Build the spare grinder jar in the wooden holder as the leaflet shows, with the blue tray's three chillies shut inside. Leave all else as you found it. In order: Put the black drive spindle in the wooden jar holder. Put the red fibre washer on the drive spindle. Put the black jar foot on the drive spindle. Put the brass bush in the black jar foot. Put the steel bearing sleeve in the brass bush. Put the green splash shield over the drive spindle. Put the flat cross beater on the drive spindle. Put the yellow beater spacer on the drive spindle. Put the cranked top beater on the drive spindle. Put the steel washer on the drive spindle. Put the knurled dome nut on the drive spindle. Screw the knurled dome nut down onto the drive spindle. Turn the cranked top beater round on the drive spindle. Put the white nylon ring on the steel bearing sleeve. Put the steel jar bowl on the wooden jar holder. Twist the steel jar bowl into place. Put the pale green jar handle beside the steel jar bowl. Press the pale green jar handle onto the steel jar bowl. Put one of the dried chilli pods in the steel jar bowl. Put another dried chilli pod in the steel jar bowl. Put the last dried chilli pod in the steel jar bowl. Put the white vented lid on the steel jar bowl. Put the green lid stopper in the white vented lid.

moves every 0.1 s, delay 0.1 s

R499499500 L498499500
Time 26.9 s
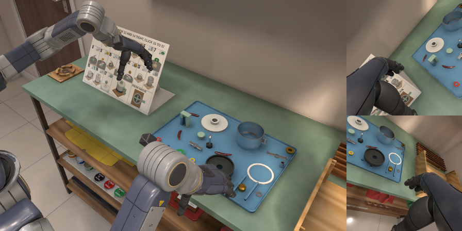C540 R515649348500600500582500557096t515488623i521606624m504606625r487607622l472604602e466649281 L466631460500600500418500443096t515512623i521394624m504394625r487393622l472396602e385617481

R499497500 L498497500
R498490500e501491501 L499490500e501491500
R498481500e501482501 L499482500e501483500
R498476500e502477501 L498476500e501478500
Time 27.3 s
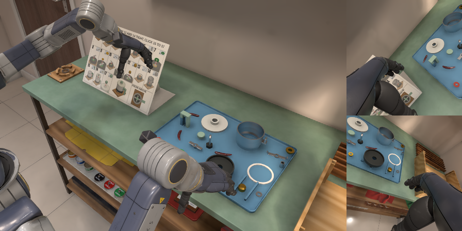C540 R515645348500600500582500557096t515488623i521606624m504606625r487607622l472604602e466647281 L467628460500600500418500443096t515512623i521394624m504394625r487393622l472396602e386615481

R498476500e502478501 L498476500e501479499
R499477500e502479501 L499478500e501480500
R499479500e501480501 L499480500e500481500
R499481500e500481500 L498481500e500481500
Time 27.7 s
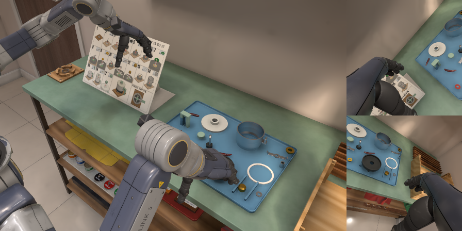C540 R515635348500600500582500557096t515488623i521606624m504606625r487607622l472604602e467637281 L467618460500600500418500443096t515512623i521394624m504394625r487393622l472396602e386605481

R499486500e498484500 L498486500e499484501
R498493500e498492500 L498494500
hold
hold
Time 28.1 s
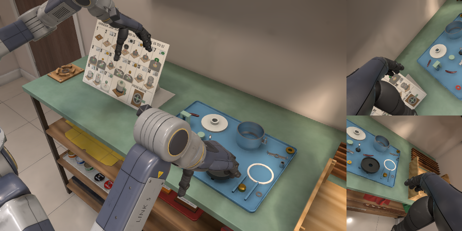C540 R515631348500600500582500557096t515488623i521606624m504606625r487607622l472604602e466630281 L466613460500600500418500443096t515512623i521394624m504394625r487393622l472396602e385599481

hold
R499499500
hold
B502503506
B504509518
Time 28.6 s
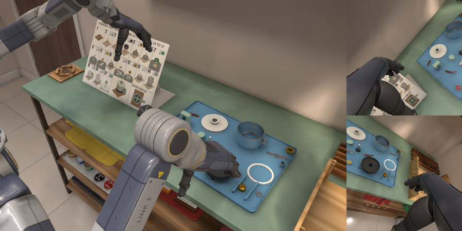C540 R515631348500600500582500557096t515488623i521606624m504606625r487607622l472604602e466631281 L466613460500600500418500443096t515512623i521394624m504394625r487393622l472396602e385599481

B507516530
B509522541
B511527551
B513532559
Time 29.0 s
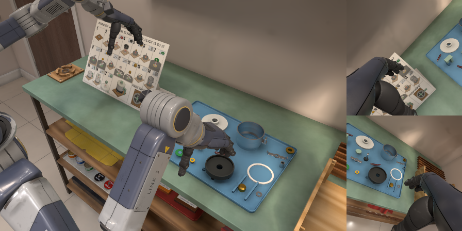C540 R515631367499600500577500564096t515488623i521606624m504606625r487607622l472604602e471630297 L456613474500600500423500436096t515512623i521394624m504394625r487393622l472396602e373599489

B514535566
B514538571
B515539574
B515539574
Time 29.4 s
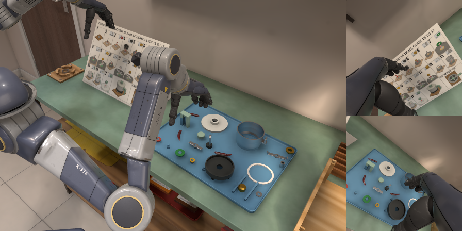C540 R503631419499600500560500580096t515488623i521606624m504606625r487607622l472604602e477631346 L422613510500600500440500420096t515512623i521394624m504394625r487393622l472396602e333599507

L498499500 B515539573
B514538570
B513534564
B512530557
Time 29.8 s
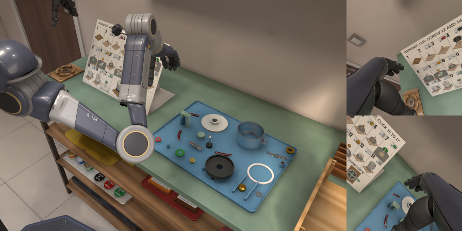C540 R484631460500600500543500590096t515488623i521606624m504606625r487607622l472604602e474631378 L386613534500600500457500410096t515512623i521394624m504394625r487393622l472396602e305599512

B511525549
B508520538
B506514526
B504507514
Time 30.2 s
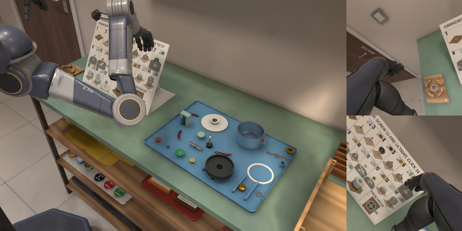C540 R462630491500600499528501596096t515488623i521606624m504606625r487607622l472604602e465631409 L353613547500600500472500404096t515512623i521394624m504394625r487393622l472396602e276599513

hold
hold
hold
hold
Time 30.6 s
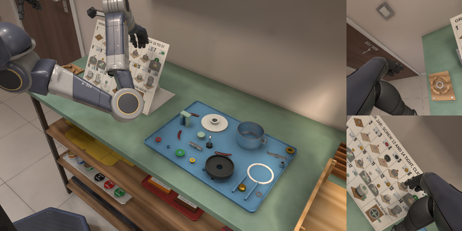C540 R460630493500600500526500597096t515488623i521606624m504606625r487607622l472604602e465631411 L351613548500600500474500403096t515512623i521394624m504394625r487393622l472396602e275599513

hold
hold
hold
hold
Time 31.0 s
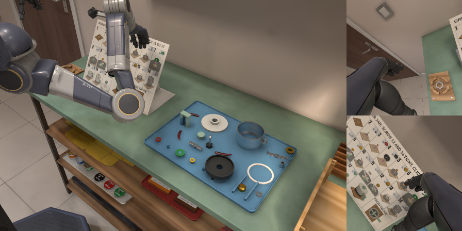C540 R460631493500600500526500597096t515488623i521606624m504606625r487607622l472604602e465631411 L351613548500600500474500403096t515512623i521394624m504394625r487393622l472396602e275599513

hold
Rm500499500
Ri498500500m500488501r500494501l500499500
Ri496500500m500457488r500467498l502482507
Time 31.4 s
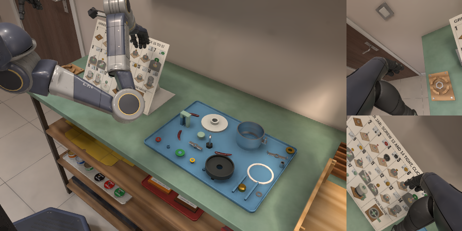C540 R460631493500600500526500597096t515488623i521606624m504606625r487607622l472604602e465631411 L351613548500600500474500403096t515512623i521394624m504394625r487393622l472396602e275599513

Ri495500500m501443464r502439474l505451500
Rm502459455r502447453l507439474
Ri498500500m502483468r504473453l505459452
Rm501496487l503487463
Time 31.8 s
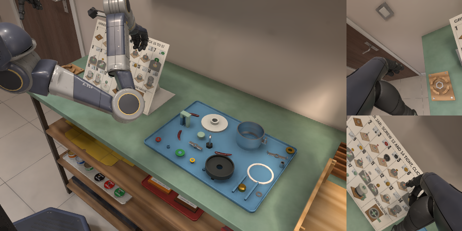C540 R460631493500600500526500597072t515488623i516604624m505546585r490542585l478542589e465631411 L351613548500600500474500403096t515512623i521394624m504394625r487393622l472396602e275599513

Rm500498493r500499492l500500483
Rr500500498
R500500499t500507501i500493501m500500497r500501496l500501497 L498501500500501500500
R502501497t500512502i500489502 L495503500500503500500
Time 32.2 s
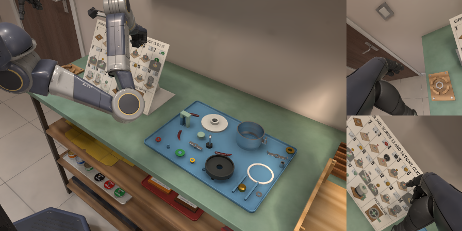C540 R460631493500600500526500597072t515488623i515606624m506543575r490540569l478538561e465631411 L351613548500600500474500403096t515512623i521394624m504394625r487393622l472396602e275599513

R506504493500501500500t500513501i500487501r500500498 L491508501500506500500
R510507489t500511497i500487492l501500500 L487513503500511499500
R514510486500502500500t500510491i500489488 L483518505500515500500
R519512482500503500500t501512483i501489483 L480521506500517500500
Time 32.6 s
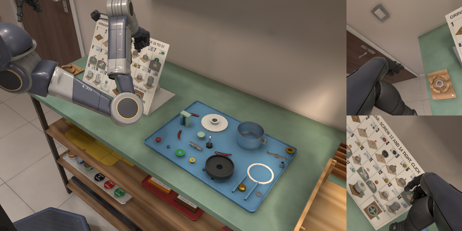C540 R464633491500600500527500596048t515503624i515588624m506544574r490540566l478539560e464633408 L348617549500600500464500407096t515512623i521394624m504394625r487393622l472396602e270603511

R523514480500503500500t500509486i501490490 L479522506500517500500
R525516479500502499500t500511491i501489495 L479522506500517499500
R525516478500502499500t501511497i501490499e490510481 L480522506500518499500e481521486
R525516478500503500500t501510499i500495500e490509482 L480522506501518500500
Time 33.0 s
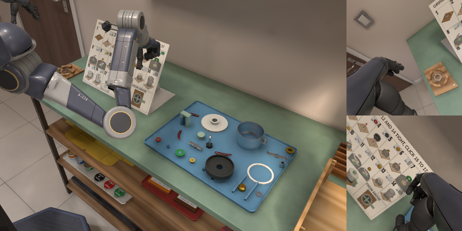C540 R475640481500600500531500595024t516519607i517572608m506544574r490540566l479539560e459640398 L338628553500600500438500422096t515512623i521394624m504394625r487393622l472396602e258617504

R525515478500503500500t501505500i500499500e490509485 L479522506501518500500
R524516478500503500500t500502498i501494497m500500499r500500499l500500499e490509487 L479523506500518500500
R524516479500503500500t499495500i500497500m501500500r500500499l500499500e490508488 L479523506500518500500
R525516479500503499500t500501500m500500501r500501500l500499500 L480522506500518500500
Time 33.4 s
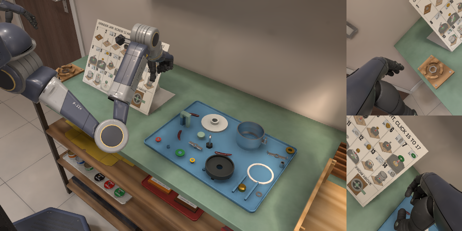C540 R485647473499600500535500594014t517526606i517567607m506544574r490540566l479539560e455643392 L330637555500600500421500439096t515512623i521394624m504394625r487393622l472396602e254623500

R525516478500503499500t501506499i501495499m500500499r500500499l500500499 L480522506500517500500
R525516478500503500500t502517494i503485493m500500497r500500497l501501498 L480522506500517500500
R525515479500503500500t500501500i500499500m499500500r500500501l500501500 L479522506500518500500
R525515479500503499500i499507503m500500502l500500501e494509502 L479522506501518500500
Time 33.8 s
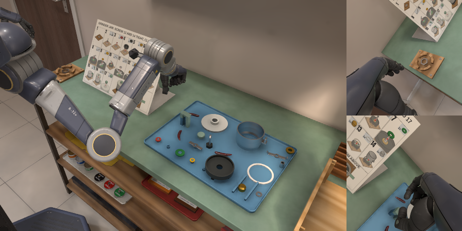C540 R497654464499600500539500592004t518532604i519559605m506543573r490540564l479539558e451646388 L322648558500600500407500463096t515512623i521394624m504394625r487393622l472396602e253628497

R525515478500503499500m500500502r500500502e494511507 L480522506501517500500
R525516479500503500500i499504501e495509508 L482520506500516501500
R524516479500502500500e497505504 L485516504500514501500
R524516478500502499500 L490510502500509500500
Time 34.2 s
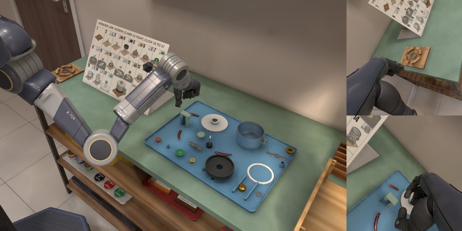C540 R509662455500600500543500590011t517529606i518565608m506543574r490540566l478539559e448650390 L313657561500600500401500488096t515512623i521394624m504394625r487393622l472396602e254630497

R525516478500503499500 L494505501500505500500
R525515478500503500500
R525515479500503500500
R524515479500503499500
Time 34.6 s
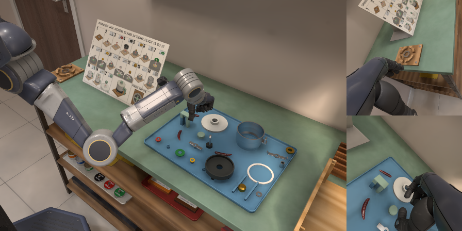C540 R520669445499600500547500589011t517528606i517565608m506543574r490540566l478539559e449650390 L310661562500600500400500498096t515512623i521394624m504394625r487393622l472396602e255630498

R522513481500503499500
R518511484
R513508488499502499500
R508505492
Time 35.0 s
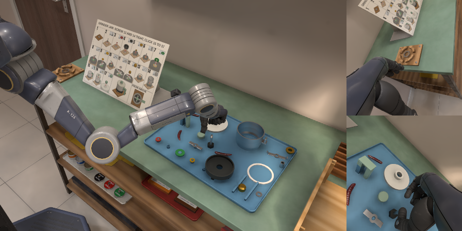C540 R530676437500600501550500587011t517528606i517565608m506543574r490540566l478539559e451647390 L311661562500600500400500498096t515512623i521394624m504394625r487393622l472396602e255630498

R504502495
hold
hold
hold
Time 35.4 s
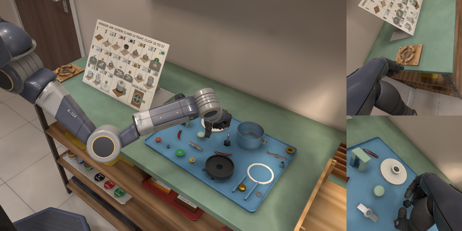C540 R533677435500600500551500586011t517528606i517565608m506543574r490540566l478539559e452646390 L311661562500600500400500498096t515512623i521394624m504394625r487393622l472396602e255630498

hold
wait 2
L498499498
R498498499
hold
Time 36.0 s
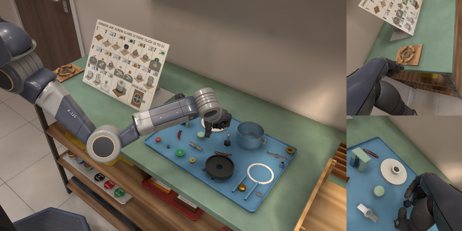C540 R533677435500600500551500586011t517528606i517565608m506543574r490540566l478539559e452646390 L310660562500600500400500498096t515512623i521394624m504394625r487393622l472396602e255630498

hold
hold
R500500500501502500500t500501500i500498500
R501499500501505500500t501507498i501494498m500500498r500500498l500500499
R502499499501509499500t500503499i500497499m500500499r500500499l501500500
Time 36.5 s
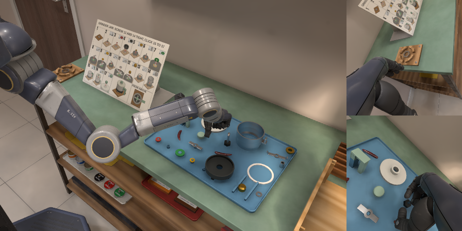C540 R533677435500600500553500585010t517529606i518564608m506543574r490540566l478539559e451647390 L310660562500600500400500498096t515512623i521394624m504394625r487393622l472396602e255630497

R502499499502513498500t501508497i501493497m500500498r500500498l501500498e494506497
R503499500502515498500t500498501i500502501m500500501r500500501l500500501
R504499500502516499500t500497502l500500501
R505500501502517499500i499504502
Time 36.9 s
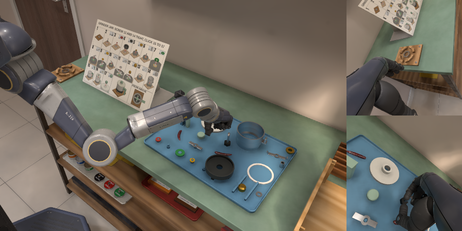C540 R535677435502600503569497572004t518534605i518561607m506543573r490540565l479539559e449649389 L310660562500600500400500498096t515512623i521394624m504394625r487393622l472396602e255630497

R505500501502518498500
R504499500503517499500
R504499500503517499500
R504499500503517499500
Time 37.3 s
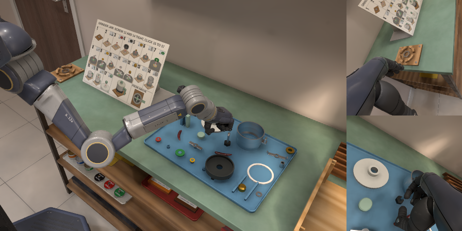C540 R537677436505600506586493551007t518531606i518563608m506543574r490540566l479539560e446653391 L310660562500600500400500498096t515512623i521394624m504394625r487393622l472396602e255630497

R505499500503517499500
R505500500502517499500
R504500500503517499500e500503505
R504499500503518499500e500502505
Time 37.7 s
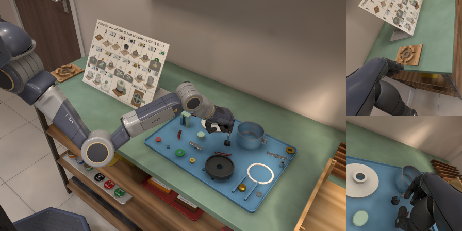C540 R540677437508599508596490526007t518531606i518563608m506543574r490540566l479539560e445655394 L310660562500600500400500498096t515512623i521394624m504394625r487393622l472396602e255630497

R504499500503518500500
R504500501504517500500
R505500500504517500500
R505499500503517500500
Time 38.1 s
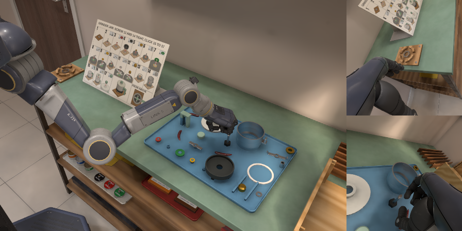C540 R542678437510599511599490499007t518531606i518563608m506543574r490540566l479539560e445656397 L310660562500600500400500498096t515512623i521394624m504394625r487393622l472396602e255630497

R504499500503517500500
R504500500504517500500
R504500500504517501500
R504499500504517501500
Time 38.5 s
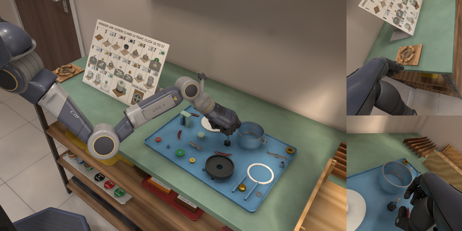C540 R545678438513598514596491472007t518531606i518563608m506543574r490540566l479539560e447656401 L310660562500600500400500498096t515512623i521394624m504394625r487393622l472396602e255630497

R505499500504517500500
R505499500504517501500e509492509
R504499500504516501500e510491509
R504499500504516501500e509491511
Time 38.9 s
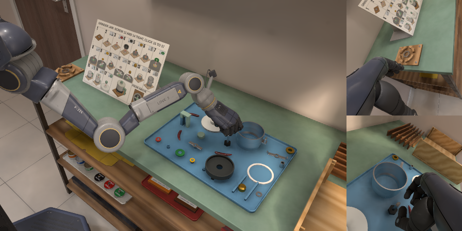C540 R547678438516597516585495447007t518531606i518563608m506543574r490540566l479539560e450653406 L310660562500600500400500498096t515512623i521394624m504394625r487393622l472396602e255630497

R504500500505516501500
R503502500504512501500
R501505500502508501500
R501507499501505500500
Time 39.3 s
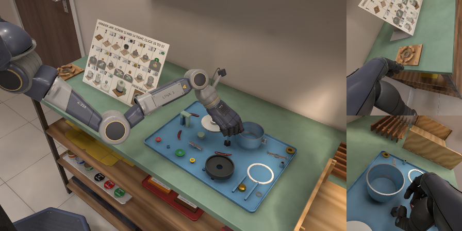C540 R549679438518597519572500431007t518531606i518563608m506543574r490540566l479539560e453650410 L310660562500600500400500498096t515512623i521394624m504394625r487393622l472396602e255630497

R500509500
R499506499
hold
R499499499
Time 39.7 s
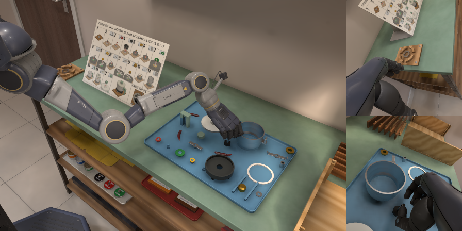C540 R550682438518597519570501429007t518531606i518563608m506543574r490540566l479539560e453650411 L310660562500600500400500498096t515512623i521394624m504394625r487393622l472396602e255630497

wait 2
R499504499
R499509499
R498515499
R498518499
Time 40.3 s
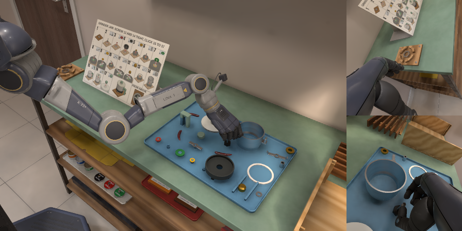C540 R550685438518597519570500429007t518531606i518563608m506543574r490540566l479539560e452651412 L310660562500600500400500498096t515512623i521394624m504394625r487393622l472396602e255630497

R499515499
R499510499
R499508499
R499507499
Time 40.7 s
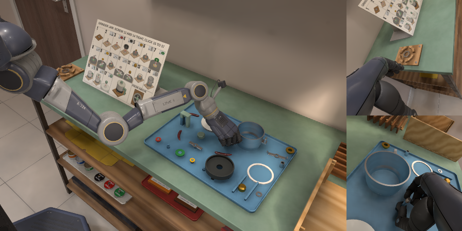C540 R550691438518597519570500429007t518531606i518563608m506543574r490540566l479539560e451652412 L310660562500600500400500498096t515512623i521394624m504394625r487393622l472396602e255630497

R499503499
hold
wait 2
Rt500504500i501496500
Rt500505500i501495500
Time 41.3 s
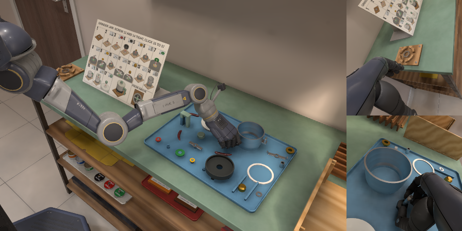C540 R549693438518597519570500429007t518531606i518563608m506543574r490540566l479539560e451653412 L310660562500600500400500498096t515512623i521394624m504394625r487393622l472396602e255630497

Ri501495500
Ri500495500
Rt500501500i500495500
Rt500501500i501495500
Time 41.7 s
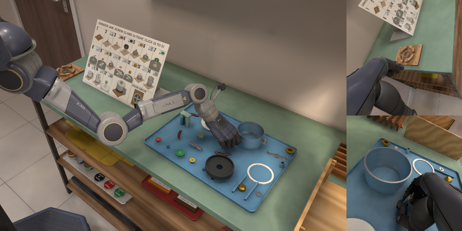C540 R549693438518597519570500429000t518536607i519558608m506543574r490540566l479539560e451653412 L310660562500600500400500498096t515512623i521394624m504394625r487393622l472396602e255630497

Rt500499499i500499499
Rt500502497i500498497m500500499r500500498l500500498
Rt501505496i501496496m500500497r500500497
Rr500500497l501500497
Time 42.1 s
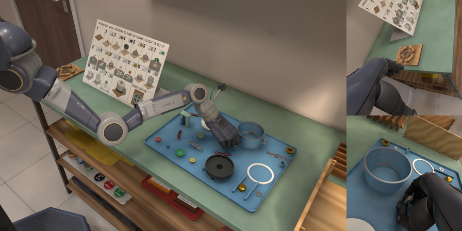C540 R549693438518597519570500429000t518535606i519555608m506543574r490540566l479539559e451653412 L310660562500600500400500498096t515512623i521394624m504394625r487393622l472396602e255630497

Rt501505498i501495498m500500497r500500497
Rt500505499m500500497r500500497l501501497
Rm500500497r500500497
Ri501494498m500500497r500500497l500500498
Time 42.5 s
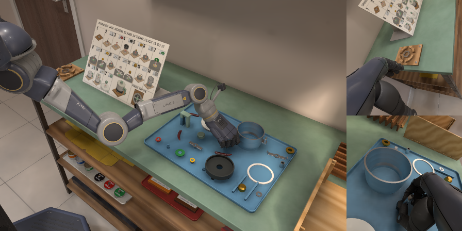C540 R549693438518597519570500429000t518536605i519555607m506543570r490540562l479539556e451653412 L310660562500600500400500498096t515512623i521394624m504394625r487393622l472396602e255630497

Rt501505498m500500497r500501497l500500498
R499498499
R499494499m500500497r500501498l500501498
R499490499
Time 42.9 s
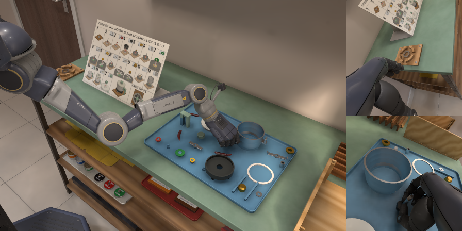C540 R549693438518597519570500429000t517536606i520554608m506543566r490541558l479540553e451653412 L310660562500600500400500498096t515512623i521394624m504394625r487393622l472396602e255630497

R497488495
R495489491t501506497m500501499r499501499l500501499
R494495489
R495501490
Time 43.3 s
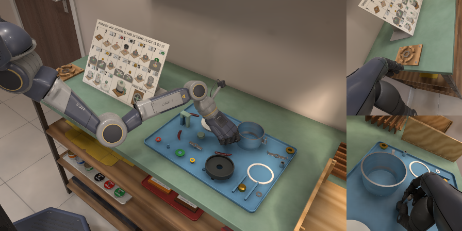C540 R549688436518597519570500429000t517536606i520554608m506544563r490541557l478541551e450653411 L310660562500600500400500498096t515512623i521394624m504394625r487393622l472396602e255630497

R497506493
R498508498e499501497
R499508499
R500506499
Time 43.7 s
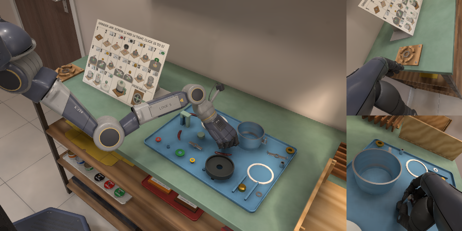C540 R547691434518597519570500429000t517536606i520554608m506544563r490542556l478542551e449655409 L310660562500600500400500498096t515512623i521394624m504394625r487393622l472396602e255630497

R499504499
hold
hold
Rt501504498i500495497r500501500
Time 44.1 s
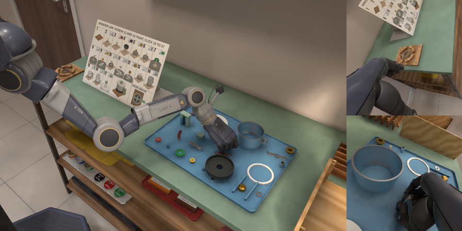C540 R547693433518597519570500429000t517536606i520554608m506544563r490542556l478542551e448655409 L310660562500600500400500498096t515512623i521394624m504394625r487393622l472396602e255630497

Rt500501499i500498499
Rt500499500i500501500r500499500
Rt500498500i500502500r500499500
Rt500497501i500504500
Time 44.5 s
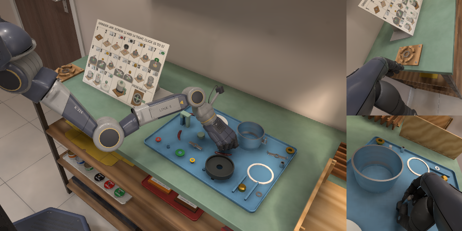C540 R547693433518597519570500429000t517535606i519555608m506544563r490542556l478542551e448655409 L310660562500600500400500498096t515512623i521394624m504394625r487393622l472396602e255630497

Rt500496500i500504500
Rt500493501i499509500m500499505r500500503l500499504
Rt500496500m500500506r500499504l500499503
Rm500500506r500499507l501498506
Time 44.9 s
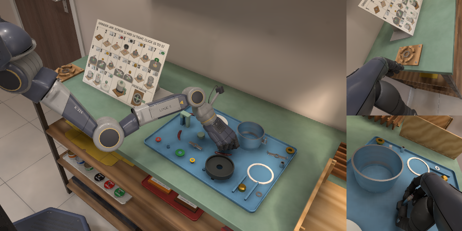C540 R547693433518597519570500429008t517530606i519561608m506544564r490541557l478541552e448655409 L310660562500600500400500498096t515512623i521394624m504394625r487393622l472396602e255630497

Rm500500506l500500503
R499498500r500500504l500500503
R499493500m500500503r500500502l500500502
R499486499r500500502
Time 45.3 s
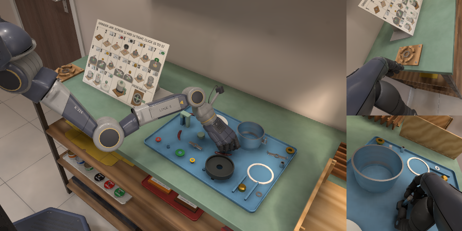C540 R547693434518597519570500429012t517528606i518565608m506544573r490540564l478540557e448655409 L310660562500600500400500498096t515512623i521394624m504394625r487393622l472396602e255630497

R499476499
R500468499499500500500m500500501l501500501
R500471499498498501500
R499479500498497501500l501499501
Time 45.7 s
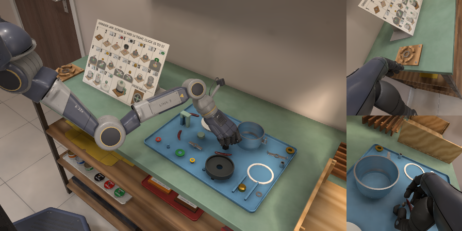C540 R547683433518597518570500429012t517528606i518565608m506544574r490540566l478540559e450653409 L310660562500600500400500498096t515512623i521394624m504394625r487393622l472396602e255630497

R499489499496494502500
R500495499493491504500
R500498499492489506500
R500498500492488506500
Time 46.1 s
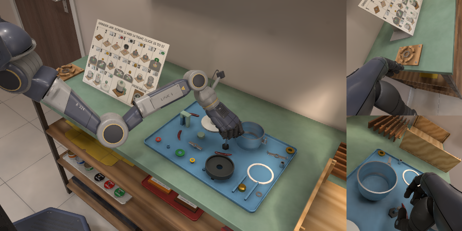C540 R547677433512599511578498437012t517528606i518566608m506544574r490540566l479539560e453650408 L310660562500600500400500498096t515512623i521394624m504394625r487393622l472396602e255630497

R500498499492488506500
R499498500494489506500e507491497
R499498499496492504500
R499499498497496502500
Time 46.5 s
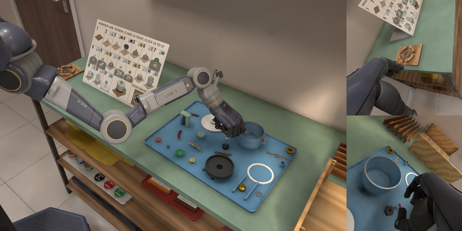C540 R547677433502600503587499451012t517528606i518566608m506544574r490540566l479539560e456647408 L310660562500600500400500498096t515512623i521394624m504394625r487393622l472396602e255630497

R499499499499498501500
hold
hold
R499505499
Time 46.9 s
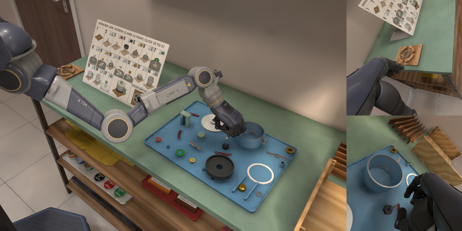C540 R547677433500600500589500455012t517528606i518566608m506544574r490540566l479539560e456646407 L310660562500600500400500498096t515512623i521394624m504394625r487393622l472396602e255630497

R499511499
R499516500
R498517500
R498514500
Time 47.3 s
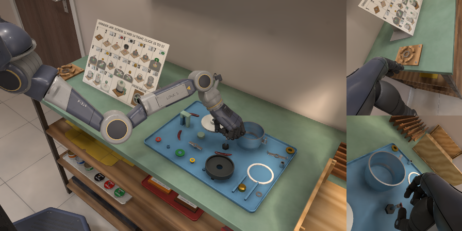C540 R547683433500600500589500455012t517528606i518566608m506544574r490540566l479539560e455648408 L310660562500600500400500498096t515512623i521394624m504394625r487393622l472396602e255630497

R499509499
R499504499
hold
hold
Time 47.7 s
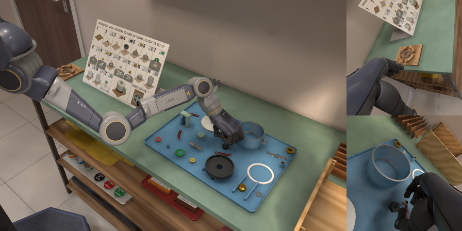C540 R547687433500600500589500454012t517528606i518566608m506544574r490540566l479539560e454649408 L310660562500600500400500498096t515512623i521394624m504394625r487393622l472396602e255630497

Rt500504500i500495500
Rt500505500
Ri500495500
Ri500494500
Rt500502500i501494500
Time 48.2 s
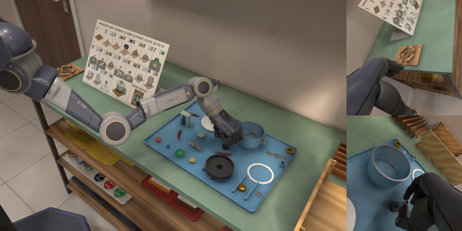C540 R547686433500600500589500455005t517532607i518561608m507544574r490540566l479539560e454649408 L310660562500600500400500498096t515512623i521394624m504394625r487393622l472396602e255630497

Rt500502500i501494500
Rt500503500i501494499
Rt500503500i500499500
Rt500501498i500498498m500500499
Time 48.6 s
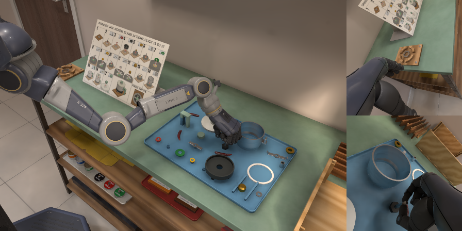C540 R547686433500600500589500454000t517534607i519554609m507544574r490540566l479539560e454649408 L310660562500600500400500498096t515512623i521394624m504394625r487393622l472396602e255630497

Rt501503497i501496497m500500497r500500498l500500498
Rt501505497i501493496r500500497
Ri501494497m500500497r500500497l501500497
Rt500506498i501494497m500500497r500500497
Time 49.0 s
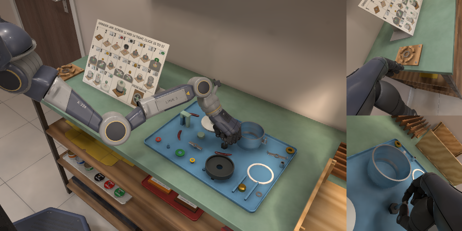C540 R547686433500600500589500454000t518535606i519553608m507544572r490540564l479539558e454649408 L310660562500600500400500498096t515512623i521394624m504394625r487393622l472396602e255630497

Rm500500497r500500497l501501497
Rm500500497r500500497
Rm500500497r500500497l500500498
R499496499t501506497m500500497r500501497l500500498
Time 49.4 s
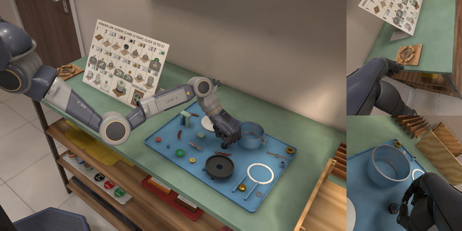C540 R547686433500600500589500455000t517535606i519553608m507544568r490540561l479540555e454649408 L310660562500600500400500498096t515512623i521394624m504394625r487393622l472396602e255630497

R499492499
R500487499m500500497r500501498l500501498
R498484500
R491482503500499500500
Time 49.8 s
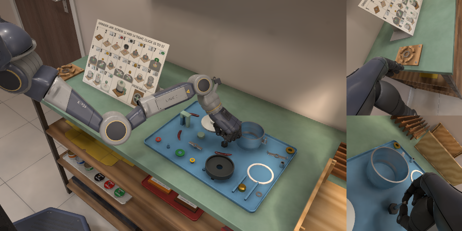C540 R547683433500600500589500455000t517535606i519553608m507544564r490541558l479540552e455648408 L310660562500600500400500498096t515512623i521394624m504394625r487393622l472396602e255630497

R482481508500496500500m500501499r499501499l500501499
R470482514500494500500
R460484519500492500500e486514494
R455485522500491500500r500501499e485514495
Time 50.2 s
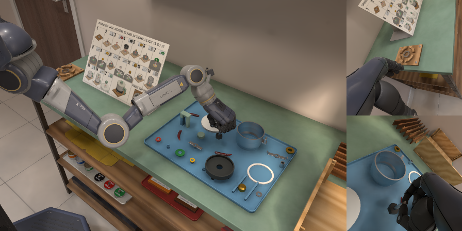C540 R539676437500600500591500459000t517535606i519553608m507545563r490542557l478541551e452651407 L310660562500600500400500498096t515512623i521394624m504394625r487393622l472396602e255630497

R454486523500490501500e486514499
R454487523500490501500e487513502
R455488522500490501500e489510503
R461490519500492501500e492507503
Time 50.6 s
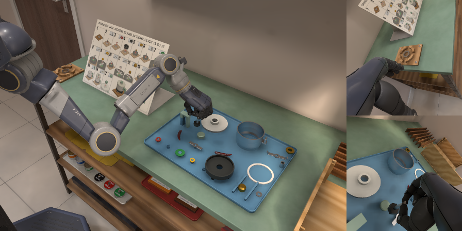C540 R517669448501600500597499475000t517535606i519553608m507545563r490543556l478541551e444659405 L310660562500600500400500498096t515512623i521394624m504394625r487393622l472396602e255630497

R468493516500493501500
R469499516500493501500
R467504516500493501500
R461506519500492500500
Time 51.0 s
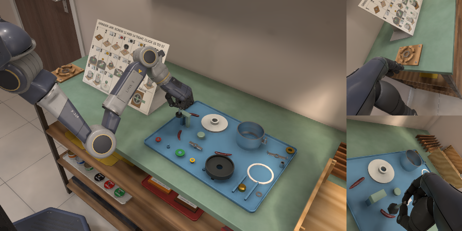C540 R502667456500600500599500486000t517535606i519553608m507545563r490543556l478541551e439663407 L310660562500600500400500498096t515512623i521394624m504394625r487393622l472396602e255630497

R456508522500491500500e483512503
R454509522500490501500e483511503
R454509522500490501500e482510505
R454509523500490500500e483509506
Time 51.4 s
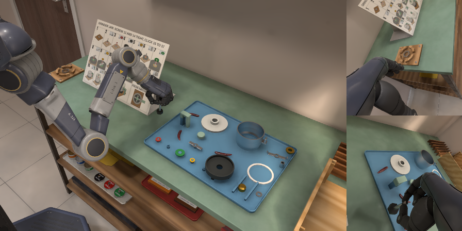C540 R482671465500600500600500500000t517535606i519553608m507545563r490543556l478541551e430668408 L310660562500600500400500498096t515512623i521394624m504394625r487393622l472396602e255630497

R454508524500490500500e485507507
R455507526500490501500e490505509
R457505528500490501500e496502511
R458503530500490501500e502499515
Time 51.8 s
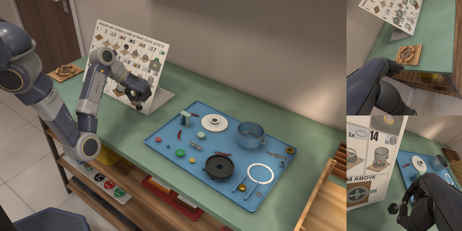C540 R462674477500600500599500515000t517535606i519553608m507545563r490543556l478541551e425671412 L310660562500600500400500498096t515512623i521394624m504394625r487393622l472396602e255630497

R460502532500490501500e507497518
R461501533500490500500e510495522
R461500533501490500500e510493526
R461499534501490501500
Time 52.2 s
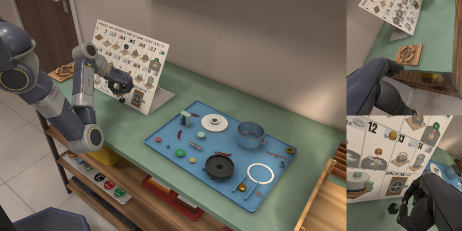C540 R446675490501600499596499529000t517535606i519553608m507545563r490543556l478541551e428669419 L310661562500600500400500498096t515512623i521394624m504394625r487393622l472396602e255630497

R462499534500490501500
R462499534500490500500
R462499534501490500500
R461499534501489501500e499487533
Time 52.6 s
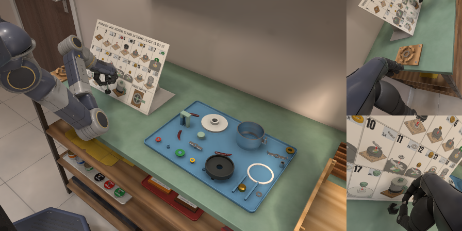C540 R426675508501600499589500545000t517535606i519553608m507545563r490543556l478541551e430664437 L310660562500600500400500498096t515512623i521394624m504394625r487393622l472396602e255630497

R461499534500489501500e497486534
R462499534500490500500e493486534
R462499534501490500500e490486532
R462499534501490501500e487485531
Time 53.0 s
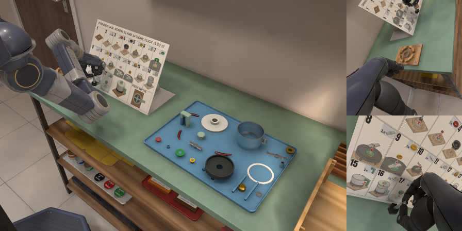C540 R411675521501600499582500557000t517535606i519553608m507545563r490543556l478541551e428659449 L310661562500600500400500498096t515512623i521394624m504394625r487393622l472396602e255630497

R462499533501490501500e485484530
R462499533501490500500
R462499534501490500500
R462499534501490501500
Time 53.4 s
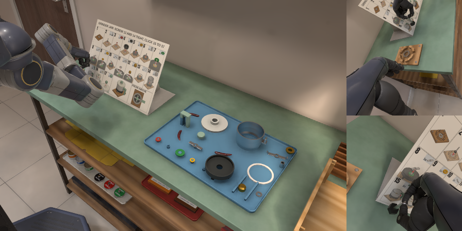C540 R393675537501600499572500569000t517535606i519553608m507545563r490543556l478541551e421652462 L310661562500600500400500498096t515512623i521394624m504394625r487393622l472396602e255630497

R463499534501490501500
R464500532501490500500
R467500530501490500500e477479520
R476500523501493500500
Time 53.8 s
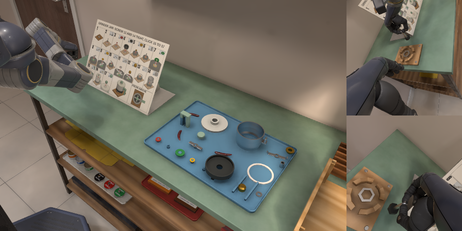C540 R375675552500600499561500579000t517535606i519553608m507545563r490543556l478541551e409644473 L310661562500600500400500498096t515512623i521394624m504394625r487393622l472396602e255630497

R484500515501495500500
R490501510501496501500
R494501506
R498501502
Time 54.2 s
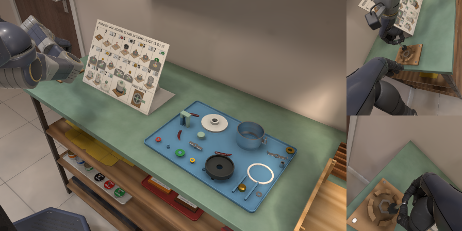C540 R366676561500600500553500585000t517535606i519553608m507545563r490543556l478541551e401638478 L310661562500600500400500498096t515512623i521394624m504394625r487393622l472396602e255630497

R500500500
hold
hold
hold
R501499498500499500500
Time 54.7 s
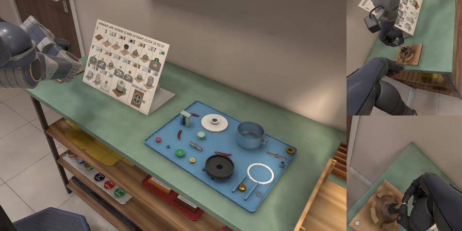C540 R365676562500600500553500585000t517535606i519553608m507545563r490543556l478541551e401638478 L310661562500600500400500498096t515512623i521394624m504394625r487393622l472396602e255630497

R500501499
R498504501
R497507502
R499508501
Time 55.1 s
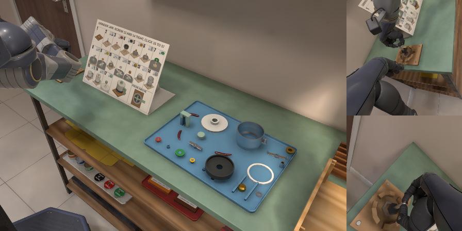C540 R364678563500600500553500585000t517535606i519553608m507545563r490543556l478541551e400638478 L310661562500600500400500498096t515512623i521394624m504394625r487393622l472396602e255630497

R501506499
hold
hold
hold
R500499498500499500500
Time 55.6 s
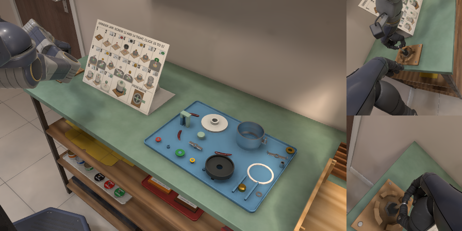C540 R364680563500600500553500585000t517535606i519553608m507545563r490543556l478541551e400638478 L310661562500600500400500498096t515512623i521394624m504394625r487393622l472396602e255630497

hold
R501500499501500499500
R502501499502499499500
R503502498504498498500
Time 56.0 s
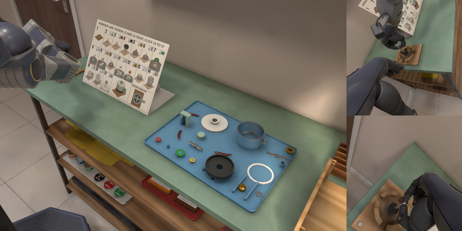C540 R364680563501600501551499586000t517535606i519553608m507545563r490543556l478541551e400639478 L310661562500600500400500498096t515512623i521394624m504394625r487393622l472396602e255630497

R504502498505497497500
R503503498504497497500
R502505499
R501505499
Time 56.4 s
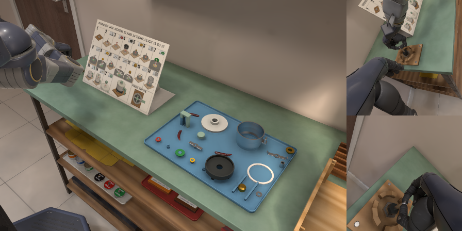C540 R366682563505600507548492587000t517535606i519553608m507545563r490543556l478541551e402641476 L310660562500600500400500498096t515512623i521394624m504394625r487393622l472396602e255630497

R500504499
R501502499
R501500498
hold
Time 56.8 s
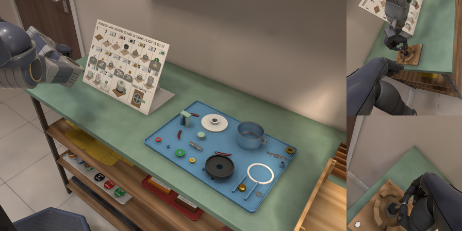C540 R366684563505600506548492587000t517535606i519553608m507545563r490543556l478541551e402642476 L310661562500600500400500498096t515512623i521394624m504394625r487393622l472396602e255630497

hold
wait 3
R502499498
hold
R502500498
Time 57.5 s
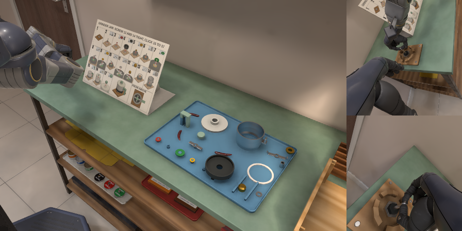C540 R366684563505600507548492587000t517535606i519553608m507545563r490543556l478541551e402642476 L310661562500600500400500498096t515512623i521394624m504394625r487393622l472396602e255630497

hold
hold
R500500499
R501501499
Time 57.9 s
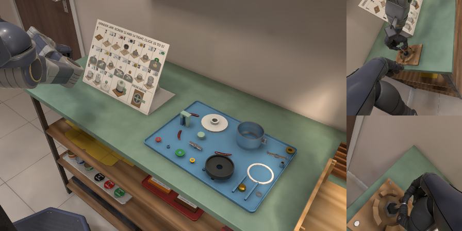C540 R366684563505600507548492587000t517535606i519553608m507545563r490543556l478541551e402642475 L310661562500600500400500498096t515512623i521394624m504394625r487393622l472396602e255630497

R501502499
R501502498
R500501498
hold
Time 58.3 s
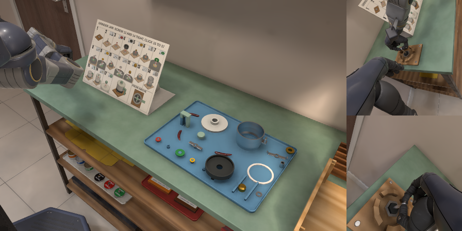C540 R366685563505600507548492587000t517535606i519553608m507545563r490543556l478541551e402643475 L310661562500600500400500498096t515512623i521394624m504394625r487393622l472396602e255630497

hold
Rt501504498i501495497
Rt500501499i500498499
Rt500499500i500501500
Rt500498500i500502500
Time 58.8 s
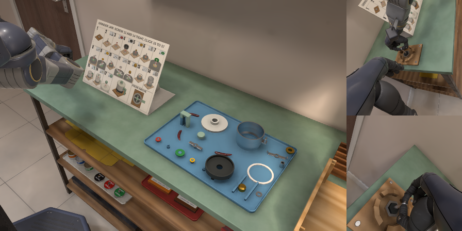C540 R366685563505600507548492587000t518535606i519553608m507545563r490543556l478541551e402643475 L310661562500600500400500498096t515512623i521394624m504394625r487393622l472396602e255630497

Rt500496500i500503500
Rt500495501i499504500
Rt499489502i498514500m500499505r500500503l500500503
Rt499491500i498514500m500499506r500499504l500499503
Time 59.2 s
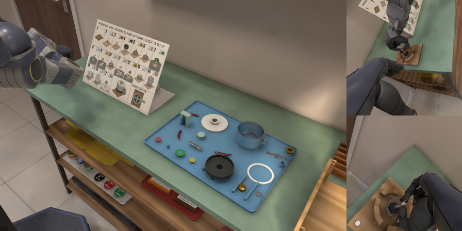C540 R366685563505600506548492587010t517528607i518561608m507544564r490542557l478541552e402643475 L310661562500600500400500498096t515512623i521394624m504394625r487393622l472396602e255630497

Rt500496500m500500506r500498507l501498506
Rm499500506r500499504
Rm499500505r500500503l500500503
Rr500500502l500500502
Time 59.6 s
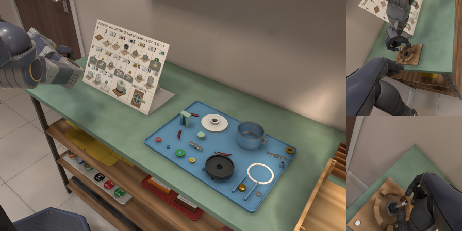C540 R366685563505600506548492587019t517523607i517571608m506544573r490541563l479539557e402643475 L310661562500600500400500498096t515512623i521394624m504394625r487393622l472396602e255630497

R501497499r500500502l500500502
R501492499m500500501r500500502
R501487498
R502483496r500499501
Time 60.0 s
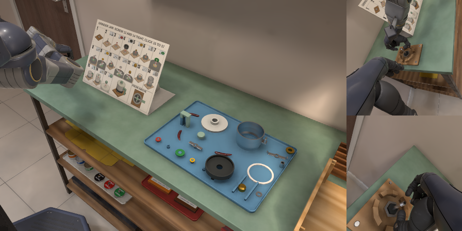C540 R366683563505600507548492587019t517523607i517571608m506544574r490541565l478539559e402642475 L310661562500600500400500498096t515512623i521394624m504394625r487393622l472396602e255630497

R504482493
R508488486500499500500e513502497
R513497479500498500500
R518505471499497500500
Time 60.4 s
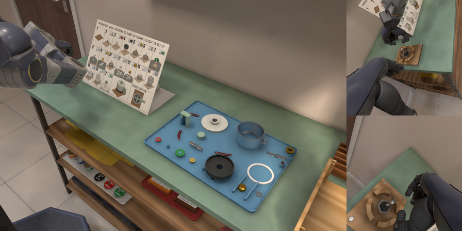C540 R369677557505600507547492588019t517523607i517571608m506544574r490540566l478539559e408644473 L310661562500600500400500498096t515512623i521394624m504394625r487393622l472396602e255630497

R521510465499496500500
R525512460499496500500
R528513457499496500500e527525462
R530511458499495500500e526523458
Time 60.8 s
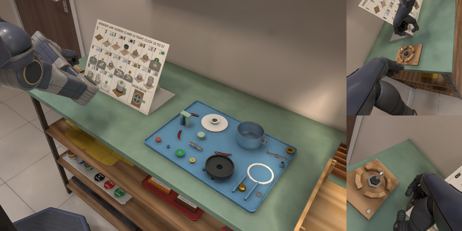C540 R380682540504600506541493591019t517523607i517571608m506544574r490540566l478539559e421656459 L310660562500600500400500498096t515512623i521394624m504394625r487393622l472396602e255630497

R533508459498495500500e521522454
R536505460498495500500e517520451
R538503462499495500500e513518449
R539502463499495500500e506516448
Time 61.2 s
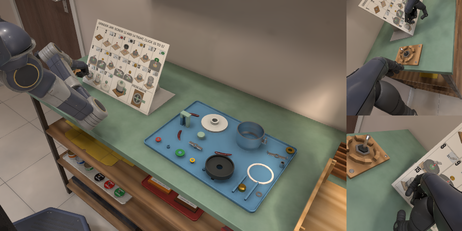C540 R393685525503600505535494593019t517523607i517571608m506544574r490540566l478539559e427663442 L310661562500600500400500498096t515512623i521394624m504394625r487393622l472396602e255630497

R539501463498495500500e499513448 L500499499
R540500463498495500500e493511450
R540500464498495500500e479513452
R540501464498495500500e455516460
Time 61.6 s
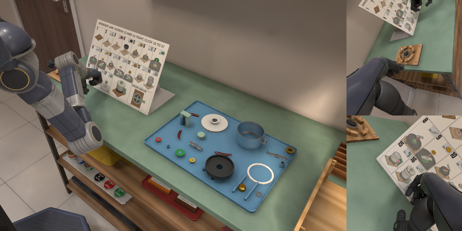C540 R411685509503600504527495596019t517523607i517571608m506544574r490540566l478539559e427670418 L310661562500600500400500498096t515512623i521394624m504394625r487393622l472396602e255630497

R540500464499495500500e436516476
R540500463499495500500e435511494
R540501463499495500500e453505505
R540501463498495499500e479501506
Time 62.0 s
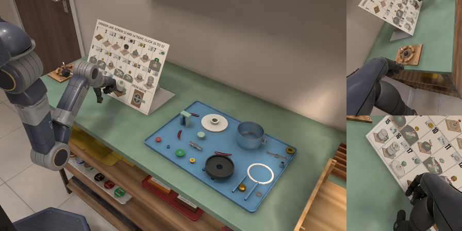C540 R431685492501600504519496598019t517523607i517571608m506544574r490540566l478539559e396676408 L310661562500600500400500498096t515512623i521394624m504394625r487393622l472396602e255630497

R540501462498495499500e500500502
R540501463499494500500e513500499
R541501463499495500500e521500497
R540500464499495500500e525498496
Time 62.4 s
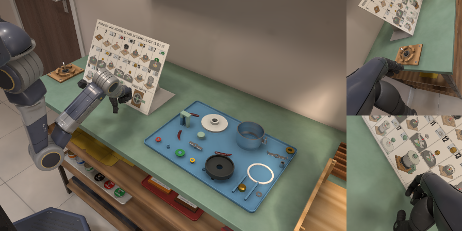C540 R449685476501600503511497599019t517523607i517571608m506544574r490540566l478539559e399677408 L310661562500600500400500498096t515512623i521394624m504394625r487393622l472396602e255630497

R539499464499495500500e527497495
R539499464499495501500
R539500464499495501500
R539500463499495500500
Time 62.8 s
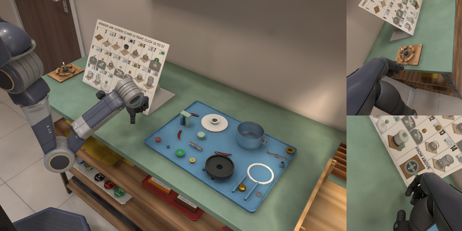C540 R466685460500600502503498600019t517523607i517571608m506544574r490540566l478539559e411675404 L310661562500600500400500498096t515512623i521394624m504394625r487393622l472396602e255630497

R539500464499495500500e529491493
R536500466499496500500
R532500471499496500500
R523500478499497500500
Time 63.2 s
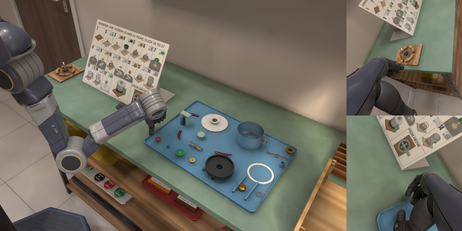C540 R481685447500600501497499600019t517523607i517571608m506544574r490540566l478539559e421671402 L310660562500600500400500498096t515512623i521394624m504394625r487393622l472396602e255630497

R513500486
R506499493
hold
hold
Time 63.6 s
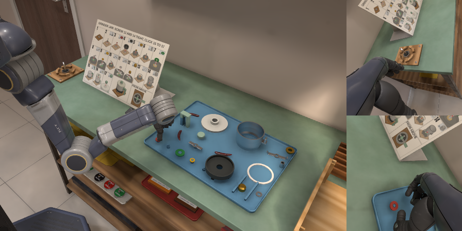C540 R487685442500600500494500600019t517523607i517571608m506544574r490540566l478539559e427669399 L310660562500600500400500498096t515512623i521394624m504394625r487393622l472396602e255630497

hold
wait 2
R499500500
hold
R499500500
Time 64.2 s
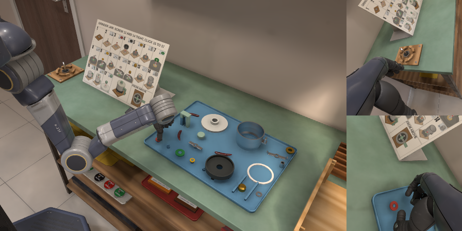C540 R486685442500600500495500600019t517523607i517571608m506544574r490540566l478539559e426669399 L310660562500600500400500498096t515512623i521394624m504394625r487393622l472396602e255630497

hold
hold
R499502499500501500500
R498505499500503500500
R498510499500505500500
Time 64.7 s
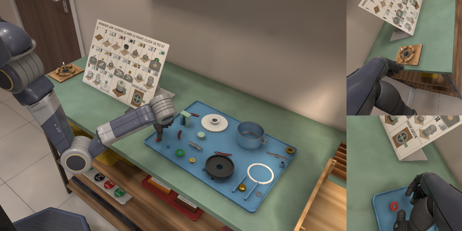C540 R486686442500600500496500600019t517523607i517571608m506544574r490540566l478539559e425669400 L310660562500600500400500498096t515512623i521394624m504394625r487393622l472396602e255630497

R498514499500506500500
R498514499
R499512499500501500500
R500509499e496502506
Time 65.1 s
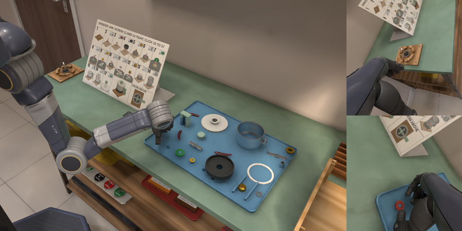C540 R485692442500600500502500600019t517523607i517571608m506544574r490540566l478539559e421671401 L310661562500600500400500498096t515512623i521394624m504394625r487393622l472396602e255630497

R500506499e497502507
R499503499
R499501499
hold
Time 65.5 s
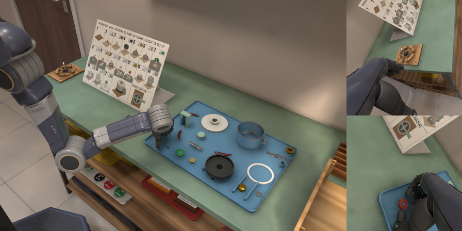C540 R485695442500600500502500600019t517523607i517571608m506544574r490540566l478539559e420672403 L310661562500600500400500498096t515512623i521394624m504394625r487393622l472396602e255630497

hold
Rt500505500i501495500
hold
Ri501495500
Ri500495500
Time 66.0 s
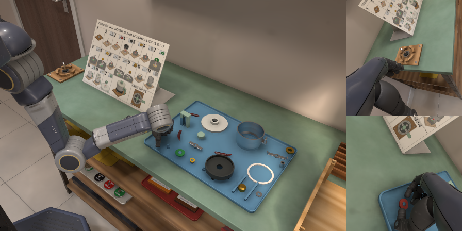C540 R485695442500600500502500600013t517528607i518566608m506544574r490540566l478539559e420672403 L310661562500600500400500498096t515512623i521394624m504394625r487393622l472396602e255630497

Rt500501500i500495500
Rt500502500i500495500
Rt500503500i501495500
Rt500500499i500499499
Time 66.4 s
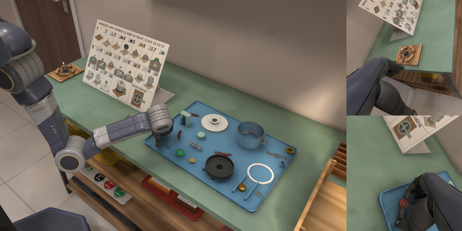C540 R485695442500600500502500600008t517529607i518562609m506544574r490540566l478539559e420672403 L310660562500600500400500498096t515512623i521394624m504394625r487393622l472396602e255630497

Rt500502498i500497498m500500499r500500499l500500499
Rt501503498i501496497m500500497r500500497l501500497
hold
Rt500503498i501495498m500500497r500500497l501500497
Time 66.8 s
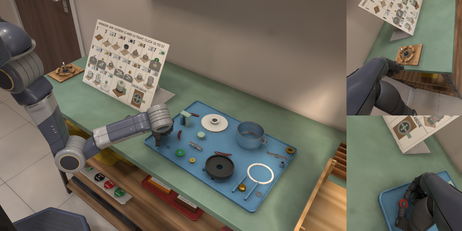C540 R485695442500600500502500600008t518530607i518562608m506544572r490540563l479539557e420672403 L310660562500600500400500498096t515512623i521394624m504394625r487393622l472396602e255630497

Rm500500497r500500497
Rm500500497r500500497l500500498
hold
R500498499m500500497r500501498l500501498
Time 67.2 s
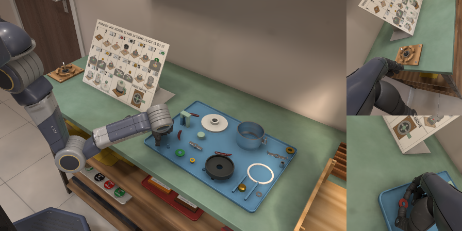C540 R485695442500600500502500600008t518530607i518562608m506544568r490540560l479540555e420672403 L310661562500600500400500498096t515512623i521394624m504394625r487393622l472396602e255630497

R500495499
R499491500
R498488501m500501498r500501499l500501499
R493488506500499500500
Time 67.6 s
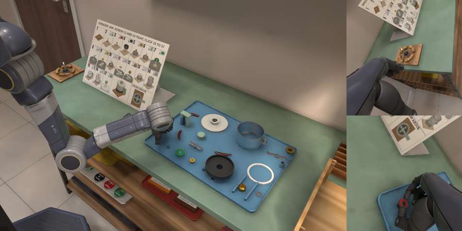C540 R485692442500600500502500600008t518530607i518562608m506544566r490541559l479541553e421672403 L310661562500600500400500498096t515512623i521394624m504394625r487393622l472396602e255630497

R485490514500496500500
R475492524500494500500r499501499
R468493532500492500500
R464494536500491500500
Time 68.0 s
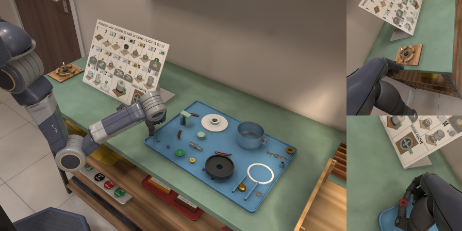C540 R477688451500600500496500600008t518530607i518562608m506545564r490542558l478541552e419672404 L310660562500600500400500498096t515512623i521394624m504394625r487393622l472396602e255630497

R462494536501491501500
R462494536501491501500
R463494536500491500500
R463494537500491500500
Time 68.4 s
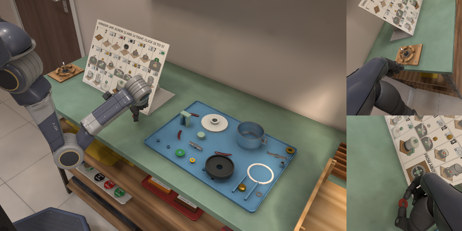C540 R460685467500600499481500598008t518530607i518562608m506545564r490542558l478541552e415674408 L310661562500600500400500498096t515512623i521394624m504394625r487393622l472396602e255630497

R463494537501491500500e504500504
R463494537501491500500
R463494536501491501500
R463494536501491501500
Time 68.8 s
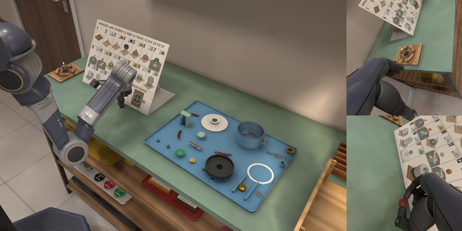C540 R443683484500600499468501595008t518530607i518562608m506545564r490542558l478541552e416674411 L310661562500600500400500498096t515512623i521394624m504394625r487393622l472396602e255630497

R463494537501491500500
R463494537501491500500
R463494536501491500500
R463494536500491500500
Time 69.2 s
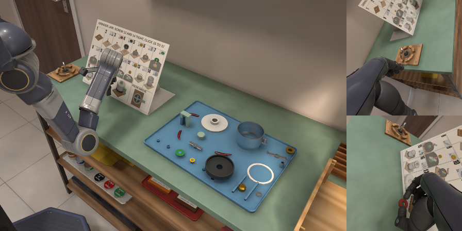C540 R426680501500600499454501589008t518530607i518562608m506545564r490542558l478541552e422672418 L310661562500600500400500498096t515512623i521394624m504394625r487393622l472396602e255630497

R463494536501491500500
R464494537501491501500
R464494537501491501500e514482535
R464494537501491500500
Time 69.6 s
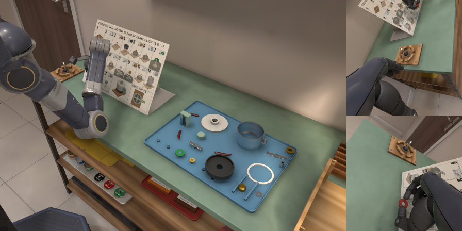C540 R409678518500600499442501581008t518530607i518562608m506545564r490542558l478541552e429666431 L310661562500600500400500498096t515512623i521394624m504394625r487393622l472396602e255630497

R464494537501491500500
R464493537501491501500
R464493536501491501500
R464493536501492500500
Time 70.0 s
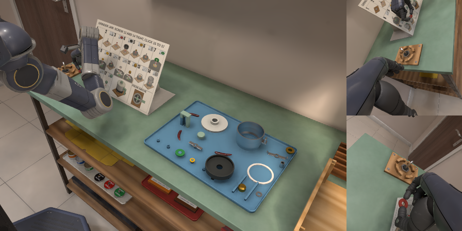C540 R390675537500600499430501571008t518530607i518562608m506545564r490542558l478541552e430655453 L310661562500600500400500498096t515512623i521394624m504394625r487393622l472396602e255630497

R464493537501492500500
R464493537502491501500
R465494536502491501500
R471495531501493500500
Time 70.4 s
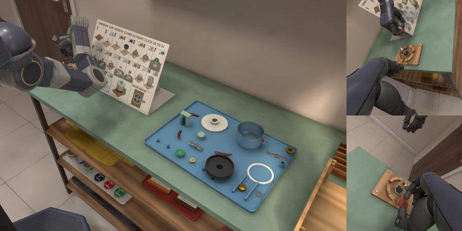C540 R376673551500600499422500562008t518530607i518562608m506545564r490542558l478541552e424646466 L310661562500600500400500498096t515512623i521394624m504394625r487393622l472396602e255630497

R479497523501495500500
R486499515501496500500
R491500509501497501500
R494501506501498501500
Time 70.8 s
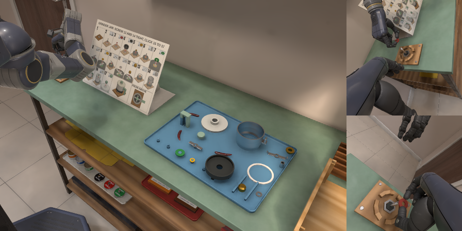C540 R366672562500600499417500555008t518530607i518562608m506545564r490542558l478541552e412635478 L310661562500600500400500498096t515512623i521394624m504394625r487393622l472396602e255630497

R496504504501499500500
R498507503
R500508501
R501505498
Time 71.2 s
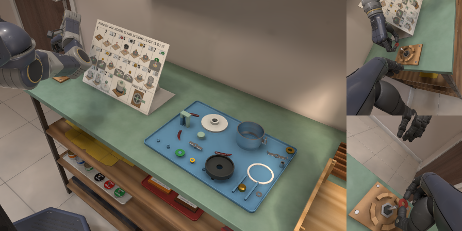C540 R364675564500600500416500554008t518530607i518562608m506545564r490542558l478541552e410634479 L310661562500600500400500498096t515512623i521394624m504394625r487393622l472396602e255630497

R501502498
R501500498t499502499i501494497
hold
hold
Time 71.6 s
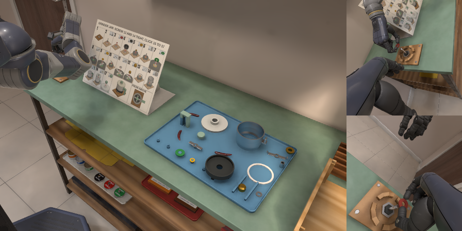C540 R364676563500600500416500555008t518530607i518562608m506545564r490542558l478541552e410635478 L310661562500600500400500498096t515512623i521394624m504394625r487393622l472396602e255630497

hold
hold
R502499498
hold
hold
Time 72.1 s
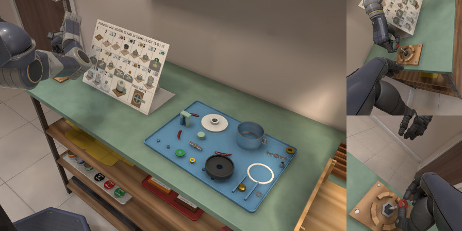C540 R365676563500600500416500555008t518530607i518562608m506545564r490542558l478541552e410635478 L310661562500600500400500498096t515512623i521394624m504394625r487393622l472396602e255630497

hold
R500504497
R500510497
R500511498
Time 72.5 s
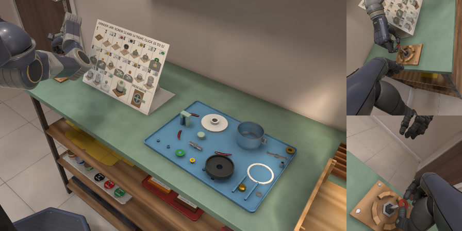C540 R364678563500600500416500555008t518530607i518562608m506545564r490542558l478541552e410635478 L310661562500600500400500498096t515512623i521394624m504394625r487393622l472396602e255630497

R500508498
R501505498
R501503498
R501502498
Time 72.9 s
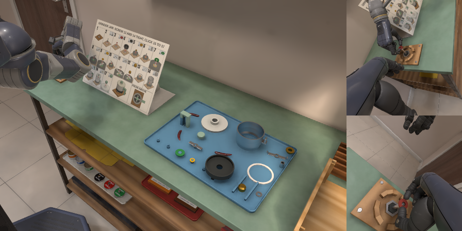C540 R364681563500600500416500555008t518530607i518562608m506545564r490542558l478541552e409637477 L310661562500600500400500498096t515512623i521394624m504394625r487393622l472396602e255630497

hold
hold
hold
R500503498
R500509498
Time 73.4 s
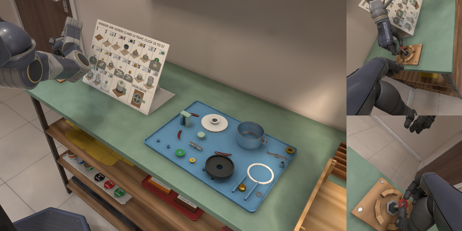C540 R364682563500600500416500555008t518530607i518562608m506545564r490542558l478541552e409637477 L310661562500600500400500498096t515512623i521394624m504394625r487393622l472396602e255630497

R501514498
R501515499
R500512499
R500507498
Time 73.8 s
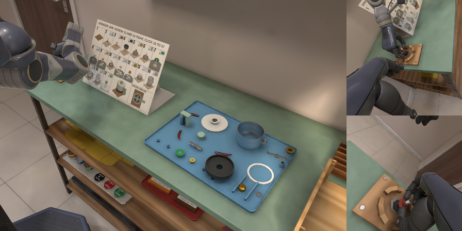C540 R364688563500600500416500555008t518530607i518562608m506545564r490542558l478541552e408638477 L310661562500600500400500498096t515512623i521394624m504394625r487393622l472396602e255630497

R501505498
R501504498
R500502498
hold
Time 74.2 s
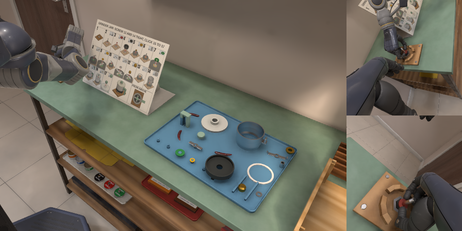C540 R364691563500600500416500555008t518530607i518562608m506545564r490542558l478541552e407639477 L310661562500600500400500498096t515512623i521394624m504394625r487393622l472396602e255630497

hold
hold
Rt500501499i501497499
Rt500500499i500499500
Rt500498500i500502500
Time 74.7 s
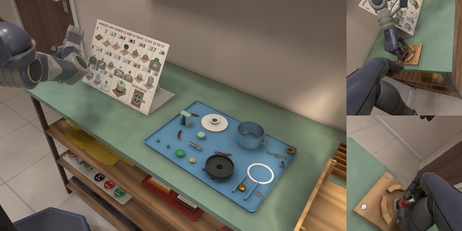C540 R364691563500600500416500555008t518530607i518562608m506545564r490542558l478541552e407639477 L310661562500600500400500498096t515512623i521394624m504394625r487393622l472396602e255630497

Rt500497500i500503500
Rt499496501i499505500
Rt500495500i499507500m500499502r500500502l500500502
Rt500497499m500499505r500500503l500500503
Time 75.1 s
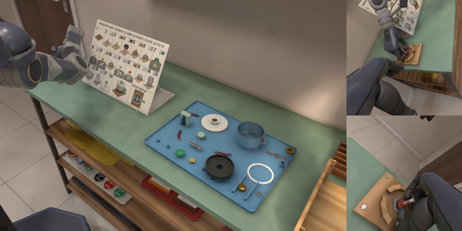C540 R364691563500600500416500555014t517526607i518566608m506545564r490542558l478541552e407639477 L310661562500600500400500498096t515512623i521394624m504394625r487393622l472396602e255630497

Rt500499499m500500506r500500504l501498505
Rm500500506r500500503l501498504
Ri500500499m500500505l500500502
R501495498r500500502l500500502e502495503
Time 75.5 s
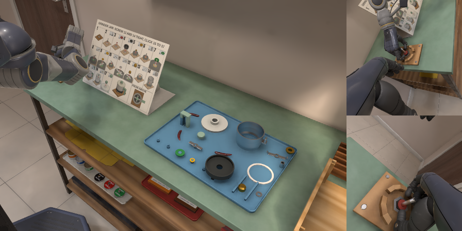C540 R364691563500600500416500555018t517524606i517570608m506544572r490542562l479540557e407639477 L310661562500600500400500498096t515512623i521394624m504394625r487393622l472396602e255630497

R501489498r500500502
R501480498
R501470496r500499501
R506470490500501500500
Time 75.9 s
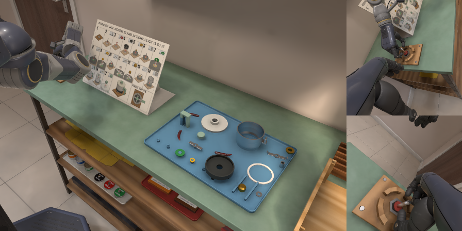C540 R364685563500600500416500555018t517524606i517570607m506544574r490542564l478540559e409638477 L310661562500600500400500498096t515512623i521394624m504394625r487393622l472396602e255630497

R512480480500504500500r500499501
R518491468500506500500
R523497459500508500500
R526500454499509500500e526529463
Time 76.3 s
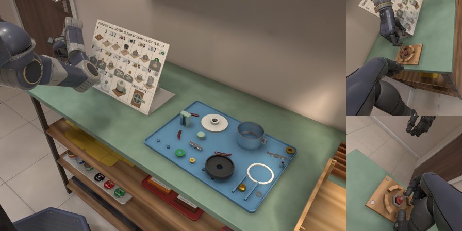C540 R372677550500600501421499562018t517524606i517570607m506544574r490541565l478540559e421647466 L310661562500600500400500498096t515512623i521394624m504394625r487393622l472396602e255630497

R527501453499509500500
R529501454499510500500
R532502457499510500500
R536502460499509500500
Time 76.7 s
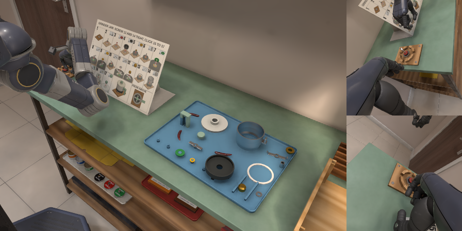C540 R383677532500600501431499572018t517524606i517570607m506544574r490541565l478540559e427657452 L310661562500600500400500498096t515512623i521394624m504394625r487393622l472396602e255630497

R539501462499510500500
R541500463499510500500
R541500465499510499500
R541501466499510499500e494511468
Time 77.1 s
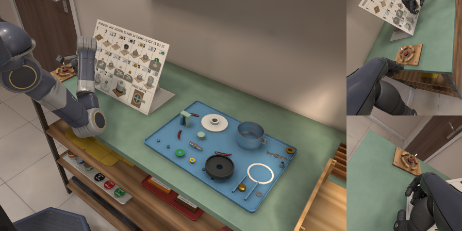C540 R402677514500600501444499583018t517524606i517570607m506544574r490541565l478540559e426668430 L310661562500600500400500498096t515512623i521394624m504394625r487393622l472396602e255630497

R542501465499510500500
R542501465499510500500
R542501465499510500500
R542500466499510500500
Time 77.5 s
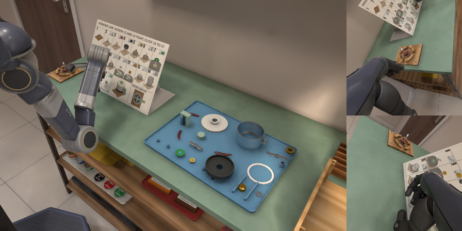C540 R421678499499600501459499591018t517524606i517570607m506544574r490541565l478540559e420673417 L310661562500600500400500498096t515512623i521394624m504394625r487393622l472396602e255630497

R542500466499509499500
R543501465499509499500
R542501465499510500500
R542500466499510500500
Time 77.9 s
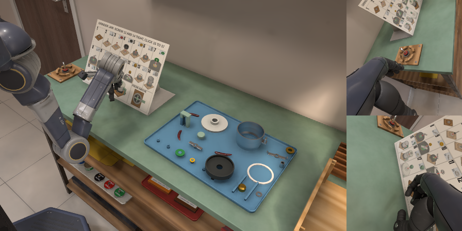C540 R437678486500600501471499596018t517524606i517570607m506544574r490541565l478540559e416674413 L310661562500600500400500498096t515512623i521394624m504394625r487393622l472396602e255630497

R542500466499510500500
R541500465500510500500e506498491
R541500465500510500500
R541500465499510500500
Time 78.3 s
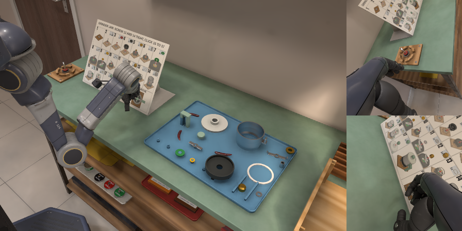C540 R456678471499600501487499599018t517524606i517570607m506544574r490541565l478540559e416674409 L310661562500600500400500498096t515512623i521394624m504394625r487393622l472396602e255630497

R541500466499510499500
R541500466500511499500
R541500466500511500500
R541499466500510500500
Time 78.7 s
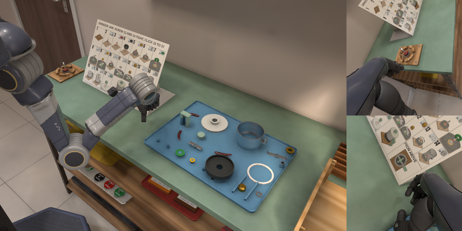C540 R475678456499600501503500600018t517524606i517570607m506544574r490541565l478540559e421672406 L310661562500600500400500498096t515512623i521394624m504394625r487393622l472396602e255630497

R541499466500510499500
R540500466499510499500e518490487
R540499466499510500500
R540499465500510500500
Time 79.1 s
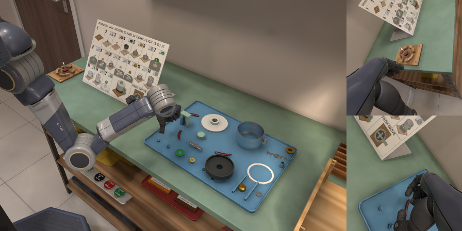C540 R493678441499600500518500598018t517524606i517570607m506544574r490541565l478540559e429668402 L310661562500600500400500498096t515512623i521394624m504394625r487393622l472396602e255630497

R541499466500510499500
R540499466500511499500
R540499466500511499500
R540500466499510499500
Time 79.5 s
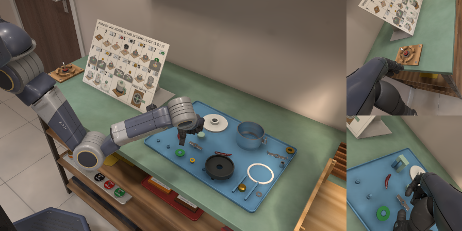C540 R514678424499600501536500593018t517524606i517570607m506544574r490541565l478540559e440660396 L310660562500600500400500498096t515512623i521394624m504394625r487393622l472396602e255630497

R540500466499510499500
R539499467500510499500
R536499469500510499500
R529499475500508499500
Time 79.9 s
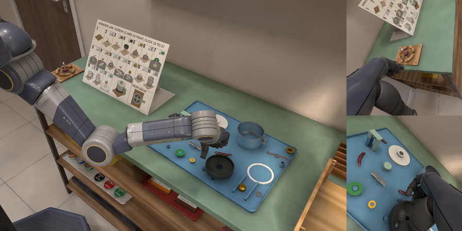C540 R530678411499600500548500588018t517524606i517570607m506544574r490541565l478540559e448652393 L310660562500600500400500498096t515512623i521394624m504394625r487393622l472396602e255630498

R519499483499505499500
R510499491
R503499497500501499500
hold
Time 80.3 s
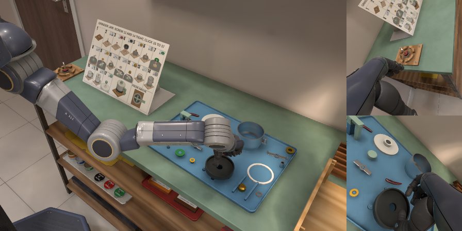C540 R538678405500600500554500584018t517524606i517570607m506544574r490541565l478540559e454644391 L310660562500600500400500498096t515512623i521394624m504394625r487393622l472396602e255630498

hold
hold
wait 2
R498499501
R497499501
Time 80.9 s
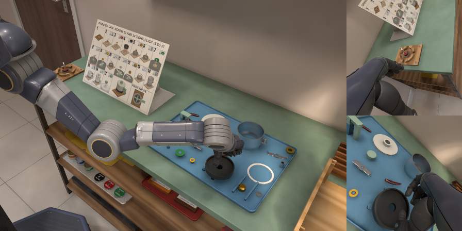C540 R538678405500600500554500584018t517524606i517570607m506544574r490541565l478540559e454645391 L310660562500600500400500498096t515512623i521394624m504394625r487393622l472396602e255630498

hold
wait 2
Rt500500501i499501502m500500501
Rt501495509i499508511m500500512
Rt500482516i501521517m499513534
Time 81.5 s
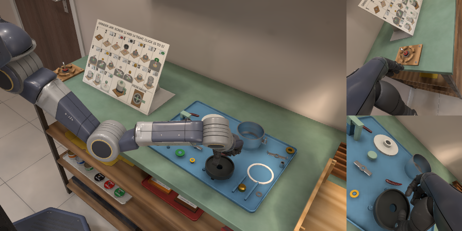C540 R537678405500600500554500584019t517524607i517571609m506544575r490541565l478540559e453645391 L310660562500600500400500498096t515512623i521394624m504394625r487393622l472396602e255630498

Rt500471515i503529513m499544547
Rt498471507i506524504m501557535
Rt498483501i504509500m501544514
Rt498493498i504504499m501523500
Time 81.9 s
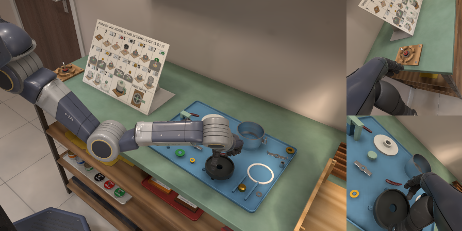C540 R537678406500600500554500584082t517495625i520602625m505583625r490541565l478540559e453645391 L310660562500600500400500498096t515512623i521394624m504394625r487393622l472396602e255630498

Rm500509499
hold
Rt500499500
hold
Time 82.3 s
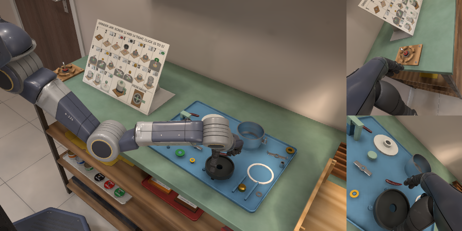C540 R537678406500600500554500584096t515488623i523605624m506607625r490541565l478540559e453645391 L310660562500600500400500498096t515512623i521394624m504394625r487393622l472396602e255630498

hold
hold
R499505499
R500512500
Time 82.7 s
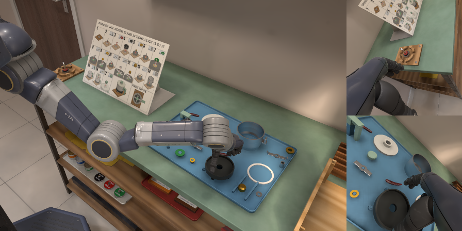C540 R537678406500600500554500584096t515488623i524605624m506607625r490541565l478540559e453645391 L310660562500600500400500498096t515512623i521394624m504394625r487393622l472396602e255630498

R500516500e497503499
R499517499
R499514499
R499509499
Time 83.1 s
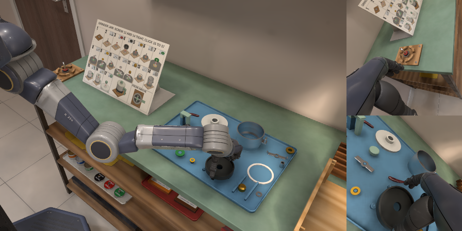C540 R538685406500600500554500584096t515488623i524605624m506607625r490541565l478540559e452646391 L310660562500600500400500498096t515512623i521394624m504394625r487393622l472396602e255630498

R499504499
hold
hold
Rt500504501i500493501m500496500
Ri500491501m500495500
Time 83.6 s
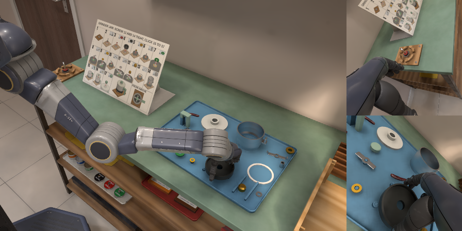C540 R538687406500600500554500584096t515488623i524605624m506606625r490541565l478540559e452647391 L310660562500600500400500498096t515512623i521394624m504394625r487393622l472396602e255630498

Rt500505501i500493501m500495500
Rt500502500i500500501m500495500
Rt500502501m500495500
Ri500499500m500495500
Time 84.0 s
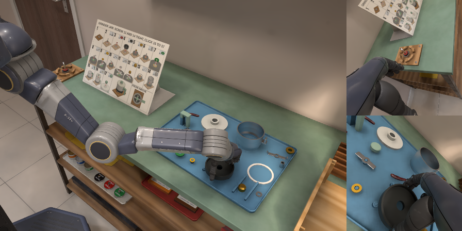C540 R538688406500600500554500584094t515491624i524600625m506600625r490541565l478540559e452647391 L310660562500600500400500498096t515512623i521394624m504394625r487393622l472396602e255630498

Rt500509502i500497501m500498501
Rt500521503i500493501m500493500r500500498l501500498
Rt501532502i499487502m500487500r500500497
Rt501533501i499483502m500484499r500500497l501500497
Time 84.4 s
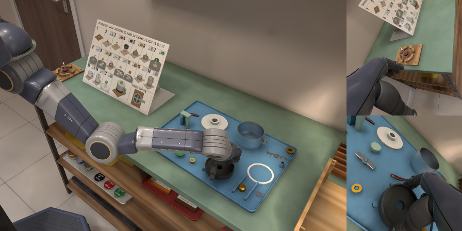C540 R538687406500600500554500584092t515493624i524601626m506599625r490541565l479540559e452647391 L310660562500600500400500498096t515512623i521394624m504394625r487393622l472396602e255630498

Rt501531501m500483499r500500497
Rr500500497l500500498
Rr500500497l500500498
hold
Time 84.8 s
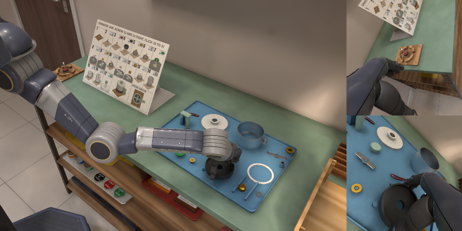C540 R538687406500600500554500584089t515495624i524600625m506599625r490540561l479540555e452647391 L310660562500600500400500498096t515512623i521394624m504394625r487393622l472396602e255630498

Rm500484500r500501497l500501498
hold
R499495499r500501498l500501498
R499491499
R499488499
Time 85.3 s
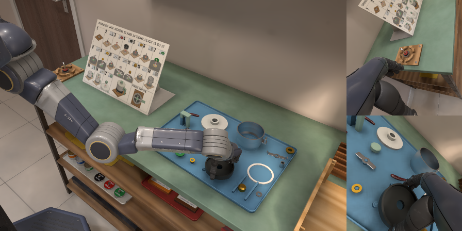C540 R538687406500600500554500584089t515495625i524600625m506599625r490541557l478541552e452647391 L310660562500600500400500498096t515512623i521394624m504394625r487393622l472396602e255630498

R497486501r500501499l500501499
R491486506
R483488513
R472491522
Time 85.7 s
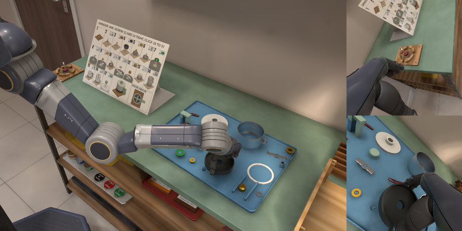C540 R536681407500600500554500584089t515495625i524600625m506599625r490542556l478542551e451648391 L310660562500600500400500498096t515512623i521394624m504394625r487393622l472396602e255630498

R464492529
R460494532500500501500
R459495533
R459496533e474521510
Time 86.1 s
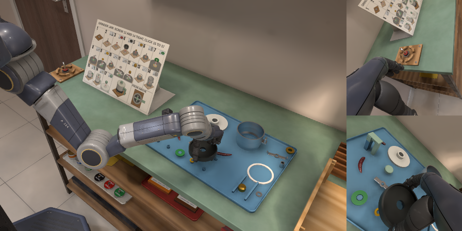C540 R519678421500600500554500584089t515495625i524600625m506599625r490542556l478542551e438662397 L310660562500600500400500498096t515512623i521394624m504394625r487393622l472396602e255630498

R460496533e474518510
R460496532e475516512
R460496533500501500500e476514512
R460496533
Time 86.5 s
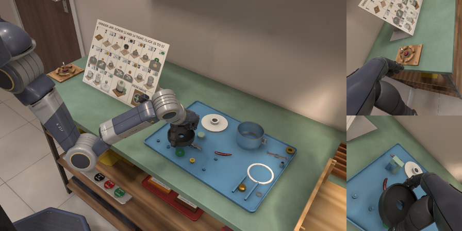C540 R501676435500600500555500584089t515495625i524600625m506599625r490542556l478542551e427669402 L310660562500600500400500498096t515512623i521394624m504394625r487393622l472396602e255630497

R460496532
R460496532
R460496532
R460496532
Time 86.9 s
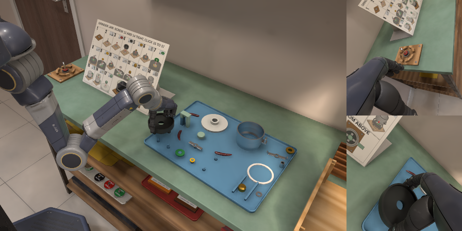C540 R483675450501600499555500583089t515495625i524600625m506599625r490542556l478542551e416673407 L310661562500600500400500498096t515512623i521394624m504394625r487393622l472396602e255630497

R460496532
R461495532
R461495533
R461496533
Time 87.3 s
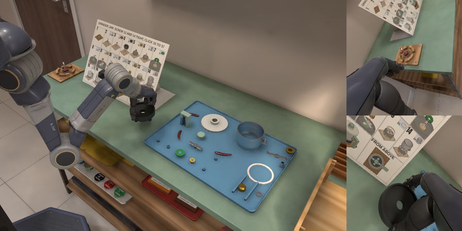C540 R468673463500600499555500583089t515495625i524600625m506599625r490542556l478542551e410675409 L310661562500600500400500498096t515512623i521394624m504394625r487393622l472396602e255630497

R461496532501500501500
R460496532
R460496532e509499504
R461496532
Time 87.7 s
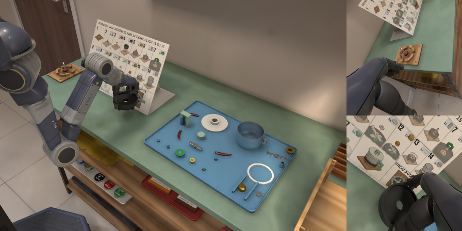C540 R450672478500600500556500583089t515495625i524600625m506599625r490542556l478542551e408676412 L310661562500600500400500498096t515512623i521394624m504394625r487393622l472396602e255630497

R462495532
R461495532
R461496532t500530502i498483503m501484500r499501499
R460496532500501500500
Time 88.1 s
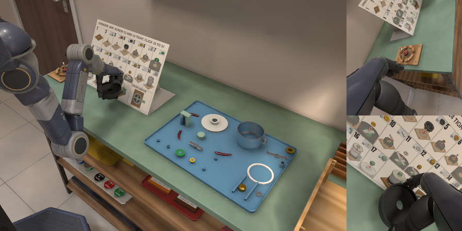C540 R430670495500600500555500583089t515495625i524600625m506599625r490542556l478542551e417673420 L310661562500600500400500498096t515512623i521394624m504394625r487393622l472396602e255630497

R460496532
R461495532
R461495532501500501500e509484540
R461496532
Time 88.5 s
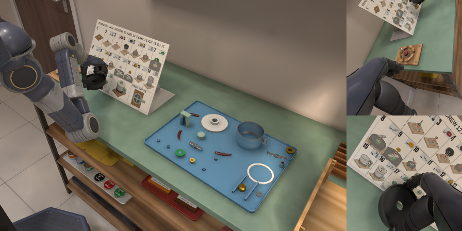C540 R412668510500600499556500583090t514494624i524599626m506598626r489543556l478542551e423667438 L310661562500600500400500498096t515512623i521394624m504394625r487393622l472396602e255630497

R461496532
R461495531
R461495531
R462496533
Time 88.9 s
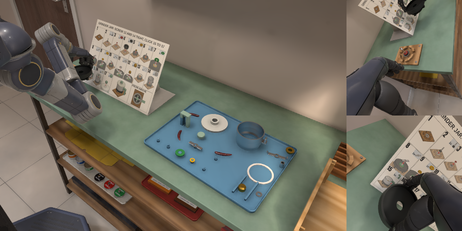C540 R396667523500600499556501583090t514494624i524599626m506598626r489543556l478542551e420661451 L310661562500600500400500498096t515512623i521394624m504394625r487393622l472396602e255630497

R463496534t502531502i499484502e481477535
R465496536e480475533
R469497538
R472498540
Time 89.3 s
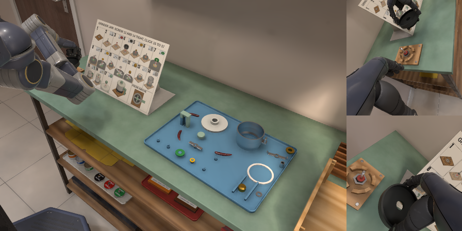C540 R379665539500600499556501583090t515494624i524599626m506598626r489543556l478542551e412651467 L310661562500600500400500498096t515512623i521394624m504394625r487393622l472396602e255630497

R476499540
R482500533501501500500
R487501524
R492501516
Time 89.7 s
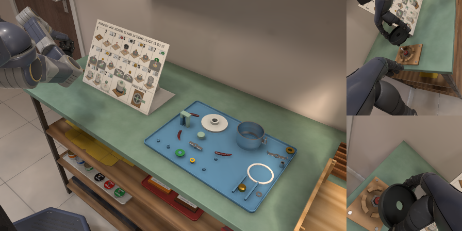C540 R366665557500600499557501582090t515494624i524599626m506598626r489543556l478542551e398638478 L310661562500600500400500498096t515512623i521394624m504394625r487393622l472396602e255630497

R497501509
R500500504
R501500500
hold
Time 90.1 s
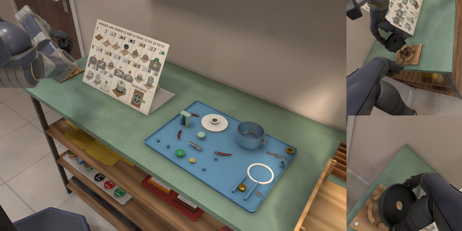C540 R364666561500600500557500582090t515494624i524599626m506598626r489543556l478542551e396637479 L310661562500600500400500498096t515512623i521394624m504394625r487393622l472396602e255630497

Rt503531502m499485500
hold
hold
R502499498
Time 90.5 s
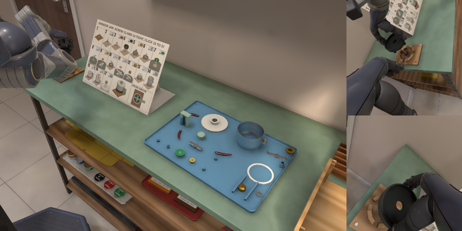C540 R365666561500600500557500582090t517494625i524599626m505598626r489543556l478542551e396637479 L310661562500600500400500498096t515512623i521394624m504394625r487393622l472396602e255630497

R503499498
hold
Rt500531501
hold
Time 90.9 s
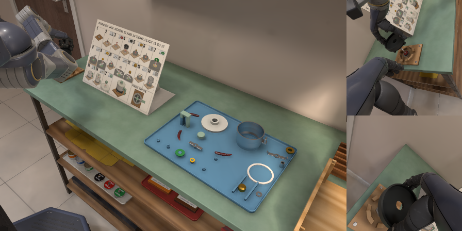C540 R365666561500600500557500582090t517494625i524599626m505598626r489543556l478542551e396637479 L310661562500600500400500498096t515512623i521394624m504394625r487393622l472396602e255630497

hold
R499503500
R499506502
R499508501t499530501m501485499
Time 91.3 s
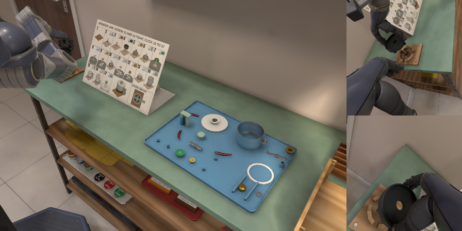C540 R365668562500600500557500582089t516494624i524599626m505598626r489543556l478542551e396637479 L310661562500600500400500498096t515512623i521394624m504394625r487393622l472396602e255630497

R500507499
hold
R501500499
R501499499
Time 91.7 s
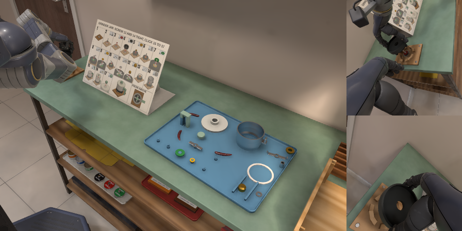C540 R365670562500600500557500582089t515494624i524599626m506598626r489543556l478542551e396638478 L310661562500600500400500498096t515512623i521394624m504394625r487393622l472396602e255630497

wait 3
R501505499
R501512499500499500500
R501519499
R501523499
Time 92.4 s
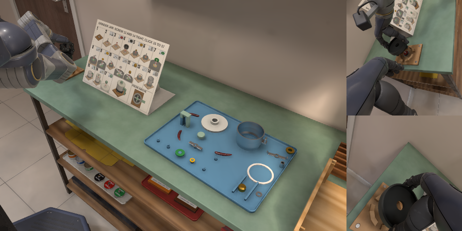C540 R365673562500600500557500582089t515494624i524599626m506598626r489543556l478542551e395639478 L310661562500600500400500498096t515512623i521394624m504394625r487393622l472396602e255630497

R501520498
R501512498
R501507498t502531502
R501505498
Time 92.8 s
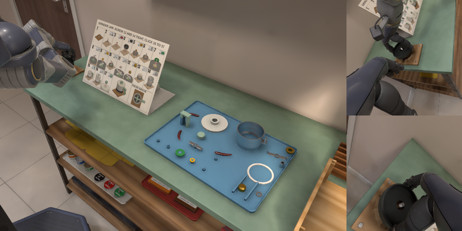C540 R365681563500600500556500583089t515494624i524599626m506598626r489543556l478542551e395642476 L310661562500600500400500498096t515512623i521394624m504394625r487393622l472396602e255630497

R501504499
R500503499
hold
hold
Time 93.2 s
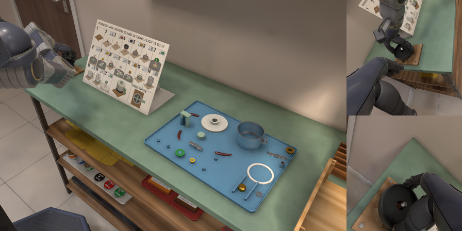C540 R365683563500600500556500583090t515494624i524599626m506598625r489543556l478542551e395642476 L310660562500600500400500498096t515512623i521394624m504394625r487393622l472396602e255630497

R501499498
R501496498
R501494498
R501492499
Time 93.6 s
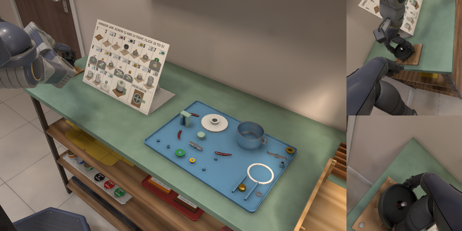C540 R365683563500600500556500583090t515494624i524599626m506598625r489543556l478542551e395642476 L310661562500600500400500498096t515512623i521394624m504394625r487393622l472396602e255630497

hold
hold
hold
R501501498
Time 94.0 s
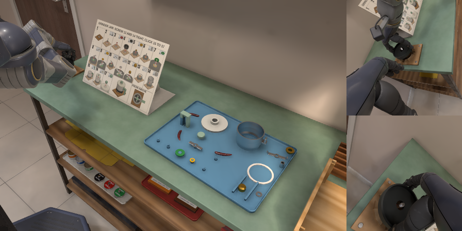C540 R365681563500600500556500583090t515494624i524599626m506598625r489543556l478542551e395642476 L310661562500600500400500498096t515512623i521394624m504394625r487393622l472396602e255630497

R501504498
R501504499
R500503499
R500502499
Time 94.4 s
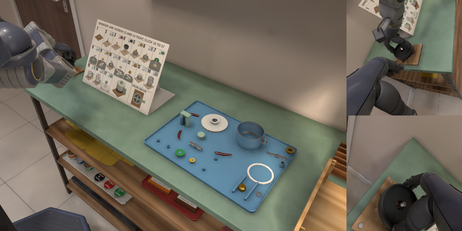C540 R365683563500600500557500582090t515494624i524599626m506598625r489543556l478542551e395642476 L310661562500600500400500498096t515512623i521394624m504394625r487393622l472396602e255630497

R501502498
hold
hold
hold
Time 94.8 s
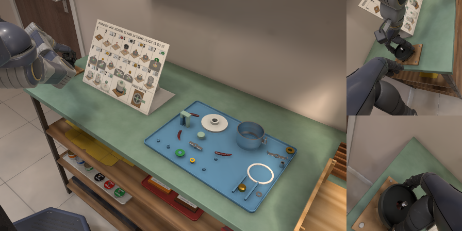C540 R365684563500600500556500583090t515494624i524599626m506598625r489543556l478542551e395643476 L310661562500600500400500498096t515512623i521394624m504394625r487393622l472396602e255630497

R500501498e502498501
R500504498e502498501
R501504499
R501503499
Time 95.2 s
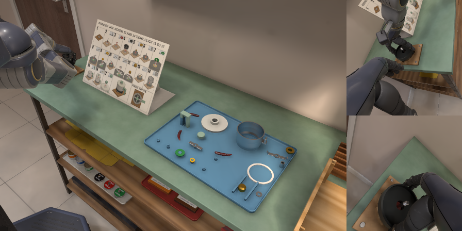C540 R365685563500600500556500583090t515494624i524599626m506598625r489543556l478542551e396642476 L310661562500600500400500498096t515512623i521394624m504394625r487393622l472396602e255630497

hold
R501500498
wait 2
Rt500515502i499492501m500493500
Rt500501500i500499500m500499500
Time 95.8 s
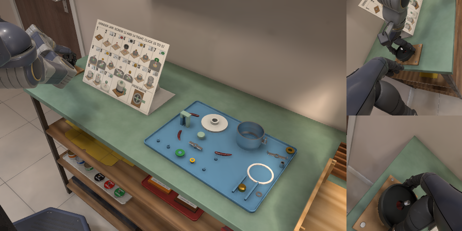C540 R365686563500600500556500583091t515493624i524599626m506598625r489543556l478542551e395643476 L310661562500600500400500498096t515512623i521394624m504394625r487393622l472396602e255630497

Rt500499500i500501500m500501500
Rt500498500i500503500m500503500
Rt500498500i500503500m500504500
Rt500497499i500503499m500507500r500499502l500499501
Ri500502499m500505500r500498506l501498505
Ri500502499r500499504l501499503
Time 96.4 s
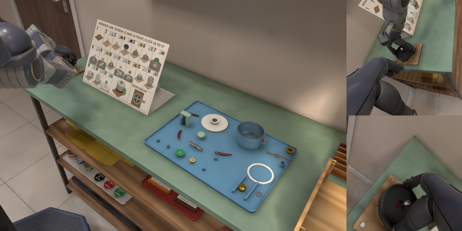C540 R365686562500600500556500583096t515489623i524603625m506604625r489543556l478542551e395643476 L310661562500600500400500498096t515512623i521394624m504394625r487393622l472396602e255630497

Ri500504499r501497504l501498503
Ri500505498r501498504l501498503
hold
Ri500503499
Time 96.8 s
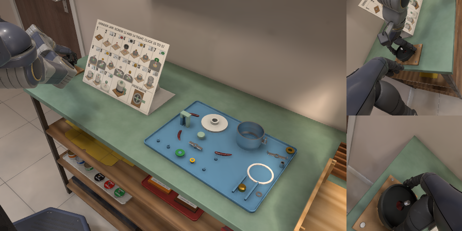C540 R365686563500600500556500583096t515487623i524604625m506606625r490539562l479539556e395643476 L310661562500600500400500498096t515512623i521394624m504394625r487393622l472396602e255630497

Rr500501501l500500501
Ri500502499r500501501l500500501
R501499499r499501501l500500501
Rr499500502l500501501
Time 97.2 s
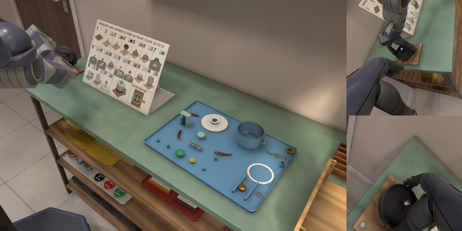C540 R365686562500600500556500583096t515487623i524606624m506606625r491540565l479538558e395643476 L310661562500600500400500498096t515512623i521394624m504394625r487393622l472396602e255630497

hold
Rr500500501
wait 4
R501497499
R501492498
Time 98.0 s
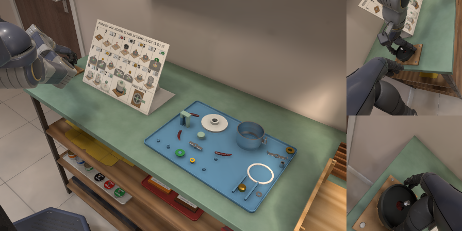C540 R365686563500600500556500583096t515487623i524606624m506606625r490540566l479539559e395642476 L310661562500600500400500498096t515512623i521394624m504394625r487393622l472396602e255630497

R501484498
R501475499
R500474499
R500482498
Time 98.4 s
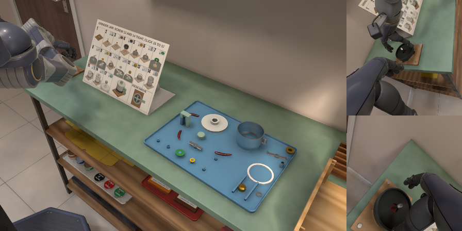C540 R365678563500600500556500583096t515487623i524606624m506606625r490540566l479539559e396641477 L310661562500600500400500498096t515512623i521394624m504394625r487393622l472396602e255630497

R501489498
R501495499
hold
hold
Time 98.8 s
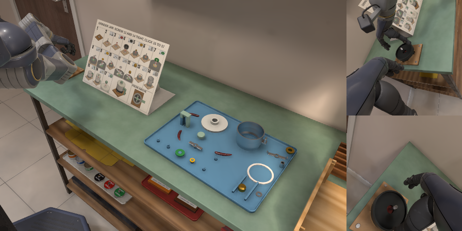C540 R365674563500600500556500583096t515487623i524606624m506606625r490540566l479539559e396639478 L310661562500600500400500498096t515512623i521394624m504394625r487393622l472396602e255630497

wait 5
Ri499500500m500494500
Ri496500500m499467494
Ri493500500m499445473
Ri493500500m500451457
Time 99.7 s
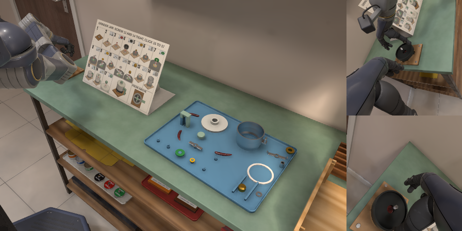C540 R365674563500600500556500583091t515487623i521606624m505581622r490540566l479539559e396639478 L310661562500600500400500498096t515512623i521394624m504394625r487393622l472396602e255630497

Rm502475462
Rm501493480
Rm500498493
Rm500500495
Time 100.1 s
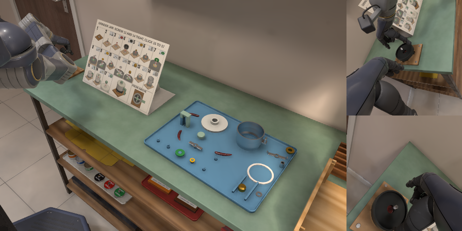C540 R365674563500600500556500583072t515487623i515604624m506544578r490540566l479539559e396639478 L310661562500600500400500498096t515512623i521394624m504394625r487393622l472396602e255630497

Rm500500496
hold
hold
R505499494t500507502i500497501
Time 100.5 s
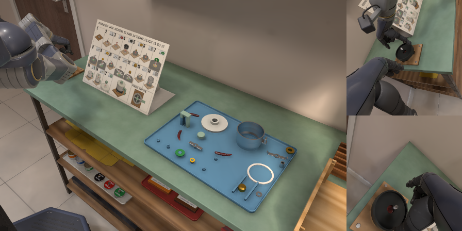C540 R365674563500600500556500583072t515487623i515604624m506544574r490540566l479539559e396639478 L310661562500600500400500498096t515512623i521394624m504394625r487393622l472396602e255630497

R511499488t500516501i500489501
R519499478501501500500t500516499i500488501
R527499469t500512495i500489496
R532500464500501500500t500510488i500489488
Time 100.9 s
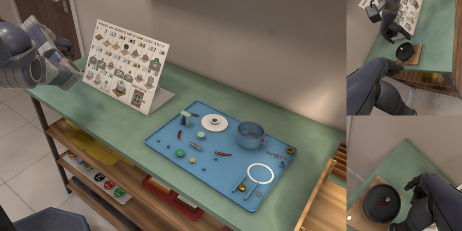C540 R371674556500600501557499582049t516504623i515592625m506544574r490540566l479539559e401644475 L310661562500600500400500498096t515512623i521394624m504394625r487393622l472396602e255630497

R534500462500502500500t500511485i500488483e528522474
R535500461t501512488i501490487
R535500460500501499500t499502497i500499499
R535500460499502499500t500507497i501495499m500500498r500501498l500500499
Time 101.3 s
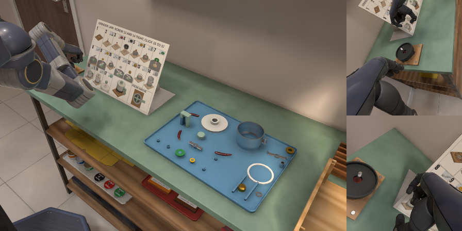C540 R386674539500600501559499581027t516518608i516577608m506544574r490540566l479539559e413655462 L310661562500600500400500498096t515512623i521394624m504394625r487393622l472396602e255630497

R536499460499502500500t500502498i500497498m500500501r500501500l500500501
R536500460500502500500t501502498i500499497m500500501
R535500461i500498499m500500501r500500501e509517462
R536500462499501499500t500505499i501492498m500500498r500500498l501500498e506515463
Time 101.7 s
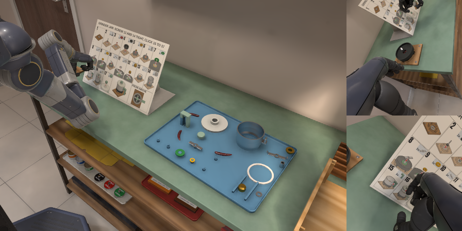C540 R401674522500600502561498579024t516520606i516575608m506543574r490541566l478539560e419665446 L310661562500600500400500498096t515512623i521394624m504394625r487393622l472396602e255630497

R538500463499502499500t500500501i500499500m501500500r500499500l501500500e499514462
R540500466500502499500t500499500m500500501e495512463
R543499471500502499500m500500501r500500501l500500501
R546499476t500499500
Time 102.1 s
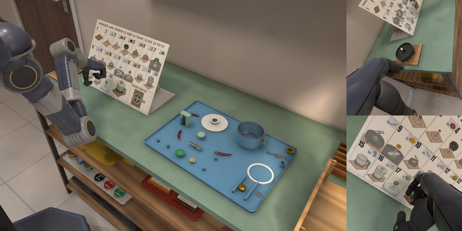C540 R419674507501600502563498578022t516521606i517573607m506543574r490540566l479539560e419671428 L310661562500600500400500498096t515512623i521394624m504394625r487393622l472396602e255630497

R548499481500501500500
R549500484500502500500
R550500486500502499500
R551499487
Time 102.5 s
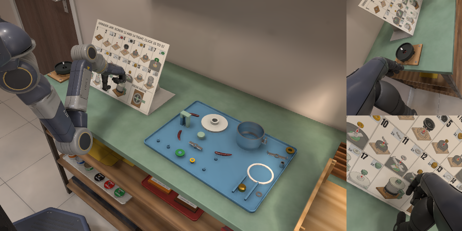C540 R440674499501600502565498576023t516521606i516573608m506543574r490540566l479539560e417673419 L310661562500600500400500498096t515512623i521394624m504394625r487393622l472396602e255630497

R550498487500502499500e514495495
R550498487e517494495
R550499487501502500500e517494497
R550499488
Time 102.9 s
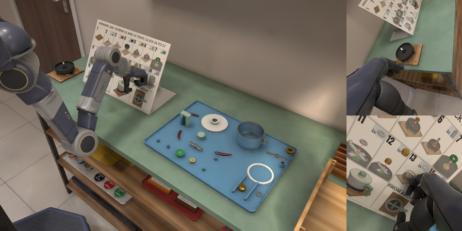C540 R466673493502600502566497575023t516521606i517573607m506543574r490540566l479539560e424671416 L310661562500600500400500498096t515512623i521394624m504394625r487393622l472396602e255630497

R550499488501502499500
R550499487
R550499487500501500500
R550499487500502500500
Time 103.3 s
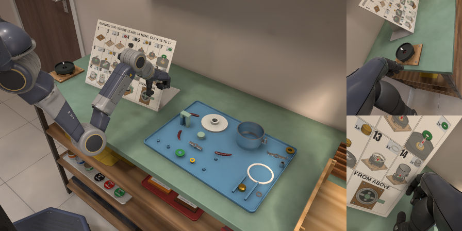C540 R486673489502600503568496573023t516521606i516573608m506543574r490540566l479539560e430668416 L310661562500600500400500498096t515512623i521394624m504394625r487393622l472396602e255630497

R550499487501502499500e523485497
R549498487
R548498487500501499500
R542499489500502499500
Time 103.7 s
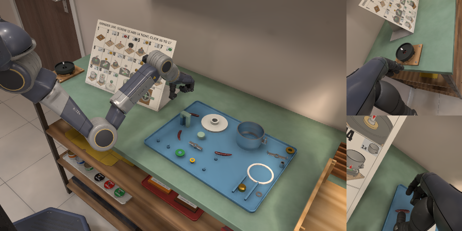C540 R511673483502600503569496572023t516521606i516573608m506543574r490540566l479539560e443660415 L310660562500600500400500498096t515512623i521394624m504394625r487393622l472396602e255630497

R536500491501502499500
R534503491
R535506490500501499500
R537508490
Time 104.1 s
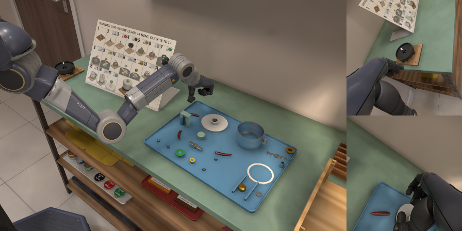C540 R528675479503600503571496571023t516521606i516573608m506543574r490540566l479539560e450653417 L310661562500600500400500498096t515512623i521394624m504394625r487393622l472396602e255630497

R536509491501501499500
R527507493
R516504495500501499500
R507501497
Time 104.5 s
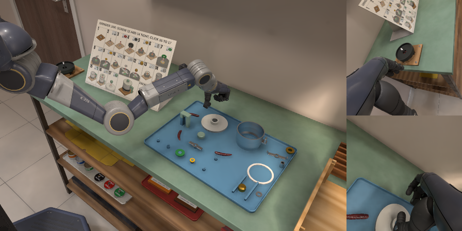C540 R540678476503600504571495570023t516521606i516573608m506543574r490540566l479539560e455647418 L310660562500600500400500498096t515512623i521394624m504394625r487393622l472396602e255630497

hold
hold
hold
hold
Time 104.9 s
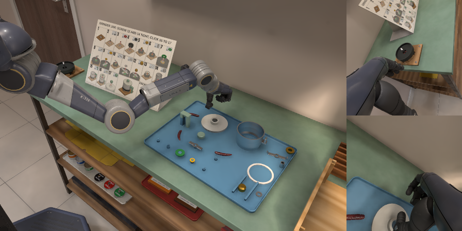C540 R541678476504600504572495569023t516521606i516573608m506543574r490540566l479539560e456646419 L310660562500600500400500498096t515512623i521394624m504394625r487393622l472396602e255630497

hold
R498499500
R497498500
hold
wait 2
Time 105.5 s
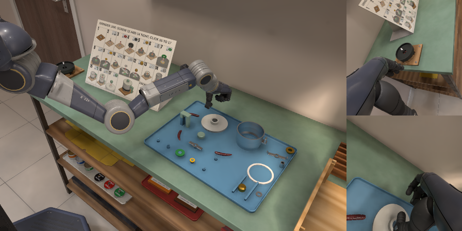C540 R541678476504600504572495570023t516521606i516573608m506543574r490540566l479539560e456647419 L310660562500600500400500498096t515512623i521394624m504394625r487393622l472396602e255630497

R499493500
R499487500
R499484499
R499485499e505494498
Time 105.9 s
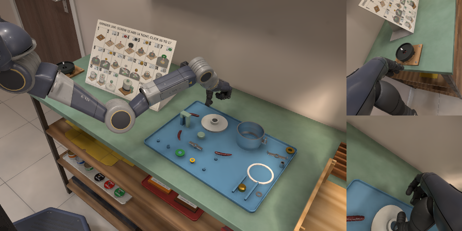C540 R540675477504600504572495569023t516521606i516573608m506543574r490540566l479539560e456646419 L310660562500600500400500498096t515512623i521394624m504394625r487393622l472396602e255630497

R499490499
hold
hold
hold
B499498500
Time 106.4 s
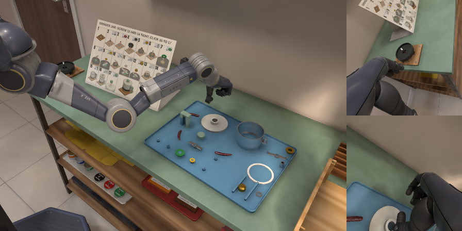C540 R540671476504600503572495569023t516521606i516573608m506543574r490540566l479539560e457644418 L310660562500600500400500498096t515512623i521394624m504394625r487393622l472396602e255630497

B496491500
B491480501
B487470501
B483462501
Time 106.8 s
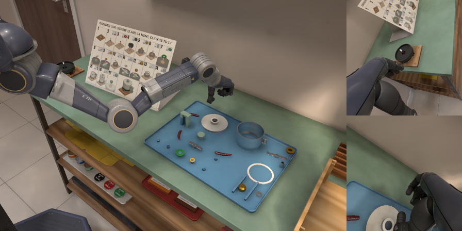C540 R544671474504600503572495570023t516521606i516573608m506543574r490540566l479539560e464644413 L314661559501600499400501498096t515512623i521394624m504394625r487393622l472396602e261630492

B480454501
B477448501
B476445501
B475442502
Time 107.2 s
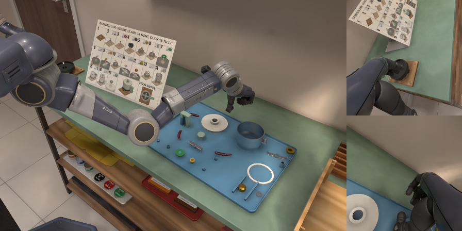C540 R563671458504600504571495570023t516521606i516573608m506543574r490540566l479539560e483644398 L332661543500600500400500498096t515512623i521394624m504394625r487393622l472396602e280630476

B474441502
B474442501
B476445501
B478450501
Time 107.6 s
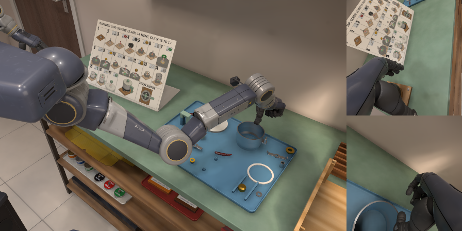C540 R583672444503600504571495570023t516521606i516573608m506543574r490540566l479539560e500644385 L352660527500600500400500497096t515512623i521394624m504394625r487393622l472396602e297630462

B481456501
B484464501
B488473501
B492482501
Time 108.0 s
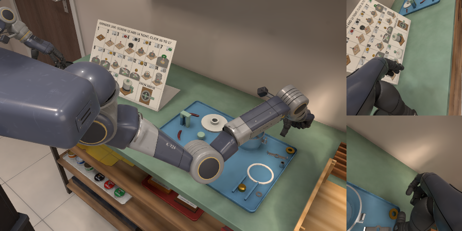C540 R600672431503600504571495570023t516521606i516573608m506543574r490540566l479539560e517644372 L369660513500600500400500497096t515512623i521394624m504394625r487393622l472396602e314630448

B496491500
hold
hold
hold
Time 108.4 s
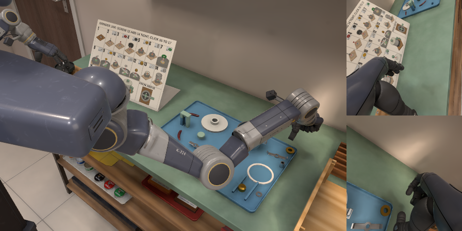C540 R604672428503600504571495570023t516521606i516573608m506543574r490540566l479539560e522644368 L373660510500600500400500497096t515512623i521394624m504394625r487393622l472396602e318630445

hold
hold
R501503499500502500500
R500507500500504500500
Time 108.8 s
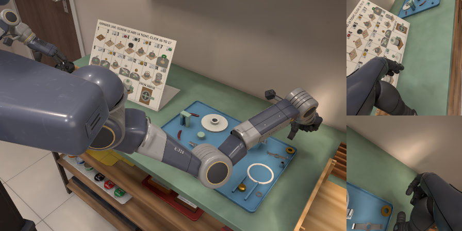C540 R604671428504600504571495570023t516521606i516573608m506543574r490540566l479539560e522644368 L372660510500600500400500497096t515512623i521394624m504394625r487393622l472396602e318630445

R500513500500506500500
R502518499500508500500
R502524499500506500500
R501528499500503499500
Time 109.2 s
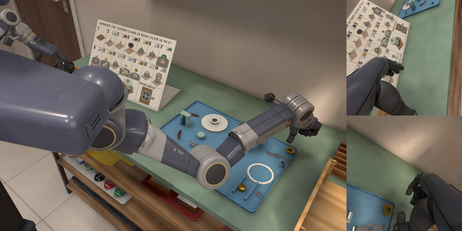C540 R605677428503600503577495564023t516521606i516573608m506543574r490540566l479539560e520646369 L372661510500600500400500497096t515512623i521394624m504394625r487393622l472396602e318630445

R500528499
R499525499
R499518499
R498512499
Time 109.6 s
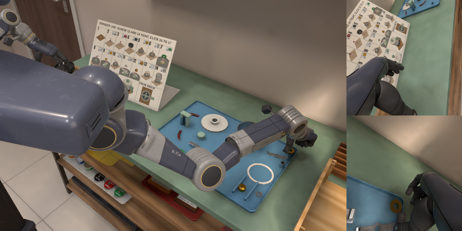C540 R605691428504600503579495562023t516521606i516573608m506543574r490540566l479539560e517650370 L372660510500600500400500497096t515512623i521394624m504394625r487393622l472396602e318630445

R499508500
R499507499
hold
hold
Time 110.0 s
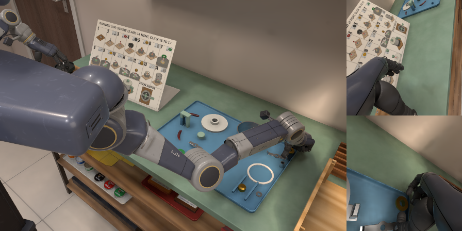C540 R605695428504600503579495562023t516521606i516573607m506543574r490540566l479539560e517651370 L372660510500600500400500497096t515512623i521394624m504394625r487393622l472396602e318630445

hold
Rt501505500i501495500
hold
Ri501495500
Rt500502500i500495500
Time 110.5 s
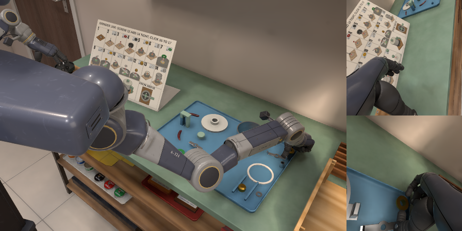C540 R605695428504600503579495562017t517524606i517570607m506543574r490540566l479539560e517651370 L372660510500600500400500497096t515512623i521394624m504394625r487393622l472396602e318630445

Ri500495500
Rt500502500i500495500
Rt500500499i500499499r500500499
Rt500502498i500497498m500500497r500500497l500500497
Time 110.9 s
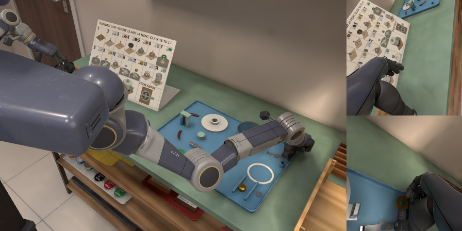C540 R605695428504600503579495562014t517526607i517565608m506543574r490540566l479539560e517651370 L372660510500600500400500497096t515512623i521394624m504394625r487393622l472396602e318630445

Rl501500497
Rt501504499i501496499m500500497r500500497
Rm500500497r500500497l501501498
Rt500503499m500500497r500500497l500500498
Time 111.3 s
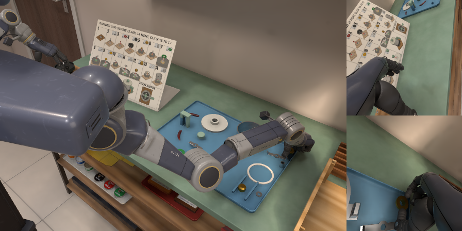C540 R605695428504600503579495562013t518526606i518566608m506543571r490540563l479539557e517651370 L372660510500600500400500497096t515512623i521394624m504394625r487393622l472396602e318630445

Rm500500497r500500497l500500498
R499499500m500500497r500500497l500500498
R499496500
R500493500i500495498m500501497r500501498l500501498
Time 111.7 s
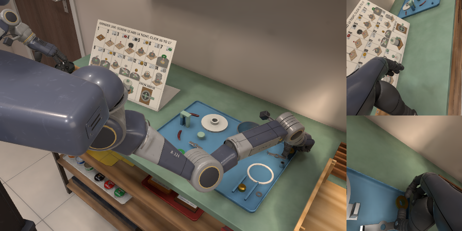C540 R605695428504600503579495562013t518527606i518566608m506544567r490540560l479540554e517651370 L372660510500600500400500497096t515512623i521394624m504394625r487393622l472396602e318630445

R500491499
R499490499
R499490499500500501500r499502499l500501500
R500485499
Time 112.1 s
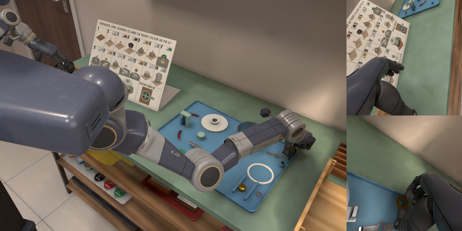C540 R605692428504600503579495562013t518527606i517566608m506545564r490541558l478541552e517650370 L372660510500600500400500497096t515512623i521394624m504394625r487393622l472396602e318630445

R499477500499500501500
R499471499499500502500
R500467499498500502500
R500471499498500502500
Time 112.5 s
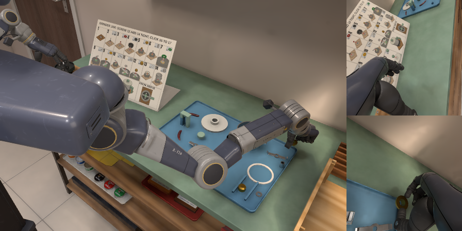C540 R605683428502600502579497562013t518527606i517566608m506545564r490542557l478541552e519647370 L372660510500600500400500497096t515512623i521394624m504394625r487393622l472396602e318630445

R499480500
R499489500e505493499
hold
hold
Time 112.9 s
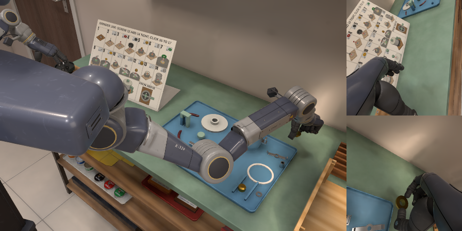C540 R605673428500600500579500562013t518527606i517566608m506545564r490542557l478541552e523642370 L372660510500600500400500497096t515512623i521394624m504394625r487393622l472396602e318630445

hold
hold
B501503500
B505510500
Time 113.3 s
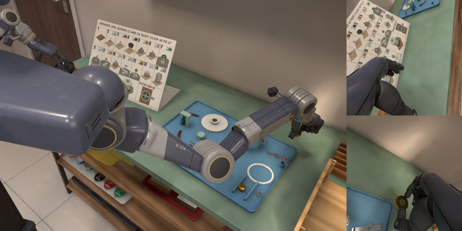C540 R605674428500600500579500562013t518527606i517566608m506545564r490542557l478541552e523642370 L372660510500600500400500497096t515512623i521394624m504394625r487393622l472396602e318630445

B510521500
B514532500
B518541500
Rt498502499i501494497 B522548501
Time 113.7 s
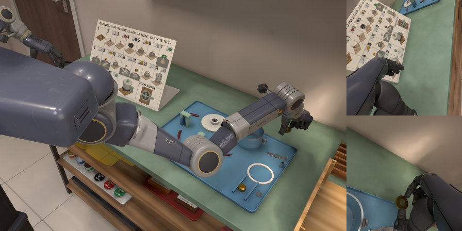C540 R594674437500600500579500562013t518527606i517566608m506545564r490542557l478541552e511643380 L361660519500600500400500497096t515512623i521394624m504394625r487393622l472396602e307630454

B525553501
B526556500
B526556500
B525555500
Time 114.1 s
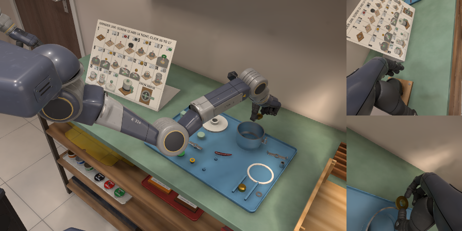C540 R573674455500600500579500562013t516527607i517566608m506545564r490542557l478541552e490642397 L339661537500600500400500497096t515512623i521394624m504394625r487393622l472396602e285630471

Rt500501499i501496498m500500501r500500501 B523551500
Rm500500502r500499502l501499501 B520546500
B517538501
Rt500501499m500499502r500499502l501499502 B513529500
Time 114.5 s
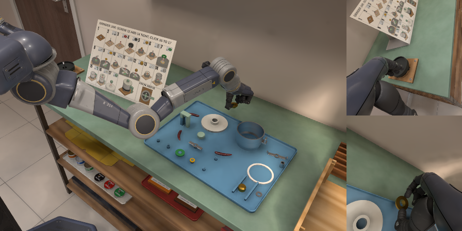C540 R556673468500600500579500562014t517526607i518566607m506544566r490542559l479541553e476643408 L323661550500600500400500496096t515512623i521394624m504394625r487393622l472396602e271630483

Ri500496499 B509518500
B504508500
hold
hold
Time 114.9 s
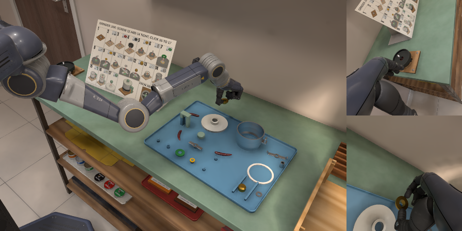C540 R550673473500600500579500562013t517526607i517565608m506544567r490541560l479540555e468643415 L317661555500600500400500496096t515512623i521394624m504394625r487393622l472396602e263630489

hold
hold
hold
hold
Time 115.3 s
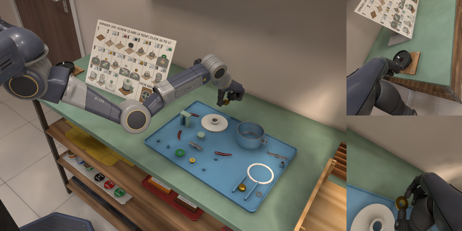C540 R551674472500600500579500562013t517526607i517565608m506544567r490541560l479540555e468643415 L318660554500600500400500496096t515512623i521394624m504394625r487393622l472396602e263630489

hold
hold
hold
R492498499500499500500 L497500502
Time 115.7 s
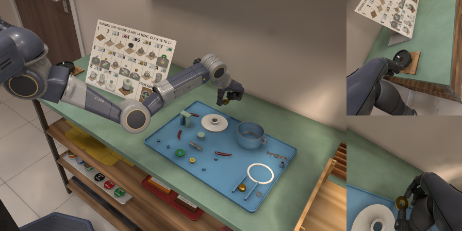C540 R551674472500600500579500562013t517526607i517565608m506544567r490541560l479540555e468642415 L317660554500600500400500496096t515512623i521394624m504394625r487393622l472396602e263630489

R483498499 L493500507
R471497499500498500500 L489499512
R459496499500496500500 L487499514
R452496498500495500500 L489499512
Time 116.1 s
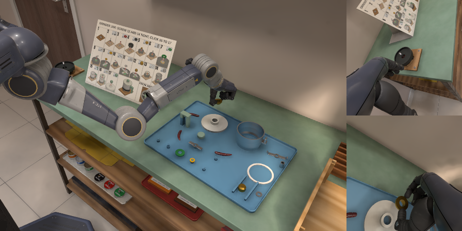C540 R541673472500600500577500564013t517526607i517565608m506544567r490541560l479540555e465648412 L314660558500600500400500496096t515512623i521394624m504394625r487393622l472396602e264628490

R448496498500495500500 L492500508
R446496498500494501500 L496500503
R446496498500494501500t501502498e477519491 L498499500501501500500
R446496498500494501500i501496498m500501499r500501499l500500499
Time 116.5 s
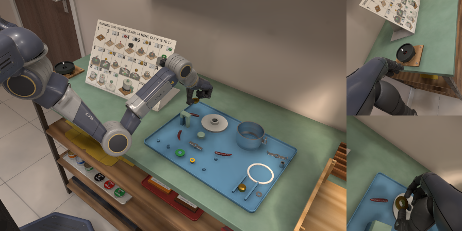C540 R518671471501600501571499570013t517526607i517565608m506544567r490541560l479540555e453660408 L312661562500600500400500497096t515512623i521394624m504394625r487393622l472396602e266626493

R446496498499495501500t500503498i501495498r500501498l500501498
R446497499499495501500m500501498
R447497499500494501500r500501498
R447497502500494501500
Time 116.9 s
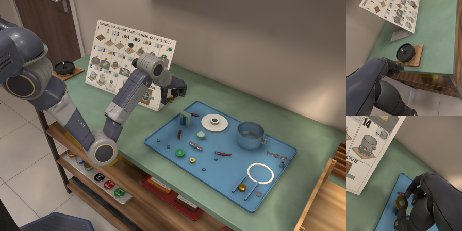C540 R495670471501600500566499575014t518527607i517566608m506545566r490542558l478541553e442667405 L312660562500600500400500497096t515512623i521394624m504394625r487393622l472396602e266626493

R447497507499494501500e482508500
R449498514499493501500e487506502
R452499519500493501500e491504506
R454499525500493501500e496502509
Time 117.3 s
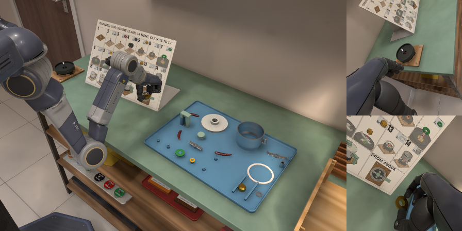C540 R472669475501600500558499581014t518527607i517566608m506545565r490543558l478541553e432672405 L311660562500600500400500497096t515512623i521394624m504394625r487393622l472396602e266626493

R456499529500493501500e502499511
R458499532500493500500e506497514
R459500532500493500500e509496517
R459500531500493500500e510495519
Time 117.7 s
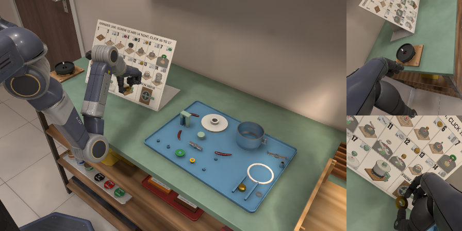C540 R452668489501600500549500587014t518527607i517566608m506545565r490543558l478541553e432672410 L311660562500600500400500497096t515512623i521394624m504394625r487393622l472396602e266626493

R459500531501493500500e510493522
R459500532501493501500
R459499532500493501500
R459499532500493500500
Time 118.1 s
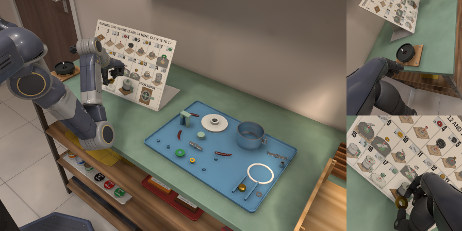C540 R433669504500600500539500592014t518527607i517566608m506545565r490543558l478541553e436669420 L311660562500600500400500497096t515512623i521394624m504394625r487393622l472396602e266626493

R459500532501493500500
R459500531501493501500
R460499531501493501500e499485533
R460499532501494500500e497483533
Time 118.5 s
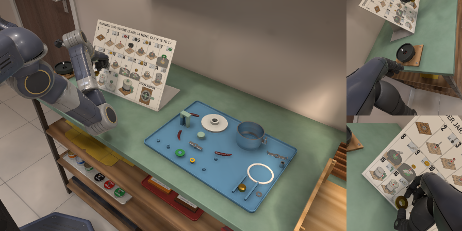C540 R415669518500600499529501596014t518527607i517566608m506545565r490543558l478541553e437664435 L311660562500600500400500497096t515512623i521394624m504394625r487393622l472396602e266626493

R460500532501494500500
R460500532501493501500
R460499532501493501500
R460499532501493500500
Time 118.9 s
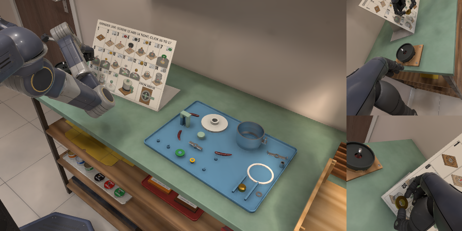C540 R396669533500600500519500598014t518527607i517566608m506545565r490543558l478541553e433656450 L311661562500600500400500497096t515512623i521394624m504394625r487393622l472396602e266626492

R460499532501493500500
R461499533501493501500 L501499499
R463499533501493501500e477475527
R467500532501494500500
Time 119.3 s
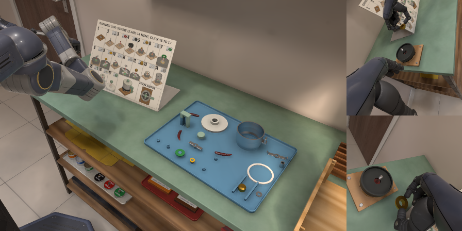C540 R376669550500600499507501600014t518527607i517566608m506545565r490543558l478541553e421644466 L311661562500600500400500497096t515512623i521394624m504394625r487393622l472396602e266626493

R472500529501495500500
R481501521501496501500
R489503512501497501500
R495505506
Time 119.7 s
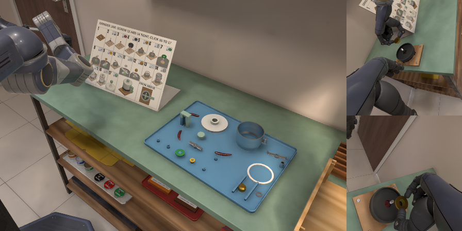C540 R365670560500600499501501600014t518527607i517566608m506545565r490543558l478541553e412637472 L311661562500600500400500497096t515512623i521394624m504394625r487393622l472396602e266626493

R499507503
R500508501
R501508499
R501505498
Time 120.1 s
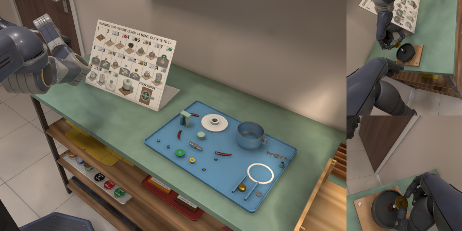C540 R365673562500600500501500600014t518527607i517566608m506545565r490543558l478541553e410637472 L311661562500600500400500497096t515512623i521394624m504394625r487393622l472396602e266626493

hold
hold
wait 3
R502499498t498502499m500500499l500500499 L502499498
R503499498
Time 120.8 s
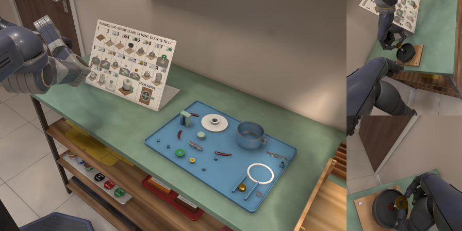C540 R365674561500600500501500600014t518527607i517566608m506545565r490543558l478541553e411638472 L311661562500600500400500497096t515512623i521394624m504394625r487393622l472396602e266626493

hold
hold
hold
R501502500500499501500t500501499i500496498m500500501r500499501l501500501
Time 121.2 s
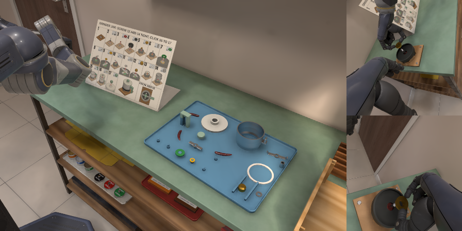C540 R365674561500600500501500600014t516527607i517565608m506545564r490543557l478541552e411638472 L312661562500600500400500497096t515512623i521394624m504394625r487393622l472396602e266626493

R502507501500499503500m500499502r500499502l501499502
R502516501501500504500i501496498m500499503
R501523500501500503500l500500502
R501520499
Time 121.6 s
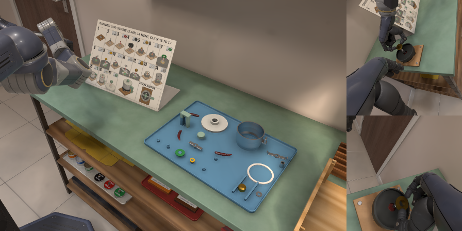C540 R365678562496600500500500600013t516526607i517565608m506544566r490542559l479540553e411640471 L312661562500600500400500497096t515512623i521394624m504394625r487393622l472396602e266626493

R500514499
R500508499
R501505498
R502504498
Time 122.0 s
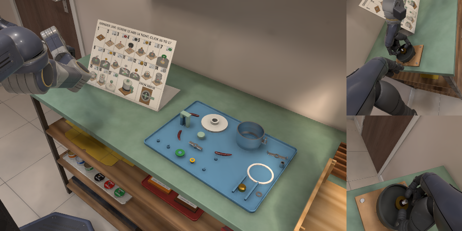C540 R365686562495600501500499600013t516526607i518565608m506544567r490542559l478541555e411642469 L312661562500600500400500497096t515512623i521394624m504394625r487393622l472396602e266626493

R502504499
hold
hold
hold
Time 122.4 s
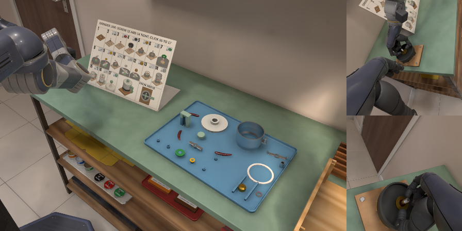C540 R366687563495600501500499600013t516526607i518565608m506544567r490542559l478541555e410643469 L312661562500600500400500497096t515512623i521394624m504394625r487393622l472396602e266626493

R500499498 L501498498
R500500498
hold
hold
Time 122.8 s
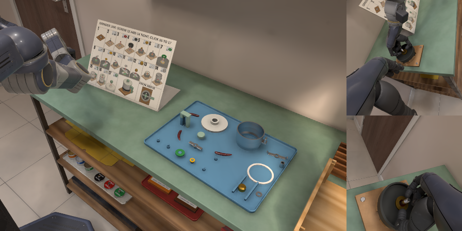C540 R365687563495600501500499600013t516526607i518565608m506544567r490542559l478541555e410643469 L312660562500600500400500497096t515512623i521394624m504394625r487393622l472396602e266626493

hold
Rt500501499i500498499
Rt500500499i500499500
Rt500498500i500502500
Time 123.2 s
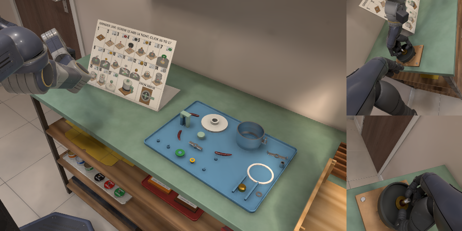C540 R365688562495600501500499600013t517526607i517565608m506544567r490542559l478541555e410643469 L312660562500600500400500497096t515512623i521394624m504394625r487393622l472396602e266626493

Rt500497500i500503500
Rt499494500i499507500m500500501r500500501l500500501
Rt500495500i499506500m500500504r500499503l500500502
Rt500497500m500500505r500499505
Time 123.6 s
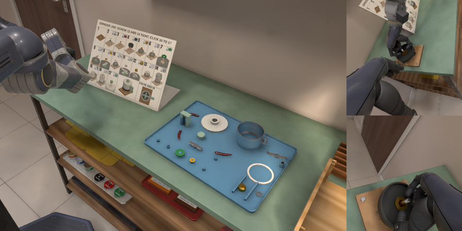C540 R365688562495600501500499600022t516521607i517572608m506544569r490541561l478541556e410643469 L312660562500600500400500497096t515512623i521394624m504394625r487393622l472396602e266626493

Ri500502500m500500504l500500502
R501496499m500500503
R501490499r500500502l500500501
R502483497
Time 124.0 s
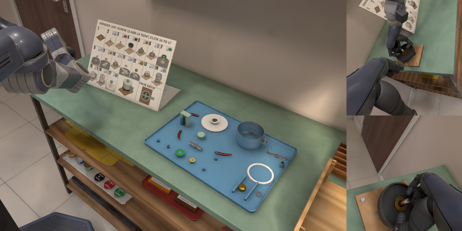C540 R365686563495600501500499600024t516520607i517574608m506544574r490541565l478540558e411642469 L312660562500600500400500497096t515512623i521394624m504394625r487393622l472396602e266626493

R504477493500501500500t500501500l501499501
R508478484500502500500e514502498
R514486471500502500500
R521494462499503500500l500499501
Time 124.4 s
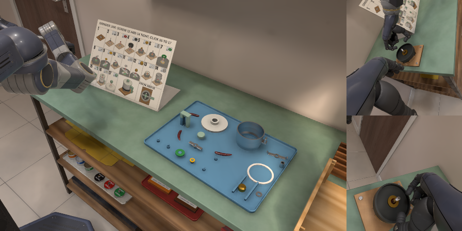C540 R369678556495600501502499600023t516520607i517574608m506544574r490540566l479540559e417645467 L312660562500600500400500497096t515512623i521394624m504394625r487393622l472396602e266626493

R527498458499504500500
R533500459499505500500
R537500463499505500500
R539500465499504499500
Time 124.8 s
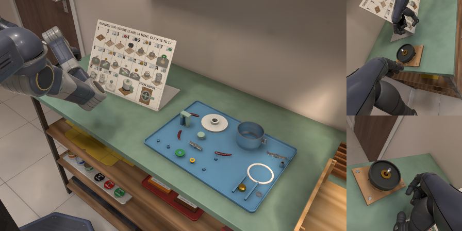C540 R381677541495600501509499600023t516521607i517574608m506544574r490540566l478539559e425654457 L312660562500600500400500497096t515512623i521394624m504394625r487393622l472396602e266626493

R540501466499504499500e517516469
R540501466499504499500e515514468
R540500466499504499500
R541500466499505500500
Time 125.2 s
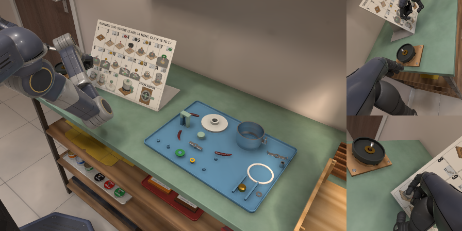C540 R398677526496600501515499599023t516521607i517574608m506544574r490540566l478539559e432662442 L312660562500600500400500497096t515512623i521394624m504394625r487393622l472396602e266626493

R541501467499505500500
R541501467499504499500
R540500467499504499500
R540500466499505499500e493509470
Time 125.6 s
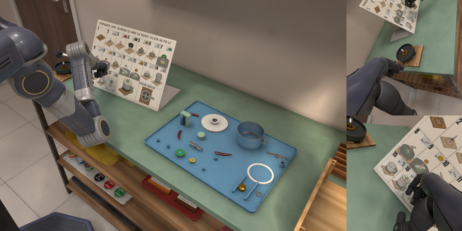C540 R416677512497600501522500598023t516521607i517574608m506544574r490540566l478539559e432669425 L312660562500600500400500497096t515512623i521394624m504394625r487393622l472396602e266626493

R540500467499505499500
R540500467499504500500
R540500467499504500500
R540500467499504499500
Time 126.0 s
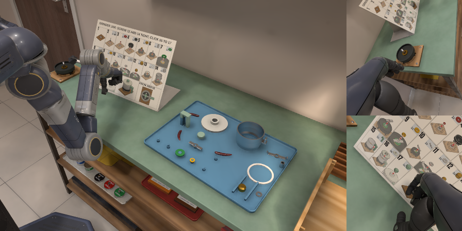C540 R434677497497600501529500596023t516521607i517574608m506544574r490540566l478539559e427673412 L312660562500600500400500497096t515512623i521394624m504394625r487393622l472396602e266626493

R540500467499505499500
R540500467499505500500
R540500467500504499500
R540500467500504499500
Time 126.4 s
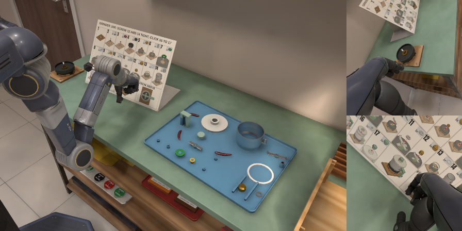C540 R452677483498600500536501593023t516521607i517574608m506544574r490540566l478539559e420675406 L312660562500600500400500497096t515512623i521394624m504394625r487393622l472396602e266626493

R540500468499505500500
R541500470499505500500e511498494
R543500472500505499500e516496493
R545500475500504499500
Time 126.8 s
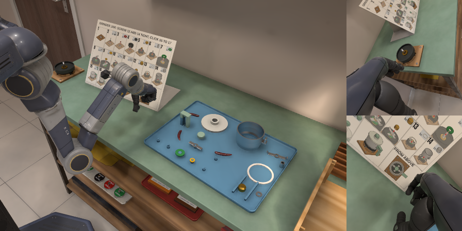C540 R471677470498600500542500591023t516521607i517574608m506544574r490540566l478539559e421675404 L312660562500600500400500497096t515512623i521394624m504394625r487393622l472396602e266626493

R546500478500504499500
R548499482500505499500
R549499485500505500500
R549500486500504500500
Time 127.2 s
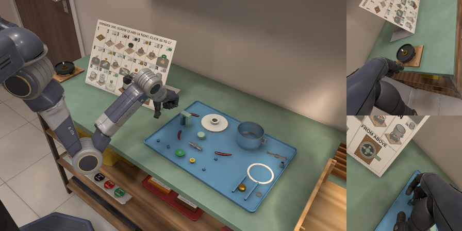C540 R495677460499600500549500587023t516521607i517574608m506544574r490540566l478539559e434671401 L312660562500600500400500497096t515512623i521394624m504394625r487393622l472396602e266626493

R549500487500504499500
R549499488500504498500
R548499488500504499500e528482497
R548499487500504499500e528480497
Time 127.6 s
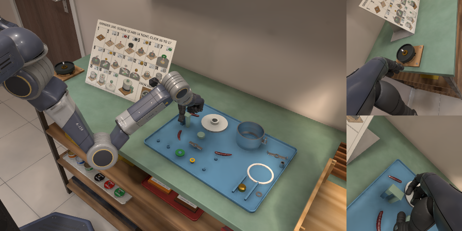C540 R514677456499600500553500585023t516521607i517574608m506544574r490540566l478539559e444666401 L312660562500600500400500497096t515512623i521394624m504394625r487393622l472396602e266626493

R549500487500505499500e527480499
R547500488500504499500
R543499489500504499500
R534499491500503498500
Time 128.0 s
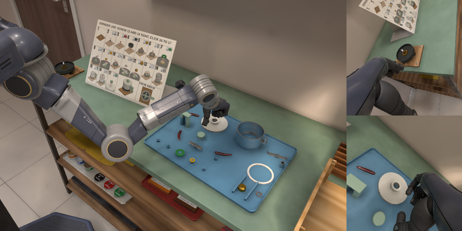C540 R539677450499600500559500581023t516521607i517574608m506544574r490540566l478539559e459654401 L312660562500600500400500497096t515512623i521394624m504394625r487393622l472396602e266626493

R521500495500502498500 L499500499
R510499497
R503499498
hold
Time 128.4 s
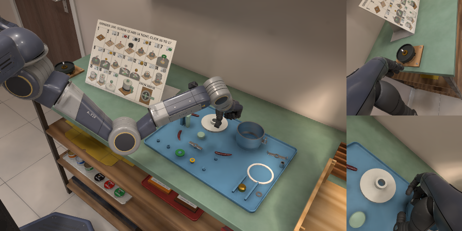C540 R545677448500600500561500580023t516521607i517574608m506544574r490540566l478539559e463650401 L312660562500600500400500497096t515512623i521394624m504394625r487393622l472396602e266626493

hold
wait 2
R498499500
R497499500
hold
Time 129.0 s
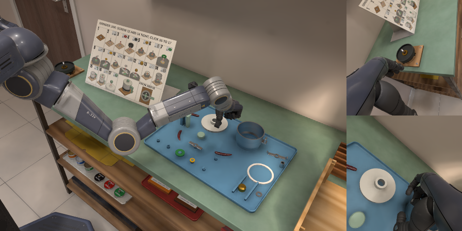C540 R545677449501600500561499579023t516521607i517574608m506544574r490540566l478539559e462650401 L312660562500600500400500497096t515512623i521394624m504394625r487393622l472396602e266626493

hold
R499494499
R499489499
R500486499
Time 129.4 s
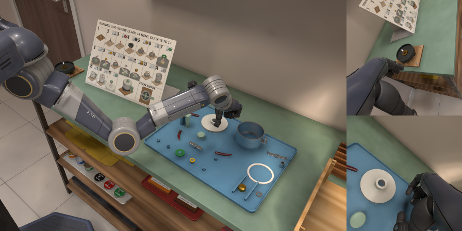C540 R544676449501600500561500580023t516521607i517574608m506544574r490540566l478539559e462651401 L312660562500600500400500497096t515512623i521394624m504394625r487393622l472396602e266626493

R500487500
R499492500
hold
R499499499
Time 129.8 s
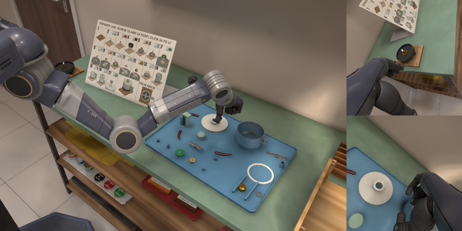C540 R545672449501600500561499579023t516521607i517574608m506544574r490540566l478539559e464649401 L312660562500600500400500497096t515512623i521394624m504394625r487393622l472396602e266626493

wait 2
B497494500
B493483500
B488471500
B483461500
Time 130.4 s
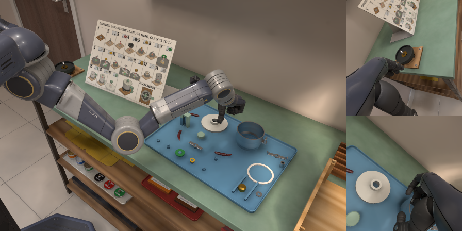C540 R547671446501600500561499580023t516521607i517574608m506544574r490540566l478539559e467649399 L315661559501600500400501497096t515512623i521394624m504394625r487393622l472396602e269626490

B479452501
B477447501
B476444500
B476445500
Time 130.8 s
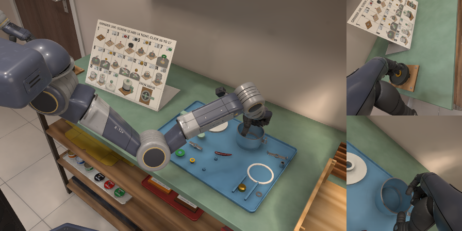C540 R568672431501600500561499580023t516521607i517574608m506544574r490540566l478539559e484649386 L335660543500600500400500497096t515512623i521394624m504394625r487393622l472396602e286626477

B477448501
B479453500
B482460500
B487469500
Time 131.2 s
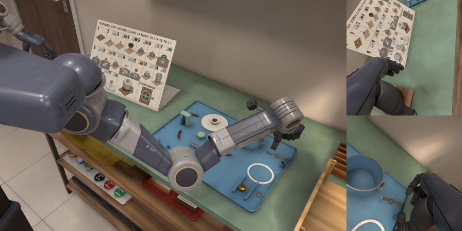C540 R588672416500600500561500580023t516521607i517574608m506544574r490540566l478539559e504649370 L355660528500600500400500497096t515512623i521394624m504394625r487393622l472396602e307626461

B492481500
B497493500
hold
hold
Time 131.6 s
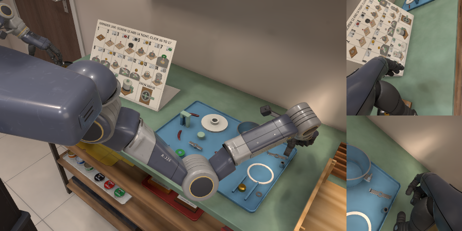C540 R594672411500600500560500580023t516521607i517574608m506544574r490540566l478539559e512649364 L361660524500600500400500497096t515512623i521394624m504394625r487393622l472396602e315626455

hold
hold
hold
hold
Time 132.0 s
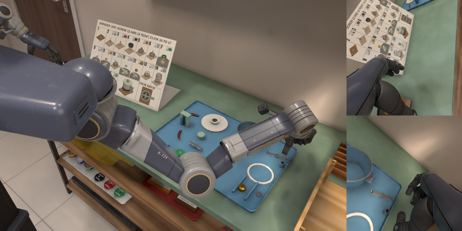C540 R593672412501600500560500580023t516521607i517574608m506544574r490540566l478539559e512649364 L360660524500600500400500497096t515512623i521394624m504394625r487393622l472396602e314626455

hold
hold
hold
R499505498t500504500i500496500
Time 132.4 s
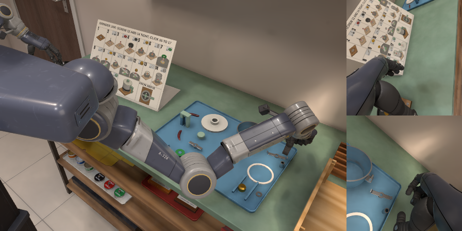C540 R593672412501600500560500580023t516521607i517574608m506544574r490540566l478539559e512649364 L360660524500600500400500497096t515512623i521394624m504394625r487393622l472396602e315626455

R499513498500501500500t501505500i501495500
R498521498i501495500
R498527499i500496500
R499529499500500500500t500501500
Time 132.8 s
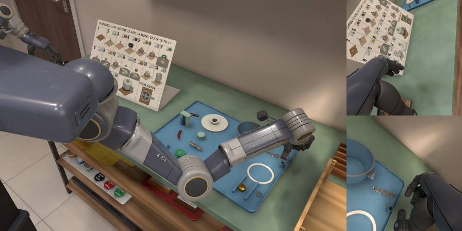C540 R593679411501600500561500579016t517525607i518568608m506544574r490540566l478539559e510651364 L360660524500600500400500497096t515512623i521394624m504394625r487393622l472396602e314626455

R499528500t500502500
R499522500t500500499i501497499r500500499
R499514499t500501500i500500499r500499500
R499509499500500500500i500501500
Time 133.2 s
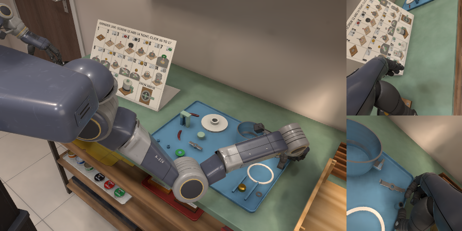C540 R593690411500600500561500579013t517527606i518565607m506544574r490540566l478539559e508654365 L360660524500600500400500497096t515512623i521394624m504394625r487393622l472396602e314626455

R499507499
R499504499
Rr500501500
hold
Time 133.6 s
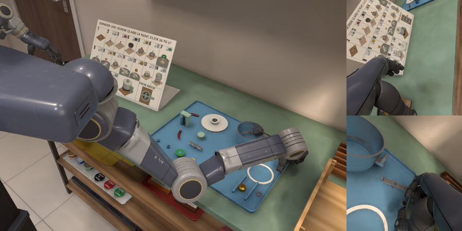C540 R593693411500600500561500579013t517528607i517567608m506544574r490540566l478539559e507655365 L360660524500600500400500497096t515512623i521394624m504394625r487393622l472396602e314626455

R499499500
Rt500504499i500496500
Rt500505499i500495500
Rt500504500i500495500
Ri500495500
Rt500501500i500495500
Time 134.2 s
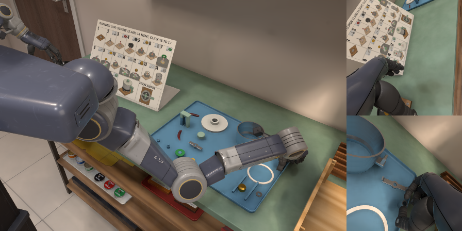C540 R593693411500600500561500579006t517532606i518562608m506544574r490540566l478539560e507655365 L360660524500600500400500497096t515512623i521394624m504394625r487393622l472396602e314626455

Rt501502500i501495500
Rt501503500i501495500
Rt500500499i500498499
Rt500503497i501496497m500500498r500500498l501501499
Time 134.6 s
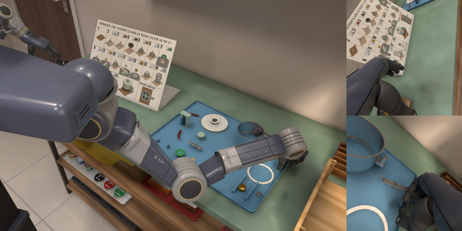C540 R593693411500600500561500579002t518533607i519558609m506544574r490540566l478539560e507655365 L360660524500600500400500497096t515512623i521394624m504394625r487393622l472396602e314626455

Rt500506496i501494495m500500497r500500497l501501497
Rt501507497m500500497r500500497
Rt500507497i501492496m500500497r500500497l501500497
Rm500500497r500500497
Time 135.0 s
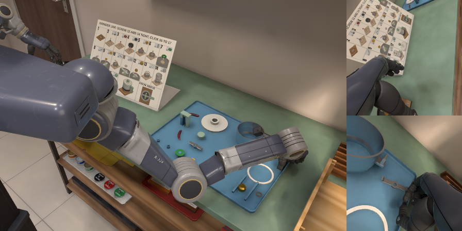C540 R593693411500600500561500579002t518534606i518558608m506544571r490540563l479540557e507655365 L360660524500600500400500497096t515512623i521394624m504394625r487393622l472396602e314626455

Rm500500497r500500497l500500498
Rt501507497m500500497r500500497l500500498
R499499499
R499494499m500500497r500501497l500501498
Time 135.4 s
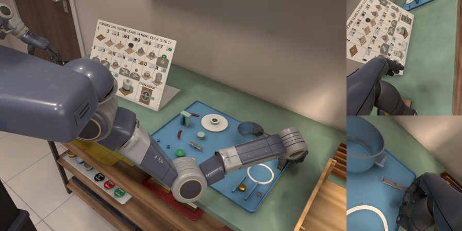C540 R593693411500600500561500579002t518534606i518557608m507544567r490540559l479540554e507655365 L360660524500600500400500497096t515512623i521394624m504394625r487393622l472396602e314626455

R499488499
R500478499
R500470499m500501498r499501499l500501499
R499464499
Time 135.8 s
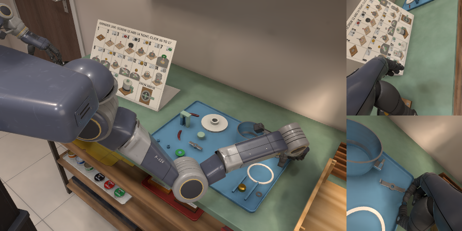C540 R593688411500600500561500579002t518534606i518557608m507544564r490541557l479541552e508654365 L360660524500600500400500497096t515512623i521394624m504394625r487393622l472396602e314626455

R499464499
R499472499r500501499e509490497
R499483499
R500491499
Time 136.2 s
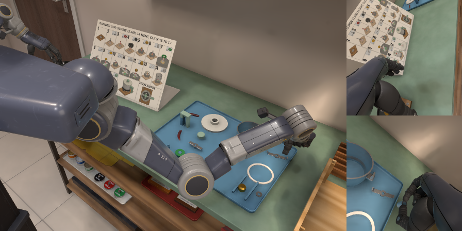C540 R592674411500600500561500579002t518534606i518557608m507545563r490542556l478542551e511650364 L360660524500600500400500497096t515512623i521394624m504394625r487393622l472396602e314626455

hold
hold
hold
hold
B502505500
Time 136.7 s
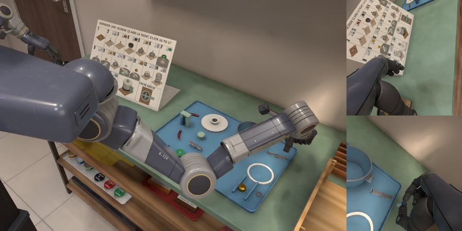C540 R593672411500600500561500579002t518534606i518557608m507545563r490543556l478542551e512649364 L360660524500600500400500497096t515512623i521394624m504394625r487393622l472396602e314626455

B506514500
B511525499
B515534499
B519542500
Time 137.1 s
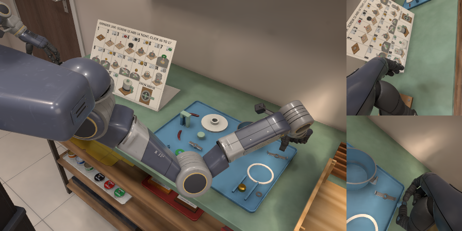C540 R589672414500600500561500579002t518534606i518557608m507545563r490543556l478542551e507649368 L356660527500600501400500497096t515512623i521394624m504394625r487393622l472396602e310626459

B522549500
B524554499
B525557499
R499499498 B525558500
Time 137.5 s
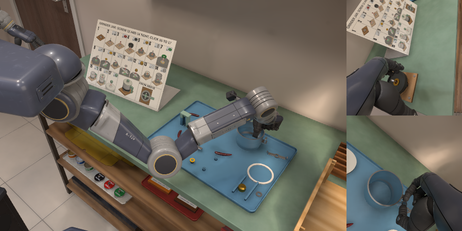C540 R567672431500600500561500579002t518534606i518557608m507545563r490543556l478542551e483649387 L335660545500600500400500497096t515512623i521394624m504394625r487393622l472396602e286626478

B525558500
B524556499
B523552499
B521547499
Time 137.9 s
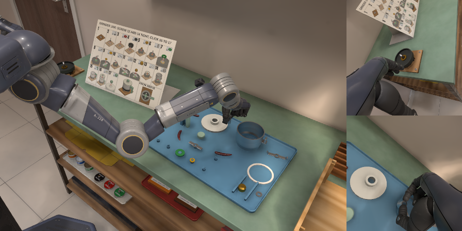C540 R547672446500600500562500579002t518534606i518557608m507545563r490543556l478542551e466649399 L315660560500600500400500498096t515512623i521394624m504394625r487393622l472396602e269626491

B517540500
B513531500
B510521500
B506512499
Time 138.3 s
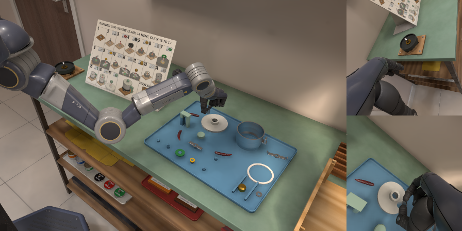C540 R531671459500600500562500579002t518534606i518557608m507545563r490543556l478542551e451649411 L299661573501600500400501498096t515512623i521394624m504394625r487393622l472396602e253626503

hold
hold
hold
hold
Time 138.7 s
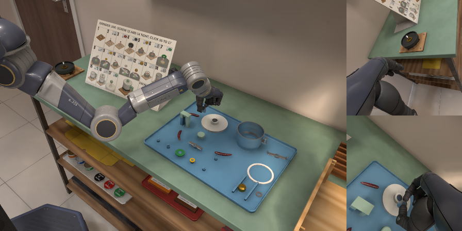C540 R529672460500600500562500579002t518534606i518557608m507545563r490543556l478542551e448649413 L297660574500600500400500498096t515512623i521394624m504394625r487393622l472396602e251626505

hold
hold
hold
hold
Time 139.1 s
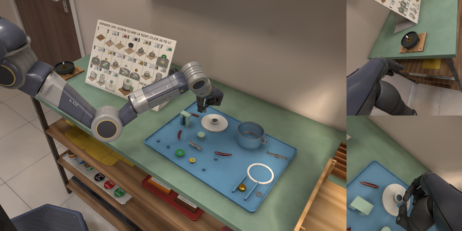C540 R529672460500600500562500579002t518534606i518557608m507545563r490543556l478542551e448649413 L297660574500600500400500498096t515512623i521394624m504394625r487393622l472396602e251626506

hold
R493499501 L506499497500502500500
R484498503500499500500 L513500496500505500500
R471497505500498500500 L524500494500508500500
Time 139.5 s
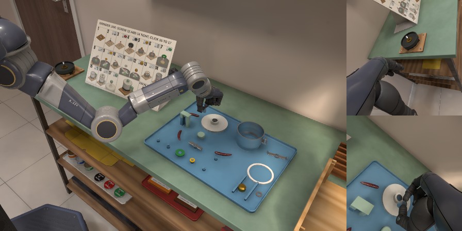C540 R528672460500600500562500579002t518534606i518557608m507545563r490543556l478542551e448650413 L299660574500600500400500499096t515512623i521394624m504394625r487393622l472396602e252626506

R461495508500498500500 L531499492500510500500
R454495510500498500500 L526499492500509500500
R449495511500497500500 L517499494500506500500
R447495511500497501500 L507500497
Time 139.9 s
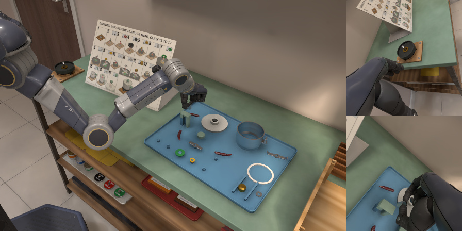C540 R512670464501600500559500580002t518534606i518557608m507545563r490543556l478542551e439658413 L310660571500600500401500512096t515512623i521394624m504394625r487393622l472396602e258626509

R447494511500497501500e478516500 L501500499
R448495511500497501500t500507496e478514500
R449495512500497501500e479512503 L499499499
R455496514500497501500
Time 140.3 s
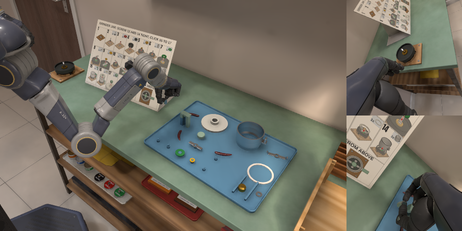C540 R486668470501600500555499583002t518534606i518557608m507545563r490543556l478542551e425668413 L312660571500600500401500514096t515512623i521394624m504394625r487393622l472396602e259626510

R462498516500497501500
R463499522500497501500
R461500527500497501500
R459500531500497500500
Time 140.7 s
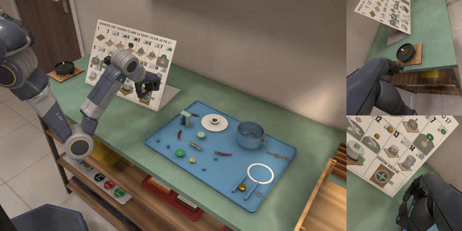C540 R471667477500600500552500585002t518534606i518557608m507545563r490543556l478542551e421670415 L312660571500600500401500514096t515512623i521394624m504394625r487393622l472396602e259626510

R459500532500497500500
R459499532500496501500
R459499532500496501500e503499510
R459500532500497500500e505498512
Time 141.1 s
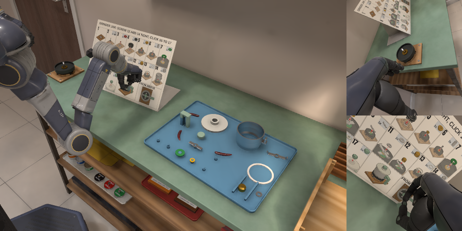C540 R452667491500600500548500588002t518534606i518557608m507545563r490543556l478542551e418672420 L312660571500600500401500514096t515512623i521394624m504394625r487393622l472396602e259626510

R459500532501497500500e505497515
R459499532501497500500
R459499531500497500500
R459500531500496500500
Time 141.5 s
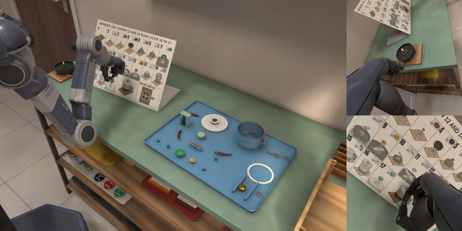C540 R431667508500600500543500590002t518534606i518557608m507545563r490543556l478542551e421669430 L312660571500600500401500514096t515512623i521394624m504394625r487393622l472396602e259626510

R459500532501496500500
R459499532501497501500
R459499532501497500500
R459500531501497500500e502486533
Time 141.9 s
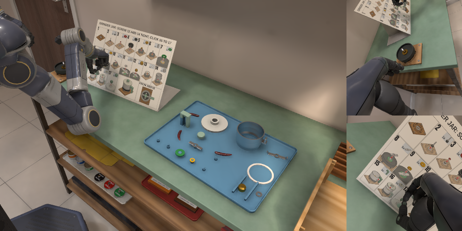C540 R415667521500600500539500592002t518534606i518557608m507545563r490543556l478542551e422667439 L312660571500600500401500514096t515512623i521394624m504394625r487393622l472396602e259626510

R459500531500497500500
R460499532500497500500
R460499532501497501500
R460499532501496501500
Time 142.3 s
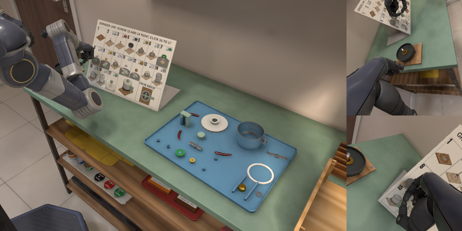C540 R396668535501600499534501594002t518534606i518557608m507545563r490543556l478542551e421660455 L312660571500600500401500514096t515512623i521394624m504394625r487393622l472396602e259626510

R460499532501496500500
R462499533501497500500
R464499533501497501500e481478529
R469500528501497501500e483480524
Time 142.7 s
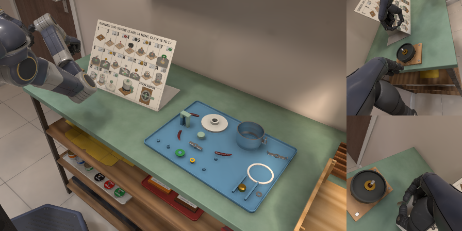C540 R378668551500600499529500596002t518534606i518557608m507545563r490543556l478542551e413652469 L312660571500600500401500514096t515512623i521394624m504394625r487393622l472396602e259626510

R477501521501498500500
R485502514
R491503508501499501500
R495505504
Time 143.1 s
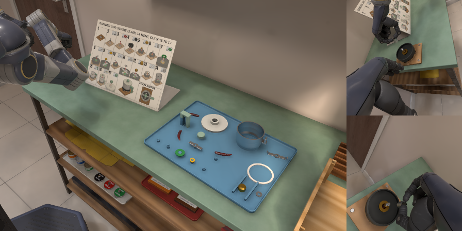C540 R366668562500600500527500596002t518534606i518557608m507545563r490543556l478542551e405645478 L312660571500600500401500514096t515512623i521394624m504394625r487393622l472396602e259626509

R497506503
R500508501
R500508499
hold
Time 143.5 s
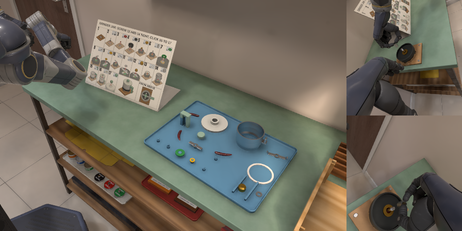C540 R365671563500600500526500597002t518534606i518557608m507545563r490543556l478542551e404646478 L312660571500600500401500514096t515512623i521394624m504394625r487393622l472396602e259626509

hold
hold
R501500499500500499500
hold
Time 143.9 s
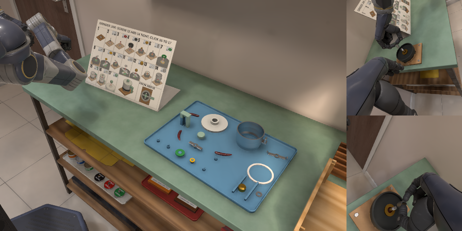C540 R365672563500600500526500597002t518534606i518557608m507545563r490543556l478542551e404646477 L312660571500600500401500514096t515512623i521394624m504394625r487393622l472396602e259626509

R501500498499500501500
R502501498497500502500
R503503499495500503500t499507497i502491495
R502504499494500504500
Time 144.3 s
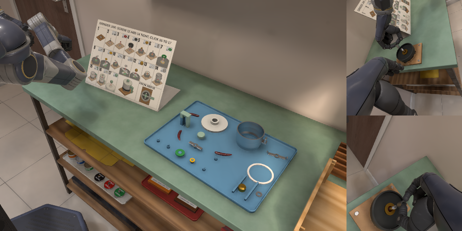C540 R365673563498600497526504597002t518534606i518557608m507545563r490543556l478542551e404646478 L312660571500600500401500514096t515512623i521394624m504394625r487393622l472396602e259626510

R501506498494500504500
R501507498496500503500
R501506499
R501505499
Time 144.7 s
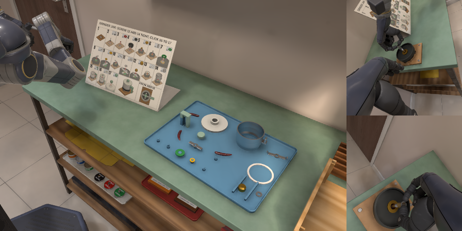C540 R365676563493599489526512596002t516533607i519557608m507545563r490543556l478542551e403645479 L312660571500600500401500514096t515512623i521394624m504394625r487393622l472396602e259626510

R501504498
R501505498
hold
R501504498499500500500
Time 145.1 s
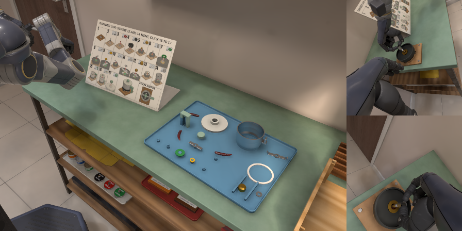C540 R365677563493599490526511596002t516534607i519557608m507545563r490543556l478542551e403645478 L312660571500600500401500514096t515512623i521394624m504394625r487393622l472396602e259626510

hold
hold
R501501498
R501499498
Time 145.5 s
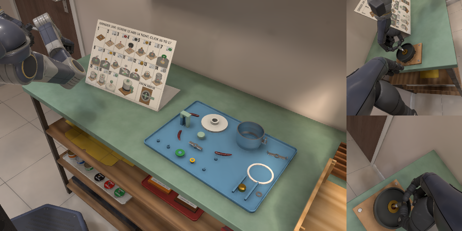C540 R365677563493599489525512596002t516534607i519557608m507545563r490543556l478542551e403645478 L312660571500600500401500514096t515512623i521394624m504394625r487393622l472396602e259626510

R500496498t502507496i501492495
R500494498
hold
hold
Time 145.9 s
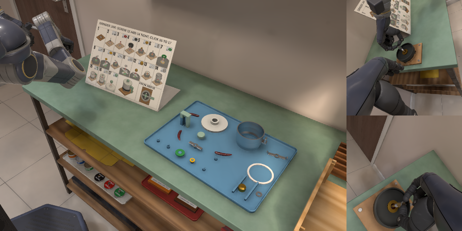C540 R365676562493599489526512596002t518533607i519557608m507545563r490543556l478542551e403645479 L312660571500600500401500514096t515512623i521394624m504394625r487393622l472396602e259626510

hold
R501499499
hold
R502499499
R503499498
hold
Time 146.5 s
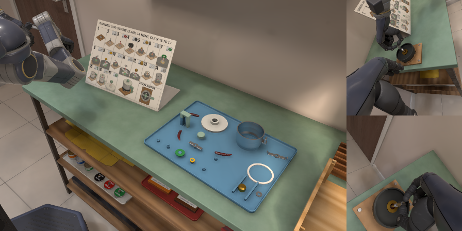C540 R365675563493599489526512596002t518533607i519557608m507545563r490543556l478542551e403645479 L312660571500600500401500514096t515512623i521394624m504394625r487393622l472396602e259626509

hold
Rt500508495i501493496
hold
R500499499499500501500
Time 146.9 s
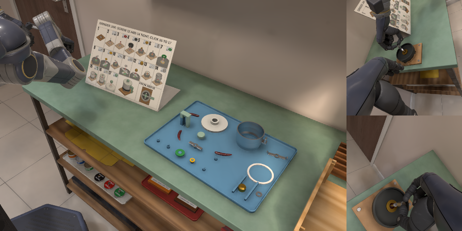C540 R366675562493599489526512596002t517533607i519557608m507545563r490543556l478542551e403645479 L312660571500600500401500514096t515512623i521394624m504394625r487393622l472396602e259626509

R500499499497500501500
R499500500495500502500
R499500501493500503500
R499501500493499502500
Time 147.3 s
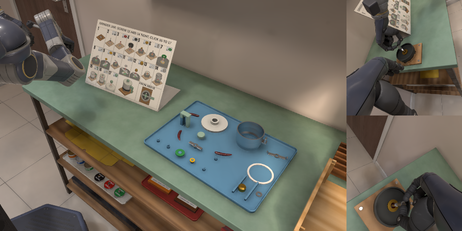C540 R365676563491598483525519595002t517533607i518557608m507545563r490543556l478542551e402643480 L312660571500600500401500514096t515512623i521394624m504394625r487393622l472396602e259626509

R500503499496499501500
R501504498
R501504498
hold
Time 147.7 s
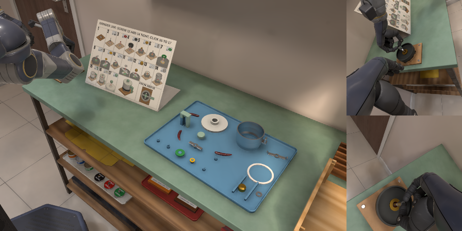C540 R365677563490597478524524594002t517533607i518557608m507545563r490543556l478542551e401641482 L312660571500600500401500514096t515512623i521394624m504394625r487393622l472396602e259626509

R501501499
hold
hold
hold
R500505498499500500500
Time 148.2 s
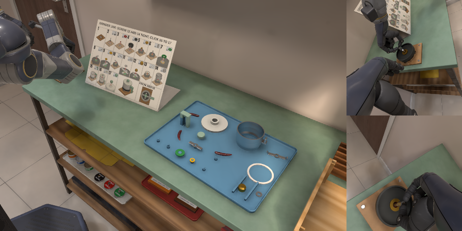C540 R365678563490597478524524594002t517533607i518557608m507545563r490543556l478542551e400641482 L312660571500600500401500514096t515512623i521394624m504394625r487393622l472396602e259626509

R500511498
R500513498
R501511498
R501507499
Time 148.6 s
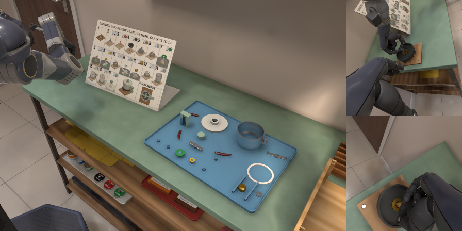C540 R365683562490597476524525594002t517533607i518557608m507545563r490543556l478542551e400643481 L312660571500600500401500514096t515512623i521394624m504394625r487393622l472396602e259626509

hold
R501500499
R500500499
Ri501493497
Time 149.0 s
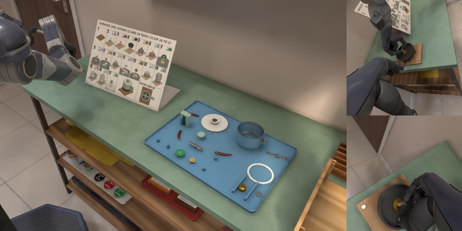C540 R365684563490597477524525594002t517533607i519557608m507545563r490543556l478542551e400643481 L312660571500600500401500514096t515512623i521394624m504394625r487393622l472396602e259626509

R500501498
hold
R500501497
hold
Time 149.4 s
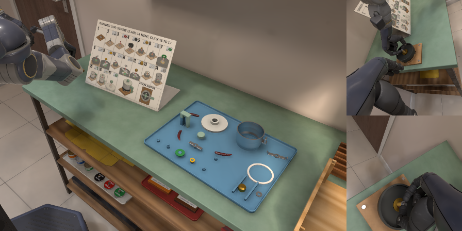C540 R365684563490597477524525594002t517533607i518557608m507545563r490543556l478542551e400643481 L312660571500600500401500514096t515512623i521394624m504394625r487393622l472396602e259626510

R501502497
R502502497
R502502498
hold
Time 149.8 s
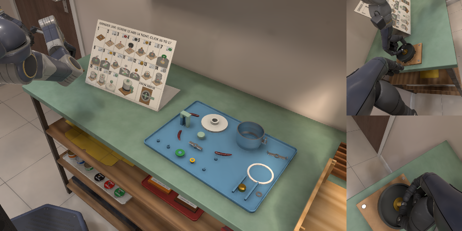C540 R365684562490597477524525594002t517533607i518557608m507545563r490543556l478542551e400643480 L312660571500600500401500514096t515512623i521394624m504394625r487393622l472396602e259626510

R501499500
R500499499
hold
hold
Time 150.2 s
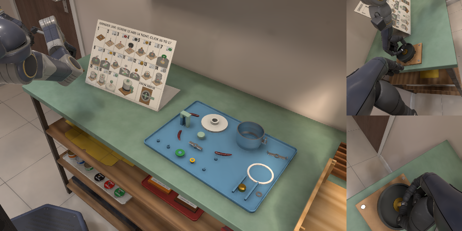C540 R365685563490597477524525594002t517534607i518557608m507545563r490543556l478542551e400643480 L312660571500600500401500514096t515512623i521394624m504394625r487393622l472396602e259626509

hold
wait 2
R500500497
hold
hold
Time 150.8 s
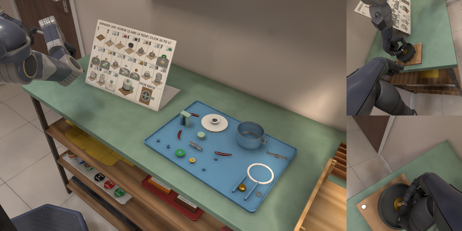C540 R365685562490597477524525594002t517534607i518557608m507545563r490543556l478542551e400643480 L312660571500600500401500514096t515512623i521394624m504394625r487393622l472396602e259626509

hold
R500498498
R500496498t501509495i501493497
R501495499
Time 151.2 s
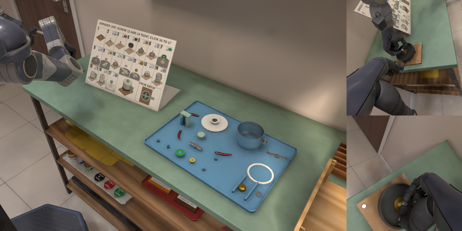C540 R365685562490597477524525594002t517534607i518557608m507545563r490543556l478542551e400643480 L312660571500600500401500514096t515512623i521394624m504394625r487393622l472396602e259626509

R501496499
R501497498
hold
hold
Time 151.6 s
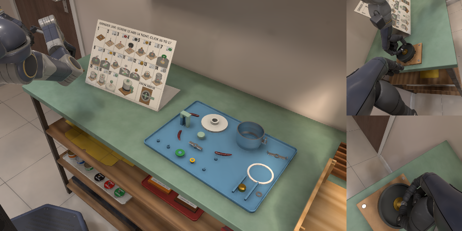C540 R365684562490597477524525594002t517534607i518557608m507545563r490543556l478542551e400643480 L312660571500600500401500514096t515512623i521394624m504394625r487393622l472396602e259626509

hold
R500500498
R500502498
R500503498
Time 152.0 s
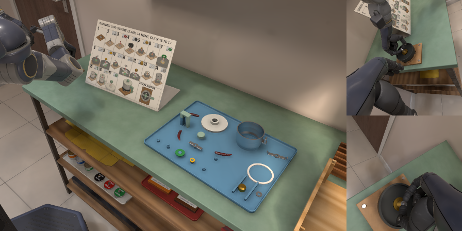C540 R365684562490597477524525594002t517534607i518557608m507545563r490543556l478542551e400643480 L312660571500600500401500514096t515512623i521394624m504394625r487393622l472396602e259626509

R501504498
R501505498
R501505498
R500504498
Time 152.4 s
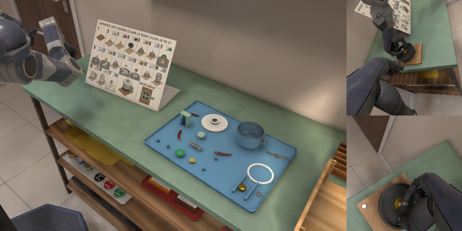C540 R365686562490597477524525594002t517534607i518557608m507545563r490543556l478542551e400644480 L312660571500600500401500514096t515512623i521394624m504394625r487393622l472396602e259626509

R500503498
hold
hold
hold
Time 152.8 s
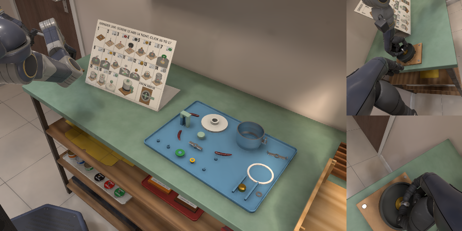C540 R365687562490597477524525594002t517534607i518557608m507545563r490543556l478542551e399644480 L312660571500600500401500514096t515512623i521394624m504394625r487393622l472396602e259626509

Rt501505497i501497498
Rt500499500i500499500
Rt500498500i500501500
R501499499t500497500i500503500
R501499499t500496501i500504500
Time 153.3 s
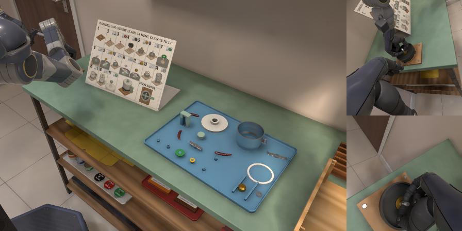C540 R364687562490597477524525594004t518533607i518558608m507545563r490543556l478542551e399644480 L312660571500600500401500514096t515512623i521394624m504394625r487393622l472396602e259626509

Rt500493500i499509500m500499503r500499502l500499502
Rt499487500i498516499m500499506r500497503l500499504
Rt498489501m500500506r500499506l500499503
Rt499494500i498511500m500500506r500499504l501498503
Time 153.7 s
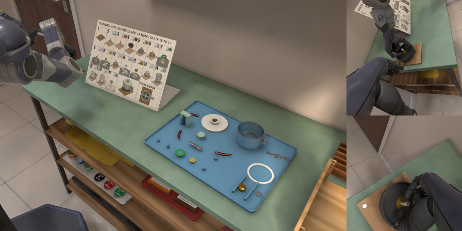C540 R364687562490597477524525594017t517524607i518567607m507544566r490541558l478541553e399644480 L312660571500600500401500514096t515512623i521394624m504394625r487393622l472396602e259626509

Ri499507500m500500505l501498503
Rt499500499m500500504r500500502l501499504
Ri499506501r500500502
Rr500500502
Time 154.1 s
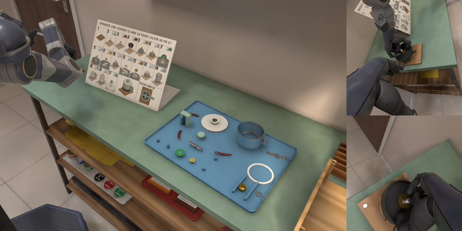C540 R364687562490597477524525594026t516518607i516575606m507544573r490540563l479538558e399644480 L312660571500600500401500514096t515512623i521394624m504394625r487393622l472396602e259626510

Rt500499499r500500502
R502497500r500500502e503495503
R502491500i499505501
R502483498t500499500
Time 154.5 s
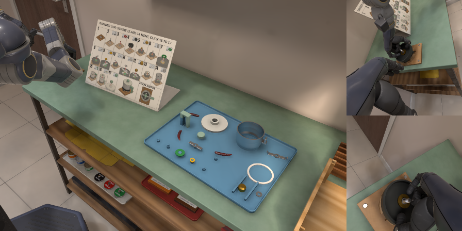C540 R364686562490597477524525594028t516518606i516577607m507544574r490540565l479539559e400644480 L312660571500600500401500514096t515512623i521394624m504394625r487393622l472396602e259626510

R501475493i500499500
R504475483500499501500i500496499
R508483469501498501500
R513492457501497500500i500498500
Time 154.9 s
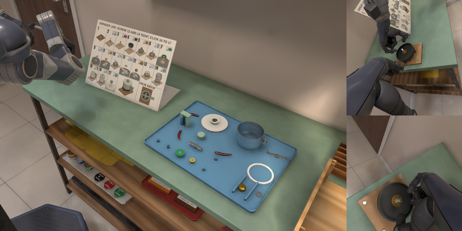C540 R365677559489597477523525594029t516518606i516579608m507544574r490540566l479539559e403643480 L312660571500600500401500514096t515512623i521394624m504394625r487393622l472396602e259626510

R519498453501497500500
R525501454501497500500
R530503456501496500500
R535503459501496499500e519521462
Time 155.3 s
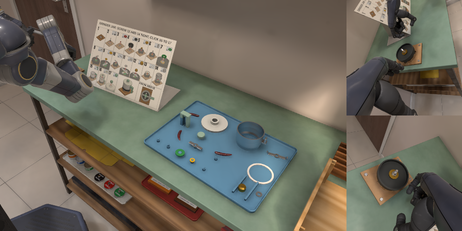C540 R373675540490597480519522596028t516518606i516577608m507544574r490540566l479539559e412655467 L312660571500600500401500514096t515512623i521394624m504394625r487393622l472396602e259626510

R538503462501496499500e516519461
R539504463501496500500e510518459
R539504464501496500500e505517458
R539503464502496500500e499516460
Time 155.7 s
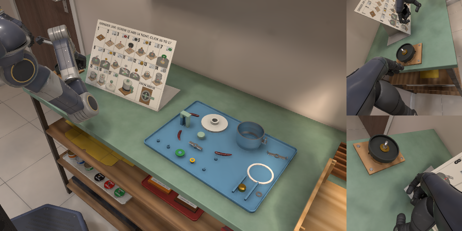C540 R392677521492598482513519597028t516518606i516577608m507544574r490540566l479539559e418667443 L312660571500600500401500514096t515512623i521394624m504394625r487393622l472396602e259626510

R540503464502496499500e494514462
R540503465501496499500
R539503465501496499500
R539503465501496500500
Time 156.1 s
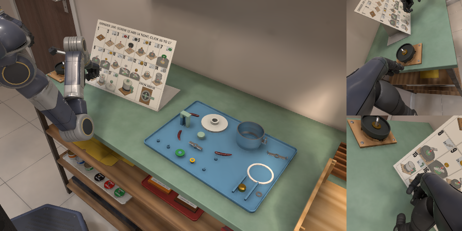C540 R410678506493599485507515599028t516518606i516577608m507544574r490540566l479539559e413673426 L312660571500600500401500514096t515512623i521394624m504394625r487393622l472396602e259626510

R539502465501497500500
R539502465502497499500
R539503465502496499500
R539503465501496499500
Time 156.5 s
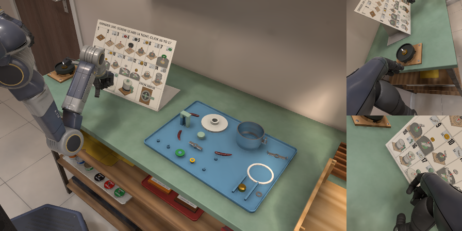C540 R427679491494599488503512599028t516518606i516577608m507544574r490540566l479539559e406675418 L312660571500600500401500514096t515512623i521394624m504394625r487393622l472396602e259626510

R540503465501496499500
R540503465501496499500
R539502465501496499500e511497492
R539502465502496500500e515496491
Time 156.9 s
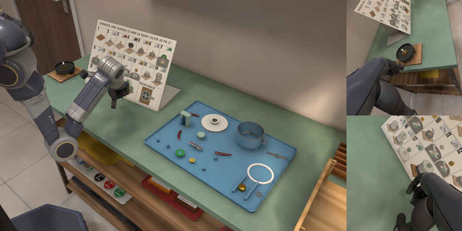C540 R445681476496599490497509599028t516518606i516577608m507544574r490540566l479539559e408675415 L312660571500600500401500514096t515512623i521394624m504394625r487393622l472396602e259626510

R539503465502497500500e517495491
R539503465501497499500
R539502465501496499500
R539502466502496499500
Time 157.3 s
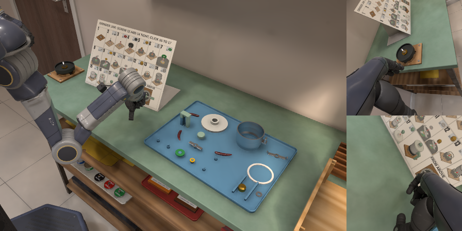C540 R463682461497600493491507599028t516518606i516577608m507544574r490540566l479539559e416672411 L312660571500600500401500514096t515512623i521394624m504394625r487393622l472396602e259626510

R539502465502496499500
R538502465502497499500
R538502465501497499500
R538503465501496499500
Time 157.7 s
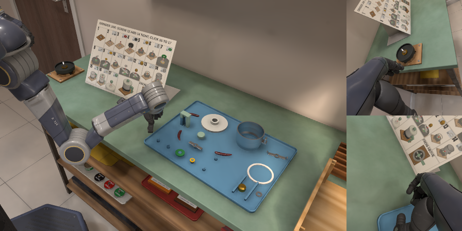C540 R479683448498600496486503599028t516518606i516577608m507544574r490540566l479539559e424668408 L312660571500600500401500514096t515512623i521394624m504394625r487393622l472396602e259626510

R539502465502496499500
R537502467502497499500
R534502469501497498500e524476486
R527501475501497498500
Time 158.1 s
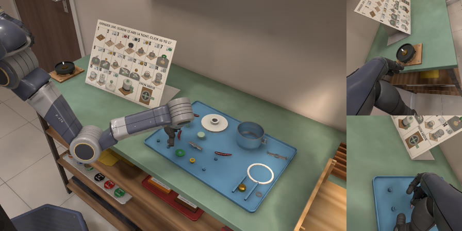C540 R496684433498600499480501598028t516518606i516577608m507544574r490540566l479539559e436659402 L312660571500600500401500514096t515512623i521394624m504394625r487393622l472396602e259626510

R517500483
R509500491
hold
hold
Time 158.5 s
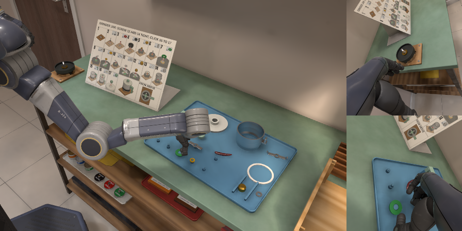C540 R506685425500600500478500597028t516518606i516577608m507544574r490540566l479539559e443652398 L313660571500600500401500514096t515512623i521394624m504394625r487393622l472396602e259626510

hold
hold
hold
hold
R498499500
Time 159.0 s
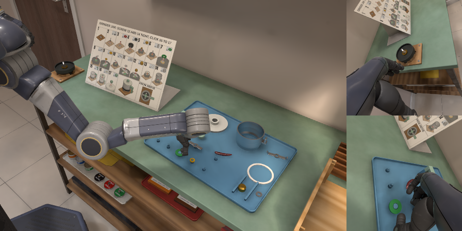C540 R506685425500600500478500598028t516518606i516577608m507544574r490540566l479539559e442652398 L313660571500600500401500514096t515512623i521394624m504394625r487393622l472396602e259626510

hold
R498499500
hold
hold
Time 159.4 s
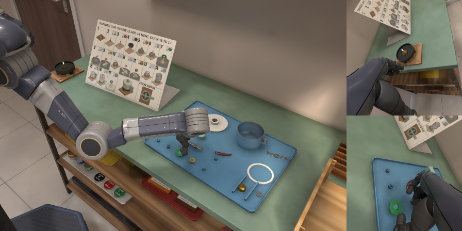C540 R505685425500600500478500598028t516518606i516577608m507544574r490540566l479539559e442652399 L313660571500600500401500514096t515512623i521394624m504394625r487393622l472396602e259626510

R500506500500499500500
R501512500
R500516500
R500518500
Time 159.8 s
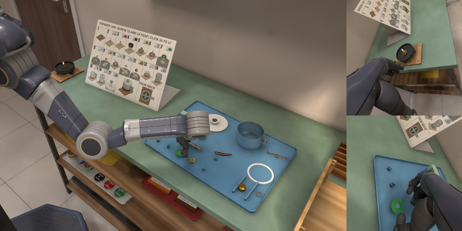C540 R506689425500600500477500597028t516518606i516577608m507544574r490540566l479539559e442652399 L313660571500600500401500514096t515512623i521394624m504394625r487393622l472396602e259626510

R499515500
R499509500
R499504499
hold
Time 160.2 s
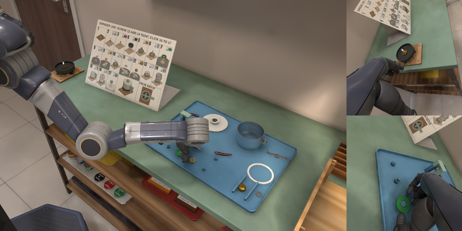C540 R506695425500600500477500597028t516518606i516577608m507544574r490540566l479539559e441653400 L313660571500600500401500514096t515512623i521394624m504394625r487393622l472396602e259626510

hold
Rt501504500i501496500
Rt501505500i501495500
Ri501495500
Ri500495500
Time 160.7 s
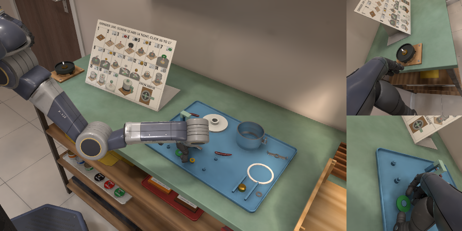C540 R506695425500600500477500597022t517521606i517573608m507544574r490540566l479539559e441653400 L313660571500600500401500514096t515512623i521394624m504394625r487393622l472396602e259626510

Rt500501500i500495500
Rt500501500i500495500
Rt501503500i501495500
Rt500501499i500499499
Rt500503499i501497498m500500498r500501498l500501498
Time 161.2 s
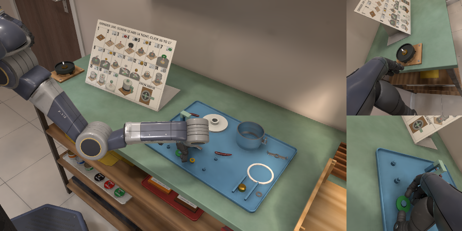C540 R506695425500600500477500597018t517523607i517567608m507544574r490540566l479539559e441653400 L312660571500600500401500514096t515512623i521394624m504394625r487393622l472396602e259626510

Rm500500497r500500497l501500497
Rt500504499i501496499m500500497r500500497l501500497
Rm500500497r500500497l501500498
Rm500500497r500500497l500500498
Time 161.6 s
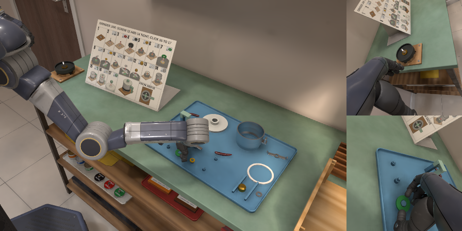C540 R506695425500600500477500597017t517524607i518568608m507544571r490540563l479539557e441653400 L312660571500600500401500514096t515512623i521394624m504394625r487393622l472396602e259626510

Rm500500497r500500497l500500498
hold
Rm500500497r500501498l500501498
R499497500
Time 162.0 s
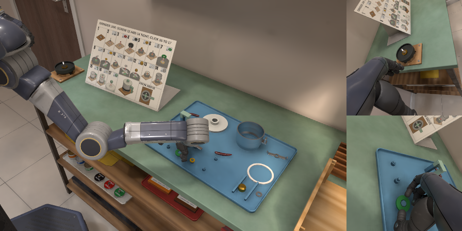C540 R506695425500600500477500597017t517524607i518568608m507544567r490540559l479540554e441653400 L312660571500600500401500514096t515512623i521394624m504394625r487393622l472396602e259626510

R499493500
R498489500i500495498r499501499l500501499
R496488501
R489489509
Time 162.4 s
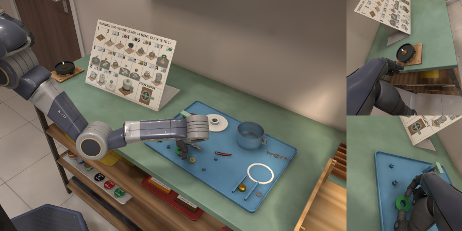C540 R505691426500600500477500597016t517525607i517568608m507544565r490541558l478541552e441653400 L313660571500600500401500514096t515512623i521394624m504394625r487393622l472396602e259626510

R480491518
R471492527
R464493533
R461494535e475520510
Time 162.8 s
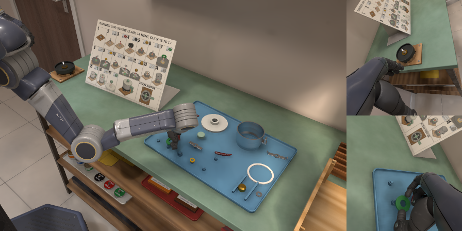C540 R495688435500600500477501597016t517525607i517568608m507544565r490542558l478541552e436659402 L313660571500600500401500514096t515512623i521394624m504394625r487393622l472396602e259626510

R462494535
R462494535501501501500
R462494535
R462494535
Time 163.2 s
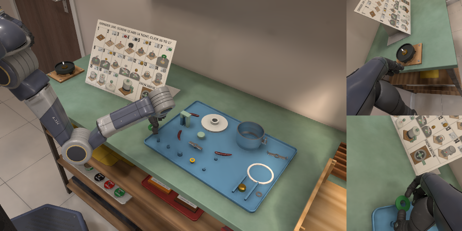C540 R478685451500600500478500598016t517525607i517568608m507544565r490542558l478541552e425667407 L312660571500600500401500514096t515512623i521394624m504394625r487393622l472396602e259626510

R462495535
R462495535
R463494535
R463494535500501500500
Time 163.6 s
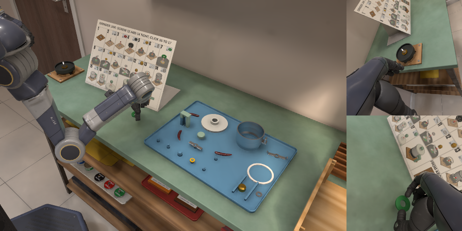C540 R459682470500600500478500598016t517525607i517568608m507544565r490542558l478541552e414673414 L312660571500600500401500514096t515512623i521394624m504394625r487393622l472396602e259626510

R462495535
R462495535
R462494535501500500500e495502504
R462494535
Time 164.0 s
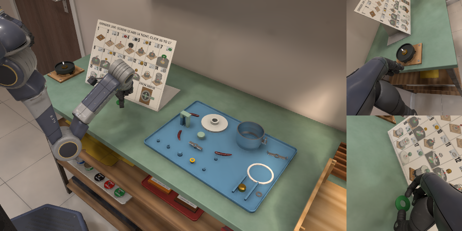C540 R444681484500600499479501598016t517525607i517568608m507544565r490542558l478541552e409674417 L312660571500600500401500514096t515512623i521394624m504394625r487393622l472396602e259626510

R463494535
R463495535501501500500
R463495535
R462494535
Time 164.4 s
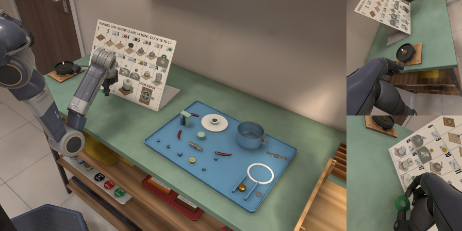C540 R425678502500600500480500598016t517525607i517568608m507544565r490542558l478541552e411674421 L312660571500600500401500514096t515512623i521394624m504394625r487393622l472396602e259626510

R462494535
R463494535
R463494535
R463494535501501500500e515488530
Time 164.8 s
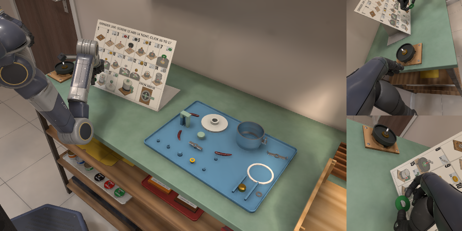C540 R410676516500600500480501598016t517525607i517568608m507544565r490542558l478541552e416672429 L312660571500600500401500514096t515512623i521394624m504394625r487393622l472396602e259626510

R463494534
R463494534
R462494535
R463494535
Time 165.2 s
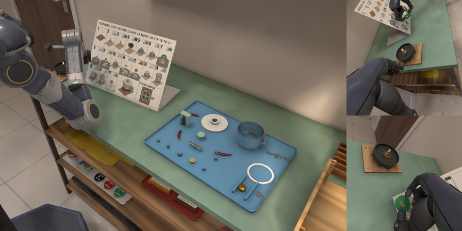C540 R393673532500600500480500598016t517525607i517568608m507544565r490542558l478541552e420666444 L312660571500600500401500514096t515512623i521394624m504394625r487393622l472396602e259626510

R464495536501501501500
R465495536
R466496536
R470497535
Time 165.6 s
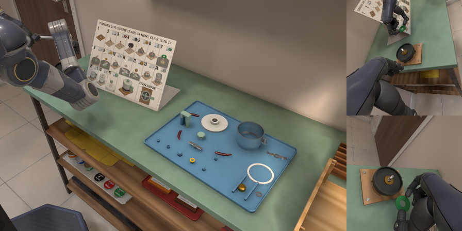C540 R376671549500600500481500598016t517525607i517568608m507544565r490542558l478541552e417657461 L312660571500600500401500514096t515512623i521394624m504394625r487393622l472396602e259626510

R476499531e487479528
R484501522
R491503513
R496505507
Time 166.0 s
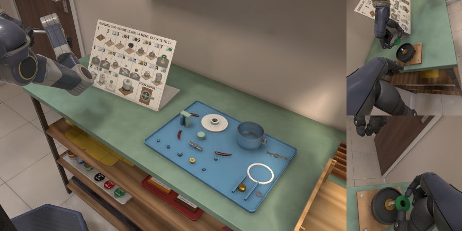C540 R366672561500600500481500598016t517524607i517568608m507544565r490542558l478541552e411649473 L312660571500600500401500514096t515512623i521394624m504394625r487393622l472396602e259626510

R499507503
R501509501500501500500
R501509499
hold
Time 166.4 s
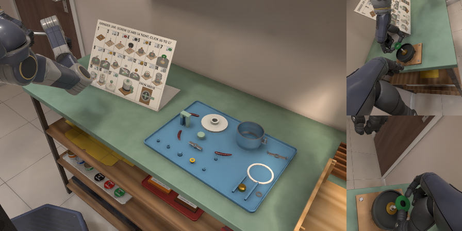C540 R365675563500600500482500598016t517524607i517568608m507544565r490542558l478541552e409649474 L312660571500600500401500514096t515512623i521394624m504394625r487393622l472396602e259626509

hold
R501499499
hold
hold
R501501499500500502500
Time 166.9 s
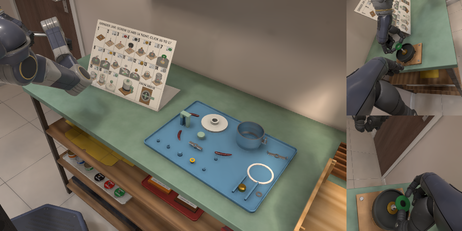C540 R365676563500600500482500598016t517524607i517568608m507544565r490542558l478541552e409649474 L312660571500600500401500514096t515512623i521394624m504394625r487393622l472396602e259626510

R501502499500500504500
R502504498500500506500
R503507498501500507500
R502513499500500505500
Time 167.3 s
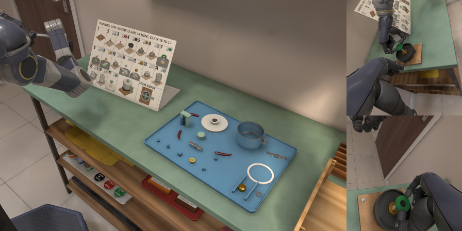C540 R365678563492600500482499598016t517525607i517568608m507544565r490542558l478541552e410652471 L312660571500600500401500514096t515512623i521394624m504394625r487393622l472396602e259626510

R501517499500500503500
R500517498
R501513498
R501507499
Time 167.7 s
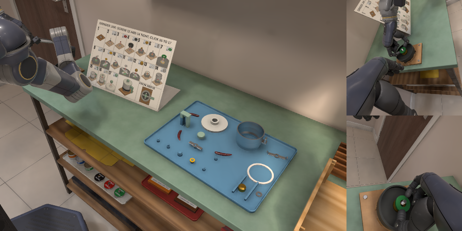C540 R365685563489599500482498598016t517525607i517568608m507544565r490542558l478541552e409654469 L312660571500600500401500514096t515512623i521394624m504394625r487393622l472396602e259626510

R501503499
hold
R500500500
hold
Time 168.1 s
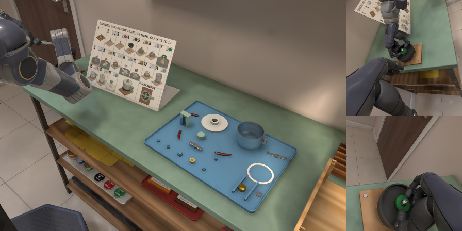C540 R365686563489599500482498598016t517525607i517568608m507544565r490542558l478541552e409655468 L312660571500600500401500514096t515512623i521394624m504394625r487393622l472396602e259626510

R499500498
hold
R500500497
R501499497
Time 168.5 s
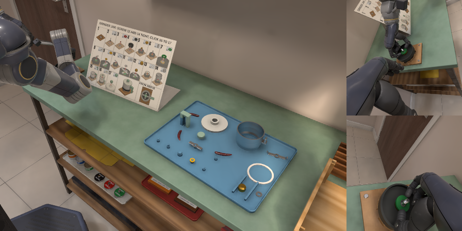C540 R365687563489599500482498598016t517525607i517568608m507544565r490542558l478541552e409655469 L312660571500600500401500514096t515512623i521394624m504394625r487393622l472396602e259626510

R502499498
R502500499
R502500500
hold
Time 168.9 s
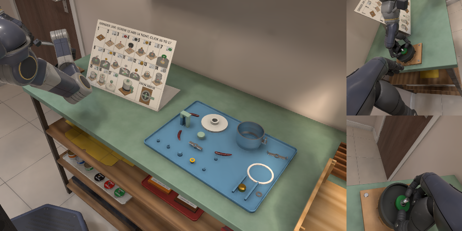C540 R365687563489599500482498598016t517525607i517568608m507544565r490542558l478541552e409655468 L312660571500600500401500514096t515512623i521394624m504394625r487393622l472396602e259626510

hold
R500499499
hold
hold
hold
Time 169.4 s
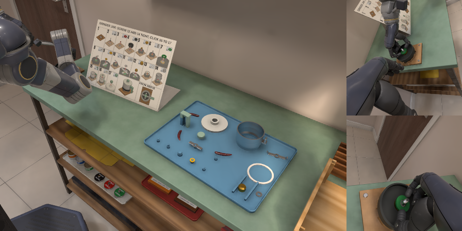C540 R365687563489599500482498598016t517525607i517568608m507544565r490542558l478541552e409655468 L312660571500600500401500514096t515512623i521394624m504394625r487393622l472396602e259626510

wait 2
R501500498
hold
R501499498
hold
Rt499502498m500501499r500501499
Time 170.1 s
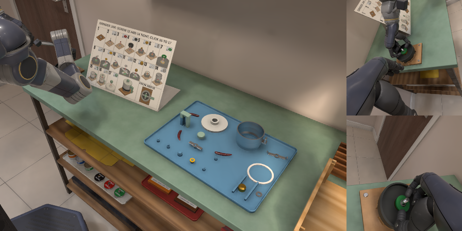C540 R365687563489599500482498598016t517525607i517568608m507544565r490542558l478541552e409655468 L312660571500600500401500514096t515512623i521394624m504394625r487393622l472396602e259626510

Rt499502499i501496499
Rt500501500i500499500m500499500r501500500
Rt500499500i500501500m500499501r500499501
Rt500497500i499502500
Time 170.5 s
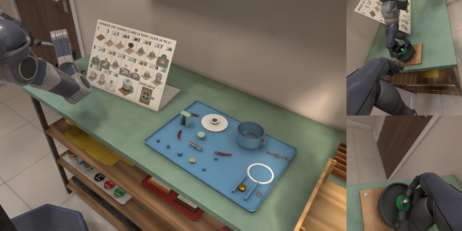C540 R365687563489599500482498598016t517525607i517568608m507544565r490542558l478541552e409655468 L312660571500600500401500514096t515512623i521394624m504394625r487393622l472396602e259626510

Rt500496500i500504500
Rt499495500i499507500m500500504r500500502l500499503
Rm500500506
Rt500498500m500500506r500499506
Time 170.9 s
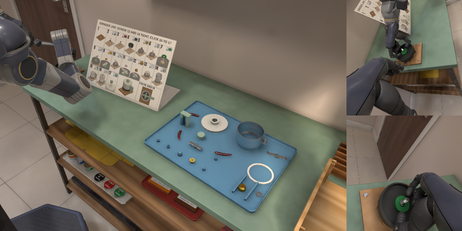C540 R365687563489599500482498598024t516520607i516574608m507544568r490541559l478540554e409655468 L312660571500600500401500514096t515512623i521394624m504394625r487393622l472396602e259626510

R501498499i500501499m500500505l500500502
R501493499r500499504
R501486498r500500502l500500502
R502480493
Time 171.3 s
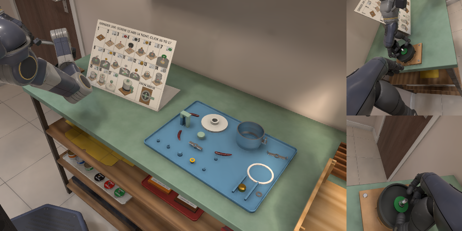C540 R365684563489599500482498598026t517518607i516576607m507544574r490540565l478540557e409654469 L312660571500600500401500514096t515512623i521394624m504394625r487393622l472396602e259626510

R504479485500501500500r500500501l501500502
R508485471499503500500
R513492458499505500500e511517475
R520497453499507499500l500499501
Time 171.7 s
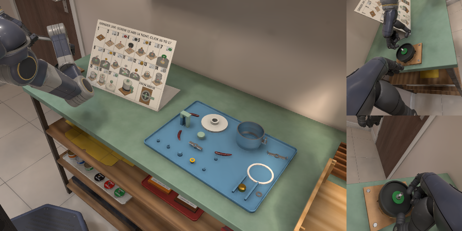C540 R368678554489599500486498599026t517518607i516576607m507544574r490540566l479540558e411656465 L312660571500600500401500514096t515512623i521394624m504394625r487393622l472396602e259626510

R526500454499507499500
R532501457499507499500
R537501461498507499500
R540501464498507499500
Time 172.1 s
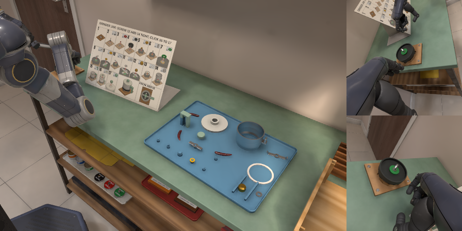C540 R381677534490600501497499600026t517518607i516576607m507544574r490540566l478539559e414666449 L312660571500600500401500514096t515512623i521394624m504394625r487393622l472396602e259626510

R542501465498508499500
R542501465498508499500
R542501465499507498500
R542501465499507498500
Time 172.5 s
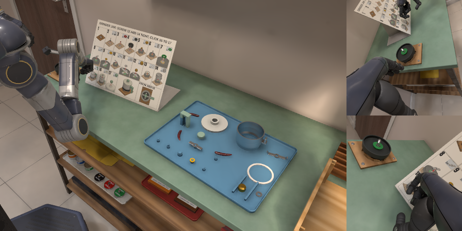C540 R399678519491600501509500600026t517518607i516576607m507544574r490540566l478539559e411673433 L312660571500600500401500514096t515512623i521394624m504394625r487393622l472396602e259626510

R542501465499508499500
R542501466498508499500
R542501466498507499500
R542501466499507499500
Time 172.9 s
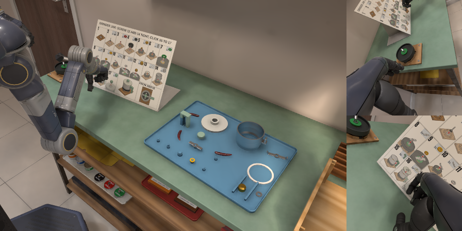C540 R418678504493600500521501598026t517518607i516576607m507544574r490540566l478539559e403676422 L312660571500600500401500514096t515512623i521394624m504394625r487393622l472396602e259626510

R542501465499508499500
R541501465499508499500
R541500466499508499500
R541500466499508499500
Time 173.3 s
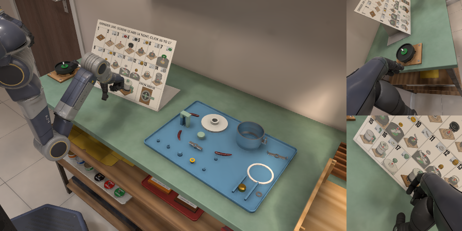C540 R436678489494600500533502595026t517518607i516576607m507544574r490540566l478539559e398677418 L312660571500600500401500514096t515512623i521394624m504394625r487393622l472396602e259626510

R541501466499508498500e506499496
R541501466499507499500
R542500466500507499500
R542500468500508499500
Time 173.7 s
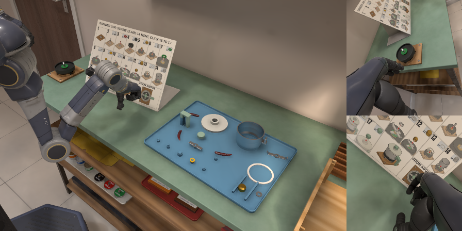C540 R455679475495600500543502590026t517518607i516576607m507544574r490540566l478539559e400676417 L312660571500600500401500514096t515512623i521394624m504394625r487393622l472396602e259626510

R542500469499508499500
R543500469499508499500
R544500470500508499500
R544500471500508498500
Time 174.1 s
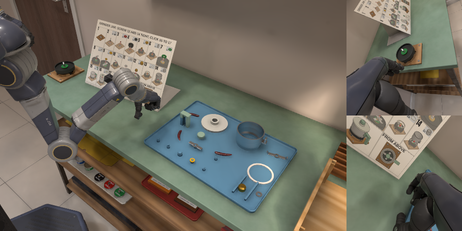C540 R475679461496600500554502584026t517518607i516576607m507544574r490540566l478539559e408675416 L312660571500600500401500514096t515512623i521394624m504394625r487393622l472396602e259626510

R544501471500508498500
R545502472500508499500
R545503472500507499500e525489491
R544505472499507498500
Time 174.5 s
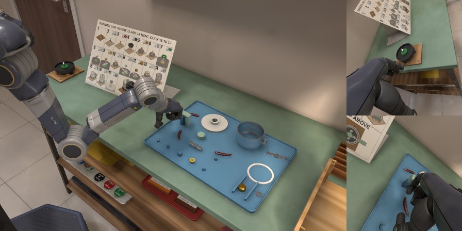C540 R495680449497600501564501577026t517518607i516576607m507544574r490540566l478539559e419671415 L312660571500600500401500514096t515512623i521394624m504394625r487393622l472396602e259626510

R543507472499508498500
R540508474500508498500
R536509477500507498500
R525507484500504499500
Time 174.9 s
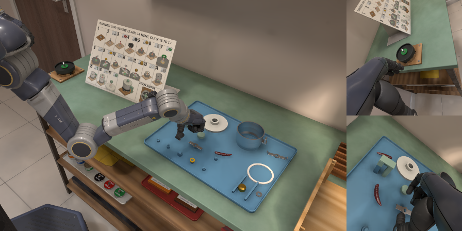C540 R514683437499600500572500569026t517518607i516576607m507544574r490540566l478539559e429666411 L312660571500600500401500514096t515512623i521394624m504394625r487393622l472396602e259626510

R515504490500503499500
R506502495
hold
R499499500
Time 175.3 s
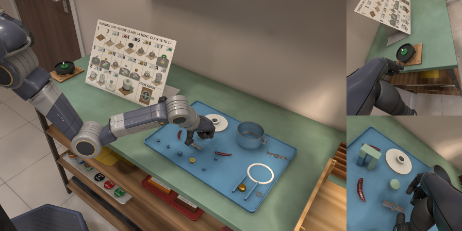C540 R521685433500600500575500566026t517518607i516576607m507544574r490540566l478539559e433663410 L313660571500600500401500514096t515512623i521394624m504394625r487393622l472396602e259626510

hold
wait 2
R498500500
hold
R498499500
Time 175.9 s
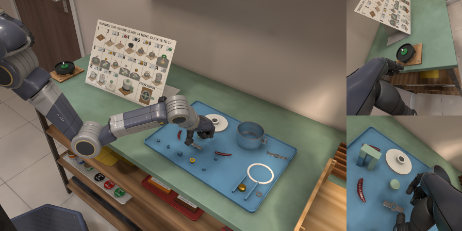C540 R520685433500600500575500566026t517518607i516576607m507544574r490540566l478539559e432663410 L313660571500600500401500514096t515512623i521394624m504394625r487393622l472396602e259626510

hold
R499499500
hold
R499501499t500505500i500495501
R499504499
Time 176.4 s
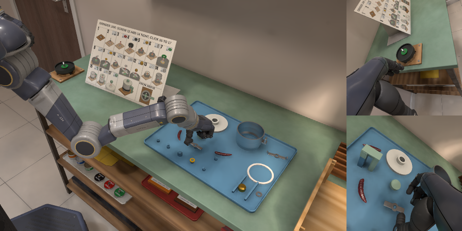C540 R520685434500600500575500566026t517518607i516576607m507544574r490540566l478539559e432664411 L312660571500600500401500514096t515512623i521394624m504394625r487393622l472396602e259626510

R499509499500499500500i500495500
R499515500i500497500
R499516500
R499512500t500501500i500499500
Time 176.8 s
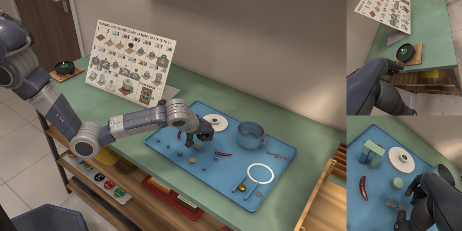C540 R520690434500600500574500567018t516523607i517570608m507544574r490540566l478539559e431664411 L312660571500600500401500514096t515512623i521394624m504394625r487393622l472396602e259626510

R499508499t500501499i500497499r500500499
R499506499t500501500i500500499r500501500
R499504499
Ri500501500
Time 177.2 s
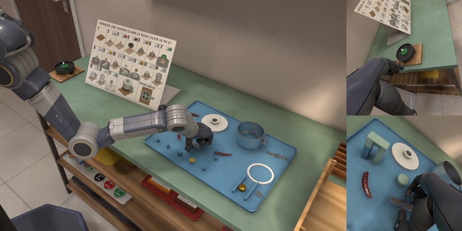C540 R520694434500600500574500567016t516525606i517568607m507544574r490540566l478539559e430665411 L312660571500600500401500514096t515512623i521394624m504394625r487393622l472396602e259626510

hold
Rr500499500
hold
Rt501505500i500495501
hold
Ri501495500
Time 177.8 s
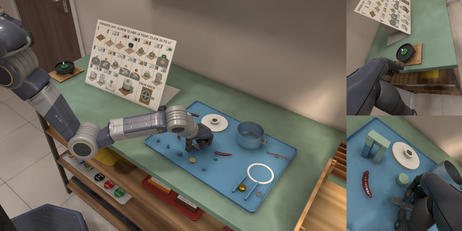C540 R520695434500600500574500567011t517528607i517565608m507544574r490540566l478539559e430665411 L312660571500600500401500514096t515512623i521394624m504394625r487393622l472396602e259626510

Ri501494500
Rt500501500i501494500
Rt500502500i500495500
Ri500499499
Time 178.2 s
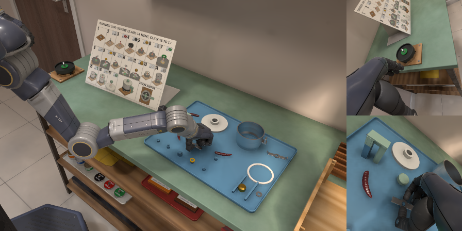C540 R520695434500600500574500567007t517530607i518560609m507544574r490540566l478539559e430665411 L312660571500600500401500514096t515512623i521394624m504394625r487393622l472396602e259626510

Rt500501498i500497498r500500499
Rt501503498i501496498m500500497r500500497l501500497
hold
Rt500504498i501495498m500500497r500500497
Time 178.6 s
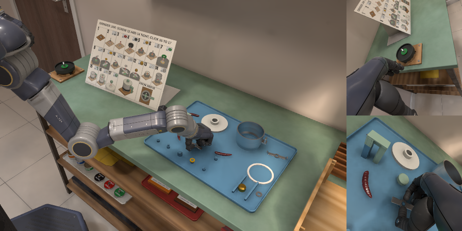C540 R520695434500600500574500567006t518531607i518560608m507544571r490540564l479539557e430665411 L312660571500600500401500514096t515512623i521394624m504394625r487393622l472396602e259626510

Rm500500497r500500497l501501498
Rm500500497r500500497l501501498
Rm500500497r500500497l500500498
Rm500500497r500501498l500500498
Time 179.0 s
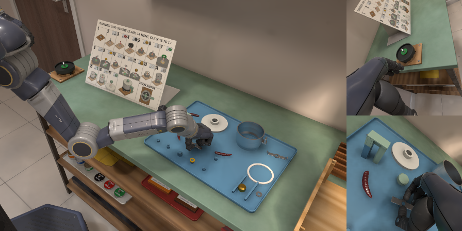C540 R520695434500600500574500567006t518531607i518560608m507544568r490540561l479540555e430665411 L312660571500600500401500514096t515512623i521394624m504394625r487393622l472396602e259626510

R499498500
R499495500m500501498r500501499l500501499
R499491499
R499487500r500501499l500501499
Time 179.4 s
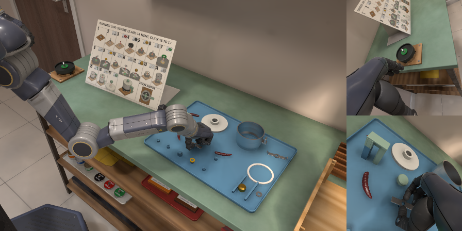C540 R520693434500600500574500567006t518531607i518560609m507544565r490541559l479540553e430665411 L313660571500600500401500514096t515512623i521394624m504394625r487393622l472396602e259626510

R494484504500499500500
R485482511500498500500
R475481518500497500500t500502498r499501499
R468480524500496500500e487508503
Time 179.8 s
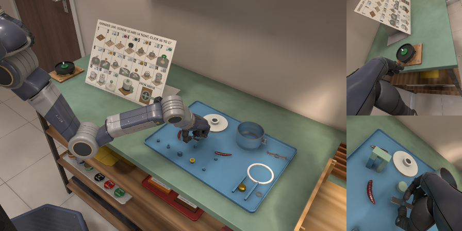C540 R516686438500600500573500569006t518532607i518560609m507545565r490541558l478541552e429665412 L313660571500600500401500514096t515512623i521394624m504394625r487393622l472396602e259626510

R464481528500496500500e486508503
R462484529500495501500
R460488530500495501500
R460491531500495500500
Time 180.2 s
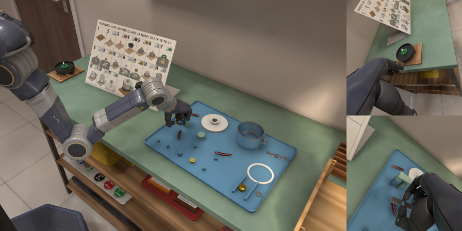C540 R497678452500600500567500574006t518531607i518560609m507545565r490542557l478541552e421670415 L312660571500600500401500514096t515512623i521394624m504394625r487393622l472396602e259626510

R460493532500495500500
R460495531501495501500
R460496531501495501500
R460496531500495501500
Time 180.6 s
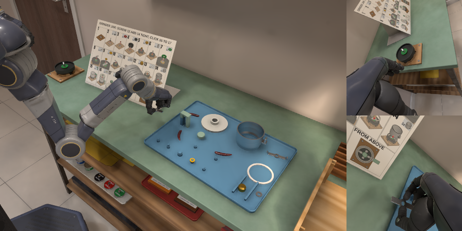C540 R481676465500600500562500578006t518531607i518560609m507545565r490542557l478541552e414673417 L312660571500600500401500514096t515512623i521394624m504394625r487393622l472396602e259626510

R460496531500495501500
R460496532500495500500
R460496532500495500500
R461496531500495500500
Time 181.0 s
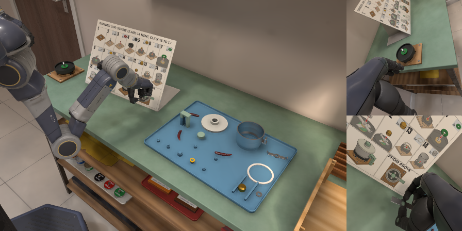C540 R463675479500600500556500583006t518531607i518560609m507545565r490542557l478541552e408675419 L312660571500600500401500514096t515512623i521394624m504394625r487393622l472396602e259626510

R461496530500495500500
R460497530501495501500e502499504
R460496531501495501500
R461496531500495500500
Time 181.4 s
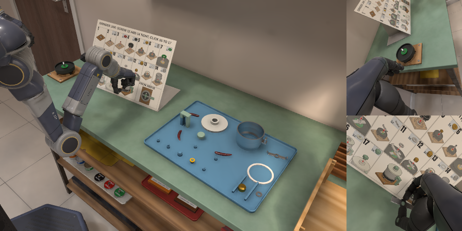C540 R445673493500600500550500587006t518531607i518560609m507545565r490542557l478541552e407675421 L312660571500600500401500514096t515512623i521394624m504394625r487393622l472396602e259626510

R460496531500495500500
R461496532501495500500
R461497532501495500500
R461497531500495501500
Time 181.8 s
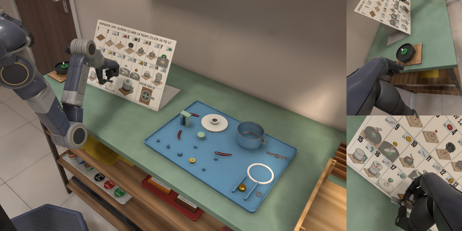C540 R428672508500600500543500590006t518531607i518560609m507545565r490542557l478541552e410674427 L312660571500600500401500514096t515512623i521394624m504394625r487393622l472396602e259626510

R460498531500495501500
R461498531501495500500e511489526
R461499532501495500500
R461499532501495500500
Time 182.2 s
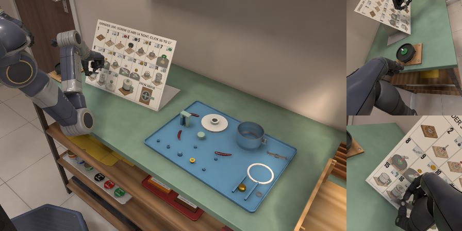C540 R410671522500600500536500593006t518531607i518560609m507545565r490542557l478541552e415670438 L312660571500600500401500514096t515512623i521394624m504394625r487393622l472396602e259626510

R461499531501495500500
R461499531501495501500
R461499532500495501500
R462499532500495500500
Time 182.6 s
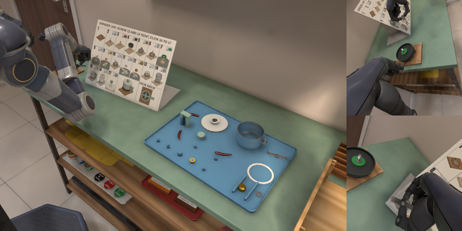C540 R390671539500600499528501596006t518531607i518560609m507545565r490542557l478541552e414662456 L312660571500600500401500514096t515512623i521394624m504394625r487393622l472396602e259626510

R462499532501495500500
R463499533501495501500
R466499532501495501500t498502498i501494497e487479528
R471500530501495500500e487480525
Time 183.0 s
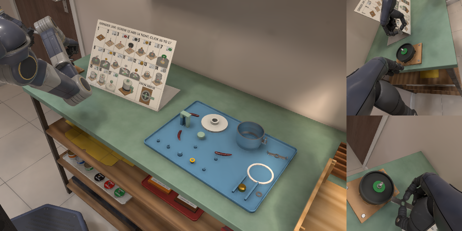C540 R375671552500600499521501598006t518531607i518560609m507545565r490542557l478541552e409656467 L312660571500600500401500514096t515512623i521394624m504394625r487393622l472396602e259626510

R479501523e488485518
R487502515501498501500
R493504508
R497506504
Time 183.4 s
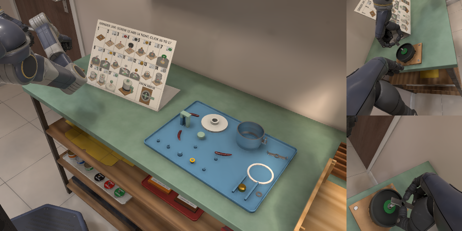C540 R365672562500600499517501599006t517531607i518560609m507545565r490542557l478541552e404649475 L312660571500600500401500514096t515512623i521394624m504394625r487393622l472396602e259626510

R499507501
R500509499
R501507499
R501502499
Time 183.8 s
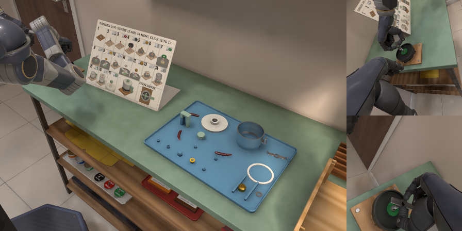C540 R365676563500600500517500599006t517531607i518560609m507545565r490542557l478541552e403650475 L312660571500600500401500514096t515512623i521394624m504394625r487393622l472396602e259626509

hold
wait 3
R502499498
hold
R502499498
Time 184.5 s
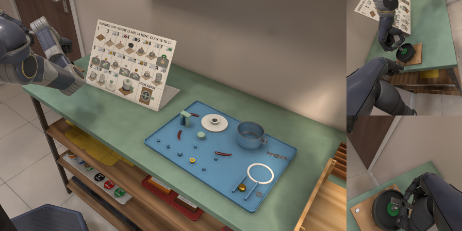C540 R365676563500600500517500599006t517531607i518560609m507545565r490542557l478541552e403650475 L312660571500600500401500514096t515512623i521394624m504394625r487393622l472396602e259626510

R501499498
hold
hold
R501501498502500501500
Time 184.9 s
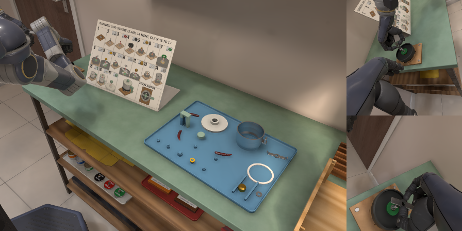C540 R365676563500600500517500599006t517531607i518560609m507545565r490542557l478541552e403650474 L312660571500600500401500514096t515512623i521394624m504394625r487393622l472396602e259626510

R501504498503501502500
R501508498504502502500
R501509499504503502500
R500509499
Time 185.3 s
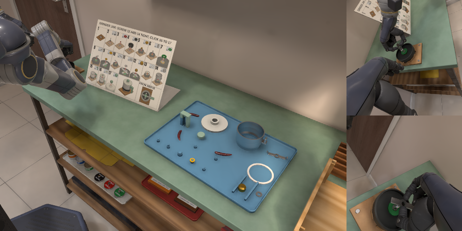C540 R365679563497600505519496598006t517531607i518560609m507545565r490542557l478541552e404653472 L312660571500600500401500514096t515512623i521394624m504394625r487393622l472396602e259626510

R500507499
R500505498
R501503498
hold
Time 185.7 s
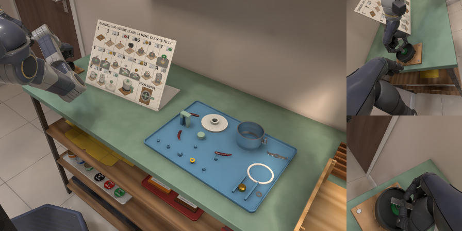C540 R365682563497600506520495598006t517531607i518560609m507545565r490542557l478541552e404655470 L312660571500600500401500514096t515512623i521394624m504394625r487393622l472396602e259626510

hold
hold
R500503499
R500507499
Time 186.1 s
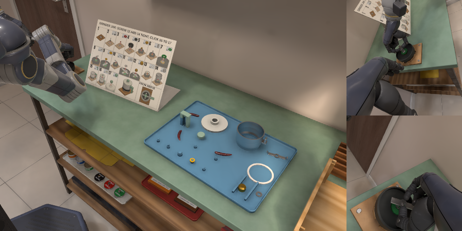C540 R365682563497600506520495598006t517531607i518560609m507545565r490542557l478541552e404655470 L312660571500600500401500514096t515512623i521394624m504394625r487393622l472396602e259626510

R500507498
R501506499
R501505499
R501504498
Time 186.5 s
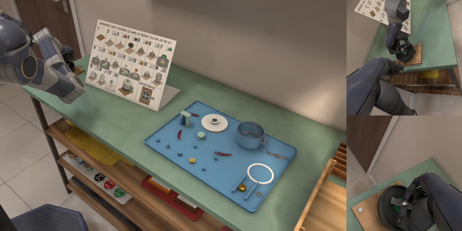C540 R365685563497600506520495598006t517531607i518560609m507545565r490542557l478541552e403655469 L312660571500600500401500514096t515512623i521394624m504394625r487393622l472396602e259626510

R501502498t500502498
hold
hold
hold
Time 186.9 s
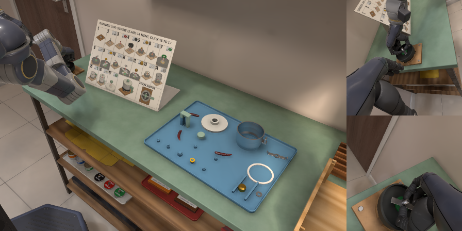C540 R365686563497600506520495598006t517531607i518560609m507545565r490542557l478541552e403656469 L312660571500600500401500514096t515512623i521394624m504394625r487393622l472396602e259626510

Rt500501499i500497498
Rt499500500i500499500
Rt500498500i500502500
Rt500497500i500503500
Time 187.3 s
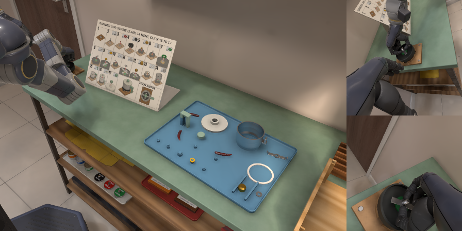C540 R365686563497600506520495598007t517531607i518560609m507545565r490542557l478541552e403656469 L312660571500600500401500514096t515512623i521394624m504394625r487393622l472396602e259626510

Rt500496500i499505500
Rt500495500i499508499m500499504r500500503l500499502
Rt500497500i499506499m500499507r500500504l501497503
Rm500499507r500499503l500499505
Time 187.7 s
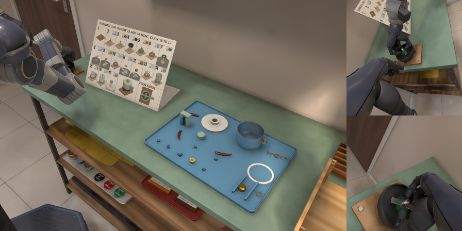C540 R365686563497600506520495598015t517526607i517567608m507544567r490542559l478540553e403656469 L312660571500600500401500514096t515512623i521394624m504394625r487393622l472396602e259626510

Rr500500502l500500504
Rm499500502r500500502
R500496499m499500502r500500502l501500502
R500489499m500500501r500500502
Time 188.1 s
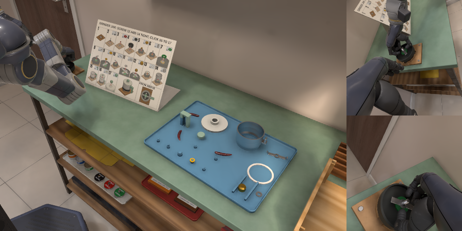C540 R365686563497600506520495598016t517525607i517569608m506543573r490542563l478539558e403656469 L312660571500600500401500514096t515512623i521394624m504394625r487393622l472396602e259626510

R502483496r500500502
R504479491l500500501
R507482480r500499501
R512491466r500499501
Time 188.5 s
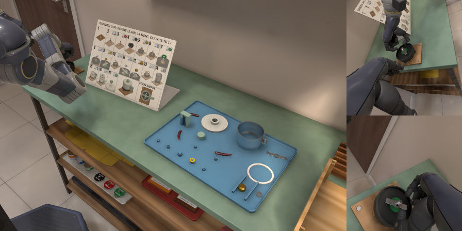C540 R366679560497600506520495598016t517525607i517569608m506543574r490542565l478539559e404655469 L312660571500600500401500514096t515512623i521394624m504394625r487393622l472396602e259626510

R516498460e514518473
R518500462500499500500
R524501464499499500500
R531502464
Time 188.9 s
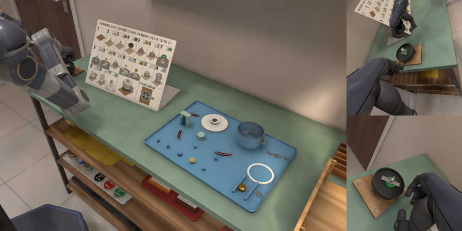C540 R373677544496600507519494598016t517525607i517569608m506543574r490541566l478539560e409663458 L312660571500600500401500514096t515512623i521394624m504394625r487393622l472396602e259626510

R537503464499499499500
R540503463
R540502463
R539502463499499500500
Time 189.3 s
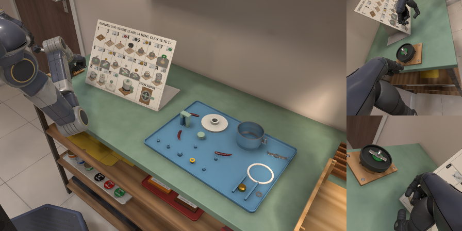C540 R390678528497600506518495598016t517525607i517569608m506543574r490541566l478539560e410671440 L312660571500600500401500514096t515512623i521394624m504394625r487393622l472396602e259626510

R540503464
R540503464499499499500
R540502464
R539502464
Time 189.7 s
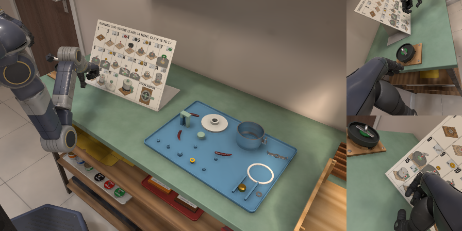C540 R410680511497600505517495598016t517525607i517569608m506543574r490541566l478539560e400676421 L312660571500600500401500514096t515512623i521394624m504394625r487393622l472396602e259626510

R539502464498499499500
R539502464
R540502464
R540502464
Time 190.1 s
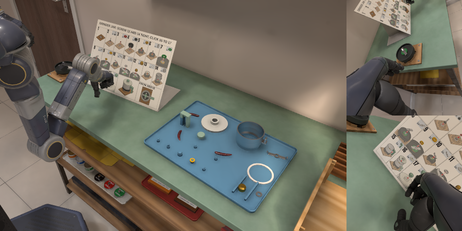C540 R427681495498600504516496599016t517525607i517569608m506543574r490541566l478539560e392677417 L312660571500600500401500514096t515512623i521394624m504394625r487393622l472396602e259626510

R539502464499499500500
R539502464
R540501464499499499500
R539502464
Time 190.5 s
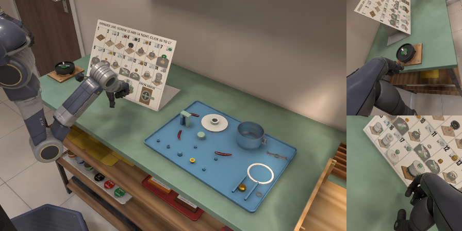C540 R443681481498600503515497599016t517525607i517569608m506543574r490541566l478539560e393677417 L312660571500600500401500514096t515512623i521394624m504394625r487393622l472396602e259626510

R539502464e522498498
R539502464499499500500e525497496
R539502464e526495496
R539501465
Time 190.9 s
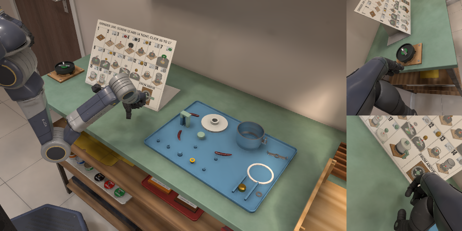C540 R461682465499600503514497599016t517525607i517569608m506543574r490541566l478539560e402676417 L312660571500600500401500514096t515512623i521394624m504394625r487393622l472396602e259626510

R539501464499500499500
R539502464
R539502464499499499500
R538501464
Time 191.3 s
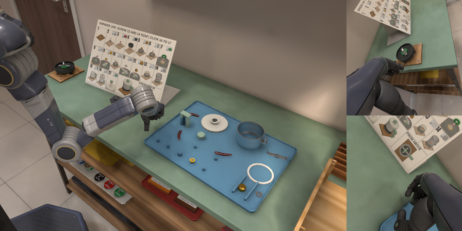C540 R479683450499600502513498599016t517525607i517569608m506543574r490541566l478539560e414673414 L312660571500600500401500514096t515512623i521394624m504394625r487393622l472396602e259626510

R538501464
R539501465
R539501465499499499500
R538501464
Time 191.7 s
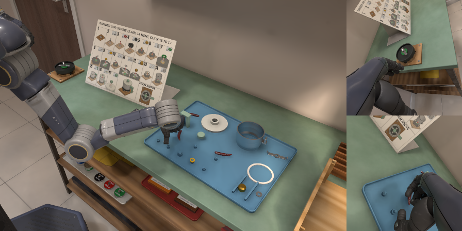C540 R496684434499600501512499599016t517525607i517569608m506543574r490541566l478539560e427666410 L312660571500600500401500514096t515512623i521394624m504394625r487393622l472396602e259626510

R536501465e528476482
R534501468499500499500
R527501474
R518500483
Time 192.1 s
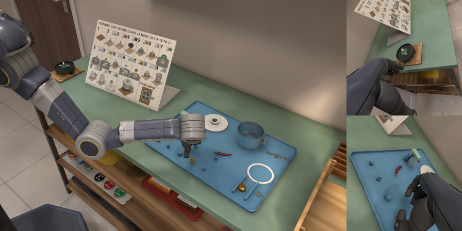C540 R514685418500600500511500599016t517525607i517569608m506543574r490541566l478539560e443653401 L313660571500600500401500514096t515512623i521394624m504394625r487393622l472396602e259626510

R509500491
hold
R499499499
hold
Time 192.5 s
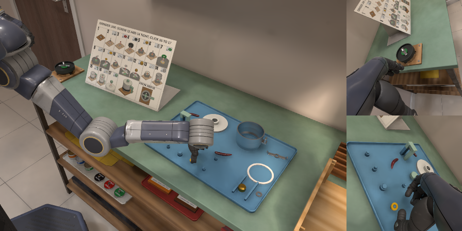C540 R517685416500600500511500599016t517525607i517569608m506543574r490541566l478539560e445650400 L313660571500600500401500514096t515512623i521394624m504394625r487393622l472396602e259626510

hold
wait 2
R497500500
hold
hold
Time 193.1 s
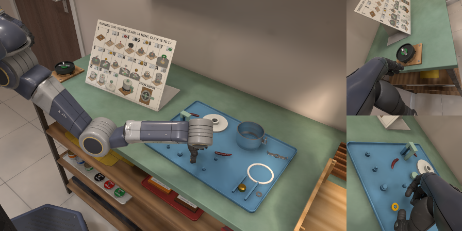C540 R516686416500600500511500599016t517525607i517569608m506543574r490541566l478539560e444651400 L313660571500600500401500514096t515512623i521394624m504394625r487393622l472396602e259626510

hold
R500504500500499500500
R500511500
R499516500
R499517499
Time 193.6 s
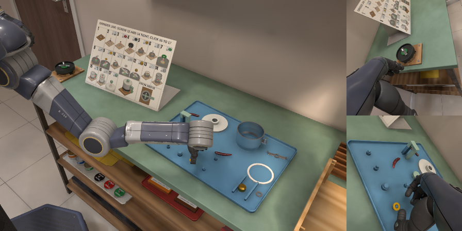C540 R516689416500600500510500599016t517525607i517569608m506543574r490541566l478539560e444651401 L313660571500600500401500514096t515512623i521394624m504394625r487393622l472396602e259626510

R499513499
R499509499
hold
hold
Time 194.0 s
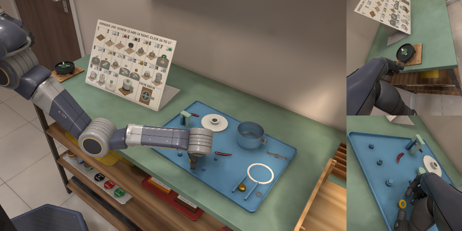C540 R516695416500600500510500599016t517525607i517569608m506543574r490541566l478539560e443652401 L313660571500600500401500514096t515512623i521394624m504394625r487393622l472396602e259626510

hold
hold
Rt501504500i501496500
Rt501505500i501495500
Ri500495500
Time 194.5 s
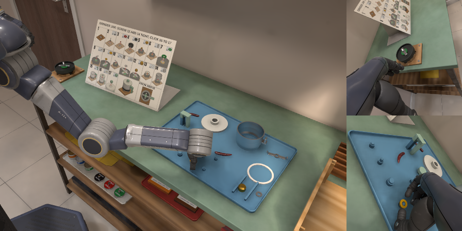C540 R516695416500600500510500599013t517527607i517567608m506543574r490541566l478539560e443652401 L313660571500600500401500514096t515512623i521394624m504394625r487393622l472396602e259626510

Ri500495500
Ri501495500
Rt500502500i501495500
Rt500503500i501495500
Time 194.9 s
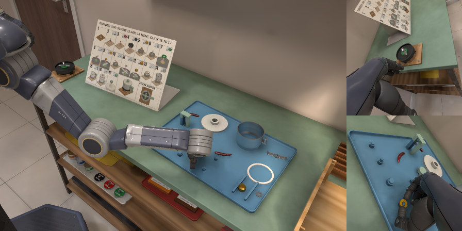C540 R516695416500600500510500599006t518531607i518561608m506543574r490541566l478539560e443652401 L313660571500600500401500514096t515512623i521394624m504394625r487393622l472396602e259626510

Ri500497500
Rt500501498i500498498l501500499
Rt500503497i500496497m500500497r500500497l501500497
hold
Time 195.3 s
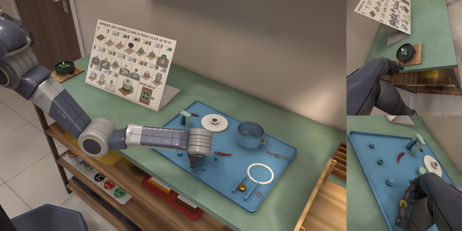C540 R516694416500600500510500599005t518531607i518559608m506543574r490541565l479539559e443652401 L312660571500600500401500514096t515512623i521394624m504394625r487393622l472396602e259626510

Rt500503499m500500497r500500497l501500497
Rt500502499m500500497r500500497l500500498
Ri501496499m500500497l500501498
Rr500501499
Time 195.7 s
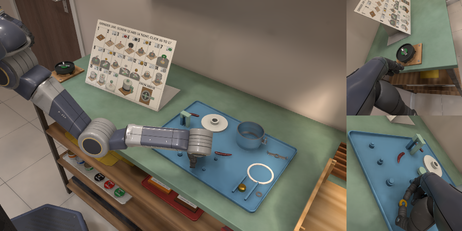C540 R516694416500600500510500599005t518532607i518560608m507543569r490540561l479539555e443652401 L312660571500600500401500514096t515512623i521394624m504394625r487393622l472396602e259626510

hold
R499497500
R499493500
R499489500
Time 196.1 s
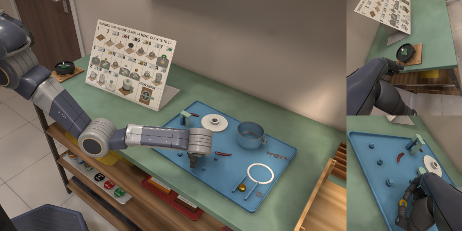C540 R516694416500600500510500599005t518532607i518560609m507543568r490541561l479540555e443652401 L313660571500600500401500514096t515512623i521394624m504394625r487393622l472396602e259626510

R496487502
R488488509
R479491518500499500500
R471492527500498500500
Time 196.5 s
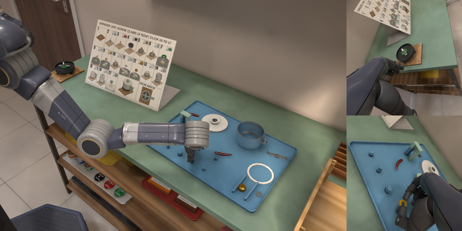C540 R513689419500600500510500599005t518532607i518560609m507543568r490541561l479540555e442654402 L313660571500600500401500514096t515512623i521394624m504394625r487393622l472396602e259626510

R464493533
R461494535500499500500
R461495536500498500500t499502499i501495497
R461495535m500501499r500500499
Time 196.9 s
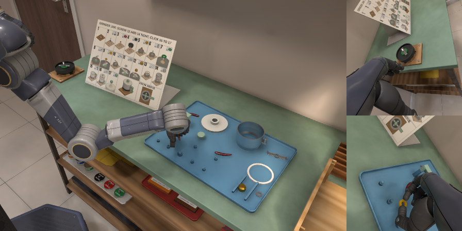C540 R497686434501600499508501600005t518532607i518560609m507543568r490541561l479540555e431664408 L312660571500600500401500514096t515512623i521394624m504394625r487393622l472396602e259626510

R461495535501499501500l500500499
R462495536501498501500t499503498i500494497m500501498r500501498e476511508
R462495536m500500498l500501498
R462494535500499500500r500501498
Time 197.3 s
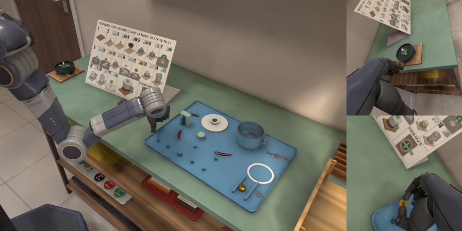C540 R478684453501600500505500600005t518532607i518559608m507544566r490542559l478541553e417672414 L312660571500600500401500514096t515512623i521394624m504394625r487393622l472396602e259626510

R461495535500498500500m500500499
R462495535501498501500
R462495535i501495497
R462495536501499500500t500502498i501496498m500500501r500500501l501500501
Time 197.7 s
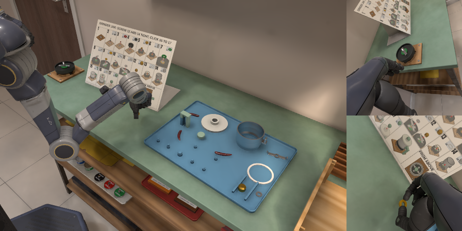C540 R463682467500600500503500600005t518532607i518559608m507544565r490542558l478541552e409674417 L312660571500600500401500514096t515512623i521394624m504394625r487393622l472396602e259626510

R462495535500498500500m500500502l501499501
R462494535r500499502l500499502
R462494535501498500500
R462495535
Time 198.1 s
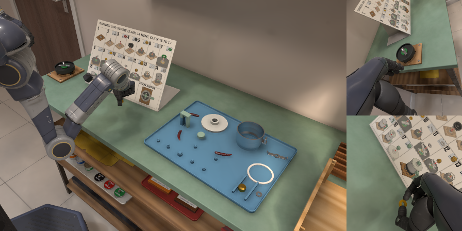C540 R443679485501600500501500600005t518532607i518559608m507544567r490541560l478540554e403676419 L312660571500600500401500514096t515512623i521394624m504394625r487393622l472396602e259626510

R462495535500499500500
R462495535500499500500
R462495536501498501500
R462495536e517496513
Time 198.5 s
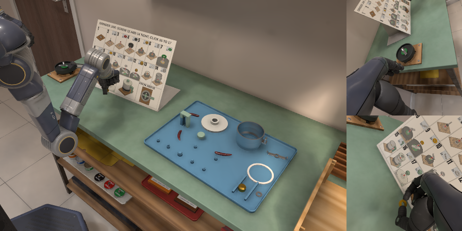C540 R426677502500600500498500600005t518532607i518559608m507544567r490541560l478540554e405675423 L312660571500600500401500514096t515512623i521394624m504394625r487393622l472396602e259626510

R462495535501499500500
R463494535501499500500
R462494535501498500500m500499501
R462495535i501495497
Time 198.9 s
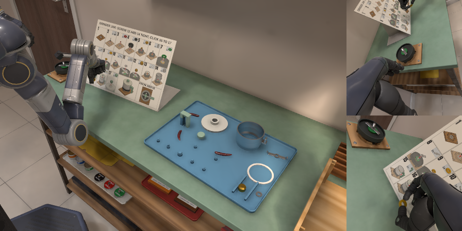C540 R409675518501600500496500600005t518532607i518559608m507544567r490541560l478540554e412672432 L312660571500600500401500514096t515512623i521394624m504394625r487393622l472396602e259626510

R462495535500499500500t499503498m500500499r500500499l501500499
R462494535500498501500r500501499
R462494535m500501498r499501498l500501498
R463494535501499500500
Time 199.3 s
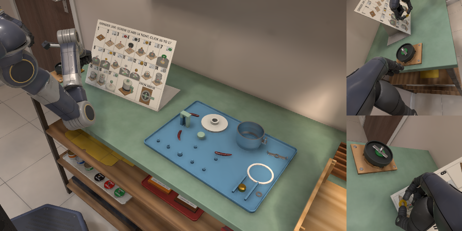C540 R393673532500600499494501600005t518532607i518559608m507544566r490542559l479540554e415668445 L312660571500600500401500514096t515512623i521394624m504394625r487393622l472396602e259626510

R463494535501498500500m500500499
R464495536e493479536
R465496536501499500500e490478535
R469498535501499500500e487479531
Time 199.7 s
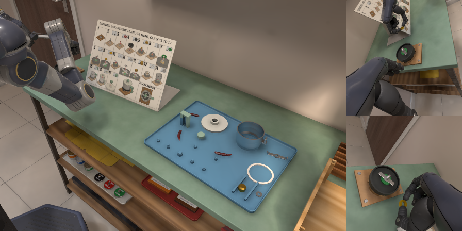C540 R377671549501600499492501600005t518532607i518559608m507544565r489542558l478541552e413659462 L312660571500600500401500514096t515512623i521394624m504394625r487393622l472396602e259626510

R474500531501499501500
R483501522501499501500
R490503514
R496505507
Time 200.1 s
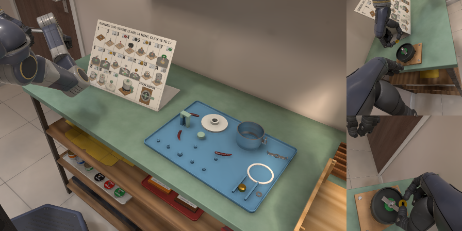C540 R366671561501600499491501600005t518532607i518559608m507544565r489542558l478541552e407651473 L312660571500600500401500514096t515512623i521394624m504394625r487393622l472396602e259626510

R498507503t500502499i501496498
R500508501m500500501r500500501l501499501
R501508499i500496498m500500502
R501505498r500499502l501499502
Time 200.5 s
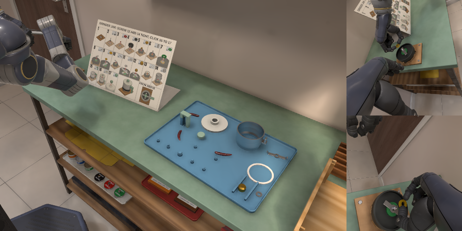C540 R364675563500600500491500600005t518532607i519559608m507544566r490542558l478541553e405650474 L312660571500600500401500514096t515512623i521394624m504394625r487393622l472396602e259626510

hold
hold
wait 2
R502499499
R503499498
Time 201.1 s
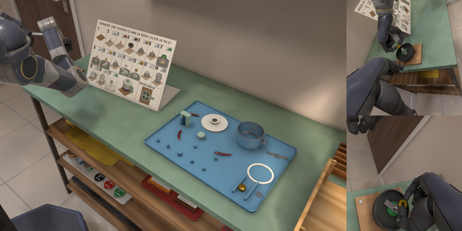C540 R364676563500600500491500600005t518532607i518559608m507544567r490541560l479540555e405651473 L312660571500600500401500514096t515512623i521394624m504394625r487393622l472396602e259626510

hold
hold
hold
R500505499
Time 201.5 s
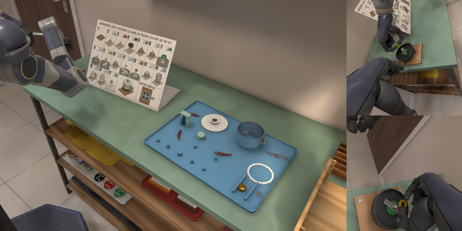C540 R365676563500600500491500600005t518532607i518559608m507544567r490541560l479540555e406651473 L312660571500600500401500514096t515512623i521394624m504394625r487393622l472396602e259626510

R500511500
R500511499
R500508499501500500500
R501506499
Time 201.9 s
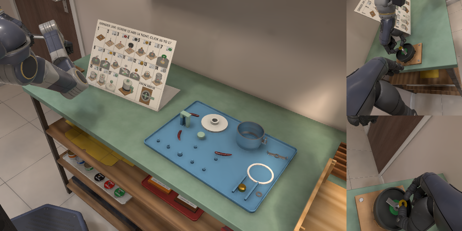C540 R365680563500600500491500600005t518532607i518559608m507544567r490541560l479540555e405653472 L312660571500600500401500514096t515512623i521394624m504394625r487393622l472396602e259626510

R501504498
hold
hold
hold
R501503499
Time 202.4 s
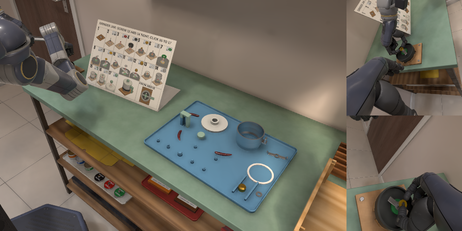C540 R365682563500600500491500600005t518532607i518559608m507544567r490541560l479540555e405653471 L312660571500600500401500514096t515512623i521394624m504394625r487393622l472396602e259626510

R501506499
R500506499
R500505499
R501504498
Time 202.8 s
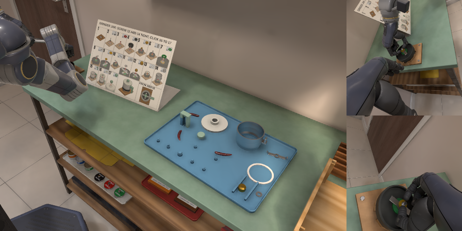C540 R365684563500600500491500600005t518532607i518559608m507544567r490541560l479540555e405654471 L312660571500600500401500514096t515512623i521394624m504394625r487393622l472396602e259626510

R501503498
hold
hold
hold
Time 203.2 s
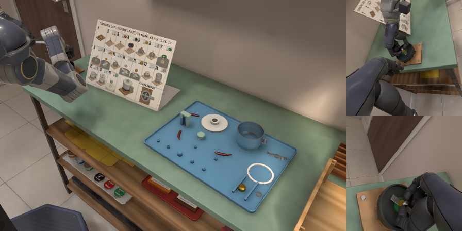C540 R365685563500600500491500600005t518532607i518559608m507544567r490541560l479540555e405654470 L312660571500600500401500514096t515512623i521394624m504394625r487393622l472396602e259626510

hold
Rt499501499i500498499
Rt500500501i500499500
Rt500498500i500502500
Rt500497501i499503500
Rt500496500i499505500
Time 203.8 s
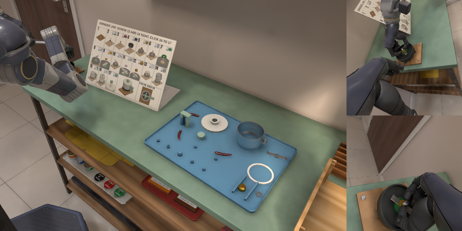C540 R365685563500600500491500600007t518531607i518560608m507544567r490541560l479540555e405654470 L312660571500600500401500514096t515512623i521394624m504394625r487393622l472396602e259626510

R500500499t499494499i499508500m500499503r500500502l500500502
Rm500499505r500500503
Rt500498499m500500505r500501503
Rm500500504r500500502l500500502
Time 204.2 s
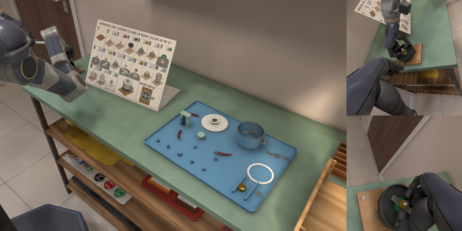C540 R365686563500600500491500600016t517525607i517568608m507543570r490541562l478540556e405654470 L312660571500600500401500514096t515512623i521394624m504394625r487393622l472396602e259626510

Rr500500502
R501496499l500500502
R501489499r500500501
R503484495r500499501
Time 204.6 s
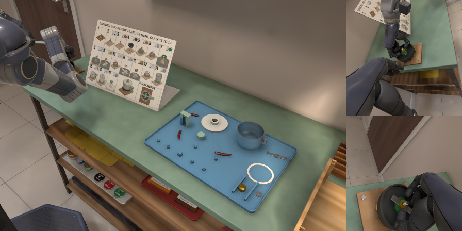C540 R365684563500600500491500600016t517525606i517569608m507543574r490541565l478540559e405654471 L312660571500600500401500514096t515512623i521394624m504394625r487393622l472396602e259626510

R506481489l501499501
R512484480500502500500r500499501
R519491467500503500500
R522497463500503500500e513517474
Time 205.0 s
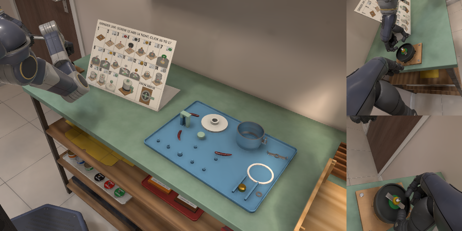C540 R368678559500600501492499600016t517525606i517569608m507543574r490540566l479539560e407655469 L312660571500600500401500514096t515512623i521394624m504394625r487393622l472396602e259626510

R520499467499503500500e511514476
R521500472499503500500e507512478
R526501474499503500500e506513476
R532500472500504500500e506513473
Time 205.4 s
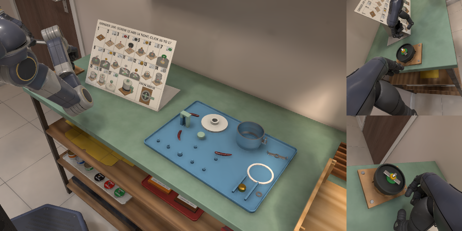C540 R377677544500600501497499600016t517525606i517569608m507543574r490540566l479539560e412663457 L312660571500600500401500514096t515512623i521394624m504394625r487393622l472396602e259626510

R538500468500504500500
R541500466499504500500
R541500466499505500500
R541500467499505499500
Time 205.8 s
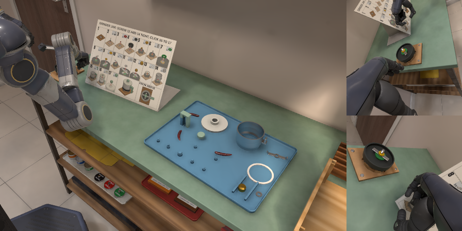C540 R393677531500600501503499600016t517525606i517569608m507543574r490540566l479539560e413669443 L312660571500600500401500514096t515512623i521394624m504394625r487393622l472396602e259626510

R541500467499504499500
R541500467500504500500
R542500466500505500500
R541500466499505500500
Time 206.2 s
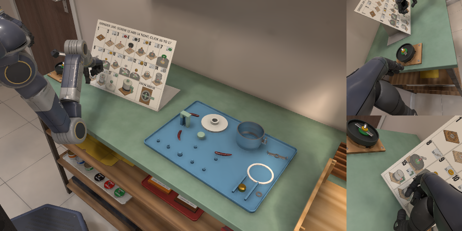C540 R412677517500600501510499599016t517525606i517569608m507543574r490540566l479539560e409674429 L312660571500600500401500514096t515512623i521394624m504394625r487393622l472396602e259626510

R541500467499504500500
R541500467500504500500
R541499466500505500500
R540500466499505500500
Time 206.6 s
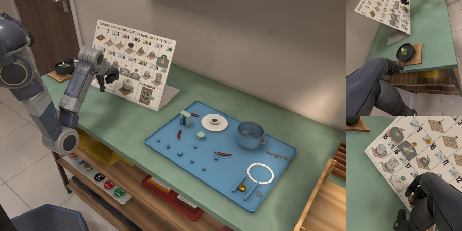C540 R430677502500600501517499599016t517525606i517569608m507543574r490540566l479539560e404676422 L312660571500600500401500514096t515512623i521394624m504394625r487393622l472396602e259626510

R541500467499505500500
R541500467499505500500e508499495
R541500467500504499500
R541500466500504499500
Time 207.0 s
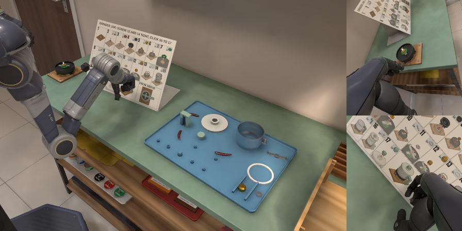C540 R449677487500600500525500597016t517525606i517569608m507543574r490540566l479539560e404675420 L312660571500600500401500514096t515512623i521394624m504394625r487393622l472396602e259626510

R540499467500505500500
R538499469500505500500
R535500471499504500500
R530500477499503500500
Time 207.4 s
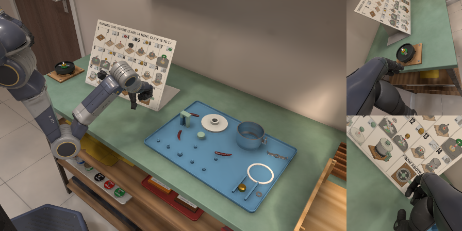C540 R467677473500600501531499595016t517525606i517569608m507543574r490540566l479539560e410674419 L312660571500600500401500514096t515512623i521394624m504394625r487393622l472396602e259626510

R522499487500502500500
R522499496500502500500
R530499504500502499500
R539500510500502499500
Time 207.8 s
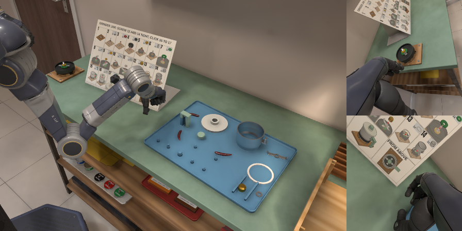C540 R479677467499600500535500594016t517525606i517569608m507543574r490540566l479539560e417672418 L312660571500600500401500514096t515512623i521394624m504394625r487393622l472396602e259626510

R546500513500503500500e535483503
R549499514500503500500
R549499514500503499500
R547499515501503499500
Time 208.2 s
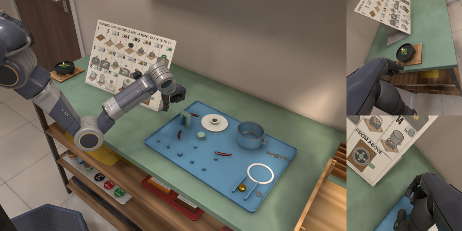C540 R501677474499600500539500592016t517525606i517569608m507543574r490540566l479539560e436662422 L313660571500600500401500514096t515512623i521394624m504394625r487393622l472396602e259626510

R544499514501502499500
R535498511500502499500
R523498507
R512499503
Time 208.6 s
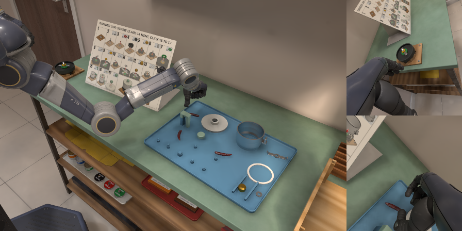C540 R518677479499600500541501591016t517525606i517569608m507543574r490540566l479539560e445653425 L313660571500600500401500514096t515512623i521394624m504394625r487393622l472396602e259626510

R503499501
hold
hold
hold
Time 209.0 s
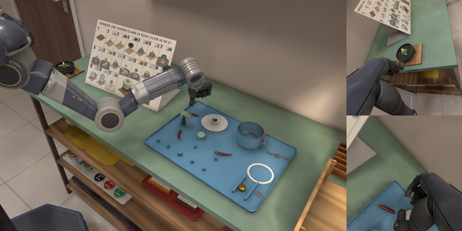C540 R521677480499600500542500591016t517525606i517569608m507543574r490540566l479539560e447651426 L312660571500600500401500514096t515512623i521394624m504394625r487393622l472396602e259626510

hold
hold
R498499500
hold
R498499499
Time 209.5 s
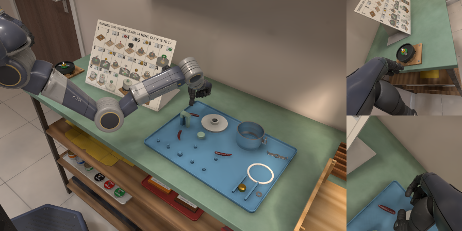C540 R521677480500600500542500591016t517525606i517569608m507543574r490540566l479539560e446651426 L313660571500600500401500514096t515512623i521394624m504394625r487393622l472396602e259626510

hold
hold
R499494499
R499490499
R499488499
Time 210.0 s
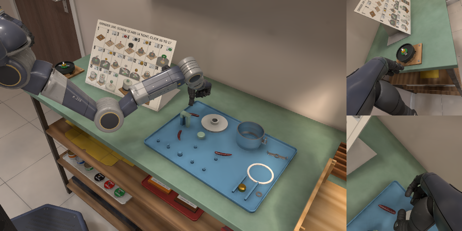C540 R521677480500600500542500591016t517525606i517569608m507543574r490540566l479539560e447651426 L313660571500600500401500514096t515512623i521394624m504394625r487393622l472396602e259626510

R499488499
R499492500
hold
hold
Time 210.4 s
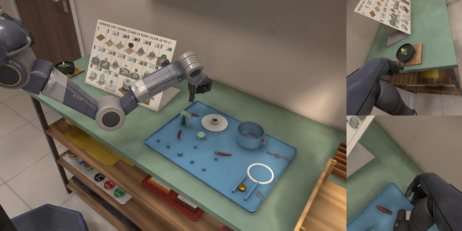C540 R521672480500600500542500591016t517525606i517569608m507543574r490540566l479539560e448650427 L312660571500600500401500514096t515512623i521394624m504394625r487393622l472396602e259626510

hold
B499498500
B496491500
B492482500
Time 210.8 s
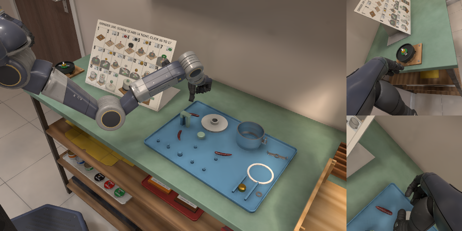C540 R521672480500600500542500591016t517525606i517569608m507543574r490540566l479539560e449650426 L313661570500600500401500514096t515512623i521394624m504394625r487393622l472396602e260626509

B488473501
B484464501
B481457501
B478451500
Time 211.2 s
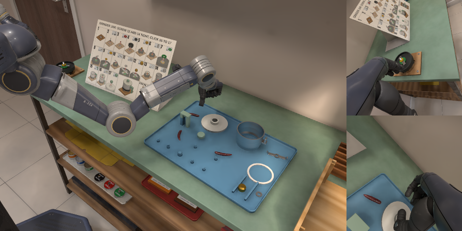C540 R532672471500600500542500591016t517525606i517569608m507543574r490540566l479539560e458650419 L324660561500600500401500514096t515512623i521394624m504394625r487393622l472396602e268626501

B476446500
B474443501
B473441501
B473440501
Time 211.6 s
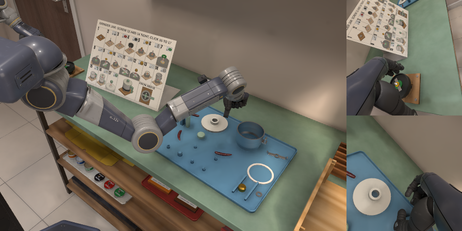C540 R556672452500600500542500591016t517525606i517569608m507543574r490540566l479539560e484650398 L348660542500600500401500514096t515512623i521394624m504394625r487393622l472396602e294626480

B474441501
B475443501
B477447501
B479453501
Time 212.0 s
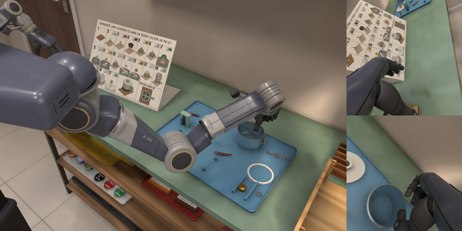C540 R576673437500600500541500591016t517525606i517569608m507543574r490540566l479539560e501650385 L367660526500600500401500514096t515512623i521394624m504394625r487393622l472396602e311626467

B482460500
B485467500
B489475501
B493484501
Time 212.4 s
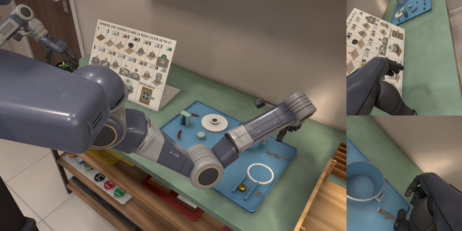C540 R591673426500600500541500591016t517525606i517569608m507543574r490540566l479539560e517650373 L382660515500600500401500514096t515512623i521394624m504394625r487393622l472396602e327626454

B497493500
hold
hold
hold
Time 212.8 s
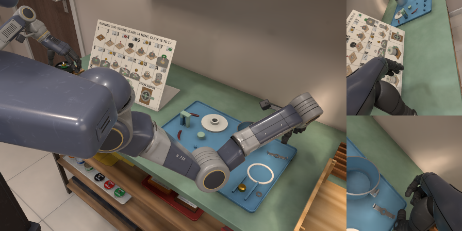C540 R592672425500600500541500591016t517525606i517569608m507543574r490540566l479539560e520650370 L383661513500600500401500513096t515512623i521394624m504394625r487393622l472396602e331626451

hold
hold
hold
hold
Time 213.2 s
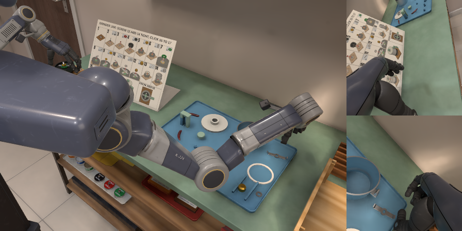C540 R593673424500600500541500591016t517525606i517569608m507543574r490540566l479539560e520650370 L384660513500600500401500513096t515512623i521394624m504394625r487393622l472396602e331626451

hold
hold
R498504498
R497510498500499500500
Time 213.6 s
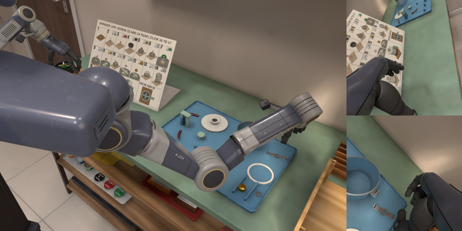C540 R593673424500600500541500591016t517525606i517569608m507543574r490540566l479539560e520650370 L384660513500600500401500513096t515512623i521394624m504394625r487393622l472396602e331626451

R497518498
R497524498
R498528498
R499528499
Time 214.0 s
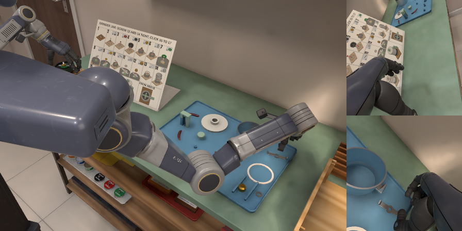C540 R592684424499600500540500592016t517525606i517569608m507543574r490540566l479539560e517653369 L384660513500600500401500513096t515512623i521394624m504394625r487393622l472396602e331626451

R499526499
R499523499
R499517499
R499512499
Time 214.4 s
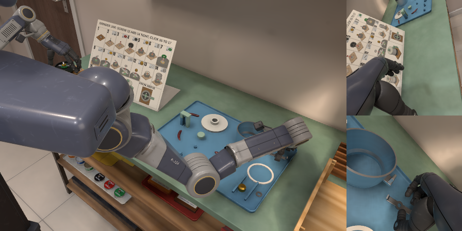C540 R592693424499600500540500592016t517525606i517569608m507543574r490540566l479539560e515655370 L384660513500600500401500513096t515512623i521394624m504394625r487393622l472396602e331626451

R499508500
R499506500
R499503499
hold
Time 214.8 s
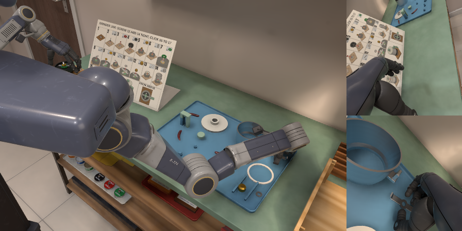C540 R592697424500600500540500592016t517525606i517569608m507543574r490540566l479539560e514656370 L384660513500600500401500513096t515512623i521394624m504394625r487393622l472396602e331626451

hold
Rt500504500i500496500
Rt500505500i501495500
Ri501495500
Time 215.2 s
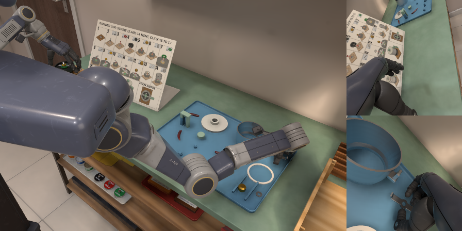C540 R592697424500600500540500592012t517528606i517566607m507543574r490540566l479539560e514656370 L384660513500600500401500513096t515512623i521394624m504394625r487393622l472396602e331626451

Ri500496500
Rt500501500i500496501
Rt500502500i500496501
Rt500503500i500496500
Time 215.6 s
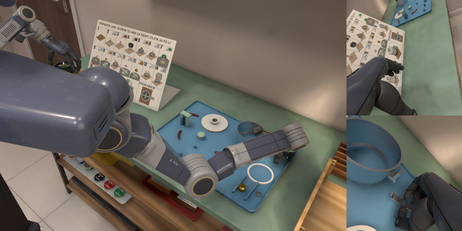C540 R592697424500600500540500592007t517530606i518561608m507543574r490540566l479539560e514656370 L384660513500600500401500513096t515512623i521394624m504394625r487393622l472396602e331626451

Rt500504500i501495500
Rt500501499i500498499
Rt501503498i501496498m500500497r500500497l500500498
Rl501500497
Rt501504498i501495498m500500497r500500497
Rt500504498m500500497r500500497l501501497
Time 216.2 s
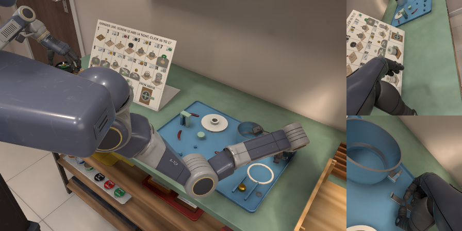C540 R592697424500600500540500592006t518531607i518560608m507543571r490540564l479539558e514656370 L384660513500600500401500513096t515512623i521394624m504394625r487393622l472396602e331626451

hold
Rm500500497r500500497l500500498
R499500500m500500497r500501497l500500498
R499495500
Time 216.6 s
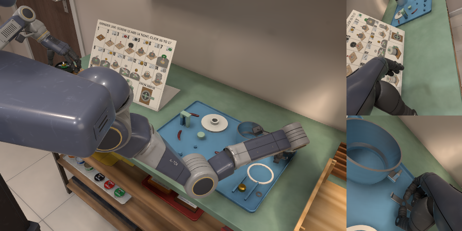C540 R592697424500600500540500592006t518531607i518561608m507543568r490540561l479540555e514656370 L384660513500600500401500513096t515512623i521394624m504394625r487393622l472396602e331626451

R499489499m500501498l500501499
R500478499
R500468499m500501499r500501499l500501499
R500463499
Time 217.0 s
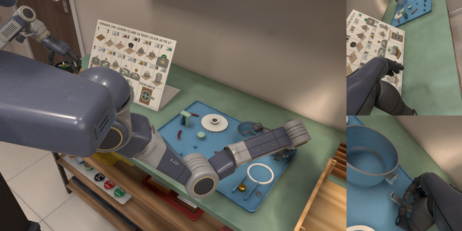C540 R592692424500600500540500592006t518532607i518561608m507544565r490541558l479540553e515656370 L384660513500600500401500513096t515512623i521394624m504394625r487393622l472396602e331626451

R499463499
R499471500
R499482500500499500500
R499491500
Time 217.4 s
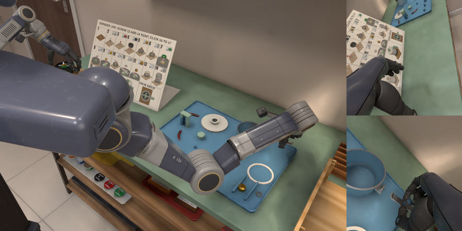C540 R592677424500600500540500592006t518532607i518561608m507545565r490542558l478541552e519652370 L384660513500600500401500513096t515512623i521394624m504394625r487393622l472396602e331626451

R499497499
hold
hold
B501502500
B504509500
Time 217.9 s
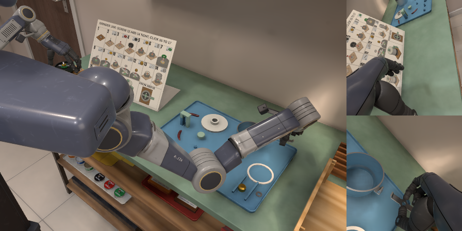C540 R592676424500600500539500592006t518532607i518561608m507545565r490542558l478541552e519651370 L384660513500600500401500513096t515512623i521394624m504394625r487393622l472396602e331626451

B508518500
B512527500
B516536500
B519544499
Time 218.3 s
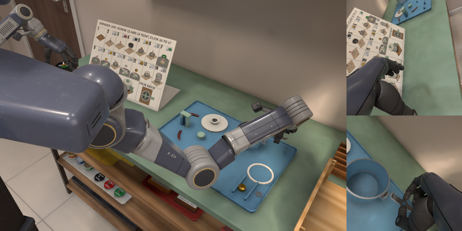C540 R586676428500600500540500592006t518532607i518561608m507545565r490542558l478541552e512651375 L378660518500600500401500513096t515512623i521394624m504394625r487393622l472396602e324626456

B522549499
B524554499
B526557500
B526559500
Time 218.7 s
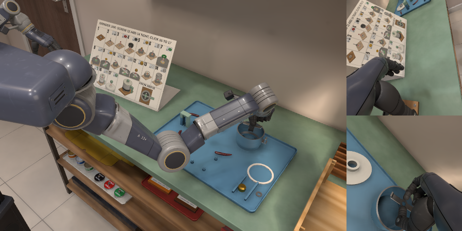C540 R567676443500600500540500592006t518532607i518561608m507545565r490542558l478541552e494651390 L359660533500600500401500514096t515512623i521394624m504394625r487393622l472396602e306626471

B526560499
B526559499
B525556500
B523552500
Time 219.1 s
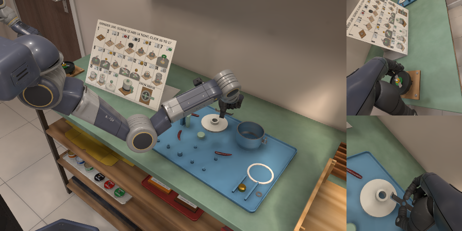C540 R544676461500600500540500592006t518532607i518561608m507545565r490542558l478541552e471651407 L336660551500600500401500514096t515512623i521394624m504394625r487393622l472396602e283626489

B521547499
B518541499
B514533500
B511524500
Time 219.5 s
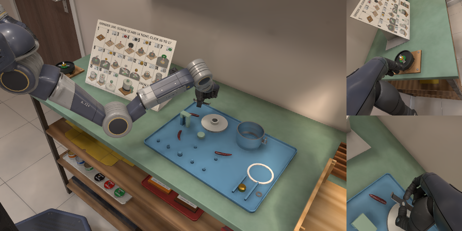C540 R525675475500600500540500592006t518532607i518561608m507545565r490542558l478541552e452651421 L318661566500600500401500514096t515512623i521394624m504394625r487393622l472396602e265626504

B507514500
B502506500
hold
hold
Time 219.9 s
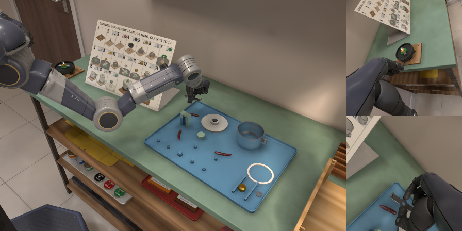C540 R519675480500600500540500592006t518532607i518561608m507545565r490542558l478541552e446651426 L311661571500600500401500514096t515512623i521394624m504394625r487393622l472396602e258626508

hold
hold
hold
hold
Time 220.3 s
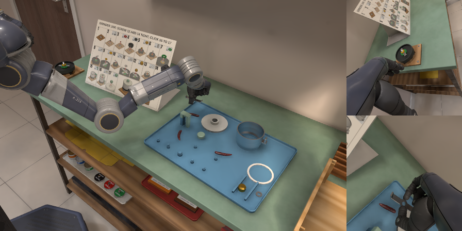C540 R520676479500600500540500592006t518532607i518561608m507545565r490542558l478541552e446651426 L312660570500600500401500514096t515512623i521394624m504394625r487393622l472396602e259626508

hold
hold
R493498497 L500500500
R485497496500501500500 L501500502
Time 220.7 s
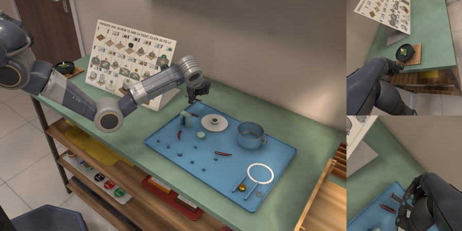C540 R519676479500600500540500592006t518532607i518561608m507545565r490542558l478541552e445652426 L312660570500600500401500514096t515512623i521394624m504394625r487393622l472396602e259626509

R472497493 L500500501500501500500
R461495489500502500500
R454494486500503500500
R450494486 L499499499
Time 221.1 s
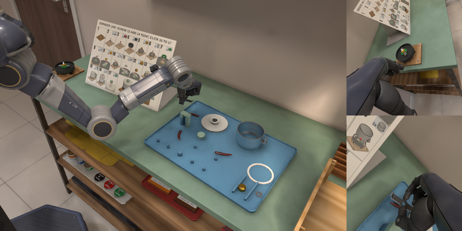C540 R506674476501600500543500590006t518532607i518561608m507545565r490542558l478541552e435662423 L313660571500600500401500515096t515512623i521394624m504394625r487393622l472396602e260625509

R449494488500502501500
R449494492500503501500
R448495499499503501500
R448497507499503501500
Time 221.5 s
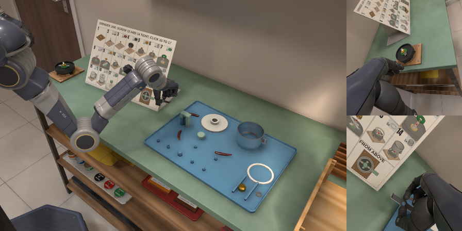C540 R486672472501600501546499589006t518532607i518561608m507545565r490542558l478541552e424669421 L312660571500600500401500515096t515512623i521394624m504394625r487393622l472396602e260625509

R451498517500504501500
R454498524500504501500
R457499528500504501500
R458500530500504500500
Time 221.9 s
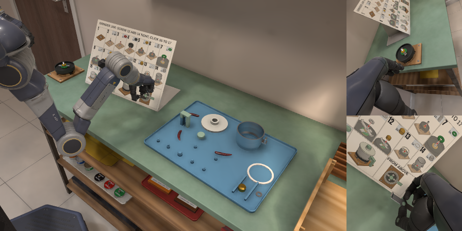C540 R462671480500600500552500585006t518532607i518561608m507545565r490542558l478541552e409674422 L312660571500600500401500515096t515512623i521394624m504394625r487393622l472396602e260625509

R459499531500504500500
R459499530500504501500
R459499530500504501500e502499506
R459500531500504500500e505498509
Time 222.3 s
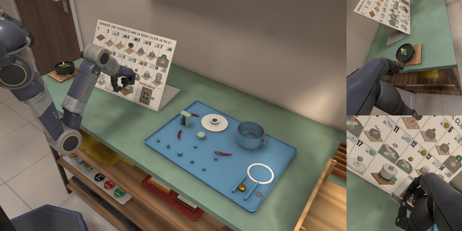C540 R446671492500600500557500582006t518532607i518561608m507545565r490542558l478541552e406675424 L312660571500600500401500515096t515512623i521394624m504394625r487393622l472396602e260625509

R459500531500505500500e507497515
R458500530501505500500
R459499530501504500500
R459499530500504501500
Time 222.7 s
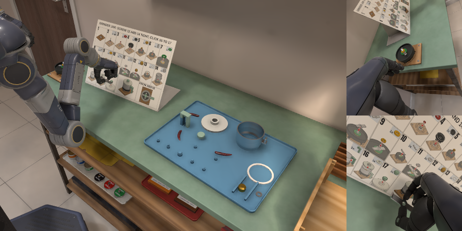C540 R427671506500600500563500578006t518532607i518561608m507545565r490542558l478541552e409674430 L312661571500600500401500515096t515512623i521394624m504394625r487393622l472396602e260625509

R459499531500504501500
R459499531500504500500
R459499530501504500500
R459499530501504501500
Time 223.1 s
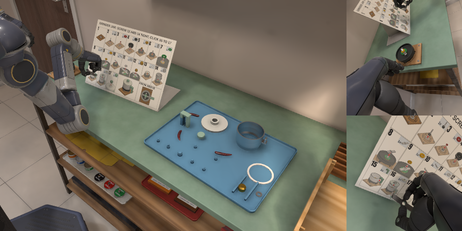C540 R408671520500600500567500574006t518532607i518561608m507545565r490542558l478541552e411669444 L312660571500600500401500515096t515512623i521394624m504394625r487393622l472396602e260625509

R459499530500505501500e492482538
R459499530500505500500
R460499531501504500500
R461499532501504501500
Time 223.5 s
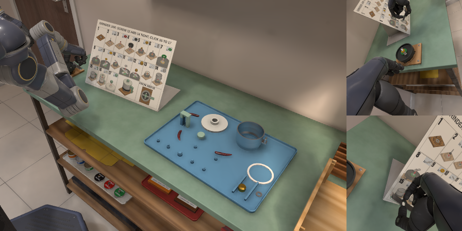C540 R387671536500600500573500568006t518532607i518561608m507545565r490542558l478541552e403659464 L312661571500600500401500515096t515512623i521394624m504394625r487393622l472396602e260625509

R463499533501504501500
R465499534501504500500
R470500532501503500500
R477501527500503501500
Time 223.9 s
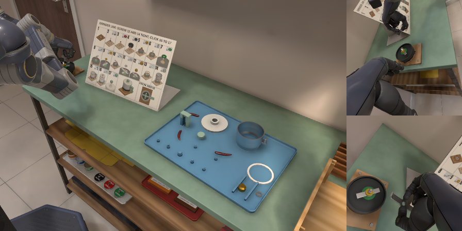C540 R373671550500600500577500564006t518532607i518561608m507545565r490542558l478541552e394651474 L312660571500600500401500515096t515512623i521394624m504394625r487393622l472396602e260625509

R486501519
R492502511501501500500
R496505506
R499507503
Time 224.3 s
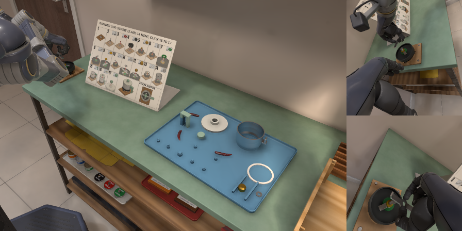C540 R364672560500600500579500561006t518532607i518561608m507545565r490542558l478541552e385643481 L312661571500600500401500515096t515512623i521394624m504394625r487393622l472396602e260625509

R500508501
R500507499
R501504498
R501501498t499503499i501494497r500501499
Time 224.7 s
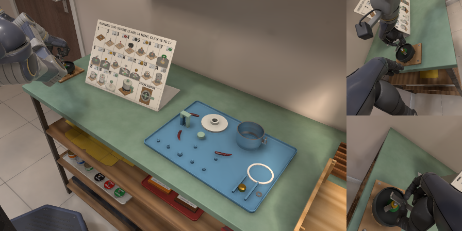C540 R364675561500600500579500561006t518532607i518561608m507545565r490542558l478541552e385643480 L312661571500600500401500515096t515512623i521394624m504394625r487393622l472396602e260625509

hold
hold
hold
hold
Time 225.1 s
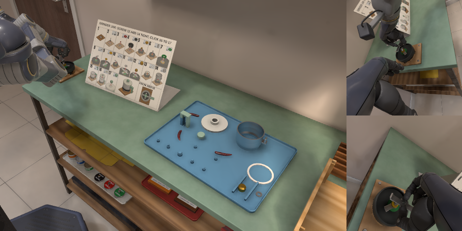C540 R364676561500600500579500561006t517531607i518560608m507545565r490542557l478541552e385644480 L312660571500600500401500515096t515512623i521394624m504394625r487393622l472396602e260625509

R502499498
hold
hold
hold
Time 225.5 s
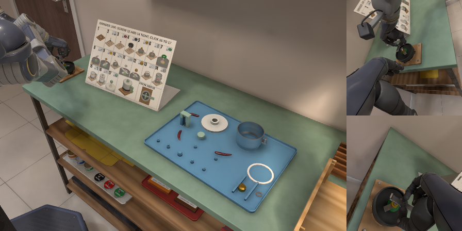C540 R364676561500600500579500561006t517531607i518560608m507545565r490542557l478541552e385644480 L312661571500600500401500515096t515512623i521394624m504394625r487393622l472396602e260625509

R502503501
R503506504501500500500
R503509504
R502511502
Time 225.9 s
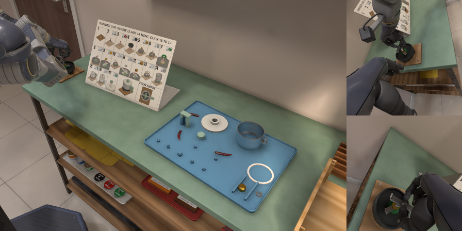C540 R365678562500600501579499561006t517531607i518560608m507545565r490542557l478541552e385644480 L312661571500600500401500515096t515512623i521394624m504394625r487393622l472396602e260625509

R501509500501500501500
R500505499
R501503499
R501502499t501504497
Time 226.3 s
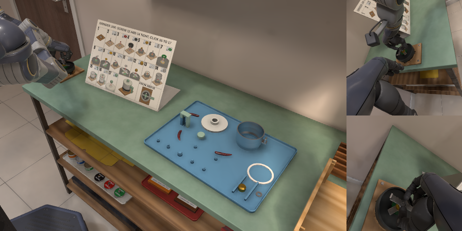C540 R365681563499600502579500561006t517531607i518560608m507545565r490542557l478541552e385645479 L312660571500600500401500515096t515512623i521394624m504394625r487393622l472396602e260625509

hold
R501500498
hold
hold
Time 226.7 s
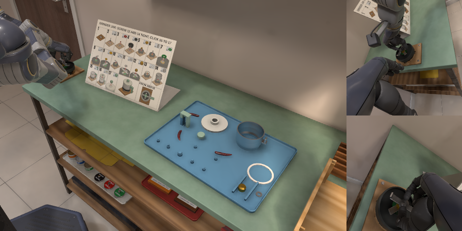C540 R365682563499600502579500561006t518531607i518560608m507545565r490542557l478541552e385645479 L312661571500600500401500515096t515512623i521394624m504394625r487393622l472396602e260625509

R501502499
R500505499
R500506498
R501505498
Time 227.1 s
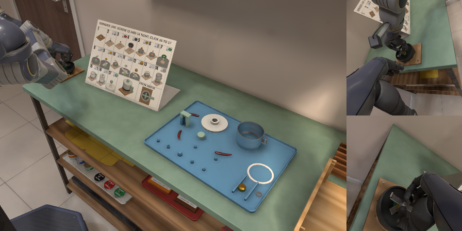C540 R365684563499600502579500561006t518531607i518560608m507545565r490542557l478541552e385646479 L312661571500600500401500515096t515512623i521394624m504394625r487393622l472396602e260625509

hold
hold
hold
Rt500503498i501496498
Rt500501499i500499499
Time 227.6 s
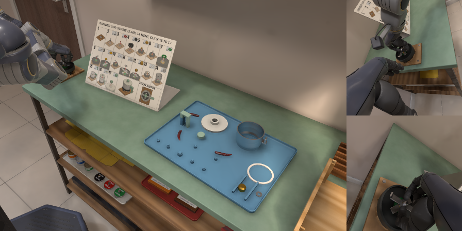C540 R365685563499600502579500561006t518531607i518560608m507545565r490542557l478541552e385646478 L312660571500600500401500515096t515512623i521394624m504394625r487393622l472396602e260625509

Rt500499500i500501500
Rt500497500i500502500
Rt500496501i500504500
Rt500493501i499508500m500500502r500499502l500500501
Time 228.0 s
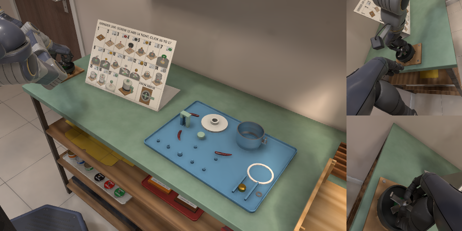C540 R365685563499600502579500561009t518530607i518562608m507545565r490542557l478541552e385646478 L312661571500600500401500515096t515512623i521394624m504394625r487393622l472396602e260625509

Rt499495500m500499505r500500503l500499504
Rm500499507r500499504
Rl500500502
Rm500500504r500500502l500500502
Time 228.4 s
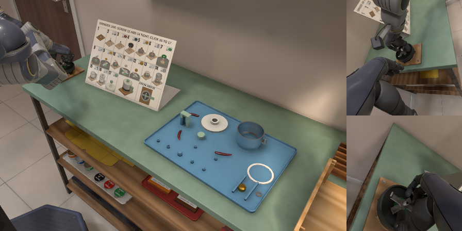C540 R365685563499600502579500561017t517524607i517569608m507544570r490542560l478540555e385646478 L312660571500600500401500515096t515512623i521394624m504394625r487393622l472396602e260625509

R501498499r500500502
R501493499
R501487497r500500502l501500502
R503484491r500500502e506499502
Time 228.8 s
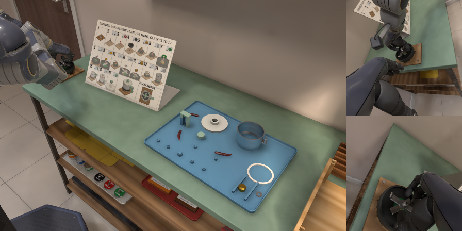C540 R365684563499600502579500561018t517524607i517569608m507544574r490541563l478540557e385646479 L312661571500600500401500515096t515512623i521394624m504394625r487393622l472396602e260625509

R506485484
R512490471r500499501l500499501
R516495459r500499501
R518500454
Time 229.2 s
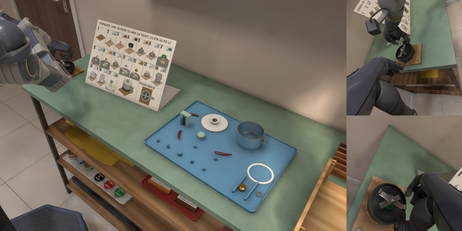C540 R368678553499600502579499561018t517524607i517569608m507544574r490541565l479539559e392653473 L312661571500600500401500515096t515512623i521394624m504394625r487393622l472396602e260625509

R520501456499499499500
R524502463
R528502470
R534502470e518516472
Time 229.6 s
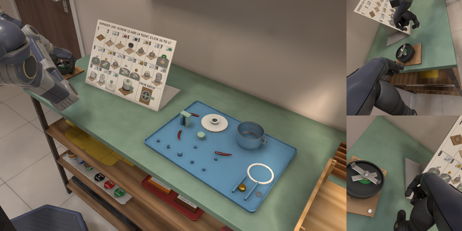C540 R377678537499600502579499562018t517524607i517569608m507544574r490540566l478539560e398661463 L312660571500600500401500515096t515512623i521394624m504394625r487393622l472396602e260625509

R539502467e518516467
R541502466
R541502466
R540503466 L500499498
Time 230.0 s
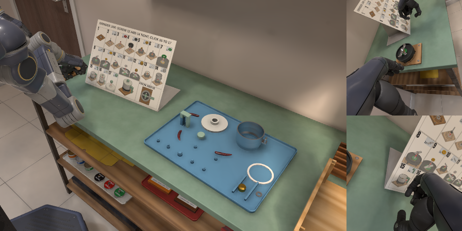C540 R393679524499600502579499562018t517524607i517569608m507544574r490540566l478539560e405669448 L312660571500600500401500515096t515512623i521394624m504394625r487393622l472396602e260625509

R540503466499499500500
R540502466
R540502466
R540502466500500499500
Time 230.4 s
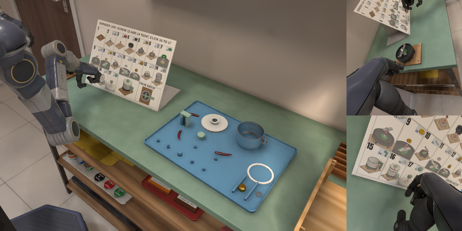C540 R413680507499600501578500563018t517524607i517569608m507544574r490540566l478539560e401676425 L312660571500600500401500515096t515512623i521394624m504394625r487393622l472396602e260625509

R540502466
R540503467
R540503467
R540502466500499500500
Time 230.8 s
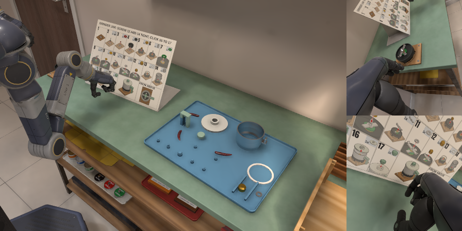C540 R429681494499600501578500563018t517524607i517569608m507544574r490540566l478539560e393677417 L312660571500600500401500515096t515512623i521394624m504394625r487393622l472396602e260625509

R540502466
R540502466
R540502466499500499500
R540502466
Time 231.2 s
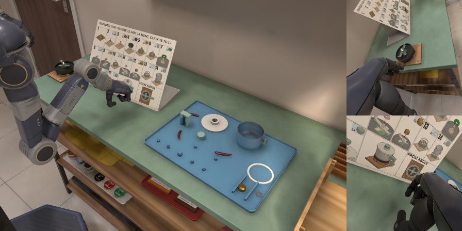C540 R449682478499600501577500563018t517524607i517569608m507544574r490540566l478539560e388677415 L312660571500600500401500515096t515512623i521394624m504394625r487393622l472396602e260625509

R541502466
R540502466500499500500
R540502467
R540502467
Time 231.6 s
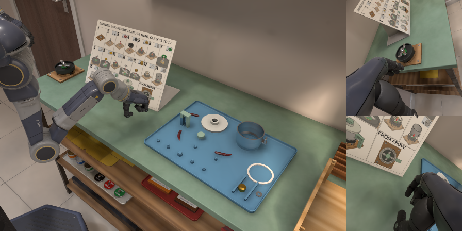C540 R465683465499600501577500564018t517524607i517569608m507544574r490540566l478539560e392677418 L312660571500600500401500515096t515512623i521394624m504394625r487393622l472396602e260625509

R540502466e526498500
R539502466
R539502466
R540502467500499499500
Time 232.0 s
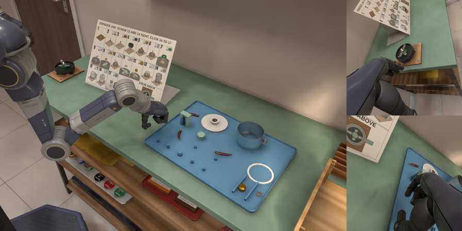C540 R486685448499600501576500564018t517524607i517569608m507544574r490540566l478539560e407675418 L312660571500600500401500515096t515512623i521394624m504394625r487393622l472396602e260625509

R540502466
R539501466
R539501467
R539502466
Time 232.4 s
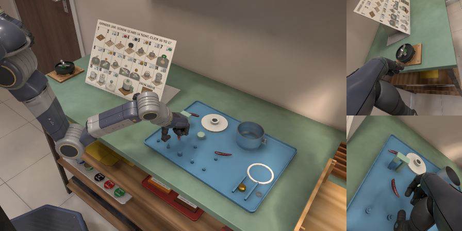C540 R502686436499600501576500565018t517524607i517569608m507544574r490540566l478539560e418672417 L312660571500600500401500515096t515512623i521394624m504394625r487393622l472396602e260625509

R539502466
R539501467499500499500
R539501468499499499500
R536501469
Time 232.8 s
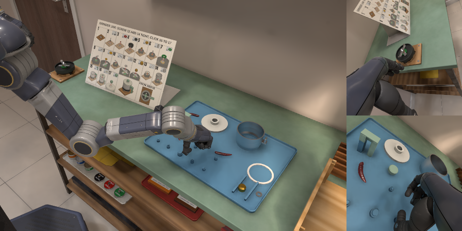C540 R522687419499600500575500566018t517524607i517569608m507544574r490540566l478539560e437661411 L312660571500600500401500515096t515512623i521394624m504394625r487393622l472396602e260625509

R532501472
R523500480
R513500488
R505500494
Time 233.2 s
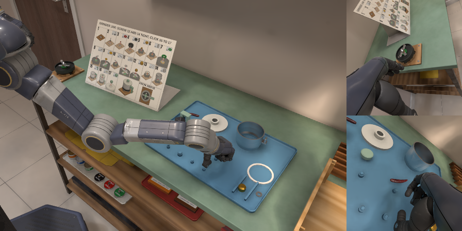C540 R534687409499600500575500566018t517524607i517569608m507544574r490540566l478539560e445652407 L313660571500600500401500515096t515512623i521394624m504394625r487393622l472396602e260625509

hold
R499498500
hold
hold
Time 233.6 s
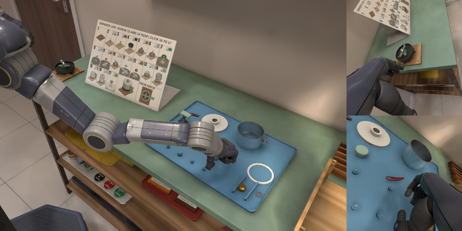C540 R536688408500600500575500566018t517524607i517569608m507544574r490540566l478539560e446651406 L312660571500600500401500515096t515512623i521394624m504394625r487393622l472396602e260625509

hold
R498499500
hold
R498499500
hold
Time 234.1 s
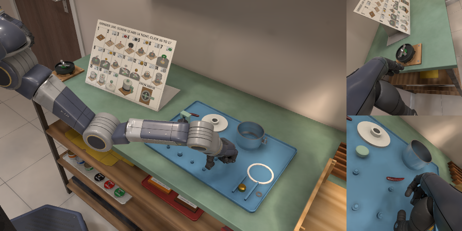C540 R536687408500600500575500566018t517524607i517569608m507544574r490540566l478539560e446651406 L312660571500600500401500515096t515512623i521394624m504394625r487393622l472396602e260625509

hold
hold
B498497500
B494486500
B489473500
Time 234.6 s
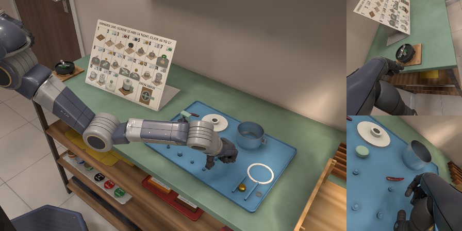C540 R537687407501600500575500566018t517524607i517569608m507544574r490540566l478539560e448651405 L313661570500600500401500515096t515512623i521394624m504394625r487393622l472396602e262625507

B484461500
B480453500
B478449500
B479452500
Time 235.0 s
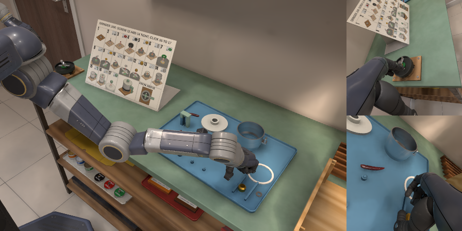C540 R555688393500600500575500566018t517524607i517569608m507544574r490540566l478539560e465651392 L332660556500600500401500515096t515512623i521394624m504394625r487393622l472396602e279625494

B482458500
B486468500
B492482500
hold
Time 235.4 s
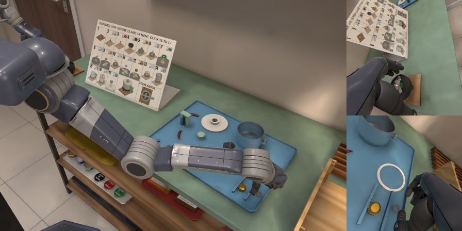C540 R568688384500600500575500566018t517524607i517569608m507544574r490540566l478539560e476652383 L344660546499600500401499515096t515512623i521394624m504394625r487393622l472396602e290625486

hold
hold
hold
hold
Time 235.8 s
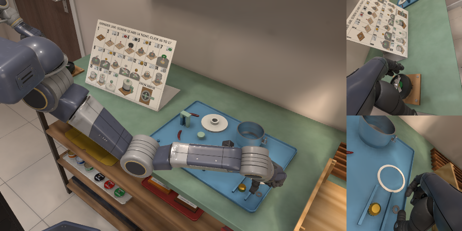C540 R566687385500600500575500566018t517524607i517569608m507544574r490540566l478539560e477651382 L343661547500600500401500515096t515512623i521394624m504394625r487393622l472396602e291625485

hold
hold
hold
hold
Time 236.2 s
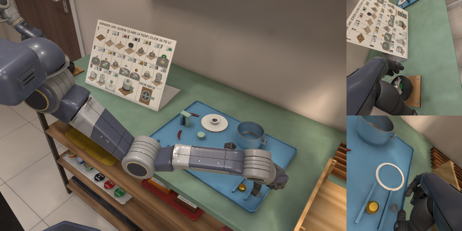C540 R567688384500600500575500566018t517524607i517569608m507544574r490540566l478539560e477651382 L344660546500600500401500515096t515512623i521394624m504394625r487393622l472396602e291625485

hold
R499506498
R499512497
R499517497
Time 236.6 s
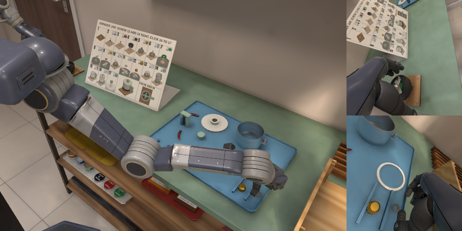C540 R567690384500600500575500566018t517524607i517569608m507544574r490540566l478539560e477652382 L344660546500600500401500515096t515512623i521394624m504394625r487393622l472396602e291625485

R499518498
R498515499
R498509499
R499504499
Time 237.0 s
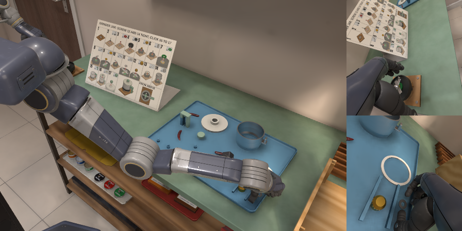C540 R567697383500600500575500566018t517524607i517569608m507544574r490540566l478539560e476653382 L344660546500600500401500515096t515512623i521394624m504394625r487393622l472396602e291625485

hold
hold
Rt500501499
Rt501505499i500496500
Ri500495500
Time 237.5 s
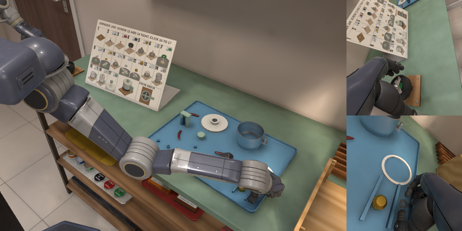C540 R567697383500600500575500566016t517525606i517568607m507544574r490540566l478539560e476653382 L344660546500600500401500515096t515512623i521394624m504394625r487393622l472396602e291625485

Rt500504500
Ri500496501
Ri500496501
Rt500502500i500496500
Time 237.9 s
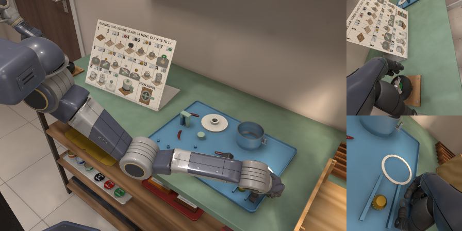C540 R567697383500600500575500566009t517529606i518563607m507544574r490540566l478539560e476653382 L344660546500600500401500515096t515512623i521394624m504394625r487393622l472396602e291625485

Rt500503500i500495500
Rt500504500
Rt500500499i500499500
Rt501503498i501497498m500500498r500500498l501501498
Rm500500497r500500497
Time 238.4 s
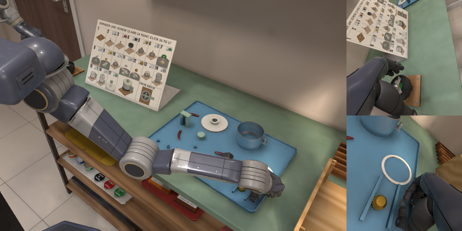C540 R567697383500600500575500566007t517530606i518560608m507544574r490540565l478539560e476653382 L344660546500600500401500515096t515512623i521394624m504394625r487393622l472396602e291625485

Rt501504499i501496499m500500497l501500497
Rm500500497r500500497l500500498
Rt500503498m500500497l500500498
Rm500500497r500500497l500500498
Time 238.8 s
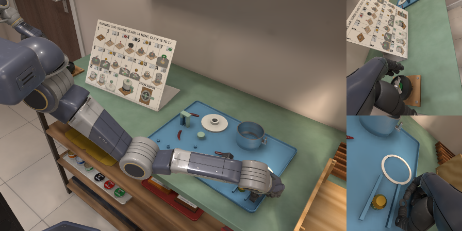C540 R567697383500600500575500566006t518531607i519561608m507544570r491540562l479540556e476653382 L344660546500600500401500515096t515512623i521394624m504394625r487393622l472396602e291625485

R499500500
R499495500m500500497r499501498l500501498
R499489500
R499478500t500502499m500501498r500501499l500501498
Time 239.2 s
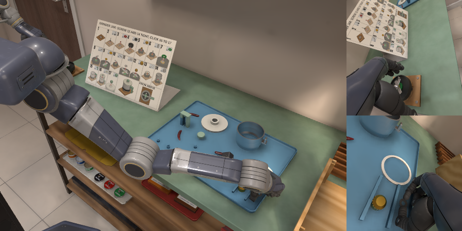C540 R567696383500600500575500566006t518532606i518561608m507544566r490541559l479540554e476653382 L344660546500600500401500515096t515512623i521394624m504394625r487393622l472396602e291625485

R499469500t500501499i500497498m500501500l500500499
R499463499m500500502r500501501l500500501
R499463499
R499472499r500500501
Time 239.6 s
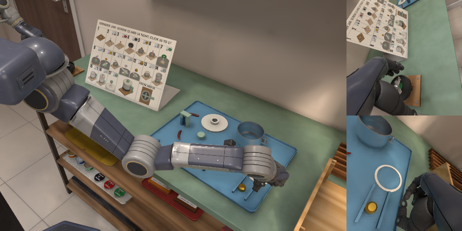C540 R567682383500600500575500566006t518531606i518561608m507544566r490542559l478541554e478651382 L344660546500600500401500515096t515512623i521394624m504394625r487393622l472396602e291625485

R499483500
R499491500
hold
hold
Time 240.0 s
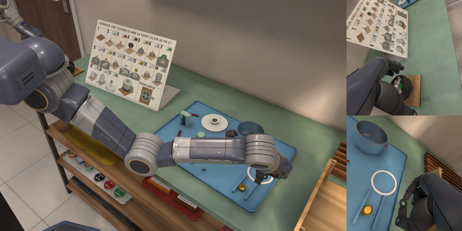C540 R567676383500600500575500566006t518531606i518561608m507544567r490542560l478541554e479649382 L344660546500600500401500515096t515512623i521394624m504394625r487393622l472396602e291625485

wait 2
B500501500
B504508500
R499499499 B510521500
B516535500
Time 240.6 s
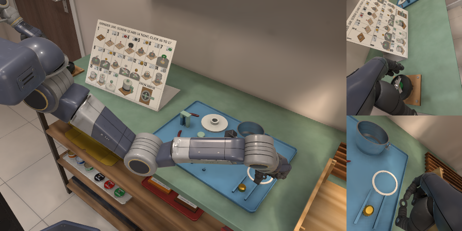C540 R566677384500600500575500566006t518531606i518561608m507544567r490542560l478541554e478649382 L343660547499600500401499515096t515512623i521394624m504394625r487393622l472396602e290625486

B519544500
B520545500
B518540500
B513530500
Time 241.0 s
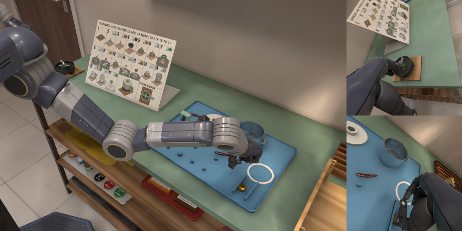C540 R548675399501600500575500566006t518531606i518561608m507544567r490542560l478541554e463649395 L324661562500600500401500515096t515512623i521394624m504394625r487393622l472396602e275625498

B507516499
hold
hold
hold
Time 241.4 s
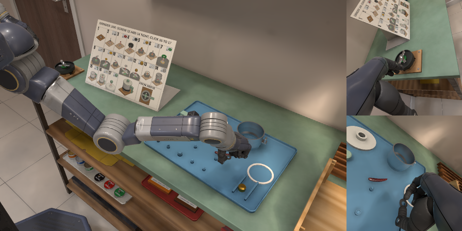C540 R543676402500600500575500566006t518531606i518561608m507544567r490542560l478541554e456648400 L321660565500600500401500515096t515512623i521394624m504394625r487393622l472396602e268625504

Rt499501499i501496498m500500501r500500501
hold
hold
hold
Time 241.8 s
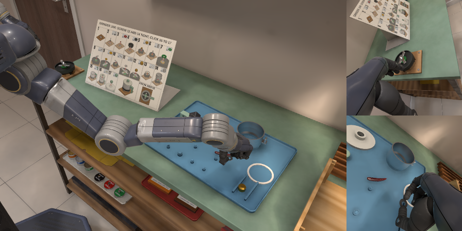C540 R544676402500600500575500566006t517531607i518561608m507544568r490542560l478541554e456648400 L321661565500600500401500515096t515512623i521394624m504394625r487393622l472396602e268625504

hold
hold
R498499500
R493498504 L495500498500498500500
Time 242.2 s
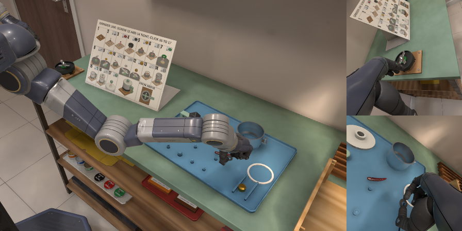C540 R544676402500600500575500566006t517531607i518561608m507544568r490542561l478541554e456648400 L321660565500600500401500515096t515512623i521394624m504394625r487393622l472396602e268625504

R487499510500499500500 L490500496500495500500
R478498518500498500500 L483500494500491499500
R469498526500497500500 L479499492500489499500
R463498532500497500500 L482500493500491500500
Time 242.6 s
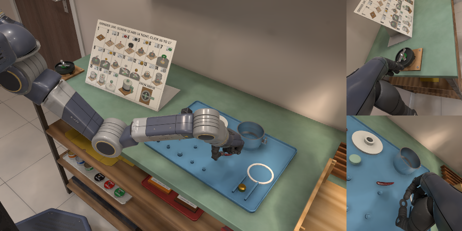C540 R537676408500600500574500567006t517531607i518561608m507544568r490542561l478541554e452653402 L316660563500600500400500505096t515512623i521394624m504394625r487393622l472396602e264628501

R460498534500496500500 L488500496500494500500
R459499535500496501500 L494500498
R459499535501496501500t500502499i501496498m500500499r500500499
R460499534501496501500i501495498
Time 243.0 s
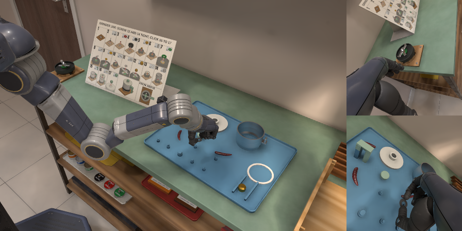C540 R519675423501600499570500571006t517531607i518561608m507544568r490542561l478541554e441664409 L312660562500600500400500497096t515512623i521394624m504394625r487393622l472396602e259631497

R460499534500497501500m500500498r500500498l501500499
R459499535500497500500t500503498
R459498535501496500500m500500498r499501498l500500498
R460498535501496501500
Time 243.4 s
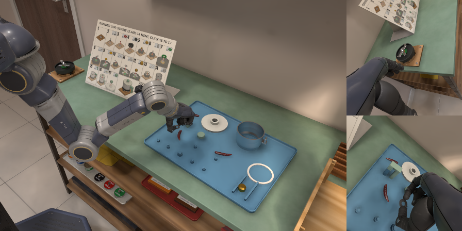C540 R501675439501600500566500575006t517531607i519561608m507544566r490542559l479541553e428671413 L312660562500600500400500498096t515512623i521394624m504394625r487393622l472396602e259631497

R460499534500496501500
R460499534500496501500
R460499534501496501500
R460499534501497500500
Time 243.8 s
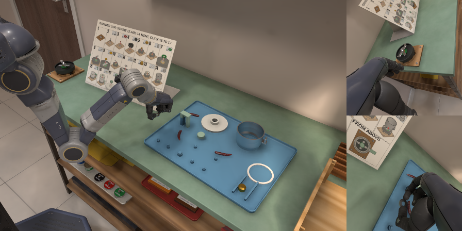C540 R482674455500600500562500579006t517531607i519561608m507544565r490542558l478541552e417675415 L312660562500600500400500498096t515512623i521394624m504394625r487393622l472396602e259630497

R461498534500497500500
R461498534500496500500
R460499535500496501500
R460499534500496501500
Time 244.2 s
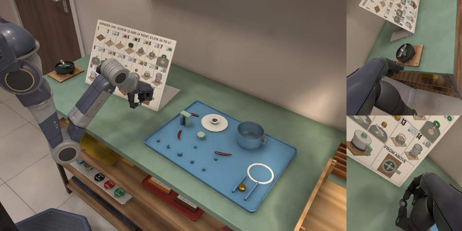C540 R464674471501600500558500582006t517531607i519561608m507544565r490542558l478541552e409676415 L312660562500600500400500498096t515512623i521394624m504394625r487393622l472396602e259630497

R461499534501496500500
R461499534501496500500
R460498534500497500500
R460498534500497500500e511498509
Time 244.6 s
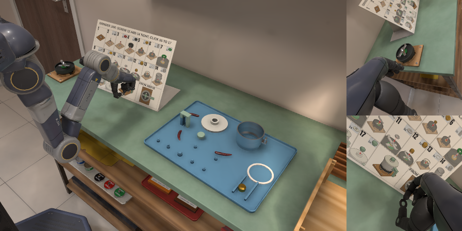C540 R446673486501600500553500585006t517531607i519561608m507544565r490542558l478541552e407676416 L312660562500600500400500498096t515512623i521394624m504394625r487393622l472396602e259630497

R461499534501496501500
R461499534501496501500
R460498534501496500500 L500499498
R460498534500496500500
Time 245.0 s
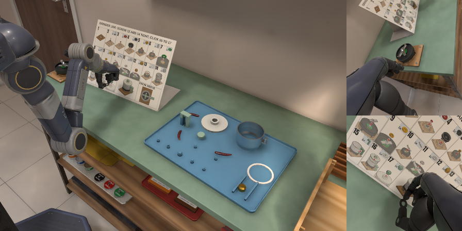C540 R428673502500600500548500588006t517531607i519561608m507544565r490542558l478541552e412675422 L312660562500600500400500498096t515512623i521394624m504394625r487393622l472396602e259631497

R461499534500497501500
R461499534501497501500
R460498534501496500500
R461498534501496500500
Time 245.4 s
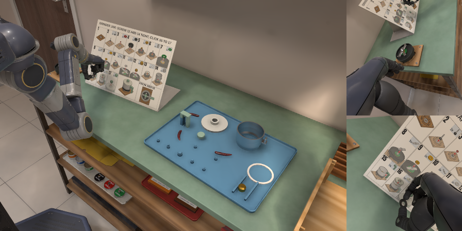C540 R410672518500600500543500590006t517531607i519561608m507544565r490542558l478541552e415672434 L311661562500600500400500498096t515512623i521394624m504394625r487393622l472396602e259631496

R461498534501496500500e500484535
R460498534501496500500e497482535
R461498533500497501500
R462499534500496501500
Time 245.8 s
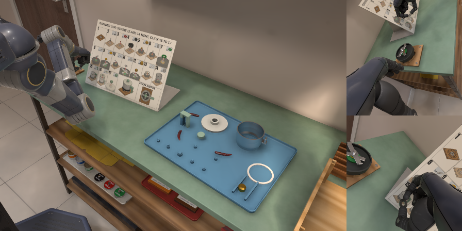C540 R390672536500600499538500593006t517531607i519561608m507544565r490542558l478541552e413662454 L311660562500600500400500498096t515512623i521394624m504394625r487393622l472396602e259631496

R462499535501496501500
R464499536501497500500
R466499536501497500500
R471500531501497501500
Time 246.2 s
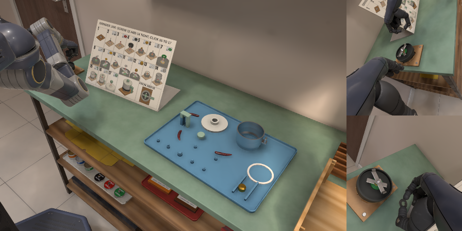C540 R375672550501600499533500594006t517531607i519561608m507544565r490542558l478541552e407655464 L311661562500600500400500498096t515512623i521394624m504394625r487393622l472396602e259631496

R478501524501497501500
R486502516
R492502509
R496505505501499500500
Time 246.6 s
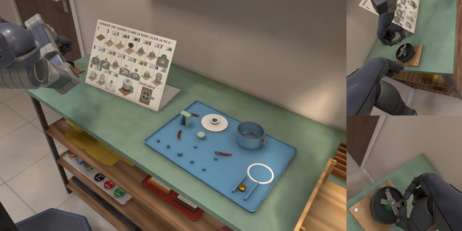C540 R365673560500600499530501595006t517531607i519561608m507544565r490542558l478541552e400647472 L311661562500600500400500498096t515512623i521394624m504394625r487393622l472396602e259631496

R497507503
R499508501
R501508500
hold
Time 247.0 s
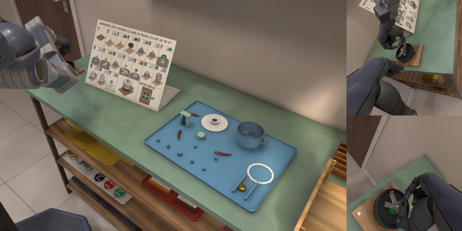C540 R364676562500600500530500596006t517531607i519561608m507544565r490542558l478541552e398646473 L311661562500600500400500498096t515512623i521394624m504394625r487393622l472396602e259631496

R501500498
hold
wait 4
R502499498
hold
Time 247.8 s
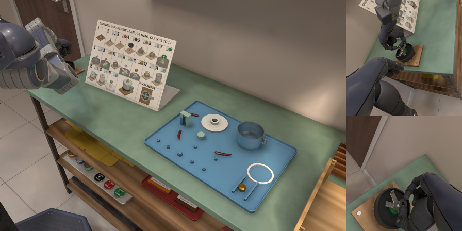C540 R364677562500600500530500596006t517531607i519561608m507544565r490542558l478541552e398647472 L311661562500600500400500498096t515512623i521394624m504394625r487393622l472396602e259631496

hold
hold
R502505500
R503510501
R503510501500500501500
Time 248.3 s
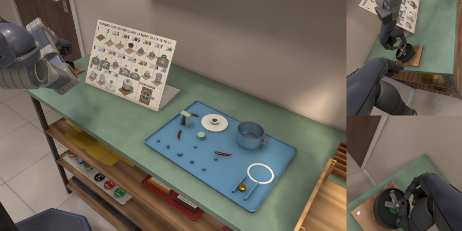C540 R365678562500600500530500596006t517531607i519561608m507544565r490542558l478541552e398647472 L311660562500600500400500498096t515512623i521394624m504394625r487393622l472396602e259631496

R502507499
R501505499
R500503499
hold
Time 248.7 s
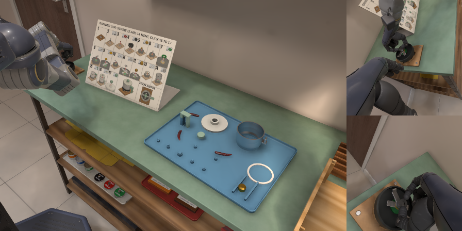C540 R365682563499600500530500596006t517531607i519561608m507544565r490542558l478541552e398648471 L311661562500600500400500498096t515512623i521394624m504394625r487393622l472396602e259631496

R501500498
hold
R501499499
hold
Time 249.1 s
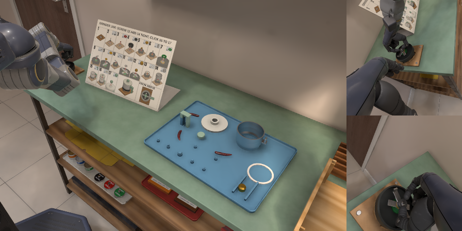C540 R365682563500600500530500596006t517531607i519561608m507544565r490542558l478541552e399648471 L311661562500600500400500498096t515512623i521394624m504394625r487393622l472396602e259631496

hold
R501501498
R501503498
R501504499
R500503499
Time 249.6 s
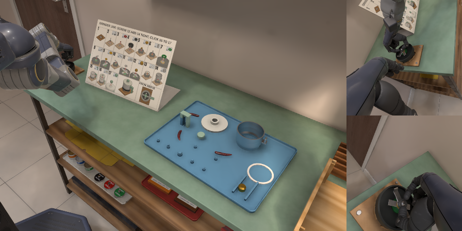C540 R365683563499600500530500596006t517531607i519561608m507544565r490542558l478541552e399649471 L311661562500600500400500498096t515512623i521394624m504394625r487393622l472396602e259631496

R500502498
hold
hold
hold
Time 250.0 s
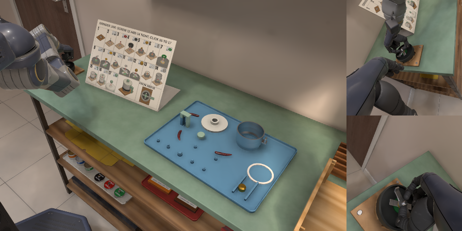C540 R365684563500600500530500596006t517531607i519561608m507544565r490542558l478541552e398649471 L311660562500600500400500498096t515512623i521394624m504394625r487393622l472396602e259631496

R501500499
hold
Rt501502499i500498499
Rt500500501i500499500
Rt500498500i500502500
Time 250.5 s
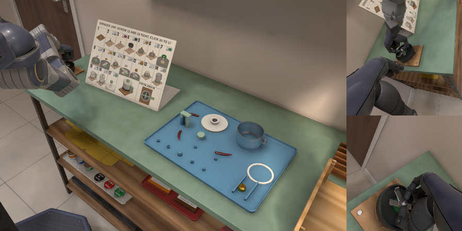C540 R365684563499600500530500596006t518531607i518561608m507544565r490542558l478541552e398649471 L311661562500600500400500498096t515512623i521394624m504394625r487393622l472396602e259631496

Rt500497500i500503500
Rt500496500i500505500
Rt499495500i499507500m500500502r500500502l500500502
Rt499497499i498507500m500499506
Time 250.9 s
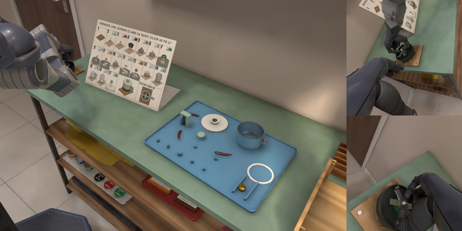C540 R365684563500600500530500596012t518527607i519564608m507544565r490542558l478541552e398649471 L311661562500600500400500498096t515512623i521394624m504394625r487393622l472396602e259631496

Ri499503500m500500506r501497504l501499505
Rm499500506r500498504
Rr500500502l500500503
R501496499r500500502l500500502
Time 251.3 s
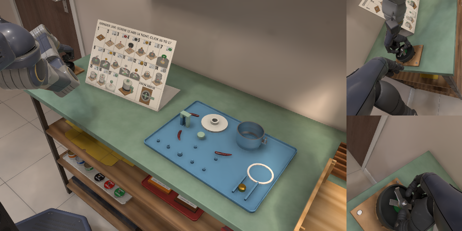C540 R365684563500600500530500596016t517525606i517569608m506544573r490540563l478540557e398649471 L311661562500600500400500498096t515512623i521394624m504394625r487393622l472396602e259631496

R501492499m500500501r500500502
R501486498r500500502
R501480498r500500502l501500501
R501479499e502490507
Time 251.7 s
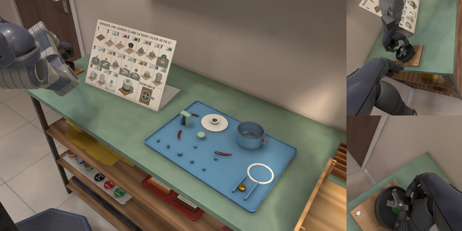C540 R365680562499600500530500596016t517525606i517569608m506544574r490540565l478540559e399648471 L311661562500600500400500498096t515512623i521394624m504394625r487393622l472396602e259631496

R501484499l500499501
R500490499
hold
hold
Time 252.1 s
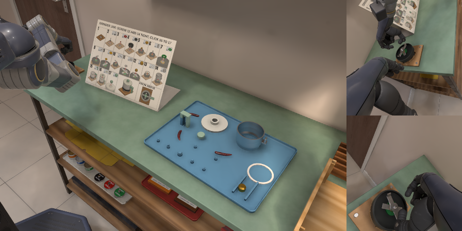C540 R365674563499600500530500596016t517525606i517569608m506544574r490540566l478539560e399645473 L311661562500600500400500498096t515512623i521394624m504394625r487393622l472396602e259631496

R501500498
hold
Rt501499501i500501502m500500501
Rt501494509i499508511m500501512
Rt501481517i501522517m499513534
Rt499470515i504529513m499541546
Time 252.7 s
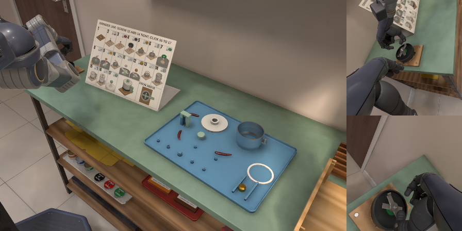C540 R365674563500600500530500596023t518521613i516575617m506543583r490540566l478539560e399645473 L311661562500600500400500498096t515512623i521394624m504394625r487393622l472396602e259631496

Rt500472507i505523505m501554535
Rt498482500i505510500m501543514
Ri503505499m501525502
Ri502503499
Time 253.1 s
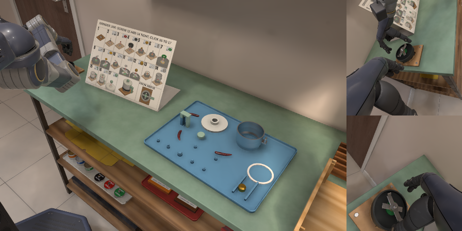C540 R365674563500600500530500596096t516489624i522603625m506599626r490540566l478539560e399645473 L311661562500600500400500498096t515512623i521394624m504394625r487393622l472396602e259631496

hold
R501498497t499508501i501492500m500489499
R503496494t499511502i500488501m500489500
R506496486500501500500t500514501i500488500m500488500
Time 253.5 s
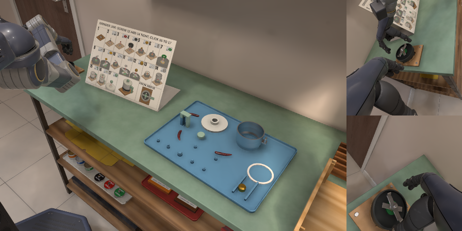C540 R365674562500600500530500596086t515495624i524596626m506596625r490540566l478539560e400646473 L311661562500600500400500498096t515512623i521394624m504394625r487393622l472396602e259631496

R510497474500502500500t500512500i500489500m500488500
R514499463500502500500t500509500i500489500m500488500
R517500455500503500500t500510500i500489500m500488500
R519500454499503500500t500510500i500489500m500488500
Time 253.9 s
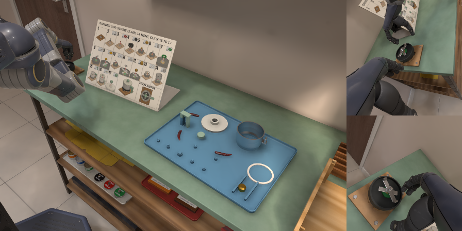C540 R370673550500600501532500595061t515507625i524583626m506584625r490540566l478539560e404653467 L311661562500600500400500498096t515512623i521394624m504394625r487393622l472396602e259631496

R519501459499503500500t500509500i500489500m500489500
R522502465t500509500i500495500m500495500
R528501469499503499500t500500499
R534501469499504500500t500505499i500496499m500496499r500500499l501501498e513515474
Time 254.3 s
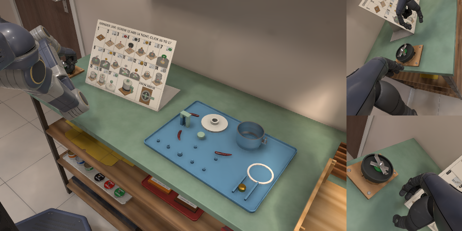C540 R379674533499600500536500593039t515519625i524573626m506572625r490540566l478539560e409663454 L311661562500600500400500498096t515512623i521394624m504394625r487393622l472396602e259631496

R538502467500503500500t500501500i500499500m500499500r500500501l501500500e512515469
R540502466500503500500t500505500i500498500m500498500r500500499l500500499
R540502466499504500500t500502500i500501500m500501500r500500501l500500501
R540502466499504499500t500503500i500498500m500499500r500501500l500501500
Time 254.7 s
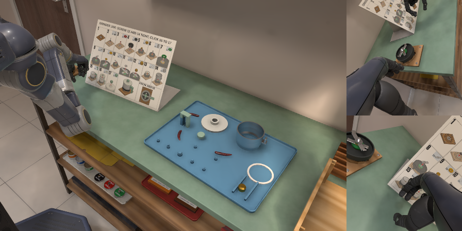C540 R396674518499600501541500591034t515522624i524571625m506570625r490540565l479539559e413670440 L312660562500600500400500498096t515512623i521394624m504394625r487393622l472396602e259631496

R540502466499503499500t500501500i500501500m500501500r500500501l500500501
R540502466500504500500i500501500
R540502466500504500500i500501500
R540502466499503500500
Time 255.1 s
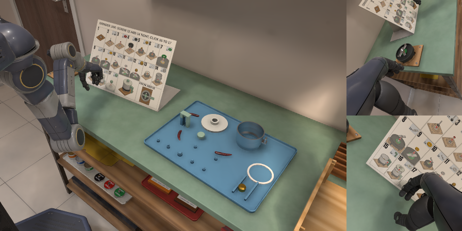C540 R414675504499600501547500589033t515523624i524571625m506571625r490540566l478539560e410675423 L311660562500600500400500498096t515512623i521394624m504394625r487393622l472396602e259631496

R539502467499503500500
R539502467500504499500
R539502466500504499500
R540501466500504500500
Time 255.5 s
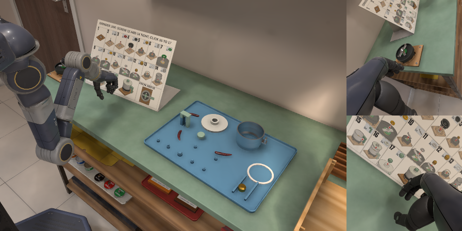C540 R432676489500600500551500586033t515523624i524571625m506571625r490540566l478539560e402677412 L311660562500600500400500498096t515512623i521394624m504394625r487393622l472396602e259631496

R540501466500504500500
R539502466499504500500
R539502466499504500500
R540502466500503500500
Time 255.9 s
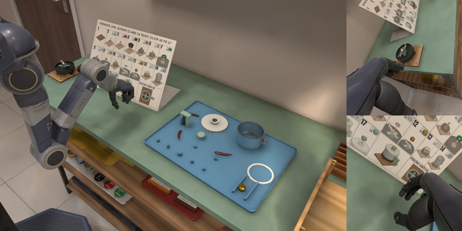C540 R450677474499600500556501583033t515523624i524571625m506571625r490540566l478539560e398677410 L311660562500600500400500498096t515512623i521394624m504394625r487393622l472396602e259631496

R540502467500503499500
R539502467500504499500
R539502466500504500500
R539502466500504500500
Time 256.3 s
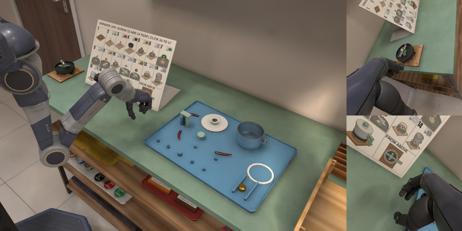C540 R468678460500600500561500580033t515523624i524571625m506571625r490540566l478539560e401677413 L312660562500600500400500498096t515512623i521394624m504394625r487393622l472396602e259631496

R539501466499504500500
R539501466499504500500e526497500
R539502466500504500500
R540502466500503499500
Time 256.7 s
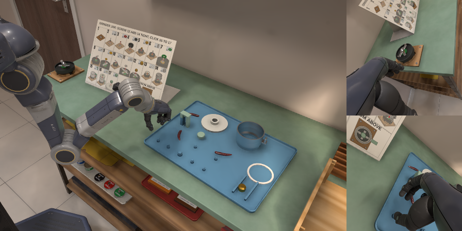C540 R488679443499600500566501575033t515523624i524571625m506571625r490540566l478539560e414675414 L312660562500600500400500498096t515512623i521394624m504394625r487393622l472396602e259631496

R539501467500503499500
R539501466500504500500
R539502466500504500500
R538502466500504499500
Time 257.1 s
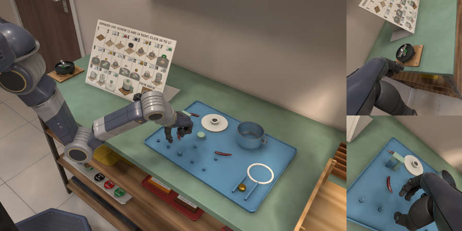C540 R506680428499600500569501572033t515523624i524571625m506571625r490540566l478539560e428671413 L312660562500600500400500498096t515512623i521394624m504394625r487393622l472396602e259631496

R538501466499504499500
R539501467499504499500
R539501467500504499500
R538501466500504499500
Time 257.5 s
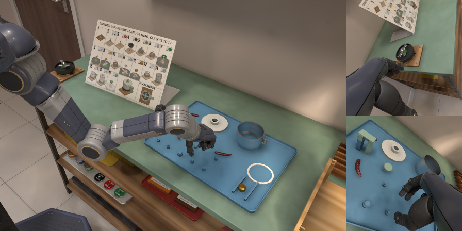C540 R521681415499600500573501568033t515523624i524571625m506571625r490540566l478539560e438666410 L312660562500600500400500498096t515512623i521394624m504394625r487393622l472396602e259631496

R538501466500504499500
R539501467500504499500
R539501467499504499500
R537501468499503499500
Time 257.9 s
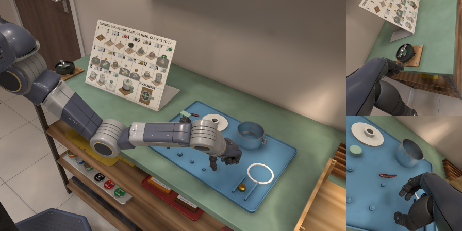C540 R539682401499600501577501564033t515523624i524571625m506571625r490540566l478539560e451655404 L312660562500600500400500498096t515512623i521394624m504394625r487393622l472396602e259631497

R534501470500503499500
R524500478500503499500
R510499490
hold
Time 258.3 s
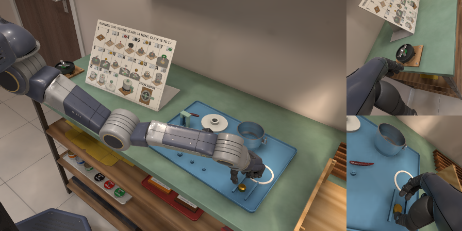C540 R552683390499600501579501561033t515523624i524571625m506571625r490540566l478539560e462639396 L312660562500600500400500498096t515512623i521394624m504394625r487393622l472396602e259631497

R499499500
hold
hold
hold
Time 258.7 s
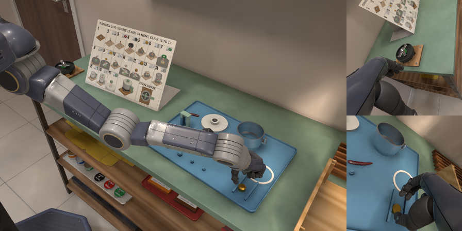C540 R552682390500600500579500561033t515523624i524571625m506571625r490540566l478539560e462639396 L312660562500600500400500498096t515512623i521394624m504394625r487393622l472396602e259631497

hold
R497499500
hold
hold
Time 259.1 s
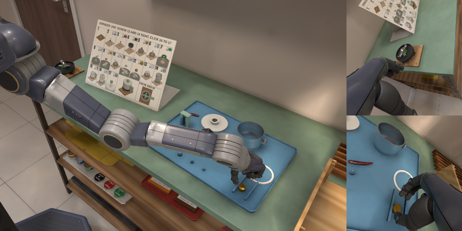C540 R552683390500600500579500561033t515523624i524571625m506571625r490540566l478539560e461640396 L312660562500600500400500498096t515512623i521394624m504394625r487393622l472396602e259631497

hold
R504499495
R508499492500501500500
R505499494
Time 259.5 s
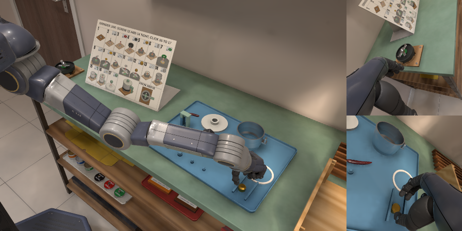C540 R553683389499600500580500561033t515523624i524571625m506571625r490540566l478539560e462638395 L312660562500600500400500498096t515512623i521394624m504394625r487393622l472396602e259631497

hold
hold
hold
R499505499500499499500
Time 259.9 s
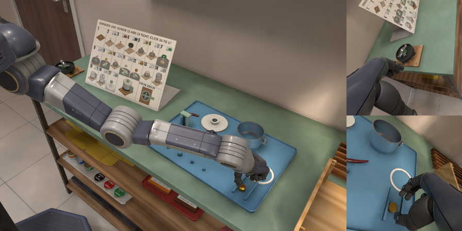C540 R554683388499600500580500560033t515523624i524571625m506571625r490540566l478539560e463635394 L312660562500600500400500498096t515512623i521394624m504394625r487393622l472396602e259631497

R499512499
R499516499500499500500
R499517500
R499514500500499499500
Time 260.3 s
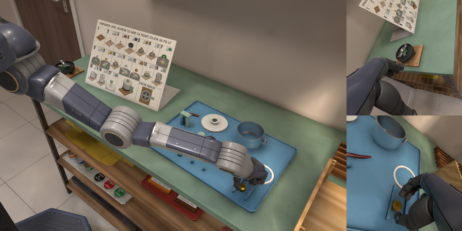C540 R554689388500600500579500561033t515523624i524571625m506571625r490540566l478539560e463635394 L312660562500600500400500498096t515512623i521394624m504394625r487393622l472396602e259631497

R499509499
R499504499
hold
hold
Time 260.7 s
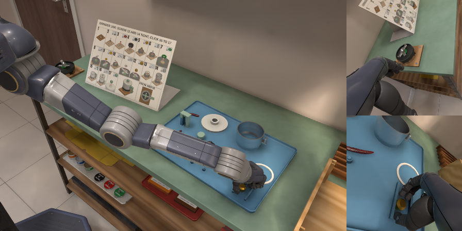C540 R554692388500600500579500562033t515523624i524571625m506571625r490540566l478539560e463635393 L312660562500600500400500498096t515512623i521394624m504394625r487393622l472396602e259631497

Rt500505500i500495500m500495500
hold
Ri500495500m500495500
Rt500504500i500495500m500495500
Rt500504500i500495500m500495500
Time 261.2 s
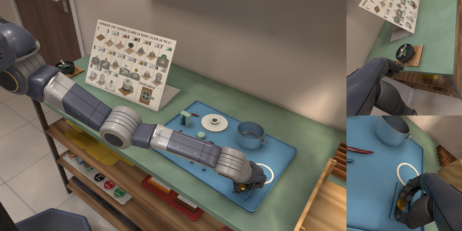C540 R554692388500600500579500562023t515528624i524566625m506566625r490540566l478539560e463635393 L312660562500600500400500498096t515512623i521394624m504394625r487393622l472396602e259631497

Rt500504500i500495500m500495500
Rt500499500i500500499m500495500
Ri500501500m500498500
Rt500509498i499495499m500497499r500500499l501500499
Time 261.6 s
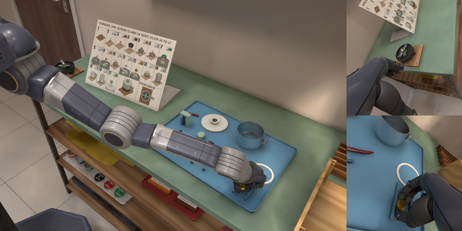C540 R554692388500600500579500562019t515528625i524563625m506560626r490540566l478539560e463635393 L312660562500600500400500498096t515512623i521394624m504394625r487393622l472396602e259631497

Rt501518495i499490498m500495497r500500497l501500497
Rt501514496i499493498m500496497
Rt501515496i499492498m500495497r500500497l501500497
Ri498492497m500494497r500500497l501500497
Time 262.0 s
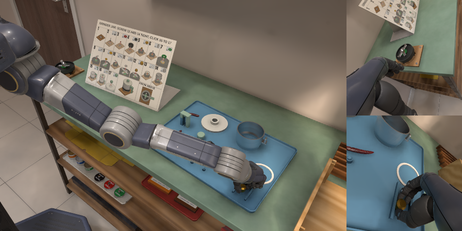C540 R554692388500600500579500562016t515530624i524562626m506561625r490540564l479539557e463635393 L312660562500600500400500498096t515512623i521394624m504394625r487393622l472396602e259631497

Rt502516495r500500497
Ri498491497m500493497r500500497l500500498
Rr500500497l500500498
Rl500500498
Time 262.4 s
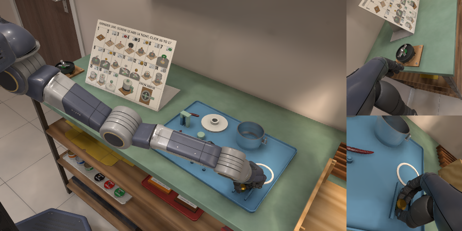C540 R554692388500600500579500562016t515531624i524562625m506560625r490540560l479539554e463635393 L312660562500600500400500498096t515512623i521394624m504394625r487393622l472396602e259631497

R499496499r500501498l500501498
R499491500
R499483500l500501499
R499474499r499501499l500501499
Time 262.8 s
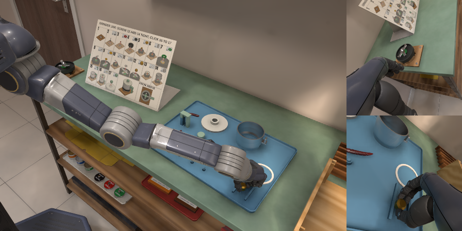C540 R554690388500600500579500562016t515531624i524562625m507560625r491541558l479540552e463635394 L312660562500600500400500498096t515512623i521394624m504394625r487393622l472396602e259631497

R499467499
R499463500
R498467500t502516495r500501499l500501499
R498477499
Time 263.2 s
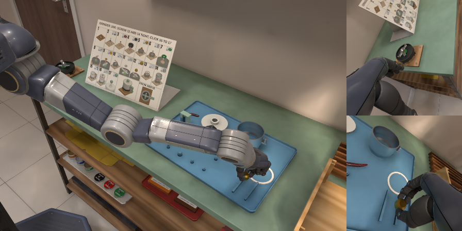C540 R554676388501600500579499562016t515531624i524562625m507560625r490541557l478541551e464634394 L312660562500600500400500498096t515512623i521394624m504394625r487393622l472396602e259631497

R499488499
hold
hold
hold
hold
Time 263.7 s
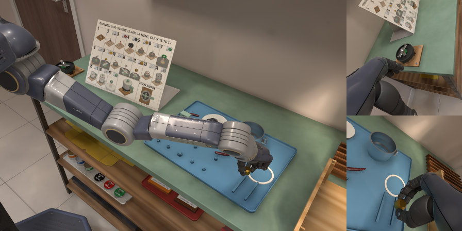C540 R554671388500600500579500562016t515531624i524562625m507560625r490542556l478542551e465633394 L312660562500600500400500498096t515512623i521394624m504394625r487393622l472396602e259631497

B502504500
B507516500
B512530500
B515539500
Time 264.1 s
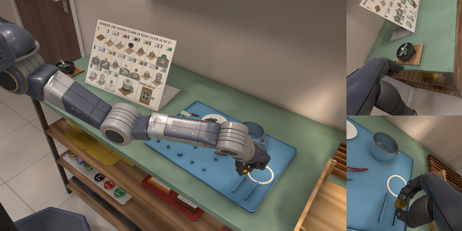C540 R551673390500600500579500562016t515531624i524562625m507560625r490542556l478542551e462633396 L309660564499600500400499498096t515512623i521394624m504394625r487393622l472396602e256631499

B516539500
R497497500 B513530500
B506514500
hold
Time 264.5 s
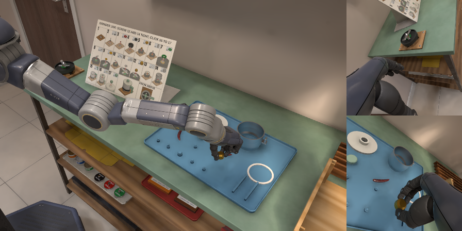C540 R535669402501600499578500562016t515531624i524562625m507560625r490542556l478542551e448633407 L293662576501600499400501497096t515512623i521394624m504394625r487393622l472396602e243630509

hold
hold
hold
hold
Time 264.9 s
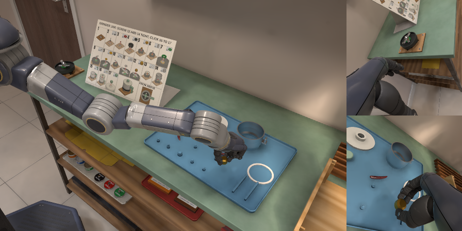C540 R539672399500600500579500562016t515531624i524562625m507560625r490542556l478542551e448632406 L297660573500600500400500498096t515512623i521394624m504394625r487393622l472396602e242631509

hold
hold
hold
hold
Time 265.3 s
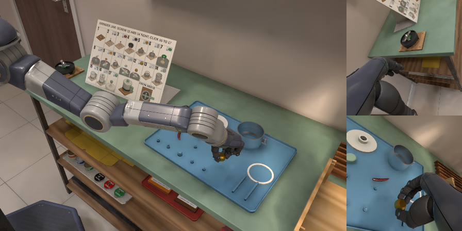C540 R537671401501600500579500562016t515531624i524562625m507560625r490542556l478542551e448633407 L295660574500600500400500498096t515512623i521394624m504394625r487393622l472396602e242631509

R494499504500498500500 L503500498500501500500
R487498511500496500500 L508500498500503500500
R478498520500493500500t503516495m499494498r500501500 L516500497500505500500
R469498528500489500500 L524500495500507500500
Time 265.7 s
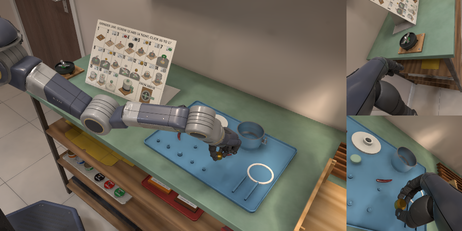C540 R534671404501600500576500565016t515531624i524562625m506560625r490542556l478542551e447636408 L298660574500600500400500501096t515512623i521394624m504394625r487393622l472396602e243631510

R464499533500487500500t503517495i499490497m499493498 L528500493500508500500
R462499535500486501500t502519494i498488496m500493497 L527499493500508500500
R460499535500486501500t502521493m500492497 L519499495500506500500
R459498536501486501500 L511500497500503499500
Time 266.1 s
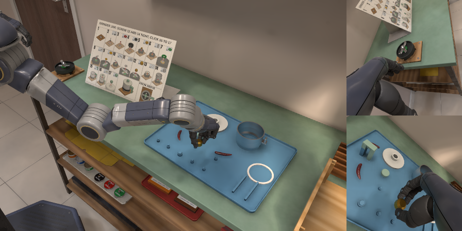C540 R518671419501600499561500579015t516531624i524562626m506560625r490543556l478542550e439649415 L311660571499600500401499513096t515512623i521394624m504394625r487393622l472396602e250630513

R459498536501486501500 L504500498
R460498536501485501500i498487496m500492496
R460498536501485501500
R460498536500486501500
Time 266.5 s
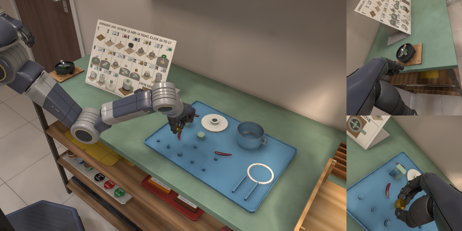C540 R498670437501600500540500592015t516531624i524562626m506560625r490543556l478542550e429660423 L313660571500600500401500514096t515512623i521394624m504394625r487393622l472396602e252630514

R460499537500486501500
R460499537501486501500
R461498536501486501500
R461498536500486501500
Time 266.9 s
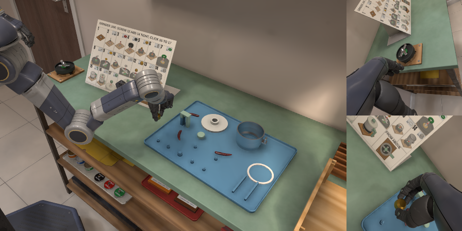C540 R483670451501600500523500597015t516531624i524562626m506560625r490543556l478542550e422665427 L313661571500600500401500514096t515512623i521394624m504394625r487393622l472396602e251630514

R460499536500486501500e485508506
R460499536501486500500e486507502
R461498535501486500500e488506502
R461498535500486501500e490504504
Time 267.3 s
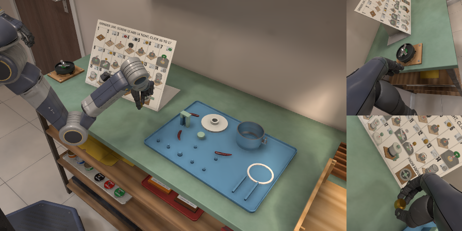C540 R465669468501600500501500600015t516531624i524562626m506560625r490543556l478542550e415669430 L312661571500600500401500514096t515512623i521394624m504394625r487393622l472396602e251630514

R461498536500486501500
R461499536501486501500
R461499536501486500500
R461498535501486500500
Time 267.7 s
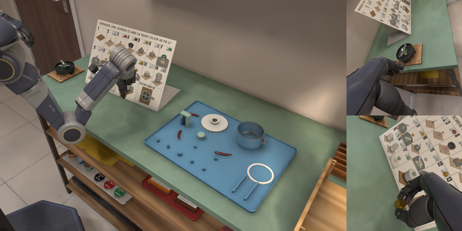C540 R448669484500600500479501598015t516531624i524562626m506560625r490543556l478542550e411671432 L312661571500600500401500514096t515512623i521394624m504394625r487393622l472396602e251630514

R461498535500486501500
R462498535500486501500
R462499535501486500500
R461499535501486500500
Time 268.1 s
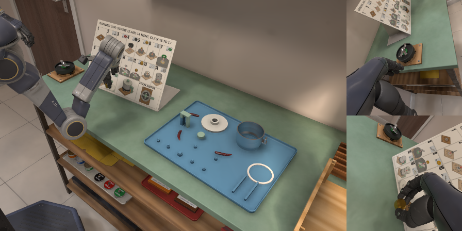C540 R430668500500600499458501591015t516531624i524562626m506560625r490543556l478542550e409671437 L312661571500600500401500514096t515512623i521394624m504394625r487393622l472396602e251630514

R461498536501486500500
R461498535501486500500
R462498535500487501500t501520493m500493497
R462498535500487501500
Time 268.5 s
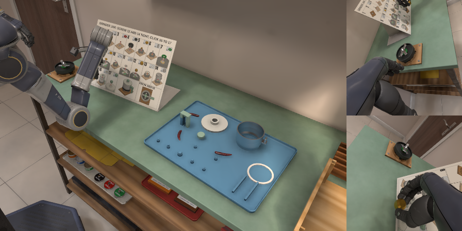C540 R410668519500600499437501578015t516531624i524562626m506560625r490543556l478542550e410667448 L312661571500600500401500514096t515512623i521394624m504394625r487393622l472396602e251630514

R461498535501486500500
R461498535501486500500
R462498535501486500500 L500499498
R462498535501486500500
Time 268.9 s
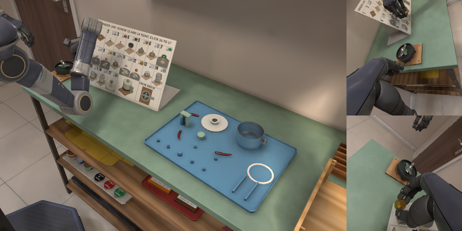C540 R395668533500600499424501564015t515531624i524562626m506560625r490543556l478542550e410663457 L312661571500600500401500514096t515512623i521394624m504394625r487393622l472396602e251630514

R462498536501486501500
R462498535501487501500
R463499534501487500500
R466499532501487500500
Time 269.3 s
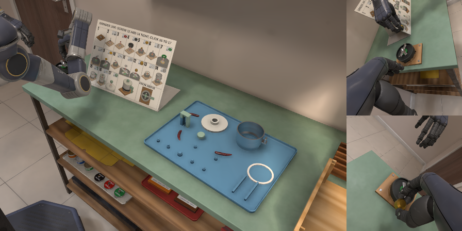C540 R378667549500600499412501547015t515531624i524562626m506560625r490543556l478542550e408654472 L312661571500600500401500514096t515512623i521394624m504394625r487393622l472396602e251630514

R474499525501490501500
R481500517502493501500
R488501511502496500500
R493501507501497500500
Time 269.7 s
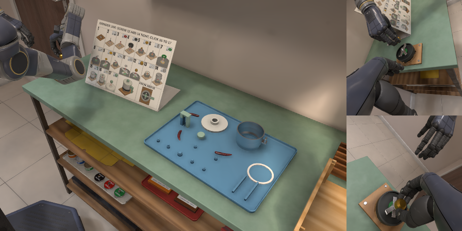C540 R366668560500600500406500534015t515531624i524562626m506560625r490543556l478542550e402645483 L312661571500600500401500514096t515512623i521394624m504394625r487393622l472396602e251630514

R495504504
R496506503501499500500
R498507501
R500507499
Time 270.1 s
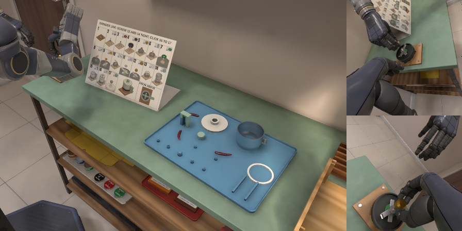C540 R364671562500600500405500531015t515531624i524562626m506560625r490543556l478542550e400643485 L312661571500600500401500514096t515512623i521394624m504394625r487393622l472396602e251630514

R501504499
R501501499
hold
hold
hold
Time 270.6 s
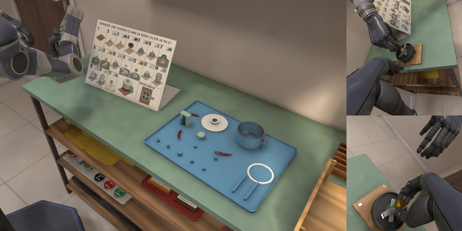C540 R364672562500600500405500531015t515531624i524562626m506560625r490543556l478542550e399643485 L312661571500600500401500514096t515512623i521394624m504394625r487393622l472396602e251630514

hold
R501499498
hold
R501499498
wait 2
R501502500499500502500
R502505501498500503500
R503507501498500502500
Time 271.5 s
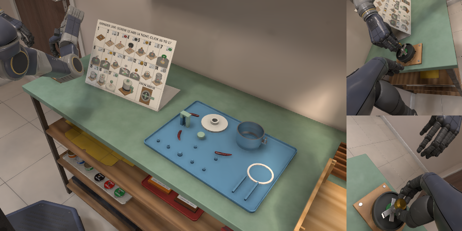C540 R364673562498600499405499531015t515531624i524562626m506560625r490543556l478542550e399643485 L312660571500600500401500514096t515512623i521394624m504394625r487393622l472396602e251630514

R502508500499500501500
R501507499
R500506499
R500504499
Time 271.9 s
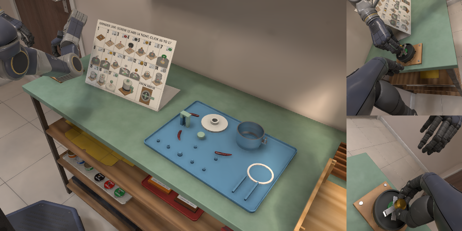C540 R365676563497600498405498531015t515531624i524562626m506560625r490543556l478542550e399643485 L312661571500600500401500514096t515512623i521394624m504394625r487393622l472396602e251630514

R501503498
R501502498t503520493i498487495
hold
hold
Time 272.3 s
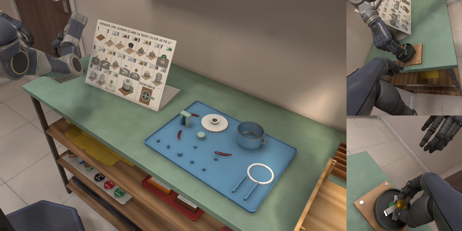C540 R365678563497600498405498531015t515531624i524562625m506560625r490543556l478542550e399643485 L312660571500600500401500514096t515512623i521394624m504394625r487393622l472396602e251630514

R501500498500505500500
R501500498500513500500e505510492
R501500498500525500500
R501500498500536500500
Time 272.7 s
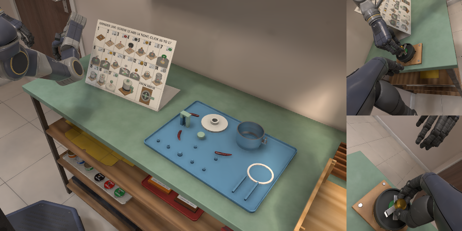C540 R365678563497600498411498545015t515531624i525562625m506560625r490543556l478542550e400646483 L312661571500600500401500514096t515512623i521394624m504394625r487393622l472396602e251630514

R501500497500544500500
R501501497500549500500
R500501498500551500500
R500500498500551500500
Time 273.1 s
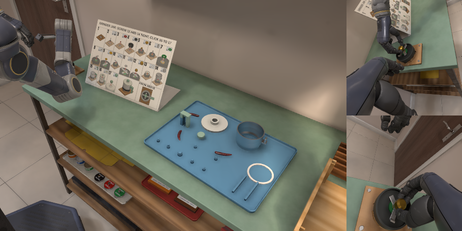C540 R365678563496600500460498591015t515531624i525562625m506560625r490543556l478542550e399658472 L312660571500600500401500514096t515512623i521394624m504394625r487393622l472396602e251630514

R500500498500550499500
R499500498499550499500
R499500498499551500500t505520493m499492497
R499500498500551499500
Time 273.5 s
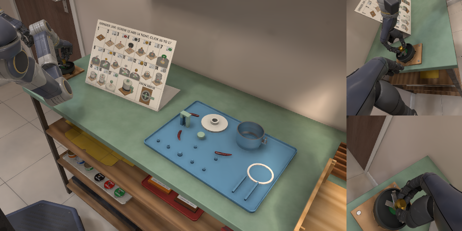C540 R365678562497600502535499594015t515531624i525561625m506560625r490543556l478542550e390660471 L312661571500600500401500514096t515512623i521394624m504394625r487393622l472396602e251630514

R499500498500551499500
R499500499500550499500
R499500499499547499500
R500500498499541499500
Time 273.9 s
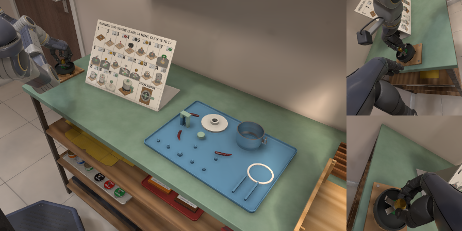C540 R364678562500600504590499543015t516531624i525562625m505560625r490543556l478542550e377652480 L312660571500600500401500514096t515512623i521394624m504394625r487393622l472396602e251630514

R500500498499530500500
R500499498500518500500
R500499498500508500500
hold
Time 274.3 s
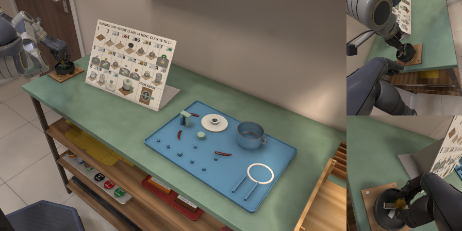C540 R364678562502600503600498505015t516531624i525562625m505560625r490543556l478542550e367640487 L312661571500600500401500514096t515512623i521394624m504394625r487393622l472396602e251630514

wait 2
R501500499t501510498i498493498m500497499
R501500499500499500500t500499500i500499500m500499500
Rt500499500i500502500m500501500
R501500499500498500500t500498500i500503500m500503500
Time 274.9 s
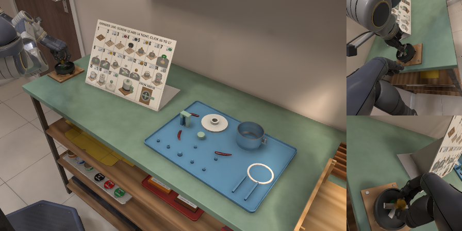C540 R364678562502600502600498505017t516529625i525562626m505560625r490543556l478542550e367639488 L312660571500600500401500514096t515512623i521394624m504394625r487393622l472396602e251630514

R501499500499493501500t501497500i500504500m500504500
R501498500497487502500t500494500i500506500m500508500r500499502l500499501
R501498499498474501500t500496500r500497503l501498505e519519491
R501499499500461501500t499498500i499503500r500498506l500499504
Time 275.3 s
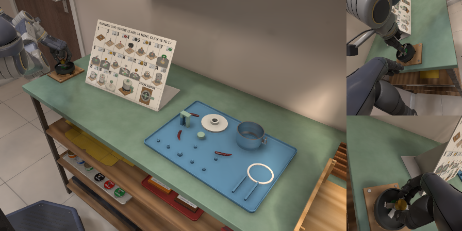C540 R364678563500600500599500516025t516526624i525567626m505565625r490542556l478542551e368641487 L312661571500600500401500514096t515512623i521394624m504394625r487393622l472396602e251630514

R501500498500452501500m501502500r500499504l501498504
R501499497500448500500i499500500l500499504
R501499498500447500500r500500502l501499504
R501500499500447500500r500500502l500500502
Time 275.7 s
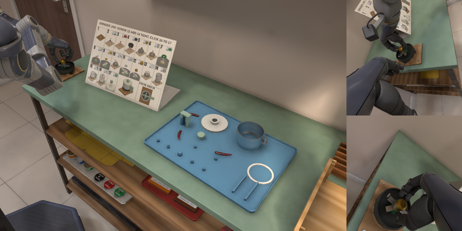C540 R364678562500600499557501582031t515524624i524570626m506570625r490540562l478539557e385657475 L312660571500600500401500514096t515512623i521394624m504394625r487393622l472396602e251630514

R501500499501447501500r500500502l500500502
R502499499501447501500r500500502e526502493
R502499499500447501500r500500502
R502499499500447501500
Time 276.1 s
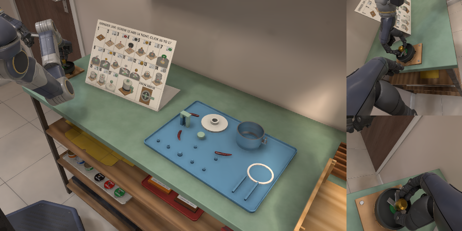C540 R364678562500600499489501599031t515524624i524570626m506570625r490540564l478539560e393660471 L312661571500600500401500514096t515512623i521394624m504394625r487393622l472396602e251631514

R501499499500446501500
R501499500500447501500
R501499500500450501500
R500498499500455501500
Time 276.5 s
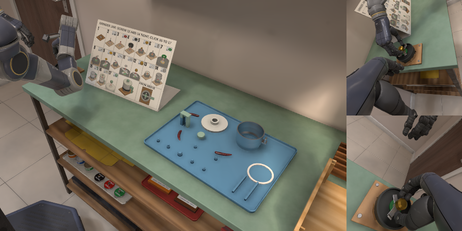C540 R365678562501600500420501560031t515524624i524570626m506570625r490540566l478539560e400651478 L312660571500600500401500514096t515512623i521394624m504394625r487393622l472396602e251631514

R500498499500468501500
R500498498500480501500
R501499498500490501500
hold
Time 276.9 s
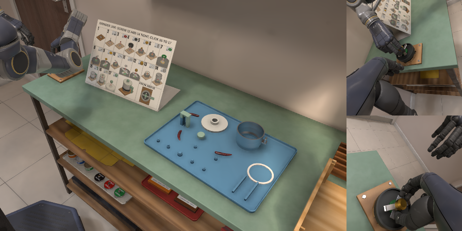C540 R365678563500600500401500512031t515524624i524570626m506570625r490540566l478539560e398638488 L312661571500600500401500514096t515512623i521394624m504394625r487393622l472396602e251631514

R501499498
hold
Rt500505500i500495500m500496500
Rm500495500
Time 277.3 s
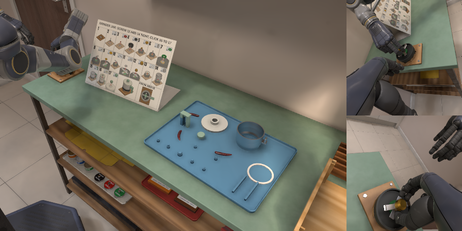C540 R365677563499600499400499510031t515524624i524570626m506570625r490540566l478539560e398637489 L312661571500600500401500514096t515512623i521394624m504394625r487393622l472396602e251631514

Rt500505500i500494500m500495500
Rt500505500i500494500m500495500
Rt500504500i500494500m500495500
Rt500499500i500499500m500495500
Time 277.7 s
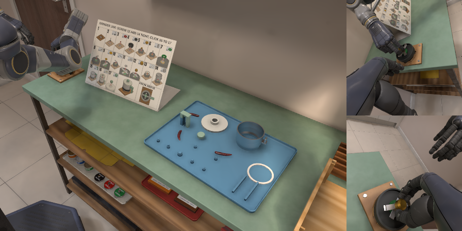C540 R365677563499600499401499510020t515529625i524564626m506564625r490540566l478539560e398637489 L312661571500600500401500514096t515512623i521394624m504394625r487393622l472396602e251631514

Rt500508497i499495498m500497498l501500499
Rt501517495i499492497m499495497r500500497l501500497
R501500498500501500500
R500499498500507500500m500494498r500500497l501500497
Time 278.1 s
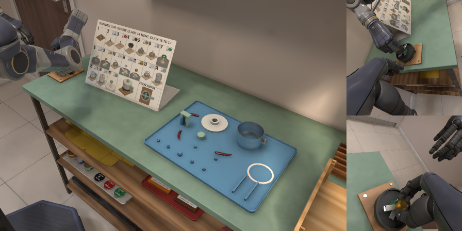C540 R365678563499600499401499510017t515530624i524561625m506562625r490540565l479539559e398637489 L312661571500600500401500514096t515512623i521394624m504394625r487393622l472396602e251631514

R500499498500515500500t502515496r500500497l501501497
R501500498500528499500m500493497r500500497
R501500499501540499500t503514496r500500497l500500498
R501500498501547500500t503515495i498492497m499492497r500500497l500500498
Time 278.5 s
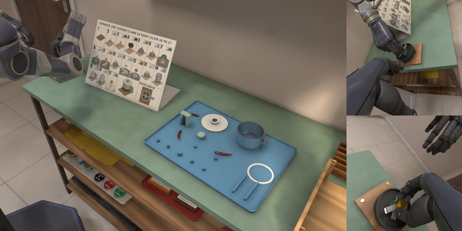C540 R365678563500600499406500534016t514531624i525561625m506563625r490540561l479540555e400645483 L312661571500600500401500514096t515512623i521394624m504394625r487393622l472396602e251631514

R500500498500552501500t503518494i498490497m500492497l500500498
R500500499500554500500t503520493m500491496r500501498l500501498
R500500499501553500500t503520493i497489496m500490496
R500500499501553500500r499501499l500501499
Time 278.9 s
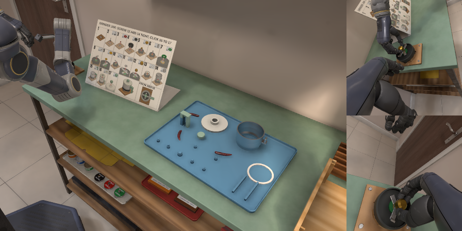C540 R365678562500600500457500590015t515532624i525562626m507563625r491540558l479540552e397658472 L312660571500600500401500514096t515512623i521394624m504394625r487393622l472396602e251631514

R499500499500554500500i497488496r499501499l500501499
R500500499500554500500
R500500499500554499500
R500500499499554499500r500502499e471475527
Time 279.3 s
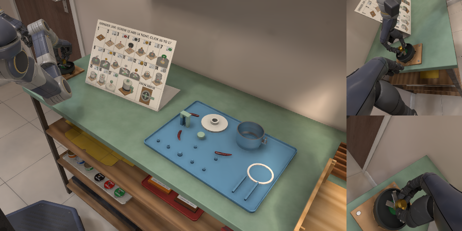C540 R365678562499600502546499589015t515532624i524562626m507562625r490541556l478541551e384658475 L312661571500600500401500514096t515512623i521394624m504394625r487393622l472396602e251630514

R500500499500553499500
R501500499500550499500
R501499499500545500500
R501499498500533500500
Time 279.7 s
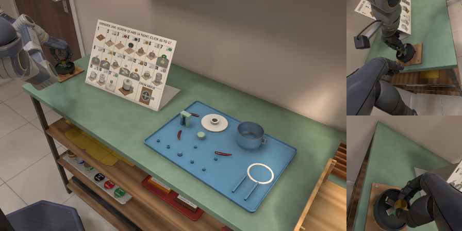C540 R364678563501600501595499530015t515532624i524562626m507562625r490543556l478541551e370643486 L312661571500600500401500514096t515512623i521394624m504394625r487393622l472396602e251630514

R501499498500520500500
R501499498500510500500
hold
hold
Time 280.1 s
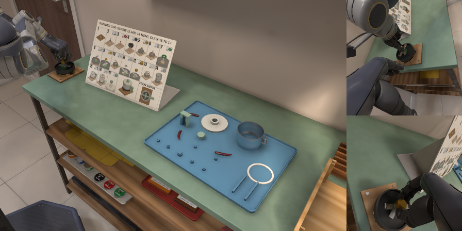C540 R364678563502600501600498503015t515532624i524562626m507562625r490543556l478541551e366637489 L312661571500600500401500514096t515512623i521394624m504394625r487393622l472396602e251630514

hold
R501499499500499500500t501510497i499494498m500495498
Rt499500500i500499500m500499500
R501499498500498500500t500499500i500502500m500502500
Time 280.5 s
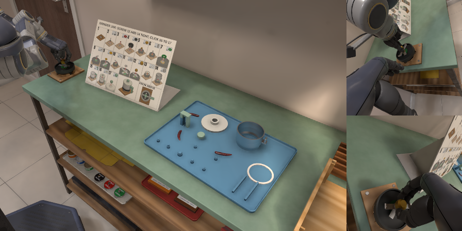C540 R364678563501600501600498504017t515530624i524562626m507562625r490543556l478541551e366637489 L312661571500600500401500514096t515512623i521394624m504394625r487393622l472396602e251630514

R501499498500497500500t500498500i500503500m500503500
R501500498500494500500t500497500i500504500m500504500
R501501498500488501500t500495500i500506500m500506500r500499502l500499501
R501500498499474501500m500504500r500497503l501497503
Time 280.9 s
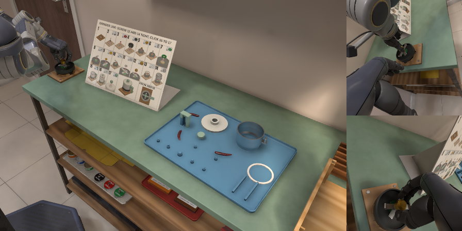C540 R364678563501600500599499515026t515526624i524567626m507568625r490543556l478541551e369641487 L312661571500600500401500514096t515512623i521394624m504394625r487393622l472396602e251630514

R501499498499460500500r500498506l500498505
R501499498500452500500r500499504
R501500498500449500500l500500502e534528476
R501500498500447500500r500500502l501500502
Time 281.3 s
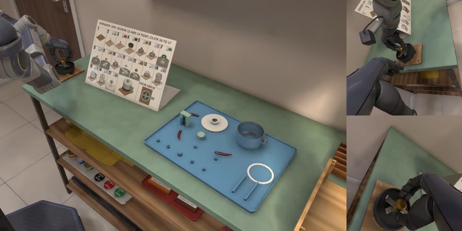C540 R364678562501600500573500568031t515524624i524570626m507569625r490541561l478539556e378652480 L312660571500600500401500514096t515512623i521394624m504394625r487393622l472396602e251630514

R500500498500447500500
R500499499500447500500r500500502l501500502
R501499499499446501500r500500502l500500502
R502499499499446501500r500500502
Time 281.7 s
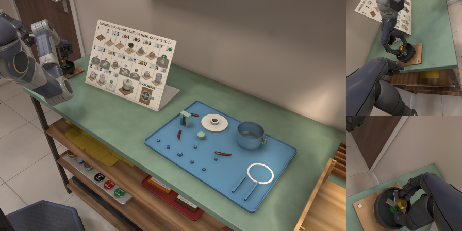C540 R364678562501600499490501599031t515524624i524570626m507570625r490540564l479539558e393660471 L312661571500600500401500514096t515512623i521394624m504394625r487393622l472396602e251630514

R502499500500447501500r500500502l500500501
R502499500500447501500
R501499500500447501500
R501498500499450501500
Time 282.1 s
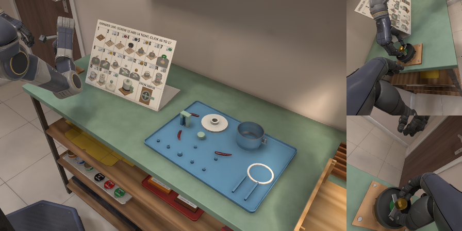C540 R365678562502600500427501568031t515524624i524570626m507570625r490540566l479539559e399655475 L312661571500600500401500514096t515512623i521394624m504394625r487393622l472396602e251630514

R500498499499456501500
R500498499500468501500
R500498498500480501500
R500498498500490500500
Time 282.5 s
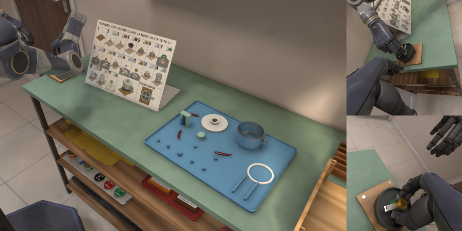C540 R365678563501600500401501516031t515524624i524570626m507570625r490540566l479539559e399641486 L312661571500600500401500514096t515512623i521394624m504394625r487393622l472396602e251630514

R500499498
hold
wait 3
Rt500505500i500494500m500495500
hold
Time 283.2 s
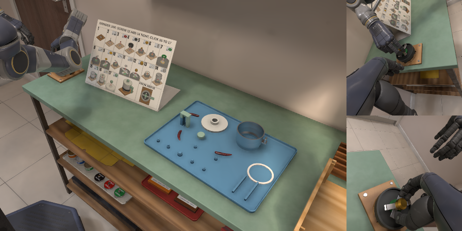C540 R365678563501600500401501511030t515524624i524570626m507569625r490540566l479539559e398638488 L312661571500600500401500514096t515512623i521394624m504394625r487393622l472396602e251630514

Rt500505500i500494500m500495500
Rt500505500i500493500m500495500
Ri500496500m500495500
Rt500504499i499497499m500498499
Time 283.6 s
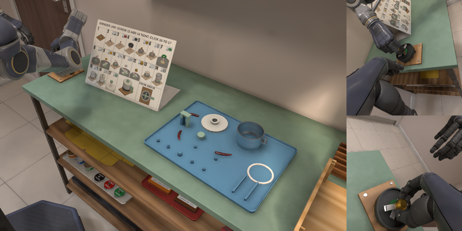C540 R365678563501600500401501511019t515529625i524562626m507563626r490540566l479539559e398638488 L312661571500600500401500514096t515512623i521394624m504394625r487393622l472396602e251630514

Rt501513496i499494497m499495497r500500498l500501498
Rt502520493i498490496m499492496r500500497l501500497
R501499498500503500500t502521492i498489496m499491496r500500497l501501497
R501499498500510500500t502521493i498488497m500490496r500500497l501501498
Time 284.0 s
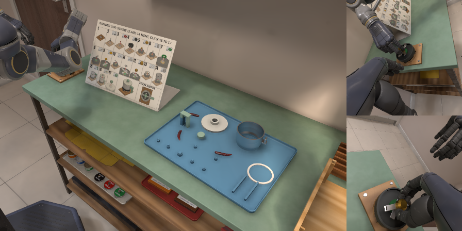C540 R365678563501600500401501512016t515531624i524562625m506563625r490540563l479539557e398639488 L312661571500600500401500514096t515512623i521394624m504394625r487393622l472396602e251630514

R500499499500521500500t502520493i498488496r500500497l501500498
R500499498500534500500r500500497l500500498
R501500498500544500500m500489496r500500497l500500498
R500500498500550500500
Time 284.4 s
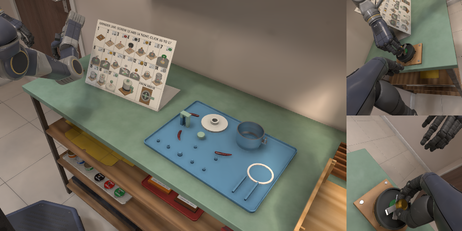C540 R365678562501600499409501542015t514531624i524561625m506563625r490540560l479540555e400647482 L312661571500600500401500514096t515512623i521394624m504394625r487393622l472396602e251630514

R500499498500553500500t504520493r500501497l500501498
R500499498500554500500
R499500499500554499500
R499500499500553499500m499489495r499501499l500501499e482502504
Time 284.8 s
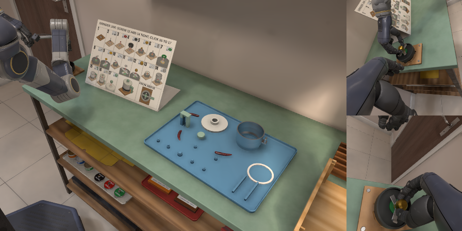C540 R365678562500600499467501594016t514531624i524561625m507563625r490541557l479541552e396659471 L312661571500600500401500514096t515512623i521394624m504394625r487393622l472396602e251630514

R499500499500553499500
R500499500500554499500
R500499500499554500500
R500499499499554500500
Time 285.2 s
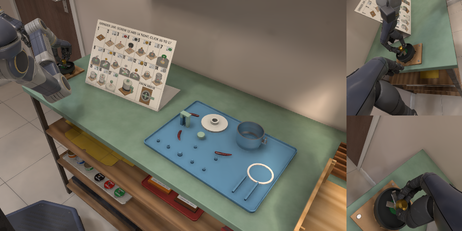C540 R364678563499600499556501583015t514531624i524560625m506563625r490542556l478542551e383655477 L312660571500600500401500514096t515512623i521394624m504394625r487393622l472396602e251631514

R500499499499552499500
R500499499500548499500
R500499498500539499500
R500499498500526500500
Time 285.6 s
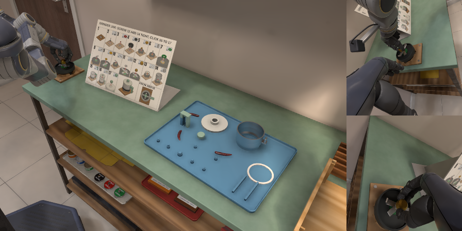C540 R364678563499600500596501529015t514531624i524560625m506563625r490542556l478542551e372645485 L312661571500600500401500514096t515512623i521394624m504394625r487393622l472396602e251631514

R501499498500514500500
hold
R501498498500501500500
hold
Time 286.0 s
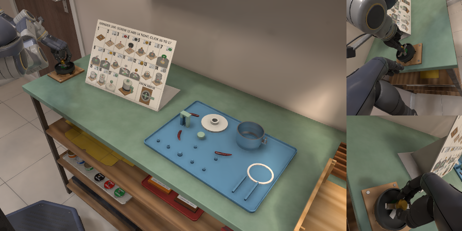C540 R364678563500600500600500504015t514531624i524560625m506563625r490542556l478542551e367637489 L312661571500600500401500514096t515512623i521394624m504394625r487393622l472396602e251631514

hold
Rt505520493r500501499
hold
R501498498
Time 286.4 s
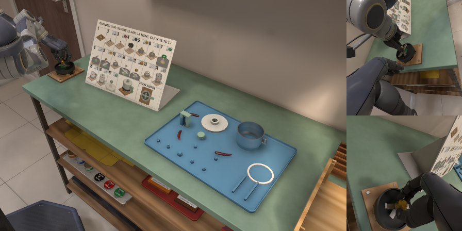C540 R364678563499600499600501503015t515531624i524560625m506563625r490542556l478542551e366637489 L312661571500600500401500514096t515512623i521394624m504394625r487393622l472396602e251631514

hold
hold
Rt501511497i499495498m500495498
R501498498500499500500t499500500i501500500m500499500
R501498498500498500500t500498500i500501500m500501500
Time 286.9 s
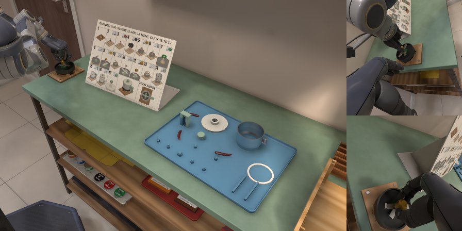C540 R364678563499600499600501504017t516530624i525561625m506563625r490543556l478542551e367637489 L312661571500600500401500514096t515512623i521394624m504394625r487393622l472396602e251631514

R501499498500498500500t500498500i500503500m500503500
R501499498500494500500t500497500i499504500m500504500
R501499498501487500500t500495500i500507500m500506500r500499502l500499501
R501500498501474500500i499506500m500504500r500498506l500499503
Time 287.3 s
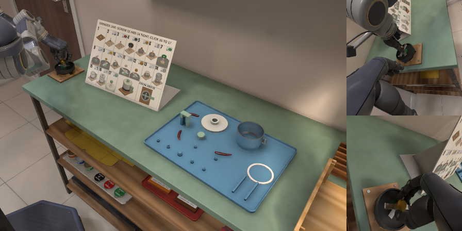C540 R364678563500600500599500515026t516526624i524566625m506568625r490542556l478541551e369641487 L312661571500600500401500514096t515512623i521394624m504394625r487393622l472396602e251631514

R502500498500461500500r500498506l500499503e529531482
R501500498500452500500t499500500r500500502l501499506
R501500498500448500500r500499503
R501500498500447500500r500499503l501499504
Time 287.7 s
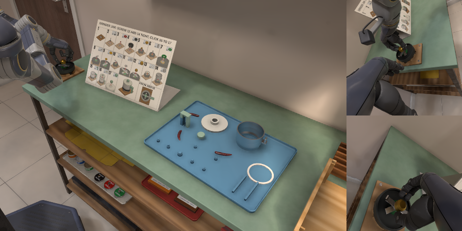C540 R364678563500600499573501568031t515524624i524570625m506570625r490541561l478540557e379652481 L312660571500600500401500514096t515512623i521394624m504394625r487393622l472396602e251630514

R501499498500447500500
R501499498500447500500r500500502
R501499499500447501500
R502499499500447501500r500501502
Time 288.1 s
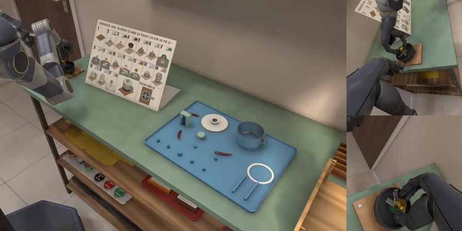C540 R364678562501600499500501600031t515524624i524570625m506570625r490540565l479539559e391660471 L312661571500600500401500514096t515512623i521394624m504394625r487393622l472396602e251630514

R502499500500447501500
R502500500500446501500
R501499500500447501500
R501498499499450501500
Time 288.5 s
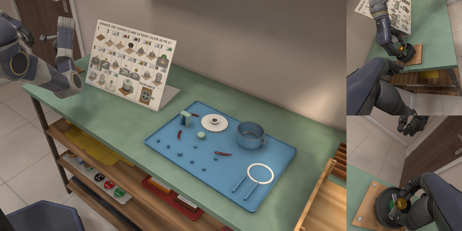C540 R365678562501600500427501568031t515524624i524570625m506570625r490540566l479539559e399655475 L312661571500600500401500514096t515512623i521394624m504394625r487393622l472396602e251630514

R500498499499455501500
R500498499500468502500
R500498498500480501500
R500498498500490500500
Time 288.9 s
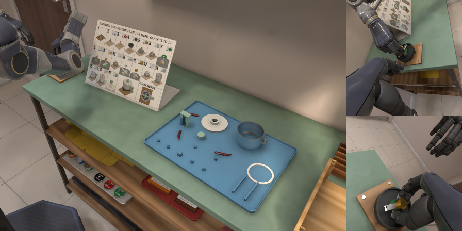C540 R365678563500600500401500516031t515524624i524570625m506570625r490540566l479539559e399641486 L312661571500600500401500514096t515512623i521394624m504394625r487393622l472396602e251630514

hold
hold
R501500498
Rt500504500i500496500m500495500
Rt500505500i500495500
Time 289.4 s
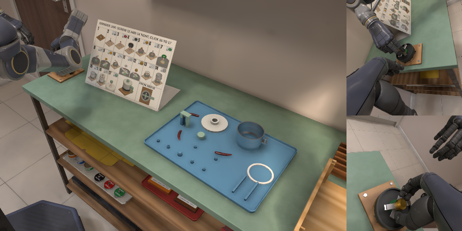C540 R365678563500600500401500510031t515524624i524570625m506570625r490540566l479539559e398638488 L312661571500600500401500514096t515512623i521394624m504394625r487393622l472396602e251631514

Rt500505500i500495500m500495500
Rt500504500i500495500m500494500
Rt500504500i500495500m500494500
Rt500499500i500494500m500500499
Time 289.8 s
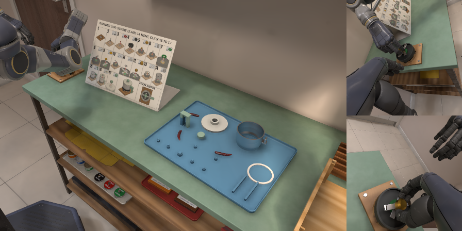C540 R365678563500600500401500511019t515529624i524564626m506564626r490540566l479539559e398638488 L312661571500600500401500514096t515512623i521394624m504394625r487393622l472396602e251630514

Rt501508498i500497499m500497498r500500499
Rt502516495i499494498m500493497r500500497l500500498
R501499499500501500500t502517495
R501499498500507500500t501514495i498494497r500500497l501500497
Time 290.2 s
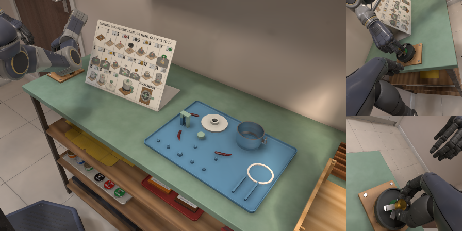C540 R365678563500600500401500511016t515531624i524562626m507562625r490540564l479539558e398638488 L312661571500600500401500514096t515512623i521394624m504394625r487393622l472396602e251630514

R501499498500515500500t501514496i498493497r500500497
R501499498500527500500r500500497l501501498
R501500498501540500500t502513496i499493498r500500497l500500498e508532474
R500500498501548500500t502514496m499492497r500500497l500500498
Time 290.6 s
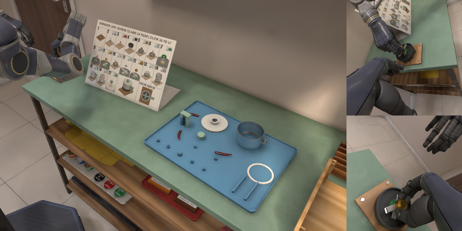C540 R365678563500600499409500542016t515531624i523562625m507562625r490540561l479540555e401649480 L312661571500600500401500514096t515512623i521394624m504394625r487393622l472396602e251631514

R500500498500552500500t502517494i499492497m499491496l500500498
R499500498500553500500t503519494i499491497m499490496r500501497l500501498
R499500498500553500500t503519493i498490497l500501498
R499499499500553500500m500490496
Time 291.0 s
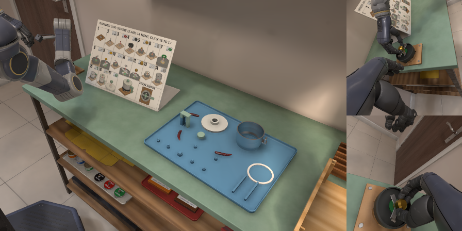C540 R365678562500600500457500590015t515532624i524562625m506562625r490540558l479540553e399658472 L312660571500600500401500514096t515512623i521394624m504394625r487393622l472396602e251630514

R499499499500554500500r499501499l500501499
R499499499500554500500
R500499499500554500500
R500499500500554500500r500502499
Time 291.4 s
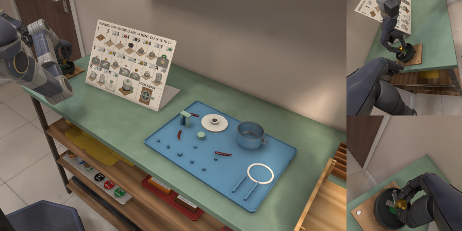C540 R365678562499600500537500593015t515532624i523562625m506562625r490542556l478541551e389659473 L312661571500600500401500514096t515512623i521394624m504394625r487393622l472396602e251630514

R500499500499553500500
R500499499499550499500
R500499499499545499500
R500499498500533500500
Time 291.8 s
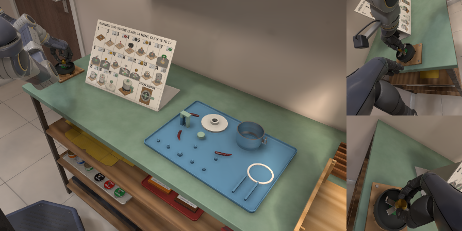C540 R365678563499600501593500538015t515532623i523562625m506562625r490543556l478541551e374648484 L312661571500600500401500514096t515512623i521394624m504394625r487393622l472396602e251630514

R500499498500520500500
R501499498500509500500
hold
R501499498500500500500
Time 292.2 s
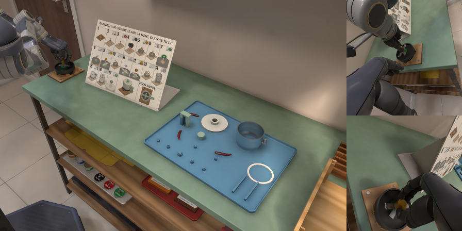C540 R364678563500600501600500503015t515532623i523562625m506562625r490543556l478541551e367638489 L312661571500600500401500514096t515512623i521394624m504394625r487393622l472396602e251630514

hold
Rt502514496i499492498m500492497
Rt501505499i500497499m500497499
R501499498500499500500t500499500i500501500m500501500
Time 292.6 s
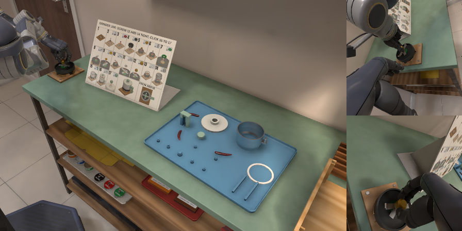C540 R364678563500600501600500503015t515532624i524562625m506562625r490543556l478541551e367637489 L312661571500600500401500514096t515512623i521394624m504394625r487393622l472396602e251630514

Rt500498500i500502500m500502500
R501499498500498500500t500497500i499503500m500503500
R501500498500494500500t500497500i500504500m500504500
R501501498500487500500t500495500i500505500m500505500r500498504l500500503
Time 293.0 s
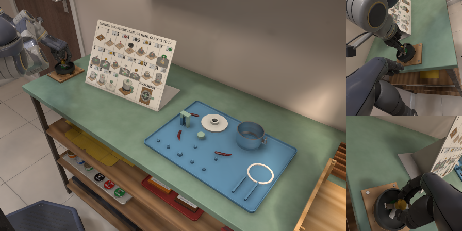C540 R364678563500600500600500505021t515529624i524565625m506565625r490543556l478541551e367638489 L312661571500600500401500514096t515512623i521394624m504394625r487393622l472396602e251630514

R501500499500474500500l500499503e520523488
R501500498500461500500r500498506l501498506
R501500498500452500500
R501500498500448500500r500500504l500500503
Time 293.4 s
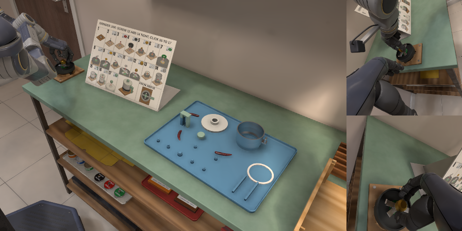C540 R364678563500600500590500543030t515524624i524569625m506569626r490541560l478540555e375648483 L312661571500600500401500514096t515512623i521394624m504394625r487393622l472396602e251630514

R501499498500447500500r500500502l500500502
R501499498500447500500r500500502
R501499499500447500500r500500502e528508486
R502499499500447500500l501500501
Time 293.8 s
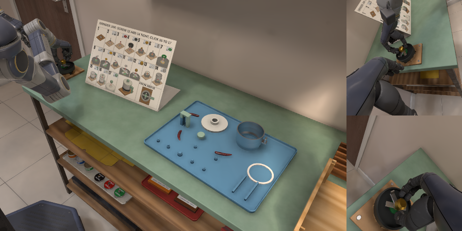C540 R364678562500600500531500595031t515524624i524570625m506570626r490541564l478539559e389659473 L312660571500600500401500514096t515512623i521394624m504394625r487393622l472396602e251630514

R502500499500447501500
R502499500500446501500
R502499500500446501500r500499500
R501499500500447501500
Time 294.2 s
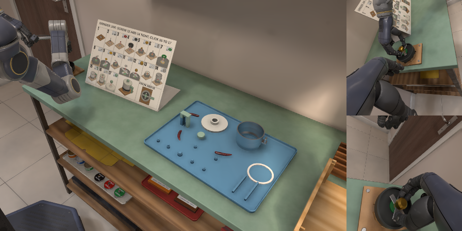C540 R365679562501600500442501581031t515524624i524570625m506570626r490541566l479539559e400655474 L312661571500600500401500514096t515512623i521394624m504394625r487393622l472396602e251630514

R501499500500451501500
R500498499499456501500
R500498498500467501500
R500498498500480501500
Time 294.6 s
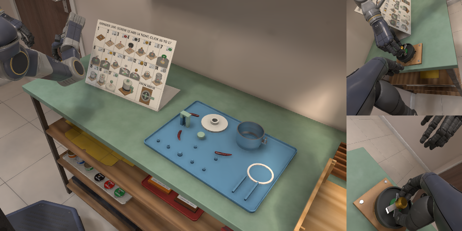C540 R365679563500600500404500530031t515524624i524570625m506570626r490540566l479539559e401644484 L312661571500600500401500514096t515512623i521394624m504394625r487393622l472396602e251630514

R500498498500491500500
hold
hold
R501500499500500500500
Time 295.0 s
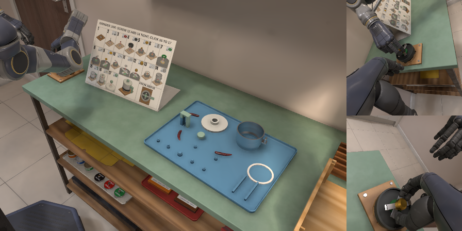C540 R365678563500600500401500511031t515524624i524570625m506570626r490540566l479539559e399638488 L312660571500600500401500514096t515512623i521394624m504394625r487393622l472396602e251630514

hold
hold
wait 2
R500500498
hold
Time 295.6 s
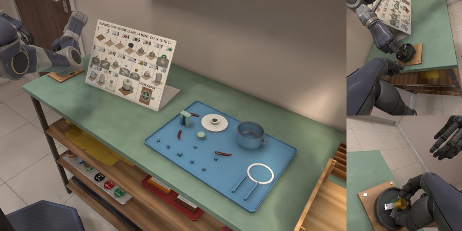C540 R365678563500600500401500511031t515524624i524570625m506570626r490540566l479539559e399638488 L312661571500600500401500514096t515512623i521394624m504394625r487393622l472396602e251630514

R500500498
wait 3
Rt500504501i500495500m500495500
hold
Rt500504500i500495500m500494500
Rt500506500i500494500m500494500
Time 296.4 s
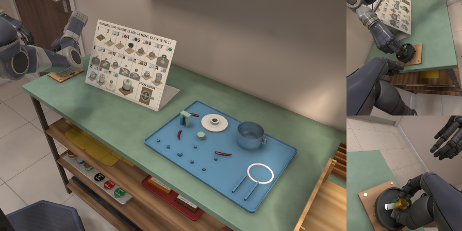C540 R365679563500600500401500511024t515526625i524566626m506566626r490540566l479539559e399638488 L312661571500600500401500514096t515512623i521394624m504394625r487393622l472396602e251630514

Ri500494500m500494500
Rt500501500i500499500m500499500
Rt501509497i499496498m500496497r500500499l500500499
Rt502517494i499493497m499492496r500500497l500500497
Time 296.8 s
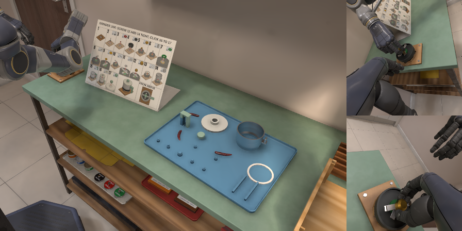C540 R365678563500600500401500511019t515528625i524562626m506562626r490540566l479539559e399638488 L312661571500600500401500514096t515512623i521394624m504394625r487393622l472396602e251630514

Rt502522492i498490496m499489495
Rr500500497l501500497
R501499498500503500500i498489496r500500497
R501499498500510500500l501501498
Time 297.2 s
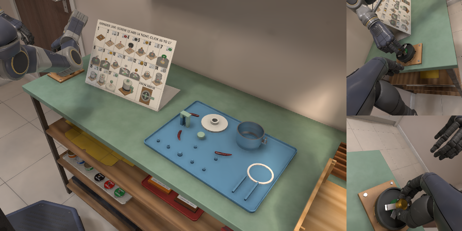C540 R365679563500600500401500513015t515531624i524562625m506562625r490540562l479539556e399639488 L312661571500600500401500514096t515512623i521394624m504394625r487393622l472396602e251630514

R501499498500521500500i498489497r500500497l500500498
R501499498500534500500
R501499498500544500500m500489495r500501497l500500498
R500500498500550500500
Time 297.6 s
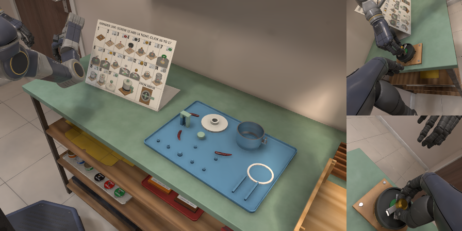C540 R365679563500600500413500550015t515531624i524562626m506562625r490540559l479540554e401647481 L312661571500600500401500514096t515512623i521394624m504394625r487393622l472396602e251630514

R500500498500553500500
R500500498500553500500r500501499l500501499
R500500499500553499500
R499499499500554499500
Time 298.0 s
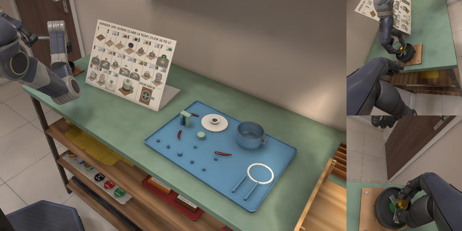C540 R365679562500600500476500597015t515531624i524562626m506562625r490541557l479541552e398659471 L312661571500600500401500514096t515512623i521394624m504394625r487393622l472396602e251630514

R499499499500554500500r499501499l500501499
R500500499500554500500e475487519
R500500499500554499500
R500499499499553499500
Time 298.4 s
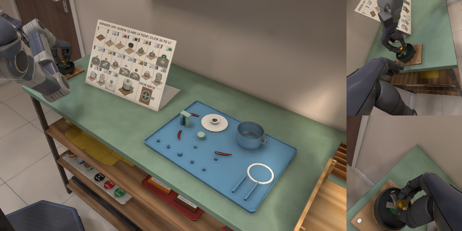C540 R365679562499600501555500583015t515531624i523562626m506562625r490542556l478542551e387658474 L312660571500600500401500514096t515512623i521394624m504394625r487393622l472396602e251630514

R500499499499551500500
R500499500500548500500
R500499499500539499500
R500499498500526499500
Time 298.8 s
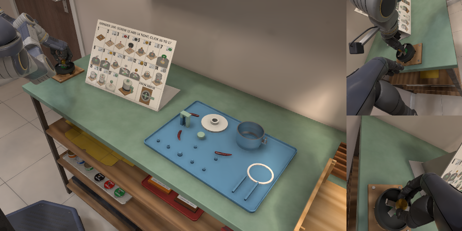C540 R364679563500600500599500517015t514531624i523562626m506562625r490542556l478542551e370641487 L312661571500600500401500514096t515512623i521394624m504394625r487393622l472396602e251630514

R501499498500514500500
R501499498500506500500
R501499498
hold
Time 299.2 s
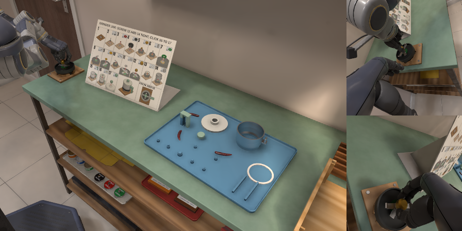C540 R364679563501600500600499503015t514531624i523562626m506562625r490542556l478542551e367637489 L312661571500600500401500514096t515512623i521394624m504394625r487393622l472396602e251630514

hold
R501499498500499500500t501510497i499494498m500494498
R501499498500498500500t500499500i500499500m500499500
Rt500499500i500502500m500502500
R501499498500498500500t500498500i500503500m500503500
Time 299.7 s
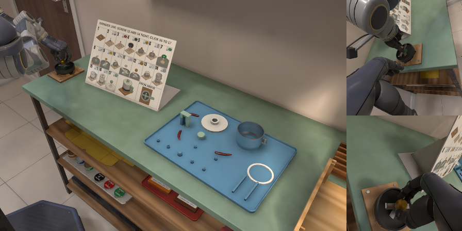C540 R364679563501600500600499505019t515529624i524563626m506562626r490542556l478542551e367637489 L312661571500600500401500514096t515512623i521394624m504394625r487393622l472396602e251630514

R501498498500494501500t500498500i500504500m500504500
R501497498500487501500t500495500i500506500m500506500r500499502l500499501
R501498499500474500500r501497503l500500503
R502500499501461500500r500499506l500499503e529532482
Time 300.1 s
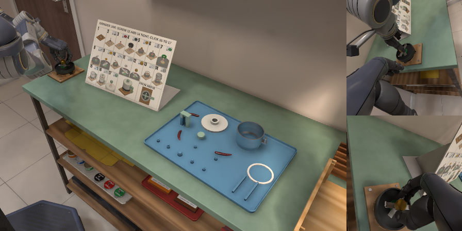C540 R364678563500600500596500528029t514525624i524569626m506569625r490540558l478541552e372644486 L312661571500600500401500514096t515512623i521394624m504394625r487393622l472396602e251630514

R501500498500452500500r500500504l501498506
R501500497500448500500r500499503
R501499498500447500500r500500502l500500503
R501499498500447500500r500500502l500500502
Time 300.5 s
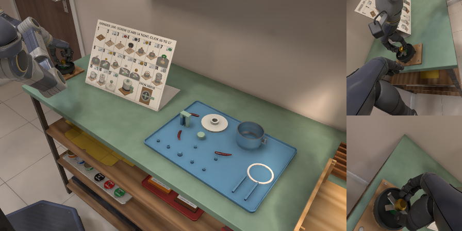C540 R365679562500600500558500582031t514524624i524570626m506570625r490539563l479539558e383655478 L312660571500600500401500514096t515512623i521394624m504394625r487393622l472396602e251630514

R501499499500447500500r500500502
R501499499500447501500r500500502e526501493
R501500499500447501500
R502499500500446501500r500501501
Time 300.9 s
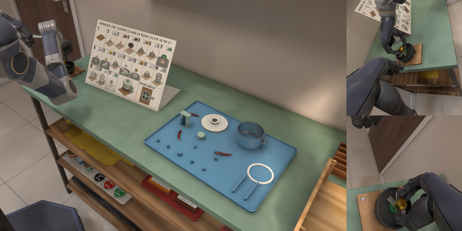C540 R365678562501600500479501598031t514524624i524570626m506570625r490540565l478539559e395660471 L312661571500600500401500514096t515512623i521394624m504394625r487393622l472396602e251630514

R502499500500446501500
R501499500500447501500
R501498500499450501500
R500498499499456501500
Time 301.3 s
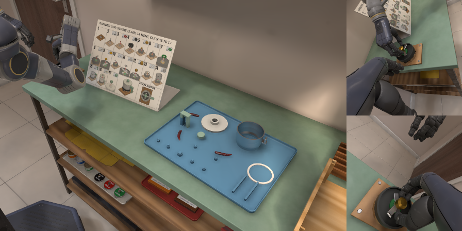C540 R365679563501600500414501552031t514524624i524570626m506570625r490540566l478539559e402651478 L312660571500600500401500514096t515512623i521394624m504394625r487393622l472396602e251630514

R500498499500468501500
R500498498500480501500
R500498498500490500500
hold
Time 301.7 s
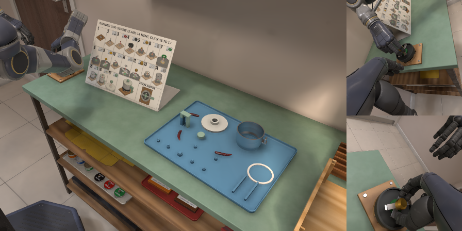C540 R365678563500600500401500510031t514524624i524570626m506570625r490540566l478539559e399637488 L312661571500600500401500514096t515512623i521394624m504394625r487393622l472396602e251631514

hold
Rt501504500i500495500m500496500
Ri500494500m500495500
Rt500504501i500494500m500495500
Rt500504501i500494500m500495500
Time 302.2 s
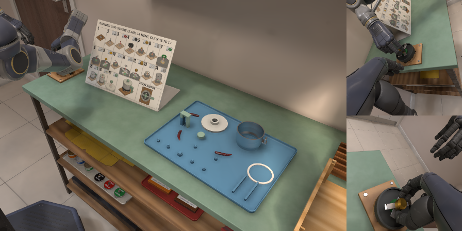C540 R365678563500600500401500510023t515527624i524565626m506566625r490540566l478539559e399637489 L312661571500600500401500514096t515512623i521394624m504394625r487393622l472396602e251631514

Rt500504500i500493500m500495500
Rt500501500i500499500m500494500
Rt501508498i499496499m500498499
Rt501516495i499493497m500495497r500500498l501500498
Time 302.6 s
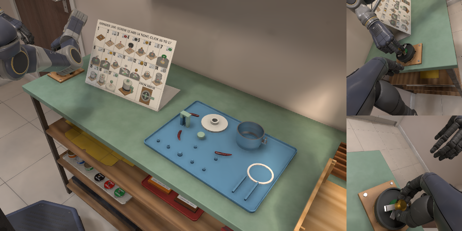C540 R365678563500600500401500510019t515528625i524561626m506562626r490540566l478539559e399637489 L312661571500600500401500514096t515512623i521394624m504394625r487393622l472396602e251630514

R501500498500501500500t502519494i499491497m500494496r500500497
R501500498500507500500t501517495r500500497l501500497
R501499498501515500500i498491497m500492497r500500497
R501499498501528500500t502516495r500500497l501500498
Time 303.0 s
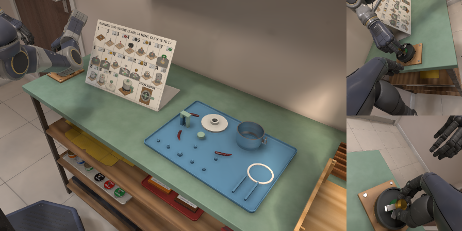C540 R365678563500600500401500515016t515531624i525561626m506562625r490540563l479539557e400639487 L312661571500600500401500514096t515512623i521394624m504394625r487393622l472396602e251630514

R501500498500540500500r500500497l500500498
R501500498500547500500t504517495i498490497m499491496r500500497l500500498
R500500498500552500500t504519493i497489496m499490495l500500498
R500500498500554500500t505521493m499489495r500501498l500501498
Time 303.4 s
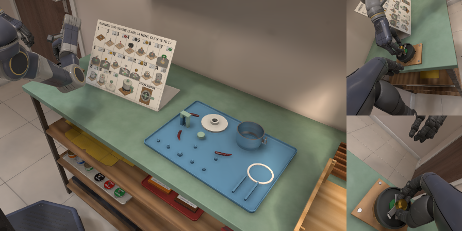C540 R365678562501600500431501573016t514531624i525561626m506562625r490540559l479539554e401655474 L312660571500600500401500514096t515512623i521394624m504394625r487393622l472396602e251630514

R499500498500553500500i497488496r500501498l500501498
R499500499500553500500
R500499499500554500500r499501499l500501499
R500499499500554500500
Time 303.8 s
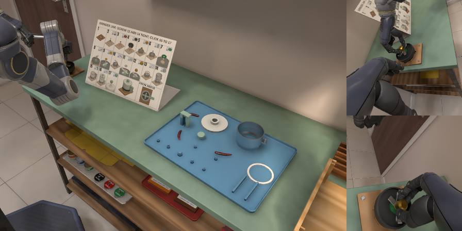C540 R365678562499600500507500600015t515531624i524561626m505562625r490541557l479541552e392660472 L312661571500600500401500514096t515512623i521394624m504394625r487393622l472396602e251630514

R500500499500554499500e474484522
R500499499500554499500r500502499
R500499499499553500500
R500499499499550500500
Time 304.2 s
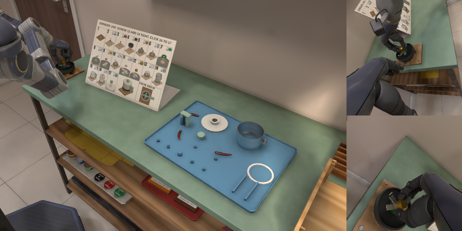C540 R364679562499600500578500562015t515531624i524561626m505562625r490543556l478541551e379651481 L312661571500600500401500514096t515512623i521394624m504394625r487393622l472396602e251630514

R500499499500545499500
R500499498500533499500
R500499498500520500500
R501499498500509500500
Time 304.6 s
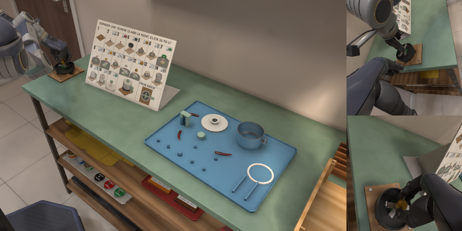C540 R364679563500600500599500511015t515531624i524561626m505562625r490543556l478541551e369640488 L312661571500600500401500514096t515512623i521394624m504394625r487393622l472396602e251630514

hold
hold
Rt502516495i499491497m500493497
Rt501505499i500497499m500498499
R501499498501499500500t500499500i500501500m500501500
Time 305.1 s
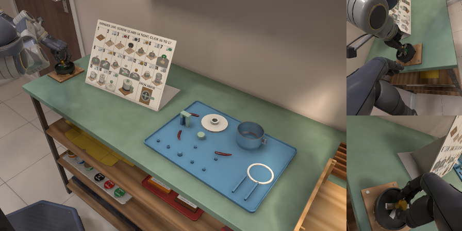C540 R364679563500600500600500503015t515531624i524561626m505562625r490543556l478541551e367637489 L312661571500600500401500514096t515512623i521394624m504394625r487393622l472396602e251631514

R501499498501497500500t500498500i499502500m500502500
R501499498500493500500t500497500i499503500m500503500
R501500499500487500500t500496500i499504500m500504500
R501500499500474500500t500495500i500508500m500505500r500498503l500499502
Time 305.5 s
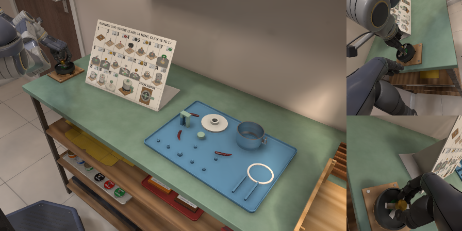C540 R364679562500600500600500509021t515528624i524563626m505564625r490543556l478541551e369639488 L312661571500600500401500514096t515512623i521394624m504394625r487393622l472396602e251631514

R501500498500461500500t500497500i500505500m501504500r500497504l500498505
R502500498500453500500r500498506l500499504e534531478
R502499498500449500500
R501499498500447500500l501500502
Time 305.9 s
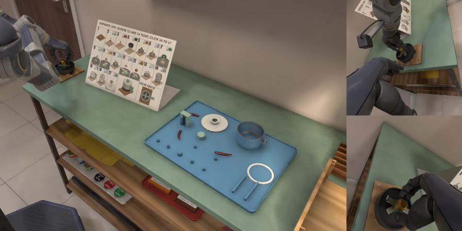C540 R364679563500600500580500560031t515524624i523570626m506569625r490540560l478540555e380652480 L312660571500600500401500514096t515512623i521394624m504394625r487393622l472396602e251630514

R500500498500446500500r500500502
R501500499500446500500r500500502l500500502
R501499499500447500500r500500502l500500502
R502499499500447501500r500500502
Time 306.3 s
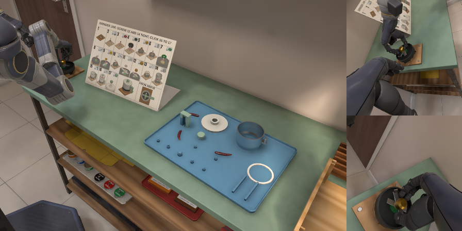C540 R364679562501600500510500599031t515524624i523570626m506570625r490540564l478540557e393660471 L312661571500600500401500514096t515512623i521394624m504394625r487393622l472396602e251630514

R502499500500447501500
R502499500500447501500
R501499499500447501500l501499501
R501498500500450501500
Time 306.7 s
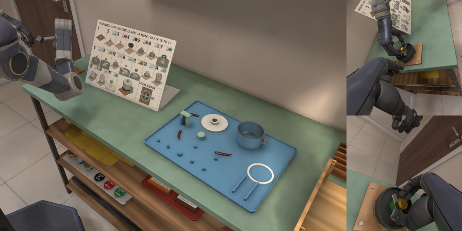C540 R365679562501600500434501575031t515524624i523570626m506570625r490540566l478540559e401655474 L312661571500600500401500514096t515512623i521394624m504394625r487393622l472396602e251630514

R500498500500455501500
R500498499500468501500
R500498498500480500500
R500499498500490500500
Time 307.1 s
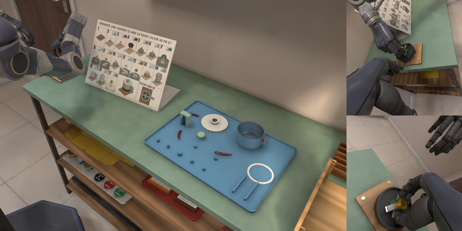C540 R365679563500600500402500520031t515524624i523570626m506570625r490540566l479539560e400641486 L312661571500600500401500514096t515512623i521394624m504394625r487393622l472396602e251630514

R501499498
R501499498
hold
Rt500505500i500494499m500496500
Ri500493499m500495500
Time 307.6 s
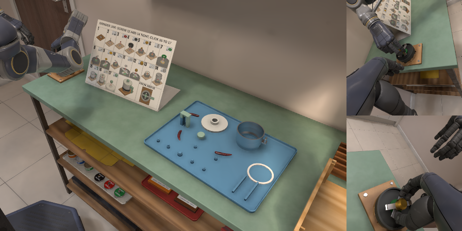C540 R365679562500600500401500511031t515524624i523570626m506570625r490540566l479539560e399638488 L312661571500600500401500514096t515512623i521394624m504394625r487393622l472396602e251630514

Rt500505500i500494500m500495500
Rt500505500i500496500m500495500
Rt500504500i500495500m500495500
Rt500500499i500499500m500499500
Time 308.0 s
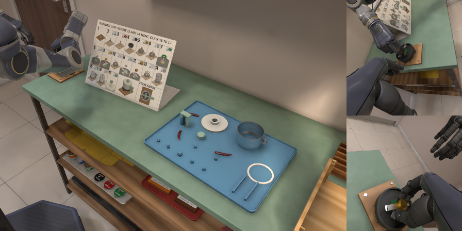C540 R365679563500600500401500511019t515529625i524563626m506564625r490540566l479539560e399638488 L312661571500600500401500514096t515512623i521394624m504394625r487393622l472396602e251630514

Rt501508497i499496498m500497498r500500499l500501499
Rt502517495i499493497m500494497r500500497l500500497
R501499498500501500500t502522493i499490497m500491496l501500497
R501499498500507500500r500500497l501500497
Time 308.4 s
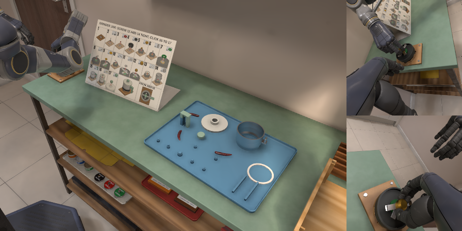C540 R365679563500600500401500511016t515531624i524562625m506562625r490540564l479539558e399638488 L312661571500600500401500514096t515512623i521394624m504394625r487393622l472396602e251630514

R500499499500515500500i498489496m499490496r500500497l501501497
R501499498500527500500r500500497e509523482
R501500498500540499500r500500497l500500498
R500500498500548499500i498490497r500501497l500500498
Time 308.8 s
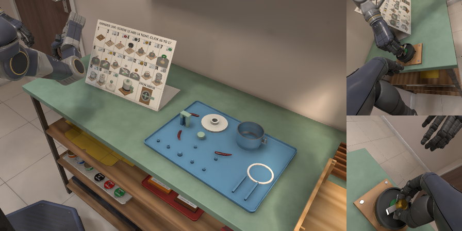C540 R365679562500600500409500542015t514532624i524561625m506562625r490540560l479540554e402645483 L312661571500600500401500514096t515512623i521394624m504394625r487393622l472396602e251631514

R500500498501552500500
R499500498501553500500
R499500499500553500500t504519494r499501498l500501499
R499500499500553500500
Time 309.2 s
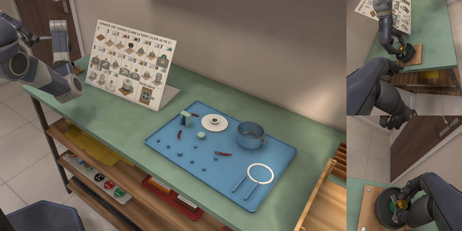C540 R365679562501600500467500594015t514532624i524561625m506562625r490541558l479540553e400658472 L312660571500600500401500514096t515512623i521394624m504394625r487393622l472396602e251631514

R500500499500554499500
R500500499500554499500t503519493r500501499l500501499
R500500500500554499500
R500500500500554499500
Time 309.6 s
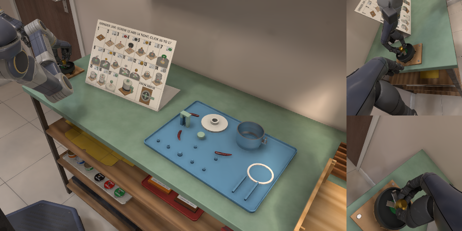C540 R364679562500600500556500583015t515532624i524561625m506562625r490542556l478542551e386656476 L312660571500600500401500514096t515512623i521394624m504394625r487393622l472396602e251631514

R500499499499553499500e466468529
R500499499499550500500
R501499499500545500500
R501499498500533499500
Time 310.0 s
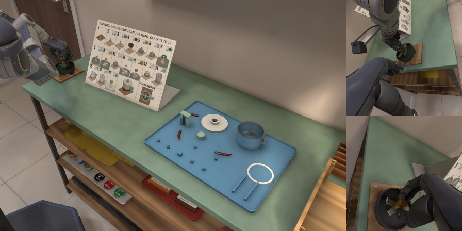C540 R364679563500600499596500529015t515532624i524561625m506562625r490542556l478542551e375646485 L312661571500600500401500514096t515512623i521394624m504394625r487393622l472396602e251630514

R500499498500520499500
R501499498500509500500
hold
R501499498
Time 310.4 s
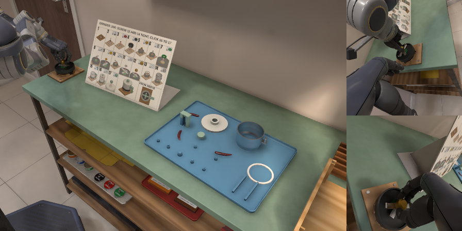C540 R364679563501600499600499503015t515532624i524561625m506562625r490542556l478542551e367636490 L312661571500600500401500514096t515512623i521394624m504394625r487393622l472396602e251631514

hold
Rt502514496i498492497m500493497r500501500
Rt501505499i499497499m500498499r500501500
R501499498500499500500t500499500i500501500m500501500r500499500
Rt500498500i500502500m500502500r500499500
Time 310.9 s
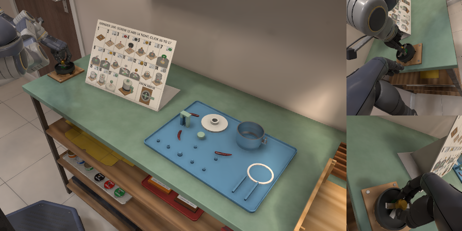C540 R364679563501600499600499504017t515531624i524562625m506563625r490543556l478542551e367636490 L312661571500600500401500514096t515512623i521394624m504394625r487393622l472396602e251631514

R501499498500498500500t500497500i500503500m500503500
R501499498501494500500t500497500i500504500m500504500
R501499498501487501500t500495500i500506500m500505500r500500503l500499504
R502499498500474501500t500497500r500499504l500499503
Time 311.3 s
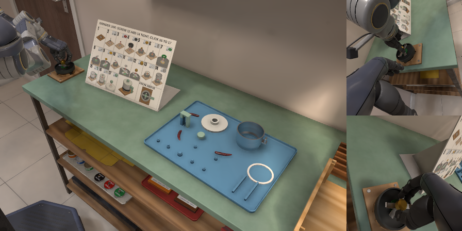C540 R364679563501600499599499511025t515527624i524566625m506567625r490542556l478542551e368638489 L312661571500600500401500514096t515512623i521394624m504394625r487393622l472396602e251631514

R502499498500461500500t500498500r500499507l501498506
R501500498500452500500l500499503
R501500498500448501500r500499504l500500503e536528476
R501499498500447501500r500500502l500500502
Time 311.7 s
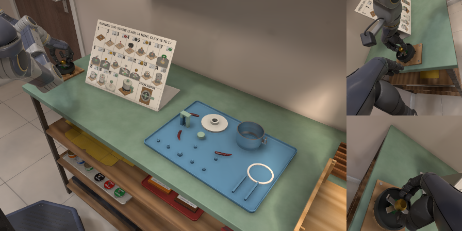C540 R364679562500600499574500568030t515524624i524570625m506570625r490541564l478540557e380652481 L312660571500600500401500514096t515512623i521394624m504394625r487393622l472396602e251631514

R501499498500447500500r500500502
R501500499500447500500m501500500
R501500499500447501500l501500501
R501499500500447501500
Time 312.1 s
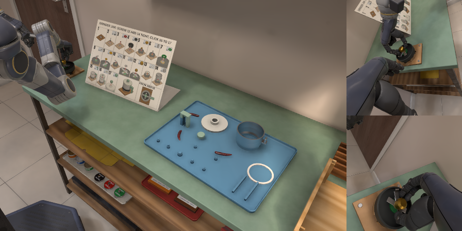C540 R364679562501600499500501600030t515524624i524570625m506570625r490540566l478539559e393659472 L312660571500600500401500514096t515512623i521394624m504394625r487393622l472396602e251630514

R502499500500446501500
R502498500500446502500
R501498500499447502500
R500498500500450501500
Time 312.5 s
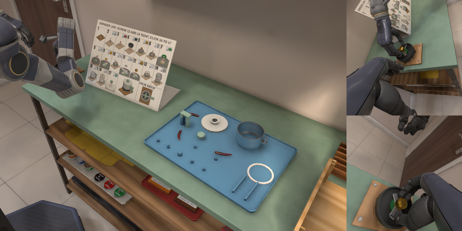C540 R365679562501600499427501568030t515524624i524570625m507570625r490540566l479539559e401654475 L312661571500600500401500514096t515512623i521394624m504394625r487393622l472396602e251630514

R500498499500456501500
R500498499500468501500
R500498498500480501500
R500499498500490501500
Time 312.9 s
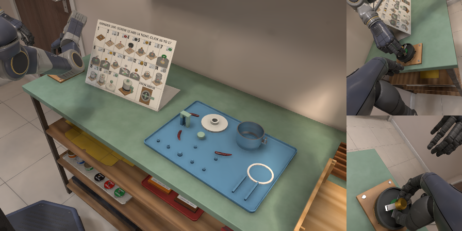C540 R365679563500600500401500516030t515524624i524570625m507570625r490540566l479539559e400640486 L312661571500600500401500514096t515512623i521394624m504394625r487393622l472396602e251630514

hold
hold
Rt500503500i500496500m500496500
Rt500504500i500495500m500495500
Ri500495500m500495500
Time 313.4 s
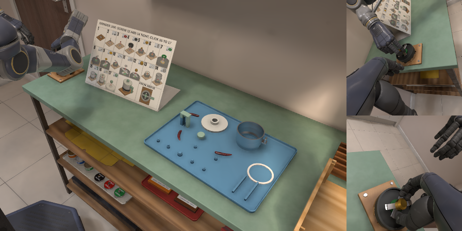C540 R365679563500600500401500511029t515525624i524569625m507569625r490540566l479539559e399637488 L312661571500600500401500514096t515512623i521394624m504394625r487393622l472396602e251631514

Rt500503500i500495500m500495500
R501499498t500503500i500495500m500495500
Rt500503500i500494500m499500500
Rt501504499i499498499m499498499
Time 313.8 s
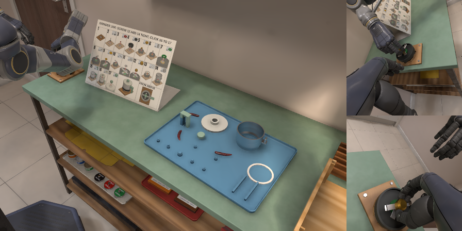C540 R365679563500600500401500511019t515528624i524563626m507563626r490540566l479539559e399638488 L312661571500600500401500514096t515512623i521394624m504394625r487393622l472396602e251631514

Rt502512497i499495498m499494498r500500498l500500498
Rt502518494i498492496m500491496r500500497
Rt502513496i499493498m500493497r500500497l501500497
R500499498500501500500t501514496i499492498m500492497r500500497
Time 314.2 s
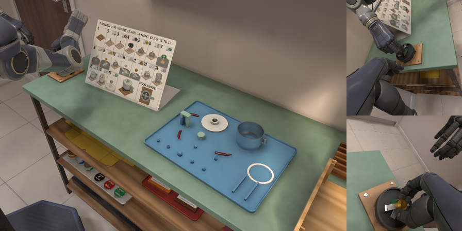C540 R365679563500600499401500511016t515530624i524562625m506562625r490540564l479540558e399638488 L312661571500600500401500514096t515512623i521394624m504394625r487393622l472396602e251631514

R500499498500507500500r500500497l501500498
R501499498500515499500t501515495r500500497l500500498
R501499498500528499500r500500497l500500498e510523481
R501500499501540500500t502516495i498492497l500500498
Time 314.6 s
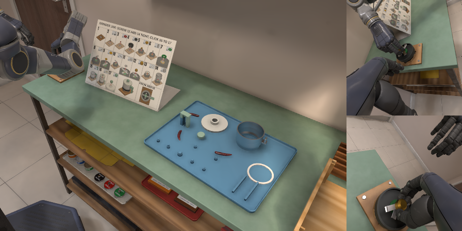C540 R365679563500600499403501522016t514530624i524561625m506562625r490540561l479540555e400641486 L312661571500600500401500514096t515512623i521394624m504394625r487393622l472396602e251631514

R501500498501547500500t502517495i498491497m500491496r500501497l500501498
R501500498500552500500t503519494i498490497m500490496l500501498
R500500498500553500500
R500500499500553500500r499501499l500501499
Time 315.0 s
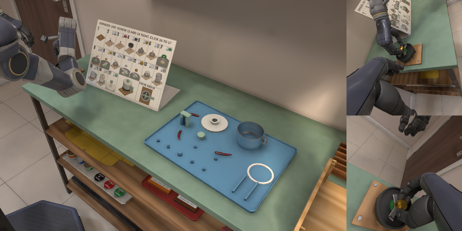C540 R365679562500600499448501586016t515531624i524561625m507562625r491541557l479541552e401657472 L312660571500600500401500514096t515512623i521394624m504394625r487393622l472396602e251630514

R500500499500554500500i498489496
R500500499500554500500
R500500499500554499500r500502499
R500499499500554499500
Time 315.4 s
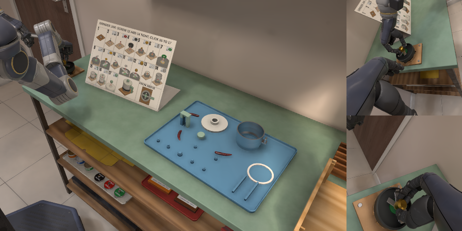C540 R365679562499600500518500598016t515531624i525561625m507562625r490542557l478541551e393659472 L312661571500600500401500514096t515512623i521394624m504394625r487393622l472396602e251630514

R500499499500554499500
R500499499500553499500
R500499499500550499500
R500499499500545500500
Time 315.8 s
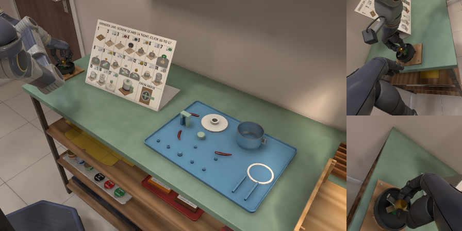C540 R365679563500600501584500554015t515531624i525561625m507562625r490543556l478542551e379651481 L312661571500600500401500514096t515512623i521394624m504394625r487393622l472396602e251630514

R500499498500533500500
R501499498500520500500
R501499498500509500500
hold
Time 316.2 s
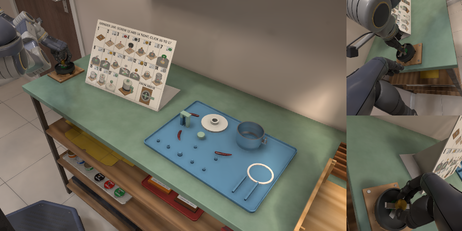C540 R364679563500600501600500504015t515531624i525561625m507562625r490543556l478542551e368637489 L312661571500600500401500514096t515512623i521394624m504394625r487393622l472396602e251630514

hold
R501499498500500500500
Rt502515496i498492498m499492497
Rt501505499i499497499m500497499
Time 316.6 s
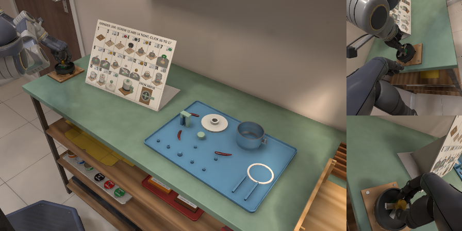C540 R364679563501600500600499503015t515531624i525561625m507562625r490543556l478542551e368637489 L312661571500600500401500514096t515512623i521394624m504394625r487393622l472396602e251630514

R501499499500499500500t500499500i500501500m500501500
Rt500498500i500502500m500502500
R501499498500498500500t500497500i500503500m500503500
R501498498500493500500t500497500i500504500m500504500
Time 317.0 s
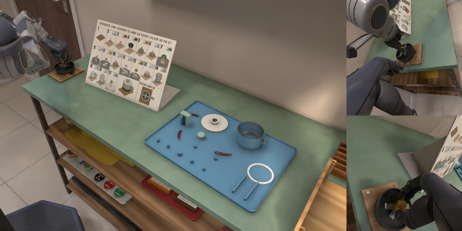C540 R364679563501600500600499505021t514527624i524563625m506564625r490543556l478542551e368638489 L312661571500600500401500514096t515512623i521394624m504394625r487393622l472396602e251630514

R501498498500487500500t500495500i500506500m500506500r500498503l500499502
R501498498499474500500t501498500r500499503l500498505e521521490
R501499498499461500500t501499500r500498506l500499504
R501500498500453500500i499501500r500499504
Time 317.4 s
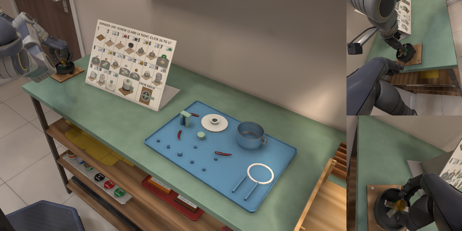C540 R364678563501600500594499535030t515524624i524569625m507569625r490542559l478540555e373644486 L312661571500600500401500514096t515512623i521394624m504394625r487393622l472396602e251630514

R501500498500448500500l501500502
R501499498500447500500r500500502
R501499498500447501500r500500502l500500502
R501500499500446501500r500500502l500500502e529508485
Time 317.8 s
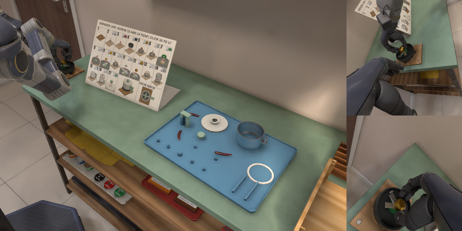C540 R365678562501600500541500591031t515524624i523569626m507570625r490541563l479540557e387657476 L312660571500600500401500514096t515512623i521394624m504394625r487393622l472396602e251630514

R501499499500447500500r500500502
R502499499500447500500
R502499500499447501500r500499501
R502499500499447501500l501499501
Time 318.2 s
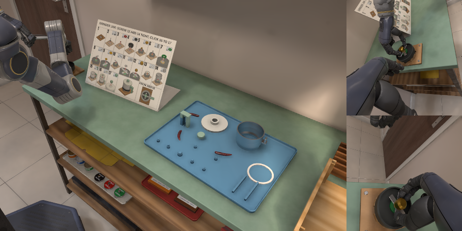C540 R365679562502600500460501592031t515524624i523569626m507570625r490541565l478540559e399658471 L312661571500600500401500514096t515512623i521394624m504394625r487393622l472396602e251630514

R501499500500447501500
R501498500500450501500
R500498499499455501500
R499498499499467501500
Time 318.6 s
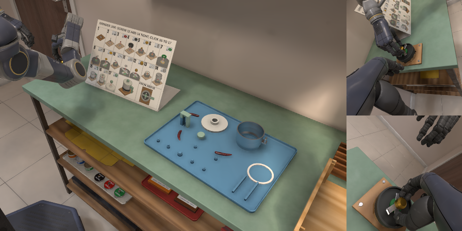C540 R365679563502600500407501537031t515524624i523569626m507570625r490540566l479539560e403647481 L312661571500600500401500514096t515512623i521394624m504394625r487393622l472396602e251630514

R500498499500480501500
R501498498500491501500
hold
hold
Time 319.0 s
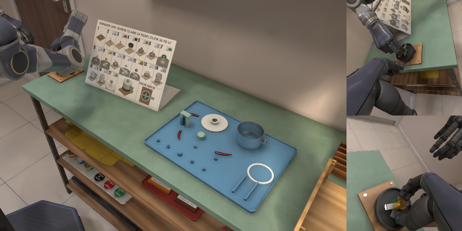C540 R365678563500600500401500511031t515524624i523569626m507570625r490540566l479539560e400637488 L312661571500600500401500514096t515512623i521394624m504394625r487393622l472396602e251630514

hold
Rt500503500i500495500m500495500
Rt500504500
Rt500504500i500494500m500495500
Rt500504500m500496500
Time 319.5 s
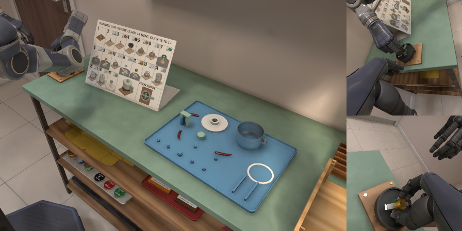C540 R365678563500600500401500512025t515526624i523566626m506566626r490540566l479539560e400637488 L312661571500600500401500514096t515512623i521394624m504394625r487393622l472396602e251630514

Rt500503500
Rt500505499i500496499m500497499
Rt501517495i499490497m499491496r500501498l500500498
Rt503528489i498485494m499486493r500500497
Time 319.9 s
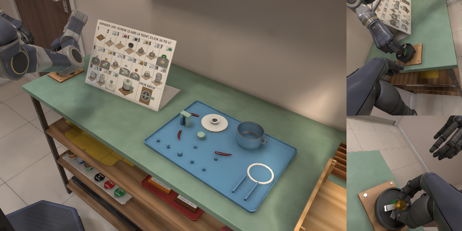C540 R365678563500600500401500512019t515529624i524563626m507563626r490540566l479539560e400637488 L312661571500600500401500514096t515512623i521394624m504394625r487393622l472396602e251630514

R500500498500501500500t503525490i498487495m499488494r500500497l501500497
R500500498500506500500t503522492m500489495r500500497
R501500498500514500500t502520493i498488496m500489496r500500497l501501497
R501501498501528499500t502518494i498489497m500490496r500500497
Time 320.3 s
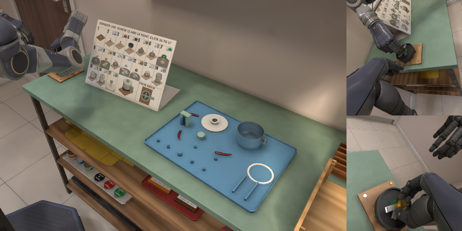C540 R365678563500600500402500519015t515531624i524561625m506562625r490540562l479539556e401641486 L312661571500600500401500514096t515512623i521394624m504394625r487393622l472396602e251630514

R501502498501540499500t503516495i498491497m499492497r500500497l500500498
R501503498500548500500t503512497i498492498m500493498r500501497l500500498
R500503498500552500500t503509498i498494498m500494498l500500498
R500503498500553500500t503508498m500495498r499501498l500501498
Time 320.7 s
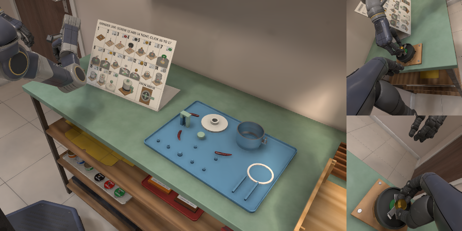C540 R365678562501600500425501566015t514531624i525561625m506562625r491540559l479540553e402652477 L312660571500600500401500514096t515512623i521394624m504394625r487393622l472396602e251630514

R500503498500553500500t503507499i498495499m500496499
R499503499500554500500t503507498r500501499l500501499
R500503499500554499500t503509498l500501499e479500507
R500502499500554499500t502508498r500502499
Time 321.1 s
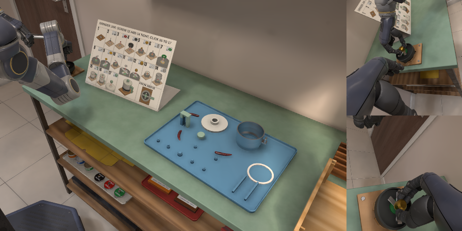C540 R364679562499600500507500600017t515530624i524561626m507562625r490541557l479541551e394659472 L312661571500600500401500514096t515512623i521394624m504394625r487393622l472396602e251630514

R500502499500554499500t502506499
R500502499500554499500i499496499m500497499r499501500l500500501
R500501499500553499500t503506499r500500501
R500501499500550500500t503505499i499498499m499498499r500499502
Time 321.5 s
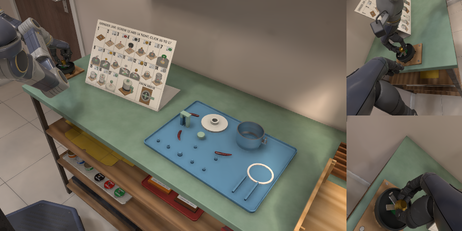C540 R364679563500600501578500563017t514529624i524561626m507562625r490543556l478541551e379650482 L312660571500600500401500514096t515512623i521394624m504394625r487393622l472396602e251630514

R500501498500545500500t503504499i500499499m499499499r500499502l501499502
R500500497499533499500r500499503l501499502
R500499497500520500500t501505499m500497499l501499502
R500498498500509500500t501508498i499496499m500495499r500500501l500500501
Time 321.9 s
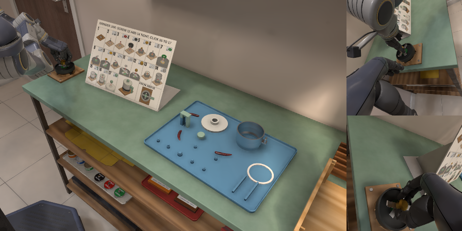C540 R364680563501600500599499512018t516529624i524561625m506563625r490542559l479540553e369640488 L312661571500600500401500514096t515512623i521394624m504394625r487393622l472396602e251630514

Rt501512497i499494499m500493498r500501498l500501499
Rl500501498
R501499498t501510497i499496498r500501497
Rt500507498i499497499m500495498l500501498
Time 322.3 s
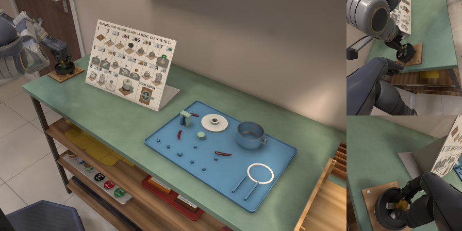C540 R364679563501600500600499504016t516530624i524560625m506563626r490542558l478541552e367636490 L312661571500600500401500514096t515512623i521394624m504394625r487393622l472396602e251630514

Rt500505499i499498500m500497499l500500499
Rt500502500i500499501m500499500r500500501l500500501
Rt500499500i500501500m500501500
Rt500498500i500502500m500502500
Rt500497500i500503500m500503500
Rt500496500i500504500m500504500
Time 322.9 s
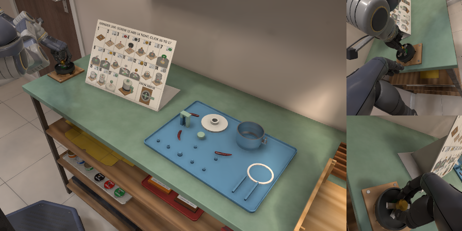C540 R364679563501600500600499504020t516528624i524562626m506564626r490543558l478541553e367637490 L312661571500600500401500514096t515512623i521394624m504394625r487393622l472396602e251631514

Rt500490500i500513500m500511500r500500502l501498503
Rt500492500r500497504l500499503
Ri500508499m500506499r500497504l500500503
Rr500500502l500500503
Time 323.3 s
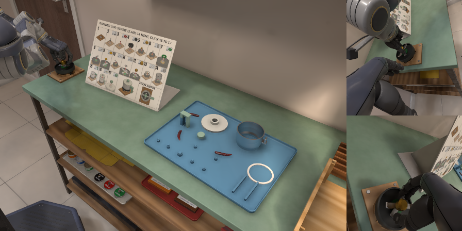C540 R364679563501600500600499504039t516520625i524574626m506574626r490542560l478540555e367637490 L312661571500600500401500514096t515512623i521394624m504394625r487393622l472396602e251630514

Rr500500502
Rr500500502
Rr500500502l501500501
R501496500501499500500r500500502
R502494502500495500500r500500502
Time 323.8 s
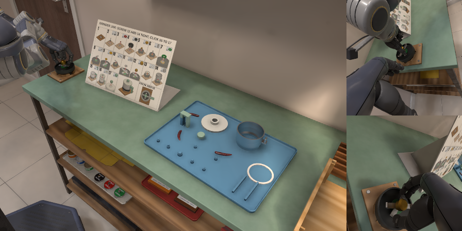C540 R364679563501600500600499504043t516518625i524576625m506576625r490540564l479540558e368637490 L312661571500600500401500514096t515512623i521394624m504394625r487393622l472396602e251630514

R502496501500484500500l500499501
R502498499500473500500e523525489
R502499497500463500500
R501499497500455501500
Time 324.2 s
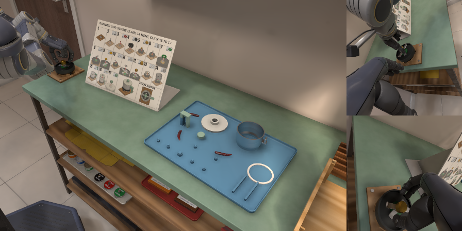C540 R364678564501600500596499527043t516518625i524576625m506576625r490540566l479539559e373643487 L312661571500600500401500514096t515512623i521394624m504394625r487393622l472396602e251630514

R500500497499452500500
R500500497500452500500
R500499497500452500500
R501499497500452500500e527510484
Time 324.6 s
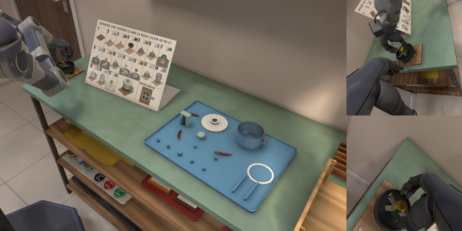C540 R364678563501600500554500584043t516518625i524576625m506576625r490540566l479539559e387655477 L312660571500600500401500514096t515512623i521394624m504394625r487393622l472396602e251630514

R501499498500452500500
R501500498499452501500
R501500498499452501500
R501499498500452501500
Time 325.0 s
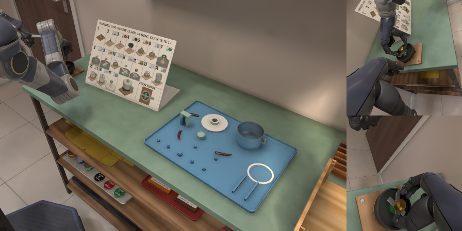C540 R364678562501600499483501599043t516518625i524576625m506576625r490540566l479539559e397658472 L312660571500600500401500514096t515512623i521394624m504394625r487393622l472396602e251630514

R501499498500452501500
R501499498500453501500
R500499498499460501500
R500500498499468500500
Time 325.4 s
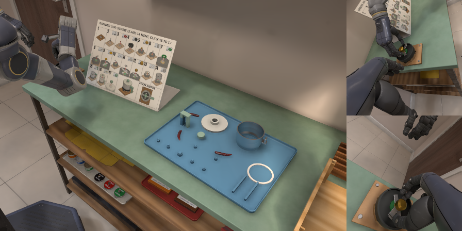C540 R364678562501600500417501556043t516518625i524576625m506576625r490540566l479539559e403648479 L312661571500600500401500514096t515512623i521394624m504394625r487393622l472396602e251630514

R500502498500480500500
R500504498500491501500
R501504498
R501501498500499500500
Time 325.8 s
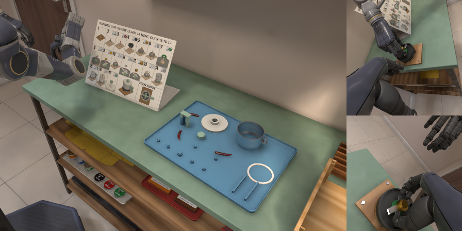C540 R364679562501600500405500533043t516518625i524576625m506576625r490540566l479539559e402645483 L312661571500600500401500514096t515512623i521394624m504394625r487393622l472396602e251630514

hold
hold
R500502499500501500500
R500505499500503500500
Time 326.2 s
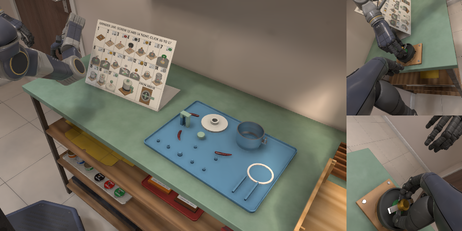C540 R364680562500600500405500532043t516518625i524576625m506576625r490540566l479539559e402645483 L312661571500600500401500514096t515512623i521394624m504394625r487393622l472396602e251630514

R499503499500508500500
R500500499500513500500
R501500499501518500500
R501500499501522500500
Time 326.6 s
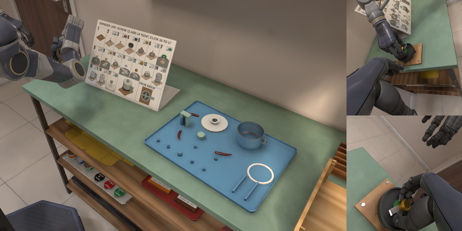C540 R364681562501600500410501543043t516518625i524576625m506576625r490540566l479539559e402648480 L312661571500600500401500514096t515512623i521394624m504394625r487393622l472396602e251630514

R501500499500524500500
R501500500500524500500
R501500501500524500500m499498500e500509491
R501500500500524500500t501500500
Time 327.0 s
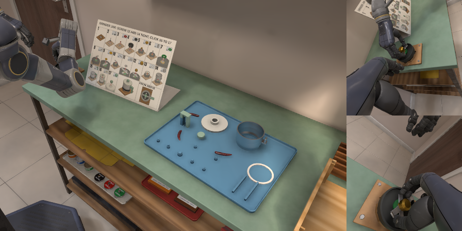C540 R364681562500600500430500571044t514518624i524576625m507577625r490540566l479539559e402654474 L312660571500600500401500514096t515512623i521394624m504394625r487393622l472396602e251630514

R501500500500524500500
R501501500500524500500m499497500
R501501500501525500500
R501501500500525500500t503502500m498496500
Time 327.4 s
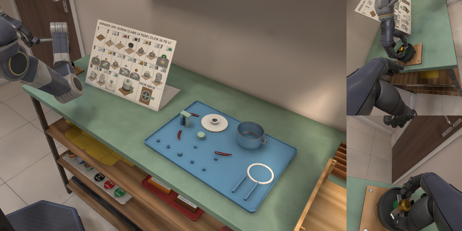C540 R363681562500600500460500592046t513516624i524576625m507578626r490540566l479539559e400658471 L312660571500600500401500514096t515512623i521394624m504394625r487393622l472396602e251630514

R502501500500525500500m498497499
R502501499500525500500t504508499i500497500m498495499r500500499l500500499
R502501499500525499500t504514498i499495499m499493498r500500497l501500497
R502502499500525499500t505518497i499493499m498491497
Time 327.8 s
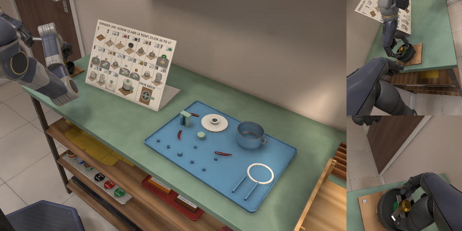C540 R363681563500600501500499600044t510517624i524574625m508578626r490540565l479539559e394660471 L312661571500600500401500514096t515512623i521394624m504394625r487393622l472396602e251630514

R502502499499525500500t506514498m498491498r500500497l501501497
R502504499499525500500t506506500i500499501m498494500r500500497
R502504499499524500500t507501501i500503501m498495500r500500497l500500498
R502504498499522500500t507500501m498496499r500500497l500500498
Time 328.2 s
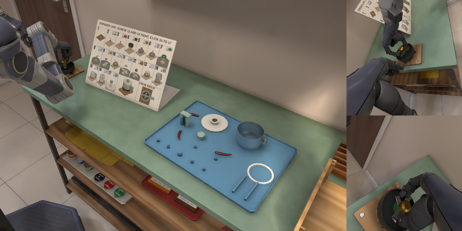C540 R363681564500600501535499594034t507524623i523570625m509576625r491540561l479540555e389658474 L312660571500600500401500514096t515512623i521394624m504394625r487393622l472396602e251630514

R502505497499516500500t508499501i500503500m498497499r499501498l500501498
R502505497499510500500t508498501m497498500l500501500
R502504496499506500500t508497501i501502500r500501501l500500501
Rr500500502l500499502
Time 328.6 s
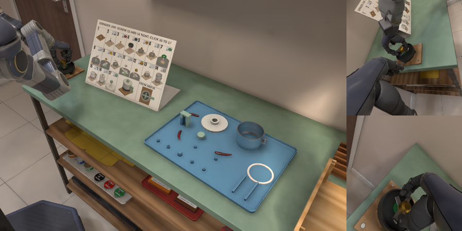C540 R363681564500600501552499586036t507523623i523573625m509576625r490541559l479541553e387657476 L312661571500600500401500514096t515512623i521394624m504394625r487393622l472396602e251630514

Rm498499500r500500503l500499502
Rt508497502l501500502
R501505496499502500500i500501500r500500502l501500502
R502505496499505500500
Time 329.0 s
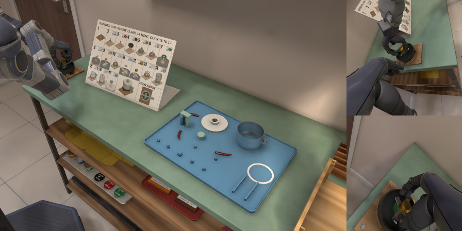C540 R363681564500600501553499585037t507523623i524574625m509576625r490541562l478540556e387657476 L312661571500600500401500514096t515512623i521394624m504394625r487393622l472396602e251630514

R502505497499508500500t508496501r500500501
R502505497499514500500r500500501l500500501
R502505497499521500500m497499500
R502505496498524500500
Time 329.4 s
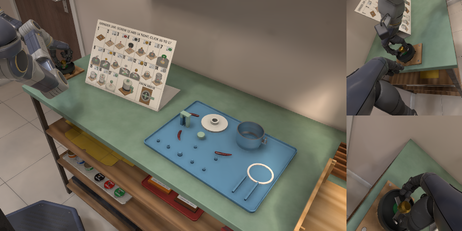C540 R363681564500600502565499576038t506522623i524575625m509576625r490541564l479540558e383654479 L312661571500600500401500514096t515512623i521394624m504394625r487393622l472396602e251630514

R502505496498526501500
R502505496499526501500
R502505495499523500500
R501505495498517500500
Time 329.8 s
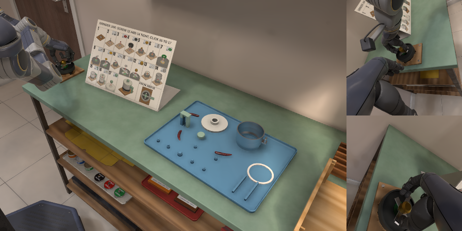C540 R364681565501600502587499549039t503522622i524575625m510577625r490541564l479540558e376648483 L312661571500600500401500514096t515512623i521394624m504394625r487393622l472396602e251630514

R501505495498512501500
R501505494499508501500
hold
hold
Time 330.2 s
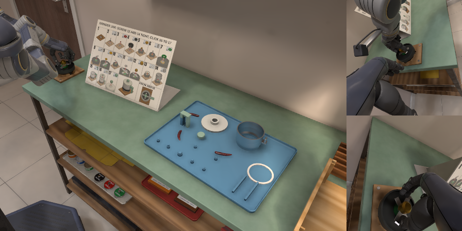C540 R364681565501600502593499538039t503522622i524575625m510577625r490541564l479540558e374646485 L312661571500600500401500514096t515512623i521394624m504394625r487393622l472396602e251630514

R500505495498505501500
R500505495498509501500
R501505495498515501500
R501505495498521501500
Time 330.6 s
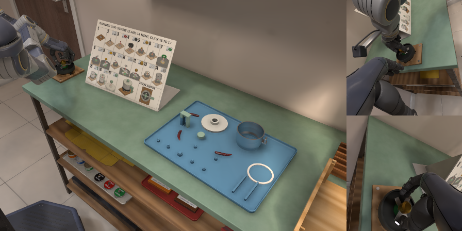C540 R364681565501600502594499533039t503522622i524575625m510577625r490541564l479540558e373645486 L312660571500600500401500514096t515512623i521394624m504394625r487393622l472396602e251630514

R501505495499525501500
R501505494499527501500
R500505494499525501500
R499504493499520502500
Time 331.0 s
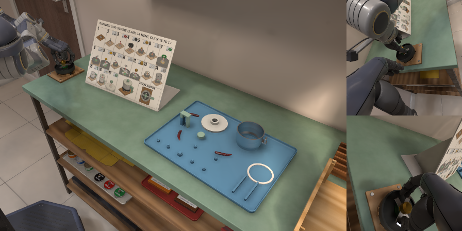C540 R365681565502600501600498498039t499522621i524575625m510577625r490541564l479540558e364630492 L312661571500600500401500514096t515512623i521394624m504394625r487393622l472396602e251630514

R499504491499514502500
R499504491499508502500
R499504491499505502500
hold
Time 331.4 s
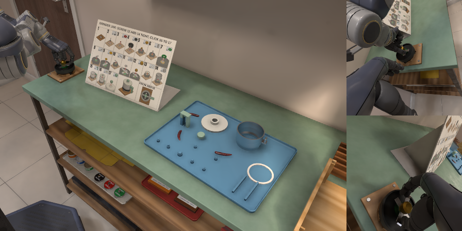C540 R365681565502600502599498485039t499522622i524575625m510577625r490541564l479540558e362623494 L312661571500600500401500514096t515512623i521394624m504394625r487393622l472396602e251631514

hold
hold
R499504493499501502500
R499504493499499502500
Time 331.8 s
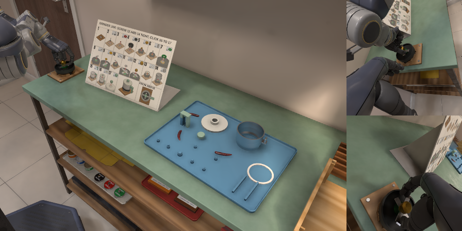C540 R365681565502600502599499483040t501521622i524575625m510577625r490541564l479540558e362624494 L312660571500600500401500514096t515512623i521394624m504394625r487393622l472396602e251630514

R499504493499495502500
R499504493498491501500
R498503494498488501500
R498503494499486501500
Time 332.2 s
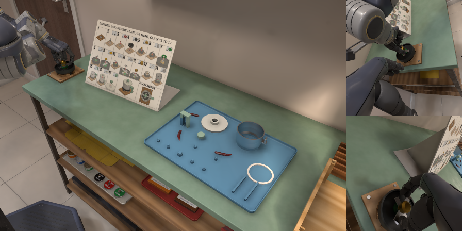C540 R365681564501600501600499497041t506521623i524575625m509577625r490541564l479540558e366634491 L312661571500600500401500514096t515512623i521394624m504394625r487393622l472396602e251631514

R498503495499485501500
R498502496499485501500e514515493
R498501496499485501500
R498499497499486501500
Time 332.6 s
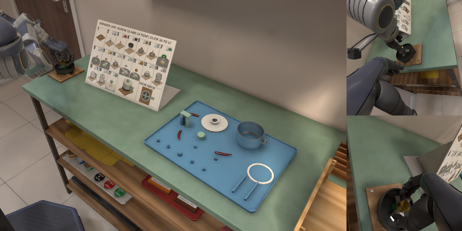C540 R364680564501600502598499520042t514520624i524575625m506577626r490541564l479540558e372643487 L312660571500600500401500514096t515512623i521394624m504394625r487393622l472396602e251630514

R499495497499487501500
R499491498500488500500t501498500r500500502l500500501
R500492498500491500500
R501495498500495500500
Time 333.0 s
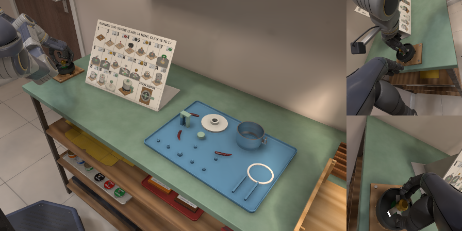C540 R364678563500600501593499538042t515518624i524575625m506576625r490541565l479540559e376646485 L312661571500600500401500514096t515512623i521394624m504394625r487393622l472396602e251630514

R501498499500498500500l500499501
hold
hold
hold
R501499498
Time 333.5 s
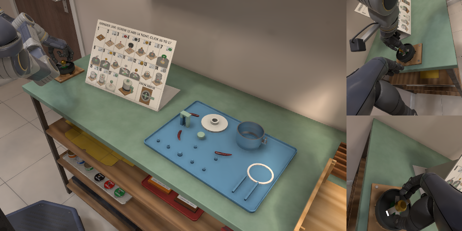C540 R364677563500600501591500541043t515518624i524575625m506576625r490541566l478539560e376646485 L312661571500600500401500514096t515512623i521394624m504394625r487393622l472396602e251630514

R502499497 L502499497 B501501500
R504499496 L504499496 B501503500
R505500495 L505500496 B502506500
R506500494 L506500494e500499501 B503508500
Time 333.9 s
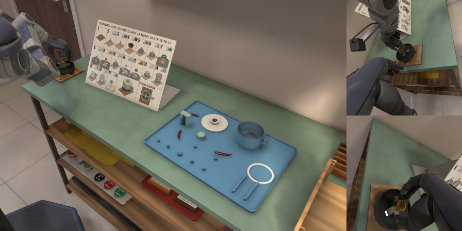C540 R364677563500600501591500541043t515518624i524575625m506576625r490541566l478539560e376647485 L313660571500600500401500514096t515512623i521394624m504394625r487393622l472396602e250631515

R508499493 L508499492 B505509500
R510499491 L509499491 B505511500
R511500490 L511500491 B505512500
R511500490 L512500490 B506513500
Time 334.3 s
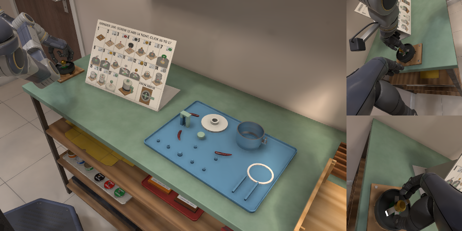C540 R364677563500600501591500541043t515518624i524575625m506576625r490541566l478539560e375650486 L312661571500600500401500514096t515512623i521394624m504394625r487393622l472396602e247631517

R512499490 L512499489 B506513500
R512500489 L512499489 B506514500
R512499489 L512499489 B506513500
R511499490 L511499490 B506513500
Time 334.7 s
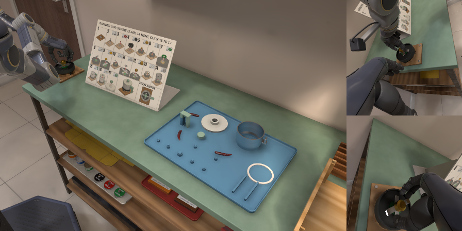C540 R364677563500600501591500541043t515518624i524575625m506576625r490541566l478539560e374654486 L312660571500600500401500514096t515512623i521394624m504394625r487393622l472396602e243633520

R511500491 L510500491 B505512500
R510500492 L510500491 B504510500
R508499493 L509499492 B504508500
R507499493 L507498493 B503507500
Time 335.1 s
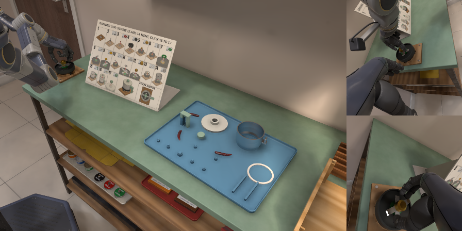C540 R364677563500600501591500541043t515518624i524575625m506576625r490541566l478539560e372657487 L312661571500600500401500514096t515512623i521394624m504394625r487393622l472396602e239635524

R505500495 L505499495 B502505500
R503500497 B501503500
hold
hold
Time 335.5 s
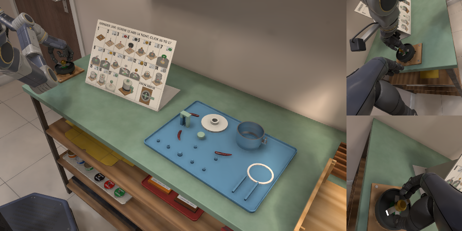C540 R364677563500600501591500541043t515518624i524575625m506576625r490541566l478539560e371658487 L312661571500600500401500514096t515512623i521394624m504394625r487393622l472396602e238635525

R502503500500498500500
R502507501
R502506500500502500500
R501503499500507500500
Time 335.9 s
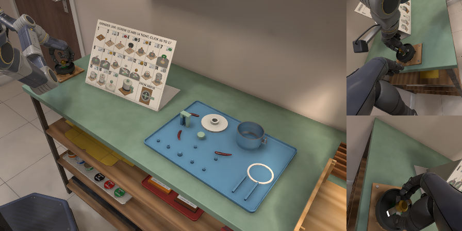C540 R364680563500600500591500541043t515518624i524575625m506576625r490541566l478539560e371658486 L312660571500600500401500514096t515512623i521394624m504394625r487393622l472396602e238635525

R500502499500513500500
R501503499500518500500
R501502500500521500500
R501502499500522501500
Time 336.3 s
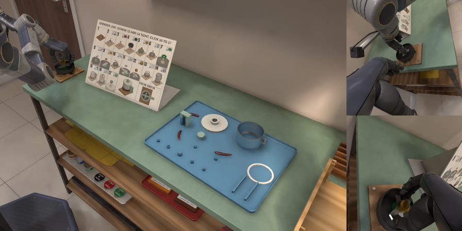C540 R365681564500600500598500521043t514517624i524575625m507576625r490541566l478539560e369656489 L312660571500600500401500514096t515512623i521394624m504394625r487393622l472396602e238635525

R501503498500523501500t502501501
R502504497499524500500t505500501
R502504496499524500500t509500501e477485510
R501504495499524500500t514499501m497499500e470486508
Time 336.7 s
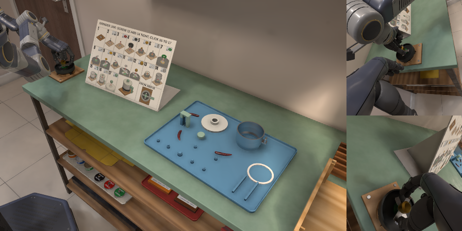C540 R365681565500600501599500483042t502518623i524575625m510576625r490541566l478539560e360648496 L312661571500600500401500514096t515512623i521394624m504394625r487393622l472396602e238635525

R500505494499523500500t519500502e474483509
R500505494499521501500t522499502m495499500e483481510
R500505495499516501500t525499502m494498500e490484508
R499505495499511500500t528499501m493497500
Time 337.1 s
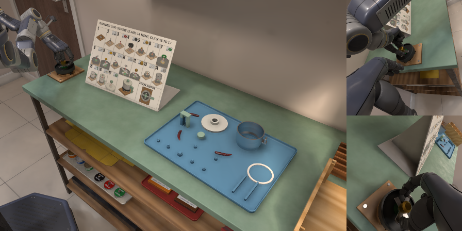C540 R365681564500600501591500459042t502520623i524575625m511577625r490541566l478539560e352642499 L312660571500600500401500514096t515512623i521394624m504394625r487393622l472396602e238635525

R499505495499508500500t530498501m492497500
Rt530498500
Rt530498500m492496500
R500506496t529498500m493495500
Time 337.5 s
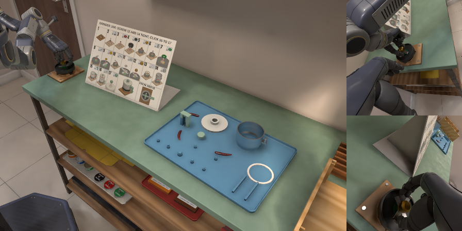C540 R365680564500600500590500456042t507519623i524575625m509578625r490541566l478539560e352641499 L312660571500600500401500514096t515512623i521394624m504394625r487393622l472396602e238635525

Rt529498500m493495500
Rm493495499
Rt528499499m493495499
hold
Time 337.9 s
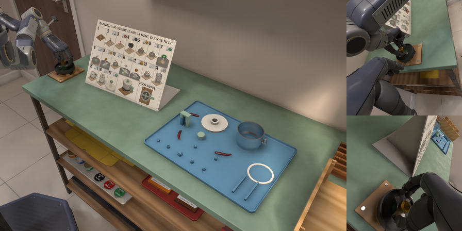C540 R365680564500600500590500456042t510519624i524575625m506577625r490541566l478539560e352641499 L312660571500600500401500514096t515512623i521394624m504394625r487393622l472396602e238635525

Rt527499499
Rm495495499
R499506497500505500500
R499506497500507500500
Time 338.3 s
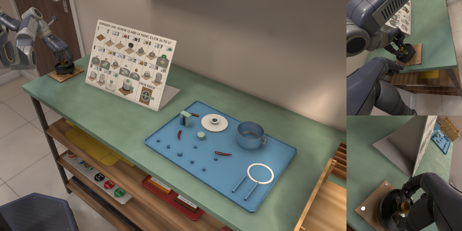C540 R366680564500600500590500456043t511518624i524575625m505577625r490541566l478539560e352641499 L312660571500600500401500514096t515512623i521394624m504394625r487393622l472396602e238635525

R499506497500510500500m496494499
R499506498500512501500
R499506498500512501500m496494500
R499506499500511501500t527501499
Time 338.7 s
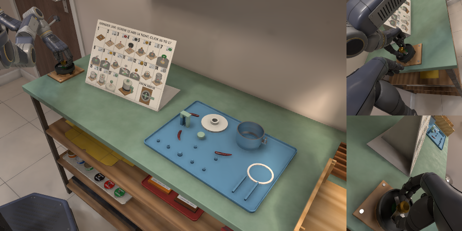C540 R366680563500600500585500447044t511517624i524575625m505577625r490541566l478539560e352638501 L312660570500600500401500514096t515512623i521394624m504394625r487393622l472396602e238635525

Rm497493500
hold
R499506499t527502499m497492500
hold
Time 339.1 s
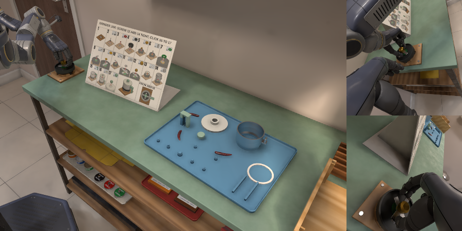C540 R366680563500600499583499445044t511517624i524575625m506578625r490541566l478539560e352636502 L312660571500600500401500514096t515512623i521394624m504394625r487393622l472396602e238635525

Rm497491500
R499506499501504500500t527503499
R499506499501501500500m497490499
R499506499501497501500
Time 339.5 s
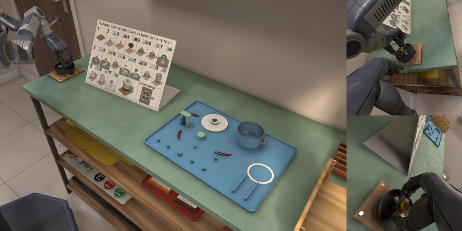C540 R366680563501600499584499446044t511518624i524575625m506578626r490541566l478539560e352637502 L312660571500600500401500514096t515512623i521394624m504394625r487393622l472396602e238635525

R499506499501492501500m497489498
R499505500501488500500
R499505501501486500500e498515489
R499504501501485500500t520503498m498490498
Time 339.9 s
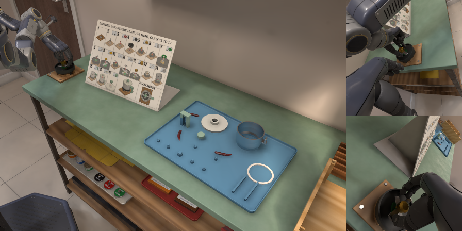C540 R365680563500600499594500465042t519518625i524575625m504576625r490541566l478539560e351644497 L312660571500600500401500514096t515512623i521394624m504394625r487393622l472396602e238635525

R499504502501486500500t516502498
R499500502501487500500m500492499
R499495502501488500500t512500499
R500492502501491500500t507499500m501495499
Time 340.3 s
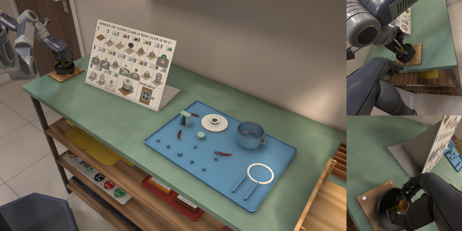C540 R365680563500600499599500484039t526520624i524575625m503572625r490541566l478539560e352649494 L312660571500600500401500514096t515512623i521394624m504394625r487393622l472396602e238635525

R500491501501494500500t504499500m501497499
R500494499501496500500t500498500m502505500
Rt491499501m502507501
Rt487499501m502506501
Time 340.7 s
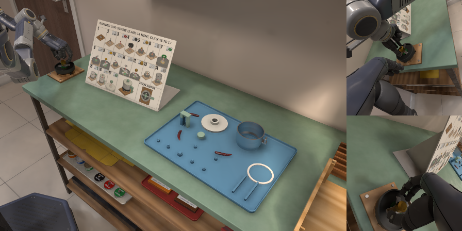C540 R364678564500600500600500493040t529518624i524575625m505571625r490541566l478539560e353651492 L312660571500600500401500514096t515512623i521394624m504394625r487393622l472396602e238635525

Rt489500500
Rt493500500m500502500
Rm500501500
hold
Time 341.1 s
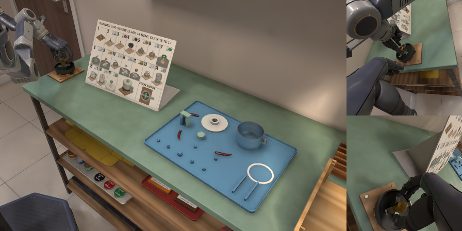C540 R365678564500600500600500493043t515518625i524575625m506576625r490541566l478539560e353651492 L312660571500600500401500514096t515512623i521394624m504394625r487393622l472396602e238635525

R501499499
R501498499
R501494499
R501490499
R501488499
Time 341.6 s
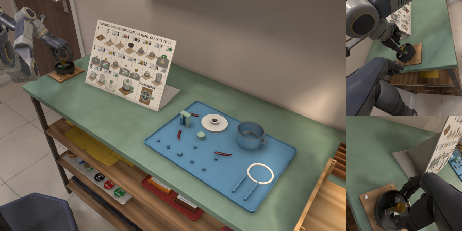C540 R365675564500600500600500493043t515518625i524575625m506576625r490541566l478539560e353650493 L312660571500600500401500514096t515512623i521394624m504394625r487393622l472396602e238635525

R501489498499500500500
R501493498
hold
hold
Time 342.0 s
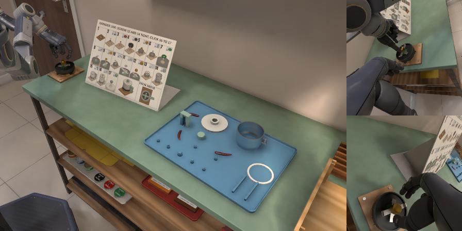C540 R365672564500600499600500493043t515518625i524575625m506576625r490541566l478539560e353649494 L312660571500600500401500514096t515512623i521394624m504394625r487393622l472396602e238635525

hold
Rt500499500i499503501m500499499
Rt500492501i498510502m499487493
Rt500481501i495520501m499475478
Rt500475499i494524498m500472459
Rt500479497i494518496m500483463
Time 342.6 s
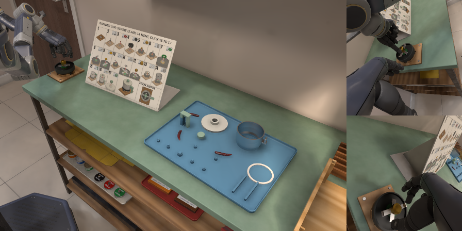C540 R365672564500600499600500493054t515504626i520592627m506554608r490541566l478539560e353649494 L312660571500600500401500514096t515512623i521394624m504394625r487393622l472396602e238635525

Ri498509497m500496479
Ri498503499m501498492
Rm501499495
Ri499500500
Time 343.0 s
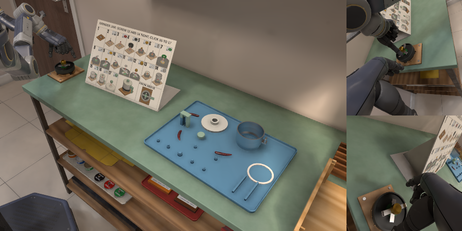C540 R365672564500600499600500493071t515488623i516606624m506543577r490541566l478539560e353649494 L312660571500600500401500514096t515512623i521394624m504394625r487393622l472396602e238635525

hold
hold
hold
R504500493t500511502i499488502e493504496
R509500486t500516501i499482498e489509489
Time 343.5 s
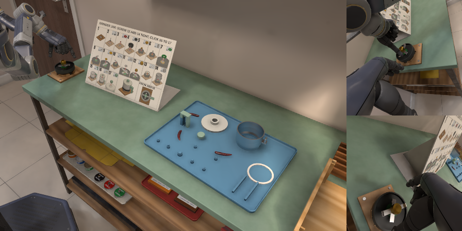C540 R365672563500600499600500493067t515491624i515602625m507543575r490541566l478539560e352650493 L312661571500600500401500514096t515512623i521394624m504394625r487393622l472396602e238635525

R515499475500501500500t500515498i500485496e488516482
R523499465t500510493i501488486e489520476
R530501460500502500500t501511486i502489485e494522474 L501499498
R534500459t501510485i501490489e499520475
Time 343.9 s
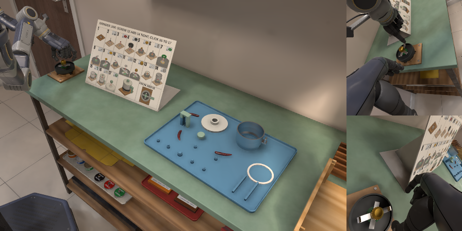C540 R375672549499600500600501491036t515510617i516579612m507543575r490541566l478539560e348659483 L312660571500600500401500514096t515512623i521394624m504394625r487393622l472396602e238635525

R537500461500501499500t501511489i501490496e499516477
R540501463500502499500t501511495i501490499e496511481
R541501465499502500500t501510499i501490500e494507486
R542500467499502500500t501509500i501495500e493504490
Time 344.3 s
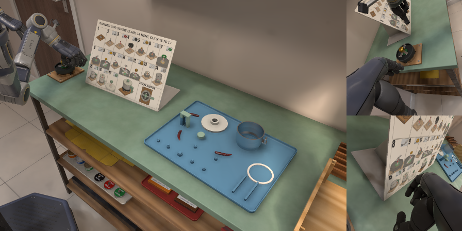C540 R390673535499600500599501489018t517522606i517568608m507543575r490541566l478539560e347664475 L312660571500600500401500514096t515512623i521394624m504394625r487393622l472396602e238635525

R543500467i501497500e494502493
R543501467500501499500i500498500e502504495
R543500467500502499500t500501498i501493497m500501498r500500499l501501499e511506496
R543500468t500499500i500499500m500501500r500499500l501500500e515505498
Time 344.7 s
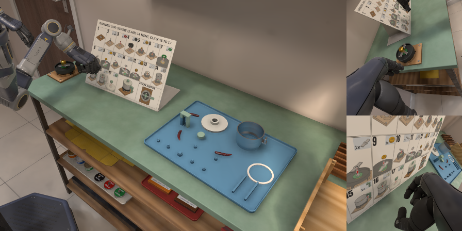C540 R409673521500600500599500487008t518530607i518563608m507543574r490541566l478539560e346666471 L312661571500600500401500514096t515512623i521394624m504394625r487393622l472396602e238635525

R543501468500502500500t500503499i500496499m499500500
R542501467t500501501i499503502
R542500468500501499500
R542500468500502499500
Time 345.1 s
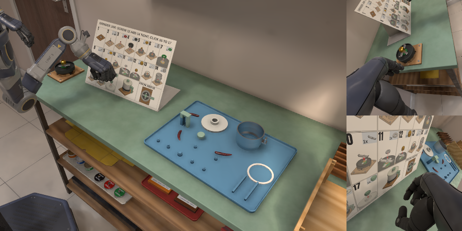C540 R431673505499600500599500485007t517531606i518562608m506543574r490540566l479539560e354668471 L312660571500600500401500514096t515512623i521394624m504394625r487393622l472396602e238635525

R542500467i500501500
R542500468500501499500
R542500468500502499500
R542500468
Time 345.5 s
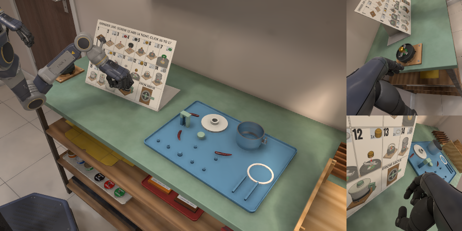C540 R448673492500600499598500482007t517531607i518563608m506543574r490540566l479539560e361667474 L312660571500600500401500514096t515512623i521394624m504394625r487393622l472396602e238635525

R543500468500502500500
R542500468
R542500468501501499500
R542500468500502499500
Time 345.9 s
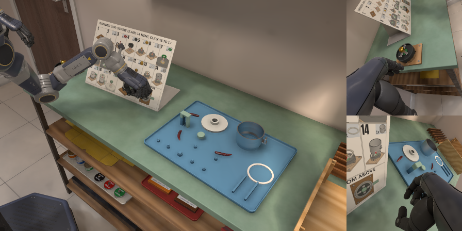C540 R467674478499600499598501480007t517531607i518563608m506543574r490540566l479539560e374663479 L312660571500600500401500514096t515512623i521394624m504394625r487393622l472396602e238635525

R542500468
R542501469500501499500
R542503469500502499500
R542506469
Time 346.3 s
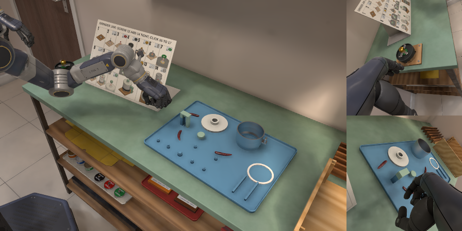C540 R486674464499600499597501478007t517531607i518563608m506543574r490540566l479539560e391658481 L312660571500600500401500514096t515512623i521394624m504394625r487393622l472396602e238635525

R541510470500501499500
R540513471501502499500
R540515471
R539517471500501499500
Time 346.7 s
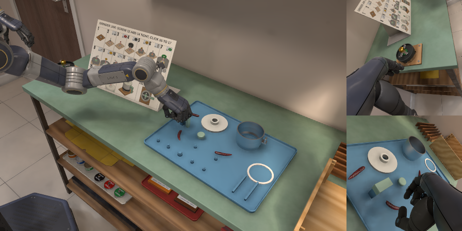C540 R505679450499600500597501475007t517531607i518563608m506543574r490540566l479539560e407652476 L312660571500600500401500514096t515512623i521394624m504394625r487393622l472396602e238635525

R536518474
R532516477500501499500
R523511484
R513506491500501498500
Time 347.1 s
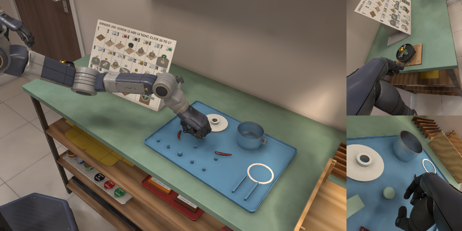C540 R521687439499600500596501474007t517531607i518563608m506543574r490540566l479539560e420645466 L313660571500600500401500514096t515512623i521394624m504394625r487393622l472396602e238635525

R505502497
R501500500
hold
hold
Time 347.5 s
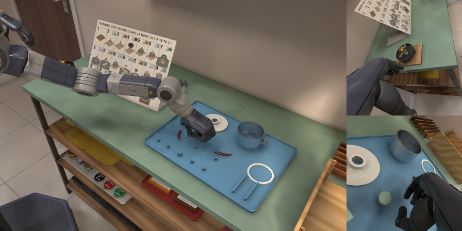C540 R523688438500600500596500473007t517531607i518563608m506543574r490540566l479539560e423644463 L312660571500600500401500514096t515512623i521394624m504394625r487393622l472396602e238635525

hold
hold
R498498500
R497498501
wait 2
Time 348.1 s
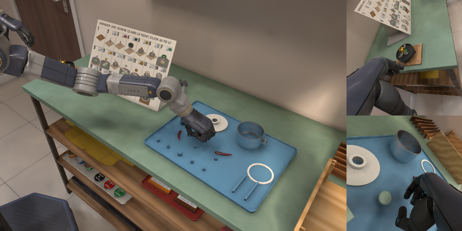C540 R523688438500600500596500473007t517531607i518563608m506543574r490540566l479539560e423644463 L313660571500600500401500514096t515512623i521394624m504394625r487393622l472396602e238635525

hold
R499495499
R499490499
R499488499e502494505
R498489499
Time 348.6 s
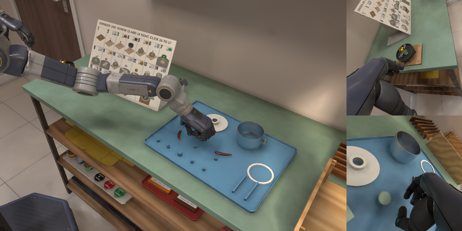C540 R523686438500600500596500473007t517531607i518563608m506543574r490540566l479539560e423643464 L313660571500600500401500514096t515512623i521394624m504394625r487393622l472396602e238635525

R498493500
hold
hold
hold
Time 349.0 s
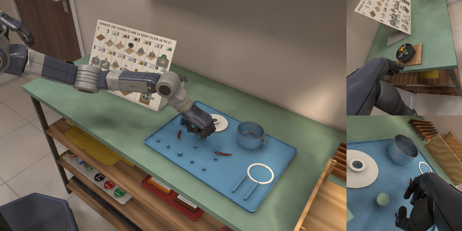C540 R523684438500600500596500473007t517531607i518563608m506543574r490540566l479539560e423642464 L313660571500600500401500514096t515512623i521394624m504394625r487393622l472396602e238635525

B499497500
R499499499 B495488500
B489476500
R502502496500500501500 B483464499
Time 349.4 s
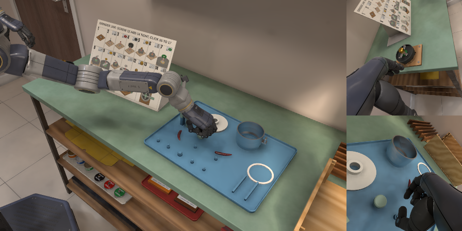C540 R525683437501600500596499473007t517531607i518563608m506543574r490540566l479539560e425642463 L314661569501600499401501514096t515512623i521394624m504394625r487393622l472396602e240635524

B479455499
B477449499
B476447499
B476449499
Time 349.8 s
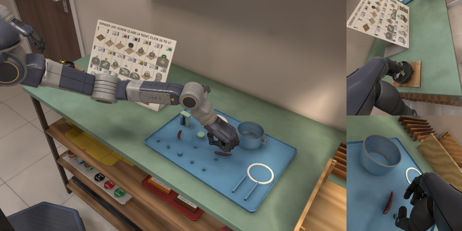C540 R544684420500600500596500473007t517531607i518563608m506543574r490540566l479539560e442642449 L334660553500600500401500514096t515512623i521394624m504394625r487393622l472396602e256635511

B479455500
R497497501 B483462500
B487472499
B493485499
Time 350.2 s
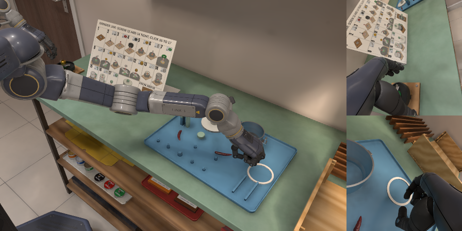C540 R560684407499600500596500473007t517531607i518563608m506543574r490540566l479539560e459642435 L351660540500600500401500514096t515512623i521394624m504394625r487393622l472396602e274635496

hold
hold
hold
hold
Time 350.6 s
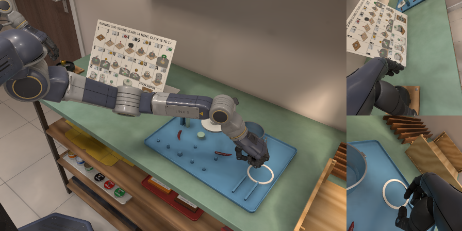C540 R561683406500600499596500473007t517531607i518563608m506543574r490540566l479539560e462642432 L351661540500600500401500514096t515512623i521394624m504394625r487393622l472396602e277635494

hold
hold
hold
hold
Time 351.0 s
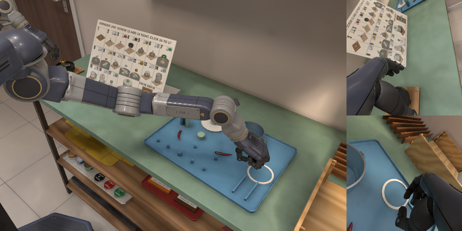C540 R562684405499600500596500473007t517531607i518563608m506543574r490540566l479539560e463642432 L353660539500600500401500515096t515512623i521394624m504394625r487393622l472396602e277635494

hold
hold
R500504500
R501511501
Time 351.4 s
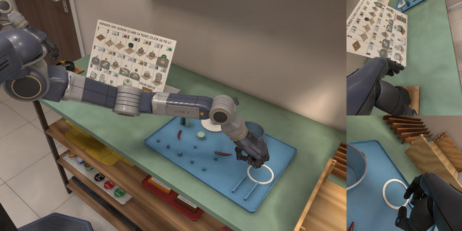C540 R562684405500600500596500473007t517531607i518563608m506543574r490540566l479539560e462642432 L352660539500600500401500514096t515512623i521394624m504394625r487393622l472396602e277635494

R501518501500499499500
R500523501
R499520501
R499514500
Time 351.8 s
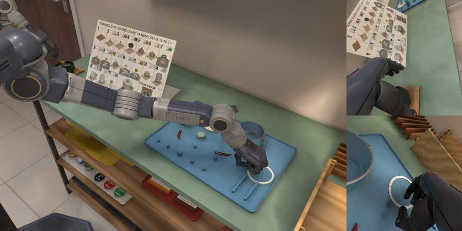C540 R563694406500600500596500474007t517531607i518563608m506543574r490540566l479539560e461645430 L352660539500600500401500515096t515512623i521394624m504394625r487393622l472396602e277635494

R499510499
R498507499501500500500
R499503499
hold
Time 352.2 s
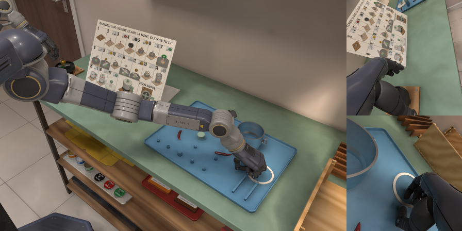C540 R563697406500600500596500474007t517531607i518563608m506543574r490540566l479539560e461646429 L352660539500600500401500515096t515512623i521394624m504394625r487393622l472396602e277635494

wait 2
Rt500505500i500496501
hold
Ri500495500
Rt500502500i501495500
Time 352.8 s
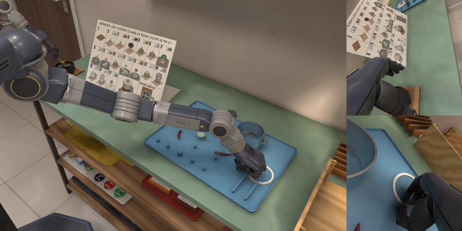C540 R563697406501600500596499473001t517535607i518559608m506543574r490540566l479539560e461645429 L352660539500600500401500515096t515512623i521394624m504394625r487393622l472396602e277635494

Ri501495500
Rt500501500i500495500
Rt500502500i500495500
Rt500503500
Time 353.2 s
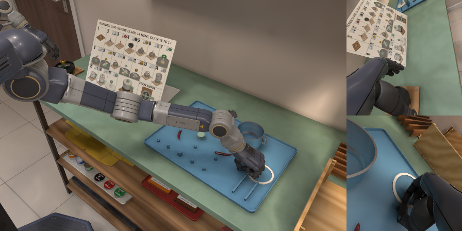C540 R563697406501600500596499473000t517537607i519554608m506543574r490540566l479539560e461645429 L352660539500600500401500515096t515512623i521394624m504394625r487393622l472396602e277635494

Rt500499499i500500499
Rt501502498i501498498m500500499r500501499l500501499
R498501500t501503497i501496497m501500497r500500497l500500497
Ri500497499
Rt500504498i500496498m500500497r500500497l501500497
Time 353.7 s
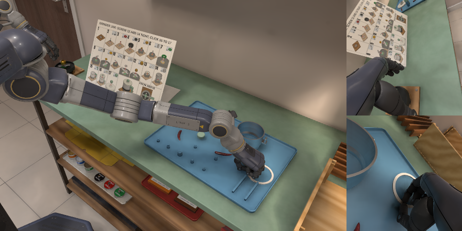C540 R563697406500600500596500473000t518537606i519554607m506543572r490540565l479539558e461645429 L352660539500600500401500515096t515512623i521394624m504394625r487393622l472396602e277635494

Rm500500497r500500497
Rm500500497r500500497l501501498
Rm500500497r500500497l500500498
hold
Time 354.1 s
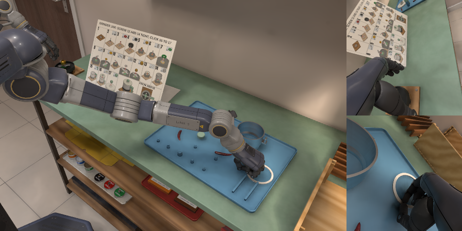C540 R563697406500600500596500474000t518537606i519553607m507543568r490540561l479539555e461646429 L352660539500600500401500515096t515512623i521394624m504394625r487393622l472396602e277635494

R498498499m500500497r500501497l500500498
R498495499
R499491500
R500487499m500501498r499501499l500501499
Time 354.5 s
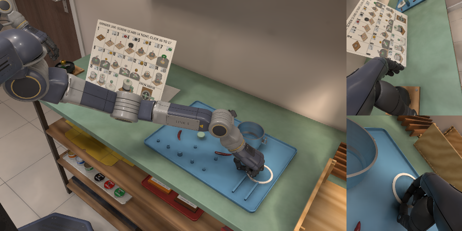C540 R562696406500600500596500474000t518537606i519553607m507543565r491541557l479540552e461645430 L352660539500600500401500515096t515512623i521394624m504394625r487393622l472396602e277635494

R499483498500499500500
R498478497500498500500
R496479494500495500500m500501499r500501499l500501499
R494485489500490500500
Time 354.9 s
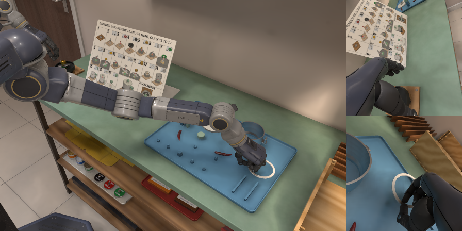C540 R562689405500600500597500476000t518537606i519553607m507544563r490541557l478541552e462644430 L352660539500600500401500515096t515512623i521394624m504394625r487393622l472396602e277635494

R492491484500487500500
R490496481500484500500
R489498481500483500500
R490499480500483500500e505498488
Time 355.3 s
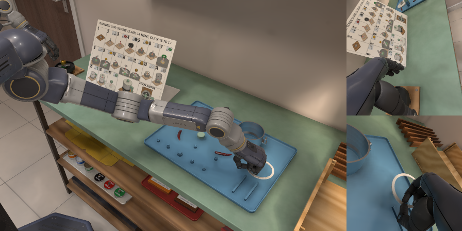C540 R559685398500600500600500498000t518537606i519553607m507545562r490542556l478541551e463644428 L352660539500600500401500515096t515512623i521394624m504394625r487393622l472396602e277635494

R490499481500482500500
R490499481500482500500
R490499481501483500500
R490499481501483500500
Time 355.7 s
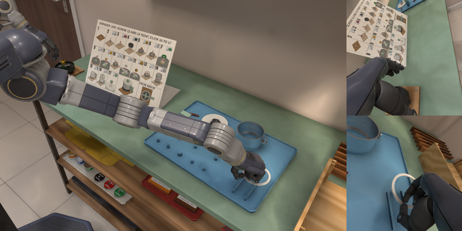C540 R554686389500600500596500528000t517537606i519553607m507545562r490542556l478541551e466643419 L352660539500600500401500515096t515512623i521394624m504394625r487393622l472396602e277635494

R490500482500484500500
R492500485500487500500
R494502489500491500500
R496505494500495500500
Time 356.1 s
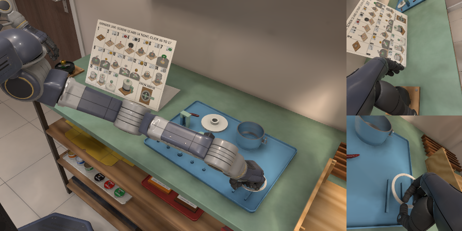C540 R551686383500600500589500546000t517537606i519553607m507545562r490542556l478541551e468642411 L352660539500600500401500515096t515512623i521394624m504394625r487393622l472396602e277635494

R498507498500498500500
R499507499500499500500
R499505499
hold
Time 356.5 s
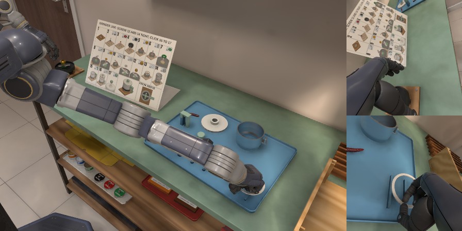C540 R551689382500600500587500549000t517537606i519553607m507545562r490542556l478541551e468642410 L352660539500600500401500515096t515512623i521394624m504394625r487393622l472396602e277635494

R498500499
hold
hold
R500503500
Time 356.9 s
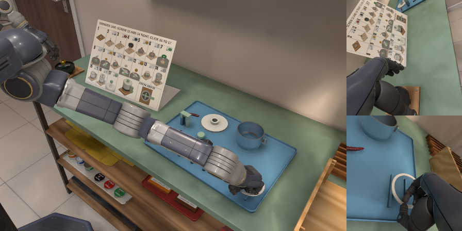C540 R551690382500600500588500548000t517537606i519553607m507545562r490542556l478541551e468643410 L352660539500600500401500515096t515512623i521394624m504394625r487393622l472396602e277635494

R501507501
R500508500
R500507499
R499505500
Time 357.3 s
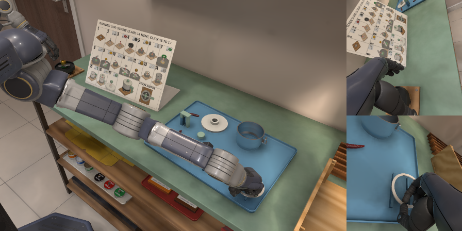C540 R552693382500600500588500548000t517537606i519553607m507545562r490542556l478541551e468643410 L352660539500600500401500515096t515512623i521394624m504394625r487393622l472396602e277635494

R499504500
hold
hold
hold
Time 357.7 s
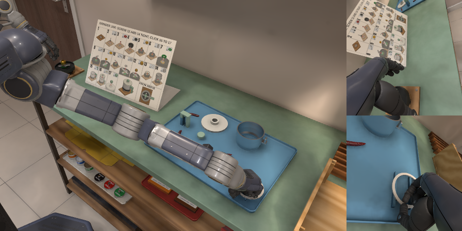C540 R552695383500600500587500548000t517537606i519553607m507545562r490542556l478541551e467644409 L352660539500600500401500515096t515512623i521394624m504394625r487393622l472396602e277635494

hold
R499499499
hold
R499499498
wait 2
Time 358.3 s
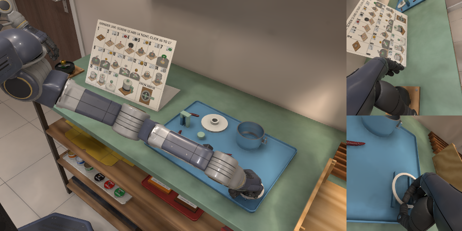C540 R552695382500600500588500548000t517537606i519553607m507545562r490542556l478541551e467644409 L352660539500600500401500515096t515512623i521394624m504394625r487393622l472396602e277635494

hold
Rt500502499i500498499
Rt500501500i500499500
Rt500498500i500502500
Rt500497500i500503500
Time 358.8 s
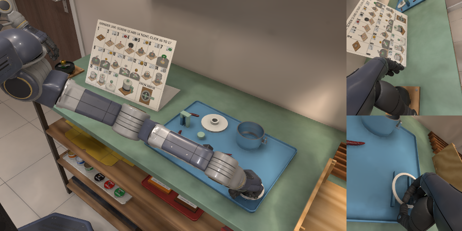C540 R552695382500600500588500548000t517536606i519553607m507545562r490542556l478541551e467644409 L352660539500600500401500515096t515512623i521394624m504394625r487393622l472396602e277635494

Rt500495500i499507500m500500501r500500501l500500501
Ri499508500m500499505r500500503l500500503
Rm500498507r500499503l500499503
Rm500498508r500498507l501498505
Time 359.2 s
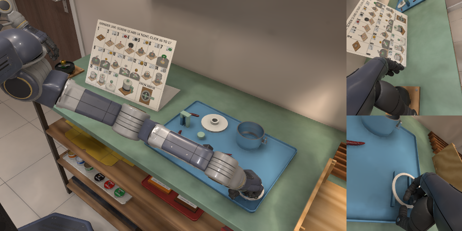C540 R552695382500600500588500548005t517532606i518560607m507545564r490542557l478541552e467644409 L352660539500600500401500515096t515512623i521394624m504394625r487393622l472396602e277635494

R499496500m500500506l500499503
R499490500m500501504l500500503
R499481499r500500502l500500502
R499470499r500500502
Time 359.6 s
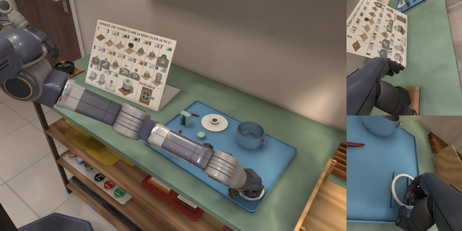C540 R552693382500600500588500548007t517532606i518563607m507543573r490540564l478540557e468643409 L352660539500600500401500515096t515512623i521394624m504394625r487393622l472396602e277635494

R499464499m500500501
R499462499l501500501e508486505
R498468499e508486504
R498478500
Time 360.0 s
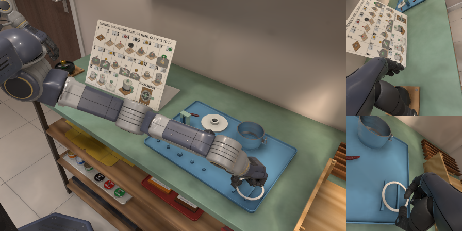C540 R552676382501600500587500548007t517532606i518563607m507544574r490540566l479540559e471637411 L352660539500600500401500515096t515512623i521394624m504394625r487393622l472396602e277635494

R499488499l500499501
R499495499
hold
hold
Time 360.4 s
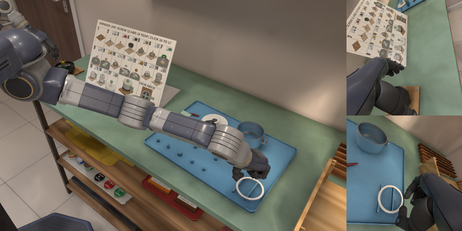C540 R552672382500600500588500548007t517532606i518563607m507544574r490540566l479539560e471636411 L352660539500600500401500515096t515512623i521394624m504394625r487393622l472396602e277635494

Rt500499502i499501503m500500501
Rt501492510i499510512m499501512
Rt501477517i500524517m498511532
Rt500468515i504534512m497543546
Rt500466506i506529504m501557536
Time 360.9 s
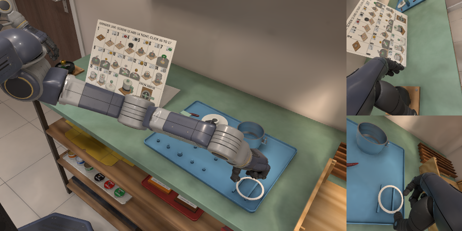C540 R552672382500600500588500548050t518509623i518589625m504558611r490540566l479539560e471636411 L352660539500600500401500515096t515512623i521394624m504394625r487393622l472396602e277635494

Rt497479500i506515499m502541515
Ri503506499m502524501
hold
hold
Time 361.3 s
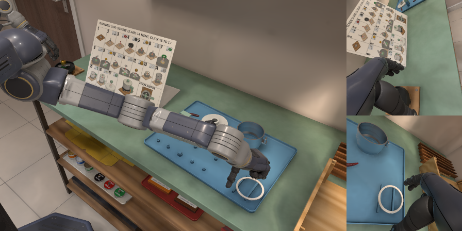C540 R552672382500600500587500548096t516488623i523606624m506603626r490540566l479539560e471636411 L352660539500600500401500515096t515512623i521394624m504394625r487393622l472396602e277635494

R503503501t500502501i500496502m500498500
R507508504t500507502i500493502m500494500r500501498l500501498
R512515507t500502501i500499500m500499500r500501500l500501500
R515519510i500501500m501500500
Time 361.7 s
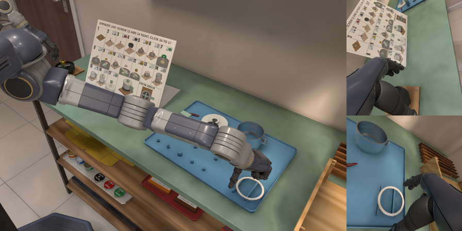C540 R555676384500600500587500548094t515492624i523601626m506602625r490541565l478539559e472636410 L352660539500600500401500515096t515512623i521394624m504394625r487393622l472396602e277635494

R513516508500501500500m500501500r500500501l501500501
R508510505
R503504502
hold
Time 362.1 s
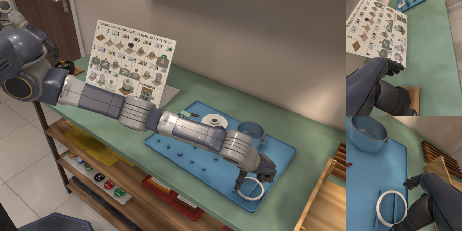C540 R559682387499600500588501548096t515491624i523603625m506603625r490541566l479540560e472635409 L352660539500600500401500515096t515512623i521394624m504394625r487393622l472396602e277635494

hold
R499505500501500499500
R500512500
R499516499
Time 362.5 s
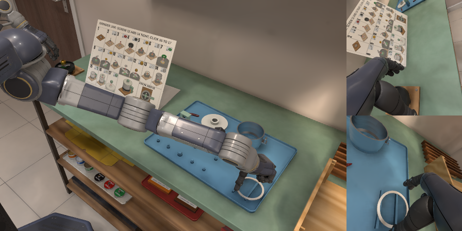C540 R560684387500600501588500548096t515491624i523603625m506603625r490541566l479540560e472636409 L352660539500600500401500515096t515512623i521394624m504394625r487393622l472396602e277635494

R499517499
R499514500
R499508500
R498503499
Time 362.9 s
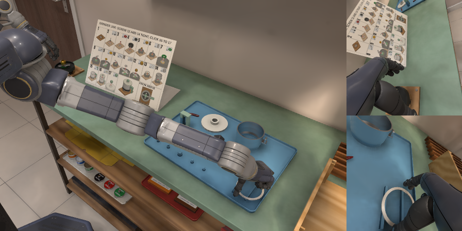C540 R560691387500600501588500548096t515491624i523603625m506603625r490541566l479540560e471637407 L352660539500600500401500515096t515512623i521394624m504394625r487393622l472396602e277635494

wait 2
R499499500
Rt500506501i500497500m500496500
Rm500495500
Rt499505500i500496500m500495500
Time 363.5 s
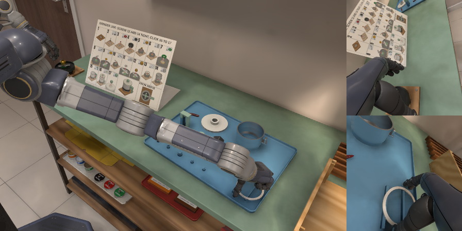C540 R560691387500600501588499548091t516494625i523600626m506601625r490541566l479540560e471638407 L352660539500600500401500515096t515512623i521394624m504394625r487393622l472396602e277635494

Rt499504500i500496500m500495500
Ri500496500m500495500
Rt500499500i500496500m500495500
Rt500502500i500501500m500499500
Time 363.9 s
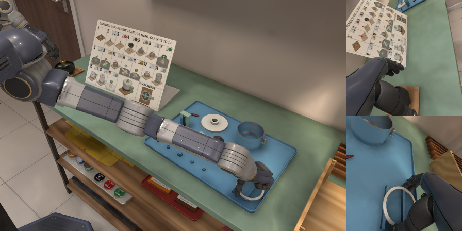C540 R560691387500600501588500548084t515497625i523596626m506596625r490541566l479540560e471638407 L352660539500600500401500515096t515512623i521394624m504394625r487393622l472396602e277635494

Rt500509501i500499500m500499500r500500498l500500498
Rt500513501i500497501m500497500r500500497
Rm500495500r500500497l500500497
Ri500494501m500493500r500500497
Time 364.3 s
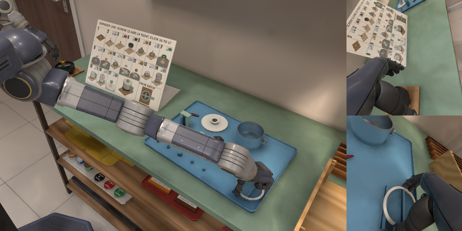C540 R560691387500600501588500548082t515499625i524596626m506596625r490541564l479540558e471638407 L352660539500600500401500515096t515512623i521394624m504394625r487393622l472396602e277635494

Rr500500497l501500498
Rr500500497l501501498
R499498499i499496500m500494500r500500497l500501498
R499495499 L494500502
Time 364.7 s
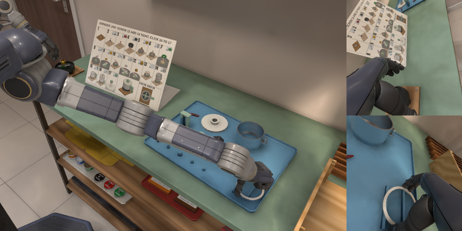C540 R560691387500600501588500548081t515499624i524595626m506595625r490540560l479540555e471638407 L352660539500600500401500515096t515512623i521394624m504394625r487393622l472396602e277635494

R499492499t501510501r500501497l500500498 L487500506500499500500
R498489500 L476499512500497500500
R495487502l500501498 L467499517500496500500
R487488509500499499500 L460500521500495500500
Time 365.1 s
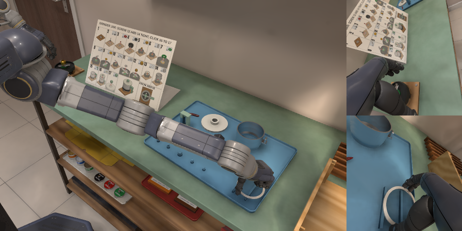C540 R559688387500600501588499548082t515499625i523595625m506595625r490541557l479541553e471638409 L345660543500600500401500512096t515512623i521394624m504394625r487393622l472396602e274635493

R478491518500498500500t500510501r499501499l500501499 L457500523500494500500
R468494526500498500500e482520535 L455500524500494500500e488490499
R461495531500497500500 L456500524500495500500e489487501
R458496533500497501500 L459500522501495500500e492488502
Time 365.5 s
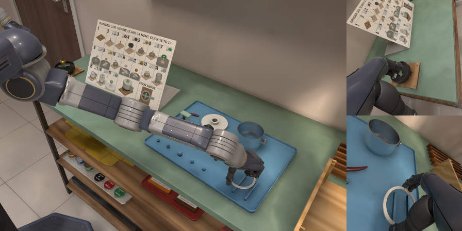C540 R551685395501600500587499550082t515499625i523595625m506595625r490542556l478542552e466644419 L328661552500600499400500504096t515512623i521394624m504394625r487393622l472396602e270632492

R458497533500497501500 L464499519501496500500
R458497533501496501500 L475499512500497500500
R459497533501496501500 L485499506500498501500
R459497534500497501500 L493499503
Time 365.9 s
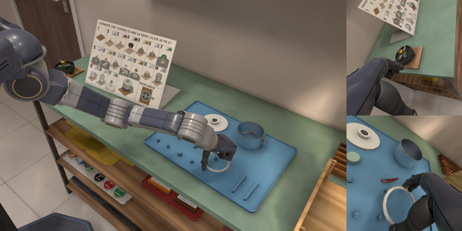C540 R532683410502600500584499554082t515499625i523595625m506595625r490542556l478542552e451655432 L313661561501600500400501498096t515512623i521394624m504394625r487393622l472396602e268628493

R459498534500497501500
R459498534501497501500e460516512 L500500499
R458497534501497501500t499510501m501495500r500501499l500500499e460514508
R458497533500496501500
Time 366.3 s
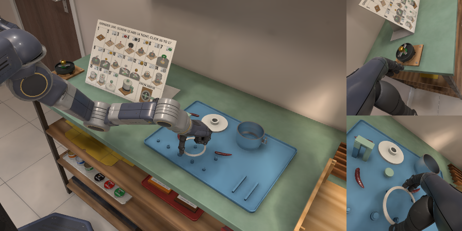C540 R512681427502600500581499558082t515499625i523595625m506595625r490542556l478542551e428665439 L311661562500600500400500497096t515512623i521394624m504394625r487393622l472396602e268627493

R459497533500496501500
R459497533501497501500
R459497534501497501500
R459497534500497501500e464510480
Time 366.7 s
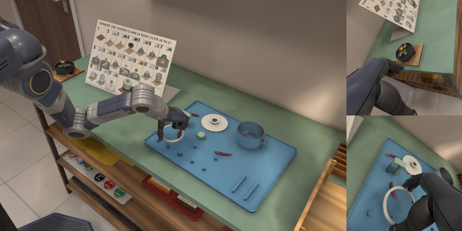C540 R495680440502600500578499562082t514499625i523595625m506595625r490543556l478542551e414670435 L311661562500600500400500497096t515512623i521394624m504394625r487393622l472396602e268627493

R460498534500497501500
R460498533501497501500
R460497533501497501500
R459497533500497501500
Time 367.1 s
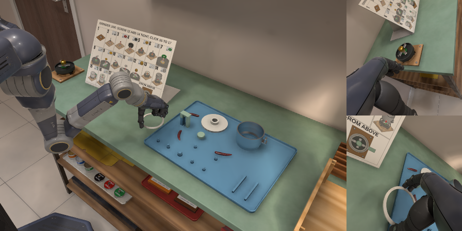C540 R477679456501600500575499566082t514499625i523595625m506595625r490543556l478542551e400675423 L311661562500600500400500497096t515512623i521394624m504394625r487393622l472396602e268627493

R459497533500496501500
R460497533501496501500
R460497533501497501500 L500499499
R459497533500497500500
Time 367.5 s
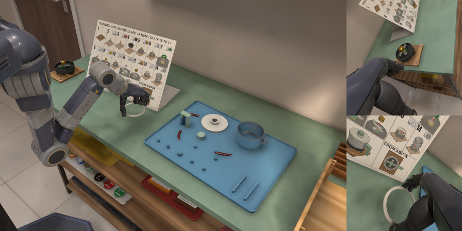C540 R456677473501600500572499570082t514499625i523595625m506595625r490543556l478542551e398676412 L311661562500600500400500497096t515512623i521394624m504394625r487393622l472396602e268627493

R459497534500497500500
R460496533500497501500e485496517
R460496533500496501500e482495519
R459497533501496500500t501510501e483494519
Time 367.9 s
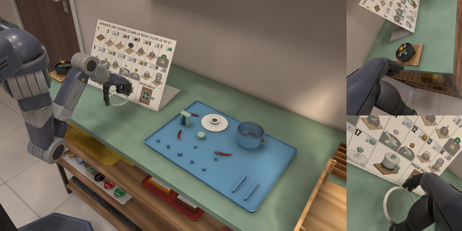C540 R440676486501600500569499573082t514499625i524595625m507595625r490543556l478542551e394676416 L311661562500600500400500497096t515512623i521394624m504394625r487393622l472396602e268627493

R460497533501497500500e483493519
R460496533500497500500
R460496533500496500500
R460496533501496501500
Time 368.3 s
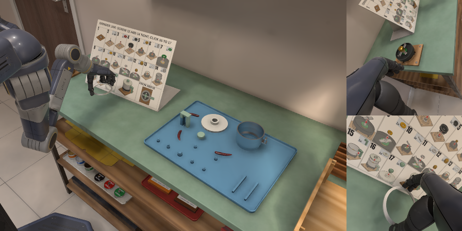C540 R419674504501600500564499577082t515499625i524595625m507595625r490543556l478542551e384671426 L311661562500600500400500497096t515512623i521394624m504394625r487393622l472396602e267627493

R460496532501497501500
R461497532500497500500
R460497533500497500500
R460496533501497500500e481481520
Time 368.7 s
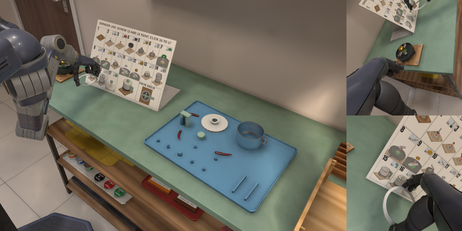C540 R401673519501600500561500580082t515499625i524595625m507595625r490543556l478542551e377665435 L311661562500600500400500497096t515512623i521394624m504394625r487393622l472396602e267627493

R461496534501496500500
R463497535501496500500
R466497537501497501500
R468497539500497501500
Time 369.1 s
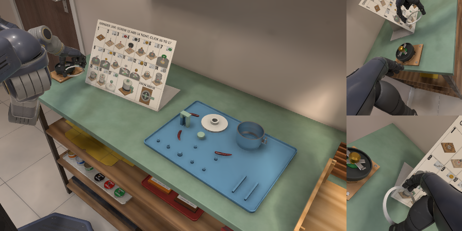C540 R383672535501600500556499583082t515499625i524595625m507595625r490543556l478542551e370655444 L311661562500600500400500497096t515512623i521394624m504394625r487393622l472396602e267627493

R470498541500497500500
R472498542501497500500
R476499538
R487499522501499501500
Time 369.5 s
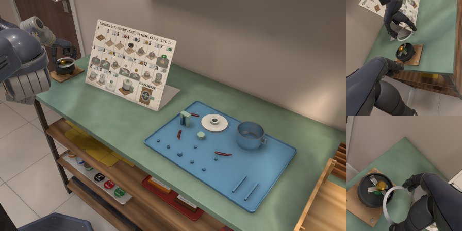C540 R369671554501600499552500585082t515499625i524595625m507595625r490543556l478542551e368641458 L311661562500600500400500497096t515512623i521394624m504394625r487393622l472396602e267627493

R498499506501499501500
hold
hold
hold
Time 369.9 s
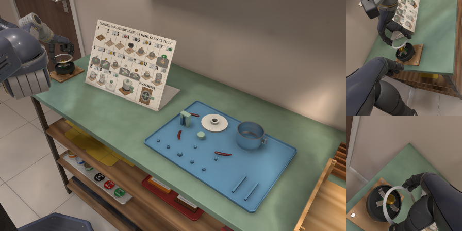C540 R367671558501600500552500586082t515499625i524595625m507595625r490543556l478542551e369639459 L311661562500600500400500497096t515512623i521394624m504394625r487393622l472396602e267627493

hold
hold
R502501498
hold
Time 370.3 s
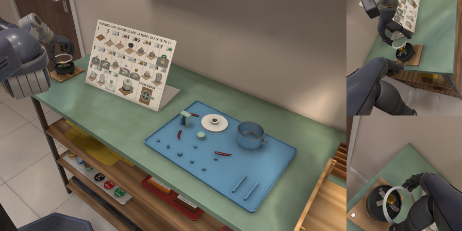C540 R367671558501600500552500586082t515499625i524595625m507595625r490543556l478542551e369639459 L311661562500600500400500497096t515512623i521394624m504394625r487393622l472396602e267627493

hold
hold
R495501508
R491503515500499500500
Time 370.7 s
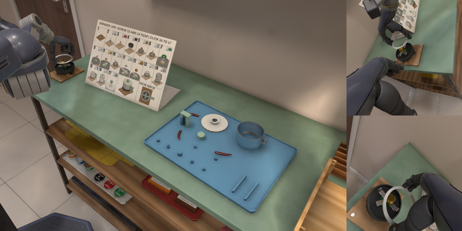C540 R367672558501600500552500586082t515499625i524595625m507595625r490543556l478542551e369638460 L311661562500600500400500497096t515512623i521394624m504394625r487393622l472396602e267627493

R493506511
R497509504
R500508500
R501507498
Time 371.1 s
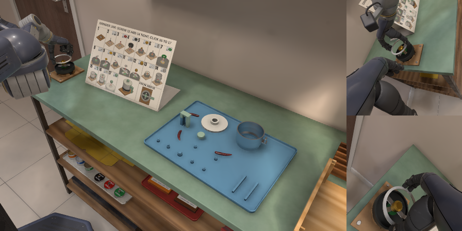C540 R364675563501600500551500586082t515499625i524595625m507595625r490543556l478542551e370634463 L311661562500600500400500497096t515512623i521394624m504394625r487393622l472396602e267627493

hold
hold
R501499499
Rt501510501i500495501m499494500
hold
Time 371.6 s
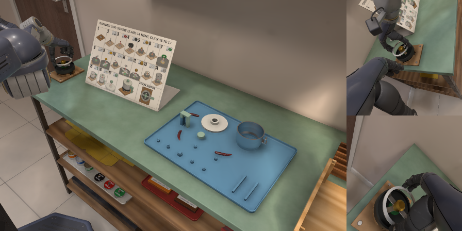C540 R364677563501600500551500586082t515499625i524595625m507595625r490543556l478542551e371635463 L311661562500600500400500497096t515512623i521394624m504394625r487393622l472396602e267627493

R501501498500500499500
R502504498499500498500
R502506499
R501508499
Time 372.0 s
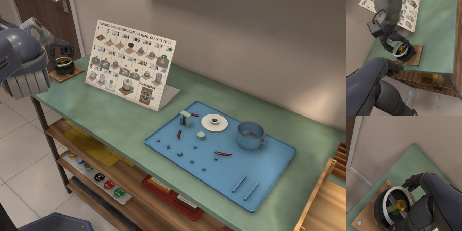C540 R364678563502600499551500586081t516499625i524595626m505595625r490543556l478542551e371634464 L311661562500600500400500497096t515512623i521394624m504394625r487393622l472396602e267627493

R501508498
R501506498
R501504498
R501503498
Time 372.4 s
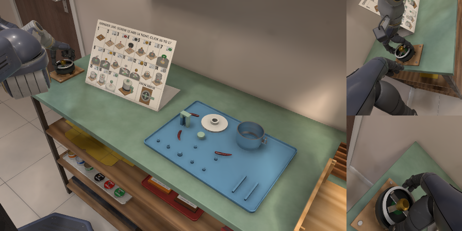C540 R364682563502600499551500586081t516499625i524595626m505595625r490543556l478542551e372635464 L311661562500600500400500497096t515512623i521394624m504394625r487393622l472396602e267627493

hold
hold
Rt499510501m501495500
hold
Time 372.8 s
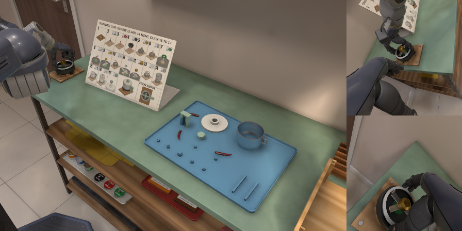C540 R364683563502600499551500586082t515499625i524595626m506595625r490543556l478542551e372635464 L311661562500600500400500497096t515512623i521394624m504394625r487393622l472396602e267627493

hold
hold
hold
R501499497
hold
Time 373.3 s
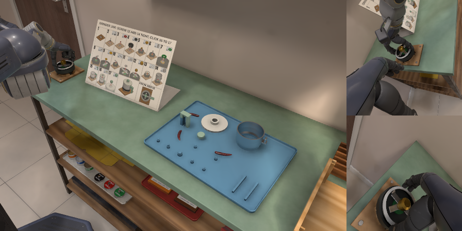C540 R364682563502600499551500586082t515499625i524595626m506595625r490543556l478542551e372635464 L311661562500600500400500497096t515512623i521394624m504394625r487393622l472396602e267627493

R501499498
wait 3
R500499499
hold
hold
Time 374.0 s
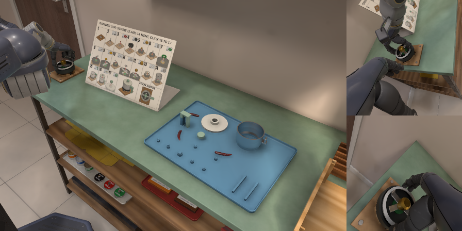C540 R364683563502600499551500586082t515499625i524595626m506595625r490543556l478542551e372635464 L311661562500600500400500497096t515512623i521394624m504394625r487393622l472396602e267627493

hold
Rt500505501i500498500m500497500
Rt500501500i500501500m500499500
Rt500499500i500502500m500502500
Rt500498500i500503500m500503500
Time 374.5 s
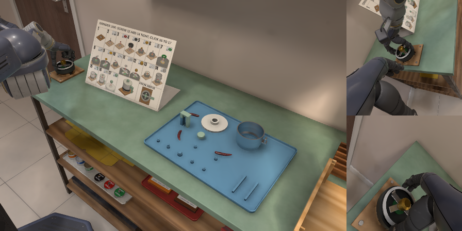C540 R364682563502600499551500586084t514497624i524597626m506596625r490543556l478542551e372635464 L311661562500600500400500497096t515512623i521394624m504394625r487393622l472396602e267627493

Rt500496500i500504500m500504500
Rt500495500i500504500m500506500r500499502l500499501
Ri500503500r500498506l501497503
Rr500498506l500499504
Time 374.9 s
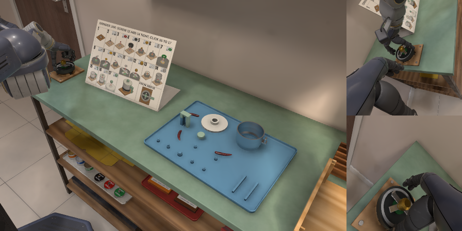C540 R364682563502600499551500586095t514492624i524602625m506602625r490541558l478540552e372635464 L311661562500600500400500497096t515512623i521394624m504394625r487393622l472396602e267627493

Rt501499500r500497504l501499503
Rr500500504l501500505
R501497498
R501493498r500501503l500500504
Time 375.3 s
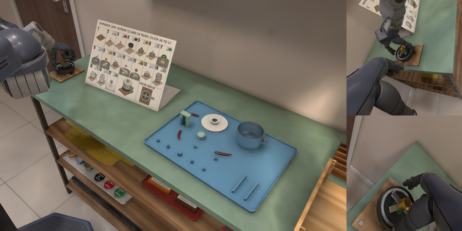C540 R364682563502600499551500586096t515491624i524602626m506603625r490540564l479539557e372635464 L311661562500600500400500497096t515512623i521394624m504394625r487393622l472396602e267627493

R501488498
R501482498
R500482498
R500486498
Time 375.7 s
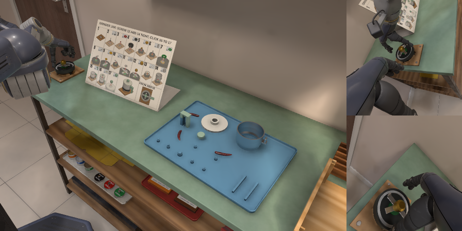C540 R364676563502600499551499586096t515491624i524602626m506603625r490540566l478539560e371634464 L311661562500600500400500497096t515512623i521394624m504394625r487393622l472396602e267627493

R501492497
hold
hold
hold
R504499493
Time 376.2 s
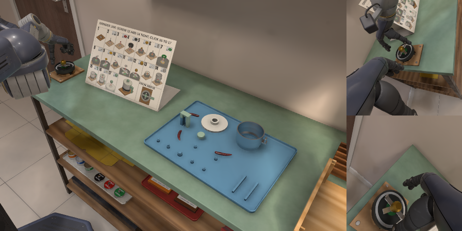C540 R364674563502600499551500586096t515491624i524602626m506603625r490540566l478539560e370633464 L311661562500600500400500497096t515512623i521394624m504394625r487393622l472396602e267627493

R509499486500501500500e495512490
R515499475
R520498465500502500500
R524499458500503500500
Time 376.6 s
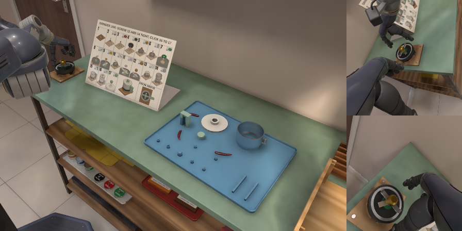C540 R369674555502600499552499585096t515491624i524602626m506603625r490540566l478539560e368644455 L311661562500600500400500497096t515512623i521394624m504394625r487393622l472396602e267627493

R526499455500503500500
R526499457499503500500
R525499462499502500500
R528500467499502500500
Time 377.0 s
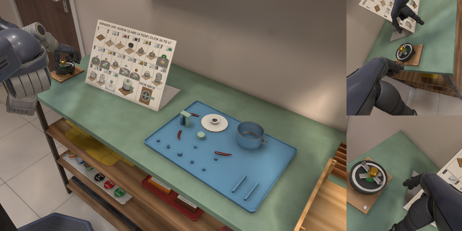C540 R379673538502600500555499583096t515491624i524602626m506603625r490540566l478539560e370655445 L311661562500600500400500497096t515512623i521394624m504394625r487393622l472396602e267627493

R532500471499503500500
R538500472499503500500e510514487
R543500471500503500500e511513487
R544500470500503500500
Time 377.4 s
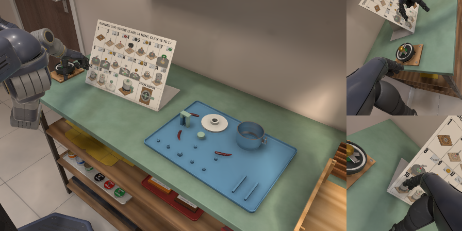C540 R393673525502600499559500581096t515491624i524602626m506603625r490540566l478539560e374663437 L311661562500600500400500497096t515512623i521394624m504394625r487393622l472396602e268627493

R544499471500503500500
R544500471500503500500
R544500471499503500500
R545500472499503500500
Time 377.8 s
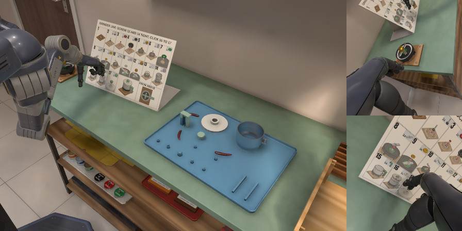C540 R413673513502600500562499578096t515491624i524602626m506603625r490540566l478539560e381669431 L311661562500600500400500497096t515512623i521394624m504394625r487393622l472396602e268627493

R545500472500503500500
R544500472500503500500
R544499472500503500500e509502499
R545499472500503500500e508501502
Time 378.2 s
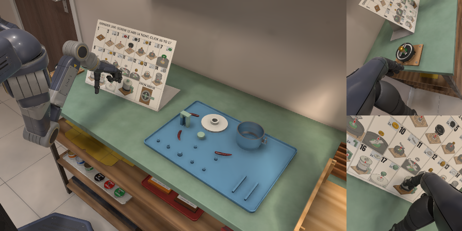C540 R432673501501600499566500575096t515491624i524602626m506603625r490540566l478539560e388672428 L311661562500600500400500497096t515512623i521394624m504394625r487393622l472396602e268627493

R545500472500503500500e510501505
R545500472500504500500e511500508
R545500473500504500500e511498511
R545500473500503500500e513496515
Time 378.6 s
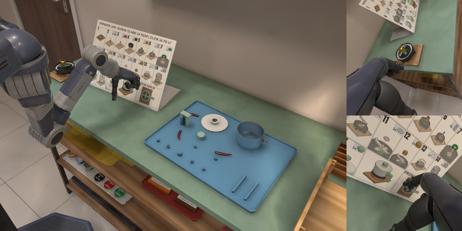C540 R453673489501600499569500572096t515491624i524602626m506603625r490540566l478539560e392672430 L311661562500600500400500497096t515512623i521394624m504394625r487393622l472396602e268627493

R545500473500503500500e515495518
R545500474500503500500e518493520
R546499476500503499500e522491522
R547499478501503499500e526489522
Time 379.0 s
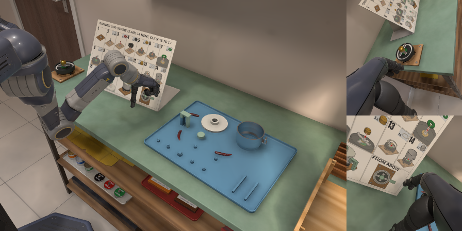C540 R473673477500600499573500569096t515491624i524602626m506603625r490540566l478539560e399669438 L311661562500600500400500497096t515512623i521394624m504394625r487393622l472396602e267627493

R548500479501503500500e530487521
R548500480500503500500e533485519
R548500480500503499500
R548499481500503499500
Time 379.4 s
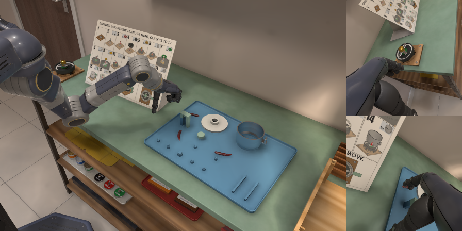C540 R497673467500600500576500565096t515491624i524602626m506603625r490540566l478539560e417662449 L311661562500600500400500497096t515512623i521394624m504394625r487393622l472396602e267627493

R548499482500503500500
R548500482500503500500
R549500481500503499500
R548499481500503499500e537479498
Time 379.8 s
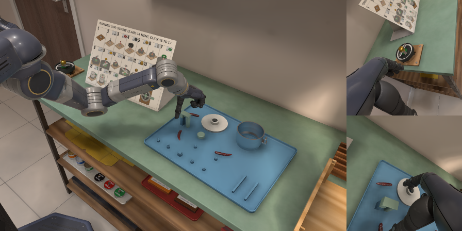C540 R519673459499600499579501562096t515491624i524602626m506603625r490540566l478539560e435654450 L311661562500600500400500497096t515512623i521394624m504394625r487393622l472396602e267627493

R548499482500503499500e536478496
R548499483500503499500
R548499482500504499500
R547500482
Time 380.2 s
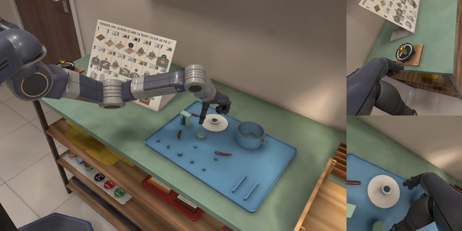C540 R541673451499600499581501558096t515491624i524602626m506603625r490540566l478539560e453643446 L311661562500600500400500497096t515512623i521394624m504394625r487393622l472396602e267627493

R547500483500503499500
R544499484500503499500
R539499486501503499500
R528499490
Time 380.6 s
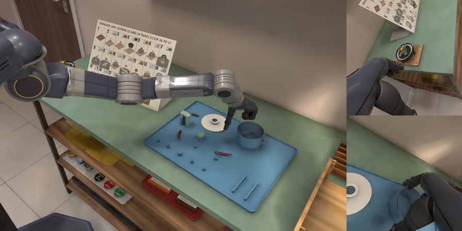C540 R560673444499600499583501555096t515491624i524602626m506603625r490540566l478539560e465634437 L311661562500600500400500497096t515512623i521394624m504394625r487393622l472396602e267627493

R516499494500501499500
R506499499500501499500
hold
hold
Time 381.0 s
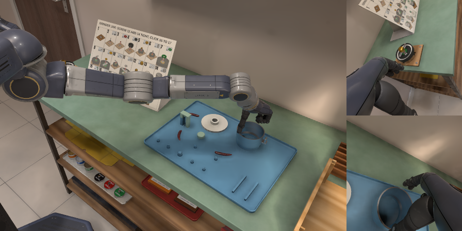C540 R569673441500600500584501554096t515491624i524602626m506603625r490540566l478539560e472627429 L311661562500600500400500497096t515512623i521394624m504394625r487393622l472396602e267627493

hold
hold
hold
R498499500
R497499500
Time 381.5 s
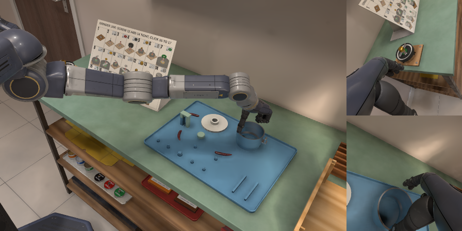C540 R569673441500600500585500553096t515491624i524602626m506603625r490540566l478539560e471627429 L311661562500600500400500497096t515512623i521394624m504394625r487393622l472396602e267627493

hold
R498499500
hold
hold
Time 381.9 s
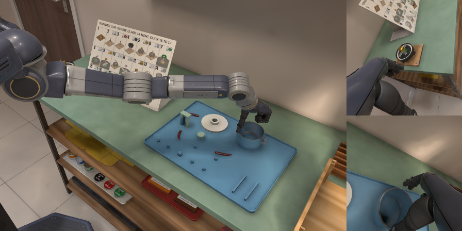C540 R568673442500600500585500553096t515491624i524602626m506603625r490540566l478539560e471628430 L311661562500600500400500497096t515512623i521394624m504394625r487393622l472396602e268627493

Ri499501499
Rt500494498i499508497m500503499r500500503
Rt497485493i498518491m499512494r499505523l501497509
Rt500478487i498519488m498517490r497535546l498514536
Rt500480485i498517487m498522485r495572540l493554542
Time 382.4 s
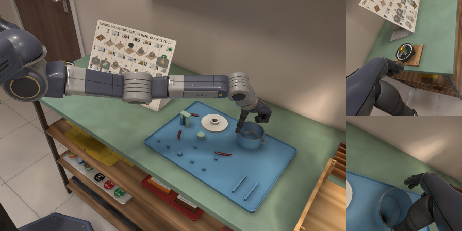C540 R568674442500600500585500553096t515484622i523611622m506608623r490540574l479538562e471628430 L311661562500600500400500497096t515512623i521394624m504394625r487393622l472396602e267627493

Ri499512489r498580512l489583512
Rt500495494m499509493r501548494l493564489
Rr502518493l498532480
Rr501509495l500510490
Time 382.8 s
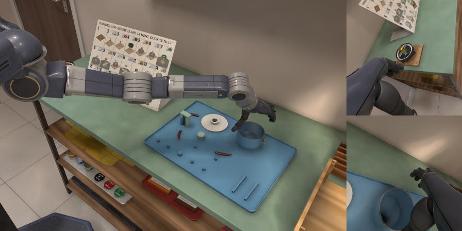C540 R568674442500600500585500553096t515465607i521629607m504629609r486622610l469614594e471628430 L311661562500600500400500497096t515512623i521394624m504394625r487393622l472396602e267627493

Rt500505505i500494506m500493506r500497504l503495505
R499500499t500512510i500488510m500488510r500489509l503492509
R499502499i500488510m500488510r500488509l502492508
R499505499t500509506i500491506m500490507r500495504l501497503
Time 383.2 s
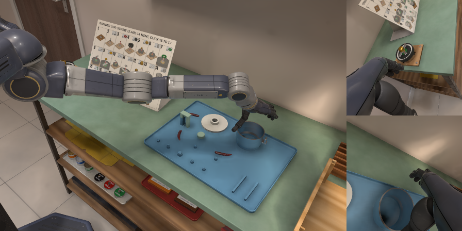C540 R568674442500600500585500553096t515469611i521624613m504624614r487622612l471618592e471628430 L311661562500600500400500497096t515512623i521394624m504394625r487393622l472396602e267627493

R499508499t500505503i500494504r500496502l500496503
R499510498t500504502i500496502m500497502l500496503
R499512499t500501501i500499500m501500500
R499512499t500497498i500497502m500498501
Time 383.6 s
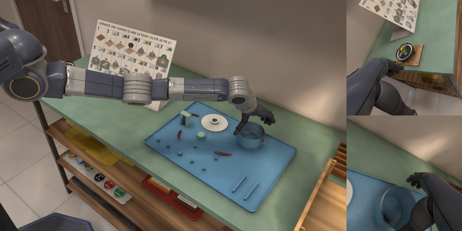C540 R568678442500600500585500553096t515480618i521613620m504614621r488614617l472611597e471629429 L311661562500600500400500497096t515512623i521394624m504394625r487393622l472396602e267627493

R499511499t500496499i500499501m500499501
R499509499t500501500i500501499m499500500
R499506499t500506503i500499500m500499501
R499504499t500503501i500501500m501500500
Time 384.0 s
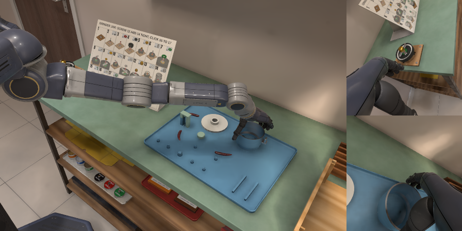C540 R568683442500600500585500553096t515478618i521613620m504613621r488614617l472611597e471630427 L311661562500600500400500497096t515512623i521394624m504394625r487393622l472396602e267627493

R499504499t500502500i500498501m500499500
R499504499i501500500m500501499
R498503499i500501500
R498502500t500499501i500501500m500501500
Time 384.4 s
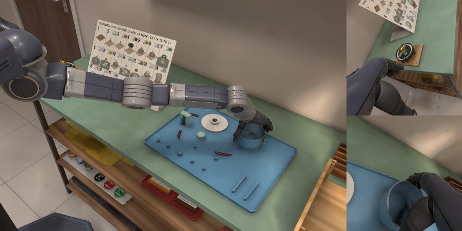C540 R568685441500600500585500553096t515482619i521612620m504613621r488614617l472611597e471631427 L311661562500600500400500497096t515512623i521394624m504394625r487393622l472396602e267627493

R499501500
R499500499
hold
hold
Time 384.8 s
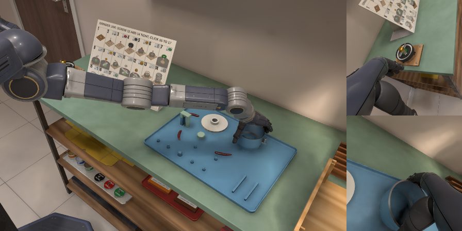C540 R568686441500600500585500553096t515480619i521613620m504614621r488614617l472611597e471631427 L311661562500600500400500497096t515512623i521394624m504394625r487393622l472396602e268627493

Rt500504502i500496502m500497502r500499501l500497502
Rt500507503i500494503m500495503r500496503l500495504
Rt500507503m500494503l500495504
Rt500501500i499500500m500494502r500495503l500496503
Rm500494501r500495502l500495503
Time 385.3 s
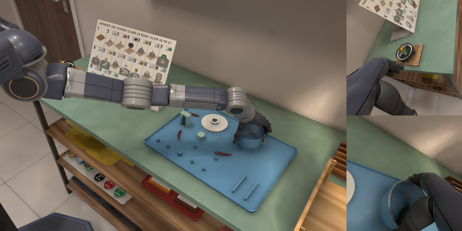C540 R568686442500600500585500553096t515483621i521611622m504608625r488610620l472606601e471631427 L311661562500600500400500497096t515512623i521394624m504394625r487393622l472396602e267627493

Ri500499500r500494501
Rm500494500r500495500
Rm500495500r500495500
Rm500495500r500495500
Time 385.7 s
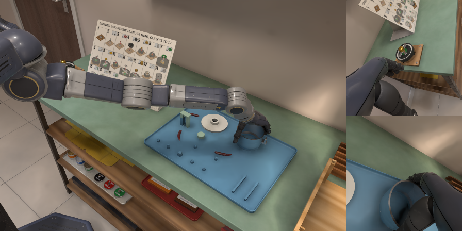C540 R568686442500600500585500553096t515484621i521611621m504602625r488603621l472602604e471631427 L311661562500600500400500497096t515512623i521394624m504394625r487393622l472396602e267627493

Rt500508502i500496501m500498500r500498500l500498501
Rt500519505i500491503m500495501
Rt501529505i499486504m500492501r500501500
Ri499487504m500489501
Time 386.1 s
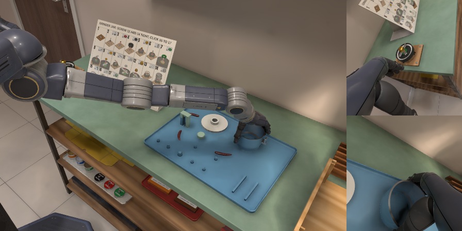C540 R568686441500600500585500553096t515489622i521608622m504601625r488600621l472600604e471631427 L311661562500600500400500497096t515512623i521394624m504394625r487393622l472396602e267627493

Rt500523503
Ri499485504m500487500
hold
Rm501487500
hold
R499495499
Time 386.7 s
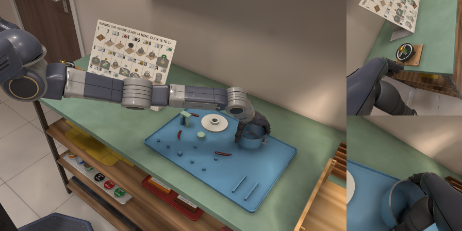C540 R568686441500600500585500553096t515492623i521608622m504602625r488600621l472600605e471631427 L311661562500600500400500497096t515512623i521394624m504394625r487393622l472396602e268627493

R499489499
R499477499
R499467499t499521502
R499460499e503484509
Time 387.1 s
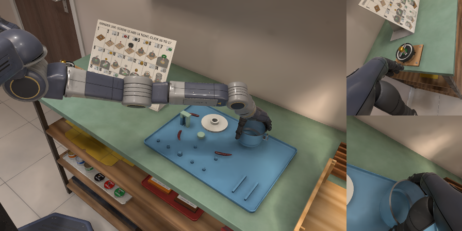C540 R568680442500600500585500553096t515492623i521608622m504602625r488600621l472600605e471630428 L312661562500600500400500497096t515512623i521394624m504394625r487393622l472396602e268627493

R498458499
R498466500
R499478499t498518502i499483505m501485501
R499488499
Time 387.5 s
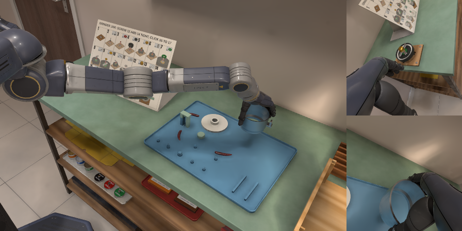C540 R568664442500600500585500553096t515494624i522609622m504602625r488600621l472600605e472624431 L311661562500600500400500497096t515512623i521394624m504394625r487393622l472396602e267627493

hold
hold
Ri499481505m500485500
B503506500
B508518501
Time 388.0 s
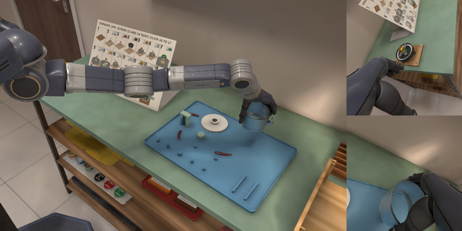C540 R568663442500600500585500553096t515494624i522610622m504602626r488600621l472600605e472623431 L311661562500600500400500497096t515512623i521394624m504394625r487393622l472396602e267627493

B514531501
B520542502
B523548502
B523549502
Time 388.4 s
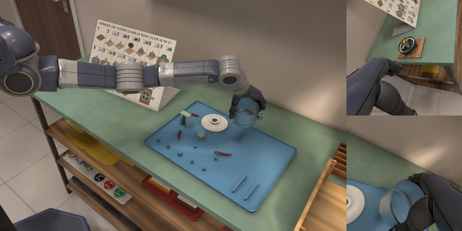C540 R558663451500600500584500554096t515494624i522609622m504602626r488600621l472600605e461623441 L301660570499600500400499497096t515512623i521394624m504394625r487393622l472396602e257627501

B520544502
B516535502
B511523501
Rt499517502i498481505m501485500 B505509500
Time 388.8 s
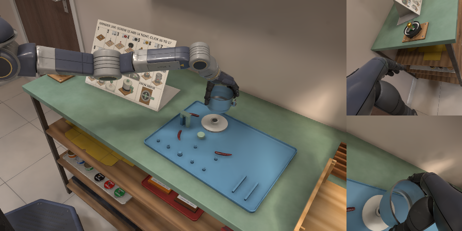C540 R539662467500600499584500554096t515494624i522609622m504602626r488600621l472600605e444623455 L281661585500600500400500496096t515512623i521394624m504394625r487393622l472396602e239627514

hold
hold
hold
hold
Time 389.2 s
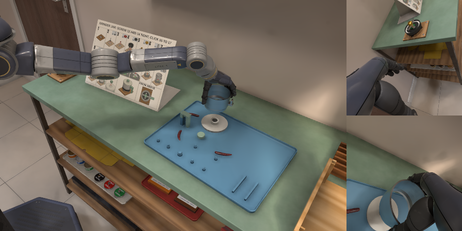C540 R539663467500600500584500554096t515493624i522609622m504602626r488600621l472600605e443623457 L281660585500600500400500496096t515512623i521394624m504394625r487393622l472396602e237627516

hold
hold
hold
hold
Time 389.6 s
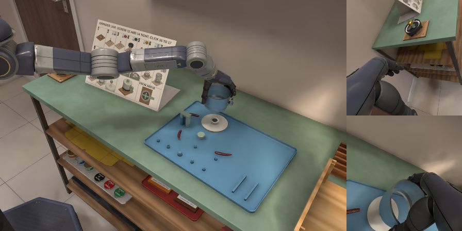C540 R538663468500600500584500554096t515493624i522609622m504602626r488600621l472600605e443623457 L280661586500600500400500496096t515512623i521394624m504394625r487393622l472396602e237627516

hold
R492498501 L505500498500502500500
R483498503 L512500497500504500500
R471499506t499516502i498480505 L522500495500507500500
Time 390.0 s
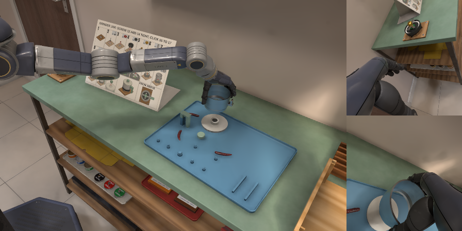C540 R538663468500600500584500554096t515493624i522609622m504602626r488600621l472600605e442624458 L282661585500600500400500497096t515512623i521394624m504394625r487393622l472396602e238627517

R460499507500501500500 L533500493500510500500
R452500508 L542499492500513500500
R449500509 L545499491500514499500
R448499509500501501500e464524522 L542499490500513499500e526493512
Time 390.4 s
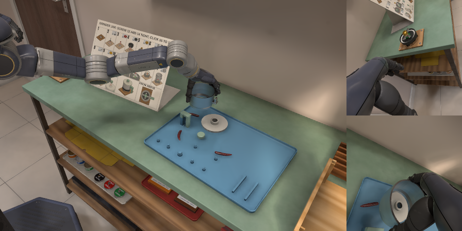C540 R521663471501600500585499553096t515493624i521608622m504602626r488600621l472600605e430636469 L296661583499600500401499512096t515512623i521394624m504394625r487393622l472396602e246627521

R447499509e463522519 L537499491500512500500
R446499509e462522513 L526499494501509500500
R447500510500501501500e462521509 L515499496500505499500
R448500511 L506499497500502499500
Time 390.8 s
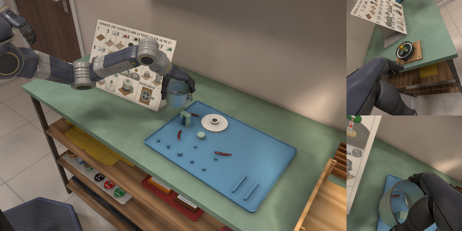C540 R496663476501600500585499552096t515493624i521608622m504602626r488600621l472600605e408650477 L314661580499600500405499531096t515512623i521394624m504394625r487393622l472396602e257624525

R448499512
R451499517
R454500522500501502500
R455500525e461512498
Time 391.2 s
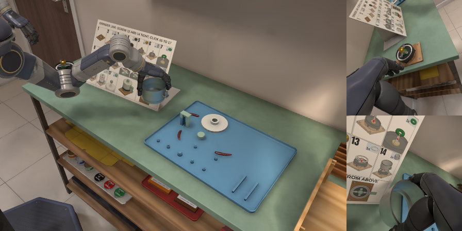C540 R476663482501600500586499552096t515493624i521608622m504602626r488600621l472600605e395657477 L315661580500600500405500532096t515512623i521394624m504394625r487393622l472396602e257624525

R455500527500501501500e461511496
R455500527
R455499527500501501500
R456499527
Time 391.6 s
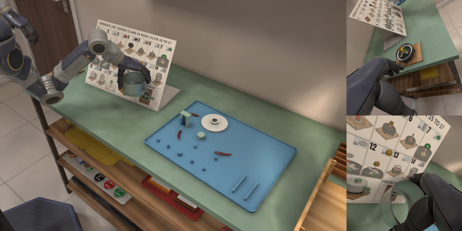C540 R456663494501600500587500550096t515493624i521608622m504602626r488600621l472600605e378663474 L315661580500600500405500532096t515512623i521394624m504394625r487393622l472396602e257624525

R456500527500501500500
R456500527 L500499499
R456499527t499516502i498479505m501485500
R456499527500501501500e479499493
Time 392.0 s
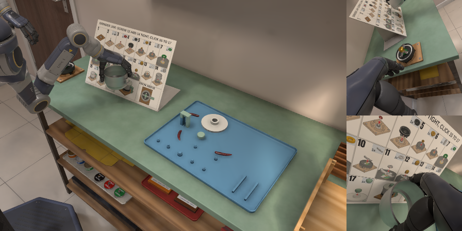C540 R436663506501600500587499549096t515493624i521608622m504602626r488600621l472600605e366666467 L315661580500600500405500532096t515512623i521394624m504394625r487393622l472396602e257624525

R456499527e479497496
R456499527i498481505e482497497
R456500527500501500500e484497499
R456500527e484495501
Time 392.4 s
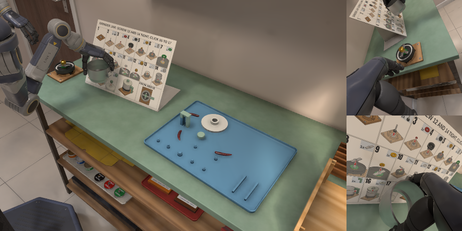C540 R416663519500600500588500548096t515493624i521608622m504602626r488600621l472600605e357666464 L315661580500600500405500532096t515512623i521394624m504394625r487393622l472396602e257624525

R457499527i499479505
R457499527501501501500
R457500528
R459500530
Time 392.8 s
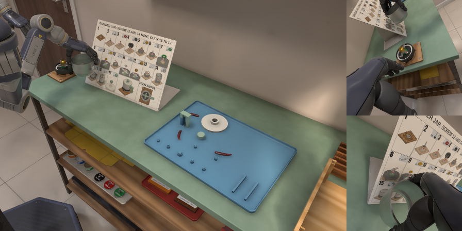C540 R394663533500600500589500546096t515493623i521608622m504602626r488600621l472600605e349662465 L314661580500600500405500532096t515512623i521394624m504394625r487393622l472396602e257624525

R462500533
R465501536500501501500
R467501538
R470502538501501500500
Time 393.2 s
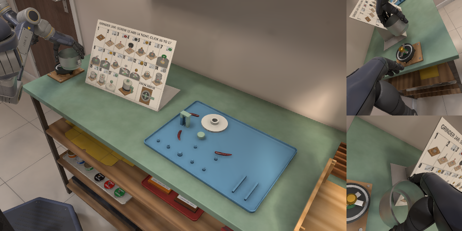C540 R377664549500600500589500545096t515493623i521608622m504602626r488600621l472600605e343654473 L314661580500600500405500532096t515512623i521394624m504394625r487393622l472396602e257624525

R472502535
R479504526
R486506517e496487509
R494508508
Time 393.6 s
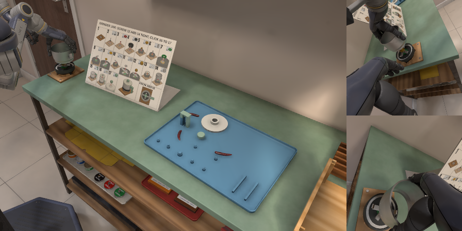C540 R366666562500600500590500544096t515493623i521608622m504602626r488600621l472600605e341648478 L314661580500600500405500532096t515512623i521394624m504394625r487393622l472396602e257624525

R498509502
R501509499
R501507499
R501504499
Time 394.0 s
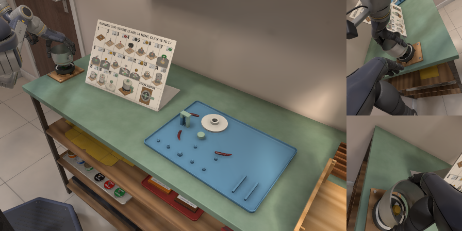C540 R364670565500600500590500544096t515493623i521608622m504602626r488600621l472600605e341648478 L314661580500600500405500532096t515512623i521394624m504394625r487393622l472396602e257624525

hold
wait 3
R501499498
R502499498500501500500
hold
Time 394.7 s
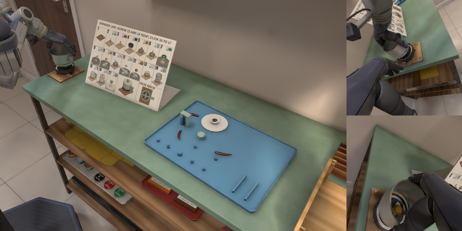C540 R364671565500600500590500544096t515493623i521608622m504602626r488600621l472600605e341648478 L314661580500600500405500532096t515512623i521394624m504394625r487393622l472396602e257624525

R501499498500500500500
hold
hold
R500501497499500499500
R499504497498500498500
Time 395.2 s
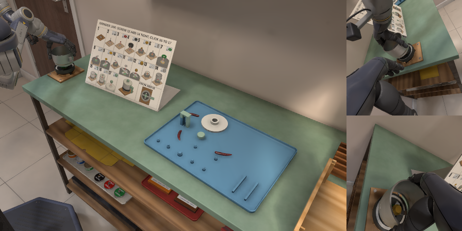C540 R364671564500600500590500544096t515493623i521608622m504602626r488600621l472600605e341648478 L314661580500600500405500532096t515512623i521394624m504394625r487393622l472396602e257624525

R499506497498500498500
R499507497498500498500
R500507497
R500505498
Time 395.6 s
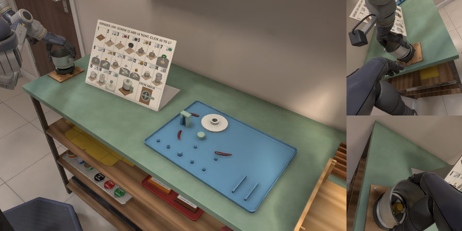C540 R363675563503600497590498544096t515493623i521608622m504602626r488600621l472600605e341649478 L314661580500600500405500532096t515512623i521394624m504394625r487393622l472396602e257624525

R500503499
R501503499t500517502i498479504
hold
hold
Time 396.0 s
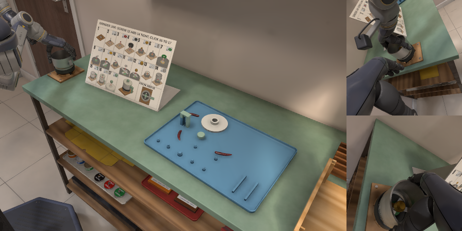C540 R363676563504600497590498544096t515493623i521606623m504601626r488600621l472600605e342649477 L314660580500600500405500532096t515512623i521394624m504394625r487393622l472396602e257624525

hold
R502501499500503501500i498482504
R502501499500508501500
R502501499500514500500
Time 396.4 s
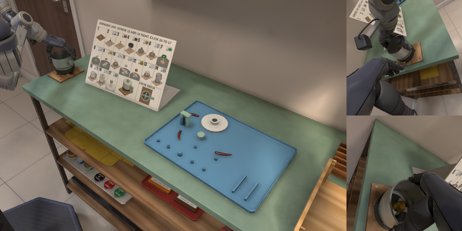C540 R363676564503600497591498542096t515493624i521606623m504601626r488600621l472600605e342649478 L314661580500600500405500532096t515512623i521394624m504394625r487393622l472396602e257624525

R502501499500520500500
R502501499500523501500
R502501499500523501500
R502501499500517500500
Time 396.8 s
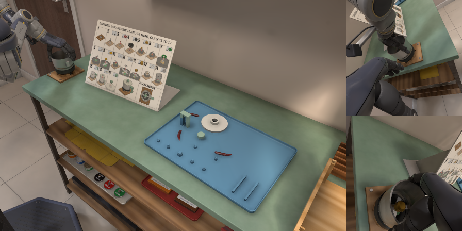C540 R364676564502600496599498516096t515493624i521606622m504601626r488600621l472600605e342642484 L314661580500600500405500532096t515512623i521394624m504394625r487393622l472396602e257624525

R502501498500510500500
hold
Rt498517502m502485500
R501501498500501501500
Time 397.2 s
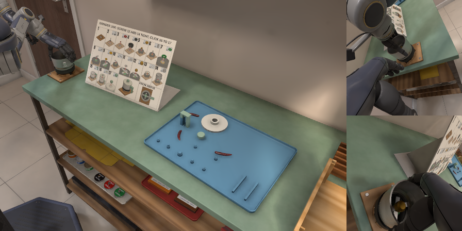C540 R364676564502600496600498498096t515493624i521606623m504601626r488600621l472600605e343636488 L314661580500600500405500532096t515512623i521394624m504394625r487393622l472396602e257624525

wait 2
Rt499513502i499487504m501489501
Rt500504501i500496502m500496501
Rt500499500i500500499m500501500r500501500l500501499
Rt500498500i499500499m500502500r500503500l500502498
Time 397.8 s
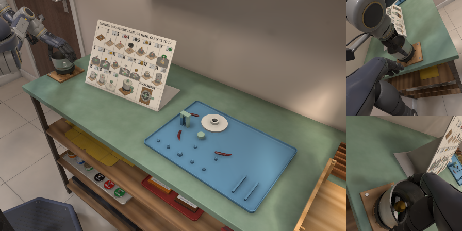C540 R364676564502600496600498497096t515491623i522609622m504602626r488600621l472600605e343636488 L314661580500600500405500532096t515512623i521394624m504394625r487393622l472396602e257624525

Rt500498500i499501498m500503499r500504500l500504498
Rt500498500i500503498m500504499r500505500l500505497
Rt501491496i500512493m500508496r500511496l500509494
Rt501490494i500511494r500509496l500507495
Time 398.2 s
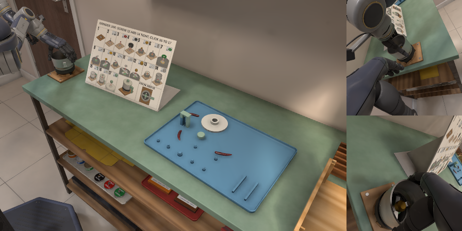C540 R364676564501600496600499498096t514485622i521611619m504607625r488606621l472605602e343636488 L314661580500600500405500532096t515512623i521394624m504394625r487393622l472396602e257624525

Ri500506497m500505497l500504498
Rt500497497i500499502
R501499499i500495504
R501494499t502503501i500494504
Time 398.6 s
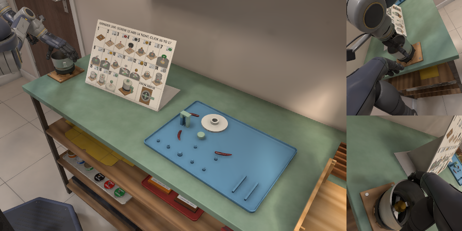C540 R364677564501600496600499497096t515476616i521619616m504613621r488614618l472611598e343636488 L314661580500600500405500532096t515512623i521394624m504394625r487393622l472396602e257624525

R501487498t501505503i500495503
R500482498500499500500t501504503
R500481498500496500500t500502501l500501499
R501487498500488500500t499501500
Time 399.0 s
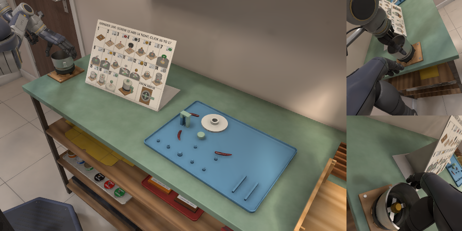C540 R364671564501600496600499499096t517480619i521613620m504613621r488614618l472610598e343635488 L314661580500600500405500532096t515512623i521394624m504394625r487393622l472396602e257624525

R501495498500478501500e494518485
R501499498500466502500
R502500497500457502500t499500500
R502500497500452502500
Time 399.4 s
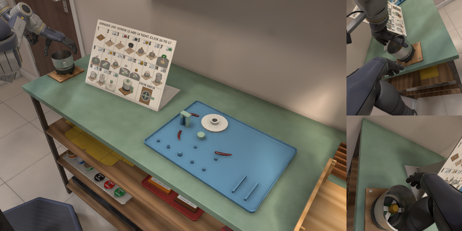C540 R364669564501600496592501540096t516481619i521613620m504613621r488614618l472611597e340643482 L314661580500600500405500532096t515512623i521394624m504394625r487393622l472396602e257624525

R502499497500450502500
R503499497500449501500
R502500498501449501500
R502500498501450502500
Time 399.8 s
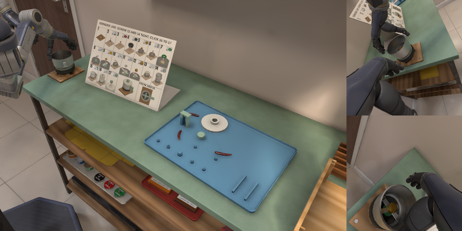C540 R364669563501600497538503593096t515481619i521613620m504613621r488614618l472611597e345655473 L314661580500600500405500532096t515512623i521394624m504394625r487393622l472396602e257624525

R502500497500450502500e517499512
R502500497500450502500
R501499498500449502500
R502499498500449501500
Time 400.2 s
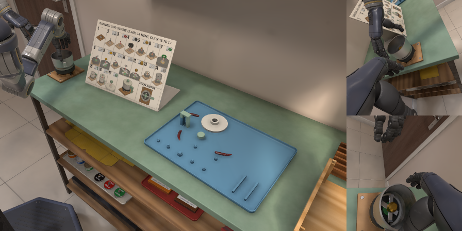C540 R365669563501600498462502592096t515481619i521613620m504613621r488614618l472611597e353656477 L314661580500600500405500532096t515512623i521394624m504394625r487393622l472396602e257624525

R502500498500449501500e525477529
R502500497499449502500
R501499497500450501500
R502499497500451501500
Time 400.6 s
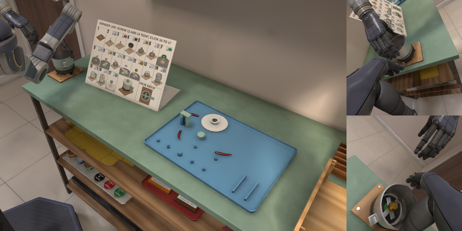C540 R365669562501600500404501529096t515481619i521613620m504613621r488614618l472611597e367644492 L314661580500600500405500532096t515512623i521394624m504394625r487393622l472396602e257624525

R502499497500453501500
R502499497500462501500
R501501497500472501500
R500508497501484500500
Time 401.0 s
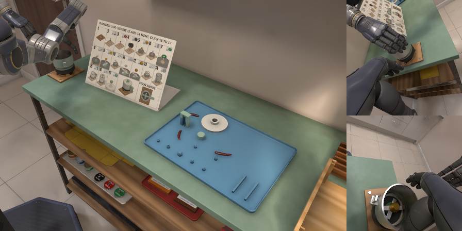C540 R365669562500600499403500475096t515481619i521613620m504613621r488614618l472611597e375631499 L314661580500600500405500532096t515512623i521394624m504394625r487393622l472396602e257624525

R500515497501494500500
R501516497500498500500
R501513498
R500507498
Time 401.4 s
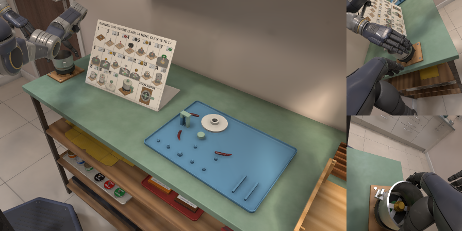C540 R366675562500600500407500464096t515481619i521613620m504613621r488614618l472611597e377627501 L314661580500600500405500532096t515512623i521394624m504394625r487393622l472396602e257624525

hold
hold
hold
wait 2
R500499497
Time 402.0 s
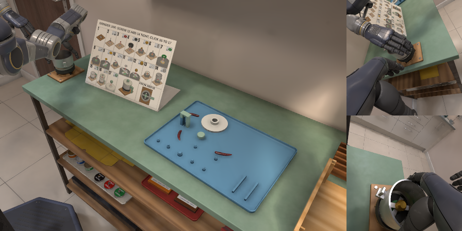C540 R365676562500600500407500464096t515481619i521613620m504613621r488614618l472611597e378627500 L314661580500600500405500532096t515512623i521394624m504394625r487393622l472396602e257624525

hold
hold
hold
Rt500504503i500496503m500495503r500495503l500495504
hold
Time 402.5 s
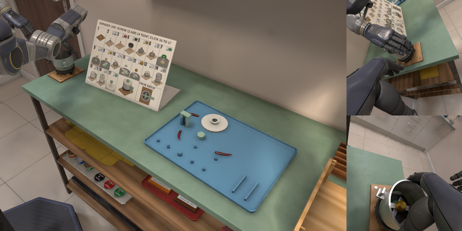C540 R365676562500600500407500464096t515481620i521613621m504612622r488613618l472610598e377628500 L314661580500600500405500532096t515512623i521394624m504394625r487393622l472396602e257624525

Rt500506503i500495503m500495503r500495503
Rt500503501i500498500m500495501r500495502l500494504
Rm500495501r500495501
Ri499496501m500496501r500495500
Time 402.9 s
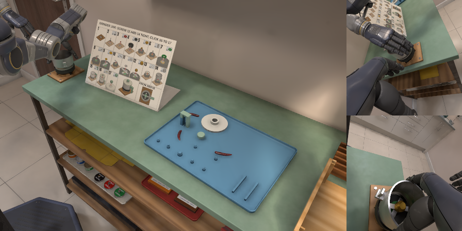C540 R365676562500600500407500464096t515483621i522614621m504604625r488605622l472602604e377628500 L314661580500600500405500532096t515512623i521394624m504394625r487393622l472396602e257624525

Ri499497501m500494501r500495500l501496502
Rm500495500r500495500
Rm500496500r500495500l500497501
Rt500503501i500495502m500501500r500498500
Rt500516504i499486505m500497500
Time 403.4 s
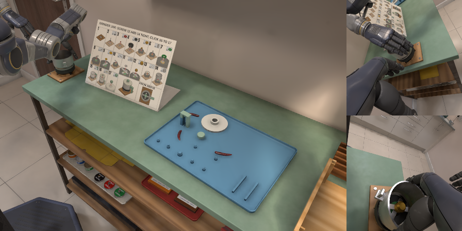C540 R365676562500600500407500464096t515485622i522612621m504600625r488598621l472598605e377627500 L314661580500600500405500532096t515512623i521394624m504394625r487393622l472396602e257624525

Rt500530505i499479507m500492500
Rt500540504i499474507m500489500
Rt500537504i499474507m500489501
R501502498500503500500m500487500
R501502498500508500500t501533503i498476506
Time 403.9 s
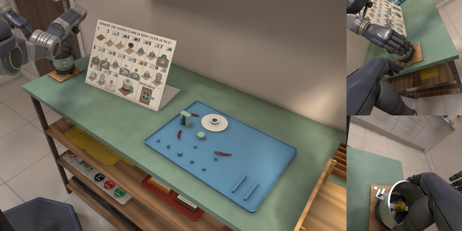C540 R365676562500600500406500465096t515490623i522611622m504601626r488599621l472598605e378627500 L314661580500600500405500532096t515512623i521394624m504394625r487393622l472396602e257624525

R500502498500518500500
R500503498500529499500e483534483
R499503498500537500500
R499503498500542500500
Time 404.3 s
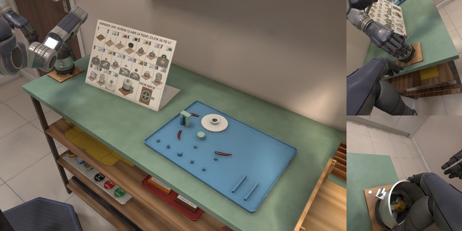C540 R365676561500600500400500498096t515491623i522610622m504601625r488599621l472598605e373638496 L314660580500600500405500532096t515512623i521394624m504394625r487393622l472396602e257624525

R499503498500545500500
R499503498499546500500
R499503499499545500500e475523473
R499503499500545500500i499476506m500485500r500499500
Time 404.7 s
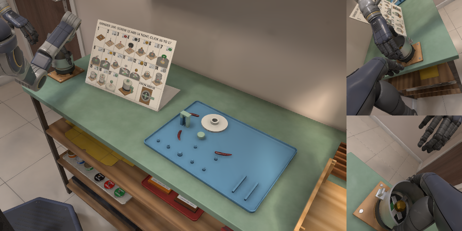C540 R364676561500600500421500561096t515491623i521610622m504601625r488599621l472598605e363652484 L314661580500600500405500532096t515512623i521394624m504394625r487393622l472396602e257624525

R499503499500545500500
R500503499500545500500
R500503499500545500500t500532503m501485500r500495501
R500503500499545500500e481502484
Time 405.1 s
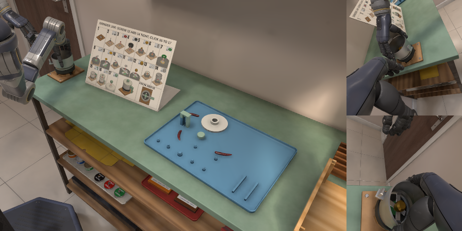C540 R363676562500600500477500597096t515491623i522610623m504601625r488598621l472598605e354660473 L314661580500600500405500532096t515512623i521394624m504394625r487393622l472396602e257624525

R501503500499545500500
R501503499500545500500
R501503499500545500500
R501503499499545500500
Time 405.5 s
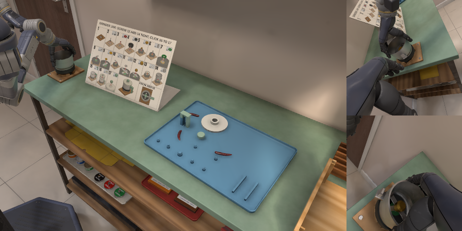C540 R363676563499600501552500586096t515491623i523609623m505601625r487597622l472598605e344658469 L314661580500600500405500532096t515512623i521394624m504394625r487393622l472396602e257624525

R502503499499545500500
R502503499499545500500
R502503499499544500500
R502503499500541500500
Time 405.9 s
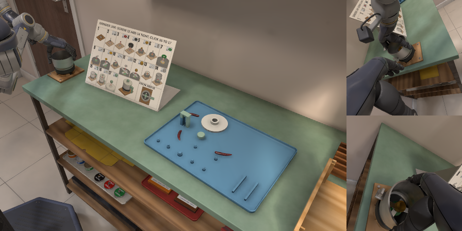C540 R364676564500600501591500542096t515491623i522609623m505601625r487597622l472598605e340651475 L314661580500600500405500532096t515512623i521394624m504394625r487393622l472396602e257624525

R502503498500533500500
R502503498500522501500
R501502498499513501500
R501502497i497476506m500484501r501496500
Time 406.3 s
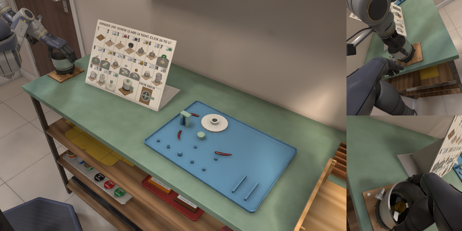C540 R364676564500600501600500499096t515491623i522609623m504601625r487597622l472598605e341638486 L314661580500600500405500532096t515512623i521394624m504394625r487393622l472396602e257624525

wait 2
Rt500516503i499488504m500492500r501499500
Rt499500500i500499500m500500499r500500501
Rt500499500i500501499m500502500r500502500l500502499
Rt500498500i500502499m500502500r500503500l500503498
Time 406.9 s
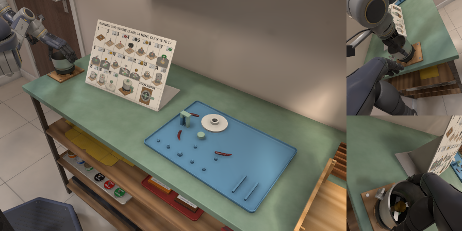C540 R364677564500600500600500498096t516489623i522611622m504602625r487598622l472598605e341638486 L314661580500600500405500532096t515512623i521394624m504394625r487393622l472396602e257624525

Rt500498500i500503498m500503500r500504500l500505498
Rt500495498i500506495m500507497r500512498l500510494
Rt499493495i499508493m500509496r500513496l500511493
Rt499494496i499504498l501505496
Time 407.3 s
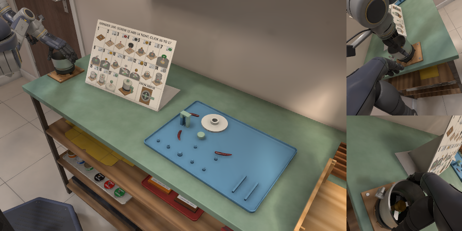C540 R364677564500600500600500498096t516478619i522618617m504610623r487610620l472608600e341638486 L314661580500600500405500532096t515512623i521394624m504394625r487393622l472396602e257624525

Rt499497497i499498502l500504497
Ri500493505l500500499
Rt501503501
Rt503504502
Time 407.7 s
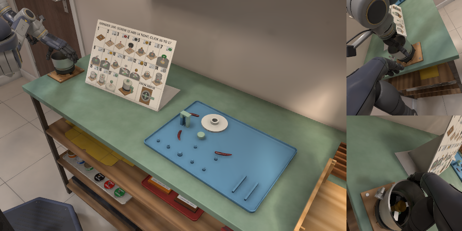C540 R364677563500600500600500498096t515476616i521615619m504613621r487614618l472610598e341638486 L314661580500600500405500532096t515512623i521394624m504394625r487393622l472396602e257624525

Rl500500501
Rt499502501l500501500
R501497499
R501491499
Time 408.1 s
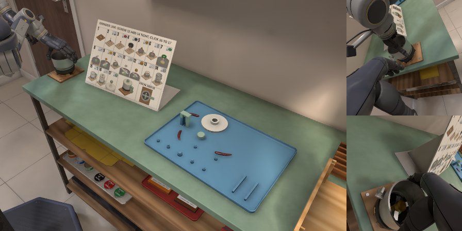C540 R364677564500600500600500498096t516480619i521613620m504613621r487614618l472610599e341638486 L314661580500600500405500532096t515512623i521394624m504394625r487393622l472396602e257624525

R501485498
R500481498501499500500e495493502
R500484498501493500500l499503498
R501491498500484500500
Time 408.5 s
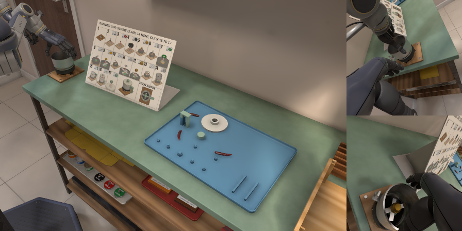C540 R364670564500600501600500502096t515481619i521613620m504613621r487614618l472609599e339637485 L314661580500600500405500532096t515512623i521394624m504394625r487393622l472396602e257624525

R501497498500473500500l499502499
R501500497500462500500
R501500497500454500500
R501499497500451499500
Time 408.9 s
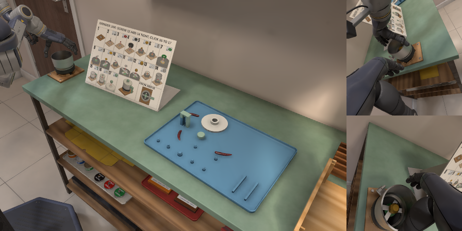C540 R364669563499600500589501546096t515481619i521613620m504613621r487614618l471611598e339646478 L314661580500600500405500532096t515512623i521394624m504394625r487393622l472396602e257624525

R501500496500451499500
R501500497500450500500e512515491
R502500497500450500500
R502500497500450500500
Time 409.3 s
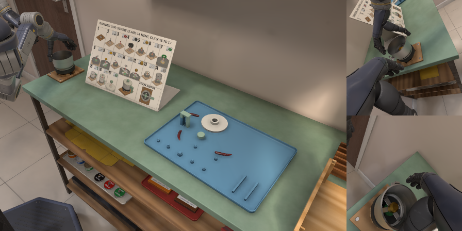C540 R364669562500600500522500598096t515481619i521613620m504613621r487614618l471611598e345657471 L314660580500600500405500532096t515512623i521394624m504394625r487393622l472396602e257624525

R501500497500450500500
R501499497500450501500
R501499497500451501500e521486526
R501500497499452501500
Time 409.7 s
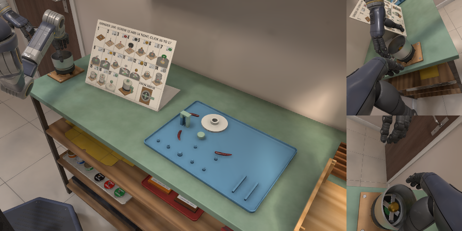C540 R364669562501600501456500590096t515481619i521613620m504613621r487614618l471611598e352656476 L314661580500600500405500532096t515512623i521394624m504394625r487393622l472396602e257624525

R501500497499457500500
R501500497500467500500
R501505498500479501500
R501513498500490501500
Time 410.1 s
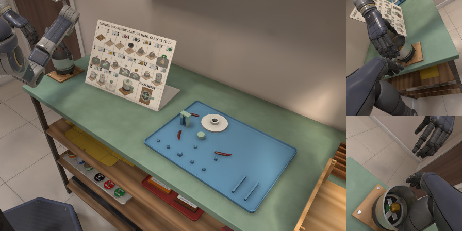C540 R364670561500600501414500551096t515481619i521613620m504613621r487614618l471611598e361649486 L314661580500600500405500532096t515512623i521394624m504394625r487393622l472396602e257624525

R501516498500497500500
R501515498
R500511499500500500500
hold
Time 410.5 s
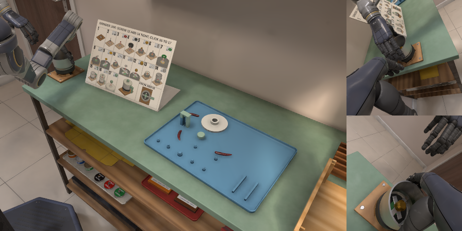C540 R364677561500600500411500546096t515481619i521613620m504613621r487614618l471611598e363651486 L314661580500600500405500532096t515512623i521394624m504394625r487393622l472396602e257624525

hold
R501499498
hold
Rt500505503i500494504m500495503r500494503l500496503
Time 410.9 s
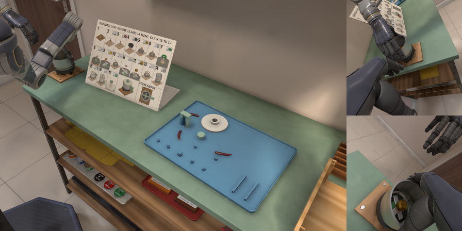C540 R364677561500600500411500546096t515481619i521613620m504613621r487614618l471611598e363651485 L314661580500600500405500532096t515512623i521394624m504394625r487393622l472396602e257624525

hold
Rt500506503i500499500m500495503r500494503l501494504
Rt500502501m500495502r500495501l501494504
Rt500501500m500495501r500495501
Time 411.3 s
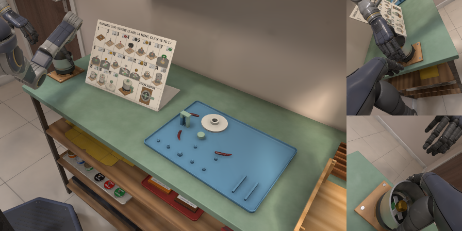C540 R364677561500600500411500546096t515484621i522612621m504608625r487607621l472605602e363651485 L314661580500600500405500532096t515512623i521394624m504394625r487393622l472396602e257624525

Rm500495500r500494500l500497502
Rm500496499r500495500l500496502
Rt500506502i499497501m500499500r500501500l499500500
Rt500521505i499490503m500496501l500501499
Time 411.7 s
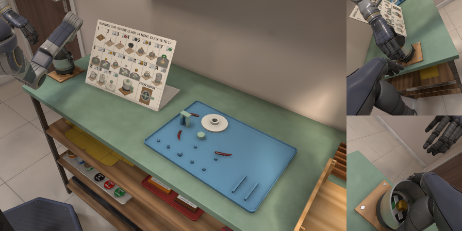C540 R364677561500600500411500546096t515485621i521612621m504603625r487600622l472600605e363651485 L314661580500600500405500532096t515512623i521394624m504394625r487393622l472396602e257624525

Rt501534504i499484504m500492501r500502500
R500499499500503500500t501536503i500483505m500488501
R500500500500508500500t501531502i500483505m500486501
R499500500500517500500t500527502i499481505m500485501e489506492
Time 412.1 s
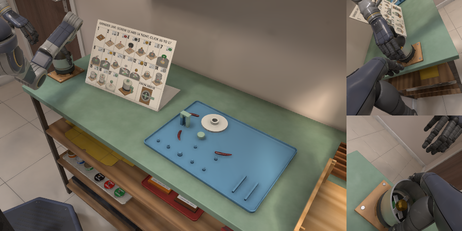C540 R365677561500600500414500551096t515496624i522610621m504604625r487603622l472601603e362652484 L315661580500600500405500532096t515512623i521394624m504394625r487393622l472396602e257624525

R498501499500528500500
R498501500500536500500
R498501501500541500500
R499501501500544500500e479510477
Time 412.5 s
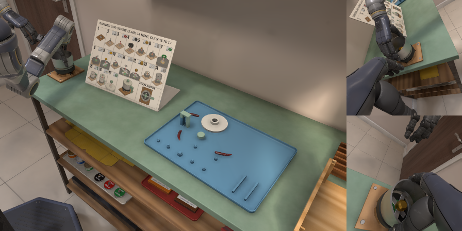C540 R364677561500600500444500583096t515494624i522609621m504604625r487603622l472602603e356656478 L314660580500600500405500532096t515512623i521394624m504394625r487393622l472396602e257624525

R499501501500544500500
R500501502499544499500
R501501502499544499500
R501501502500544500500
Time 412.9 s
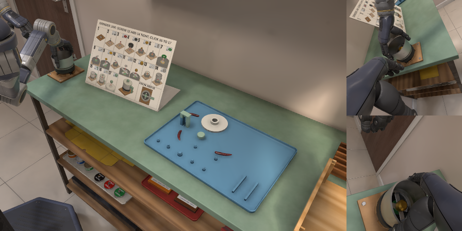C540 R363677562500600499508501600096t515494624i522609621m504604625r487603622l472602603e348659469 L314660580500600500405500532096t515512623i521394624m504394625r487393622l472396602e257624525

R502501502500544500500
R503501502500545499500
R503502502499545499500
R503501501499542500500
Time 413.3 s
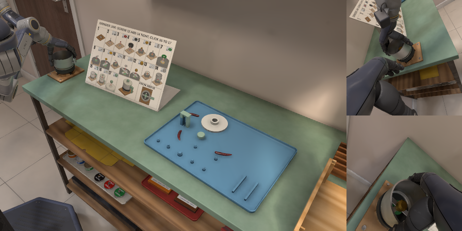C540 R363677563500600500569500573096t515494624i521609621m504603626r487603622l472602603e341655470 L314661580500600500405500532096t515512623i521394624m504394625r487393622l472396602e257624525

R504501500500539500500
R505501500500533499500e496475522
R504501499499523499500t506529502
R504501498499514500500t508529503i497483504
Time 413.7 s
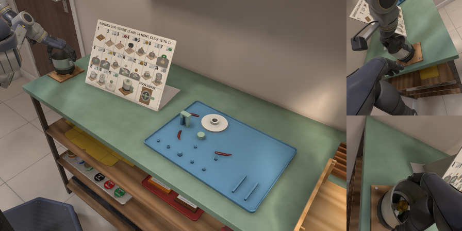C540 R363677564500600500596500529096t510494623i523608622m505603626r487603622l472602603e338646478 L314661580500600500405500532096t515512623i521394624m504394625r487393622l472396602e257624525

Rt510529503i496483504
Rt513529503i495483504m498484501
hold
Rt514529503i494483504m498485501
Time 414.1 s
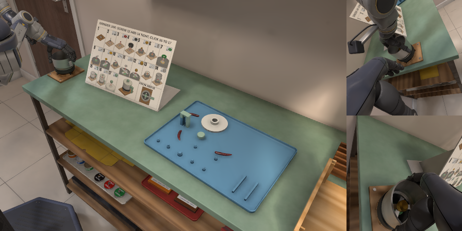C540 R363677564500600500597500524096t511494623i524607622m506604626r487603622l472602603e338643480 L314660580500600500405500532096t515512623i521394624m504394625r487393622l472396602e257624525

Rt506514503i497492503m499493501
Rt498500500i501500500m501500500
Rt498499500i500501499m500502500r500502500l500502499
Rt499499500i500502498m500503499r500503500l500503498
Rt500499500i499503497m499504498r500505499l500505497
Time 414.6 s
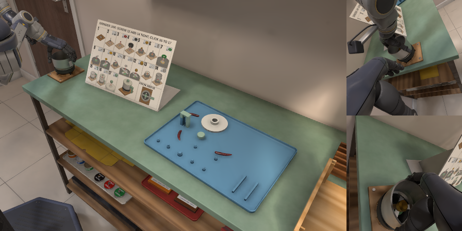C540 R363677564500600500597500522096t509489622i525609621m506605626r487604622l472603603e338643480 L314661580500600500405500532096t515512623i521394624m504394625r487393622l472396602e257624525

Rt502496499i499509494m499508496r500509496l500509494
Rt506491496i498509496m499506497
R502500499t507491496i498505498l500503498
R501496499t507495496i498499501m499501499l500499501
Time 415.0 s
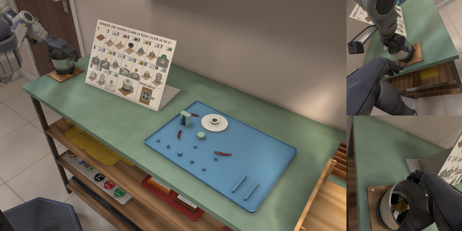C540 R364678564500600500598500521096t512480619i523619616m505613622r487613618l472612597e338643480 L314661580500600500405500532096t515512623i521394624m504394625r487393622l472396602e257624525

R500491498t502501500i498496503l500499501
R500484498t499503501i499495504
R501475498t500502502
R501475498t500501501
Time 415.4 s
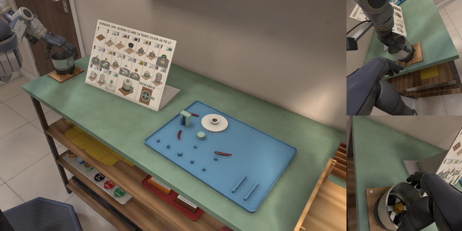C540 R364673564500600500598500521096t515480618i521614619m504613621r487614618l472611598e338642481 L314661580500600500405500532096t515512623i521394624m504394625r487393622l472396602e257624525

R501481499
R501489499
hold
hold
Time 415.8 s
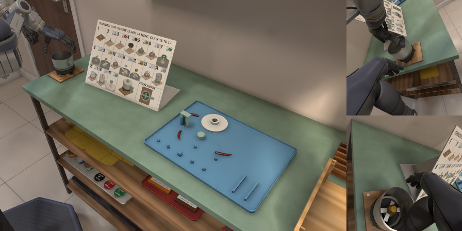C540 R364666564500600499598500521096t516480619i521613620m504613621r487614618l472611598e337639483 L314661580500600500405500532096t515512623i521394624m504394625r487393622l472396602e257624525

R501499498
hold
Rt500501500m500499500
Rt499502501i498498501m500483501r500491502l500499501
Rt500504503i496495503m500453491r500459500l501479509
Rt500506503i495494503m501441469r502433475l505445502
Ri496494502m502455456r502444454l507434473
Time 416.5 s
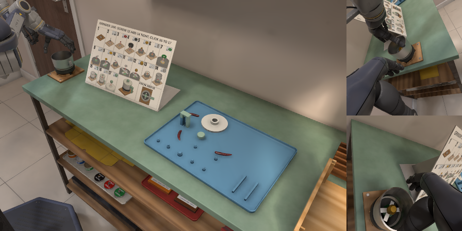C540 R364665564500600499598500521096t515483621i518610622m504576617r487583619l473595606e337639483 L314661580500600500405500532096t515512623i521394624m504394625r487393622l472396602e257624525

Rm502479466r503473453l505457455
Rt500502501r501494475l503486466
Rm500498495l500499485
Rr500500498l501500495
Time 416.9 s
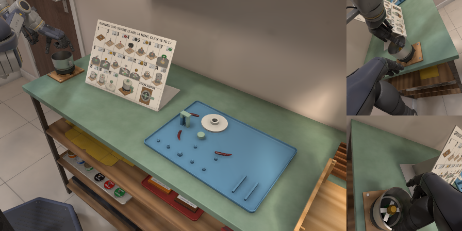C540 R364665564500600499598500521072t515488623i515605623m506544576r490540568l478539564e337639483 L314661580500600500405500532096t515512623i521394624m504394625r487393622l472396602e257624525

Rm500500499r500500498l500501497
Rl501500498
Rl500500499
Rt500504501i500490502
R503497496t500511501i500481502
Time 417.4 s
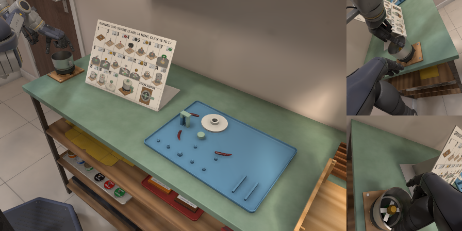C540 R364665564500600499598500521071t515488623i515605623m506544575r490540566l479539560e337639483 L314661580500600500405500532096t515512623i521394624m504394625r487393622l472396602e257624525

R506496491501499500500t500512501i500483501
R513497481501497500500t500512500i500487500
R521498471500496500500t500512500i500488500
R529499463499496500500t500512500i500487500
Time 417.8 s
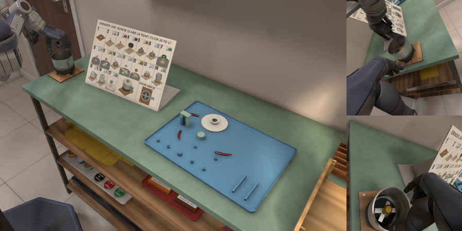C540 R367664560500600500597500523048t516501624i515585625m506544575r490540566l478539560e337642480 L314661580500600500405500532096t515512623i521394624m504394625r487393622l472396602e257624525

R533500460499495500500t500512500i500495500e504525478
R536500461500494500500t500511500i500496500
R538500463500495500500t499500500i500497500
R541500465500495500500t500510498i501484497m500500498r500501498l501500498
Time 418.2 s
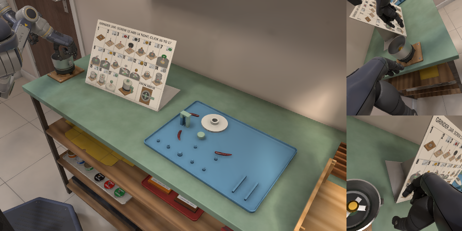C540 R381664544500600500595500531028t515516625i515575625m506543574r490540566l478539560e339654470 L314661580500600500405500532096t515512623i521394624m504394625r487393622l472396602e257624525

R543500467500494500500t500504500i500499500m500500499r500501500l501500500
R544501468499495500500t500501500i500502500m500500501r500500501
R543500469499495500500t500499500i500507501m500500501l500500501
R543500470500494500500e514507498
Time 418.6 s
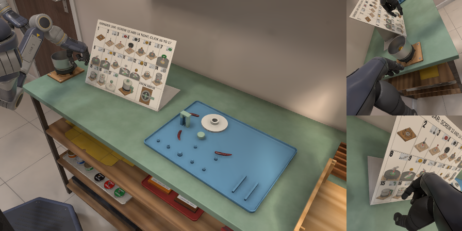C540 R400665529500600500592500538020t515521624i515569625m506543574r490540566l479539560e346662465 L314661580500600500405500532096t515512623i521394624m504394625r487393622l472396602e257624525

R544500470500494500500t500501500i499501500
R543500469500495500500
R543500469500495499500
R544501469500494499500
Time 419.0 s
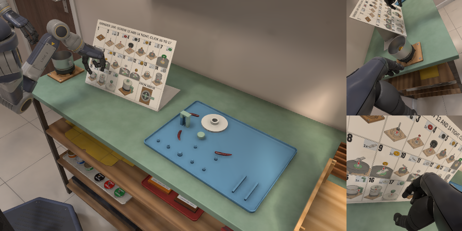C540 R419665516499600500589501547022t515521624i515572625m506543574r490540566l479539560e354664465 L314661580500600500405500532096t515512623i521394624m504394625r487393622l472396602e257624525

R544501469500494500500
R543500469500495500500
R543500470500495500500e527493518
R543500470500494500500e531491518
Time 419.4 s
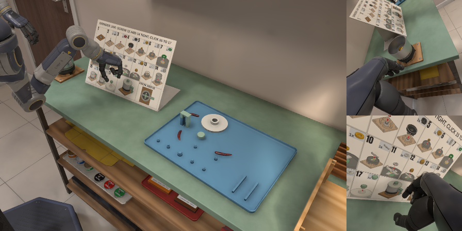C540 R439665503499600500584501554021t515521624i515572625m506543574r490540566l479539560e364665470 L315661580500600500405500532096t515512623i521394624m504394625r487393622l472396602e257624525

R543500470501494499500e536491516
R544500470501495499500e539490513
R544500471500495500500e543488510
R544501472500494500500e544487505
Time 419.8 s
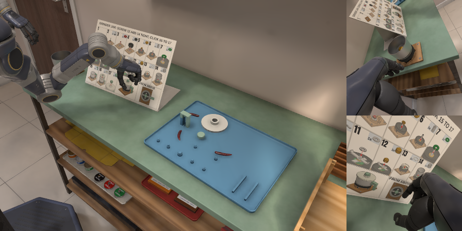C540 R458665490499600500579500561021t515521624i515572625m506543574r490540566l479539560e380660477 L315661580500600500405500532096t515512623i521394624m504394625r487393622l472396602e257624525

R545503473500494499500e544486501
R546504475500495499500
R546506477500495499500
R546507478500495499500
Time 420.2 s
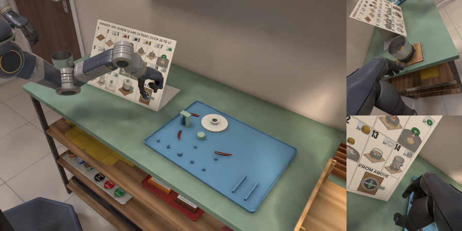C540 R482667477499600500572501569021t515521624i515572625m506543574r490540566l479539560e406652477 L315661580500600500405500532096t515512623i521394624m504394625r487393622l472396602e257624525

R546508479500495499500
R544508481500495499500
R539507483500496499500e532483485
R527504488500497499500e522486490
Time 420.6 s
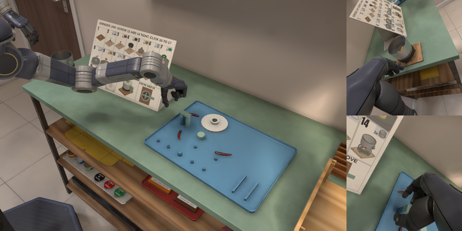C540 R502671468499600500567501575021t515521624i515572625m506543574r490540566l479539560e423645470 L315660580500600500405500532096t515512623i521394624m504394625r487393622l472396602e257624525

R515502493
R506500497
R501499499500500499500
hold
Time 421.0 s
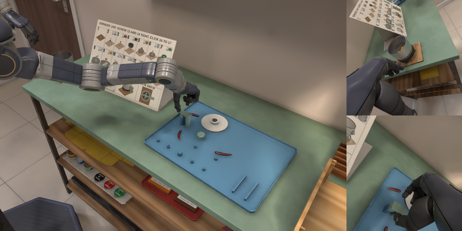C540 R509672466499600500565501576021t515521624i515572625m506543574r490540566l479539560e427642468 L315660580500600500405500532096t515512623i521394624m504394625r487393622l472396602e257624525

hold
hold
hold
R498500501
hold
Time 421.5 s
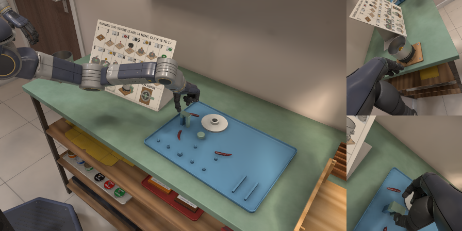C540 R509672466500600500565500576021t515521624i515572625m506543574r490540566l479539560e426643468 L315660580500600500405500532096t515512623i521394624m504394625r487393622l472396602e257624525

R498499501
hold
hold
R499505499
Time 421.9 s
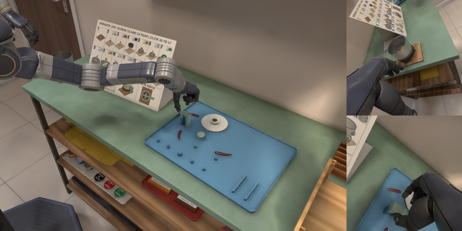C540 R509672466500600500565500576021t515521624i515572625m506543574r490540566l479539560e426643468 L315660580500600500405500532096t515512623i521394624m504394625r487393622l472396602e257624525

R499512499
R499516499
R500517499
R499514499
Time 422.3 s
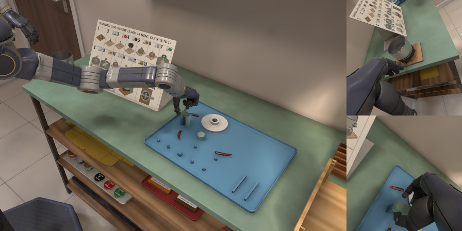C540 R509678466500600500565500576021t515521624i515572625m506543574r490540566l479539560e425645467 L315660580500600500405500532096t515512623i521394624m504394625r487393622l472396602e257624525

R499509499
R499504499
hold
hold
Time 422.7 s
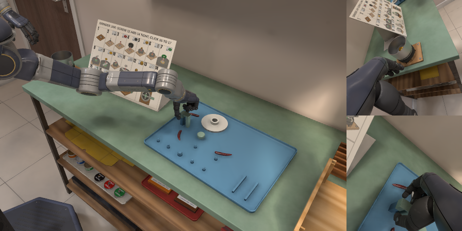C540 R509682466500600500565500576021t515521624i515572625m506543574r490540566l479539560e424647466 L315660580500600500405500532096t515512623i521394624m504394625r487393622l472396602e257624525

hold
Rt500504500i500496500
hold
Rt500504500i500496500
Rt500503500i500496500
Rt500503500
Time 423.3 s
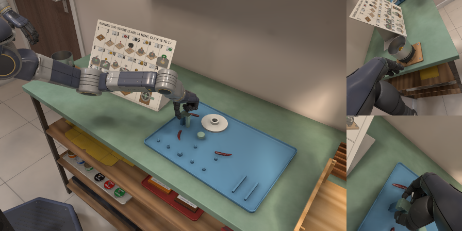C540 R509682466500600500565500576016t515525624i515569625m506543574r490540566l479539560e424647466 L315660580500600500405500532096t515512623i521394624m504394625r487393622l472396602e257624525

Rt500503500i500496500
Rt500504500i500496500
Ri500496500
Rt499503500i500496500
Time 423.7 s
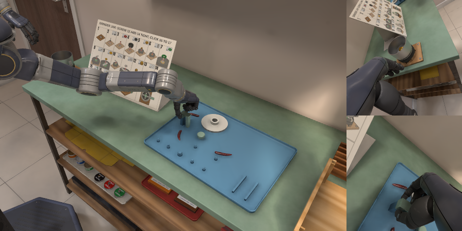C540 R509682466500600500565500576010t515529624i515564625m506543574r490540566l479539560e424647466 L315660580500600500405500532096t515512623i521394624m504394625r487393622l472396602e257624525

Rt500505499i501495499
Rt502518494i503482493m500500498r500500497l500500498
Rt503529488i505471487m500500497l501500497
Rt504532485i506469484m500500497r500500497
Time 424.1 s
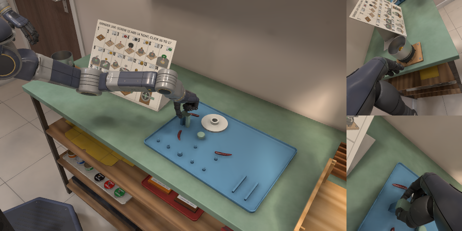C540 R509682466500600500565500576006t515531624i515562625m506543573r490540565l479539559e424647466 L315660580500600500405500532096t515512623i521394624m504394625r487393622l472396602e257624525

Rt504532485i506468484m500500497r500500497l501501497
Rt504531486m500500497r500500497
Rm500500497r500500497l500500498
Rm500500497r500500497l500500498
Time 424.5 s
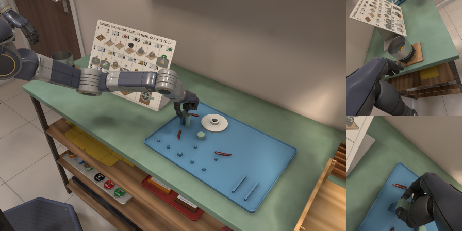C540 R509682466500600500565500576005t515532624i515561625m506544569r490540561l479540555e424647466 L315660580500600500405500532096t515512623i521394624m504394625r487393622l472396602e257624525

R499497499
R499493499m500500497r500501497l500501498
R499490499
R499488499
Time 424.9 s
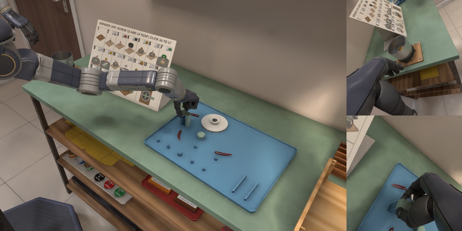C540 R509680466500600500565500576005t515532624i515561625m507544565r490541558l478540553e424646467 L315660580500600500405500532096t515512623i521394624m504394625r487393622l472396602e257624525

R499482499t505532486m500501498r500501499l500501499
R499473499
R495469501
R490472505r499501499l500501499e500491510
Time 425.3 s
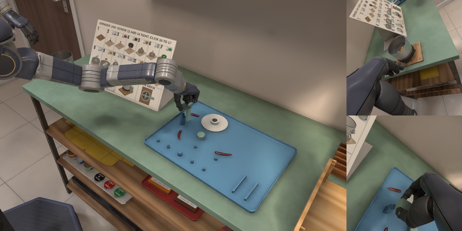C540 R508669466500600500565500576006t516532624i515561625m507545563r490542557l478541552e426643468 L315660580500600500405500532096t515512623i521394624m504394625r487393622l472396602e257624525

R480480512500499500500e490498515
R468487520e477507518
R459493526e468514519
R456497528e463516518
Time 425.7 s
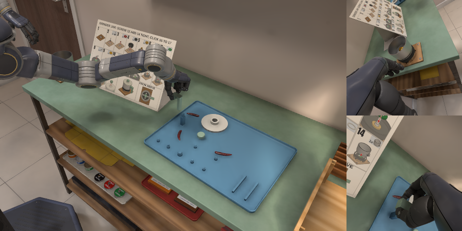C540 R498663473500600500564500577006t516532624i515561625m507545563r490542556l478542551e421643473 L315660580500600500405500532096t515512623i521394624m504394625r487393622l472396602e257624525

R455499528
R455499527
R456500527
R456500528
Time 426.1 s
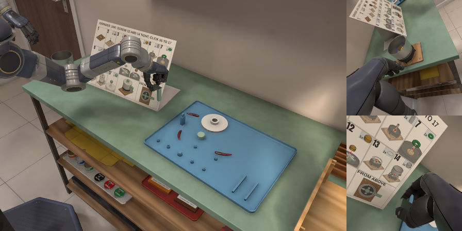C540 R478663486501600500564500577006t516532624i515561625m507545563r490542556l478542551e404651479 L315661580500600500405500532096t515512623i521394624m504394625r487393622l472396602e257624525

R456499528e460511504
R456499527e461510501
R456500527e462510496
R457500527e464510493
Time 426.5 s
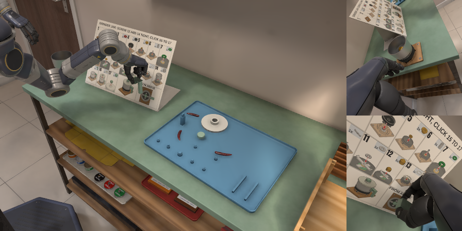C540 R458663499500600500564500577006t516532624i515561625m507545563r490542556l478542551e386657480 L315661580500600500405500532096t515512623i521394624m504394625r487393622l472396602e257624525

R457499527e466509492
R456499528500499501500e469507490
R456500528e471506488
R457500527e473505488
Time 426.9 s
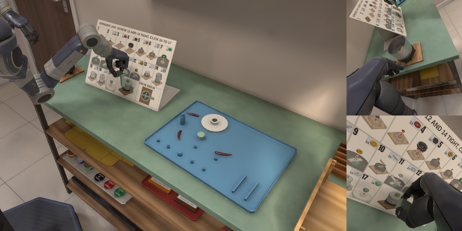C540 R439663511500600500564500577006t516532624i515561625m507545563r490542556l478542551e370661476 L315660580500600500405500532096t515512623i521394624m504394625r487393622l472396602e257624525

R457499527e476504489
R457499528e478502491
R457500528e480500492
R457500528e481499494
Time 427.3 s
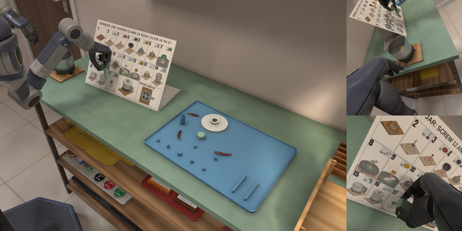C540 R419663524500600500564500577006t516532624i515561625m507545563r490542556l478542551e359663470 L315661580500600500405500532096t515512623i521394624m504394625r487393622l472396602e257624525

R457499527e483497496
R457499528501499500500e484496498
R457499528e484494500
R457500528
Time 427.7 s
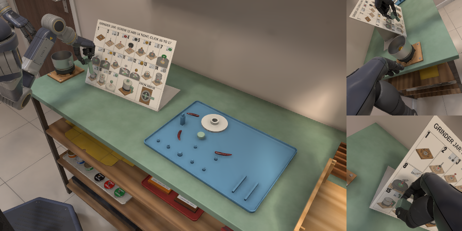C540 R397663539500600500563500578006t516532624i515561625m507545563r490542556l478542551e349661468 L314661580500600500405500532096t515512623i521394624m504394625r487393622l472396602e257624525

R459499528
R462499527
R469500523
R479502516
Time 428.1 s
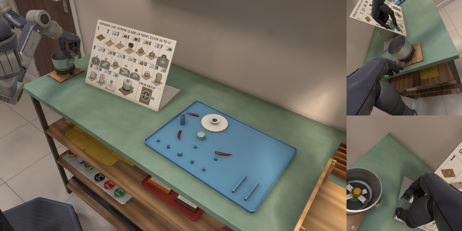C540 R381663550500600500563500577006t516532624i515561625m507545563r490542556l478542551e345658469 L314661580500600500405500532096t515512623i521394624m504394625r487393622l472396602e257624525

R488505509
R495507503
R499508500
R500508499
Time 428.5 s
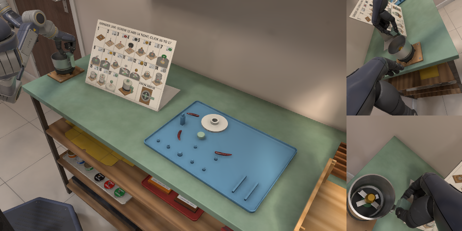C540 R376666554500600500563500578006t516532624i515561625m507545563r490542556l478542551e344657469 L314661580500600500405500532096t515512623i521394624m504394625r487393622l472396602e257624525

R501506499
R501503499
hold
hold
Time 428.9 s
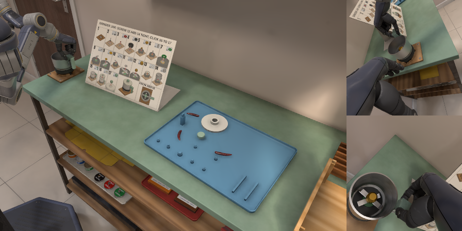C540 R376668554500600500563500578006t516532624i515561625m507545563r490542556l478542551e344658469 L314661580500600500405500532096t515512623i521394624m504394625r487393622l472396602e257624525

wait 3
R502499498
hold
R502500498
hold
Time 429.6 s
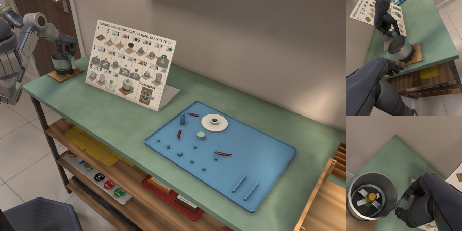C540 R376668554500600500563500578006t516532624i515561625m507545563r490542556l478542551e344658469 L314661580500600500405500532096t515512623i521394624m504394625r487393622l472396602e257624525

hold
R500501498500499499500
R499504498
R499505498500499499500
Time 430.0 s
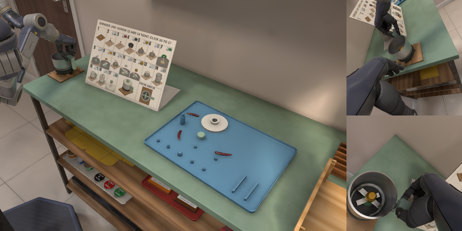C540 R377669553501600500562499578006t516532624i515561625m507545563r490542556l478542551e345659468 L314661580500600500405500532096t515512623i521394624m504394625r487393622l472396602e257624525

R500504498
R500504498
R501504499
R501502499
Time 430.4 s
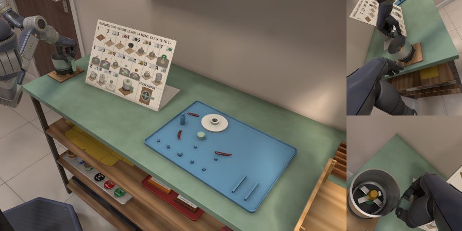C540 R376671553502600500562499579006t516532624i515561625m507545563r490542556l478542551e345660467 L314661580500600500405500532096t515512623i521394624m504394625r487393622l472396602e257624525

hold
hold
R500501499
R500503499
R501504498
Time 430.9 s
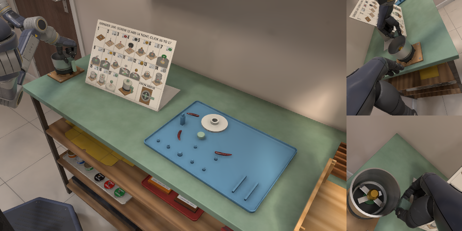C540 R376672553502600500562499578006t516532624i515561625m507545563r490542556l478542551e345660466 L314661580500600500405500532096t515512623i521394624m504394625r487393622l472396602e257624525

R501504498
hold
R500501499
hold
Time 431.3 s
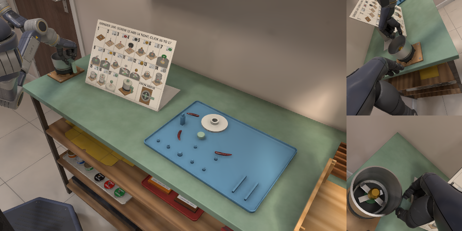C540 R376673553501600500562499578006t516532624i515561625m507545563r490542556l478542551e346661466 L314661580500600500405500532096t515512623i521394624m504394625r487393622l472396602e257624525

hold
Rt502525490i504475489r500501500
Rt501509498i502491498r500501500
Rt500499500i497501500r500499500
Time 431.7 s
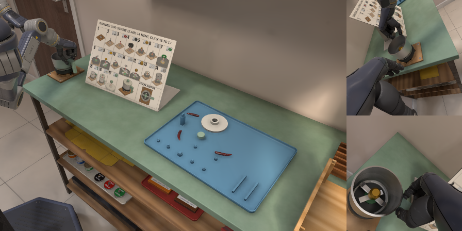C540 R376674553502600500562499578006t516532624i520562625m507545563r490543556l478542551e346661466 L314661580500600500405500532096t515512623i521394624m504394625r487393622l472396602e257624525

Rt500498500i497502500r500499500
Rt500497499i499503499
Rt500496500i499503500
Rt499492500i498507500m500499505r500499502l501498503
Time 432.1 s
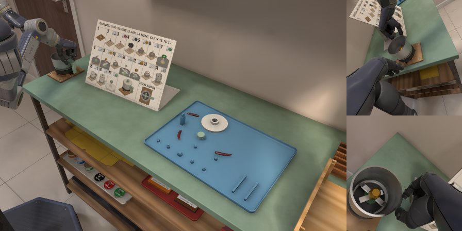C540 R376674553502600500562499578010t516529624i517565625m507545563r490542556l478542551e346661466 L314661580500600500405500532096t515512623i521394624m504394625r487393622l472396602e257624525

Rt499494501i499505500m500500506r500499506l501497505
Rm500500506r500499505l500499503
Ri500501500m500500506l501498503
R501498499m500499504r500500502l501499503
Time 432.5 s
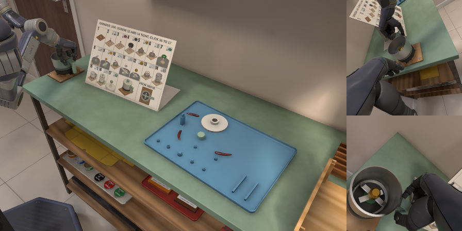C540 R376674553502600500562499578020t515522624i515571625m507544569r490541561l478540555e346661466 L314661580500600500405500532096t515512623i521394624m504394625r487393622l472396602e257624525

R501495499m500500503r500500502l501499503
R501490498r500500502
R501486498r500500502l500500502
R502484498500500501500r500500502e494491509
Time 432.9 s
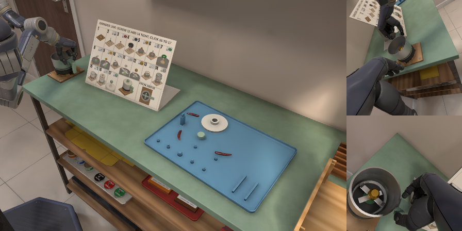C540 R376672553502600500562499578020t515522625i515571625m507544573r490540563l479538558e345660466 L314661580500600500405500532096t515512623i521394624m504394625r487393622l472396602e257624525

R502484498r500500502
R501487498500500501500
R502492498
hold
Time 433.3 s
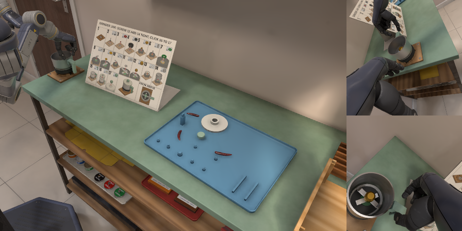C540 R377665553500600500562500579020t515522625i515571625m507544574r490540566l479538559e343657469 L314661580500600500405500532096t515512623i521394624m504394625r487393622l472396602e257624525

hold
hold
Rt504502500i500504500m499500502
Rt528514498i500523499m499500515r500499507l500500501
Rt547535486i504547491m497529546r499507532l500500514
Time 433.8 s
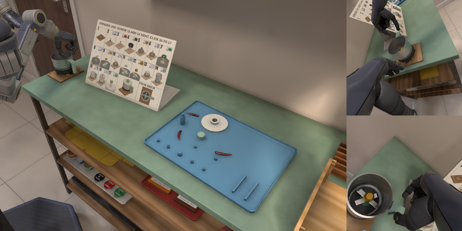C540 R377665553500600500562500578021t518523625i515575625m506543576r490540566l479538559e343657470 L314661580500600500405500532096t515512623i521394624m504394625r487393622l472396602e257624525

Rt546553469i506558478m497582543r494547553l492523540
Rt519560457i509542478m499600511r494592531l483566536
Rt493548463i508520485m501571483r494589499l479577510
Rt486527479r497550481l488557484
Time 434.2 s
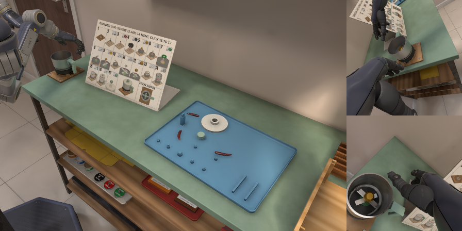C540 R377665553500600500562500578035t570585587i523637604m503634618r484610620l466584605e343657470 L314661580500600500405500532096t515512623i521394624m504394625r487393622l472396602e257624525

Rt493508495i501500500m501506496l498521485
Rt499493506i494481515m500484510r500494504l501504495
Rt494479513i491446525m499430515r502457517l503480513
Rt482465511i493423519m501403481r505415498l511439511
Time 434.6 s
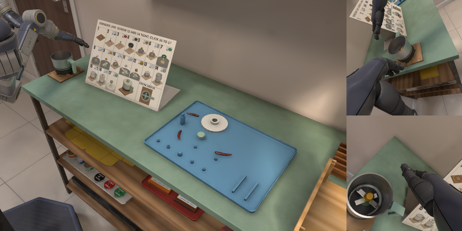C540 R377665553500600500562500578008t557593584i519615620m504618623r483622614l460614592e343657470 L314661580500600500405500532096t515512623i521394624m504394625r487393622l472396602e257624525

Rt470457500i498434505m503425453r506417460l516424482
Rt473465494r505453451l513447461
Rt482478496i501487497m501495481l509482466
Rt491490496i500498500m500500494l503498486
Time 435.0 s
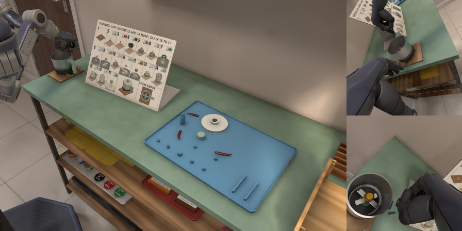C540 R377665553500600500562500578000t529550584i517551626m506543578r490540574l476539570e343657470 L314661580500600500405500532096t515512623i521394624m504394625r487393622l472396602e257624525

Rm500500498r500500494l501500494
R501502498t499499497i500497499l500501496
R502507498t499499499
R501509499
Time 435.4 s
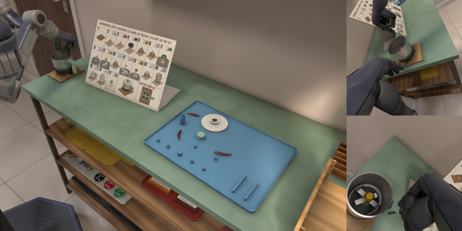C540 R377666553500600500562500578000t522544581i517547624m506543575r490540567l478539560e344658469 L314661580500600500405500532096t515512623i521394624m504394625r487393622l472396602e257624525

R500510499
R499510500
R498508500
R499506500
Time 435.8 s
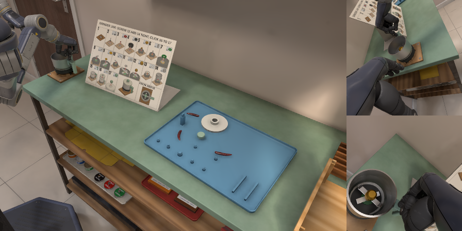C540 R377670553500600500562500578000t521544581i517546624m506543575r490540566l478539560e344659467 L314660580500600500405500532096t515512623i521394624m504394625r487393622l472396602e257624525

R498509500500500501500
R497512500i500502501
R496515501
R496517501
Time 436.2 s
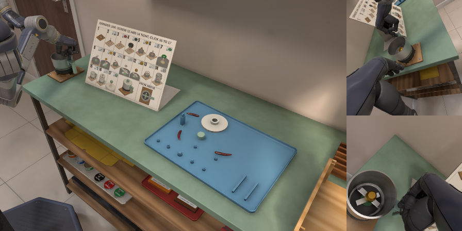C540 R377670554500600502563498578000t521544581i518544623m506543575r490540566l478539560e345659467 L315660579500600500405500532096t515512623i521394624m504394625r487393622l472396602e257624525

R494518501i499505502
R493519501
R493519500i499508503
Ri499507502
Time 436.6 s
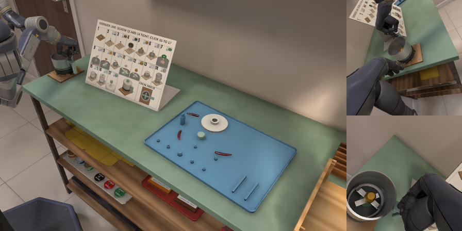C540 R378670554500600503563498578000t521543581i518543623m506543575r490540566l478539560e345660467 L315660579500600500405500532096t515512623i521394624m504394625r487393622l472396602e257624525

Ri499508503
Ri498510503
R492517500i498511504
R492513500
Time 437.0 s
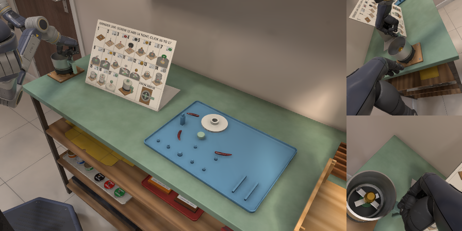C540 R378670554500600503563498578000t521544581i518544623m506543575r490540566l478539560e345660467 L315660579500600500405500532096t515512623i521394624m504394625r487393622l472396602e257624526

R493506500i498511504
R494496501
R496490501
R500487499i500502500
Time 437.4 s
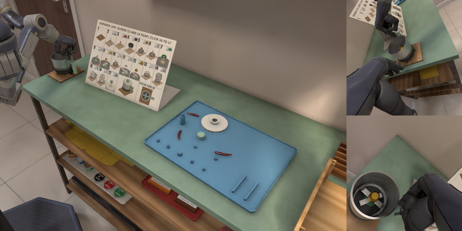C540 R375669555499600500562500578000t521544581i516552626m506543575r490540566l478539560e344659468 L314661580500600500405500531096t515512623i521394624m504394625r487393622l472396602e257624525

R501489496i500497499
R501494496i501496499
hold
hold
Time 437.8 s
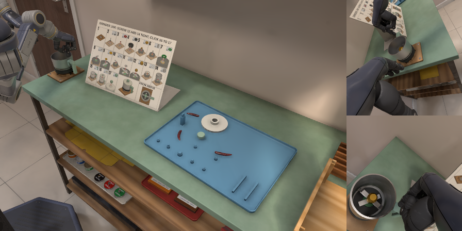C540 R375666554500600500562500578000t521544581i517548625m506543575r490540566l478539560e344657470 L314660580500600500405500532096t515512623i521394624m504394625r487393622l472396602e257624525

R501500500
hold
hold
Rt499501507i498508502
Rt498492528i497527504
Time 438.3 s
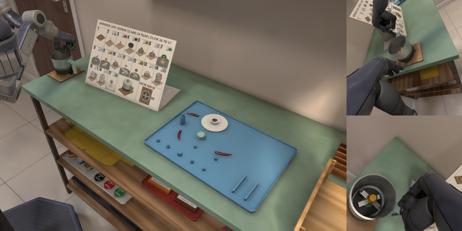C540 R376666554500600500562500578000t521544581i517549625m506543575r490540566l478539560e344657470 L314660580500600500405500532096t515512623i521394624m504394625r487393622l472396602e257624525

Rt495468542i497545502
Rt495451533i499547497l501500500
Rt497456513i501533495
Rt499474499
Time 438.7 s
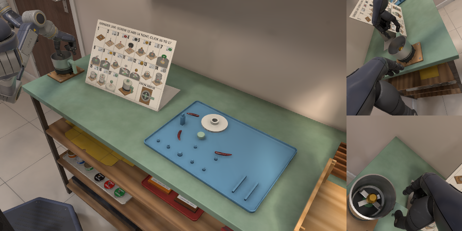C540 R376666554500600500562500578037t517514624i514590628m506543575r490540566l478539560e344657470 L314661580500600500405500532096t515512623i521394624m504394625r487393622l472396602e257624525

Rt499489497
hold
hold
Rt500499500
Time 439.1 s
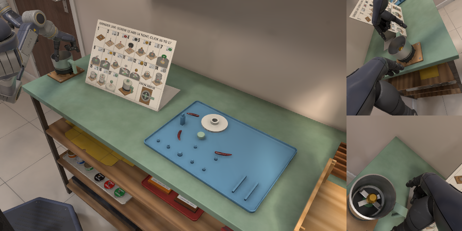C540 R376666554500600500562500578071t515489623i516605624m506543575r490540566l478539560e344657470 L314661580500600500405500532096t515512623i521394624m504394625r487393622l472396602e257624525

hold
hold
hold
R502498496t500507502i499498501
R504496491500501500500t500512501i499489501
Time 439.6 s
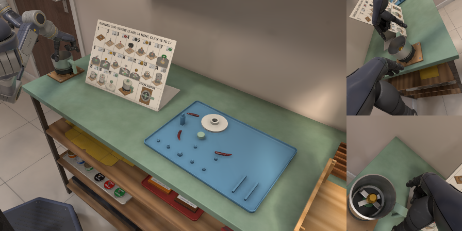C540 R376666554500600500562500578072t515488623i516605624m506543575r490540566l478539560e344657470 L314661580500600500405500532096t515512623i521394624m504394625r487393622l472396602e257624525

R509497480500503500500t500515500i499489501
R514500469500505500500t500511497i500487496
R519502461500506500500t500509492i500488488e503513481
R522502459500506500500t500511485i501487483
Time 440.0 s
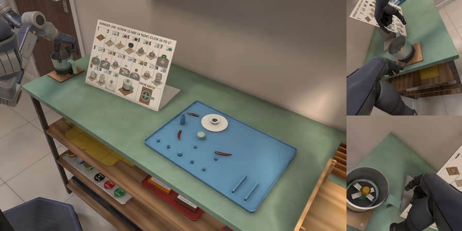C540 R379665546500600500566500575049t515504623i515591624m506543575r490540566l478539560e345660466 L314661580500600500405500532096t515512623i521394624m504394625r487393622l472396602e257624525

R526503464500507500500t501510486i502490488
R531504470499507500500t502511490i502490494
R537505472499507500500t501510496i501490499
R541507470500508500500t500506499i500495500
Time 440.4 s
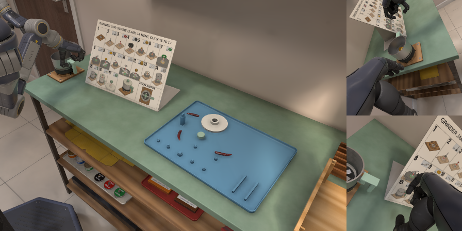C540 R391666530500600501573500568027t516517608i517575608m506543575r490540566l478539560e348666458 L314660580500600500405500532096t515512623i521394624m504394625r487393622l472396602e257624525

R541507469500508500500i501495500
R541506469500508500500
R542507469500509500500e510504496
R542507469500509500500t501503500i500499500
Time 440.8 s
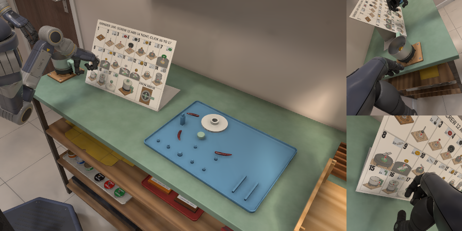C540 R409669517500600501581500559017t516523607i518567608m506543575r490540566l478539560e355670455 L315660580500600500405500532096t515512623i521394624m504394625r487393622l472396602e257624525

R541507469500508500500
R541507469500508500500t501504500
R541507468499508500500t500502499i500497499m500500499r500500499l500500499
R541507468500508499500t500501500i499500500m499500500r500500499l501500500
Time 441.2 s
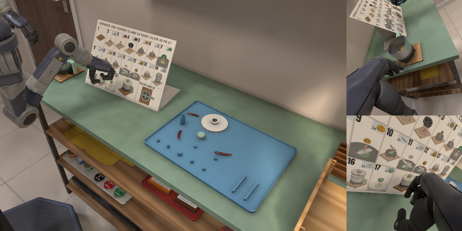C540 R428673504499600501588500548013t517527607i518566608m506543575r490540566l478539560e360671454 L314661580500600500405500532096t515512623i521394624m504394625r487393622l472396602e257624525

R542507469500509499500i500501500r501500500
R541507469500509500500r500500501e512496516
R541507469500508500500e514494518
R541507470500508499500m501500500e518494517
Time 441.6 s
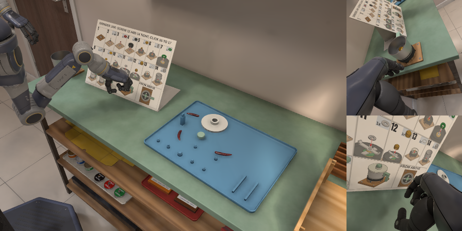C540 R447676490499600500593501536012t517528607i518566608m506543574r490540566l479539560e366671458 L315661580500600500405500532096t515512623i521394624m504394625r487393622l472396602e257624525

R541506469500508499500
R541506469500508499500
R541507469500509499500
R541507469500509499500
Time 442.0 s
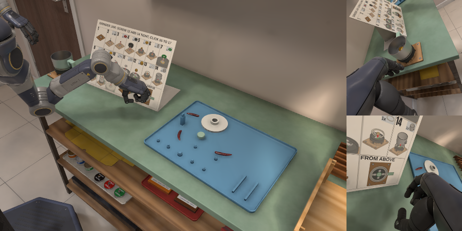C540 R465679477499600501597501524012t517528607i518566608m507543574r490540566l479539560e376668466 L315661580500600500405500532096t515512623i521394624m504394625r487393622l472396602e257624525

R541506470500508499500
R541507470500508499500
R541508469499509499500e534486508
R540508470499508499500
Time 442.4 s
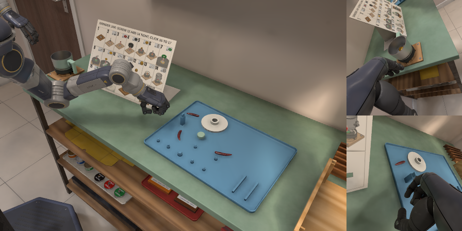C540 R486683462499600501600501510012t517528607i518566608m507543574r490540566l479539560e395661472 L315661580500600500405500532096t515512623i521394624m504394625r487393622l472396602e257624525

R537508473500508499500
R533509476500507499500
R523507483500505499500
R514504490500503499500
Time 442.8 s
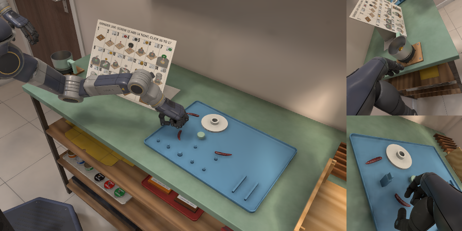C540 R501687451499600501600501499012t517528607i518566608m507543574r490540566l479539560e405657471 L315660580500600500405500532096t515512623i521394624m504394625r487393622l472396602e257624525

R506501496
hold
hold
hold
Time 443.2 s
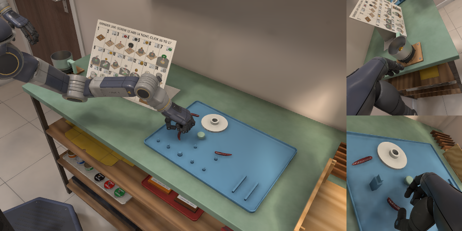C540 R505688449500600501600500497012t517528607i518566608m507543574r490540566l479539560e409656470 L315660580500600500405500532096t515512623i521394624m504394625r487393622l472396602e257624525

R499499499
hold
R498499499
R498499500
hold
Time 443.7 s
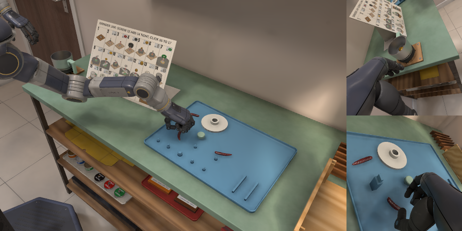C540 R505688449500600501600500497012t517528607i518566608m507543574r490540566l479539560e408656470 L315660580500600500405500532096t515512623i521394624m504394625r487393622l472396602e257624525

hold
hold
R499505499
R499512500499499500500
R499516500
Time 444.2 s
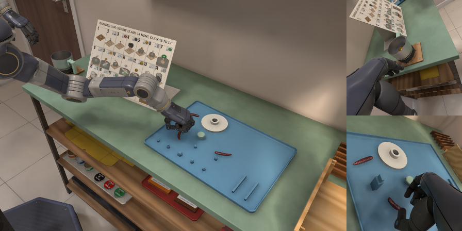C540 R505689449500600501600500497012t517528607i518566608m507543574r490540566l479539560e408657470 L315660580500600500405500532096t515512623i521394624m504394625r487393622l472396602e257624525

R499517500
R499514499
R499509499
R500504499
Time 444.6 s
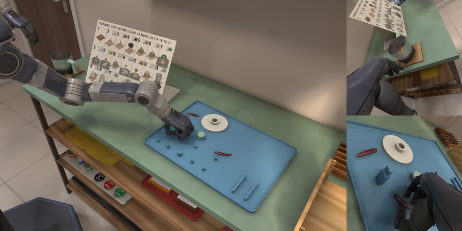C540 R505696449500600500600500498012t517528607i518566608m507543574r490540566l479539560e406659468 L315660580500600500405500532096t515512623i521394624m504394625r487393622l472396602e257624525

R499501499
hold
hold
Rt500504500i500496501
Rt500505500
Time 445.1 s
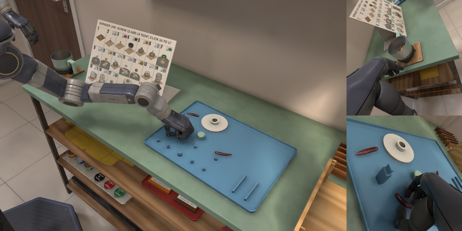C540 R505697449500600500600500498012t517528606i518566607m507543574r490540566l479539560e406659468 L315661580500600500405500532096t515512623i521394624m504394625r487393622l472396602e257624525

Ri500496501
Ri500495500
Rt500501500
Rt500502500i500495500
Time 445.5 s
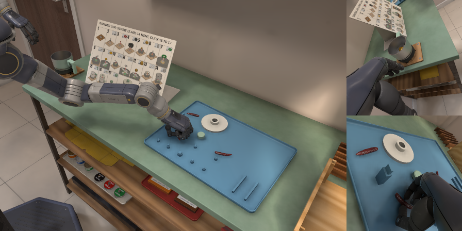C540 R505697449500600500600500498005t517533606i518561608m507543574r490540566l479539560e406659468 L315661580500600500405500532096t515512623i521394624m504394625r487393622l472396602e257624525

Rt500499500i500500501
Rt500501499i500498499m500500499r500500499l500500499
Rt501502498i501497498m500500497r500500497l500500497
hold
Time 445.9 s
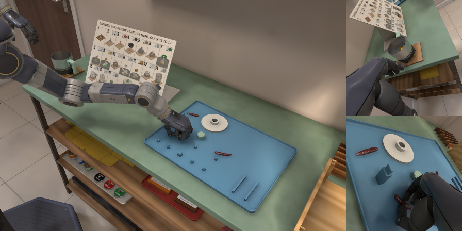C540 R505697449500600500600500498003t517533606i518559608m507543574r490540566l479539559e406659468 L315661580500600500405500532096t515512623i521394624m504394625r487393622l472396602e257624525

Rt500503499i500497499m500500497r500500497l501500497
Rm500500497r500500497
Rm500500497r500500497l501501498
Rm500500497r500500497l500500498
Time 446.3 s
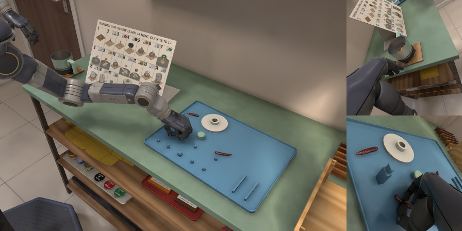C540 R505697449500600500600500498002t518534606i518558607m507543570r490540562l479539556e406660468 L315660580500600500405500532096t515512623i521394624m504394625r487393622l472396602e257624525

R499497499
R499493499m500500497r500501498l500501498
R500488500i501496499
R498483501e503493507
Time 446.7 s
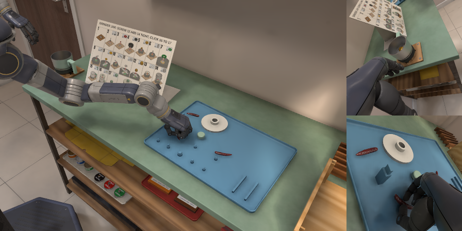C540 R504695449500600500600500498002t517534606i518558607m507544566r490540559l479540553e406659468 L315661580500600500405500532096t515512623i521394624m504394625r487393622l472396602e257624525

R490479506501498500500t501503499m500501499r500501499l500501499
R482478514501496500500
R476481519501495499500
R472484522501495499500t500504498r499501499
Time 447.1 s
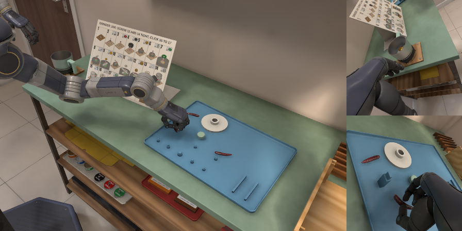C540 R499687454500600501600500502002t518534607i519557607m507544565r490541558l478541552e401659472 L315660580500600500405500532096t515512623i521394624m504394625r487393622l472396602e257624525

R468489525501494499500
R465493528501493499500
R463495530502493500500e466511497
R461494532502492500500e466510495
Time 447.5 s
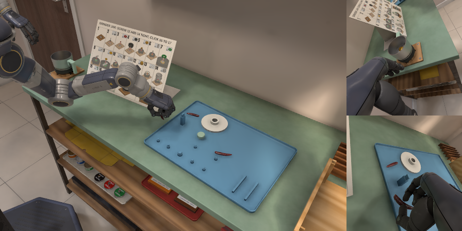C540 R485682466503600502599497511002t518534607i519557607m507544564r490542557l478541552e387664471 L315661580500600500405500532096t515512623i521394624m504394625r487393622l472396602e257624525

R460494532501492499500e466511489
R460495532502492499500e468510485
R460495532502492500500
R460494533501491500500
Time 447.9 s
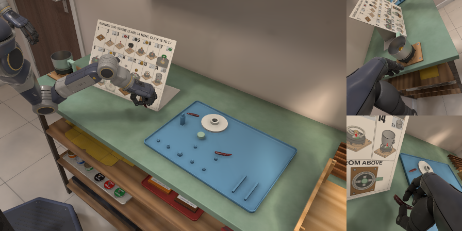C540 R469680479504600504597495522002t518534607i519557607m507544565r490542557l478541552e375668466 L315661580500600500405500532096t515512623i521394624m504394625r487393622l472396602e257624525

R460495533501491499500
R461495533502492499500
R461495532502492499500
R460494532501492499500
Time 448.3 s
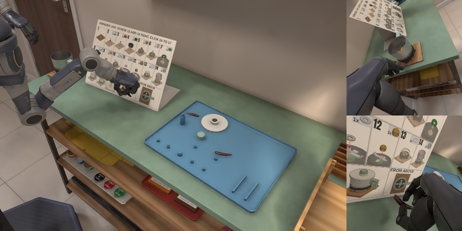C540 R452678494505600507594493534002t518534607i519557607m507544564r490542557l478541552e366672456 L315661580500600500405500532096t515512623i521394624m504394625r487393622l472396602e257624525

R460494532501492499500e488500491
R461495532501492499500e488499495
R461495533501492499500e490499497
R461494533501492499500e490498500
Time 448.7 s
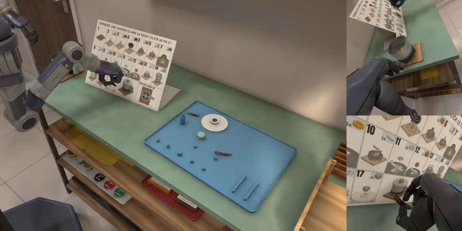C540 R434675508507599509589490545002t518534607i519557607m507544564r490542557l478541552e360673450 L315660580500600500405500532096t515512623i521394624m504394625r487393622l472396602e257624525

R461494532501492498500e489497503
R461495532501492498500e488496505
R461494532501491499500e488494507
R461494532501491499500e487493508
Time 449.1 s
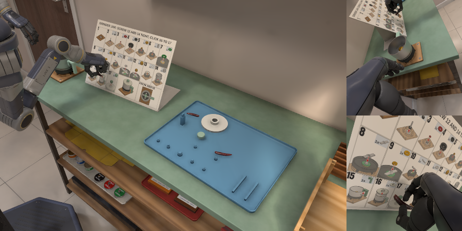C540 R416673524509599511582487556002t518534607i519557607m507544564r490542557l478541552e356672450 L315661580500600500405500532096t515512623i521394624m504394625r487393622l472396602e257624525

R461494532501492498500e487493509
R461494532501492498500e487492511
R461494532502492498500e486491512
R461494532502492498500
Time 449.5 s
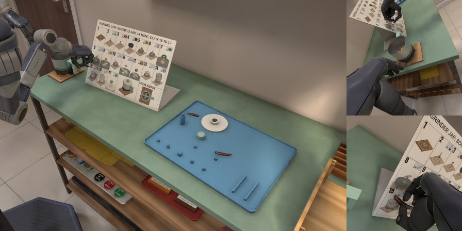C540 R398670539510599513574484566002t518534607i519557607m507544564r490542557l478541552e350668454 L314661580500600500405500532096t515512623i521394624m504394625r487393622l472396602e257624525

R461494532501492498500
R461494532501492498500
R463495530501492498500
R466496528501493498500
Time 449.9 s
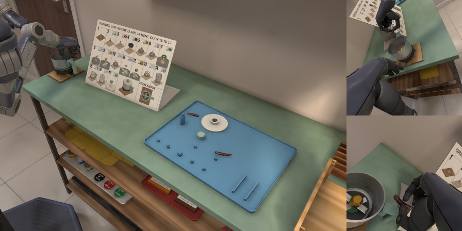C540 R380668554512598516564480574002t518534607i519557607m507544564r490542557l478541552e344664460 L314661580500600500405500532096t515512623i521394624m504394625r487393622l472396602e257624525

R472497523501494499500
R480499516501496499500
R489504508501498499500
R496507502
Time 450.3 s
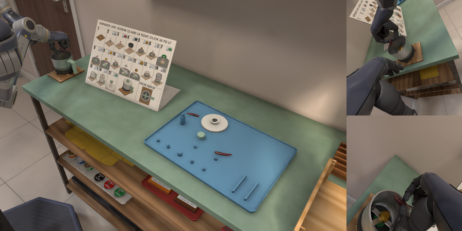C540 R367667565513598518557478579002t518534607i519557607m507544564r490542557l478541552e341659465 L314661580500600500405500532096t515512623i521394624m504394625r487393622l472396602e257624525

hold
hold
R501500499
R501500499
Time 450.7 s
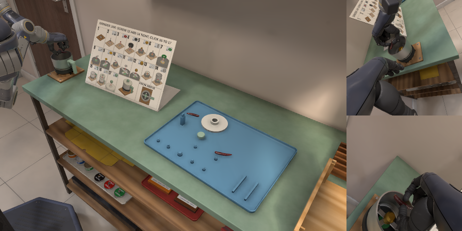C540 R366669566513597518556477579002t518534607i519557607m507544564r490542557l478541552e342660464 L314661580500600500405500532096t515512623i521394624m504394625r487393622l472396602e257624525

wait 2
R502499498
hold
R502499498
hold
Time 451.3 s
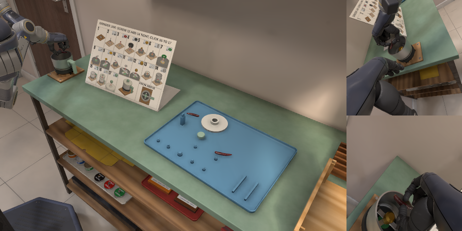C540 R366669565513597518556477579002t518534607i519557607m507544564r490542557l478541552e342660464 L314661580500600500405500532096t515512623i521394624m504394625r487393622l472396602e257624525

hold
hold
R501504499500499500500
R501508499
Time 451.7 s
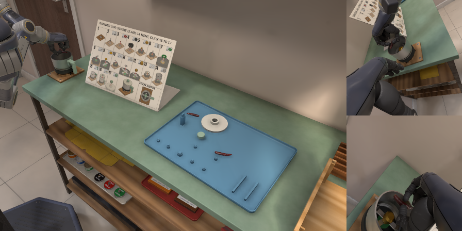C540 R367670565513597518556478580002t518534607i519557607m507544564r490542557l478541552e342660464 L314661580500600500405500532096t515512623i521394624m504394625r487393622l472396602e257624525

R501511499
R500512499
R500512499e500501497
R501511499
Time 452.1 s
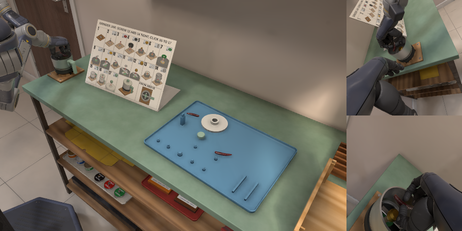C540 R367674565513597518556478580002t518534607i519557607m507544564r490542557l478541552e343662462 L314661580500600500405500532096t515512623i521394624m504394625r487393622l472396602e257624525

R501509498
R501508498
Rt501504497i500498499
hold
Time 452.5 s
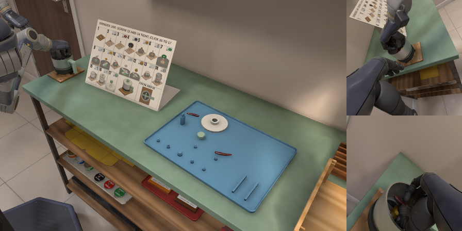C540 R367678565513597519556477580002t518534607i519557607m507544564r490542557l478541552e344662461 L314661580500600500405500532096t515512623i521394624m504394625r487393622l472396602e257624525

R501501500
hold
Rt501503499i500498500
Rt500501500i500499500
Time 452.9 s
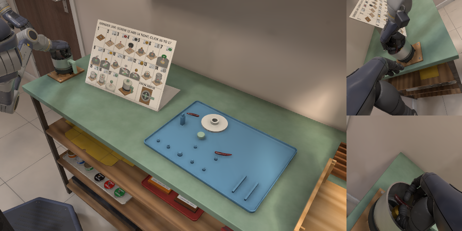C540 R366678565513597519556477580002t518534606i519557607m507544564r490542557l478541552e344663461 L314661580500600500405500532096t515512623i521394624m504394625r487393622l472396602e257624525

Rt500499500i500501500
Rt500498500i500503500
Rt500497500
hold
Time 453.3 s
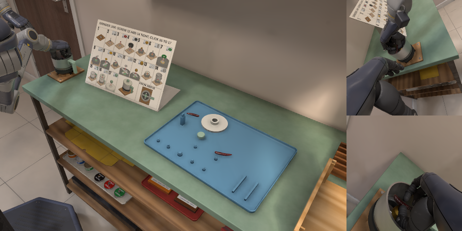C540 R367678565513597519556477580003t518532607i519557607m507544564r490542557l478541552e344663461 L314661580500600500405500532096t515512623i521394624m504394625r487393622l472396602e257624525

Rt500498500i499504501
Ri499505501
R501500499
R501494499t500497500i499506502
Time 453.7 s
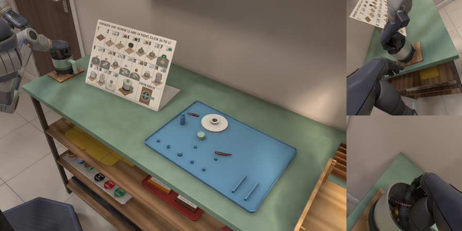C540 R366678565513597519556477580004t518532606i519557606m507544564r490542557l478541552e344663461 L314661580500600500405500532096t515512623i521394624m504394625r487393622l472396602e257624525

R502486499i499506502
R503477497t500499500i499505501
R505473493499500500500t500501500
R512479482499499500500t500502500i500499500m500499505r500500502l501498503
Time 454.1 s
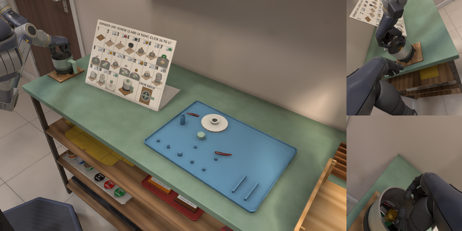C540 R367671565513597518556478580009t518530606i518564608m507544564r490542557l478541552e343661462 L314661580500600500405500532096t515512623i521394624m504394625r487393622l472396602e257624525

R521490471499498501500m500499507r500498506
R528498463499498501500m500499507l500499502
R532502459498498501500m499500504r500500504l500498503e513516479
R534504458498498501500r500500502e514515479
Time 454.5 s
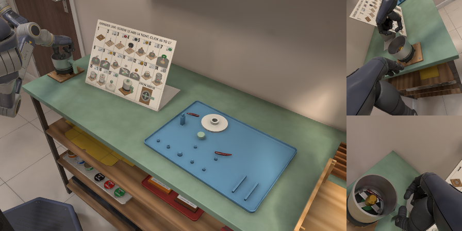C540 R377668552512598517554479582006t518531606i518562608m507543572r490540563l479539555e345665458 L314661580500600500405500532096t515512623i521394624m504394625r487393622l472396602e257624525

R534504459498498501500m500501502r500500502l501499502
R537504462498498501500r500500502l501500502
R540504465498498501500m500500501
R542503467498498501500l500501501
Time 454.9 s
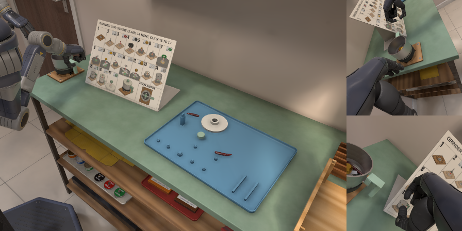C540 R395670533510598515551482584006t518532606i518562608m506544574r490540566l479538558e356673447 L314661580500600500405500532096t515512623i521394624m504394625r487393622l472396602e257624525

R543503468497498501500l500501501
R543503468
R543504468498499500500
R543504469498498501500
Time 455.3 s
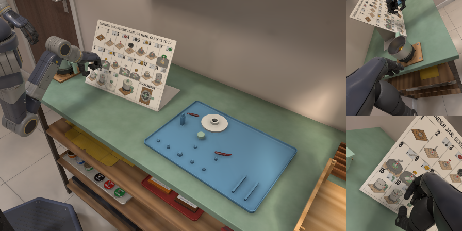C540 R412671520508599512549485586006t518532606i518562608m506543574r490540566l479539559e361674445 L315661580500600500405500532096t515512623i521394624m504394625r487393622l472396602e257624525

R543503469498498501500e506497516
R542503469498498501500e507495522
R542504469498498501500e512494526
R543504469499498500500e518492529
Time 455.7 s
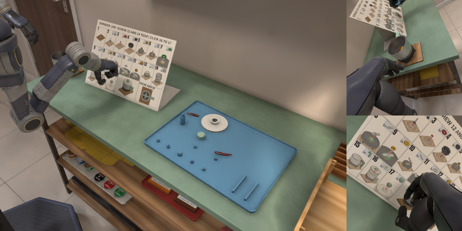C540 R431673507506599509546489588006t518532606i518562608m506543574r490540566l479539559e365674450 L315660580500600500405500532096t515512623i521394624m504394625r487393622l472396602e257624525

R543503469499498500500
R543503469498498501500
R543503469498498501500
R543503468498498500500
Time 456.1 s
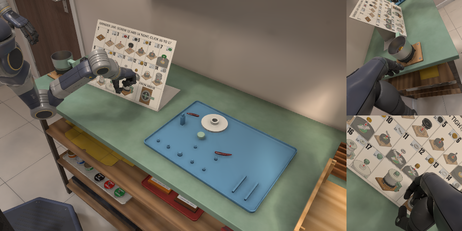C540 R451674494504600507543491590006t518532606i518562608m506543574r490540566l479539559e376670463 L315661580500600500405500532096t515512623i521394624m504394625r487393622l472396602e257624525

R543503468498498500500
R543503469498498500500e544483509
R543503469498498501500e544482504
R542503469499498501500e544483497
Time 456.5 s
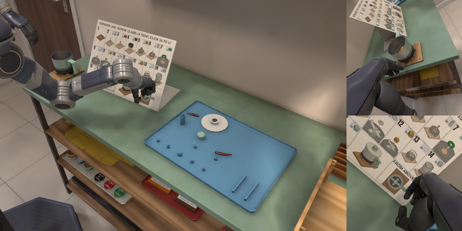C540 R470676480503600505540494591006t518532606i518562608m506543574r490540566l479539559e395663469 L315660580500600500405500532096t515512623i521394624m504394625r487393622l472396602e257624525

R542503468499498500500e542483492
R542502469498498500500
R542502469498499500500
R542503469498499500500
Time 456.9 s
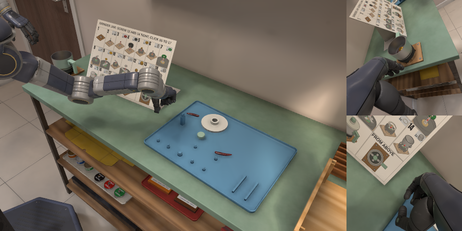C540 R490678466501600503537497593006t518532606i518562608m506543574r490540566l479539559e415655465 L315660580500600500405500532096t515512623i521394624m504394625r487393622l472396602e257624525

R541503470498498500500
R535504474499498500500
R528505479
R520511485499500499500
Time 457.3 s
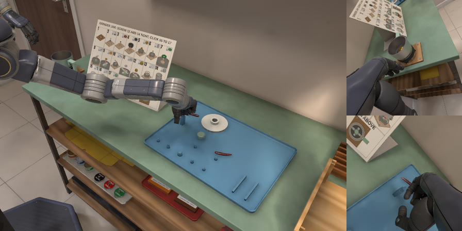C540 R508680453499600501534500594006t518532606i518562608m506543574r490540566l479539559e434644452 L315660580500600500405500532096t515512623i521394624m504394625r487393622l472396602e257624525

R513516490499499499500
R508517494
R505513496
R502506498
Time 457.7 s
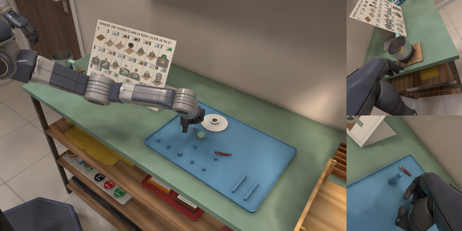C540 R513687450500600500533500594006t518532606i518562608m506543574r490540566l479539559e437642448 L315660580500600500405500532096t515512623i521394624m504394625r487393622l472396602e257624525

hold
R498499500500500500500
hold
B500499500
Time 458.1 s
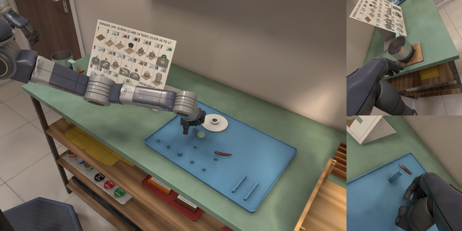C540 R513688450500600500533500594006t518532606i518562608m506543574r490540566l479539559e437642447 L315660580500600500405500532096t515512623i521394624m504394625r487393622l472396602e257624525

B496493500
B490480500
B485467499
B480457499
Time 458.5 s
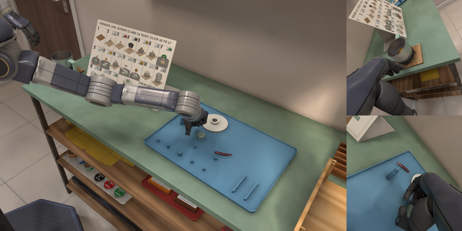C540 R517687447500600499533501594006t518532606i518562608m506543574r490540566l479539559e440642444 L318661577501600499405501531096t515512623i521394624m504394625r487393622l472396602e260624522

B477452498
R502501498 B477451498
B480456499
B484465500
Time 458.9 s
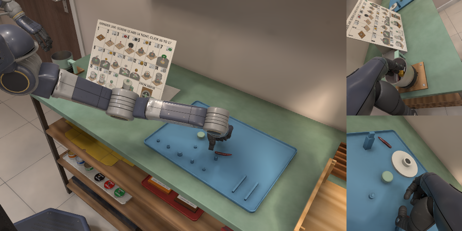C540 R539689427499600500534500594006t518532606i518562608m506543574r490540566l479539559e462642425 L342660558500600500405500532096t515512623i521394624m504394625r487393622l472396602e282624505

B489477499
B495490499
hold
hold
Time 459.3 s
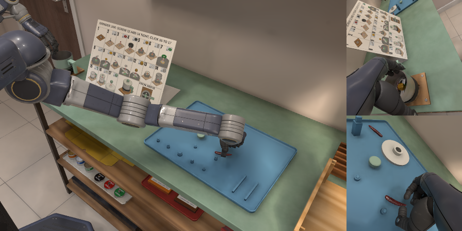C540 R544688423499600500534500594006t518532606i518562608m506543574r490540566l479539559e467642421 L347660554500600500405500532096t515512623i521394624m504394625r487393622l472396602e288624501

hold
hold
hold
hold
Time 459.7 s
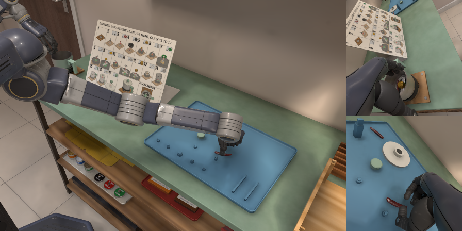C540 R544688424500600500534500594006t518532606i518562608m506543574r490540566l479539559e467642421 L346660555500600500405500532096t515512623i521394624m504394625r487393622l472396602e288624501

hold
hold
hold
R499505501t500497500i500503500
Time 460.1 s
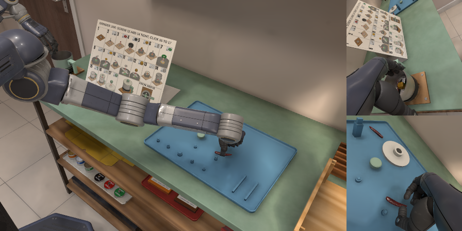C540 R544688423500600500534500594006t518532606i518562608m506543574r490540566l479539559e467642421 L346661555500600500405500532096t515512623i521394624m504394625r487393622l472396602e288624501

R500511503t499496500i499504500
R500516503
R499517502500499499500i500501500
R498514501
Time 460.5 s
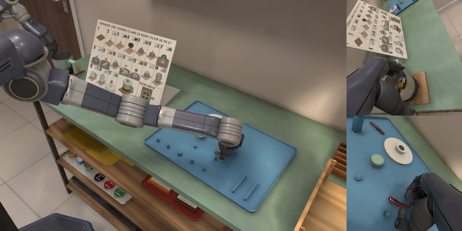C540 R544695425500600500533500594012t517528606i517566608m506543574r490540566l479539559e466644420 L346660555500600500405500532096t515512623i521394624m504394625r487393622l472396602e288624501

R499509500
hold
R499500499
hold
hold
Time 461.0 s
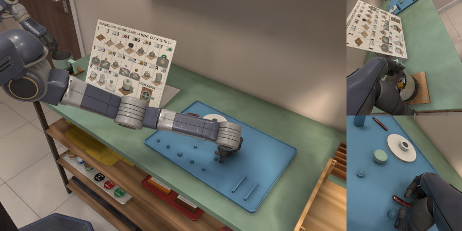C540 R544697425500600500533500594012t517528606i518566607m506543574r490540566l479539559e466644420 L346660555500600500405500532096t515512623i521394624m504394625r487393622l472396602e288624501

Rt500505500i500496500
hold
Ri500496501
Ri500496501
Rt500501500i500496501
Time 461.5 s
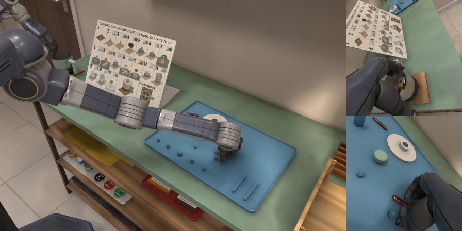C540 R544697425500600500533500594005t517533606i518562608m506543574r490540566l479539559e466644420 L346660555500600500405500532096t515512623i521394624m504394625r487393622l472396602e288624501

Rt501502500i501495500
Rt501503500i501495500
Rt500503500i500495500
Rt500500499i500499499
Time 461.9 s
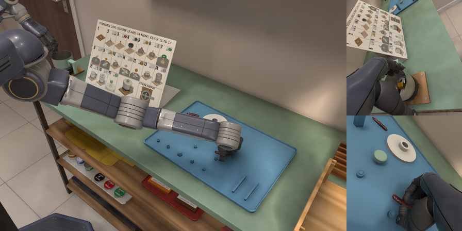C540 R544697425500600500533500594001t518534607i519557608m506543574r490540566l479539559e466644420 L346660555500600500405500532096t515512623i521394624m504394625r487393622l472396602e288624501

Rt500502498i500497498m500500497r500500497l500501498
Rl501500497
Rt500504499i501496499m500500497r500500497l501500497
Rt500503499m500500497r500500497l501500498
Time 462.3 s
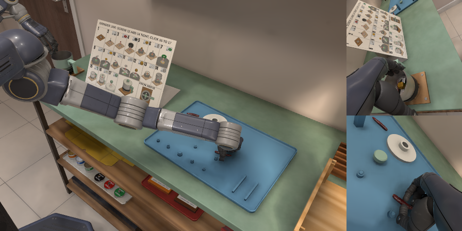C540 R544697425500600500533500594000t518535606i519557608m506543571r490540563l479539557e466644420 L346660555500600500405500532096t515512623i521394624m504394625r487393622l472396602e288624501

Rm500500497l500500498
Rt500503499m500500497r500500497l500500498
R499499499i500496498m500500497l500501498 L496500499500499500500
R499495499 L490500501500497500500
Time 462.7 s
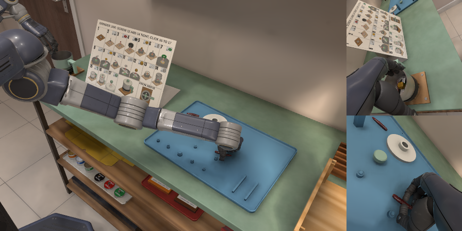C540 R544697425500600500533500594000t518536605i519557608m506543567r490540560l479539554e466644420 L346660555500600500405500532096t515512623i521394624m504394625r487393622l472396602e288624501

R499490499m500501498r500501498l500501499 L480499503500495500500
R499486500 L469499505500492500500
R494484503 L459500507500488500500
R487483508501499500500m500500499r500501499l500501499 L453500508500486500500
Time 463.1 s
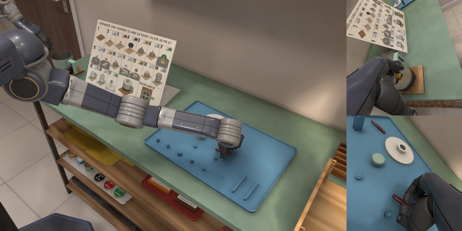C540 R543692426500600500533500594000t518536605i518556608m506544565r490541558l478541553e466644422 L333660558500600500402500519096t515512623i521394624m504394625r487393622l472396602e280626498

R477484516 L453500508500486500500e475501489
R468486523501498500500 L456500507500487500500e478499490
R462488528502497501500 L465499506500490500500e485499493
R460488530502497501500 L477499504500494500500e491498495
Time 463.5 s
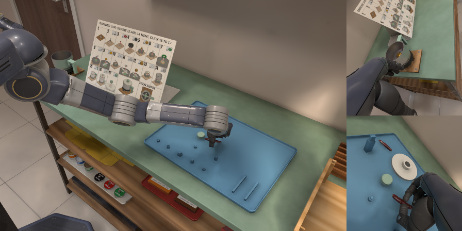C540 R530686435501600502530498595000t518536605i518556608m506544564r490542557l478542552e456651431 L314661561500600500400500500096t515512623i521394624m504394625r487393622l472396602e270627493

R460489530501497501500 L488499501500497500500
R460490530501497501500
R459491530502497501500t500502500i501495497e467513518 L499500499
R459491530502498501500
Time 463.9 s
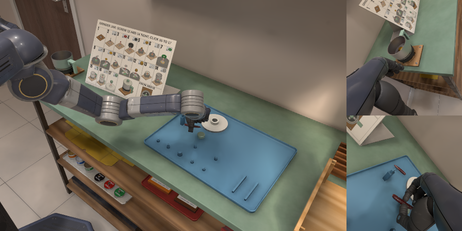C540 R515681447501600503526497596000t518536605i518556608m506544564r490542557l478542552e445657438 L311661562500600500400500497096t515512623i521394624m504394625r487393622l472396602e268626492

R459492531502498501500
R459494531502497501500
R460495530502497501500
R460496530502497500500
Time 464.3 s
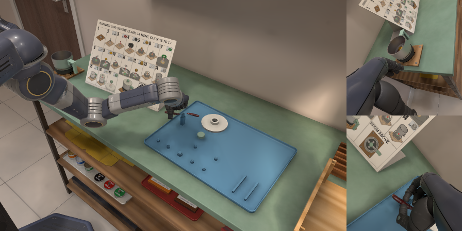C540 R496678462500600506523494597000t518535606i519556608m506544564r490542557l478542552e430662442 L311661562500600499400500497096t515512623i521394624m504394625r487393622l472396602e268626492

R460496530502497500500e466509500
R459496530502497501500
R459496531501497501500
R460496531501497500500
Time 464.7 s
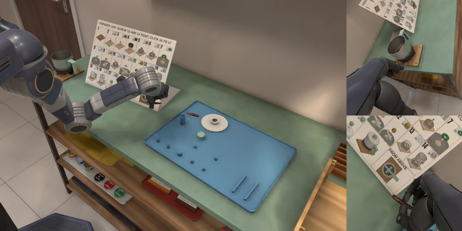C540 R478677476500600508519492598000t518535606i519556608m506544564r490542557l478542552e415667441 L311661562500600499400500497096t515512623i521394624m504394625r487393622l472396602e268626492

R460496530502497500500
R460496530502497500500
R460496530502497500500e479503491
R460496530502497501500
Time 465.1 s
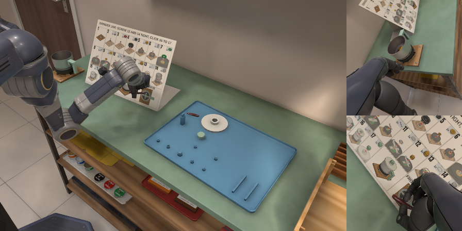C540 R457675492500599510513490599000t518535606i519556608m506544564r490542557l478542552e401671435 L311661562500600500400500497096t515512623i521394624m504394625r487393622l472396602e268626492

R460496530502498501500
R460496530502498500500
R460496530502497500500
R460496530502497500500
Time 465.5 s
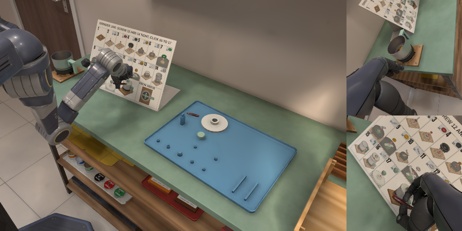C540 R441673504499599512510488599000t518535606i519556608m506544564r490542557l478542552e396671432 L311661562500600499400500497096t515512623i521394624m504394625r487393622l472396602e269626492

R460496530502497500500e486496504
R460496530502497500500
R460495530502497500500
R460495530502497499500
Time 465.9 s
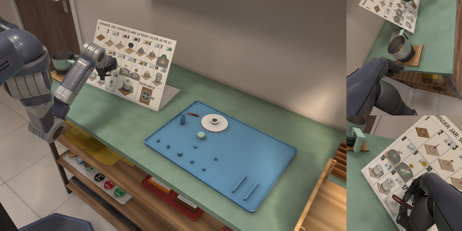C540 R421671520498599515505485599000t518535606i519556608m506544564r490542557l478542552e389669434 L311661562500600499400500497096t515512623i521394624m504394625r487393622l472396602e268626492

R460495530502497499500
R460495530502497500500
R460496530502498500500e484488512
R460496530502498500500
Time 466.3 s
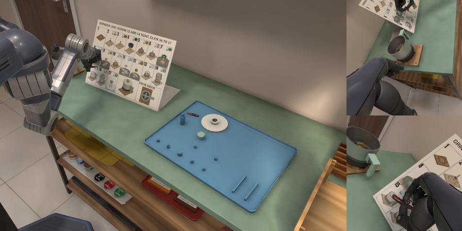C540 R404670532499599517501483599000t518535606i519556608m506544564r490542557l478542552e385667437 L311661562500600500400500497096t515512623i521394624m504394625r487393622l472396602e268626492

R460495530502497500500
R461495530503497500500
R461495530503497500500
R461495530502498500500
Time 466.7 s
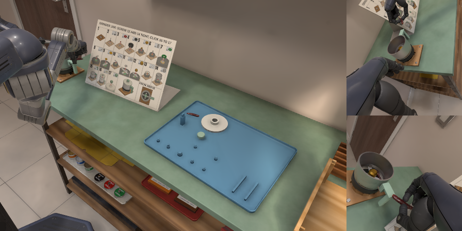C540 R386668547498598519497481598000t518535606i519556608m506544564r490542557l478542552e379660443 L311661562500600500400500497096t515512623i521394624m504394625r487393622l472396602e268626492

R462496529502498499500
R463497527502497499500e488479516
R468498524502498500500
R475499518502499501500
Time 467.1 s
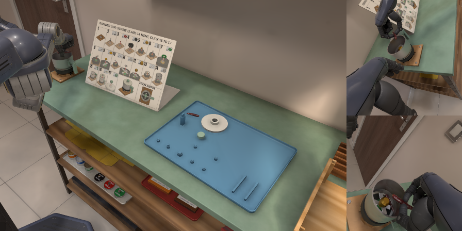C540 R367667561499598521493479597000t518535606i519556608m506544564r490542557l478542552e373650452 L311661562500600500400500497096t515512623i521394624m504394625r487393622l472396602e268626492

R485502511502499500500
R495505505
R500505500
R501503498
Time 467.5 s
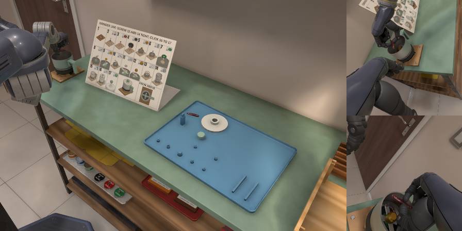C540 R362668565499597522492478597000t518535606i519556608m506544564r490542557l478542552e373648454 L311661562500600499400500497096t515512623i521394624m504394625r487393622l472396602e268626492

hold
hold
R503502501500500501500
R505506502
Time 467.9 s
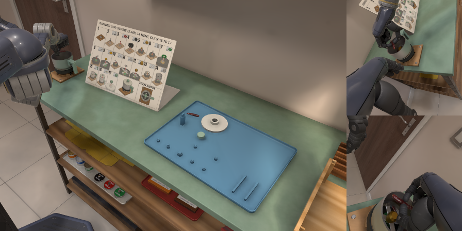C540 R362669565498597523492477597000t518535606i519556608m506544564r490542557l478542552e373648453 L311661562500600499400500497096t515512623i521394624m504394625r487393622l472396602e268626492

R506510502
R505512501
R503512500
R501511499
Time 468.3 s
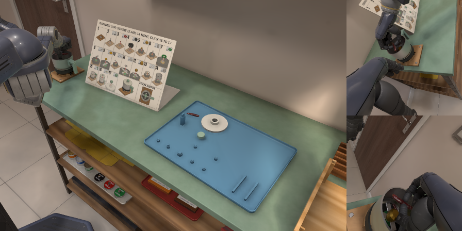C540 R364674566498597522492477597000t518535606i519556608m506544564r490542557l478542552e374649454 L311661562500600499400500497096t515512623i521394624m504394625r487393622l472396602e268626492

R500510498
R501508498
R501504499
hold
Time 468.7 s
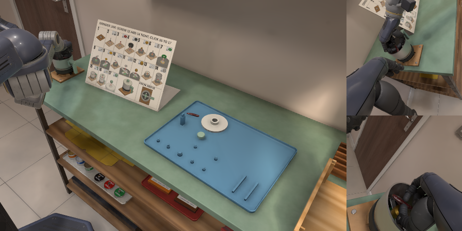C540 R364678566498597522492478597000t518535606i519556608m506544564r490542557l478542552e375650453 L311661562500600499400500497096t515512623i521394624m504394625r487393622l472396602e268626492

hold
Rt500502500i501496498
Rt500501500i500499499
Rt500499500i500501500
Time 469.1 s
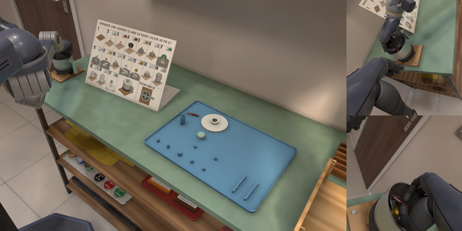C540 R364678566498597523492477597000t518535606i519556608m506544564r490542557l478542552e375650453 L311661562500600499400500497096t515512623i521394624m504394625r487393622l472396602e268626492

Rt500498500i500502500
Rt500496500i500504500
hold
Rt500497500i499504500
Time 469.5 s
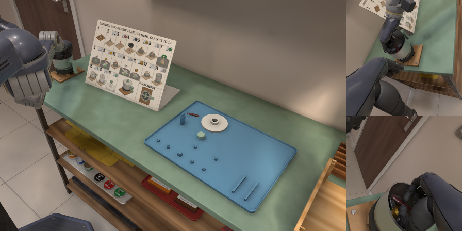C540 R364678566498597523492477597003t518532606i519557607m506544564r490542557l478542552e375650453 L311661562500600499400500497096t515512623i521394624m504394625r487393622l472396602e268626492

Ri499505501
Rt500497500i499505501
R501493499i499505501
R501485498i499506502
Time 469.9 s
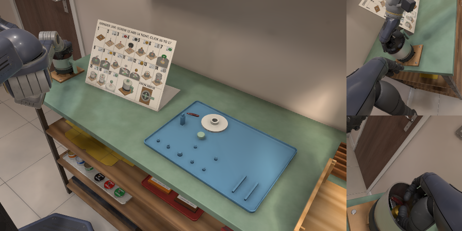C540 R364678566498597522492478597005t518531606i518558607m506544564r490542557l478542552e375650453 L311661562500600500400500497096t515512623i521394624m504394625r487393622l472396602e268626492

R502477496t500500501
R505474492t500502500m500500503r500500502l500500502
R514480482499501500500i500499500m500499506l500499504
R523490471498502501500i500499499m500500506r500499506
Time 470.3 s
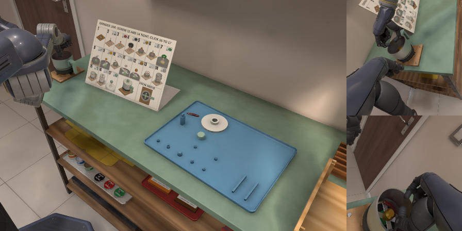C540 R367668563498597522493478597008t518531606i518563609m506544567r490542559l478541554e374650453 L311661562500600499400500497096t515512623i521394624m504394625r487393622l472396602e268626492

R530499463498503501500m500500506l501498503e502519480
R533504459498504500500m500500502r500499505l501499503
R535505458497504500500m500500502r500500502l501499503
R537505459497504501500m500500502r500500502l500500502
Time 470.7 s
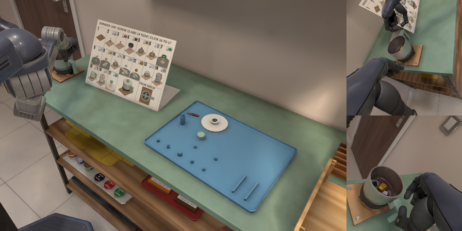C540 R381668546498598520498480598007t518531606i518563608m506543572r490540565l479539558e377660442 L311661562500600499400500497096t515512623i521394624m504394625r487393622l472396602e268626492

R540505463497504501500
R543505467497504501500
R545504469497504500500e511510490
R546504469497504500500e511508492
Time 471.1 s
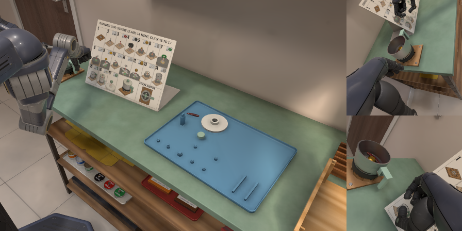C540 R397670532498599517504483598007t518531606i518563608m506543574r490541566l478539559e382665436 L311661562500600499400500497096t515512623i521394624m504394625r487393622l472396602e268626492

R546504470497504501500e513507494
R546504470498504501500e513506495
R545504470498503500500
R545504470497503500500
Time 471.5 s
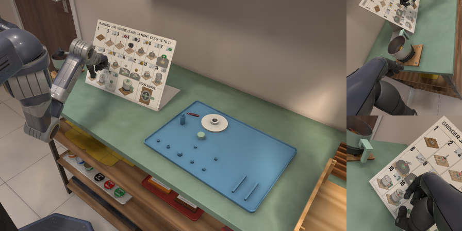C540 R417672519498599514510486599007t518531606i518563608m506543574r490541566l478539559e387669432 L311661562500600499400500497096t515512623i521394624m504394625r487393622l472396602e268626492

R545504471497504500500
R545504471498504500500
R544504470498504501500
R544504470498504501500e510498509
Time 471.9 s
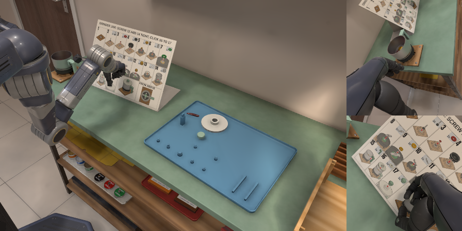C540 R437674506499599511515490598007t518531606i518563608m506543574r490541566l478539559e393671431 L311661562500600499400500497096t515512623i521394624m504394625r487393622l472396602e268626492

R545504470498504500500
R545503471498504500500
R545503471498504500500
R545504471498504500500
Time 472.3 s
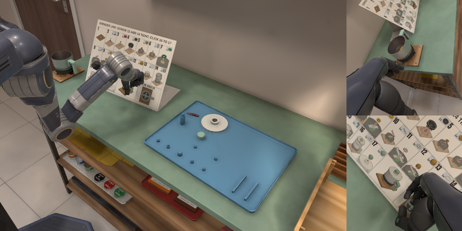C540 R457675494498600508521493597007t518531606i518563608m506543574r490541566l478539559e399670435 L311661562500600499400500497096t515512623i521394624m504394625r487393622l472396602e268626492

R545504470497504500500
R544503471497504500500e524491517
R541503474498504499500e523490515
R536503478499503499500
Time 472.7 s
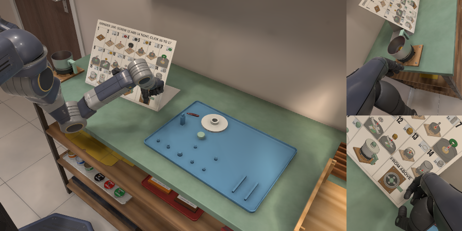C540 R477677481499600504527496596007t518531606i518563608m506543574r490541566l478539559e409667442 L311661562500600500400500497096t515512623i521394624m504394625r487393622l472396602e268626492

R531502486499502500500
R528501494499502500500
R535501501499502499500
R544502505499503499500
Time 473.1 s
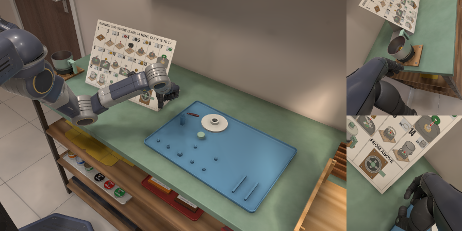C540 R494678477499600503531498595007t518531606i518563608m506543574r490541566l478539559e423661447 L311661562500600500400500497096t515512623i521394624m504394625r487393622l472396602e268626492

R550504505498503499500
R550506505498503499500
R541511505
R530516504500502499500e519488501
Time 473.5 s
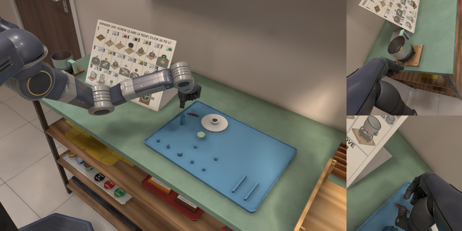C540 R515682479499600500534500594007t518531606i518563608m506543574r490541566l478539559e438653450 L311661562500600500400500497096t515512623i521394624m504394625r487393622l472396602e268626492

R518517502
R509513501
R503507500
R500502500
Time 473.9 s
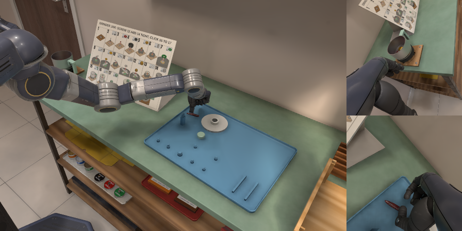C540 R521688480499600500535500594007t518531606i518563608m506543574r490541566l478539559e441651449 L311661562500600499400500497096t515512623i521394624m504394625r487393622l472396602e268626492

hold
hold
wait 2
R499499500
R498499500
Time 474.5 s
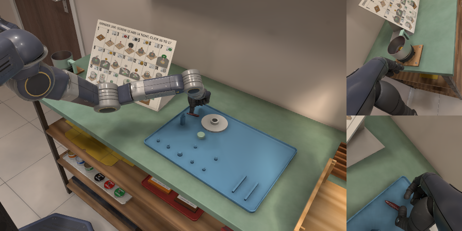C540 R521688480500600500536500593007t518531606i518563608m506543574r490541566l478539559e441651449 L311661562500600500400500497096t515512623i521394624m504394625r487393622l472396602e268626492

hold
hold
hold
R500506498500501500500t499496500i499503500
R500512498500502500500
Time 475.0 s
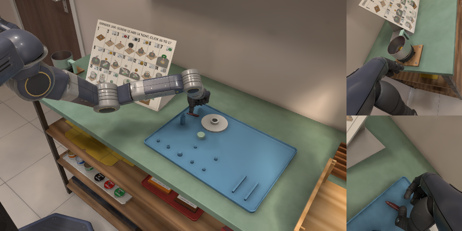C540 R520688481500600500535500593007t518531606i518563608m506543574r490541566l478539559e440652449 L311661562500600500400500497096t515512623i521394624m504394625r487393622l472396602e268626492

R499516498500502500500
R499518498i500501500
R499515498
R500509499
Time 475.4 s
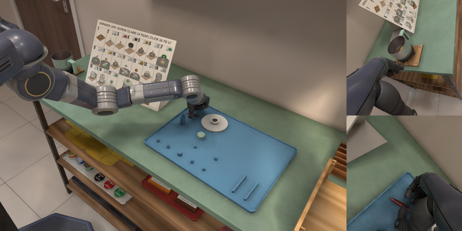C540 R520695480500600500538500593012t517528606i517566608m506543574r490541566l478539559e439654448 L311661562500600500400500497096t515512623i521394624m504394625r487393622l472396602e268626492

R500504499
hold
hold
Rt500504501i500496501
hold
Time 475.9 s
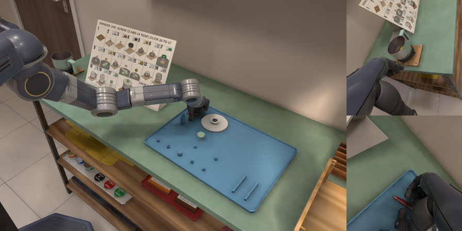C540 R521697480500600500538500593012t517528606i518566607m506543574r490541566l478539559e439654447 L311661562500600500400500497096t515512623i521394624m504394625r487393622l472396602e268626492

Rt500504500i500496500
R499501499i500495500
Rt500502499
Rt500502500i500496501
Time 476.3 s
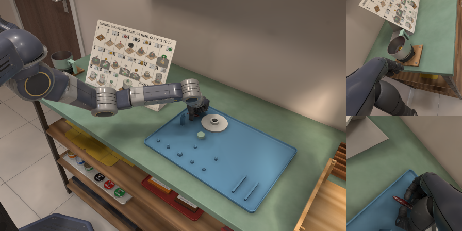C540 R521697480500600500538500593005t517532606i518561607m506543574r490541566l478539559e439654447 L311661562500600500400500497096t515512623i521394624m504394625r487393622l472396602e268626492

Rt500503500i500496500
Rt500503500i500495500
Rt501503500i501495500
Rt500500499i500499499
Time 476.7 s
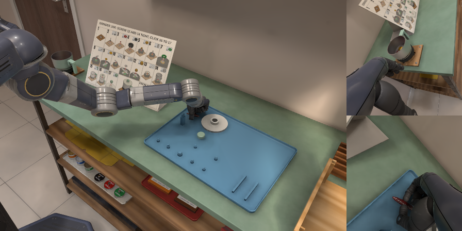C540 R520697480500600500538500593000t517535606i519556608m506543574r490541566l478539559e439654447 L311661562500600500400500497096t515512623i521394624m504394625r487393622l472396602e268626492

Rt501502498i501498498m500500497r500500497l501500498
hold
Rt501504498i501497499m500500497r500500497l501500497
Rm500500497r500500497
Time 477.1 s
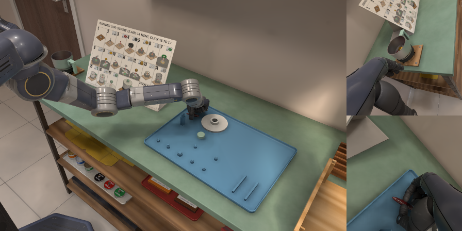C540 R521697480500600500538500593000t518535606i519556607m506544571r490541563l479539557e439655447 L311661562500600500400500497096t515512623i521394624m504394625r487393622l472396602e268626492

Rt500503499i500497499m500500497l500500498
Rm500500497r500500497l500500498
hold
R500499499m500500497r500501498l500501498
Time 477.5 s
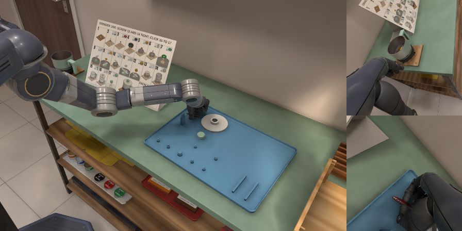C540 R520697480500600500538500593000t518535605i519556607m506544568r490540561l479539555e439655447 L311661562500600500400500497096t515512623i521394624m504394625r487393622l472396602e268626492

R500495499
R500490499
R500484500i500496498m500501499r499501499l500501499
R496477500
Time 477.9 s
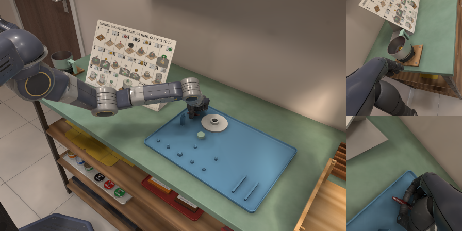C540 R521695480500600500538500593000t518536605i519556607m507544565r490541559l479540553e439654447 L311661562500600499400500497096t515512623i521394624m504394625r487393622l472396602e268626492

R491470500
R482467500
R470467502501499500500e483501510
R461470503502498500500
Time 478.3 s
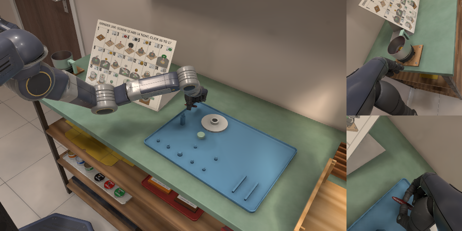C540 R516683480500600500538500593000t518535605i519555608m507545564r490542558l478541552e437653450 L311661562500600500400500497096t515512623i521394624m504394625r487393622l472396602e268626492

R456473503502497501500
R453476505501497501500
R452479508501497501500
R452484512502497501500e471507502
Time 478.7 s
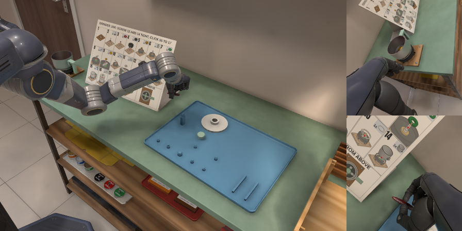C540 R497671482501600503534497594000t518536605i519555608m507545564r490542558l478541552e426657452 L311661562500600499400500497096t515512623i521394624m504394625r487393622l472396602e268626492

R453491518502497501500
R454496523501497501500
R454498525502496500500
R455500526502496500500
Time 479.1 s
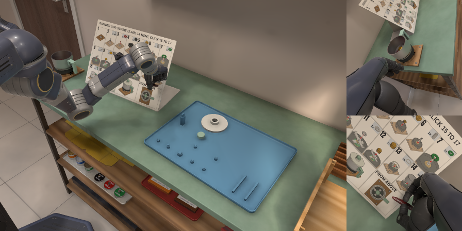C540 R476666490500600505530495595000t518536605i519555608m507545564r490542558l478541552e412661451 L311661562500600499400500497096t515512623i521394624m504394625r487393622l472396602e268626492

R456500527502496500500e473506491
R456500528502497500500e475504492
R456500528502497501500e478504491
R457500527503496501500e481503491
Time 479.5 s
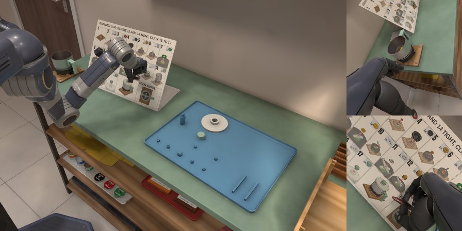C540 R456666503501600508525492597000t518536605i519555608m507545564r490542558l478541552e400664446 L311661562500600500400500497096t515512623i521394624m504394625r487393622l472396602e268626492

R457500527503496500500
R456499527502497500500
R456499527502497500500
R456500528502497500500
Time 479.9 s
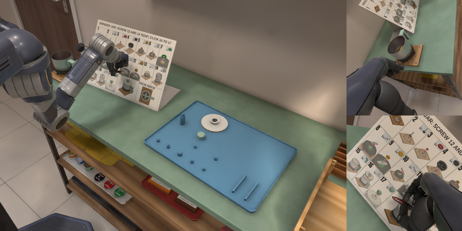C540 R436666516500599511520489597000t518536605i519555608m507545564r490542558l478541552e392666442 L311661562500600499400500497096t515512623i521394624m504394625r487393622l472396602e268626492

R457500527502497499500
R457499527503496499500e485495501
R457499527503496500500
R457499527502497500500
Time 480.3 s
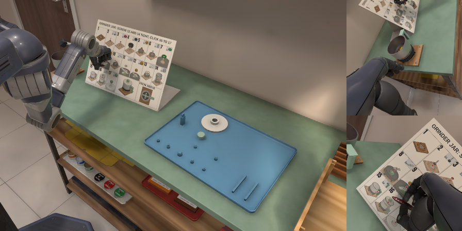C540 R416666529500599514514486598000t518536605i519555608m507545564r490542558l478541552e386664441 L311661562500600499400500497096t515512623i521394624m504394625r487393622l472396602e268626492

R457499527502497499500
R457499528503497499500
R458500529503497500500
R459499529503496500500e487485512
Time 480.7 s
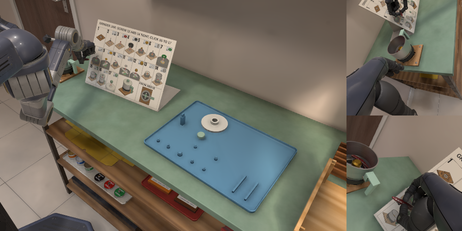C540 R394666544500598517509483598000t518536605i519555608m507545564r490542558l478541552e379659445 L311661562500600499400500497096t515512623i521394624m504394625r487393622l472396602e268626492

R459499530503496500500
R460500530502497500500
R461500529502497499500
R467500526503497499500
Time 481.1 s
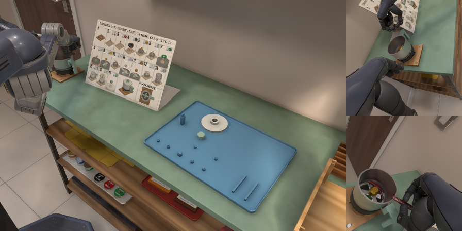C540 R377666556500598520504481598000t518536605i519555608m507545564r490542558l478541552e375653450 L311661562500600500400500497096t515512623i521394624m504394625r487393622l472396602e268626492

R475501520
R485503512502499500500t500502500i501496497
R494506505
R499506500
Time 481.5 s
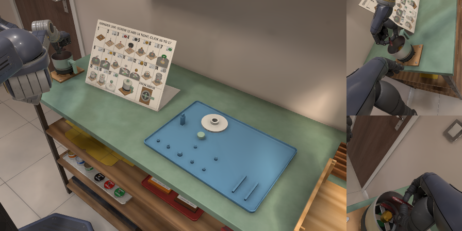C540 R364668566500598522500478598000t518535606i519555607m507545564r490542558l478541552e373647455 L311661562500600499400500497096t515512623i521394624m504394625r487393622l472396602e268626492

hold
hold
R501500499
hold
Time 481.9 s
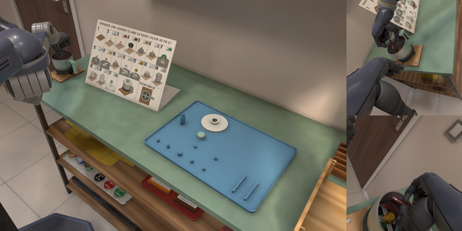C540 R364669566500597523500477597000t518535606i519555607m507545564r490542558l478541552e373648454 L311661562500600499400500497096t515512623i521394624m504394625r487393622l472396602e268626492

hold
hold
hold
R502498498
hold
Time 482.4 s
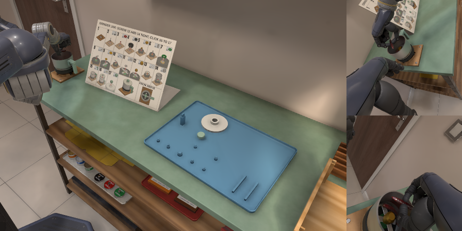C540 R364669566500597523500477597000t518535606i519555607m507545564r490542558l478541552e374648454 L311661562500600499400500497096t515512623i521394624m504394625r487393622l472396602e268626492

R502499498
hold
hold
R500503499
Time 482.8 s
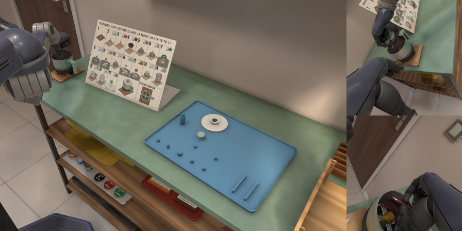C540 R365669566500597523500477597000t518535606i519555607m507545564r490542558l478541552e374648454 L311661562500600499400500497096t515512623i521394624m504394625r487393622l472396602e268626492

R500508499
R500511498
R500512498
R500512499
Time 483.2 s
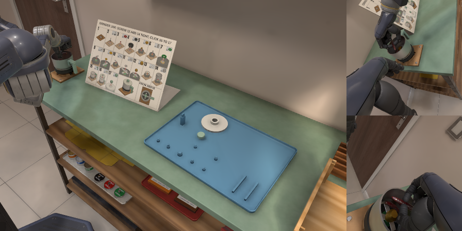C540 R365673566500597523500477597000t518535606i519555607m507545564r490542558l478541552e374649454 L311661562500600499400500497096t515512623i521394624m504394625r487393622l472396602e268626492

R501511499
R501509498
R501507498
R501504499
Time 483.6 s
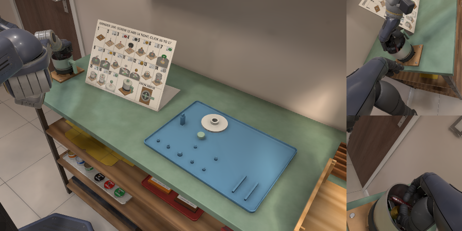C540 R365678566500597523500477597000t518535606i519555607m507545564r490542558l478541552e375650453 L311661562500600499400500497096t515512623i521394624m504394625r487393622l472396602e268626492

hold
hold
hold
hold
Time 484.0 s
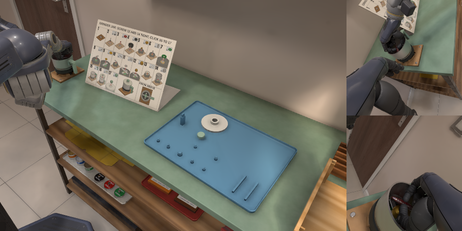C540 R365679566500597523500477597000t518535606i519555607m507545564r490542558l478541552e375651453 L311661562500600499400500497096t515512623i521394624m504394625r487393622l472396602e268626492

hold
hold
hold
hold
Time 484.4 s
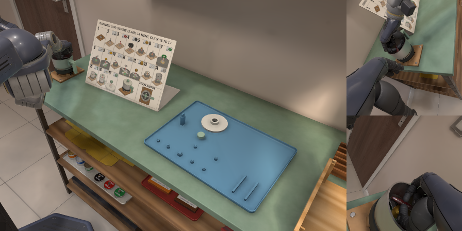C540 R365679566500597523500477597000t518535606i519555607m507545564r490542558l478541552e375651453 L311661562500600499400500497096t515512623i521394624m504394625r487393622l472396602e268626492

hold
hold
hold
Ri501496498
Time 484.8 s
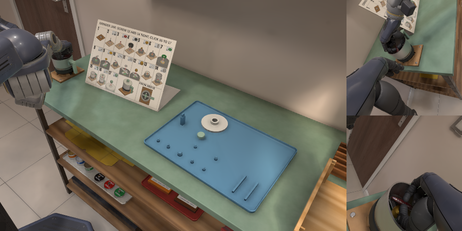C540 R365679566500597523500477597000t518535606i519555607m507545564r490542558l478541552e375651453 L311661562500600499400500497096t515512623i521394624m504394625r487393622l472396602e268626492

Rt500501500i500499499
Rt500499500i500501500
Rt500498500i500502500
Rt500496500i500504500
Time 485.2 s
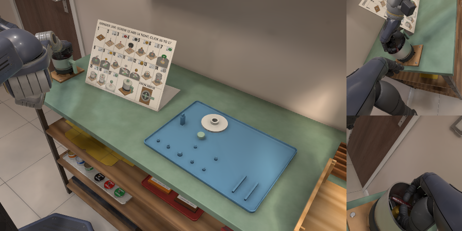C540 R365679566500597523500477597001t518534606i519556607m507545564r490542558l478541552e375651453 L311661562500600499400500497096t515512623i521394624m504394625r487393622l472396602e268626492

hold
Rt500497500i499505500
Rt500497500i499505501
Rt500496501i499506502
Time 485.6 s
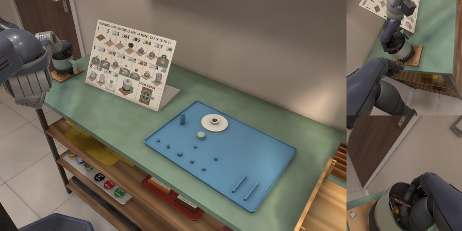C540 R365679566500597523500477597003t518533605i519557606m507545564r490542558l478541552e375651453 L311661562500600499400500497096t515512623i521394624m504394625r487393622l472396602e268626492

R501494499499500500500i499506502
R501489499i499506502
R501482500495500500500
R500476500491500501500t500502500
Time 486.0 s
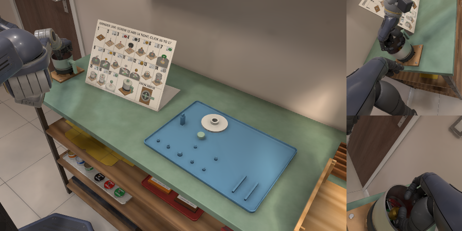C540 R365675566500598521500479598009t518529606i518562607m507545564r490542558l478541552e375650454 L311661562500600499400500497096t515512623i521394624m504394625r487393622l472396602e268626492

R501473500488500501500m500499504r500500502l500499502
R501476500487500500500t500502500i500499500m500500506r500500504l500498503e498464524
R501481500491500500500m500499507l500499502e499470518
R501487499494500500500m500500505r500500503l500500502
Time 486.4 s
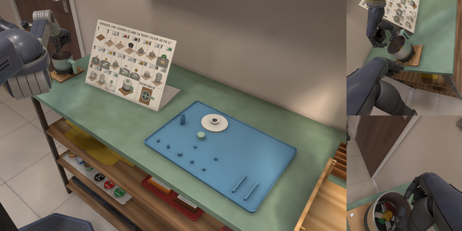C540 R364664566500600502500498600007t518531606i518562608m507544570r490542561l478540555e373635464 L311661562500600499400500497096t515512623i521394624m504394625r487393622l472396602e268626492

Rm500500502
R501498498m500500502r500500502l501500502
Rr500500502
Rl500500502
hold
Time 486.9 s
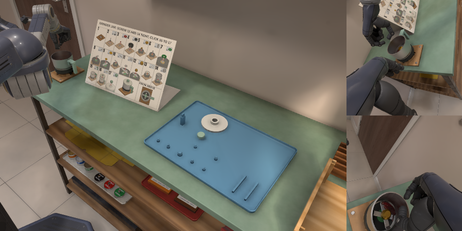C540 R365663566500600500501500600006t518532606i518562608m507543574r490542564l478540558e374632465 L311661562500600499400500497096t515512623i521394624m504394625r487393622l472396602e268626492

Rt500498503i499504505m499500503l500500501
Rt500487513i499515514m499500518r500499501
Rt500474518i501530517m498519540
Rt500464512i505536509m499550544l501500501
Rt499472503m501559529r500499501
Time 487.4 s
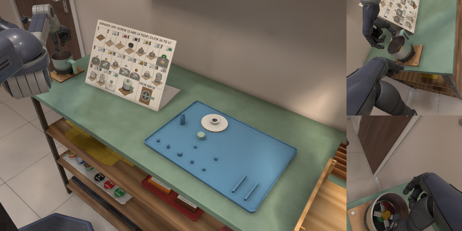C540 R365663566500600500501500600044t518511623i517588626m505553607r490541565l478540559e374632465 L311661562500600499400500497096t515512623i521394624m504394625r487393622l472396602e268626492

Rt497484498i505512498m502538508l501499501
Rt497493498m501518500
hold
Rm500504500
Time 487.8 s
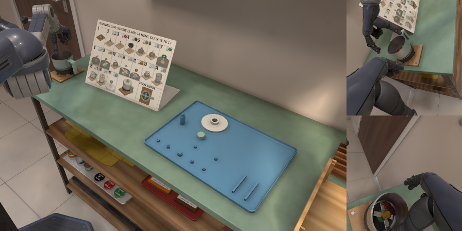C540 R365663566500600500501500600096t515489623i523606624m506604625r490540566l479539560e374632465 L311661562500600499400500497096t515512623i521394624m504394625r487393622l472396602e268626492

hold
hold
R505499493t500504501i500496501m500498500
R510499487500501500500t500516502i500486501m500489500
R517499477500502500500t500518502i500485501m500487500
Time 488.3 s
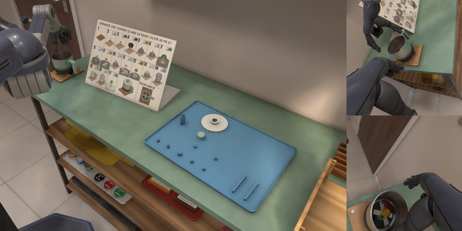C540 R366663565500600500501500600096t515491623i524603625m506605625r490540566l479539560e374633464 L311661562500600499400500497096t515512623i521394624m504394625r487393622l472396602e268626492

R524499468500502500500t500514501i500488500m500488500
R530500463500503500500t500511500i500489500m500488500
R533500460499503500500t500511500i500488500m500488500
R534500459499503500500t500505500i500495500m500488500
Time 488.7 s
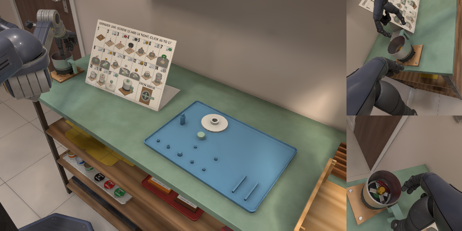C540 R377663551500600501505499600061t515510625i523584626m506587625r490540566l479539560e373645456 L311661562500600499400500497096t515512623i521394624m504394625r487393622l472396602e268626492

R534500459499503500500t500503500i500495500m500495500e504521482
R536500461499503500500t500502500m500496500e505517485
R538500463499503500500t500499500i500499500m501500500
R540500465499503500500t501504499i500498499m500496499r500500499l500500499
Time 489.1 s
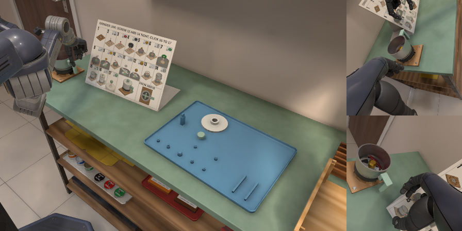C540 R395663532499600501510499599048t515515625i523578626m506578625r490540566l479539560e376657446 L311661562500600499400500497096t515512623i521394624m504394625r487393622l472396602e268626492

R542500468499503500500t500501500i500499500m500499500l500501500
R544500470499503500500t500504500i500498500m500498500
R544500471499504500500t500499500i500501500m500501500l500500501
R544500471499504500500t500499500i500501500m500501500e511504500
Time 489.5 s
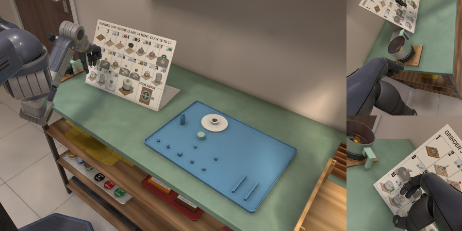C540 R414663519499600500516500599044t515517625i523576625m506577625r490540566l479539560e383662443 L311661562500600499400500497096t515512623i521394624m504394625r487393622l472396602e268626492

R544500471500503500500t500499500e511503502
R544500471500503500500r500500501
R544499471499503500500
R544499472499503500500
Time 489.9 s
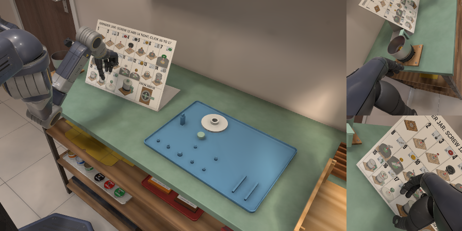C540 R433663506499600500520500598046t515516625i523577625m506578625r490540566l478539560e389663444 L311661562500600499400500497096t515512623i521394624m504394625r487393622l472396602e268626492

R545500472500503500500
R544500471500503500500
R544500471500504500500e520496510
R544500472500504499500e521494512
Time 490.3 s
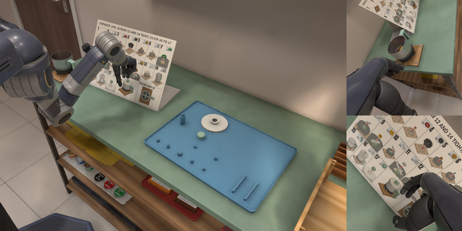C540 R453663494499600500525500597046t515516625i523577625m506578625r490540566l478539560e398663448 L311661562500600499400500497096t515512623i521394624m504394625r487393622l472396602e268626492

R544500472500503499500e525493511
R544500472500503500500
R544500473500503500500
R545502475500503500500
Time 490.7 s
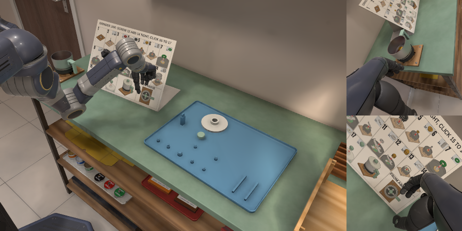C540 R470663484500600500529500596046t515516625i523577625m506578625r490540566l478539560e407660452 L311661562500600500400500497096t515512623i521394624m504394625r487393622l472396602e268626492

R547505479500503500500
R548509483500503500500e531489504
R548511487500503499500e529489503
R548513489500503499500e529490499
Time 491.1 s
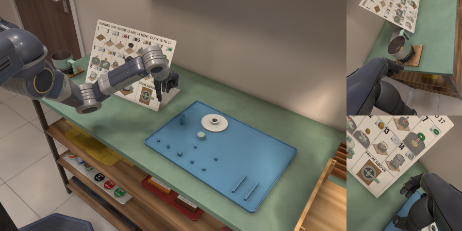C540 R494667475499600500534500594046t515516625i523577625m506578625r490540566l478539560e425655454 L311661562500600500400500497096t515512623i521394624m504394625r487393622l472396602e268626492

R548514490500503499500e530490497
R548515490500503499500e530488495
R548515490500503499500
R547514491500503499500
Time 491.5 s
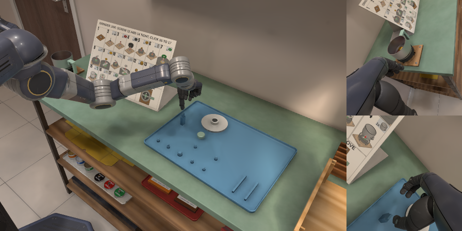C540 R516673471499600500538501593046t515516625i523577625m506578625r490540566l478539560e440649452 L311661562500600500400500497096t515512623i521394624m504394625r487393622l472396602e268626492

R547514491500503499500
R544513492500503499500
R539512493500503499500
R528508495
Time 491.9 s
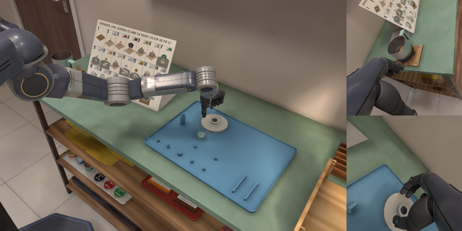C540 R534679467499600499541501591046t515516625i523577625m506578625r490540566l478539560e451644447 L311661562500600500400500497096t515512623i521394624m504394625r487393622l472396602e268626492

R516504497
R506501499500501499500
R501500500
hold
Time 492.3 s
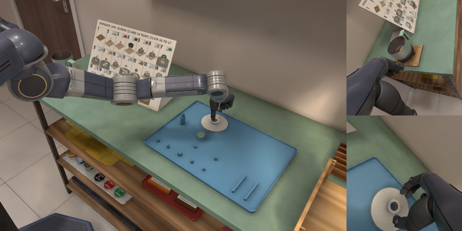C540 R541681466499600499543501590046t515516625i523577625m506578625r490540566l478539560e458640443 L311661562500600500400500497096t515512623i521394624m504394625r487393622l472396602e268626492

hold
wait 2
R498499500
R497499500
hold
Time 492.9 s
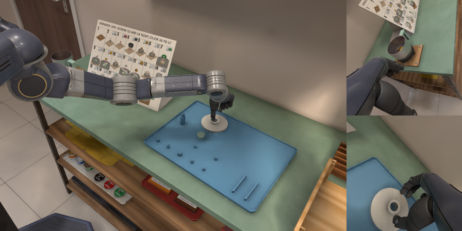C540 R541681466500600499543501590046t515516625i523577625m506578625r490540566l478539560e458640443 L311661562500600500400500497096t515512623i521394624m504394625r487393622l472396602e268626492

hold
hold
R500505499
R500512499501500499500
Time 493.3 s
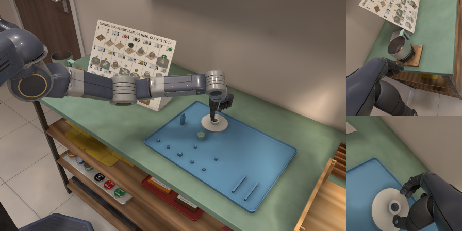C540 R540681467500600499543501590046t515516625i523577625m506578625r490540566l478539560e457640444 L311661562500600500400500497096t515512623i521394624m504394625r487393622l472396602e268626492

R500516499
R500517500
R500514500
R499509499
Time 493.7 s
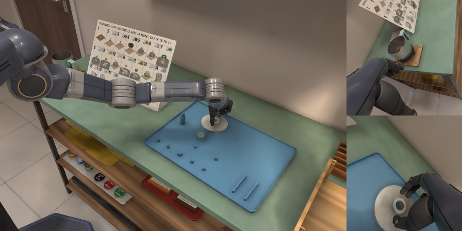C540 R541689467500600500543500590046t515516625i523577625m506578625r490540566l478539560e457642442 L311661562500600500400500497096t515512623i521394624m504394625r487393622l472396602e268626492

R499504498
hold
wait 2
Rt500505500i500495500m500496500
hold
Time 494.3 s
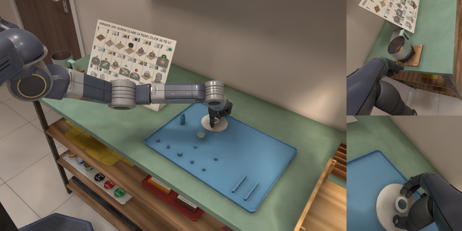C540 R541690467500600500543500590045t515517624i523577625m506577625r490540566l478539560e456643442 L311661562500600500400500497096t515512623i521394624m504394625r487393622l472396602e268626492

Rt500505500i500495500m500496500
Rt500505500i500495500m500496500
Rt500505500i500495500m500496500
Rt500505500i501500500m500496500
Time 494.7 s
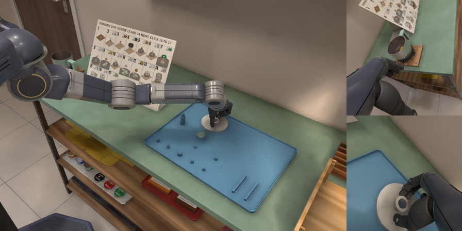C540 R540690466500600500543500590037t515520625i523571625m506572625r490540566l478539560e456643442 L311661562500600500400500497096t515512623i521394624m504394625r487393622l472396602e269626492

Rt500506500i500501500m500496501
Rt500507499m500501500
Rt500508500
Rt500507500
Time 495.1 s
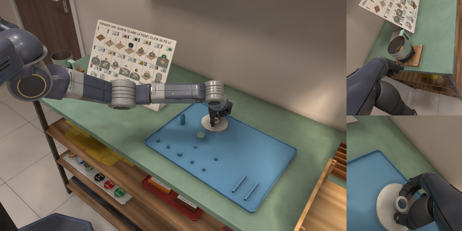C540 R541690467500600500543500590031t515525625i524571626m506571626r490540566l478539560e456643442 L311661562500600500400500497096t515512623i521394624m504394625r487393622l472396602e269626492

R499501500
Rt501507498i500496499m500496499r500500499l500500499
Rt501512496i499492498m500493498r500500497l501500497
Rt502517494i499489498m500490497
Ri499491498r500500497l501501497
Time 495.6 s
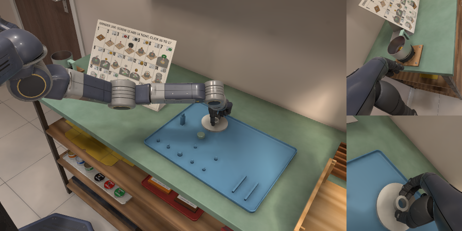C540 R541690467500600500543500590027t515528624i524570625m506570625r490540564l479539557e456643442 L311661562500600500400500497096t515512623i521394624m504394625r487393622l472396602e269626492

Rm500492498r500500497l501500497
Rr500500497l501500498
Rr500500497l500500498
hold
R499498499r500501497l500500498
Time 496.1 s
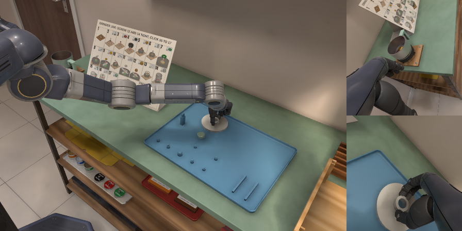C540 R541690467500600500543500590027t515528624i524570625m506569625r490540560l479540554e456643442 L311661562500600500400500497096t515512623i521394624m504394625r487393622l472396602e268626492

R499495499
R499490500r500501498l500501498e501495505
R499484500
R492479501500499500500
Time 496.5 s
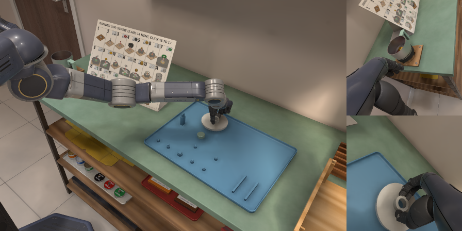C540 R540688467500600500543500590027t515528624i524570625m506570625r490541557l479540552e456642443 L312661562500600499400500497096t515512623i521394624m504394625r487393622l472396602e268626492

R482474503r500501499l500501499
R470472506500498500500
R460471509500497500500
R455473510500497501500r499502499
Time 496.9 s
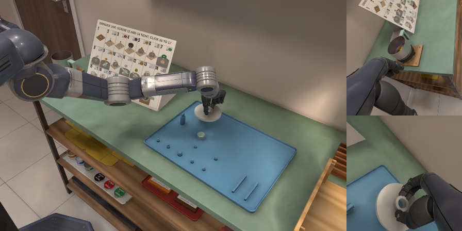C540 R528675470501600501540499592027t515528624i524570625m506570625r490542556l478541551e448645449 L311661562500600500400500497096t515512623i521394624m504394625r487393622l472396602e268626492

R452477511500497501500e470509517
R451480511500497501500
R451482511500497501500
R451482511500497501500
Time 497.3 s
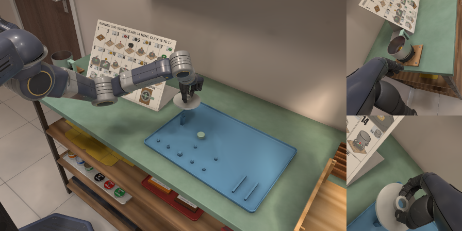C540 R510666474501600501537499593027t515528624i524570625m506570625r490543556l478542551e438649454 L311661562500600499400500497096t515512623i521394624m504394625r487393622l472396602e268626492

R450483511499497501500
R450485513499497501500e469506506
R450487515500497501500e468505506
R451491518500497501500
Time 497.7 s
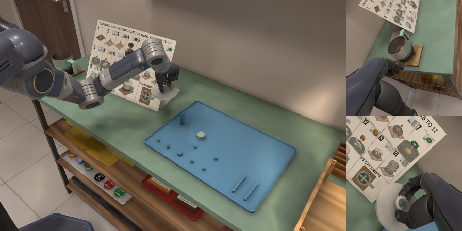C540 R485659481501600500532499595027t515528624i524570625m506570625r490543556l478542551e420654457 L311661562500600500400500497096t515512623i521394624m504394625r487393622l472396602e268626492

R452495522500497501500
R453498525500496501500
R455500526500496501500
R455500527500497501500e469505494
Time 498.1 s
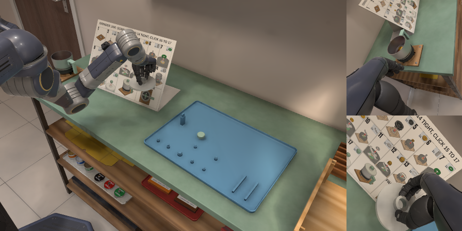C540 R466657490500600500527500596027t515528624i524570625m506570625r490543556l478542551e409657456 L311661562500600499400500497096t515512623i521394624m504394625r487393622l472396602e268626492

R455500527500497500500e470503493
R455499527500496500500e473503492
R455499527500496500500e477502492
R455500527501497501500e478502493
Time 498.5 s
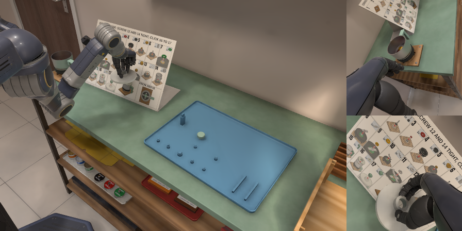C540 R445657503500600500522500597027t515528624i524570625m506570625r490543556l478542551e396659452 L311661562500600499400500497096t515512623i521394624m504394625r487393622l472396602e268626492

R456500526501497501500e480500494
R456499527500496500500e482498496
R456499527500496500500e483496497
R456500527500497500500e484496499
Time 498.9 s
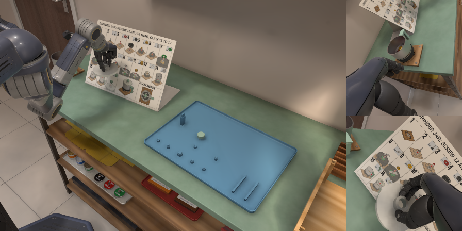C540 R425658516500600500517500599027t515528624i524570625m506570625r490543556l478542551e387659449 L311661562500600499400500497096t515512623i521394624m504394625r487393622l472396602e268626492

R455499527501497500500e485494500
R455499527501496500500e486493502
R456499526501496500500e487491503
R457499527501497501500e487489505
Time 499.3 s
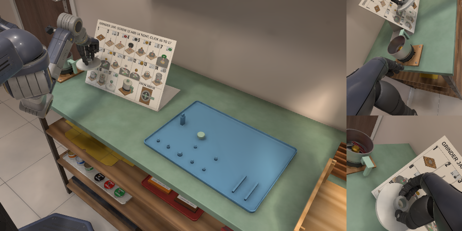C540 R404658528500600500512500599027t515528624i524570625m506570625r490543556l478542551e380657449 L311661562500600499400500497096t515512623i521394624m504394625r487393622l472396602e268626492

R457499529500497501500
R459500530500497500500
R460499533501496500500
R462499534501496500500
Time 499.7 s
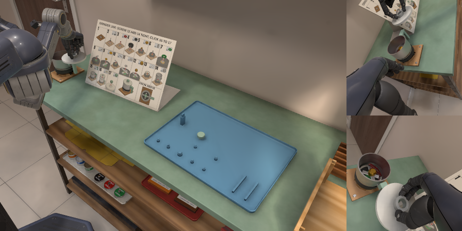C540 R385658542500600499507500600027t515528624i524570625m506570625r490543556l478542551e374651452 L311661562500600500400500497096t515512623i521394624m504394625r487393622l472396602e268626492

R464499534501497500500
R469500530501497500500
R477500523501498501500
R485501515501499501500
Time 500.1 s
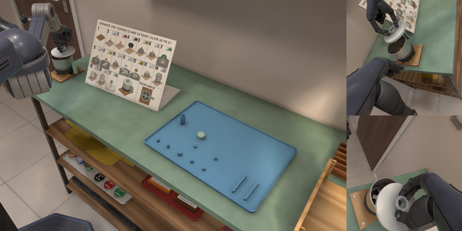C540 R369658557501600499502501600027t515528624i524570625m506570625r490543556l478542551e372641460 L311661562500600499400500497096t515512623i521394624m504394625r487393622l472396602e268626492

R491501509
R495503506501499500500
R496505504
R498507502
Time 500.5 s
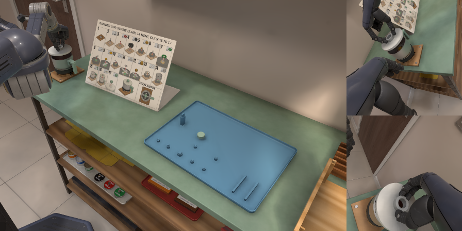C540 R365659561500600500500500600027t515528624i524570625m506570625r490543556l478542551e373636462 L311661562500600499400500497096t515512623i521394624m504394625r487393622l472396602e268626492

R500508500
R501506499
hold
hold
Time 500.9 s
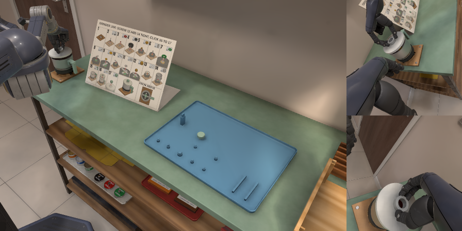C540 R364663562500600500500500600027t515528624i524570625m506570625r490543556l478542551e373637462 L311661562500600499400500497096t515512623i521394624m504394625r487393622l472396602e268626492

R501499498
hold
R502499498
hold
R502499498
hold
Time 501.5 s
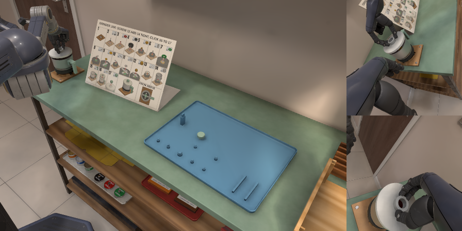C540 R364663562500600500500500600027t515528624i524570625m506570625r490543556l478542551e373637462 L311661562500600499400500497096t515512623i521394624m504394625r487393622l472396602e268626492

R501499498
hold
R501501498
R501505499t502516496m500491497
R501507499
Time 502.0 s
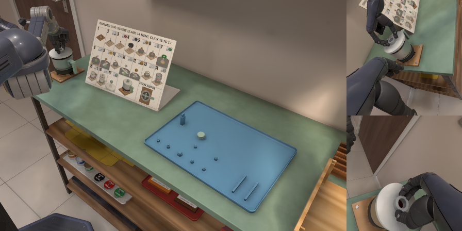C540 R365663562500600500500500600027t515528624i524570625m506570625r490543556l478542551e373637462 L311661562500600499400500497096t515512623i521394624m504394625r487393622l472396602e268626492

R501507499
R501506499
R501505499
R501503498500500501500
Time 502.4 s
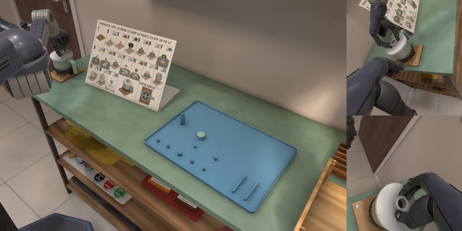C540 R365667562500600500500500600027t515528624i524570625m507569625r490543556l478542551e374639462 L311661562500600499400500497096t515512623i521394624m504394625r487393622l472396602e268626492

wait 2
R500502498t502520494i498490498m499490496
R500504498t503531488i498484496m499485494r500500501
R501506498t504533486i498483495m499484493
R501509498t504534486i498483495m500484493e498500499
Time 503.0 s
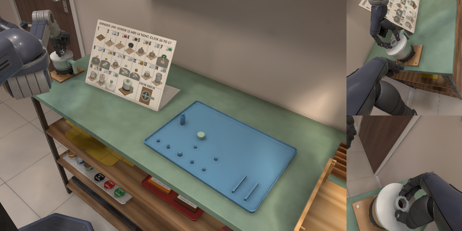C540 R364667562499600500500500600026t515528624i524569625m506569625r490543556l478542551e374639462 L311661562500600500400500497096t515512623i521394624m504394625r487393622l472396602e268626492

R501511499r500500499
R501513499i497482495
R501514498
R501516498
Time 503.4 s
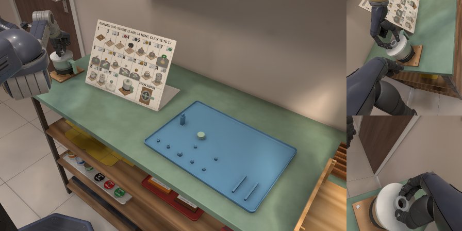C540 R365667562499600501501499600025t515529624i524569625m506569624r490543556l478542551e373638462 L311660561500600500400500497096t515512623i521394624m504394625r487393622l472396602e269626492

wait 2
R501514498
R501511498
R501508498
R501505498
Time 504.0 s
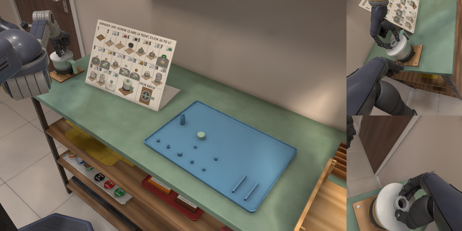C540 R365667562499600500500500600025t515529624i524569625m506569624r490543556l478541551e373638462 L311661561500600500400500497096t515512623i521394624m504394625r487393622l472396602e269626493

R501502498t504534486i498483495m499485495
R501498498
R501496498
R501494498
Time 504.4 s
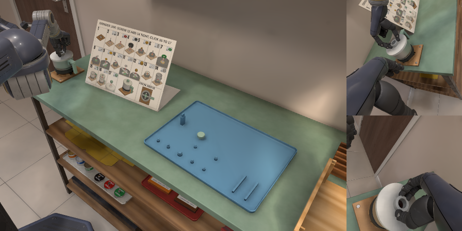C540 R365667562499600500500500600025t515529624i524569625m505569625r490543556l478541551e373638462 L311661562500600499400500497096t515512623i521394624m504394625r487393622l472396602e268626492

hold
hold
hold
hold
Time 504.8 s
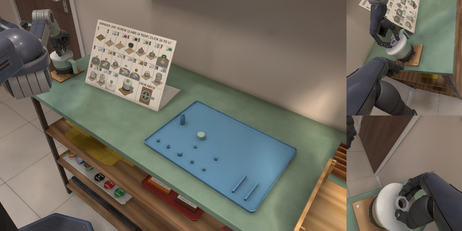C540 R365666562500600500500500600025t515529624i524570625m505569625r490543556l478541551e373638461 L311661562500600499400500497096t515512623i521394624m504394625r487393622l472396602e268626492

Rm500484494
hold
R501498498
R501500498
R501501498
R501501498
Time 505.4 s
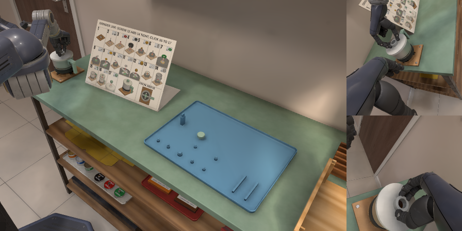C540 R365667562500600500500500600025t515529624i524569625m505569625r490543556l478541551e373638461 L311661562500600499400500497096t515512623i521394624m504394625r487393622l472396602e268626492

R501501498
hold
hold
hold
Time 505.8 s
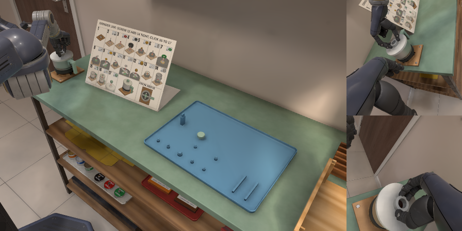C540 R364667562499600500500500600025t515529624i524569625m505569625r490543556l478541551e373639461 L311661562500600499400500497096t515512623i521394624m504394625r487393622l472396602e268626492

hold
hold
hold
Rt501518495i499491498m500492497
R501500499t500501500i500500501m500499500
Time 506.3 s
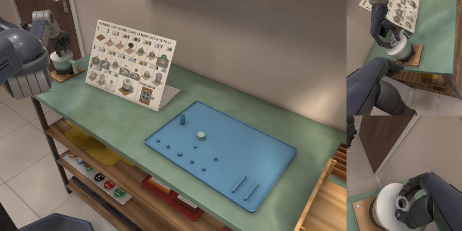C540 R365667562500600500500500600025t515529624i524570625m505569625r490543556l478541551e373639461 L311661562500600499400500497096t515512623i521394624m504394625r487393622l472396602e268626492

Rt500499500i500502500m500501500
Rt500498500i500503500m500503500
Rt500497500i500504500m500504500
Rt500490500i500507500m500508500r500499502l500499501
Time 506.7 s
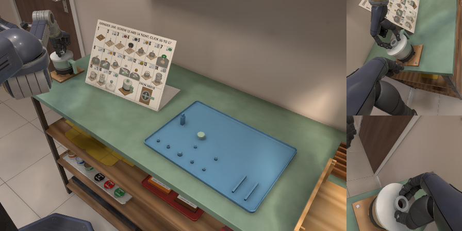C540 R365667562500600500500500600032t515526624i524573626m505572625r490543556l478541551e373638461 L311661562500600500400500497096t515512623i521394624m504394625r487393622l472396602e268626492

Rt500487500m500506500r500497503l501497503
Rt500488499i500505499m501503500r500498506l501498505
Rt500492499r500499504
R501500498t500497500
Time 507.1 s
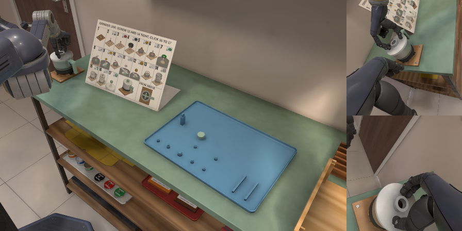C540 R365667562500600500500500600051t515513624i524579625m506578625r490540561l479539556e373638461 L311661562500600499400500497096t515512623i521394624m504394625r487393622l472396602e268626492

R500497498t500502500i500498500r500500502l500500502
R500491498t500504500r500500502
R504485496t500504500r500500502l500500502
R510484491r500500502
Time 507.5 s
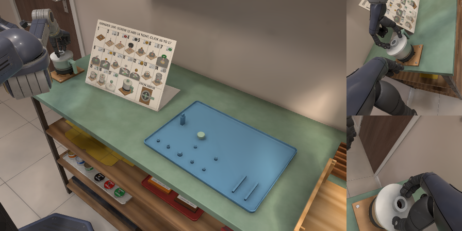C540 R365664562500600500500500600047t515515624i524577625m506578625r490540564l478539558e373638462 L311661562500600499400500497096t515512623i521394624m504394625r487393622l472396602e268626492

R518488482500501500500r500500502l501500502
R528493472500502500500r500500502
R534497466500502500500
R537500464499502500500
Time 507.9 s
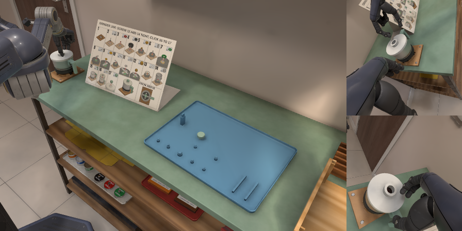C540 R374661553500600501502499600046t515516624i524577625m506578625r490540566l479539559e373643458 L311661562500600499400500497096t515512623i521394624m504394625r487393622l472396602e268626492

R538502464499502500500e506520485
R539503465499502500500e507518486
R540504466499502500500e509517488
R542504467500502500500
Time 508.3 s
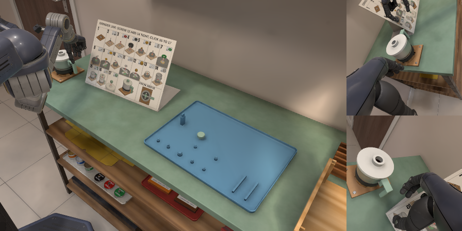C540 R393662536500600500506500600046t515516624i524577625m506578625r490540566l479539560e377655449 L311661562500600499400500497096t515512623i521394624m504394625r487393622l472396602e268626492

R543504468500502500500
R543504469499502500500
R543505470499502500500
R543505471499502500500
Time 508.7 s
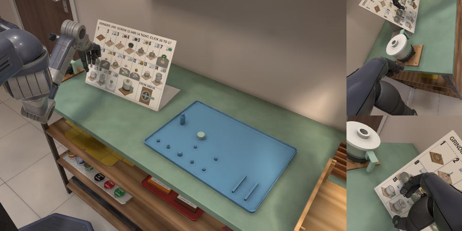C540 R412664523500600501509499600046t515516624i524577625m506578625r490540566l479539560e383661445 L311661562500600499400500497096t515512623i521394624m504394625r487393622l472396602e268626492

R543504470499502500500e513506497
R543504470500502500500e512504498
R543504470500502500500
R543504470500502500500
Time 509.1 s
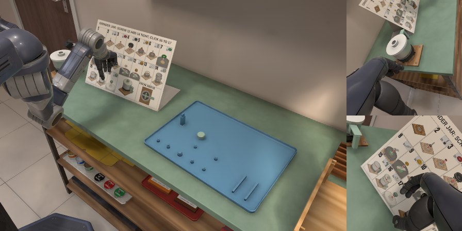C540 R429666511500600500511500599046t515516624i524577625m506578625r490540566l479539560e388664443 L311661562500600499400500497096t515512623i521394624m504394625r487393622l472396602e268626492

R543504471500502500500
R542505471499502500500
R542504470499502500500
R543504470500502500500e519497508
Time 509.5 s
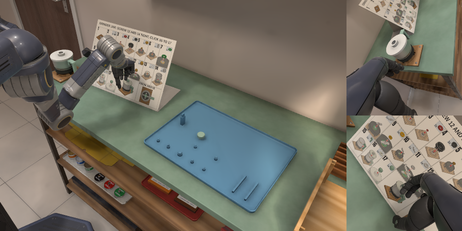C540 R448668499500600500514500599046t515516624i524577625m506578625r490540566l479539560e396665444 L311661562500600499400500497096t515512623i521394624m504394625r487393622l472396602e268626492

R543504470500502500500e520496509
R542504471500502500500e524496508
R542504470500502500500e526495507
R543504470500502500500e528494507
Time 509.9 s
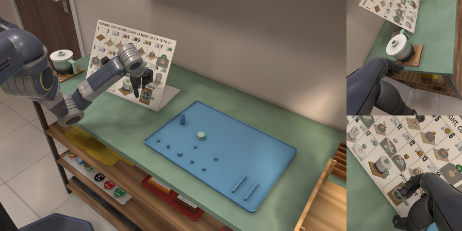C540 R467670486500600500517500598046t515516624i524577625m506578625r490540566l479539560e406664447 L311661562500600499400500497096t515512623i521394624m504394625r487393622l472396602e268626492

R543504471500502500500e530493505
R542504471500502500500e531492503
R542504470500502499500e532491502
R542504470500503499500
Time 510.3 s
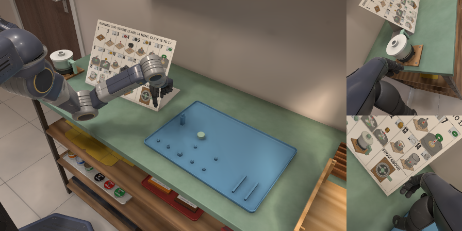C540 R486672473499600500520500598046t515516624i524577625m506578625r490540566l479539560e419660449 L311661562500600500400500497096t515512623i521394624m504394625r487393622l472396602e268626492

R542504471
R542504471500502499500
R541506470500502499500
R541508471500502500500
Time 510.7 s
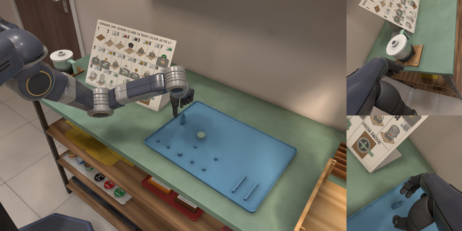C540 R506674460500600500524500597046t515516624i524577625m506578625r490540566l479539560e435656448 L311661562500600499400500497096t515512623i521394624m504394625r487393622l472396602e268626492

R539511473500502500500
R535514475500502499500e525489488
R527513480500502499500
R517508487
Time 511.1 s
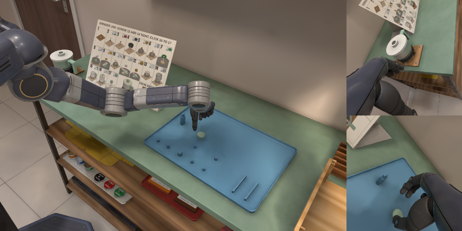C540 R522679449499600501526500597046t515516624i524577625m506578625r490540566l479539560e449651442 L311661562500600500400500497096t515512623i521394624m504394625r487393622l472396602e268626492

R508504493
R502501498
hold
hold
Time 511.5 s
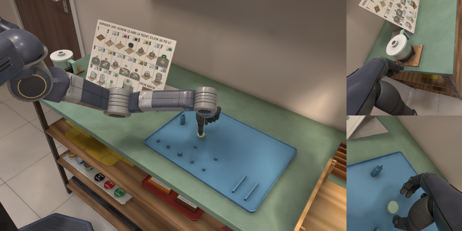C540 R526681447499600500527500596046t515516624i524577625m506578625r490540566l479539560e453649439 L311661562500600500400500497096t515512623i521394624m504394625r487393622l472396602e268626492

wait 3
R498499499
hold
R498499500
hold
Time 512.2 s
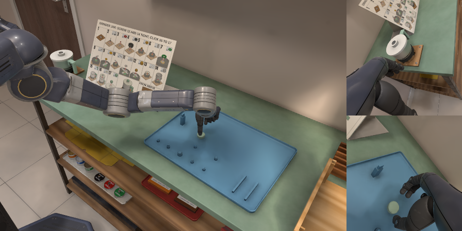C540 R526681447500600500527500596046t515516624i524577625m506578625r490540566l479539560e452649439 L311661562500600500400500497096t515512623i521394624m504394625r487393622l472396602e268626492

hold
R500505499t500501500i500499500m500499500
R500511499499500500500t500505500i500498500m500498499
R500516499t500500501i500501500m500499500
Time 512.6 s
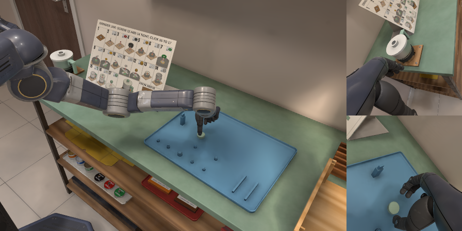C540 R525682447500600500527500596046t515516624i524577625m506577625r490540566l479539560e452650439 L311661562500600500400500497096t515512623i521394624m504394625r487393622l472396602e268626492

R499517499t500507499i499497500m500496499r500500499l500500499
R499514499t500499500i500500501m500500501r500499500l500501500
R500509499r500500501l500500501
R500504499i500501500r500500501l500500501
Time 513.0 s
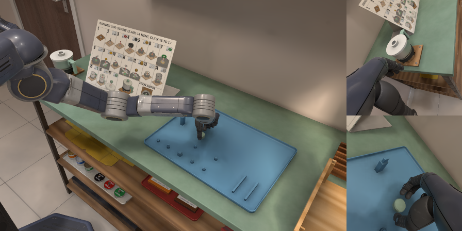C540 R525690447500600499527501596040t515520624i524576626m506575625r490540566l479539559e450652438 L311661562500600500400500497096t515512623i521394624m504394625r487393622l472396602e268626492

Rm500501500
hold
Rt500499500
Rt500504500i500496500m500495500
Rt500505500i500495500
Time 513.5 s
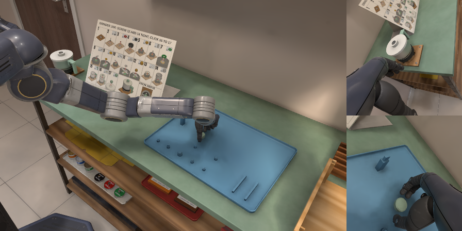C540 R526690447500600499527501596043t515518624i523576625m506576625r490540567l479539560e450652438 L311661562500600500400500497096t515512623i521394624m504394625r487393622l472396602e268626492

Ri500495500m500495500
Rt500504500i500495500m500494500
Rt500503500i500495500m500495500
Rt500504500i500495500m500494500
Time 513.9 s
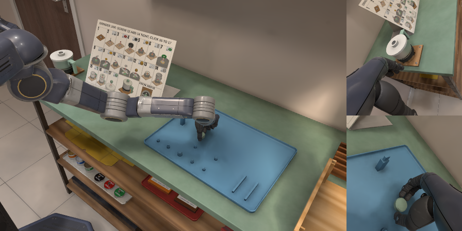C540 R526690447500600499527501596030t515524624i523569625m506568626r490540567l479539560e450652438 L311661562500600500400500497096t515512623i521394624m504394625r487393622l472396602e268626492

Rt500504500i500495500m500494500
Rt500499500i500495500m500494500
Rt500504499i500499499m500498499r500500499l500500499
R499500499t501511498i500498499m500497498r500500497l500500498
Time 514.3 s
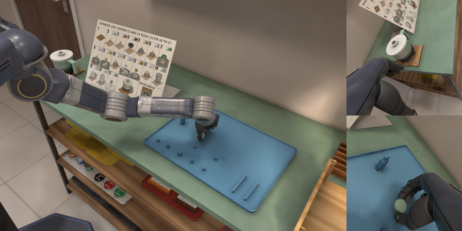C540 R526690447500600499527501596026t515523625i524564626m506563626r490540566l479539560e450652438 L311661562500600500400500497096t515512623i521394624m504394625r487393622l472396602e268626492

Rt501517496i499496498m500496497l501500497
Rm500494497r500500497
Ri499492498m499492497r500500497l501501497
Rr500500497
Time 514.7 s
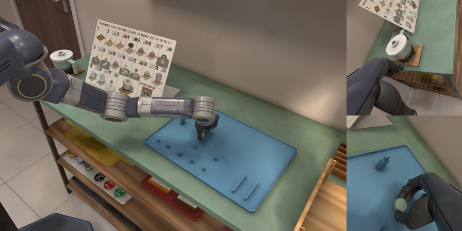C540 R525691447500600499527501596023t515527624i524566625m507565625r490540563l479539557e450652438 L311661562500600500400500497096t515512623i521394624m504394625r487393622l472396602e268626492

Rr500500497l500500498
Rr500500497l500500498
hold
Rt501510498i499495499m501495498r500501497l500501498
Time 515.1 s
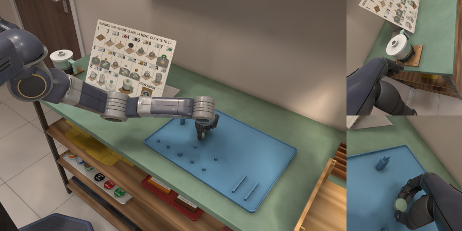C540 R525691447500600499527501596023t515527624i524565625m506564625r490540559l479540554e450652438 L311661562500600500400500497096t515512623i521394624m504394625r487393622l472396602e268626492

R499496499l500501498
R499492499
R500487500r500501499l500501499
R498483501
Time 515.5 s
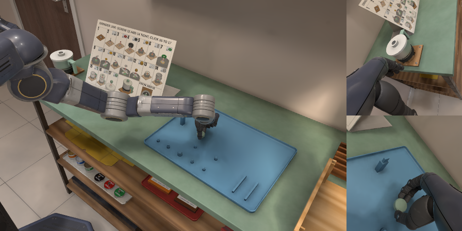C540 R525688447500600499527501596024t515526624i524565625m507564625r490541557l478541552e450652438 L311661562500600500400500497096t515512623i521394624m504394625r487393622l472396602e268626492

R489478506
R480475513500499500500t501511497r499502499
R472474520500498500500t501512497i499494499m499494498e482502518
R466476524t501514497m499493498e477503519
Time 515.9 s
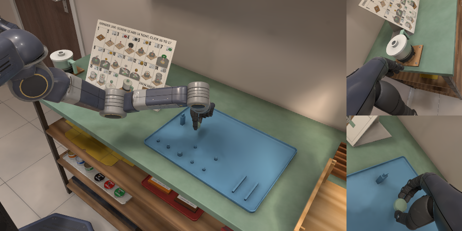C540 R519679451500600499526501597023t515526624i524565625m507564625r490543556l478542551e448652441 L311661562500600500400500497096t515512623i521394624m504394625r487393622l472396602e268626492

R463482525500498500500t501515496i499493498e474506516
R463488525
R462491527501498501500
R459493529501498501500
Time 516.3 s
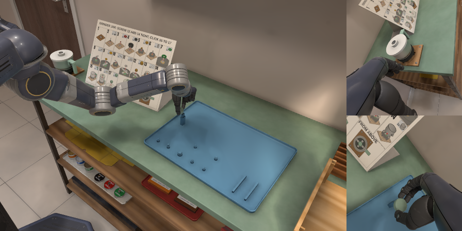C540 R503671463501600499524500597023t515527624i524565625m506564626r490543556l478542551e437655448 L311661562500600499400500497096t515512623i521394624m504394625r487393622l472396602e268626492

R458495529500498500500
R458495529500498500500e466508505
R458494530500498501500e467505504
R458495530500498501500e469505501
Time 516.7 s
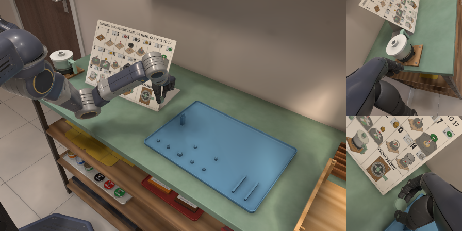C540 R482669478500600500520500598023t515527624i524565625m506564626r490543556l478542551e418660451 L311661562500600499400500497096t515512623i521394624m504394625r487393622l472396602e268626492

R458495530500498501500e470506499
R458495529500498501500e472505498
R458494529500498500500e473503497
R458494530500498500500e475502496
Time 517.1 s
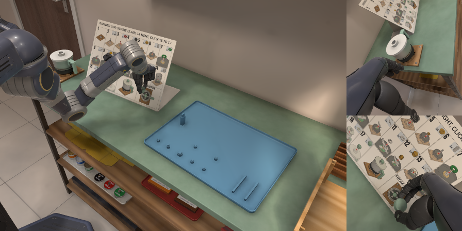C540 R465667490500600499518501598023t515527624i524565625m506564626r490543556l478542551e408662450 L311661562500600499400500497096t515512623i521394624m504394625r487393622l472396602e268626492

R459494529501497500500t501509498i499495499m500494498e477501497
R459495529
R458495530500498501500
R458494530500498501500t501510498m500495498
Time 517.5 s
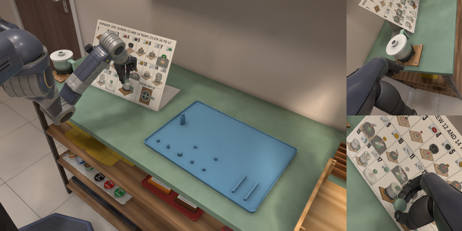C540 R446664504500600500514500599023t516526624i524565626m506564626r490543556l478542551e397663448 L311661562500600499400500497096t515512623i521394624m504394625r487393622l472396602e268626492

R459494530501498500500
R459495529500498500500
R458494529500498500500e482491504
R458494529501498500500e482490505
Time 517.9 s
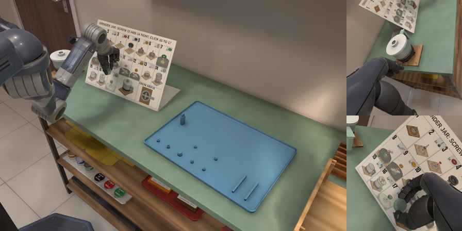C540 R427662518500600499511501599024t516526624i524565626m506564626r490543556l478542551e390661448 L311661562500600499400500497096t515512623i521394624m504394625r487393622l472396602e268626492

R459494529501498500500e485490506
R459494529500497500500e487489508
R459494529e487487509
R459495529501498501500e487486509
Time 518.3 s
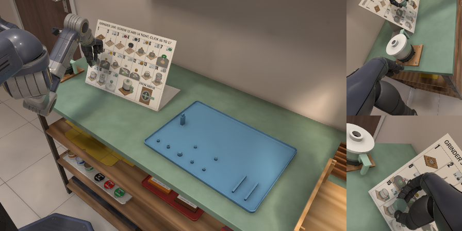C540 R408660531500600499508501600024t516526624i524565626m506564626r490543556l478542551e383656451 L311661562500600499400500497096t515512623i521394624m504394625r487393622l472396602e268626492

R459494529501498500500
R459494529501498500500t501512497i499494498m500494498
R459494529501498500500t501513497i499493498
R459494529501498500500t501515496m500493497
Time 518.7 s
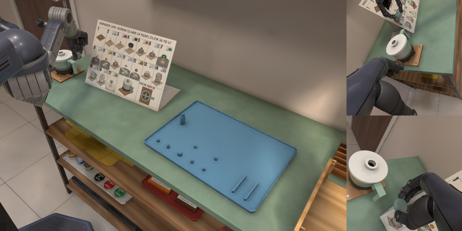C540 R386657547500600499504501600023t515526624i524565625m506564626r490543556l478542551e376647457 L311661562500600500400500497096t515512623i521394624m504394625r487393622l472396602e268626492

R460494528501498501500i499493498
R463495526501498501500
R471497520
R481499514501499500500
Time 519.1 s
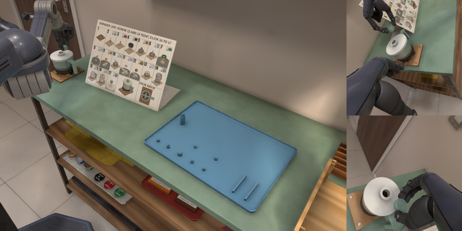C540 R370656559500600499502501600023t515526624i524565625m507564625r490543556l478542551e373637462 L311661562500600499400500497096t515512623i521394624m504394625r487393622l472396602e268626492

R488500509
R492500506
R494503503
R496506502
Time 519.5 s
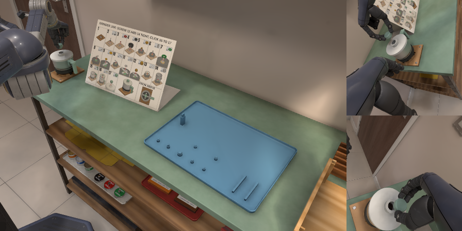C540 R365656562500600500501500600023t515526624i524565625m507564625r490543556l478542551e373634464 L311661562500600499400500497096t515512623i521394624m504394625r487393622l472396602e268626492

R498508500
R500507499
R501504499
hold
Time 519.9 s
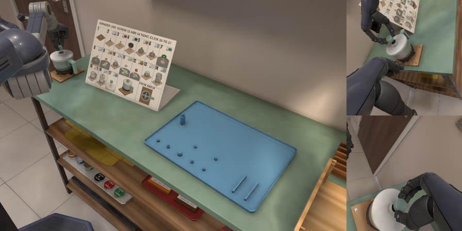C540 R364660563500600500501500600023t515526624i524565625m507564625r490543556l478542551e373635464 L311661562500600499400500497096t515512623i521394624m504394625r487393622l472396602e268626492

R501499498
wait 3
R502499498
hold
R502499498
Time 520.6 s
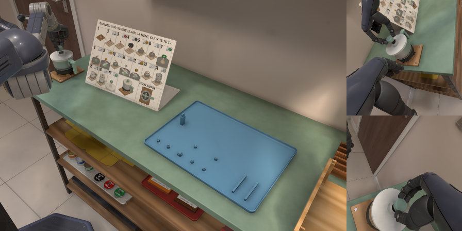C540 R364659563500600500501500600023t515526624i524565625m507564625r490543556l478542551e373635464 L311661562500600499400500497096t515512623i521394624m504394625r487393622l472396602e268626492

hold
hold
hold
R501504499
R501508499
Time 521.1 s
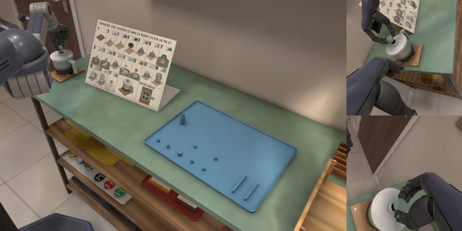C540 R365660563500600500501500600023t515526624i524565625m507564625r490543556l478542551e374635464 L311661562500600499400500497096t515512623i521394624m504394625r487393622l472396602e268626492

R501508499
R501506499e499499500
R501505498
R501505498
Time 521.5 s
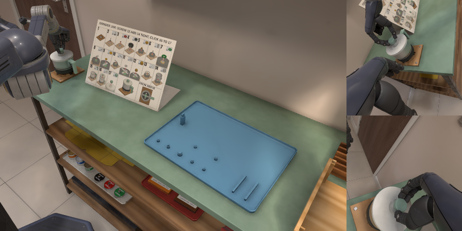C540 R365663563500600500501500600023t515526624i524565625m507564625r490543556l478542551e374636463 L311661562500600499400500497096t515512623i521394624m504394625r487393622l472396602e268626492

R501503499
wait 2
Rt501507498i499496499m500497499
Rt500499500i500499500m500499500
Rt500499500i500502500m500501500
Rt500498500i500503500m500503500
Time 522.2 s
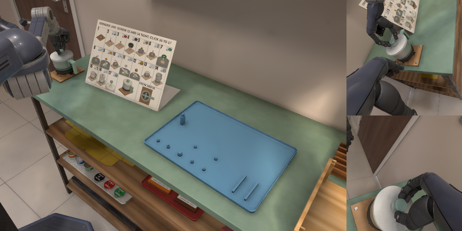C540 R365664563500600500501500600024t515525624i524565625m507564625r490543556l478542551e373637463 L311661562500600499400500497096t515512623i521394624m504394625r487393622l472396602e268626492

Rt500497500i500504500m500504500
Rt500494500i500508500m500509500r500499502l500499501
Rt500496500r501497503l500500503
Rr500499505l500499504
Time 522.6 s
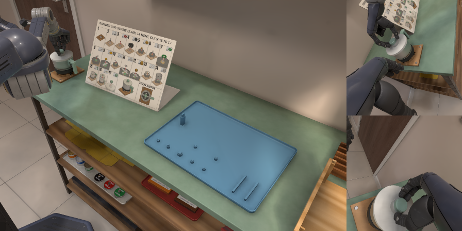C540 R365665563500600500501500600034t515521624i524570625m507570625r490543556l478541551e373637463 L311661562500600499400500497096t515512623i521394624m504394625r487393622l472396602e268626492

Rr500499504
Rl501498504
R501495498r500500502
R501489498r500500502l501499503
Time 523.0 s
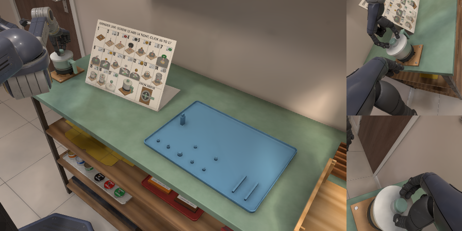C540 R365664563500600500501500600040t515519624i524574625m507574625r490540562l478540557e373637463 L311661562500600499400500497096t515512623i521394624m504394625r487393622l472396602e268626492

R500485498r500500502
R501485498r500500502
R501489499r500500502l500500501
R501494499r500500502
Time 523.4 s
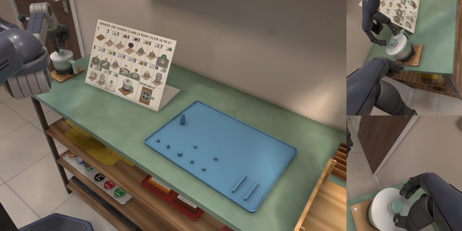C540 R365659563500600500501500600041t515519624i524574625m507574625r490540564l479539559e373635464 L311661562500600499400500497096t515512623i521394624m504394625r487393622l472396602e268626492

hold
hold
Rt504502501i500504500m500501500
Rt529517498i501519499m500513503r500499507l500500501
Rt548537485i502541493m500538501r499507532l500500514
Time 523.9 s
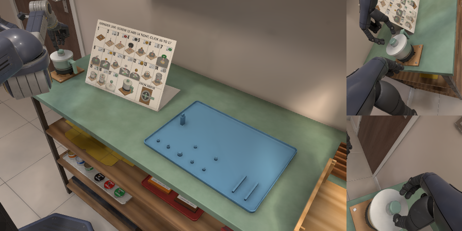C540 R365658563500600500501500600041t516519625i524575625m507575625r490540566l478539560e373634464 L311661562500600499400500497096t515512623i521394624m504394625r487393622l472396602e268626492

Rt546555468i502556478m499559490r494547552l493522540
Rt518562457i502544475m498556478r494592531l481566535
Rt493549463i501522484m498532482r494588499l481579508
Rt485526482i500507493m499513490l486555485
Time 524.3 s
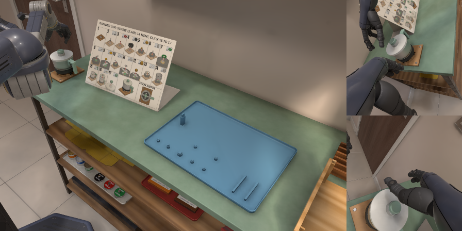C540 R365658563500600500501500600043t574576593i526634607m506636618r486589622l471565603e373634464 L311661562500600499400500497096t515512623i521394624m504394625r487393622l472396602e268626492

Rt491507497i498498502m499502498
Rt497493507i493477518m499477514r500495504l498503497
Rt493479512i490448525m499430515r502455517l503479513
Rt483466511i494426517m501405480r505413497l512442513
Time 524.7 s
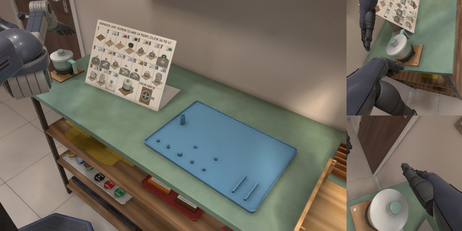C540 R365658563500600500501500600015t558597581i521623616m504631619r483632608l457618589e373634464 L311661562500600499400500497096t515512623i521394624m504394625r487393622l472396602e268626492

Rt471458500i498440505m502428453r506417458l519425481
Rt473465493i500468497m502471456r505455451l515447460
Rt481477493i500491498r502490471
Ri500497499m501499494
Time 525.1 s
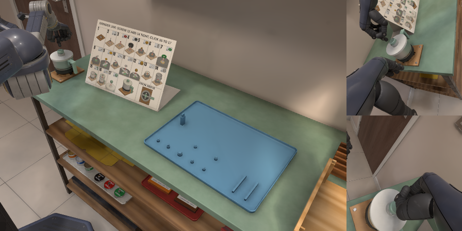C540 R365658563500600500501500600000t528551583i517554626m506544578r490540574l477539570e373634464 L311661562500600499400500497096t515512623i521394624m504394625r487393622l472396602e268626492

Rt496496498i500496499m500500498r500500494l501500494
R501501498i500496499
R503504498i501496499
R503506498l500500499
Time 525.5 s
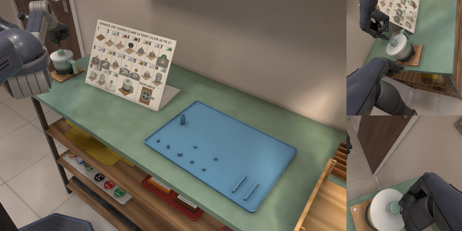C540 R365659563500600500501500600000t521545580i517550625m506544575r490540566l478538561e373635464 L311661562500600499400500497096t515512623i521394624m504394625r487393622l472396602e268626492

R502507498
R501507499
R501506499
R501507498
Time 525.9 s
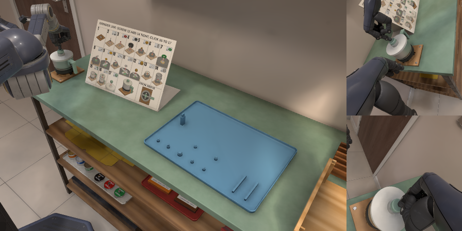C540 R365661563500600500501500600000t521544580i518547624m506544575r490540566l478538560e373636463 L311661562500600499400500497096t515512623i521394624m504394625r487393622l472396602e268626492

R501509497i499502500
R501512497i499502501
R501515497
R501517496i499504501
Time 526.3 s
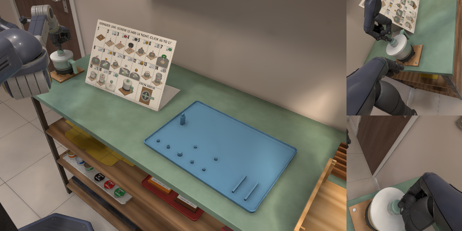C540 R365662563500600502501498600000t521544580i518545624m506544575r490540566l478538560e374636463 L311661561500600500400500497096t515512623i521394624m504394625r487393622l472396602e269626492

R501518496i499504502
R501519496i499505502
Ri499506502
R500519494496499499500
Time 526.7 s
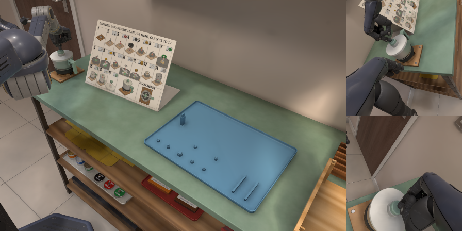C540 R365662564499600503501497600000t521544580i518543623m506544575r490540566l478538560e374636463 L311661561500600500400500497096t515512623i521394624m504394625r487393622l472396602e269626493

Ri499507502
Ri499506502
R501516496
R500512495i498507502
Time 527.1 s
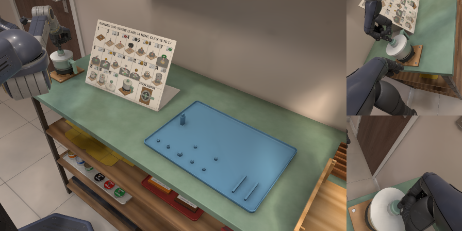C540 R365662564499600502501498600000t521543580i518544623m506544575r490540566l478538560e374636463 L311661561500600500400500497096t515512623i521394624m504394625r487393622l472396602e269626493

R500506495
R499500495i498508502
R499494495i498509503
R499490496i498509503
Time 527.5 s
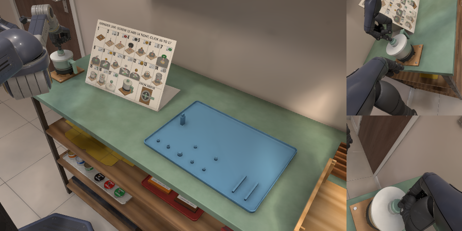C540 R365662563500600499501501600000t521544580i517547624m506544575r490540566l478538560e374636463 L311661562500600499400500497096t515512623i521394624m504394625r487393622l472396602e269626493

R500490497i499503501
R500494497i501496499
hold
hold
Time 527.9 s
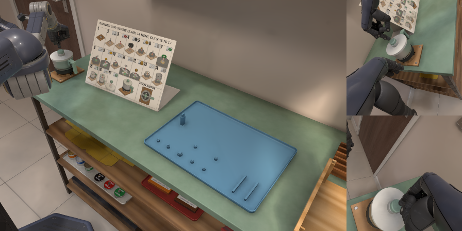C540 R364659562500600499501501600000t521544580i517549625m506544575r490540566l478538560e373635464 L311661562500600500400500497096t515512623i521394624m504394625r487393622l472396602e268626492

hold
Ri500499500
hold
Rt500500508i499508502m500500504
Rt498492529i500528505m499504522
Rt495467542i503542503m499528543
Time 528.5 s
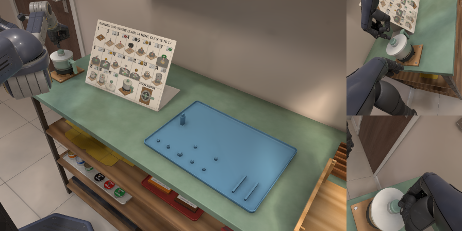C540 R365659562500600499501501600000t521544586i517553626m506543578r490540566l478538560e373635464 L311661562500600499400500497096t515512623i521394624m504394625r487393622l472396602e268626492

Rt495449532i506544498m500552542
Rt497456513i504529495m501554524l501501500
Rt499474499i504515496m501532505
Rm501515500
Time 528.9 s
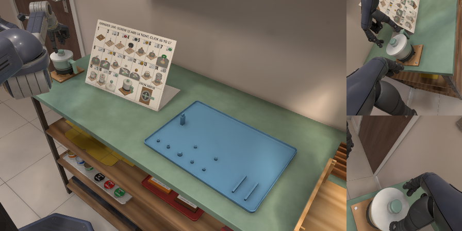C540 R365659562500600499501501600082t516498625i521598626m505591625r490540566l478539560e373635464 L311661562500600499400500497096t515512623i521394624m504394625r487393622l472396602e268626492

hold
hold
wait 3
R501500499t500511502i500496500m500494500
R501501499t500517502i500490500m500488500
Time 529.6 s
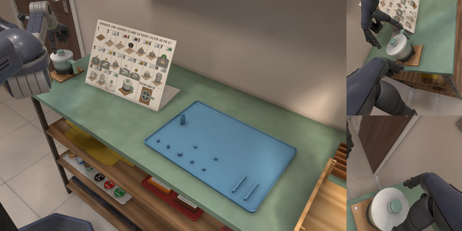C540 R365659562500600499501501600096t515489623i524602626m506606625r490540566l479539560e373635464 L311661562500600499400500497096t515512623i521394624m504394625r487393622l472396602e268626492

R501501498t499516501m500488500
R501502498t499511500i500495498m500488500
R501502498t500511500i500493499m500488500
R501503498t500513500i500489500m500488500
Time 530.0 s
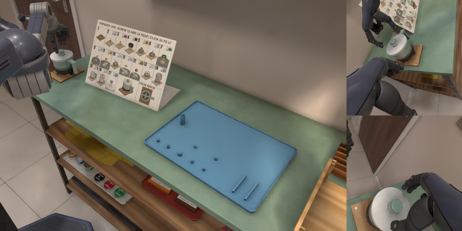C540 R365660562500600499501501600064t515509625i523589625m506588625r490540566l479539560e373635463 L311661562500600499400500497096t515512623i521394624m504394625r487393622l472396602e268626492

R501503499i500488500m500488500
R501503499t500502500i500489500m500495500
R501502498501501500500t500502500i500495500m500495500
R501502498t500500499i501500500m500498500
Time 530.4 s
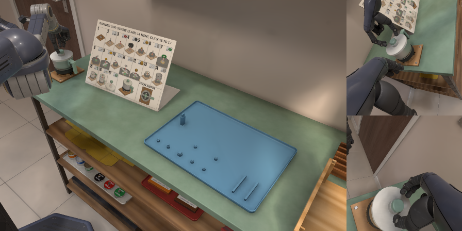C540 R365661562500600499501501600045t515517625i523576625m506578625r490540566l479539560e374636463 L311661562500600499400500497096t515512623i521394624m504394625r487393622l472396602e268626492

R500502498t500506499i500498500m500496499r500500499l500500499
R501503499t500501500i500498500m500499500r500501500
R501503499t500506499i500495499m500497499r500500499l500500499
R501502499t500498500i500499500m500500501r500500501l501500500
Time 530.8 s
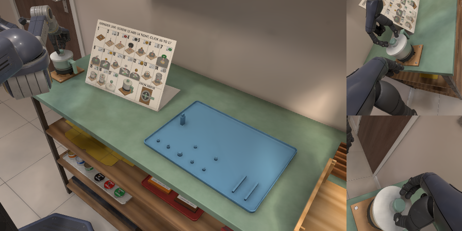C540 R365663563500600500501500600037t515521624i524573625m506574625r490540565l478539559e374637463 L311661562500600499400500497096t515512623i521394624m504394625r487393622l472396602e268626492

R501502498i500501500
R501502498m500501500
R500501498
R500501498
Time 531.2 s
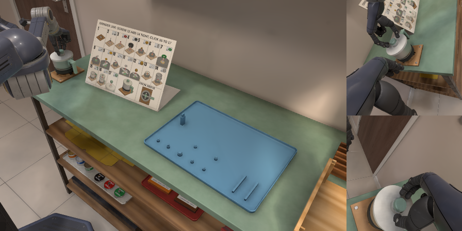C540 R365664562500600500501500600040t515519624i524574625m506574625r490540566l479539559e374637462 L311661562500600499400500497096t515512623i521394624m504394625r487393622l472396602e268626492

hold
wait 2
Rt500505500i500495500m500496500
hold
Ri500495500m500496500
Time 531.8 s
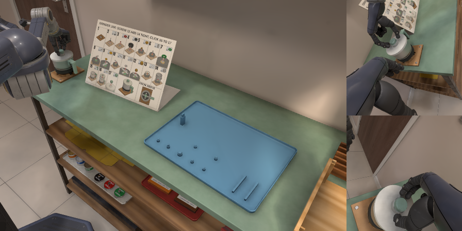C540 R365664562500600500501500600035t515522624i524572625m506572625r490540566l479539559e374638462 L311661562500600499400500497096t515512623i521394624m504394625r487393622l472396602e268626492

Rt500503500i500495500m500496500
Rt500503500i500496500m500496500
Rt500503500i500498500m500496500
Rt500503500i500501500m500496500
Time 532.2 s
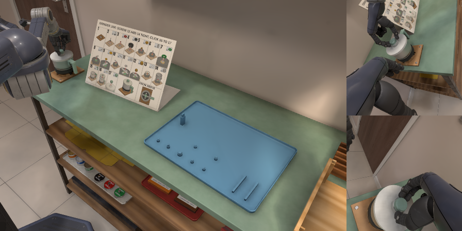C540 R365664562500600500501500600027t515526624i524567625m506567625r490540566l479539559e374638462 L311661562500600499400500497096t515512623i521394624m504394625r487393622l472396602e268626492

Rt500499500m500495500
Rt500503499i499496499m500499499r500500499
Rt501509498i499494499m500497498r500500497l500500498
R501499498t500506499i500496500m500499499
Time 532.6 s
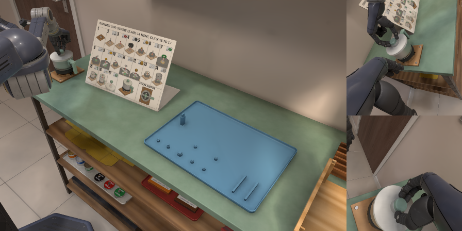C540 R365664562500600500501500600026t515525624i524567625m506566626r490540566l479539559e374638462 L311661562500600499400500497096t515512623i521394624m504394625r487393622l472396602e268626492

R501497499t500507499i500497499m500497499r500500497l500500497
R501496499t500508499i500496499m500496499r500500497
R501495498t501509498i499495499r500500497l501501498
R501494498i499495499r500500497l501501498
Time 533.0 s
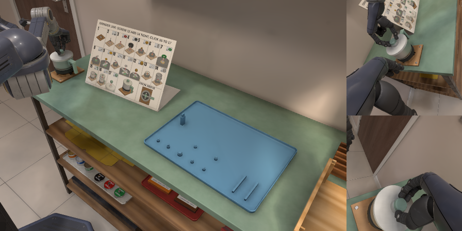C540 R365664562500600500501500600024t515527624i524566625m506566625r490540562l479539556e374637462 L311661562500600499400500497096t515512623i521394624m504394625r487393622l472396602e268626492

Rt501511497i499494498m500495498r500500497l500501498
Rt501512497i499493498m500494498l500500498
Rr500501498l500500498
Rt501514496i499491498m499493497r500501498l500501498
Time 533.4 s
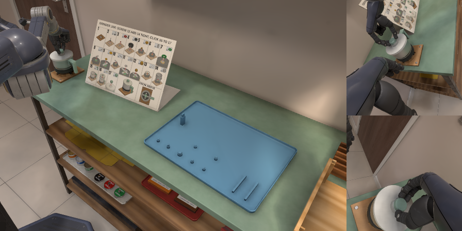C540 R365663562500600500501500600023t515528624i524566625m506566625r490540559l479540553e374637462 L311661562500600499400500497096t515512623i521394624m504394625r487393622l472396602e268626492

R501498499
R501500499
R501501498i499492498m500493498r499501499l500501499
R501501498
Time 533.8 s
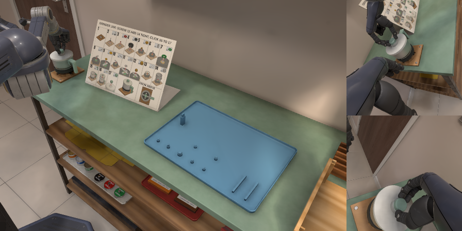C540 R365664563500600500501500600023t515528624i524566626m506565625r490541557l478541552e374637463 L311661562500600499400500497096t515512623i521394624m504394625r487393622l472396602e268626492

R501501498
Rm500494498r500502500
hold
hold
hold
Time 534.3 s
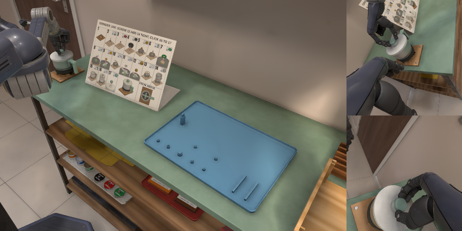C540 R365664563500600500501500600023t515528624i524565626m506565625r490543556l478542551e374638462 L311661562500600499400500497096t515512623i521394624m504394625r487393622l472396602e268626492

hold
R501501498
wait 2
Rt501507498i499496499m500497499
Rt500499500i500499500m500499500
Rt500499500i500502500m500502500
Rt500498500i500503500m500503500
Rt500497500i500504500m500504500
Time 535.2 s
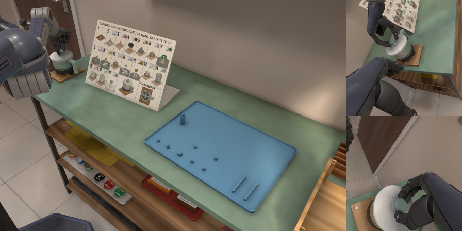C540 R365664563500600500501500600026t515526624i524567626m506566625r490543556l478542551e374638462 L311661562500600499400500497096t515512623i521394624m504394625r487393622l472396602e268626492

Rt500493500i500508500m500508500r500499502l500499501
Rt500485500i500515500m500515500r500498506l501498505
Rm500513500r500499504l500499503
Rt500492500m500508500r500497504l501499505
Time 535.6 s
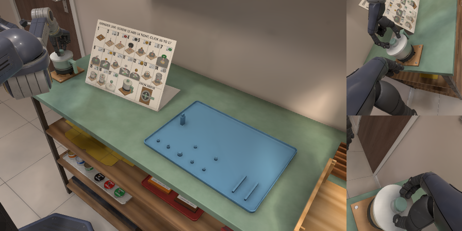C540 R365665562500600500501500600050t515515624i524580626m506579625r490542560l478541554e374638462 L311661562500600499400500497096t515512623i521394624m504394625r487393622l472396602e268626492

Rr500498504l500500503
Rl500500502
Ri499500500l500500502
R501498498r500501502
hold
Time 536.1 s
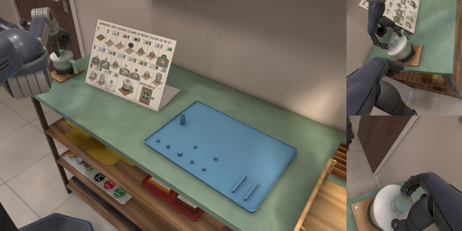C540 R365665562500600500501500600059t515510624i524584626m506583625r490540565l478540558e374638462 L311661562500600499400500497096t515512623i521394624m504394625r487393622l472396602e268626492

R501498499l500499501
R501498499
hold
R501498498l501500500
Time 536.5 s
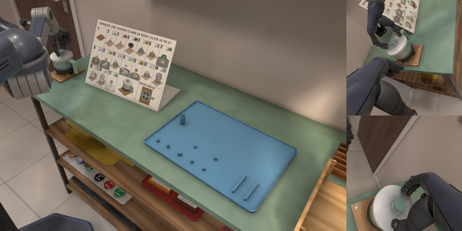C540 R365664563500600500501500600059t515510624i523584626m506583625r490540566l478539559e374637462 L311661562500600499400500497096t515512623i521394624m504394625r487393622l472396602e268626492

hold
R500498498
R500498498
hold
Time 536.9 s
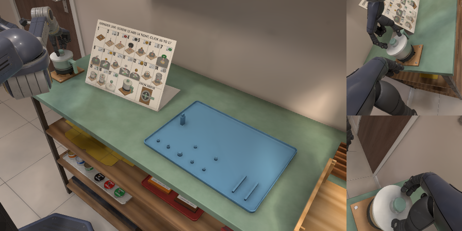C540 R365664562500600500501500600059t515510624i523584626m506583625r490541566l479539559e374637462 L311661562500600499400500497096t515512623i521394624m504394625r487393622l472396602e268626492

R501498499
R501497499
R501493498
R501485498e496491503
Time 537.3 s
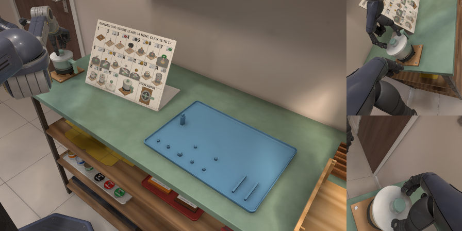C540 R365663562500600500501500600059t515510624i523584626m506583625r490541566l479539559e374637463 L311661562500600499400500497096t515512623i521394624m504394625r487393622l472396602e268626492

R501477497
R502472493
R505471483
R508475469
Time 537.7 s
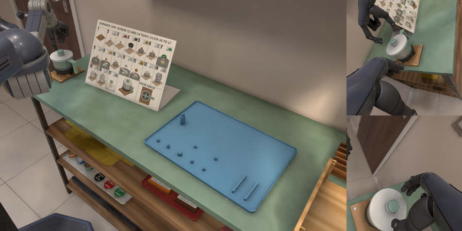C540 R365654561500600500501500600059t515510624i523584626m506583625r490541566l479539559e372634464 L311661562500600499400500497096t515512623i521394624m504394625r487393622l472396602e268626492

R510479458
R512482452
R513486452
R512488455499500500500
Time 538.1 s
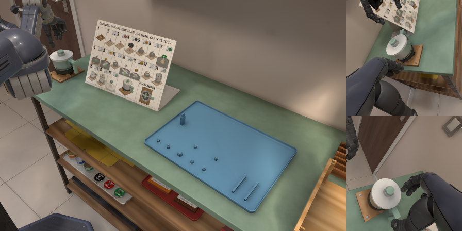C540 R370644542500600501501499600059t515510624i523584626m506583625r490541566l479539559e368643455 L311661562500600499400500497096t515512623i521394624m504394625r487393622l472396602e268626492

R510490464e495508490
R507493476
R504497486
hold
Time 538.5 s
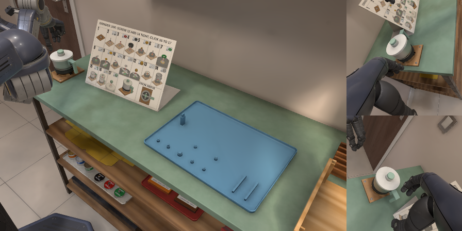C540 R373640530500600501502499600059t515510624i523584626m506583625r490541566l479539559e367645452 L311661562500600499400500497096t515512623i521394624m504394625r487393622l472396602e268626492

R501499498
hold
hold
hold
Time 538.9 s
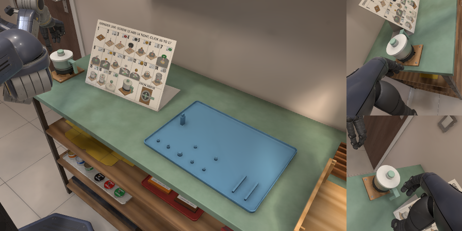C540 R374640528500600500501500600059t515510624i523584626m506583625r490541566l479539559e367645452 L311661562500600499400500497096t515512623i521394624m504394625r487393622l472396602e268626492

hold
R500499499
hold
hold
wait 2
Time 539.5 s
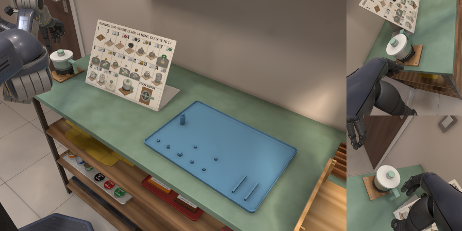C540 R373640529500600500501500600059t515510624i523584626m506583625r490541566l479539559e367645452 L311661562500600499400500497096t515512623i521394624m504394625r487393622l472396602e268626492

hold
hold
hold
hold
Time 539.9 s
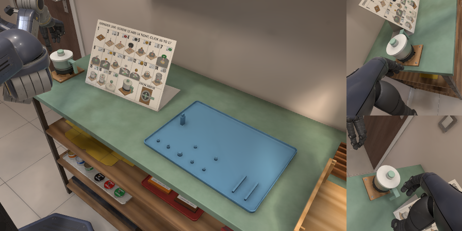C540 R373640529500600500501500600059t515510624i523584626m506583625r490541566l479539559e367645452 L311661562500600499400500497096t515512623i521394624m504394625r487393622l472396602e268626492

hold
hold
hold
hold
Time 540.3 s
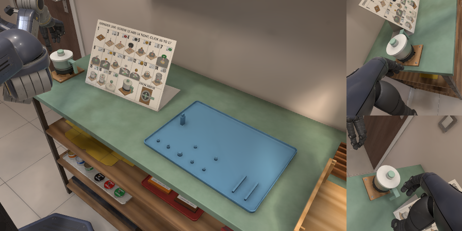C540 R373640529500600500501500600059t515510624i523584626m506583625r490541566l479539559e367645452 L311661562500600499400500497096t515512623i521394624m504394625r487393622l472396602e268626492

done
